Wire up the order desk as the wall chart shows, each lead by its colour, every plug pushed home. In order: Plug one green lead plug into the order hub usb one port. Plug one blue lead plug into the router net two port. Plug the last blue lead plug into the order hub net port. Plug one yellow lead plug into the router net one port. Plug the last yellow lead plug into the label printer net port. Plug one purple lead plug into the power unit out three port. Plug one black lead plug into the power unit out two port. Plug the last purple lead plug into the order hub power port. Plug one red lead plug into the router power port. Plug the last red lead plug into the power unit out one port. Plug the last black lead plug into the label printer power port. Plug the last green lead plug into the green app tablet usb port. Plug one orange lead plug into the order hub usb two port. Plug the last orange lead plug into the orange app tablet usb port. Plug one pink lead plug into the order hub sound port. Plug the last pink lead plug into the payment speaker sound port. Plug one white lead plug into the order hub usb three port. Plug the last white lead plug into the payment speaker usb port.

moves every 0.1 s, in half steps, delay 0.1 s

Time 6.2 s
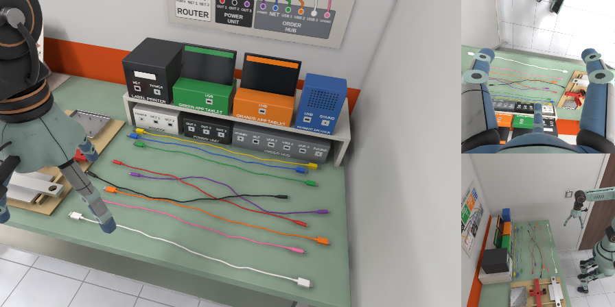C544 R448588316501600500417500556142t500418647i571541647m429541647e413522237

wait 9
R501500499t500501500i499500500m501500500
R508500494500508500500t500512500i490494500m510494500
R518500490500516500500
R527502487501522499500t500510499i491495499m509495499
R531502483503528500500t500506499i491495499m509495499
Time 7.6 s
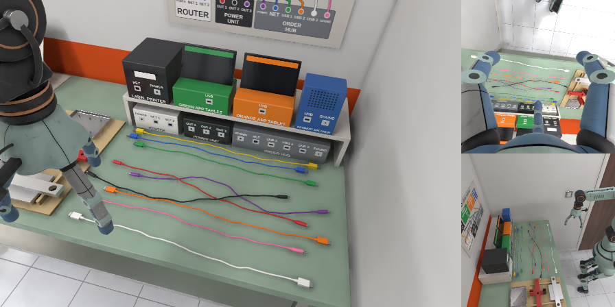C544 R450588315501600500421500561128t500428647i562536647m438536647e412522237

R532500481503532500500t500506500i490494500m510495500
R532500481501536499500t500506500i490494500m510494500
R531500483500538500500t500506500i489494500m511494500
R529502484501538501500t500507500i490494500m510494500
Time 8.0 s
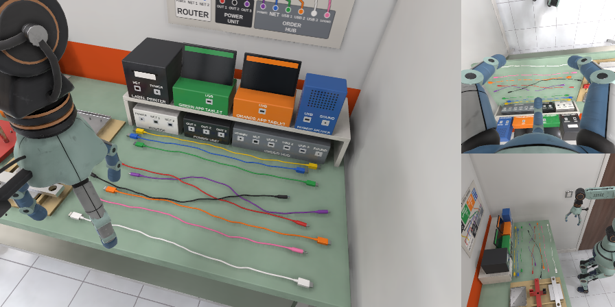C544 R457588311501600502437499578105t500436647i551529647m449530647e411522236

R527502484503536500500t500508500i490494499m510494499
R527500484501536499500t500509500i490494495m510494495
R525500485501538499500t500509500i490494491m510494491
R525500485501538499500t500509500i488493488m512493488
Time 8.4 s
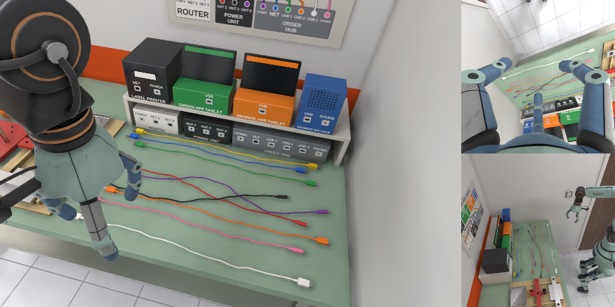C544 R463589307501600503461497592079t500446646i538522645m462522645e410522237

R524500487503538500500t500512495i490494491m510494491
R524500487503538500500t500512491i491495495m509494495
R524502487503538500500t500512488i492495498m508495498
R521502487503536500500t500512491i495497499m505497499
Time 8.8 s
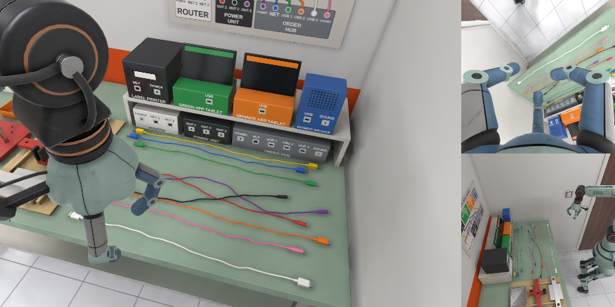C544 R468589304502600505490495599048t500461642i525514633m475514633e410522237

R521500487501536499500t500509495i495498500m505498500
R521500487501536499500t500506498i496498500m504498500
R522502488503538500500t500504499
R522502488503538500500t500504500
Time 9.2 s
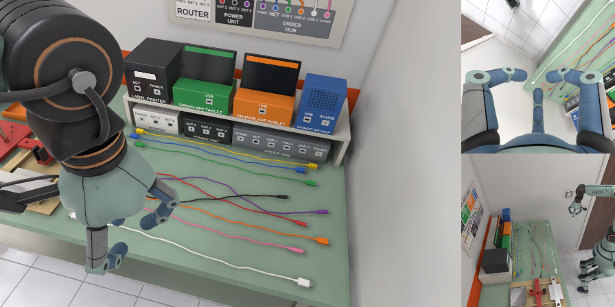C544 R473589301504600506518493598030t500473633i518511633m482511633e409522238

R521500487503536500500t500507500
R521500487503536500500t500504499i497498498m503498498
R521500487504538501500t500503500i500499500m501500500
R521500490504538501500t500502499i496498498m504498498
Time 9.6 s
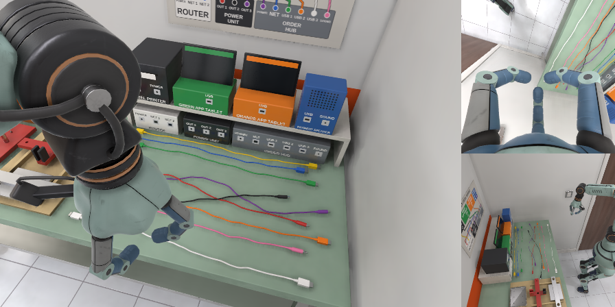C544 R478589299506600507545491589023t500480632i516509632m484509632e409522238

R522502488503538500500t500499501i501501501m499500501
R521502487503536500500t500500501m498501501
R521500487503536500500
R521500487503538500500t500501500
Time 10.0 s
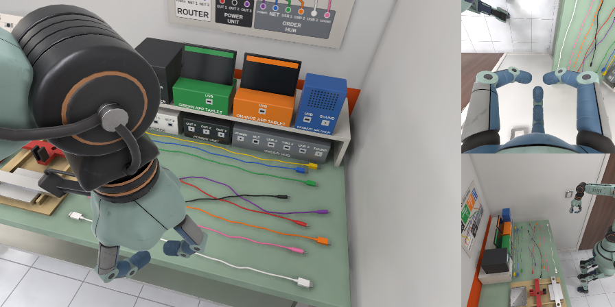C544 R483589296507599509568489572021t500480633i515509632m485509632e410522239

R522502488504538501500
R522502488504536501500
R521500487503536500500
R521500487503538500500
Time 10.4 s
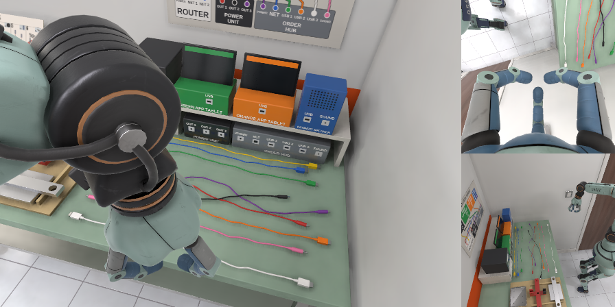C544 R488589293509599510586488550022t500481633i516509632m483510632e410522240

R521502487506538500500
R524502487506538500500
R524500487504536501500
R525500485504536501500
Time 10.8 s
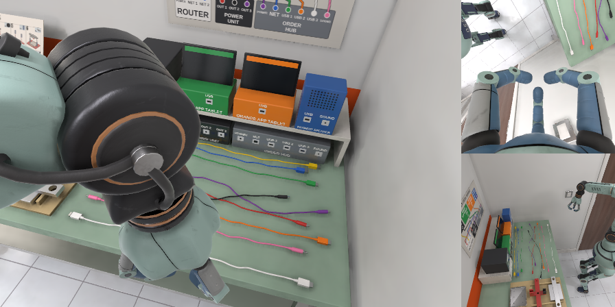C544 R492590290511599510597487523022t500481633i516509632m483510632e411522241

R525502485504536499500
R525502485504538499500
R527502484506538500500
R528500483506536500500
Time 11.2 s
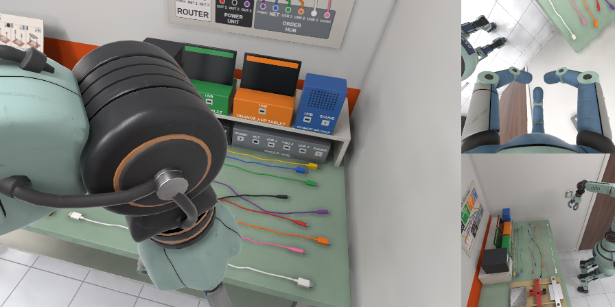C544 R498590287514598510599487494022t500481633i516509632m483510632e413522242

R531500483506536500500
R532502481506536500500
R531502483504532501500
R528502485503528500500
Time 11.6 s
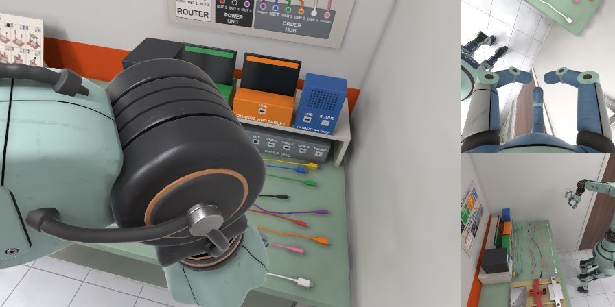C544 R505590283516598511593488467022t500481633i516510632m483510632e415523244

R524500487503522500500
R517500488503514500500
R510500493
hold
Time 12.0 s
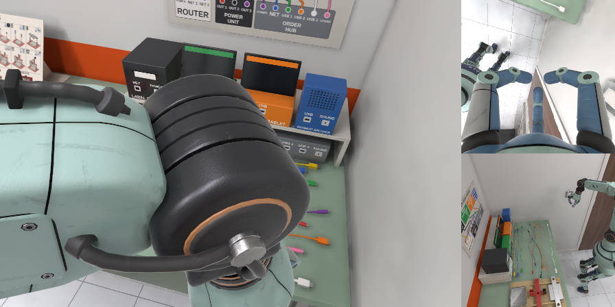C544 R510590280517598511587490451022t500481633i516510632m483510632e418523245

hold
hold
B503499502
B511496509
B522492519
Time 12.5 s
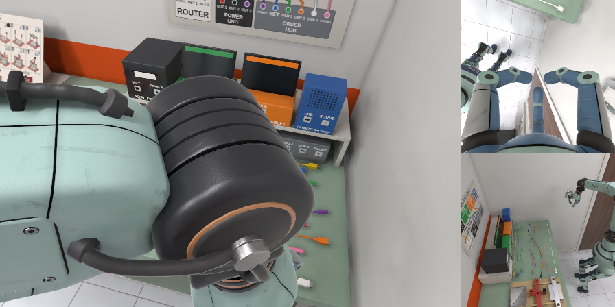C544 R510590281518598511587490451022t500481633i516510632m483510632e419523245

B534488528
B545485536
B552483542
B557482547
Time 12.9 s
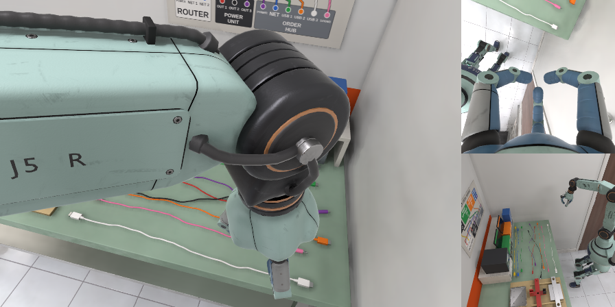C544 R520590300517598512591490459022t500481633i516510632m483510632e430523254

B561481550
B560481549
B557481547
R497500499 B552483543
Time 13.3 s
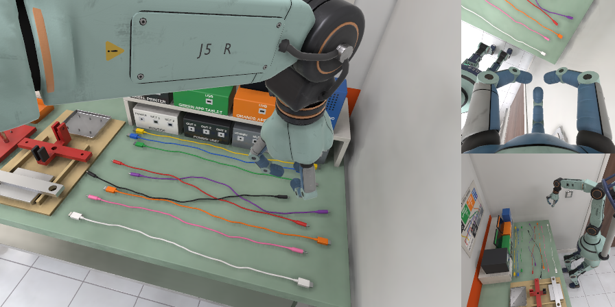C544 R531590334514598514596490473022t500481633i516510632m483510632e448523274

B546485538
B537488531
B526491522
B514495512
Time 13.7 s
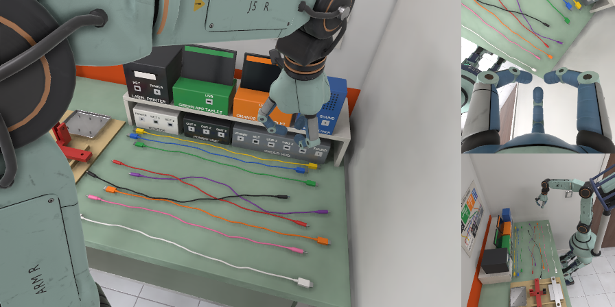C544 R535591359513598516598490484022t500481633i516510632m483510632e460523292

hold
hold
hold
hold
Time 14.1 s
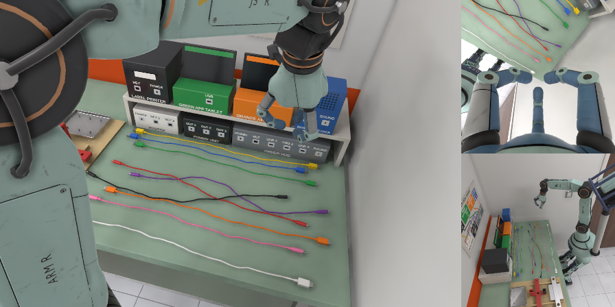C544 R535590361513598516598490485022t500481633i516510632m483510632e462523295

hold
hold
hold
E499501
E493510
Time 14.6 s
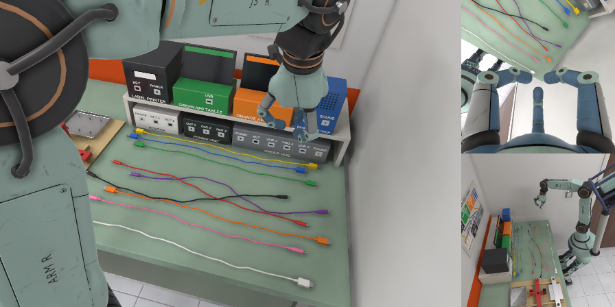C544 R535590361513598516598490485022t500481633i516510632m483510632e462523295

E484522
E480527
hold
hold
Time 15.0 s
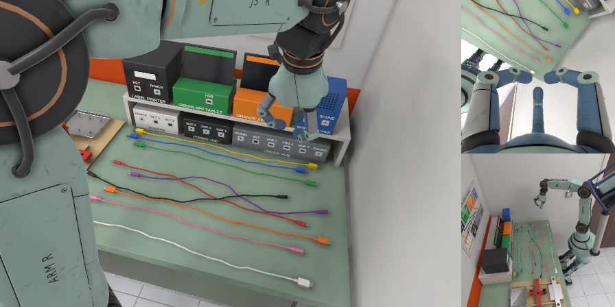C544 R535590361513598516598490485022t500481633i516510632m483510632e462523295

hold
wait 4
R500502500
R500508500e500508500
R500518500e500520500
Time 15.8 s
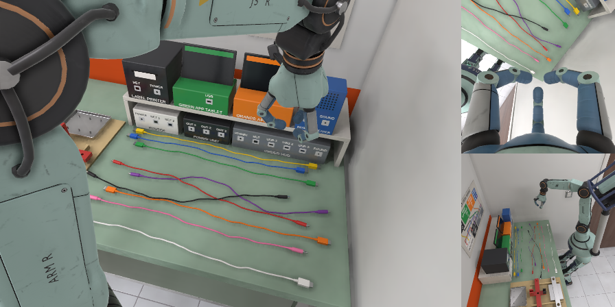C544 R535590361513598516598490485022t500481633i516510632m483510632e462523295

R499528498e500532500
R499534498e498540501
R500544500e498544501
R500550500e501544502
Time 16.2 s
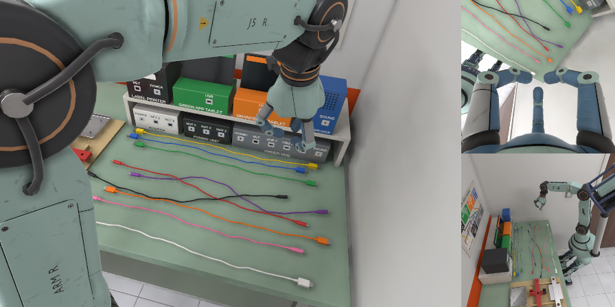C544 R535595361513598516598490485022t500481633i516510632m483510632e462529295

R500548500e501542502
R500542500e501540502
R500538500e501538502
R501538502e499538503
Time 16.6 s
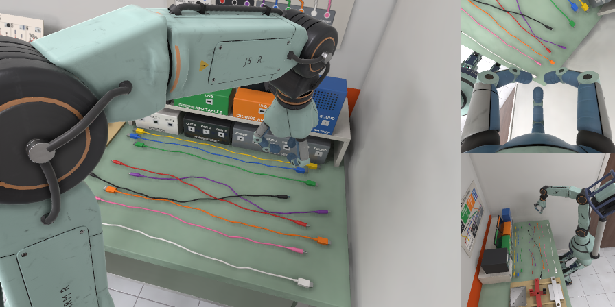C544 R535607361513598516598490485022t500481633i516510632m483510632e462539295

R501540502e499540503
R500542500e499540503
R500540500e499540503
R501540502e500540504
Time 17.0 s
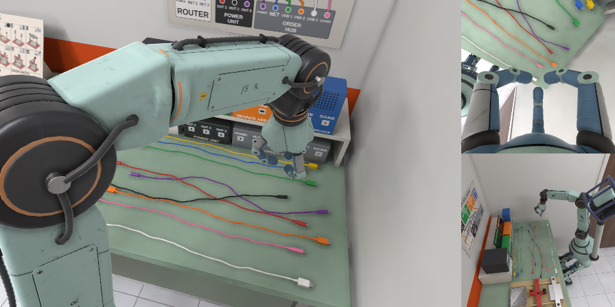C544 R535616361513598516598490485022t500481633i516510632m483510632e462547296

R501540502e498540505
R500542500e497540504
R500540500e497540504
R500540500e497542506
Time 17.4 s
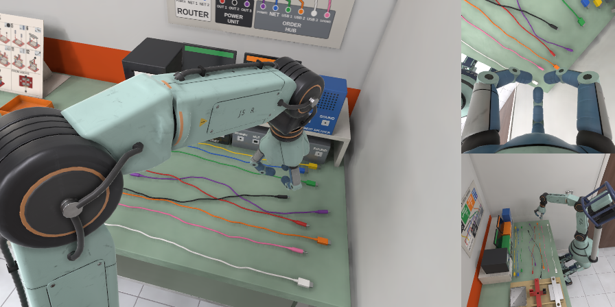C544 R535625361513598516598490485022t500481633i516510632m483510632e461556297

R500542500e497544506
R498540501e495544507
R499540503e495544507
R500542500e496546509
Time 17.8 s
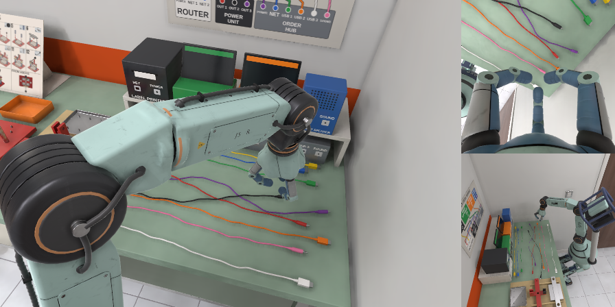C544 R535634361513598516598490485022t500481633i516510632m483510632e460565298

R502542499e493546508
R499538498e493544508
R499530498e492542507
R500522500e492538507
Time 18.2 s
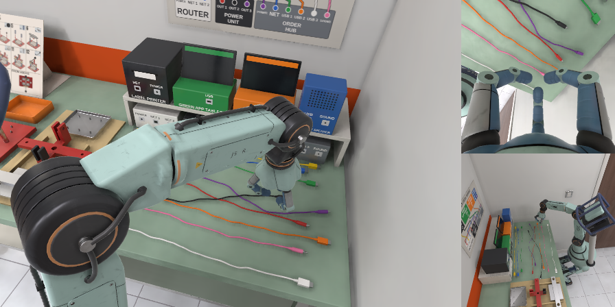C544 R535643361513598516598490485022t500481633i516510632m483510632e459575300

R500512500e496524505
hold
hold
hold
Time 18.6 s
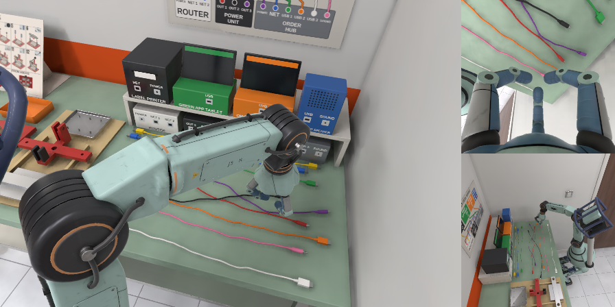C544 R535645361513598516598490485022t500481633i516510632m483510632e458581300

hold
R500502500
R495504503
R479506516500496500500
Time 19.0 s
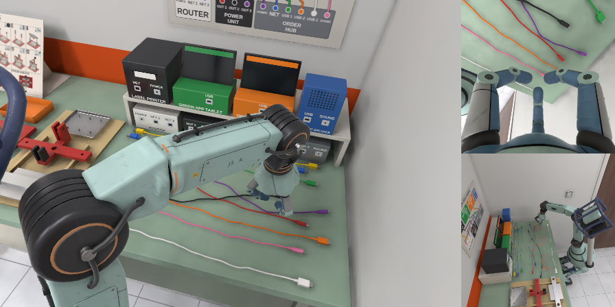C544 R535646361513598516598490485022t500481633i516510632m483510632e458581300

R462508530501492502500
R447510544503484501500
R435514552504476500500
R426516560505468502500
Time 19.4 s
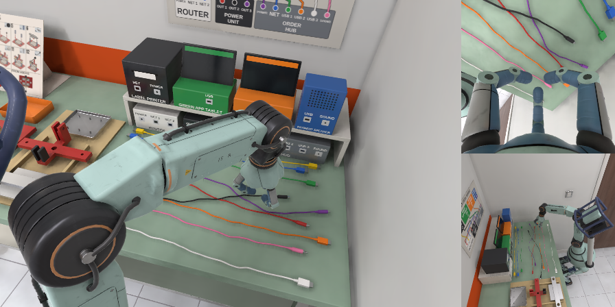C544 R526648369511598518599490494022t500481633i516510632m483510632e457580299

R424516561506464503500
R429514558506462503500
R434512553506462503500
R437512551506462503500
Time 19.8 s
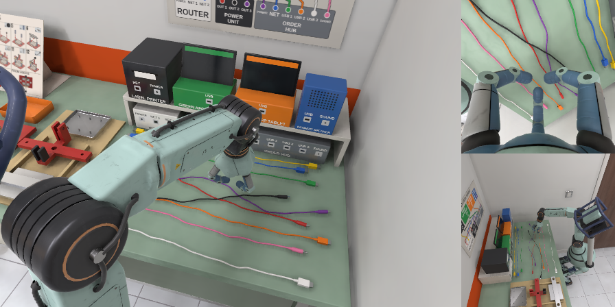C544 R510651382504597524597491520022t500481633i516510632m483510632e458580297

R440514548506462503500
R441514547506462503500
R444512547508462502500
R446510546508462502500
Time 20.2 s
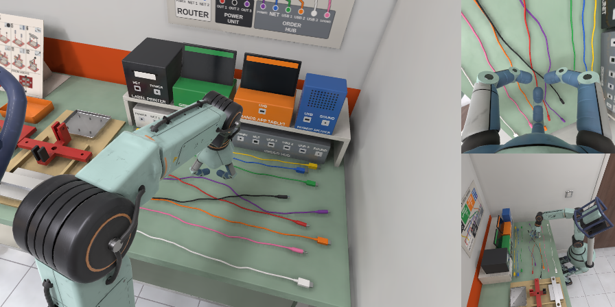C544 R497654392496596528588491547022t500481633i516510632m483510632e460580299

R445512545506462503500
R447512544506462503500
R447512544506462503500
R447512544506462503500
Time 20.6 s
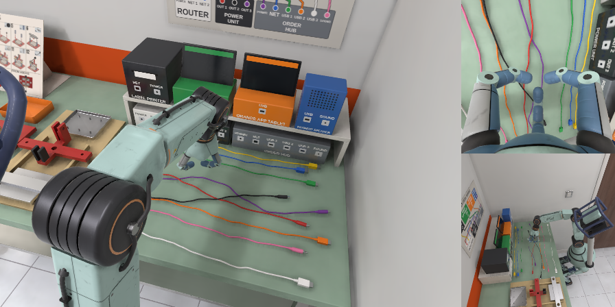C544 R485656402486595529571489569022t500481633i516510632m483510632e463582304

R448512545506464503500
R448512545506464503500
R443512546506462503500
R443512546506462503500
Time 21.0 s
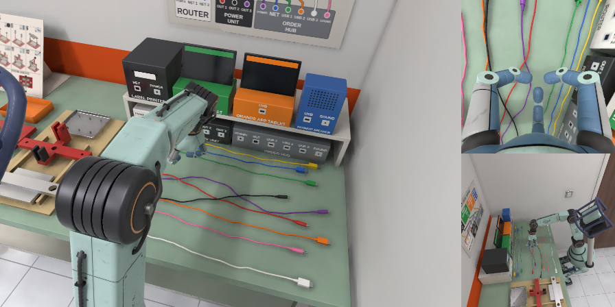C544 R473659412477593528549487586022t500481633i516510632m483510632e465584312

R442514548506462503500
R441514549506464503500
R437516551506464503500
R435516555508462502500
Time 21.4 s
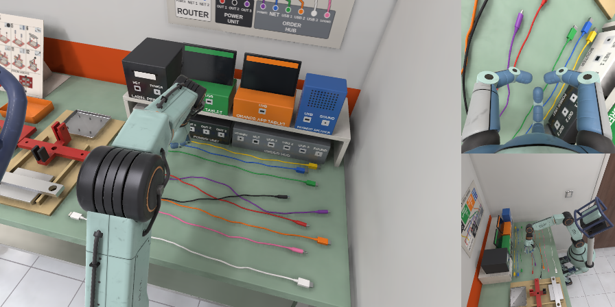C544 R459661423468592523524484596022t500481633i516510632m483510632e465589323

R432520559506462503500
R428526563506464503500
R434536562505470502500
R448546554505476502500
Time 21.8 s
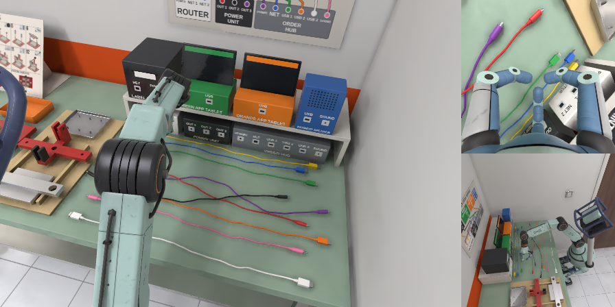C544 R444666436461591517496480598022t500481633i516510632m483510632e464598338

R466548542504484503500
R482540529
R492530518503498501500
R498514508
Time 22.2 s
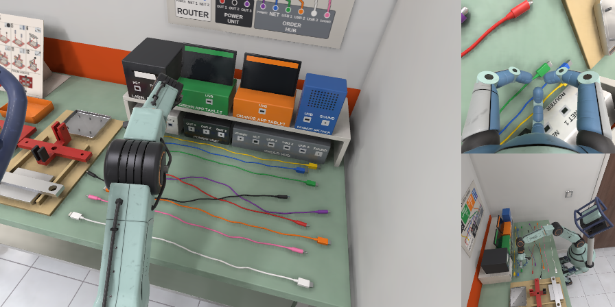C544 R437676444459590514487479597022t500481633i516510632m483510632e462608349

hold
hold
R489504504498496492500t500496500i503502500m497502500
R478510510493492483500t500495500i505503500m495503500
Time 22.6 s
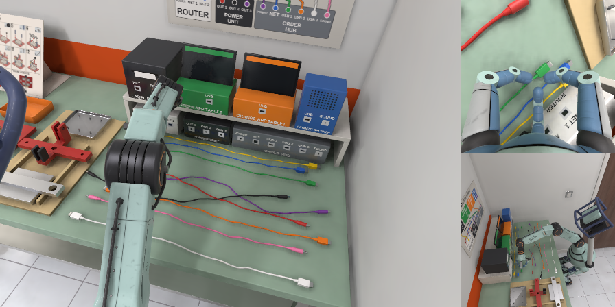C544 R437677445459590515486478597023t500481633i516510632m483510632e461609350

R474512515493490479500m496502500
R476512514495490482500t500498500
R483516507497494490500
R495518503498498497500
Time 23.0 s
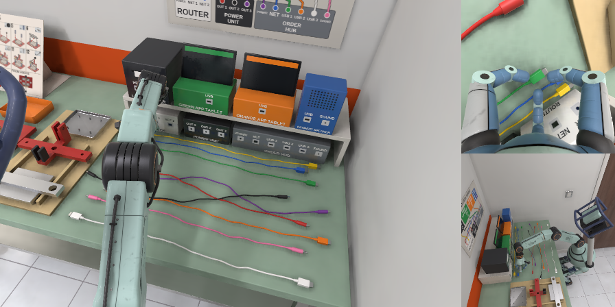C544 R432679448471595508477485596033t500476633i521512632m479512633e456615356

R500514500
R499508498
R497504490
R495500480
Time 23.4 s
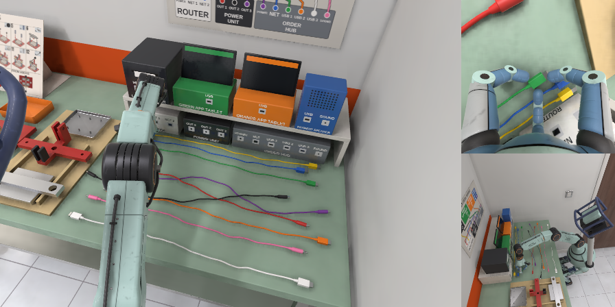C544 R432682448471596507476486596033t500476633i521512632m479512633e456617357

R494498476
R494500476
R494500476
R496498477
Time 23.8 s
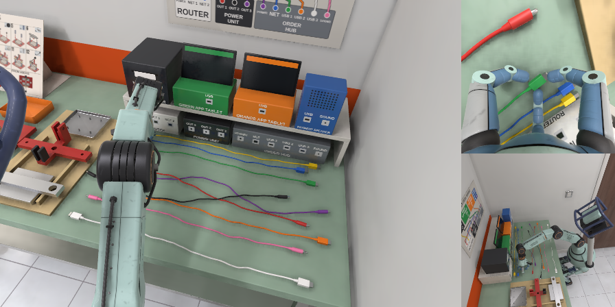C544 R430682442471596507476486596033t500476633i521512632m479512633e456612353

R497496486
R500490496501500502500t500505500i496497500m504498500
R512486500503500514500
R526482501507500528500t500501500i498499500m502499500
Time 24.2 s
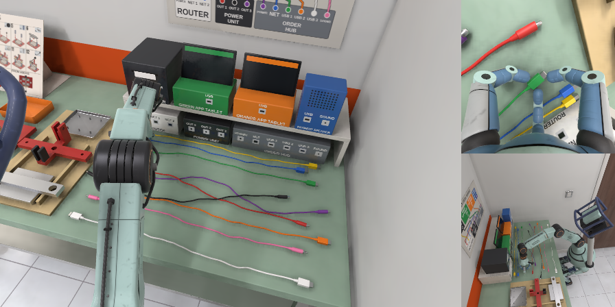C544 R430681440470595508476484596029t500478633i519511633m481511633e456608350

R531480503509500536500t500503498i496498497m504497497
R527480503510500534500t500499500i499500500m501500500
R517488502507500521500t500503499i495497498m505497498
Rt500506497i492495496m508495496
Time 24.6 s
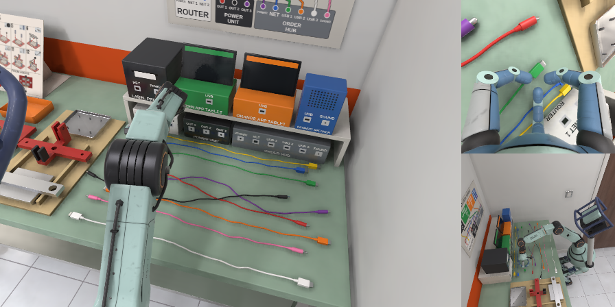C544 R435676440449585514482473595023t500480632i516510631m484510632e463606348

Rt500499500i501500501m499500501
R500500500t500498502
hold
hold
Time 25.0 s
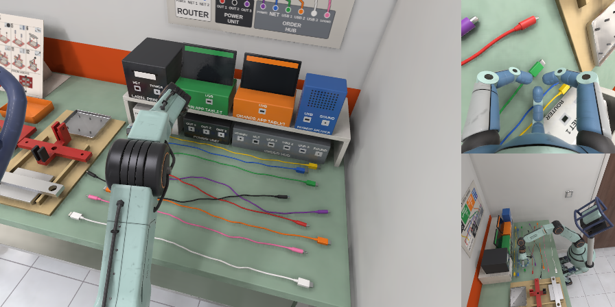C544 R436676440447584514482473594020t500481632i515509632m485509632e464606347

hold
R498504501498496501500
R498510501498492501500
R498512501500490500500
R497512499500490500500
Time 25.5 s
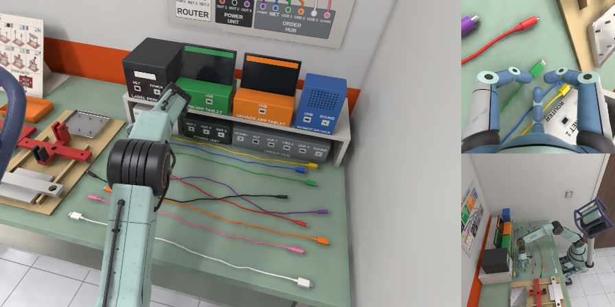C544 R435677441447584512479473594022t500481633i516509632m483509632e464607349

R497512499500490500500
R497512499500490500500
R497512499500490500500
R498510501500492500500
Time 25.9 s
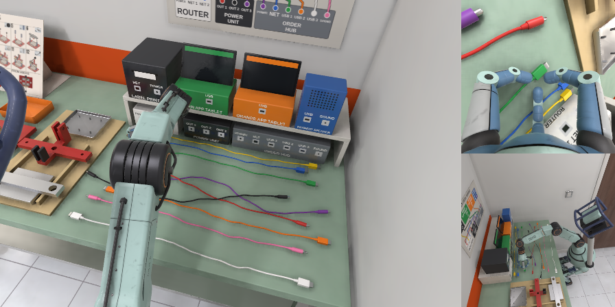C544 R435680440446584508472473592022t500481633i516509632m483509632e464609351

R498510501
R500510500
R500510500
R500510500
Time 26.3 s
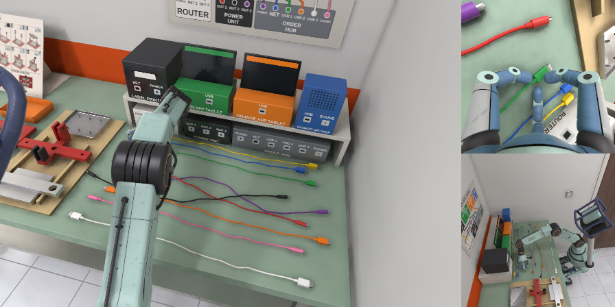C544 R435682440446584506469473591022t500481633i516509632m483509632e464611352

R500510500
R500500500
Rm499500501
R498500501
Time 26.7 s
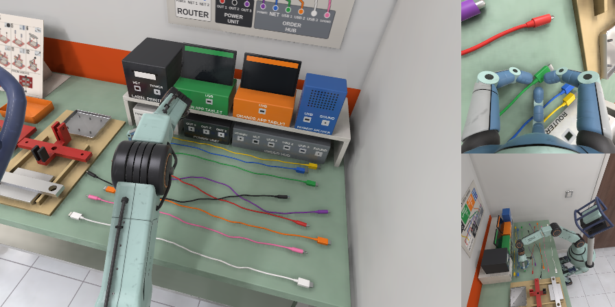C544 R435682440446584506469473591022t500481633i516509632m484510632e464611352

Rm499500501
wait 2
R500502500t500505499i496498500m504497500
R500504500t500505500
Rt500505500i496498500m504497500
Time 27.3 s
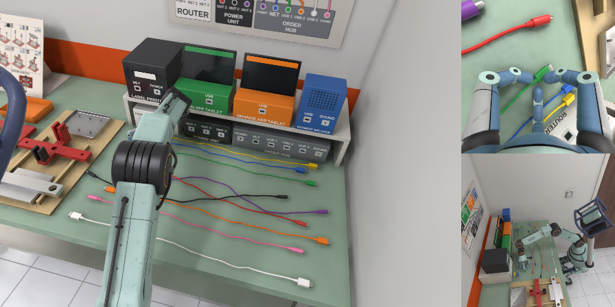C544 R435682440446584506469473591018t500484632i515508632m485509633e464611352

R499504498t500504500i496498500m504497500
Rt500504500i496498500m504497500
Rt500504500i496498500m504497500
R498502501t500504500i496498500m504497500
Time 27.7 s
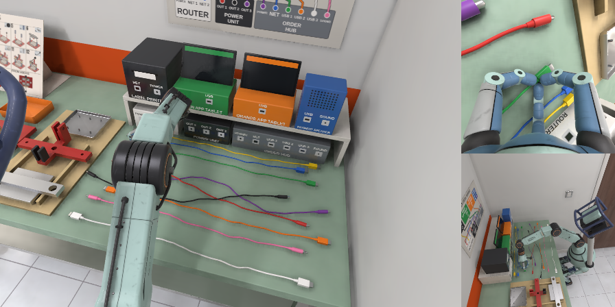C544 R435683440446584506469473591007t500489633i510506632m491506633e464611352

Rt500500499i496498500m500499500
Rt500501498i499499499m501498498
Rt500504497i497498497m504497496
R500498500i497498497m506496495
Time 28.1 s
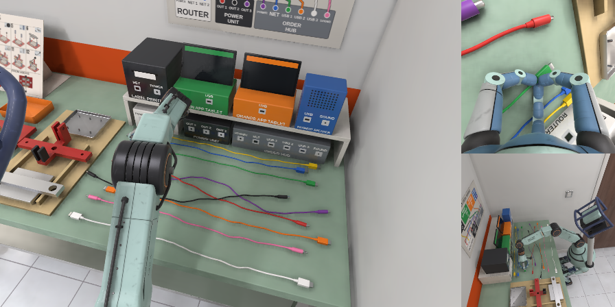C544 R435683440446584506469473591005t500489633i508505632m491506633e464611352

R500492500t500505497
R500484500t500505497i496498498m506495495
R500478500t500504498i497499499m505496496
R500472500
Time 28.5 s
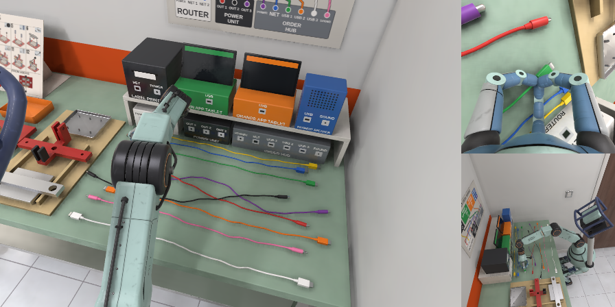C544 R435680440446584506469473591002t500490633i506503630m492506633e464611352

R500468500i498499499
R500478500
R500492500
hold
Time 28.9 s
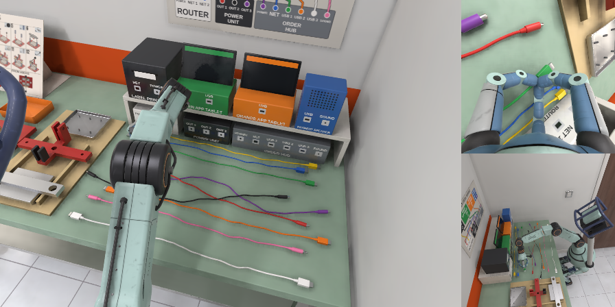C544 R435675440446584506469473591002t500491633i506503630m492506633e463610351

hold
R510486494500502500500t500505497i496498498m507494495
R523468485500504500500t500506496i496498497
R536450478500506500500m508494494
R544440473500510500500
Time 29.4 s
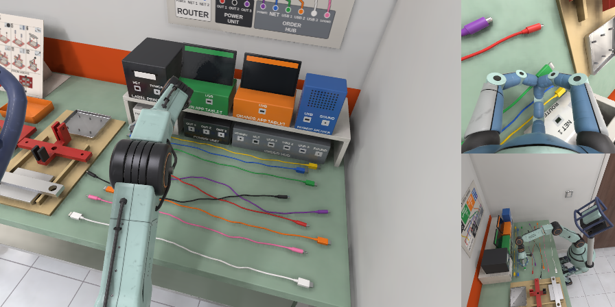C544 R437672439446584507470473592001t500491633i506503630m492506633e464608349

R552430466500514500500
R556424464499516503500
R557420463499518503500
R557420463500520500500i495497497
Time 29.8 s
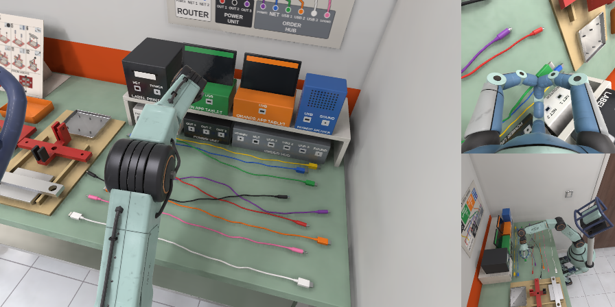C544 R448657432446583513480472594001t500491633i506503630m492506633e467599339

R558420461500520500500i496497497
R558422461499522503500
R559422462499524503500i495497496m508494493
R559424462500524500500t500507495i494496496m509493492
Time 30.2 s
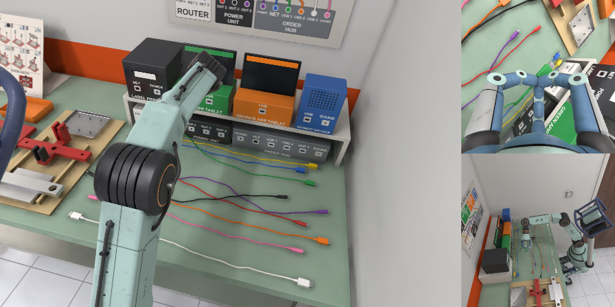C544 R461640424448582522496472596001t500491633i506503630m492506633e469591327

R561424461500526500500t500508494i493496495m510492491
R564430459499526503500t500507495i494497496m509493492
R569436455499526503500t500508494i493496495m510492491
R572444453499528503500
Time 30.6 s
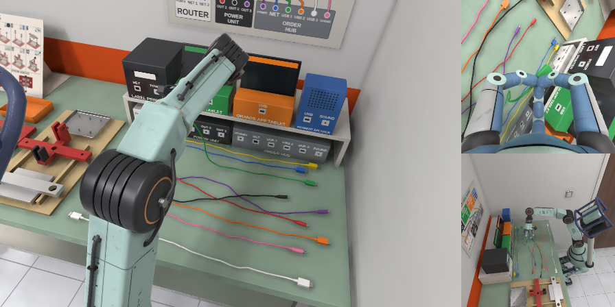C544 R474623415452582532515472595001t500491633i505503630m492506633e469587318

R577462450500528500500
R584478446500528500500
R586492445499530503500
R588502444499530503500
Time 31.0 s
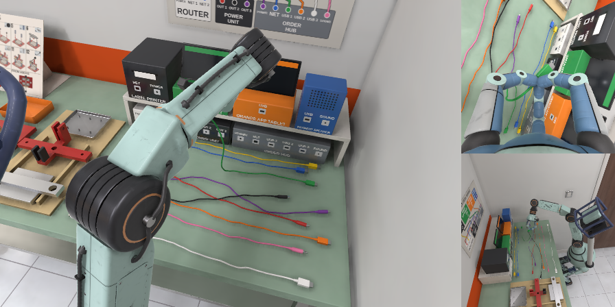C544 R491614404459581542535472589001t500491633i505503630m492506633e468584310

R588510444500530500500
R588514444500530500500
R586518445498530501500
R589522446498530501500
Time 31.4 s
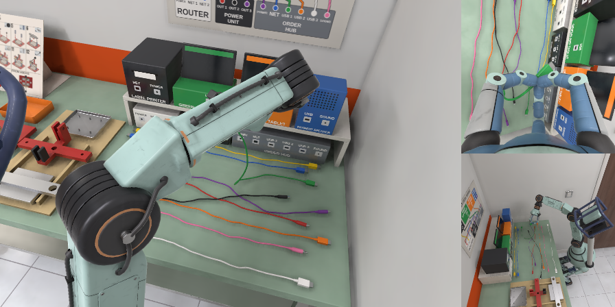C544 R510615392467580551555472579001t500491633i505503630m492506633e466582306

R591524449500530500500
R591526458501530502500
R581532489499530503500
R567540522498530501500
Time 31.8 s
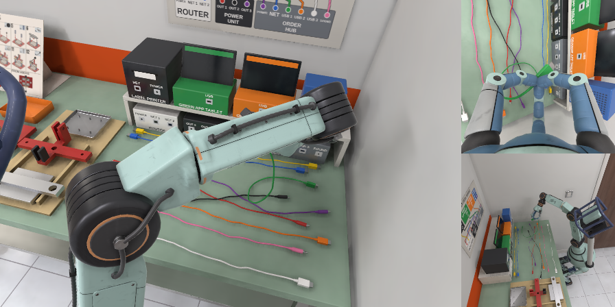C544 R527619382477579557570473566001t500491633i505503630m492506633e468583306

R532542558498528501500
R499542583500526500500
R486554590500526500500
R489566582501526502500
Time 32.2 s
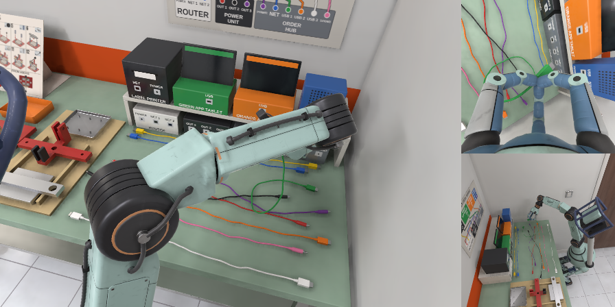C544 R539628392489579560584475548001t500491633i505503630m492506633e472584309

R495582569501524502500
R498588558500522500500
R503596551500522500500
R506596547502520499500
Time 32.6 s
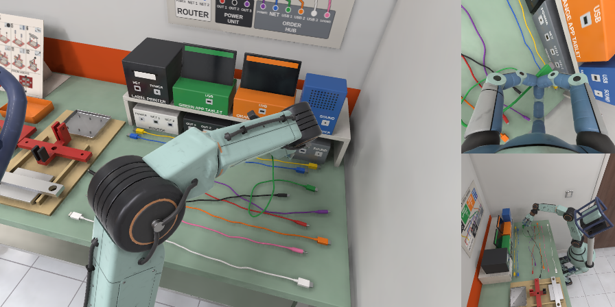C544 R538645407499579561592476532001t500491633i505503630m492506633e473585313

R507594549503518501500
R507590553501518502500
R509574557500514500500
R511556556500508500500
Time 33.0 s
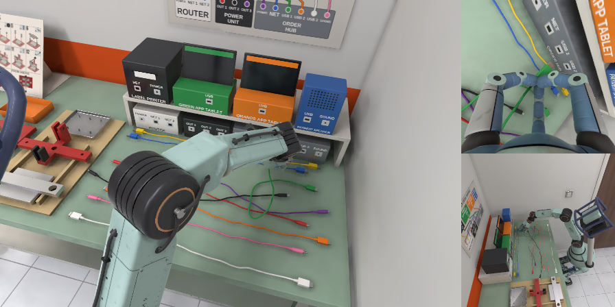C544 R540664417507579561596477518001t500491633i505503630m492506633e478590320

R509536548500504500500
R506522536
R502510520t500507495i494497496m509493492
Rt500506496i496498497m508494494
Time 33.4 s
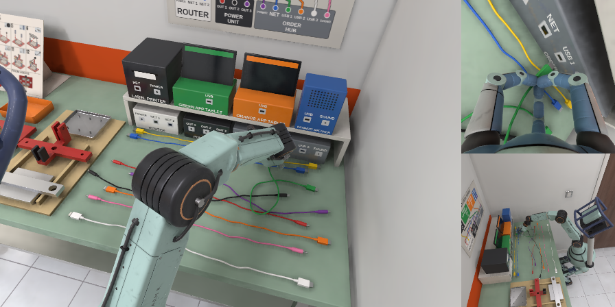C544 R543673427510579561596477514001t500491633i505503630m492506633e483595328

R498500501502500499500
R500500500
hold
hold
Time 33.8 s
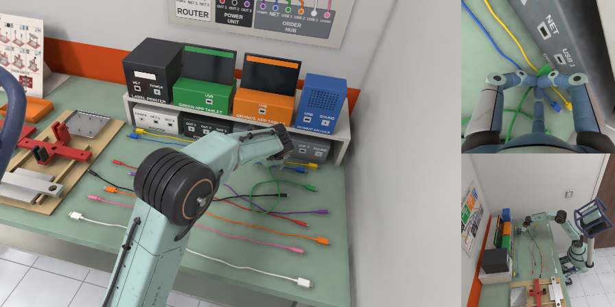C544 R543673428510578561596477514001t500491633i506503630m492506633e484595328

hold
R500498504496506497500
R501496506493510495500
R500496509490512494500
R502496508492512493500
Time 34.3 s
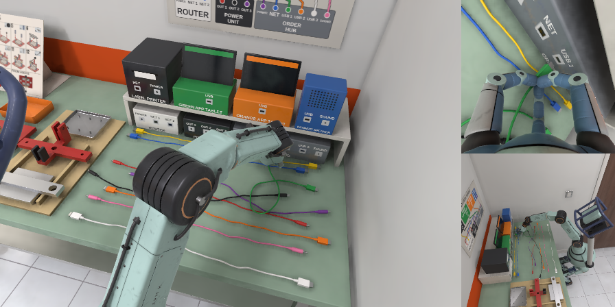C544 R543673429514580559596475511001t500491633i506503630m492506633e483596329

R503496510
R502498508
R502500508
R501500511
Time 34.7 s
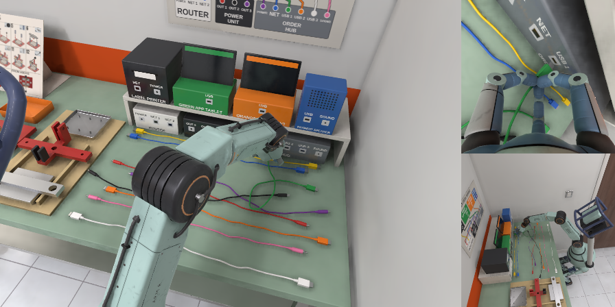C544 R544672431519581555596473507001t500491633i506503630m492506633e482596330

R501500511
R503500510
R503500510
R503500510499500498500t500507496i494497497m509493493
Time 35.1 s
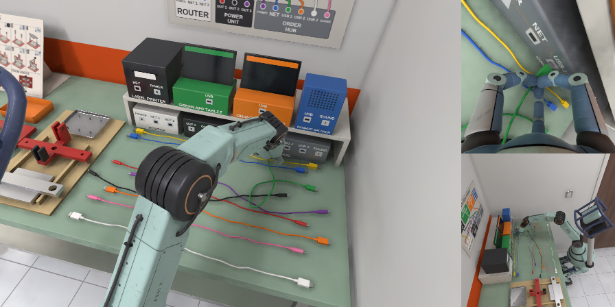C544 R544672433519581555596473507001t500491633i506503630m492506633e483597332

R500500500500500500500t500508494i493496495m510493491
Rm511492491
Rt500509494
R500500500
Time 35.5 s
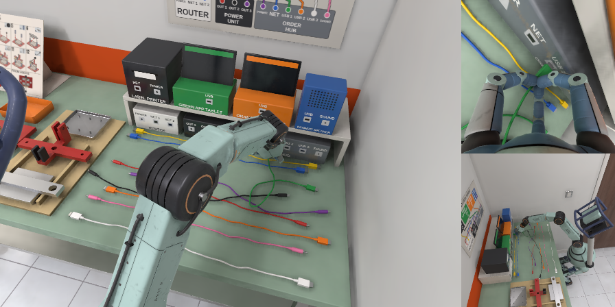C544 R544672433519581555596473507001t500491633i505503630m492506633e483598332

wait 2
Rt500508494i493496495m510493491
R500500504t500507496i495497497m509493493
R502502508
R502502512t500507495i494497496m510493492
R503502514t500508494i493496495m511492491
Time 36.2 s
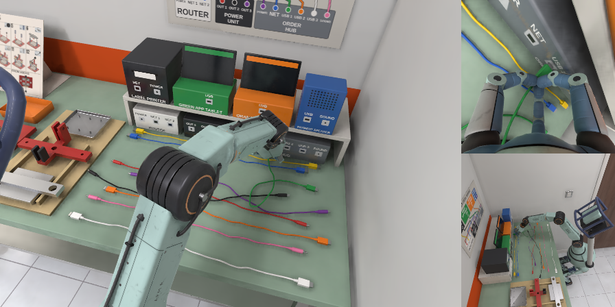C544 R544672433519581555596473507001t500491633i505503631m492506634e484598332

R504504516t500509494i492496494m512492490
R506504519i492496494
R505504518
R505502520
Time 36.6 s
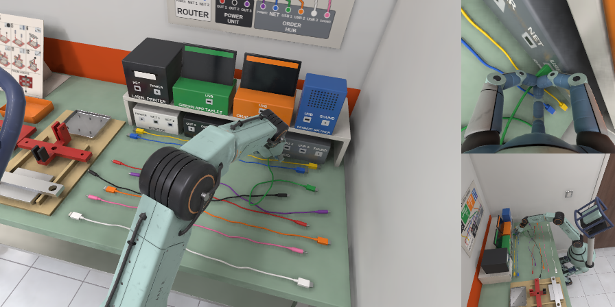C544 R545673435519582555596473507001t500490633i505503630m492506633e484599334

R505504525
R502502503500500500500
hold
R500502504
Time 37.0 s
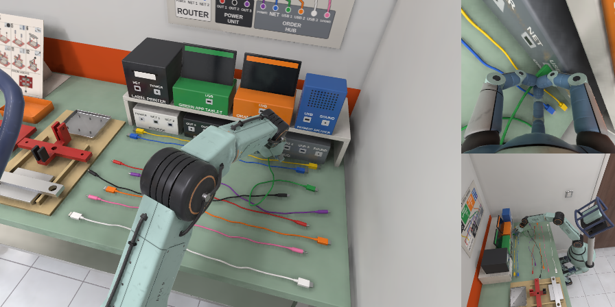C544 R545672435518582555596473508001t500490633i505503630m492506633e484599333

hold
hold
hold
R499500503502502499500
R499500498
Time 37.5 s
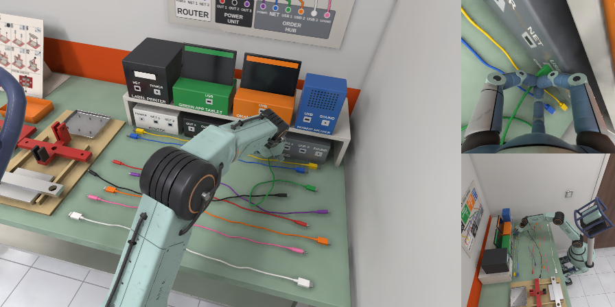C544 R545672435518582555596473508001t500491633i505503630m492506634e484599333

R497500495
R498498492i493496495m510492491
Ri492495494m511491490
Rt500509494m512491490
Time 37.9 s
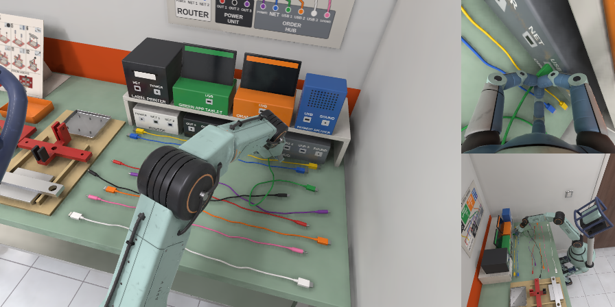C544 R545672434519581555596473507000t500491633i505503631m493506634e484598333

R498500497
Ri491495493
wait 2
Rt500508494i493495494m510492490
Rt500500497i500500498m502496495
Rt500492499i508504501m494501498
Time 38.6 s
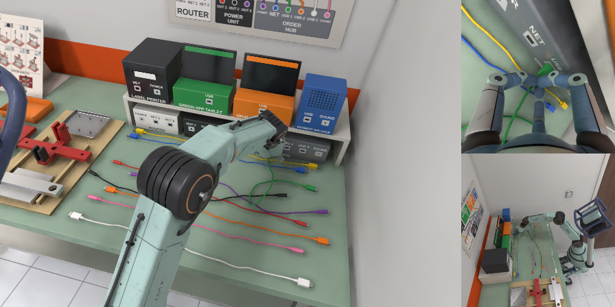C544 R544672434519581555596473507000t500492633i506503631m493507634e483598332

Rt500489500i511506502m491503499
Rt500491501m491504501
Ri505503501
Rt500499500m498501500
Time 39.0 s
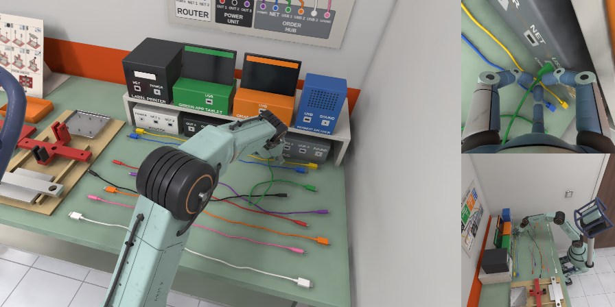C544 R544672433519581555596473507019t500482633i515508632m486508632e483598332

hold
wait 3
R501496497
R498488492
R496480484
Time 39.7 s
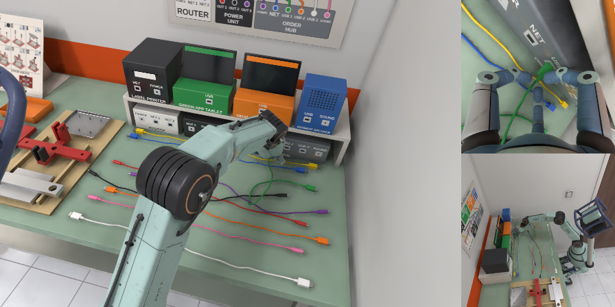C544 R544672433519581555596473507022t500481633i516509633m484509632e483598332

R493472474
R492468465
R493474472
R497486486
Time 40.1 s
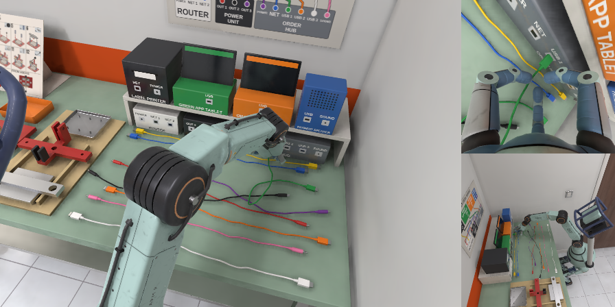C544 R543666427519581555596473507022t500481633i516509633m484509632e480594327

hold
hold
R499492489
R496482477
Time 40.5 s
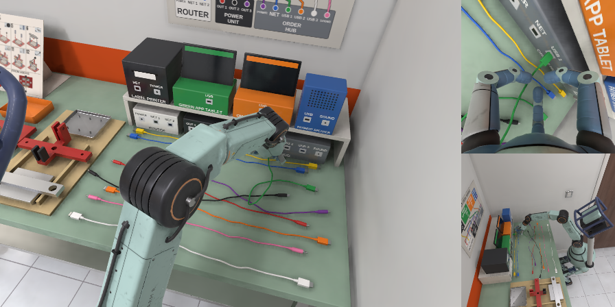C544 R542665426519581555596473507022t500481633i516509633m484509632e479593326

R492474465
R489474456
R487480452
R488488454
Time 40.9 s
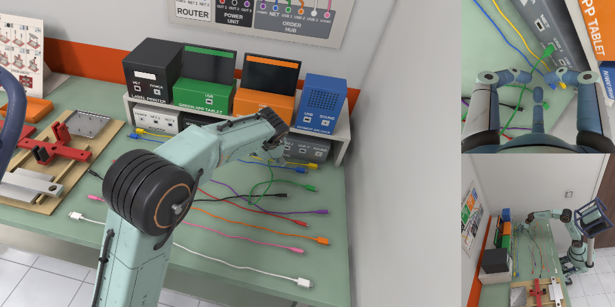C544 R540659418519581555596473507022t500481633i516509633m484509632e476589320

R491496464
R494498473
R498500485
hold
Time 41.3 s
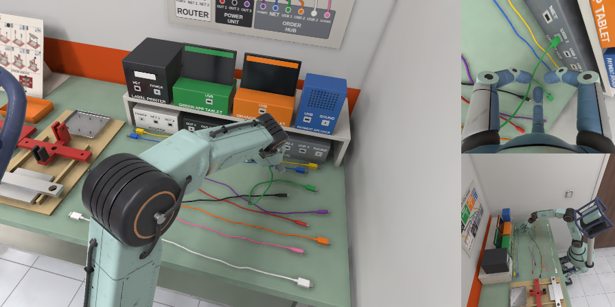C544 R539658410519581555596473507022t500481633i516509633m484509632e471586314

hold
hold
B500502500
B501509500
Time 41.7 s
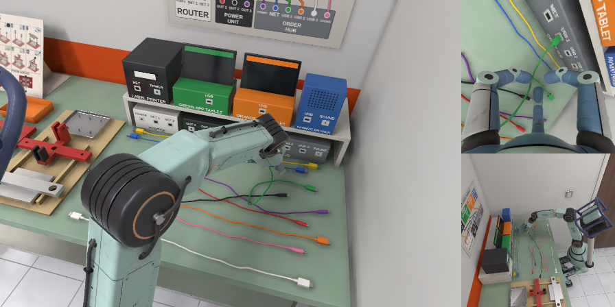C544 R539659410519581555596473507022t500481633i516509633m484509632e471585314

B503517500
B504524500
B504528499
B504527499
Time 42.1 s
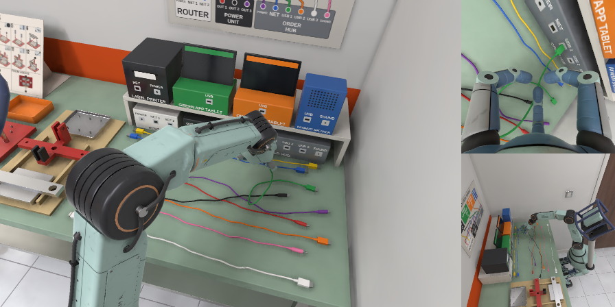C544 R531659413519581555596473507022t500481633i516509633m484509632e465585316

B503523500
B503516500
hold
hold
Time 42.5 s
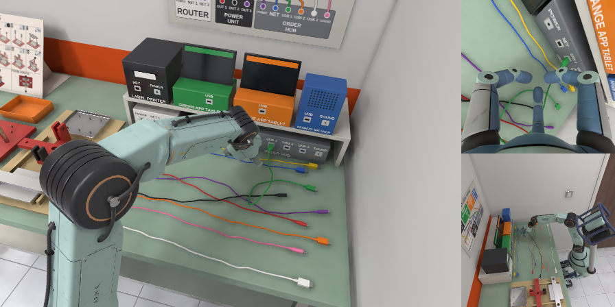C544 R522658416520581555596473507022t500481633i516509633m484509632e456585320

hold
hold
hold
hold
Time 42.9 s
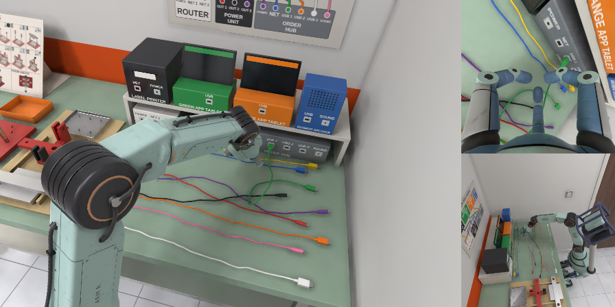C544 R523659416519581555596473507022t500481633i516509633m484509632e456585320

R481500506500498500500
R459502514500494500500
R441504522497488499500
R428504527497482499500
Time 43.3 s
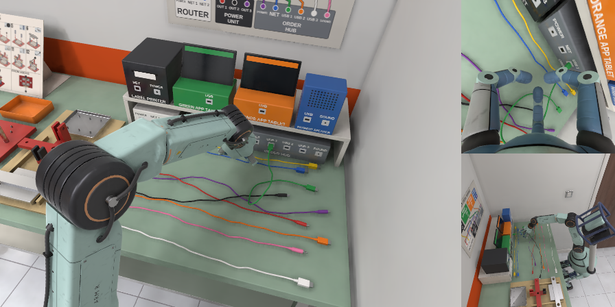C544 R519659418518581555596473509022t500481633i516509633m484509632e455585319

R414504530497474499500
R407504531497468499500
R407506534495466498500
R413506533495464498500
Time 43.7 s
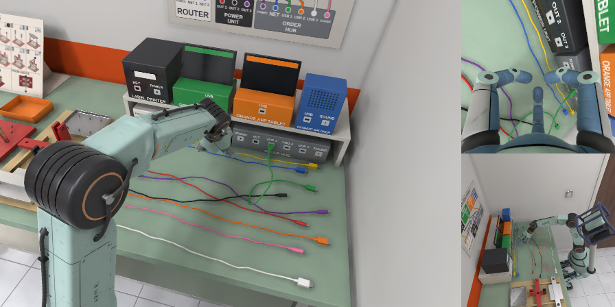C544 R498660425508583555591472529022t500481633i516509633m484509632e452584319

R416504531496462500500
R420504529496462500500
R421504531496464500500
R423506530496464500500
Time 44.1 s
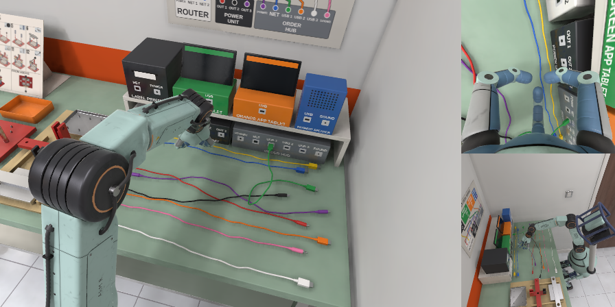C544 R480661432494585552579472554022t500481633i516509633m484509632e452586322

R422504528497462499500
R422504528497462499500
R423506530495464498500
R421506531495464498500
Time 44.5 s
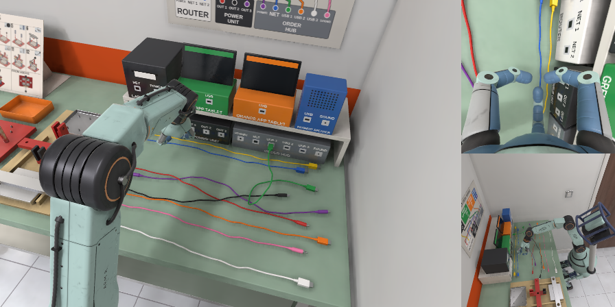C544 R462662438482587546561474575022t500481633i516509633m484509632e452588328

R414506535496464500500
R412508536496464500500
R410516539496466500500
R412524543497470499500
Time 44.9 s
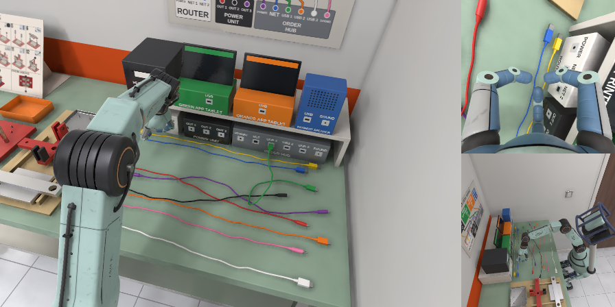C544 R443664446472589535538476589022t500481633i516509633m484509632e450593338

R434536542497476499500
R460544539498484501500
R479542532501492502500
R491532521
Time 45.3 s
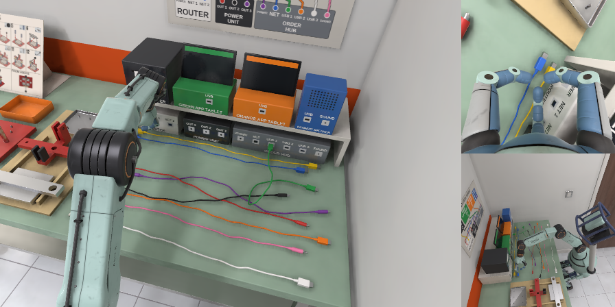C544 R431672455467590529523478595022t500481633i516509633m484509632e447603350

R497516511
hold
hold
hold
hold
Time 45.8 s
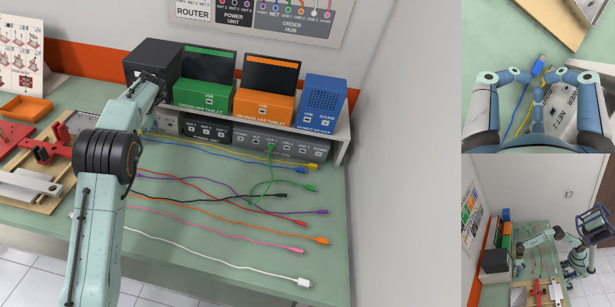C544 R430675457467590529523478595022t500481633i516509633m484509632e447605353

R488506507493500492500t500495500i505503500m495503500
R476512514488500486500
R469516518487502485500
R472516516487502485500
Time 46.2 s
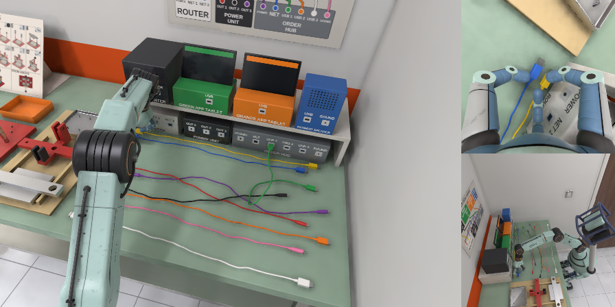C544 R427677458473593524522482596031t500476633i520512633m480512632e445609357

R482518508
R493520504496500497500
R500514500
R499508498
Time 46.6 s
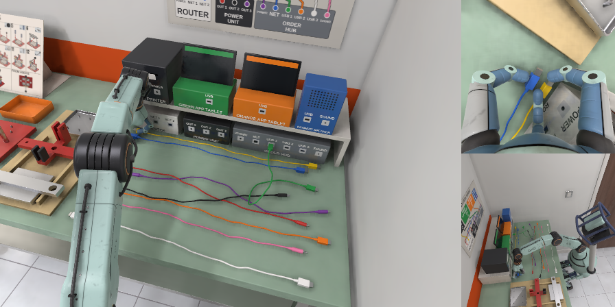C544 R424681460478596519522486597033t500476633i521512633m479512632e441615362

R496508489
R494506478
R493502472m499500501
R494498469
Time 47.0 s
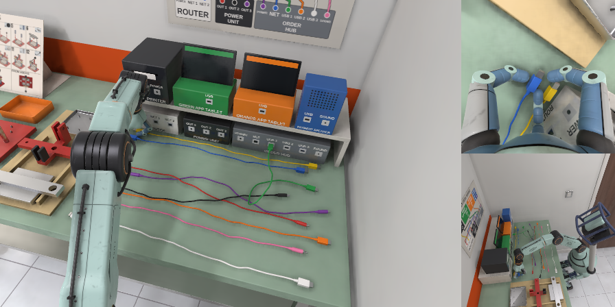C544 R423682457478596519522486597033t500476633i521512633m479512632e441612360

R492498470
R493498472
R496494484
R500490496501498502500t500505500i496498500m505498500
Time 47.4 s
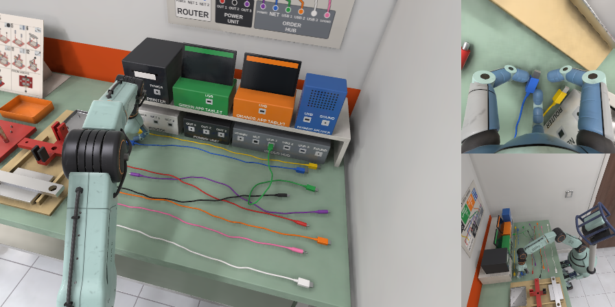C544 R422681451478596519522486597033t500476633i521512633m479512633e442606355

R508490498504486507500
R516490496507474512500t500501500i498499500m502499500
R519490496509470516500t500501499i497498498m503498498
R520490498508468518500t500501500i498499500m501499500
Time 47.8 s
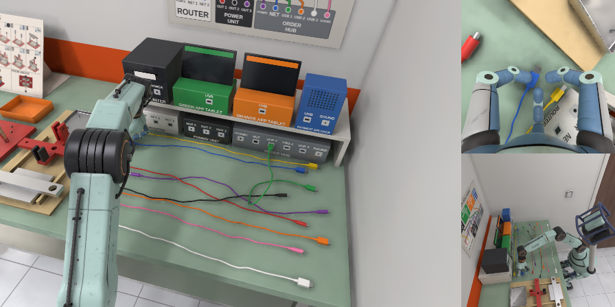C544 R423679450470593519510483598026t500479633i518511633m482510633e444605353

R520490498508468518500t500502499i496498498m504498498
R521490497508468518500t500505497i493496496m507496496
R519490496510468517500t500501500i500500501m499500501
R517492497509470516500t500499501
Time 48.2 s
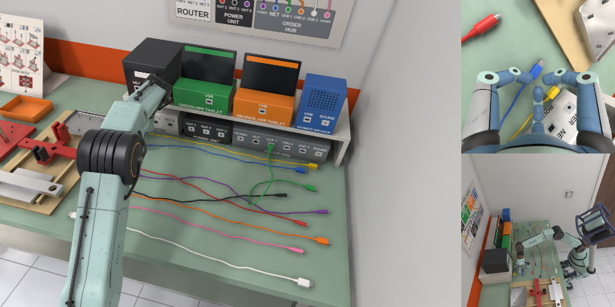C544 R427676449453587516489477597015t500483631i513507630m488507630e449607354

R511496499505482509500t500498502
R504498500i502501501
R499500498500498500500
hold
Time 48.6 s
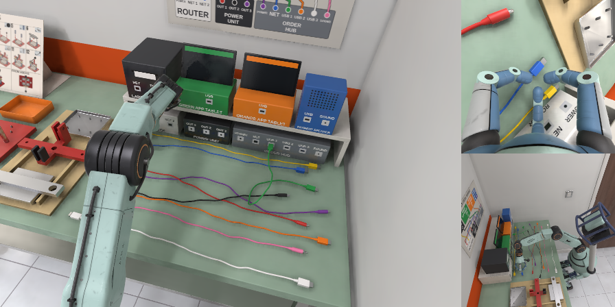C544 R429676449447584513480473594022t500481633i516509633m484509633e451609356

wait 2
R500502500
R498506501
R498510501498502501500
R498512501
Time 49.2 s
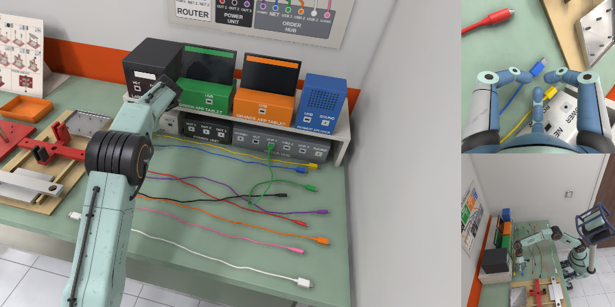C544 R429676449447584513479473594022t500481633i516509633m484509633e451609356

R498512501
R496512500
R497512499
R498510501
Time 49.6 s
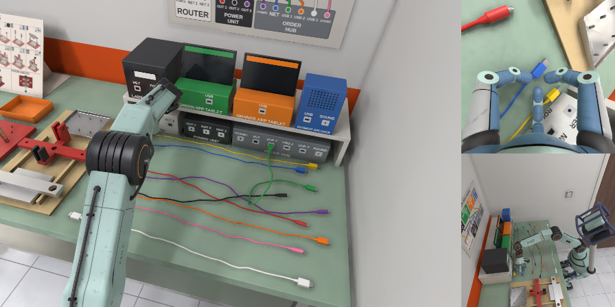C544 R428679449447584512480473594022t500481633i516509633m484509633e451610357

R498510501
R498510501
R500508500
R500508500
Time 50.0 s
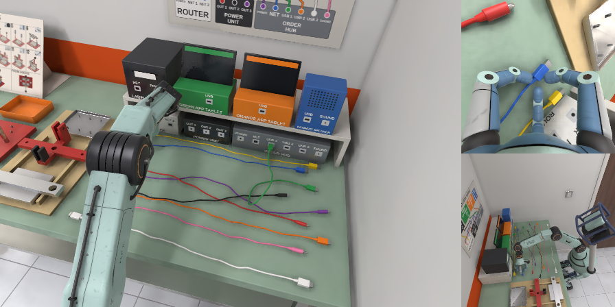C544 R428681449447584512480473594022t500481633i516509633m484509633e451610358

R500510500
R500510500
R500500500
hold
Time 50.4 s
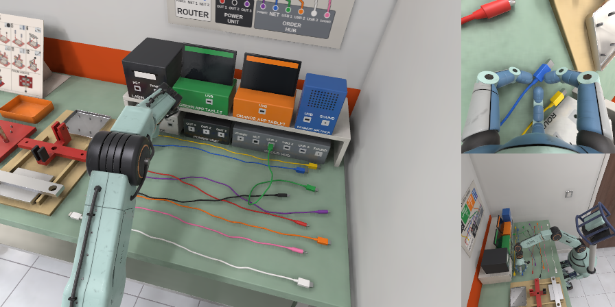C544 R428682449447584513480473594021t500481632i516509633m484510632e451610358

hold
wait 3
Rt500505500i496498500m504498500
R500504500i496497500
Rt500505500i496497500m504497500
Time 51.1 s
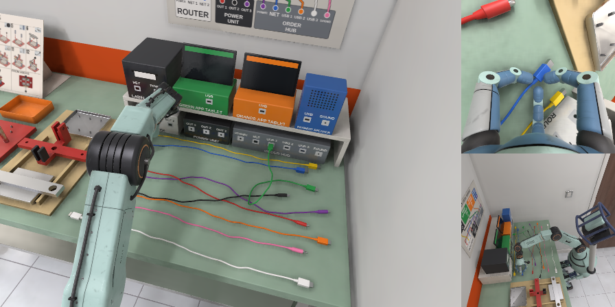C544 R428682449447584513480473594018t500484633i515509633m486509633e451610358

R499504498t500504500i495497500m504497500
Rt500499500i500500499m504497500
Rm504497500
Ri500499499m504497500
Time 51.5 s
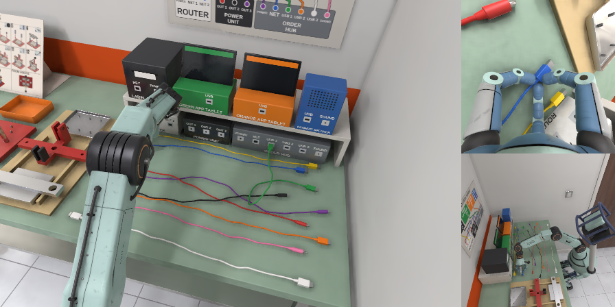C544 R428682449447584513480473594011t500486633i513508633m491506633e451610358

Ri500499500m502499500
Rt500502499i498498499m502499498
R500502500t500504498i495497497m503498496
R500498500
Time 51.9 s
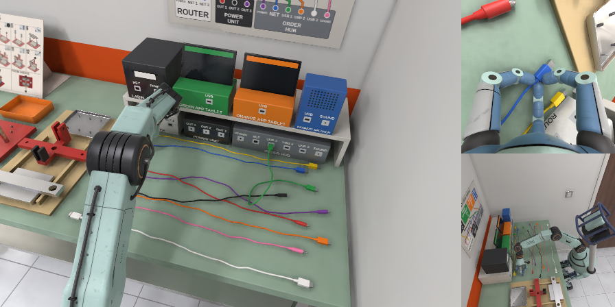C544 R428683449447584513480473594010t500486632i514508632m493505632e451610358

R500492500i496498498
R500484500m504498497
R500478500t500503499i498499500
R500472500
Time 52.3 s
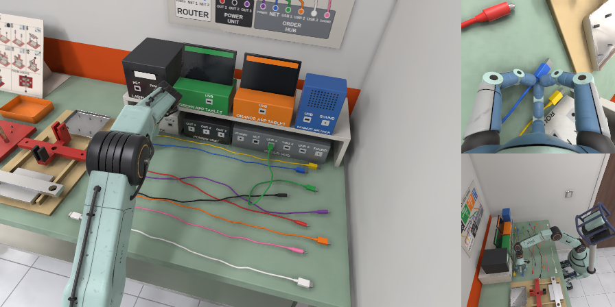C544 R428680449447584512480473594006t500488632i510506630m493505632e451610357

R501468502
R500478500t500503498i498499499m504496497
R500494500
hold
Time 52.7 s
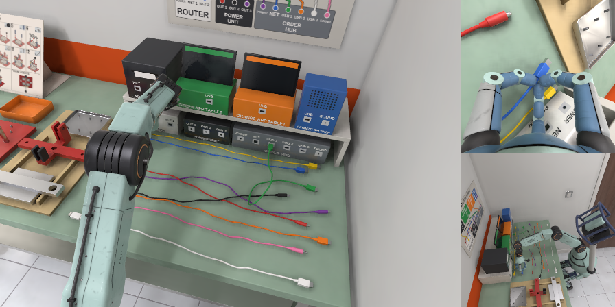C544 R428675449447584513480473594005t500488632i509505630m493505632e451609356

hold
hold
hold
R498482497t500504498i498499499m505495496
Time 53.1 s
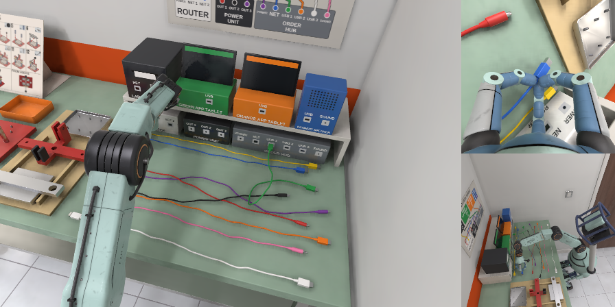C544 R428675449447584513480473594004t500488632i508505629m494505632e451609357

R493460492500502500500t500505498m506495496
R490438487501508502500i497498499m506495495
R488426484501514502500t500505497m507495495
R483416478503520501500t500505497
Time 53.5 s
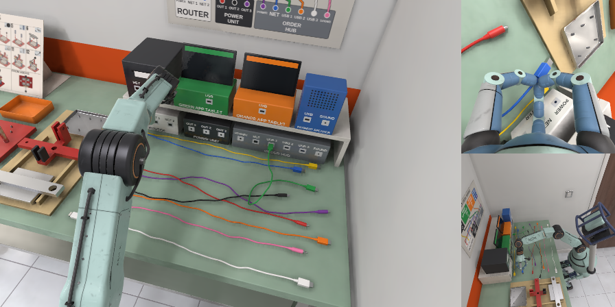C544 R426665447447583515484473595003t500489632i507504629m494505633e450606353

R477410472503526501500
R473406465503530501500
R471410461503534501500
R470412459501534502500
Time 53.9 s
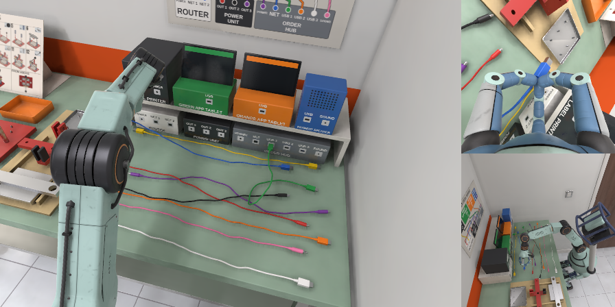C544 R422648442450583526501471596003t500489632i507504630m494506633e448594339

R469416458501534502500t500506496i496498497m508493493
R468418459503534501500t500505497i497499498m507494494
R467414457503534501500t500506497i496498498m508493494
R467414457503530501500t500505497i497499498m507494494
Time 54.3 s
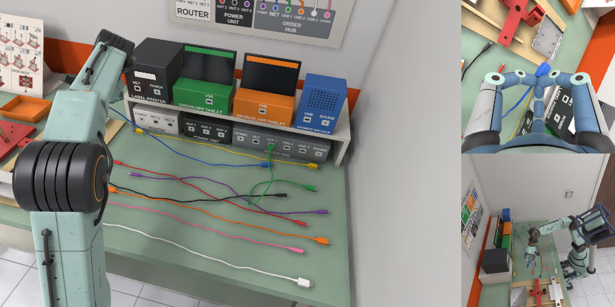C544 R414627432459581541529469590002t500489632i507504630m494505633e446585322

R465416458503526501500
R469424462501520502500i496499498m508494494
R475438468501514502500
R480454477
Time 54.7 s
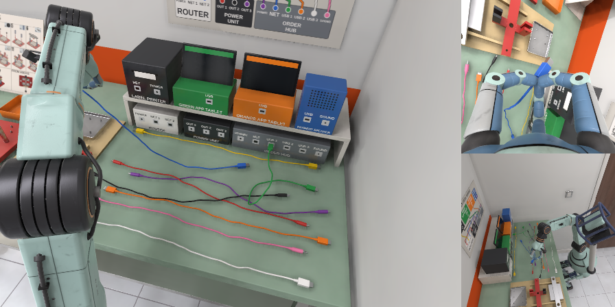C544 R408610423467580550545467583002t500489633i507504630m494505633e446582311

R486466483
R493482492
hold
hold
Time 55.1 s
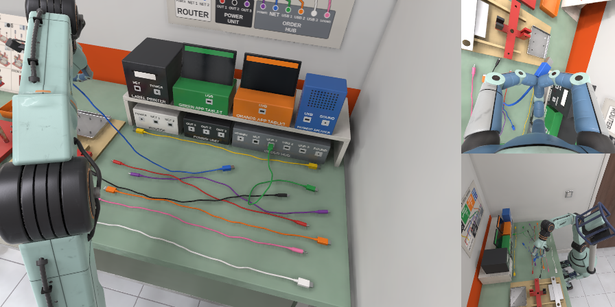C544 R405604420468580550547467582002t500489633i507504630m494505633e447581310

hold
hold
R517510493500504500500
R535520485499508498500
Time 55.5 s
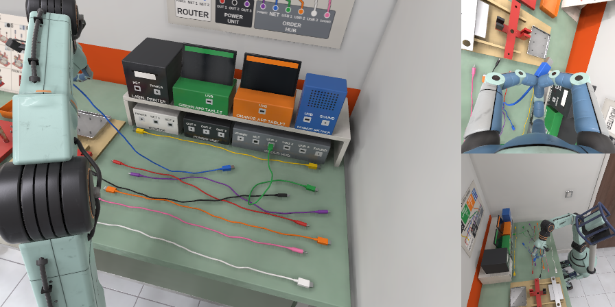C544 R406604420468580550547467582002t500489633i507504630m494505633e447581310

R553528477496516497500
R563532474496524497500
R572538469495532496500t500506496i496498497m508493493
R574540468495536496500t500507496i495498497m509493493
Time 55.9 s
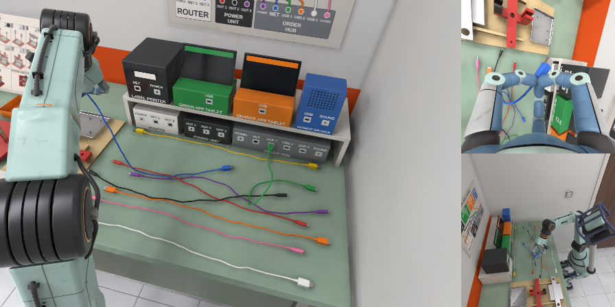C544 R418611415476581553558468575002t500489633i507504630m494505633e449580301

R571542471497538495500t500508495i494497496m510492491
R568540473499538494500i493497496m511492491
R565542477499536494500
R564548483500536496500
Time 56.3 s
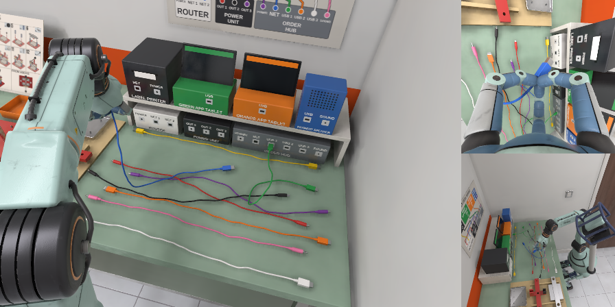C544 R434620409494583556576467557001t500490633i507503630m494506633e450579290

R562556492503538496500
R559564506506538494500
R546574525509536495500
R533582543510536497500
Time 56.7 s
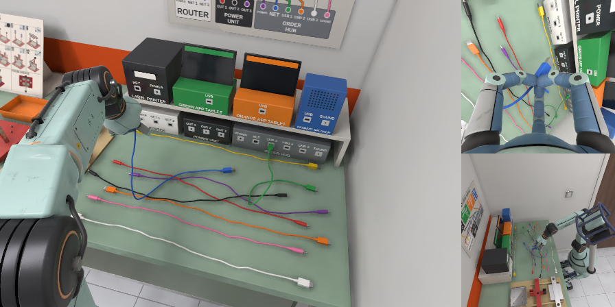C544 R448633408512581558587464533001t500490633i507503630m494506633e450579286

R517584559511534499500
R504582569512528500500
R498580574510524501500
R497578577511520503500
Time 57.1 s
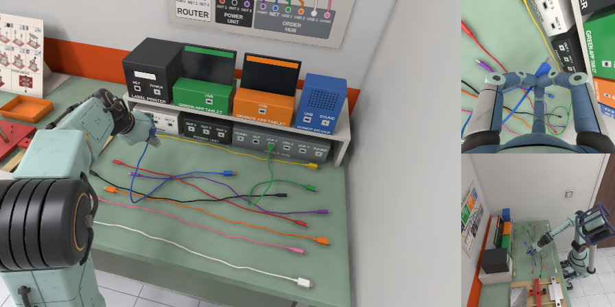C544 R452651421525577559592463509001t500490633i507503630m494506633e448580299

R499576581511516503500
R503572579509512504500
R504558573507508505500
R508546567505506504500
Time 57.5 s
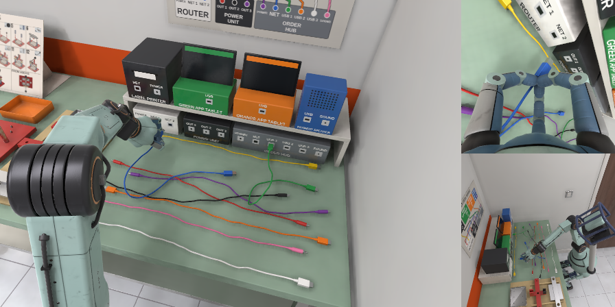C544 R452666438530574561594465496001t500490633i507503630m494506633e445584320

R509532552
R507520537
R505508520i495498497m510492492
Rt500506496i496499498m508493493
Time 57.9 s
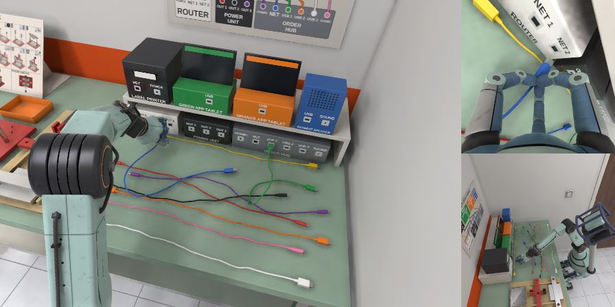C544 R454672448530574561594467494001t500490633i507503630m494506633e444590332

R500500500
hold
hold
Rm509493493
R500502504499498503500i495499497
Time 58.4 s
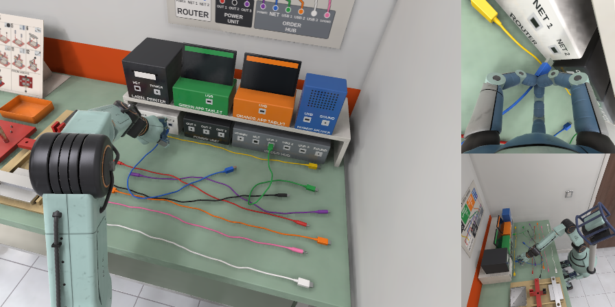C544 R454672448530573561594467494001t500490633i507503630m494506634e444590333

R500504509499498507500
R501504511500498509500
R501502511
R502500512
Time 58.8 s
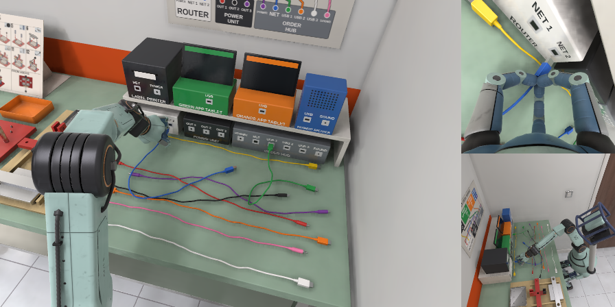C544 R454673450526575561596471495001t500490633i507503630m494506634e444590333

R502500512
R504500511
R503500510
R503500510
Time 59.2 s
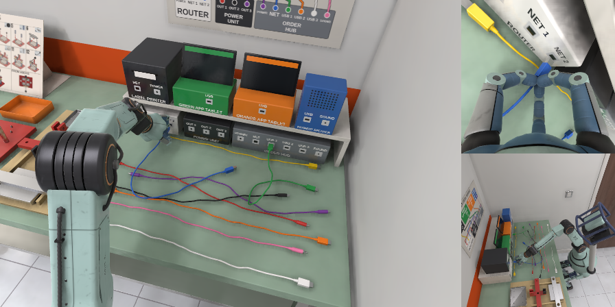C544 R455673452525575561596471496001t500490633i507503630m494506634e445592335

R502500512
R502500512
R504500511t500507496i495498497m510492492
R505500513t500508495i494498496m511492491
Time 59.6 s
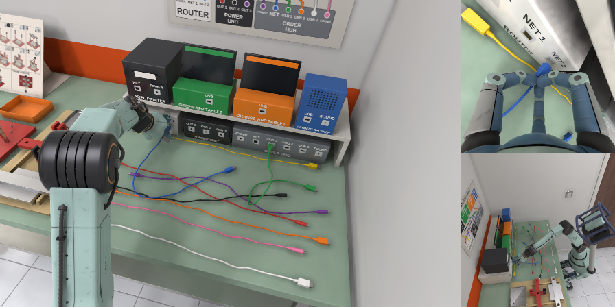C544 R455673455525575561596471496001t500490633i507502630m494506634e444593337

R498502497t500509494i493497495m512491490
hold
hold
hold
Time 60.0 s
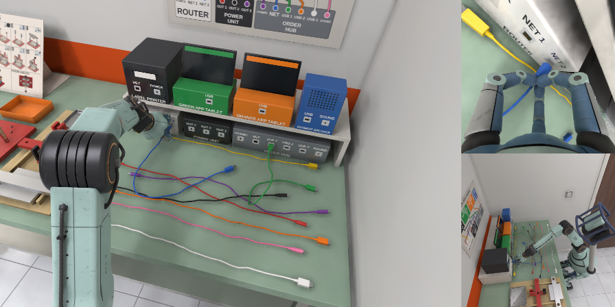C544 R455673455525575562596471495000t500490633i507502630m494506634e444593337

hold
hold
Rt500507495i495499497m509492492
Rm510492491
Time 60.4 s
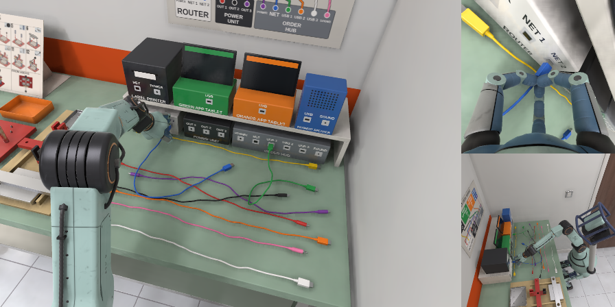C544 R455673455525575562596471495000t500490633i507502630m494506634e444593337

Rt500508495i493498496m511491491
R501498502t500509494i492497495m512490490
R503500505i493497495m512491490
R503500510t500507495i494498496m510491491
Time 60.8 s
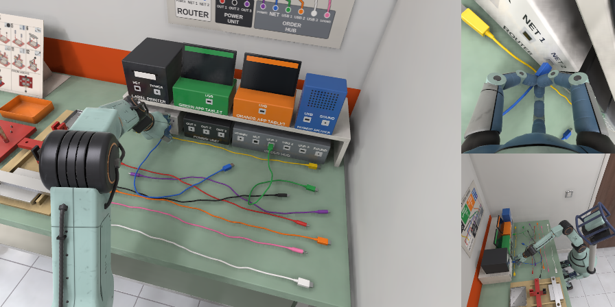C544 R455673455525575561596471496000t500491633i507502630m494506634e444593337

R502500512t500508494i493498495m511491490
R503500514t500509494i492497495m513490490
R504502516m513490489
R505502520i492497495
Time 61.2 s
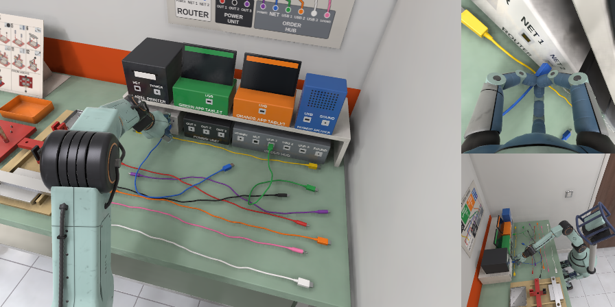C544 R455673456526575561596471496000t500490633i506502630m494505634e444593338

R506504522
R506506519
R506504522
R500504504500500500500
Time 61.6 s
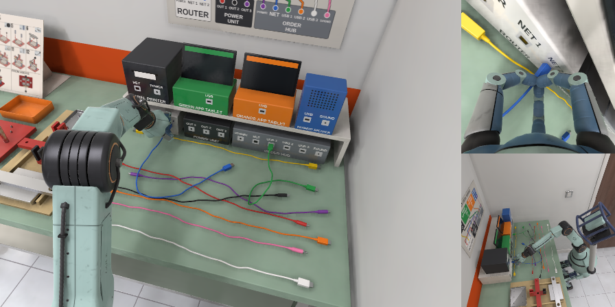C544 R456673457525575561596471496000t500490633i506502630m494505634e444594340

R500502504
hold
hold
hold
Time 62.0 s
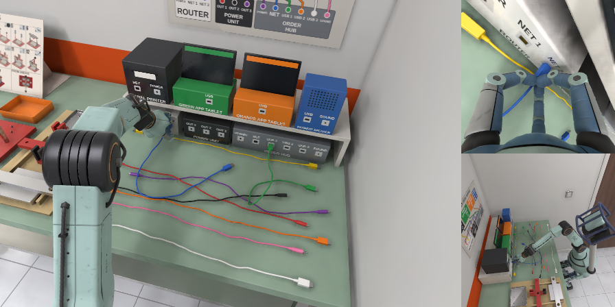C544 R456673457525575561596471496000t500490633i506502630m494505634e445594339

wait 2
R501502502
R499502498
R497500495
R498500492i493498495m512491490
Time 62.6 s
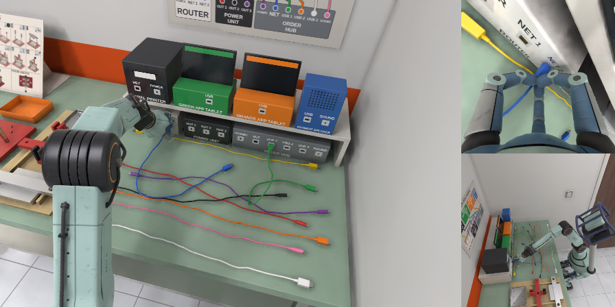C544 R456673457525575561596471496000t500490634i506502630m494505634e445594339

Ri492497494m513490489
Rt500510493i491497493m513490488
Rm513489488
hold
hold
R500500500
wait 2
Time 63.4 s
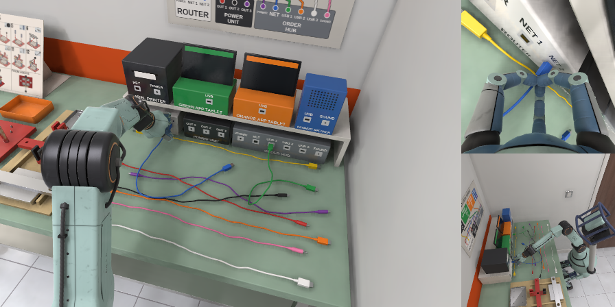C544 R456673456525575561596471496000t500491633i507502631m495506635e444593338

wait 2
Rt500507494i493498495m509491490
Rt500499497i501502498m500497494
Rt500492499i508506501m491502497
Rt500490500i509507502m488503499
Rt500491501m490504501
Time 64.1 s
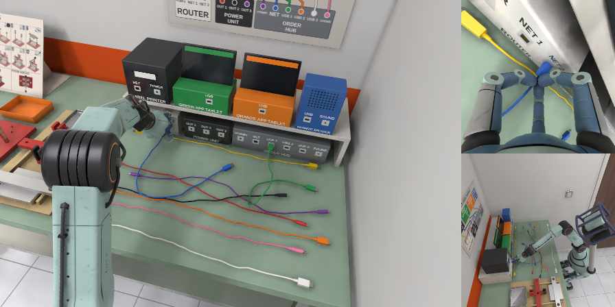C544 R456673456525575561596471496009t500486632i511505631m491506631e445593338

Rt500496500
Rt500499500m498501500
Rt500501500
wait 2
R498498497
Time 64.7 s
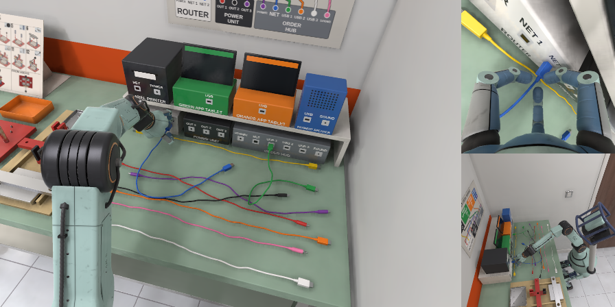C544 R456673456525575561596471496022t500481633i516509632m483509632e445593338

R499494494
R498486488
R496478481
R492472474
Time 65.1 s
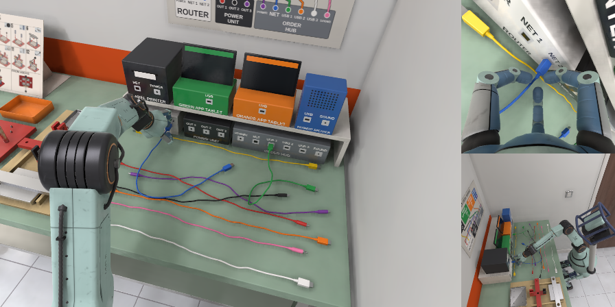C544 R455671454525575561596471496022t500481633i516509632m483509632e445592337

R490468466
R494476473
R498490488
hold
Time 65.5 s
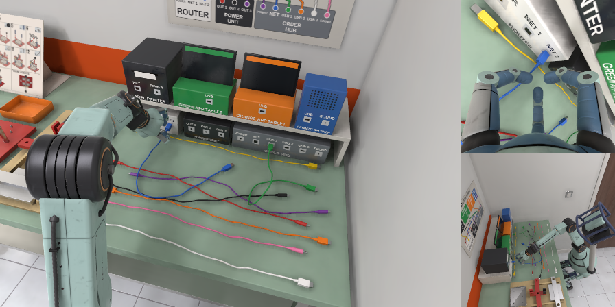C544 R454665448526575561596471496022t500481633i516509632m483509632e445588330

hold
R500490484
R504480466498502501500
R524482452497506502500
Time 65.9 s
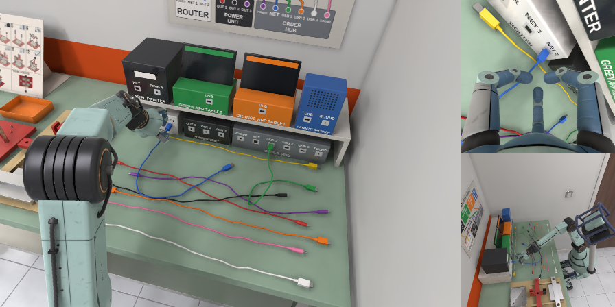C544 R454664446526575561596471495022t500481633i516509632m483509632e445588328

R548490447497512502500
R570496445495516503500
R581500443492520502500
R587504442490524503500
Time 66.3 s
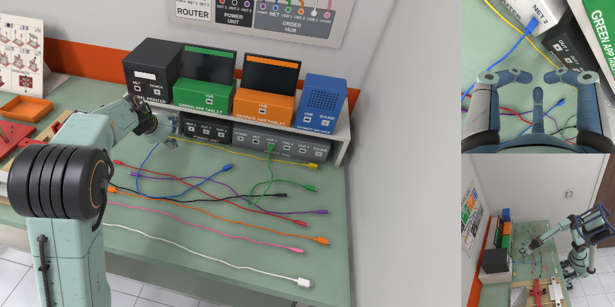C544 R465662434530577556595473487022t500481633i516509632m483509632e446584319

R587506447490524503500
R588506448489524501500
R588508448489524501500
R588516453492522502500
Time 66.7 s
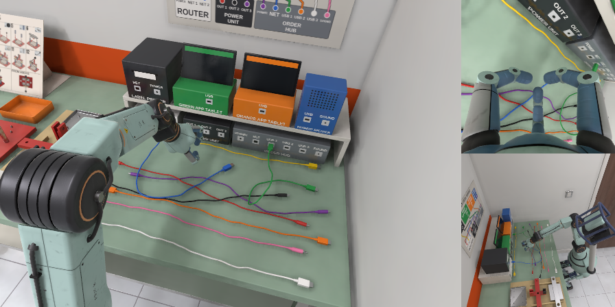C544 R485664422537581545592473473022t500481633i516509632m483509632e447583314

R589524462492520502500
R572536485494516501500
R548546508496510500500
R529542518
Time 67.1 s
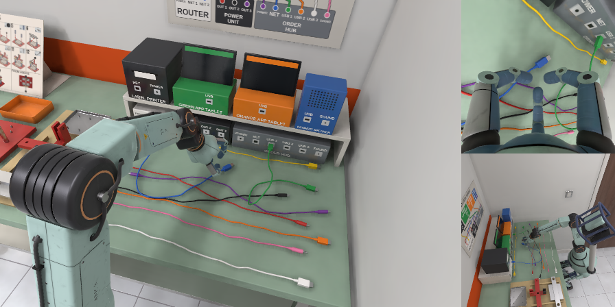C544 R501670415540584536589474462022t500481633i516509632m483509632e449584317

R515532519499502498500
R506518510
hold
hold
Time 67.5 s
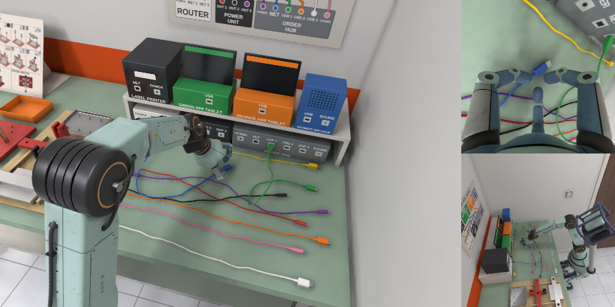C544 R505676418541584534588473461022t500481633i516509632m483509632e452586324

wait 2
R501502502
R504506503502504499500
R504508503
R504510503500504500500
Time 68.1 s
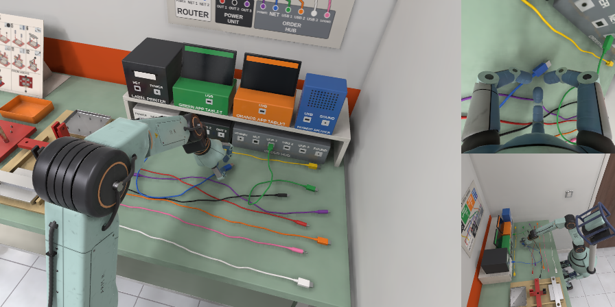C544 R505676419542584535587473460022t500481633i516509632m483509632e452587324

R504512503500506500500
R503512505500506500500
R503510505502504499500
R504508503502504499500
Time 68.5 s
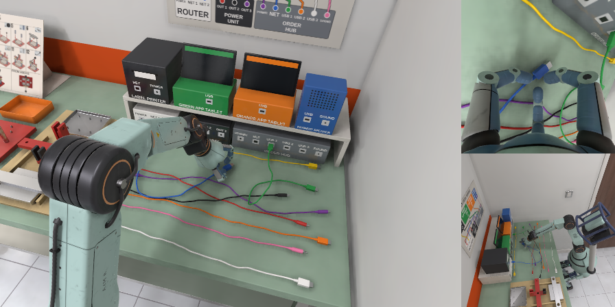C544 R506679419543584533586473456022t500481633i516509632m483509632e452588326

R503508501
R501510502500502500500
R500510500
R500510500
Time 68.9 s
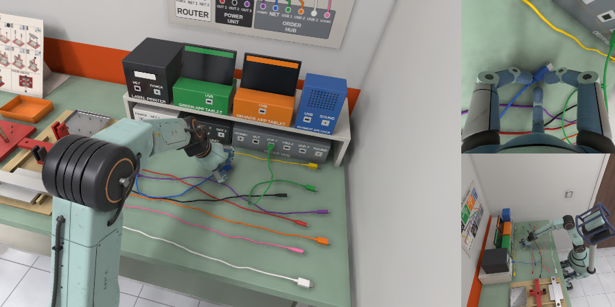C544 R506681420544584533585473454022t500481633i516509632m483509632e453588328

R500510500
R500510500
R500500500
hold
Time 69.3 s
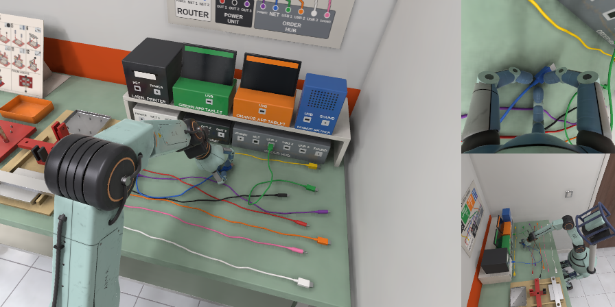C544 R506682420544584533585473454021t500482632i516509632m484510632e453589328

Rt500499500
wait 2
Rm499500501
Rt500502500i498499500m501499501
Rt500505500i496498500m504498500
R500502500i496498500m504497500
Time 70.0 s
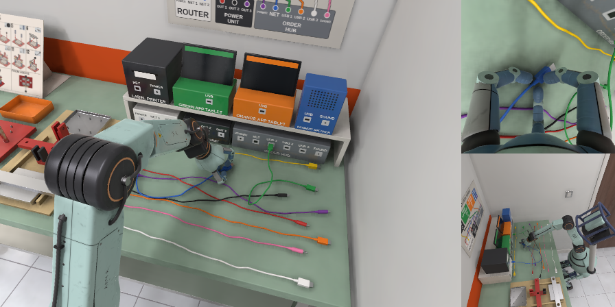C544 R506682420544584533585473454020t500482632i515509632m484509633e453589328

R500504500t500504500i496498500m504497500
R500504500t500504500i500499500m504497500
Rt500504500i501500500m504497500
R500506500t500504500i501500500m505498500
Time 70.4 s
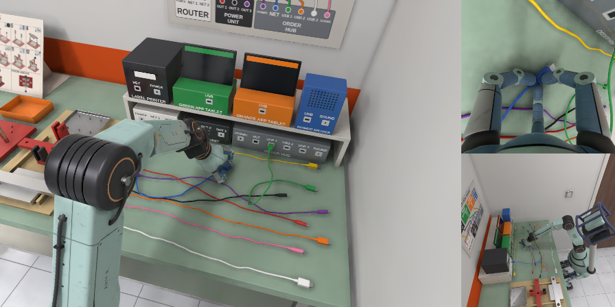C544 R506682420544583533585473454011t500488632i513508632m489506633e453589328

Rt500499500m502499500
Rt500501498i496498498m502498497
Rt500503497i494497497m504497496
Rt500503498
R501500502
R501494502i497498499
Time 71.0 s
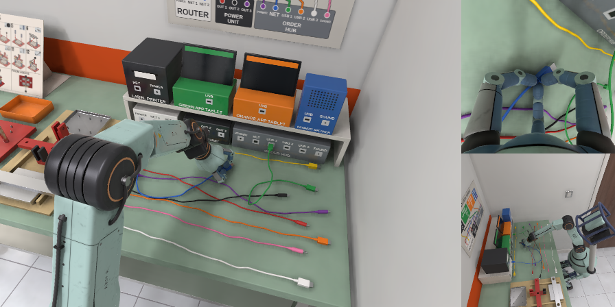C544 R506682420544583533585473454008t500489632i512507631m491505632e453589328

R500488500i498499500
R500480500t500503498i499499500m505497497
R500474500t500504498i499499500
R500468500t500503499i497499499
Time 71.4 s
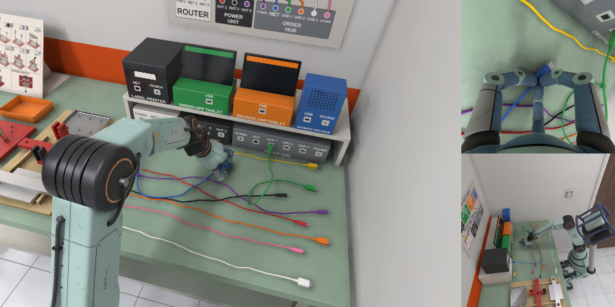C544 R506679420544584533585473454006t500489632i510506631m492505632e453588327

R500476500
R500490500t500503498
R500498500t500504498i498498499m505496496
hold
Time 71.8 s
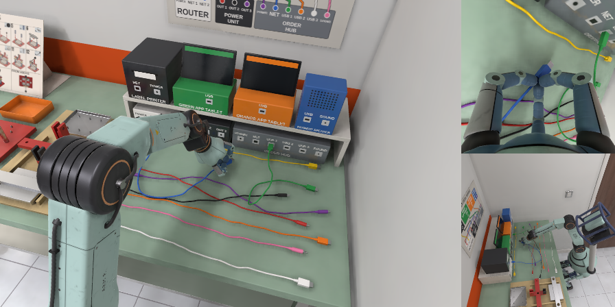C544 R506675420544584533585473454004t500490632i508505630m492506632e452587326

hold
R510488490498498501500t500504497i498499499m506495495
R520476479497496502500t500505497i497499499
R527466471496494505500m507494495
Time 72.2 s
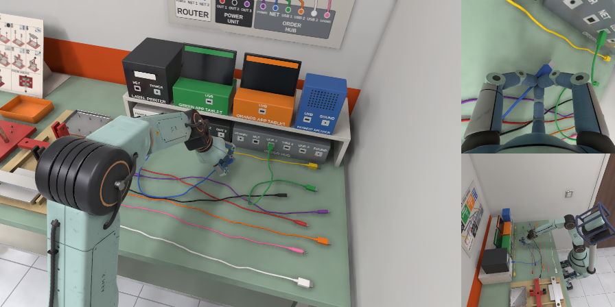C544 R508673418544584532585473455002t500490632i507504629m493506632e452587325

R531462466495492507500
R536458462494488510500t500505497i498499499
R537456459495484512500
R537454461497480511500t500506496i497499498m508494494
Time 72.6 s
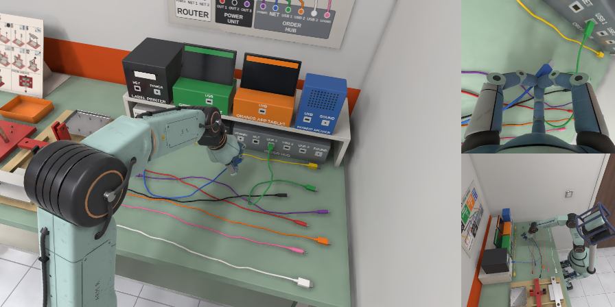C544 R514665410536588532590477463002t500491632i507504629m493506633e452585319

R539456460499478510500t500506497
R542454460503478510500
R544458464505476509500
R545472482510474506500
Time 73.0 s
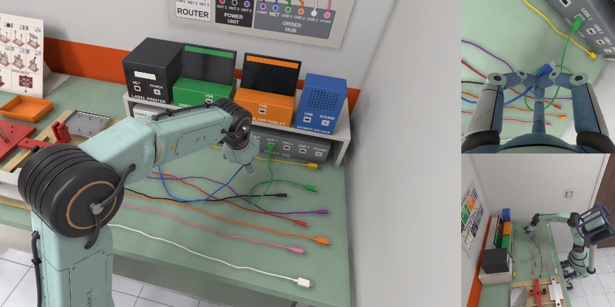C544 R523655402524590538596484477001t500491633i507504629m493507633e451583315

R542494506514472504500
R522526538520472498500
R501552564524474493500
R490564577525478488500t500506496i496498498m509492493
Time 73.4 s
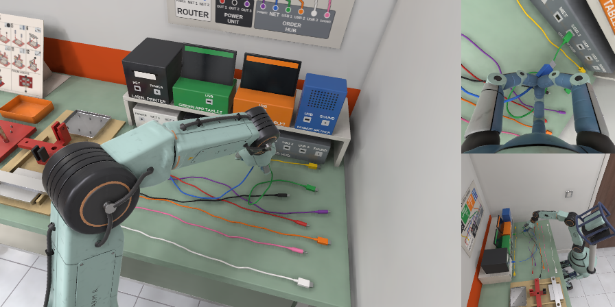C544 R529657406513584552599487496001t500491633i507504629m493507633e456585318

R492564580524482486500t500507495i495497497m510492492
R498556574518488487500t500508494i494497496m511491491
R504544564512494489500i494497496
R505532550508496493500
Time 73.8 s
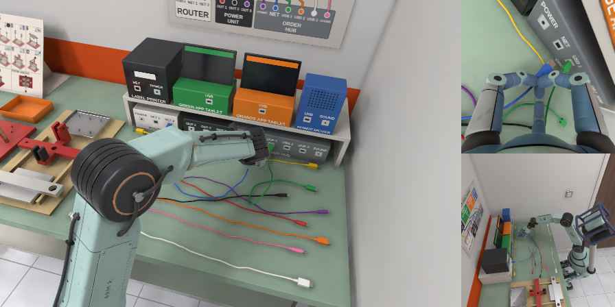C544 R529669423514575565597478505001t500491633i506503630m493506633e462589325

R504522536
R503510521t500507495i495498497m509492492
Rt500506496i497498498m508493493
hold
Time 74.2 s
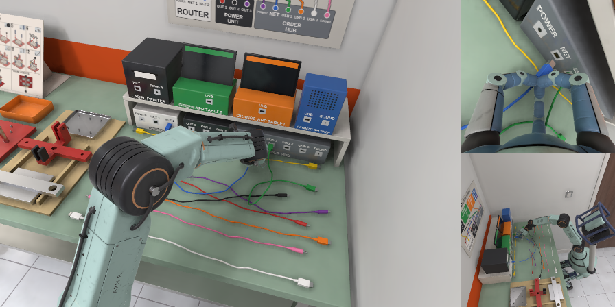C544 R530673430514573567597476506001t500491633i506503630m493506633e466593331

hold
hold
R501500502
R500502504494502501500
R502502508489504501500
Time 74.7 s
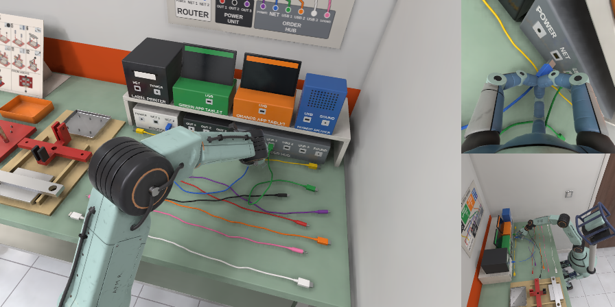C544 R530672430514573567597476506001t500491633i506503630m493506633e466593331

R502502508489506501500
R502502508491504500500
R501502511496502500500
R501500511
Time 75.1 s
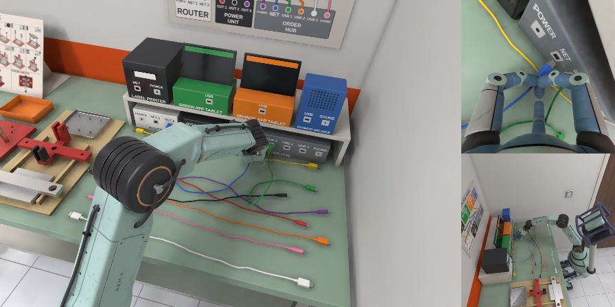C544 R530673432516578561597477504001t500491633i506503630m493506633e467594333

R503500510
R503500510
R501500511
R501500511
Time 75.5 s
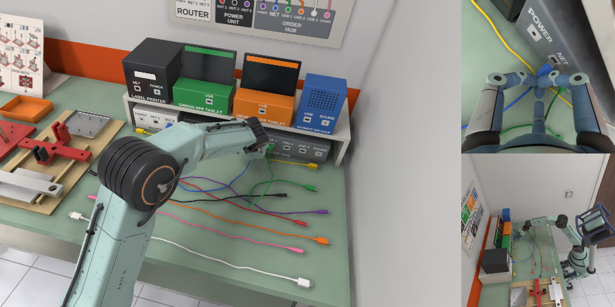C544 R531673434516578561597477504001t500491633i506503630m493506633e468595334

R503500510
R503500510
R502500512t500507495i495498497m510492492
R500500500t500509494i493497495m511491490
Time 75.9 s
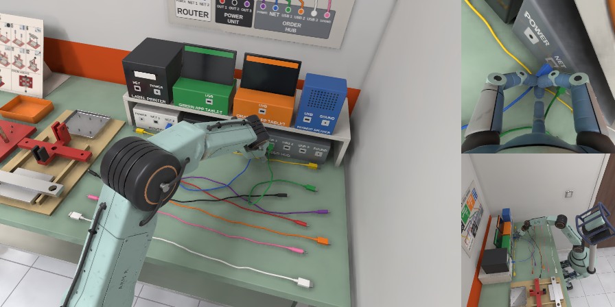C544 R531673435516578561597477504001t500491633i506503630m493506633e469596336

Rm512491490
Ri493496495
hold
hold
hold
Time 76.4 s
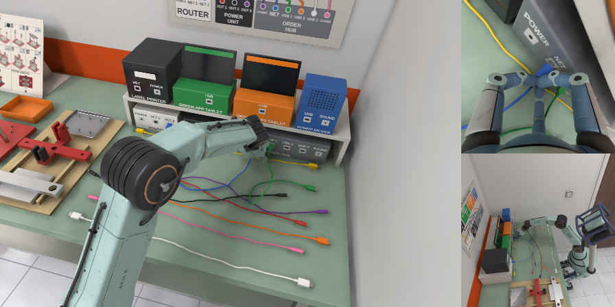C544 R531673435516578561597477504000t500492633i506503630m494507634e468596336

Rt500507495i495497497m510492492
R499500503
R499500507i496498497m509492492
R501500511i495498497
R503502514t500508494i494497496m510491491
R504502516t500509494i493497495m512491490
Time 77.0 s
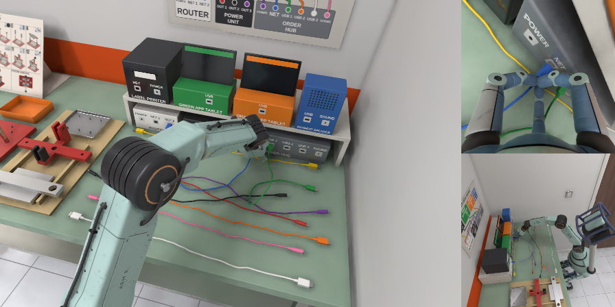C544 R531673436516578561597477504000t500491633i506503630m493506634e469597336

R505502518i493497495
R505504520
R505506520
R505504520
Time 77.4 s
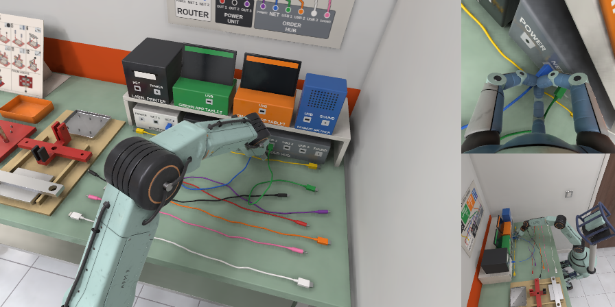C544 R532673438516578561597477504000t500491633i506503629m493506634e470598337

R507506524
R500502504
hold
R500504504
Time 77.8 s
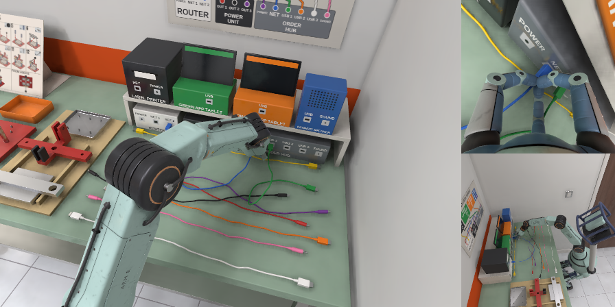C544 R532673438516578561597477504000t500491633i506503630m493506634e469597337

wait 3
R499502503
R499502498
R499500494
R499500494
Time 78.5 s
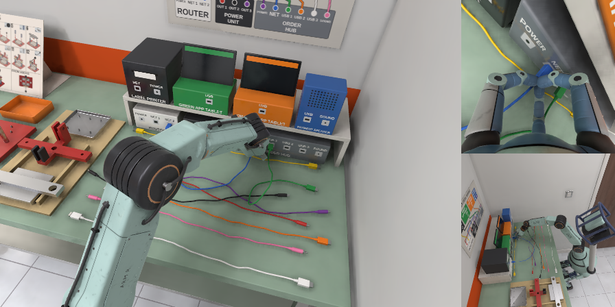C544 R531673437516578561597477504000t500492633i506503630m493506634e469597337

R499500494i493496495m511491490
Rt500509493i492496494m512490489
hold
hold
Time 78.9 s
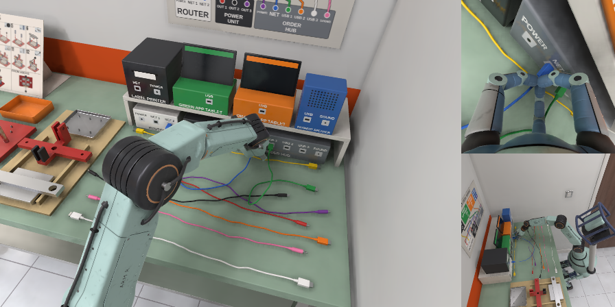C544 R531673437516578561597477504000t500492633i506503630m494507634e469597336

hold
R500500500
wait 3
Rt500508494i493496495m511491490
Rt500502497i498499498m504494494
Rt500493499i506504501m494500498
Rt500489500i510506502m490503499
Rt500490501m489504500
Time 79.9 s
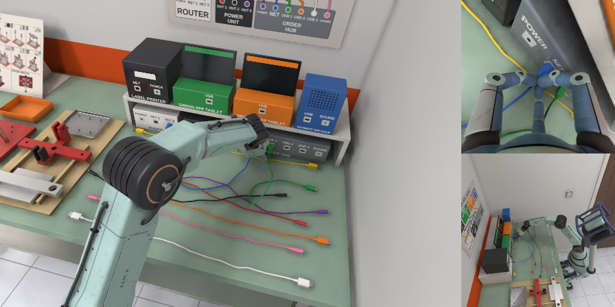C544 R531673437516578561597477504005t500488632i509505630m492506632e469597336

Rm493503501
Rt500499500i503502501m497501500
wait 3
R499498498
R500496496
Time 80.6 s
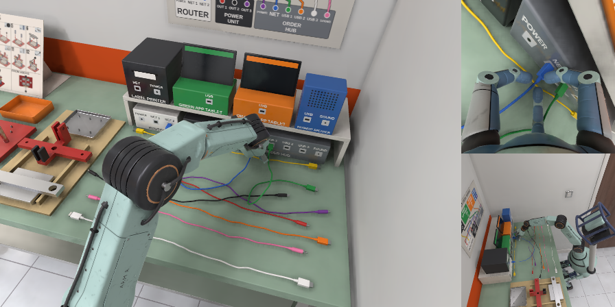C544 R531673437516578561597477504022t500481633i517509633m483509632e469597336

R499490489
R496482484
R494474478
R491468468
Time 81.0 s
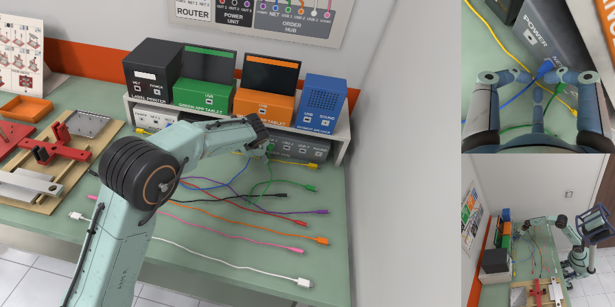C544 R531671435516578561597477504022t500481633i517510633m483509632e468595334

R491472468
R496484481
hold
hold
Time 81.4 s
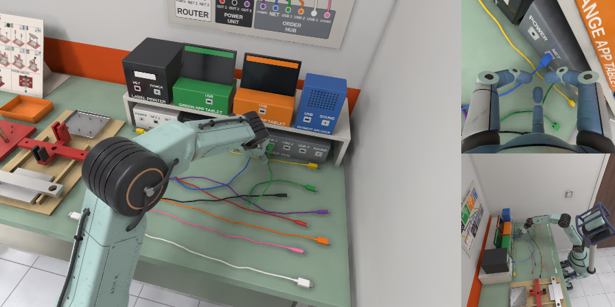C544 R529665429516578561597477504022t500481633i517510633m483509632e464591330

hold
R490490487
R479480475498500501500
R454480475492498502500
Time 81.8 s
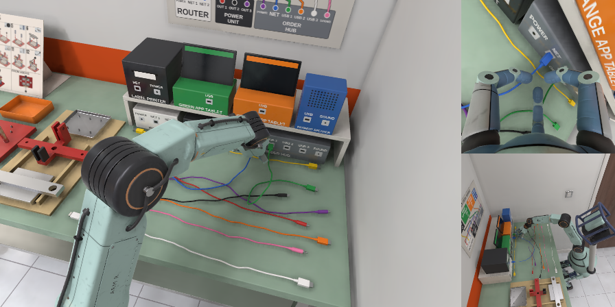C544 R529665428516578561597477504022t500481633i517510633m483509632e464591329

R429488487488498502500
R409494498483498503500
R397496505477496504500
R395498509475494505500
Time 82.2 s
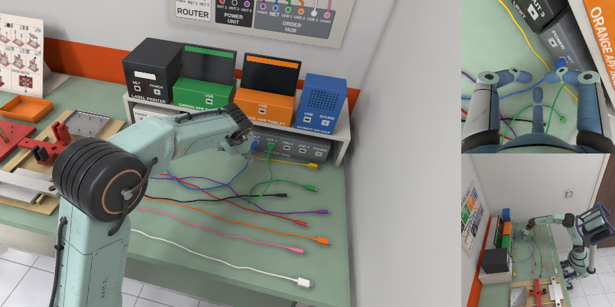C544 R514662424514583555597479507023t500481633i517510633m483509632e457587324

R396500510473494506500
R396500510472494507500
R394502511472494507500t500494500i505503500m495503500
R395502513472494507500t500486502i515509505m485509505
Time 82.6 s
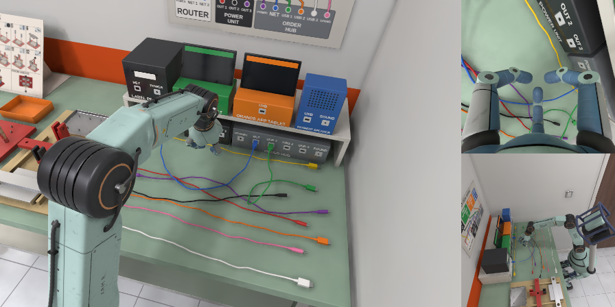C544 R491662426509592538598485515023t500481633i517510633m483509632e453587325

R395502513470494508500t500481510i522513514m478513514
R395502513470494508500t500470513i526515512m474516512
R395502513472494507500t500466509i530518507m470518507
R393504514473494506500t500461504i532518502m468518502
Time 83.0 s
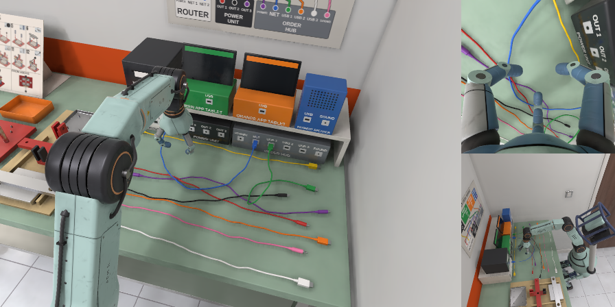C544 R468662428504598517597493521071t500459643i539522645m461522645e451591333

R396506515476494507500t500477501i523513500m477513500
R396512519476494507500t500485499
R404518524480496505500
R434528537484496504500
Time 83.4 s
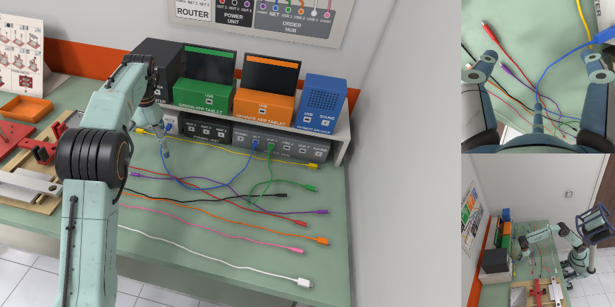C544 R445663431500600498597501526142t500422647i570540647m430540647e445599346

R468536545490498506500
R492536543
R503528530
R504514516
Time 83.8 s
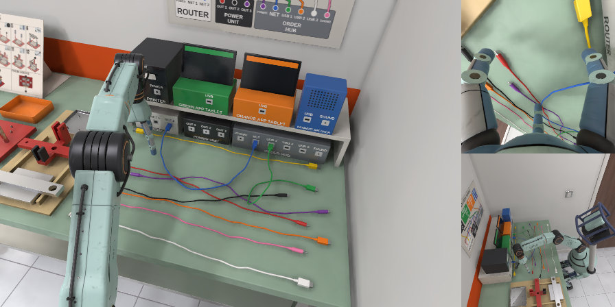C544 R436670440497599490596505527142t500418646i571541647m429541646e441612360

hold
hold
hold
R501502502
R501506506
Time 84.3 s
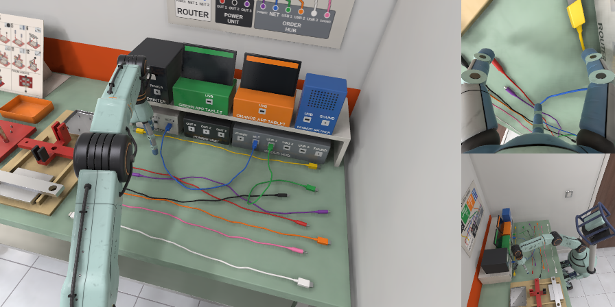C544 R436672442497599490596506527142t500418646i571541647m429541646e441615362

R502508508
R502508508
R502508508
R500510504
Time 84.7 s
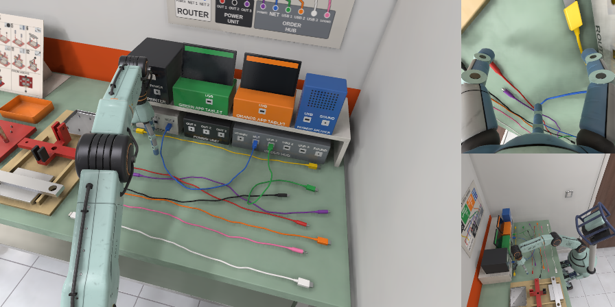C544 R437673443497599490596506527142t500418646i571541647m429541646e441616363

R501510502
R500510500
R500512500
R500510500
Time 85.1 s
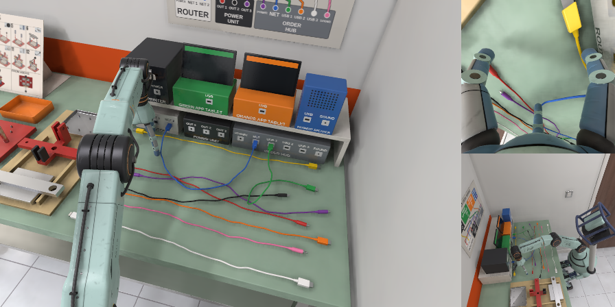C544 R437676444497599490596506527142t500418646i571541647m429541646e441617364

R500508500
R500508500
R500508500
R500508500
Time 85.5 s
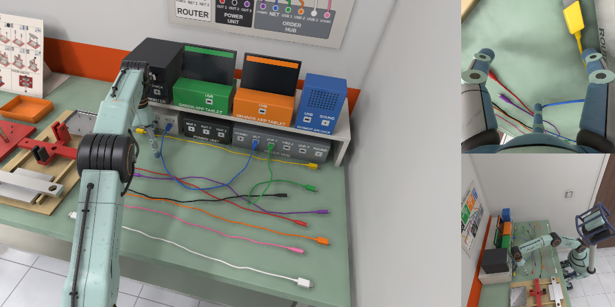C544 R437678444497599490596506527142t500418646i571541647m429541646e442617364

R500508500
R500500500
R500498500
hold
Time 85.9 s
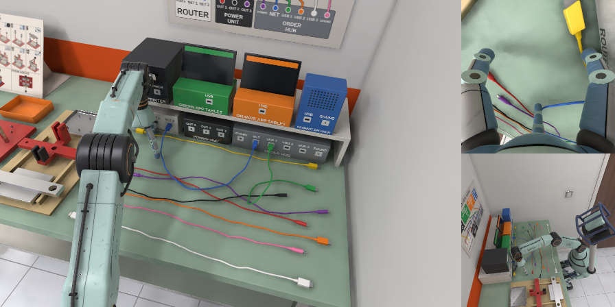C544 R437678444497600491596505527142t500418646i571541647m429541646e442617363

hold
Ri500501500
hold
R500500500
R500496500
R498496497
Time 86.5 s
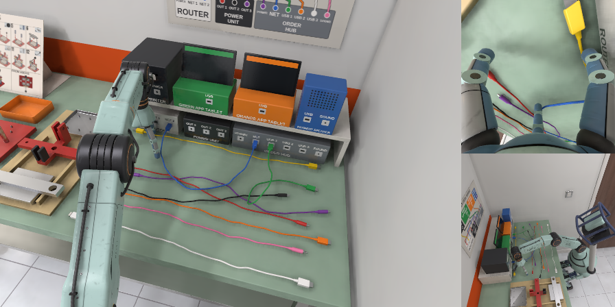C544 R437678444497600491596506527142t500418646i571541647m429541646e442617364

R494498490
R491498480
R487498473i500499500
R484500468
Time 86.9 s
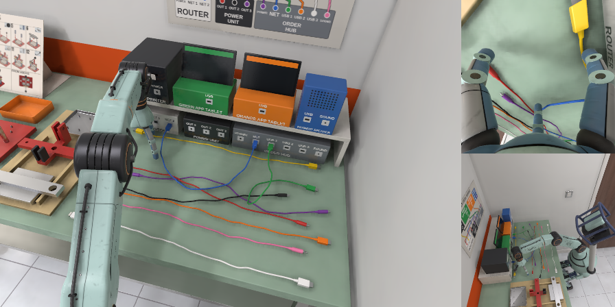C544 R436677442497599490596506527142t500418646i571542647m429541646e441614361

R483500461
R481498458
R481498458
R482500460
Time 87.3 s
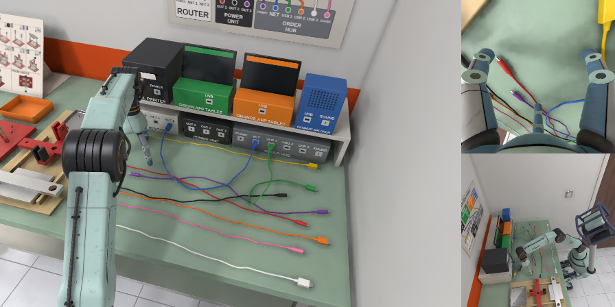C544 R432677434497600491596506527142t500418646i570541647m429541646e441606354

R483500466
R488494475t500512500i490494500m511494500
R494484490
R499474498t500511500i491495500m509495500
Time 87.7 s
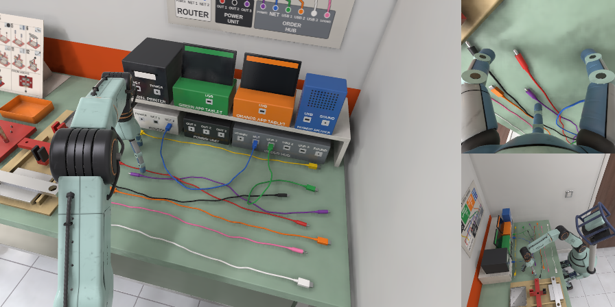C544 R428677426497600491596505527140t500422647i568539647m432539647e441600348

R500462500499500498500t500507500i491495500m509495500
R500468500t500505500i491495500m510494500
R500484500t500505500i491495500m509494500
Rt500506500i491495500m509494500
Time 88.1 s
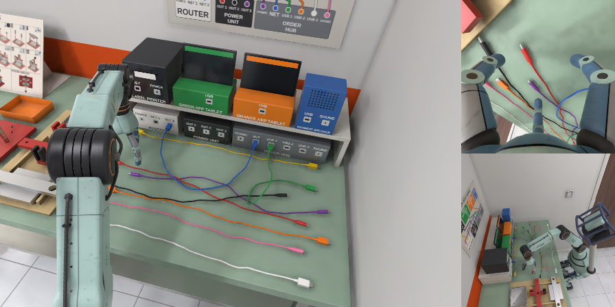C544 R428670426498599490596505527111t500435647i555531647m446531647e440599347

Rt500507500i491495500m510494500
Rt500508500i491495500m510495500
Rt500508500i490494498m510495496
Rt500508500i490494494m510494492
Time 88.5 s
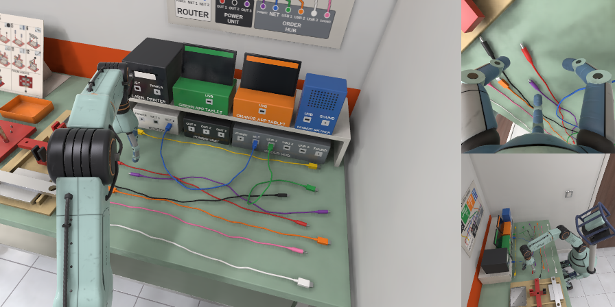C544 R428670426498599490596505527089t500443647i544525647m458524647e440599347

Rt500508500i490494490m511494488
Rt500510498i489494488m510494490
Rt500512493i490495492m510494494
Rt500512489i491495496m509495498
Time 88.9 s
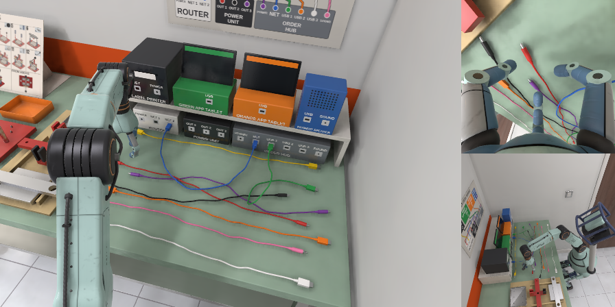C544 R428670426498599490596505527060t500454646i530517637m472516635e440599347

Rt500511489i492495499m506497499
Rt500510492i495497499m505497499
Rt500508496i495497499m504497499
Rt500506499
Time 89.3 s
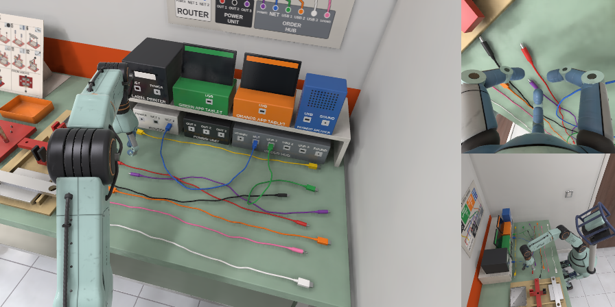C544 R428670426498599490596505527035t500470634i520512633m480512633e440599347

Rt500505500m502499500
Rt500504500
R503498501t500505501i500500501m500500501
R511488508t500492509i510506509m490506509
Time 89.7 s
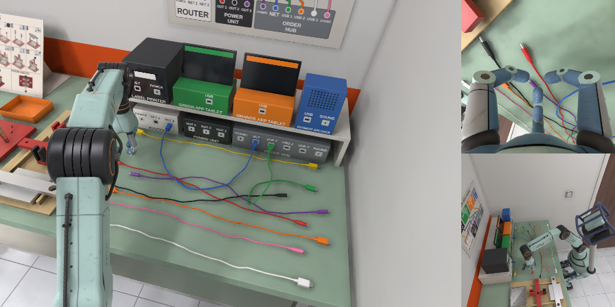C544 R428670426498599490596505527026t500477633i517510632m483510632e440599347

R521480518t500465517i534520517m466520517
R533484534t500444511i548527512m452528512
R539492545498498501500i537521504
R531510551t500475497i523513497m477513497
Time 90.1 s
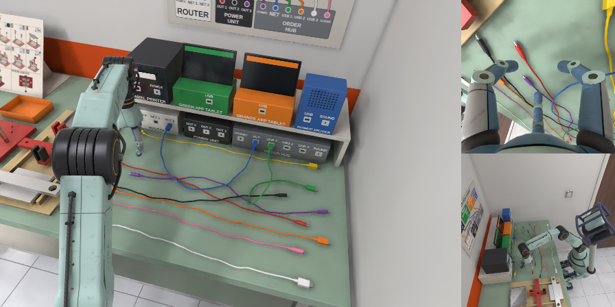C544 R433667430498599490596505527095t500444649i547528649m453527650e441602350

R519528549t500491498
R510532538i505503499
R508524526
R503512514
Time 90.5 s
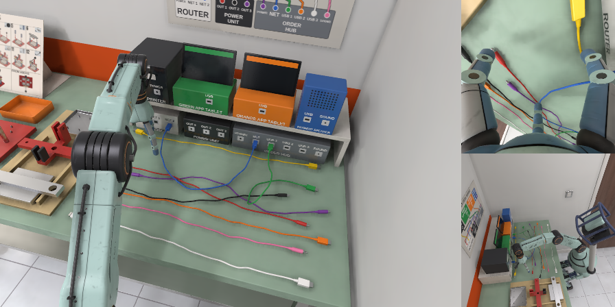C544 R438671440497599489596506527142t500419646i570540647m430540647e442613361

R500504504
hold
hold
hold
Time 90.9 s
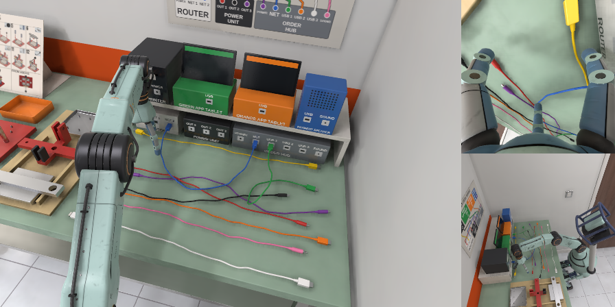C544 R438672442497599489596506527142t500418646i571541647m430540647e442615362

hold
R501504502
R500508504
R501510506
R500512504
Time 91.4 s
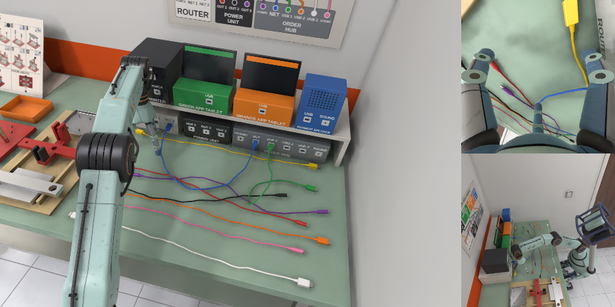C544 R438673442497599489596506527142t500418646i571541647m430540647e442615362

R501512502
R500510500
R500510500
R500510500
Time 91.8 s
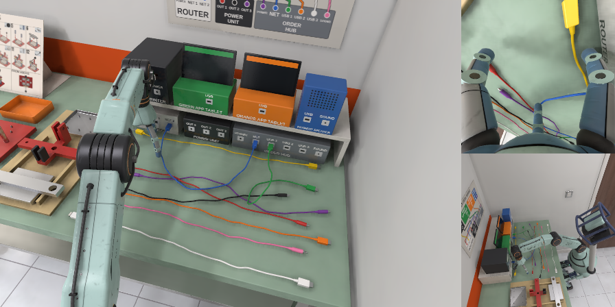C544 R438676443497599489596506527142t500418646i571541647m430540647e442616363

R500510500
R500508500
R500508500
R500508500
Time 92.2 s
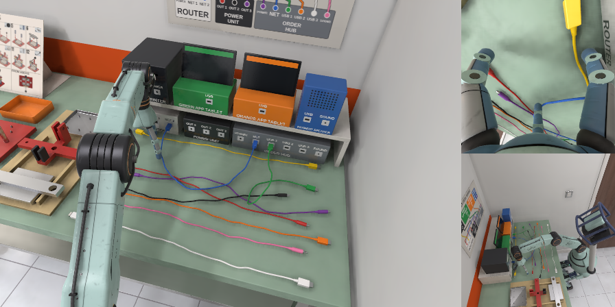C544 R438678443497599489596505527142t500418646i571541647m430540647e442616363

R500508500
R500508500
R500500500
hold
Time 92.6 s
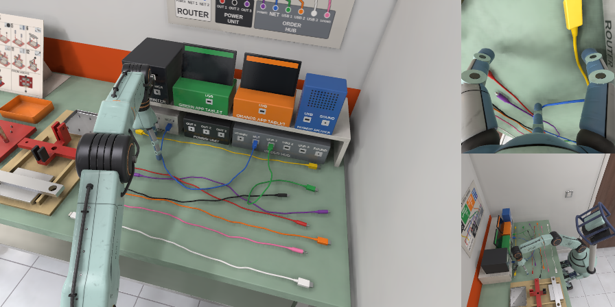C544 R438679443497599490596505528142t500418646i571541647m430540647e442615363

hold
hold
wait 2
R500498500
R499494498
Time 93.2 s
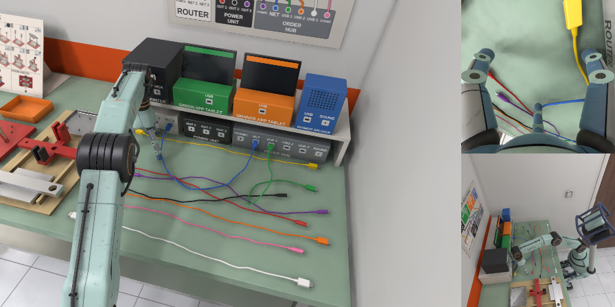C544 R438678443497599490596505527142t500418646i571541647m430540647e442616363

R496496493
R492498486
R489500476
R485498469
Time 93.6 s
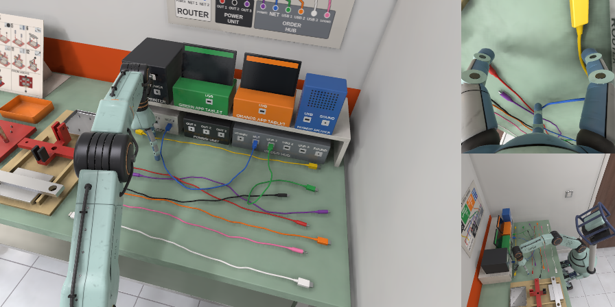C544 R437678440497599490596505527142t500418646i571541647m430540647e442614361

R481498462
R479498459
R479500459
R479500459
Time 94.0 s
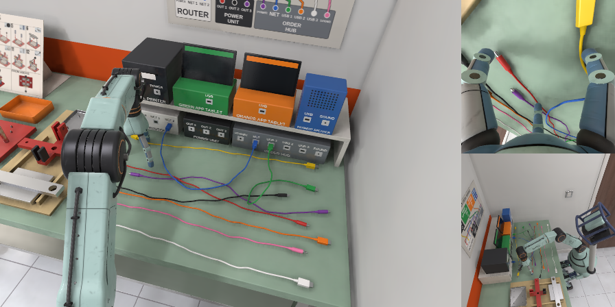C544 R433678432497599490596505527142t500418646i571541647m430540647e441606354

R481498462
R484496468t500506500i495497500m505497500
R492490482t500513500i490494500m510494500
R499480494t500512500i490494500m510494500
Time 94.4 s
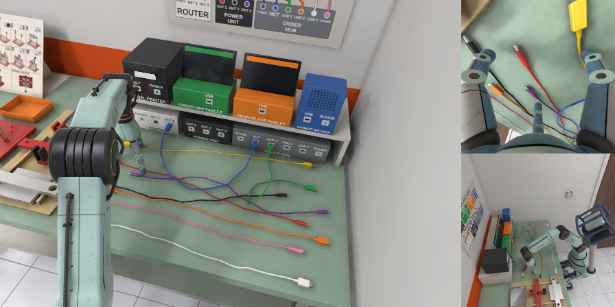C544 R429677424497599490596505528139t500422647i567539647m433538647e441600347

R500468500t500509500i491495500m509495500
R501462502t500506500i491495500m509495500
R500474500t500505500i491495500m509495500
R500492500t500505500i491495500m509495500
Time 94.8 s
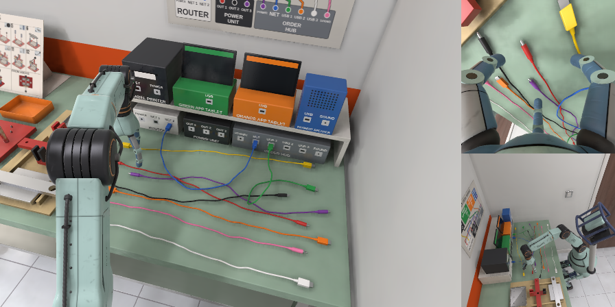C544 R429670424497599490596505528111t500435647i555532647m446531647e441599346

Rt500506500i491495500m509495500
Rt500508500i490494500m510495500
Rt500508500i490494500m510494499
Rt500508500i490494496m510494495
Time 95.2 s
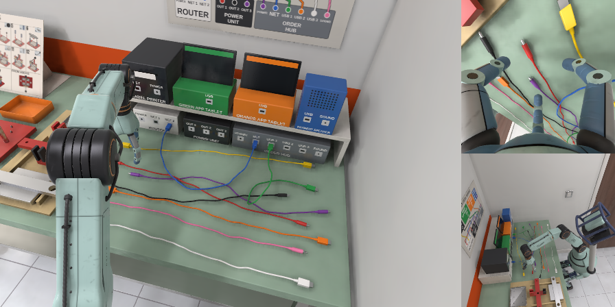C544 R429670424497599490596506527088t500443647i543525647m457525647e441599346

Rt500508500i490494491m510494490
Rt500508500i489494487m511494488
Rt500511494i490494490m510494491
Rt500512490i491495494m509495495
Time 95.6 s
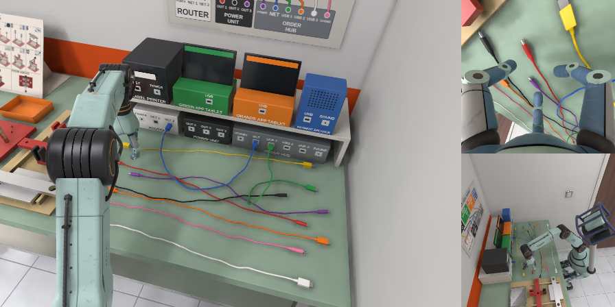C544 R429670424497599490596506527059t500454646i529517636m471517636e441599346

Rt500512488i491495498m508495498
Rt500512491i495497499m505497499
Ri496497500m505497500
Rt500506498i496498500m504498500
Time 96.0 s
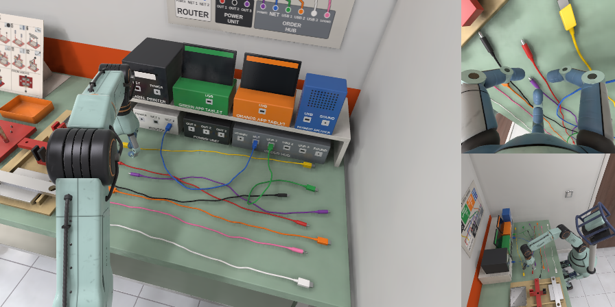C544 R429670424497599490596506527035t500470633i520512632m480512632e441599346

Rt500505500
Rt500505500
Rt500506500
R500498504t500503499i498498498m503498498
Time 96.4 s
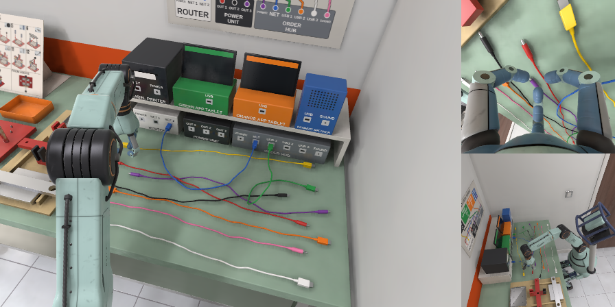C544 R429670424497599490596506527026t500477632i517510633m483510632e441599346

R502496515503496501500t500501500i500499500m500499500
R503494521505490504500t500502499i496497498m504497498
R503492521507482505500t500500501i500501501m500500501
R503494517510476506500t500501501m499501501
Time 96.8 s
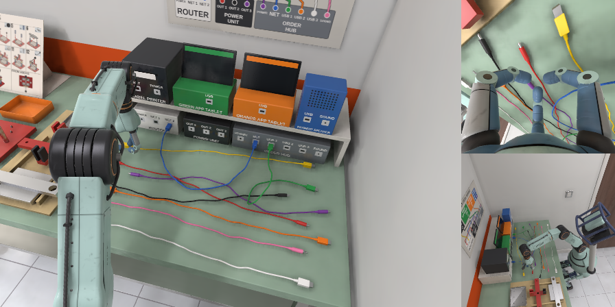C544 R429669428496600492594507533020t500480632i515508631m486508631e441600347

R502496515514470508500
R502494515517468509500t500501500
R503494514517466509500
R502496512515466510500
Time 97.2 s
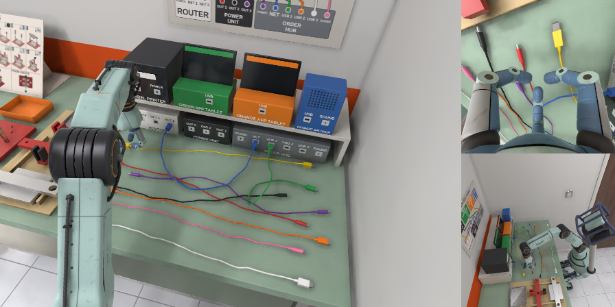C544 R430668431491600501584507554022t500481633i516510632m484509632e442599346

R502496512515468510500
R502496512514468508500
R502496512516468507500
R502498512517466509500
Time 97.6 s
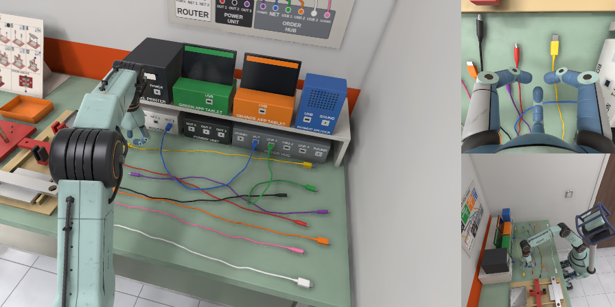C544 R430667434484598508567505574022t500481633i516510632m484509632e444597344

R502498512515466510500
R502498512515466510500
R502498512515468510500
R502498512514468508500
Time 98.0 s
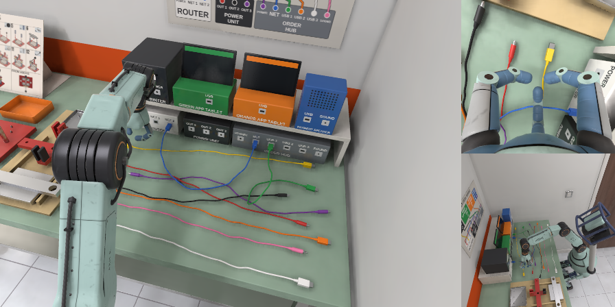C544 R430667437474596514546500589022t500481633i516510632m484509632e446597343

R502498512516466507500
R502500512515466510500
R502502512515468510500
R502504515515468510500
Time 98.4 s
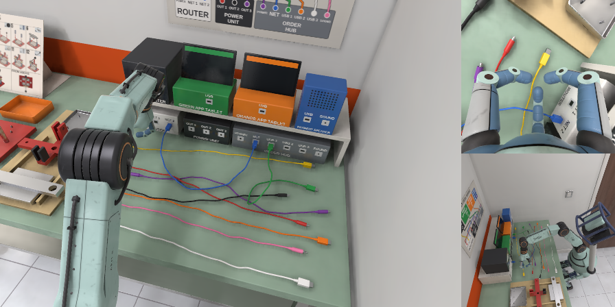C544 R430666440464592516522491597022t500481633i516510632m484509632e448598344

R499504514515466510500
R498508513514466508500
R497514511516468507500
R496518509515468510500
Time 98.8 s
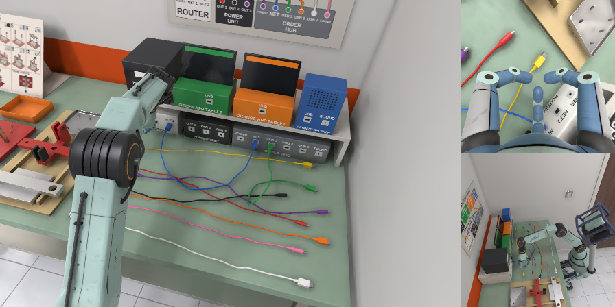C544 R430668443454588516498481598022t500481633i516510632m484509632e449601348

R496520505512472509500
R493522504510480506500
R490530503
R490530503
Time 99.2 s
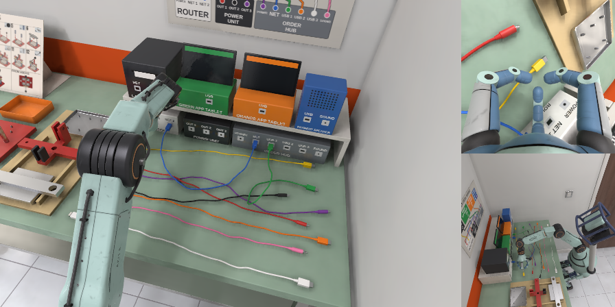C544 R428672444447584514481472594022t500481633i516510632m484509632e451604351

R494516501500500500500
hold
R500500500
hold
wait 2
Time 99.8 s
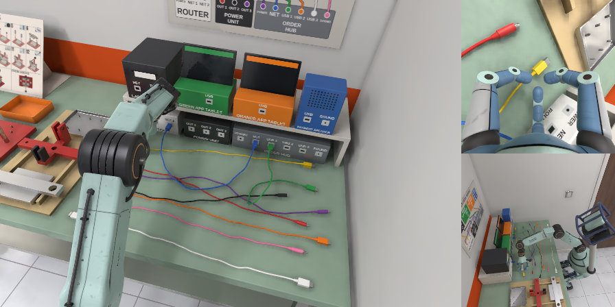C544 R427675445447584514481472594022t500481633i516510632m484509632e451605352

R498504501
R496508500500498500500
R494510501
R494510501500498500500
R494508501500498500500
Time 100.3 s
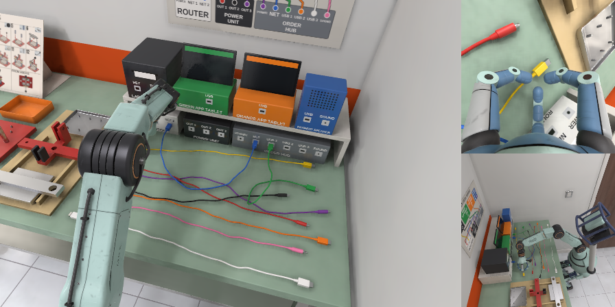C544 R427677445447584513480472594022t500481633i516510632m484509632e450605353

R494508501500498500500
R496510500500498500500
R496510500500498500500
R495510503500498500500
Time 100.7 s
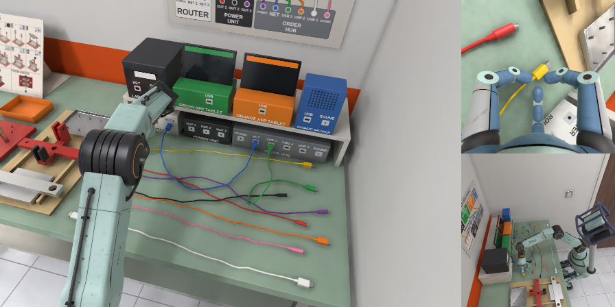C544 R425679445447584512479473594022t500481633i516510632m484509632e450606354

R495510503500498500500
R498510501
R500508500
R500508500
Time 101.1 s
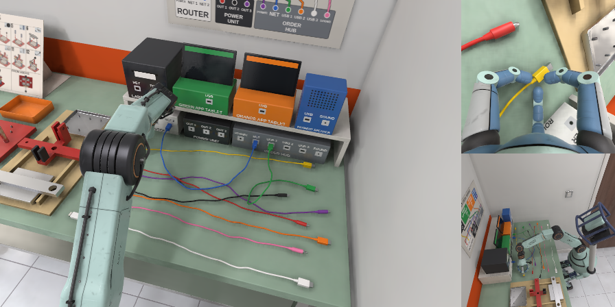C544 R424681445447584512477473593022t500481633i516510632m484509632e450607355

R500510500
R500510500
R500500500
hold
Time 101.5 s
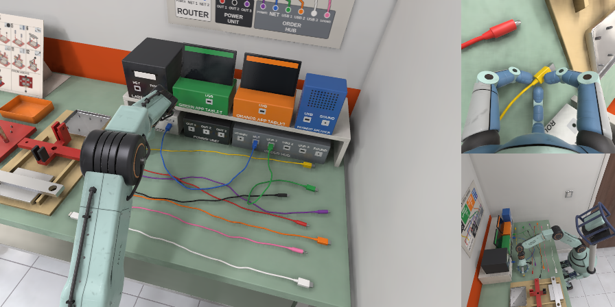C544 R424682445447584512478472593021t500481632i516510632m484510632e450607355

Rm499500500
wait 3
R500502500t500502500i498499500m501499501
Rt500505500i496497500m504498500
R500504500
Rt500504500i496497500m504497500
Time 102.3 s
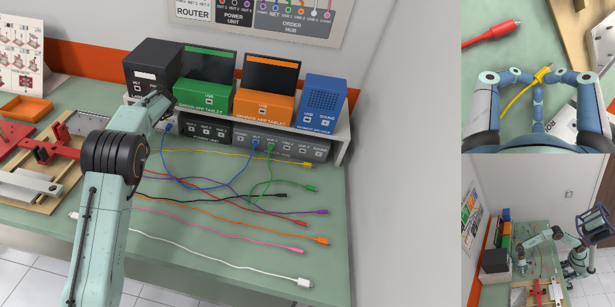C544 R425682445447584512477472593018t500483632i514509633m485509633e450607355

R499504498t500504500i500499500m504497500
Rt500504500i501500500m504497500
Rt500499500m504497500
R498504501t500500499i499499499m501499499
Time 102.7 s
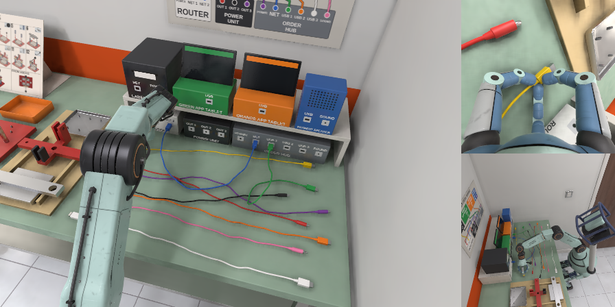C544 R424683445447584512477472593011t500488633i513508633m490506633e450607355

Rt500502498i495497497m503498497
Rt500504498i494497497m504498496
R500498500m504498497
R500492500i497498499
R498486501i499499500m503497497
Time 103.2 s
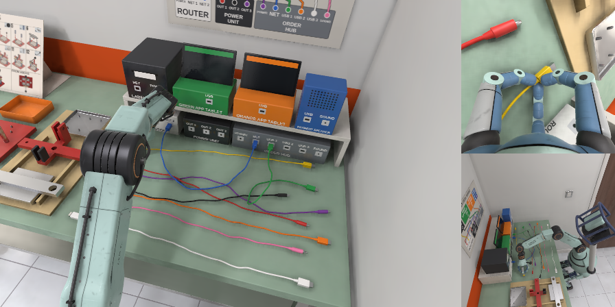C544 R425683445447584512477472593007t500489632i511506630m491505632e450607355

R498478501t500503498m504496497
R500472500i499500501
R500468500i497499499m504497497
R500478500
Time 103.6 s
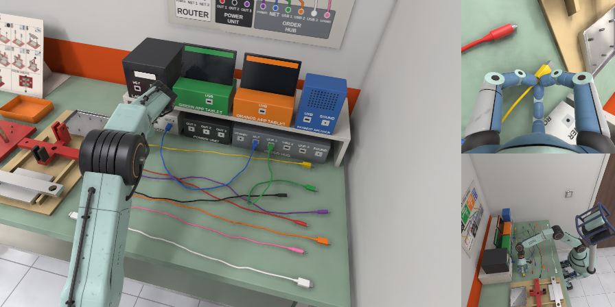C544 R424678445447584512477472593006t500489632i510505630m492506632e450606354

hold
hold
hold
R498482497
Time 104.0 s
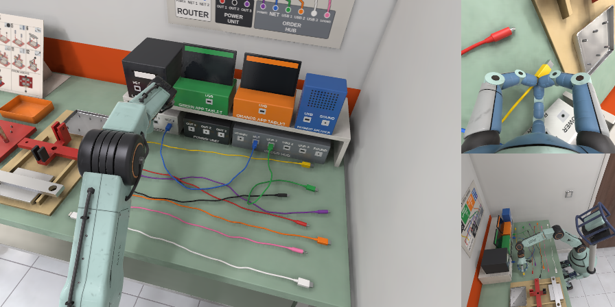C544 R424675445447584512477473593003t500489632i507504629m492506632e450606354

R494460494t500504498i498499499m505495496
R491440492500504500500m506495496
R487430489500510500500t500505498
R482416485501516502500i498499499
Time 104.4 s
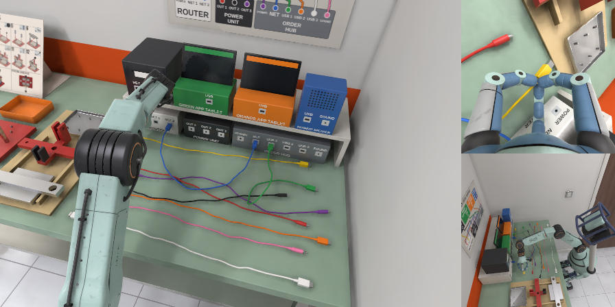C544 R423668444447584513479473594003t500490632i507504629m492506632e449603351

R480408481502520503500m506495495
R478406478502524503500t500505497i497498499
R475408475501526502500
R471408473502528503500
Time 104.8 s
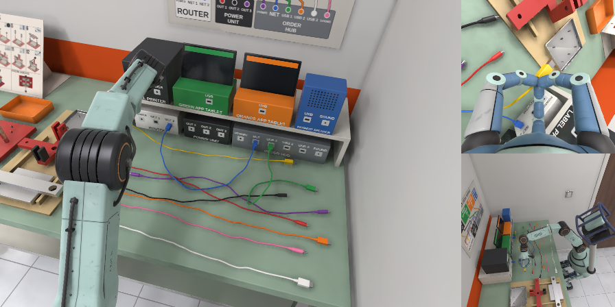C544 R419648440448583521493471595002t500491632i506504629m493506632e447595341

R471408473504530503500
R471408473504530503500
R471410473502528503500
R470410471502528503500
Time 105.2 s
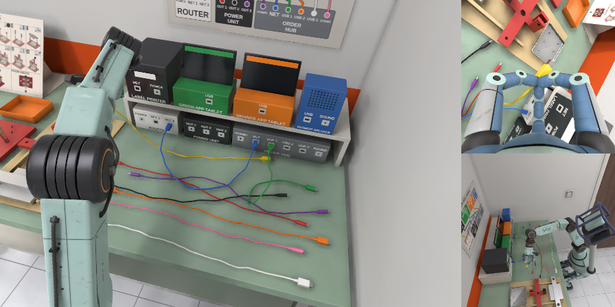C544 R413628435453581535515469594002t500491632i506503629m493506632e445588328

R468410472504526503500
R468410472504524503500
R471412473501522502500
R474422478501516502500
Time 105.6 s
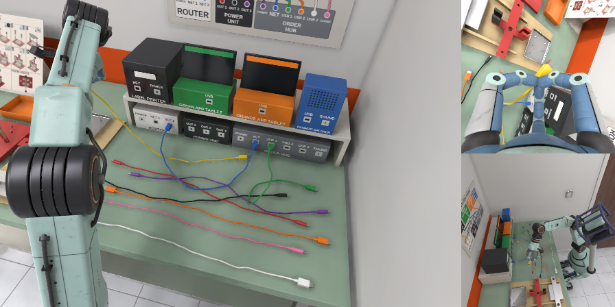C544 R406608429459579545534467588002t500491632i506503629m493506632e445584319

R478434480501510502500
R482450485
R488466491
R494484497
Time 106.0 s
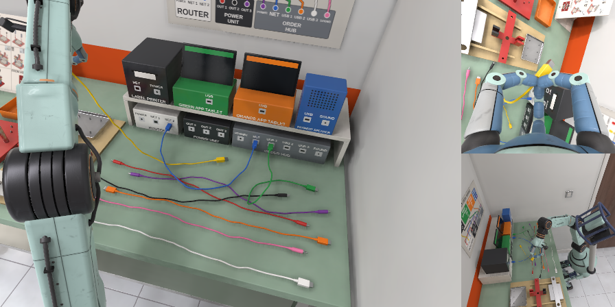C544 R401593425462578549542467584002t500491632i506503629m493506632e443584319

R499496498500500500500
hold
R500500500
hold
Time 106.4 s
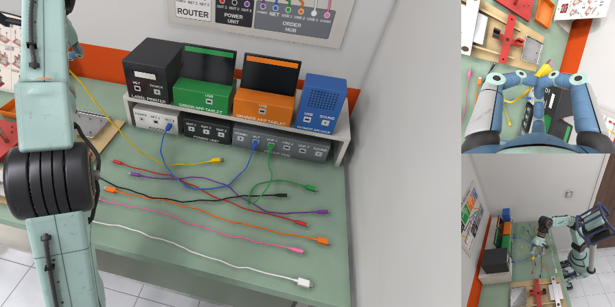C544 R401591424462578549542467584002t500491632i506503629m493506632e443584320

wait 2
R509518500500502500500
R519536501500504500500
R528552500501510502500
R532564500501516502500
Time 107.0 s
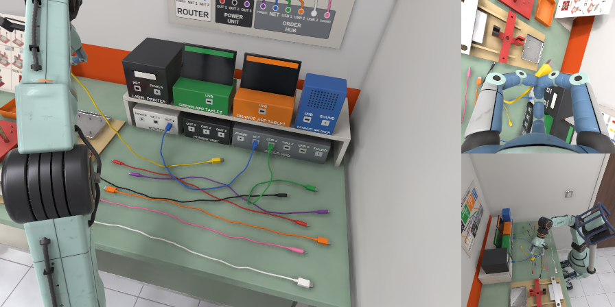C544 R403595424463578550543467584002t500491632i506503629m493506632e444583317

R538578499503522501500t500506496m507494494
R542584502503528501500i496498497m508493493
R544586501504532503500t500507496i495497497m509493493
R542588502504534503500t500507495i495497496m510492492
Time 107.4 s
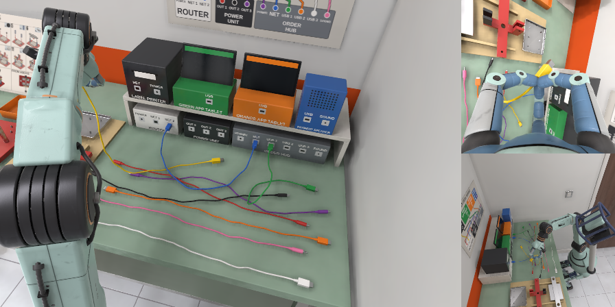C544 R411612425470577556556466575001t500491632i506503629m493506632e447581307

R541584500504534503500
R539584501504534503500t500508495
R538578502503534501500
R537578504503534501500
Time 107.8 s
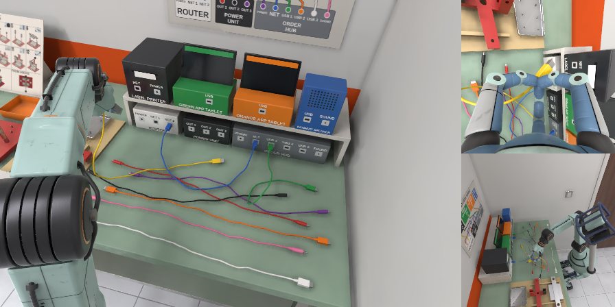C544 R420631425484574565574466558001t500491632i506503629m493506633e449580300

R535574505504532503500
R533572506504532503500
R531566510503528501500
R529562516501526502500
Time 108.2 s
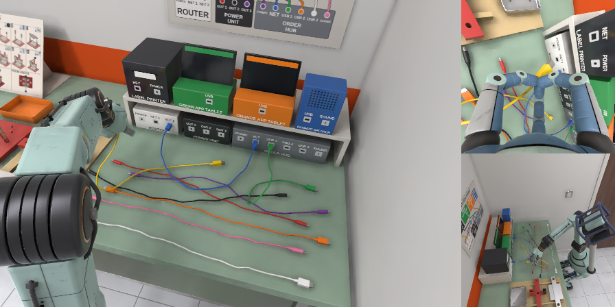C544 R428647426498573569587467537001t500491632i506503629m493506633e448580302

R527562528501528502500
R525558544504528503500i495497497m509492493
R523556561504526503500i494497496m510492492
R521552573503524501500
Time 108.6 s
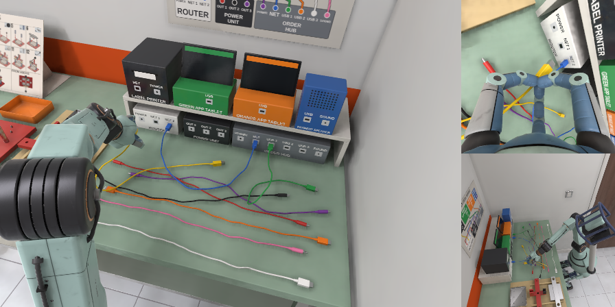C544 R435661432510572569593468519001t500491633i506503630m493506633e446582312

R518546573503520501500
R514534566503514501500
R511522549
R510516534502502499500
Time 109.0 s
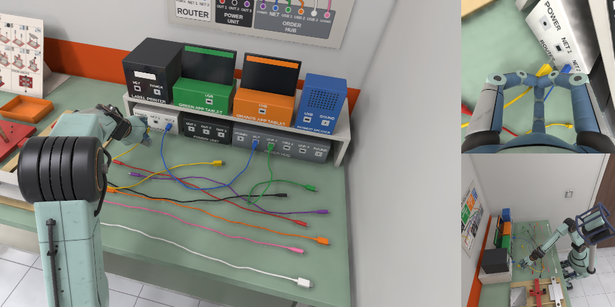C544 R439670447519571567595470505001t500491633i506503630m493506633e443588329

R505508518t500507496i495497497m509493493
Rt500506496i497498498m508493494
hold
Ri496498498
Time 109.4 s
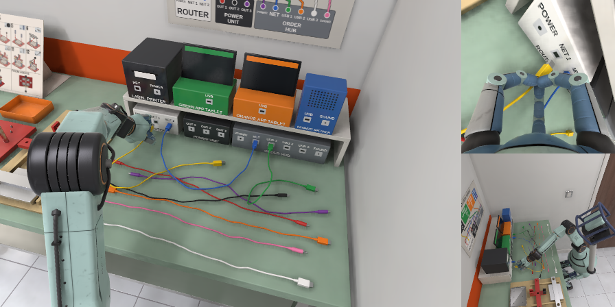C544 R440673452520571568595469504001t500491633i506503630m493506633e442590334

hold
hold
hold
R502502503497502504500
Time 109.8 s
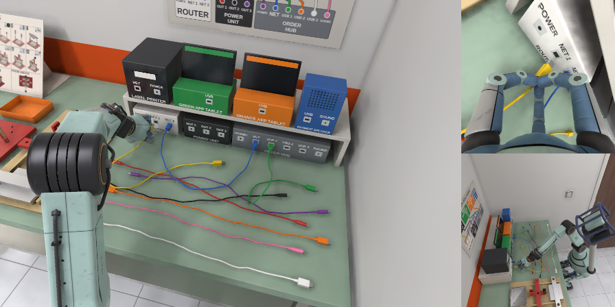C544 R440673452520571568595469504001t500491633i506503630m493506633e442590334

R502504508495502507500
R502504512494502510500
R502500512
R503500510
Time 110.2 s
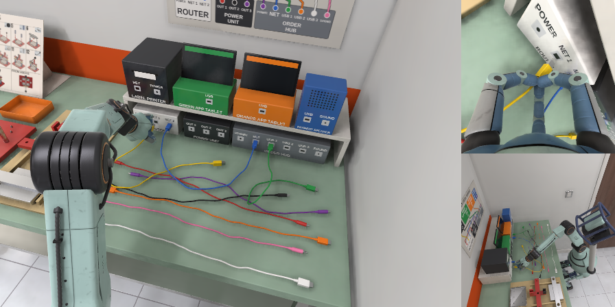C544 R440673454517574565597474503001t500491633i506503630m493506634e442591335

R503500510
R504500511
R502500512
R501500511
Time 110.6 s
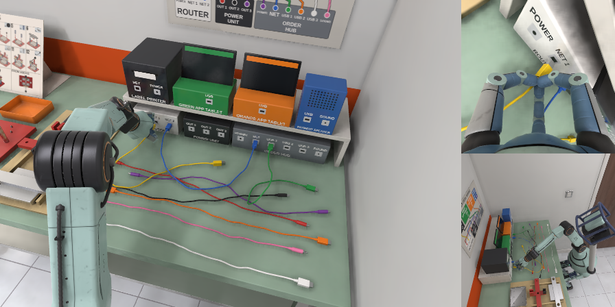C544 R441673456517574565597474503001t500491633i506503630m493506634e442592337

R503500510
R504500511
R502500512
R503500514t500508495i495497496m510492492
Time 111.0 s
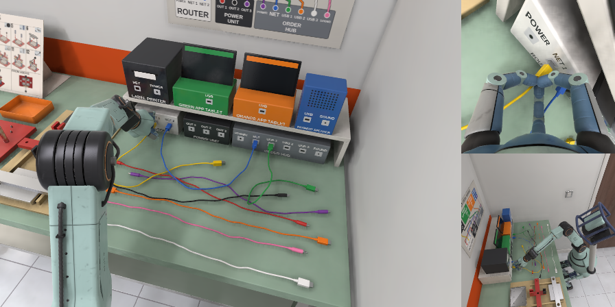C544 R441673458517574565597474503001t500491633i506503630m493506634e442594339

R500502500t500509494i494497495m511492491
R500500496i493497495
Ri493496495m511491490
hold
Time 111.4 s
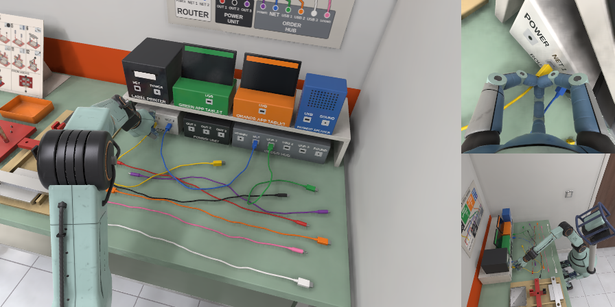C544 R442673459517574565597474503000t500491633i506503630m493506634e442594339

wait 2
Rt500507495i496498497m509493493
R502500503
R502500508
R504500511i495497497
R503500514t500508495i494497496m511492492
R504502516t500509494i493496495m512492490
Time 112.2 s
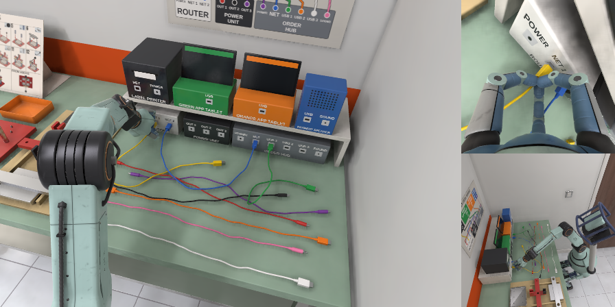C544 R442673459517574565597475503000t500491633i506503630m493506634e442594340

R506502519m512491490
R507502521
R507506524
R501502502500500500500
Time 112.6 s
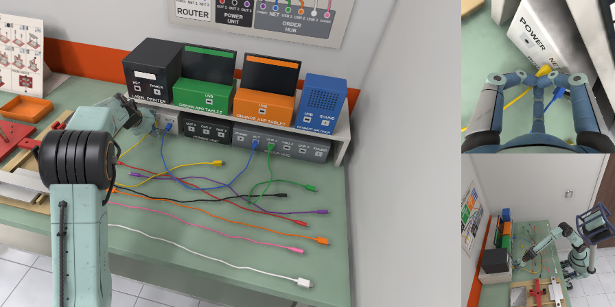C544 R442673461517574565597474503000t500491633i505503629m492505633e442595341

hold
hold
R500502504
hold
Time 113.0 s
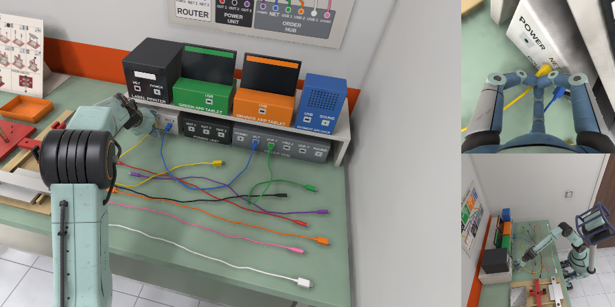C544 R442673460517574565597474503000t500491633i506503630m493506634e442595341

hold
R500502500
R498502497
R499500494i494497496m511492491
R498500492i493496495m512491490
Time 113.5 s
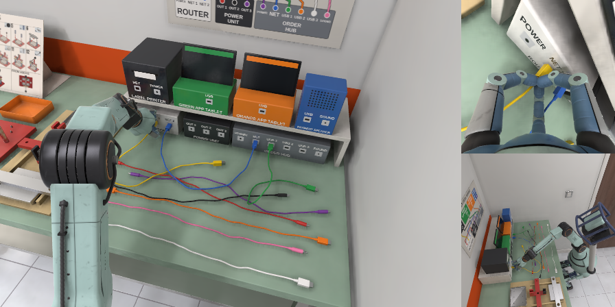C544 R442673460517574565597474503000t500491633i506503630m493506634e442595340

R498500492t500510493i492496494
hold
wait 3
Rt500507494i493496494m510492490
Rt500500497i500500498m502496495
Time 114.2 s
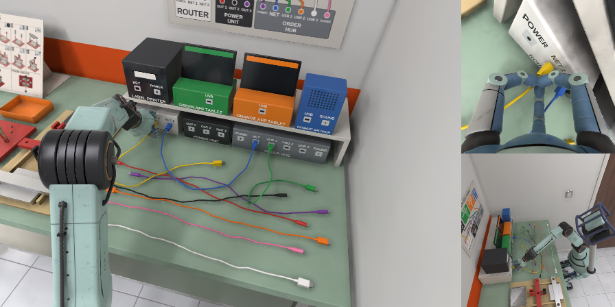C544 R442673459517574565597475503000t500492633i506503631m494506634e442594340

Rt500492499i507505501m493501498
Rt500489500i510506502m490504499
Rt500490501m490505501
Rt500495500m494503501
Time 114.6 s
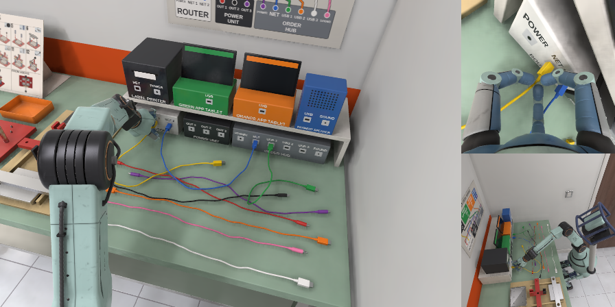C544 R442673459517574565597474503016t500483632i513508632m487508632e442594339

Rt500499500
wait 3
R500498500
R499494498
R498488492
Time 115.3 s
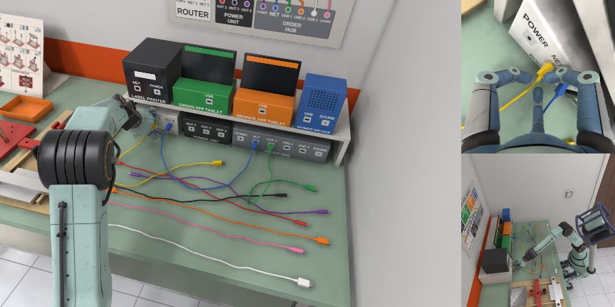C544 R442673459517574565597474503023t500481632i516509632m483510633e442594339

R496480484
R494474473
R492468465
R493474472
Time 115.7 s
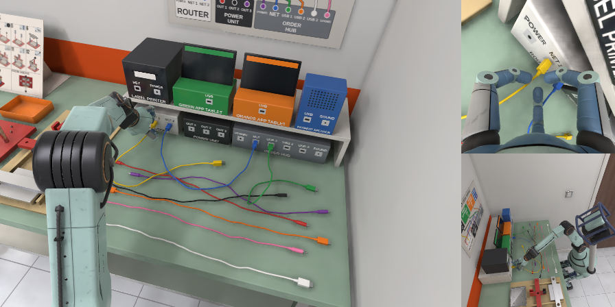C544 R441669455517574565597474503023t500481632i516509632m483510633e442591335

R497488486
hold
hold
R498490485500502500500
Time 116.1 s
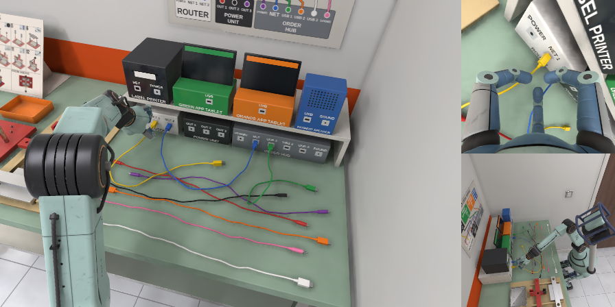C544 R440666452517574565597474503023t500481632i516509632m483510633e443589331

R503480469500506500500
R524482461498516501500
R547490465495524503500
R557496470495530503500
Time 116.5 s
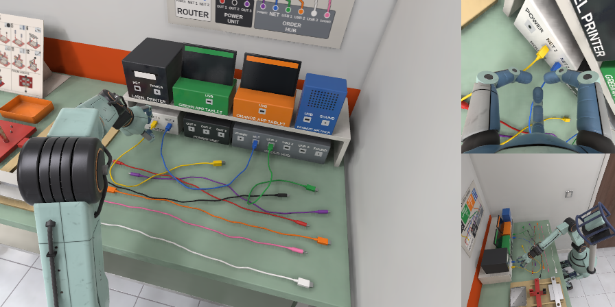C544 R442663446521574564597475498023t500481632i516509632m483510633e443587327

R559498474495534503500
R556500478494536501500
R554502481494536501500
R552502482494534501500
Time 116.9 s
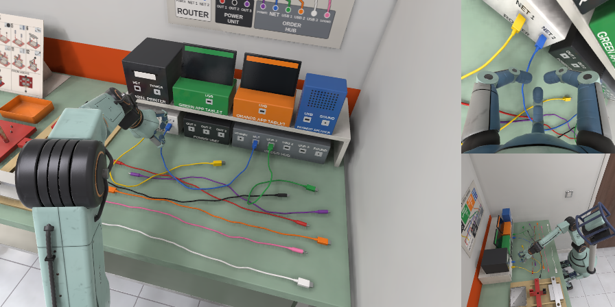C544 R455662440533577554594477475023t500481632i516509632m483510633e445586325

R550502483494534501500
R548504484494536501500
R548504484494536501500
R548504484494534501500
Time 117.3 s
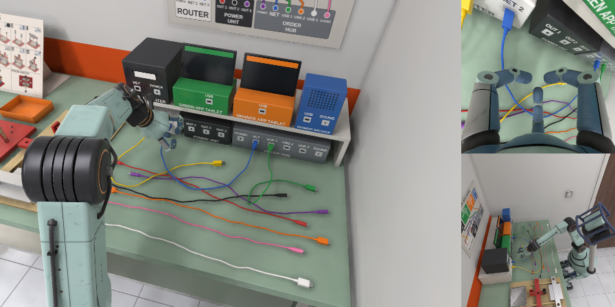C544 R467663435545580540585477452023t500481632i516509632m483510633e445588328

R552504482494534501500
R553506484495534503500
R557510484495536503500
R561512482494536501500
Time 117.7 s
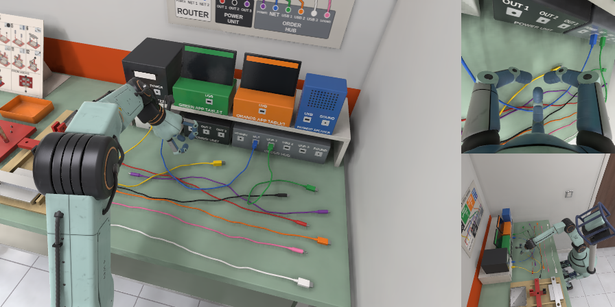C544 R478664431551582524570476433023t500481632i516509632m483510633e446590333

R564518483494534501500
R558532486496528500500
R547544490496522500500
R530542497497512499500
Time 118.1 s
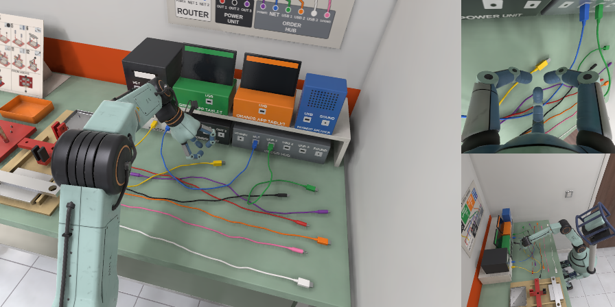C544 R491668427554584508552474419023t500481632i516509632m483510633e449594339

R516534500
R507520501
R502506499
hold
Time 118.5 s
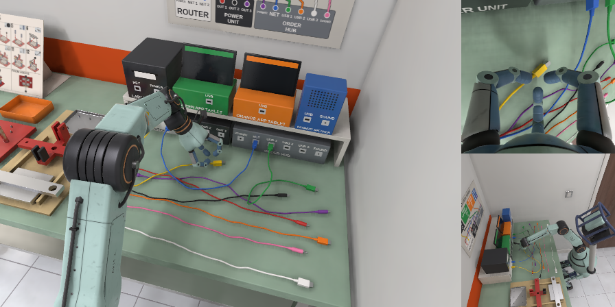C544 R496676427554584504548473416023t500481632i516509632m483510633e451597343

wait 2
R500502500
R502506499
R503510498500498500500
R505510497
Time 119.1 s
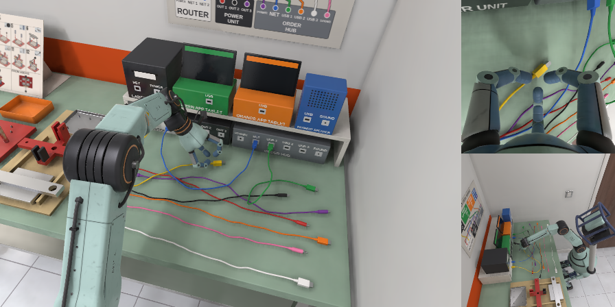C544 R496676426554584504548473417023t500481632i516509632m483510633e451597343

R505510497
R503510498500498500500
R503510498
R503510498
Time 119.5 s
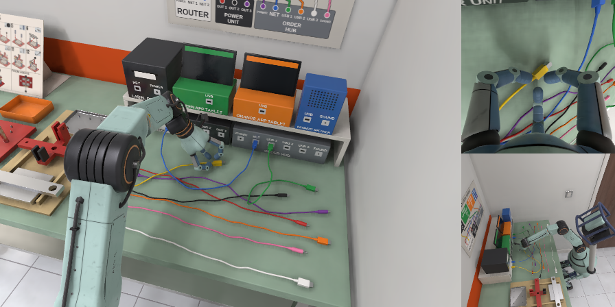C544 R497679426554584505549473417023t500481632i516509632m483510633e451597343

R503512498498498501500
R503510498
R502510499
R500510500
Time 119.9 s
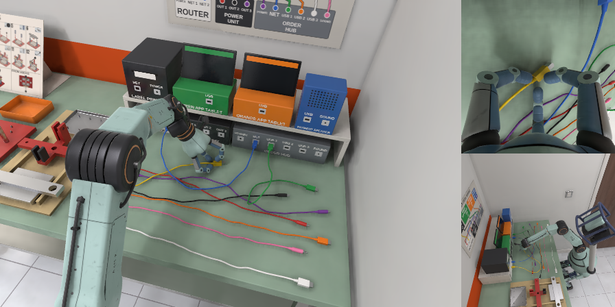C544 R498681425554584505550473418023t500481632i516509632m483510633e451597343

R500510500
R500508500
R500500500
hold
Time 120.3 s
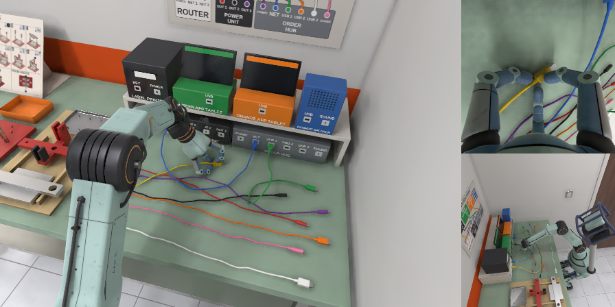C544 R498682425554584505550473418022t500481632i517509632m483510632e452597344

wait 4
Rt500505500i496498500m504498500
R500502500
R500504500t500505500i500501500m504498500
R500506500t500504500i500501500m504498500
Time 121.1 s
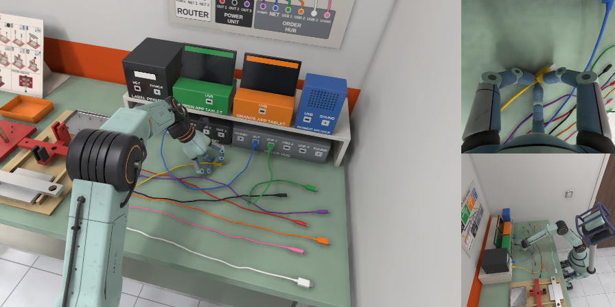C544 R498682426554584505550473418016t500485632i515509633m486508632e452597343

R500506500500500500500t500501500m504498500
Rt500498500m504497500
Ri500499500m504497500
Rm504497500
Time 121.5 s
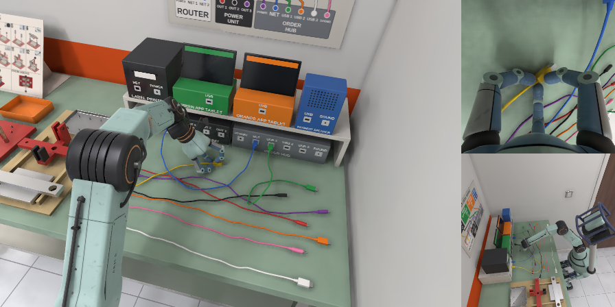C544 R498682426554584505550473418013t500486632i516510632m491505633e451597344

Ri500500501m505498500
Rm501500499
R502500499t500503499i496499499m504498497
R502494499t500504498i495498498m505497496
R500486500
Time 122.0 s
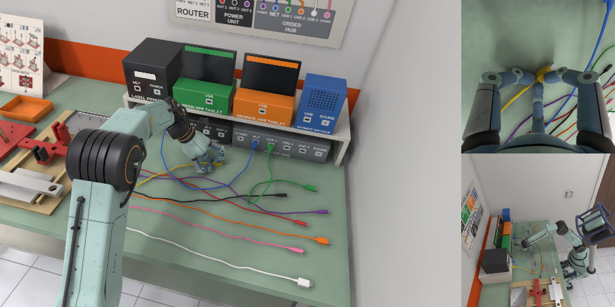C544 R498682425554584505550473418011t500486632i516509632m493504633e451597343

R500478500t500503498i496498498
R500470500t500503499m505497497
R500468500
R500480500i498499499
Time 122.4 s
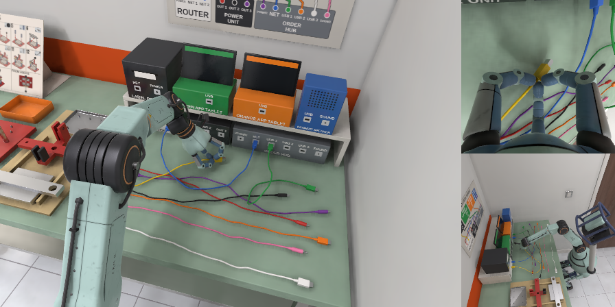C544 R498677425554584505550473418007t500487632i512507630m494504633e451596342

Rt500504498m505496496
hold
R500500500
R502496499t500504498i497498499m506495495
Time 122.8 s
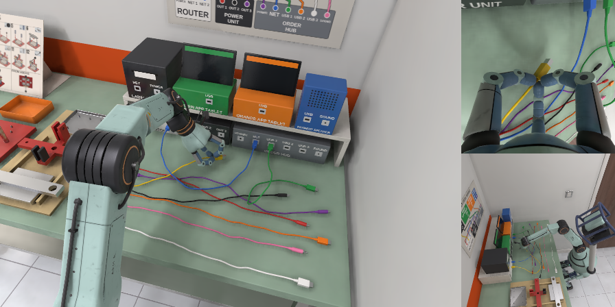C544 R498675425554584505550473418006t500488632i511507630m495504633e451596341

R508482493t500505497m507495494
R516466484502498499500i497498499
R526448476501492497500i497498499
R533434470501488497500
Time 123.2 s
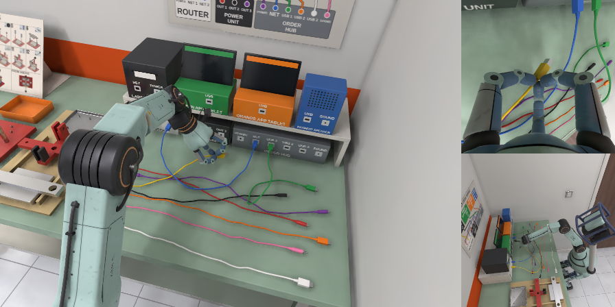C544 R500670423554584506551473419005t500488632i511506629m495504633e451594339

R538422465501486497500
R540414461503484496500
R540410461502480495500
R536410462502478495500
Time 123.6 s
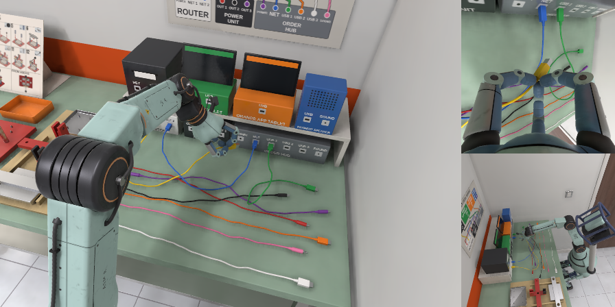C544 R509652415555582514560472425005t500488632i510506629m495504633e451587327

R524408466502478495500
R507408471502476495500
R465434495502474492500
R425464517502474492500
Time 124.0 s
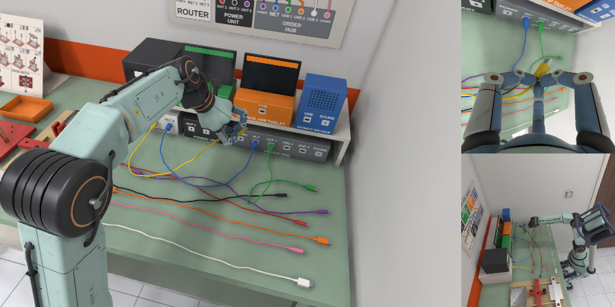C544 R512633409555579525571470436005t500488632i510506629m495504633e448582314

R405488531502474492500
R402502534503474494500t500506497i497498499m508494494
R402510537503472494500t500507496i496498498m509494492
R402512539502470495500t500508495i494497497m510493491
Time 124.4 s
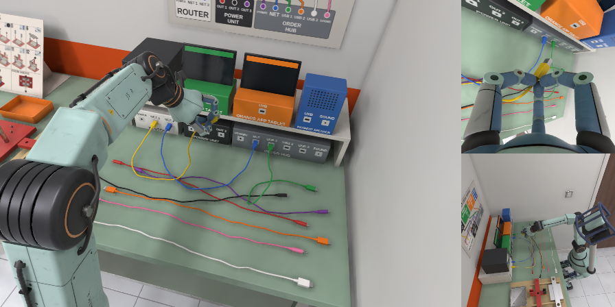C544 R491631416554575538581467451005t500488633i510506629m495504634e446581307

R402514539502472495500t500508495i494497497m511492490
R402514539504472495500
R404516538504472495500t500508495
R404516538502472495500
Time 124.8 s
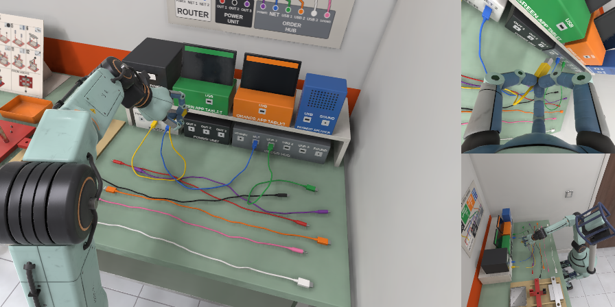C544 R470633425548572550587463469003t500489633i508505629m495505633e447581308

R402516539502474495500
R404514538503476496500
R405514540503476496500
R406514541503478496500
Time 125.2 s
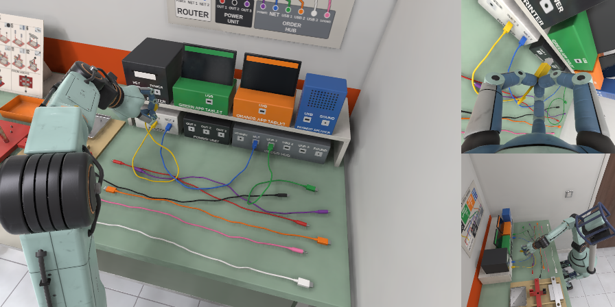C544 R449636433541569559590459485003t500489633i508505629m495505634e446582313

R407514547503480496500
R415514553503482496500
R441512558503486496500
R469506563502490499500
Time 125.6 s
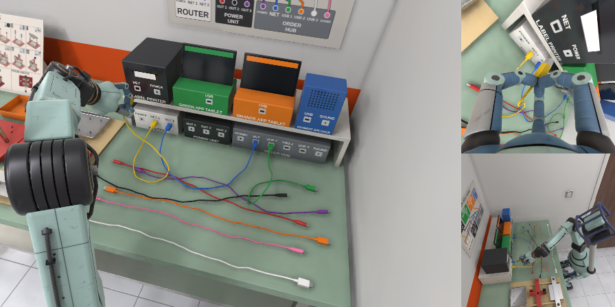C544 R430639444535567565590456497003t500489633i508505629m495505634e441585323

R493502552
R505502538
R506500519502498499500t500507496i496498499m510492492
Rt500506496i498499499m508493493
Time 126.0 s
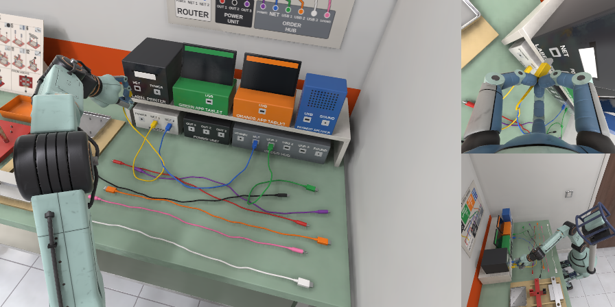C544 R428640455533567567590456500003t500489633i508505629m495505634e437590332

R500498500i498499499
Ri497499499m509493493
hold
hold
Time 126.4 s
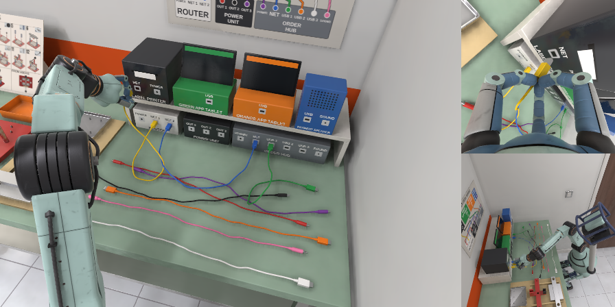C544 R428640455533566567590456500003t500489633i509505629m495505634e437590333

R500500500
R500502504501502497500
R502504508499506494500t500507496m510492492
R503504510500506491500
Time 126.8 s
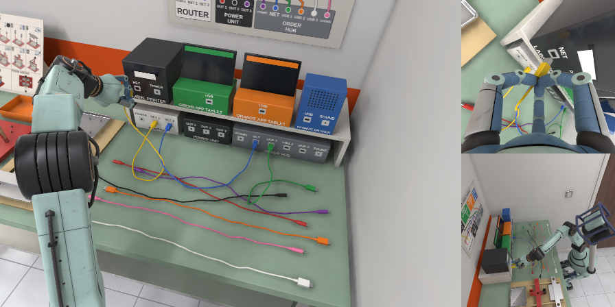C544 R428640456534566567589455499003t500489633i509505629m495505634e437590333

R502502512
R504500511i496498498
R503500510500502500500
R503500510
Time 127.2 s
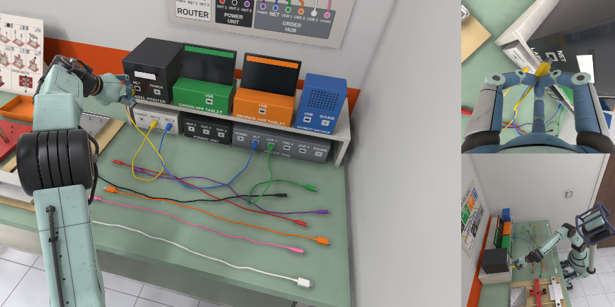C544 R429640458538565566588452497003t500489634i509505630m495505635e435592336

R501500511
R502500512
R502498512
R503500510
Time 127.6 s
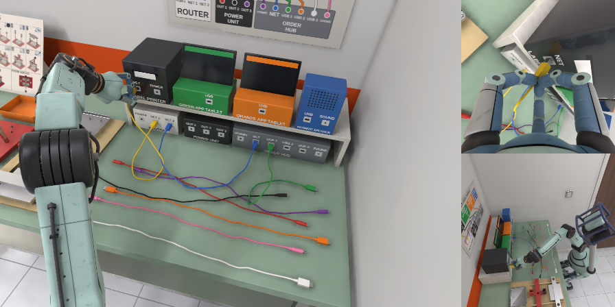C544 R430640460538565565587452497002t500489634i508505630m495505635e435594338

R500502500t500509494i494497497m512491490
hold
hold
R500498500
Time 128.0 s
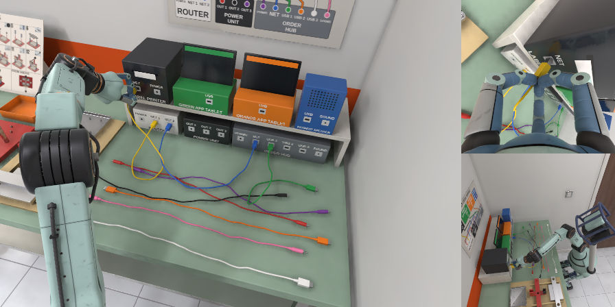C544 R430640460538565566587452497002t500489634i508504630m495505635e435594338

hold
hold
R499500498t500508495i496498498m511492491
R499500494
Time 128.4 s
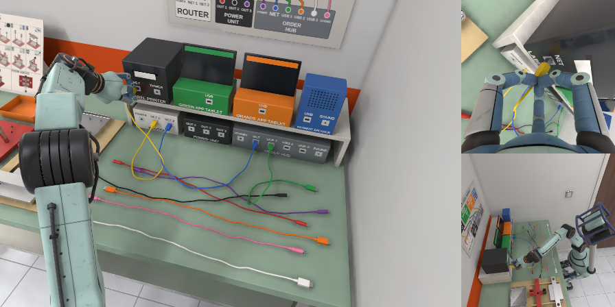C544 R430640460538565566587452497002t500489634i508504630m495505635e435594338

R497500490
R497498490498502501500
R496498493497506504500
R498498501
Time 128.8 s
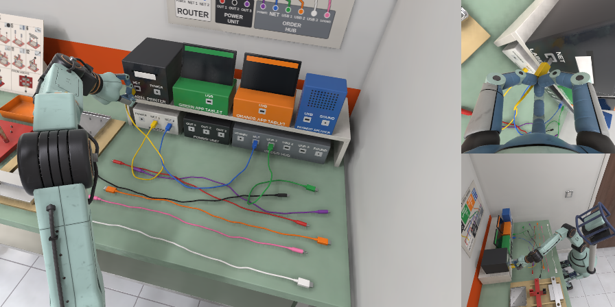C544 R429640458539566565588452496002t500489634i508504630m495505635e435593337

R501500506498502501500
R503500510
R503500510
R503500510
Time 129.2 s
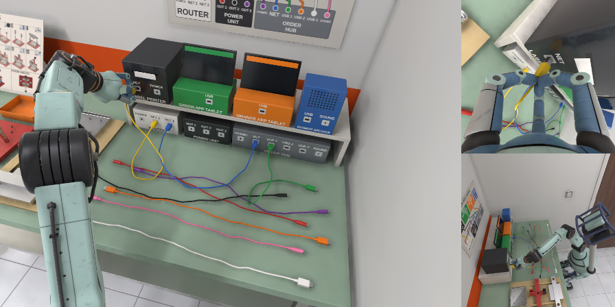C544 R429640460539567564588453495002t500489634i508504630m495505635e434594339

R503502510
R500500500t500509494i494498497m512491490
Ri494497496m512491489
hold
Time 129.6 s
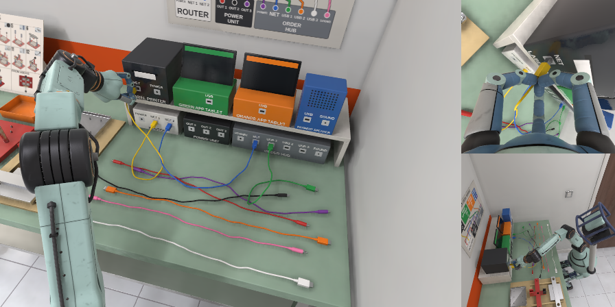C544 R429640460539566564588453495002t500489634i508504630m495505635e434594339

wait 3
Rt500508494i495498497m511492490
R498500497
R498500492
R499500489
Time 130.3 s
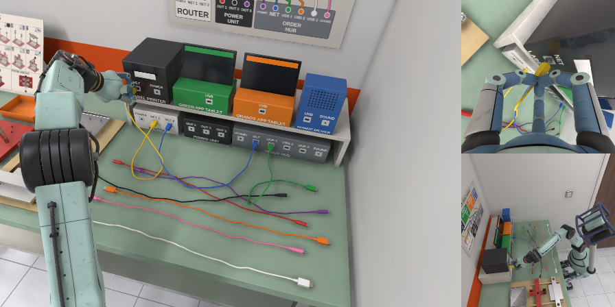C544 R429640460539566564588453495002t500489634i508504630m495505635e434594339

R498500492504500503500
R498500497505498502500
R501500502
R501500506501500502500
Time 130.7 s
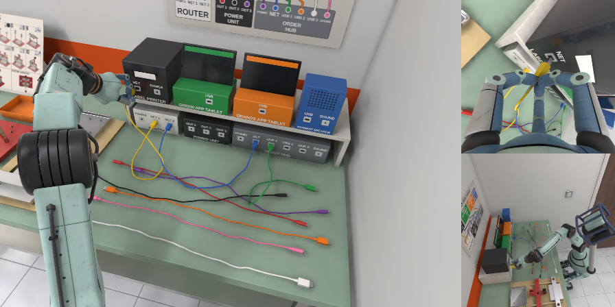C544 R429640458538565565589454494002t500489634i508504630m495505635e435593337

R503500510
R503500510
R502500508
R500500509
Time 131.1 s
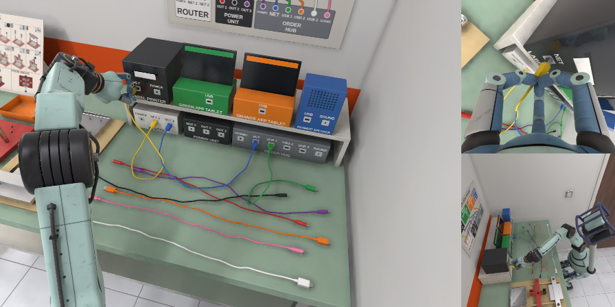C544 R429640460538565566589455494002t500489634i508504630m495505635e435593338

R502500512t500509494m512491490
R500500500t500510493i493497495m513490488
R502500499m514490488
hold
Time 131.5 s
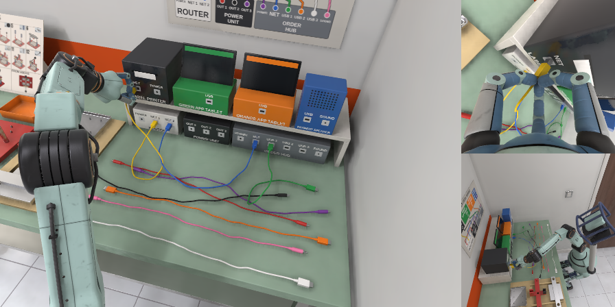C544 R429640460538565566589455494002t500489634i508504630m495505635e434594338

hold
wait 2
R500500500
R500500496
R498500492t500509494i495498497m511491490
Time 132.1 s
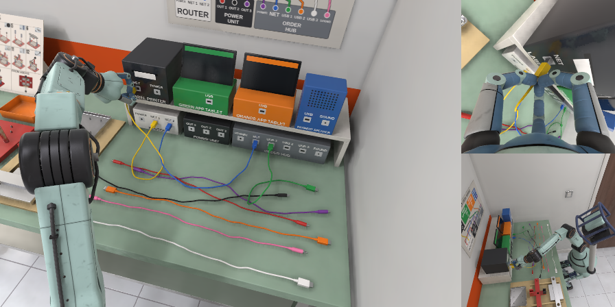C544 R429640460538565566589455494002t500489634i508504630m495505635e435593338

R497500490t500508495
R498500492497502499500
hold
R500502504
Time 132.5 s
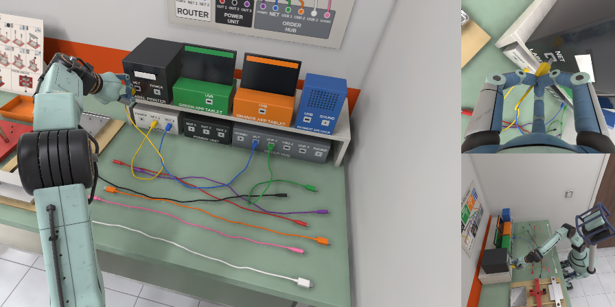C544 R429640458538566565589454494002t500489634i508504630m495505635e435593337

R503500510
R503500510
R502500508
R502500508
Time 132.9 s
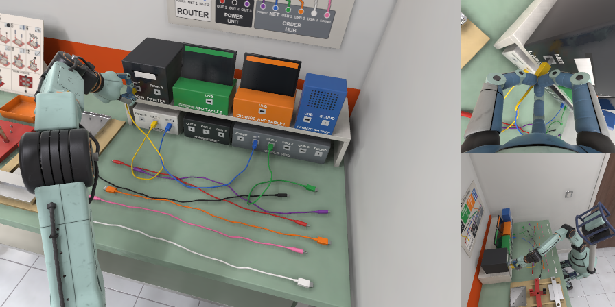C544 R429640460538566565589454494002t500489634i508504630m495505635e434594339

R503500510t500509494
R500500500t500509493i494498496m513491489
Rt500510493i493497496
Rm513490488
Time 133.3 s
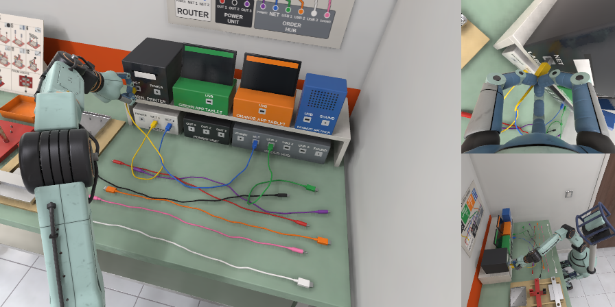C544 R429640460538566565589454494002t500490634i508504630m495505635e434594339

hold
R501500502
hold
Rt500511492i492497495m514490487
R501500497
R499500494
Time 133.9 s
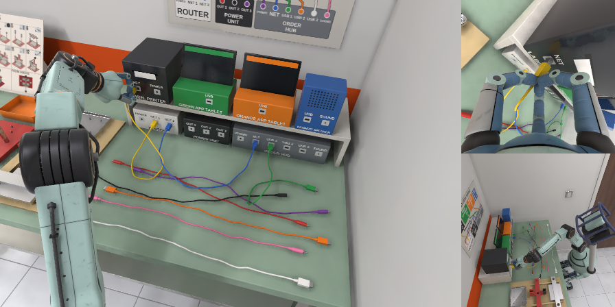C544 R429640460538566565589454494002t500490634i508503630m495505635e434594339

R497500490t500508494i495499497m511491490
R497500490501498502500
hold
R501498502
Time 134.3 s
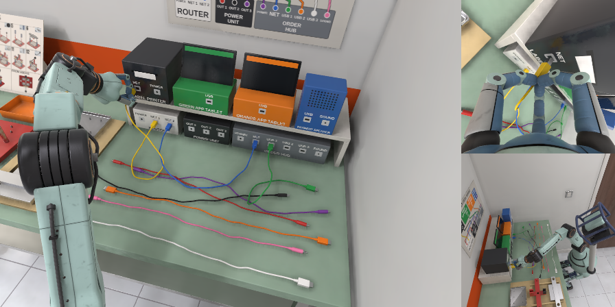C544 R429640459538566565589455494001t500490634i508503630m495505635e435593337

R502500508
R503500510
R503500510
R502500508
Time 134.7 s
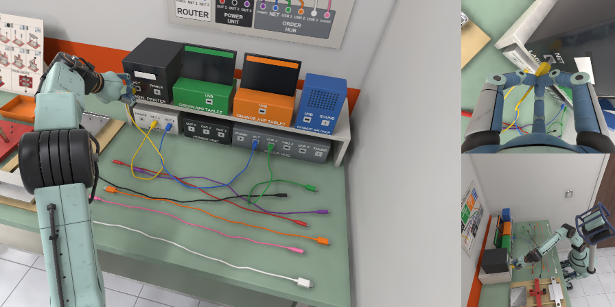C544 R429640460537566565589455495001t500490634i508503630m495505635e435593338

R500500509
R501500502t500509494i494498497m512490490
Rt500510493i493498496m513490488
hold
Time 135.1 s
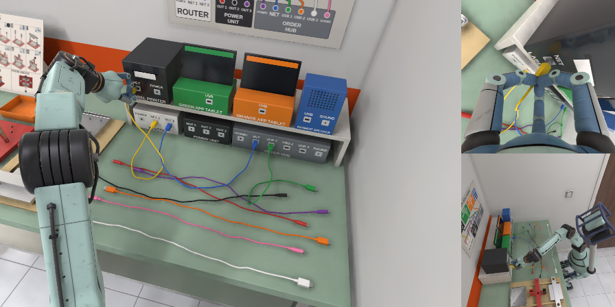C544 R429640460537566565589455495002t500490634i508503630m495505635e435594338

hold
hold
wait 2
R499500498i492497495m514489487
R499500494
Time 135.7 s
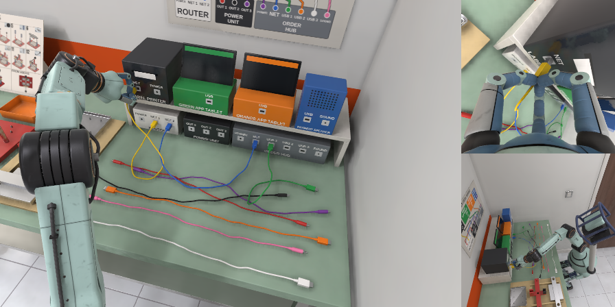C544 R429640460537566565589455495001t500490634i508503630m495505635e435594338

R497500490501500502500t500509494i494499497m512490489
R497498490500498504500t500508495i496500498m511491491
R497498495500498504500
R501500502m511490490
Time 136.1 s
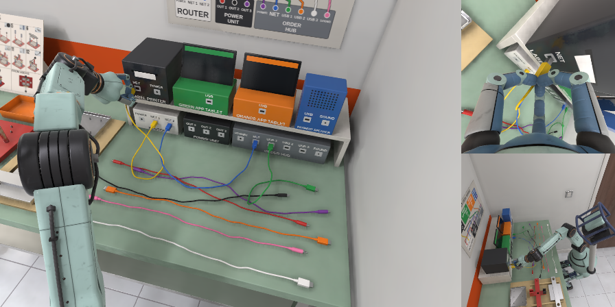C544 R429640459535566566590457495001t500490634i508502630m496506635e435592337

R501502506i495500497
R502502508
R502500508
R503500510
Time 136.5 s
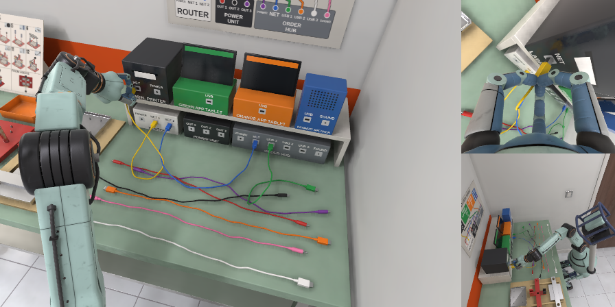C544 R429640460535566566590457495001t500491634i508502630m496506635e435593337

R501500511
R500500500t500509494i494499497m512489489
Rm513489489
hold
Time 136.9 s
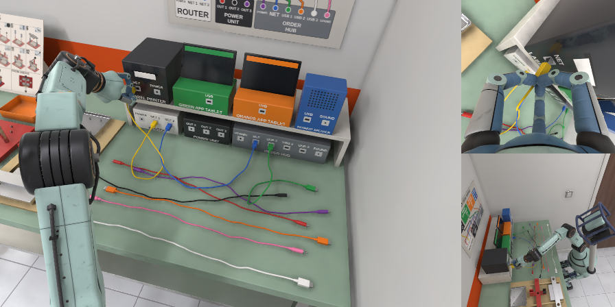C544 R429640460535566566590457495001t500491634i508502630m496506635e435593338

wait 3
R500500500t500508494i495500497m511490490
R498500497
R497500490
R499498489
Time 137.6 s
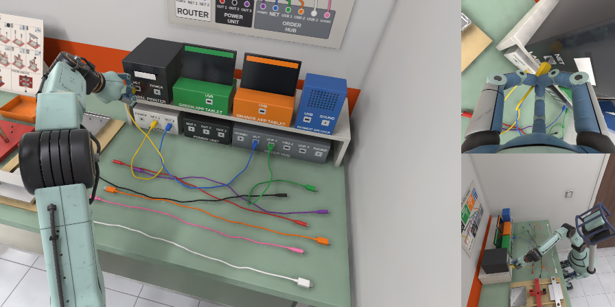C544 R429640460535566566590457495001t500491634i508502630m496506636e435593337

R498500492499502503500
R499500498
R500500504
R502500508
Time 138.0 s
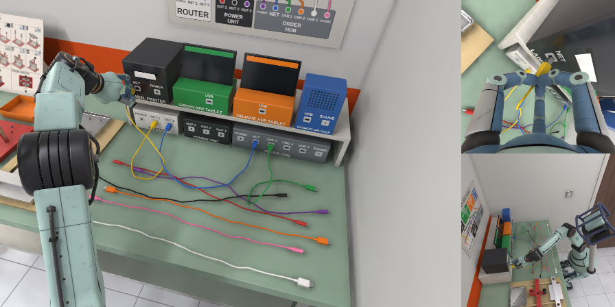C544 R429640458535567566591458495001t500491634i508502630m496506636e436592336

R503500510
R503500510
R502500508
R503500510
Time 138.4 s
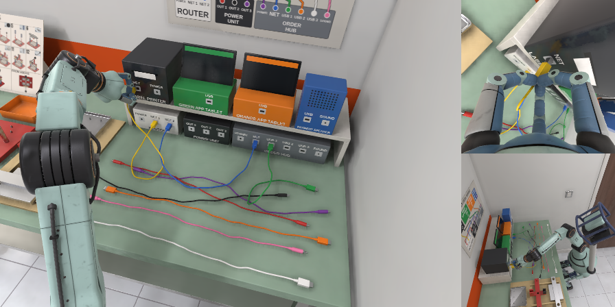C544 R429640460535567565591458495001t500491634i508502630m496506636e435593338

R505502513t500509494i494499497m513489489
R500500500t500510493i492498496m514488487
hold
R501502502
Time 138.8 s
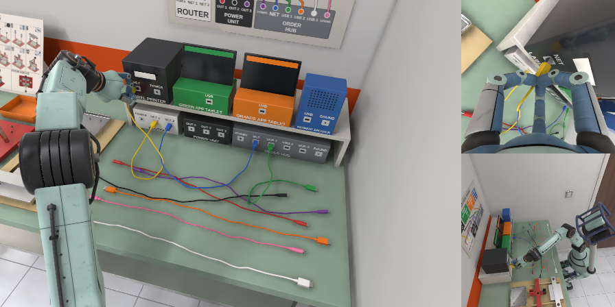C544 R429640460535567566591458495000t500491634i508502630m496507636e435593338

hold
hold
hold
R502502495500502504500
R501502486501502511500
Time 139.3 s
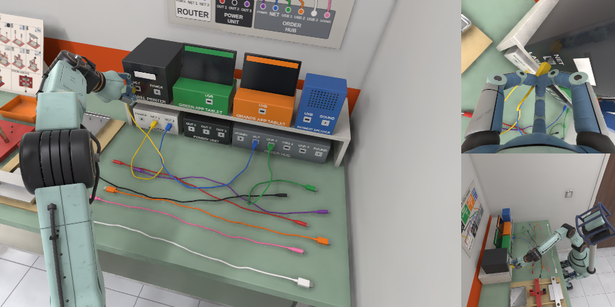C544 R429640460535567565591458495000t500491634i507501630m496507636e435593338

R500502484504500519500t500509494i494499497m512488489
R501500486506500527500t500507495i496500498m510489490
R502502487504500532500
R502502487505500534500
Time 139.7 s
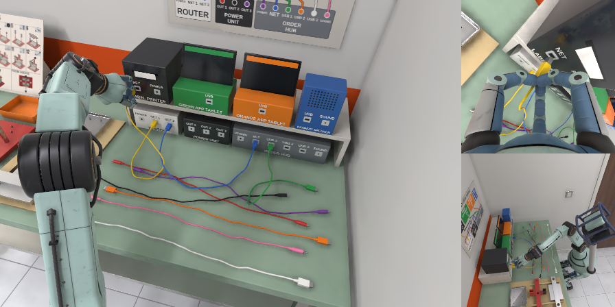C544 R429641457526569567595471493000t500491634i508501630m496507636e438590333

R501502490506498536500t500508495i495500498m511489490
R502500495506498536500t500509494i494499497m512488489
R501500497504500536500t500508494i495500497m511489490
R500500500504500536500
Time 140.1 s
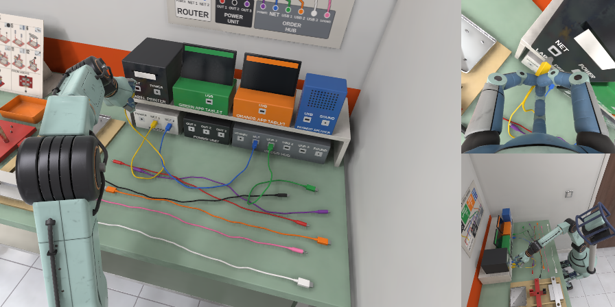C544 R429641455508571570600497493000t500491634i508501630m496507636e442587328

R500500500506500536500
R502500499507500533500t500508495i495500498
R502500499505500529500
R503498501504498528500
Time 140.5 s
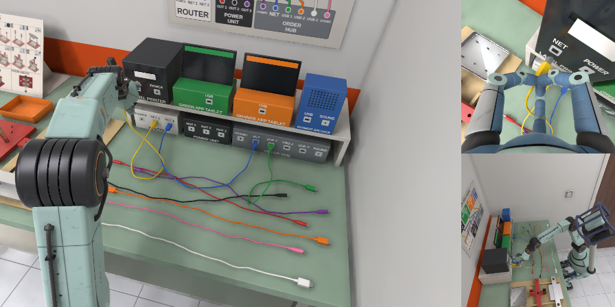C544 R428641455490567573597523493000t500491634i508502630m497507636e445586325

R500500500506498527500
R500500500505500525500
R500500500505500525500
R500500500505500525500
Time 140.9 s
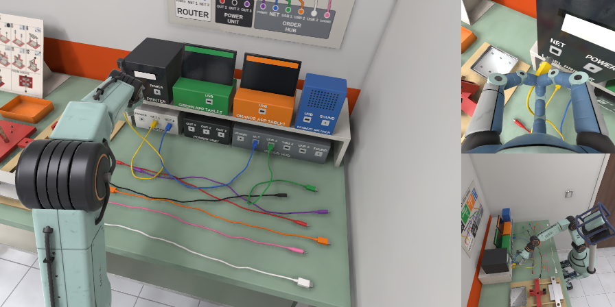C544 R428641455477561576591541494000t500491634i508502630m497507636e446586323

R500502500505500525500
R500500500503500526500
R500500500504500528500
R500500500505498529500
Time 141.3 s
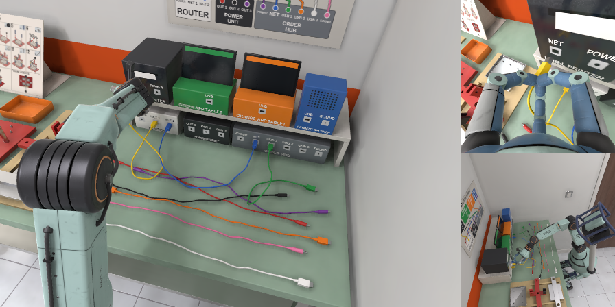C544 R428641455467553578581558495000t500491634i508502630m497507636e447586323

R501500502506500531500
R501500502507500533500
R502500499508500535500
R503500501506500536500
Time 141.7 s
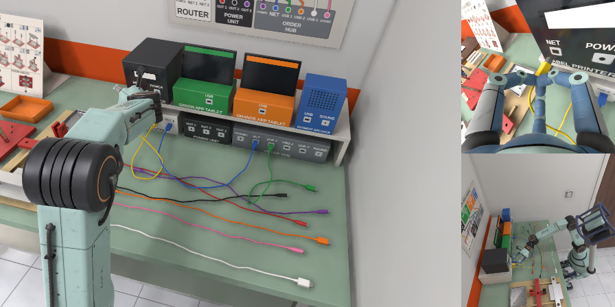C544 R428641455455541579566575498000t500491634i508502630m497507636e448586325

R501500502506500536500
R503502501506500536500
R502502499507500533500
R500500500506500527500
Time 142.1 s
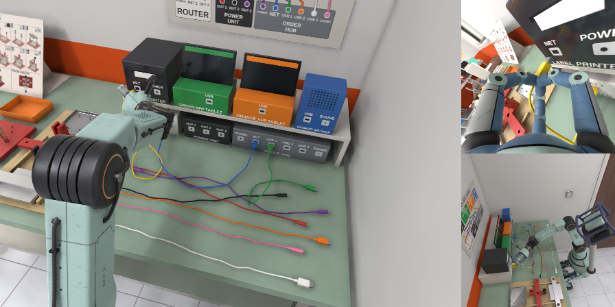C544 R428640455447524581544590502000t500491634i508502630m497507636e449588328

R500500500505500520500
R502500499503500514500
hold
hold
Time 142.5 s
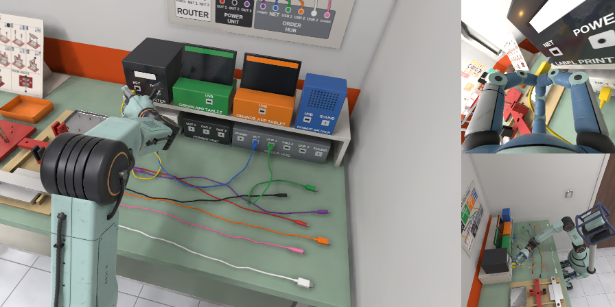C544 R428640455444512582529596505000t500491634i508502630m497507636e450589331

hold
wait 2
R498502501
hold
hold
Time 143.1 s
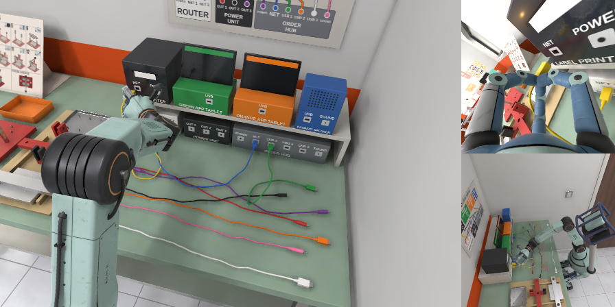C544 R428640455444512582528596505000t500491634i508502630m497507636e450589331

hold
R498502501500498504500
R500504504501496511500
R502506508502496512500
R503504510503496514500
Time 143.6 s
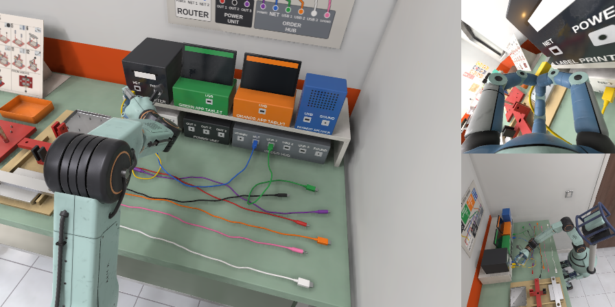C544 R428641456442510581525597506000t500491634i508502630m497507636e451590333

R503504510504496511500
R503502510
R502500508
R502500508
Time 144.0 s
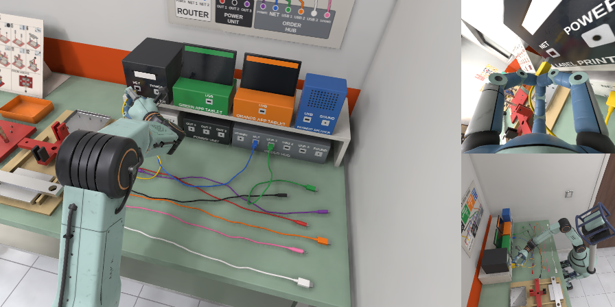C544 R428642458440504580518598509000t500491634i508502630m497507636e452593337

R503500510
R504500511
R503500510
R503500510
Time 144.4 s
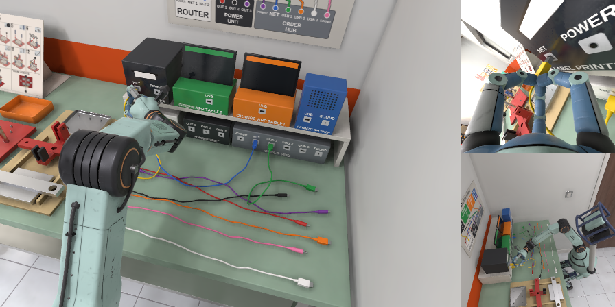C544 R429641460440504580518598509000t500491634i508502630m497507636e452594338

R501500511t500509494i494499497m512488489
R502502512t500510493i493499496m513488488
R499502498t500510492i492498494m514487486
Ri492498495
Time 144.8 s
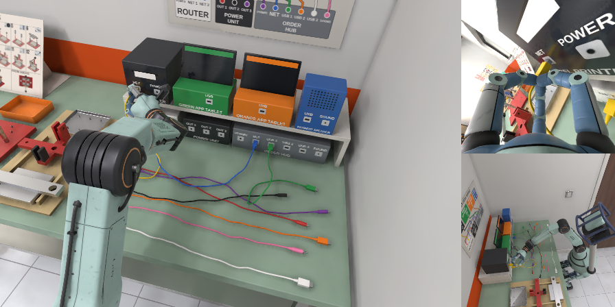C544 R429641461439504579517598509000t500491634i508501630m497507636e452595340

hold
hold
hold
hold
R501498502t500507495i496501498m509489491
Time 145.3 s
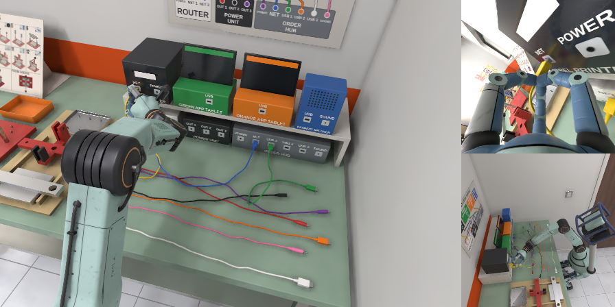C544 R429642461440504580518598509000t500491634i508501630m498507636e452594339

R501498506t500506496i497501499m507490492
R502500508t500507495i496501498m509489491
R502500512i495500498m510488490
R503500514t500508494i494499497m511488489
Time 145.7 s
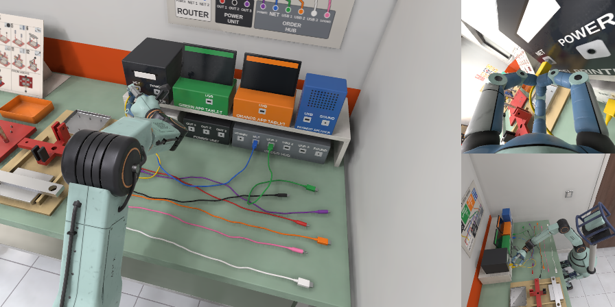C544 R429641461439504580518598509000t500491634i508502630m497507636e452595340

R503502517t500509493i493499496m512487487
R502502520t500510493i492498496m514487487
R503502521t500511493i492498496m514486486
R502502520
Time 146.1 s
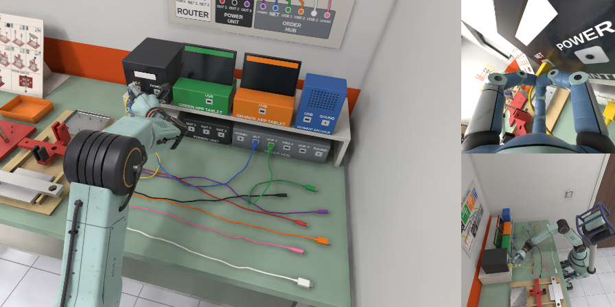C544 R429641463439503579518598509000t500491634i507501629m497507636e453596341

R502502524
R500504504
Ri492498496
R498502505
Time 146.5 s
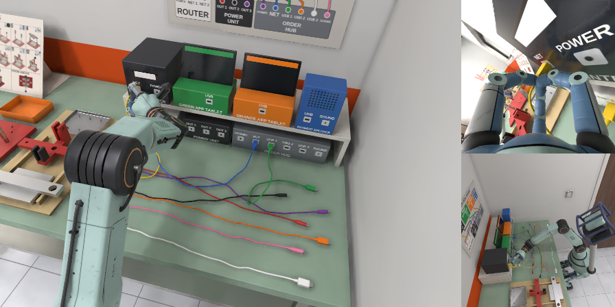C544 R430641463440503580518598509000t500491634i507501630m497507636e453596341

hold
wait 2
R499502503
R499502498
R500502496498500501500
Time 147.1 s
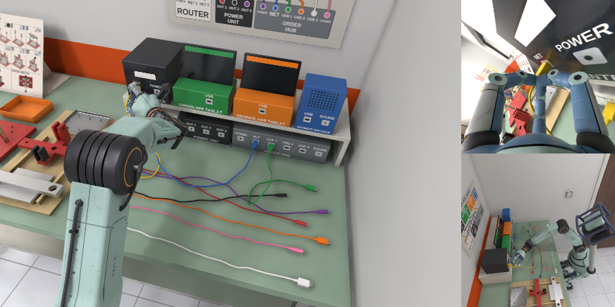C544 R430641463440503580518598509000t500491634i507501630m497507636e453595340

R499500494t500509493i493499496m512487487
R499500494t500509494i494500497m511488489
Ri493499496m512487488
Rt500510493i492498495m513486487
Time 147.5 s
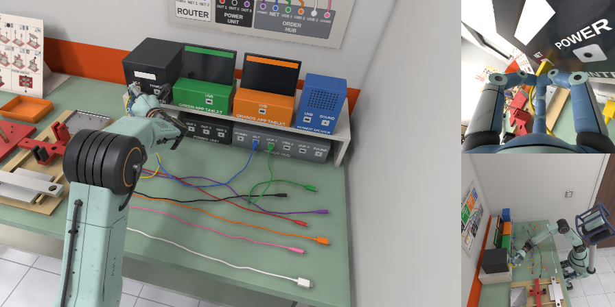C544 R430641462440504580517598508000t500492634i508501630m498508636e452595340

Rt500511492i491498494m513486485
hold
hold
R500500500
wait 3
Rt500510493i492498495m513489487
Rt500503495i497502498m504494491
Rt500493499i505506501m492501495
Rt500489500i508508502m487504497
Rt500489500i508507503m487504499
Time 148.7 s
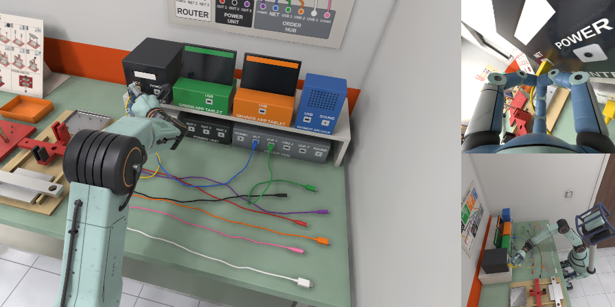C544 R430641462440504580517598508003t500490633i509502630m497508633e452595340

Rt500495500m488502501
R500500500i503502501m491500500
Rm494499500
hold
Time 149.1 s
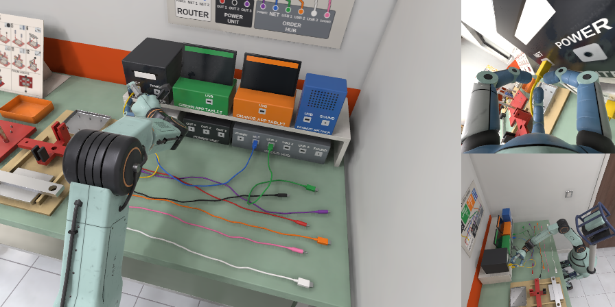C544 R430641462440504580517598508023t500480633i516509632m482510632e452595340

hold
R501500497m500500501
R502500495m501500501
R507500487
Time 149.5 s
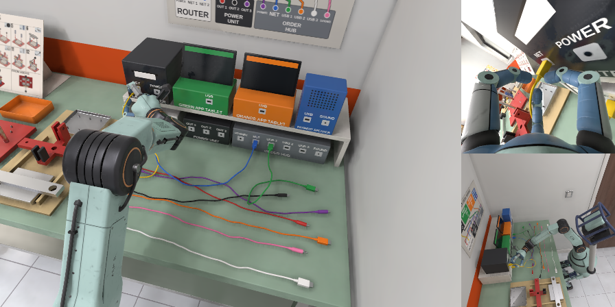C544 R430641462440504580517598508025t500481633i517510632m480510633e452595340

R513500479m502500500
R520498470
R529498461m502499500
R529498461m502500500
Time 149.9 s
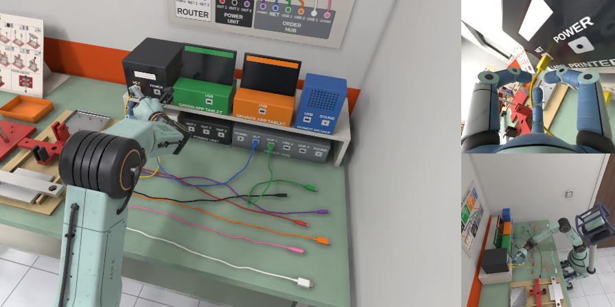C544 R433641456440504580517598508024t500481633i517510633m482510633e453593337

R515498478
R503500494
hold
hold
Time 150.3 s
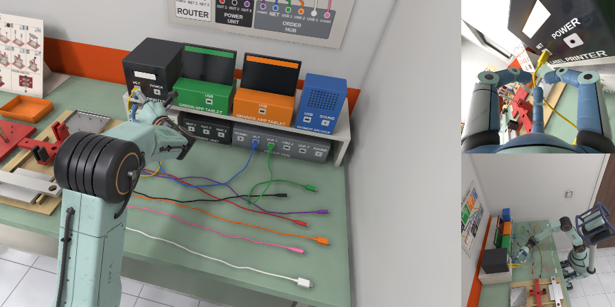C544 R436641452440504580517598508023t500481633i517510633m484510633e453591333

hold
hold
R501498502
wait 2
R495500480
R490500458
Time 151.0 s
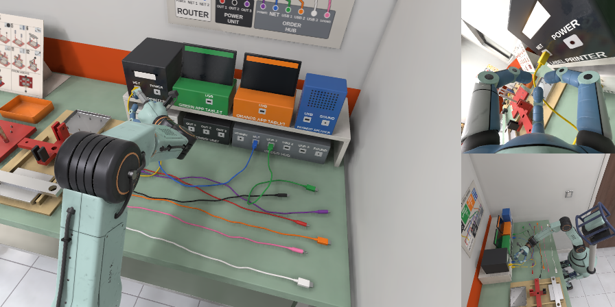C544 R436641452440504580517598508023t500481633i517510633m484510633e453591334

R485500437
R483500425502498499500
R484500419503492494500
R488502422502486487500
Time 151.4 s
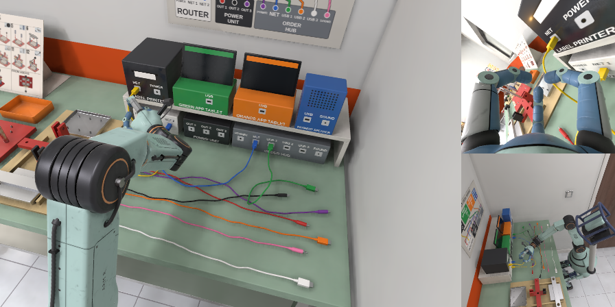C544 R433641440440503580517598509023t500481633i517510633m484510633e451587324

R493506435504480482500
R499506450508474477500
R507508459509472475500
R510508465507472475500t500494500i505503500m494503500
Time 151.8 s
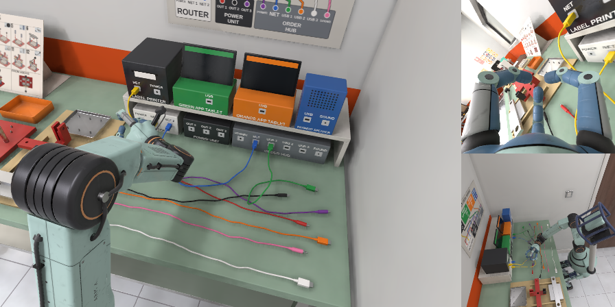C544 R431642425430509571528595516023t500481633i517510633m484510633e449584317

R512508468507472475500t500486502i515509506m484509506
R514510472509472475500t500482510i521512514m478512514
R516510475508472473500t500482512
R517510477506472474500t500488509
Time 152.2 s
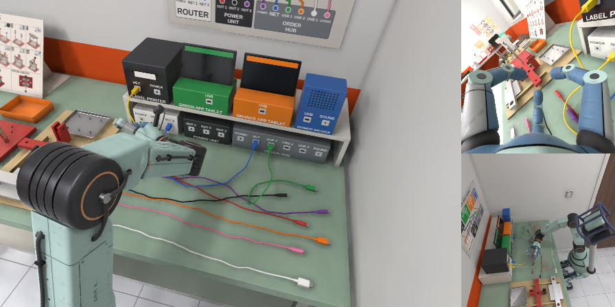C544 R433644417420519557541587528052t500468637i530517640m470517640e451584318

R517510477507472475500
R518510479507472475500
R519510480507472475500
R518510483509472475500t500499500
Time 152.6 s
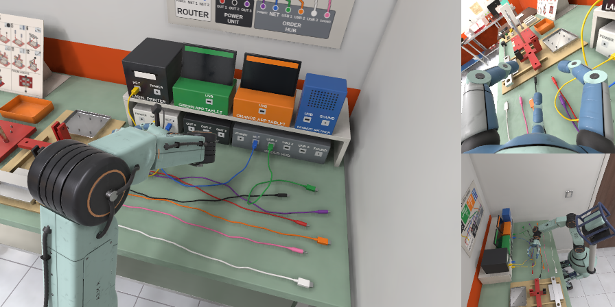C544 R437647412415533541550576542074t500456646i539522646m461522647e452585320

R518512483509474475500
R518512483507474475500
R517510486507474475500
R517510486507472475500
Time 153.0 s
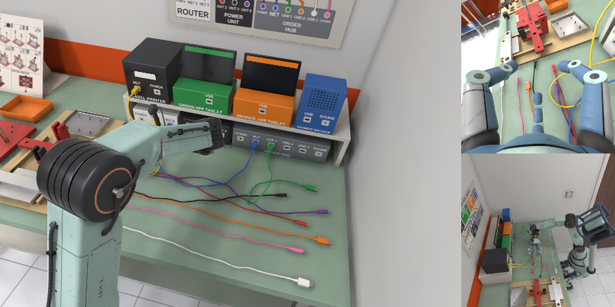C544 R441649407416547526553563557074t500455646i539522646m461522647e454586323

R517510486507472475500
R520512486507474475500
R520512486507474475500
R518510487509474475500
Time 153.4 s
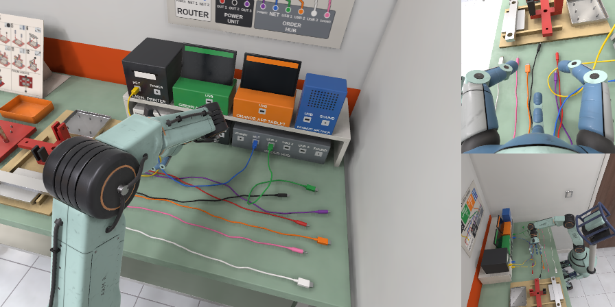C544 R446652404422561512550550571074t500455646i539522646m461522647e455587325

R517510486509474475500
R517512486507474475500
R520512486507472475500
R520512486507474475500
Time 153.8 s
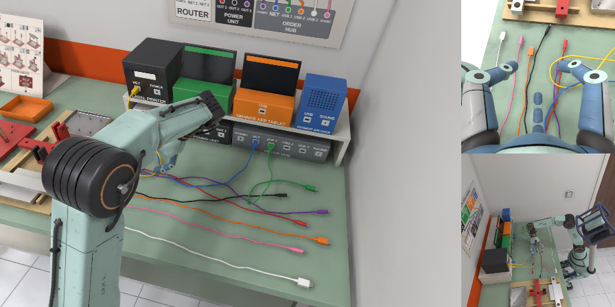C544 R450655400434575502543536583074t500455646i539522646m461522647e454587325

R520514486509474475500
R520514486509474475500
R520516486507474475500
R524516486506474474500
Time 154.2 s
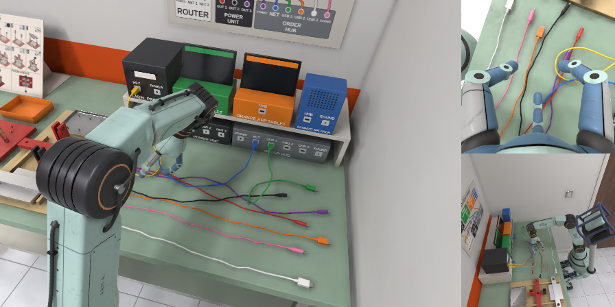C544 R455658397449586495531524592074t500455646i539522646m461522647e453586324

R524518486508474473500
R525522488509474475500
R527526494507472475500
R526528501507474475500
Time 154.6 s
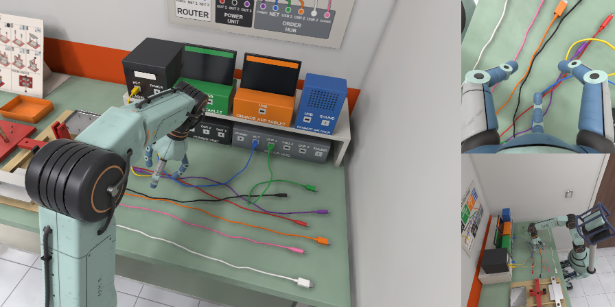C544 R461663394468594491515514598074t500455646i539522646m461522647e451585321

R521532513506478478500
R514532522506482483500
R511530528503490489500
R508524526
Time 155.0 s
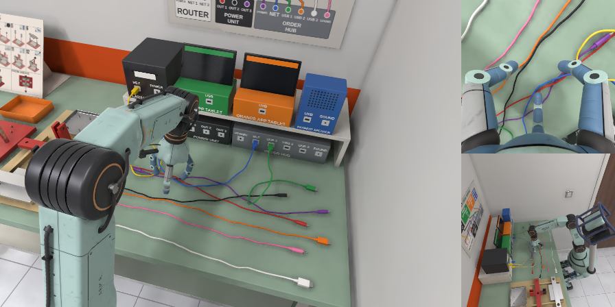C544 R466669396485598492499508600074t500455646i539522646m461522647e451586323

R504514516
hold
hold
hold
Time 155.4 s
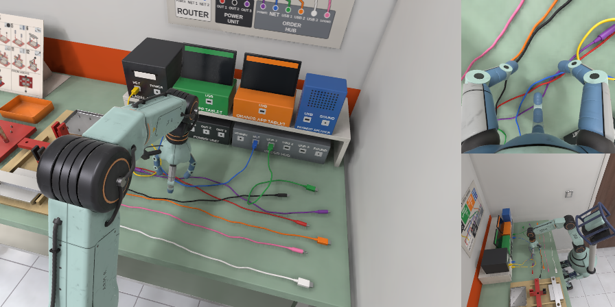C544 R468673400487599492498508600074t500455646i539522646m461522647e452587326

hold
R499502503
R500506504
R501508506
R502508508
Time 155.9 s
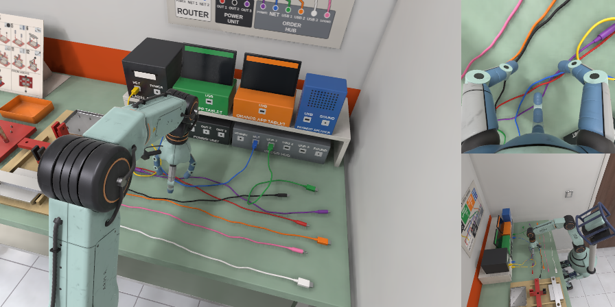C544 R468674401487599492498508600074t500455646i539522646m461522647e452588327

R500508509
R500510504
R500512500
R500512500
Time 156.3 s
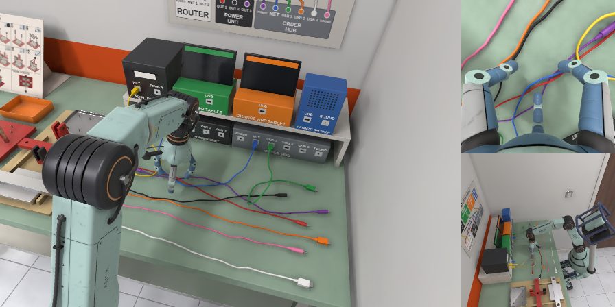C544 R468676402487599492498508600074t500455646i539522646m461522647e452588328

R500510500
R500508500
R500508500
R500508500
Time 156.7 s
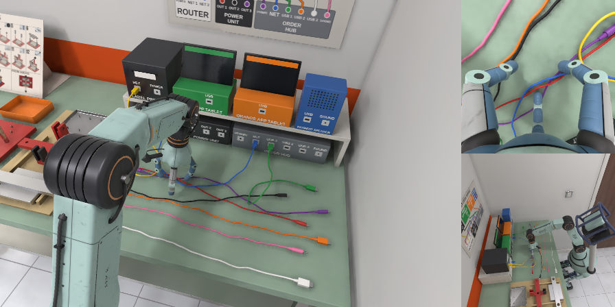C544 R468678402487599492498508600074t500455646i539522646m461522647e452589329

R500508500
R500508500
R500500500
hold
hold
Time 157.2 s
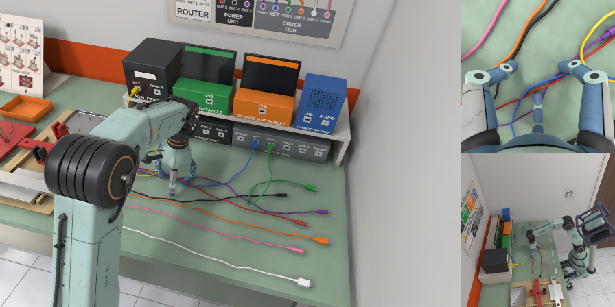C544 R468679402487599492498508600074t500455646i539522646m461522646e452589329

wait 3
R500498500
R501494502
R511496512
R525500527
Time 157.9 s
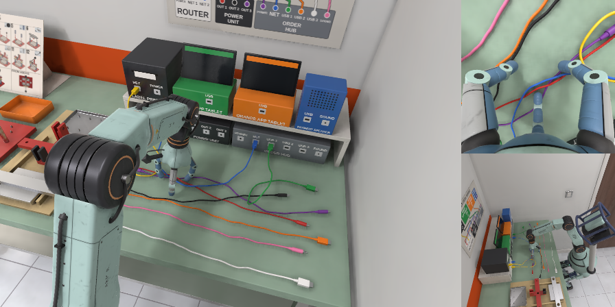C544 R468678402487599492498508600074t500455646i539522646m461522647e452589329

R541500544
R552500556
R568502560
R581502558
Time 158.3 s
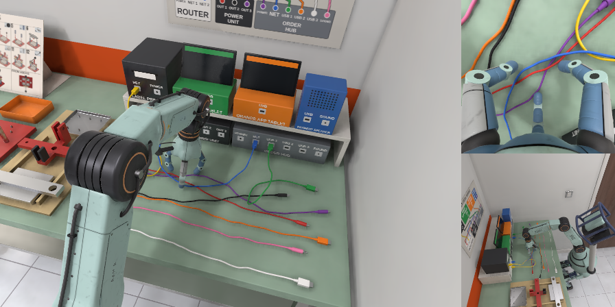C544 R476678411486599492498508600074t500455646i539522646m461522647e456594338

R591502543502500499500
R596502531
R591502520
R579500513t500505496i495497494m505497494
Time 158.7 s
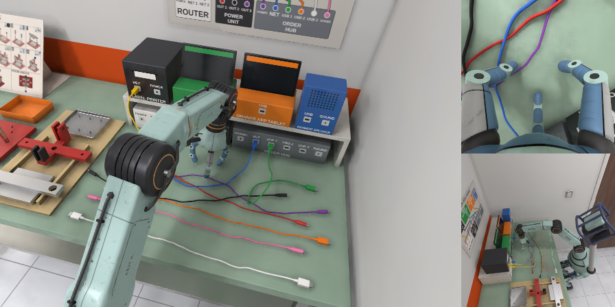C544 R495678421486599492498508600074t500455646i539522646m461522647e466606349

R544490505t500510492i490494487m511494487
R514480501t500512487i489494487m511494487
R500468500t500512490i490495492m510495492
R500462500i491495497m509495497
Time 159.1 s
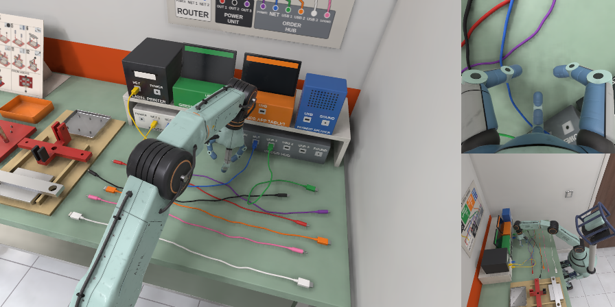C544 R506676423487599492498508600052t500465638i529516635m471516635e472611352

R500476500i490494499m510494499
Rt500502500i496497500m505497500
Rt500505500i496497500m504497500
R500500500t500507500m502499500
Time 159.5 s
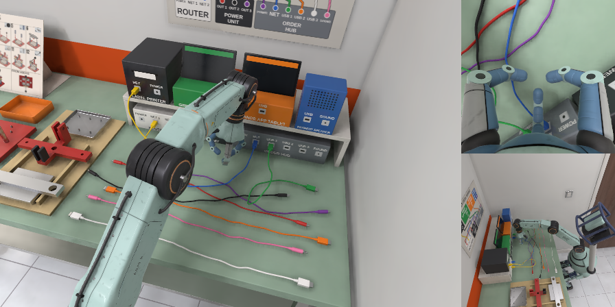C544 R506670423487599492498508600031t500473633i519511632m481511633e472611352

Ri498499500
Rt500501500
R489500497t500501499i496498498m504498498
R475502491502500499500t500504500i498499500m502499500
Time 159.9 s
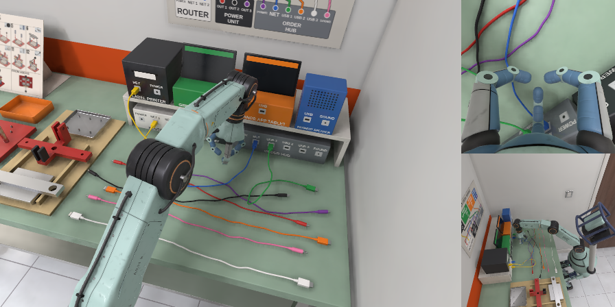C544 R506670423487599492498508600024t500479633i517509632m483510633e472611352

R458502487503500496500t500503499i496498498m504498498
R443502484505502493500t500503500i500500501m500500501
R429502480506504490500t500502499i497498499m503498499
R421502473507504487500t500499501i501500501m499500501
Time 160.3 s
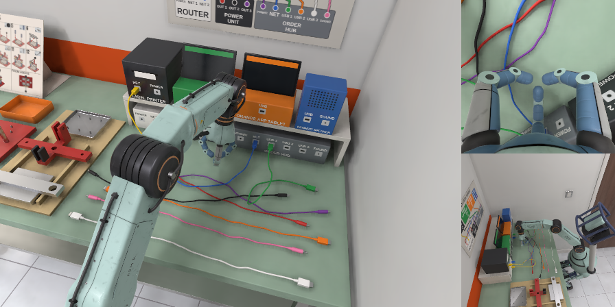C544 R498671420490599494499506600017t500482632i514508631m486508631e466603347

R426506475507502487500t500500501i501501501
R434508480506502490500
R455514486
R475520493501502497500
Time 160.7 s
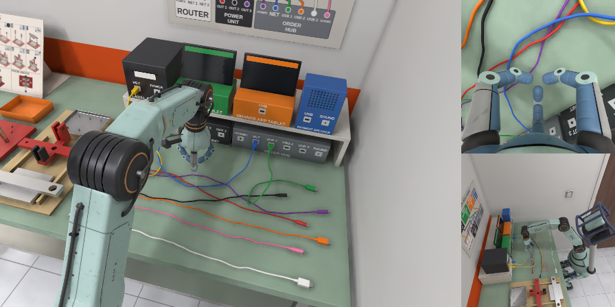C544 R482673415499600499502501600017t500483633i514508632m486508632e455593336

R490518499
hold
hold
R502500499
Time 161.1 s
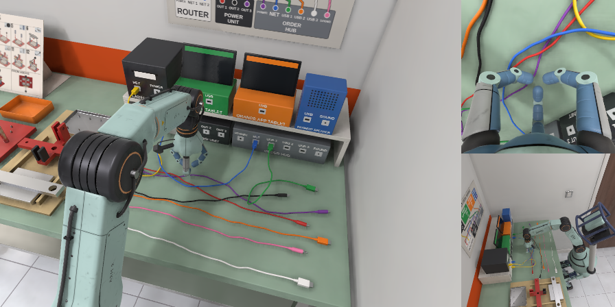C544 R479676414500600500503500600018t500483633i514508632m486508632e454592335

R500504500500496500500
R500508500500490500500
R500510500500486500500
R502512499501484502500
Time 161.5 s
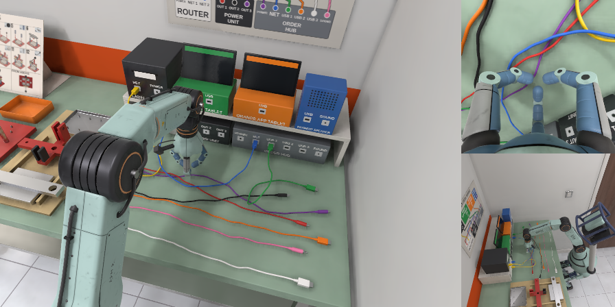C544 R479677414500600500499500600018t500483633i514508632m486508632e454592335

R501512497501484502500
R499510498500486500500
R500510500500486500500
R500512500500484500500
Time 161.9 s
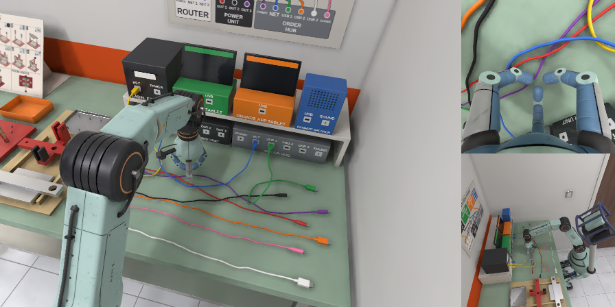C544 R479679414500600500487500599018t500483633i514508632m486508632e454592335

R500512500500486500500
R500510500502490499500
R500510500
R499510498500500500500
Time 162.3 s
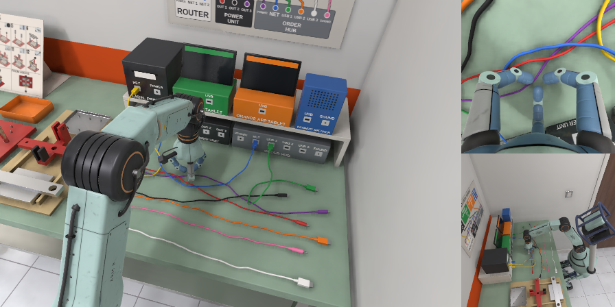C544 R479682414500600500477500597018t500483633i514508632m486508632e454593336

R500512500
R500512500
R500510500
R500510500
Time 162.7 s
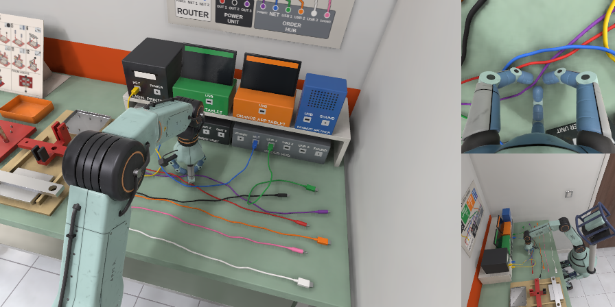C544 R479684414500600500477500597018t500483633i514508632m486508632e455593336

R500500500
hold
hold
hold
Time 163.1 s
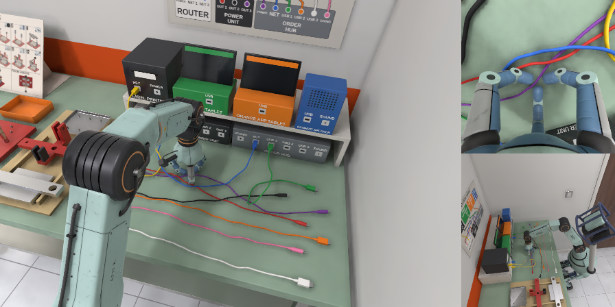C544 R479684414500600500477500597018t500483632i514509633m485508632e455593336

Rt500499500
hold
Rt500505500i496497500m504498500
Rt500505500
R500502500t500505500i496497500m504498500
Rt500504500i496498500m504498500
Rt500504500i496498500m504498500
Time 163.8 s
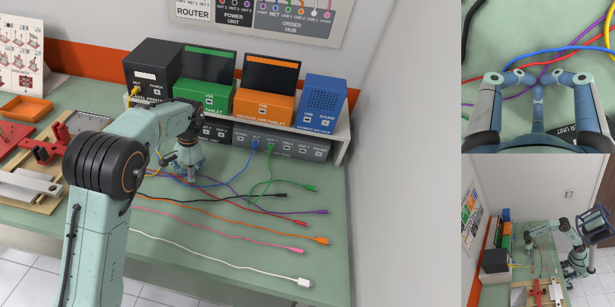C544 R479684414500600500477500597009t500488632i511506632m489506632e455593336

Rt500504500i496498500m504498500
Rt500504500i496498500m504498500
Rt500505500i495497500m505497500
Rt500501499i498499499m501499499
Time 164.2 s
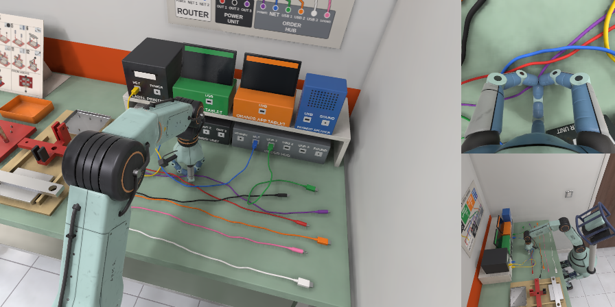C544 R479684414500600500477500597003t500491633i509505633m492505633e455593336

Rt500504497i495497496m505497496
Rt500507496i491495494m508495494
R500498500t500508495i490494493m510495493
R500490500
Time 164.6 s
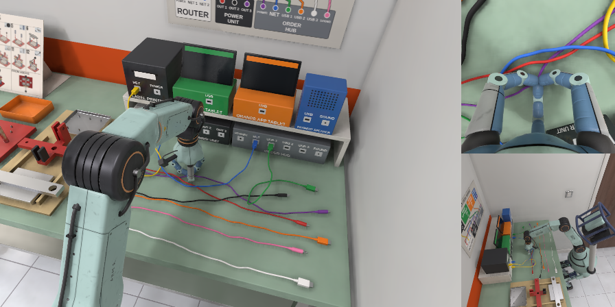C544 R479684414500600500477500597002t500492633i508504633m492505633e455593336

R500482500
R502478499
R502476499
R500478500
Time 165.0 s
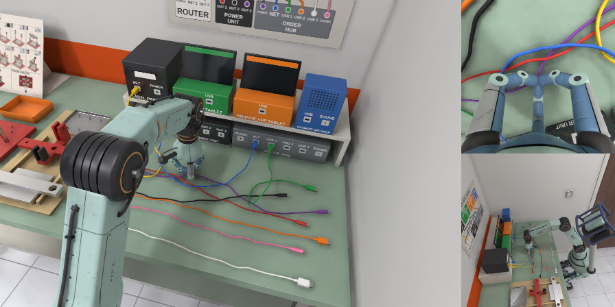C544 R479681414500600500478500597001t500493633i508504634m492505634e454592335

hold
hold
R500500500
hold
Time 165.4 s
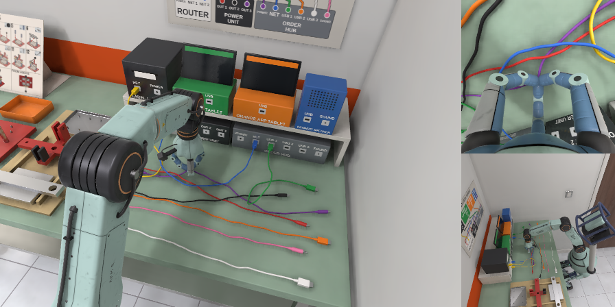C544 R479678414500600500478500597001t500493633i508504634m492505634e454592334

R506500503
R519500510500502500500
R534500520500504500500
R548500528500510500500
R561500535500514500500
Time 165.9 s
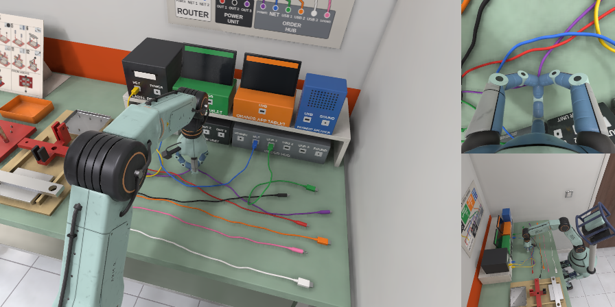C544 R483678416500600500479500598001t500493633i508504634m492505634e456594337

R572500538500518500500
R578502537500520500500
R580504533500522500500
R575506527499518498500
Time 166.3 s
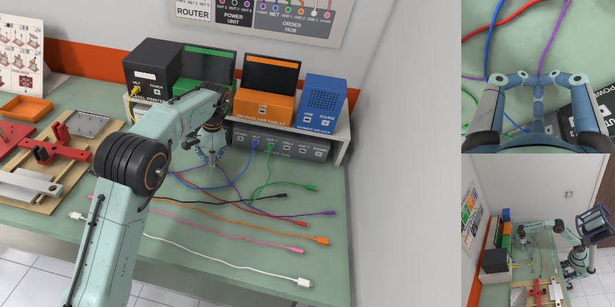C544 R498677424499600500492500600001t500493633i508504634m492505634e463602346

R563516522501512497500
R546524516502508499500
R523528508
R505526502
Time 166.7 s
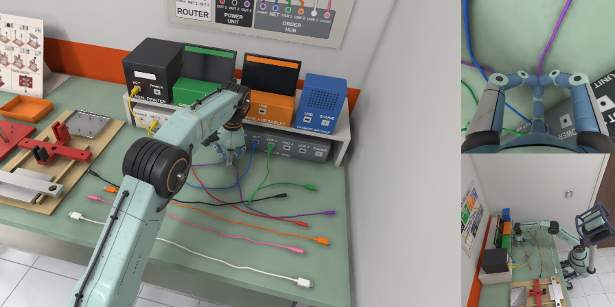C544 R510680428500600500502500600001t500493633i508504634m492505634e471611353

hold
Rt500506496i492495494m508495494
R500502500t500500497i497499496m502498496
Rt500491499i505503498m494503498
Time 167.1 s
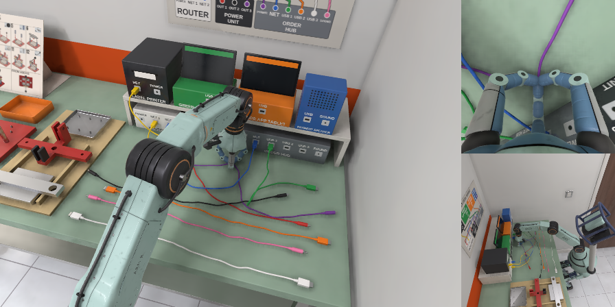C544 R512684429500600500503500600001t500493633i508504634m492505633e471612353

Rt500488500i509506499m491505499
Rt500489501i510506501m491506501
Ri506503501
hold
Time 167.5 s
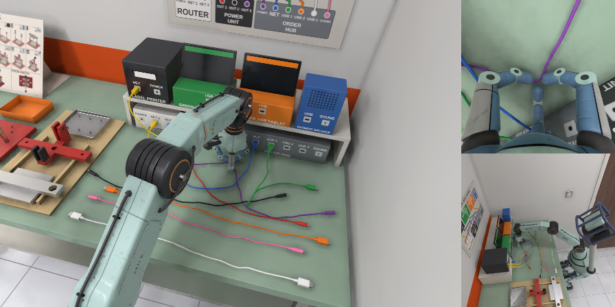C544 R512684429500600500503500600019t500482633i515509632m485509632e471612353

Rm499500500
hold
hold
Rt500501500
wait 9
R501494502
R501482502
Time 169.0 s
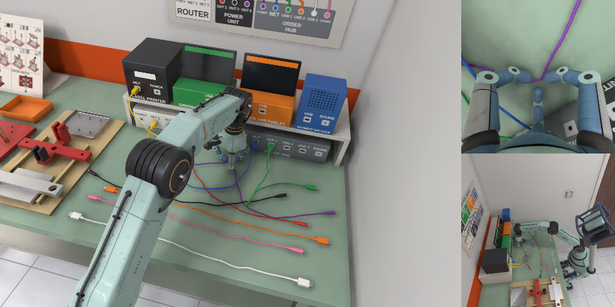C544 R512684429500600500503500600024t500480633i517510633m483510632e471612353

R500470500
R499466498
R500470500
hold
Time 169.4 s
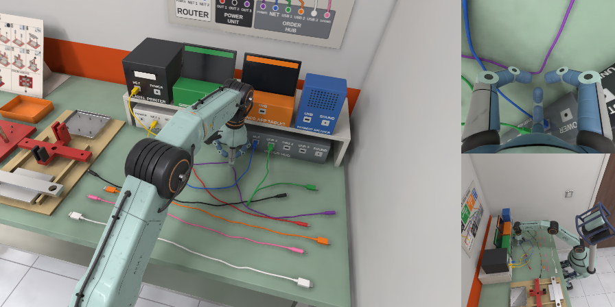C544 R512677429500600500503500600024t500480633i517510633m483510632e471612353

R500496500
hold
R500500500
R497496499t500501499i499499499m501500499
R491484500500496500500t500503498i496498498m504498498
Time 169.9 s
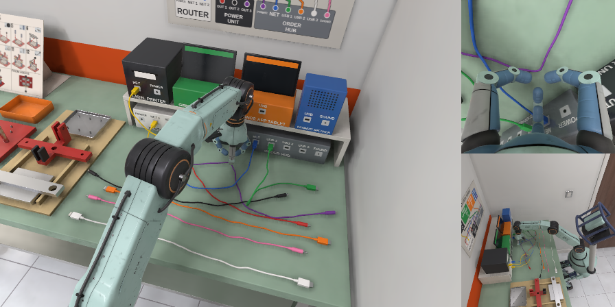C544 R512676429500600500503500600024t500480633i517510633m483510632e471612353

R477476499500494500500t500501500i499500500m501500500
R452482497500488500500t500502500i497499499m503499499
R435492495500484500500t500501501i500500501m500500501
R432500497500486500500t500501500i498499500m501499500
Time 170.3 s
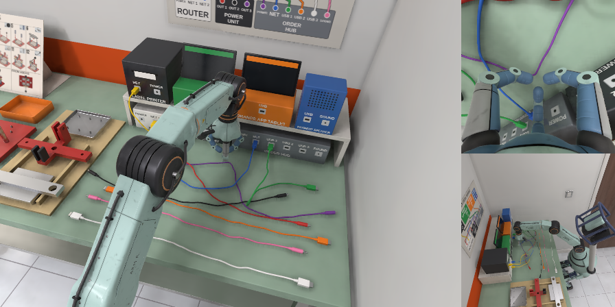C544 R505673428500600500496500600019t500483632i515509632m485509631e468608351

R444508499500488500500i500500501m500500501
R467518498498492501500
R486520499498496501500
R496512500
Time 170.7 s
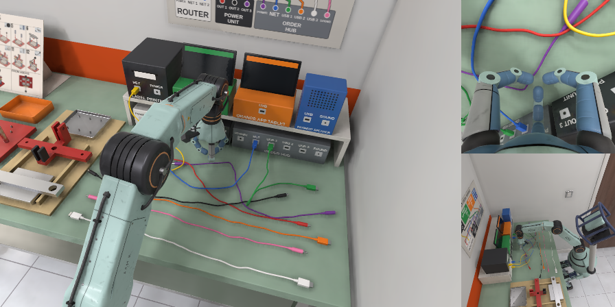C544 R495675428500600500488500599018t500483632i514508632m485509632e463604349

hold
hold
hold
R500504500
R500508500502498499500
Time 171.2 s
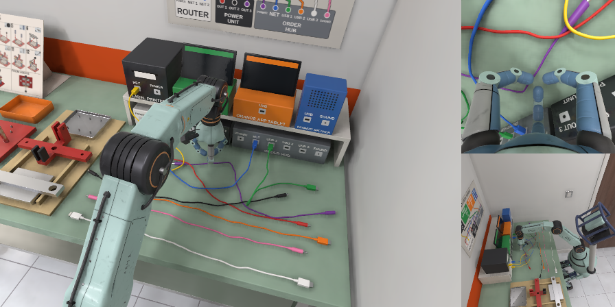C544 R494676428500600500488500599018t500483632i514508633m485509632e462604349

R500512500
R500512500500496500500
R500512500
R500512500500498500500
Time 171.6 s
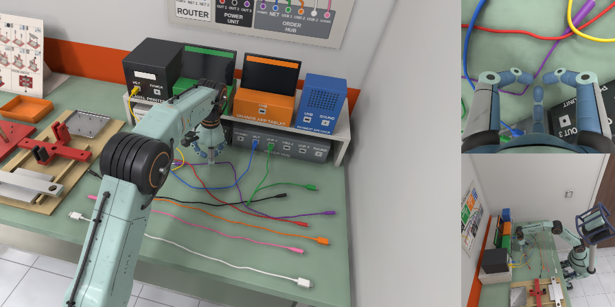C544 R494679428500600500485500599018t500483632i514508633m485509632e462604349

R500510500500498500500
R500510500500498500500
R501512502500498500500
R501512502
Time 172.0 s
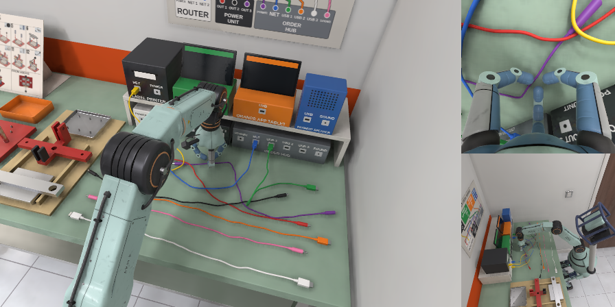C544 R494681428500600500484500599018t500483632i514508633m485509632e462604349

R500510500
R500510500
R500512500
R500512500
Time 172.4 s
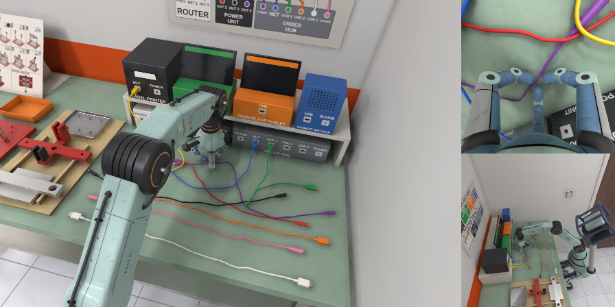C544 R494683428500600500484500599018t500483632i514508633m485509632e463605350

R500510500
R500500500
Rt500499501
hold
hold
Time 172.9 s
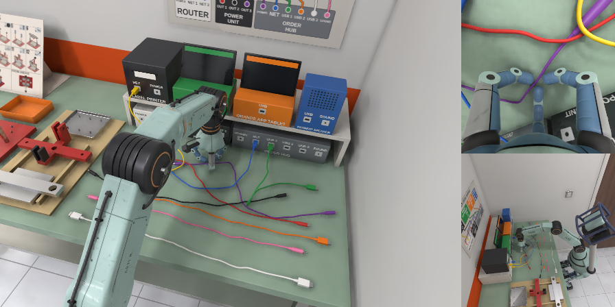C544 R494684428500600500484500599018t500483632i514508632m485509632e463605350

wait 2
Rt500505500i496498500m504497500
hold
R500502500t500505500i496497500
Rt500504500i496497500m504498500
Rt500504500i496497500m504498500
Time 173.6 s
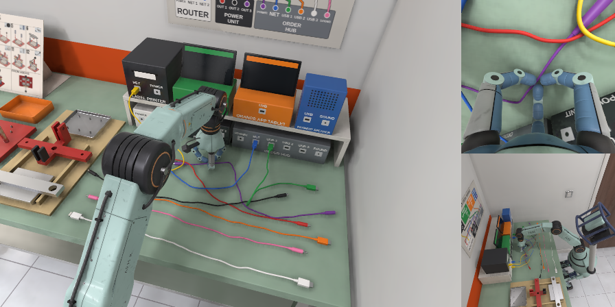C544 R494684428500600500484500599008t500489632i510506632m489506632e463605350

Rt500504500i496498500m504498500
Rt500504500i496498500m504498500
Rt500505500i495497500m504497500
Rt500501499i499500499m505497499
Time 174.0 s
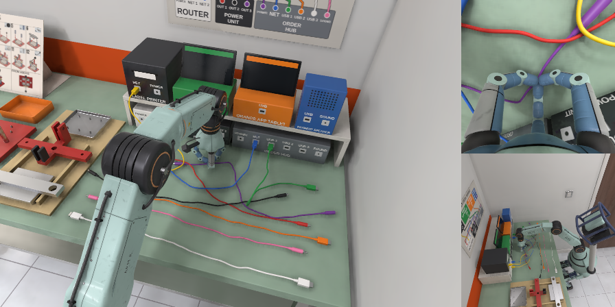C544 R494684428500600500484500599003t500492634i508505634m492505634e463605350

Rt500503498i496498497m504498497
R500506500t500506495i492496494m507496494
Rt500508495i490494493m509495493
hold
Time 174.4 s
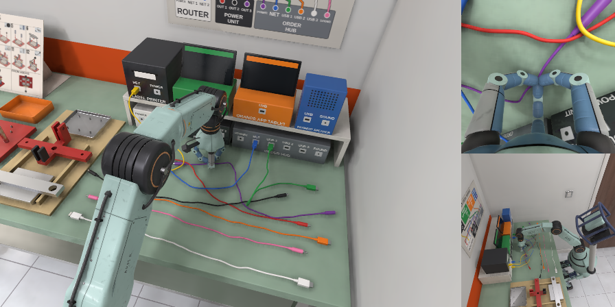C544 R494684428500600500484500599002t500492633i508505633m492504633e463605350

hold
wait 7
R500500500
R500494500
R500486500
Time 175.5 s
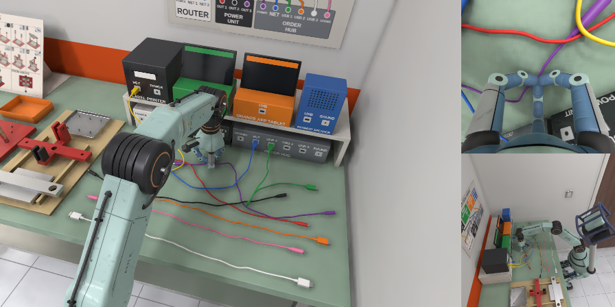C544 R494684428500600500484500599001t500493633i508505634m492504633e463605350

R500478500
R500474500
R500476500
R500484500
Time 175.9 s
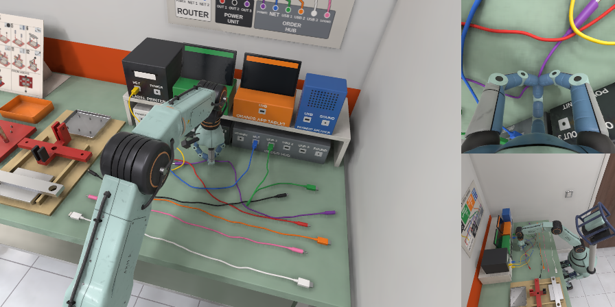C544 R494679428500600500484500599001t500493633i508505634m492504634e462604349

hold
hold
hold
R499488498
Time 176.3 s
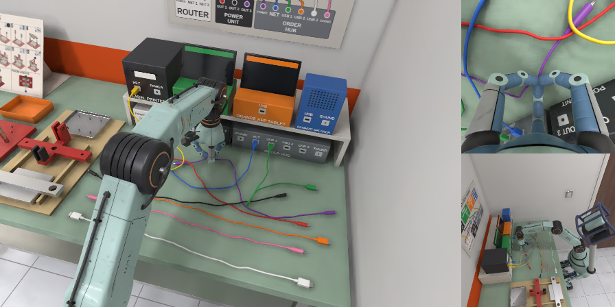C544 R494678428500600500484500599001t500493633i508505634m492504634e462604349

R497474499
R496462497
R495454498
R494446497
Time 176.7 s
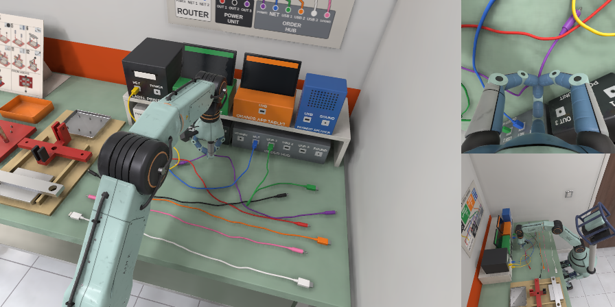C544 R494673428500600500484500599001t500493633i508505634m492504634e462603348

R494442497
R494438497
R492438498
R492438498
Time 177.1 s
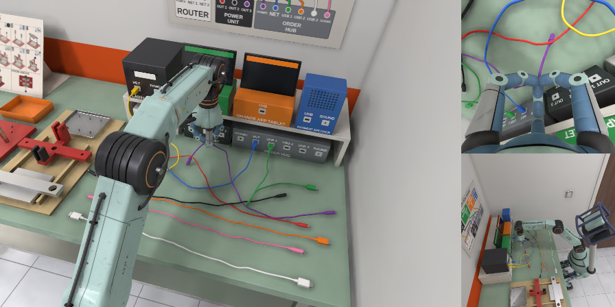C544 R492658427500600500484500599001t500493633i507505634m492504634e461602347

R494440497
R494448497
R495458498
R497468499
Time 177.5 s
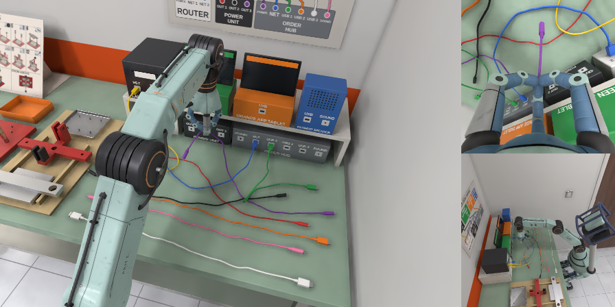C544 R491646427500600500484500599001t500493633i507505634m492504634e461603348

R497478499
R499488498
hold
R500500500
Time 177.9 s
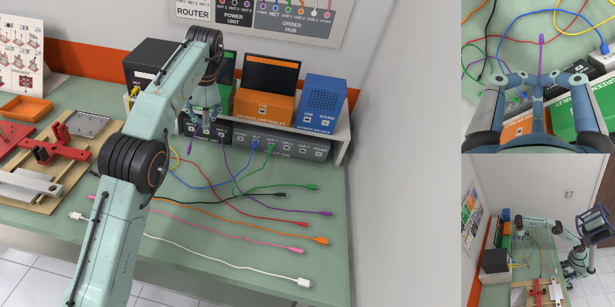C544 R490642427500600500484500599001t500493633i507505634m492504634e462604349

hold
hold
hold
hold
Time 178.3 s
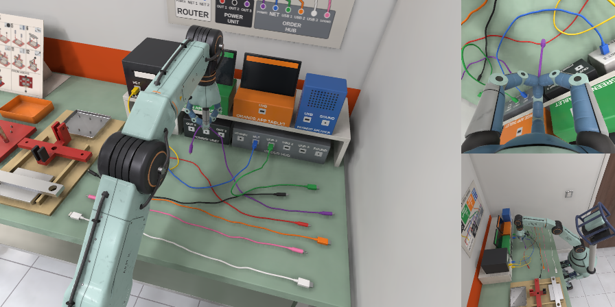C544 R490642427500600500484500599001t500493633i507505634m492504634e462604349

hold
hold
hold
hold
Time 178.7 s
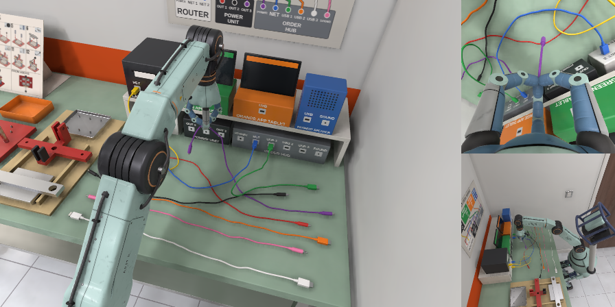C544 R490642427500600500484500599000t500493633i507505634m492504634e462604349

hold
hold
hold
hold
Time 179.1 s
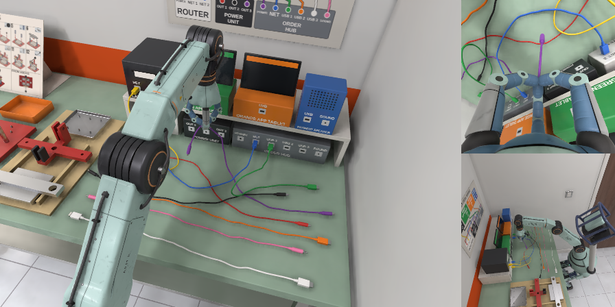C544 R490642427500600500484500599000t500493633i507505634m492504634e462604349

hold
hold
hold
hold
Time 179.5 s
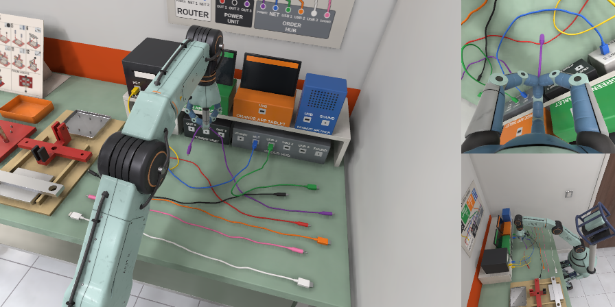C544 R490642427500600500484500599000t500493633i507505634m492504634e462604349

hold
hold
R505508504
R509518508500504500500
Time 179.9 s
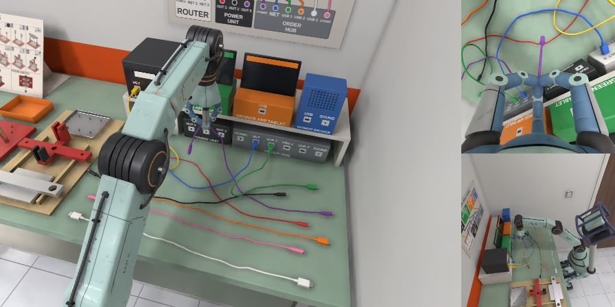C544 R490642427500600500484500599000t500493633i507505634m492504634e462604349

R512526514500514500500
R516530516500522500500
R517530514500528500500
R519530510500532500500
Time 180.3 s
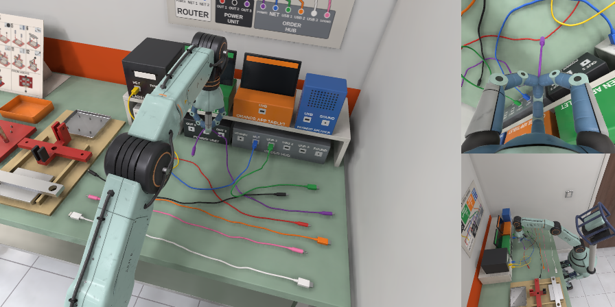C544 R493647430500600500496500600001t500493633i507505634m492504634e463607351

R521528504500534500500
R521524500502534499500
R520524495502534499500
R521522493500534500500
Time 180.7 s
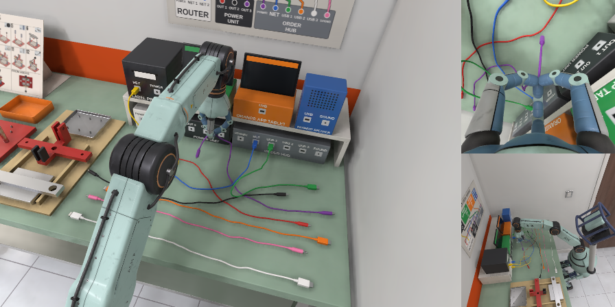C544 R498654430500600501522499598000t500493633i508505634m492504634e465608352

R523522492500534500500
R525524488500534500500
R530530483500530500500
R531536482500524500500
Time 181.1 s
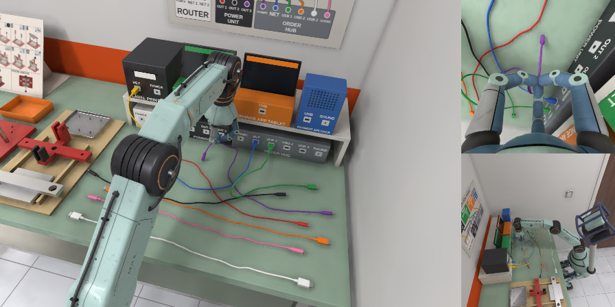C544 R503659428500600501546500589000t500493633i508505634m493504634e466607350

R530538481500514500500
R529538482
R529540482
R527542483
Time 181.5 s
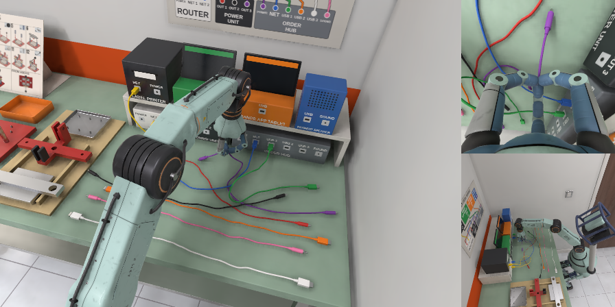C544 R510667424500600501553500585000t500493633i508505634m493504634e468605348

R525544484
R522546486
R516542488
R511534491
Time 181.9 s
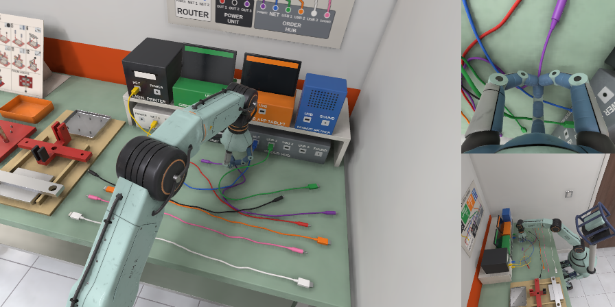C544 R515677420500600500553500585000t500493633i508505634m493504634e470605347

R508528493
R505520497
R502510499t500499501i499499499m501499499
Rt500482507i514508506m485508506
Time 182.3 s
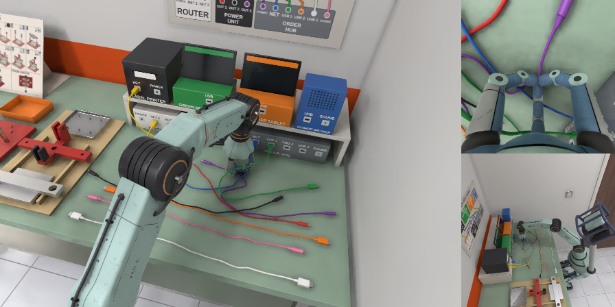C544 R516683419500600500553500585001t500493633i508505634m493504634e471606347

Rt500472508i525515508m474515508
Rt500474506i525514507m475515507
Rt500478504i519511504m483511504
Rt500485501i514507502m487508503
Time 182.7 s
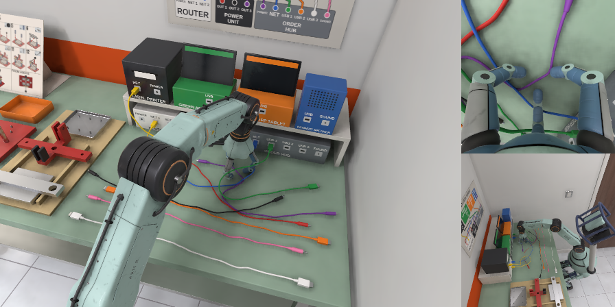C544 R516682419500600501553499585050t500467640i529517641m472516640e471606347

Rt500489499i510506501m490506502
Rt500494498i508504501m491505502
Rt500500498i505503501
Rt500504501
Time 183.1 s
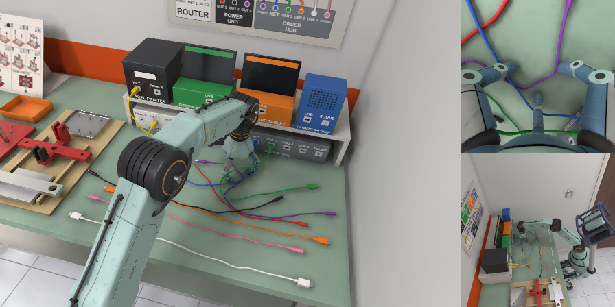C544 R516682419500600501553499585069t500456640i538522641m466520641e471605347

Rt500504502i503501501m493504502
Ri502501501m493504502
Rt500501501i501500501
Ri500500502
Rt500501501m494504503
Ri499499502
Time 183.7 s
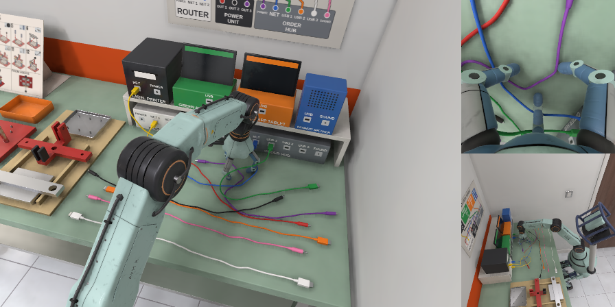C544 R516681419500600501553499585068t500460642i538522642m464521641e471605347

Ri499499501
Ri498499501
Rm496503502
Ri498498500
Ri497498500m497503502
R502510499
R502498499i496498499
R502482499m497503501
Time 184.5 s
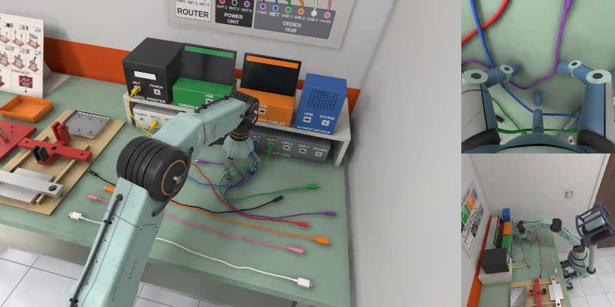C544 R516681419501600501553499585066t500460642i536521643m464520642e471605347

R502470499i499500499m499501500
R500468500m503498499
R500480500i501501500m504498499
R500494500m503498499
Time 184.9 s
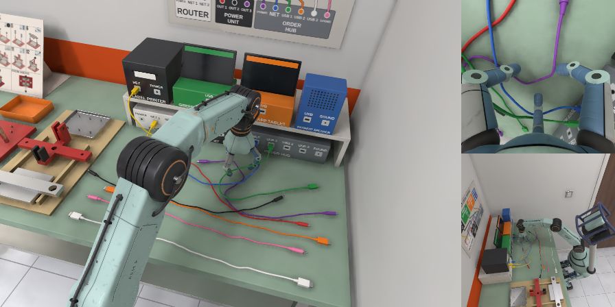C544 R516676419500600501553499585066t500460642i534520642m462522643e471605346

hold
hold
hold
hold
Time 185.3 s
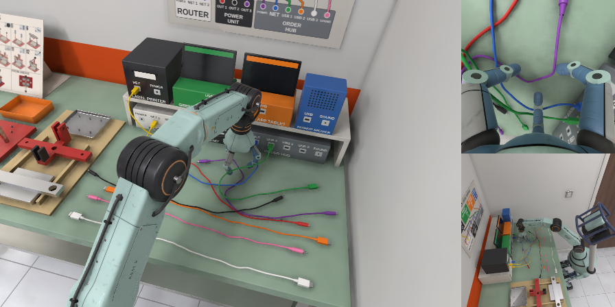C544 R516675419500600501553500585064t500460642i534520642m465520642e471605346

R497486502501496502500t500504497i491494491m509495490
R495474503502492503500t500511491i490494491m510494490
R489474504505486509500t500511491i491495493m509495493
R484482509507478512500i492496497m508495497
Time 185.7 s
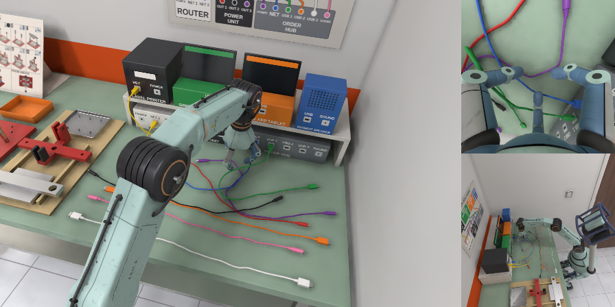C544 R515672420498600502549500587045t500469636i526515634m474515634e471605346

R483488510508472514500t500503498m505497499
R483490510509470516500t500503500i495497500m505497500
R482490508511470515500t500505500i496497500m504498500
R482494508511470515500t500502500i500499500m500500499
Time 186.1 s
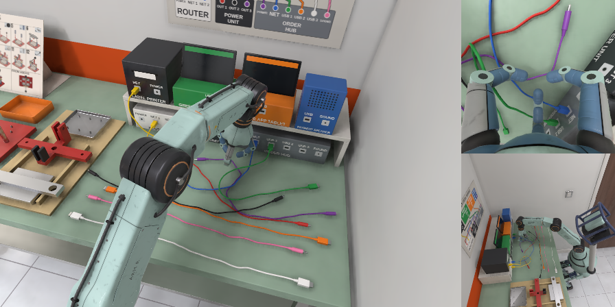C544 R511669422486599506530498595031t500474633i519511633m480511633e472605346

R482494508510468517500t500504498i497498498m502499498
R484494509510468517500t500504500i498499500m502499500
R484496509509470516500t500500499i499500500m500500501
R484496509511470515500t500501499i496498498m503498499
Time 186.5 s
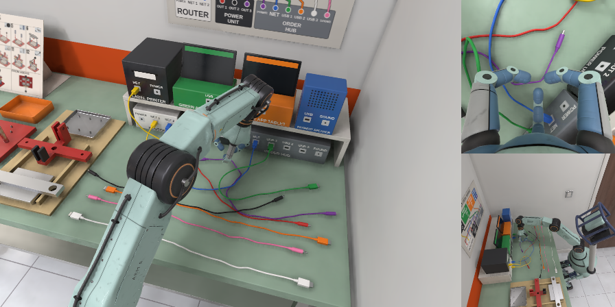C544 R507667424473596509507493600024t500479632i517509632m483510632e474607347

R484498509512468516500t500501500i499499500m501499500
R483498510510468517500t500503499i497498498m503498498
R481502511509470516500t500502501i502501501m500500501
R480504509509470516500t500501500i499500500m502499500
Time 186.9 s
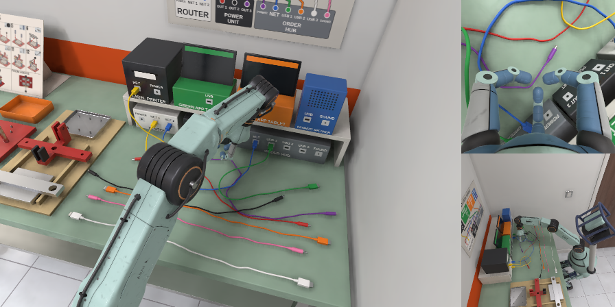C544 R503666426460591508485485598020t500481631i514508631m485509631e478612350

R479510507510470517500t500500501i502501501m499501501
R481516506510470517500i501501501
R482524505508474514500
R486530503506480510500m499500501
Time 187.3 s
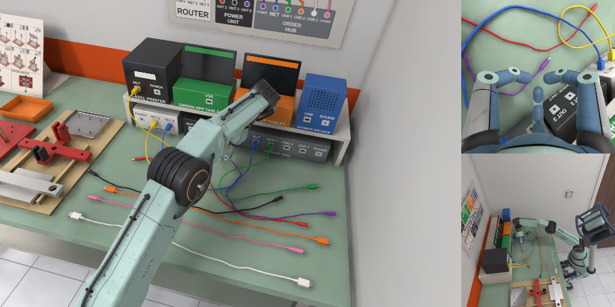C544 R498669427449586504466476591022t500481632i516509632m484509632e481618354

R488534502504488507500
R489532501
R493518499
hold
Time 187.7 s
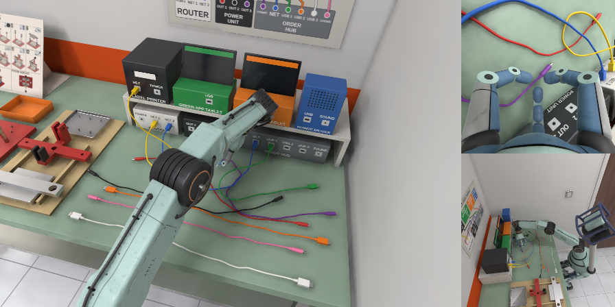C544 R495676428445583501460472587022t500481632i516509632m483509633e481621356

R502500499
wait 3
R498502501
R496504505500502500500
R492506507
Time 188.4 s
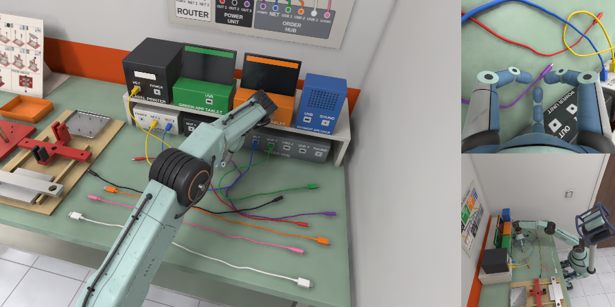C544 R495676428445583501460472587022t500481632i516509632m483509633e481621356

R492506507499504498500
R492506507
R492506507500504500500
R492506507
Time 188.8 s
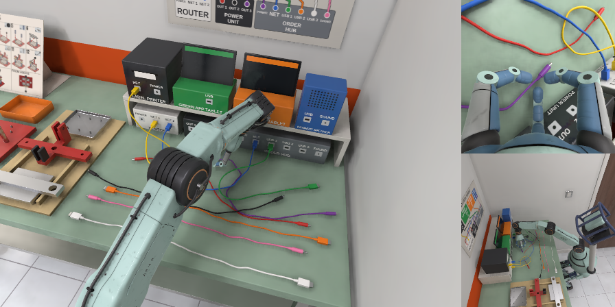C544 R494677429446584502462473588022t500481632i516509632m483509633e480620356

R494506506502502499500
R494506506500504500500
R492506507500504500500
R492508507
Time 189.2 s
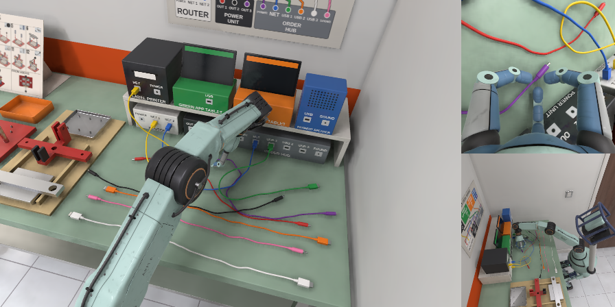C544 R492679431446584504464472589022t500481632i516509632m483509633e479620356

R492506507499504498500
R494506506
R493506504500502500500
R497508502
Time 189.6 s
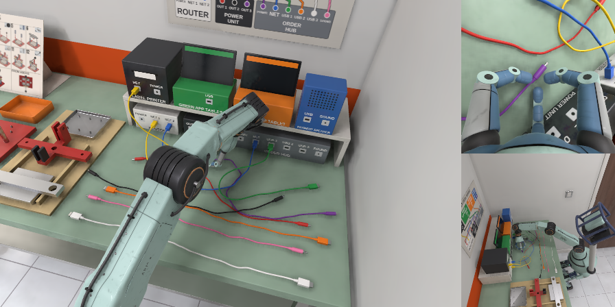C544 R491680432446584505466473590022t500481632i516509632m483509633e478620356

R498508501
R500510500
R500510500
R500508500
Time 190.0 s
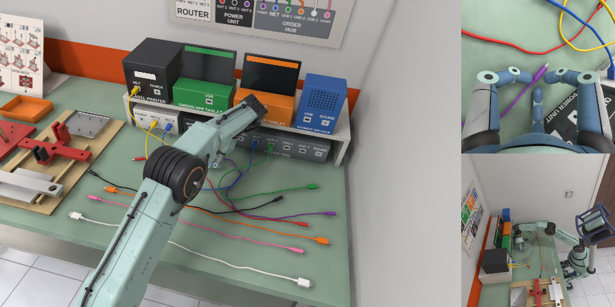C544 R490682432446584505467473590022t500481632i516509632m483509633e478620357

R500500500
hold
hold
hold
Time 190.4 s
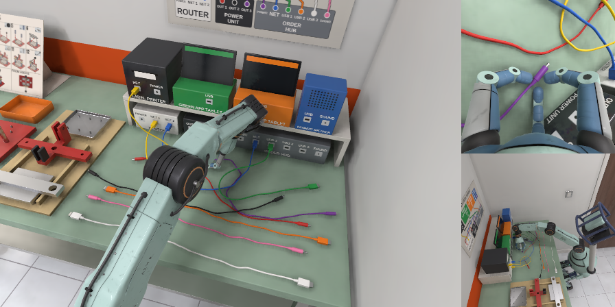C544 R490682432446584505467473590022t500481632i516509632m484510633e478620357

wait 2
R500502500t500505500i496498500m504497500
hold
R500504500t500505500i496497500m504497500
R500504500t500504500i496497500m504497500
R500504500t500504500i496497500m504497500
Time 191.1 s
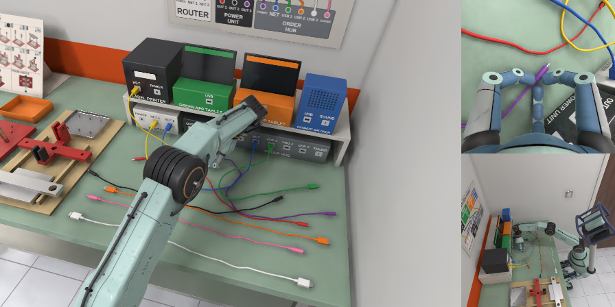C544 R490682432446584505467473590012t500487632i512507632m488507633e478620357

Rt500504500i496498500m504497500
Rt500499500i500500499m504497500
Rt500501499i499499499m501499499
Rt500503498i496498497m504498496
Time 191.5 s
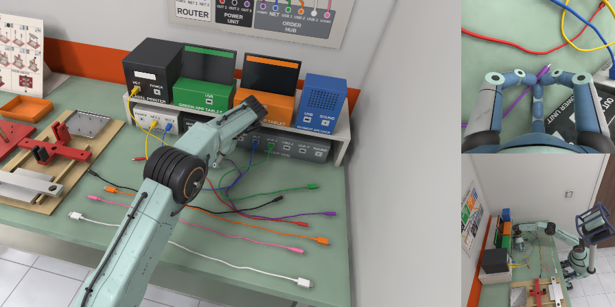C544 R490683432446584505467473590007t500488633i511506632m492505633e478620357

Rt500504498i494497497m504497496
R498498501t500504498m505497496
R498492501t500504498i495497498
R500484500t500505497i496497498m506496495
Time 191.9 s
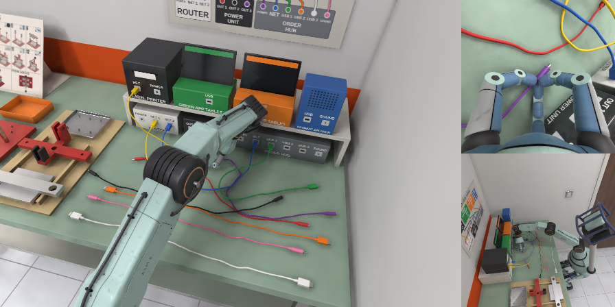C544 R490682432446584505467473590004t500489633i508505630m492505633e478620357

R500478500t500504498i498499500m505496496
R500472500t500504498i498499500m505496496
R500470500
R500478500i498499499
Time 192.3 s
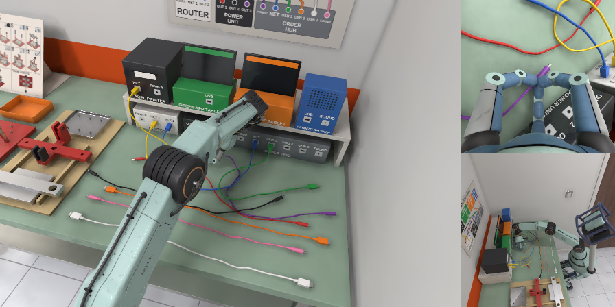C544 R490677432446584505467473590002t500490633i506503630m492506633e478619356

hold
hold
hold
R506492494500504500500t500505497i497498498m507495495
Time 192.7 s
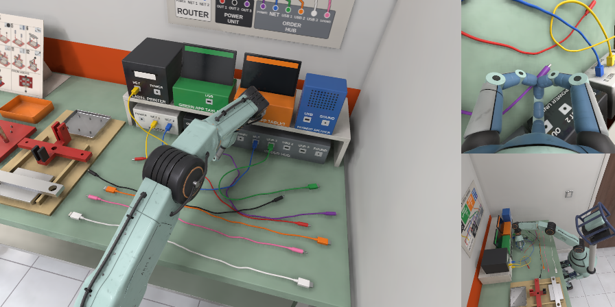C544 R490675432446584505467473590002t500490633i506503630m492506633e478619356

R512486489500510500500t500506496
R511486487501518502500m508494494
R508490491503526501500i496498498
R507490492503532501500
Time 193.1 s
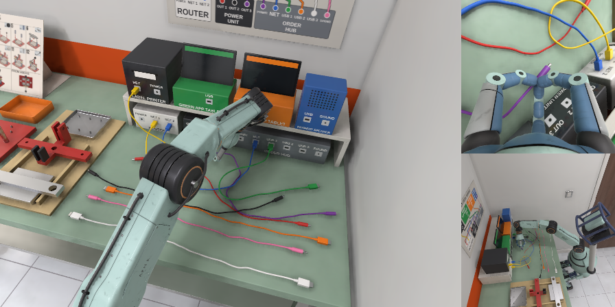C544 R492673431446584511476472593002t500490633i506503630m492506633e478615353

R505492493503534501500
R508494493503536501500
R506492494501536502500
R503492494501536502500
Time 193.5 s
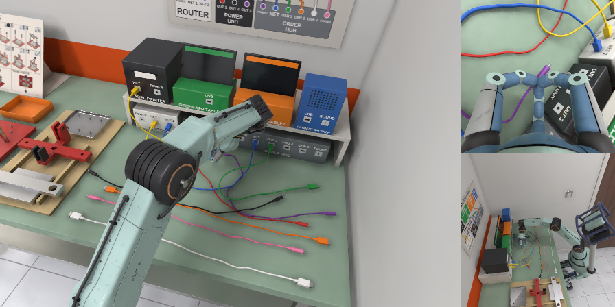C544 R493671429451583527501470595002t500490633i506503630m492506633e474606346

R503494494503536501500
R506494494503536501500
R506494494503536501500
R504494495504536503500
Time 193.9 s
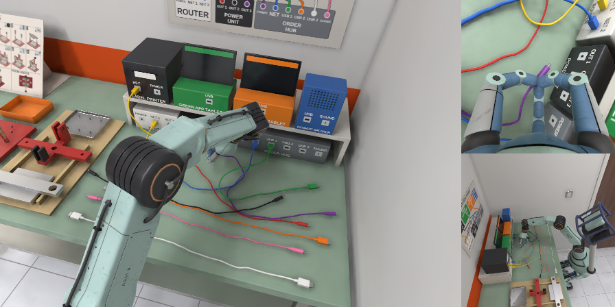C544 R495670429459582541528469591002t500490633i506503630m492506633e469598338

R503494496503536501500
R503494498501536502500
R504496500501536502500
R505498502503536501500
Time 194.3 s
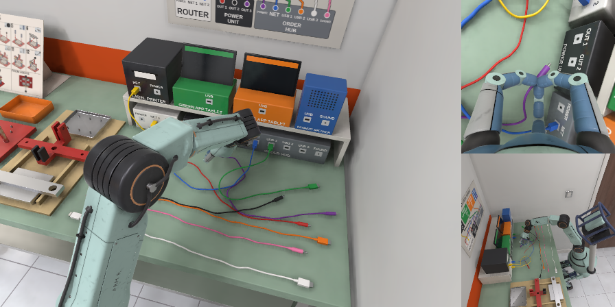C544 R496669428471580552552468579002t500490633i506503630m492506633e464593332

R504498503503536501500
R503500505503536501500
R501502506503536501500
R501502506503536501500
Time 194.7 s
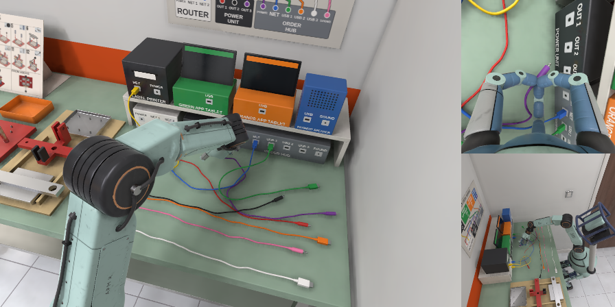C544 R497669429485579560571466562002t500490633i506503630m492506633e459589327

R501502506501536502500
R499504507501536502500
R500506509501538502500
R500504509503536501500t500506496i495498497
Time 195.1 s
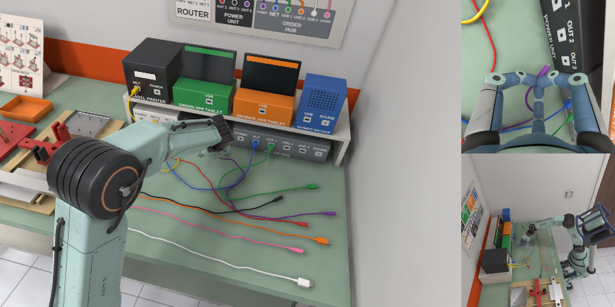C544 R498670431501578563586467539002t500490633i506503630m492506633e456587324

R500504509503534501500i496498498
R502504508503532501500
R502506508501528502500
R500506509501522502500
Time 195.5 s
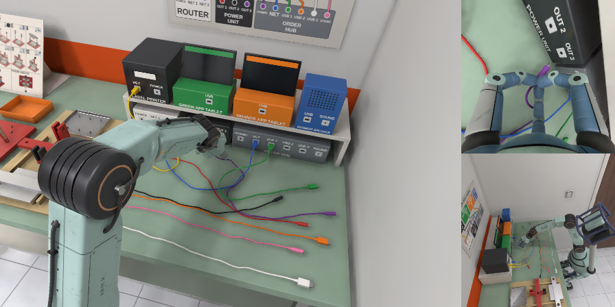C544 R499670433516576563593467516002t500490633i506503630m492506633e454587324

R502506512500516500500
R506510522500510500500
R506514527
R504510519502500499500
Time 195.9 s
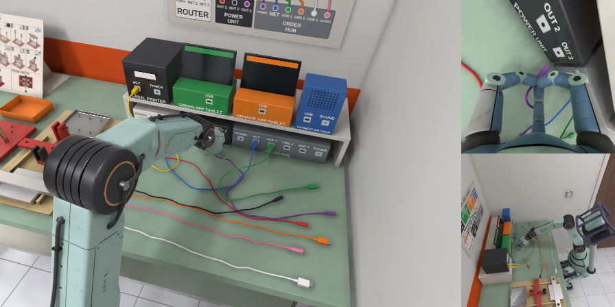C544 R500672437522576561594468507002t500490633i506503630m492506633e454588326

hold
hold
hold
hold
R501500502498502501500
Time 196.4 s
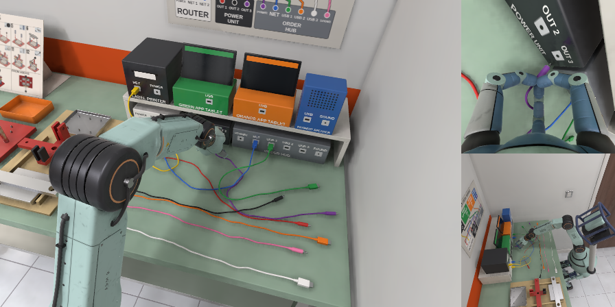C544 R500673438522576561594467507002t500490633i506503630m492506633e455589328

R501498506497506502500
R500498509495508503500i495498497m509494493
R501498506495508503500
R504498507496506500500
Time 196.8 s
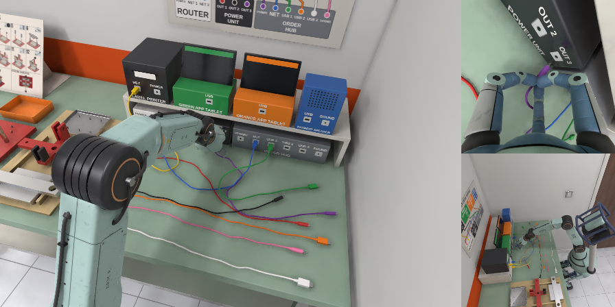C544 R500673439523577559595469504002t500490633i506503630m492506633e455589330

R503498510
R502498512
R502500512
R503500510
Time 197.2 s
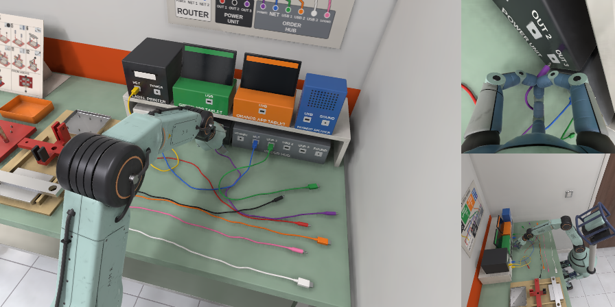C544 R501672441524579557595469502001t500490633i506503630m492506633e455591332

R503500510
R501500511
R502500512
R502500512
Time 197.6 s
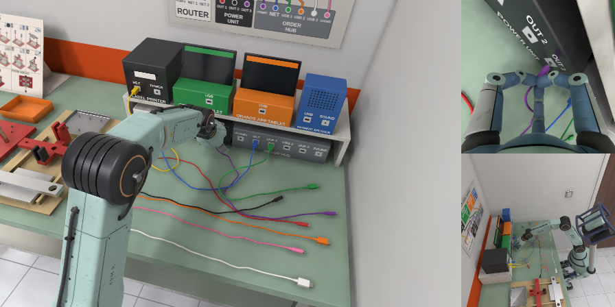C544 R501672443524579557595469502001t500490633i506503630m492506633e456592334

R503500514t500507495i494497496m510493492
R499500498t500509494i493496495m511492491
R500500496
hold
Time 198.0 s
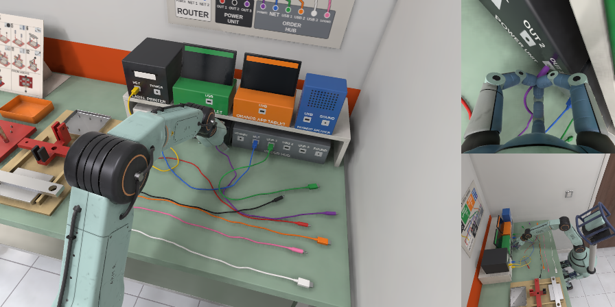C544 R501672444524579557595469502001t500490633i505503630m492506634e456592334

Rm511492490
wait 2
R501502502t500507496i495498497m509493493
R501502506
R503502510503500501500m509493492
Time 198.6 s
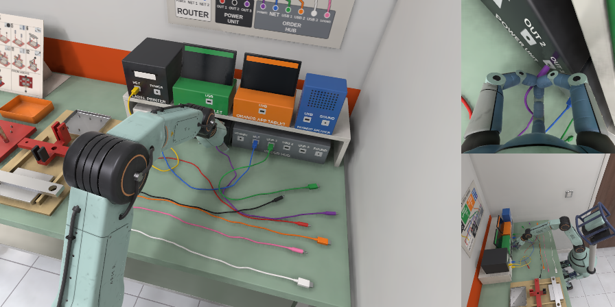C544 R501672444524579557595469502001t500490633i505503630m492506634e456592334

R504502511504500500500t500508495i494497496m511492491
R504502516504500500500t500509494i493496495m512492490
R505502518504500500500
R506502519503500498500
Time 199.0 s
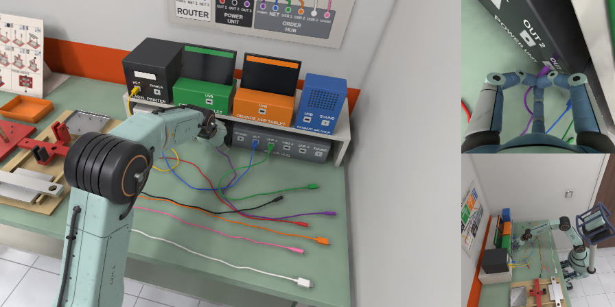C544 R501673445524578558595469502001t500490633i505503630m492506634e456593335

R505504518
R507504521
R508504526
R502502503500500500500
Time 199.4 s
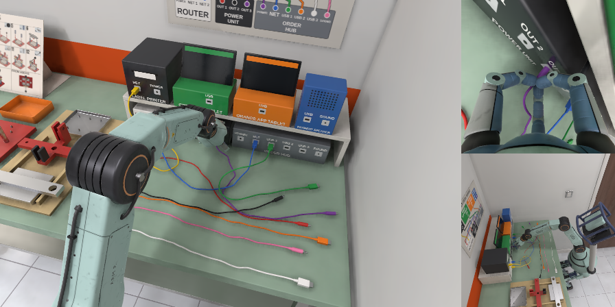C544 R502673446524577559595468502001t500489632i504502629m491505634e457593336

hold
hold
hold
hold
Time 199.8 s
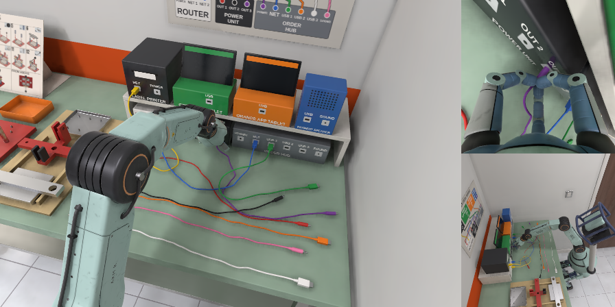C544 R502673446524577559595468502001t500490632i504502630m491506634e457593335

hold
R501500502503500501500
R501500497
R499500494
R498498492t500508495i495497496m511492491
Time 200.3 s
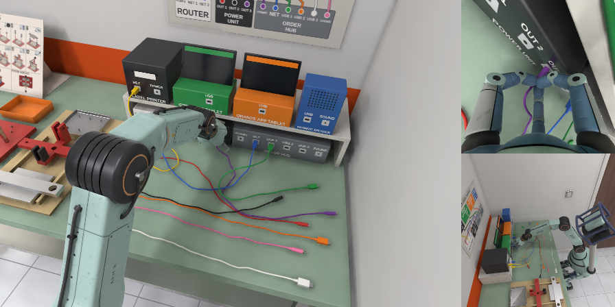C544 R502673446524576560595469502001t500490633i504503630m492506634e456592335

R499498494i495497497m510492492
Ri494496496m511492491
Rt500509494i492496495m512491490
Ri492495494m512491489
hold
Rt500510493
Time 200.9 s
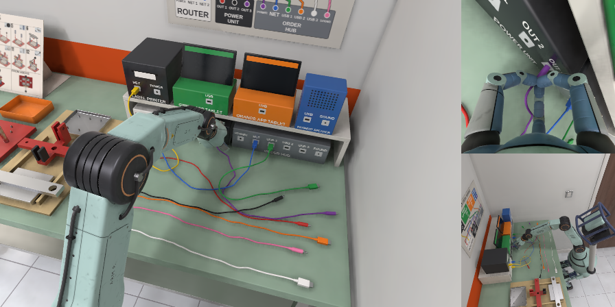C544 R502672445524576560595469502000t500491633i505503631m493506634e456592334

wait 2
Rt500508494i493496495m510491490
Rt500501497i500500498m503496494
Rt500493500i508505501m494501497
Rt500490501i511507502m491503499
Rt500491500m490504500
Rm494503501
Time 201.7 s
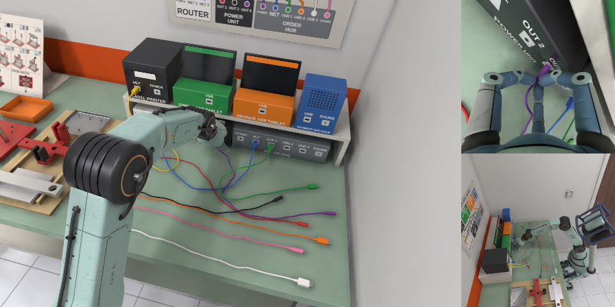C544 R502672445524576560595469502012t500485633i511506631m489507632e456592334

Rt500499499m498501500
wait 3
R499498498
R498496497
R498490492
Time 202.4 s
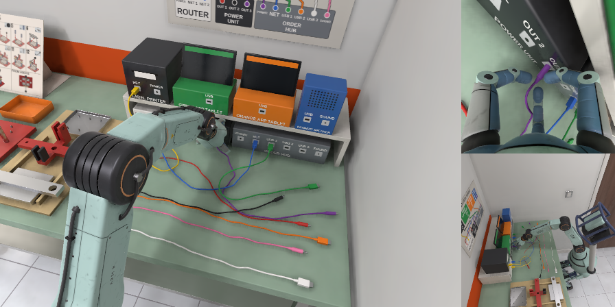C544 R501672445524576560595469502023t500481632i516510633m483510632e456592334

R496480484
R495472475
R493468467
R493474472
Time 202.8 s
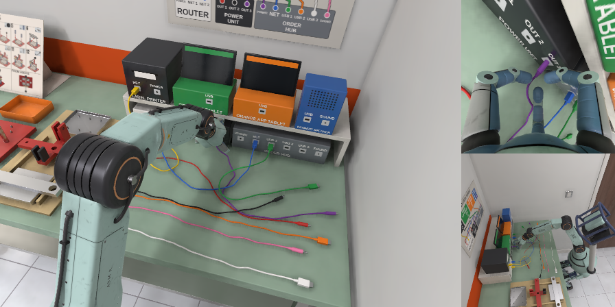C544 R501668441524576560595469502023t500481632i516510633m483510632e455589330

R497486486
hold
R500500500
hold
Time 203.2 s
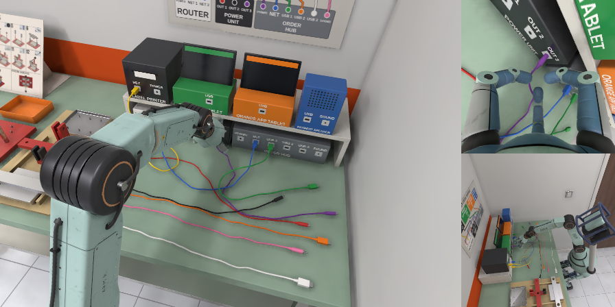C544 R500665438524576560595469502023t500481632i516510633m483510632e453587326

hold
R512500484500502500500
R527500466
R541498450498506501500
R550500438497510502500
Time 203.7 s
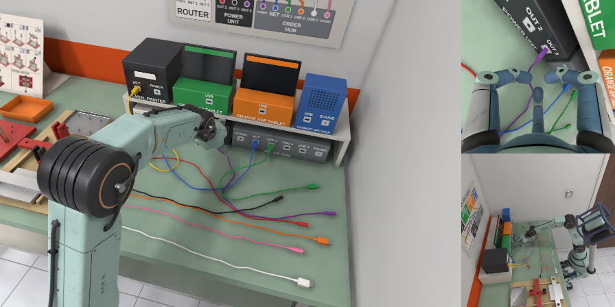C544 R502665434525576560595469501023t500481632i516510633m483510632e453586324

R557498426497512502500
R564498418494516501500
R568498416492520502500
R566500417493520504500
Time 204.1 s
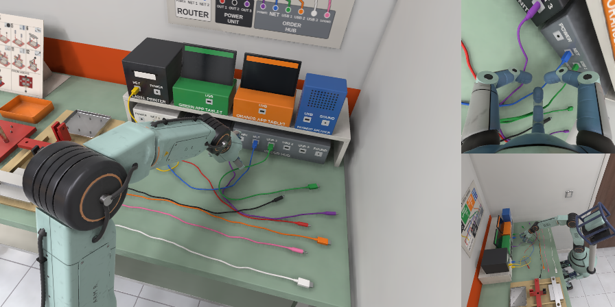C544 R515665418529578555595470493023t500481632i516510633m483510632e452584317

R566500417492520502500
R566502417492520502500
R569506418492518502500
R567512423493516504500
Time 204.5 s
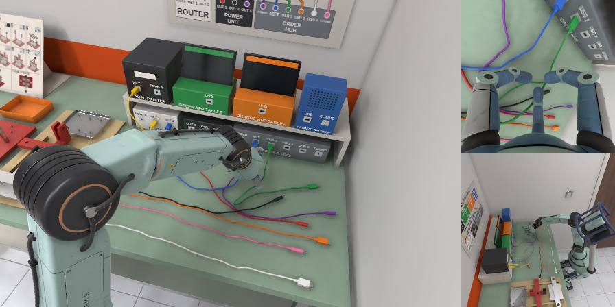C544 R529665400534581547594472480023t500481632i516510633m483510632e450583314

R558528444495512503500
R544544468496508500500
R528546489497506499500
R513536502
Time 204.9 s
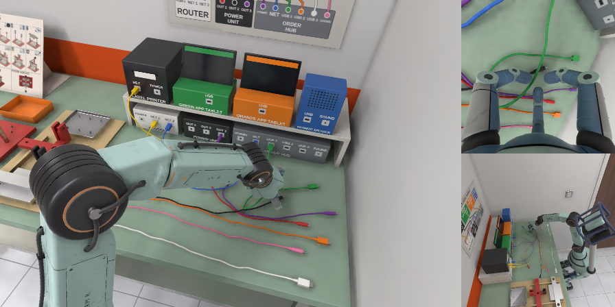C544 R541671387536584541593473473023t500481632i516510633m483510632e454584316

R505520504
R501506502
hold
hold
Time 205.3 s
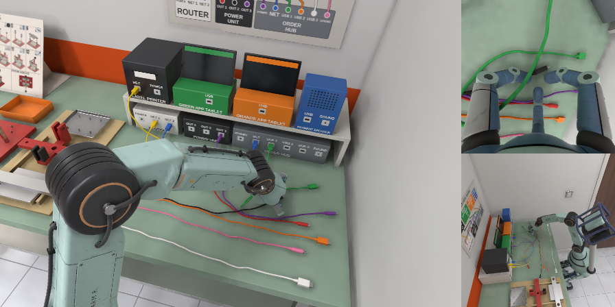C544 R543676387537584540592473472023t500481632i516510633m483510632e457585318

hold
R501502502500502500500
R502506503500504500500
R505510504500506500500
R505510504500508500500
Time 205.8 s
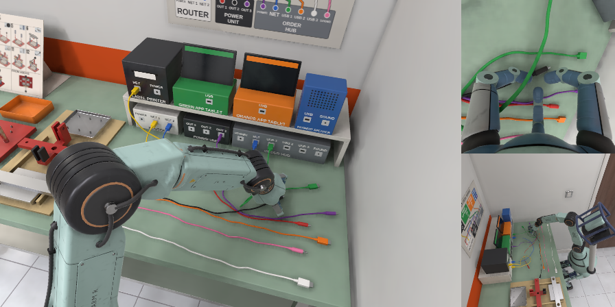C544 R543676388538584539592473470023t500481632i516510633m483510632e457585318

R505510504500508500500
R502510503500508500500
R502510503500506500500
R505510504500506500500
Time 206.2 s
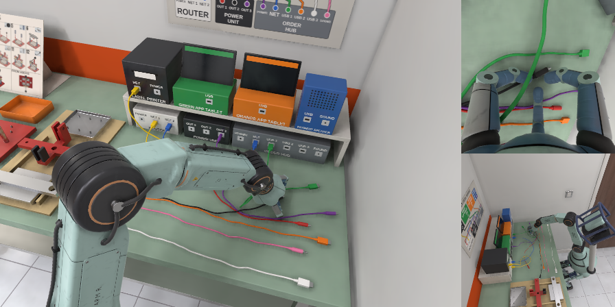C544 R544679388540584537590473465023t500481632i516510633m483510632e458586319

R505510504500508500500
R503510505500508500500
R502510503
R501508502499502498500
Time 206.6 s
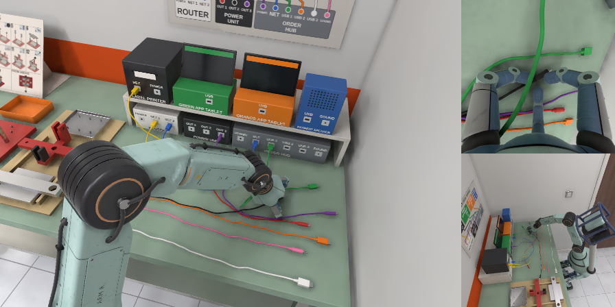C544 R545681389542584535588473460023t500481632i516510633m483510632e460587321

R500508500
R500510500
R500510500
R500500500
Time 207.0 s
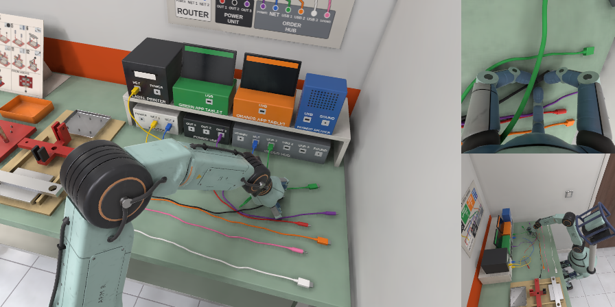C544 R545682390543584534587472460022t500481632i516510633m484510632e460587322

hold
Rt500500501
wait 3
R500502500t500505500i496497500m504498500
R500504500
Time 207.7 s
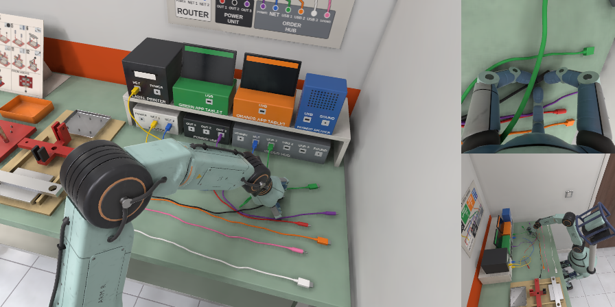C544 R545682390542584534587472460022t500482633i516510633m484510632e460587322

Rt500505500i496497500m504497500
R502504499t500504500i495498500m504497500
R502504499t500504500i495498500m504497500
Rt500504500i499500500m504497500
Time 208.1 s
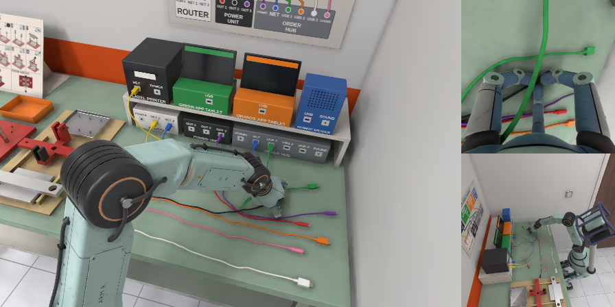C544 R545682389542584534587472460009t500488633i511507633m489507632e460587322

Rt500499500m502499500
Rt500502498i496497498m503498498
Rt500504497i494496496m505497496
hold
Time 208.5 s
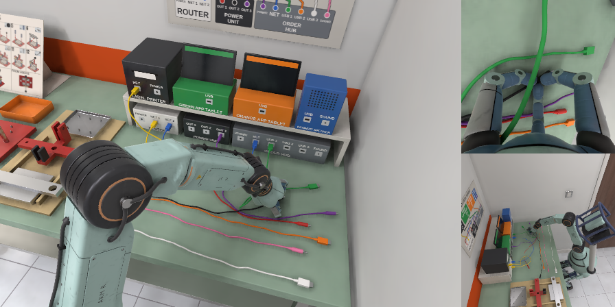C544 R545682389543584534587472460008t500489633i511506633m490506633e460587322

R500498500i494497497
R500492500t500505497i495497498m506496496
R500484500
R500478500t500504497i498499499m505496496
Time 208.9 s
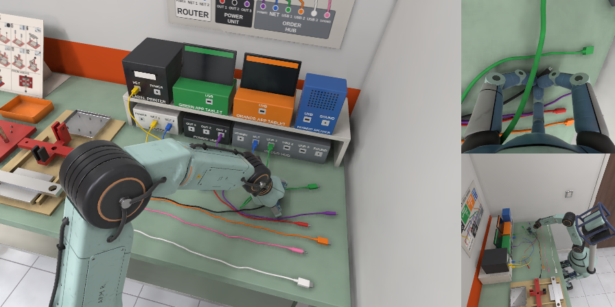C544 R545681389542584534587472460002t500490632i506503629m491506633e460587321

R500472500t500504498
R500470500
R500480500
hold
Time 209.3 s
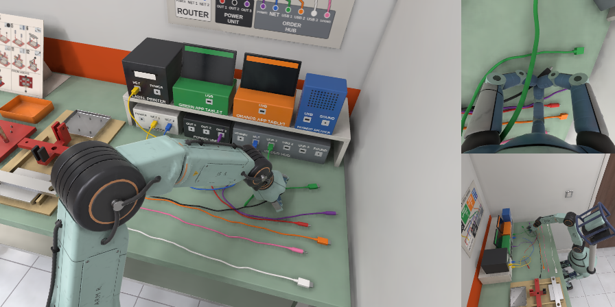C544 R545675389542584534587472460002t500490633i506503629m491506633e458586320

hold
hold
R500518500
R500534500
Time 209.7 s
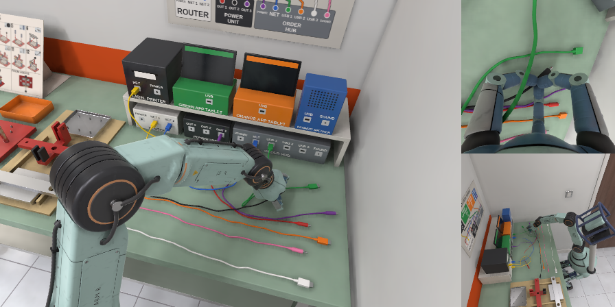C544 R545676389543584534587472460002t500491633i506504629m491506633e458586319

R501526502t500501498i501501501m502497497
Rt500495499i507504502m496501499
Rt500491501i510506503m493503500
Rt500491501i510505503m492504501
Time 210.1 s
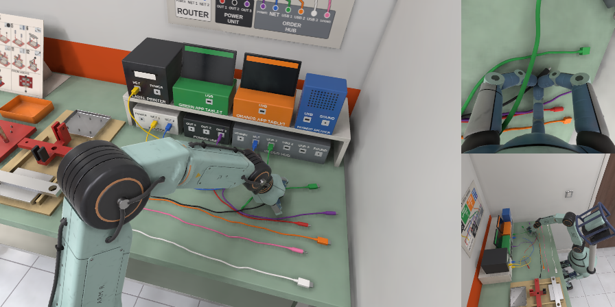C544 R545680389542584534587472460008t500488632i509506631m490506632e460586321

Rm495503501
Rm498501500
Rt500500499
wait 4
R497498499
R493488495
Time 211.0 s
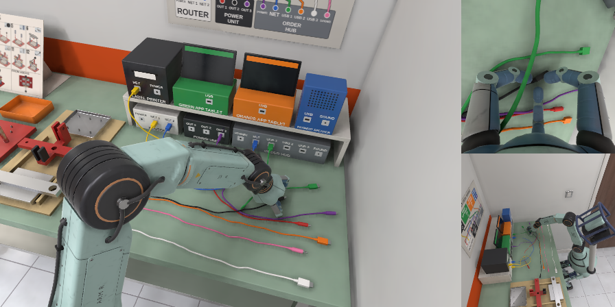C544 R545680389542584534587472460023t500481632i517509633m484510632e459586321

R488478491
R491482492
hold
hold
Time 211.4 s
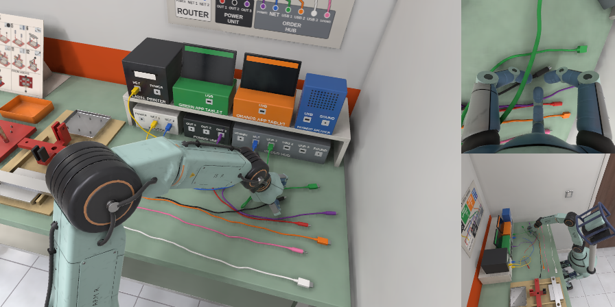C544 R543677388543584534587472460023t500481632i517509633m484510632e457585319

hold
hold
R491496500
R480494502501500502500t500494500i505503499m494503500
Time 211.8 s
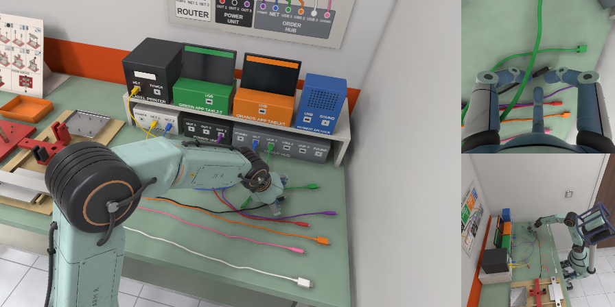C544 R543677388542584534587472460023t500481632i517509633m484510632e457585319

R470492503499500503500t500486503i515509506m484509506
R464490502496500505500t500484508i517510509m483510509
R458488503494500506500t500486509
R455486505493500508500m494503504
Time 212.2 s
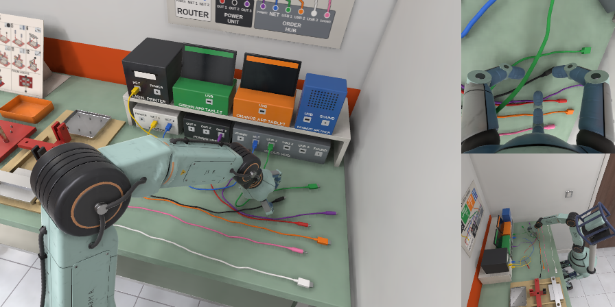C544 R536675388540585533588474461055t500466638i531518640m469518640e454584317

R452486504492498511500
R454486503491498512500t500496502
R455484505489498513500t500499500
R455484505491500512500t500501499
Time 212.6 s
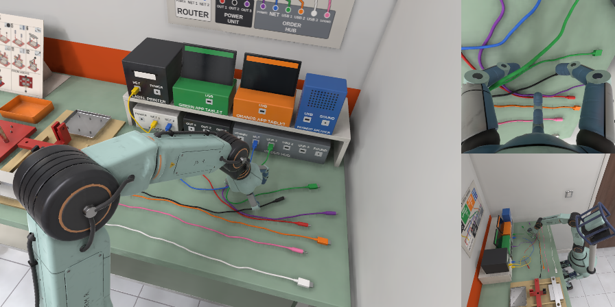C544 R526672389533590528590478463065t500459643i535520641m465520642e450583314

R456480504491500512500
R462474501492498511500t500500499
R470466496493498508500t500499500
R482456492495500507500
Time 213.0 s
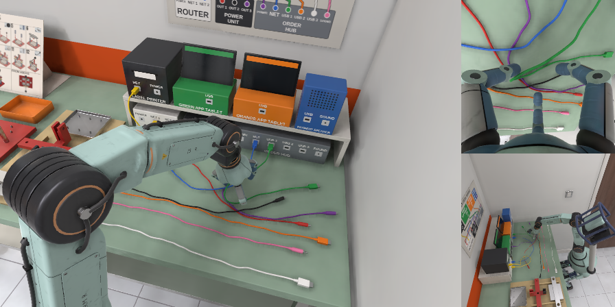C544 R517667389526594522592483465064t500460641i535520641m465520642e449582312

R492454491
R500454488
R507452487
R507452487
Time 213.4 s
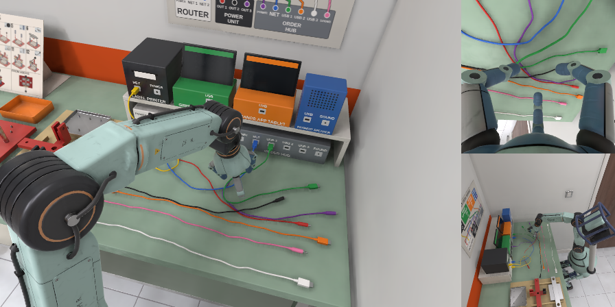C544 R515658387524595521592485465065t500460642i535520641m465520642e446581309

R508460489
R506466490
R505474493
R504482495
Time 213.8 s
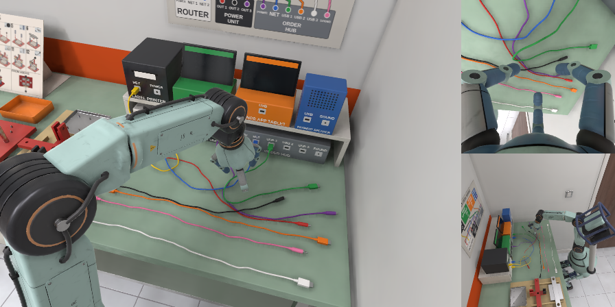C544 R516648385524595521592485465065t500460642i535520641m465520642e445581308

R503490496
hold
hold
hold
R514512501t500506497i489494491m511494491
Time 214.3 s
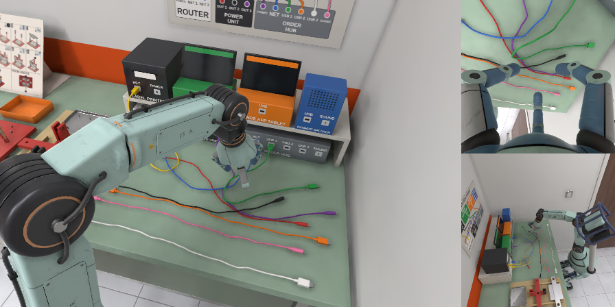C544 R517646384524595521592485465065t500460642i535520641m465520642e444581307

R529522502502500499500t500513491
R543532503504500495500i491495493m509495493
R554540502508502489500i493496498m507496498
R561546502512504484500t500502498m506497499
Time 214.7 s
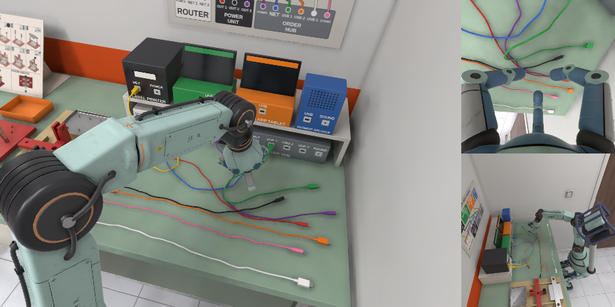C544 R523650384525594522592484464041t500471634i524514633m475514634e447581310

R565552502514506483500t500503499i495497500m505497499
R565558505515504482500t500505500i496498500m504497500
R560562505514504483500t500506500i497498500m503498500
R545562507510504485500
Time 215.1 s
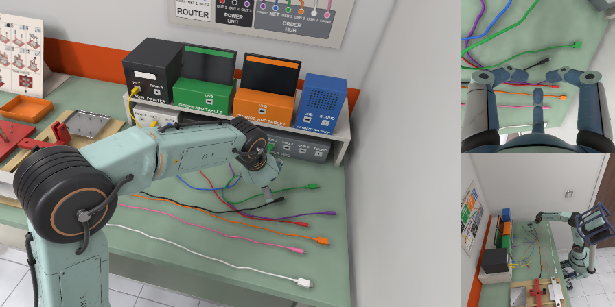C544 R537661385536588530589477460029t500475633i518511633m482510633e451583314

R530556508508502489500t500501500
R517544509t500501499i496498498m504498498
R510534506t500502500i500500499m501500500
R504518503t500502499i498499498m502499498
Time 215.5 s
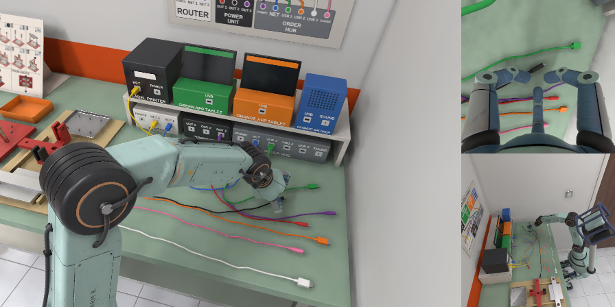C544 R544673387543584533586473457023t500479632i516509633m484509633e456585318

Rt500501501i501501501m498501501
Ri501501501
hold
hold
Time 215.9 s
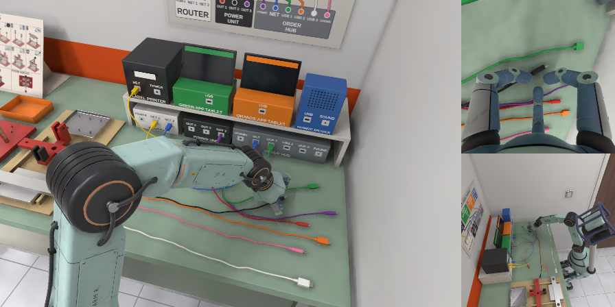C544 R545675388543584534586473457022t500481633i516509632m484509633e457585319

R501502502
R502508503500502500500
R502510503
R502510503
R502510503500502500500
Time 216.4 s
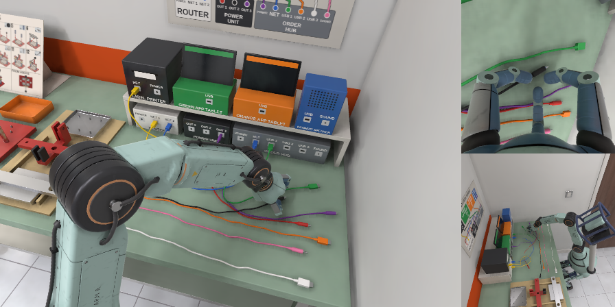C544 R545677388543584533586473456022t500481633i516510632m483509633e458586319

R502512503
R504512503
R503510501500502500500
R501510502
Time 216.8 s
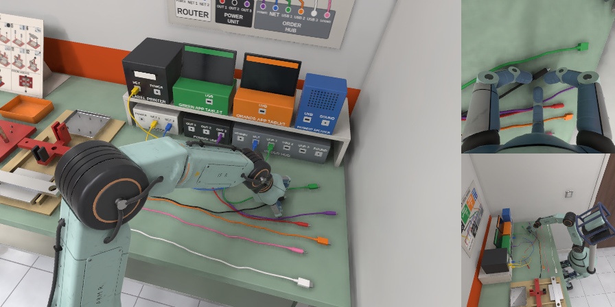C544 R546679389544584533585473456022t500481633i516510632m483509633e459586321

R502510503
R501510502
R500510500
R500510500
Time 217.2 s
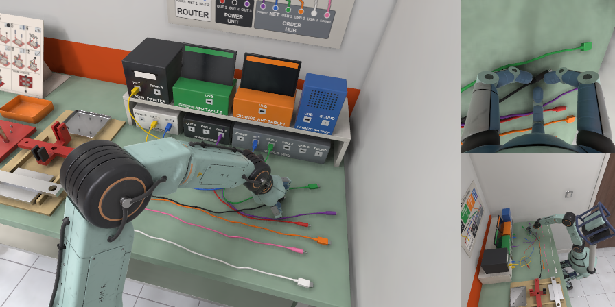C544 R546681389544584532585473455022t500481633i516510632m483509633e460587322

R502508499
R500500500
hold
hold
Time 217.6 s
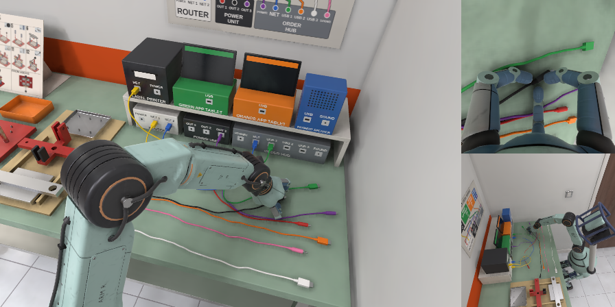C544 R546682389544584532585473455022t500481633i516510632m484510633e460587322

hold
hold
hold
R502502499t500506500i496498500m504497500
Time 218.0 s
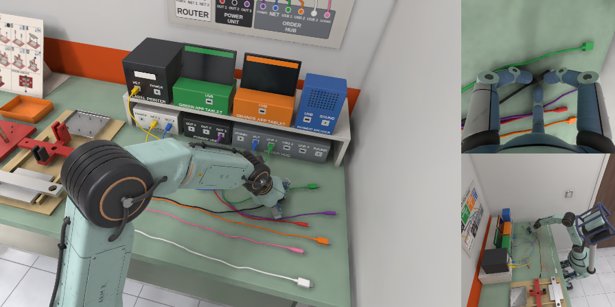C544 R546682389544584532585473455022t500481633i516510632m484510633e460587322

hold
R500504500t500505499i496497500m504497500
Rt500505500i496497500m504497500
Rt500504500i496497500m504497500
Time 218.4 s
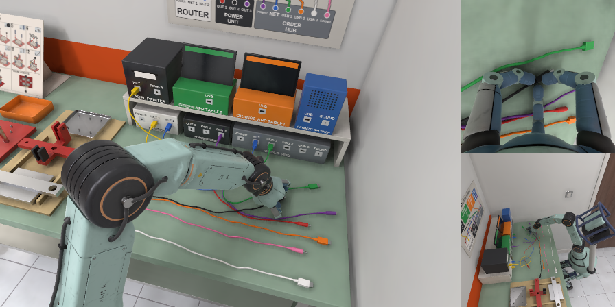C544 R546682389544584532585473455013t500486633i513508632m488507633e460587322

R501504502t500504500i496498500m504497500
Rt500500499i499500499m501499499
Rt500502498i497499498m504498497
Rt500504497i496498497m505497496
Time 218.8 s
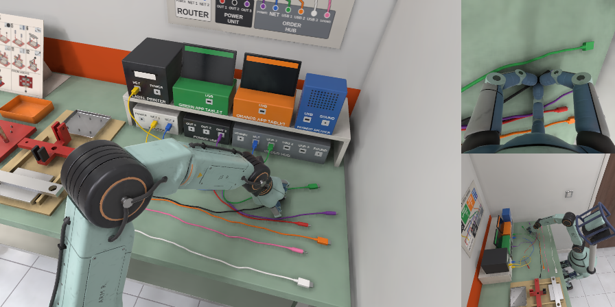C544 R546682389544584533585473455007t500489633i510506633m490506633e460587322

R500502500
R500498500i497498499
R500492500m504496496
R501484502
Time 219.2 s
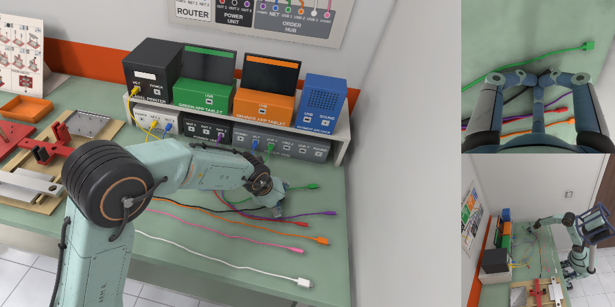C544 R546682389544584532585473455005t500490633i508505630m491506633e460587322

R501478502i499500500
R500470500i497499499m505496497
R500468500
R500480500
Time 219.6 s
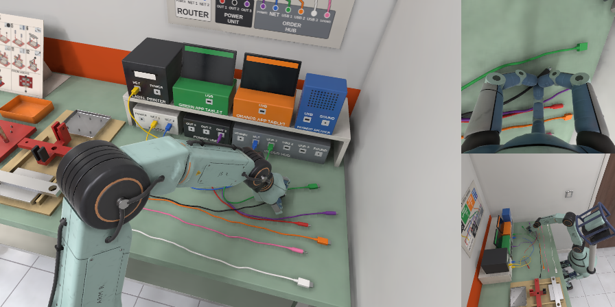C544 R546678389544584532585473455004t500490633i507504630m491506633e459586321

R500494500
Rt500504497m505496496
hold
R500502500
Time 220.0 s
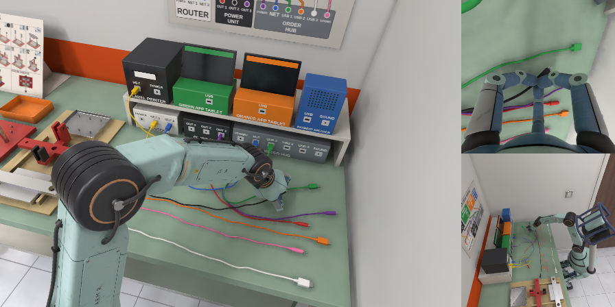C544 R546675389544584532585473455002t500490633i506504630m491506633e458586320

R500518500
R500534500
R500526500t500501498i502501500m502498497
R500508500t500495500i507504502m496501499
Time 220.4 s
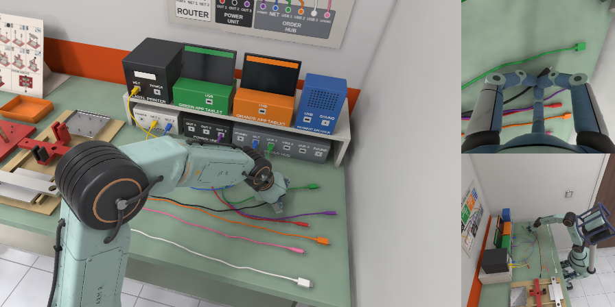C544 R546679389544584532585473455002t500490633i506504630m491506633e459586321

Rt500491500i510506503m493503500
Rt500491501i509505503m492504501
Rt500495501m495503501
Rt500499500
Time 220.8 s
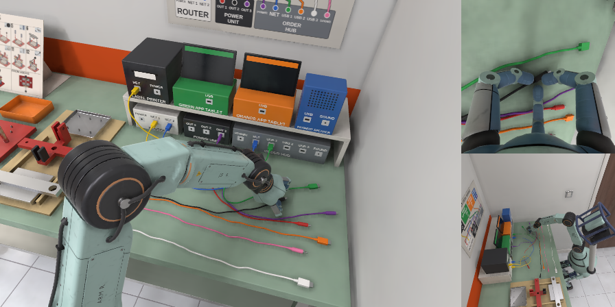C544 R546680389544584533585473455018t500482633i514508632m486508632e460587321

hold
hold
hold
hold
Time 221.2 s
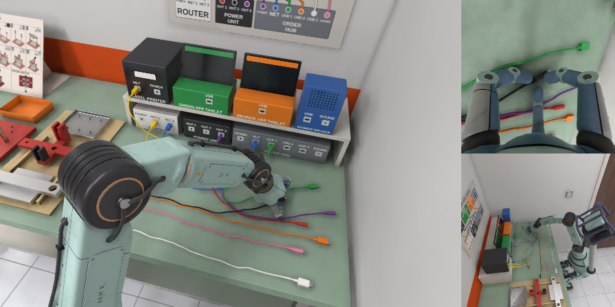C544 R546680389544584533585473455022t500481633i516510633m483510633e460587321

hold
R497498499
R493488495
R488478491
R491482492
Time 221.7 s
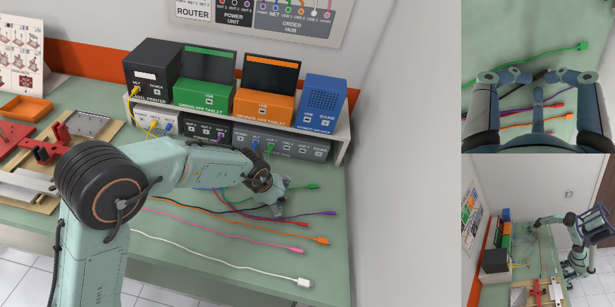C544 R545678388544584533585473455022t500481633i516510633m483510633e459586320

hold
hold
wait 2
R500502500
R501506502500502500500
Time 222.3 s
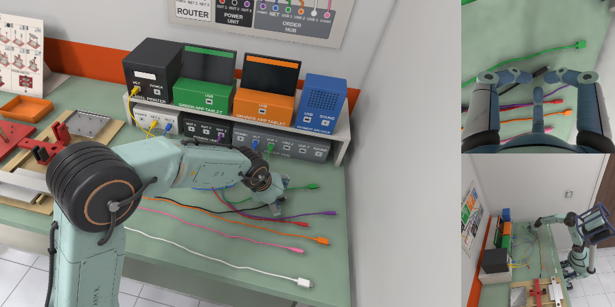C544 R544676388544584533585473455022t500481633i516510633m483510633e457585319

R504510503
R506510503500502500500
R505510502
R504510503
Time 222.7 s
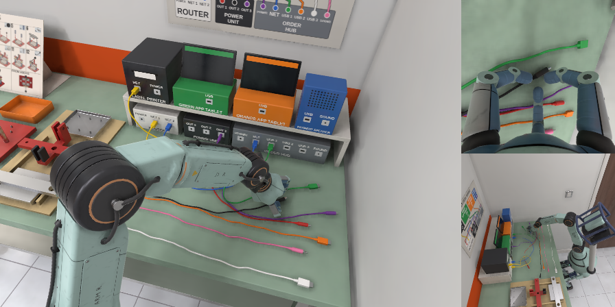C544 R545678388544584532585473454022t500481633i516510633m483510633e458586320

R504512503498502501500
R505512502
R503510501
R500508500
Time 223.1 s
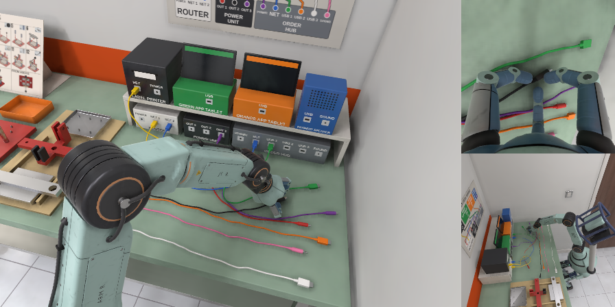C544 R546681388544584531584473453022t500481633i516510633m483510633e460587321

R500508500
R500510500
R500510500
R500500500
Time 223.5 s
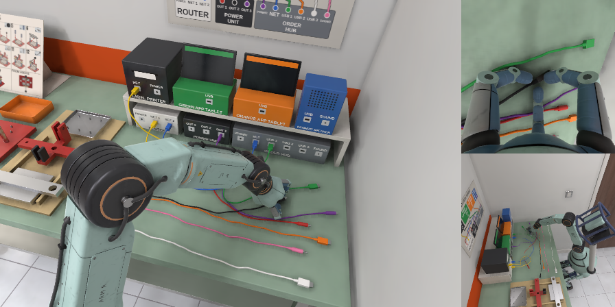C544 R546682389544584531584473453022t500481632i516510633m484510632e460587322

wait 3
Rm499499500
hold
Rt500505500i496497500m503497500
R500502500m504497500
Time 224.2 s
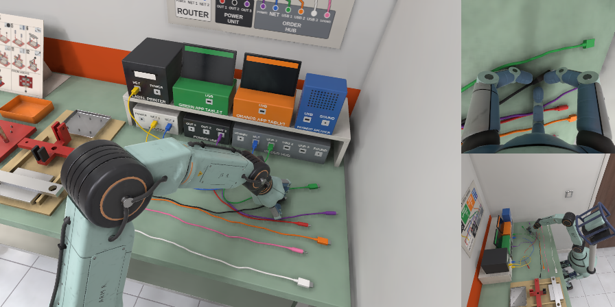C544 R546682388544584531584473453022t500481632i516510633m484510632e460587322

Rt500505500i495497500
R500504500t500504500i495498500m504498500
R500504500t500504500i495498500m504498500
R500504500t500504500i500500499m504498500
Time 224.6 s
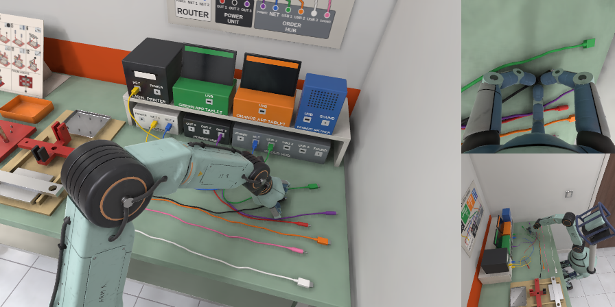C544 R546682388544584531584473453011t500487632i511507633m488507632e460587322

Rt500499500i500500499m504497500
Rt500501499i498498499m501499499
Rt500503498i495497498m503498497
Rt500504498i494496497m504497496
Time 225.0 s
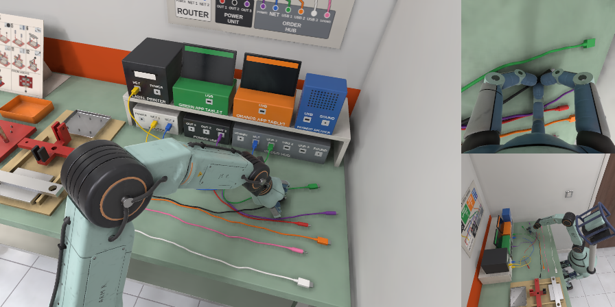C544 R546682388544584531584473453007t500489633i511507632m491506633e460587322

hold
R500500500i495497497
R500494500t500504497i495497498m505496496
R500486500t500505497i495497498m506496495
R500478500t500504498i498499500m505497497
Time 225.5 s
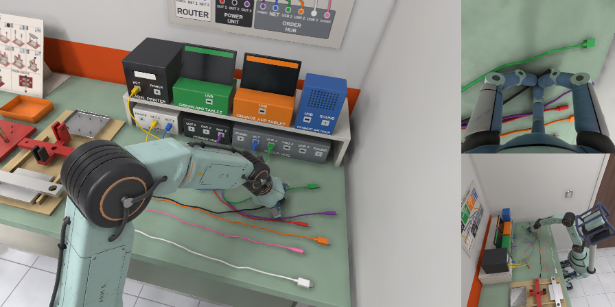C544 R546682388544584531584473453004t500490632i507504630m491506633e460587322

R500472500i499499500
R500468500t500504498
R500476500i498499499m505496496
hold
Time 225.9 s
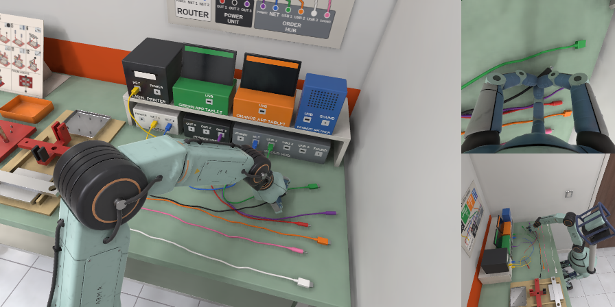C544 R546676388544584531584473453002t500490633i506503630m492506633e458586320

hold
hold
R500520500
R500536500
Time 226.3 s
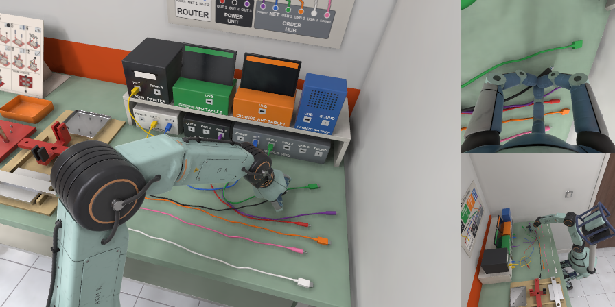C544 R546675388544584531584473453002t500491633i506503630m491506633e458586320

R501526502t500501498i501501500m502498497
Rt500495500i507504502m496501499
Rt500491501i510506503m493503500
Rt500491501i509505503m492504501
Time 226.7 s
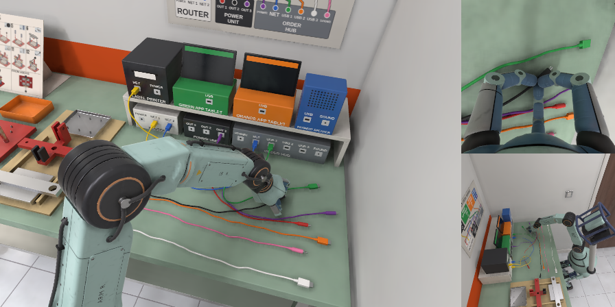C544 R546680389544584531584473453007t500488632i509505631m490506632e460587321

Rt500495500m495503501
hold
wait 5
R499498498
R494488494
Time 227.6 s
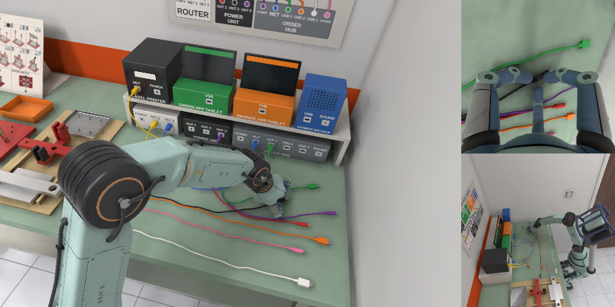C544 R546680389544584531584473453022t500481633i516509633m484510633e460587321

R491478492
R493484495
R497494499
hold
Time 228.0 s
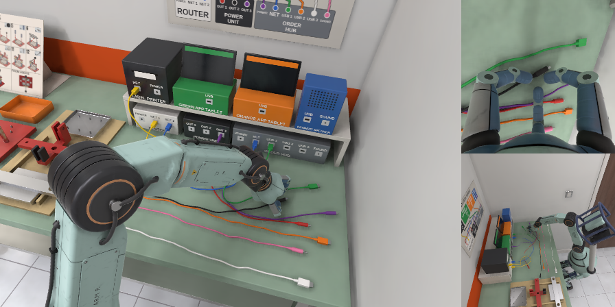C544 R545677387544584531584473453022t500481633i516509633m484510633e457585319

hold
hold
R502502499502502499500
R503506501501502497500
R504510503501502497500
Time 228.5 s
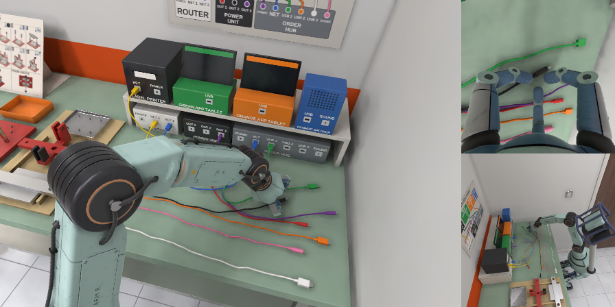C544 R545677387545584531584473453022t500481633i516509633m484510633e457585319

R506510503
R506508503502502499500
R505508502503504496500
R505510502
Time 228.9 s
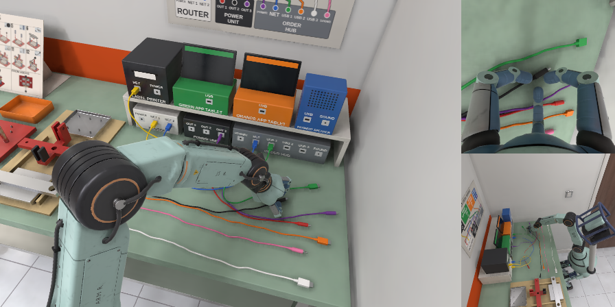C544 R546679388546583531583472451022t500481633i516509633m484510633e458586320

R506510503501502497500
R505510502502502499500
R503510501
R500510500
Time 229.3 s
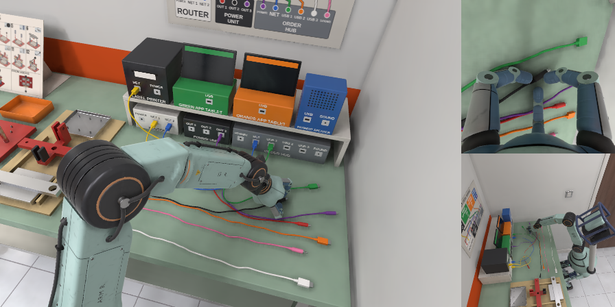C544 R547681388548582531581471449022t500481633i516509633m484510633e459587321

R500510500
R500510500
R500500500m499499500
hold
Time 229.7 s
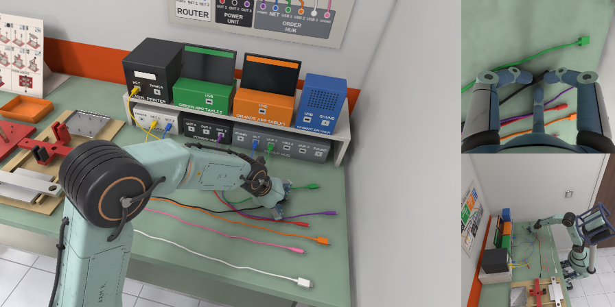C544 R547682388548582531581471449022t500481632i516509633m484510632e460587322

hold
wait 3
R500502500t500505500i495497500m504497500
hold
R500504500t500505500m504497500
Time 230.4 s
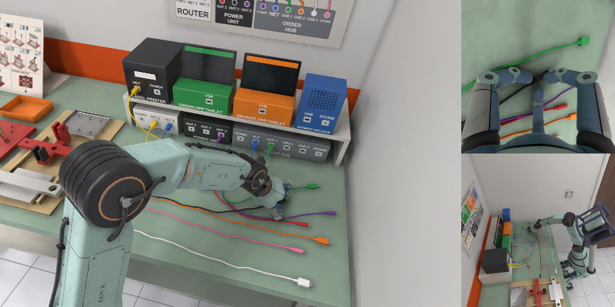C544 R547682388548582531581471449020t500482633i515509633m485509632e460587322

R500504500t500504500i495497499m504497500
Rt500504500i495497499m504497500
Rt500504500m504497500
Rt500500499i499499499m501499499
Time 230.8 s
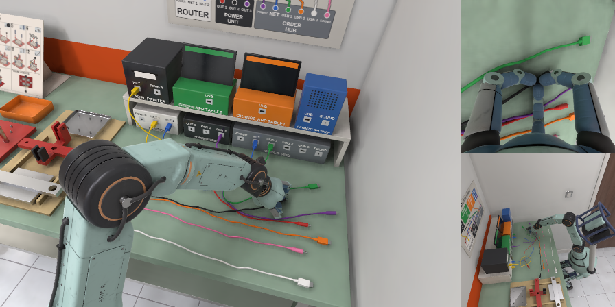C544 R547682388548582531581471449008t500488633i510506633m490506633e460587322

R501504502t500502498i497498498m503498497
Rt500503497i496498497m505497496
hold
R501498502i497499499m504497497
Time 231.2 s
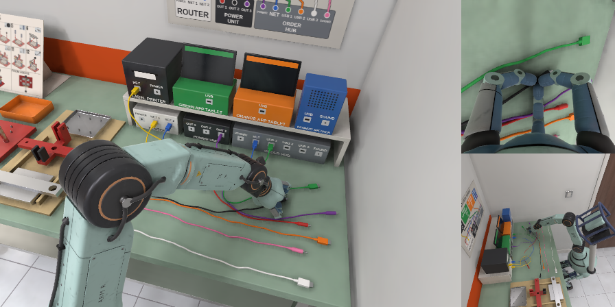C544 R547682388548582531581471449006t500488633i508505631m490506632e460587322

R500492500i498499500
R500484500m504496496
R500478500t500504497m505496496
R500472500t500505497i498499499m506495496
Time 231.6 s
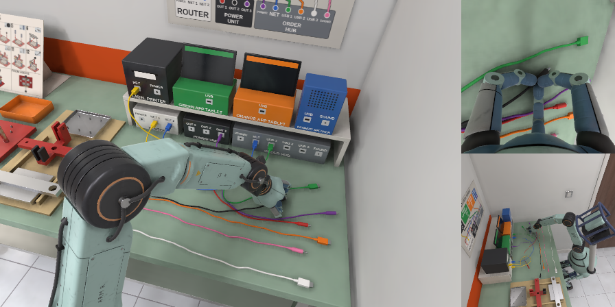C544 R547681388548582531581472449004t500488632i507504631m491506632e459587321

R500468500i499499500m504495497
R500478500t500504497
Rm504495496
hold
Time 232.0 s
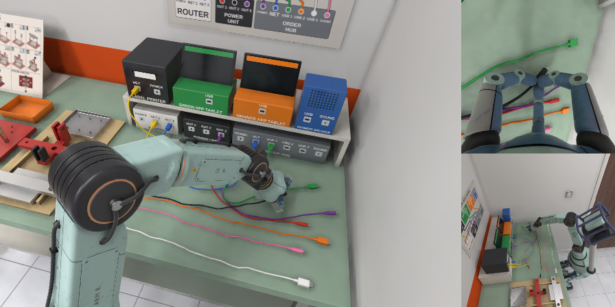C544 R547675388548582531581472449004t500489632i507504631m491506632e457586320

Rt500504498i496498498m505497497
hold
R495492498t500505497i495497496m507496495
R486476496498498501500t500506496i495497496
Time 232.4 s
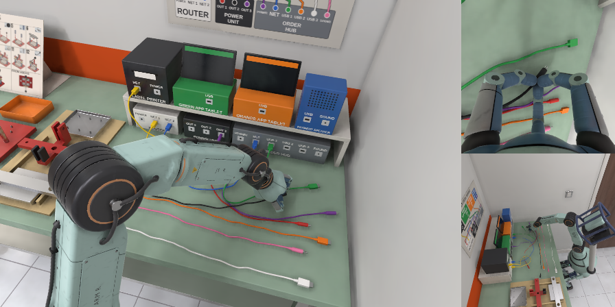C544 R547675388548582531581472449004t500489633i506504631m491505633e457586320

R474456494497496504500m507495495
R463440491498492508500
R457430490498488513500i495497497m508495494
R452420488495484516500t500507496m509494493
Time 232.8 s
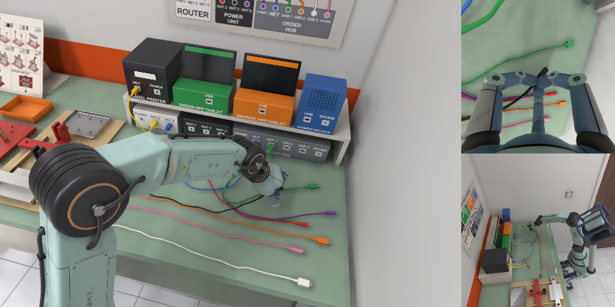C544 R542666387545583532584473452002t500490632i505503630m491506633e452583315

R448416490497480520500t500507495i494496495
R445414492498478522500t500508495i493496495m510493492
R442416496500474521500
R439422502503472521500
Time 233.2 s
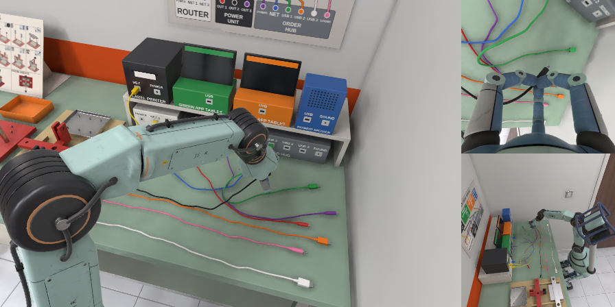C544 R530648385529589535592484465002t500490633i505503630m492506633e446581309

R433430512507472521500
R430444526511470519500
R425458538513470515500
R424472548519472513500
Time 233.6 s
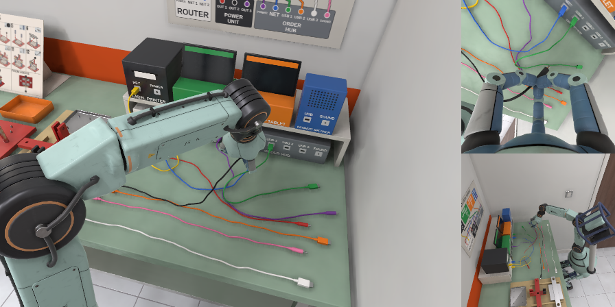C544 R515634387508590543599498485001t500490633i505503630m491506633e443581307

R422484558521472509500
R423496564524474505500
R424506568526478501500
R427516571526484497500
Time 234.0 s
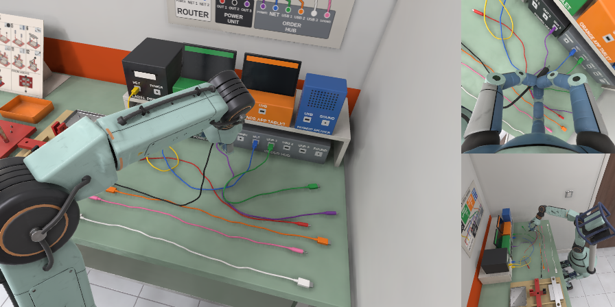C544 R498629400493583556600505505001t500490633i505503630m491506633e441580304

R435532569526488492500
R447550569525492491500
R460568564523496487500
R479582556520500486500
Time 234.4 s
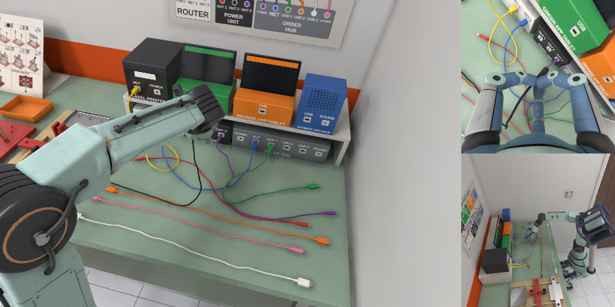C544 R484636415491572569599497515001t500490633i505503630m492506633e441580302

R492592548517502486500
R504594544513504486500
R509590541508504486500
R511584544507506487500
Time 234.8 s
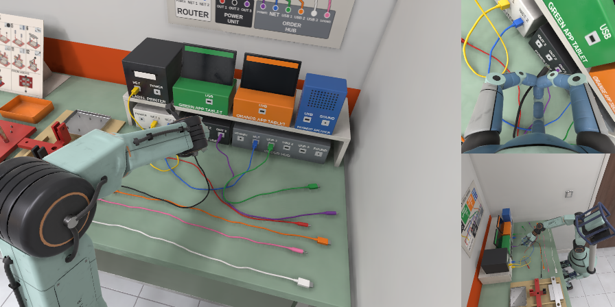C544 R482654426499564577598485514001t500490633i505503630m492506633e446581308

R513572548503506489500
R513560552501504493500
R513544548502502495500
R511528540
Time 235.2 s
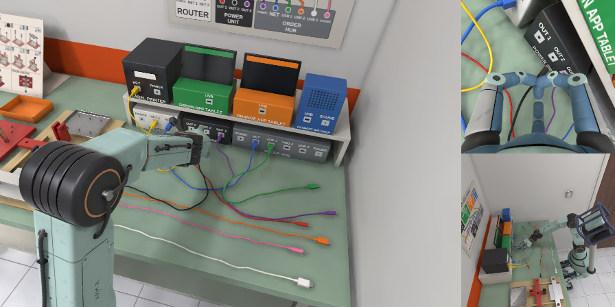C544 R485669437506562578597478510001t500490633i505503630m492506633e451585321

R508514526
R504506511
hold
hold
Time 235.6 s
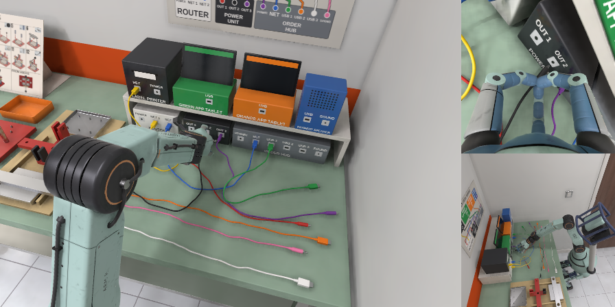C544 R487673443507561579597476510001t500490633i505503630m492506633e454588327

R498502501497502502500t500508494i492496495m511493491
R500502504490506503500
R502500508488508502500
R502500508486510503500t500509494
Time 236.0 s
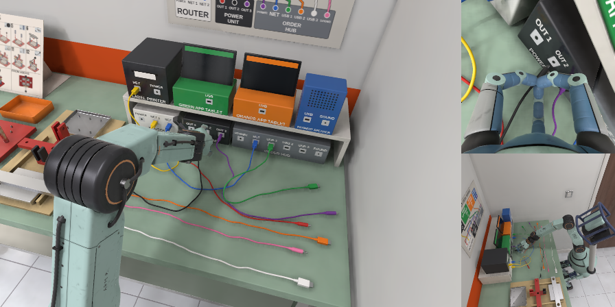C544 R487673443508564577597478509001t500490633i505503630m491506633e454588327

R504498507489508501500
R505498509496504500500
R505500509
R503500510
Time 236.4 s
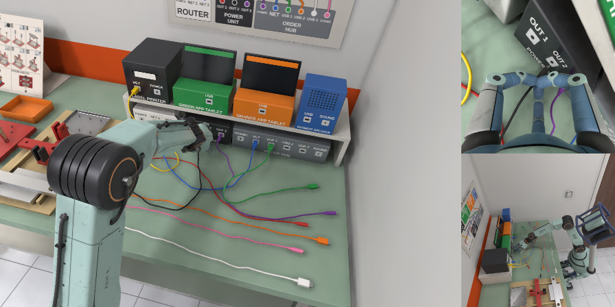C544 R487673445511569572598479505001t500490633i505503630m491506633e454589329

R502500508
R500500509
R503500510
R503500510
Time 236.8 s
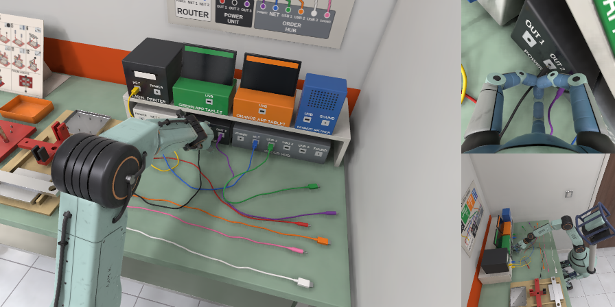C544 R488673447511569572598479505001t500490633i504503630m491506633e454590331

R504500511
R500500500
hold
hold
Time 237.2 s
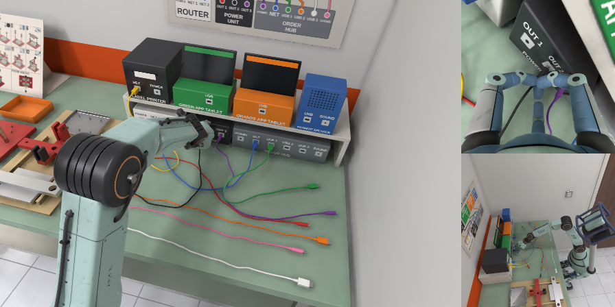C544 R488673448511569572598479505001t500490633i504503630m491506633e454590331

R500500500
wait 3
R501500502
R502502508
R502502512
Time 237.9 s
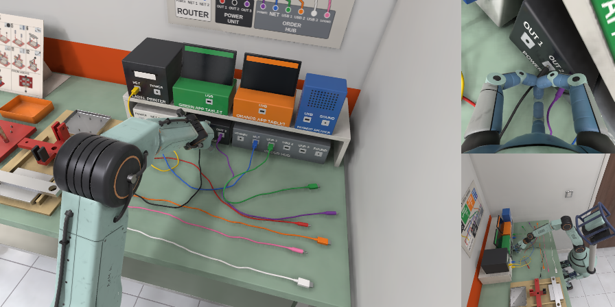C544 R488673448511569572598480505001t500490633i504503630m491506633e454590331

R503502514
R504502516
R506502519
R507502521500502500500
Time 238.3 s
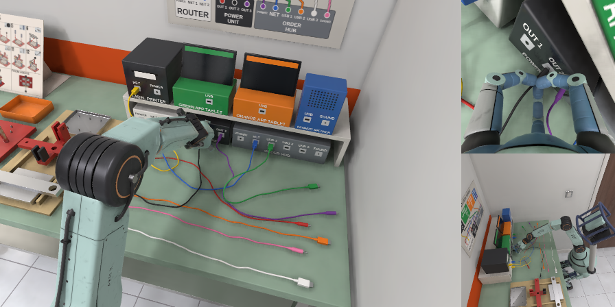C544 R488673449510569572598480506001t500490633i503502629m490505633e455591332

R508502523
R502502503500500500500
R502502499
hold
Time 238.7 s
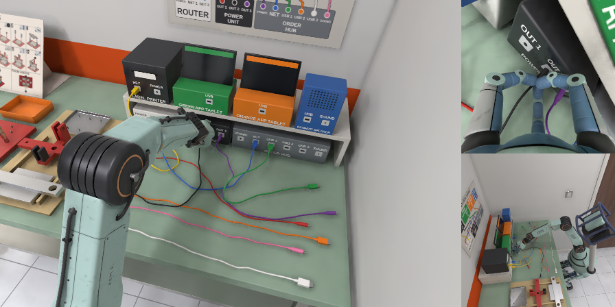C544 R488673449510569571598480505001t500490633i503503630m490506633e455591333

Ri493495495m513492490
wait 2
R501500497502502499500
R499498494
R497498490500500500500t500508494i494496495m511493491
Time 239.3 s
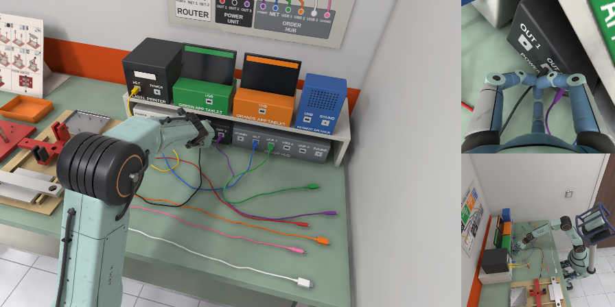C544 R489673449511569572598479504001t500490633i504502630m491506634e455591332

R497498490t500509493i493496494m512493490
R498500492i492495494m512492490
Rt500509494
hold
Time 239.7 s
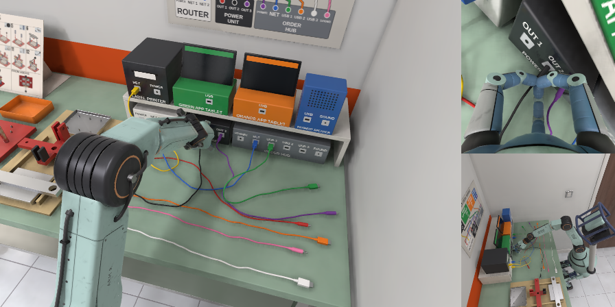C544 R488673448511569572598480505000t500490633i504502631m492506634e454590331

hold
Rt500509493m512492490
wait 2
Rt500508494i493496494m510493491
Rt500501497i501500498m503497495
Rt500493499i509505501m495502498
Rt500491500i512507502m491504499
Rt500491501m492504501
Rt500496500
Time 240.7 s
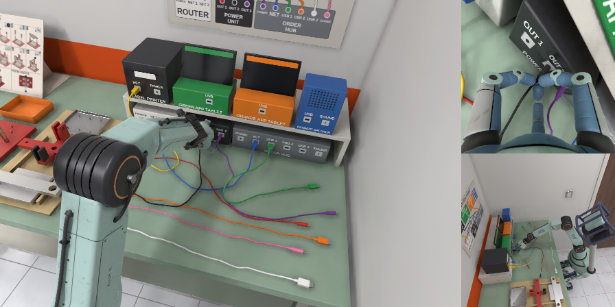C544 R488673447511569572598480505012t500485632i511506631m488507631e454590331

Rt500499500
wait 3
R499498498
R501494497
R498488492
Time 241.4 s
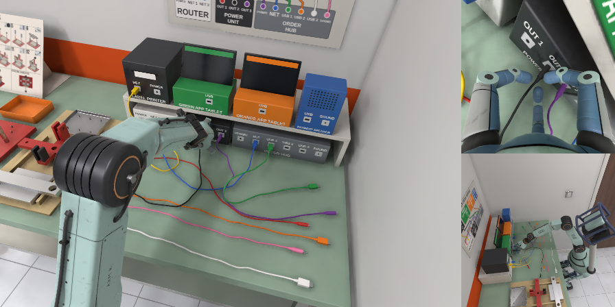C544 R488673447511569572598480505022t500481633i517509633m484509633e454590331

R496480484
R492474474
R493468467
R495474471
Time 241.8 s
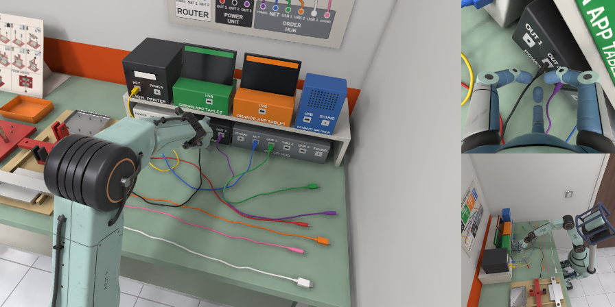C544 R487669444511569572598480505022t500481633i517509633m484509633e453588327

hold
R499498498
hold
hold
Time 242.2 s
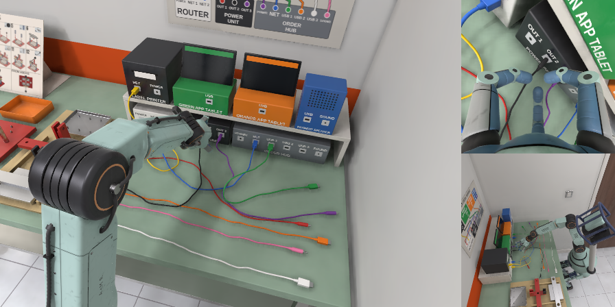C544 R486665440511569572598480505022t500481633i517509633m484509633e451586323

R498484492
R500466484500502500500
R506452474497508499500
R516448463496512500500
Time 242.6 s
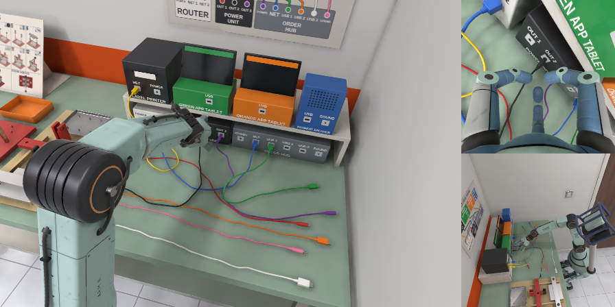C544 R486662439511569572598480504022t500481633i517509633m484509633e450585320

R542456453496516500500
R567470444494520501500
R582484442494524501500
R586492445494526501500
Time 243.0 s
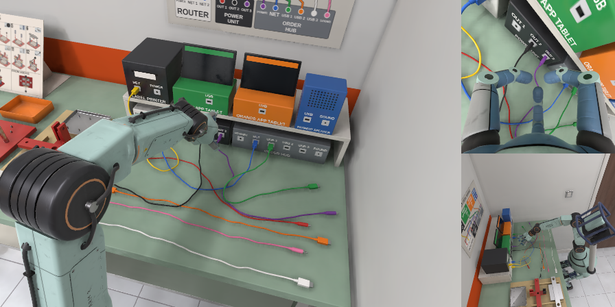C544 R495652428519571568598480493022t500481633i517509633m484509633e448582312

R589498446492528502500
R588500448492530502500
R590500447491532500500
R590500447491534500500
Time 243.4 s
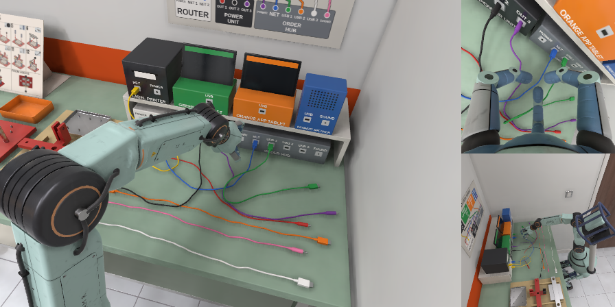C544 R514651416530575559595482475022t500481633i517510633m484509633e447582311

R588500448491534500500
R590500447491534500500
R590502447491534500500
R591502449489534501500
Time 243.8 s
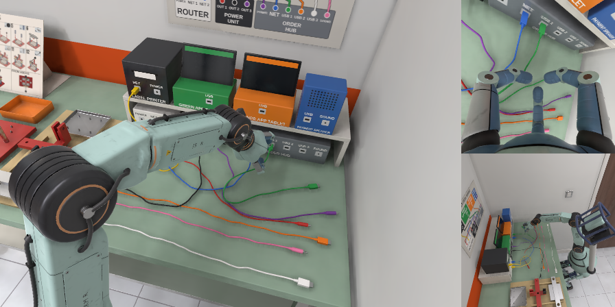C544 R533651404542578546586481453022t500481633i517510633m484509633e450583314

R591502449489534501500
R590502447491532500500
R590504447493532499500
R590506447491530500500
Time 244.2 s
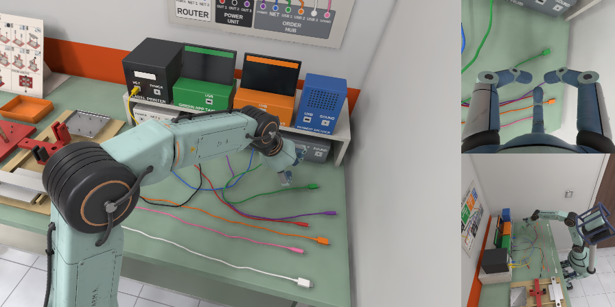C544 R553651392550582529573478435022t500481633i517510633m484509633e457585319

R591512449491528500500
R584522453494526501500
R563550465494524501500
R539576480495520498500
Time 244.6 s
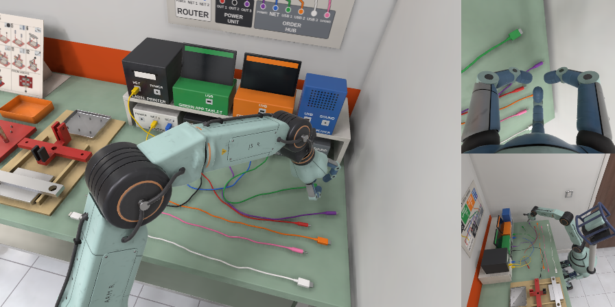C544 R570653382553583515560476424022t500481633i517510633m484509633e468590324

R524582493495516498500
R518574499497512499500
R514556501
R512540500
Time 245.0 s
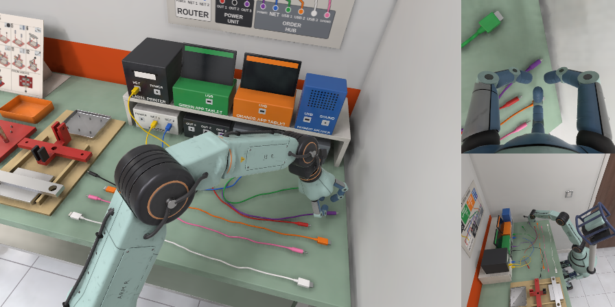C544 R579670378554584504548473417022t500481633i517510633m484509633e476595329

R505520502
hold
R500500500
hold
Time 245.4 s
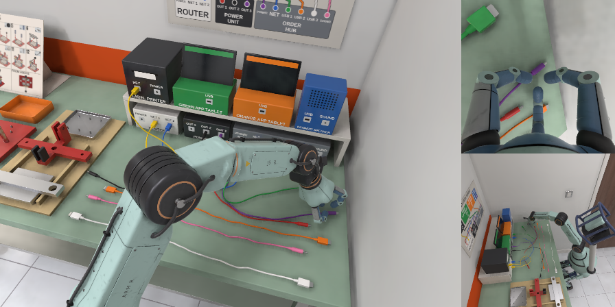C544 R581675378554584504548473416022t500481633i517510633m484509633e478597330

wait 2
R500502500
R503506501498502501500
R504510503498504501500
R505510504500504500500
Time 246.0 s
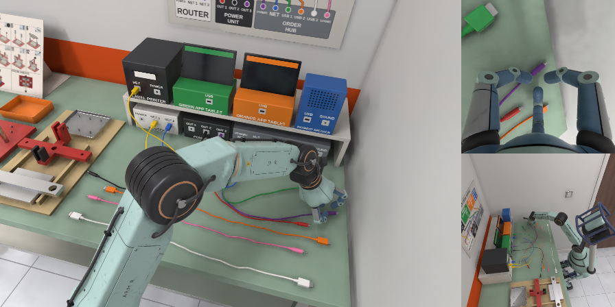C544 R581676378554584503547473416022t500481633i517510633m484509633e478597331

R505508502
R505510502500502500500
R504512503500504500500
R504510503
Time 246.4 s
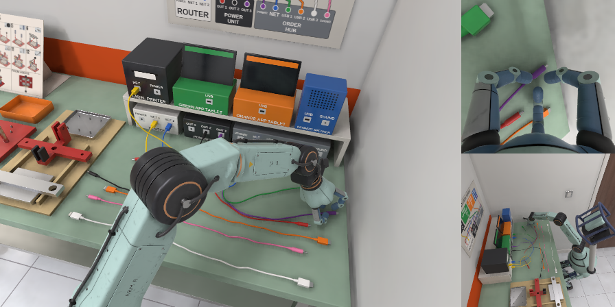C544 R582679378554584502545473415022t500481633i517510633m484509633e480599332

R501508502
R500510500
R500510500
R500510500
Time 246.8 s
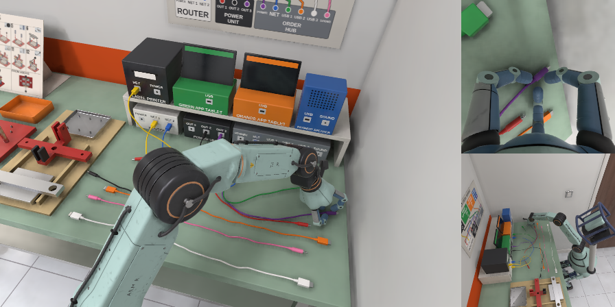C544 R582681379554584501544473415022t500481633i517510633m484509633e481600333

R500508500
R500508500
R500510500
R500500500t500505500i496498500m504497500
hold
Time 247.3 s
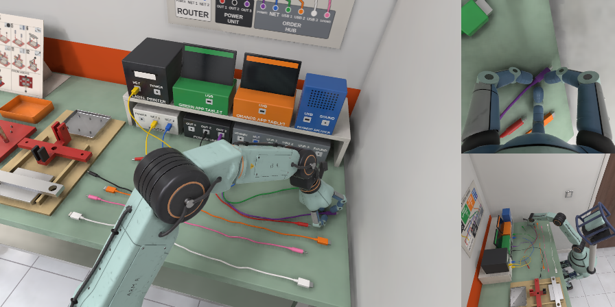C544 R582682379554584501544473414021t500482632i517510633m484510632e481600333

Rt500505500i496497500m504497500
Rt500504500i496497500m504498500
Rt500504500i496497500m504498500
Rt500504500i495498500m504498500
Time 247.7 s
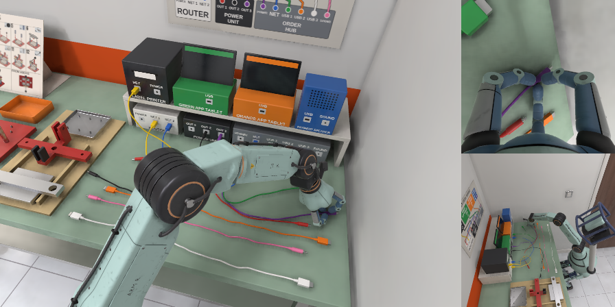C544 R582682379554584501544473415010t500488632i512507633m489506633e481600333

Rt500502500i499500500m504497500
R500502500t500501498i498499498m503498497
R502504499t500503496i496497496m505497494
Rm505497495
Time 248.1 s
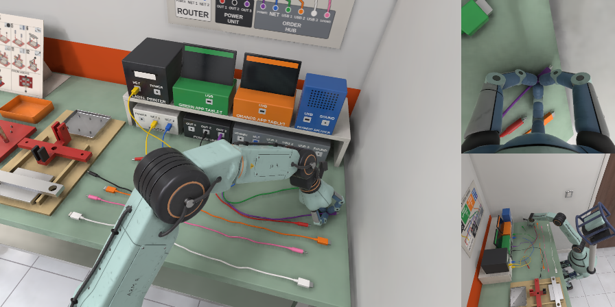C544 R582682379554584501544473415006t500489633i510505632m491505634e481600333

R500502500i497498499
Rt500504498i498499500
Ri499500501
Rm505496496
R500500500
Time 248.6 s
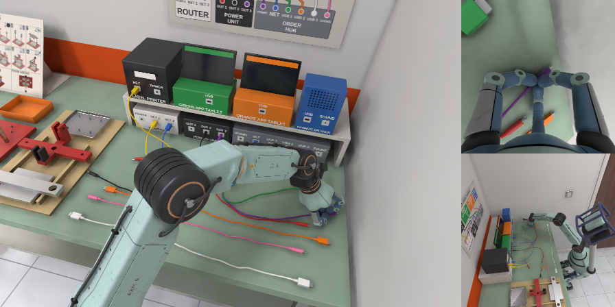C544 R582682379554584501544473415004t500489632i508504630m491506633e481600333

R500496500
R500490500
R500484500
R500478500
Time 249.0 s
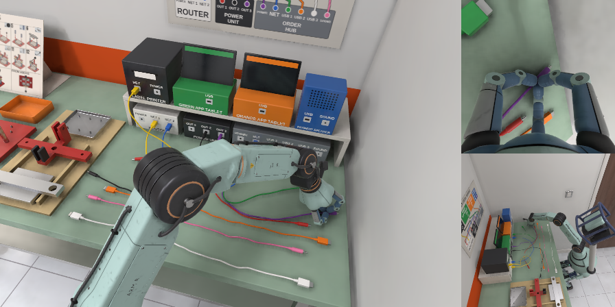C544 R582681379554584501544473415004t500490632i508504631m491506633e481600333

R500472500i496498498
R500468500
R500478500
hold
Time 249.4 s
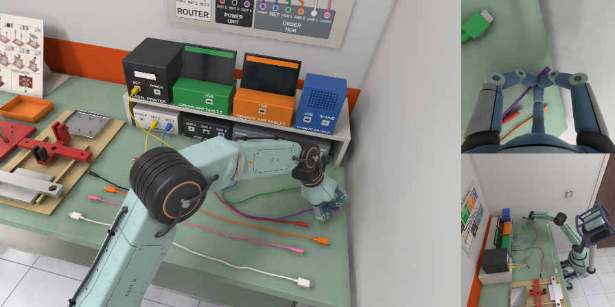C544 R582675379554584501544473415002t500490632i506503630m492505632e480599332

hold
hold
R492484507t500505497i497498498m507496495
R480464514500496500500
R470446519500490500500i496498498m507495495
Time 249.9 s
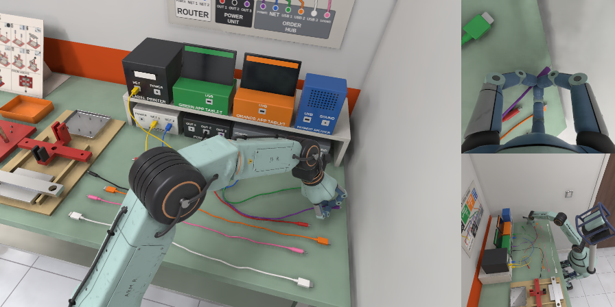C544 R582673379554584501544473415002t500490632i506503630m492506632e479598331

R464432525502484499500t500505497
R457422529502480499500
R449414531501474497500t500506496i496498497m508495494
R442416532501470497500
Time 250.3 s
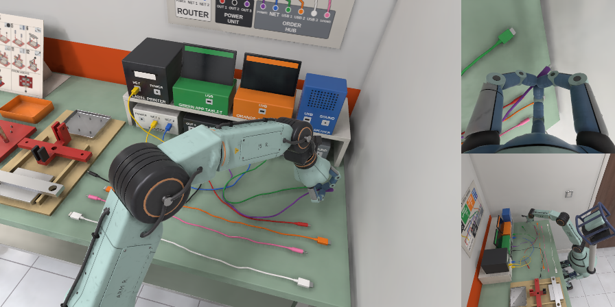C544 R574659384555583508553473420002t500490633i505503630m492506633e472593328

R436424534502468499500t500507495i495497496m509494493
R427438534502468499500i494496496m510493492
R417452535503464498500t500508495
R408472533503464498500
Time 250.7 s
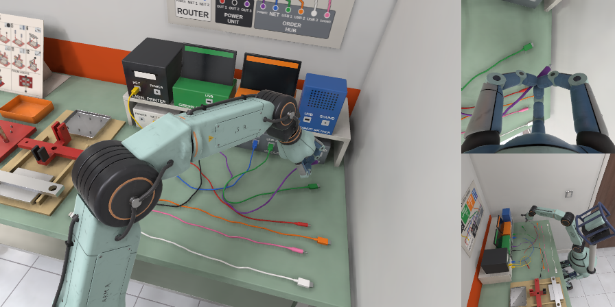C544 R560643392553582521570472434001t500490633i505503630m492506633e462587322

R404490529502464499500
R405506526502462499500
R404516524504462500500
R405522526504462500500
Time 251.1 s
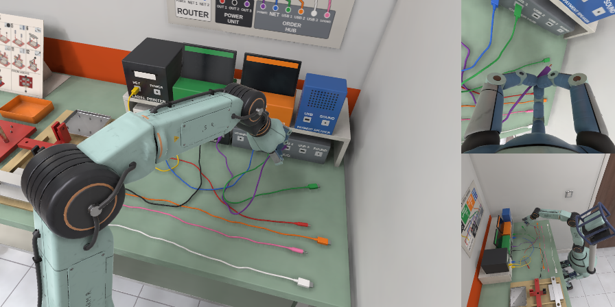C544 R539640399547581536585471456001t500491633i505503630m492506633e451583314

R404530529502462499500
R409540535502464499500
R421550542502464499500
R452564553502466499500
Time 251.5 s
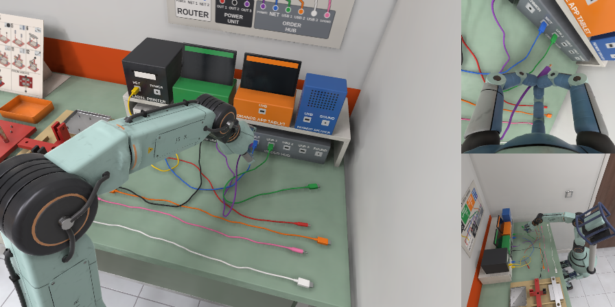C544 R518646406536579549593470480001t500491633i505503630m492506633e445581307

R481578561503468501500
R508582567503472501500
R522578568502476499500
R526564566502480499500
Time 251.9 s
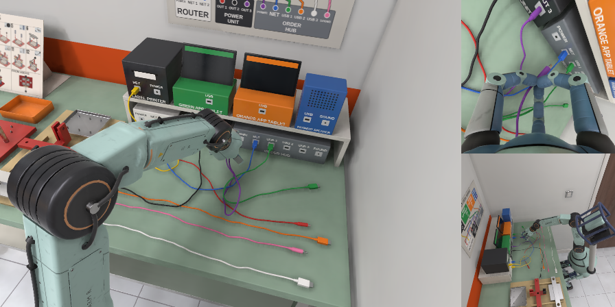C544 R512661419524578557595469502001t500491633i505503630m492506633e451583316

R520546560503486501500
R514534549
R511522535
R506510519502500499500t500507495i494497496m509493493
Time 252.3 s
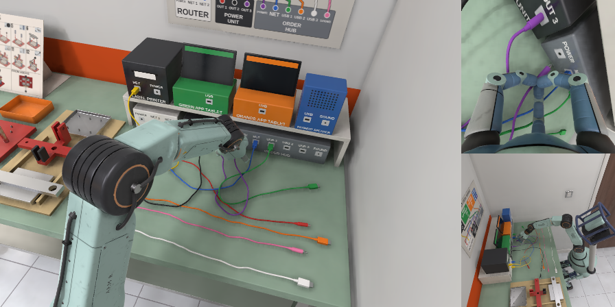C544 R516672432518578560594469512001t500491633i505503630m492506633e459590329

Rt500506496i496498497m508494494
hold
hold
hold
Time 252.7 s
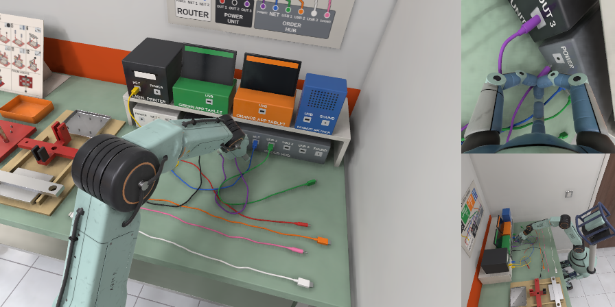C544 R517673434519577560594468512001t500491633i505503630m492506633e461591331

R501500502
R503498505500502500500
R502498508500506500500
R501498511500506500500
R501498511
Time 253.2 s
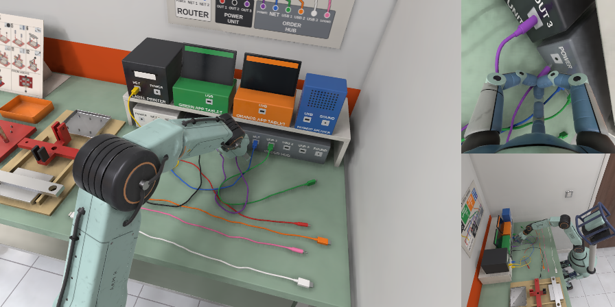C544 R517673435520577560594468510001t500491633i505503630m492506633e461592331

R503500510
R503500510
R501500511
R501500511
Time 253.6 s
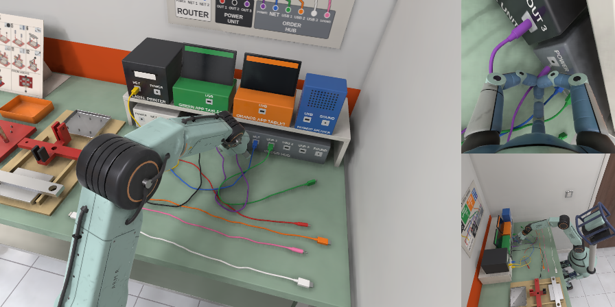C544 R518672438520577560594468509001t500491633i505503630m492506633e461593333

R503500510
R503500510
R501500511t500507495i494497496m509493492
R502502512t500508495i493496496m510493492
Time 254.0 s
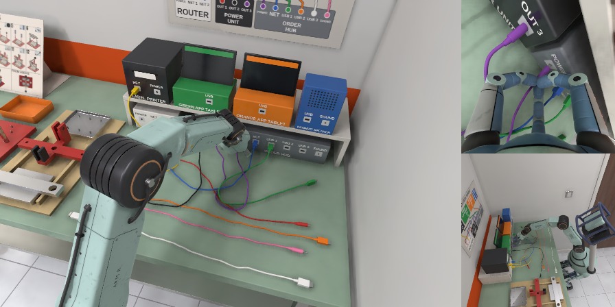C544 R518672440520577560594468509001t500491633i505503630m492506633e462594334

R500500500t500509494i492495495m512492491
hold
R501502497m512492490
Rt500510493
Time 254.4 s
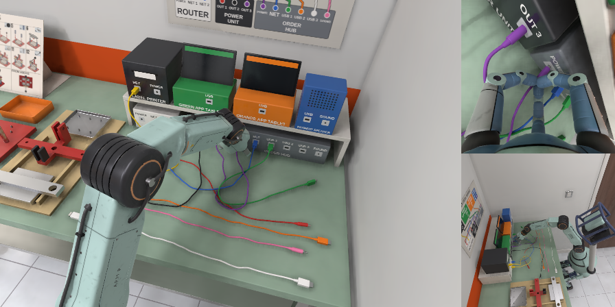C544 R518672440520577560594468509001t500490633i505503630m492506634e462594334

hold
hold
R501500502t500507495i495497497m509494493
R501502506
R503502510t500508495i494497496m510493492
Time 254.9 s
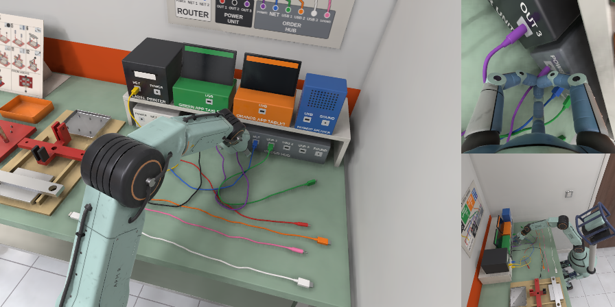C544 R518672440520577560594468509001t500491633i505503630m492506634e462594335

R502502512t500509494i493496495m511493491
R504502516m512493490
R504500519t500510493i492495494m513492490
R505500520
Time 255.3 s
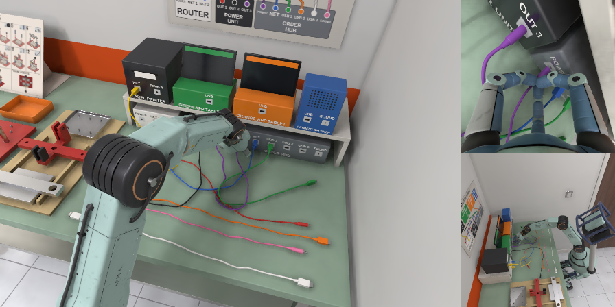C544 R518673441520578560595469509001t500490633i504502630m491505634e463594336

R506504519
R507504521
R508504526
R502502503500500500500
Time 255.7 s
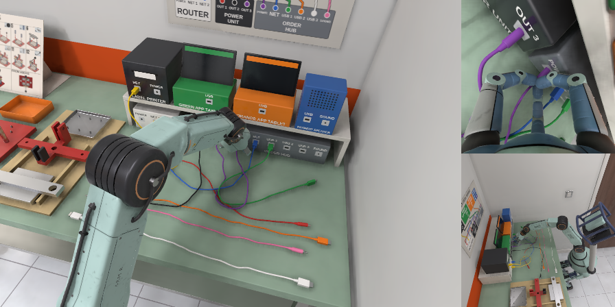C544 R519673442520578560595469509001t500489633i504502629m491504634e463595337

hold
hold
hold
hold
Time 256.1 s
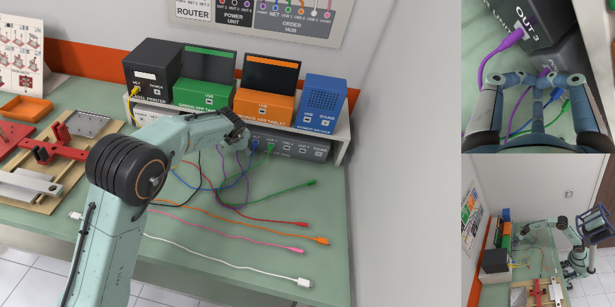C544 R519673442520578560595469509001t500490633i504502630m491505634e463595336

hold
R501500502502502499500
R501500497
R499500494
R498498492t500509494i494496496m512493491
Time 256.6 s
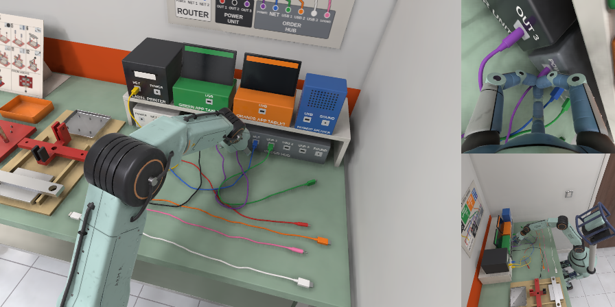C544 R519673442521577560594468508000t500490634i504503630m491505634e463594336

R499498494i494497496m510493491
Rt500509494i493496495m511492491
Rt500510493i492495494m512492489
Ri491495493m513491489
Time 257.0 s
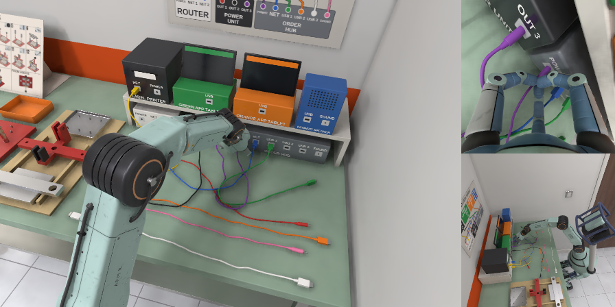C544 R518673441521577560594468508000t500491634i505503631m492506634e462594335

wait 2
Rt500508493i493496494m511492490
Rt500501496i500500498m503496494
Rt500493499i509505501m494502497
Rt500490501i511507502m491503499
Rt500491501m490504501
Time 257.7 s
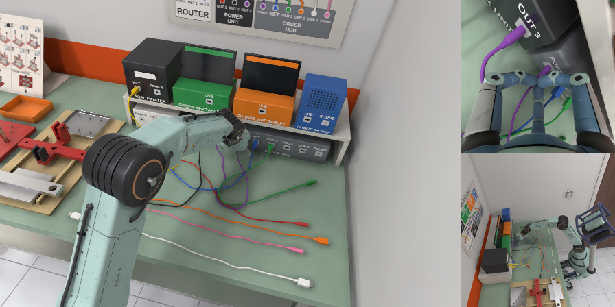C544 R518673441521577560594468508007t500487632i509505631m490506631e462594335

Rt500496500m495503501
hold
Ri501500500
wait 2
R499498498
R498496497
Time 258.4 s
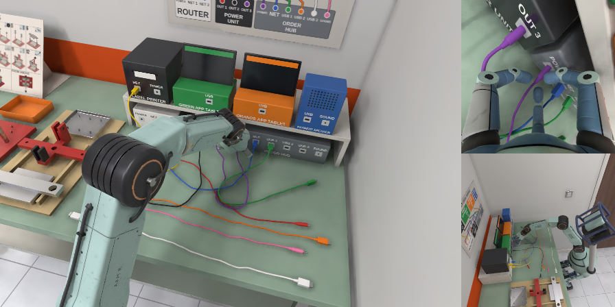C544 R518673441521577560594468508022t500481633i516509633m483510633e462594335

R498490492
R497480486
R495472475
R492468465
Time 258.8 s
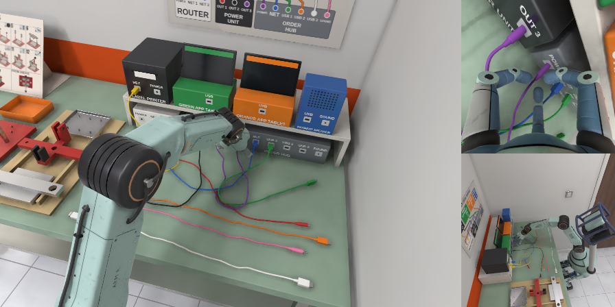C544 R518670439521577560594468508022t500481633i516509632m483510633e461592333

R492474470
hold
R499498498
hold
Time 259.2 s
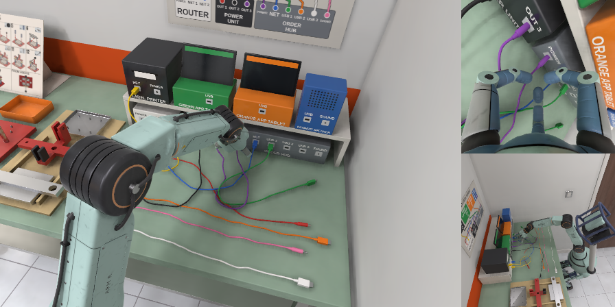C544 R516665433521577560594468508022t500481633i516509632m483510633e458589328

hold
R498482492t500496500i504502500m497502500
R496462481
R492446465
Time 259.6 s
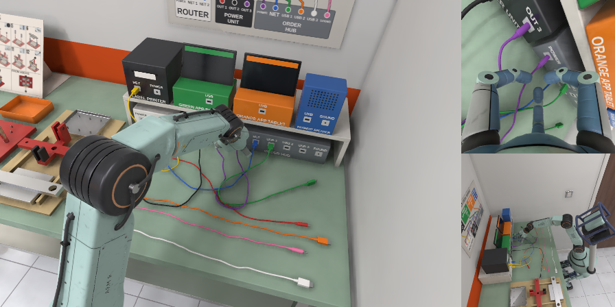C544 R516664433521577560594468508024t500480633i517510632m483510633e458589327

R488444450
R482456427497498499500m499500500
R476472408494496501500
R467486404489494501500
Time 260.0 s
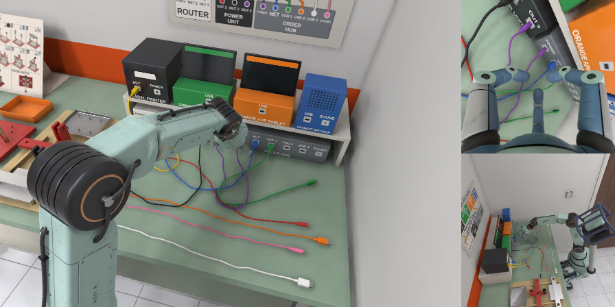C544 R513653422521577560594468509030t500477633i520511633m480512633e451584316

R453494412487490501500
R429498439483488503500
R408500467480488502500
R398500493480488502500
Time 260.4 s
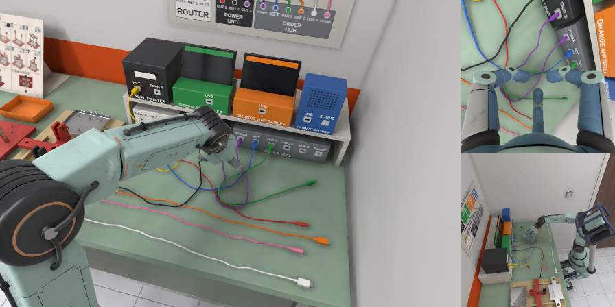C544 R502651403516582554594470518031t500477633i520511633m480512633e441580303

R393500510479486503500
R394498520477484504500
R395500525476484502500
R394500528476484502500
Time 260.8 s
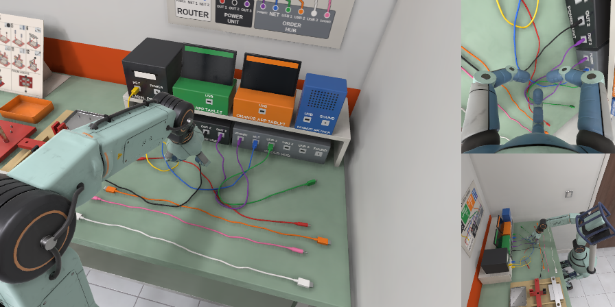C544 R480651404511590542592474531031t500477633i520511633m480512633e442579298

R393500530477484504500
R396500531477484504500
R395500534479484503500
R394502536480484505500
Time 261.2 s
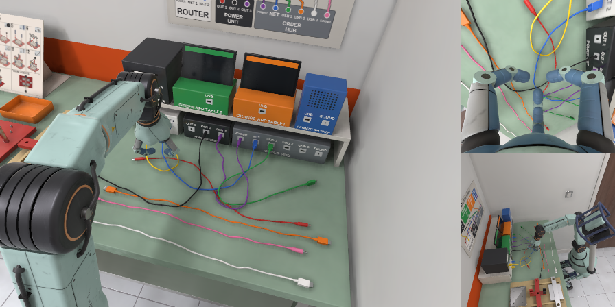C544 R457651409506596527587482545031t500477633i520511633m480512633e446581307

R402502541480486505500
R429506561481486504500
R457518575481486504500
R482552563483488503500
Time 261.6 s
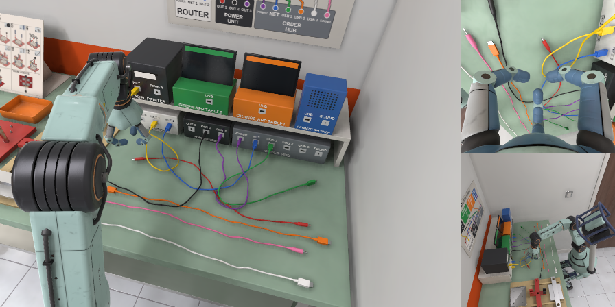C544 R437651419502599513582491556031t500477633i520511633m480512633e445586325

R498582538486490503500
R504588516490492503500
R503576505494496501500
R500562500497498499500
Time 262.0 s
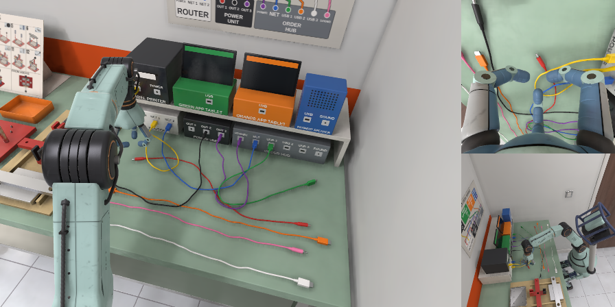C544 R435666428500600501578499563031t500477633i520511633m480512633e443595342

R500542500
R502522499
hold
R500500500
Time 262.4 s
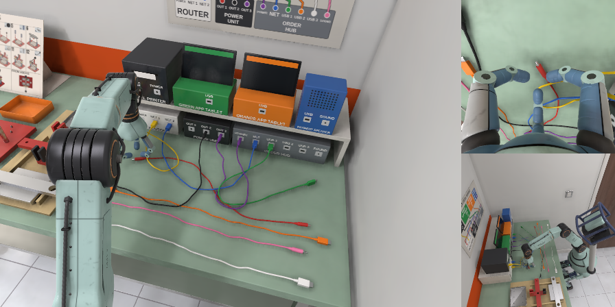C544 R435676428500600500577500564031t500477633i520511633m480512633e443597344

hold
hold
hold
R501510502
R502522503
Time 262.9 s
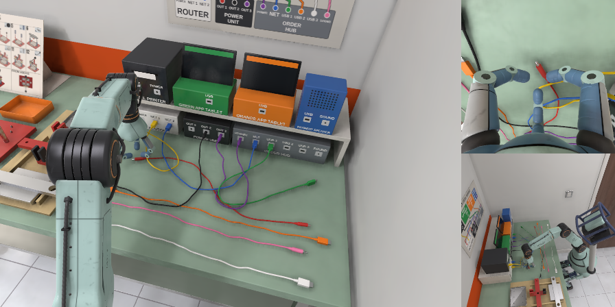C544 R435676428500600500577500564031t500477633i520511633m480512633e443597344

R503526505
R502524503
R501518502
R500512500
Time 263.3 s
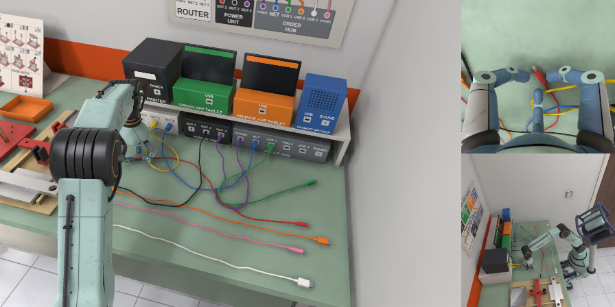C544 R436681429500600500577500564031t500477633i520511633m480512633e443598345

R500508500
R500504500
R500502500
Rt500505500i496498500m505497500
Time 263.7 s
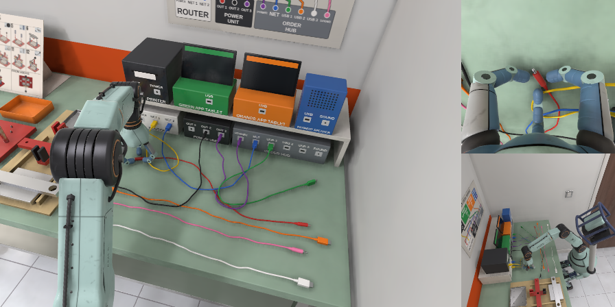C544 R436683429500600500577500564031t500477633i520511633m480512633e443598346

hold
Rt500505500i496498500
Rt500504500i496498500m505497500
Rt500504500i496497500m505497500
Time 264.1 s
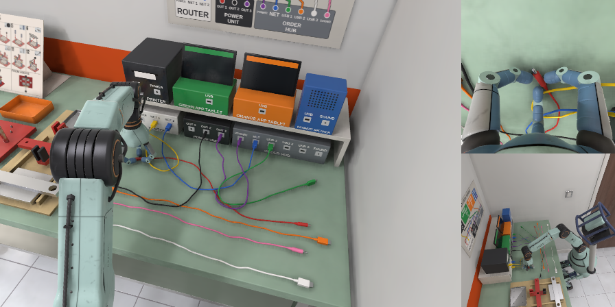C544 R436683429500600500577500564020t500482633i516509633m485509633e443598346

Rt500504500i496497500m505497500
Rt500504500i496497500m505497500
Rt500504500i499500500m501500500
Rt500505499m500501499
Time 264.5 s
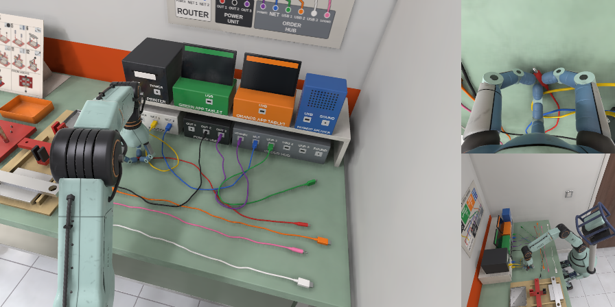C544 R436682429500600500577500564011t500487633i514508634m489505634e443598346

Rt500505499
Rt500501499i497498498m503499499
Rt500502498i493496496m506497498
Rt500504496i490494493m508495495
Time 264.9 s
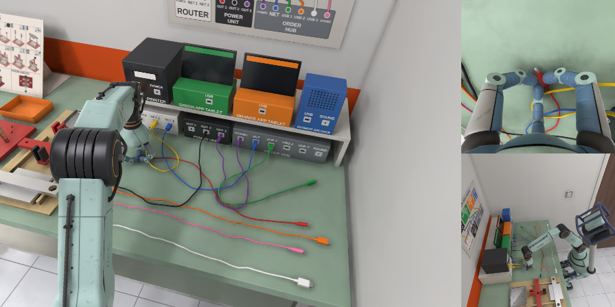C544 R436683429500600500577500564010t500490633i514509634m490506632e443598346

Rt500505496i490494493m508496495
hold
Ri490493493
hold
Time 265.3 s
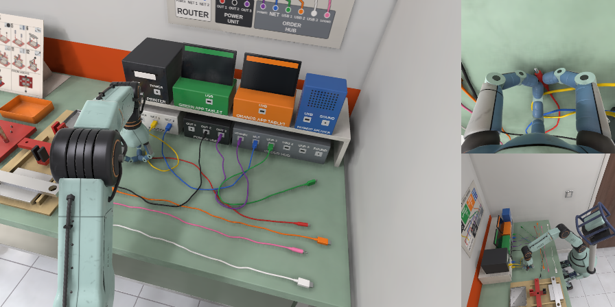C544 R436683429500600500577500564005t500491631i514509634m495503630e443598346

Rm503498498
Rt500502500i497498499m502498499
Ri496498498m503498498
Rt500502503i498500503m501499503
Ri498499502
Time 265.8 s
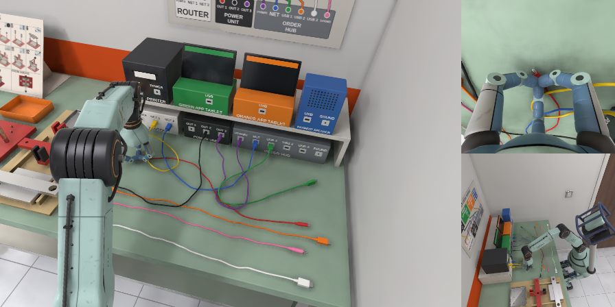C544 R436682429500600500577500564000t500492630i508504630m495504630e443598346

Rt500503502i497499502m502498502
R500508500498500501500t500504500i496498500m503497500
R500508500t500505500i495497500m504497500
R502504499t500506500
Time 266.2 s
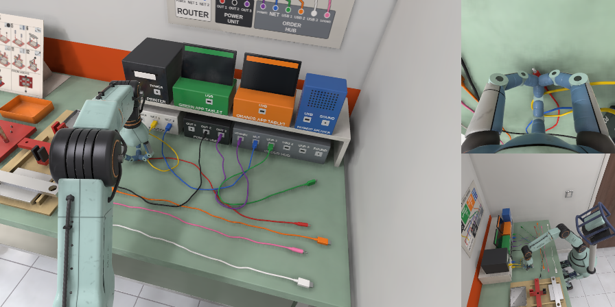C544 R436681429500600500577500564000t500493633i508504633m495504633e443598346

R502500499t500506499i494497499m505496499
R500494500t500506498i493496498
R500486500t500505496i495497496m504496496
R500480500t500508494i492495493m507494493
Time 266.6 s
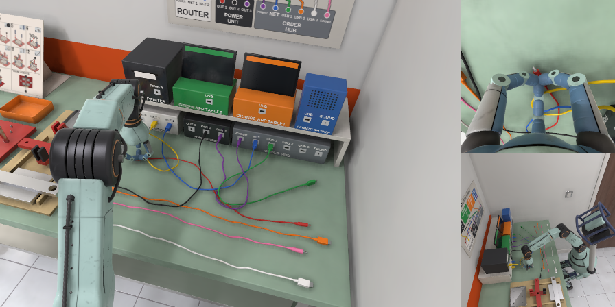C544 R436680429500600500577501564000t500494636i507504636m495504636e443598345

R500478500t500510492i489493490m510493491
R500486500m511492491
Rt500502497i496498497m502498498
hold
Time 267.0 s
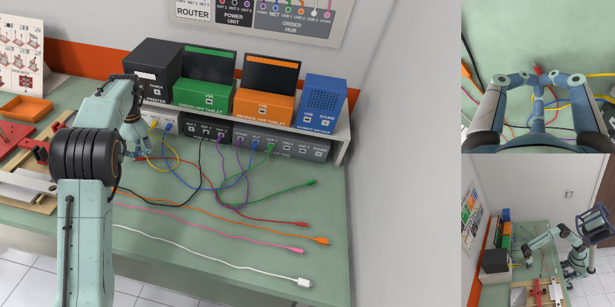C544 R436677429500600500577500564000t500494635i507504635m495504635e443598345

Rt500503497i495497496m503497497
Rt500502497i497498496m502498497
Rt500495498i503502498m495502498
Rt500487498i511506498m488506499
Rt500485500i513507499m486507499
Rt500489500i510506500
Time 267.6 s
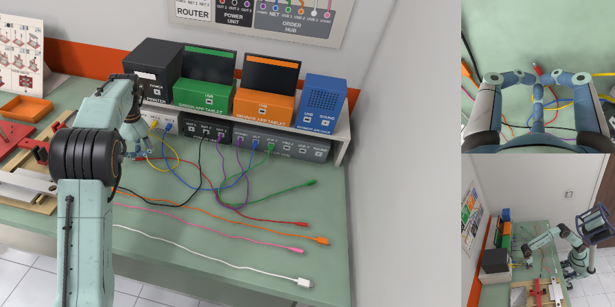C544 R436677429500600500577501564014t500484633i513507633m487507633e443598345

Rm495503500
hold
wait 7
R500502500
R500508500
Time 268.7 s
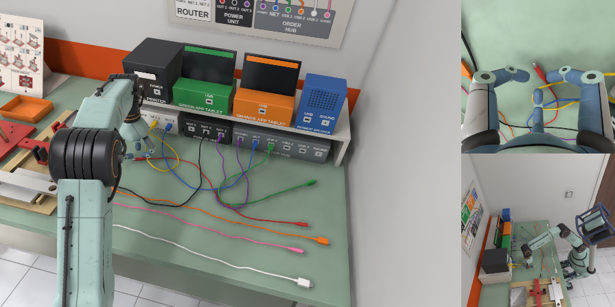C544 R436677429500600500577501564031t500476633i520512633m480511632e443598345

R500510500
R497510499500502500500
R497512499
R499512498502502499500
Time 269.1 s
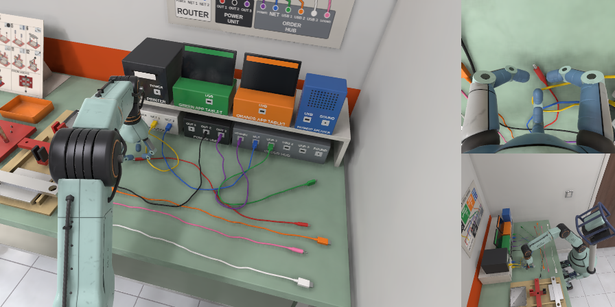C544 R436678429500600500577501563031t500476633i520512633m480511632e443598345

R500512500
R500510500
R500510500
R500510500
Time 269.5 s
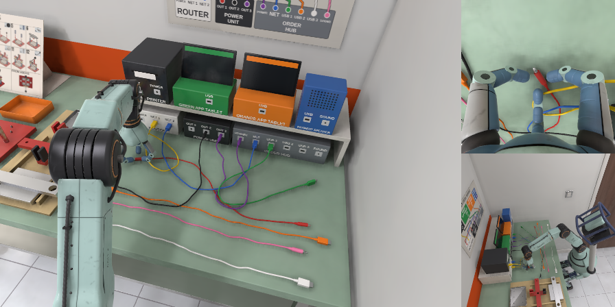C544 R436681429500600500578500563031t500476633i520512633m480511632e443598345

R500512500
R500512500
R500512500
R500512500
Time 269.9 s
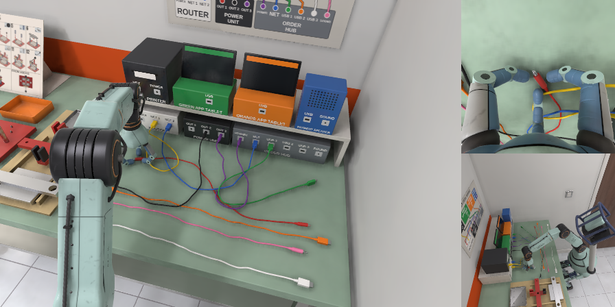C544 R436683429500600500578500563031t500476633i520512633m480511632e443598346

R500510500
R500500500
hold
hold
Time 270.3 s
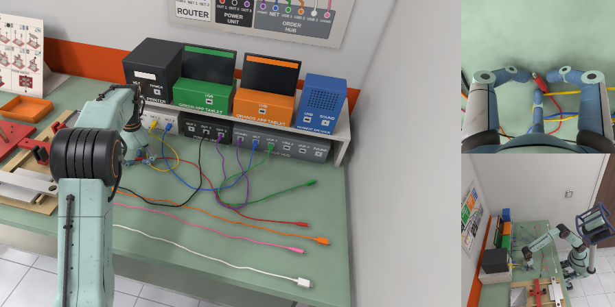C544 R436684429500600500578500563031t500477633i520512632m480512632e443598346

hold
hold
hold
Rt500506500i496497500m504498500
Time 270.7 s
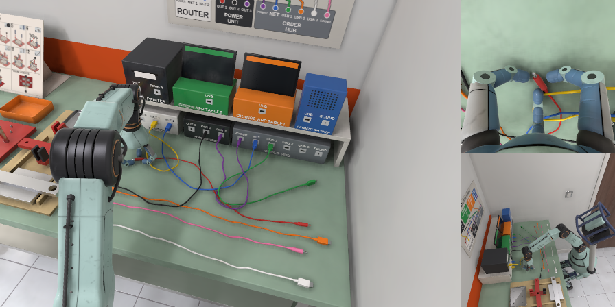C544 R436684429500600500578500563031t500476633i520512633m480512632e443598346

R500502500
Rt500505500i496497500m504497500
Rt500504500i496498500m504497500
R500502500t500503500i496498500m504498500
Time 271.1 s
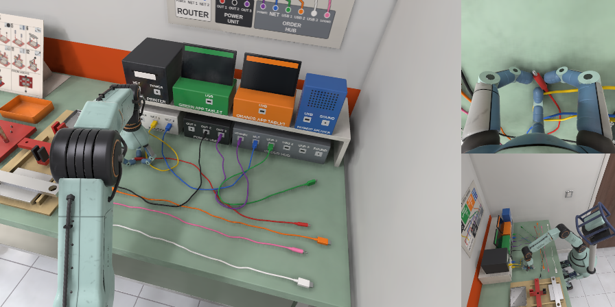C544 R436684429500600500578500563021t500482633i517509632m483510632e443599346

Rt500503500i496498500m504498500
Rt500499500i500501500m504498500
Rt500501499i498499499m502499499
Rt500503498i495497497m504498497
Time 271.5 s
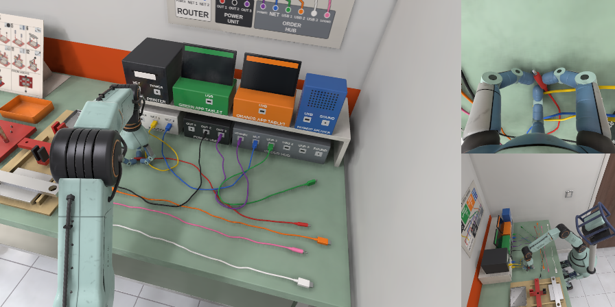C544 R436684429500600500578500563015t500485633i514508633m487507633e443598346

R500502500t500505497i492495495m507497495
R500496500t500505497i492495495
R500490500m506498497
R500484500
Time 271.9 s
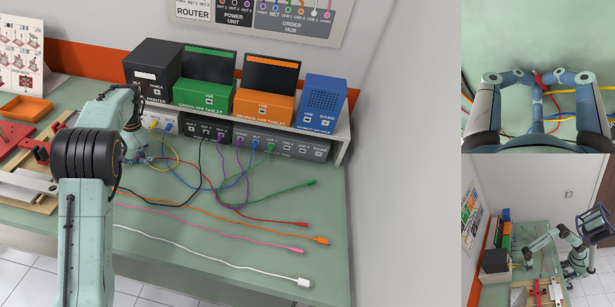C544 R436684429500600500578500563011t500487631i513507632m489505630e443598346

R500478500i492496496
R500474500
R500476500m505499497
R500484500
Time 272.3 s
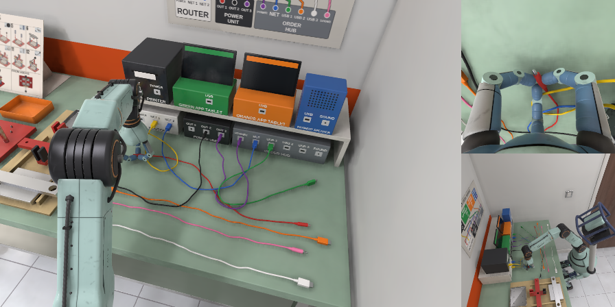C544 R436680428500600500578500563010t500487631i513508632m490504631e443598345

hold
hold
hold
R482498496
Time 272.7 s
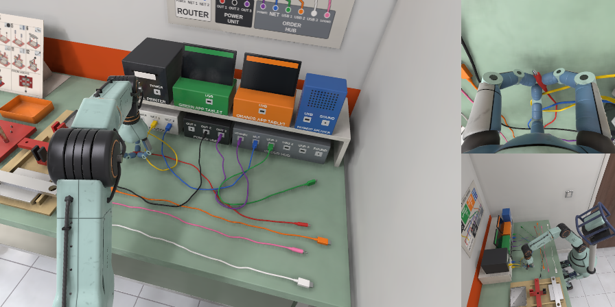C544 R436678428500600500578500563010t500488631i513508632m490503631e443597344

R460498490
R439496486500502500500
R427498484498504501500
R428508483
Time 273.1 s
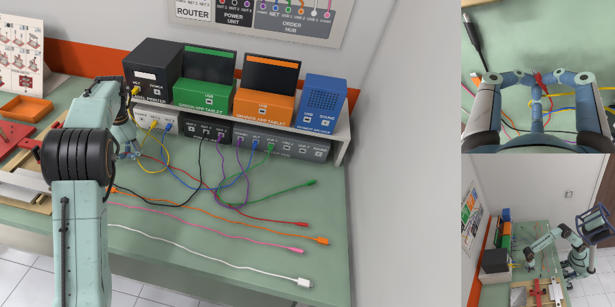C544 R426677426500600500579500562010t500488631i513508632m490503631e440597343

R439522486
R466530492
R487532498
R500518500
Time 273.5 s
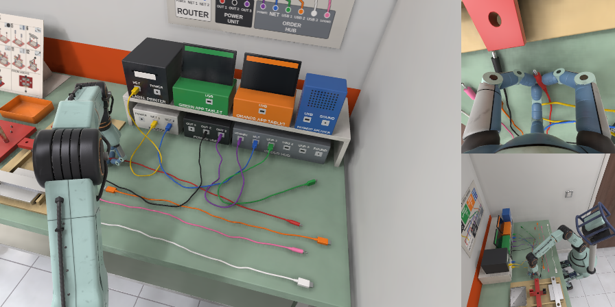C544 R415682424500600500579500561010t500488631i513508632m490503631e437597344

R500506500500500500500t500503499i494496497m504500498
Rt500501500i498499499m501500500
Rt500499500i501500500m499501500
Rt500496500i503501500m497502500
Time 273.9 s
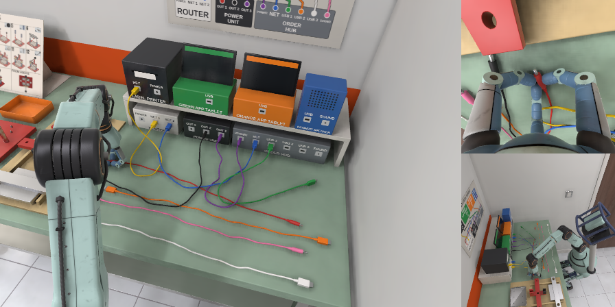C544 R415684424500600500579500561010t500488631i513508633m489503631e436597344

Rt500494500i504502499m495503500
Rt500488501i510505499m489508501
Ri507504500m491508501
hold
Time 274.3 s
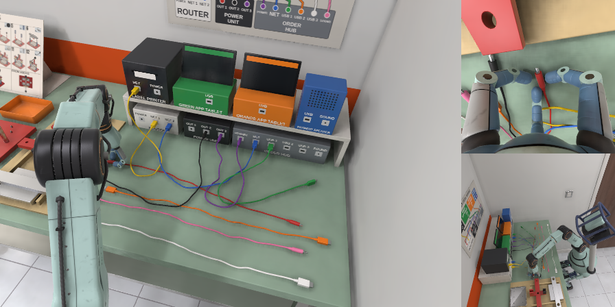C544 R415684424500600500579500561028t500478632i520512632m482508631e436597344

Rm497503501
hold
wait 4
R500498500
R500486500
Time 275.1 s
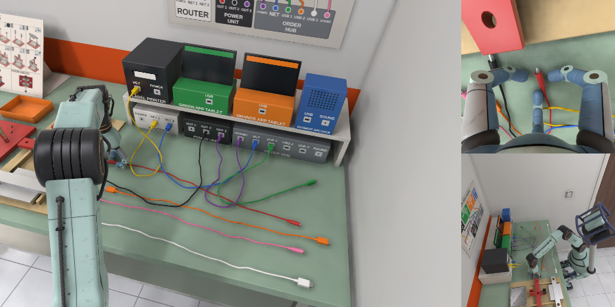C544 R415684424500600500579500561036t500474632i522513632m477512632e436597344

R500472500
R500466500
R500468500
R500480500
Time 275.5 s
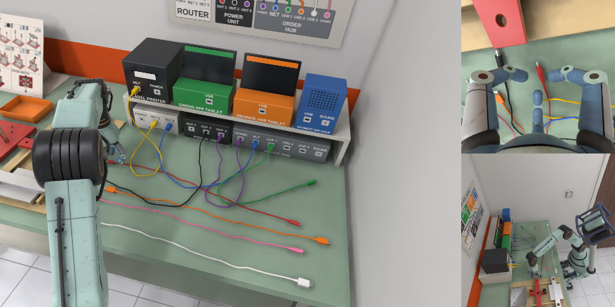C544 R415678424500600500579500561036t500474632i522513632m477512632e437597343

hold
hold
hold
R507490501501498502500t500506500i496498500m504498500
R514482501504492503500
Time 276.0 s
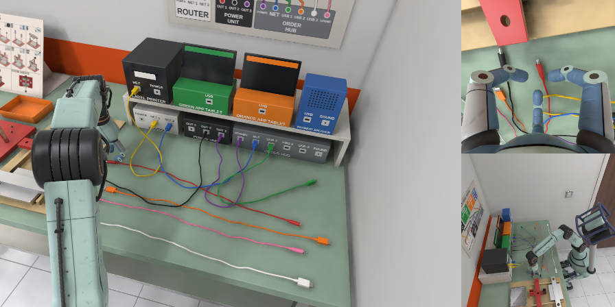C544 R415676424500600500579500561036t500474632i522513632m477512632e437596343

R515482498506484506500i496497500m504498500
R511486499509476508500t500499500i499499500m501500500
R509490500510470510500t500501499i497498498m503499498
R509490500511468512500t500501500i498499500m502499500
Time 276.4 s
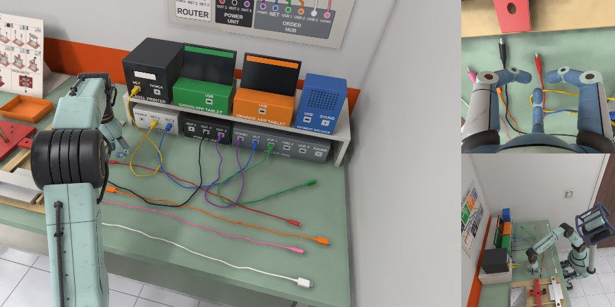C544 R418673424496600504572501570026t500479632i518510633m481511632e439594339

R509492500511466512500t500501500i497499499m502499499
R508490498511466512500t500501501i499500501m501499501
R509492500511466512500t500501499i498499499m502499499
R509492500512466514500t500499501i501500501m499500501
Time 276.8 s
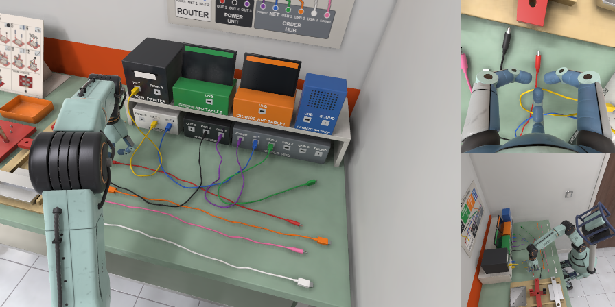C544 R419671424485598510552499586023t500480632i516509632m483510632e442591335

R507492501512466514500t500500501m500500501
R507492501513466511500t500500501
R509494500513468511500
R509492500511468512500
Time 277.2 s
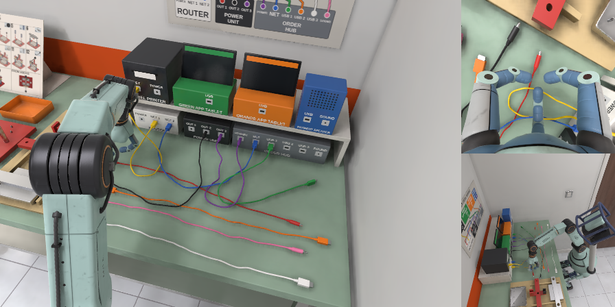C544 R420669424473595513528494596023t500480633i517509633m483509633e444590332

R507494501511466512500
R507496501511466512500
R507500501512466514500
R505506502512466514500
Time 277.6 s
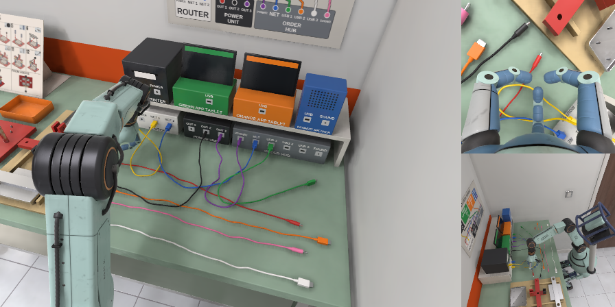C544 R422668424462591513504487599022t500481633i517509633m484509633e446590332

R503510501511466512500
R499512503511468512500
R497516502510472510500
R497520502509478508500
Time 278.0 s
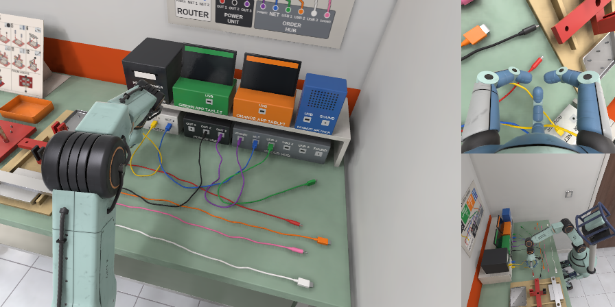C544 R422669424450586510481478596022t500481633i517509633m484509633e448592335

R493528499505486504500
R489530501
R491520500
hold
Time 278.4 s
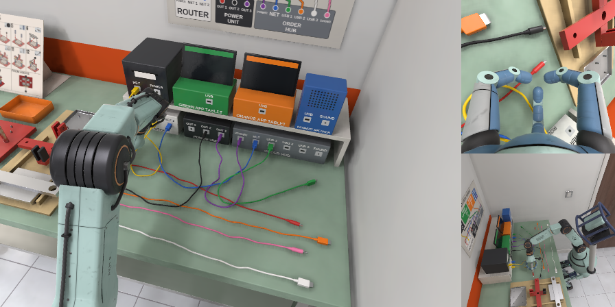C544 R420675424446584508471473592022t500481633i517509633m484509633e448594338

hold
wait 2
R498502501
R497506502
R496510500
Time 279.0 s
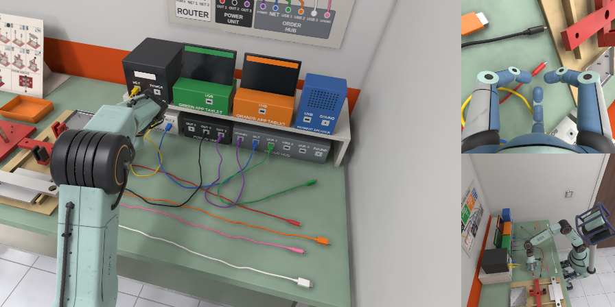C544 R420676424446584508471473592022t500481633i517509633m484509633e448594339

R496510500500498500500
R494510501
R495510503500498500500
R495510503
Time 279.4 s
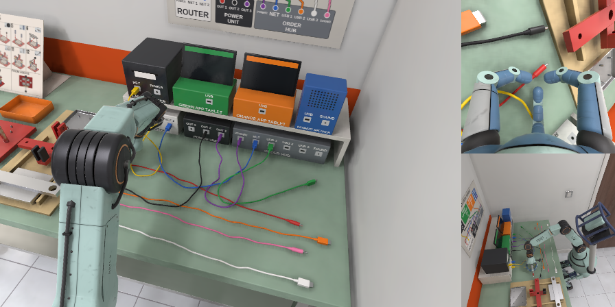C544 R419678424446584507470473592022t500481633i517509633m484509633e448594340

R494508501501498502500
R494510501
R496510500
R497510499
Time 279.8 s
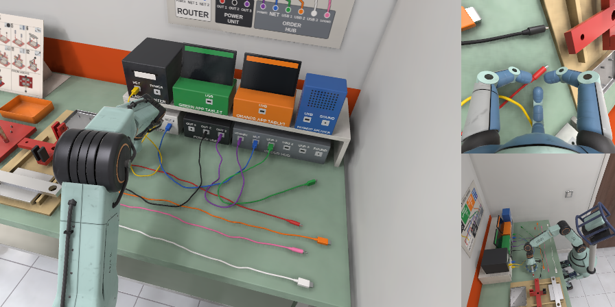C544 R418680425446584507469473591022t500481633i517509633m484509633e448595341

R500510500
R500510500
R500508500
R500508500
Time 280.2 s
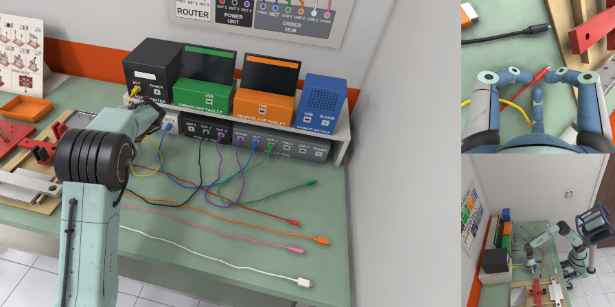C544 R417682425446584507469473591022t500481633i517509633m484509633e448596342

R500510500
R500500500
hold
Rm499499500
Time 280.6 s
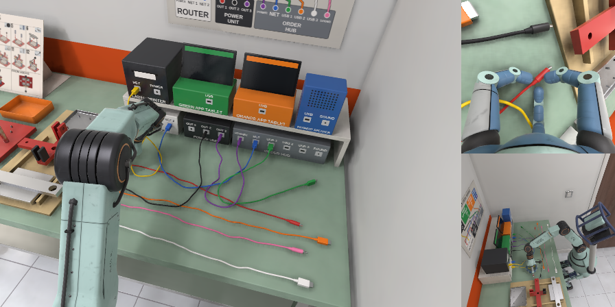C544 R417682425446584507469473591022t500481632i517509633m484510632e448596342

Rm499500500
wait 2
R500502500t500505500i495498500m504497500
hold
R500504500t500505500i495497500
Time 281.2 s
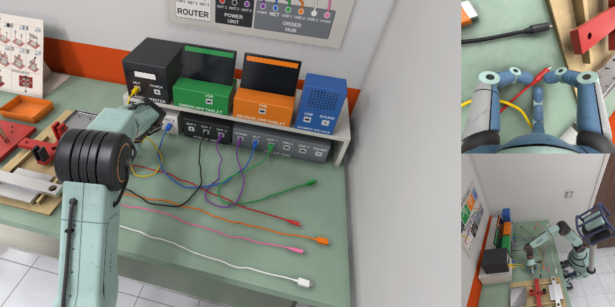C544 R417683425446584507469473591018t500484633i515509633m486509632e448596342

R500504500t500504500i495497500m504497500
Rt500504500i496497500m504497500
Rt500504500
Rt500500499i500500499m504497500
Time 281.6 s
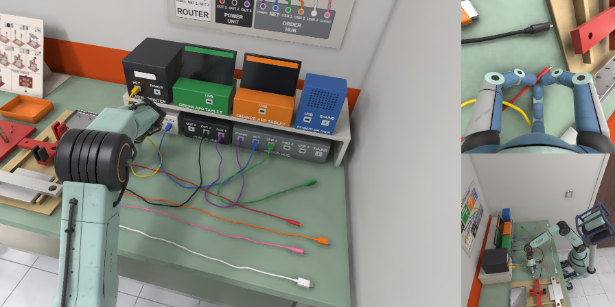C544 R417683425446584507469473591008t500488633i511506633m490505632e448596342

Rt500501499i498499499m501499500
Rt500504498i495497497m504498497
Rt500505497i493496496m505497495
R500498500t500505497i493496496
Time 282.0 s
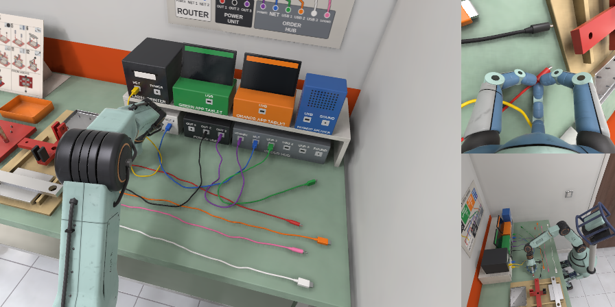C544 R418683425446584507469473591006t500489633i510506632m491505633e448596342

R498492501t500506496m506496494
R498484501m506496495
R500478500t500504497i498499499m505497496
R500472500m505496496
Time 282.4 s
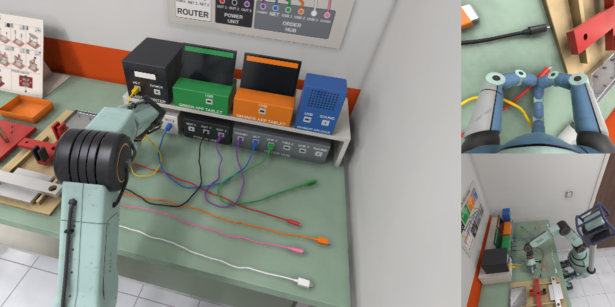C544 R417680425446584507469473591002t500490632i505503629m492506633e448595341

R500470500
R500478500
hold
hold
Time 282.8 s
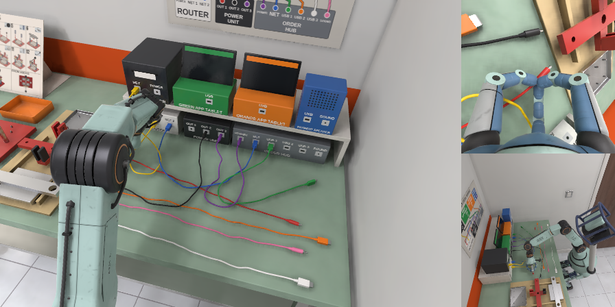C544 R417675425446584507469473591002t500490632i505503629m492506633e448594340

hold
R499484498500502500500t500505497i497498499m507495495
R500470496500508500500
R497472486500518500500
R493480476501526502500t500506496i496498498
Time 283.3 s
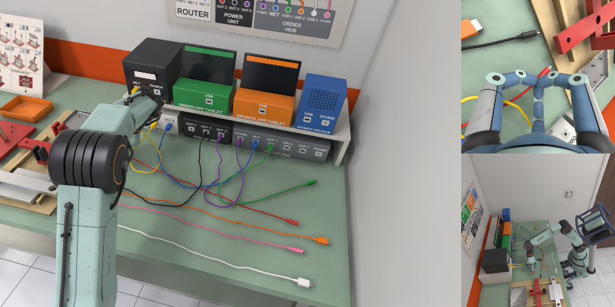C544 R417672424446584508472473592002t500490633i505503630m492506633e448593338

R491488468503532501500
R492494465503536501500
R492496465503538501500
R494496469501536502500t500507495i495497497m509494493
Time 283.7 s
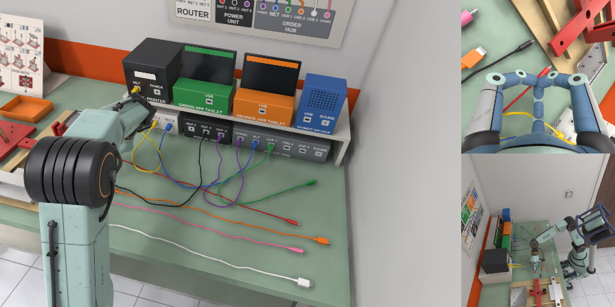C544 R416669418449583522494471595002t500490633i505503630m492506633e447586325

R498492476501536502500t500506496i496498498m508495494
R502488487503538501500
R502490503503538501500
R504494516503538501500
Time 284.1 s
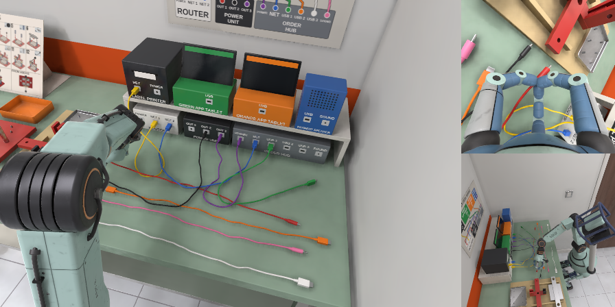C544 R415668414456582537521469593002t500490633i505503630m492506633e447582312

R506496522501536502500
R507496524503536501500
R506500522502536499500
R505500520502534499500m508494494
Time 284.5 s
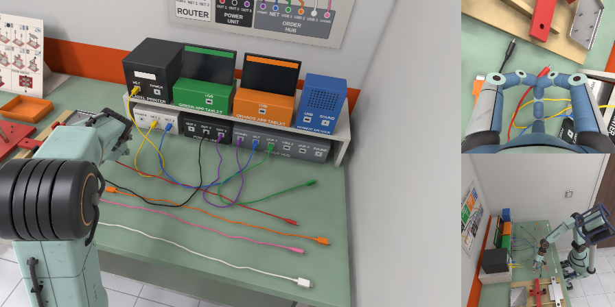C544 R417667418467580550547468583002t500490633i505503630m492506633e447581309

R504500519503532501500
R504500519501530502500
R503500517501528502500
R503500517503526501500
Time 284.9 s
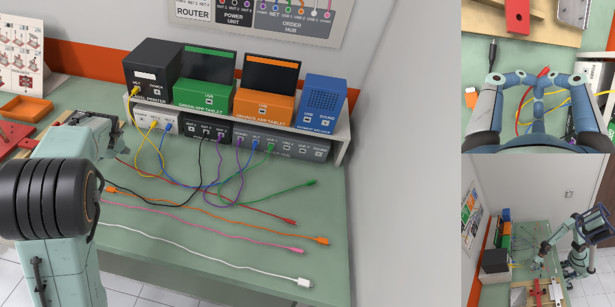C544 R418667423480580557565468569002t500490633i505503630m492506633e447582311

R504500516503526501500
R504500519503526501500
R505500520503526501500
R505500520503528501500
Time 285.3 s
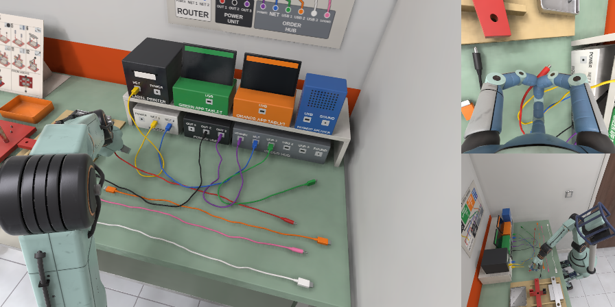C544 R419667427490579561577467555002t500490633i505503630m492506633e446582313

R506500522501532502500
R505502529503536501500
R506502536503536501500
R506502540503536501500t500507496m508494493
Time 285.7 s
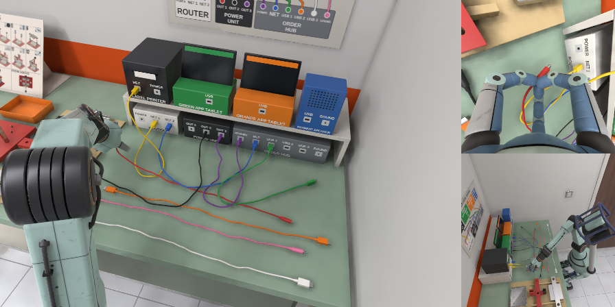C544 R421667432504578563588467535001t500490633i505503630m492506633e444584318

R514506557503530501500t500506496m508494494
R518512573503520501500t500507496i495497497m509494493
R519520574t500508495i494496496m510493492
R518524568t500509494i493496495m511492491
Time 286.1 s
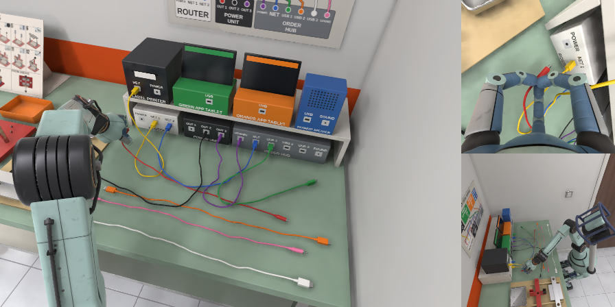C544 R424668445516577562594468515001t500490633i505503630m492506634e439589330

R513522552
R510518538
R504508519t500508495i494496496m510493492
Rt500506495i496497497m508494493
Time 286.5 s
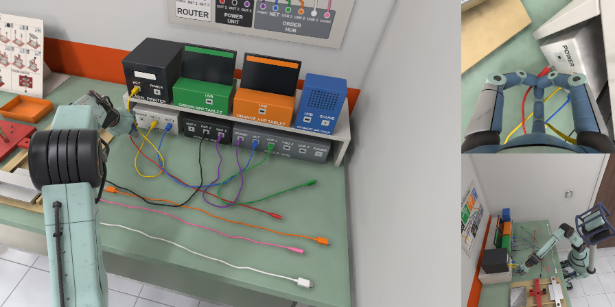C544 R427673457517577561594468514001t500491633i505503630m492506634e438595340

hold
hold
hold
R501500502500504500500
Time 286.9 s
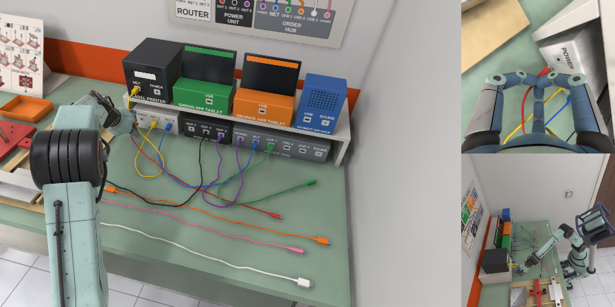C544 R427673457517577562594468514001t500490633i505503630m492506634e437595341

R504500507498508501500t500507495i495497497m509493493
R505500509496510500500
R506500510497510499500
R503500510
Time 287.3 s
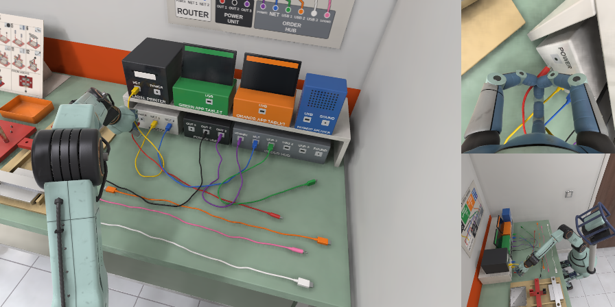C544 R428673459520578559594468509001t500490633i505503630m492506634e437596342

R501500511
R501500511
R504500511
R504500511
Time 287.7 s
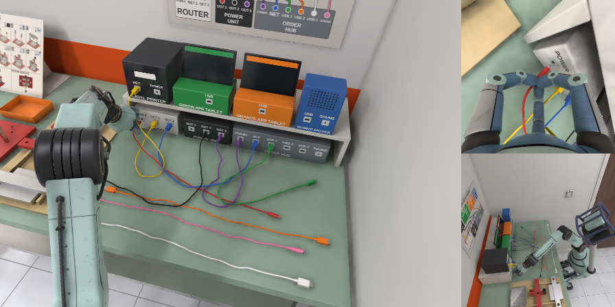C544 R428673461521578559594468508001t500490633i505503630m492506634e436598344

R503500510
R501500511
R501500511
R505500513t500508495m510493492
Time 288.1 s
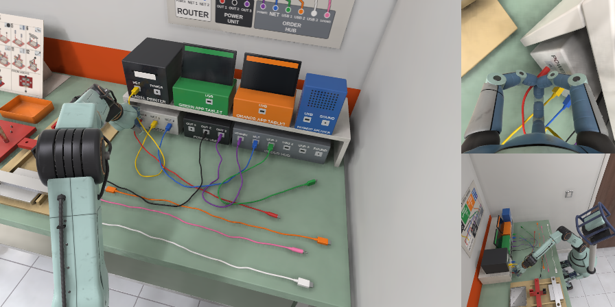C544 R429673463521578559594468508001t500490633i505503630m492506634e436599346

R502500499t500509494i493496495m511492490
hold
hold
hold
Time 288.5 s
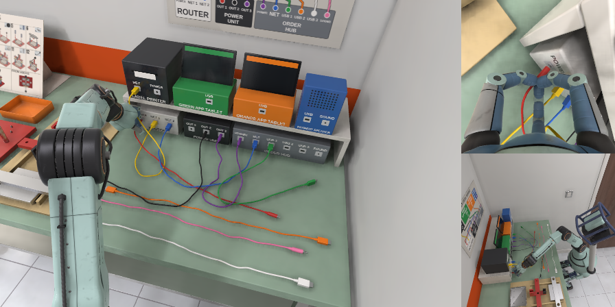C544 R429673463521578559594468508001t500490633i505503630m492506634e436599346

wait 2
R501500502t500507495i495497496m509493492
R500500504
R503502510t500508495m510493492
R504502511503500501500t500509494i494496495m511492491
R504502516i493496495m512492490
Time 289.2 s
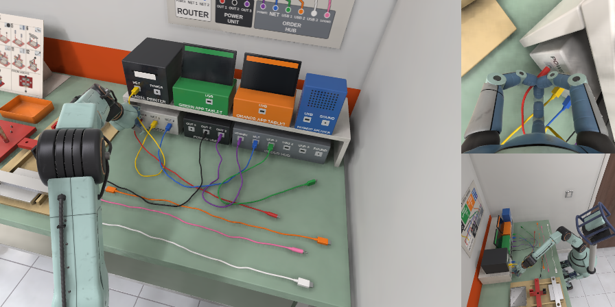C544 R429673463521578559594468508001t500490633i504503630m492506634e436599347

R505502518t500510493i492495494
R506502519502500499500
R506504519
R507504521
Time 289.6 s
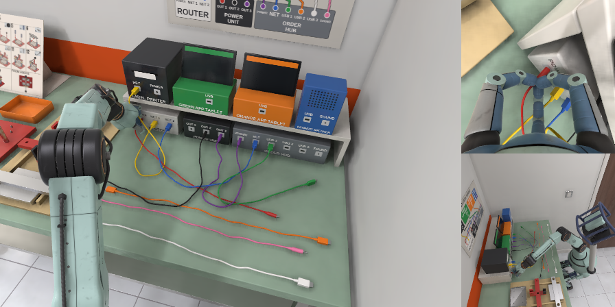C544 R429673465521577560594468508001t500490633i504502630m491506634e436600347

R502502503500500500500
hold
hold
hold
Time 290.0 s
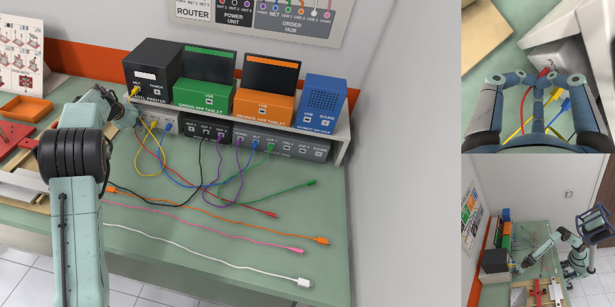C544 R429673465521577560594468508001t500490633i504502630m491506634e436600347

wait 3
R501502502
R501502497
R499500494
R498500492
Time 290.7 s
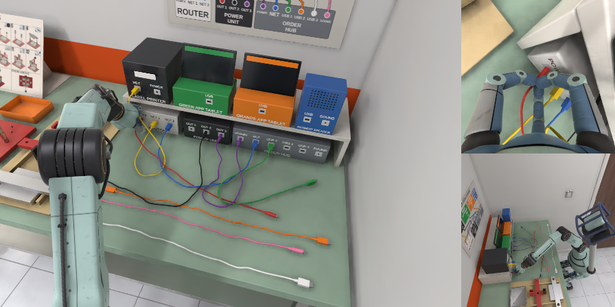C544 R429673464521577560594468508001t500490633i504503630m492506634e436600347

Rm512491489
hold
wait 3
Rt500508494i494496495m510492491
Rt500501497i501500499m503496495
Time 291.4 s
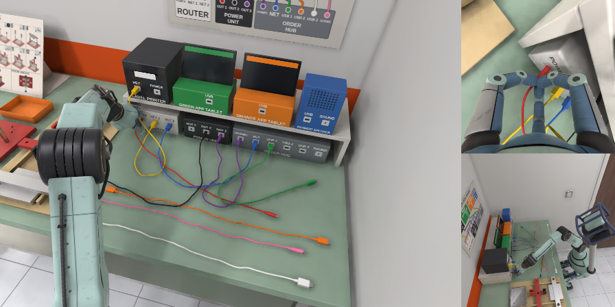C544 R429673464522577560594468507000t500491633i505503630m492507634e436599346

Rt500493500i509505502m494501498
Rt500490501i511507502m491503499
Rt500491500m490504500
Ri505503501m495503501
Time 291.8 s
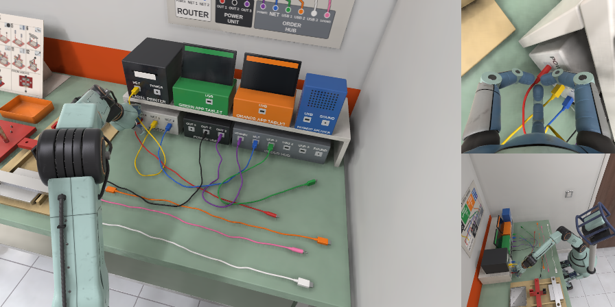C544 R429673463521577560594468508016t500483633i513508632m487508632e436599346

Rt500499499
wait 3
R499498498
R500496496
R498488492
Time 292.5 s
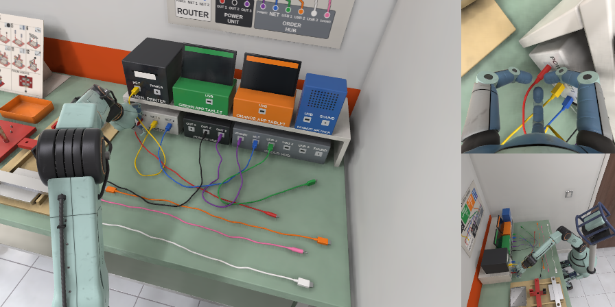C544 R429673463521577560594468508022t500481632i516509632m483510633e436599346

R497480486
R495472475
R492468465
R492474470500500500500
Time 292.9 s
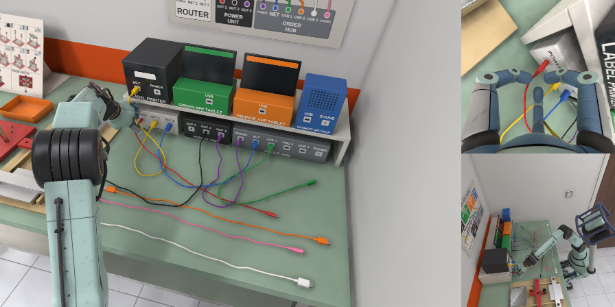C544 R428668459521577560594468508022t500481632i516509632m483510633e437596343

R497486486
R499498498
hold
R500500500
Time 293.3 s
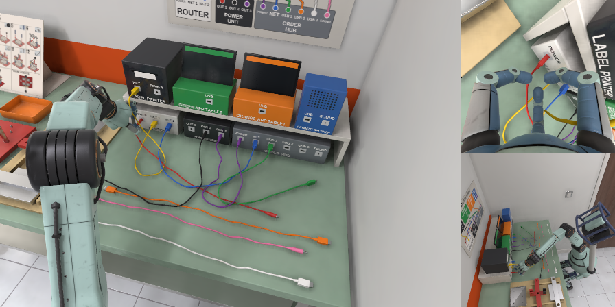C544 R427665456521577560594468508022t500481632i516509632m483510633e437594339

R501498497
R499484489
R493470476
R488464454
R483464434
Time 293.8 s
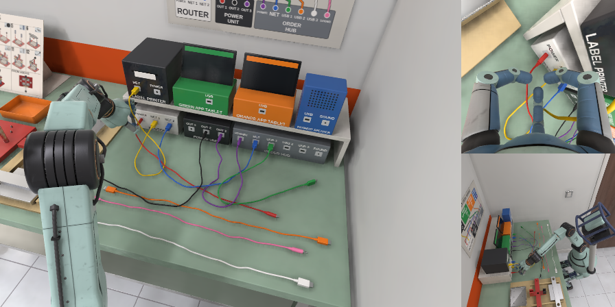C544 R427662454521577561594468508022t500481632i516509632m483510633e438592336

R479474418496494497500
R478486407491486496500
R480494408485478494500
R486498414483472494500
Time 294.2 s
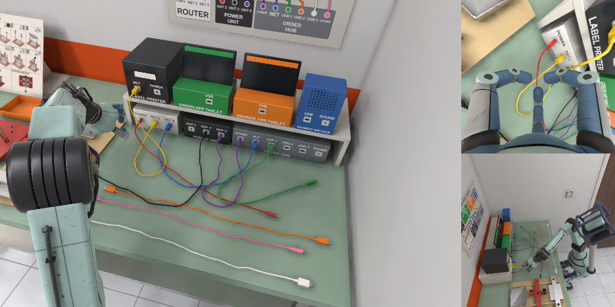C544 R422657436520578560593466513022t500481632i516509632m483510633e441585322

R499500425480468493500
R512500431480466493500
R527500441480468493500
R536502450480468493500
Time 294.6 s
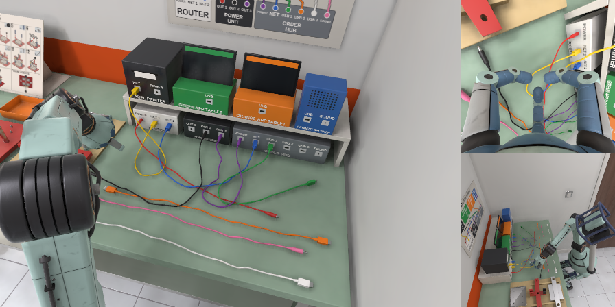C544 R421656419511584553585464538022t500481632i516509632m483510633e447581309

R543502462480468493500
R547500469481468490500
R550500474481468490500
R550500479482468492500
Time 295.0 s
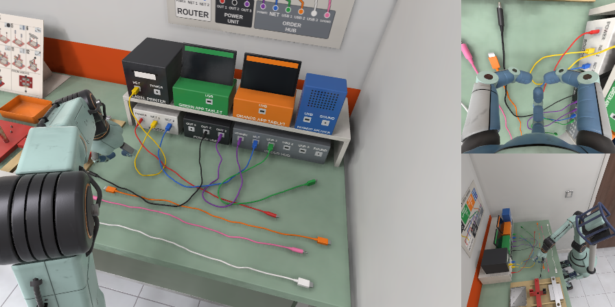C544 R430657409505590543571466562022t500481632i516509632m483510633e449580302

R549502481482468492500
R548502482482468492500
R548502484481468490500
R549502486481468490500
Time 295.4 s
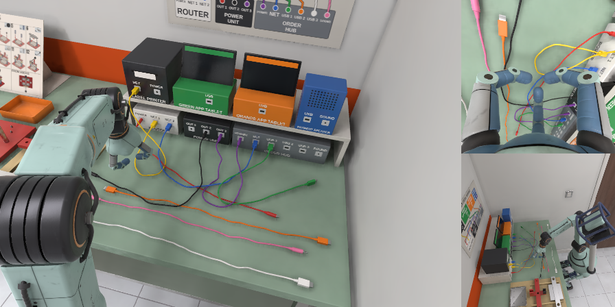C544 R441657405502595532552472581022t500481632i516509632m483510633e448580301

R549500486482468492500
R547502485482468492500
R547502485481470490500
R548502487482470489500
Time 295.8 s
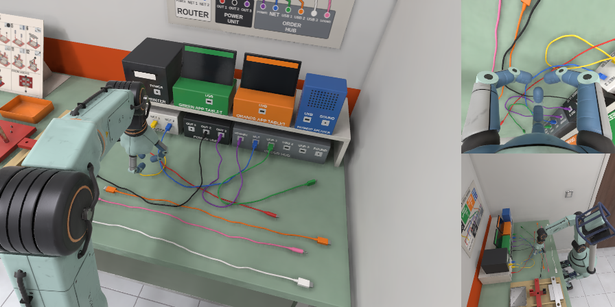C544 R451658401501598518529482594022t500481632i516509632m483510633e446580305

R548502487482468489500
R546500488482468492500
R546502488482468492500
R546504488481468490500
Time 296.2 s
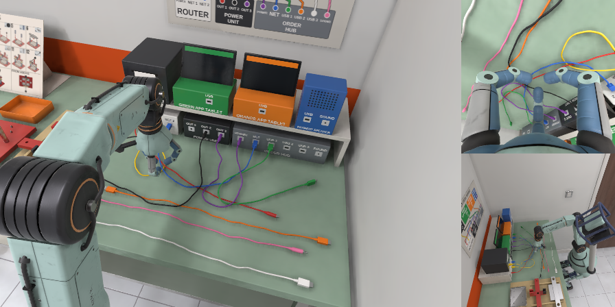C544 R462658397505600506504494600022t500481632i516509632m483510633e447581310

R547502485482468489500
R547502485483470491500
R548502487482470492500
R548502487481468490500
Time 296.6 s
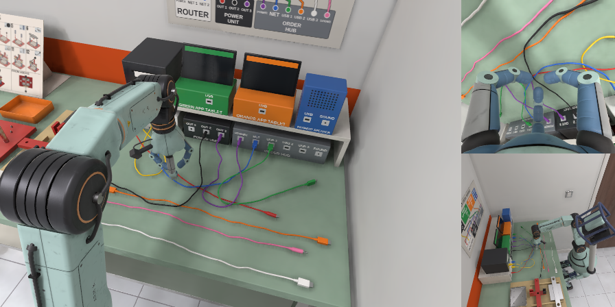C544 R472658394512599494481508598022t500481632i516509632m483510633e448583314

R549502486482468489500
R550502483483470491500
R551504485482468492500
R551502485481468490500
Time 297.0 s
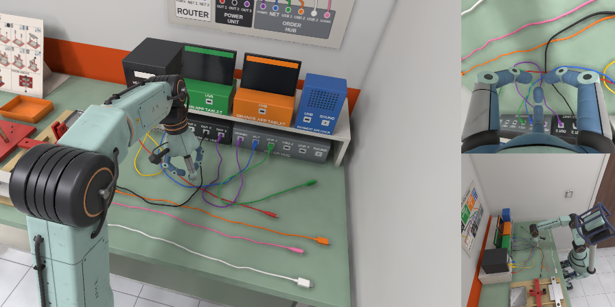C544 R483658390521597485459523588022t500481632i516509632m483510633e449584318

R553502484482470489500
R556502482483468491500
R560504480482468492500
R564504480482468492500
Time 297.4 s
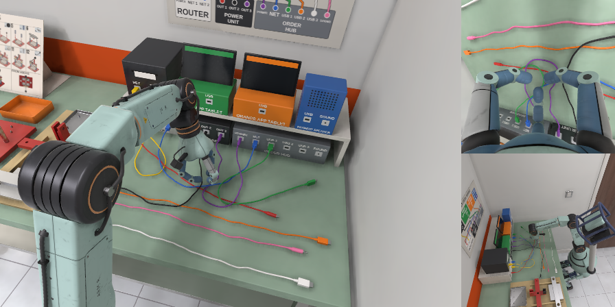C544 R495659387531592478441537572022t500481632i516509632m483510633e450585320

R571504479483468491500
R574502477482470489500
R571502476485474490500
R568502478489478492500
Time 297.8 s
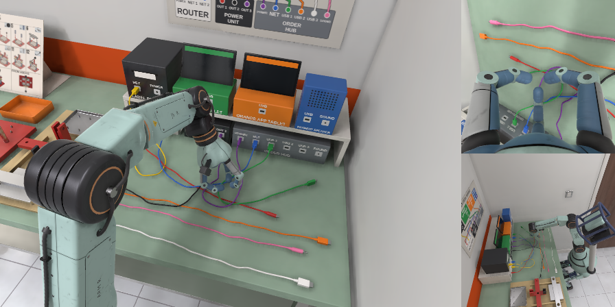C544 R511659382542587474429549550022t500481632i516509632m483510633e451585321

R556502482495488496500
R542500488499496498500
R521500493
R508500498
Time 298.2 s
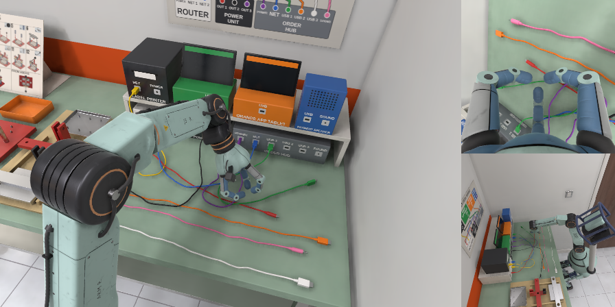C544 R523660378547584475426554540022t500481632i516509632m483510633e453585321

R502500499499500498500
hold
hold
R507512501
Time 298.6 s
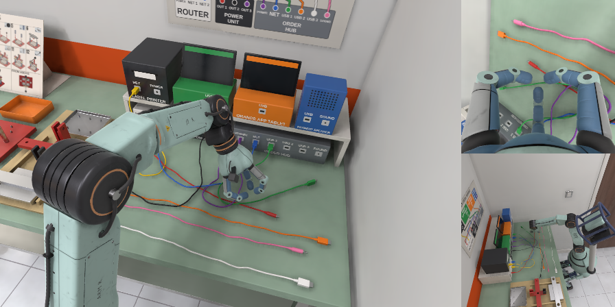C544 R524660377548584474426554540022t500481632i516509632m483510633e453585321

R519526501500502500500
R529540502
R534548504500502500500
R536548503500504500500
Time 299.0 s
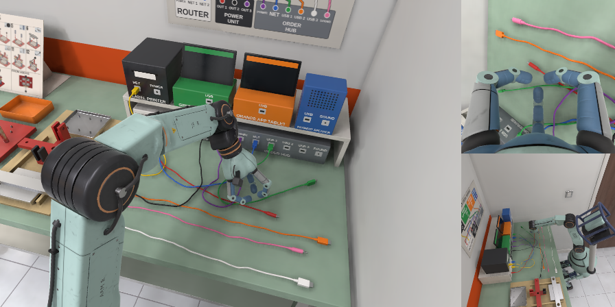C544 R528665377547584474426554540022t500481632i516509632m483510633e455587324

R533544502
R526536501502502499500
R519526501
R510512501
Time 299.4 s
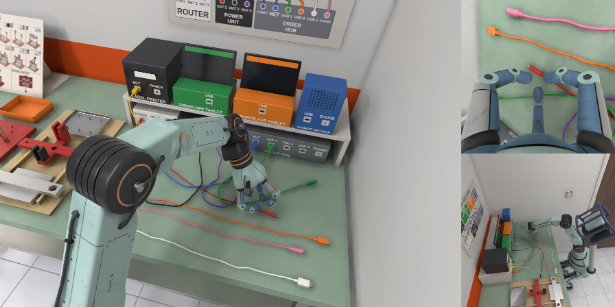C544 R535674378547584473427554542022t500481632i516509632m483510633e460590329

R503504501
hold
hold
R500500500
R502504499500506500500
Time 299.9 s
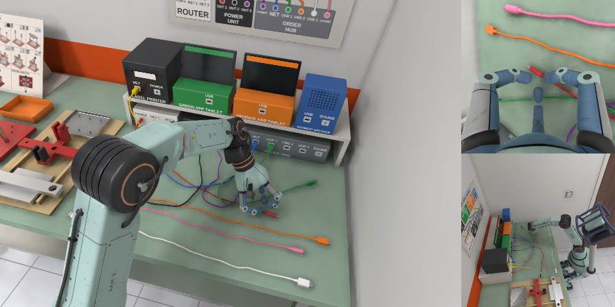C544 R536676378547584473427554543022t500481632i516509632m483510633e461591330

R503508498500514500500
R503512498500516500500
R502512499500516500500
R503512498500516500500
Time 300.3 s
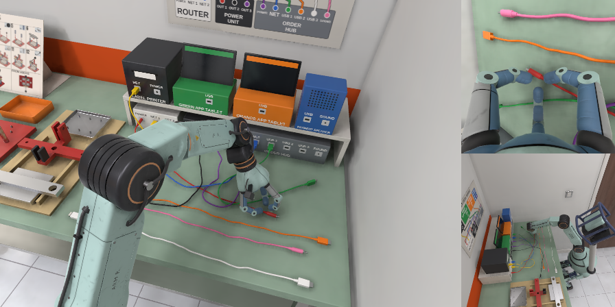C544 R537678378544584469432554549022t500481632i516509632m483510633e462592332

R503510498498516501500
R503510498498512501500
R502510499499506498500
R500510500
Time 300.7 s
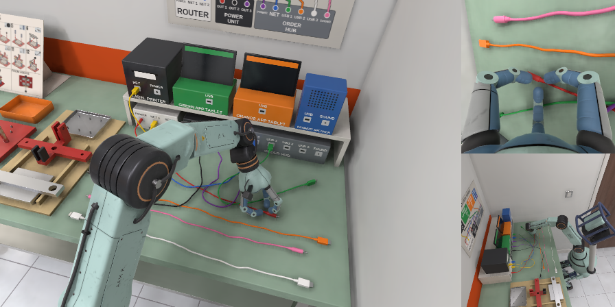C544 R537680377541584464437554555022t500481632i516509632m483510633e465595335

R500510500
R500510500
R500508500
R500508500
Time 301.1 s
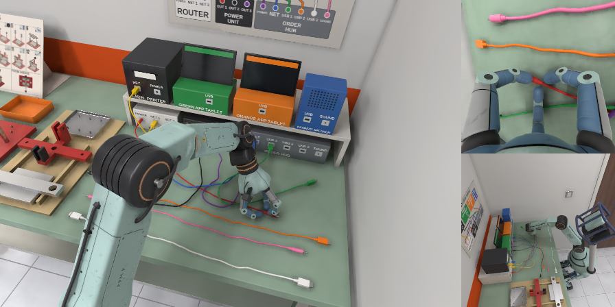C544 R537682377541584464437555556022t500481632i516509632m484509632e465595336

R500500500
hold
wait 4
Rt500501500i499500500m501500500
R499502498t500505500i496498500m504498500
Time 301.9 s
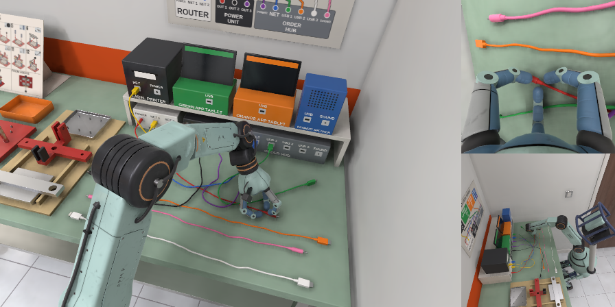C544 R537682377541584464437555556022t500481632i516509632m484509633e465595336

R499504498
R500504500t500504500i496498500m504498500
Rt500504500i496498500m504498500
R500504500t500504500i496498500m504498500
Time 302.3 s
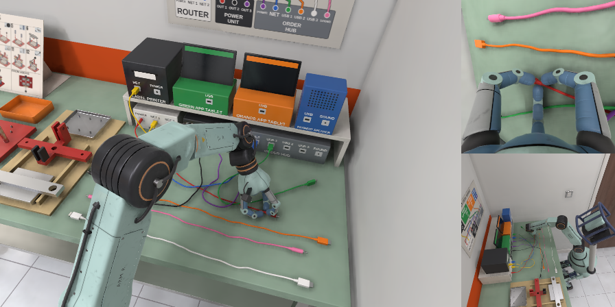C544 R537682377541584464437555556012t500486632i512507632m487507632e465595336

Rt500504500i496498500m504498500
Rt500499500i496498500m500501500
Ri496498500
Rt500502499i498499499m503499498
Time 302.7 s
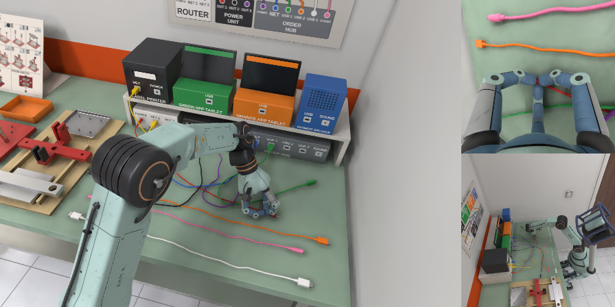C544 R537682377541584464437555556008t500487633i508505633m489506633e465595336

Rt500505498i497499497m506497497
R502498499
R502492499i497498497
R500486500i495498496
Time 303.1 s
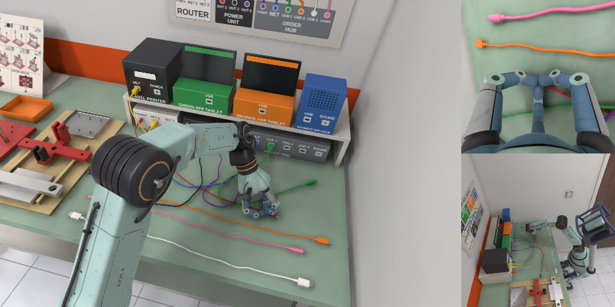C544 R537682377541584464437555555005t500490631i508504633m490506633e465595336

R500480500m505498497
R500472500
R500468500t500501500m506498497
R500478500
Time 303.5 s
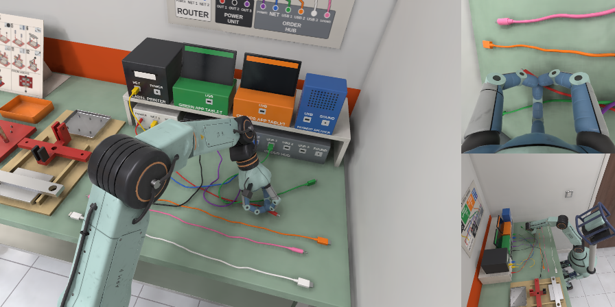C544 R537677377541584464437555555003t500491631i508503632m490505632e464594335

Ri494498497
hold
Rt500502499
R498500497i493497495m507497495
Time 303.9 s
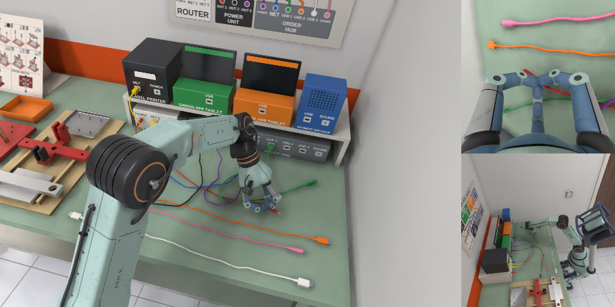C544 R537675377541584464437555555003t500492631i508503633m491504633e464594334

R484496488500498500500t500503499i492497495m508496495
R466494476500496500500
R449490462500490500500t500503499
R435488454500484500500i492497494
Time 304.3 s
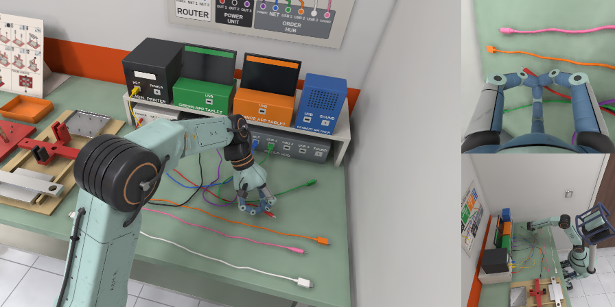C544 R532674373542584465436555554002t500492631i508503633m491504633e461591331

R422482447500478500500t500504498i491496493m509496493
R413476443500472500500i490495493m510496493
R411468444500470500500t500505497i489495492m511495492
R411460451500466500500i488495491m512495491
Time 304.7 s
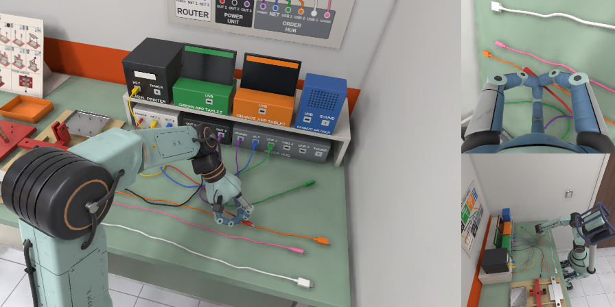C544 R515670362549583474428556541001t500493631i508503633m491504633e449582313

R414454461500464500500
R417450471500464500500t500505497
R416450485498464501500
R420454504498464501500
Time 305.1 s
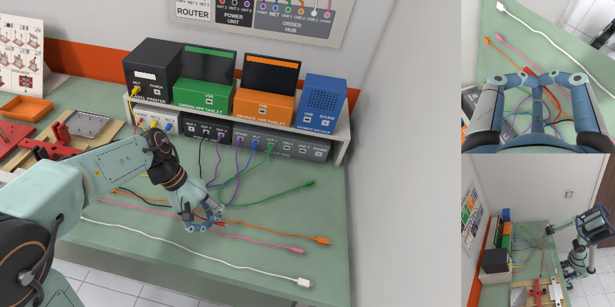C544 R496660355556582489420557520001t500493631i508504633m491504633e440579287

R424462524498464501500
R429470540500464500500
R433478556501462502500
R440482564501462502500
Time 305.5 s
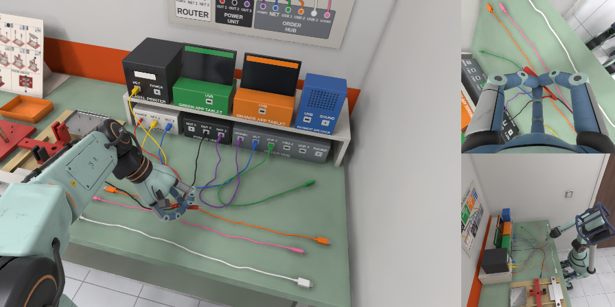C544 R480653361557582504418557497001t500493631i508504633m491504633e447580275

R447488569500464500500
R454492574500462500500
R464496580502462499500
R471498583502462499500
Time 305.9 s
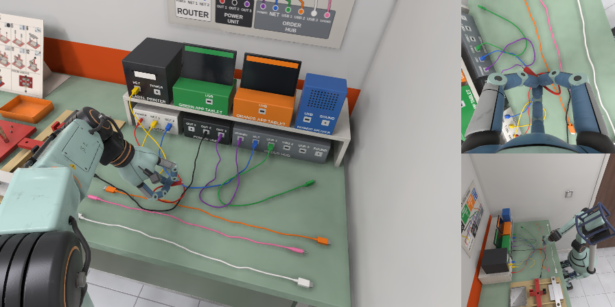C544 R469650376554582520423558474001t500493631i508504633m491504633e452580281

R480502587502462499500
R489504591502460499500
R499508592502462499500
R506512596502462499500
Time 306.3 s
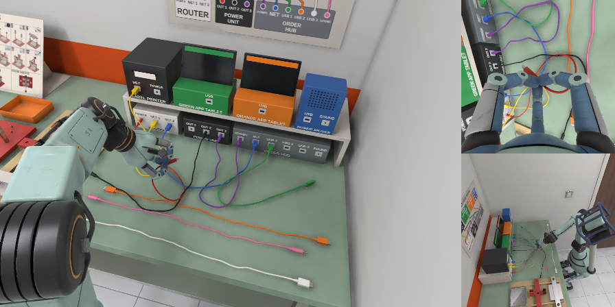C544 R465651396547581534433559454001t500493631i508504633m491504633e450579291

R512514599502462499500
R518516602502462499500
R519522604503464501500
R519532599504466500500
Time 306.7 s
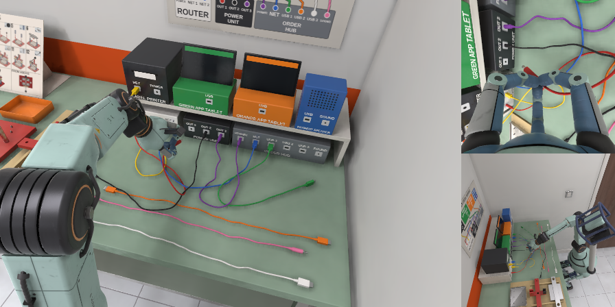C544 R468654418537581546449559437001t500493631i508504633m491504633e447580304

R518552584503468498500
R517568571503472498500
R516564562502478499500
R517550559502484499500
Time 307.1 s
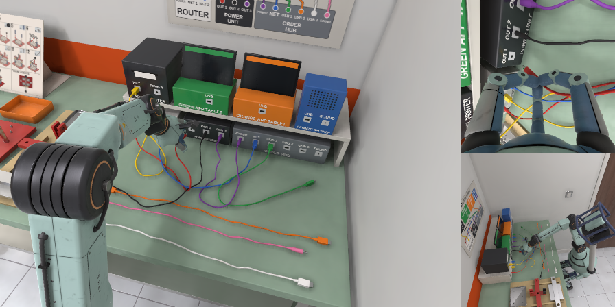C544 R471666435526580553465559428001t500493631i508504633m491504633e447584320

R514534549503492501500
R512520537
R506510519t500504498i490495493m510496493
Rt500503499i491496494m509496494
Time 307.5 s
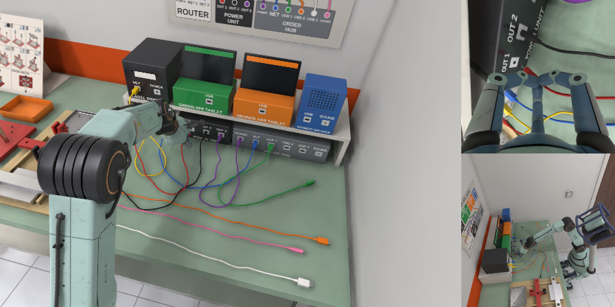C544 R473672445523580555468560426001t500493631i508504633m491504633e449589331

hold
hold
Rt500503498
hold
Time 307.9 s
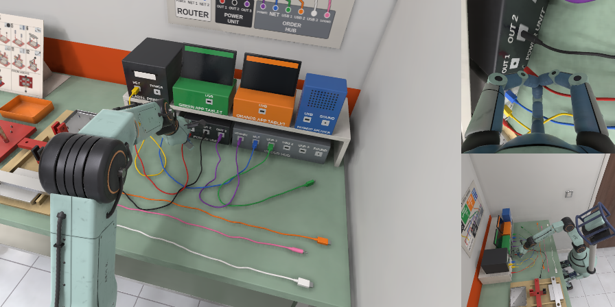C544 R473672445523580555468560427001t500493631i508504634m491504634e449590331

hold
hold
R501500502502496499500
R501500506505490497500t500504498i490495493m510496493
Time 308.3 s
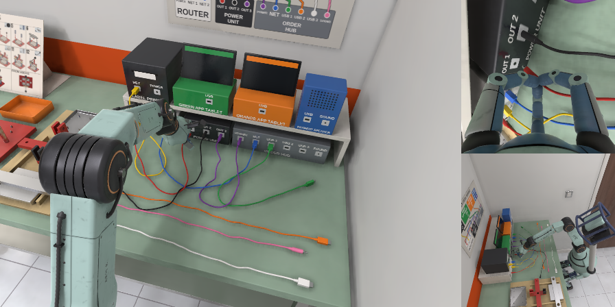C544 R473672445523580556469560427001t500493631i508504633m491504634e449590331

R501502506505488497500
R501502506505488497500
R502502508505490497500
R501500511
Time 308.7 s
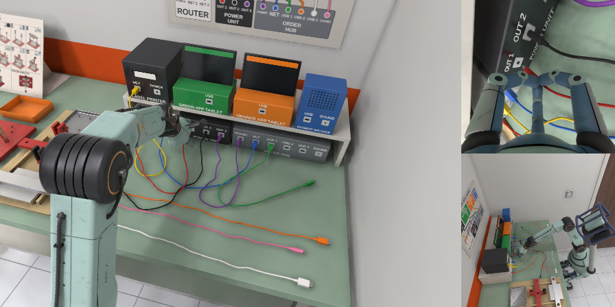C544 R474673447520577561477564427001t500493631i508504634m491504634e449589331

R501500511
R503500510
R503500510
R503500510
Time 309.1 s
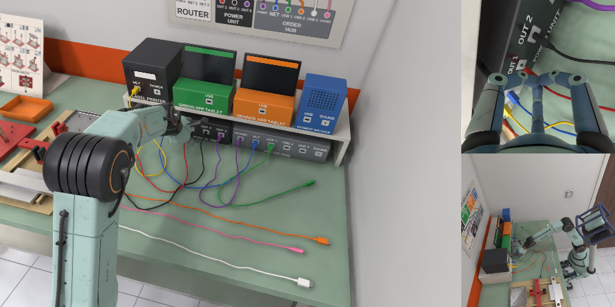C544 R474673449519577561478564427001t500493631i508504634m491504634e450590332

R501500511
R501500511
R502500512t500504497i489494492m511495492
R500500500t500505496i487493490m512493490
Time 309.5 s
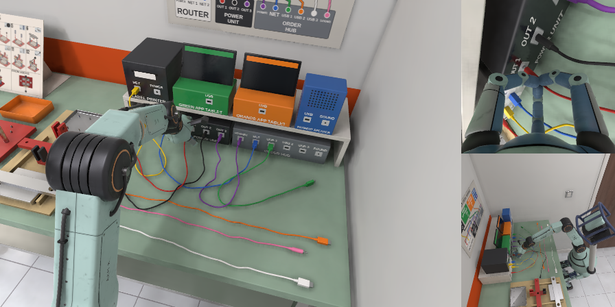C544 R474673450519577561477564427001t500494631i508504634m491505634e450591334

hold
hold
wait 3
Rt500504498i490495493m510496493
R502500503
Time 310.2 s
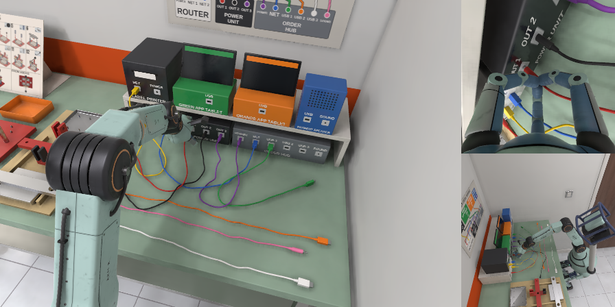C544 R474673450520576561478564427001t500493631i508504634m491504634e450591334

R502500508
R502500512i489494492m511495492
R504502516t500505497i488493491m512494491
R505500518t500505496i487492489m513493489
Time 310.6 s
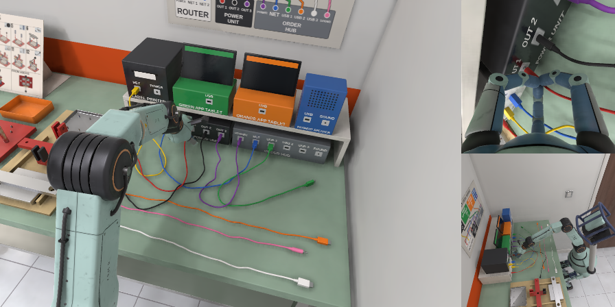C544 R475673451519577561478564427001t500494631i508505634m491505634e450591334

R505500518
R504500519
R505502520m513491490
R506504519
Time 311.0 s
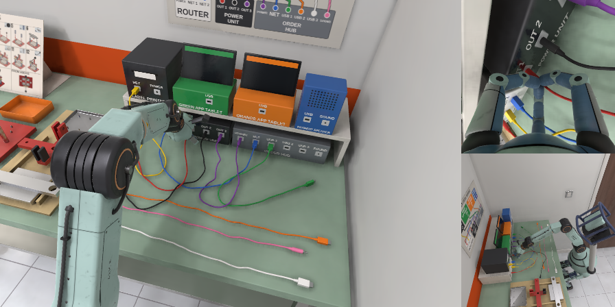C544 R475673453519577561478564426001t500495630i508506634m491506633e450592336

R506502522
R508504526t500504498
R502502503i486490490
hold
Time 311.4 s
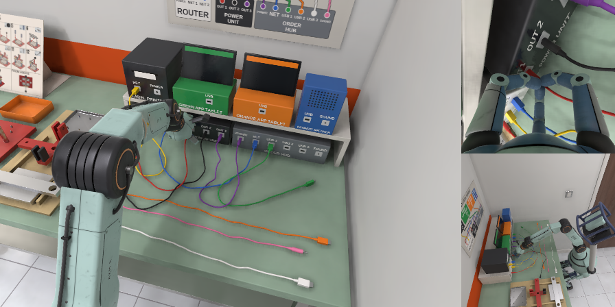C544 R475673453519577561478564426002t500497629i509507633m491508633e451593337

hold
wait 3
R502500503
R500498500
R500498496
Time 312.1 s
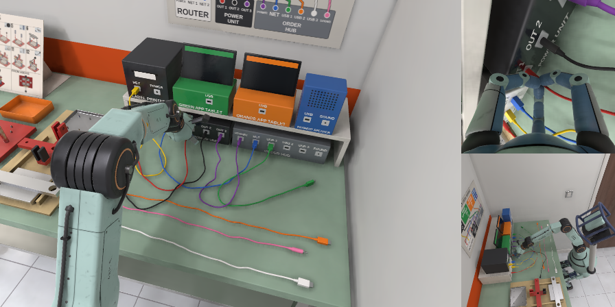C544 R475673453519577561478564427001t500495630i508505634m492506634e450592336

R499498494
Rt500504497i488493490m512493491
Rt500504498i489494492m511494492
R499500498t500505497i487494490m512494491
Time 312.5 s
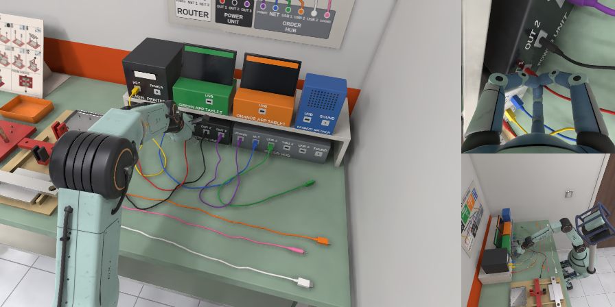C544 R475673452520576561478564427000t500494631i508503635m491504634e450592335

hold
Rm512494490
Rt500506496i486493489m513493489
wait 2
Rt500505497i488494490m512494490
Rt500498499i496499494m504499494
Rt500490501i505504497m495504497
Rt500488503i508506499m492506499
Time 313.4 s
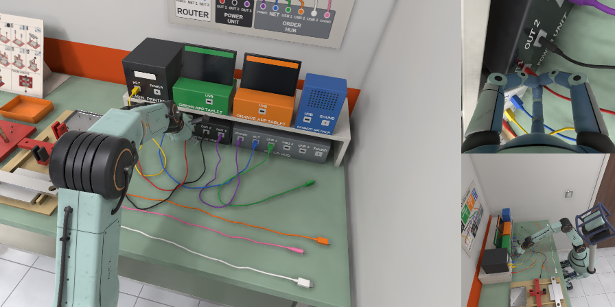C544 R475673452520577561478564427002t500492630i509503633m491504633e450592335

Rt500490502i509507500m491506500
Ri505504501m495503501
hold
hold
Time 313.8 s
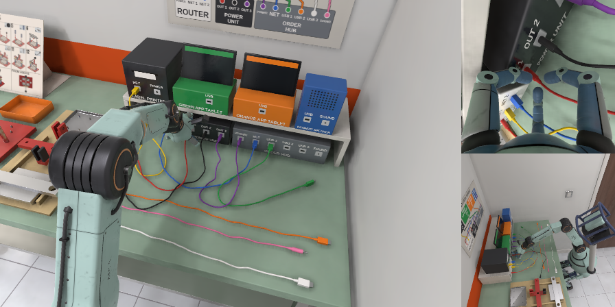C544 R475673452520577561478564427023t500481633i517510633m483510632e450592335

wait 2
R499498498
R500496496
R498490492
R497480486
R493472476
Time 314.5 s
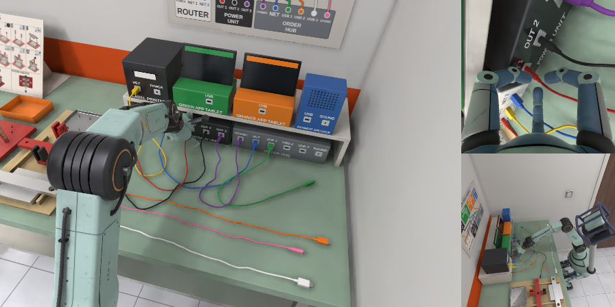C544 R475672451520576561478564427023t500480633i517510633m483510632e450591334

R492468465
R492474470
hold
R499498498
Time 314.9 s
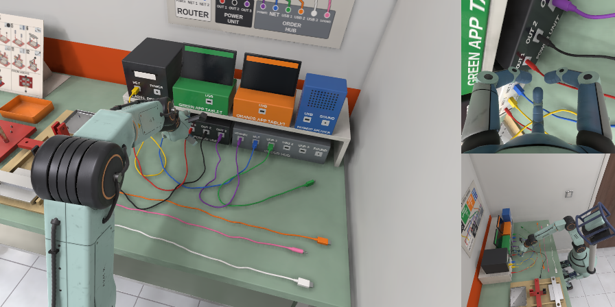C544 R473665445520576562478565427023t500480633i517510633m483510632e449587327

hold
hold
R496492484
R491482464
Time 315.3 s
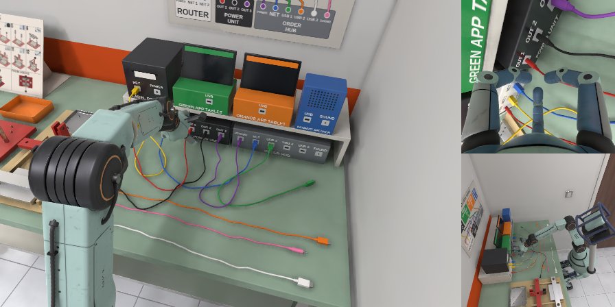C544 R473665444520576561478564427023t500480633i517510633m483510632e449587326

R486480442
R482486427
R479492422498508505500
R479496422496516509500
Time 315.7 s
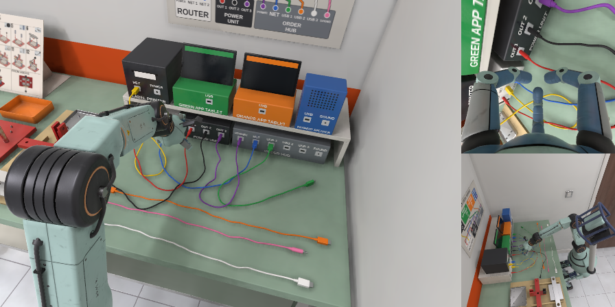C544 R470662433520576562478565427023t500480633i517510633m483510632e447583315

R484498438493524513500
R487498452494530517500
R488500463492532518500
R486500467492530518500
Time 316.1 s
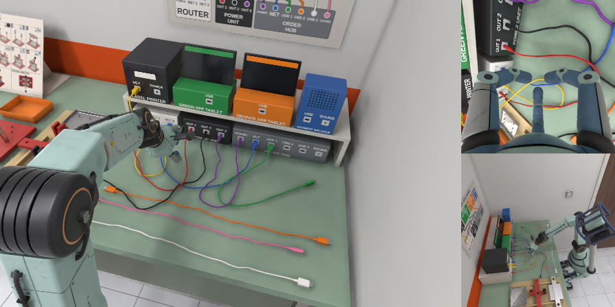C544 R466661419522580556459560431023t500480633i517510633m483510632e446580303

R483500470494530517500
R483500473495532519500
R480500477495532519500
R481500479492532518500
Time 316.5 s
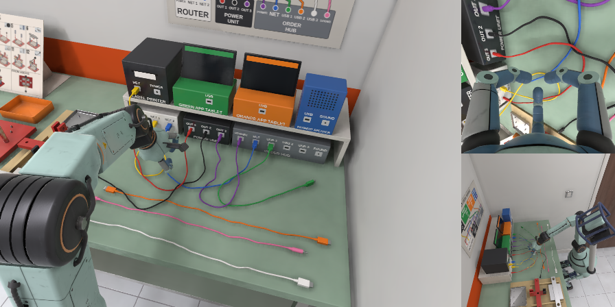C544 R463661412523585548437550441023t500480633i517510633m483510632e446580300

R480500481492530518500
R478500485494530517500
R477502488494530517500
R477502488495532519500
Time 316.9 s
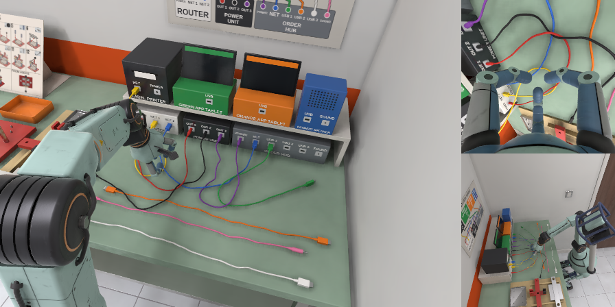C544 R458661407521590539418538456023t500480633i517510633m483510632e447580301

R476500490495530519500
R476500490494530517500
R475500493494530517500
R476500495495530519500
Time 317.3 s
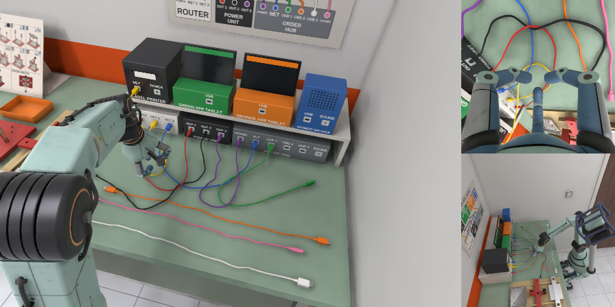C544 R453662404516594530406524476023t500480633i517510633m483510632e447580303

R477502497493532520500
R476502498492532518500
R476502498494530517500
R477500499495530519500
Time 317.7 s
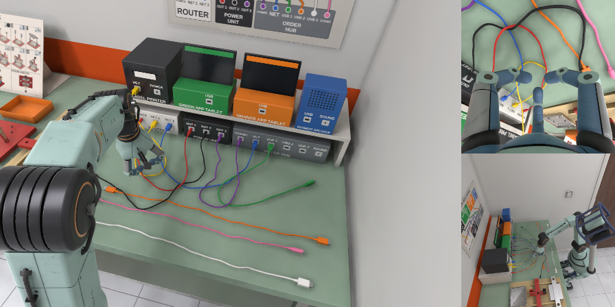C544 R448662403509597523400510499023t500480633i517510633m483510632e447580306

R477502499495530519500
R477502499494530517500
R476500502495532519500
R476500502495532519500
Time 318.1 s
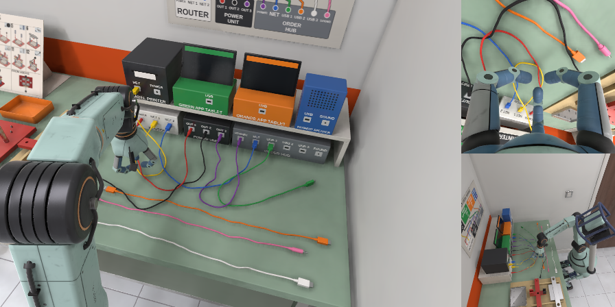C544 R442662403501598518402497522023t500480633i517510633m483510632e447581308

R478502501494530517500
R476502502494530517500
R476502502495532519500
R476502502495530519500
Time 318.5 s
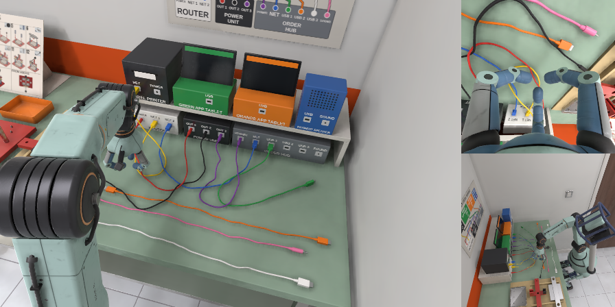C544 R437663403491599515412485545023t500480633i517510633m483510632e447582311

R477502504495530519500
R477502504495530519500
R476502502494530517500
R474502503494530517500
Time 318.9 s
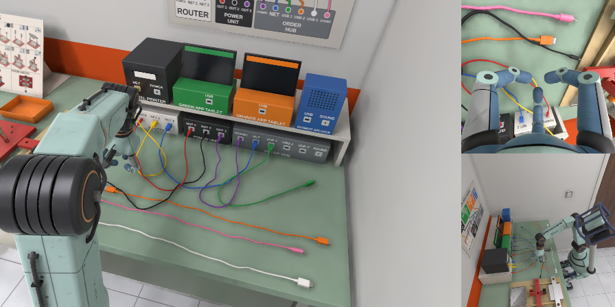C544 R431663404481597514428476565023t500480633i517510633m483510632e447582312

R474502503495532519500
R474504503496532518500
R473504501496530518500
R471504502495530519500
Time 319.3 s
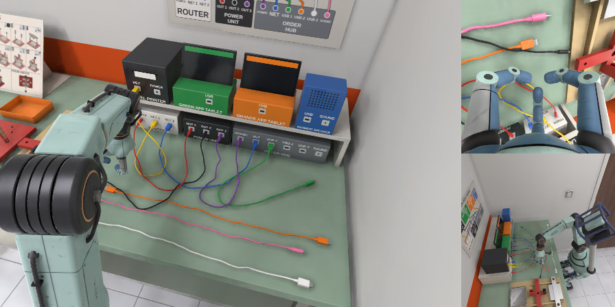C544 R425663405471594516449471581023t500480633i517510633m483510632e447582312

R472504504494530517500
R471504505494530517500
R467506503495532519500
R467510503495532519500
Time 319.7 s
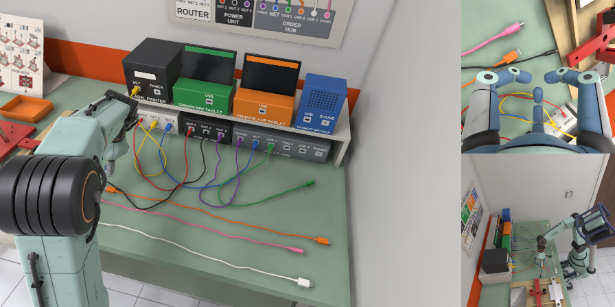C544 R419664406463591520473469591023t500480633i517510633m483510632e447582311

R465514503495530519500
R466514505495528516500
R479510503499518510500
hold
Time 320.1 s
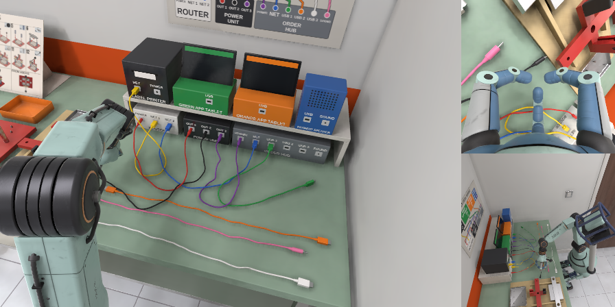C544 R411667407456586526499471596023t500480633i517510633m483510632e447582311

hold
hold
R490516503498508505500
R481532506497516511500
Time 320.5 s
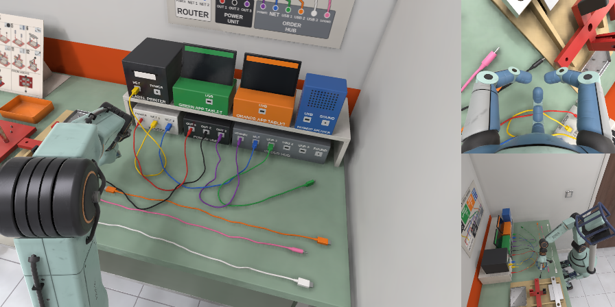C544 R410667407456585527502471596023t500480633i517510633m483510632e447582311

R480536509498512508500
R488532507
R495520503500502500500
hold
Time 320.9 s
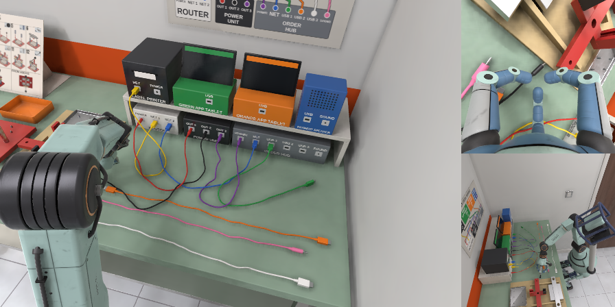C544 R407674408454584529511473596023t500480633i517510633m483510632e446583314

hold
hold
hold
R499504503500498500500
R497508504500496500500
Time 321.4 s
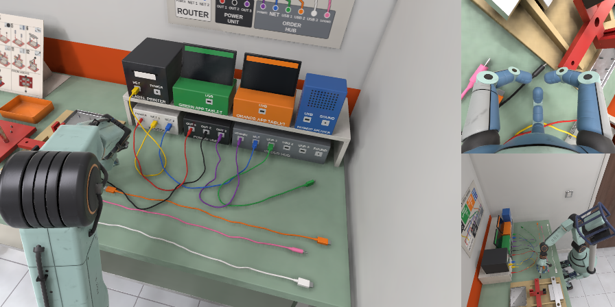C544 R406675408454584530512473595023t500480633i517510633m483510632e446583315

R497510504
R497510504500498500500
R497510504500496500500
R497510504
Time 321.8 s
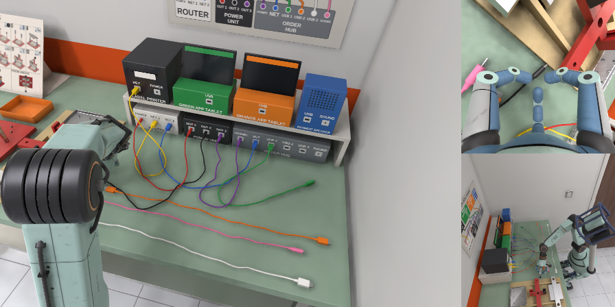C544 R406677409453584528510473596023t500480633i517510633m483510632e446583317

R497512504500498500500
R497512504500496500500
R498510505
R499508503
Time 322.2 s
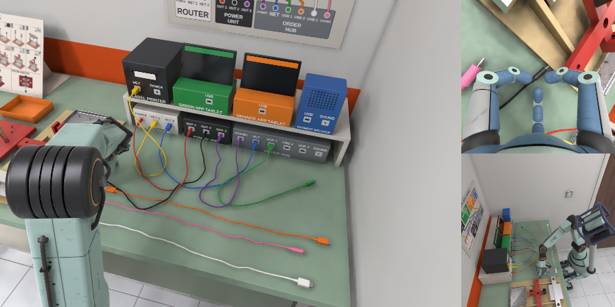C544 R405680410453584527507473596023t500480633i517510633m483510632e445584319

R498508501
R500510500
R500510500
R500508500
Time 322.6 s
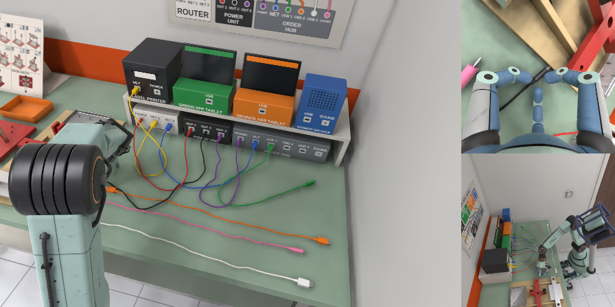C544 R405682410453584527507473596023t500480633i517510633m483510632e445585321

R500508500
R500510500
R500500500t500506500i496497500m503498500
hold
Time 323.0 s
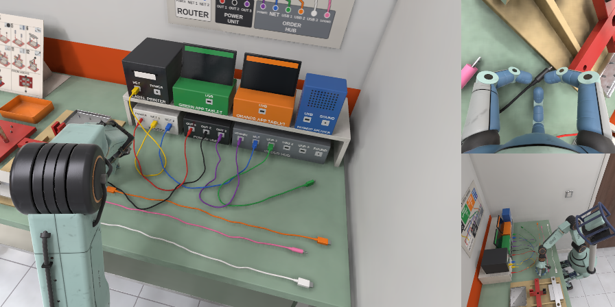C544 R405683410453584527507473596022t500481632i517510633m484510632e445585321

R498500501t500505500i496497500m503497500
Rt500504500i495498500m504497500
Rt500504500i495498500
Rt500504500i495497500m504498500
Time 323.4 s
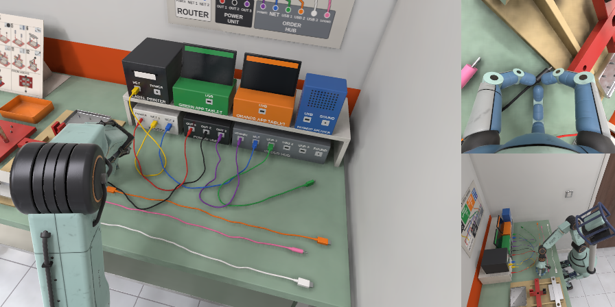C544 R405683410453584527507473596011t500487632i512507633m487507632e445585321

Rt500504500i495497500m504498500
R499502498t500501498i498499498m502499498
Rt500503496i496498496m505497495
Rt500505495i494497494m507495493
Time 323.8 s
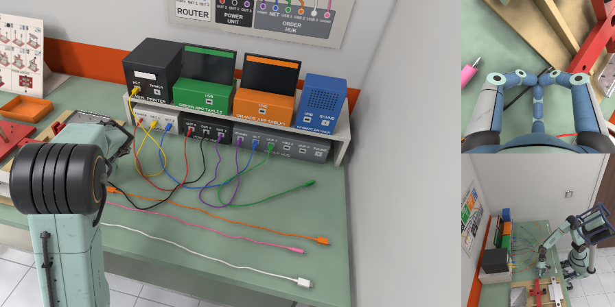C544 R405682410452584527507473596006t500490634i508505633m489507634e445585321

R500502500t500504497i496498498m506496495
Ri500500501m505496496
Ri502501503m504495497
hold
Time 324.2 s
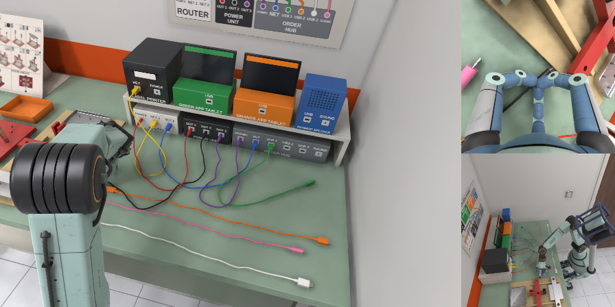C544 R405683410452584527507473596003t500490632i505503629m490507632e445585321

Rm504495496
R498496501
R498490501
R500484500t500505497m505495495
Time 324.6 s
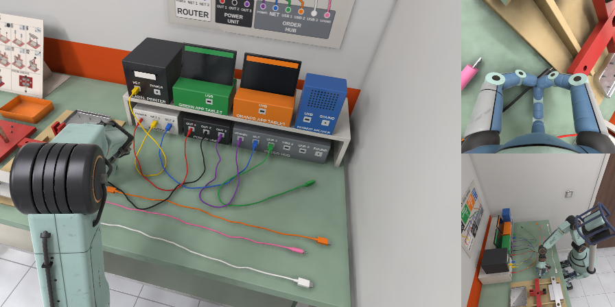C544 R405683410452584527507473596003t500490632i505503629m490506632e445585321

R500480500t500504498i498498499m505497497
R500472500
R500468500
R500480500
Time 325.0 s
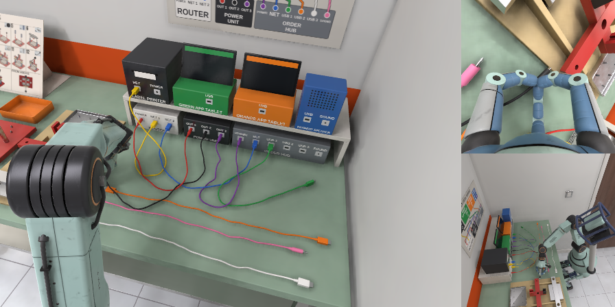C544 R405678410453584527507473596002t500490632i505503630m490506632e445584319

hold
hold
R500500500
R500496500t500505497i497498498m506496496
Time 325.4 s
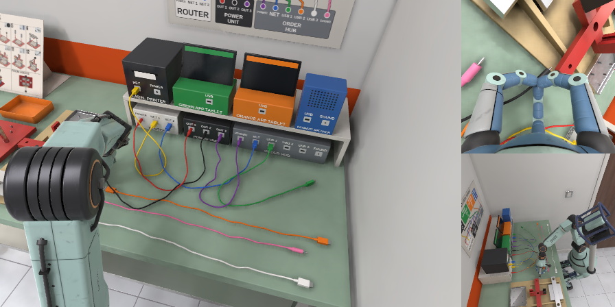C544 R405675410452584527507473596002t500490633i505503630m490506632e446584318

R500478500502502499500i496498498m507496495
R502460499502508499500
R505446497503518501500t500506497i496497498
R512440498504526503500
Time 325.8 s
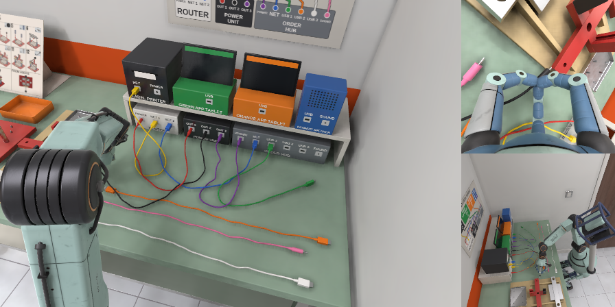C544 R405671410454584529509472596002t500491633i505503630m490506633e446583315

R523444496504530503500
R532448496504534503500
R536456496505536502500
R538462495505538502500t500506496i495496497m508495494
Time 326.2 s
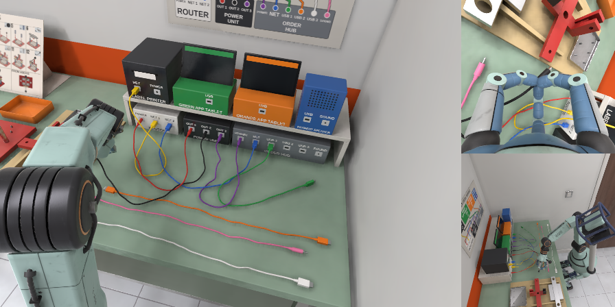C544 R410659410460582541530470590002t500491633i505504631m490506633e448580304

R538466495505538502500t500507495i494496496m509494493
R537466497505538502500t500508494i493495495m510493492
R537470497505536502500t500507495i494496496m509494493
R538472499505536502500t500508494i493495495m510493492
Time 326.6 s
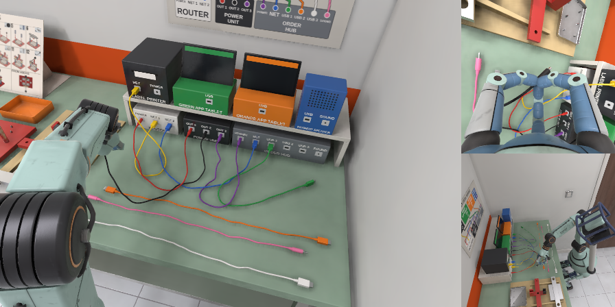C544 R419651409472579554555467577002t500491633i505503631m490506633e449579293

R540472505505536502500t500506496i496497497m508495494
R539472512505538502500i495496497
R539476520504538503500
R536478528505538502500t500507495i495496496m509494493
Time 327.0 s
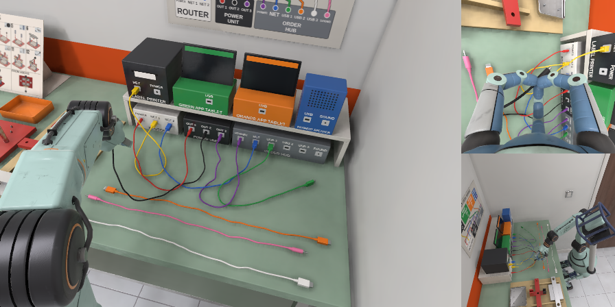C544 R428644411487576563574465557001t500491633i504503631m491506633e450579288

R534482540505538502500
R531486551505536502500i494496496m510494493
R528492567505536502500t500508494i493495495m511493492
R525498580504532500500t500509494i493495494m511493491
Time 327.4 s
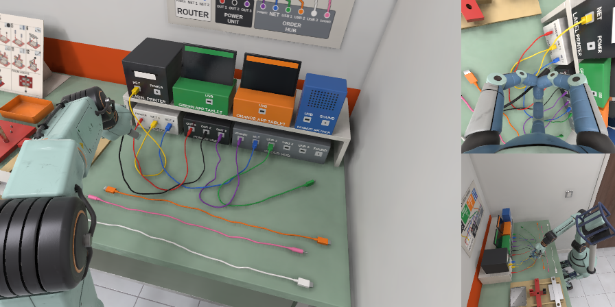C544 R436640419503574568587465534001t500491633i504503631m491506633e450579294

R522500593503520501500
R523502597i492495494
R523502590
R520500576
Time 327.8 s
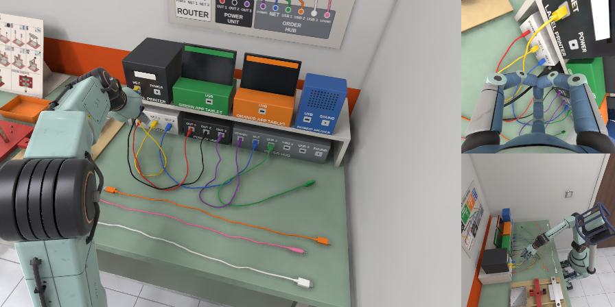C544 R441640438513573567592466519001t500491633i504503631m491506634e446582312

R515500556
R511500540
R506500522t500508494i494496495m510494492
Rt500507496i495496497m508495494
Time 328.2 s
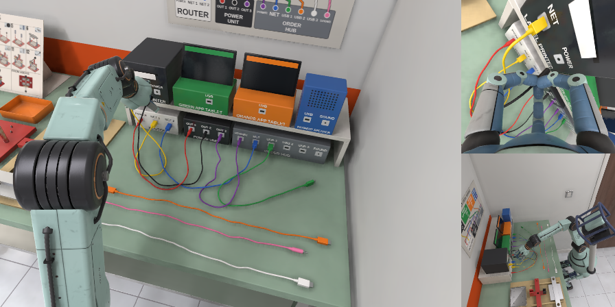C544 R445639451513573567592466519001t500491633i504503631m491506634e445586324

hold
R500500500502500499500t500507495
R500500500i495496496m509494493
hold
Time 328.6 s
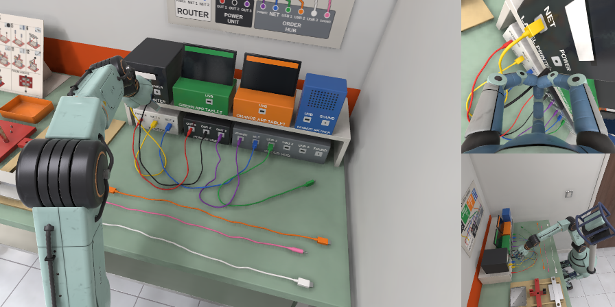C544 R445639453513572568592465519001t500491634i504503631m491506634e445586325

hold
hold
R501500502500502500500
R503502505498504501500
R503504510498506501500
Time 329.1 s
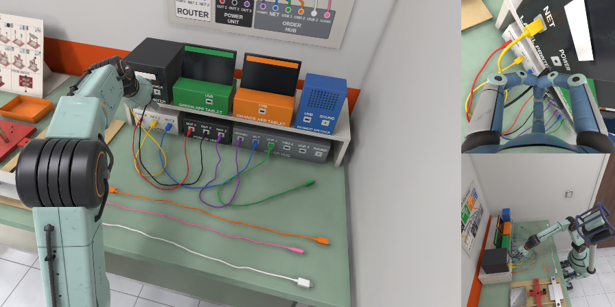C544 R445639453514572568592465518001t500491634i504503631m491506634e445586325

R504504511500506500500
R502502512
R501500511
R504500511
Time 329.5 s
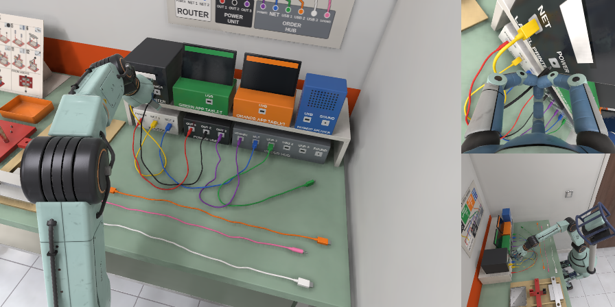C544 R446640455516572567593465516001t500491634i504503631m491506634e444587327

R504500511
R501500511
R501500511
R504500511
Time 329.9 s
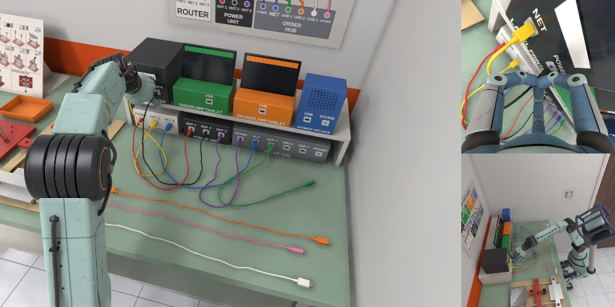C544 R446640457516573567592465516001t500491634i504503631m491506634e444588330

R505500513t500508494i494495495m510494492
R503500514t500509494i493495495m511493492
R499502498t500510493i491494494m513493490
R500502496
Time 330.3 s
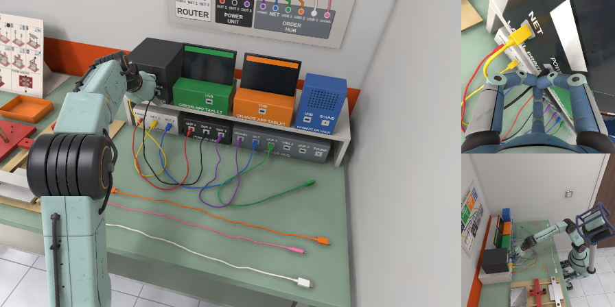C544 R447640459516573567593465516001t500491634i504503631m490505634e444589332

hold
Ri491494493
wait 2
R501500502t500508495i494496496m510494493
R501500506
R503502510t500508494i494496495m510494492
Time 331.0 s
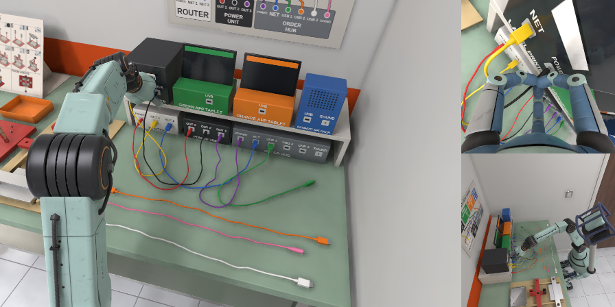C544 R447640458516572567592465516001t500491634i504503631m491506634e444589331

R503502514t500509493i493495494m511493491
R504502516t500510493i492494494m513493490
R505502518i492494494
R506502519
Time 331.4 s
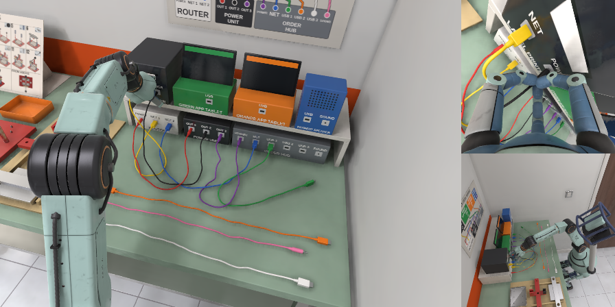C544 R447640459516573567593465516001t500490634i503502630m490505634e444590332

R506504522
R506504522
R508506526
R502504503500500500500
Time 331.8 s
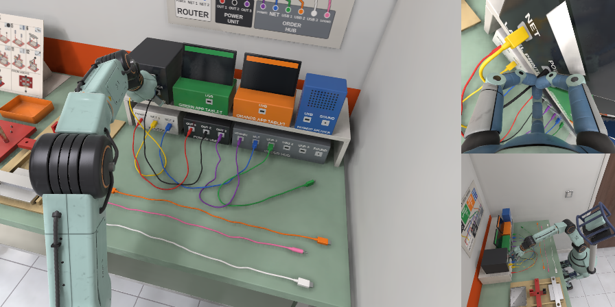C544 R447640460516573567592465516001t500489634i503502630m489504633e444591334

hold
hold
hold
hold
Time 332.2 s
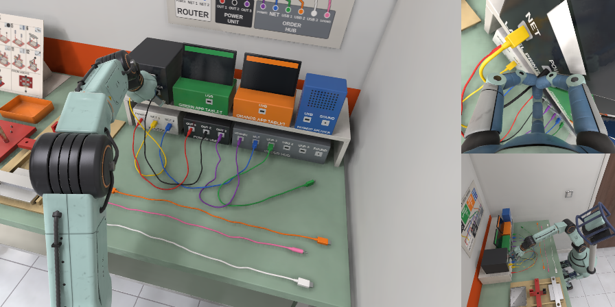C544 R447640460516573567592465516001t500490634i503502631m489505634e444590333

hold
R501502502
R499502498
R500500496
R499500494i494495495m512494491
R499500494i492494494m513493490
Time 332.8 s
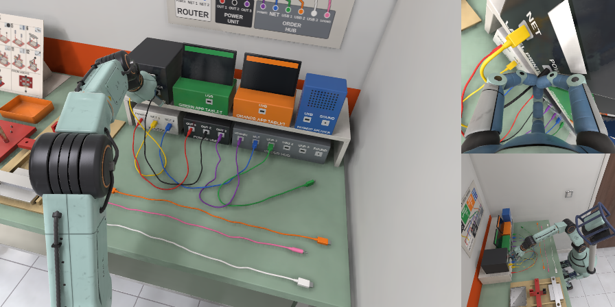C544 R447640460516573567592465516001t500491634i504503631m490506634e444590332

Rt500511492i491494493m513492489
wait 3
Rt500509493i493495494m511492490
Rt500501496i501499498m504496494
Rt500492499i509504500m495501497
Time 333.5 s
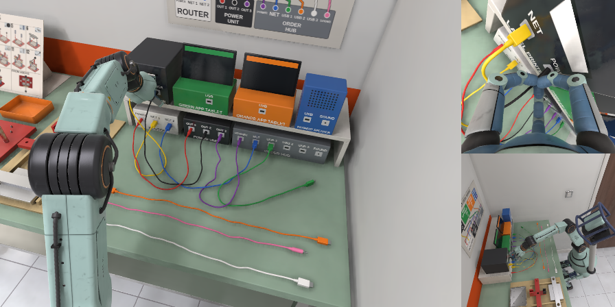C544 R447640459516573567592465516000t500492634i504503631m491506634e444589332

Rt500489501i512506502m492503499
Rt500490500m491504500
Rt500496499m495503501
Rm499501500
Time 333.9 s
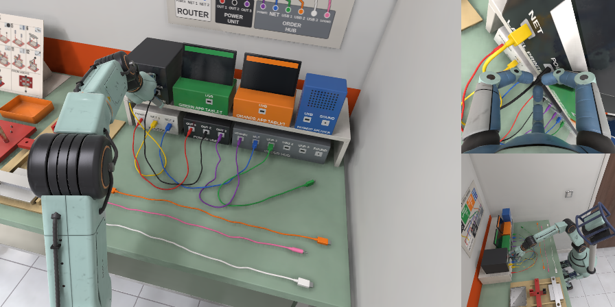C544 R447640459516573567593465516019t500481634i514508632m485509632e444589332

hold
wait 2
R499498498
R498494497
R498488492
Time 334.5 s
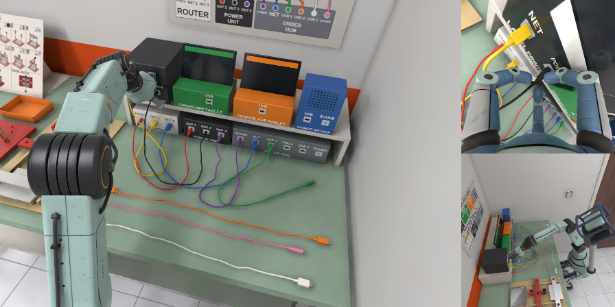C544 R447640459516573567592465516022t500481632i516509633m484510632e444589331

R496480484
R495474475
R492468465
R492474470
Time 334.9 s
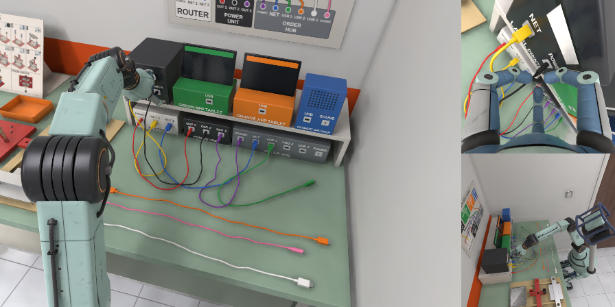C544 R446635455516573567592465516022t500481632i516509633m484510632e444588328

hold
R499498498
hold
hold
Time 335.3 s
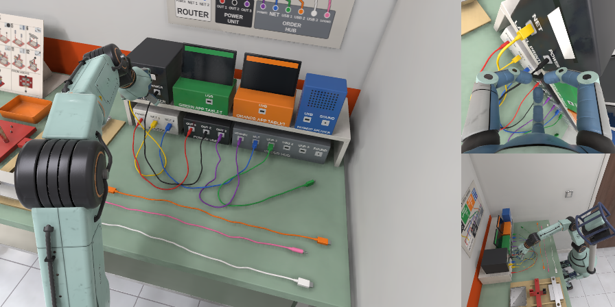C544 R445633452516573567592465516022t500481632i516509633m484510632e445586324

hold
R495500480
R490500458
R484498435
R481500421
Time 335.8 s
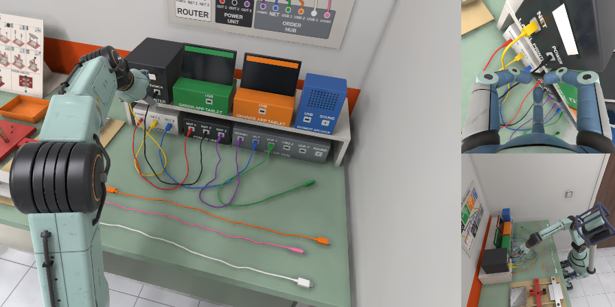C544 R444633447516573567592465516022t500481632i516509633m484510632e445584320

R479500406498502501500
R482500398498504501500
R491502395497508502500
R507504395495512503500
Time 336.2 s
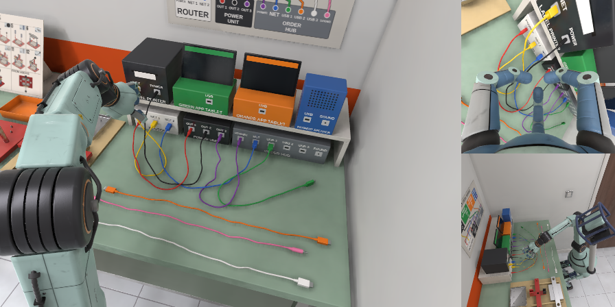C544 R440633428517572567593465514022t500481632i516509633m484510632e449580302

R538510408493514504500
R565516424493516504500
R585518443494518506500
R595518456493518504500
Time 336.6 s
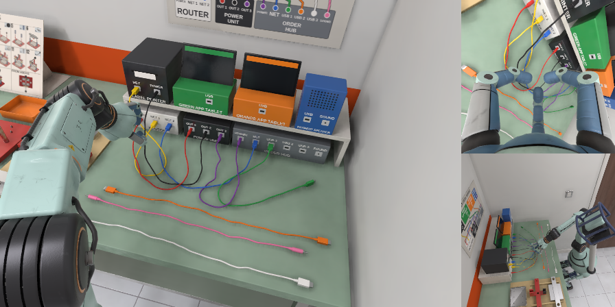C544 R447635407521575563595468506022t500481632i516509633m484510632e452579284

R602518465493520504500
R602520470493520504500
R603518474493520504500
R603518474493520504500
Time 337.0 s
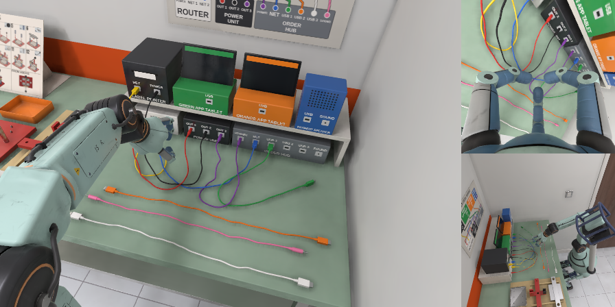C544 R469639399526578557596472494022t500481632i516509633m484510632e444579278

R605520475493522504500
R606520477493524504500
R606520477493522504500
R604520476494522501500
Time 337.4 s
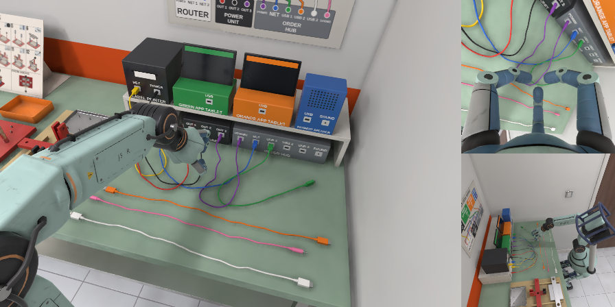C544 R491644393531582548595475480022t500481632i516509633m484510632e436579286

R604520476494522501500
R605520475493522504500
R607520474493522504500
R604520476495520503500
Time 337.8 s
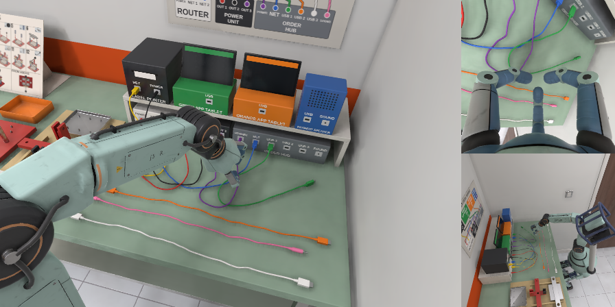C544 R514648387535585539591477466022t500481632i516509633m484510632e437579298

R605522478495520503500
R607522479494520501500
R608520483494518501500
R606520489495518503500
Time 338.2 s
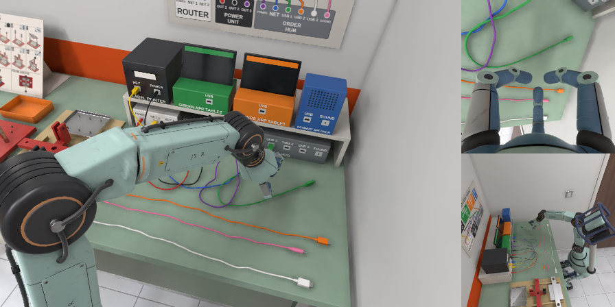C544 R536652382538587530586479454022t500481632i516509633m484510632e447581310

R603520508495516503500
R595518534496514500500
R571514565496512500500
R547514588497510499500
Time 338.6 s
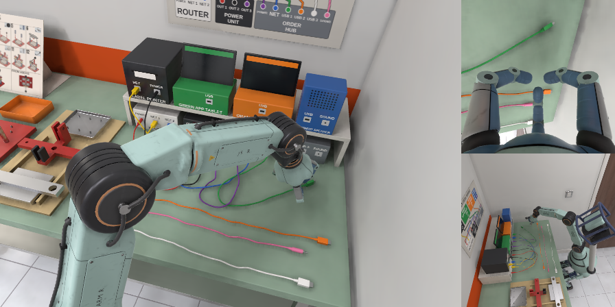C544 R559656383538590522581479445022t500481632i516509633m484510632e464588321

R530530586499506498500
R520552569
R517566543
R516570521502500499500
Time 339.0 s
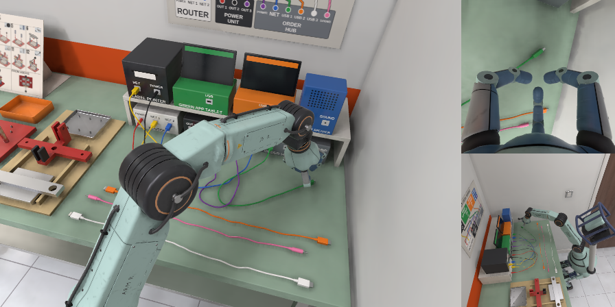C544 R567663400539590519578478441022t500481632i516509633m484510632e477598333

R513556507
R509542504
R506520503
hold
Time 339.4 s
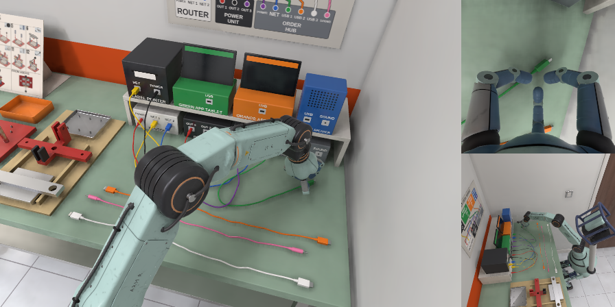C544 R570675403539590519578479441022t500481632i516509633m484510632e481602337

R500500500
hold
hold
hold
R516506507495498507500t500495500i505503499m495503500
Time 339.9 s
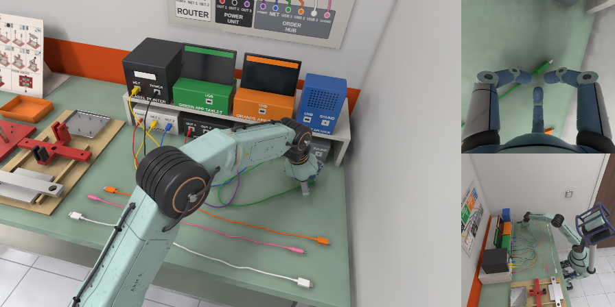C544 R570676403539590519578479441022t500481632i516509633m484510632e481603337

R529510516491498517500
R536514519490496519500i504502500
R530512517493496516500
R518516511496498509500
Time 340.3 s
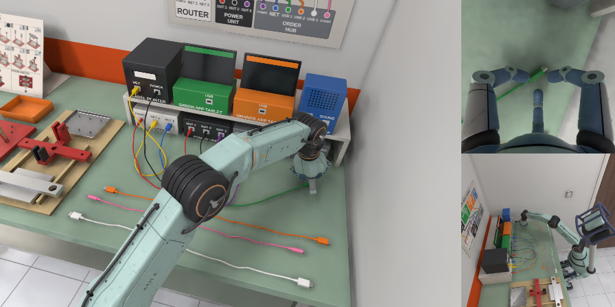C544 R576678406529595514581484444032t500476632i520512632m479512632e490612342

R506518503
R499514498
R501508497500500500500
R505504493
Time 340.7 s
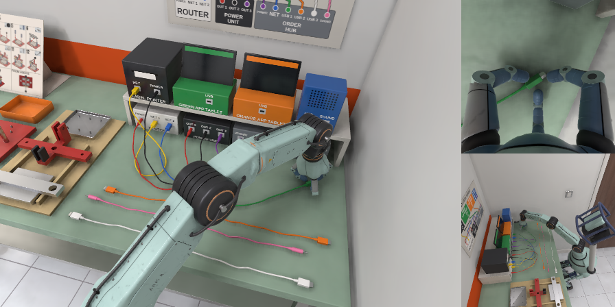C544 R577681407526596513582485445033t500476632i521512633m479512632e494619344

R509502483
R511498478
R510498481
R506496490
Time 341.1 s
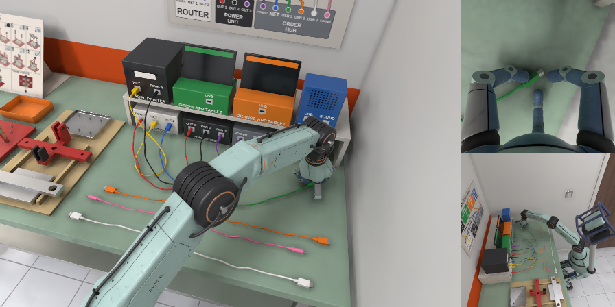C544 R579681403526596513582485445033t500476632i521512633m479512632e495617342

R500492496501500497500t500505500i496498500m504498500
R489484497507500487500
R477480497513500474500m504498500
R470478496516500468500t500500499i498499499m501499499
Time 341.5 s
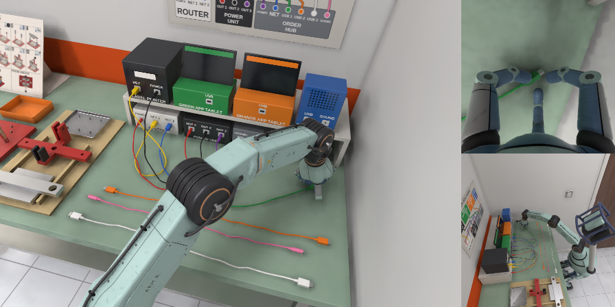C544 R578679402532593517581482444025t500480632i518510633m482511632e492613341

R472480495515500469500t500503498i495497497m505497497
R484488495510500481500t500499500i498499499m501499499
Rt500502499i496497498m504497498
Rt500498502i502501502m498501502
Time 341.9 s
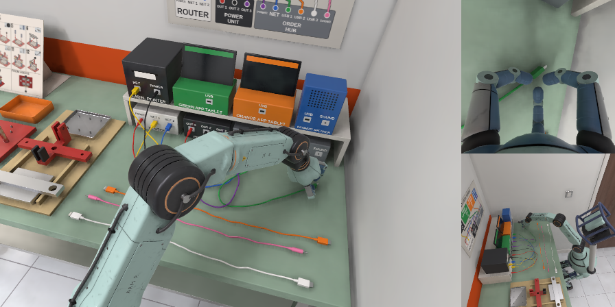C544 R574675402548584525577473442020t500481631i514508631m485509631e479600335

Rt500501500i499499500m501499500
Rt500500501i503502502m498501502
hold
R501500502
R507504505500502500500
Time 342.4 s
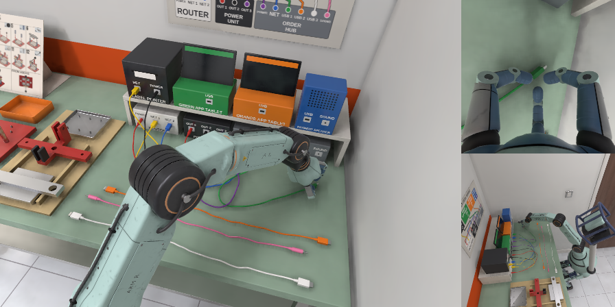C544 R574675402548584525577473442021t500481632i516509632m484509632e479600335

R516510507
R520512507
R520514507500502500500
R512514505
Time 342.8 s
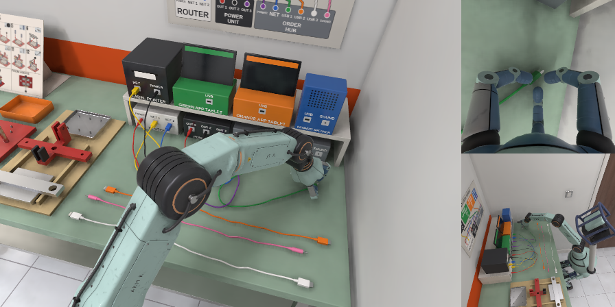C544 R578677403548584524576473441022t500481632i517510633m484509632e481602336

R503518501
R498514501
R500510500
R501506497
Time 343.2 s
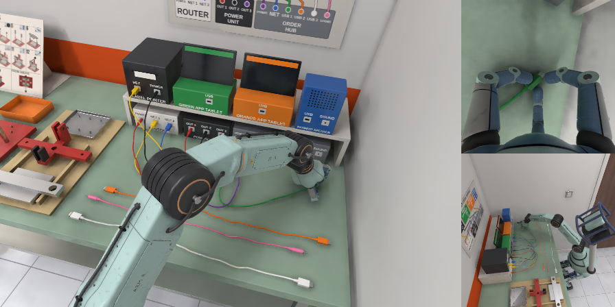C544 R578681404549584524576473441022t500481632i517510633m484509632e483604337

R502502495
R504498491
R506494490
R506492490
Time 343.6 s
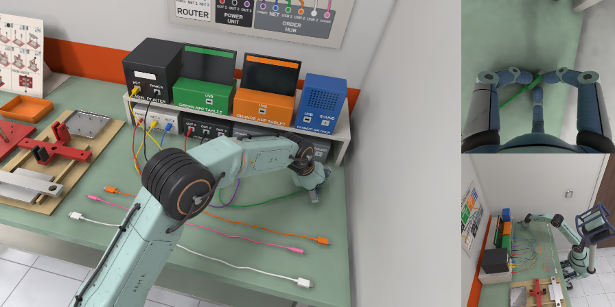C544 R579681402549584524576473441022t500481632i517510633m484509632e483604337

R506490490
R506490490
R506492490
R504492491
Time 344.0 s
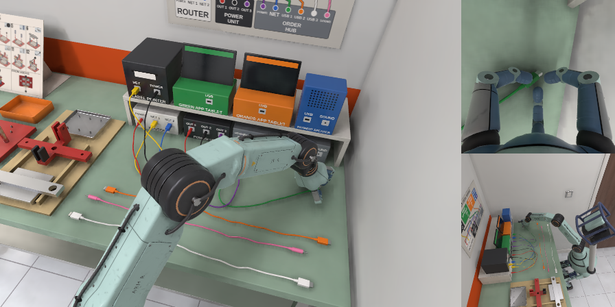C544 R580679400549584524576473441022t500481632i517510633m484509632e483603336

R502490495
R493490495
R481494495
R475494493
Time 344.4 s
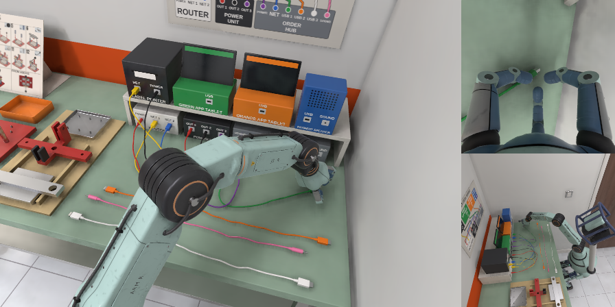C544 R579677399549584524576473441022t500481632i517510633m484509632e482602335

R476494495
R476496495500500500500
R478494494
R486496496
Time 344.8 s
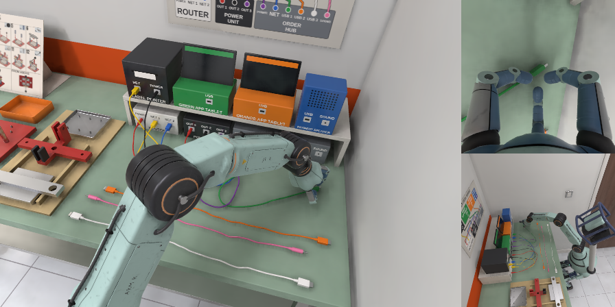C544 R574676397549584524576473441022t500481632i517510633m484509632e478599333

hold
hold
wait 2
R500502500
R501506502499504498500
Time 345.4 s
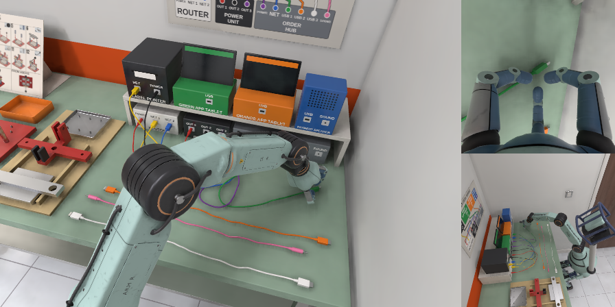C544 R573675397549584524576473441022t500481632i517510633m484509632e477598332

R502510503501506497500
R503510505502506499500
R503510505500506500500
R503510505499506498500
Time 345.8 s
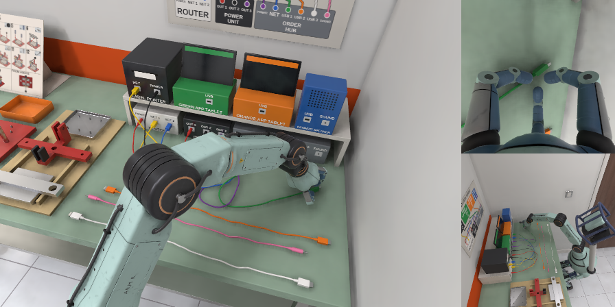C544 R574677398550583523573472438022t500481632i517510633m484509632e477598333

R502512503501506497500
R502512503502506499500
R503510501500504500500
R503508501
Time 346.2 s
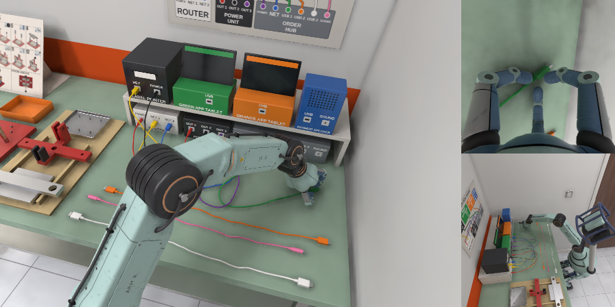C544 R574680399552583521570472435022t500481632i517510633m484509632e478600335

R500508500
R500510500
R500510500
R500500500
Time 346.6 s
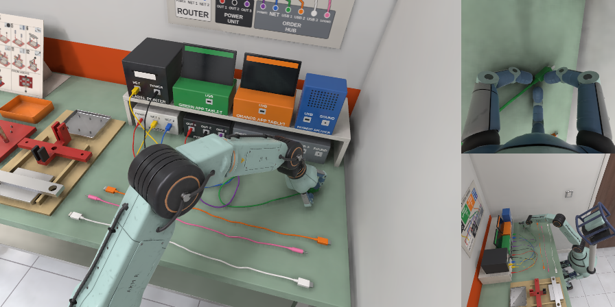C544 R574681399552583520570472434022t500481632i517510632m484509632e478600335

hold
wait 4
Rt500501500m501500500
R500502500t500505500m504498500
hold
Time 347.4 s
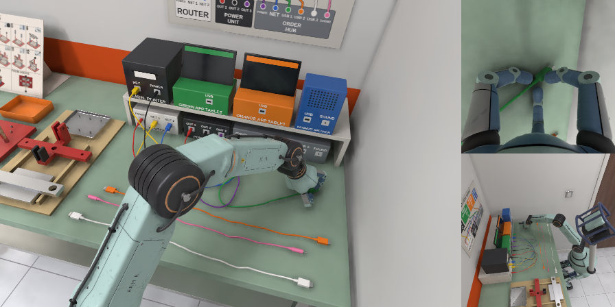C544 R574681399552583520570472434022t500481632i517510633m484509632e478600335

R500504500t500504500m504498500
R500506500t500504500m504498500
Rt500504500m504498500
Rt500501500m504497500
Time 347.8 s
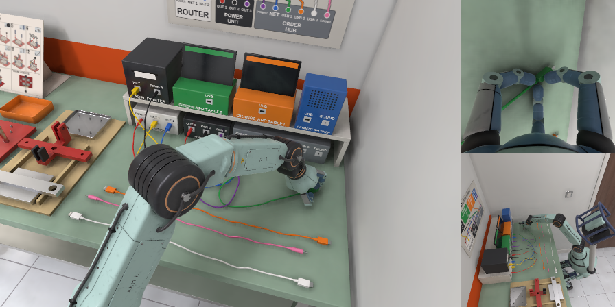C544 R574682399553583520570472434015t500487632i517510632m488507632e478600335

Rt500498500m504497500
Ri500499500m504497500
Rt500501500i499499500m501500499
R500504500t500504498i496498498m503498497
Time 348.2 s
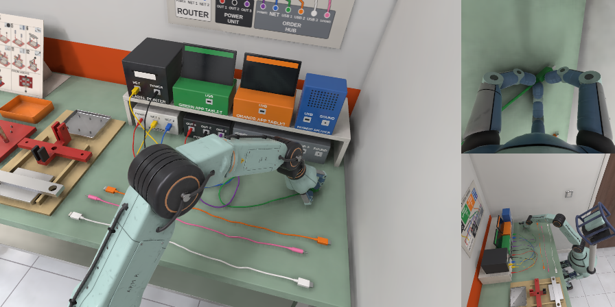C544 R574682399553583520570472434013t500487632i518510632m492504633e478600335

R500498500i495497497m504498496
R500492500
R500484500t500503498
R500478500i497499500
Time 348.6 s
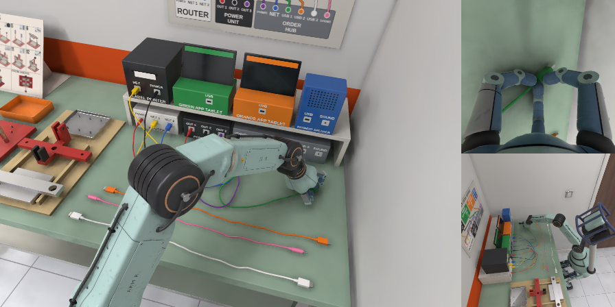C544 R574681399552583520570472434009t500488632i515508630m493505632e478600335

R500472500t500503499i498499500m504497497
R500470500
R502480499
R502492499t500504498
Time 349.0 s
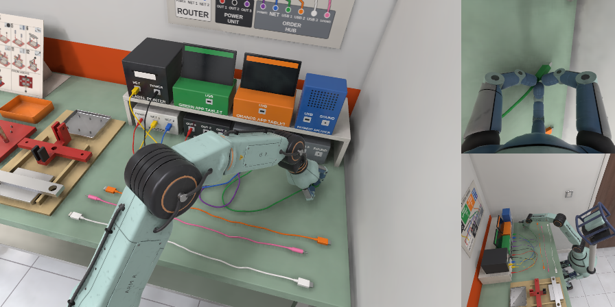C544 R574675399552583520570472434007t500489632i513507630m493505632e477599334

Rm505496496
hold
R498498501t500504498i498499499
R490482499i497498499m506495496
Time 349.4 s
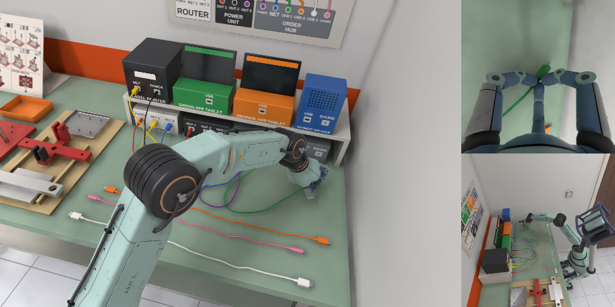C544 R574674398552583520570472434007t500489632i513507630m493505632e477599334

R481462495t500505497m506495495
R472440491506498506500i497498499
R463428491510496513500m507495495
R452422492515492519500i497498499
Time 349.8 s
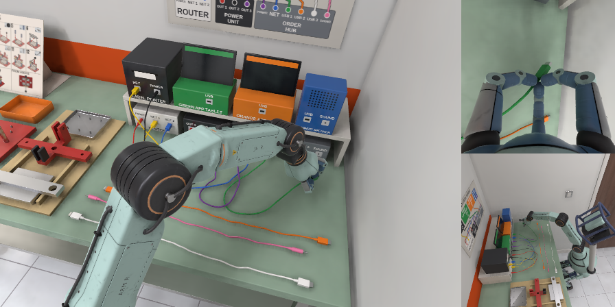C544 R569665397550584523571476434006t500490632i512507630m493505633e473595331

R442424496521490525500t500506496i496498498m508494493
R438436500525488527500t500507495i495497497m509493492
R436448504526488529500
R436458508523488528500
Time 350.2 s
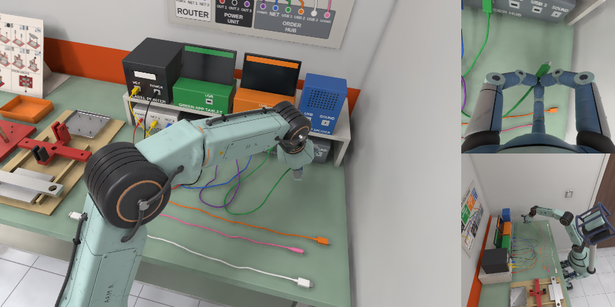C544 R556650397533586539578499438003t500490632i510505628m494506633e467589323

R437462510525488527500t500507495m509492492
R440470511526488529500
R440474511526488529500
R441476513526486529500
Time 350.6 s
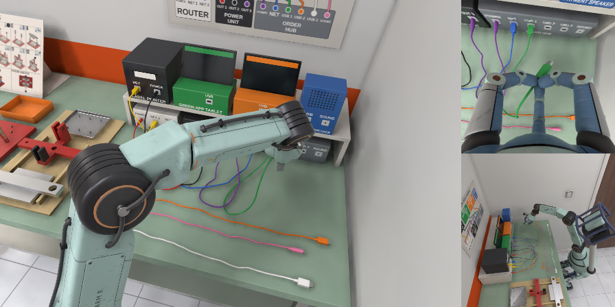C544 R542642400511582557581526447003t500490632i509504628m494506633e462586319

R439478514524486530500
R441484517523488528500
R442488519525488527500
R441490522526488529500
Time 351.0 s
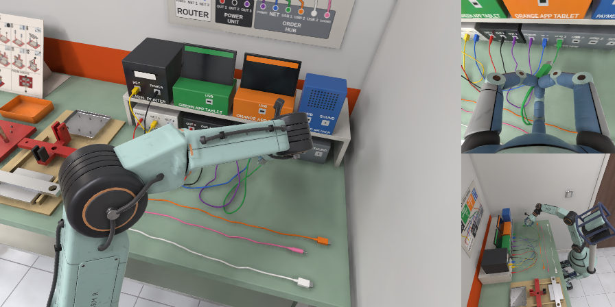C544 R528638404490570570577550461003t500490632i509504628m494506633e460585317

R443494525526488529500
R442498528525488527500
R441500531523488528500
R439504534523488528500
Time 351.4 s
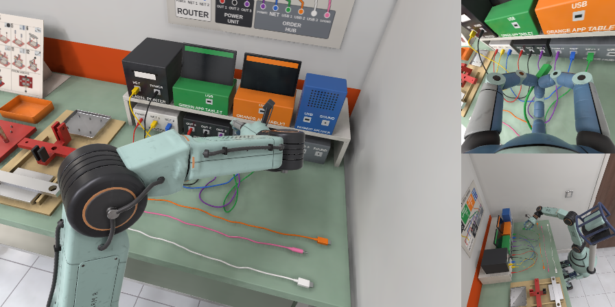C544 R515636410471552580567571478003t500490632i509504628m494506633e460585317

R437510540526488529500
R436514545526488529500
R436514550525488527500
R434516558524488526500
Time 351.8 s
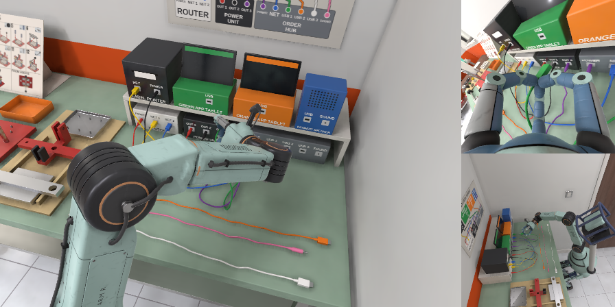C544 R500637419455529584551586498003t500490632i509504628m494506633e462587321

R434518567523490524500
R453514572518492520500
R477508570511494512500
R497504557
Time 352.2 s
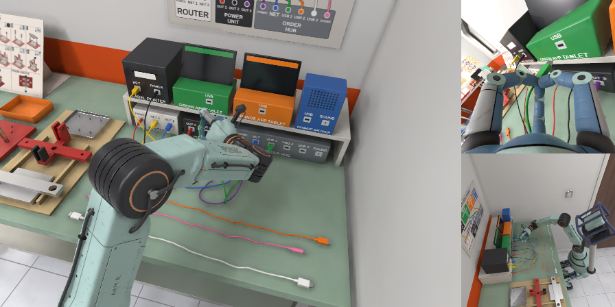C544 R488640434446509583536592514003t500490632i509504628m494506633e467592329

R504502539501500502500
R505502520t500506496i499500500m508493493
R504500507t500506497i500500501m507493494
Rt500505497i500501501
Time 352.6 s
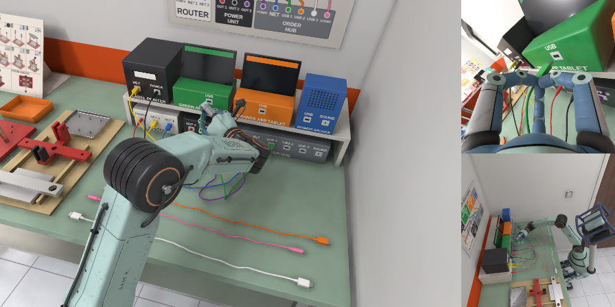C544 R489640441445507583535592516003t500491632i509504628m494506633e470596335

R500500500
Rt500505497i499500501m507493494
hold
Rt500506496i499500500
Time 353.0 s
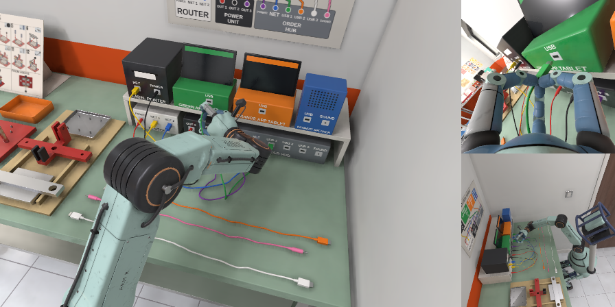C544 R489640441445507583535592516003t500491633i509505629m494506633e470596335

R502502503497498504500t500507496i498499499m508492493
R501502506497496506500
R502504508495494507500m509492493
R502504508494494506500
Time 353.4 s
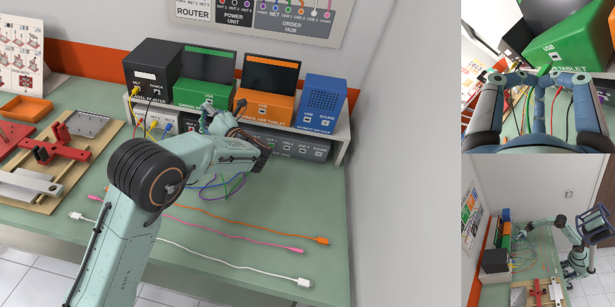C544 R489641442443507582532594515002t500491633i509504629m494507634e471597336

R502502508497496504500
R502500508
R503498510
R501500511
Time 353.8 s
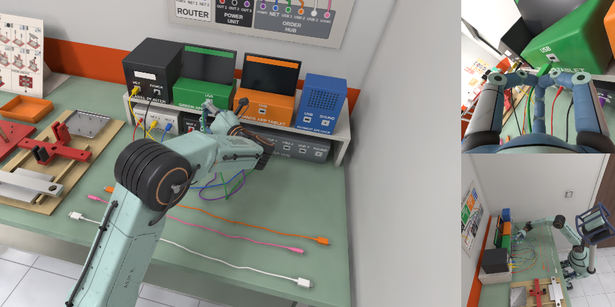C544 R490641444441507580529595514002t500491633i509504629m495507634e473599338

R501500511
R503500510
R502500508
R503502510t500508495i497499499m510491492
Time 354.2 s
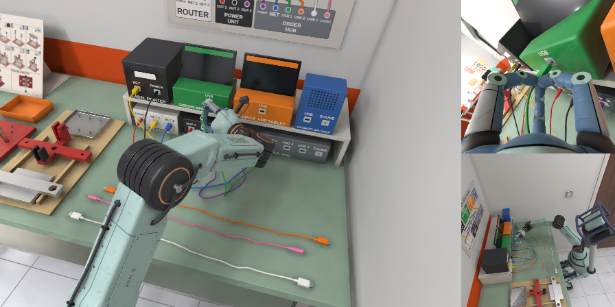C544 R490641446441507580529595514002t500491633i508504628m495507634e473600339

R501502502t500508494i496499498m511490490
Rt500509494
Ri496499498
hold
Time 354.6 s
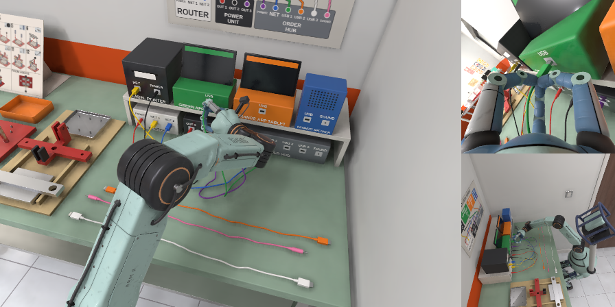C544 R490641446441507580529595514002t500491633i508504628m495507634e473600339

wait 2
Rt500510493i495498497m512489489
R501500506
R501500511
R502502515
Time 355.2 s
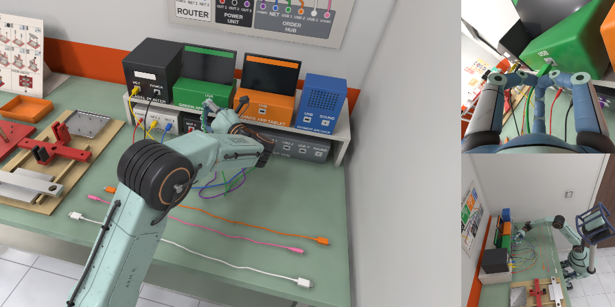C544 R490641446441507580529595514001t500492633i508503628m494507634e474600339

R501502518
R503502521
R506504522
R508504523
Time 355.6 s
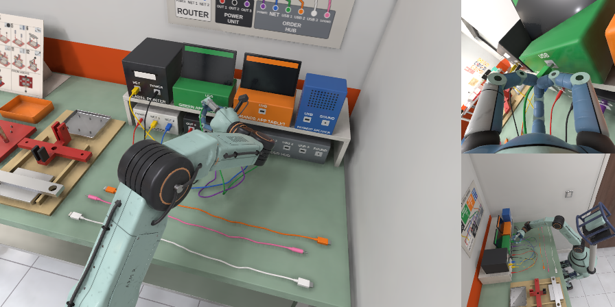C544 R489640447440506580529595514002t500491634i507503627m493506635e474601340

R508504523
R508506526
R510506526
R512504525
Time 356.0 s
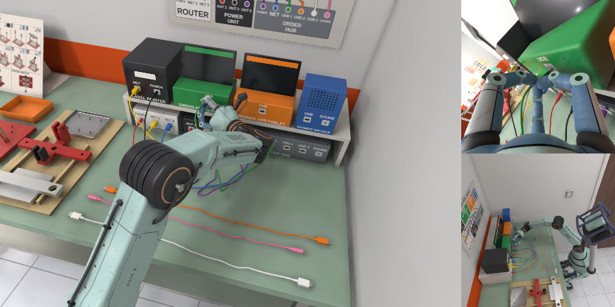C544 R489641450440507580529595514004t500490634i505503627m488505637e474602341

R512504521m521491485
R502502503500500500500
hold
R505502504
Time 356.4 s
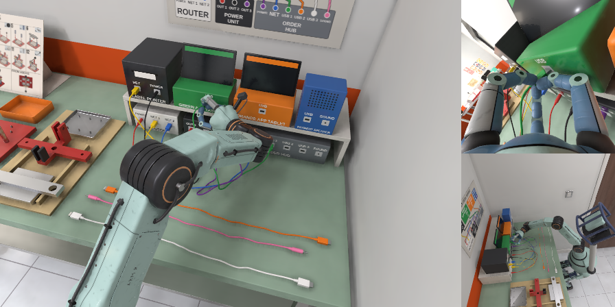C544 R489641450441507580529595514004t500490634i504504627m486505637e474602341

hold
hold
Ri499498499m521489485
hold
R505502502
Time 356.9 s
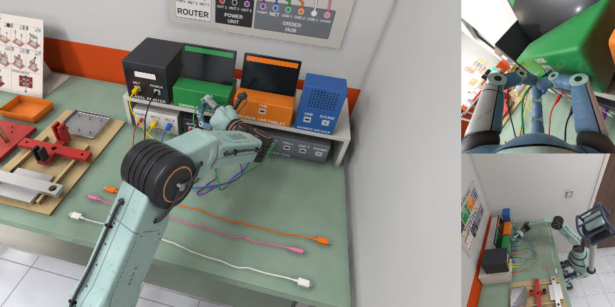C544 R489641450440507580529595514004t500490634i504504627m486506637e474603341

R505502497
R504500495
R503500494m519488485
hold
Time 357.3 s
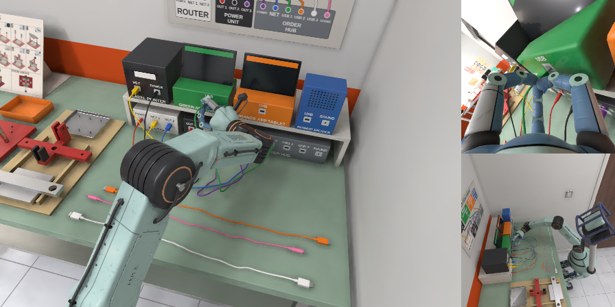C544 R489641449440507580529595514003t500491634i504504627m489506637e474602341

Rm516486486
hold
hold
Rm514485486
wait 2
R504500503
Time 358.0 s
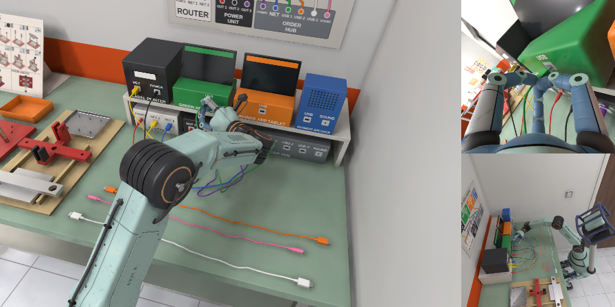C544 R489641449440507580529595514002t500490634i505504627m490506637e474602341

R506500506
R505500509
R501502502m513484486
R502502499
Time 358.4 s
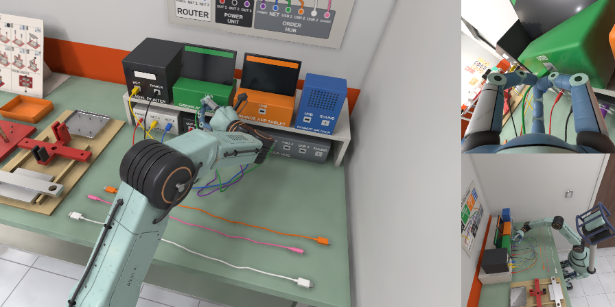C544 R489641449440507580529595514003t500490634i505504627m490506637e474602341

hold
R503500501
hold
hold
hold
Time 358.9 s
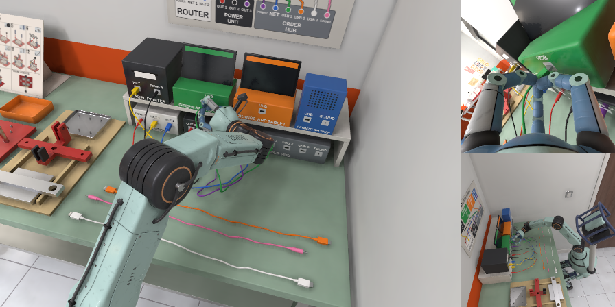C544 R489641449440507580529595514002t500490634i505504627m490506637e474602340

R507502501
R512502498
R515502498i498498499m518490486
R514502504
R509502511
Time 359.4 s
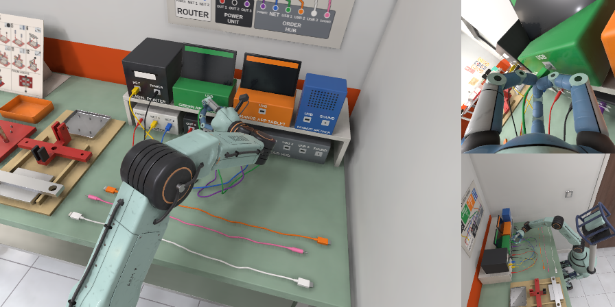C544 R490641448440507580529595514002t500490634i504504627m490505637e474602341

R507502517
R509502520
R511502524
R509502525
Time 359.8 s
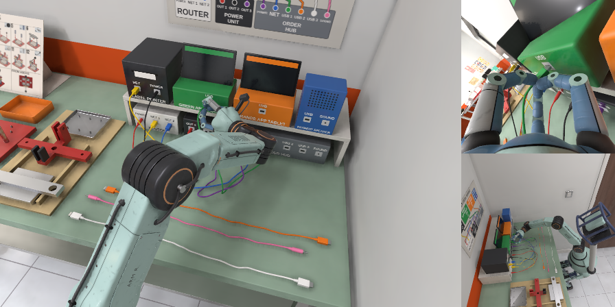C544 R490641449440507579529595514004t500490635i504504628m488506637e475603341

R511502524
R513504523
R512504525
R510504526m524490483
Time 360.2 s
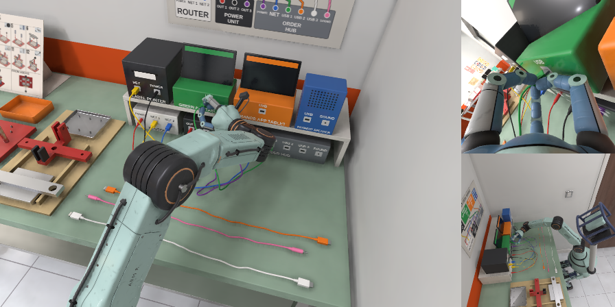C544 R490640451440507580529594514005t500489635i502503627m484505639e475604342

R507504528
R503504530
R500504504500498500500
R499504503500494500500
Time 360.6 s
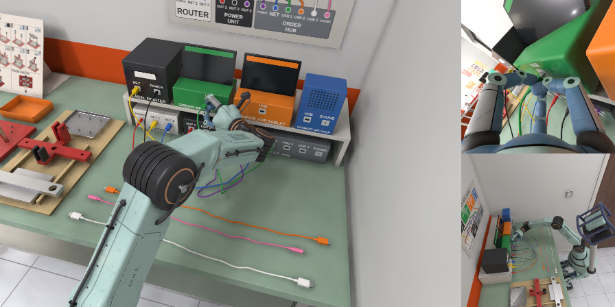C544 R492641452443507582530595513002t500491634i494500622m496511635e475603342

Rm509484489
hold
hold
hold
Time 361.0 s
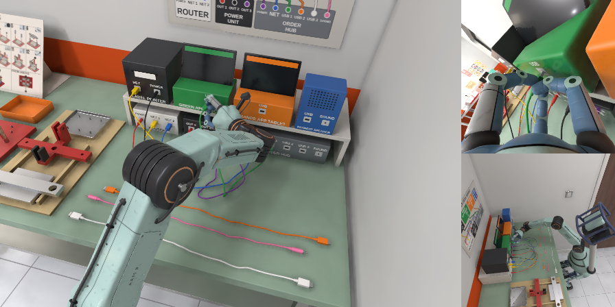C544 R491641451443507582530595512000t500491633i496500622m499511634e475603342

R497500504503494501500
R498500501
R499500498
R499500494500496500500
hold
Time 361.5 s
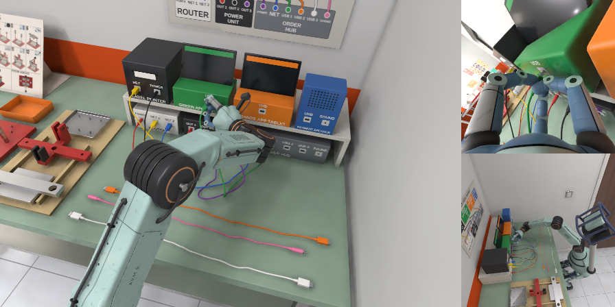C544 R491641451441506581529595514000t500491633i497501622m499511634e475603342

Rt500508495i508503507m505486492
Rt500506496i511504508m502488494
Ri510504508
Rt500506496
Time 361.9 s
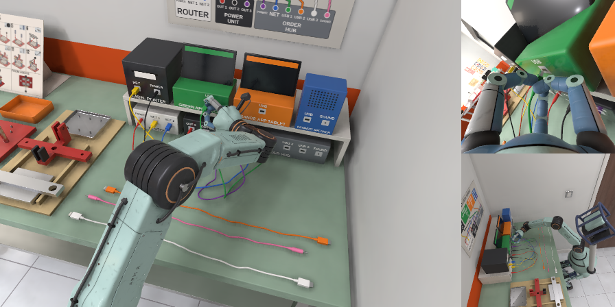C544 R491641450440506580529595514000t500491634i499501623m500511634e475603342

hold
hold
hold
hold
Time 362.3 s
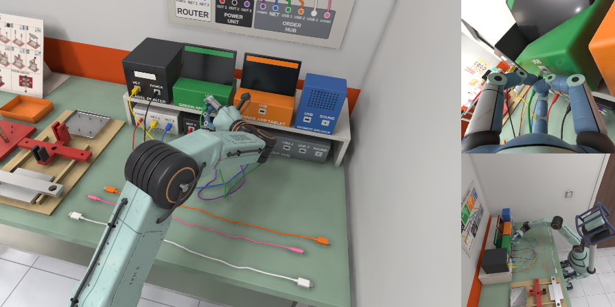C544 R491641450440506580529595514000t500491634i500501623m499511634e475603342

R501500502
R501500506
R500500509
R500500500t500507495i507503506m504487493
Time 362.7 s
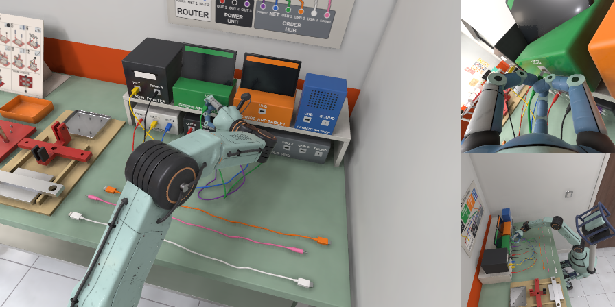C544 R491641451440506580529595514000t500491634i500501623m499511634e475603342

Rt500508495
hold
hold
hold
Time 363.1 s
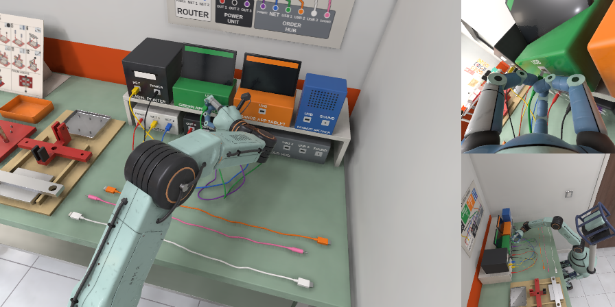C544 R491641450441506580529595514000t500491634i500501623m500511634e475603342

hold
R495500480t500508494i506502506m505486492
R493500458
R497498437498498497500t500506496i508504507m502488494
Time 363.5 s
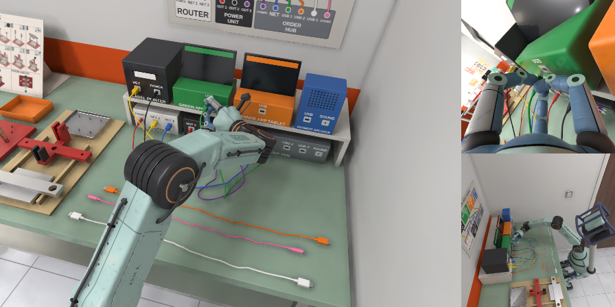C544 R491641449440506580529595514000t500491634i500501623m500511634e475602341

R506500425495498491500t500507495i507503506m503487493
R523498423492496482500t500508494i506502506m504486492
R536498429486494471500t500509494i505502505m505486491
R542498440483494466500t500510493i504501504m506485490
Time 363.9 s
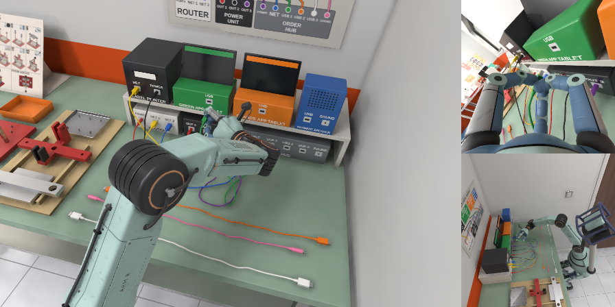C544 R492641434440513579535593512000t500491634i501501623m500511634e472596333

R542496449483494466500i503501504m507485489
R540498457481494467500t500511492m508484489
R537498461481494467500
R536498462483494466500
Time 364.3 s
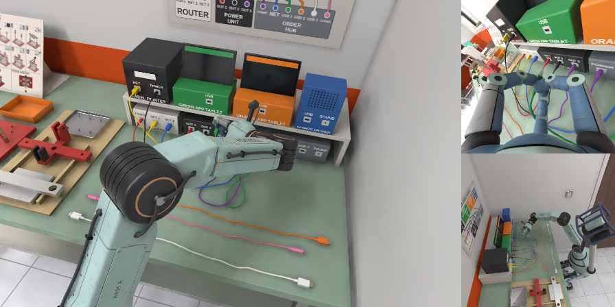C544 R501641422444537574557582502000t500491634i500501623m500511634e470592327

R535498464483494466500
R533498470483494466500
R534500471483494466500
R535504473483494466500t500508494i506502506m504486492
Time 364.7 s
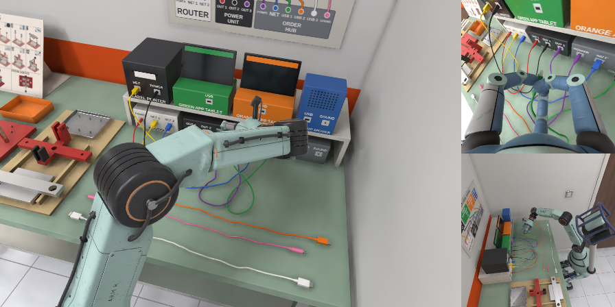C544 R508641414451557566574567497000t500491634i500501623m500511634e469591325

R534504474483494466500t500509494i505502505m505486491
R533506477483494466500t500510493i504501505m506485490
R534506479485496465500t500511492i503501504m507485489
R535508480483496466500
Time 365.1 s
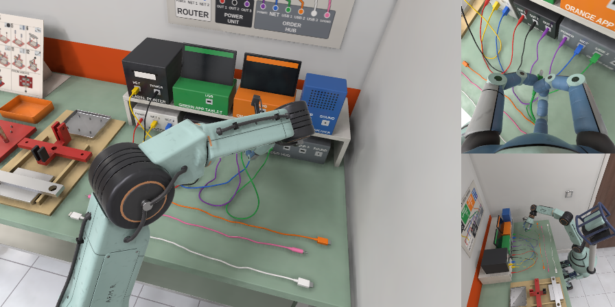C544 R518643407468577555590543493000t500491634i500501623m500511634e468590324

R535508480483494466500
R536512482483494466500
R537514484483496466500
R537514488483496466500
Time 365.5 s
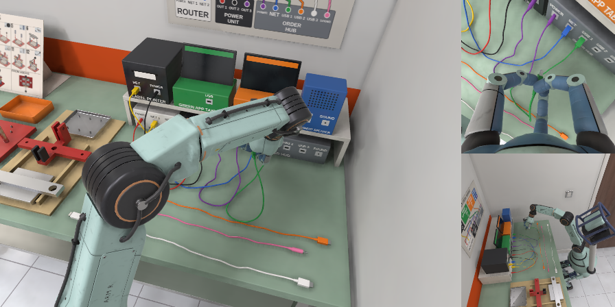C544 R526645403487589544598518493000t500491634i500501623m501511634e466589323

R536516491483494466500
R536518491483494466500
R539520492485496465500
R538522495485496465500
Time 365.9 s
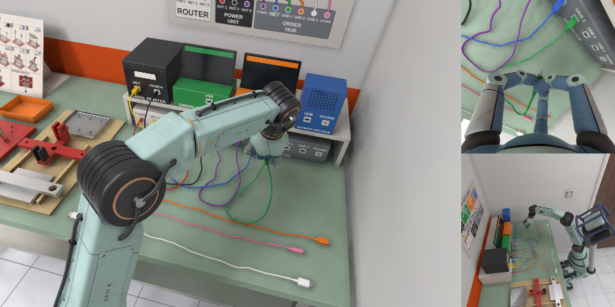C544 R535649400509594532600492497000t500491634i500501623m501511634e464589324

R541524495483494466500
R541526495483494466500
R544530496483496466500
R542532497485496465500
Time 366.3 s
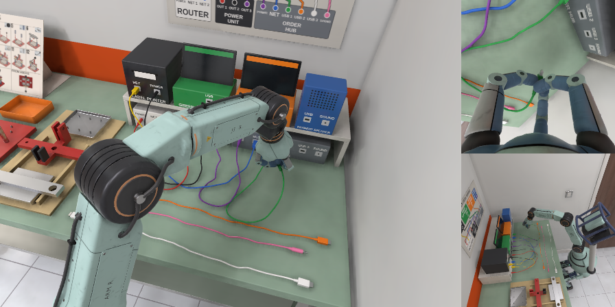C544 R545654398532592521594467504000t500491634i500501623m501511634e463589325

R545540498485496465500
R547548499483496466500
R547556501484496468500
R533562506488496475500
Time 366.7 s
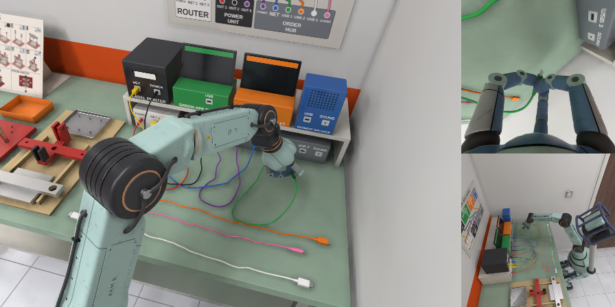C544 R556662398554584512583445513000t500491634i500501623m501511634e465591329

R523564508493498483500
R516556507497500490500
R510542506m508486489
R504522503t500505495i506503506m503489492
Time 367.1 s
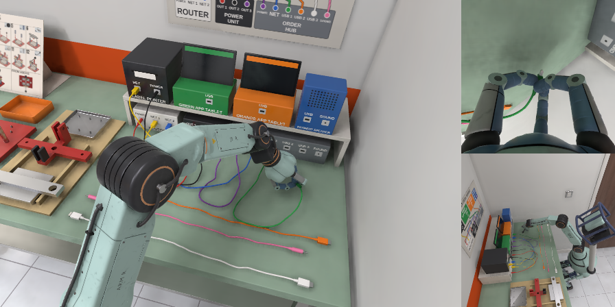C544 R562674399564576508574435518000t500491634i500501623m501511634e468595334

Rt500496498i513507508m492496496
Rt500490499i517509510m484500499
Rt500489499m485501499
Rm489501501
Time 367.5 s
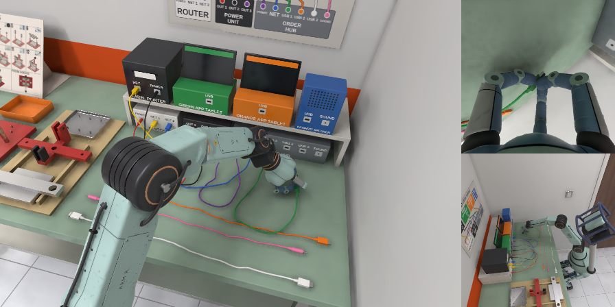C544 R562677400565576508574435518008t500486633i509505629m493509632e469596335

Rt500497500
hold
Rt500501500m499500500
hold
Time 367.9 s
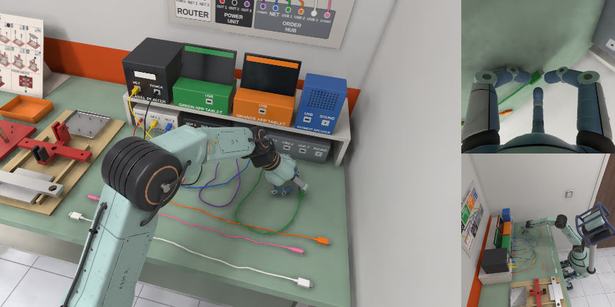C544 R562677400565576508574435518025t500479633i517510633m482510633e469596335

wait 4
R498498501
R493488499
R490478499
R492484498
hold
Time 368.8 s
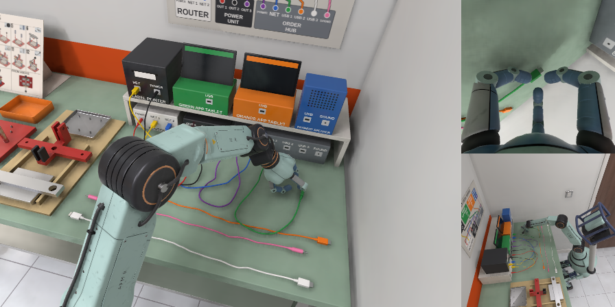C544 R561675399565576508574435518025t500480633i517510633m482510633e468595334

hold
R494474501
R488450500
R490460499
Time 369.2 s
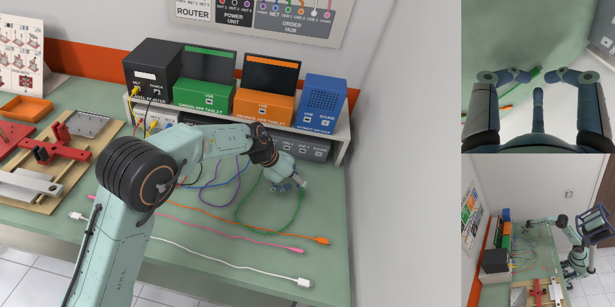C544 R560672399565576508574435518025t500480633i517510633m482510633e467594333

hold
hold
hold
R503504496503498505500i499500500m501500500
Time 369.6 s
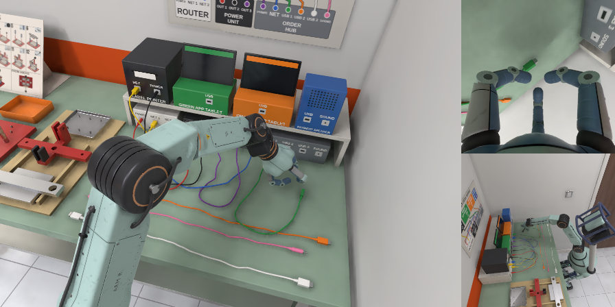C544 R559667399565576508574435518025t500480633i517510633m482510633e465593332

R505506493508496509500t500503499i496498498m503498498
R510508490513494515500t500501500i499500500m501500500
R511510487516494521500m501500500
R513510486519494521500m500500501
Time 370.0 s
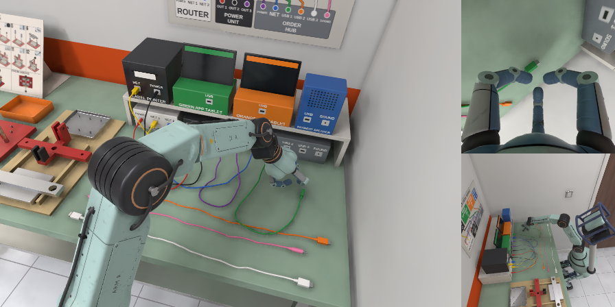C544 R560669398559580514578439516021t500481632i515509632m484509632e466592330

R514512485523492524500
R515512482521490525500
R515514482521490525500
R514514485524492526500
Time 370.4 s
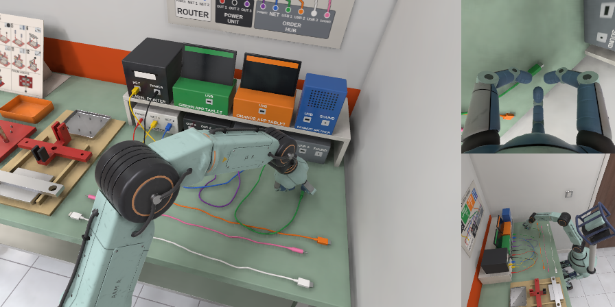C544 R562671395543585529587452513022t500481633i516510633m484510633e470592327

R514514485524492526500
R514510488519492521500
R512510489517494518500
R507508492512496514500
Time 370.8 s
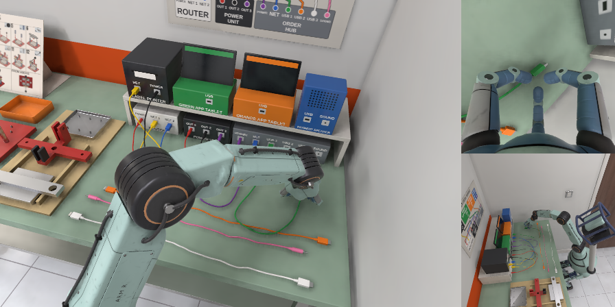C544 R565674392526586545593466511022t500481633i516510633m484510633e477594326

R506506494509496511500
hold
hold
hold
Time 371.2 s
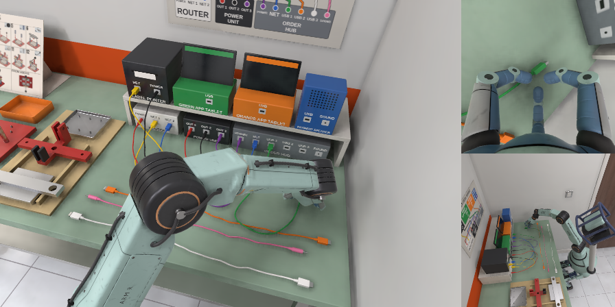C544 R566675391518584551596473512022t500481633i516510633m484510633e481596325

hold
R500506500502498499500
R499510503
R500510504500498500500
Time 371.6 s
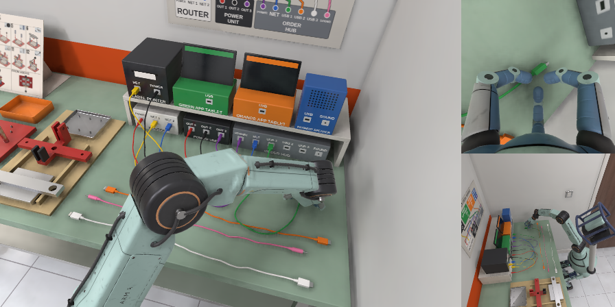C544 R566676391518584552595472512022t500481633i516510633m484510633e481596325

R501510506500496500500
R503510505500496500500
R502510503500496500500
R500510504500496500500
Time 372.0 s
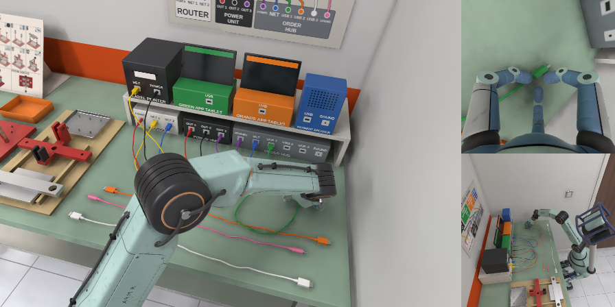C544 R567678392516584552595472515022t500481633i516510633m484510633e482597326

R500510504
R500510504500498500500
R500510504
R501510502500498500500
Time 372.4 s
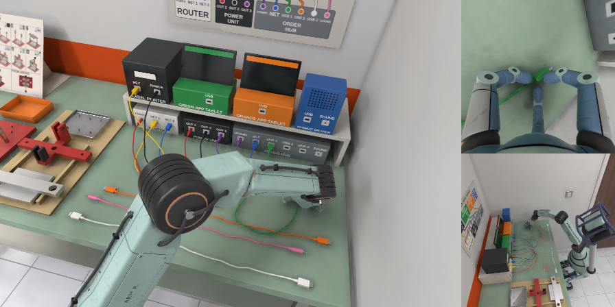C544 R567680393515584552595472517022t500481633i516510633m484510633e483598327

R500510500
R499510498
R500500500
hold
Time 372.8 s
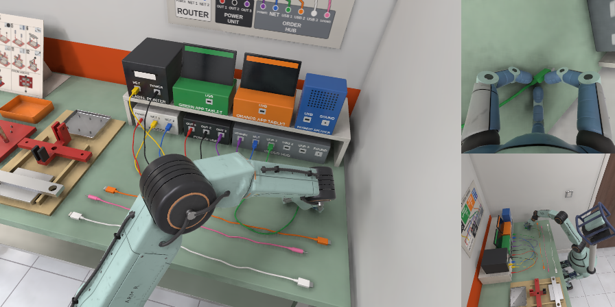C544 R567682393515584553594472517023t500481633i517510632m484510633e484599327

Ri500499500
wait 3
Rt500501500m501499500
R500502500t500505500m504497500
Rm504497500
R500504500t500505500m505497500
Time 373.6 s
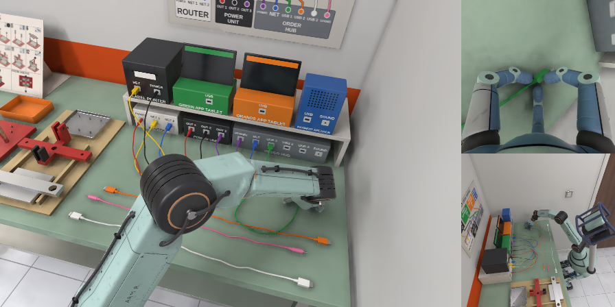C544 R567682393515584552595472517020t500482633i517510632m485509633e484599327

R500506500t500499500m505498500
Rm505498500
R500504500m505497500
Ri500500501m505497500
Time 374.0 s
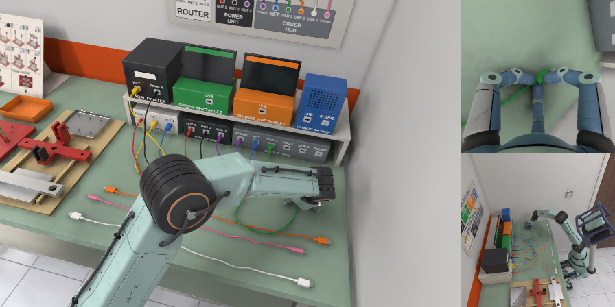C544 R567682393515584553594472517015t500484633i517510632m491506633e484599327

Rm505497500
Rt500501499i499499499m502499498
Rt500504498i495498498m504497496
R499500503t500505498i494497497m505497495
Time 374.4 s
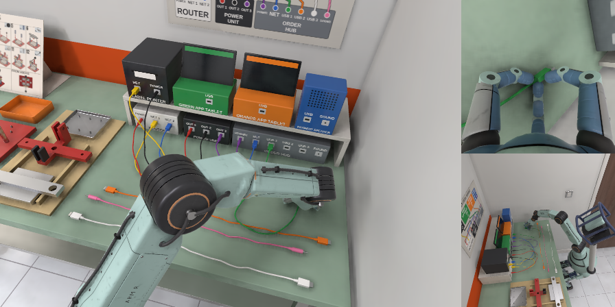C544 R567682393515584553594472517014t500483633i518510632m494504633e484599327

R498492501
R500484500
R500478500t500503498i497498499m505496496
R500472500
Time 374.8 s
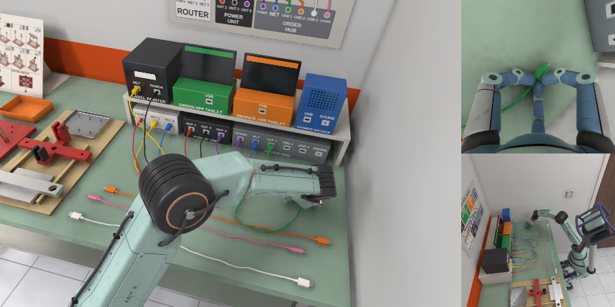C544 R567680393515584552594472518008t500486632i514507630m495504633e484598327

R500470500m505496496
R500480500t500503499i498499500
hold
hold
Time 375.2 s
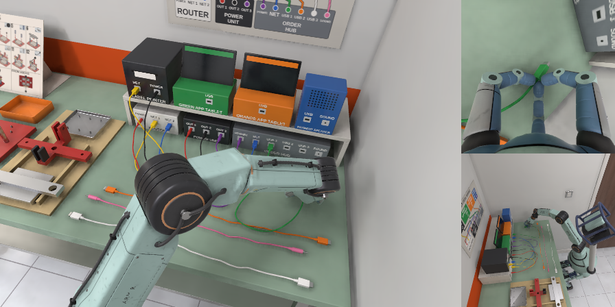C544 R566675393515584552595472517007t500487632i513507630m495504633e482597326

hold
R500480500t500505497i496498498m507495494
R498458501497500502500m508495494
R482440508491500505500m508494494
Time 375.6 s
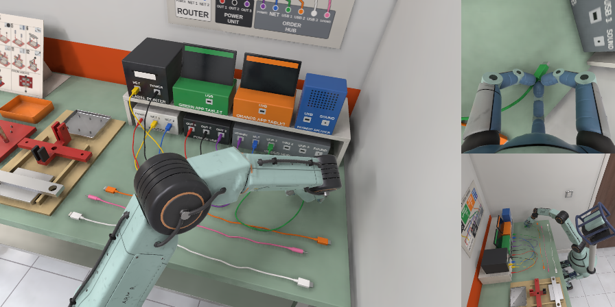C544 R566672393515584552595473518007t500487632i512507630m495504633e482597326

R462438519487500505500
R439444530481500504500
R418454537476500502500
R407464543474502499500
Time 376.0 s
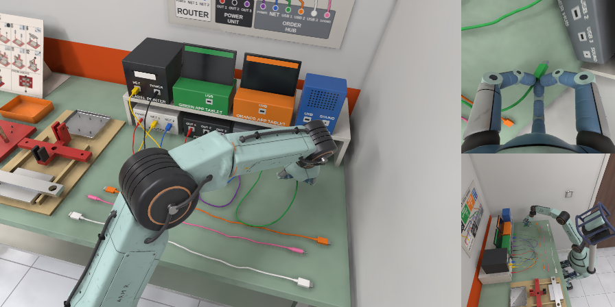C544 R556660398512590542595478520006t500487632i511506630m496504634e477594326

R405468544475504493500t500506497i496498499m508494493
R404472542480506488500i497498499
R403472543484508484500
R403474543490508478500i496498499
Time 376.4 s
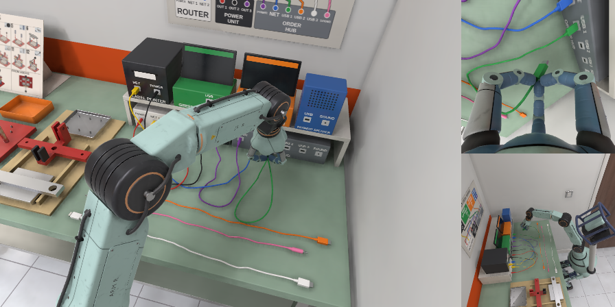C544 R536653407520594526595475520005t500487632i511506630m496504634e466591328

R402474541497508474500
R402474541505508472500
R402474541513508470500
R403476541519506473500
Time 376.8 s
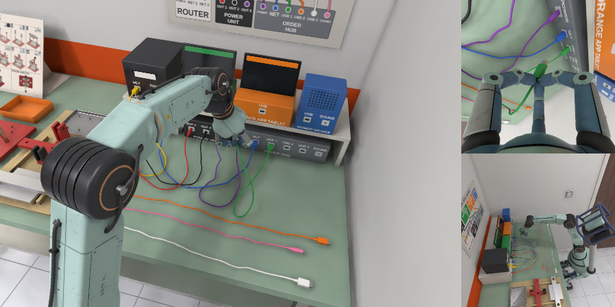C544 R515647416540588524589456515005t500487633i511506630m496505634e454587324

R404476542526506476500
R409476547528504480500
R415478553527502483500
R441482558524500489500
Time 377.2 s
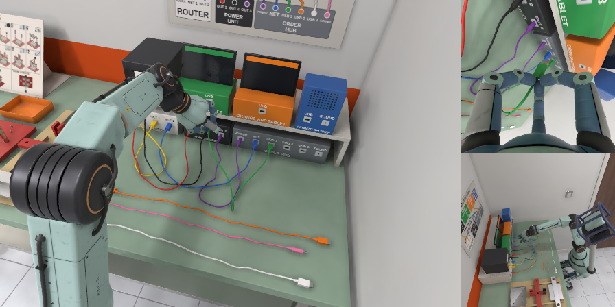C544 R495641426556574538579439502005t500487633i511506630m496505634e448584318

R471490562517500493500t500507497i496498498m509493492
R494498554510500497500t500507496i495497497m510492491
R504500539t500508495i494496496m511491490
R505500520i494497497
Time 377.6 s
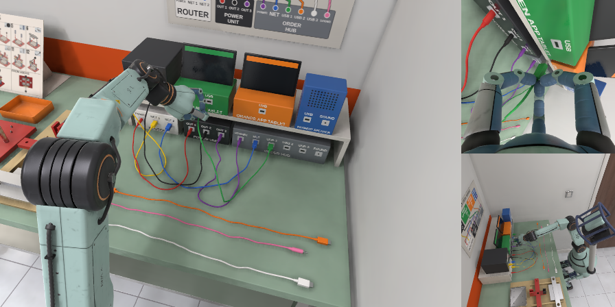C544 R489639439559567545577436495005t500488633i511506630m496505635e447586325

Rt500506496i496498498m509492492
Rt500506496
R502498499
hold
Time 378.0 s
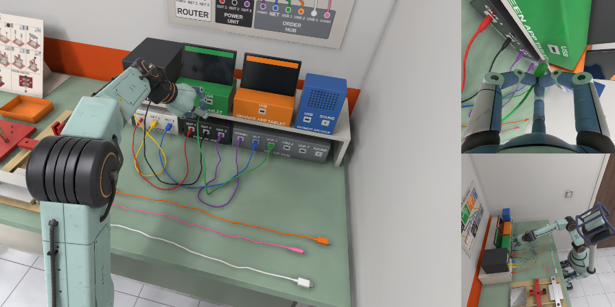C544 R489639440559567545577436495004t500488633i509505630m496505635e447587327

hold
hold
R501502502501502497500
R500502504504506495500
R499504507508508493500
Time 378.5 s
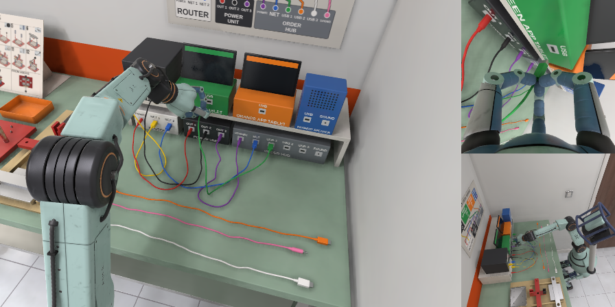C544 R490639441560566545576435494004t500488633i509505630m496505635e447587327

R501504506509508492500t500507496i496498498m510492491
R502504508508506493500
R501502511
R501500511
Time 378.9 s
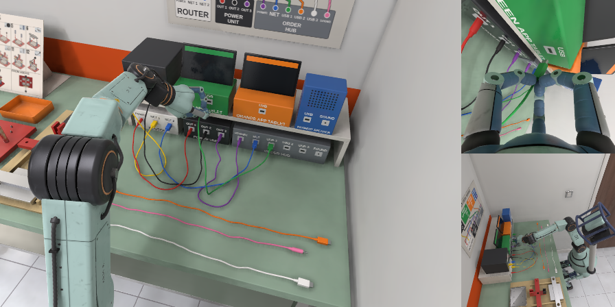C544 R490640442565561545572432487004t500488633i509505630m496505635e447588329

R503500510
R503500510
R502500512
R502500512
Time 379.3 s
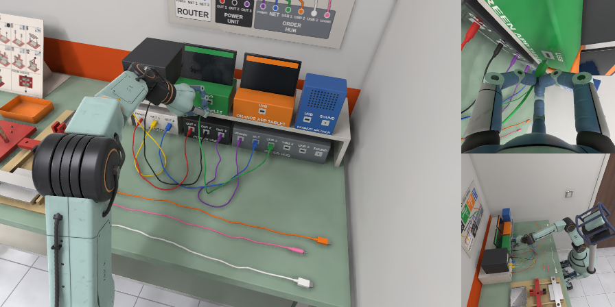C544 R491640444565560545572432486004t500488633i509505630m496505635e447589331

R503502510
R503500510
R503500514t500508495i495498498m511491490
R500502500t500509495i494497497m512490489
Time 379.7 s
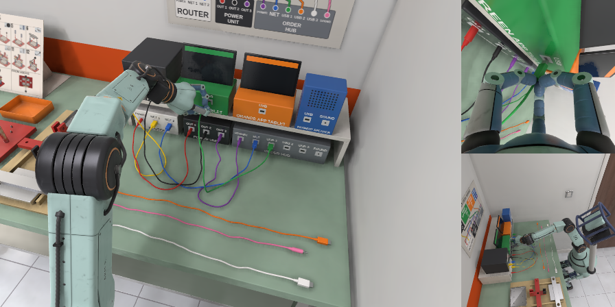C544 R491640446565561545572432486003t500488633i509505629m496505635e447590333

Rt500509495
hold
Rm513490488
Rt500509494
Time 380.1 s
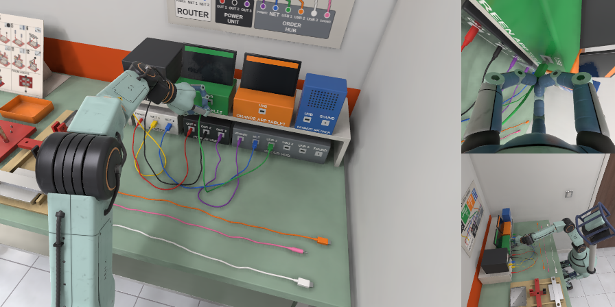C544 R491640446565560545572432486003t500488633i509505630m496505635e447590332

hold
R502500499t500510493i493496495m514490487
R499500494
R499500489t500508494i495497497m512490489
R497500490503500498500t500507495i496498498m511491490
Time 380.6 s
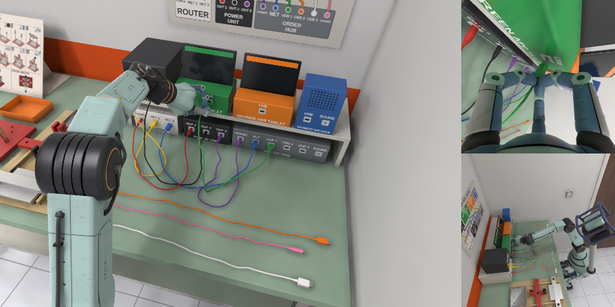C544 R491640445565560545572432486003t500489633i509504630m496505635e447590332

R497502495505498497500
R498500501
R501500506
R502500508
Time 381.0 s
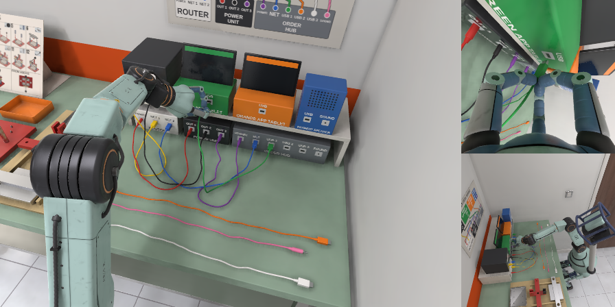C544 R490640444566558548571431485003t500488633i509504630m496505635e447589330

R502500508
R503500510
R503500510
R500500500t500508495i495498498
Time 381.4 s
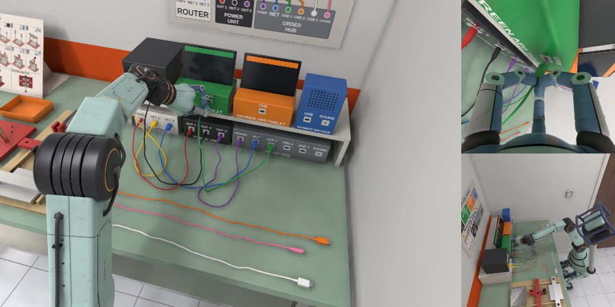C544 R491640446566559547571432485003t500488633i509504629m496505635e447590332

Ri495498497m513491489
hold
hold
hold
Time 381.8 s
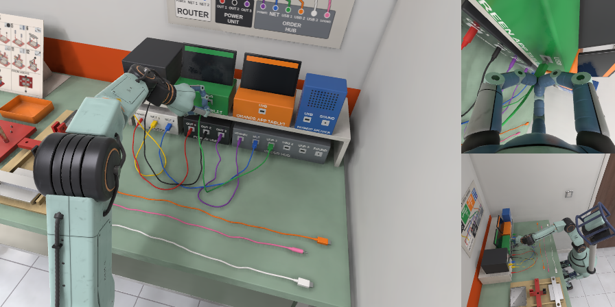C544 R491640446566558547571432485003t500488633i509504630m496505635e447589331

hold
Ri496498498m511491490
R500500496
R498500492
R497500490
R497500490499500498500
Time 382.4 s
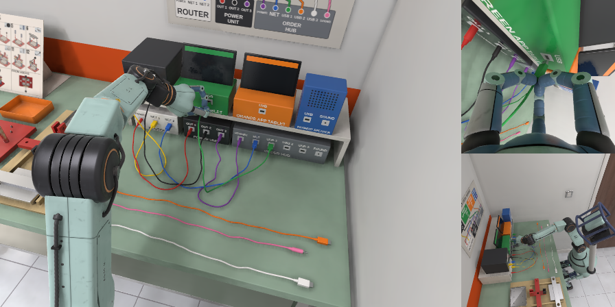C544 R491640445566558548571432485003t500488633i509504630m496505635e447589330

R498500497498500497500
R500500504
R502500508
R503500510
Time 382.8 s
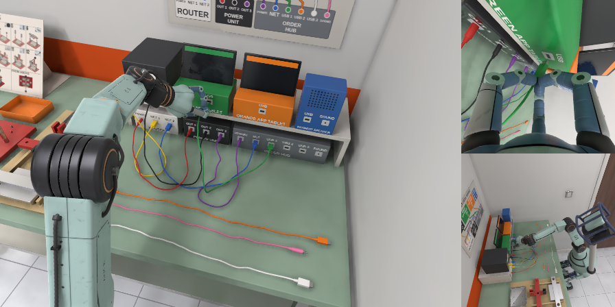C544 R490640445567558547570430486003t500488633i509504630m496505635e447589330

R503500510
R502500508
R502500508
R500502500t500509494i494498496m513490488
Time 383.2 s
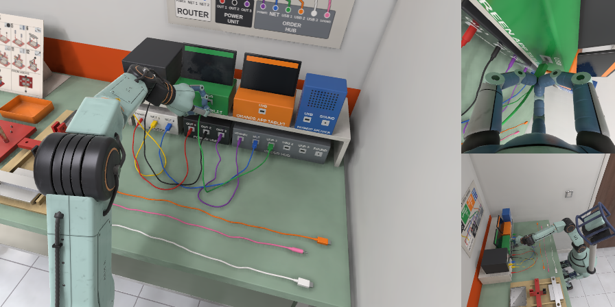C544 R491640446567558547570430486003t500488633i509504630m496505635e447590332

hold
Ri494498497
hold
hold
hold
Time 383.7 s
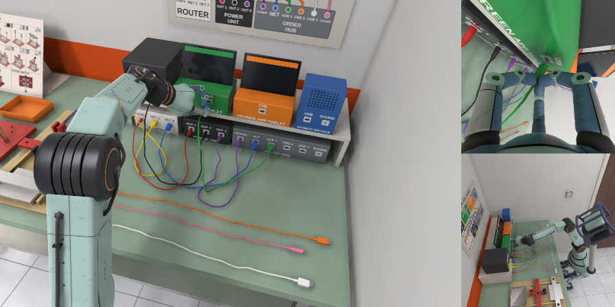C544 R491640446567558547570430486003t500489633i509504630m496505635e447590332

R497498495500500504500t500507495i496499498m511491490
R492496491504500511500
R494496490506500519500
R498496492509500525500
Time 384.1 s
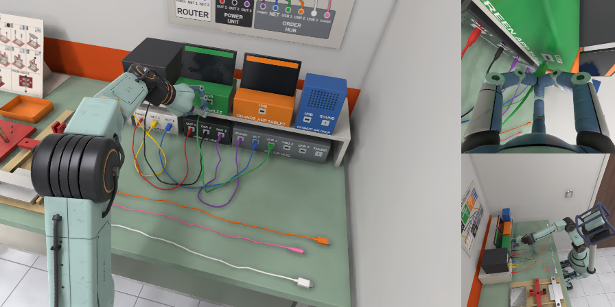C544 R489640445563561548574435485003t500489633i509504630m496505635e447589330

R501496493509500529500
R498498492511498533500
R501496493512498534500
R501498493513498536500
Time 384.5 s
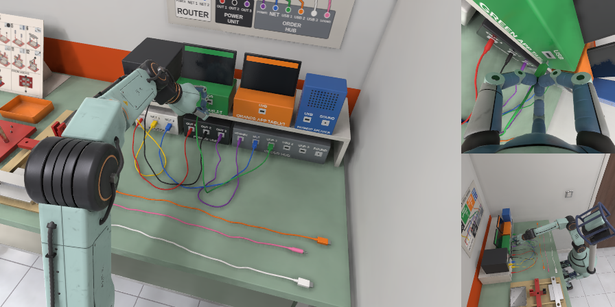C544 R489640443548569554587454480003t500489633i509504630m496505635e448587325

R503498496512498534500
R503500498512500534500
R503500498512500534500
R503500498511498533500
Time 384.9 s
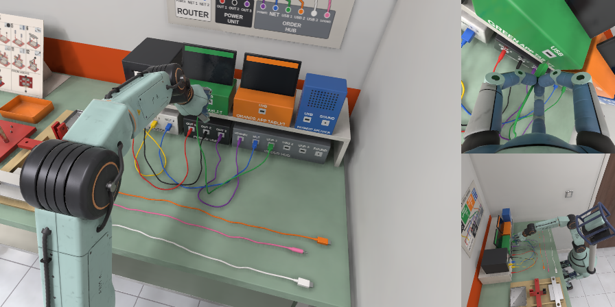C544 R489639443530573561595480477003t500489633i509504630m496505635e449585321

R502500499510498531500
R503500501510498531500
R502500499511498533500
R503502498511500533500m510492491
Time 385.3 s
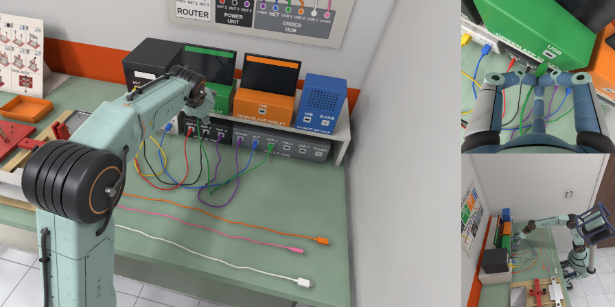C544 R489639442512573567597505478003t500489633i509504630m496505635e451585320

R504502500512500534500
R503502501512498534500
R502500499512498534500
R502502499512498534500
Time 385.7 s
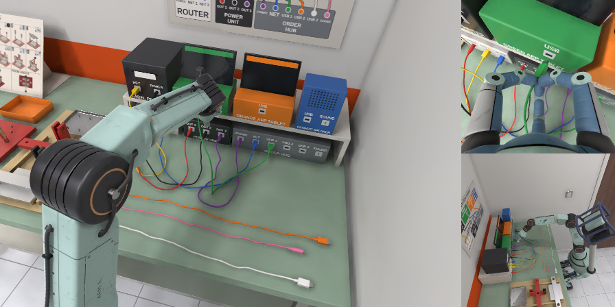C544 R489640442494567574593531480003t500489633i509504630m496505635e452585321

R504502500512498534500
R504502500512500534500
R502502499512500534500
R502504499513498536500
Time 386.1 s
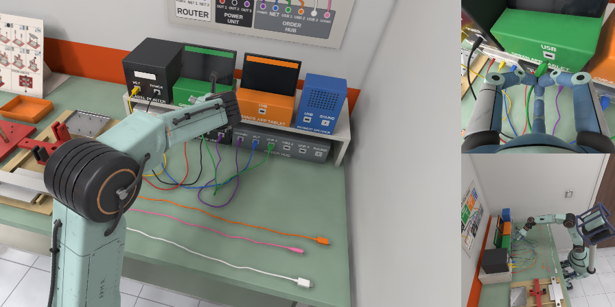C544 R489640442477556579582555484003t500489633i509504630m496505635e455586323

R504504500514498533500
R504504500514500533500t500508495i495498498m511491490
R502504499512500534500t500507496i496499499m510491491
R500504500512498534500i496499498
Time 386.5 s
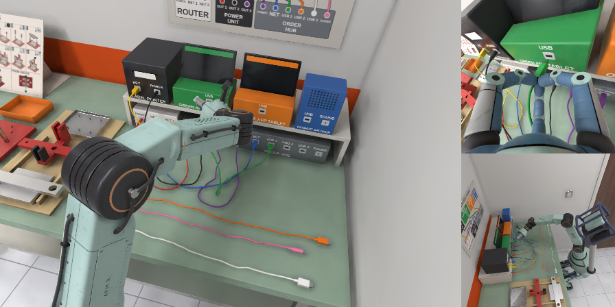C544 R490640442464540584565576491003t500489634i509504630m496505635e459588326

R502506499512498534500m511491491
R502504499512498534500t500507495
R502504499512500530500
R503502501509500525500m511491490
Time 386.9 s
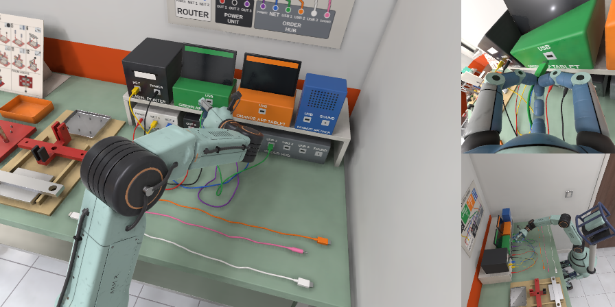C544 R490641442456522587544590499003t500489634i509504630m496505636e464591330

R500502500506500519500
R500502500505500513500
R500502500504498507500
hold
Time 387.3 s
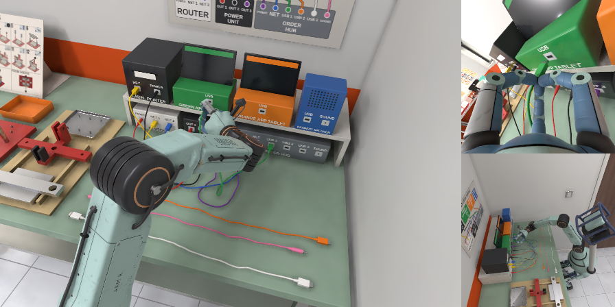C544 R490641442453512588532595504003t500489634i509504630m496505636e466593332

hold
hold
hold
hold
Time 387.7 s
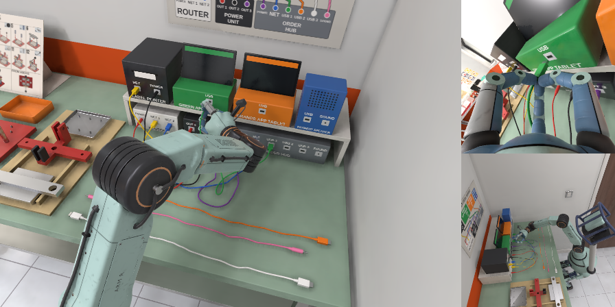C544 R490641442453512587532595505003t500489634i509504630m496505636e467594332

hold
hold
hold
hold
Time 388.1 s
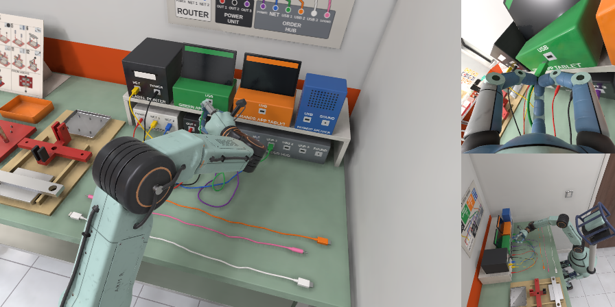C544 R490641442453512587532595505003t500489634i509504630m496505636e467594332

hold
R499502503
R498504505498500501500
R498506508497498504500
R500504509
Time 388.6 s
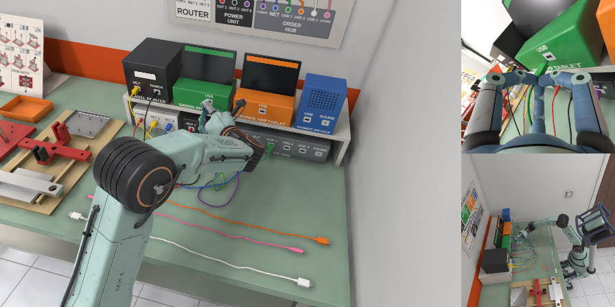C544 R489641443452512587531595504003t500489634i509504630m496505636e467594333

R503500510500500500500
R503500510
R500500509
R502500508
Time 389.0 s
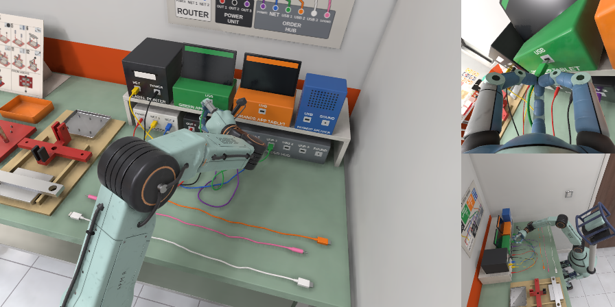C544 R490642445452512587531595504003t500489634i509504630m496505636e468595334

R503500510
R503500510
R502500512t500509494i494498496m513490488
R500502500t500510493i493497496m514490487
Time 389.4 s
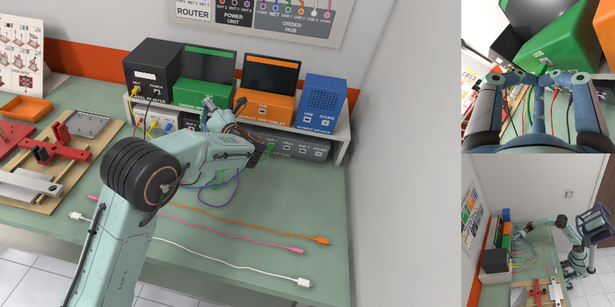C544 R490641446452512587531595504003t500489634i509504630m496505636e469596335

R499502498
Rm514489487
hold
hold
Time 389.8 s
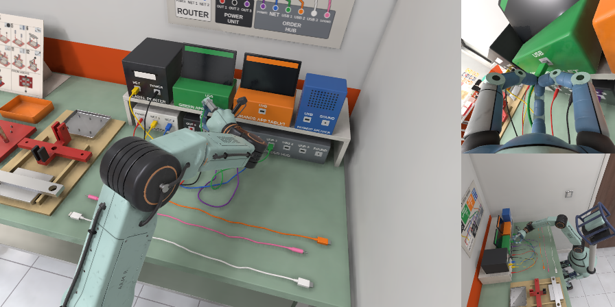C544 R490641446452512587531595504002t500489634i509504630m496505636e469596335

hold
R499500503t500508495i495498498m511491490
R500500504
R500500509t500509494i494498497m512490489
R501500513i493497496m513490488
R503502517t500510493i492497495m515489486
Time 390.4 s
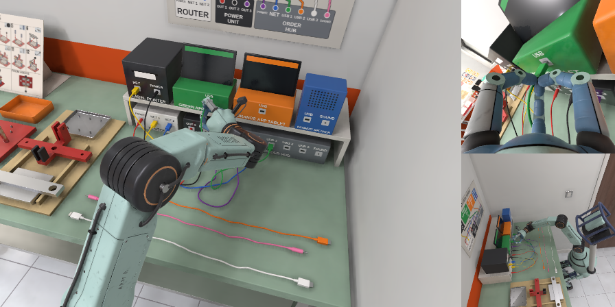C544 R490641447452512587531595504002t500489634i509504630m496505636e469596335

R502502520
R503502521
R502502520
R501504522i493497496
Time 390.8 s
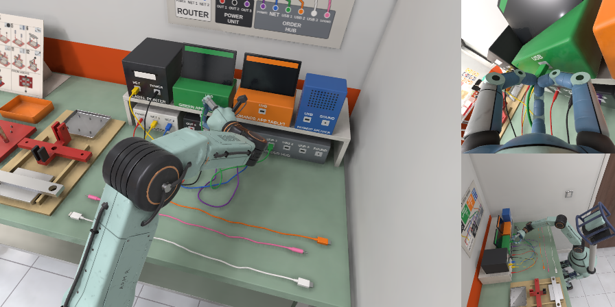C544 R490641448452512587531595504002t500489634i508504629m495505636e469597336

R501504527
R500502504
hold
hold
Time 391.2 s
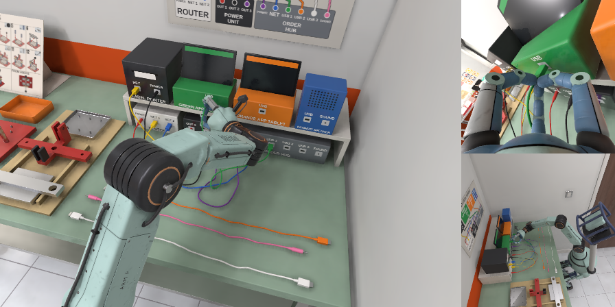C544 R491641448452512587531595504002t500489633i508503629m495505635e469597336

hold
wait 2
R497502502
R497502499
R498500497
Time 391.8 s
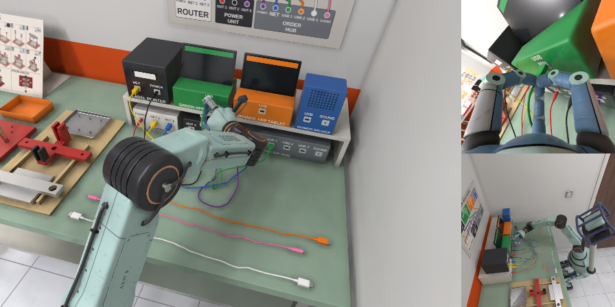C544 R490641448452512587531595504001t500490633i508501629m496506636e469597336

R499500494t500508495i495500498m513489488
R501500493t500506496i498502500m509490491
Rt500506496i497502499m510489490
Rt500507495i495501498m511488489
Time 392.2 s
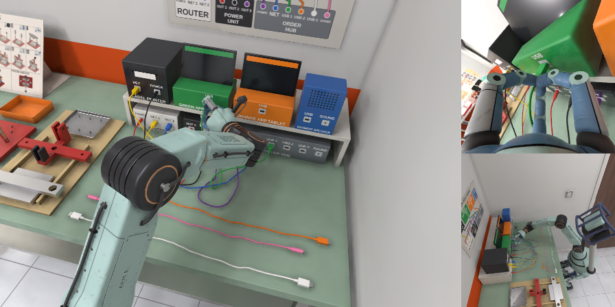C544 R490641448452512587530595504001t500490633i508501629m497507636e469596335

Rt500508494i494500497m512488488
Rt500509494i493500497m513487487
Ri493499496m514487486
hold
Rt500509494
Rm514488486
Rt500505495i497501498m508492489
R501500497t500496499i503505502m496499495
Rt500491500i508508503m486502497
Rt500490501i508508504m486502498
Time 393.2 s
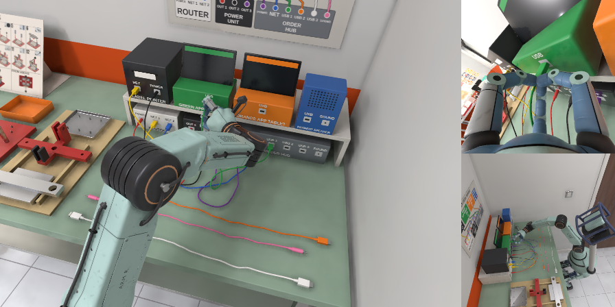C544 R490641447452512587530595504002t500490632i508501629m497508634e469596335

Rt500494500m488503500
Rm493502500
Rm497501500
hold
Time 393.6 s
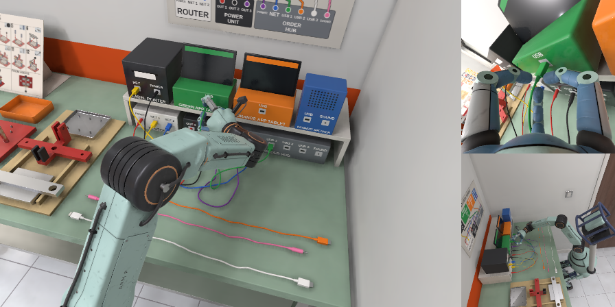C544 R490641447452512587531595504022t500481632i516509633m483510632e469596335

hold
Rm500500501
R501500497
R505498493m501500501
R512496484m501499500
R519496473
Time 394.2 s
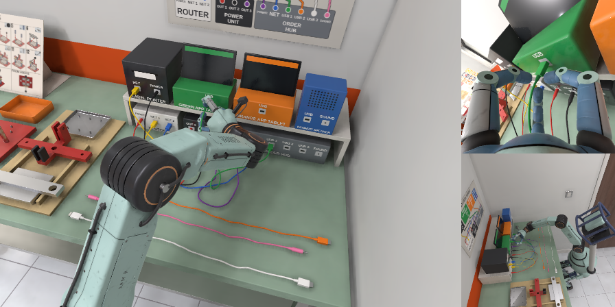C544 R491641446452512587531595504023t500481632i516509633m483510633e469596335

R527494462m501499500
R529492458
R518496471
R506500490
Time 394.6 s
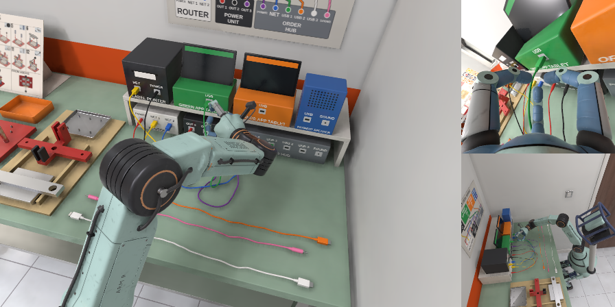C544 R496640438452512587531595504022t500481632i516509633m484509633e469594332

hold
Rm500501499
hold
hold
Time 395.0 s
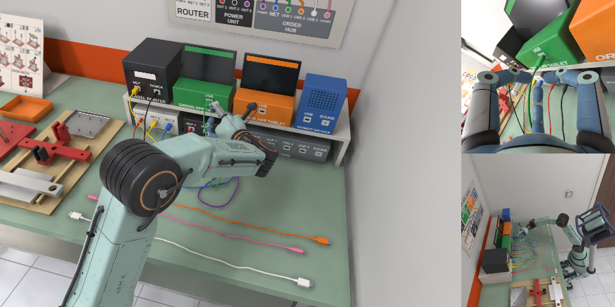C544 R497640438452512587530595504022t500481632i516509633m484509632e469594331

hold
hold
hold
hold
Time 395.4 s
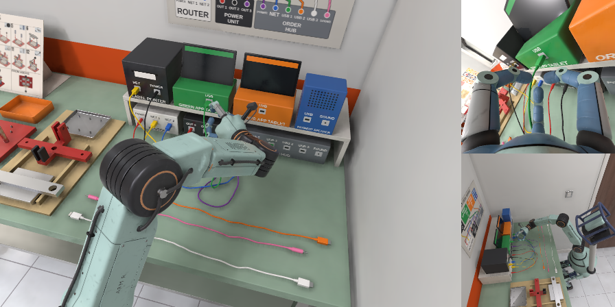C544 R497640438452512587530595504022t500481632i516509633m484510632e470594332

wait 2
R495500480
R490500458
R485498437m499500501
R484498422
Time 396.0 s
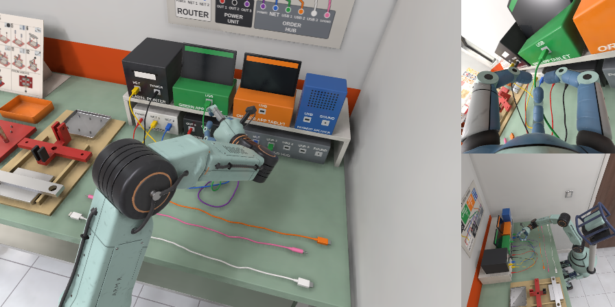C544 R495640431452512587530595504022t500481632i516509633m484510632e468592329

R485500408495500496500
R490502400489502492500
R503506400480506488500
R521510408474510482500
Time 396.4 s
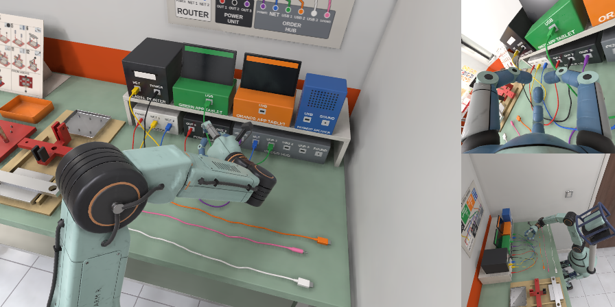C544 R493640411455518587534594498023t500481632i516509633m483510633e459586319

R541514422470510480500
R552516437468510479500
R558516449468512479500
R558516456469512478500
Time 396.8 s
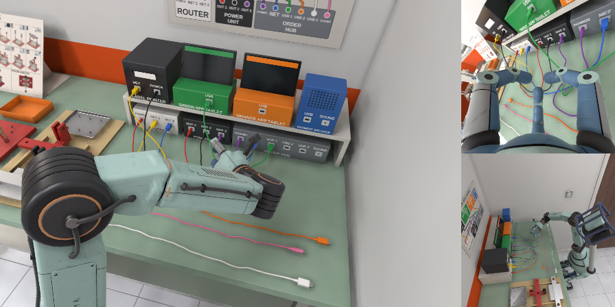C544 R502644395467543584546585475023t500481632i516509633m483510633e451582312

R559516462469512478500
R558516465469512478500
R555514467470512480500
R555514467470512480500
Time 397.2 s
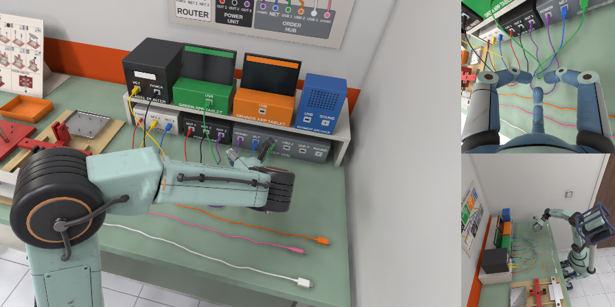C544 R515648386482564575555570453023t500481632i516509633m483510633e449582311

R554516470469512478500
R554518470469514478500
R554516470469514478500
R554516470470512480500
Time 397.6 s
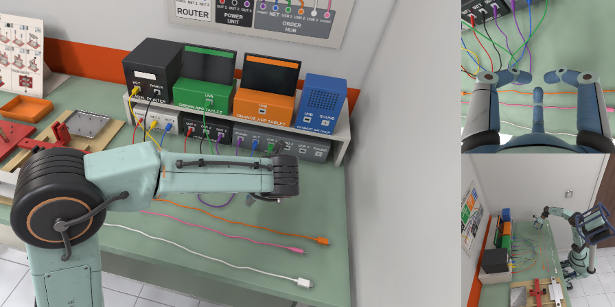C544 R527652378499581559558548435023t500481632i516509633m483510633e450582311

R555518471470512480500
R555518471469512478500
R556520469469512478500
R559522467469514478500
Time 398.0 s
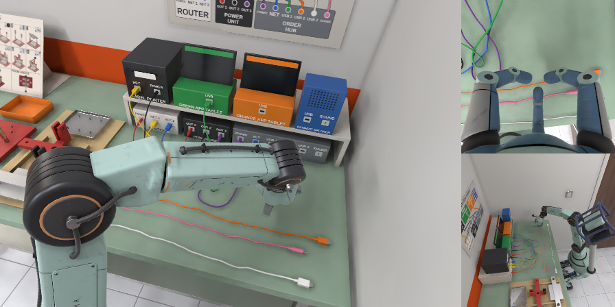C544 R540656371516590539558524422023t500481632i516509633m483510633e452582312

R563524465469514478500
R567526464470512480500
R572534462470512480500
R574542461472512479500
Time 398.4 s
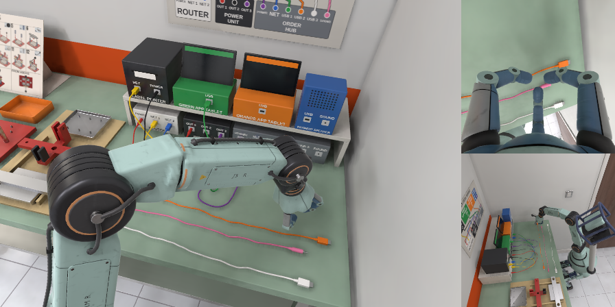C544 R555661362533593517552497414023t500481632i516509633m483510633e457584315

R563548469477510483500
R548554480483508486500
R532550491491504492500
R517540497
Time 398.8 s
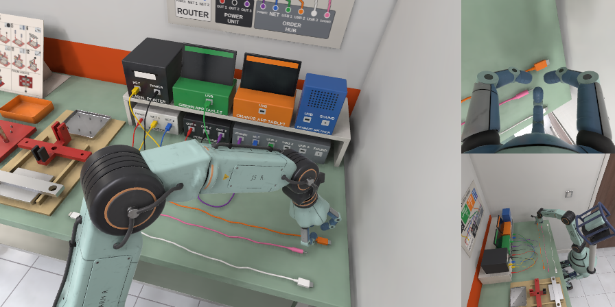C544 R567672356543590501545479413023t500481632i516509633m483510633e466588320

R506522499
R500508500
hold
hold
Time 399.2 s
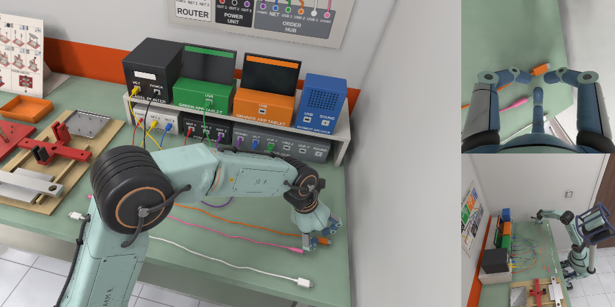C544 R569676356544590500544478413023t500481632i516509633m483510633e469589321

hold
R510506501499506510500t500495500i505503500m496502500
R518510504499512519500
R523514503500514521500
R522514502502514520500
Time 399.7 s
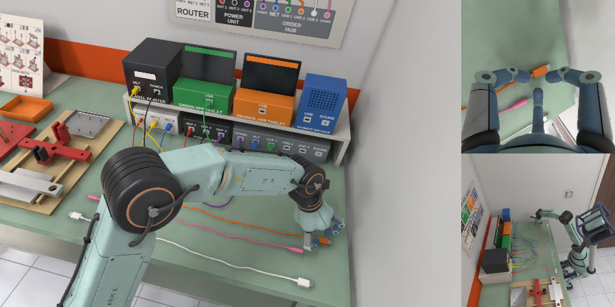C544 R571677356538593498542481411030t500477632i520511633m481511633e473591323

R513516502502510512500
R504518500500504504500
R500512500
R499508503
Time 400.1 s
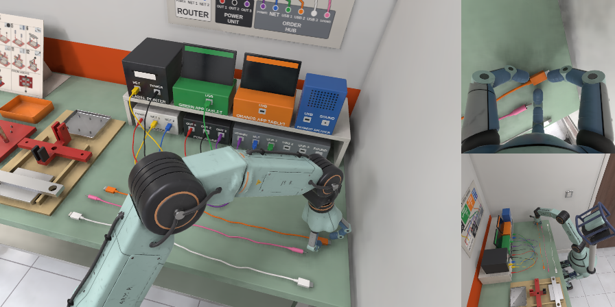C544 R573680357528596496537485408033t500476632i521512633m479512633e480595325

R502506508
R504502516
R505500520
R504500519
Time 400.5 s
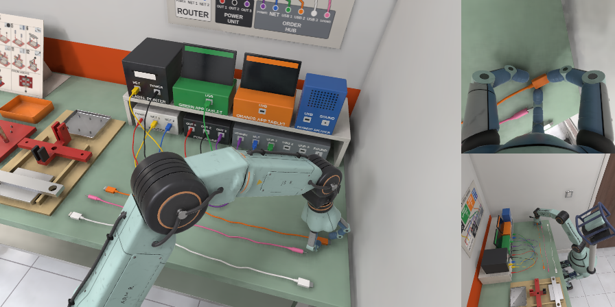C544 R574681358528596496537485408033t500476632i521512633m479512633e481596326

R502496512
R500490504501500497500t500505501i495497500m504498500
R493486499499504489500
R485486497496508481500t500501500i499499499m502499499
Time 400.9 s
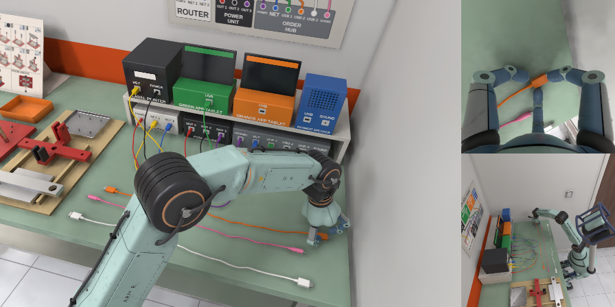C544 R574681361529596496537485408031t500477633i520512633m480511633e482597327

R482486496495510475500t500503498i496498497m505497497
R482486496495512475500t500501499i497499499m503498499
R483486498493512476500t500504498i494497497m506497497
R486488499494510478500t500506497i492495496m508496496
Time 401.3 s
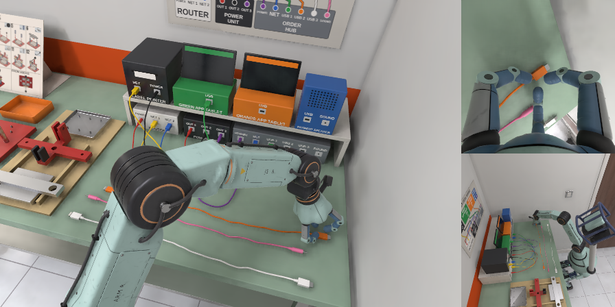C544 R571677360544589491527477406021t500481632i516509631m485509631e473593326

R490492499497506486500t500500501i502501502m498501502
Rt500497502
Rm494503503
hold
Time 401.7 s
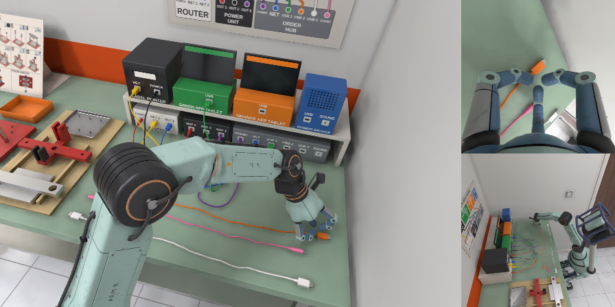C544 R569675360552584486520472406017t500482632i514508631m486508632e469591325

hold
hold
R501504502500498500500
R503508501
R504510500502496499500
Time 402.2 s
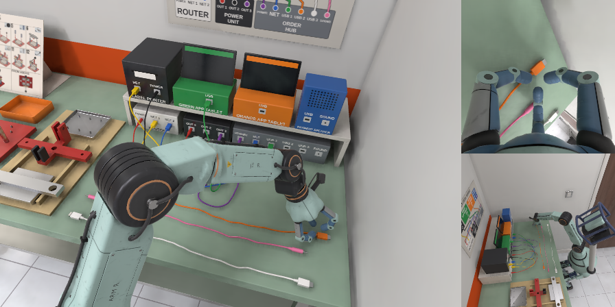C544 R569676360552584487520472406022t500481632i516509633m484509633e469591325

R504510500
R503510501502496499500
R503510501
R504510500500498500500
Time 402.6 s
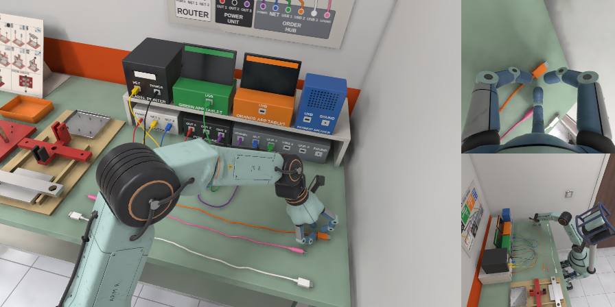C544 R570678360553584489523473406022t500481632i516509633m484509633e470591325

R504510500500496500500
R503510501
R500510500
R500510500
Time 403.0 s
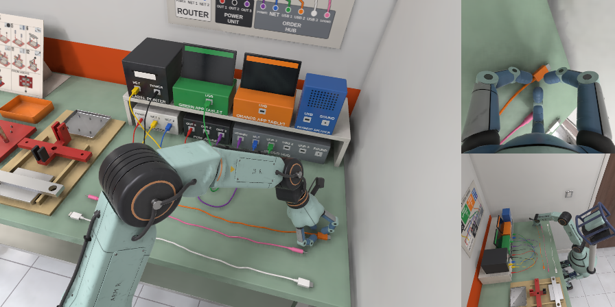C544 R571680360554584490525473407022t500481632i516509633m484509633e471592326

R500508500
R500508500
R500510500
R500500500
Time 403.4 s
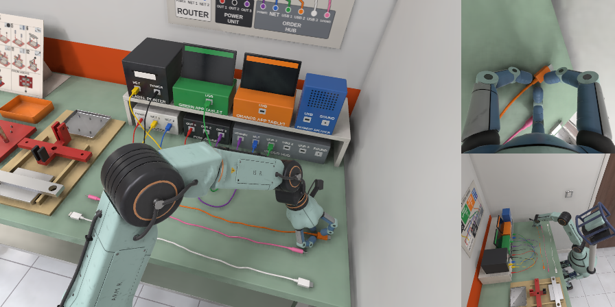C544 R571682360554584490525473407022t500481632i516509633m484510632e471592326

hold
hold
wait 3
Rt500502500i499499500m500500501
R500502500t500505500i496497500m504498500
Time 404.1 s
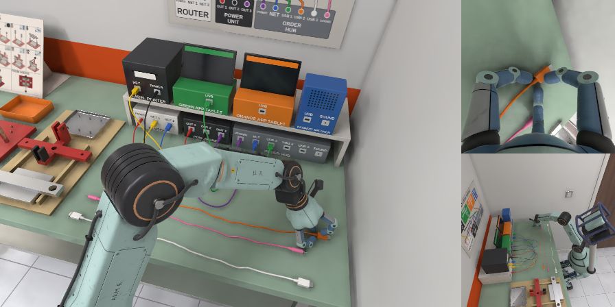C544 R571682360553584490525473407022t500481632i516509633m484509632e471592326

Rt500505500
R500504500t500504500i495498500m504497500
R500504500t500504500i495498500m504497500
Rt500504500i495498500m504497500
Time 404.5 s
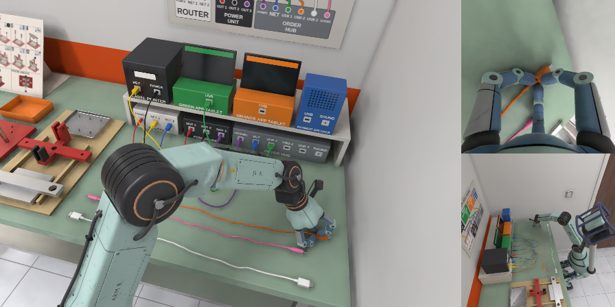C544 R571682360554584490525473407011t500487632i511507633m488508632e471592326

R502504499t500504500i496497500m504497500
Rt500502500i500499500m501498500
Rt500501499i497498498m502498498
Rt500503497i495497496m504497496
hold
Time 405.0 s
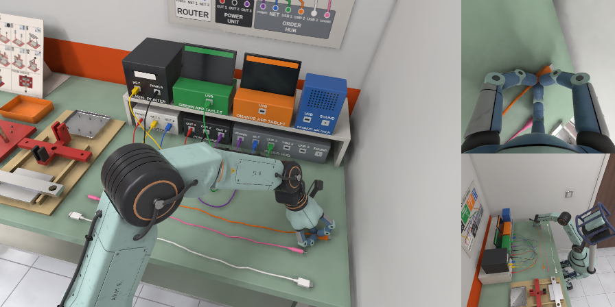C544 R571682360554584490525473407006t500489633i509505633m491506633e471592326

R500498500i495497497m505497496
R500492500t500505497m506496496
R500484500t500504497i496498498
R500478500t500503498i498499499m505497497
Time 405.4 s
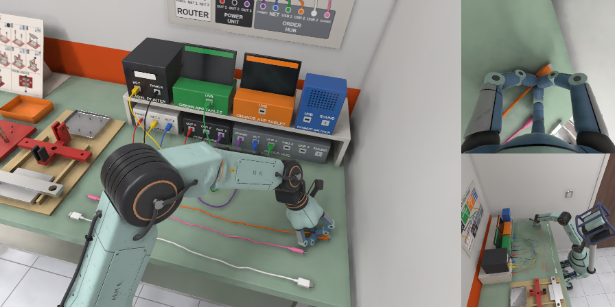C544 R571681360553584490525473407002t500490632i505503630m491506632e471592326

R502470499
R502468499
R500480500t500504498
hold
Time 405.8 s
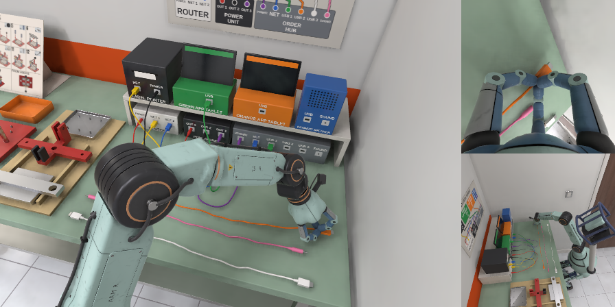C544 R571675360554584490525473407002t500490632i505503630m492506632e470591325

hold
hold
R500480500500498500500t500505497i496497498m506495495
R498458501500494500500m507495495
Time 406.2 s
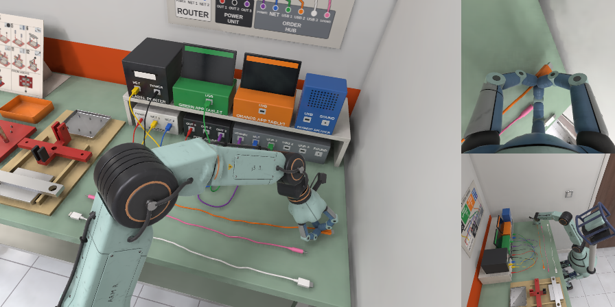C544 R571675360553584490525473407002t500490632i505503630m492506633e469591324

R497440504502484499500
R495432507502474499500i495497497
R485438522504468500500
R476452539504466500500
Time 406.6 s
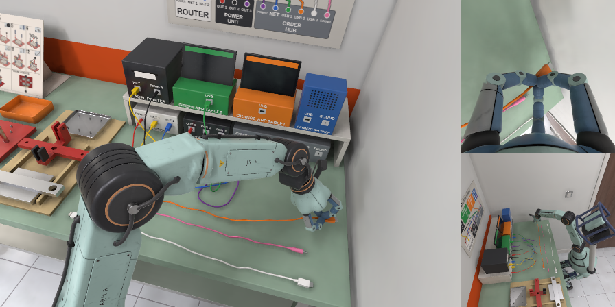C544 R570662362555584499538474411001t500490633i505503630m492506633e465588321

R472468548503466498500t500506496m508495494
R470482553503464498500i495497497
R469492552504464500500m507495494
R470494549504464500500i494497496m508494493
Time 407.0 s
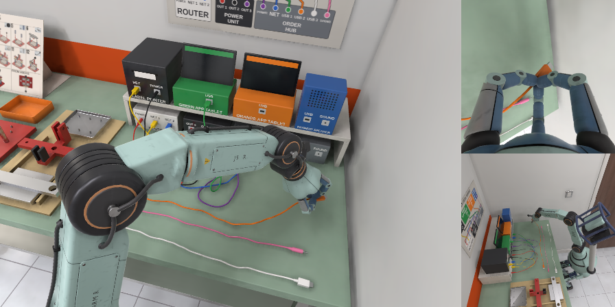C544 R564656373554583515560475424001t500490633i505503631m492506633e459585318

R472498548504464500500t500507495i493496495m509494492
R472500548504464500500t500508495i492496495m510493492
R474502547504464500500
R476504548504464500500
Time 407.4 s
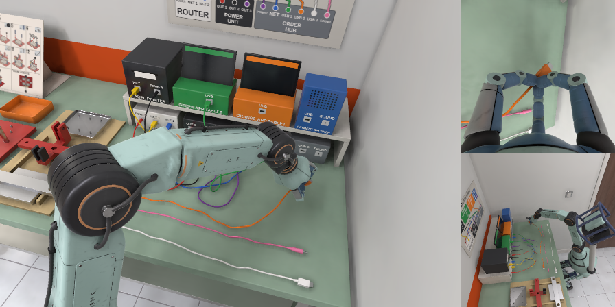C544 R557655384548582531578476442001t500490633i505503631m492506633e458585317

R478506551504464500500m511493491
R478508551504464500500
R481512552504462500500
R486518553504464500500
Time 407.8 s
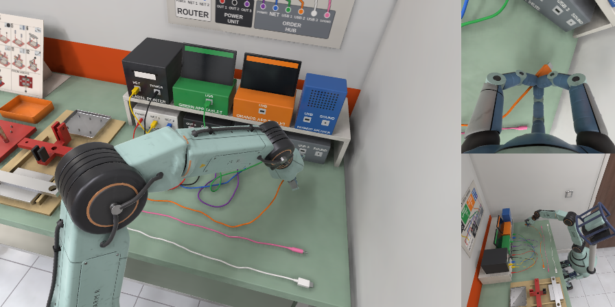C544 R552657395538581545590477464001t500490633i505503631m492506633e459586319

R497526557503464498500
R505534557503464498500
R513540559504462500500
R518542561506464499500
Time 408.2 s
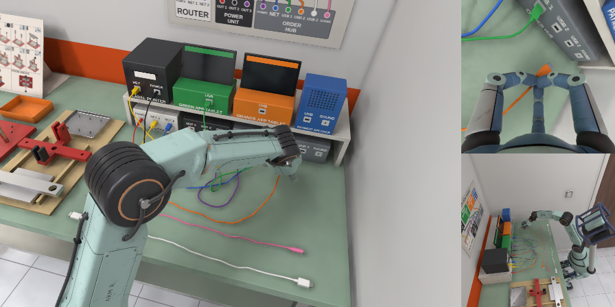C544 R552663408526580555597477489001t500490633i505503631m492506633e467590324

R518542561504470500500
R514534558504480500500
R511526549502490499500
R510518534502496499500
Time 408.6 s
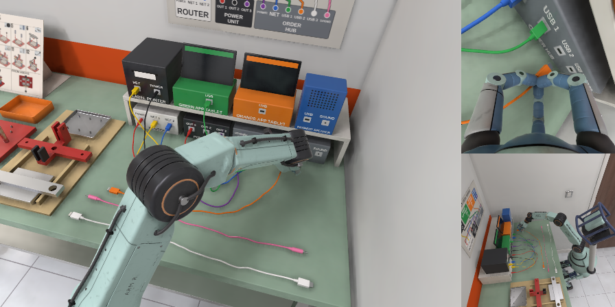C544 R555671421514578561597477507001t500490633i505503631m492506633e478599333

R505510518i493496495m509494493
Rt500506496i495497497m508495494
hold
hold
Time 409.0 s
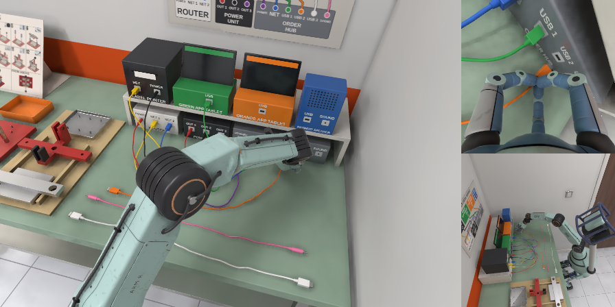C544 R556673424514578561597476508001t500490633i505503631m492506633e481602335

hold
R501500502501500502500t500507495i494497496m509494493
R501498506505498502500
R503496510508496502500
R505496509506496503500
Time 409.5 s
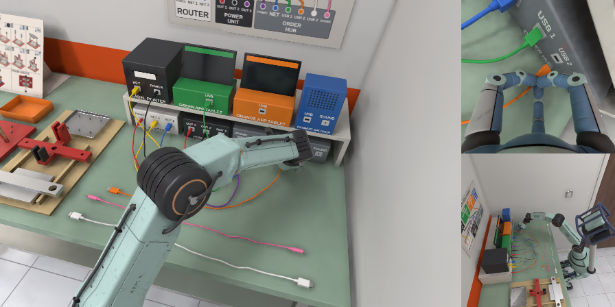C544 R556672425513576563597477508001t500490633i505503631m492506633e482602335

R503500510504498503500
R501502511
R501500511
R503498510
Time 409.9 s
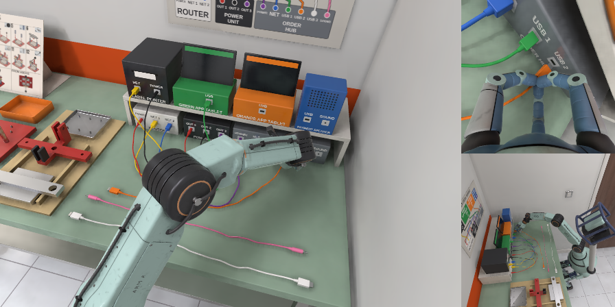C544 R557672428511575565597478509001t500490633i505503631m492506633e483604336

R503500510
R503502510
R503500510
R502500512i494496496
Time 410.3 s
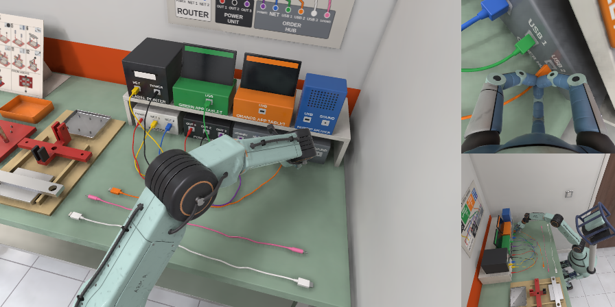C544 R557672429511575565597478509001t500490633i504503631m492505633e484605337

R500500500t500509494i492495494m511493491
Rm512493491
hold
hold
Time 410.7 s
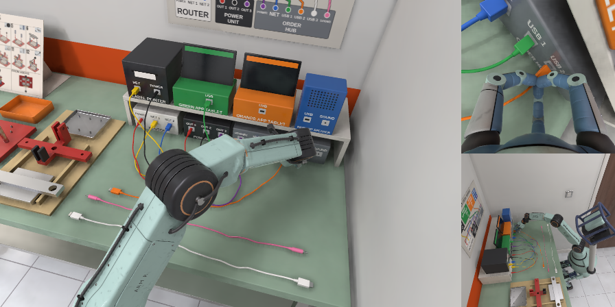C544 R557672430511575565597478509001t500490633i505503631m492505634e484605337

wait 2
Rt500508494i493496495m510494492
R500500504t500507495i494497496m509494493
R500502509
R502502512i493496495m510494492
R502502515t500509494m511493491
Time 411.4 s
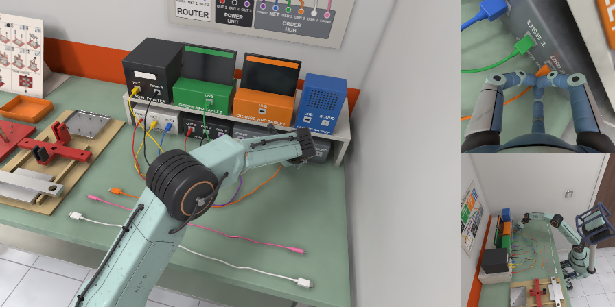C544 R557672430511575565597478509001t500490633i504502631m491505634e485605338

R503502517i491495494m512493491
R505504520t500510493i491495493m513493490
R505506520
R503504521
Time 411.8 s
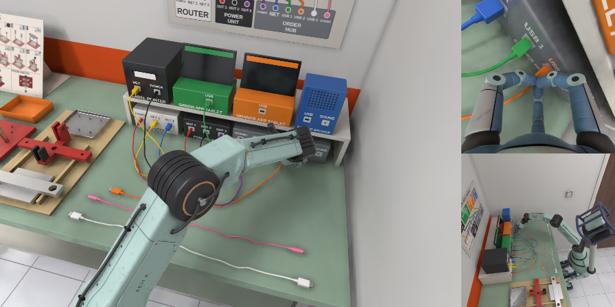C544 R558672431511575565597478509001t500490633i504502631m491505633e485607339

R503506526
R500502504500500500500
R499502503
hold
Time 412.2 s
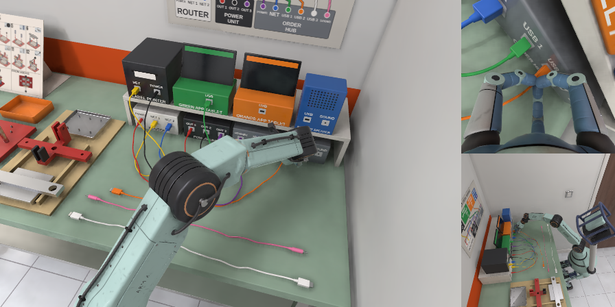C544 R558672431511575565597478510001t500489633i504502630m491505633e485607339

hold
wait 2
R497502504
R497502499
R495500496
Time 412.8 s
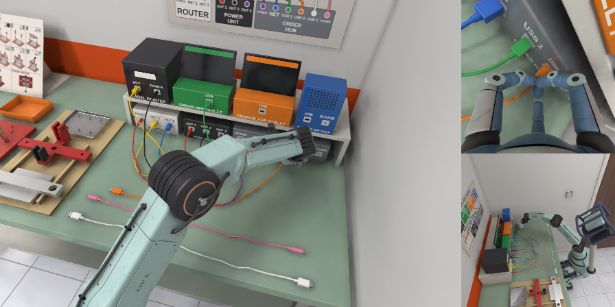C544 R558672431511575565597478509001t500490633i504502631m491505634e485606339

R496500493t500508495i492496495m511493492
Rt500509494i491495494m512492490
Ri491494493
Rt500510493i490494492m512492489
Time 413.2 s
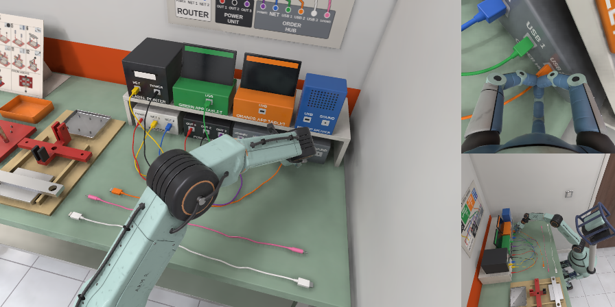C544 R557672431511575565597478509000t500491633i505503631m492506634e485606338

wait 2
Rt500508494i492495494m511492491
Rt500501496i500500497m503497494
Rt500492500i509505501m495502498
Rt500490501i512506502m491504499
R499498498t500491501m492504501
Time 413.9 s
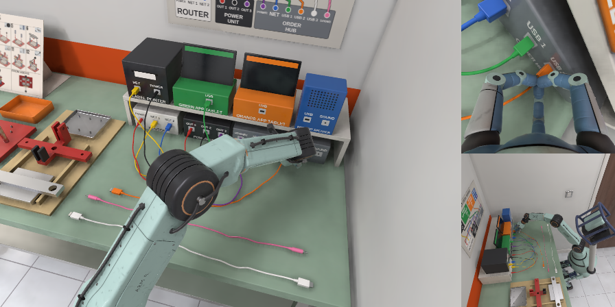C544 R557673430511575565597478509001t500490632i505503630m492506633e485606338

Ri505503501
Rt500499499
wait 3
R500498500
R501496497
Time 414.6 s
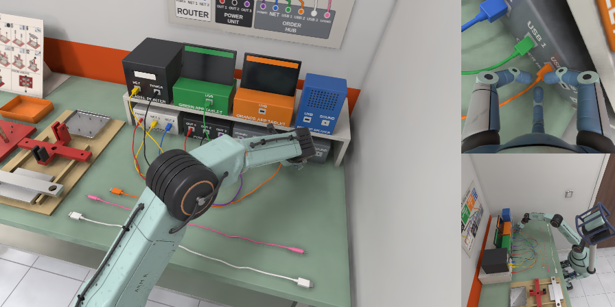C544 R557672430511575565597478509022t500481633i516509633m484510633e484605338

R500488491
R496480484
R492472474
R490468466
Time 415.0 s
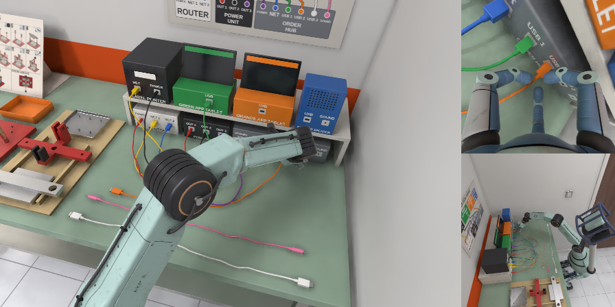C544 R557670428511575565597478509022t500481633i516509633m484510633e483604336

R492474470
hold
hold
R500500500
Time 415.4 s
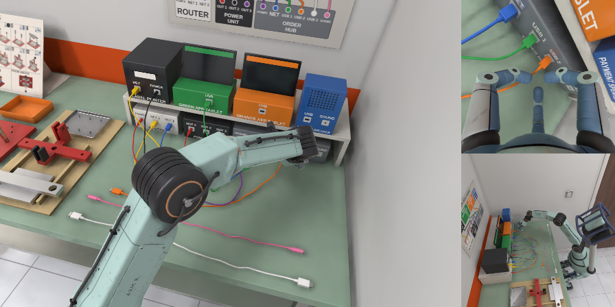C544 R555665423511575565597478509022t500481633i516509633m484510633e480600333

hold
R500490496
R498474488500498500500
R494456473500494500500
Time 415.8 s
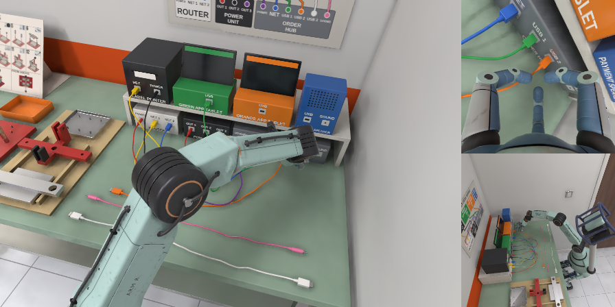C544 R555664422511575565597478509022t500481633i516509633m484510633e480599333

R491446459499490498500
R486450439499486498500
R482464419499482498500
R477478405499478498500
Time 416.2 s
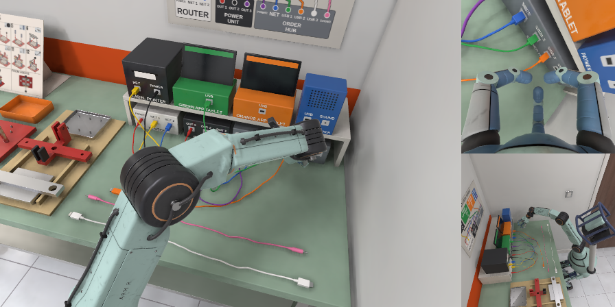C544 R554655416508575565596477515022t500481633i516509633m484510633e476595327

R474492400499474498500
R464498408498474497500
R446500416498472497500
R427500435498470497500
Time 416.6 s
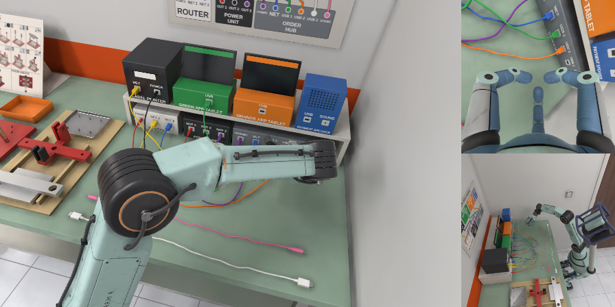C544 R546651393497575566591475533022t500481633i516509633m484510633e470589319

R413500459496468497500
R401500480496468497500
R398500493496466497500
R395500502496466497500
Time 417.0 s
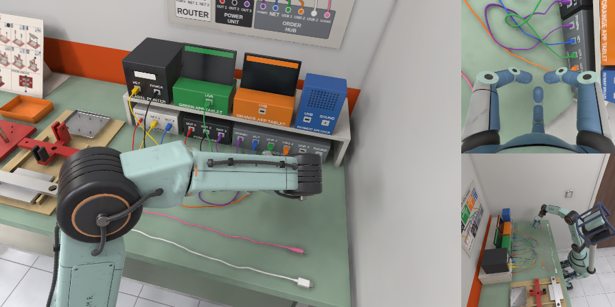C544 R528651383485576563581472552022t500481633i516509633m484510633e458584314

R396500506496464497500
R397500509498464497500
R398500511498466497500
R396500510496466497500
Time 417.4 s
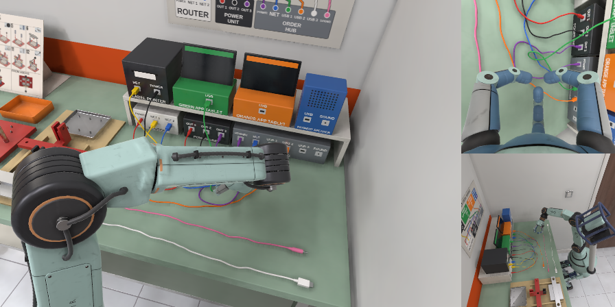C544 R505651384473578556563471572022t500481633i516509633m484510633e448582310

R396500510497464499500
R397500512499464498500
R398500514498466497500
R397500512498468497500
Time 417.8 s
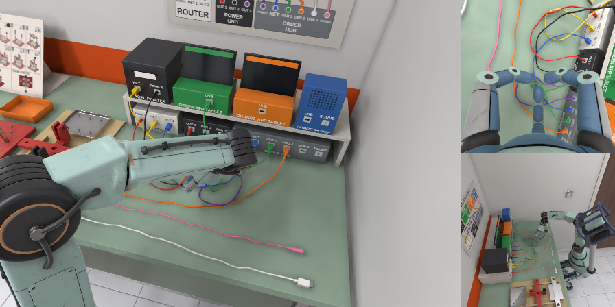C544 R482651386461580546542471586022t500481633i516509633m484510633e441580305

R396500510499470498500
R397500512499470498500
R395502513498470497500
R397508512499472498500
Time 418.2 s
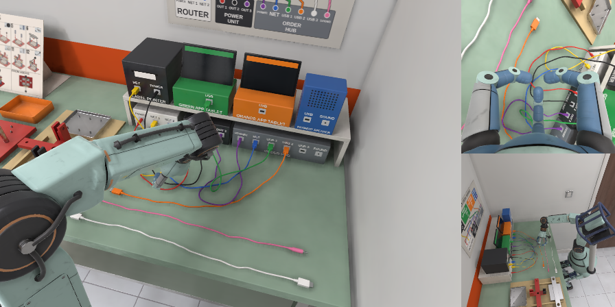C544 R459652388455582535520471594022t500481633i516509633m484510633e439579299

R396514510499474498500
R412534511499476498500
R440564508499478498500
R464580509498484501500
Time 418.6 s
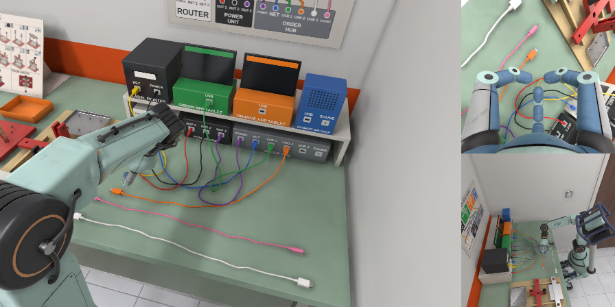C544 R438656390451584525501472596022t500481633i516509633m484510633e442579296

R474580508500488500500
R482564505500492500500
R489548504
R493530504
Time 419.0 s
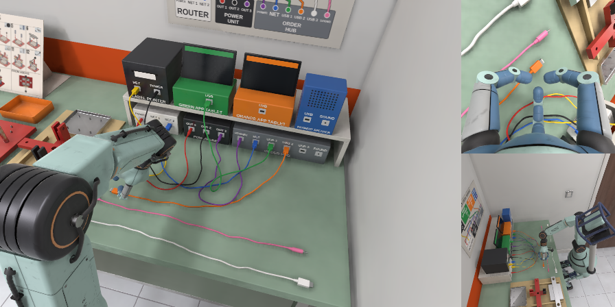C544 R432672391449584519491473596022t500481633i516509633m484510633e445580305

hold
R498502501
hold
R500500500
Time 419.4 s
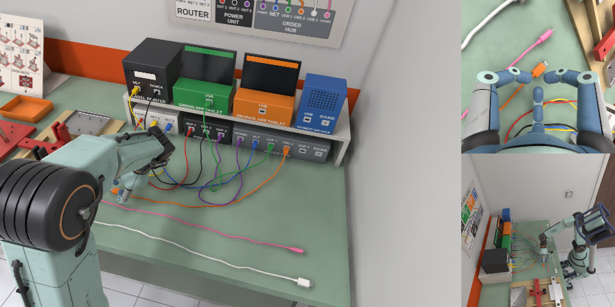C544 R431676392449584519491473596022t500481633i516509633m484510633e446581307

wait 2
R500502500
R498506501500498500500
R497510502500496500500
R497512504500496500500
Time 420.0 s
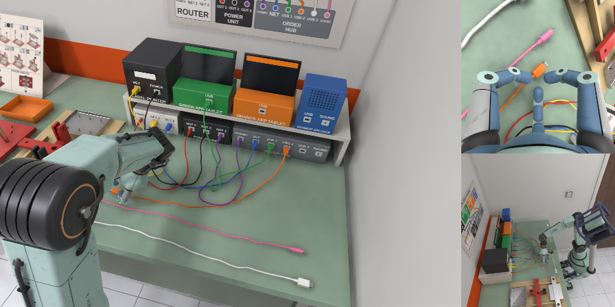C544 R431676392449584518490473596022t500481633i516509633m484510633e446581308

R497510504500496500500
R497510502500496500500
R497512502500496500500
R496512505500496500500
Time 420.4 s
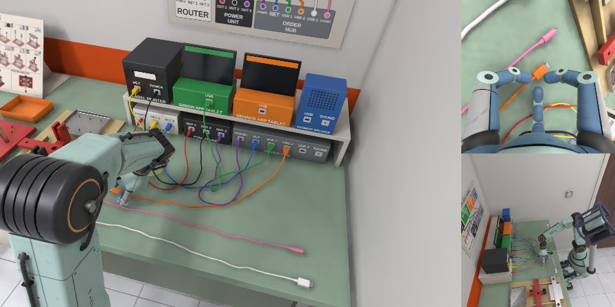C544 R430679392448584517487473595022t500481633i516509633m484510633e447581310

R497510504500496500500
R498510501
R500510500
R500508500
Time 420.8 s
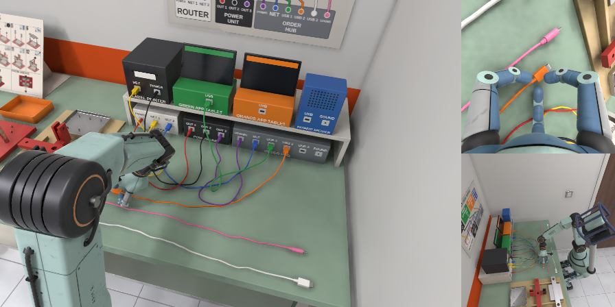C544 R429681393448584515485473595022t500481633i516509633m484510633e447582312

R500508500
R500510500
R500510500
R500500500
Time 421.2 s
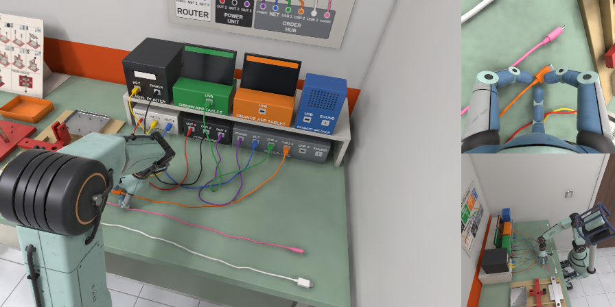C544 R430683393448584516485473595022t500481632i516509633m484510632e447582313

hold
hold
hold
Rm499499500
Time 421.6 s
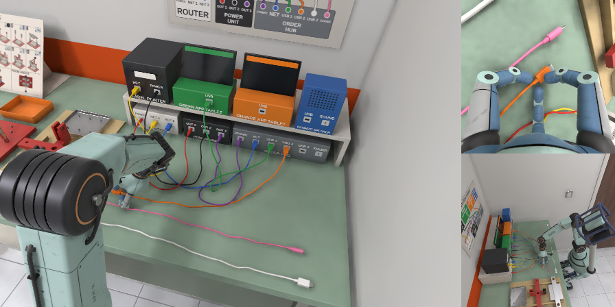C544 R430683393448584516485473595022t500481632i516509633m484510632e447582313

hold
Rt500503500i498499500m501498500
Rt500505500i495497500m504497500
R500502500t500505500
R500504500t500504500i495497500m504498500
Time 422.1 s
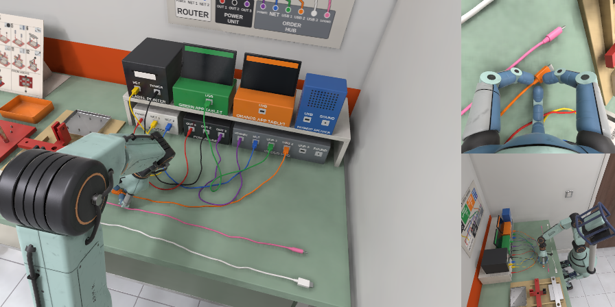C544 R430683393448584516485473595015t500485632i513508633m486508632e447582313

R500504500t500504500i495497500m504498500
Rt500504500i495497499m504497500
Rt500504500i495497499m503497500
Rt500500499i499499499m500499500
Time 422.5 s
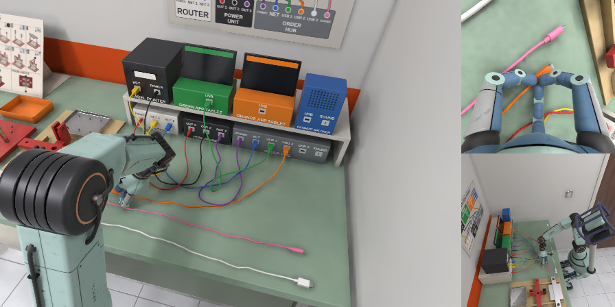C544 R430683393448584516485473595006t500489633i509505633m490507633e447582314

R497504499t500502498i497498498m503497497
Rt500503497i496498497m504497496
hold
R500498500
R500494500t500504498m504496497
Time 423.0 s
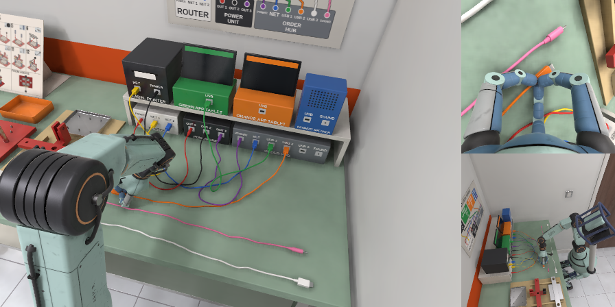C544 R430683393448584516485473595003t500489632i506504631m491506632e447582314

R498486501t500505497m505495496
R498480501t500503498i497498498m504496497
R500474500t500503498
R502468499
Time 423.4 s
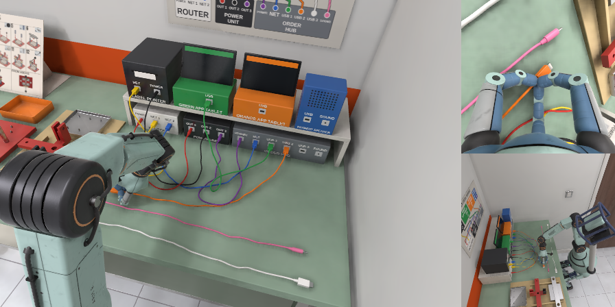C544 R429681393448584516485473595002t500490632i505503630m491506632e447582312

R500476500
hold
R500498500
hold
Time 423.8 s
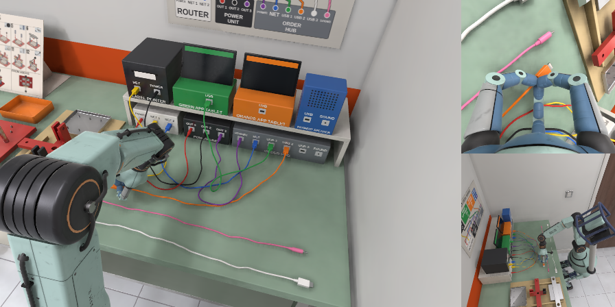C544 R429676393448584516485473595002t500490632i505503630m491506632e447581310

hold
R502480499500502500500t500504497i497498498m506496496
R506458499501504502500t500505497i496498498
R512438498503510501500m506495495
R520424498503516501500
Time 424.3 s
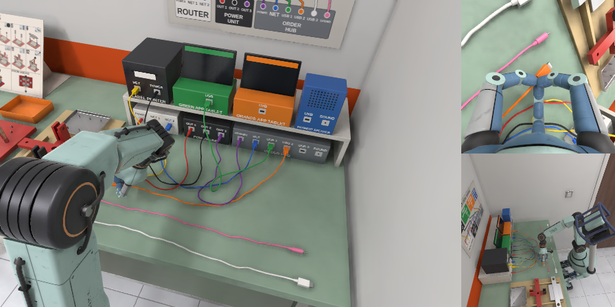C544 R430671393448584517486473595002t500490632i505503630m491506632e446581307

R537420500501520502500i496497497m507495495
R557424507501526502500t500506497i495497497
R580444515502530503500t500506496i494497496m508494494
R592462517502532503500t500507495i493496495m509493493
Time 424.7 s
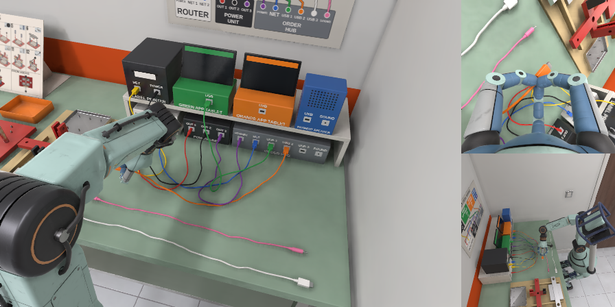C544 R438655393450583526502471596001t500490633i505503630m491506633e443579299

R599476520504534503500t500508494m510493492
R598484519504536503500t500508495
R596488515504538503500
R593490510504536503500
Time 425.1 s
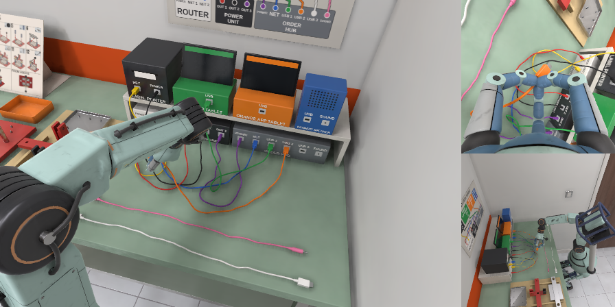C544 R459648398456581540527469591001t500490633i504503631m492506633e441580301

R592492501504536503500
R592492496504538503500
R588490489504538503500
R588490485503536501500
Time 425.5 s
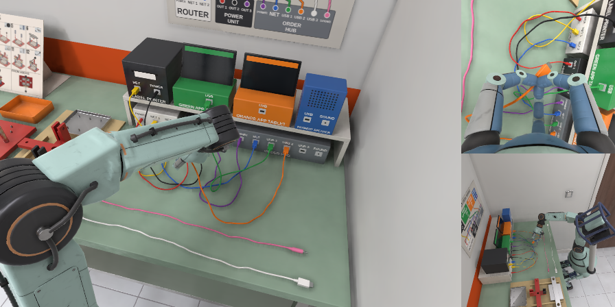C544 R480645398467578553551468580001t500490633i504503631m492506633e442580305

R588490478503536501500
R587490474504538503500
R587490476504538503500
R590492484502536503500
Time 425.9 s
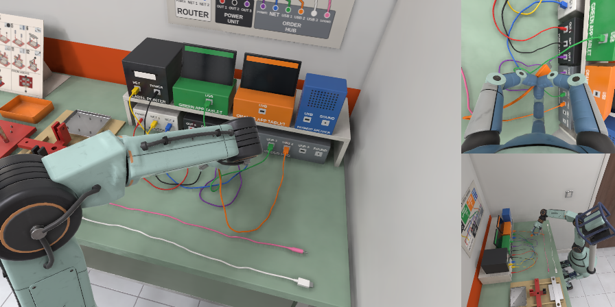C544 R499643394481576562572468561001t500490633i504503631m492506633e442580306

R592492508502536503500
R587492536503536501500
R564496565503534501500
R541498589503534501500
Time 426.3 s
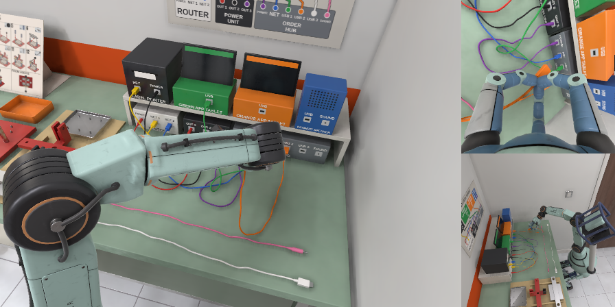C544 R520641396497575566587469539001t500490633i504503631m492506633e448582311

R528500603503530501500
R521500603504526503500
R518500593503520501500
R515500579503514501500
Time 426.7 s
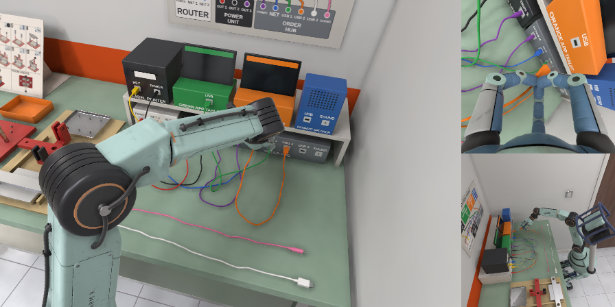C544 R528640416510574567594470519001t500491633i504503631m492506633e457585318

R511500560502508499500
R506500543
R501500522t500507495i494496495m509494493
Rt500506496i495497496m507494494
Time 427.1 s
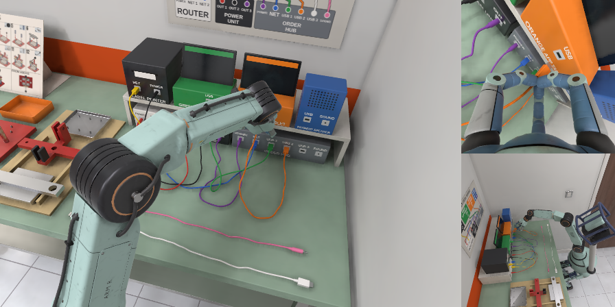C544 R531640429515573566595470512001t500491633i504503631m492506633e462589326

hold
R500498500502500499500
hold
R500500500
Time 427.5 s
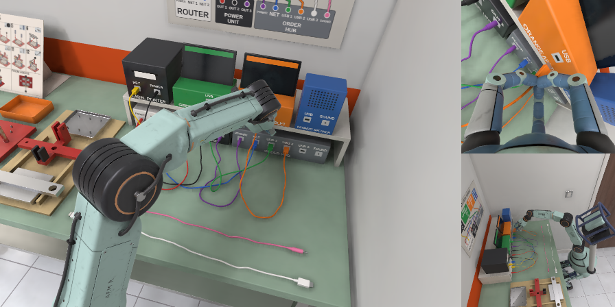C544 R531640430515573567595470512001t500490633i504503631m491506633e463589326

hold
R500500504503502501500
R500498509506506499500
R501498511506506499500
R501498511
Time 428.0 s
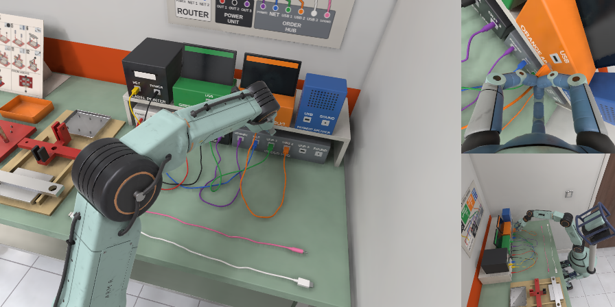C544 R531640431517571568595469509001t500490633i504503631m491506633e462589326

R504500511500502500500
R502500512
R501500511
R503500510
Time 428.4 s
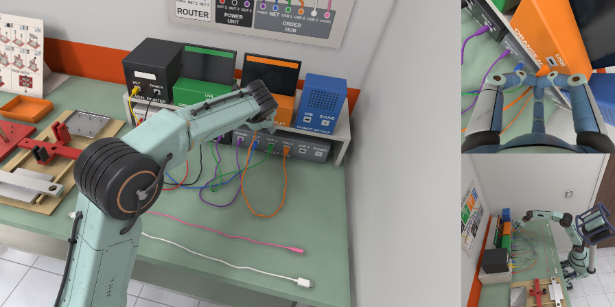C544 R532640434518571569595469507001t500490633i504503631m491506633e463590327

R503500510
R502500512
R502500512
R502500512t500507495i493496495m509494493
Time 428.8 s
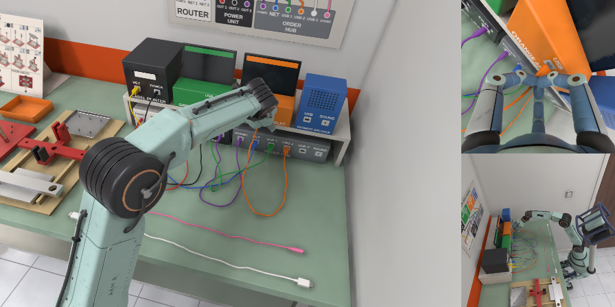C544 R532640436518571568595469507001t500490633i504503631m491506633e464591328

R500502500t500508494i492495494m511493491
hold
hold
hold
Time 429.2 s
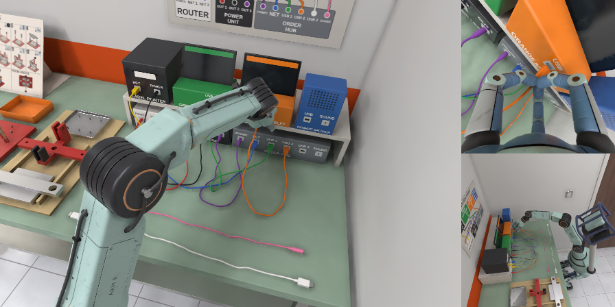C544 R532640436518571569595469507001t500490633i504503630m491506633e464591328

hold
hold
R500500500
R501500497
R498500492
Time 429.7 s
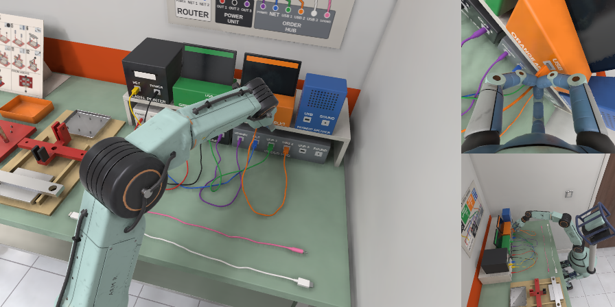C544 R532640436518570569595469507001t500490633i504503630m491506633e464591328

R497498490501500502500
R498498492500500504500
R500500496499500507500
R501500502
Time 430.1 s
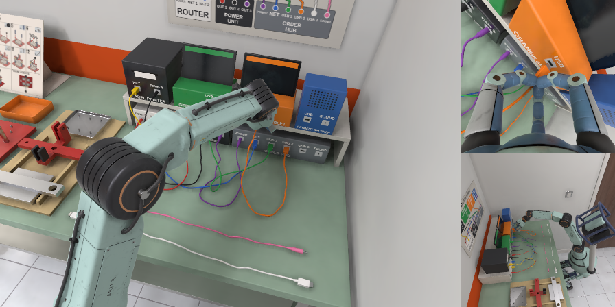C544 R532639434517571569595471507001t500490633i504503630m491506633e463590327

R501500506
R500500509
R503500510
R503500510
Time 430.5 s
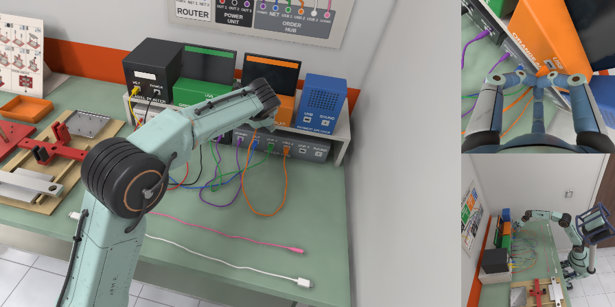C544 R532639435516571569596472507001t500490633i504503630m491506633e464591328

R503500510
R501502511
R500502500
hold
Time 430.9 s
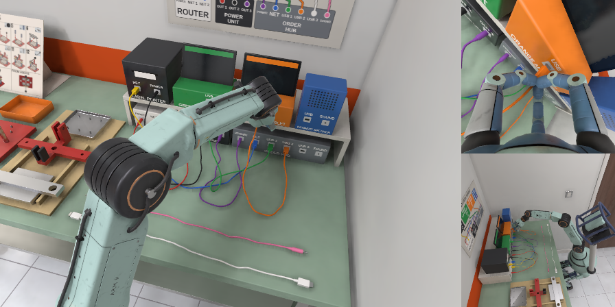C544 R532639436516571569596472507001t500490633i504502630m491505633e465592329

hold
R501500502
hold
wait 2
R499502498
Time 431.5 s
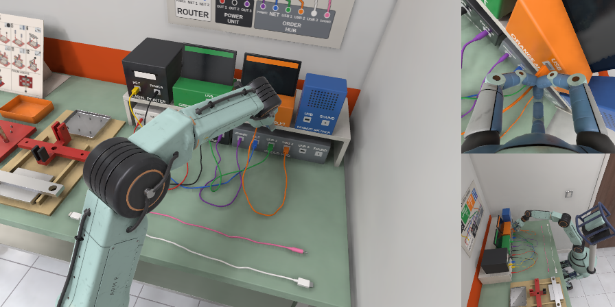C544 R532639436516571569596472507001t500490633i504502630m491505633e465591329

R499502494
R498500492500502500500
R498500492501502502500
R497502495502502503500
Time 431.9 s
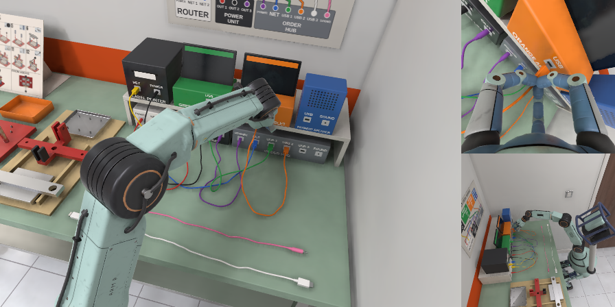C544 R532640435516571569596472506001t500490633i504503630m491505633e464591328

R501502502
R502500508
R503500510
R502500508
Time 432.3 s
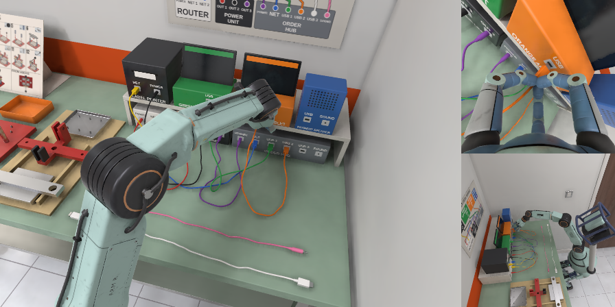C544 R532640435516570569596474505001t500490633i504503630m491505633e464591328

R502500508
R502500512
R503502514
R500502500
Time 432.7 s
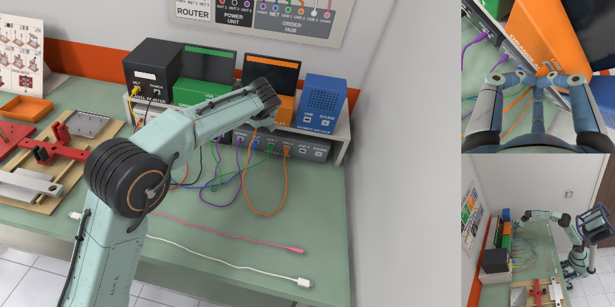C544 R533639436516571569596474505001t500490632i504502630m491505633e465592329

hold
hold
hold
hold
hold
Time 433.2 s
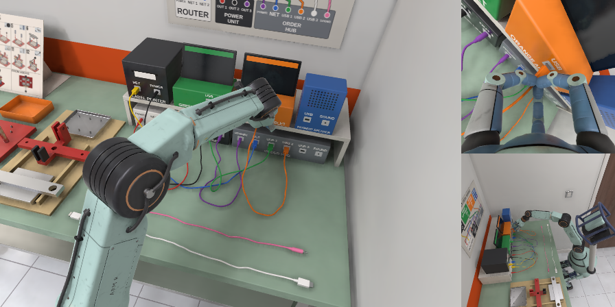C544 R532639436516570569596474505001t500490632i504502630m491505633e465591329

hold
R502502503
R502504508
R502504512
R504504516
R505504518
R506506519
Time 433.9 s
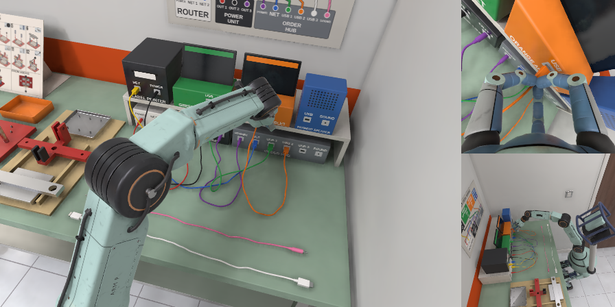C544 R533640437515571569596474505001t500490632i504502630m491505633e466592330

R506508519
R506504519
R507506524
R507508528
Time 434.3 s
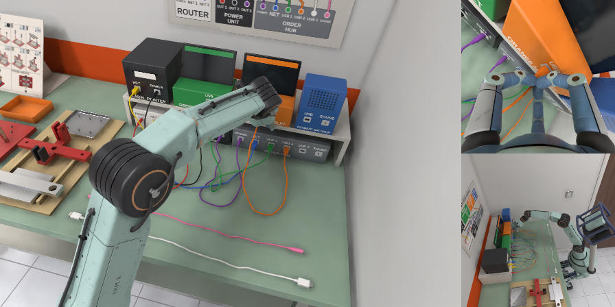C544 R533640438515571569596474506001t500489632i504502629m491505632e467593331

R500504504
hold
hold
hold
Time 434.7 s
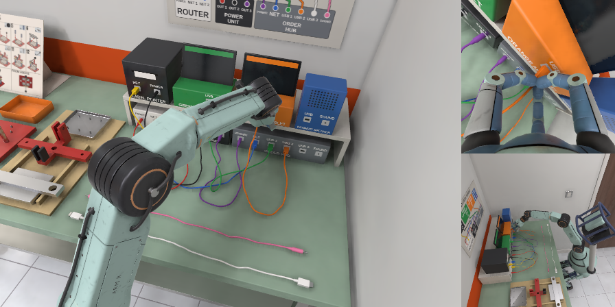C544 R533640438515570569596474505001t500490632i504502630m491505633e466592330

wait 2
R500502504
R498502501
R498500497
R499500494
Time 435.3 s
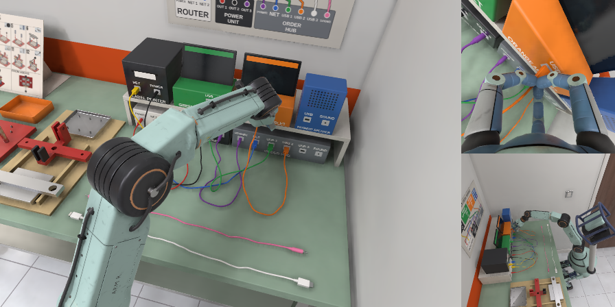C544 R533640438516570569596474505001t500490632i504503630m491506633e466592330

R499500494
hold
hold
hold
hold
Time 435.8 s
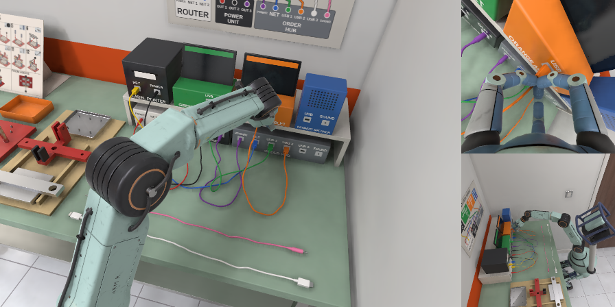C544 R533640437516570569596474505001t500490632i504503630m492506633e465592330

Rt500507495i493496495m509494492
Rt500500498i501500499m503498496
Rt500493500i509505502m495502499
Rt500491500i512507502m492504500
Rt500492501m491504501
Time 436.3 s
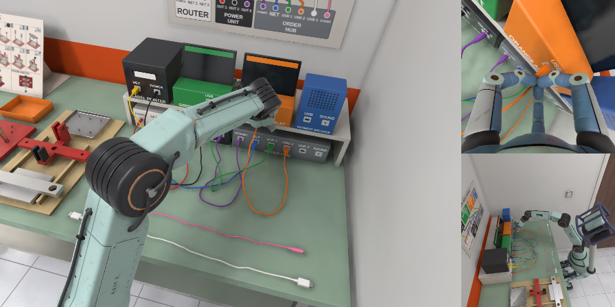C544 R533640437516570569596474505008t500487632i509505631m490506631e465592329

Rm495503501
Rm498501500
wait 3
R500498500
R499496498
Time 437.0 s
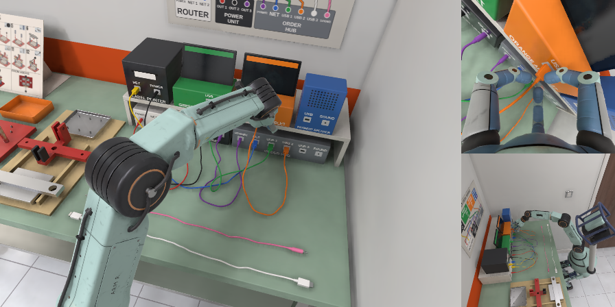C544 R533640437516570569596474505023t500481633i516510633m483510632e465592329

R498490492
R496480484
R492472474
R492468465
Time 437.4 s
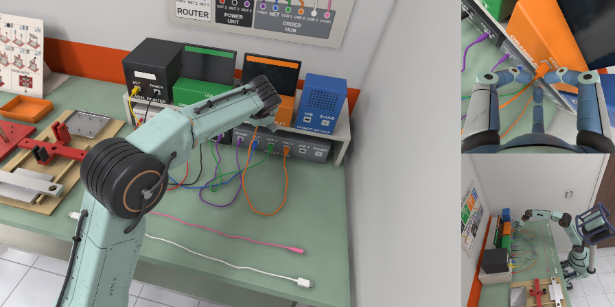C544 R532637434516570569596474505023t500481633i516510633m483510632e464591328

R493474472
R497486486
hold
hold
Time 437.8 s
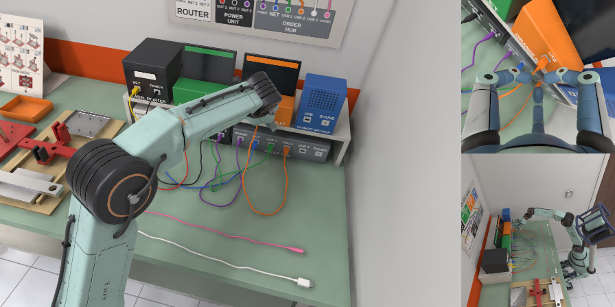C544 R531632429516570569596474505023t500481633i516510633m483510632e461588324

hold
R494500481498502501500
R489500460497506502500
R485498440494514506500
R482498427489520509500
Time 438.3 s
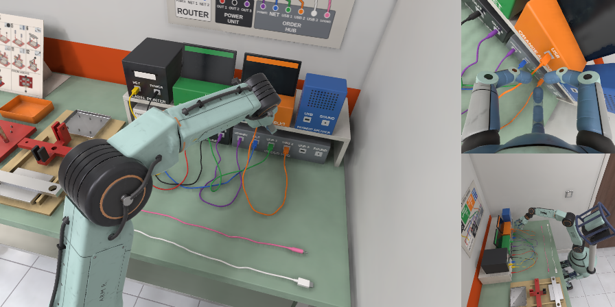C544 R530632425516571568597474503023t500481633i517510633m483510632e459586321

R481498421485526511500
R483500420486530512500
R486502425486532512500
R488502426484534512500
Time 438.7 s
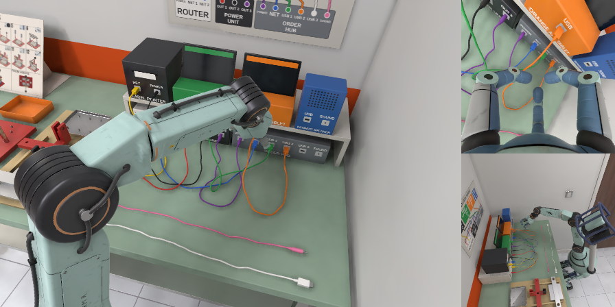C544 R526632409523578559597481487023t500481633i517510633m483510632e449582312

R493504430484534509500
R498508435486534508500
R503510436486536508500
R509512438487536505500
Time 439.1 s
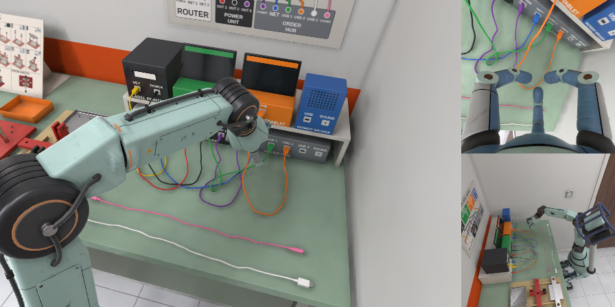C544 R524634393530584545593486465023t500481633i516510633m483510632e443580306

R514516439488536502500
R520518441488536502500
R525520442489536501500
R530524444491536500500
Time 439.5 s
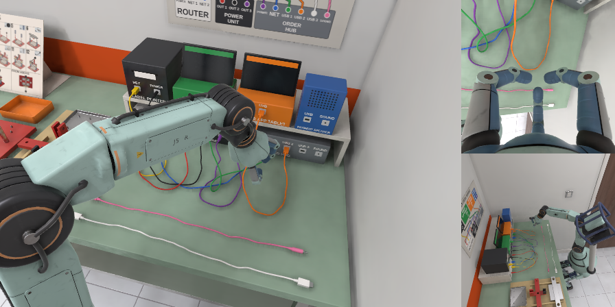C544 R527637379537589528580485442023t500481633i516510633m483510632e440580304

R534524446492536498500
R537528447492536498500
R539532446493536495500
R542534444493536492500
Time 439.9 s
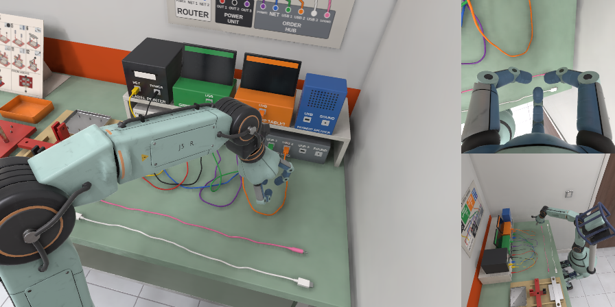C544 R534643366543590513562481424023t500481633i516510633m483510632e441580305

R545542441493536492500
R546554442495536491500
R534574458496532489500
R523588476496530489500
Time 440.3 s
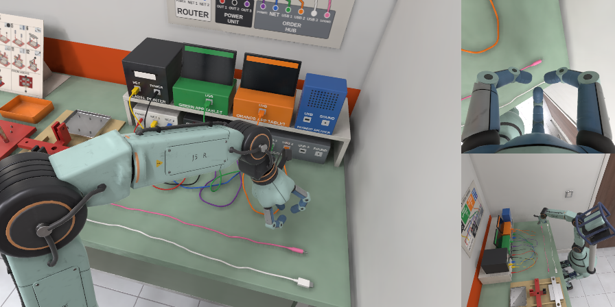C544 R544652353549587497538476411023t500481633i516510633m483510632e444581308

R516586488500522491500
R518578495501514493500
R514558497500508496500
R510540497
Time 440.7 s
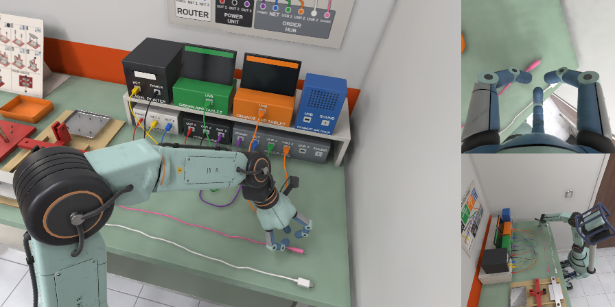C544 R549670349553584487520473406023t500481633i517510633m483510632e451582313

R505520497
hold
R500500500
hold
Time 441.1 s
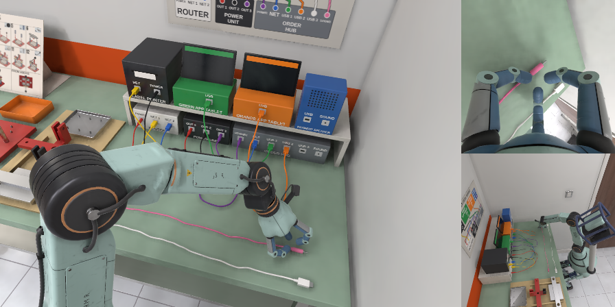C544 R550675349553584487519473406023t500481633i517510633m483510632e453583315

hold
R500502500
R503506501
R504510503
R504510503
R504510503498500501500
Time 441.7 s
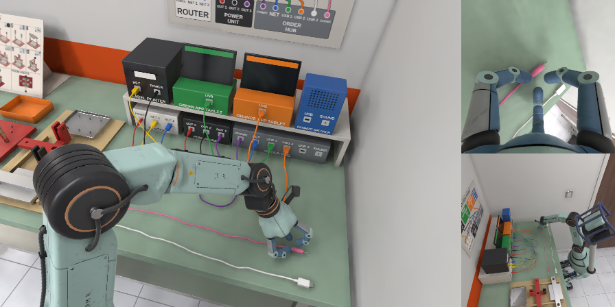C544 R551677349553584487519473406023t500481633i517510633m483510632e454584315

R503512501
R504512503
R503510501
R500508500
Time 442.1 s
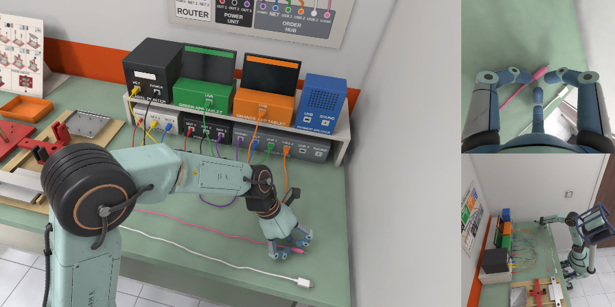C544 R552679350553584486519472406023t500481633i517510633m483510632e456584317

R500508500
R500510500
R500510500
R500510500
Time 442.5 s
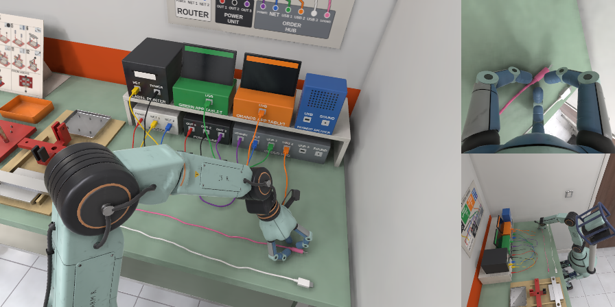C544 R552681349553584486519472406023t500481633i517510633m483510632e457585317

R500508500
R500508500t500504500i497498500m503498500
R500508500t500505500i496497500m504498500
R500500500t500505500i496497500m504498500
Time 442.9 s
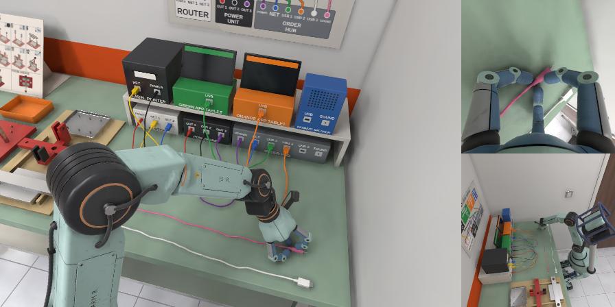C544 R552682350553584486519473406021t500482632i516509633m484509632e457585318

Rt500504500i496498500m504497500
R502500499t500504500i496498500m504497500
Rt500504500i496498500m504497500
Rt500504500i496498500m504498500
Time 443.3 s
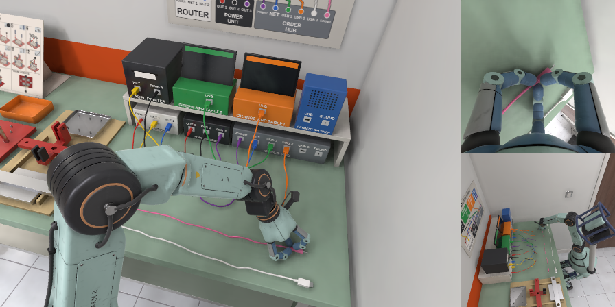C544 R552682349553584486519472406008t500489632i511506633m490506632e457585318

Rt500500499i499499499m501500499
Rt500502498i497498498m504498497
Rt500504496i495497496m506496494
R500502500t500505496i494497496m507495494
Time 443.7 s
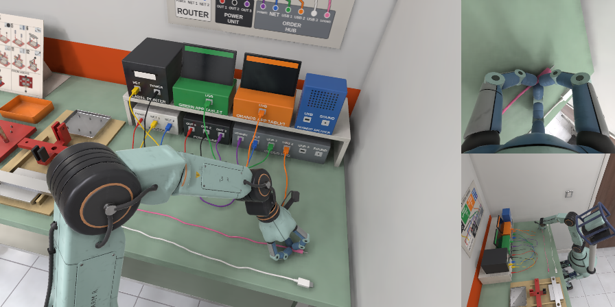C544 R552682350553584486519472406006t500489632i509505632m490506633e457585318

Rt500504497i497498498m506496495
Rt500503499i498499500m505497497
hold
Rt500503498
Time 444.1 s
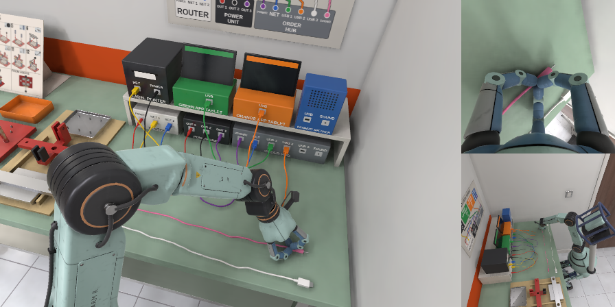C544 R552683349553584486519472406002t500490632i506503630m491506632e457585318

Rt500504498
hold
R500496500
R500490500
R500482500
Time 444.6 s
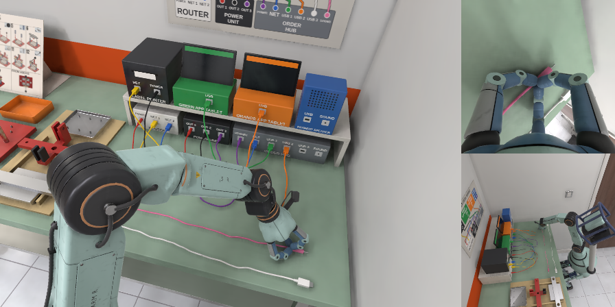C544 R552682350553584486519472406002t500490632i506503630m491506633e457585318

R500478500
R500472500
R500470500
R499480498
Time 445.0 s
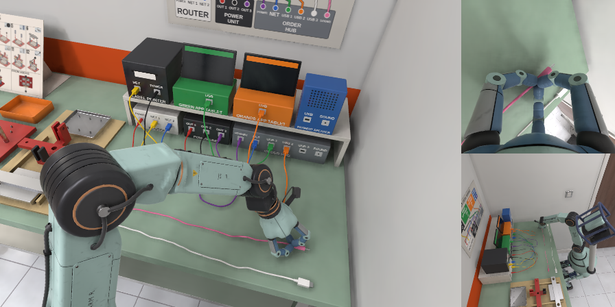C544 R552677350553584486519472406002t500490633i506503630m491506633e455584316

hold
hold
R502496499
R500480500500498500500t500505497i496498498m507495495
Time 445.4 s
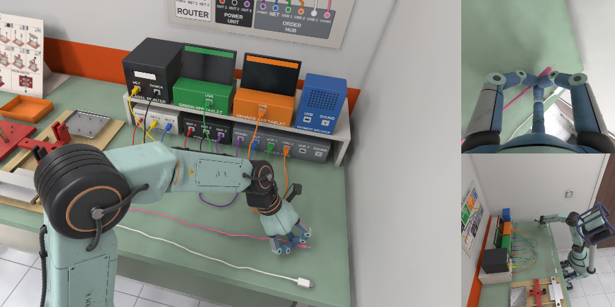C544 R552675349553584486519472406002t500490633i506503630m491506633e454584316

R500460500500494500500
R501440502502486499500i496497497
R504428507502476499500m508495494
R511430519500470500500
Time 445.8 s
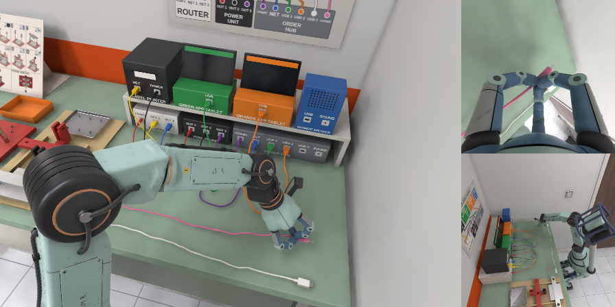C544 R552667350554584489524473407002t500491633i505503630m491506633e451582313

R521438537500466500500
R526458550502466499500t500506496
R529474555502464499500
R530486557502464499500i495497497m508494494
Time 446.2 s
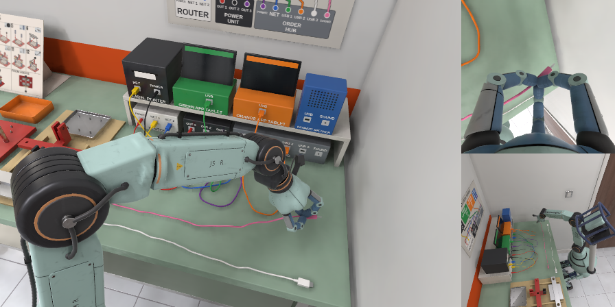C544 R555654357555583503546473415001t500491633i505503630m492506633e450582312

R530492557502464499500t500507495i494497496m509494493
R528496553502464499500i493496496m510493492
R527498552502464499500t500508494i493496495m511493491
R527500552503464498500
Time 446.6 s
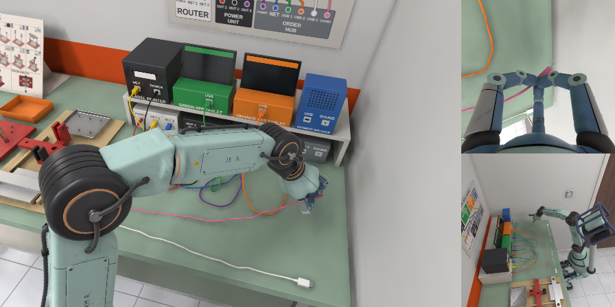C544 R562651370552583518567473431001t500491633i505503630m492506633e456584315

R527500552503464498500
R528500553502464499500
R528502553502464499500
R528504553503464498500
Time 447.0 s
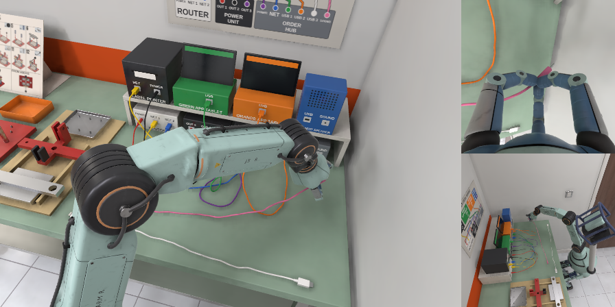C544 R568651382546583532583473451001t500491633i505503630m492506633e465587320

R528504553503464498500
R529506555502464499500
R530512557502462499500
R529524555503464498500
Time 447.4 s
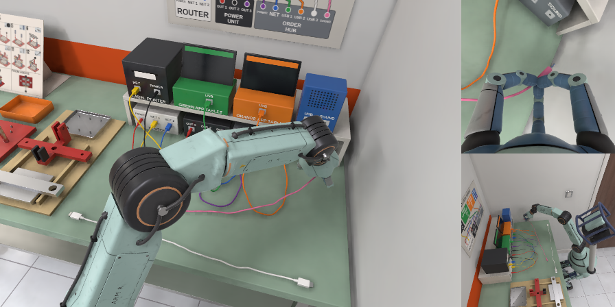C544 R574652394537582543593472474001t500491633i505503630m492506633e476593325

R526538550503464498500
R520558539502464499500
R513574532502466499500
R512564537503472498500
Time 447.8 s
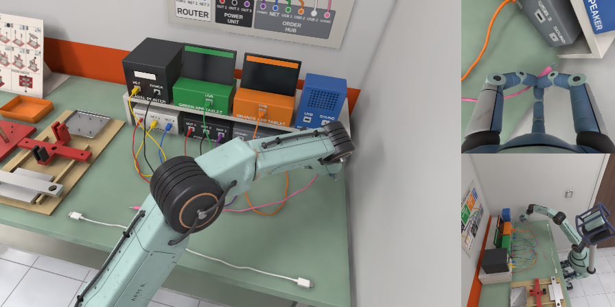C544 R579661405524582552596472501001t500491633i505503630m492506633e489603330

R513548548503478498500t500506496i496497497m508494494
R512532546
R508520535i495497497
R503508517500500500500i496497497
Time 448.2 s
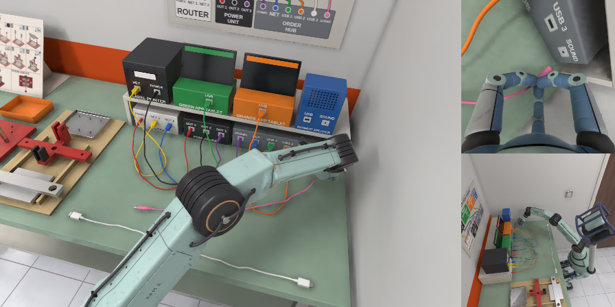C544 R582672414516581556594471515001t500491633i505503630m492506633e497614335

hold
hold
hold
hold
R502498503
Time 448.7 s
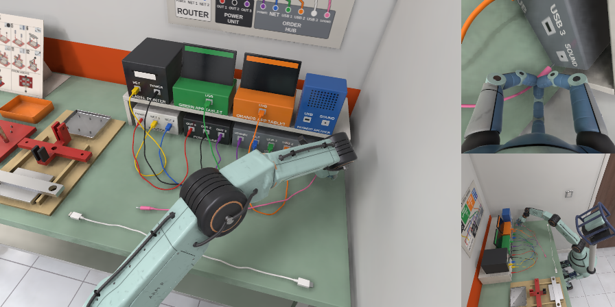C544 R582673416516581556594471515001t500491633i505503630m492506633e499616336

R502498508502500499500
R501498511
R501498511
R501500511
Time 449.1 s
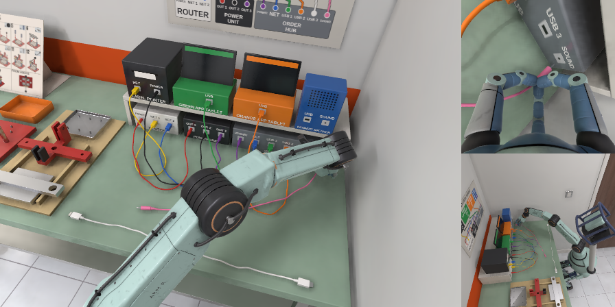C544 R582672418516581557594470515001t500491633i505503630m492506633e499616337

R503500510
R503500510
R501500511
R501500511
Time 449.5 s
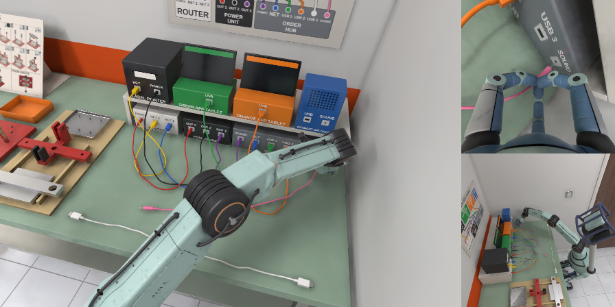C544 R583672420516581557594470515001t500491633i505503630m492506633e500619338

R504500511
R502500512
R502500512
R502500512t500508495i494497496m510494492
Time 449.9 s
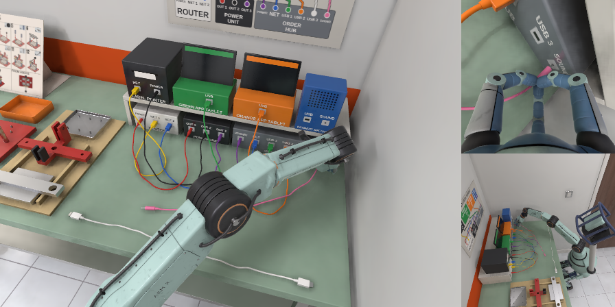C544 R583672423516581557594471515001t500490633i505503630m492506633e501621339

R500500500t500509494i492496495m511493491
Ri492495494m512493490
Rm512492490
hold
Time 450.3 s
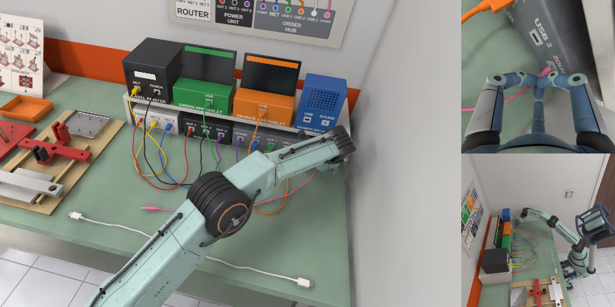C544 R583672423516581557594470515001t500491633i505503631m492506634e501621339

hold
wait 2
R499502503502500499500
R501502506504500500500
R501500511506500499500i493496495m511492491
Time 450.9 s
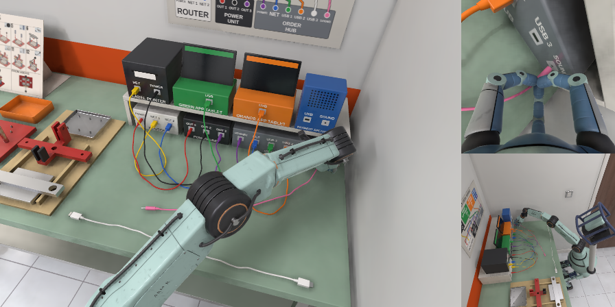C544 R583672423516580558594470515001t500491633i505503630m492506634e501621339

R502502512506500499500i492495494m512492490
R502502515506500499500
R503504517506500499500t500510493
R504504519
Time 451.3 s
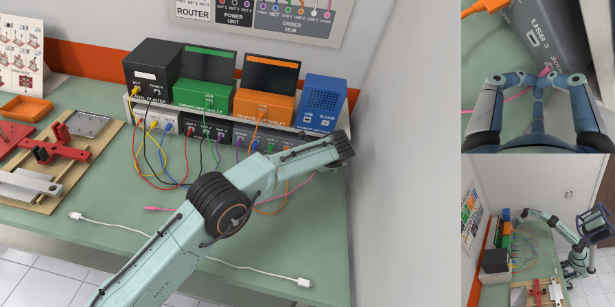C544 R584672424517577561594469514001t500490633i504502630m491505633e501621339

R503504521502500499500
R504506523
R503504521
R505506525
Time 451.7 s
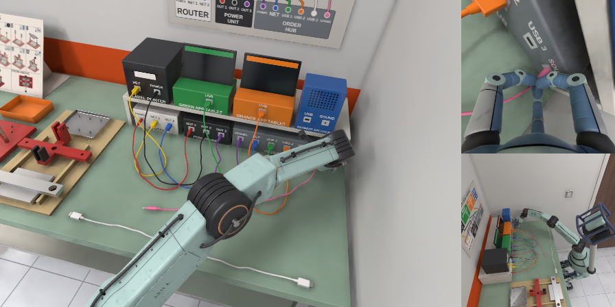C544 R584672426517577562594468513001t500489633i504502629m491504633e502622340

R499504503500500500500
hold
R500504504
hold
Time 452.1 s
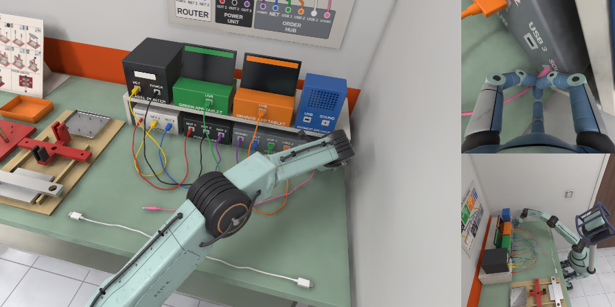C544 R584672426517577562594468514001t500490633i504502630m491505634e501622340

hold
hold
R499502503502500499500
R499500498
R497500495
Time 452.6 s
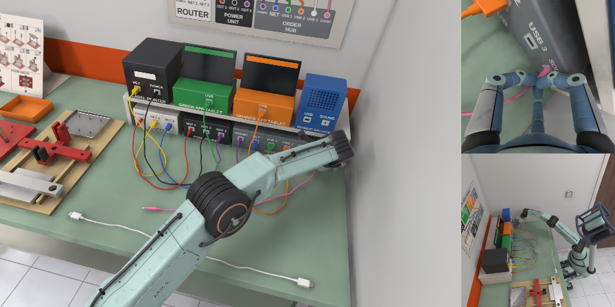C544 R584672425517576562594468513001t500490633i504503630m491505634e501621339

R498500492t500508494i494496496m511493491
Rt500507495i495496496m510493492
Rt500508494i493496495m511493491
Rt500509493i492495494m512492490
hold
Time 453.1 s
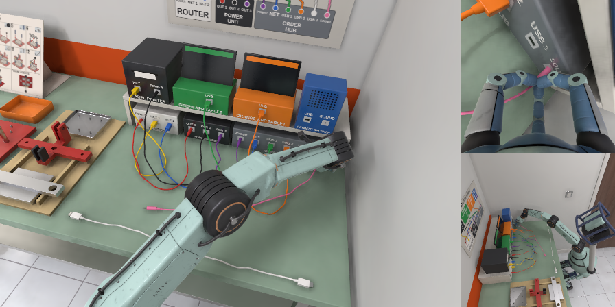C544 R584672425517576562594468513000t500491633i505503631m492506634e500620339

hold
R500500500
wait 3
Ri493495494m511492490
Rt500502496i499499498m505496494
Rt500494498i508504501m496501497
Rt500490500i512506502m492503499
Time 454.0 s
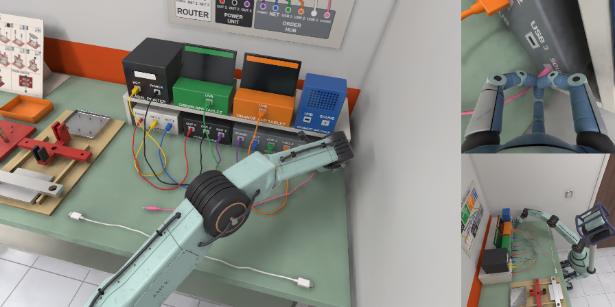C544 R584672425517576562594468513001t500491633i505503630m492506634e501620339

Rt500490502m491504501
Rt500495501m494503501
Ri502502501
hold
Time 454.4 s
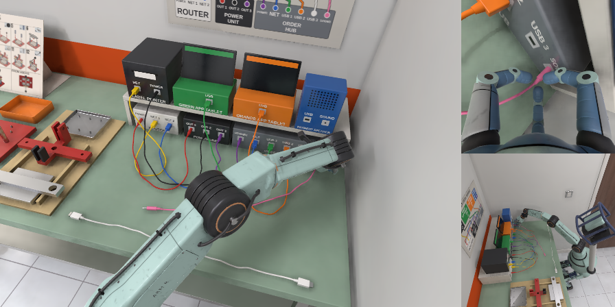C544 R584672425517576562594468513022t500481633i516509632m484509633e501620339

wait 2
R499498498
R499496494
R499490489
R497482483
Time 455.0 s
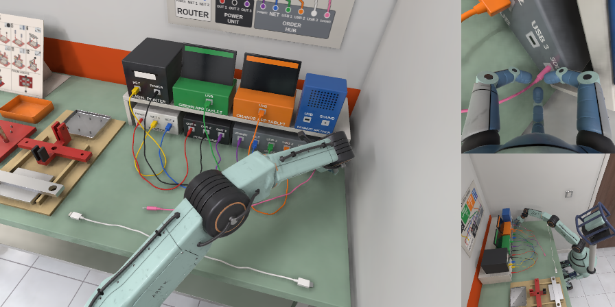C544 R584672424517576562594468513023t500481633i516510633m483510632e500619339

R494474478
R492468470
R494472469
R496484481
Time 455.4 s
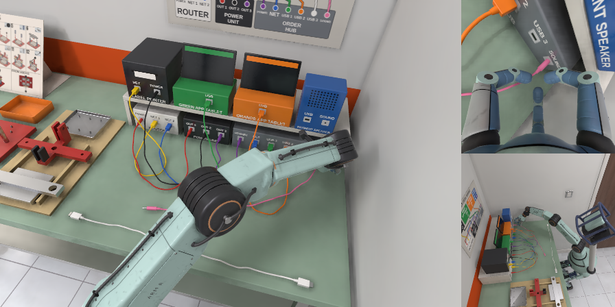C544 R582666418518576562594468513023t500481633i516510633m483510632e498614336

hold
hold
R498482492
R495462480
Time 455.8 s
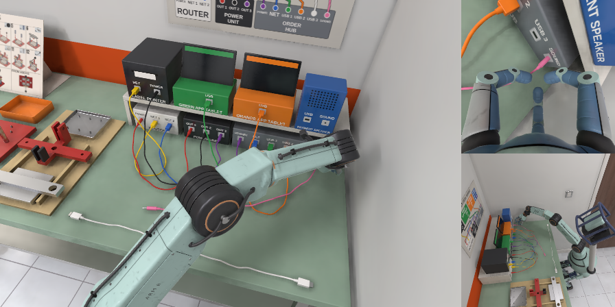C544 R582664417517576562594468513023t500481633i516510633m483510632e497612334

R491448464
R488446450
R483456429498496501500
R479470409498490501500
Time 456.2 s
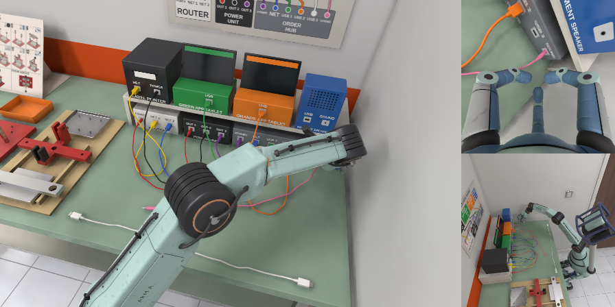C544 R580654408517576562594468514023t500481633i516510633m483510632e493606330

R475486402500482500500
R470494402499476498500
R457498407497470499500
R440498421496466500500
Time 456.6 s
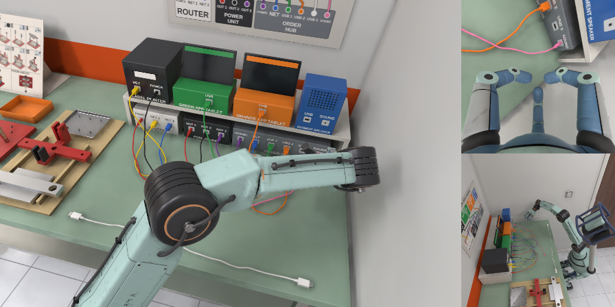C544 R573651386509577564590467527023t500481633i516510633m483510632e486597321

R422500443496464500500
R411500465497464499500
R409500480497462499500
R410500491496462500500
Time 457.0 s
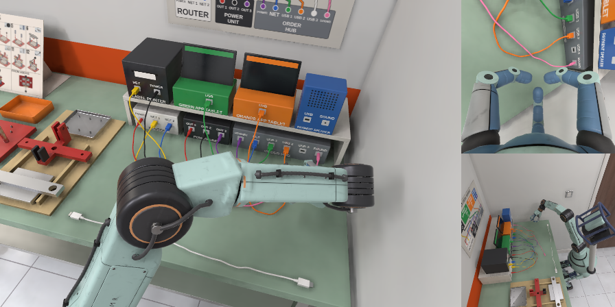C544 R555651375494578563580466550023t500481633i516510633m483510632e477591317

R412500499496462500500
R412500503496462500500
R415500504497462499500
R416498506497460499500
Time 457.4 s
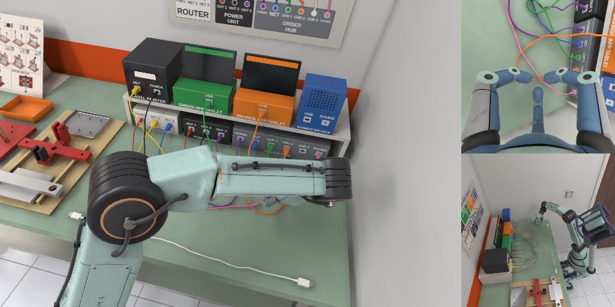C544 R536651375478579557563467570023t500481633i516510633m483510632e469587316

R416498506497460499500
R419500507498462501500
R417500508497462499500
R416500506496462500500
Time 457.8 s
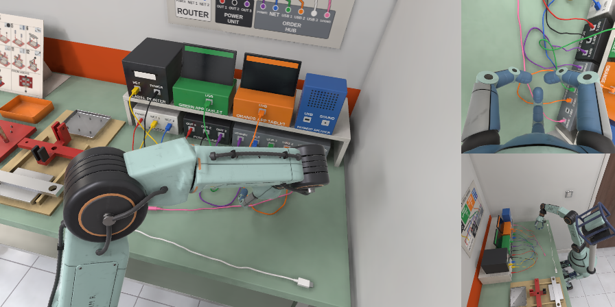C544 R517651376464580547540467586023t500481633i516510633m483510632e462585315

R416498506497464499500
R416500506497464499500
R413500508497462499500
R413500508497464499500
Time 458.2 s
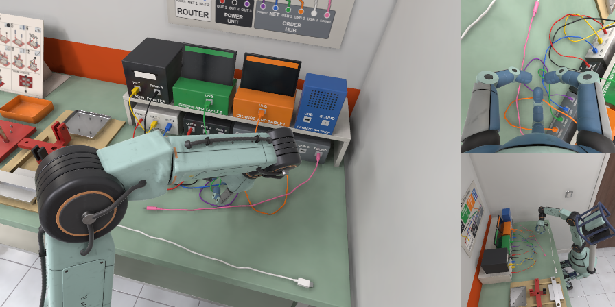C544 R498651377454582534514469594023t500481633i516510633m483510632e454583314

R407500506497464499500
R403502507498464501500
R401508508498464501500
R404520508497466499500
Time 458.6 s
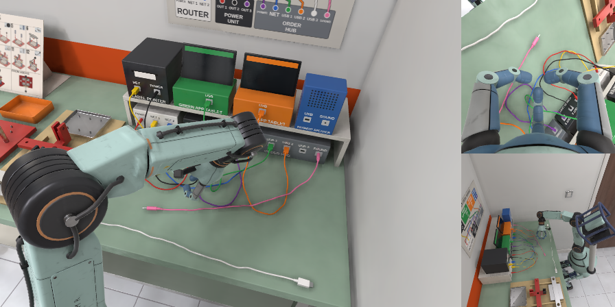C544 R477651378447583519488471595023t500481633i516510633m483510632e448582311

R426548507497470499500
R452574504498472501500
R470582503500478500500
R480570502500486500500
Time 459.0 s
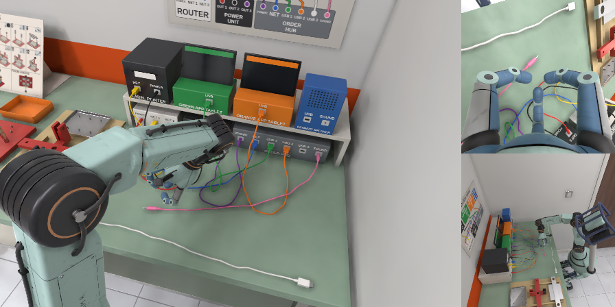C544 R463663379445583505466473590023t500481633i516510633m483510632e447582311

R484556500
R488540500500498500500
R493520499
hold
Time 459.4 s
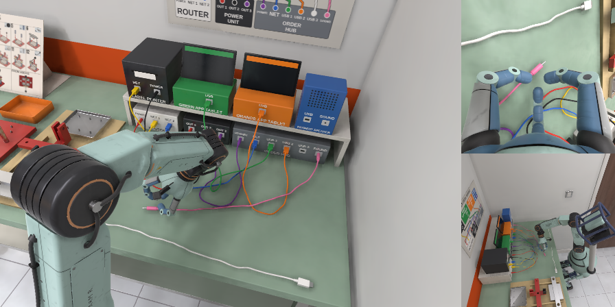C544 R459674379445583502462473588023t500481633i516510633m483510632e450583315

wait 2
R500502500
R498506501
R498510501
R497510499
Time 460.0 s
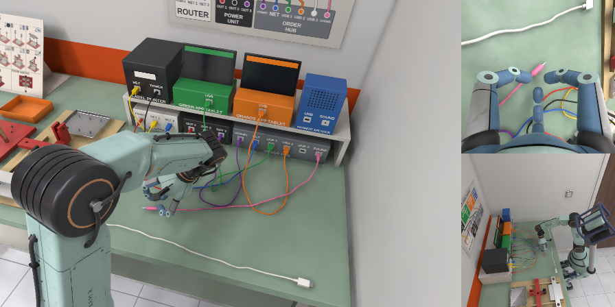C544 R459675379445583502462473588023t500481633i516510633m483510632e450583315

R496510500
R496510500
R496512500499500498500
R497512499
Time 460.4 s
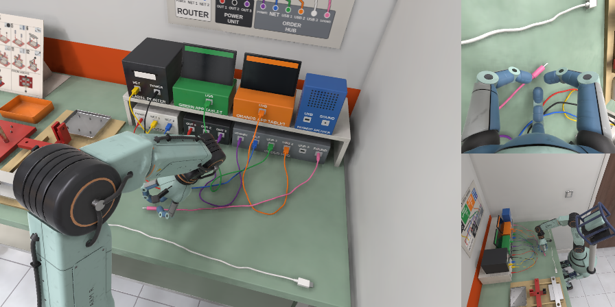C544 R458677379445584502462473588023t500481633i516510633m483510632e450583316

R498512501
R497510502502500499500
R498510501
R500508500
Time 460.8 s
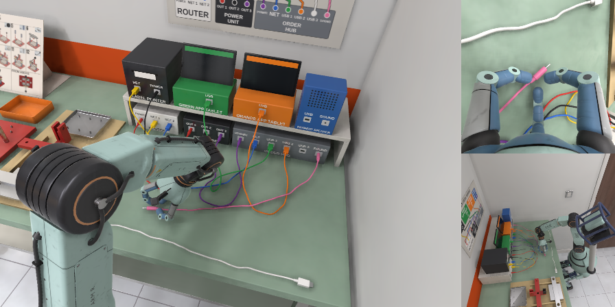C544 R458680379446584502461473588023t500481633i516510633m483510632e451583316

R500510500
R500510500
R500510500
R500508500
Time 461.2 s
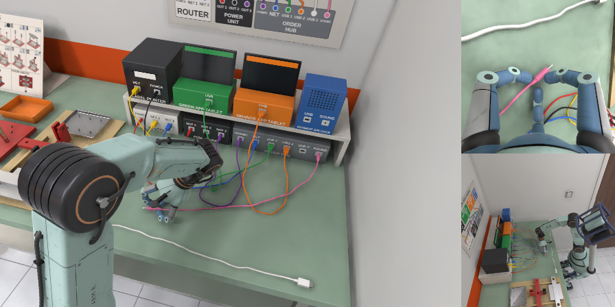C544 R458682379446584502461473588023t500481633i516510633m483510632e451584317

R500508500
R500500500
Rm500499501
hold
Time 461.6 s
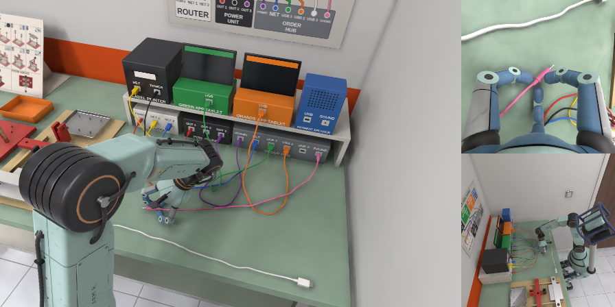C544 R458683379446584502461473588022t500481633i516510633m483510632e451584317

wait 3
R500502500t500505500i496497500m505497500
hold
R498504501t500505500i496497500m505497500
R498504501t500504500i495497500m505497500
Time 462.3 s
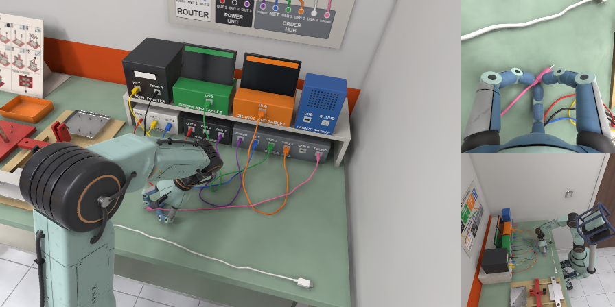C544 R458683379446584502461473588014t500485633i513507633m488507633e451584317

R500504500t500504500m504497500
Rt500504500m505497500
Rt500504500i500500499m501499499
Rt500501499i497498498m503498497
Rt500502497i494497496m505496495
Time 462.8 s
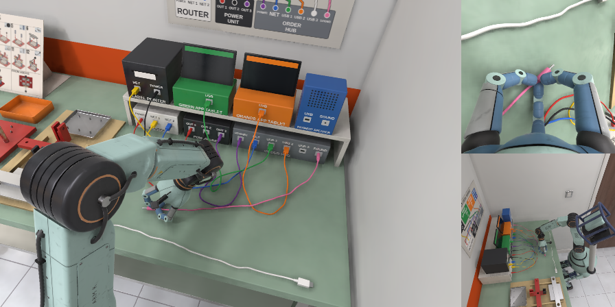C544 R458683379446584502461473588007t500490633i512507633m492506634e451584317

Rt500504497i493496496m506495495
R500498500i493496497m507495495
R499492498t500505497m508495495
R500484500
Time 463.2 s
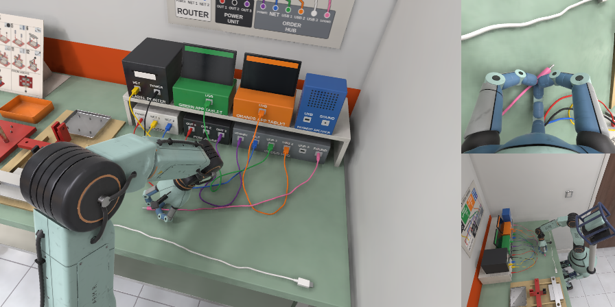C544 R458683379446584502461473588002t500490633i506503630m492506633e451584317

R500478500t500504497m506495495
R500472500
R500468500
R500478500
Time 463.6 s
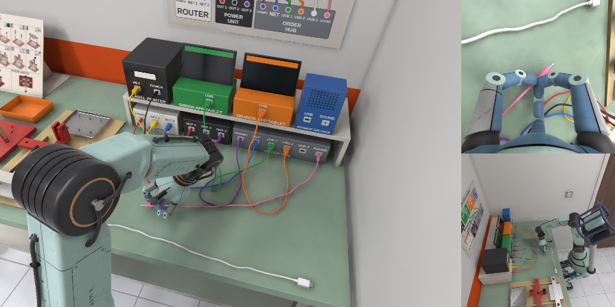C544 R458678379446584502462473588002t500490633i506503630m492505634e450583315

hold
hold
R515490494t500505497i497499499m507495495
R533478486500504500500t500506496i496499498m508494494
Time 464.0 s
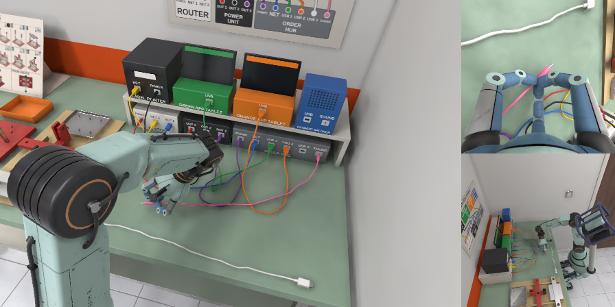C544 R458676379446584502461473588002t500490633i506503630m492505634e449583314

R553468480500510500500i496498498
R564462475500514500500
R575456470502518499500m509494493
R580450467503522498500t500507495i495498497m510493492
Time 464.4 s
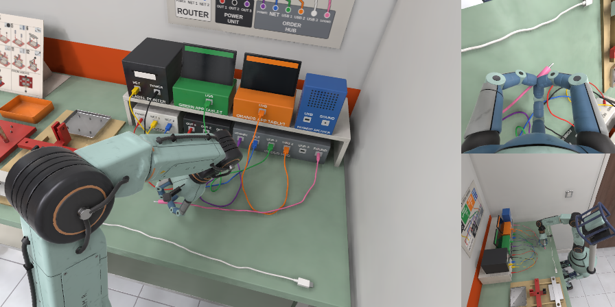C544 R470668374446584507469472591001t500490633i506503630m492506634e449582313

R583448465502524499500t500508495i494497496m511492491
R584448466501526497500t500508494i493497495
R584450466501530497500
R583450465502532499500m512492490
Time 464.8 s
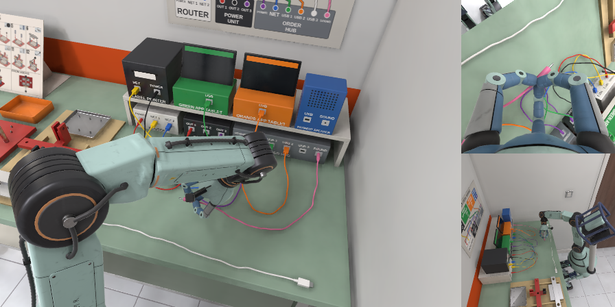C544 R488657367450585519487471595001t500490633i505503630m493506634e449582311

R585450464503534498500
R583450467503534496500
R584450469503534496500
R585452471503536498500
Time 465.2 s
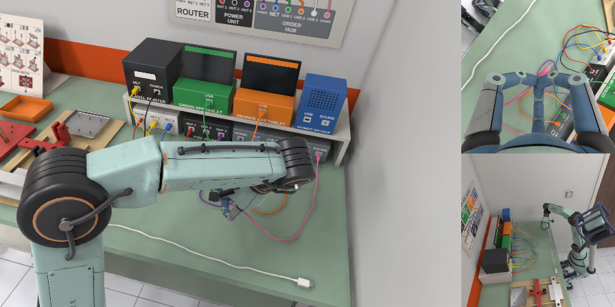C544 R507645360458585533511468594001t500490633i505503630m493506634e451582312

R583456472503536498500
R583460476503536496500
R585466484503536496500
R590472488503536498500
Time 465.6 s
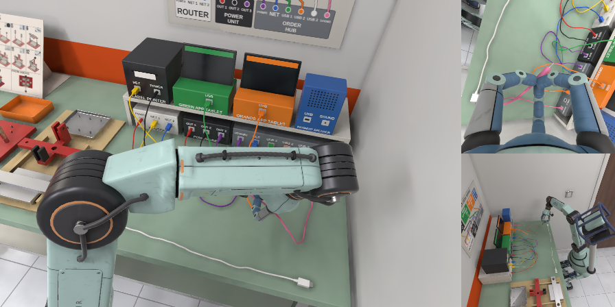C544 R526635354471584545535465587001t500490633i505503630m493506634e458583312

R592478496503536498500
R592482505503536498500
R591488515503536498500
R591496522504536495500
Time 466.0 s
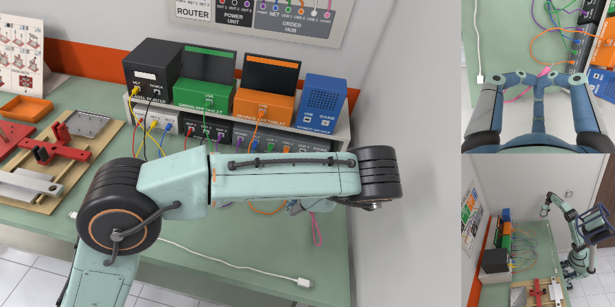C544 R546630355485583553557463574001t500490633i505503630m493506634e469586311

R587502541504538495500
R580508556505538497500
R566514573505536497500
R552518585503534496500
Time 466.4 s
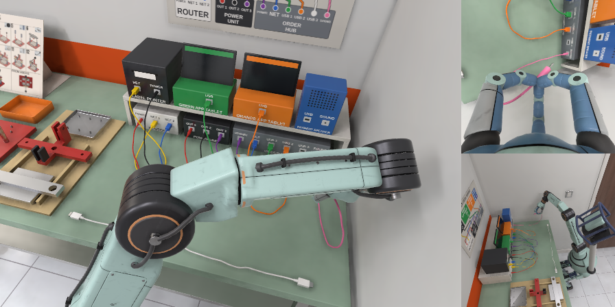C544 R565631364502582557574460555001t500490633i505503630m493506634e479590313

R536520597503534496500
R521524603504532495500
R513524605504530495500
R510524604503528496500
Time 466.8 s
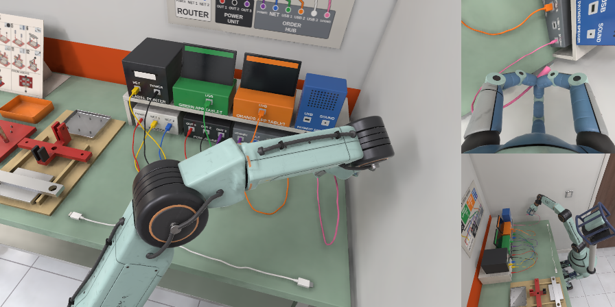C544 R573635384517581557584458535001t500490633i505503630m493506634e482594319

R510524604503526498500
R509522603503522498500
R511514593503518496500
R510510579501512497500
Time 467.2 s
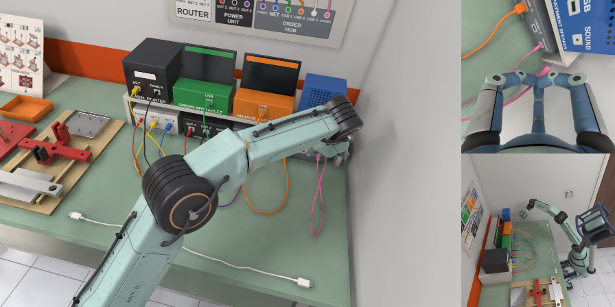C544 R576640406528580554588457518001t500490633i505503630m493506634e485599327

R508504560502506499500
R507502542
R506500522t500506496i496498498m509494493
hold
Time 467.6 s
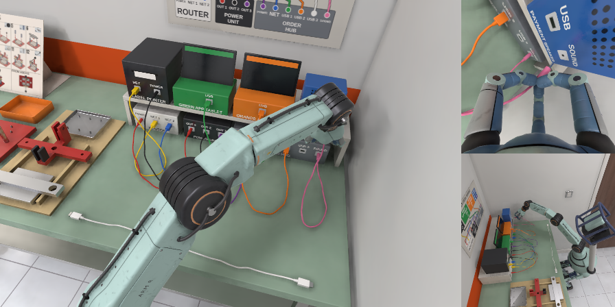C544 R579641417531579553589456514001t500490633i505503630m493506634e490607334

R498500501
hold
hold
hold
R501498502499502498500
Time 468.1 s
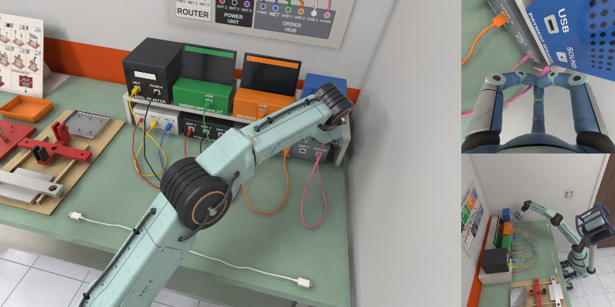C544 R579641418531579553589456514001t500490633i506503630m493506634e491608335

R503496505
R503494510502504499500
R503496510502504499500
R503498510
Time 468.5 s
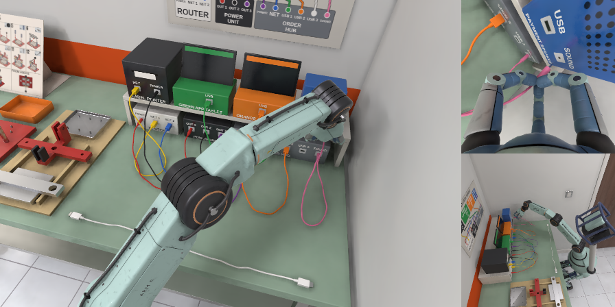C544 R579640419532579553589455513001t500490633i506503630m493506634e491608336

R503500510
R501500511
R501500511
R501500511
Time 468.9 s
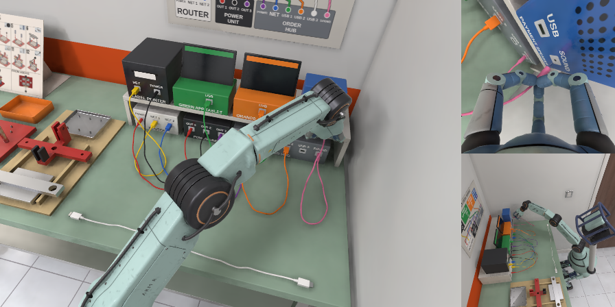C544 R580639421533578553588455512001t500490633i506503630m493506634e492610337

R504500511
R503500510
R503502510
R502498512t500507495i495498497m510493492
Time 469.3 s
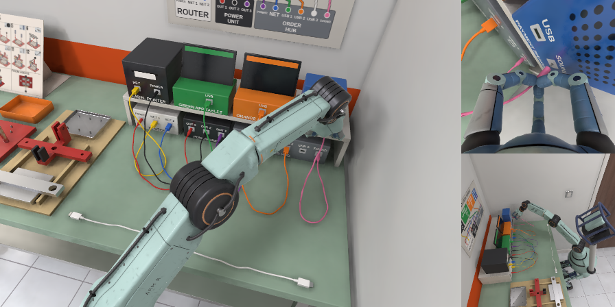C544 R580640423533578553589455512001t500490633i505502630m493506634e494614339

R503500514t500508495i494497496m511493491
R499502498t500509494i493497495m512492490
R499500494500500500500i493496495
Rm513491489
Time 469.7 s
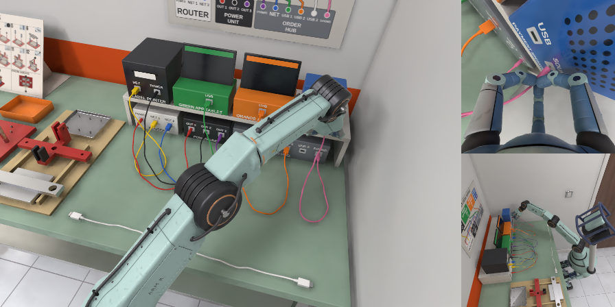C544 R581640424533578553589455512001t500490633i505503630m493506634e495615339

Rt500509493i492496494
hold
hold
R500500500t500507495i495498497m510493492
R500500504502500499500
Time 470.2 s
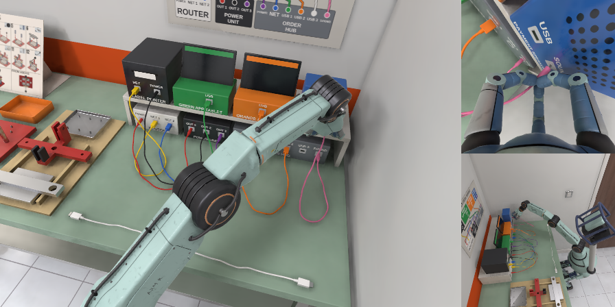C544 R581640424533578553589455512001t500490633i505503630m493506634e495615339

R500502509503500498500
R501502511506498499500
R502502512506498499500t500508495i494497496m511492491
R503502514506498499500t500509494i493496495m513492490
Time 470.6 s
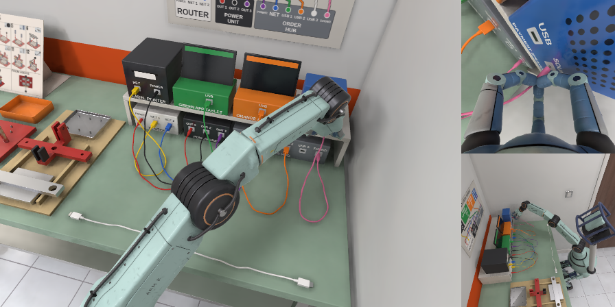C544 R581640425533577555588454511001t500490633i505502630m492505634e495614339

R504502519506498499500i492496494m513492489
R505504520m513492489
R505506520502500499500
R503504521
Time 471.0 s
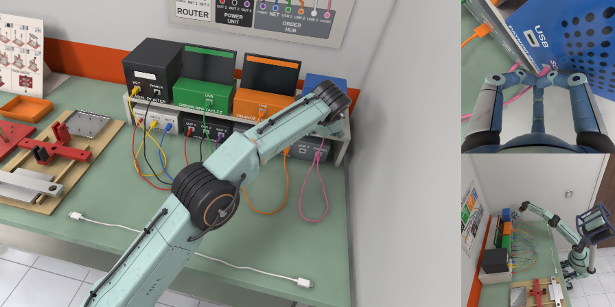C544 R581640426533575557588453511001t500490633i505502630m492505634e495614339

R505506525
R500504504500500500500
hold
hold
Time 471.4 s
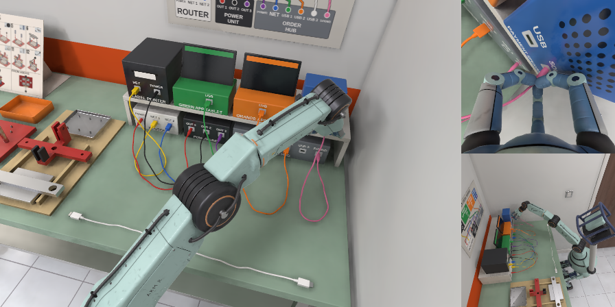C544 R581639426533575557588453511001t500489633i504502630m491505634e495614339

hold
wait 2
R499502503
R497502499502500499500
R498500497
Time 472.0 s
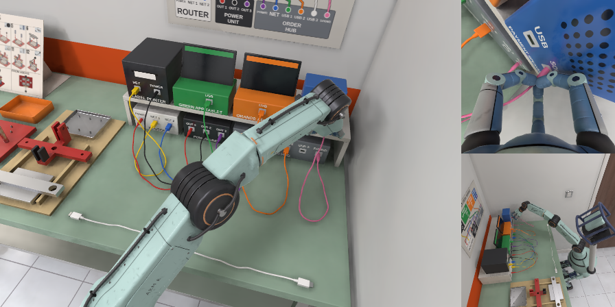C544 R581640426533575557588453511001t500490633i504502630m492505634e494614339

R497500495i494497496m512492491
R499500494t500507495i495497497m511493492
Rt500508495i494496496m512492491
Rt500509493i492496494m513491489
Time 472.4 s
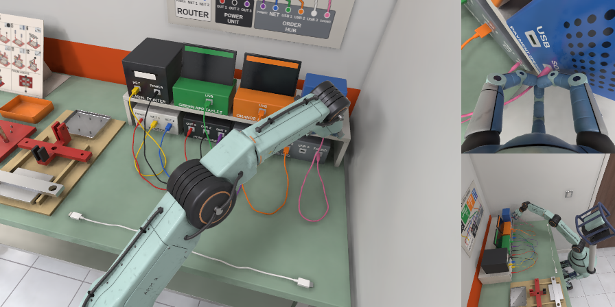C544 R581640426533574558587453511001t500491633i505503631m493506634e493612338

Rm513490488
Rt500510493i491495493
hold
hold
R500500500
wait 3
Rt500509493i492496494m512491489
Rt500502496i498499498m505495493
Rt500494498i507504501m495500497
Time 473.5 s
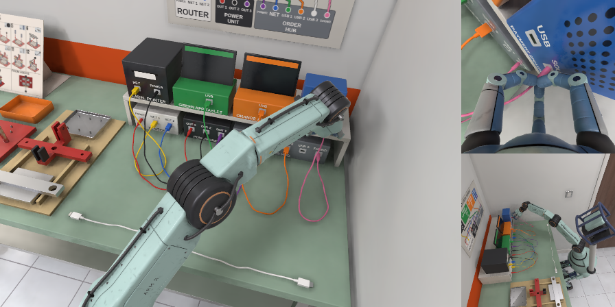C544 R581640426533574558587453510000t500491634i505503631m493506635e493612338

Rt500490499i511507502m491503498
Rt500490501m490504500
Rt500495501m494503501
hold
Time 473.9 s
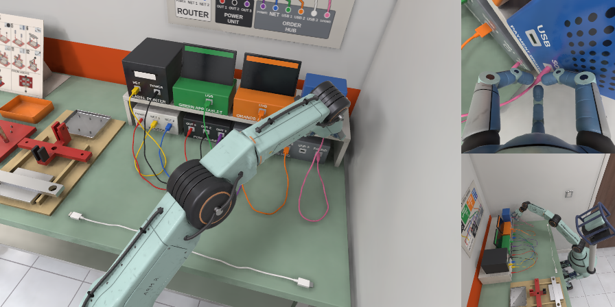C544 R581640426533574558587453510018t500482632i514508632m486508632e493612338

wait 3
R499498498
R500496496
R499490489
R496482484
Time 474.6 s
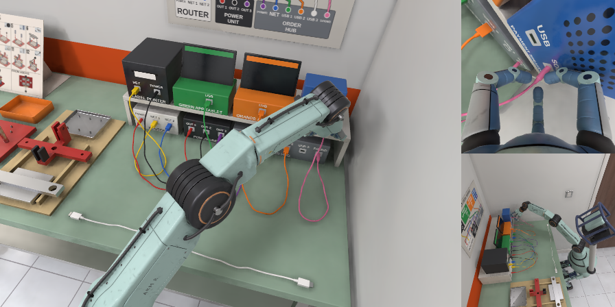C544 R581639425533574558587453510022t500480633i516510632m484510633e493611338

R494474478
R492468470
R493470467
R494484481
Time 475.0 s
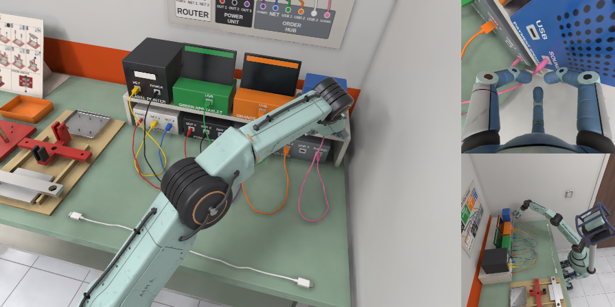C544 R580634420534574558587453510023t500481633i516510632m484510633e490607335

hold
R501502502
hold
R498500492500502500500
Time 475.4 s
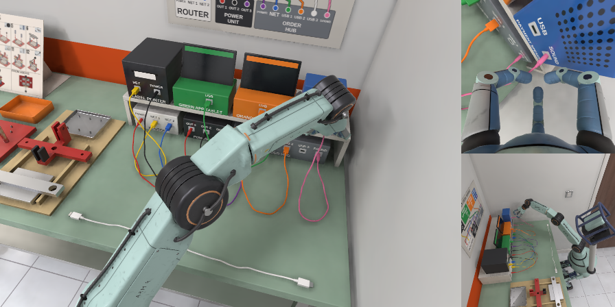C544 R579632418533574558587453510023t500481633i516510632m484510633e489605333

R495500475499504503500
R489498456498508505500
R485498437498518508500
R481498430496524509500
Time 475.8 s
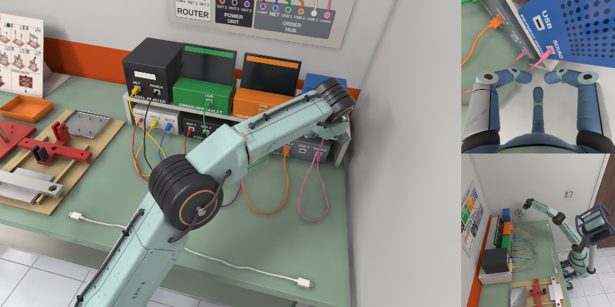C544 R578632413534575556589454508023t500481633i516510632m484510633e486601330

R478498425495530512500
R481500426493534513500
R480500428493534513500
R482502435495534512500
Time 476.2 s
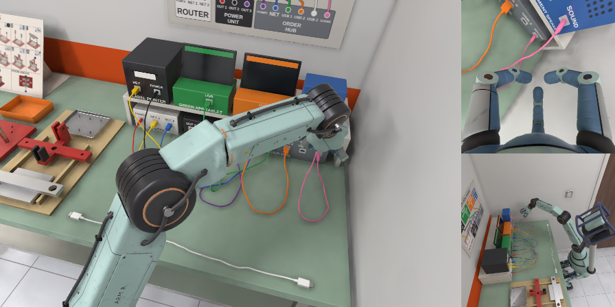C544 R573632396539579547592462489023t500481633i516510632m484510633e475592324

R481504437494534510500
R481504437494536510500
R479506438495536507500
R480508440497536506500
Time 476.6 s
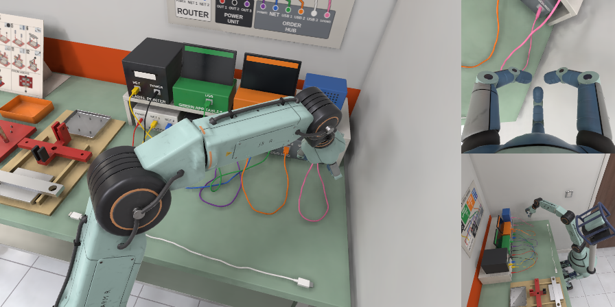C544 R569633382543584534589468466023t500481633i516510633m484510633e467588319

R478512441497536506500
R477514442497536506500
R477514442496536505500
R477516442496536505500
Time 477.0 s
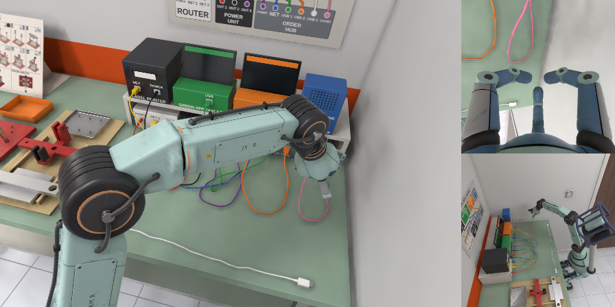C544 R564636368546586521578472444023t500481633i516510632m484510633e459585316

R474520441497536502500
R473522440498536501500
R470524439500536500500
R469528437499536498500
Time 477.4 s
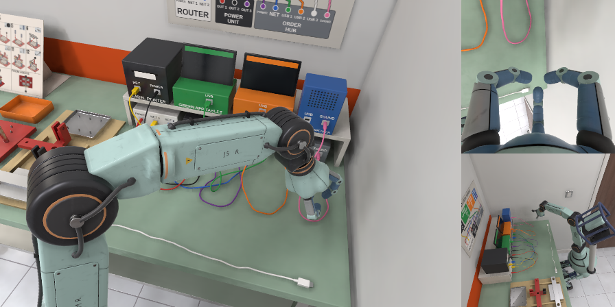C544 R559640355549587507560472425023t500481633i516510633m484510633e451582312

R466530432499536498500
R467536429499536498500
R465546426500536496500
R469558433500534496500
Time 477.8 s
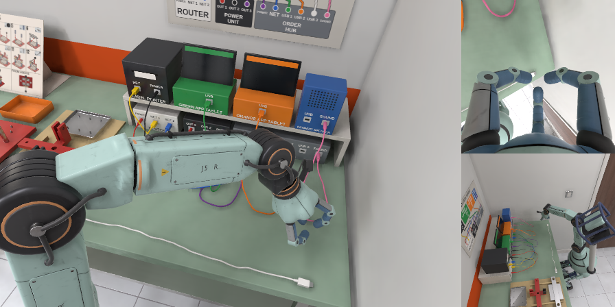C544 R552647340550586494538472412023t500481633i516510633m484510633e443581308

R481576453502530495500
R495588475502526495500
R506582490501518497500
R513568495502510499500
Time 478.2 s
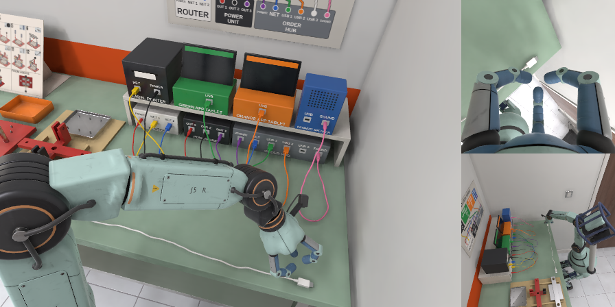C544 R547663329552584484516472405023t500481633i516510633m484510633e441581307

R513550495
R510532497500502500500
R503514498
hold
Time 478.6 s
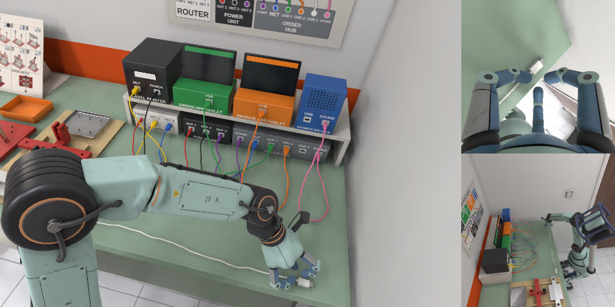C544 R550674328551584482511473404023t500481633i516510633m484510633e448582310

hold
R500500500
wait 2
R500502500
R503506501
R503510501
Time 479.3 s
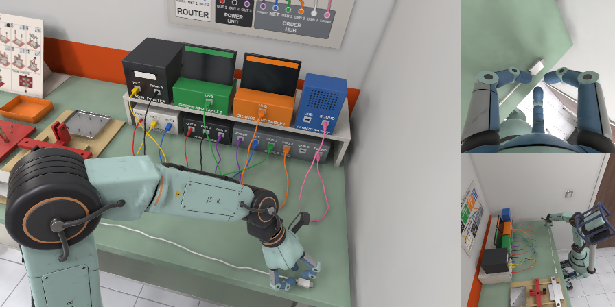C544 R550675328551584482511473404023t500481633i516510632m484510633e448582310

R503512501
R502512499
R503510501499502498500
R503510501
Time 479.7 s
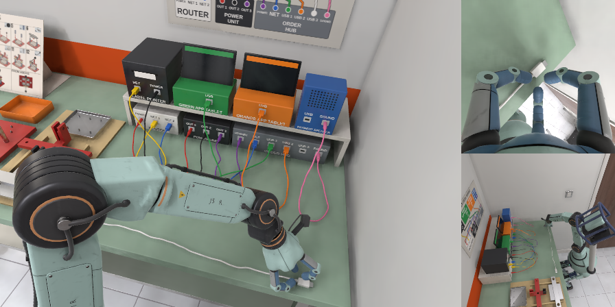C544 R551677328551584482511473404023t500481633i516510633m484510633e449582311

R503512501
R503512501
R502510499
R502508499
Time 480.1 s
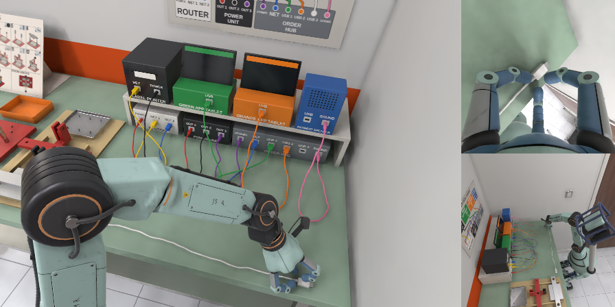C544 R551680328551584481510472404023t500481633i516510633m484510633e451582312

R502508499
R500510500
R500510500
R500508500
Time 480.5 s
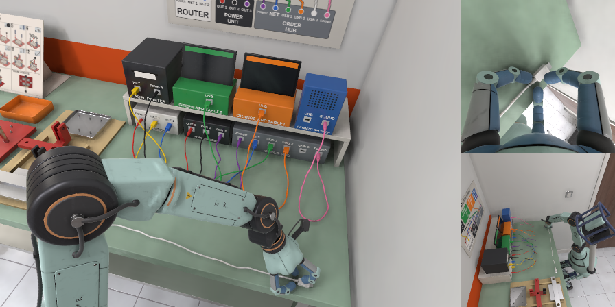C544 R551682328551584481510472404023t500481633i516510632m484510633e452583313

R500500500
hold
hold
hold
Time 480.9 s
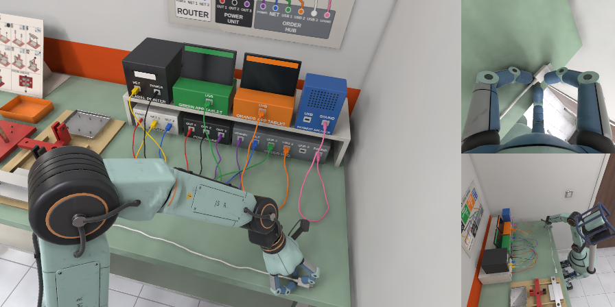C544 R552682328551584481510473404022t500481633i516510632m484510633e453583313

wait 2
R500502500t500503500i498499500m502499500
Rt500506500i496497500m504497500
R500504500m504497500
R500504500t500504500i496497500m504497500
R500504500t500504500i496498500m504497500
Rt500504500i496498500m504497500
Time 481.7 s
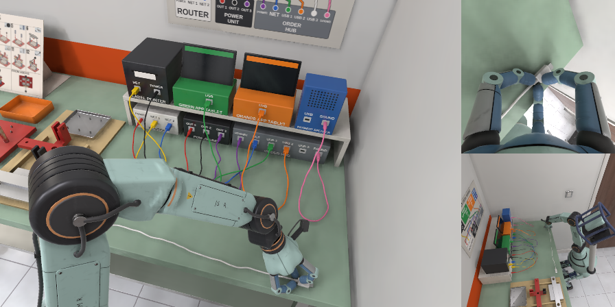C544 R551683328551584481510473404012t500487632i512507633m488507633e453583313

Rt500504500i496498500m504497500
Rt500499500i496497500m500499500
Rt500501499i498499499m502498498
Rt500503497i496498496m505497495
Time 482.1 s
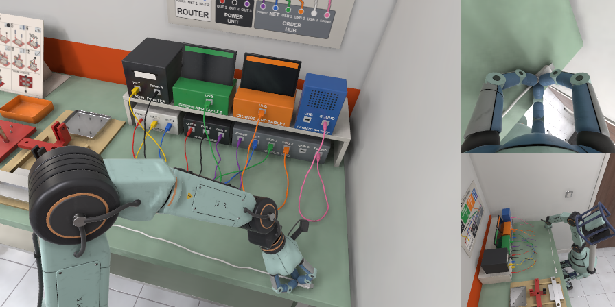C544 R551683328551584481510472404005t500489633i509505633m491505633e453583313

R500498500m505497496
R500492500t500504497i496498497m505497496
R500484500
R500478500
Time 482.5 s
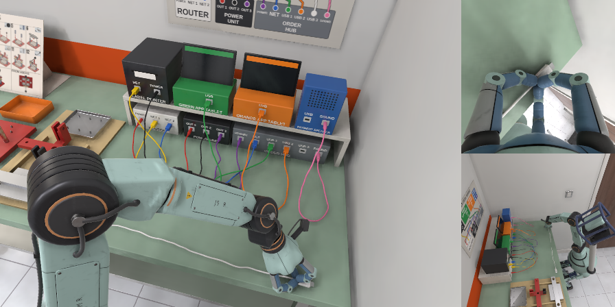C544 R551682328551584481510472404002t500490632i506504630m492506632e452583313

R500472500
R500468500
R500480500
hold
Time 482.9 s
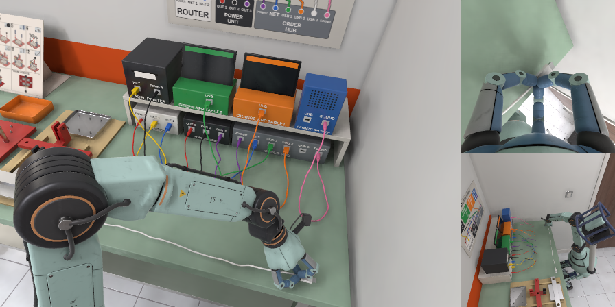C544 R551676328551584481510472404002t500490632i506503630m492506632e449582311

hold
hold
R500496500
R500480500500498500500t500504498i497498499m506496496
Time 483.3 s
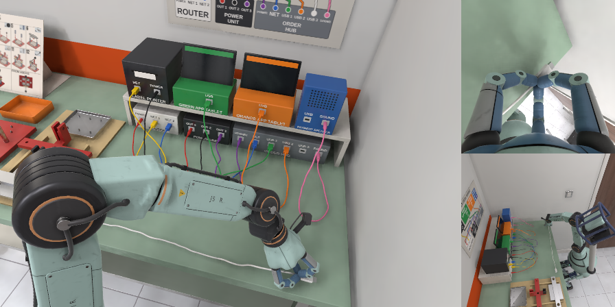C544 R551675328551584481510472404002t500490632i506503630m492506632e449582311

R500460500500494500500i497498498m506495495
R500440500500486500500t500505497i496498498m507495495
R500430504500478500500
R503428521502472499500
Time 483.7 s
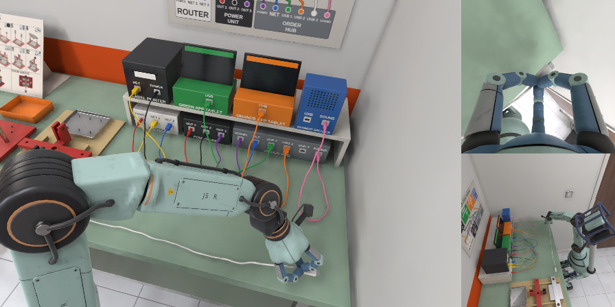C544 R551665328553584485517472405001t500490632i506503630m492506633e445581309

R506436536502468499500
R508452551500464500500
R508470560500464500500
R508484564500464500500
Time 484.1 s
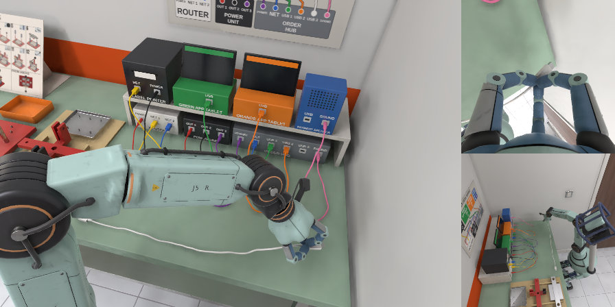C544 R553653337555583499540472413002t500490632i506503630m492506633e440581307

R508492562502464499500t500506496i495497497m508494494
R508494562502464499500t500507496i494497496m509494493
R508496560502464499500t500508495i493496495m510493492
R508500560503464501500
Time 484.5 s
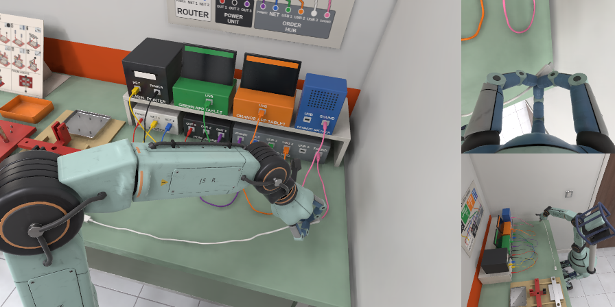C544 R554651351554583513561472426001t500491633i505503630m492506633e443581308

R510500559502464499500
R510500559502464499500
R510502559502464499500
R510502559502464499500
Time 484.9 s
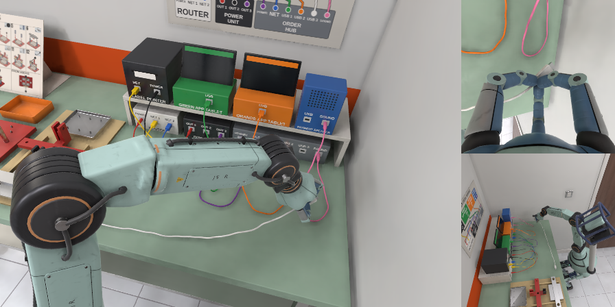C544 R556651365549583527579472445001t500491633i505503630m492506633e449582311

R511500560502462499500
R512498562502462499500
R513500564502464499500
R514500566503464501500
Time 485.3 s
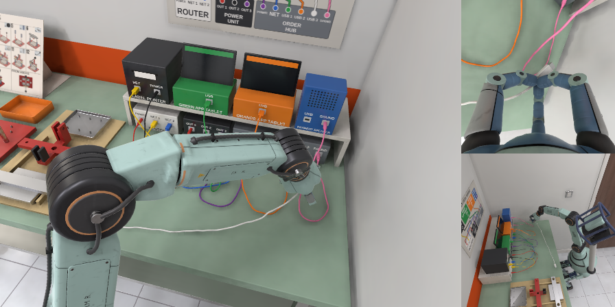C544 R559651378540583540591471469001t500491633i505503630m492506633e457584315

R515502567503464501500
R519502574502464499500
R522506580502464499500
R524520583502468499500t500507495i494497496
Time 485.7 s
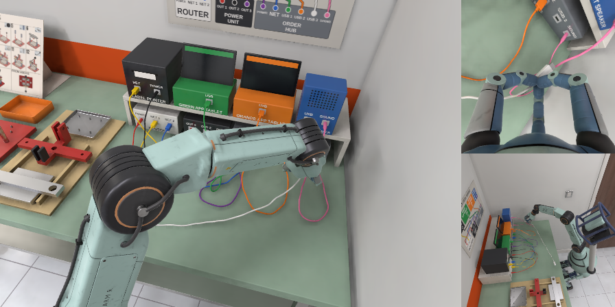C544 R562651394528583549596472494001t500491633i505503630m492506633e468589321

R523538581502474499500t500508495i493496495
R517564564502486499500
R511582544
R510572542m511493492
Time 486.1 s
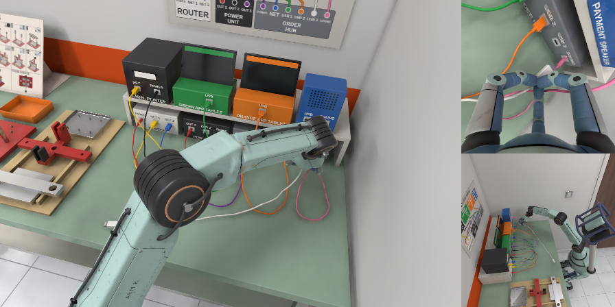C544 R566662410520583553595472509001t500491633i505503630m492506633e481599330

R510548547
R509532545t500507495i494497496m509493493
R509520532t500506496i496497497m508494494
R504510516
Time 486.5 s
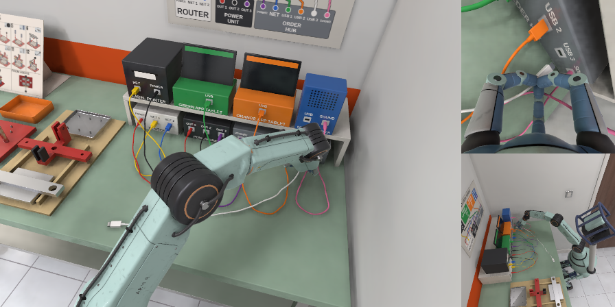C544 R569672419520583553595472509001t500491633i505503630m492506633e487606336

R501504506
hold
hold
hold
R501498502500498504500
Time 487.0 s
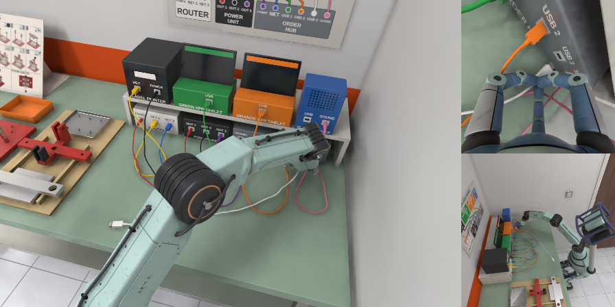C544 R569672421520582553595471508001t500491633i505503630m492506633e488607337

R501498506501496511500
R504500507502496512500
R502500508501496511500
R501500511
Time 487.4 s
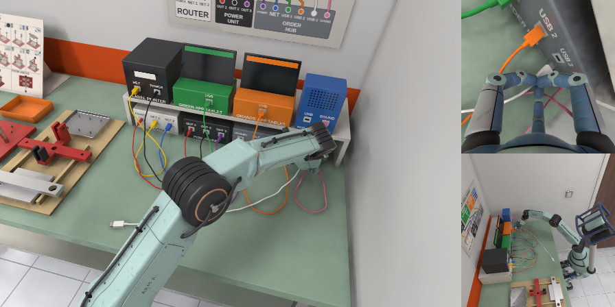C544 R569672422513583554597478510001t500491633i505503630m492506633e491610338

R503500510499498503500
R503500510
R503500510
R501500511
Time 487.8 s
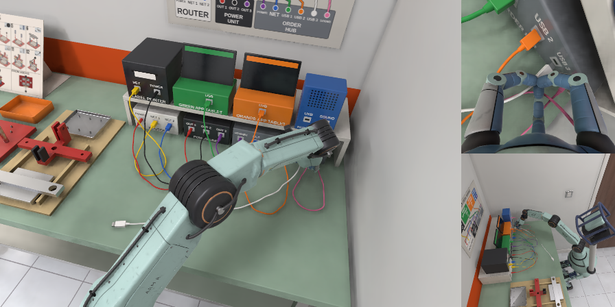C544 R570672424511584554597480512001t500491633i505503630m492506633e494614340

R502500512
R502500512
R503500510
R502500512t500508495i494496496m510493492
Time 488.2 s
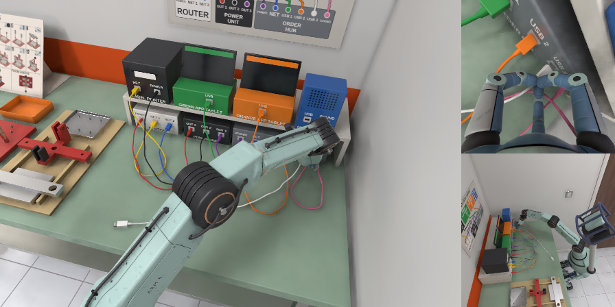C544 R570672426510584554597480512001t500491633i505503630m492506633e495616341

R500502500t500509494i493496495m511493491
Ri492496495
hold
Ri492495494m512492490
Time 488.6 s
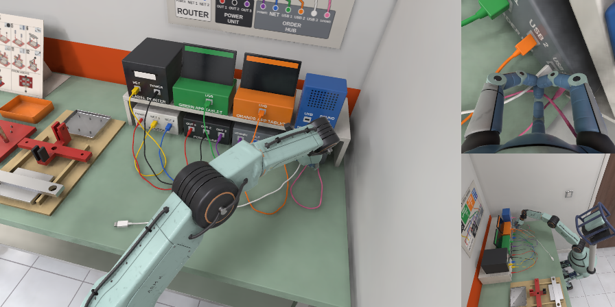C544 R570672427511583554597480512001t500491633i505503631m492506634e495616341

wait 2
Rt500507495i495497496m509494493
R500500504503500501500
R500500509504500500500
R502502512i494496496m510493492
R502504515503500498500t500508494i493496495m511493491
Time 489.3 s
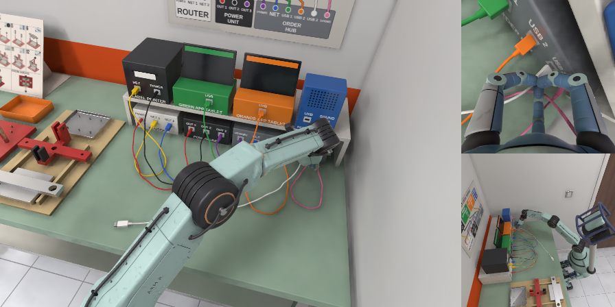C544 R570672427511583555597480511001t500491633i505503630m492506634e495616341

R503504517506500499500t500509494i492496495m512492491
R504502519t500510493i492496494m512493490
R504504519
R503504521502502499500
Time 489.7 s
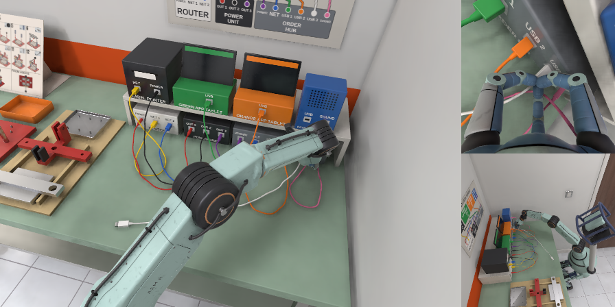C544 R571672428511581557597479511001t500490633i505502630m492505633e495616341

R505504525
R500502504500500500500
hold
hold
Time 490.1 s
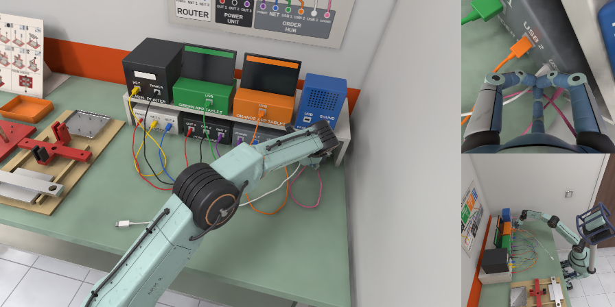C544 R571672428512581558597478511001t500490633i505502630m492505633e495616341

hold
hold
hold
R497500502
R496500500502500499500
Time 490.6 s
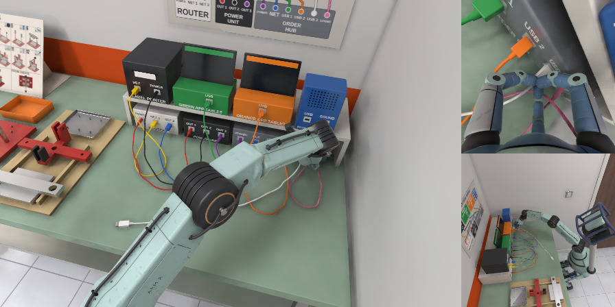C544 R571672428511581557597479511001t500490633i505503630m492505633e495616341

R495500496
R496498493
hold
Rt500509494m512491490
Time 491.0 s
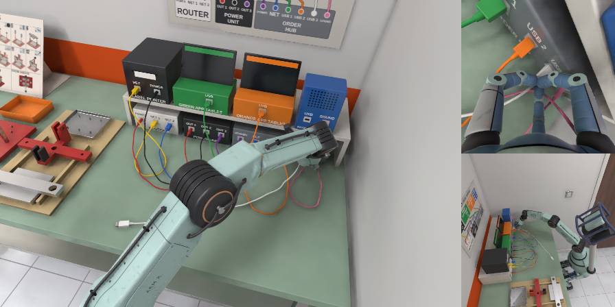C544 R570672428512581558597478511000t500491633i505503631m492506634e494614340

hold
hold
hold
R500500500
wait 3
Rt500508494i492495494m511492490
Rt500502496i498499497m505495493
Rt500494498i507504500m496500497
Rt500490500i511506502m491503499
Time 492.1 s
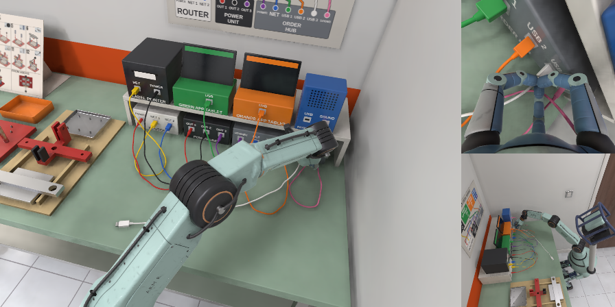C544 R570672428512581558597478511001t500491632i506503630m492506633e494614340

Rt500490501m490504500
Rt500495501m493503501
R500500500m498501501
hold
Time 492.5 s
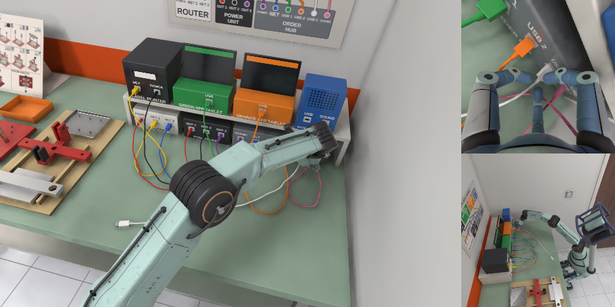C544 R570672427512581558597478511022t500481633i516509633m483509633e494614340

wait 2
R499498498
R500496496
R499490489
R497482483
R495474475
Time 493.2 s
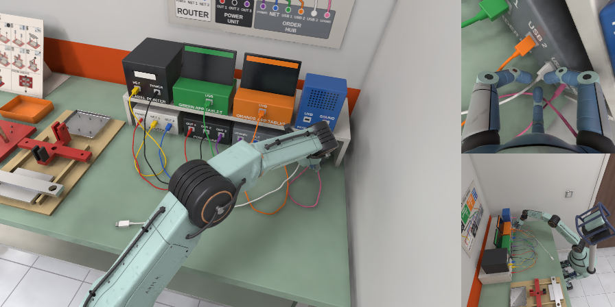C544 R570671426512581558597478511022t500481633i516509633m484509633e493613339

R493470467
R492472470
R496484484
hold
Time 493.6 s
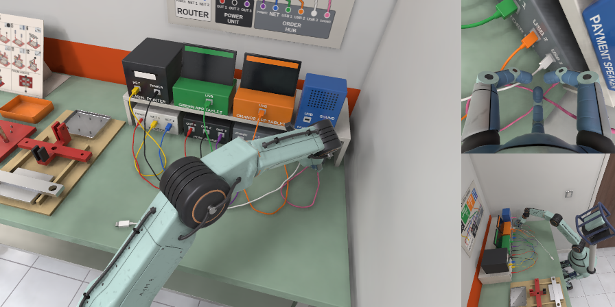C544 R569665420512580558597478510022t500481633i516509633m484509633e490608336

R500500500
hold
R500492496
R499476489
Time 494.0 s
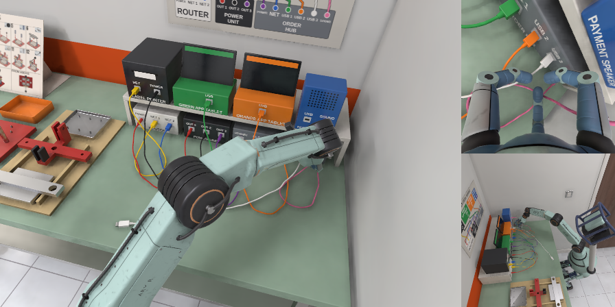C544 R568665420512581558597478511022t500481633i516509633m484509633e490607335

R495458475
R491448459
R485448440500498500500
R479462418500494500500
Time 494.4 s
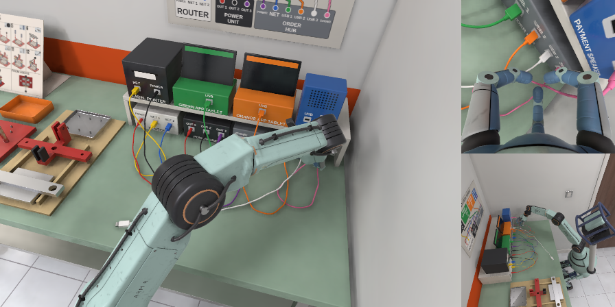C544 R567657414512580558597478511022t500481633i516509633m484509633e487603332

R476478404500486500500
R473490398500476500500
R464496403500470500500
R449498414500466500500
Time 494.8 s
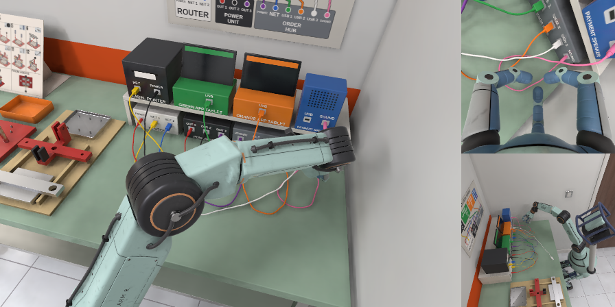C544 R562651394507580560595477520022t500481633i516509633m484509633e479594323

R434500427499462498500
R421500446499460498500
R416500465499462498500
R417500478497462499500
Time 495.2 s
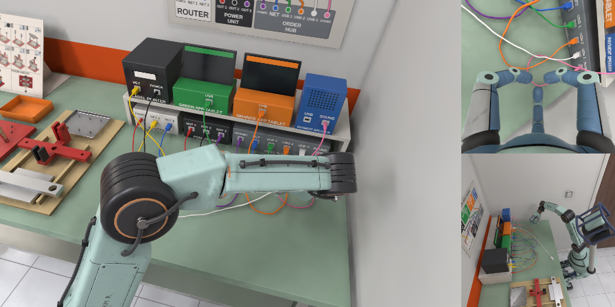C544 R547651378492580560586475544022t500481633i516509633m484509633e471588317

R418500484498460501500
R421500490500460500500
R422500491500460500500
R423498493499462498500
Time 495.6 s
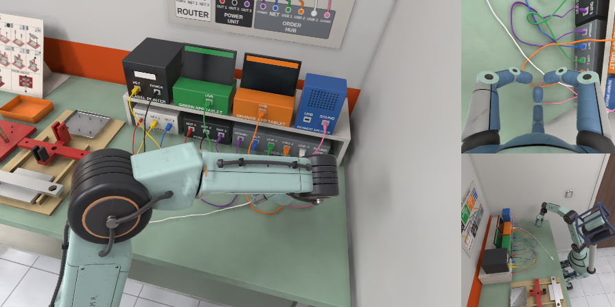C544 R529651374477580555570474567022t500481633i516509633m484509633e463585315

R424500495499462498500
R425500497500462500500
R425498497500460500500
R424500495500462500500
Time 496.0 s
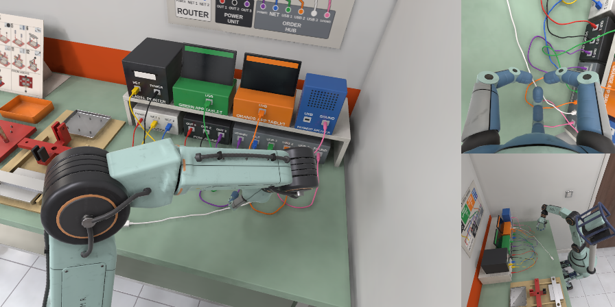C544 R512651373464581547548473584022t500481633i516509633m484509633e456583313

R424500495499462498500
R426498496499462498500
R425498497502462499500
R422500496502462499500
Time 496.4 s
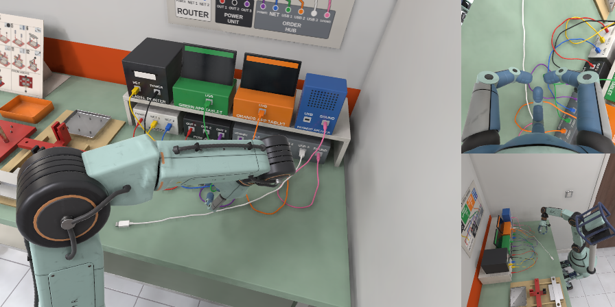C544 R495651372453582534521473594022t500481633i516509633m484509633e449582311

R420500497499462498500
R420500497499464498500
R415500495500462500500
R412500494500462500500
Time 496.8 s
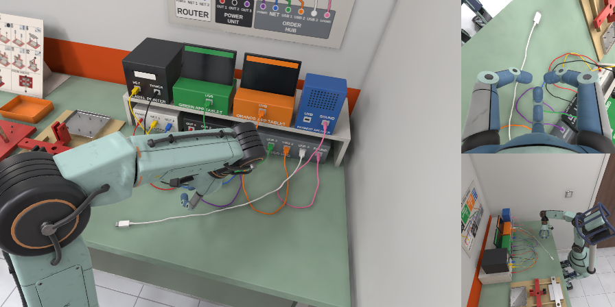C544 R477651370447582520493472596022t500481633i516509633m484509633e443581307

R410502495502462499500
R403510495502464499500
R409526494499464498500
R431556495500466500500
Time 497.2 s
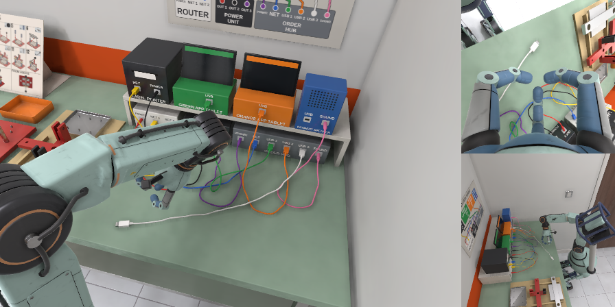C544 R457652369445583505466472590022t500481633i516509633m484509633e439580300

R456578499502472499500
R472578500502480499500
R480568497500486500500
R486554499
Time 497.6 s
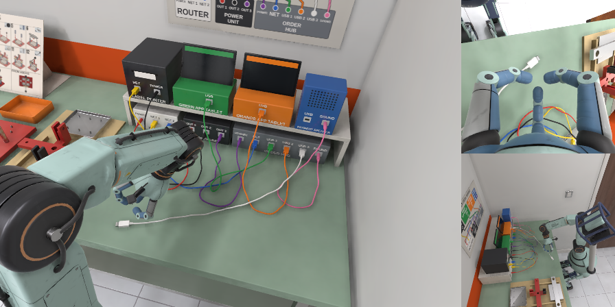C544 R445666368446584493447473580022t500481633i516509633m484509633e443580302

R491534500
R495514498
hold
hold
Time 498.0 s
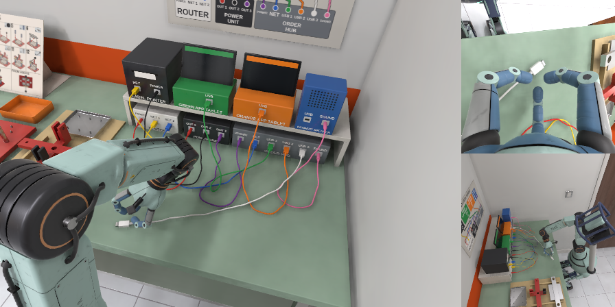C544 R443675367446584491445473579022t500481633i516509633m484509633e445580305

hold
R500504500
R497508499
R496510497500502500500
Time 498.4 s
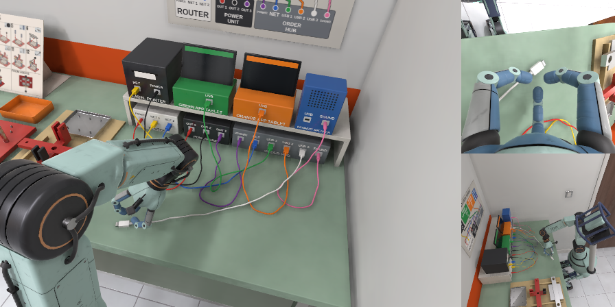C544 R443675367446584491445473579022t500481633i516509633m484509633e445580305

R496510497500504500500
R498510497502504499500
R498510497
R496512497500502500500
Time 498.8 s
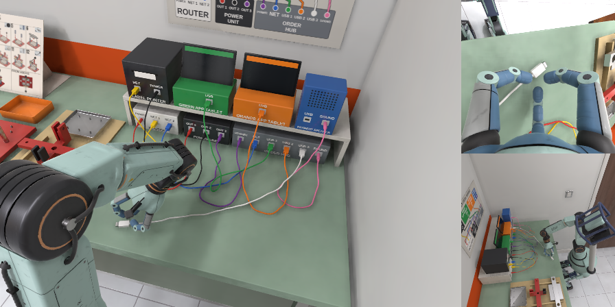C544 R442677367446584493447472580022t500481633i516509633m484509633e444580305

R497512499500504500500
R497510499
R496510497500502500500
R499510498
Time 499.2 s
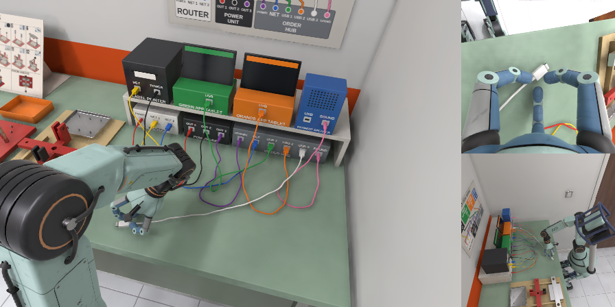C544 R442680366446584494448472581022t500481633i516509633m484509633e445580305

R500510500
R500508500
R500508500
R500510500
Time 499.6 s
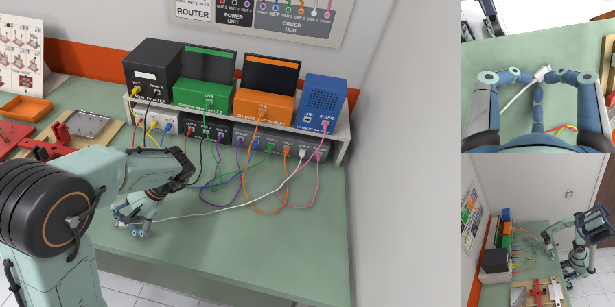C544 R441682366446584494449472581022t500481633i516509633m484509633e445580306

R500510500
R500510500
R500500500
hold
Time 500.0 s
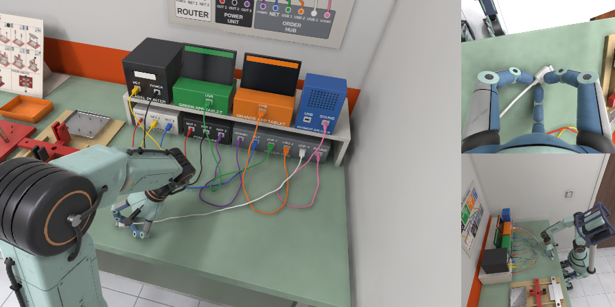C544 R442683366446584494449473581021t500482632i516509633m485510633e445581307

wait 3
Rm499500500
Rt500505500i496498500m504497500
R500502500
R500504500t500505500i496497500m505497500
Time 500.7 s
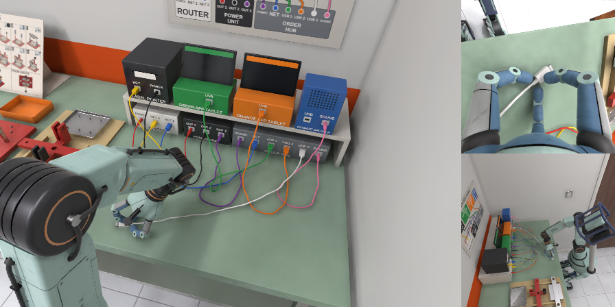C544 R441683366446584494449472581020t500482633i515509633m484509633e445581306

R500504500t500504500i496497500m505497500
Rt500504500i496497500m504497500
Rt500504500i495498500m504497500
Rt500504500i495498500m504497500
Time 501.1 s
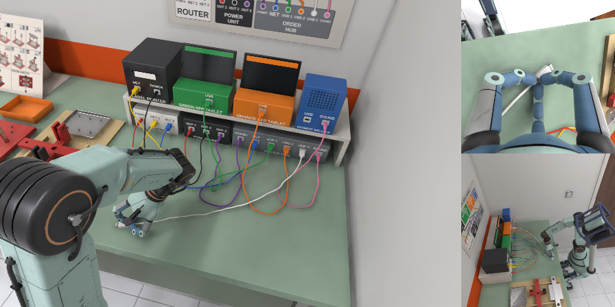C544 R442683366446584494449472581007t500489632i510505633m491506633e445581307

Rt500501499i498499499m502498498
Rt500503497i496498496m505497495
Rt500505496i494496495m507495493
Rt500505496m508495493
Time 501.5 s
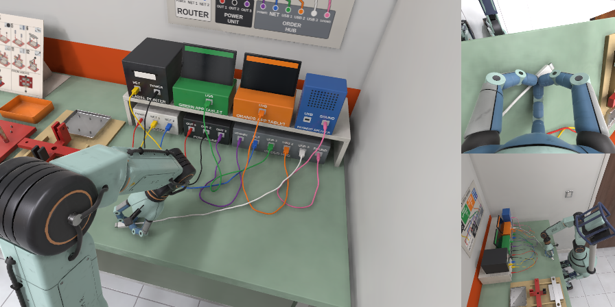C544 R442683366446584494449472581003t500490633i507504631m492505633e445581307

R500496500t500504498i497498499m505496496
R500488500t500504497
R500482500
R500476500m506496496
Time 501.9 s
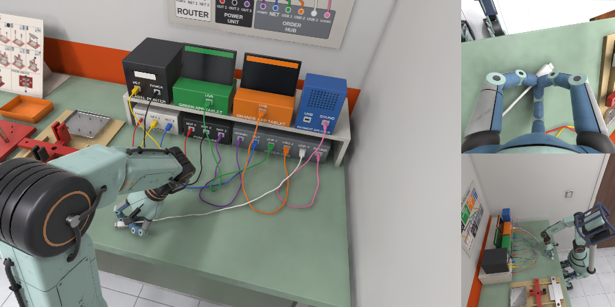C544 R442682366446584494449472581002t500490633i506503630m492506633e445580306

R500470500
R500470500
hold
R498496501
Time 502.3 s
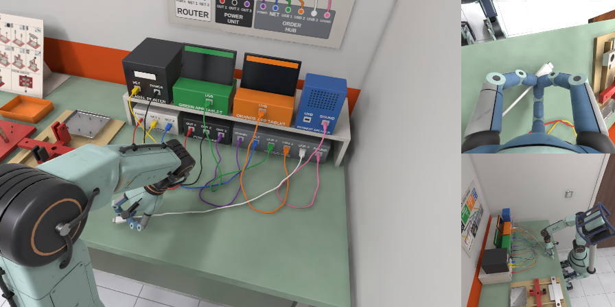C544 R442676366446584494449472581002t500490633i506503631m492505633e444580303

hold
R500500500
Rt500505497i497499498
R502486499500502500500t500506496i495498497m507495494
R506464499500504500500m508495494
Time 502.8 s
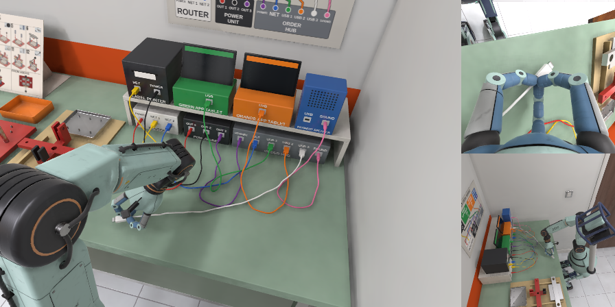C544 R441676366446584494449472581002t500490633i506503631m492505633e444580303

R511442499500510500500
R515426498498518501500
R531420506499526503500m508494494
R551424517499530503500t500507495i494497496m509494492
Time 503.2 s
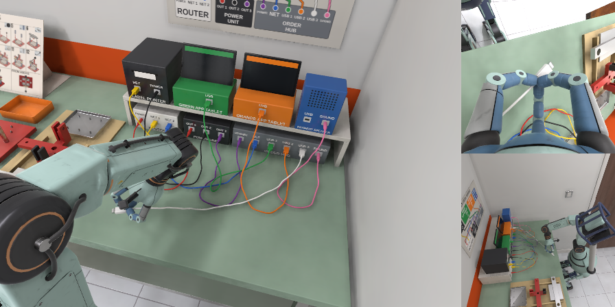C544 R444664366445584498456473585001t500490633i506503630m492506633e440579297

R570440527499534503500t500508495i493496495m510493492
R579460534499536503500m511493491
R579478538499538503500
R578486541499538503500t500508494i492496495
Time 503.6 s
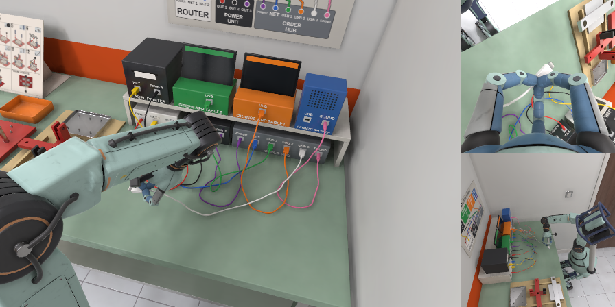C544 R457651371445583512479472594001t500490633i505503630m492506633e438579299

R576492537499536503500m511492491
R574494534499538503500
R570494534499538503500
R569494532501538502500
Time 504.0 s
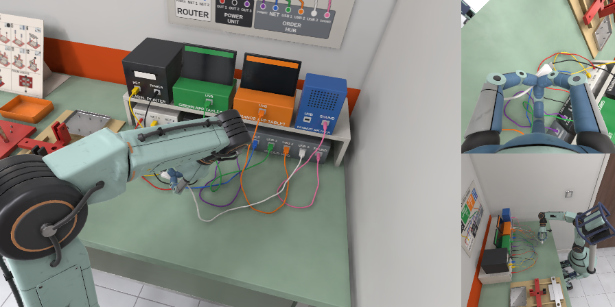C544 R474648380449582527506473596001t500490633i505503631m492506634e443581307

R567494529501538502500
R568494526499538503500
R570494523499538503500
R571494520501538502500
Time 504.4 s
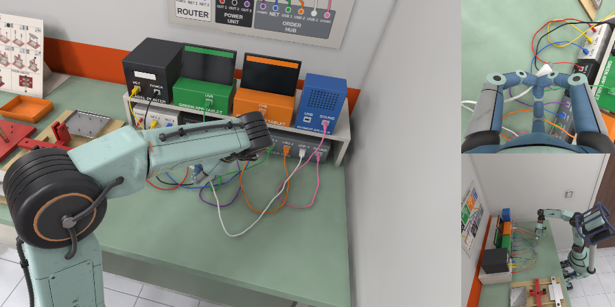C544 R489647387456581540534474590001t500490633i505503631m492506634e449582311

R570494514501538502500
R569494509499536503500
R573492503498536501500i493496495
R573494496498538501500
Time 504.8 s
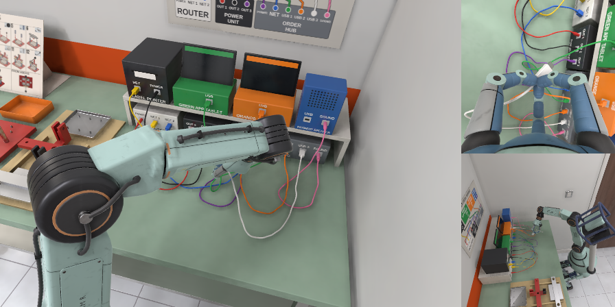C544 R505645391467580551558475577001t500490633i505503631m492506634e453583314

R574492488501538502500t500507495i494497496m510493492
R576492485501538502500t500508494i493496495
R578492479498538501500i492496494m511492490
R579492476498538501500
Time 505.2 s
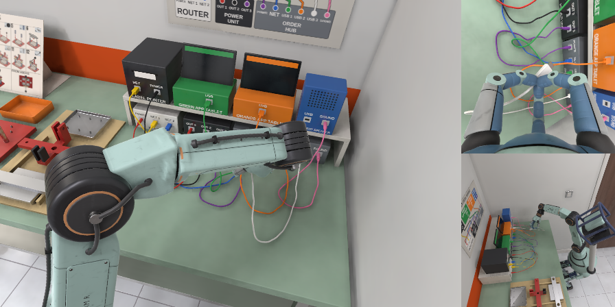C544 R522643389481579558578477558001t500490633i505503631m492506634e457584315

R581492477501536502500
R589492480501538502500t500508495i493496496m510493492
R593490498498538501500t500508494i492496495m511492491
R592492521498536501500
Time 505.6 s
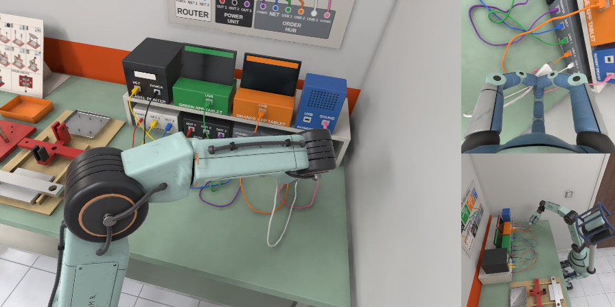C544 R541641384496579561592478533001t500490633i505503631m492506634e463585316

R576496554499530503500t500509494i492496494
R553498582498526501500
R535500599500518500500
R526500607
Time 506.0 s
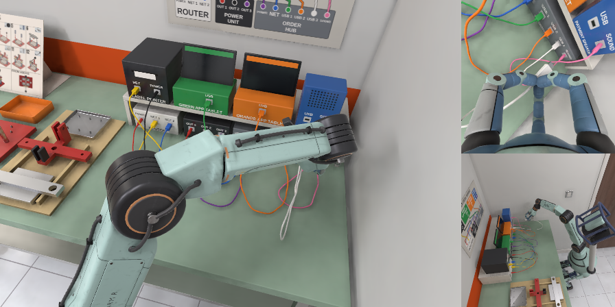C544 R558640394509581559597481512001t500491633i505503631m492506634e474591321

R523502597502502499500
R518502584
R512500567
R509500548
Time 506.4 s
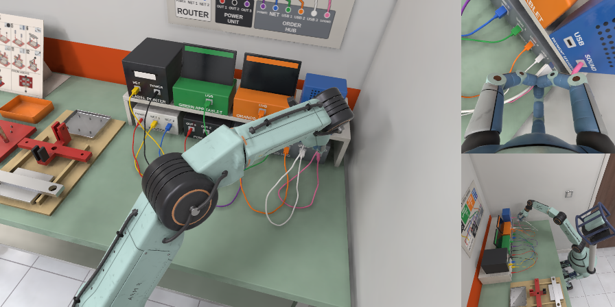C544 R564640414511581558598481508001t500491633i505503631m492506634e486602331

R506500527
R501500511t500507495i495497496m509494493
R499498503
hold
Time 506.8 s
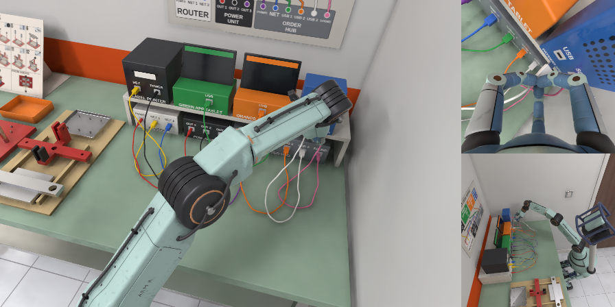C544 R565640421511580559598481508001t500491633i505503631m492506634e490607335

hold
hold
R500500500499500498500
R502500503496502493500
R502500508493502488500
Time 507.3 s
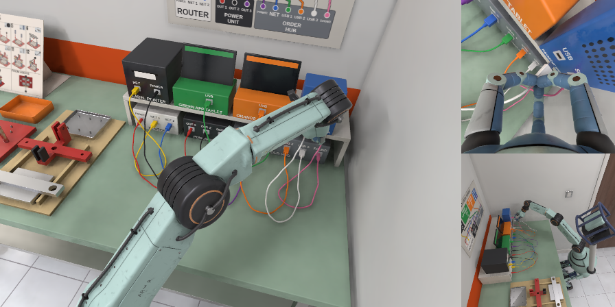C544 R565640421512580559598480508001t500491633i505503631m492506634e489607335

R500500509492502486500
R500500509493504488500
R503502510
R503502510
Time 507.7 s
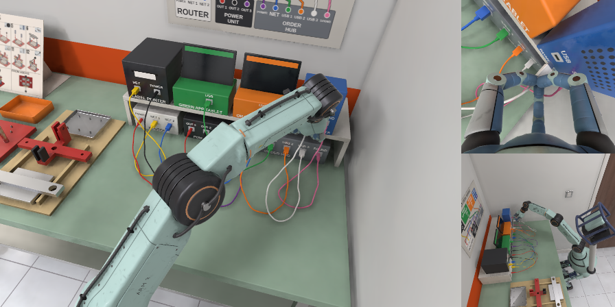C544 R566640423520582554596472507001t500491633i505503631m492506634e487606336

R504502511
R501500511
R501500511
R503500510
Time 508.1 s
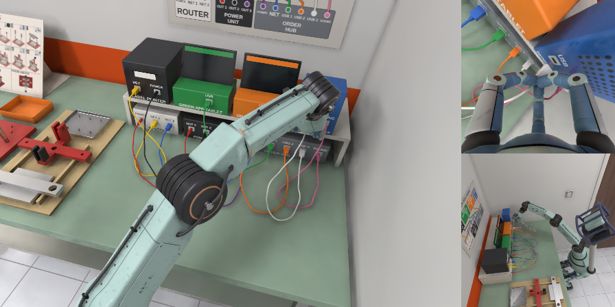C544 R567640425521582554595471507001t500491633i505503631m492506634e489608338

R504500511
R502500512
R500500500t500508494i493496495m511493491
hold
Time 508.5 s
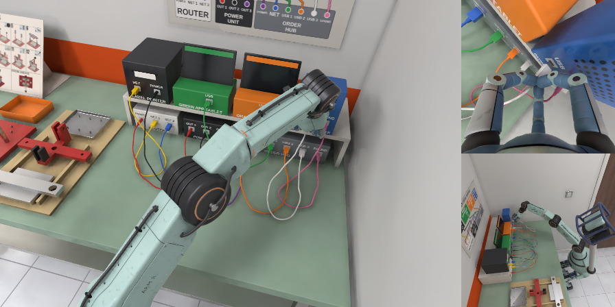C544 R567639427521582554596471507001t500491633i505503631m492506634e490611339

Rm511492491
R500500500
hold
hold
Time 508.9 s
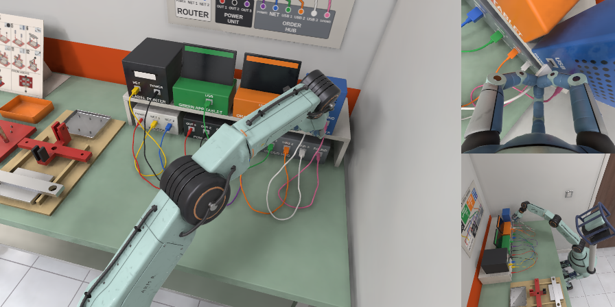C544 R567640427521582554595471507001t500491633i505503631m492506634e490610339

Rt500507495i494497496m509493492
R498500497
R498500492
R497498490503498496500
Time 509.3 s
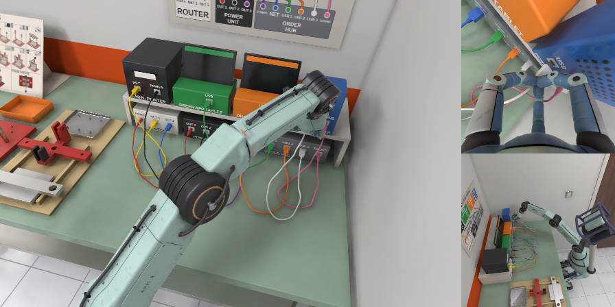C544 R567640426521582554595471507001t500491633i505503631m492506634e489610339

R495498491507498492500
R495498496507498492500
R498498501
R502502508501500497500
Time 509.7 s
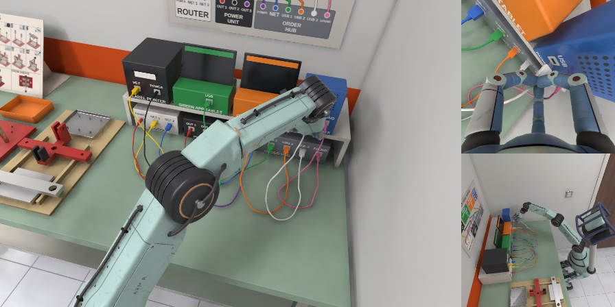C544 R566639425524578557594466507001t500491633i505503631m492506634e485604336

R503502510
R500500509
R502500508
R503500510
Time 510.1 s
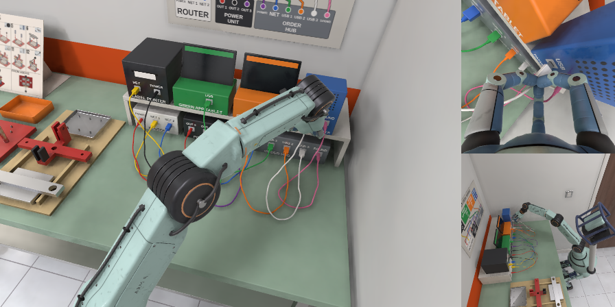C544 R567640427525578557594465507001t500491633i505503631m492506634e485605336

R502500512m510493492
R502500512t500508494i493496495m511493491
R500502500t500510493i491495493m513492489
hold
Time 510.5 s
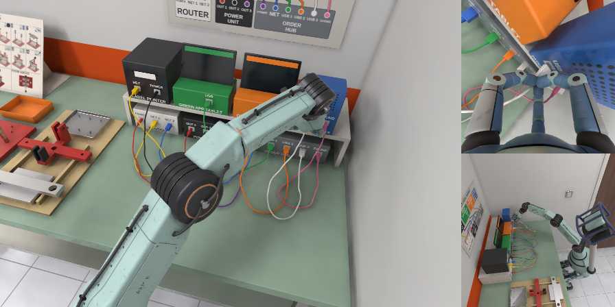C544 R567639428525578557594465507001t500490633i505503631m492505634e487607337

hold
R500498500
hold
hold
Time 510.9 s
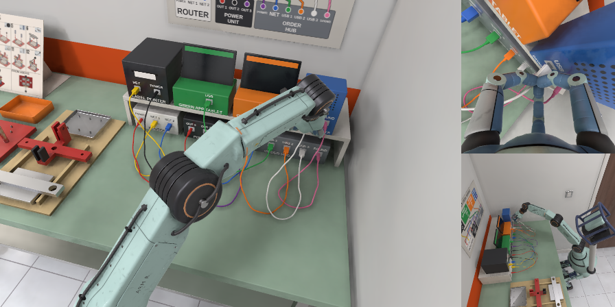C544 R567640427525578557594465507000t500491633i505503631m492506634e486606337

Rt500507495i494497496m509493492
hold
R500500504
R502502508
R502502512t500508494i493496495m511493491
R503504514t500509494i492496494
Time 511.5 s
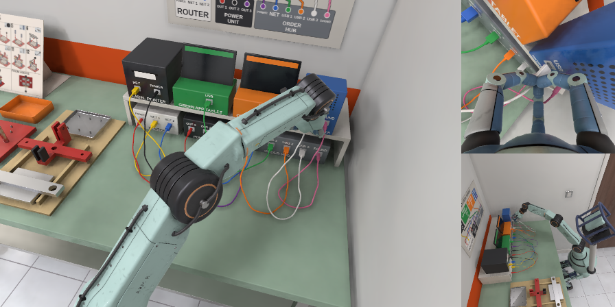C544 R567639428525578557594465507001t500490633i505502631m492505634e486606337

R503506517t500510494i491495494m513492490
R505506520
R505506520
R505506520
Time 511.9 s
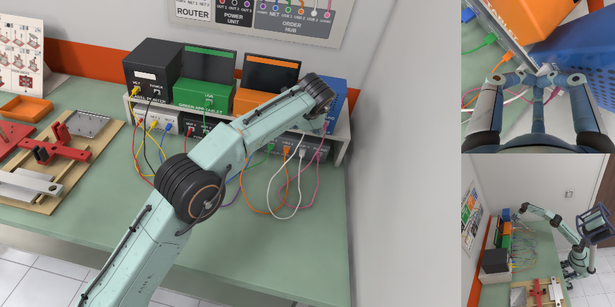C544 R568640429525578557594466507001t500490633i505502631m492505634e488608339

R505506525
R500504504500500500500
hold
hold
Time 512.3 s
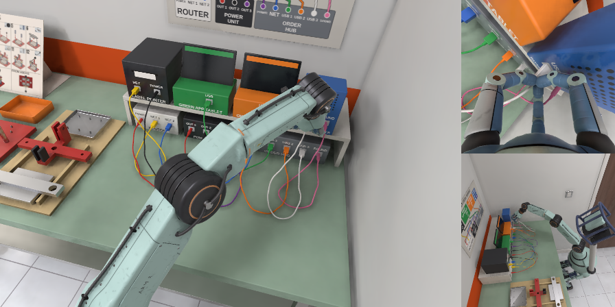C544 R568640429524578557594465507000t500490633i505502631m492505634e488608338

hold
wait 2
R497502504
R497502499
R496500497
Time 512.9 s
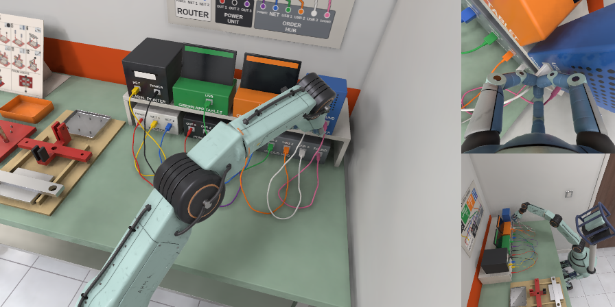C544 R567640429525578557594465507000t500490634i505503631m492505634e487608338

R496500493t500509494i492496494m512492490
Rt500508494i493496495m511493491
Rt500509494i492495494m512492490
Rt500509493i491495493m513491489
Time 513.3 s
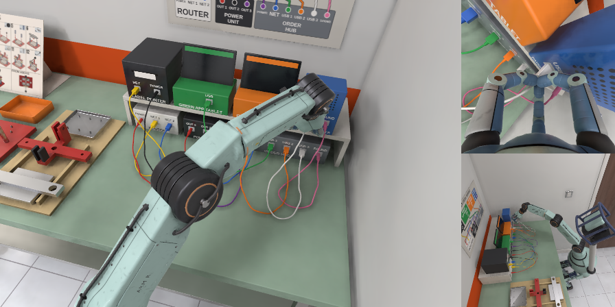C544 R567640428525578557594465507000t500491634i505503632m493506635e486607338

Ri490494492m513491488
Rt500510493
hold
hold
R500500500
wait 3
Rt500509493i491495493m512491489
Rt500503496i498499497m505495493
Rt500494499i507504500m496501497
Rt500490500i511506501m491503498
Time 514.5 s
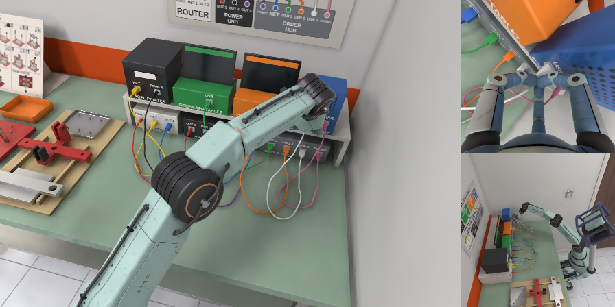C544 R567640428525578557594465507000t500491634i505503631m493506634e487607338

Rt500490501i510506502m490504499
Rt500495500m494503501
hold
hold
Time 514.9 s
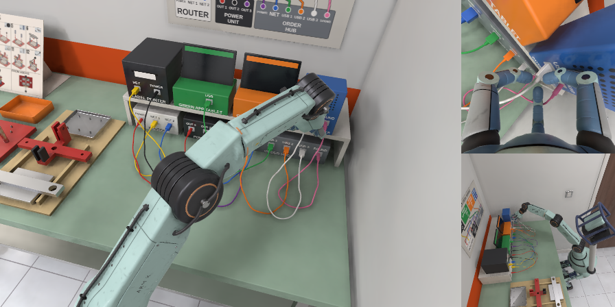C544 R567640428525578557594465507020t500481633i515508632m484509632e487607338

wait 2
R499498498
R500496496
R499490489
R497482483
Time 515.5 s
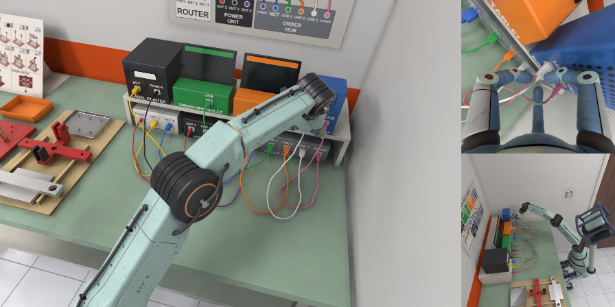C544 R567639428525578557594465507022t500481633i516509633m483510633e486606337

R495474475
R491468468
R492472470
R496484484
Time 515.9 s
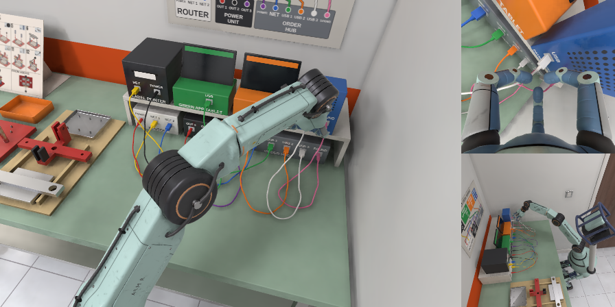C544 R565633422525578557594465507022t500481633i516509633m483510633e484603334

R500496496
hold
hold
R495500480t500491500i508505500m492504500
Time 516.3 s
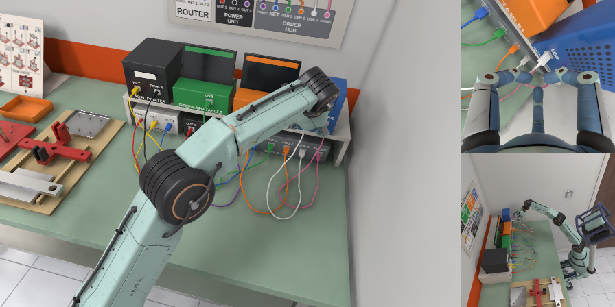C544 R565632421525578557594465507022t500481633i516509633m483510633e483601333

R491500459t500489501i510506500m491505500
R485498440
R481500426t500496500
R476498413t500499499
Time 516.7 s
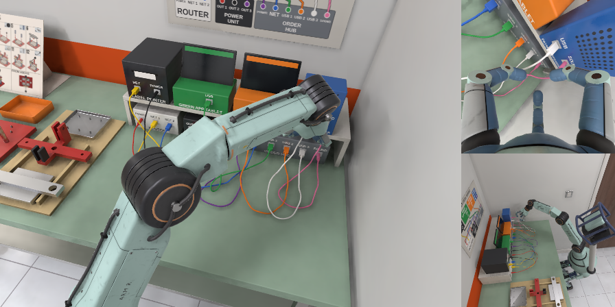C544 R563632411525578557594465507042t500471634i525515633m475514633e478596328

R475498402m499501500
R474500400
R472504401
R468508403
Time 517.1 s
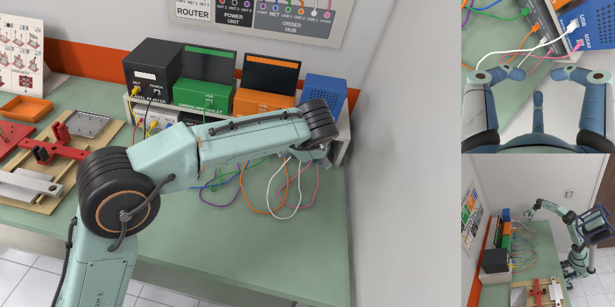C544 R557632389525578558593465507044t500470633i526515633m474515633e465587318

R465512405
R458518409
R455522413
R458524425
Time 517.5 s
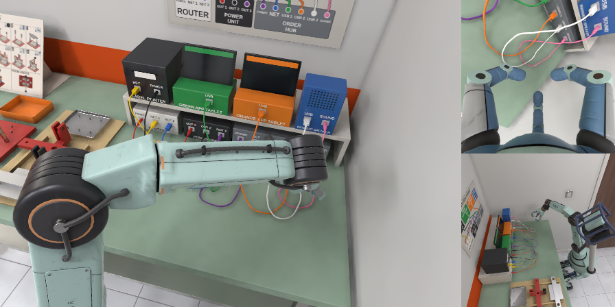C544 R548636369525578558593465507044t500470633i526515633m474515633e451582311

R463524438499500503500
R472518454
R481512467498500501500
R491506484
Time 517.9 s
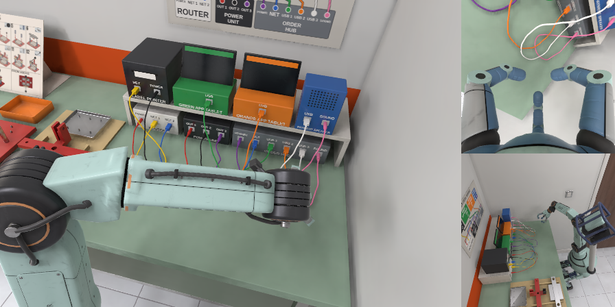C544 R541640356525578558594466507044t500470633i526515633m474515633e441581309

R497502495
hold
hold
hold
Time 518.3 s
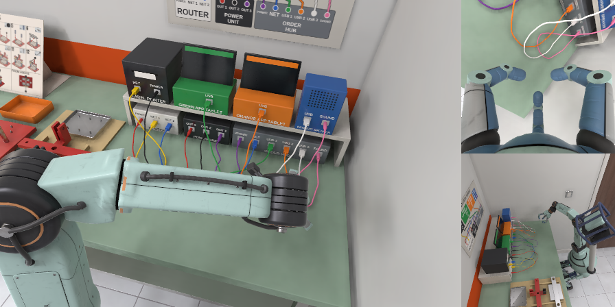C544 R540641355525578557594466507044t500470633i526515633m474515633e440581309

hold
hold
hold
hold
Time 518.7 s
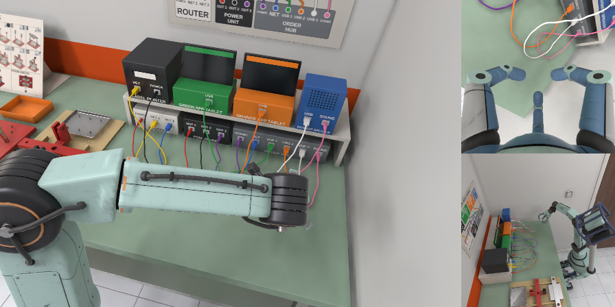C544 R540641355524578557594466507044t500470633i526515633m474515633e440581309

done
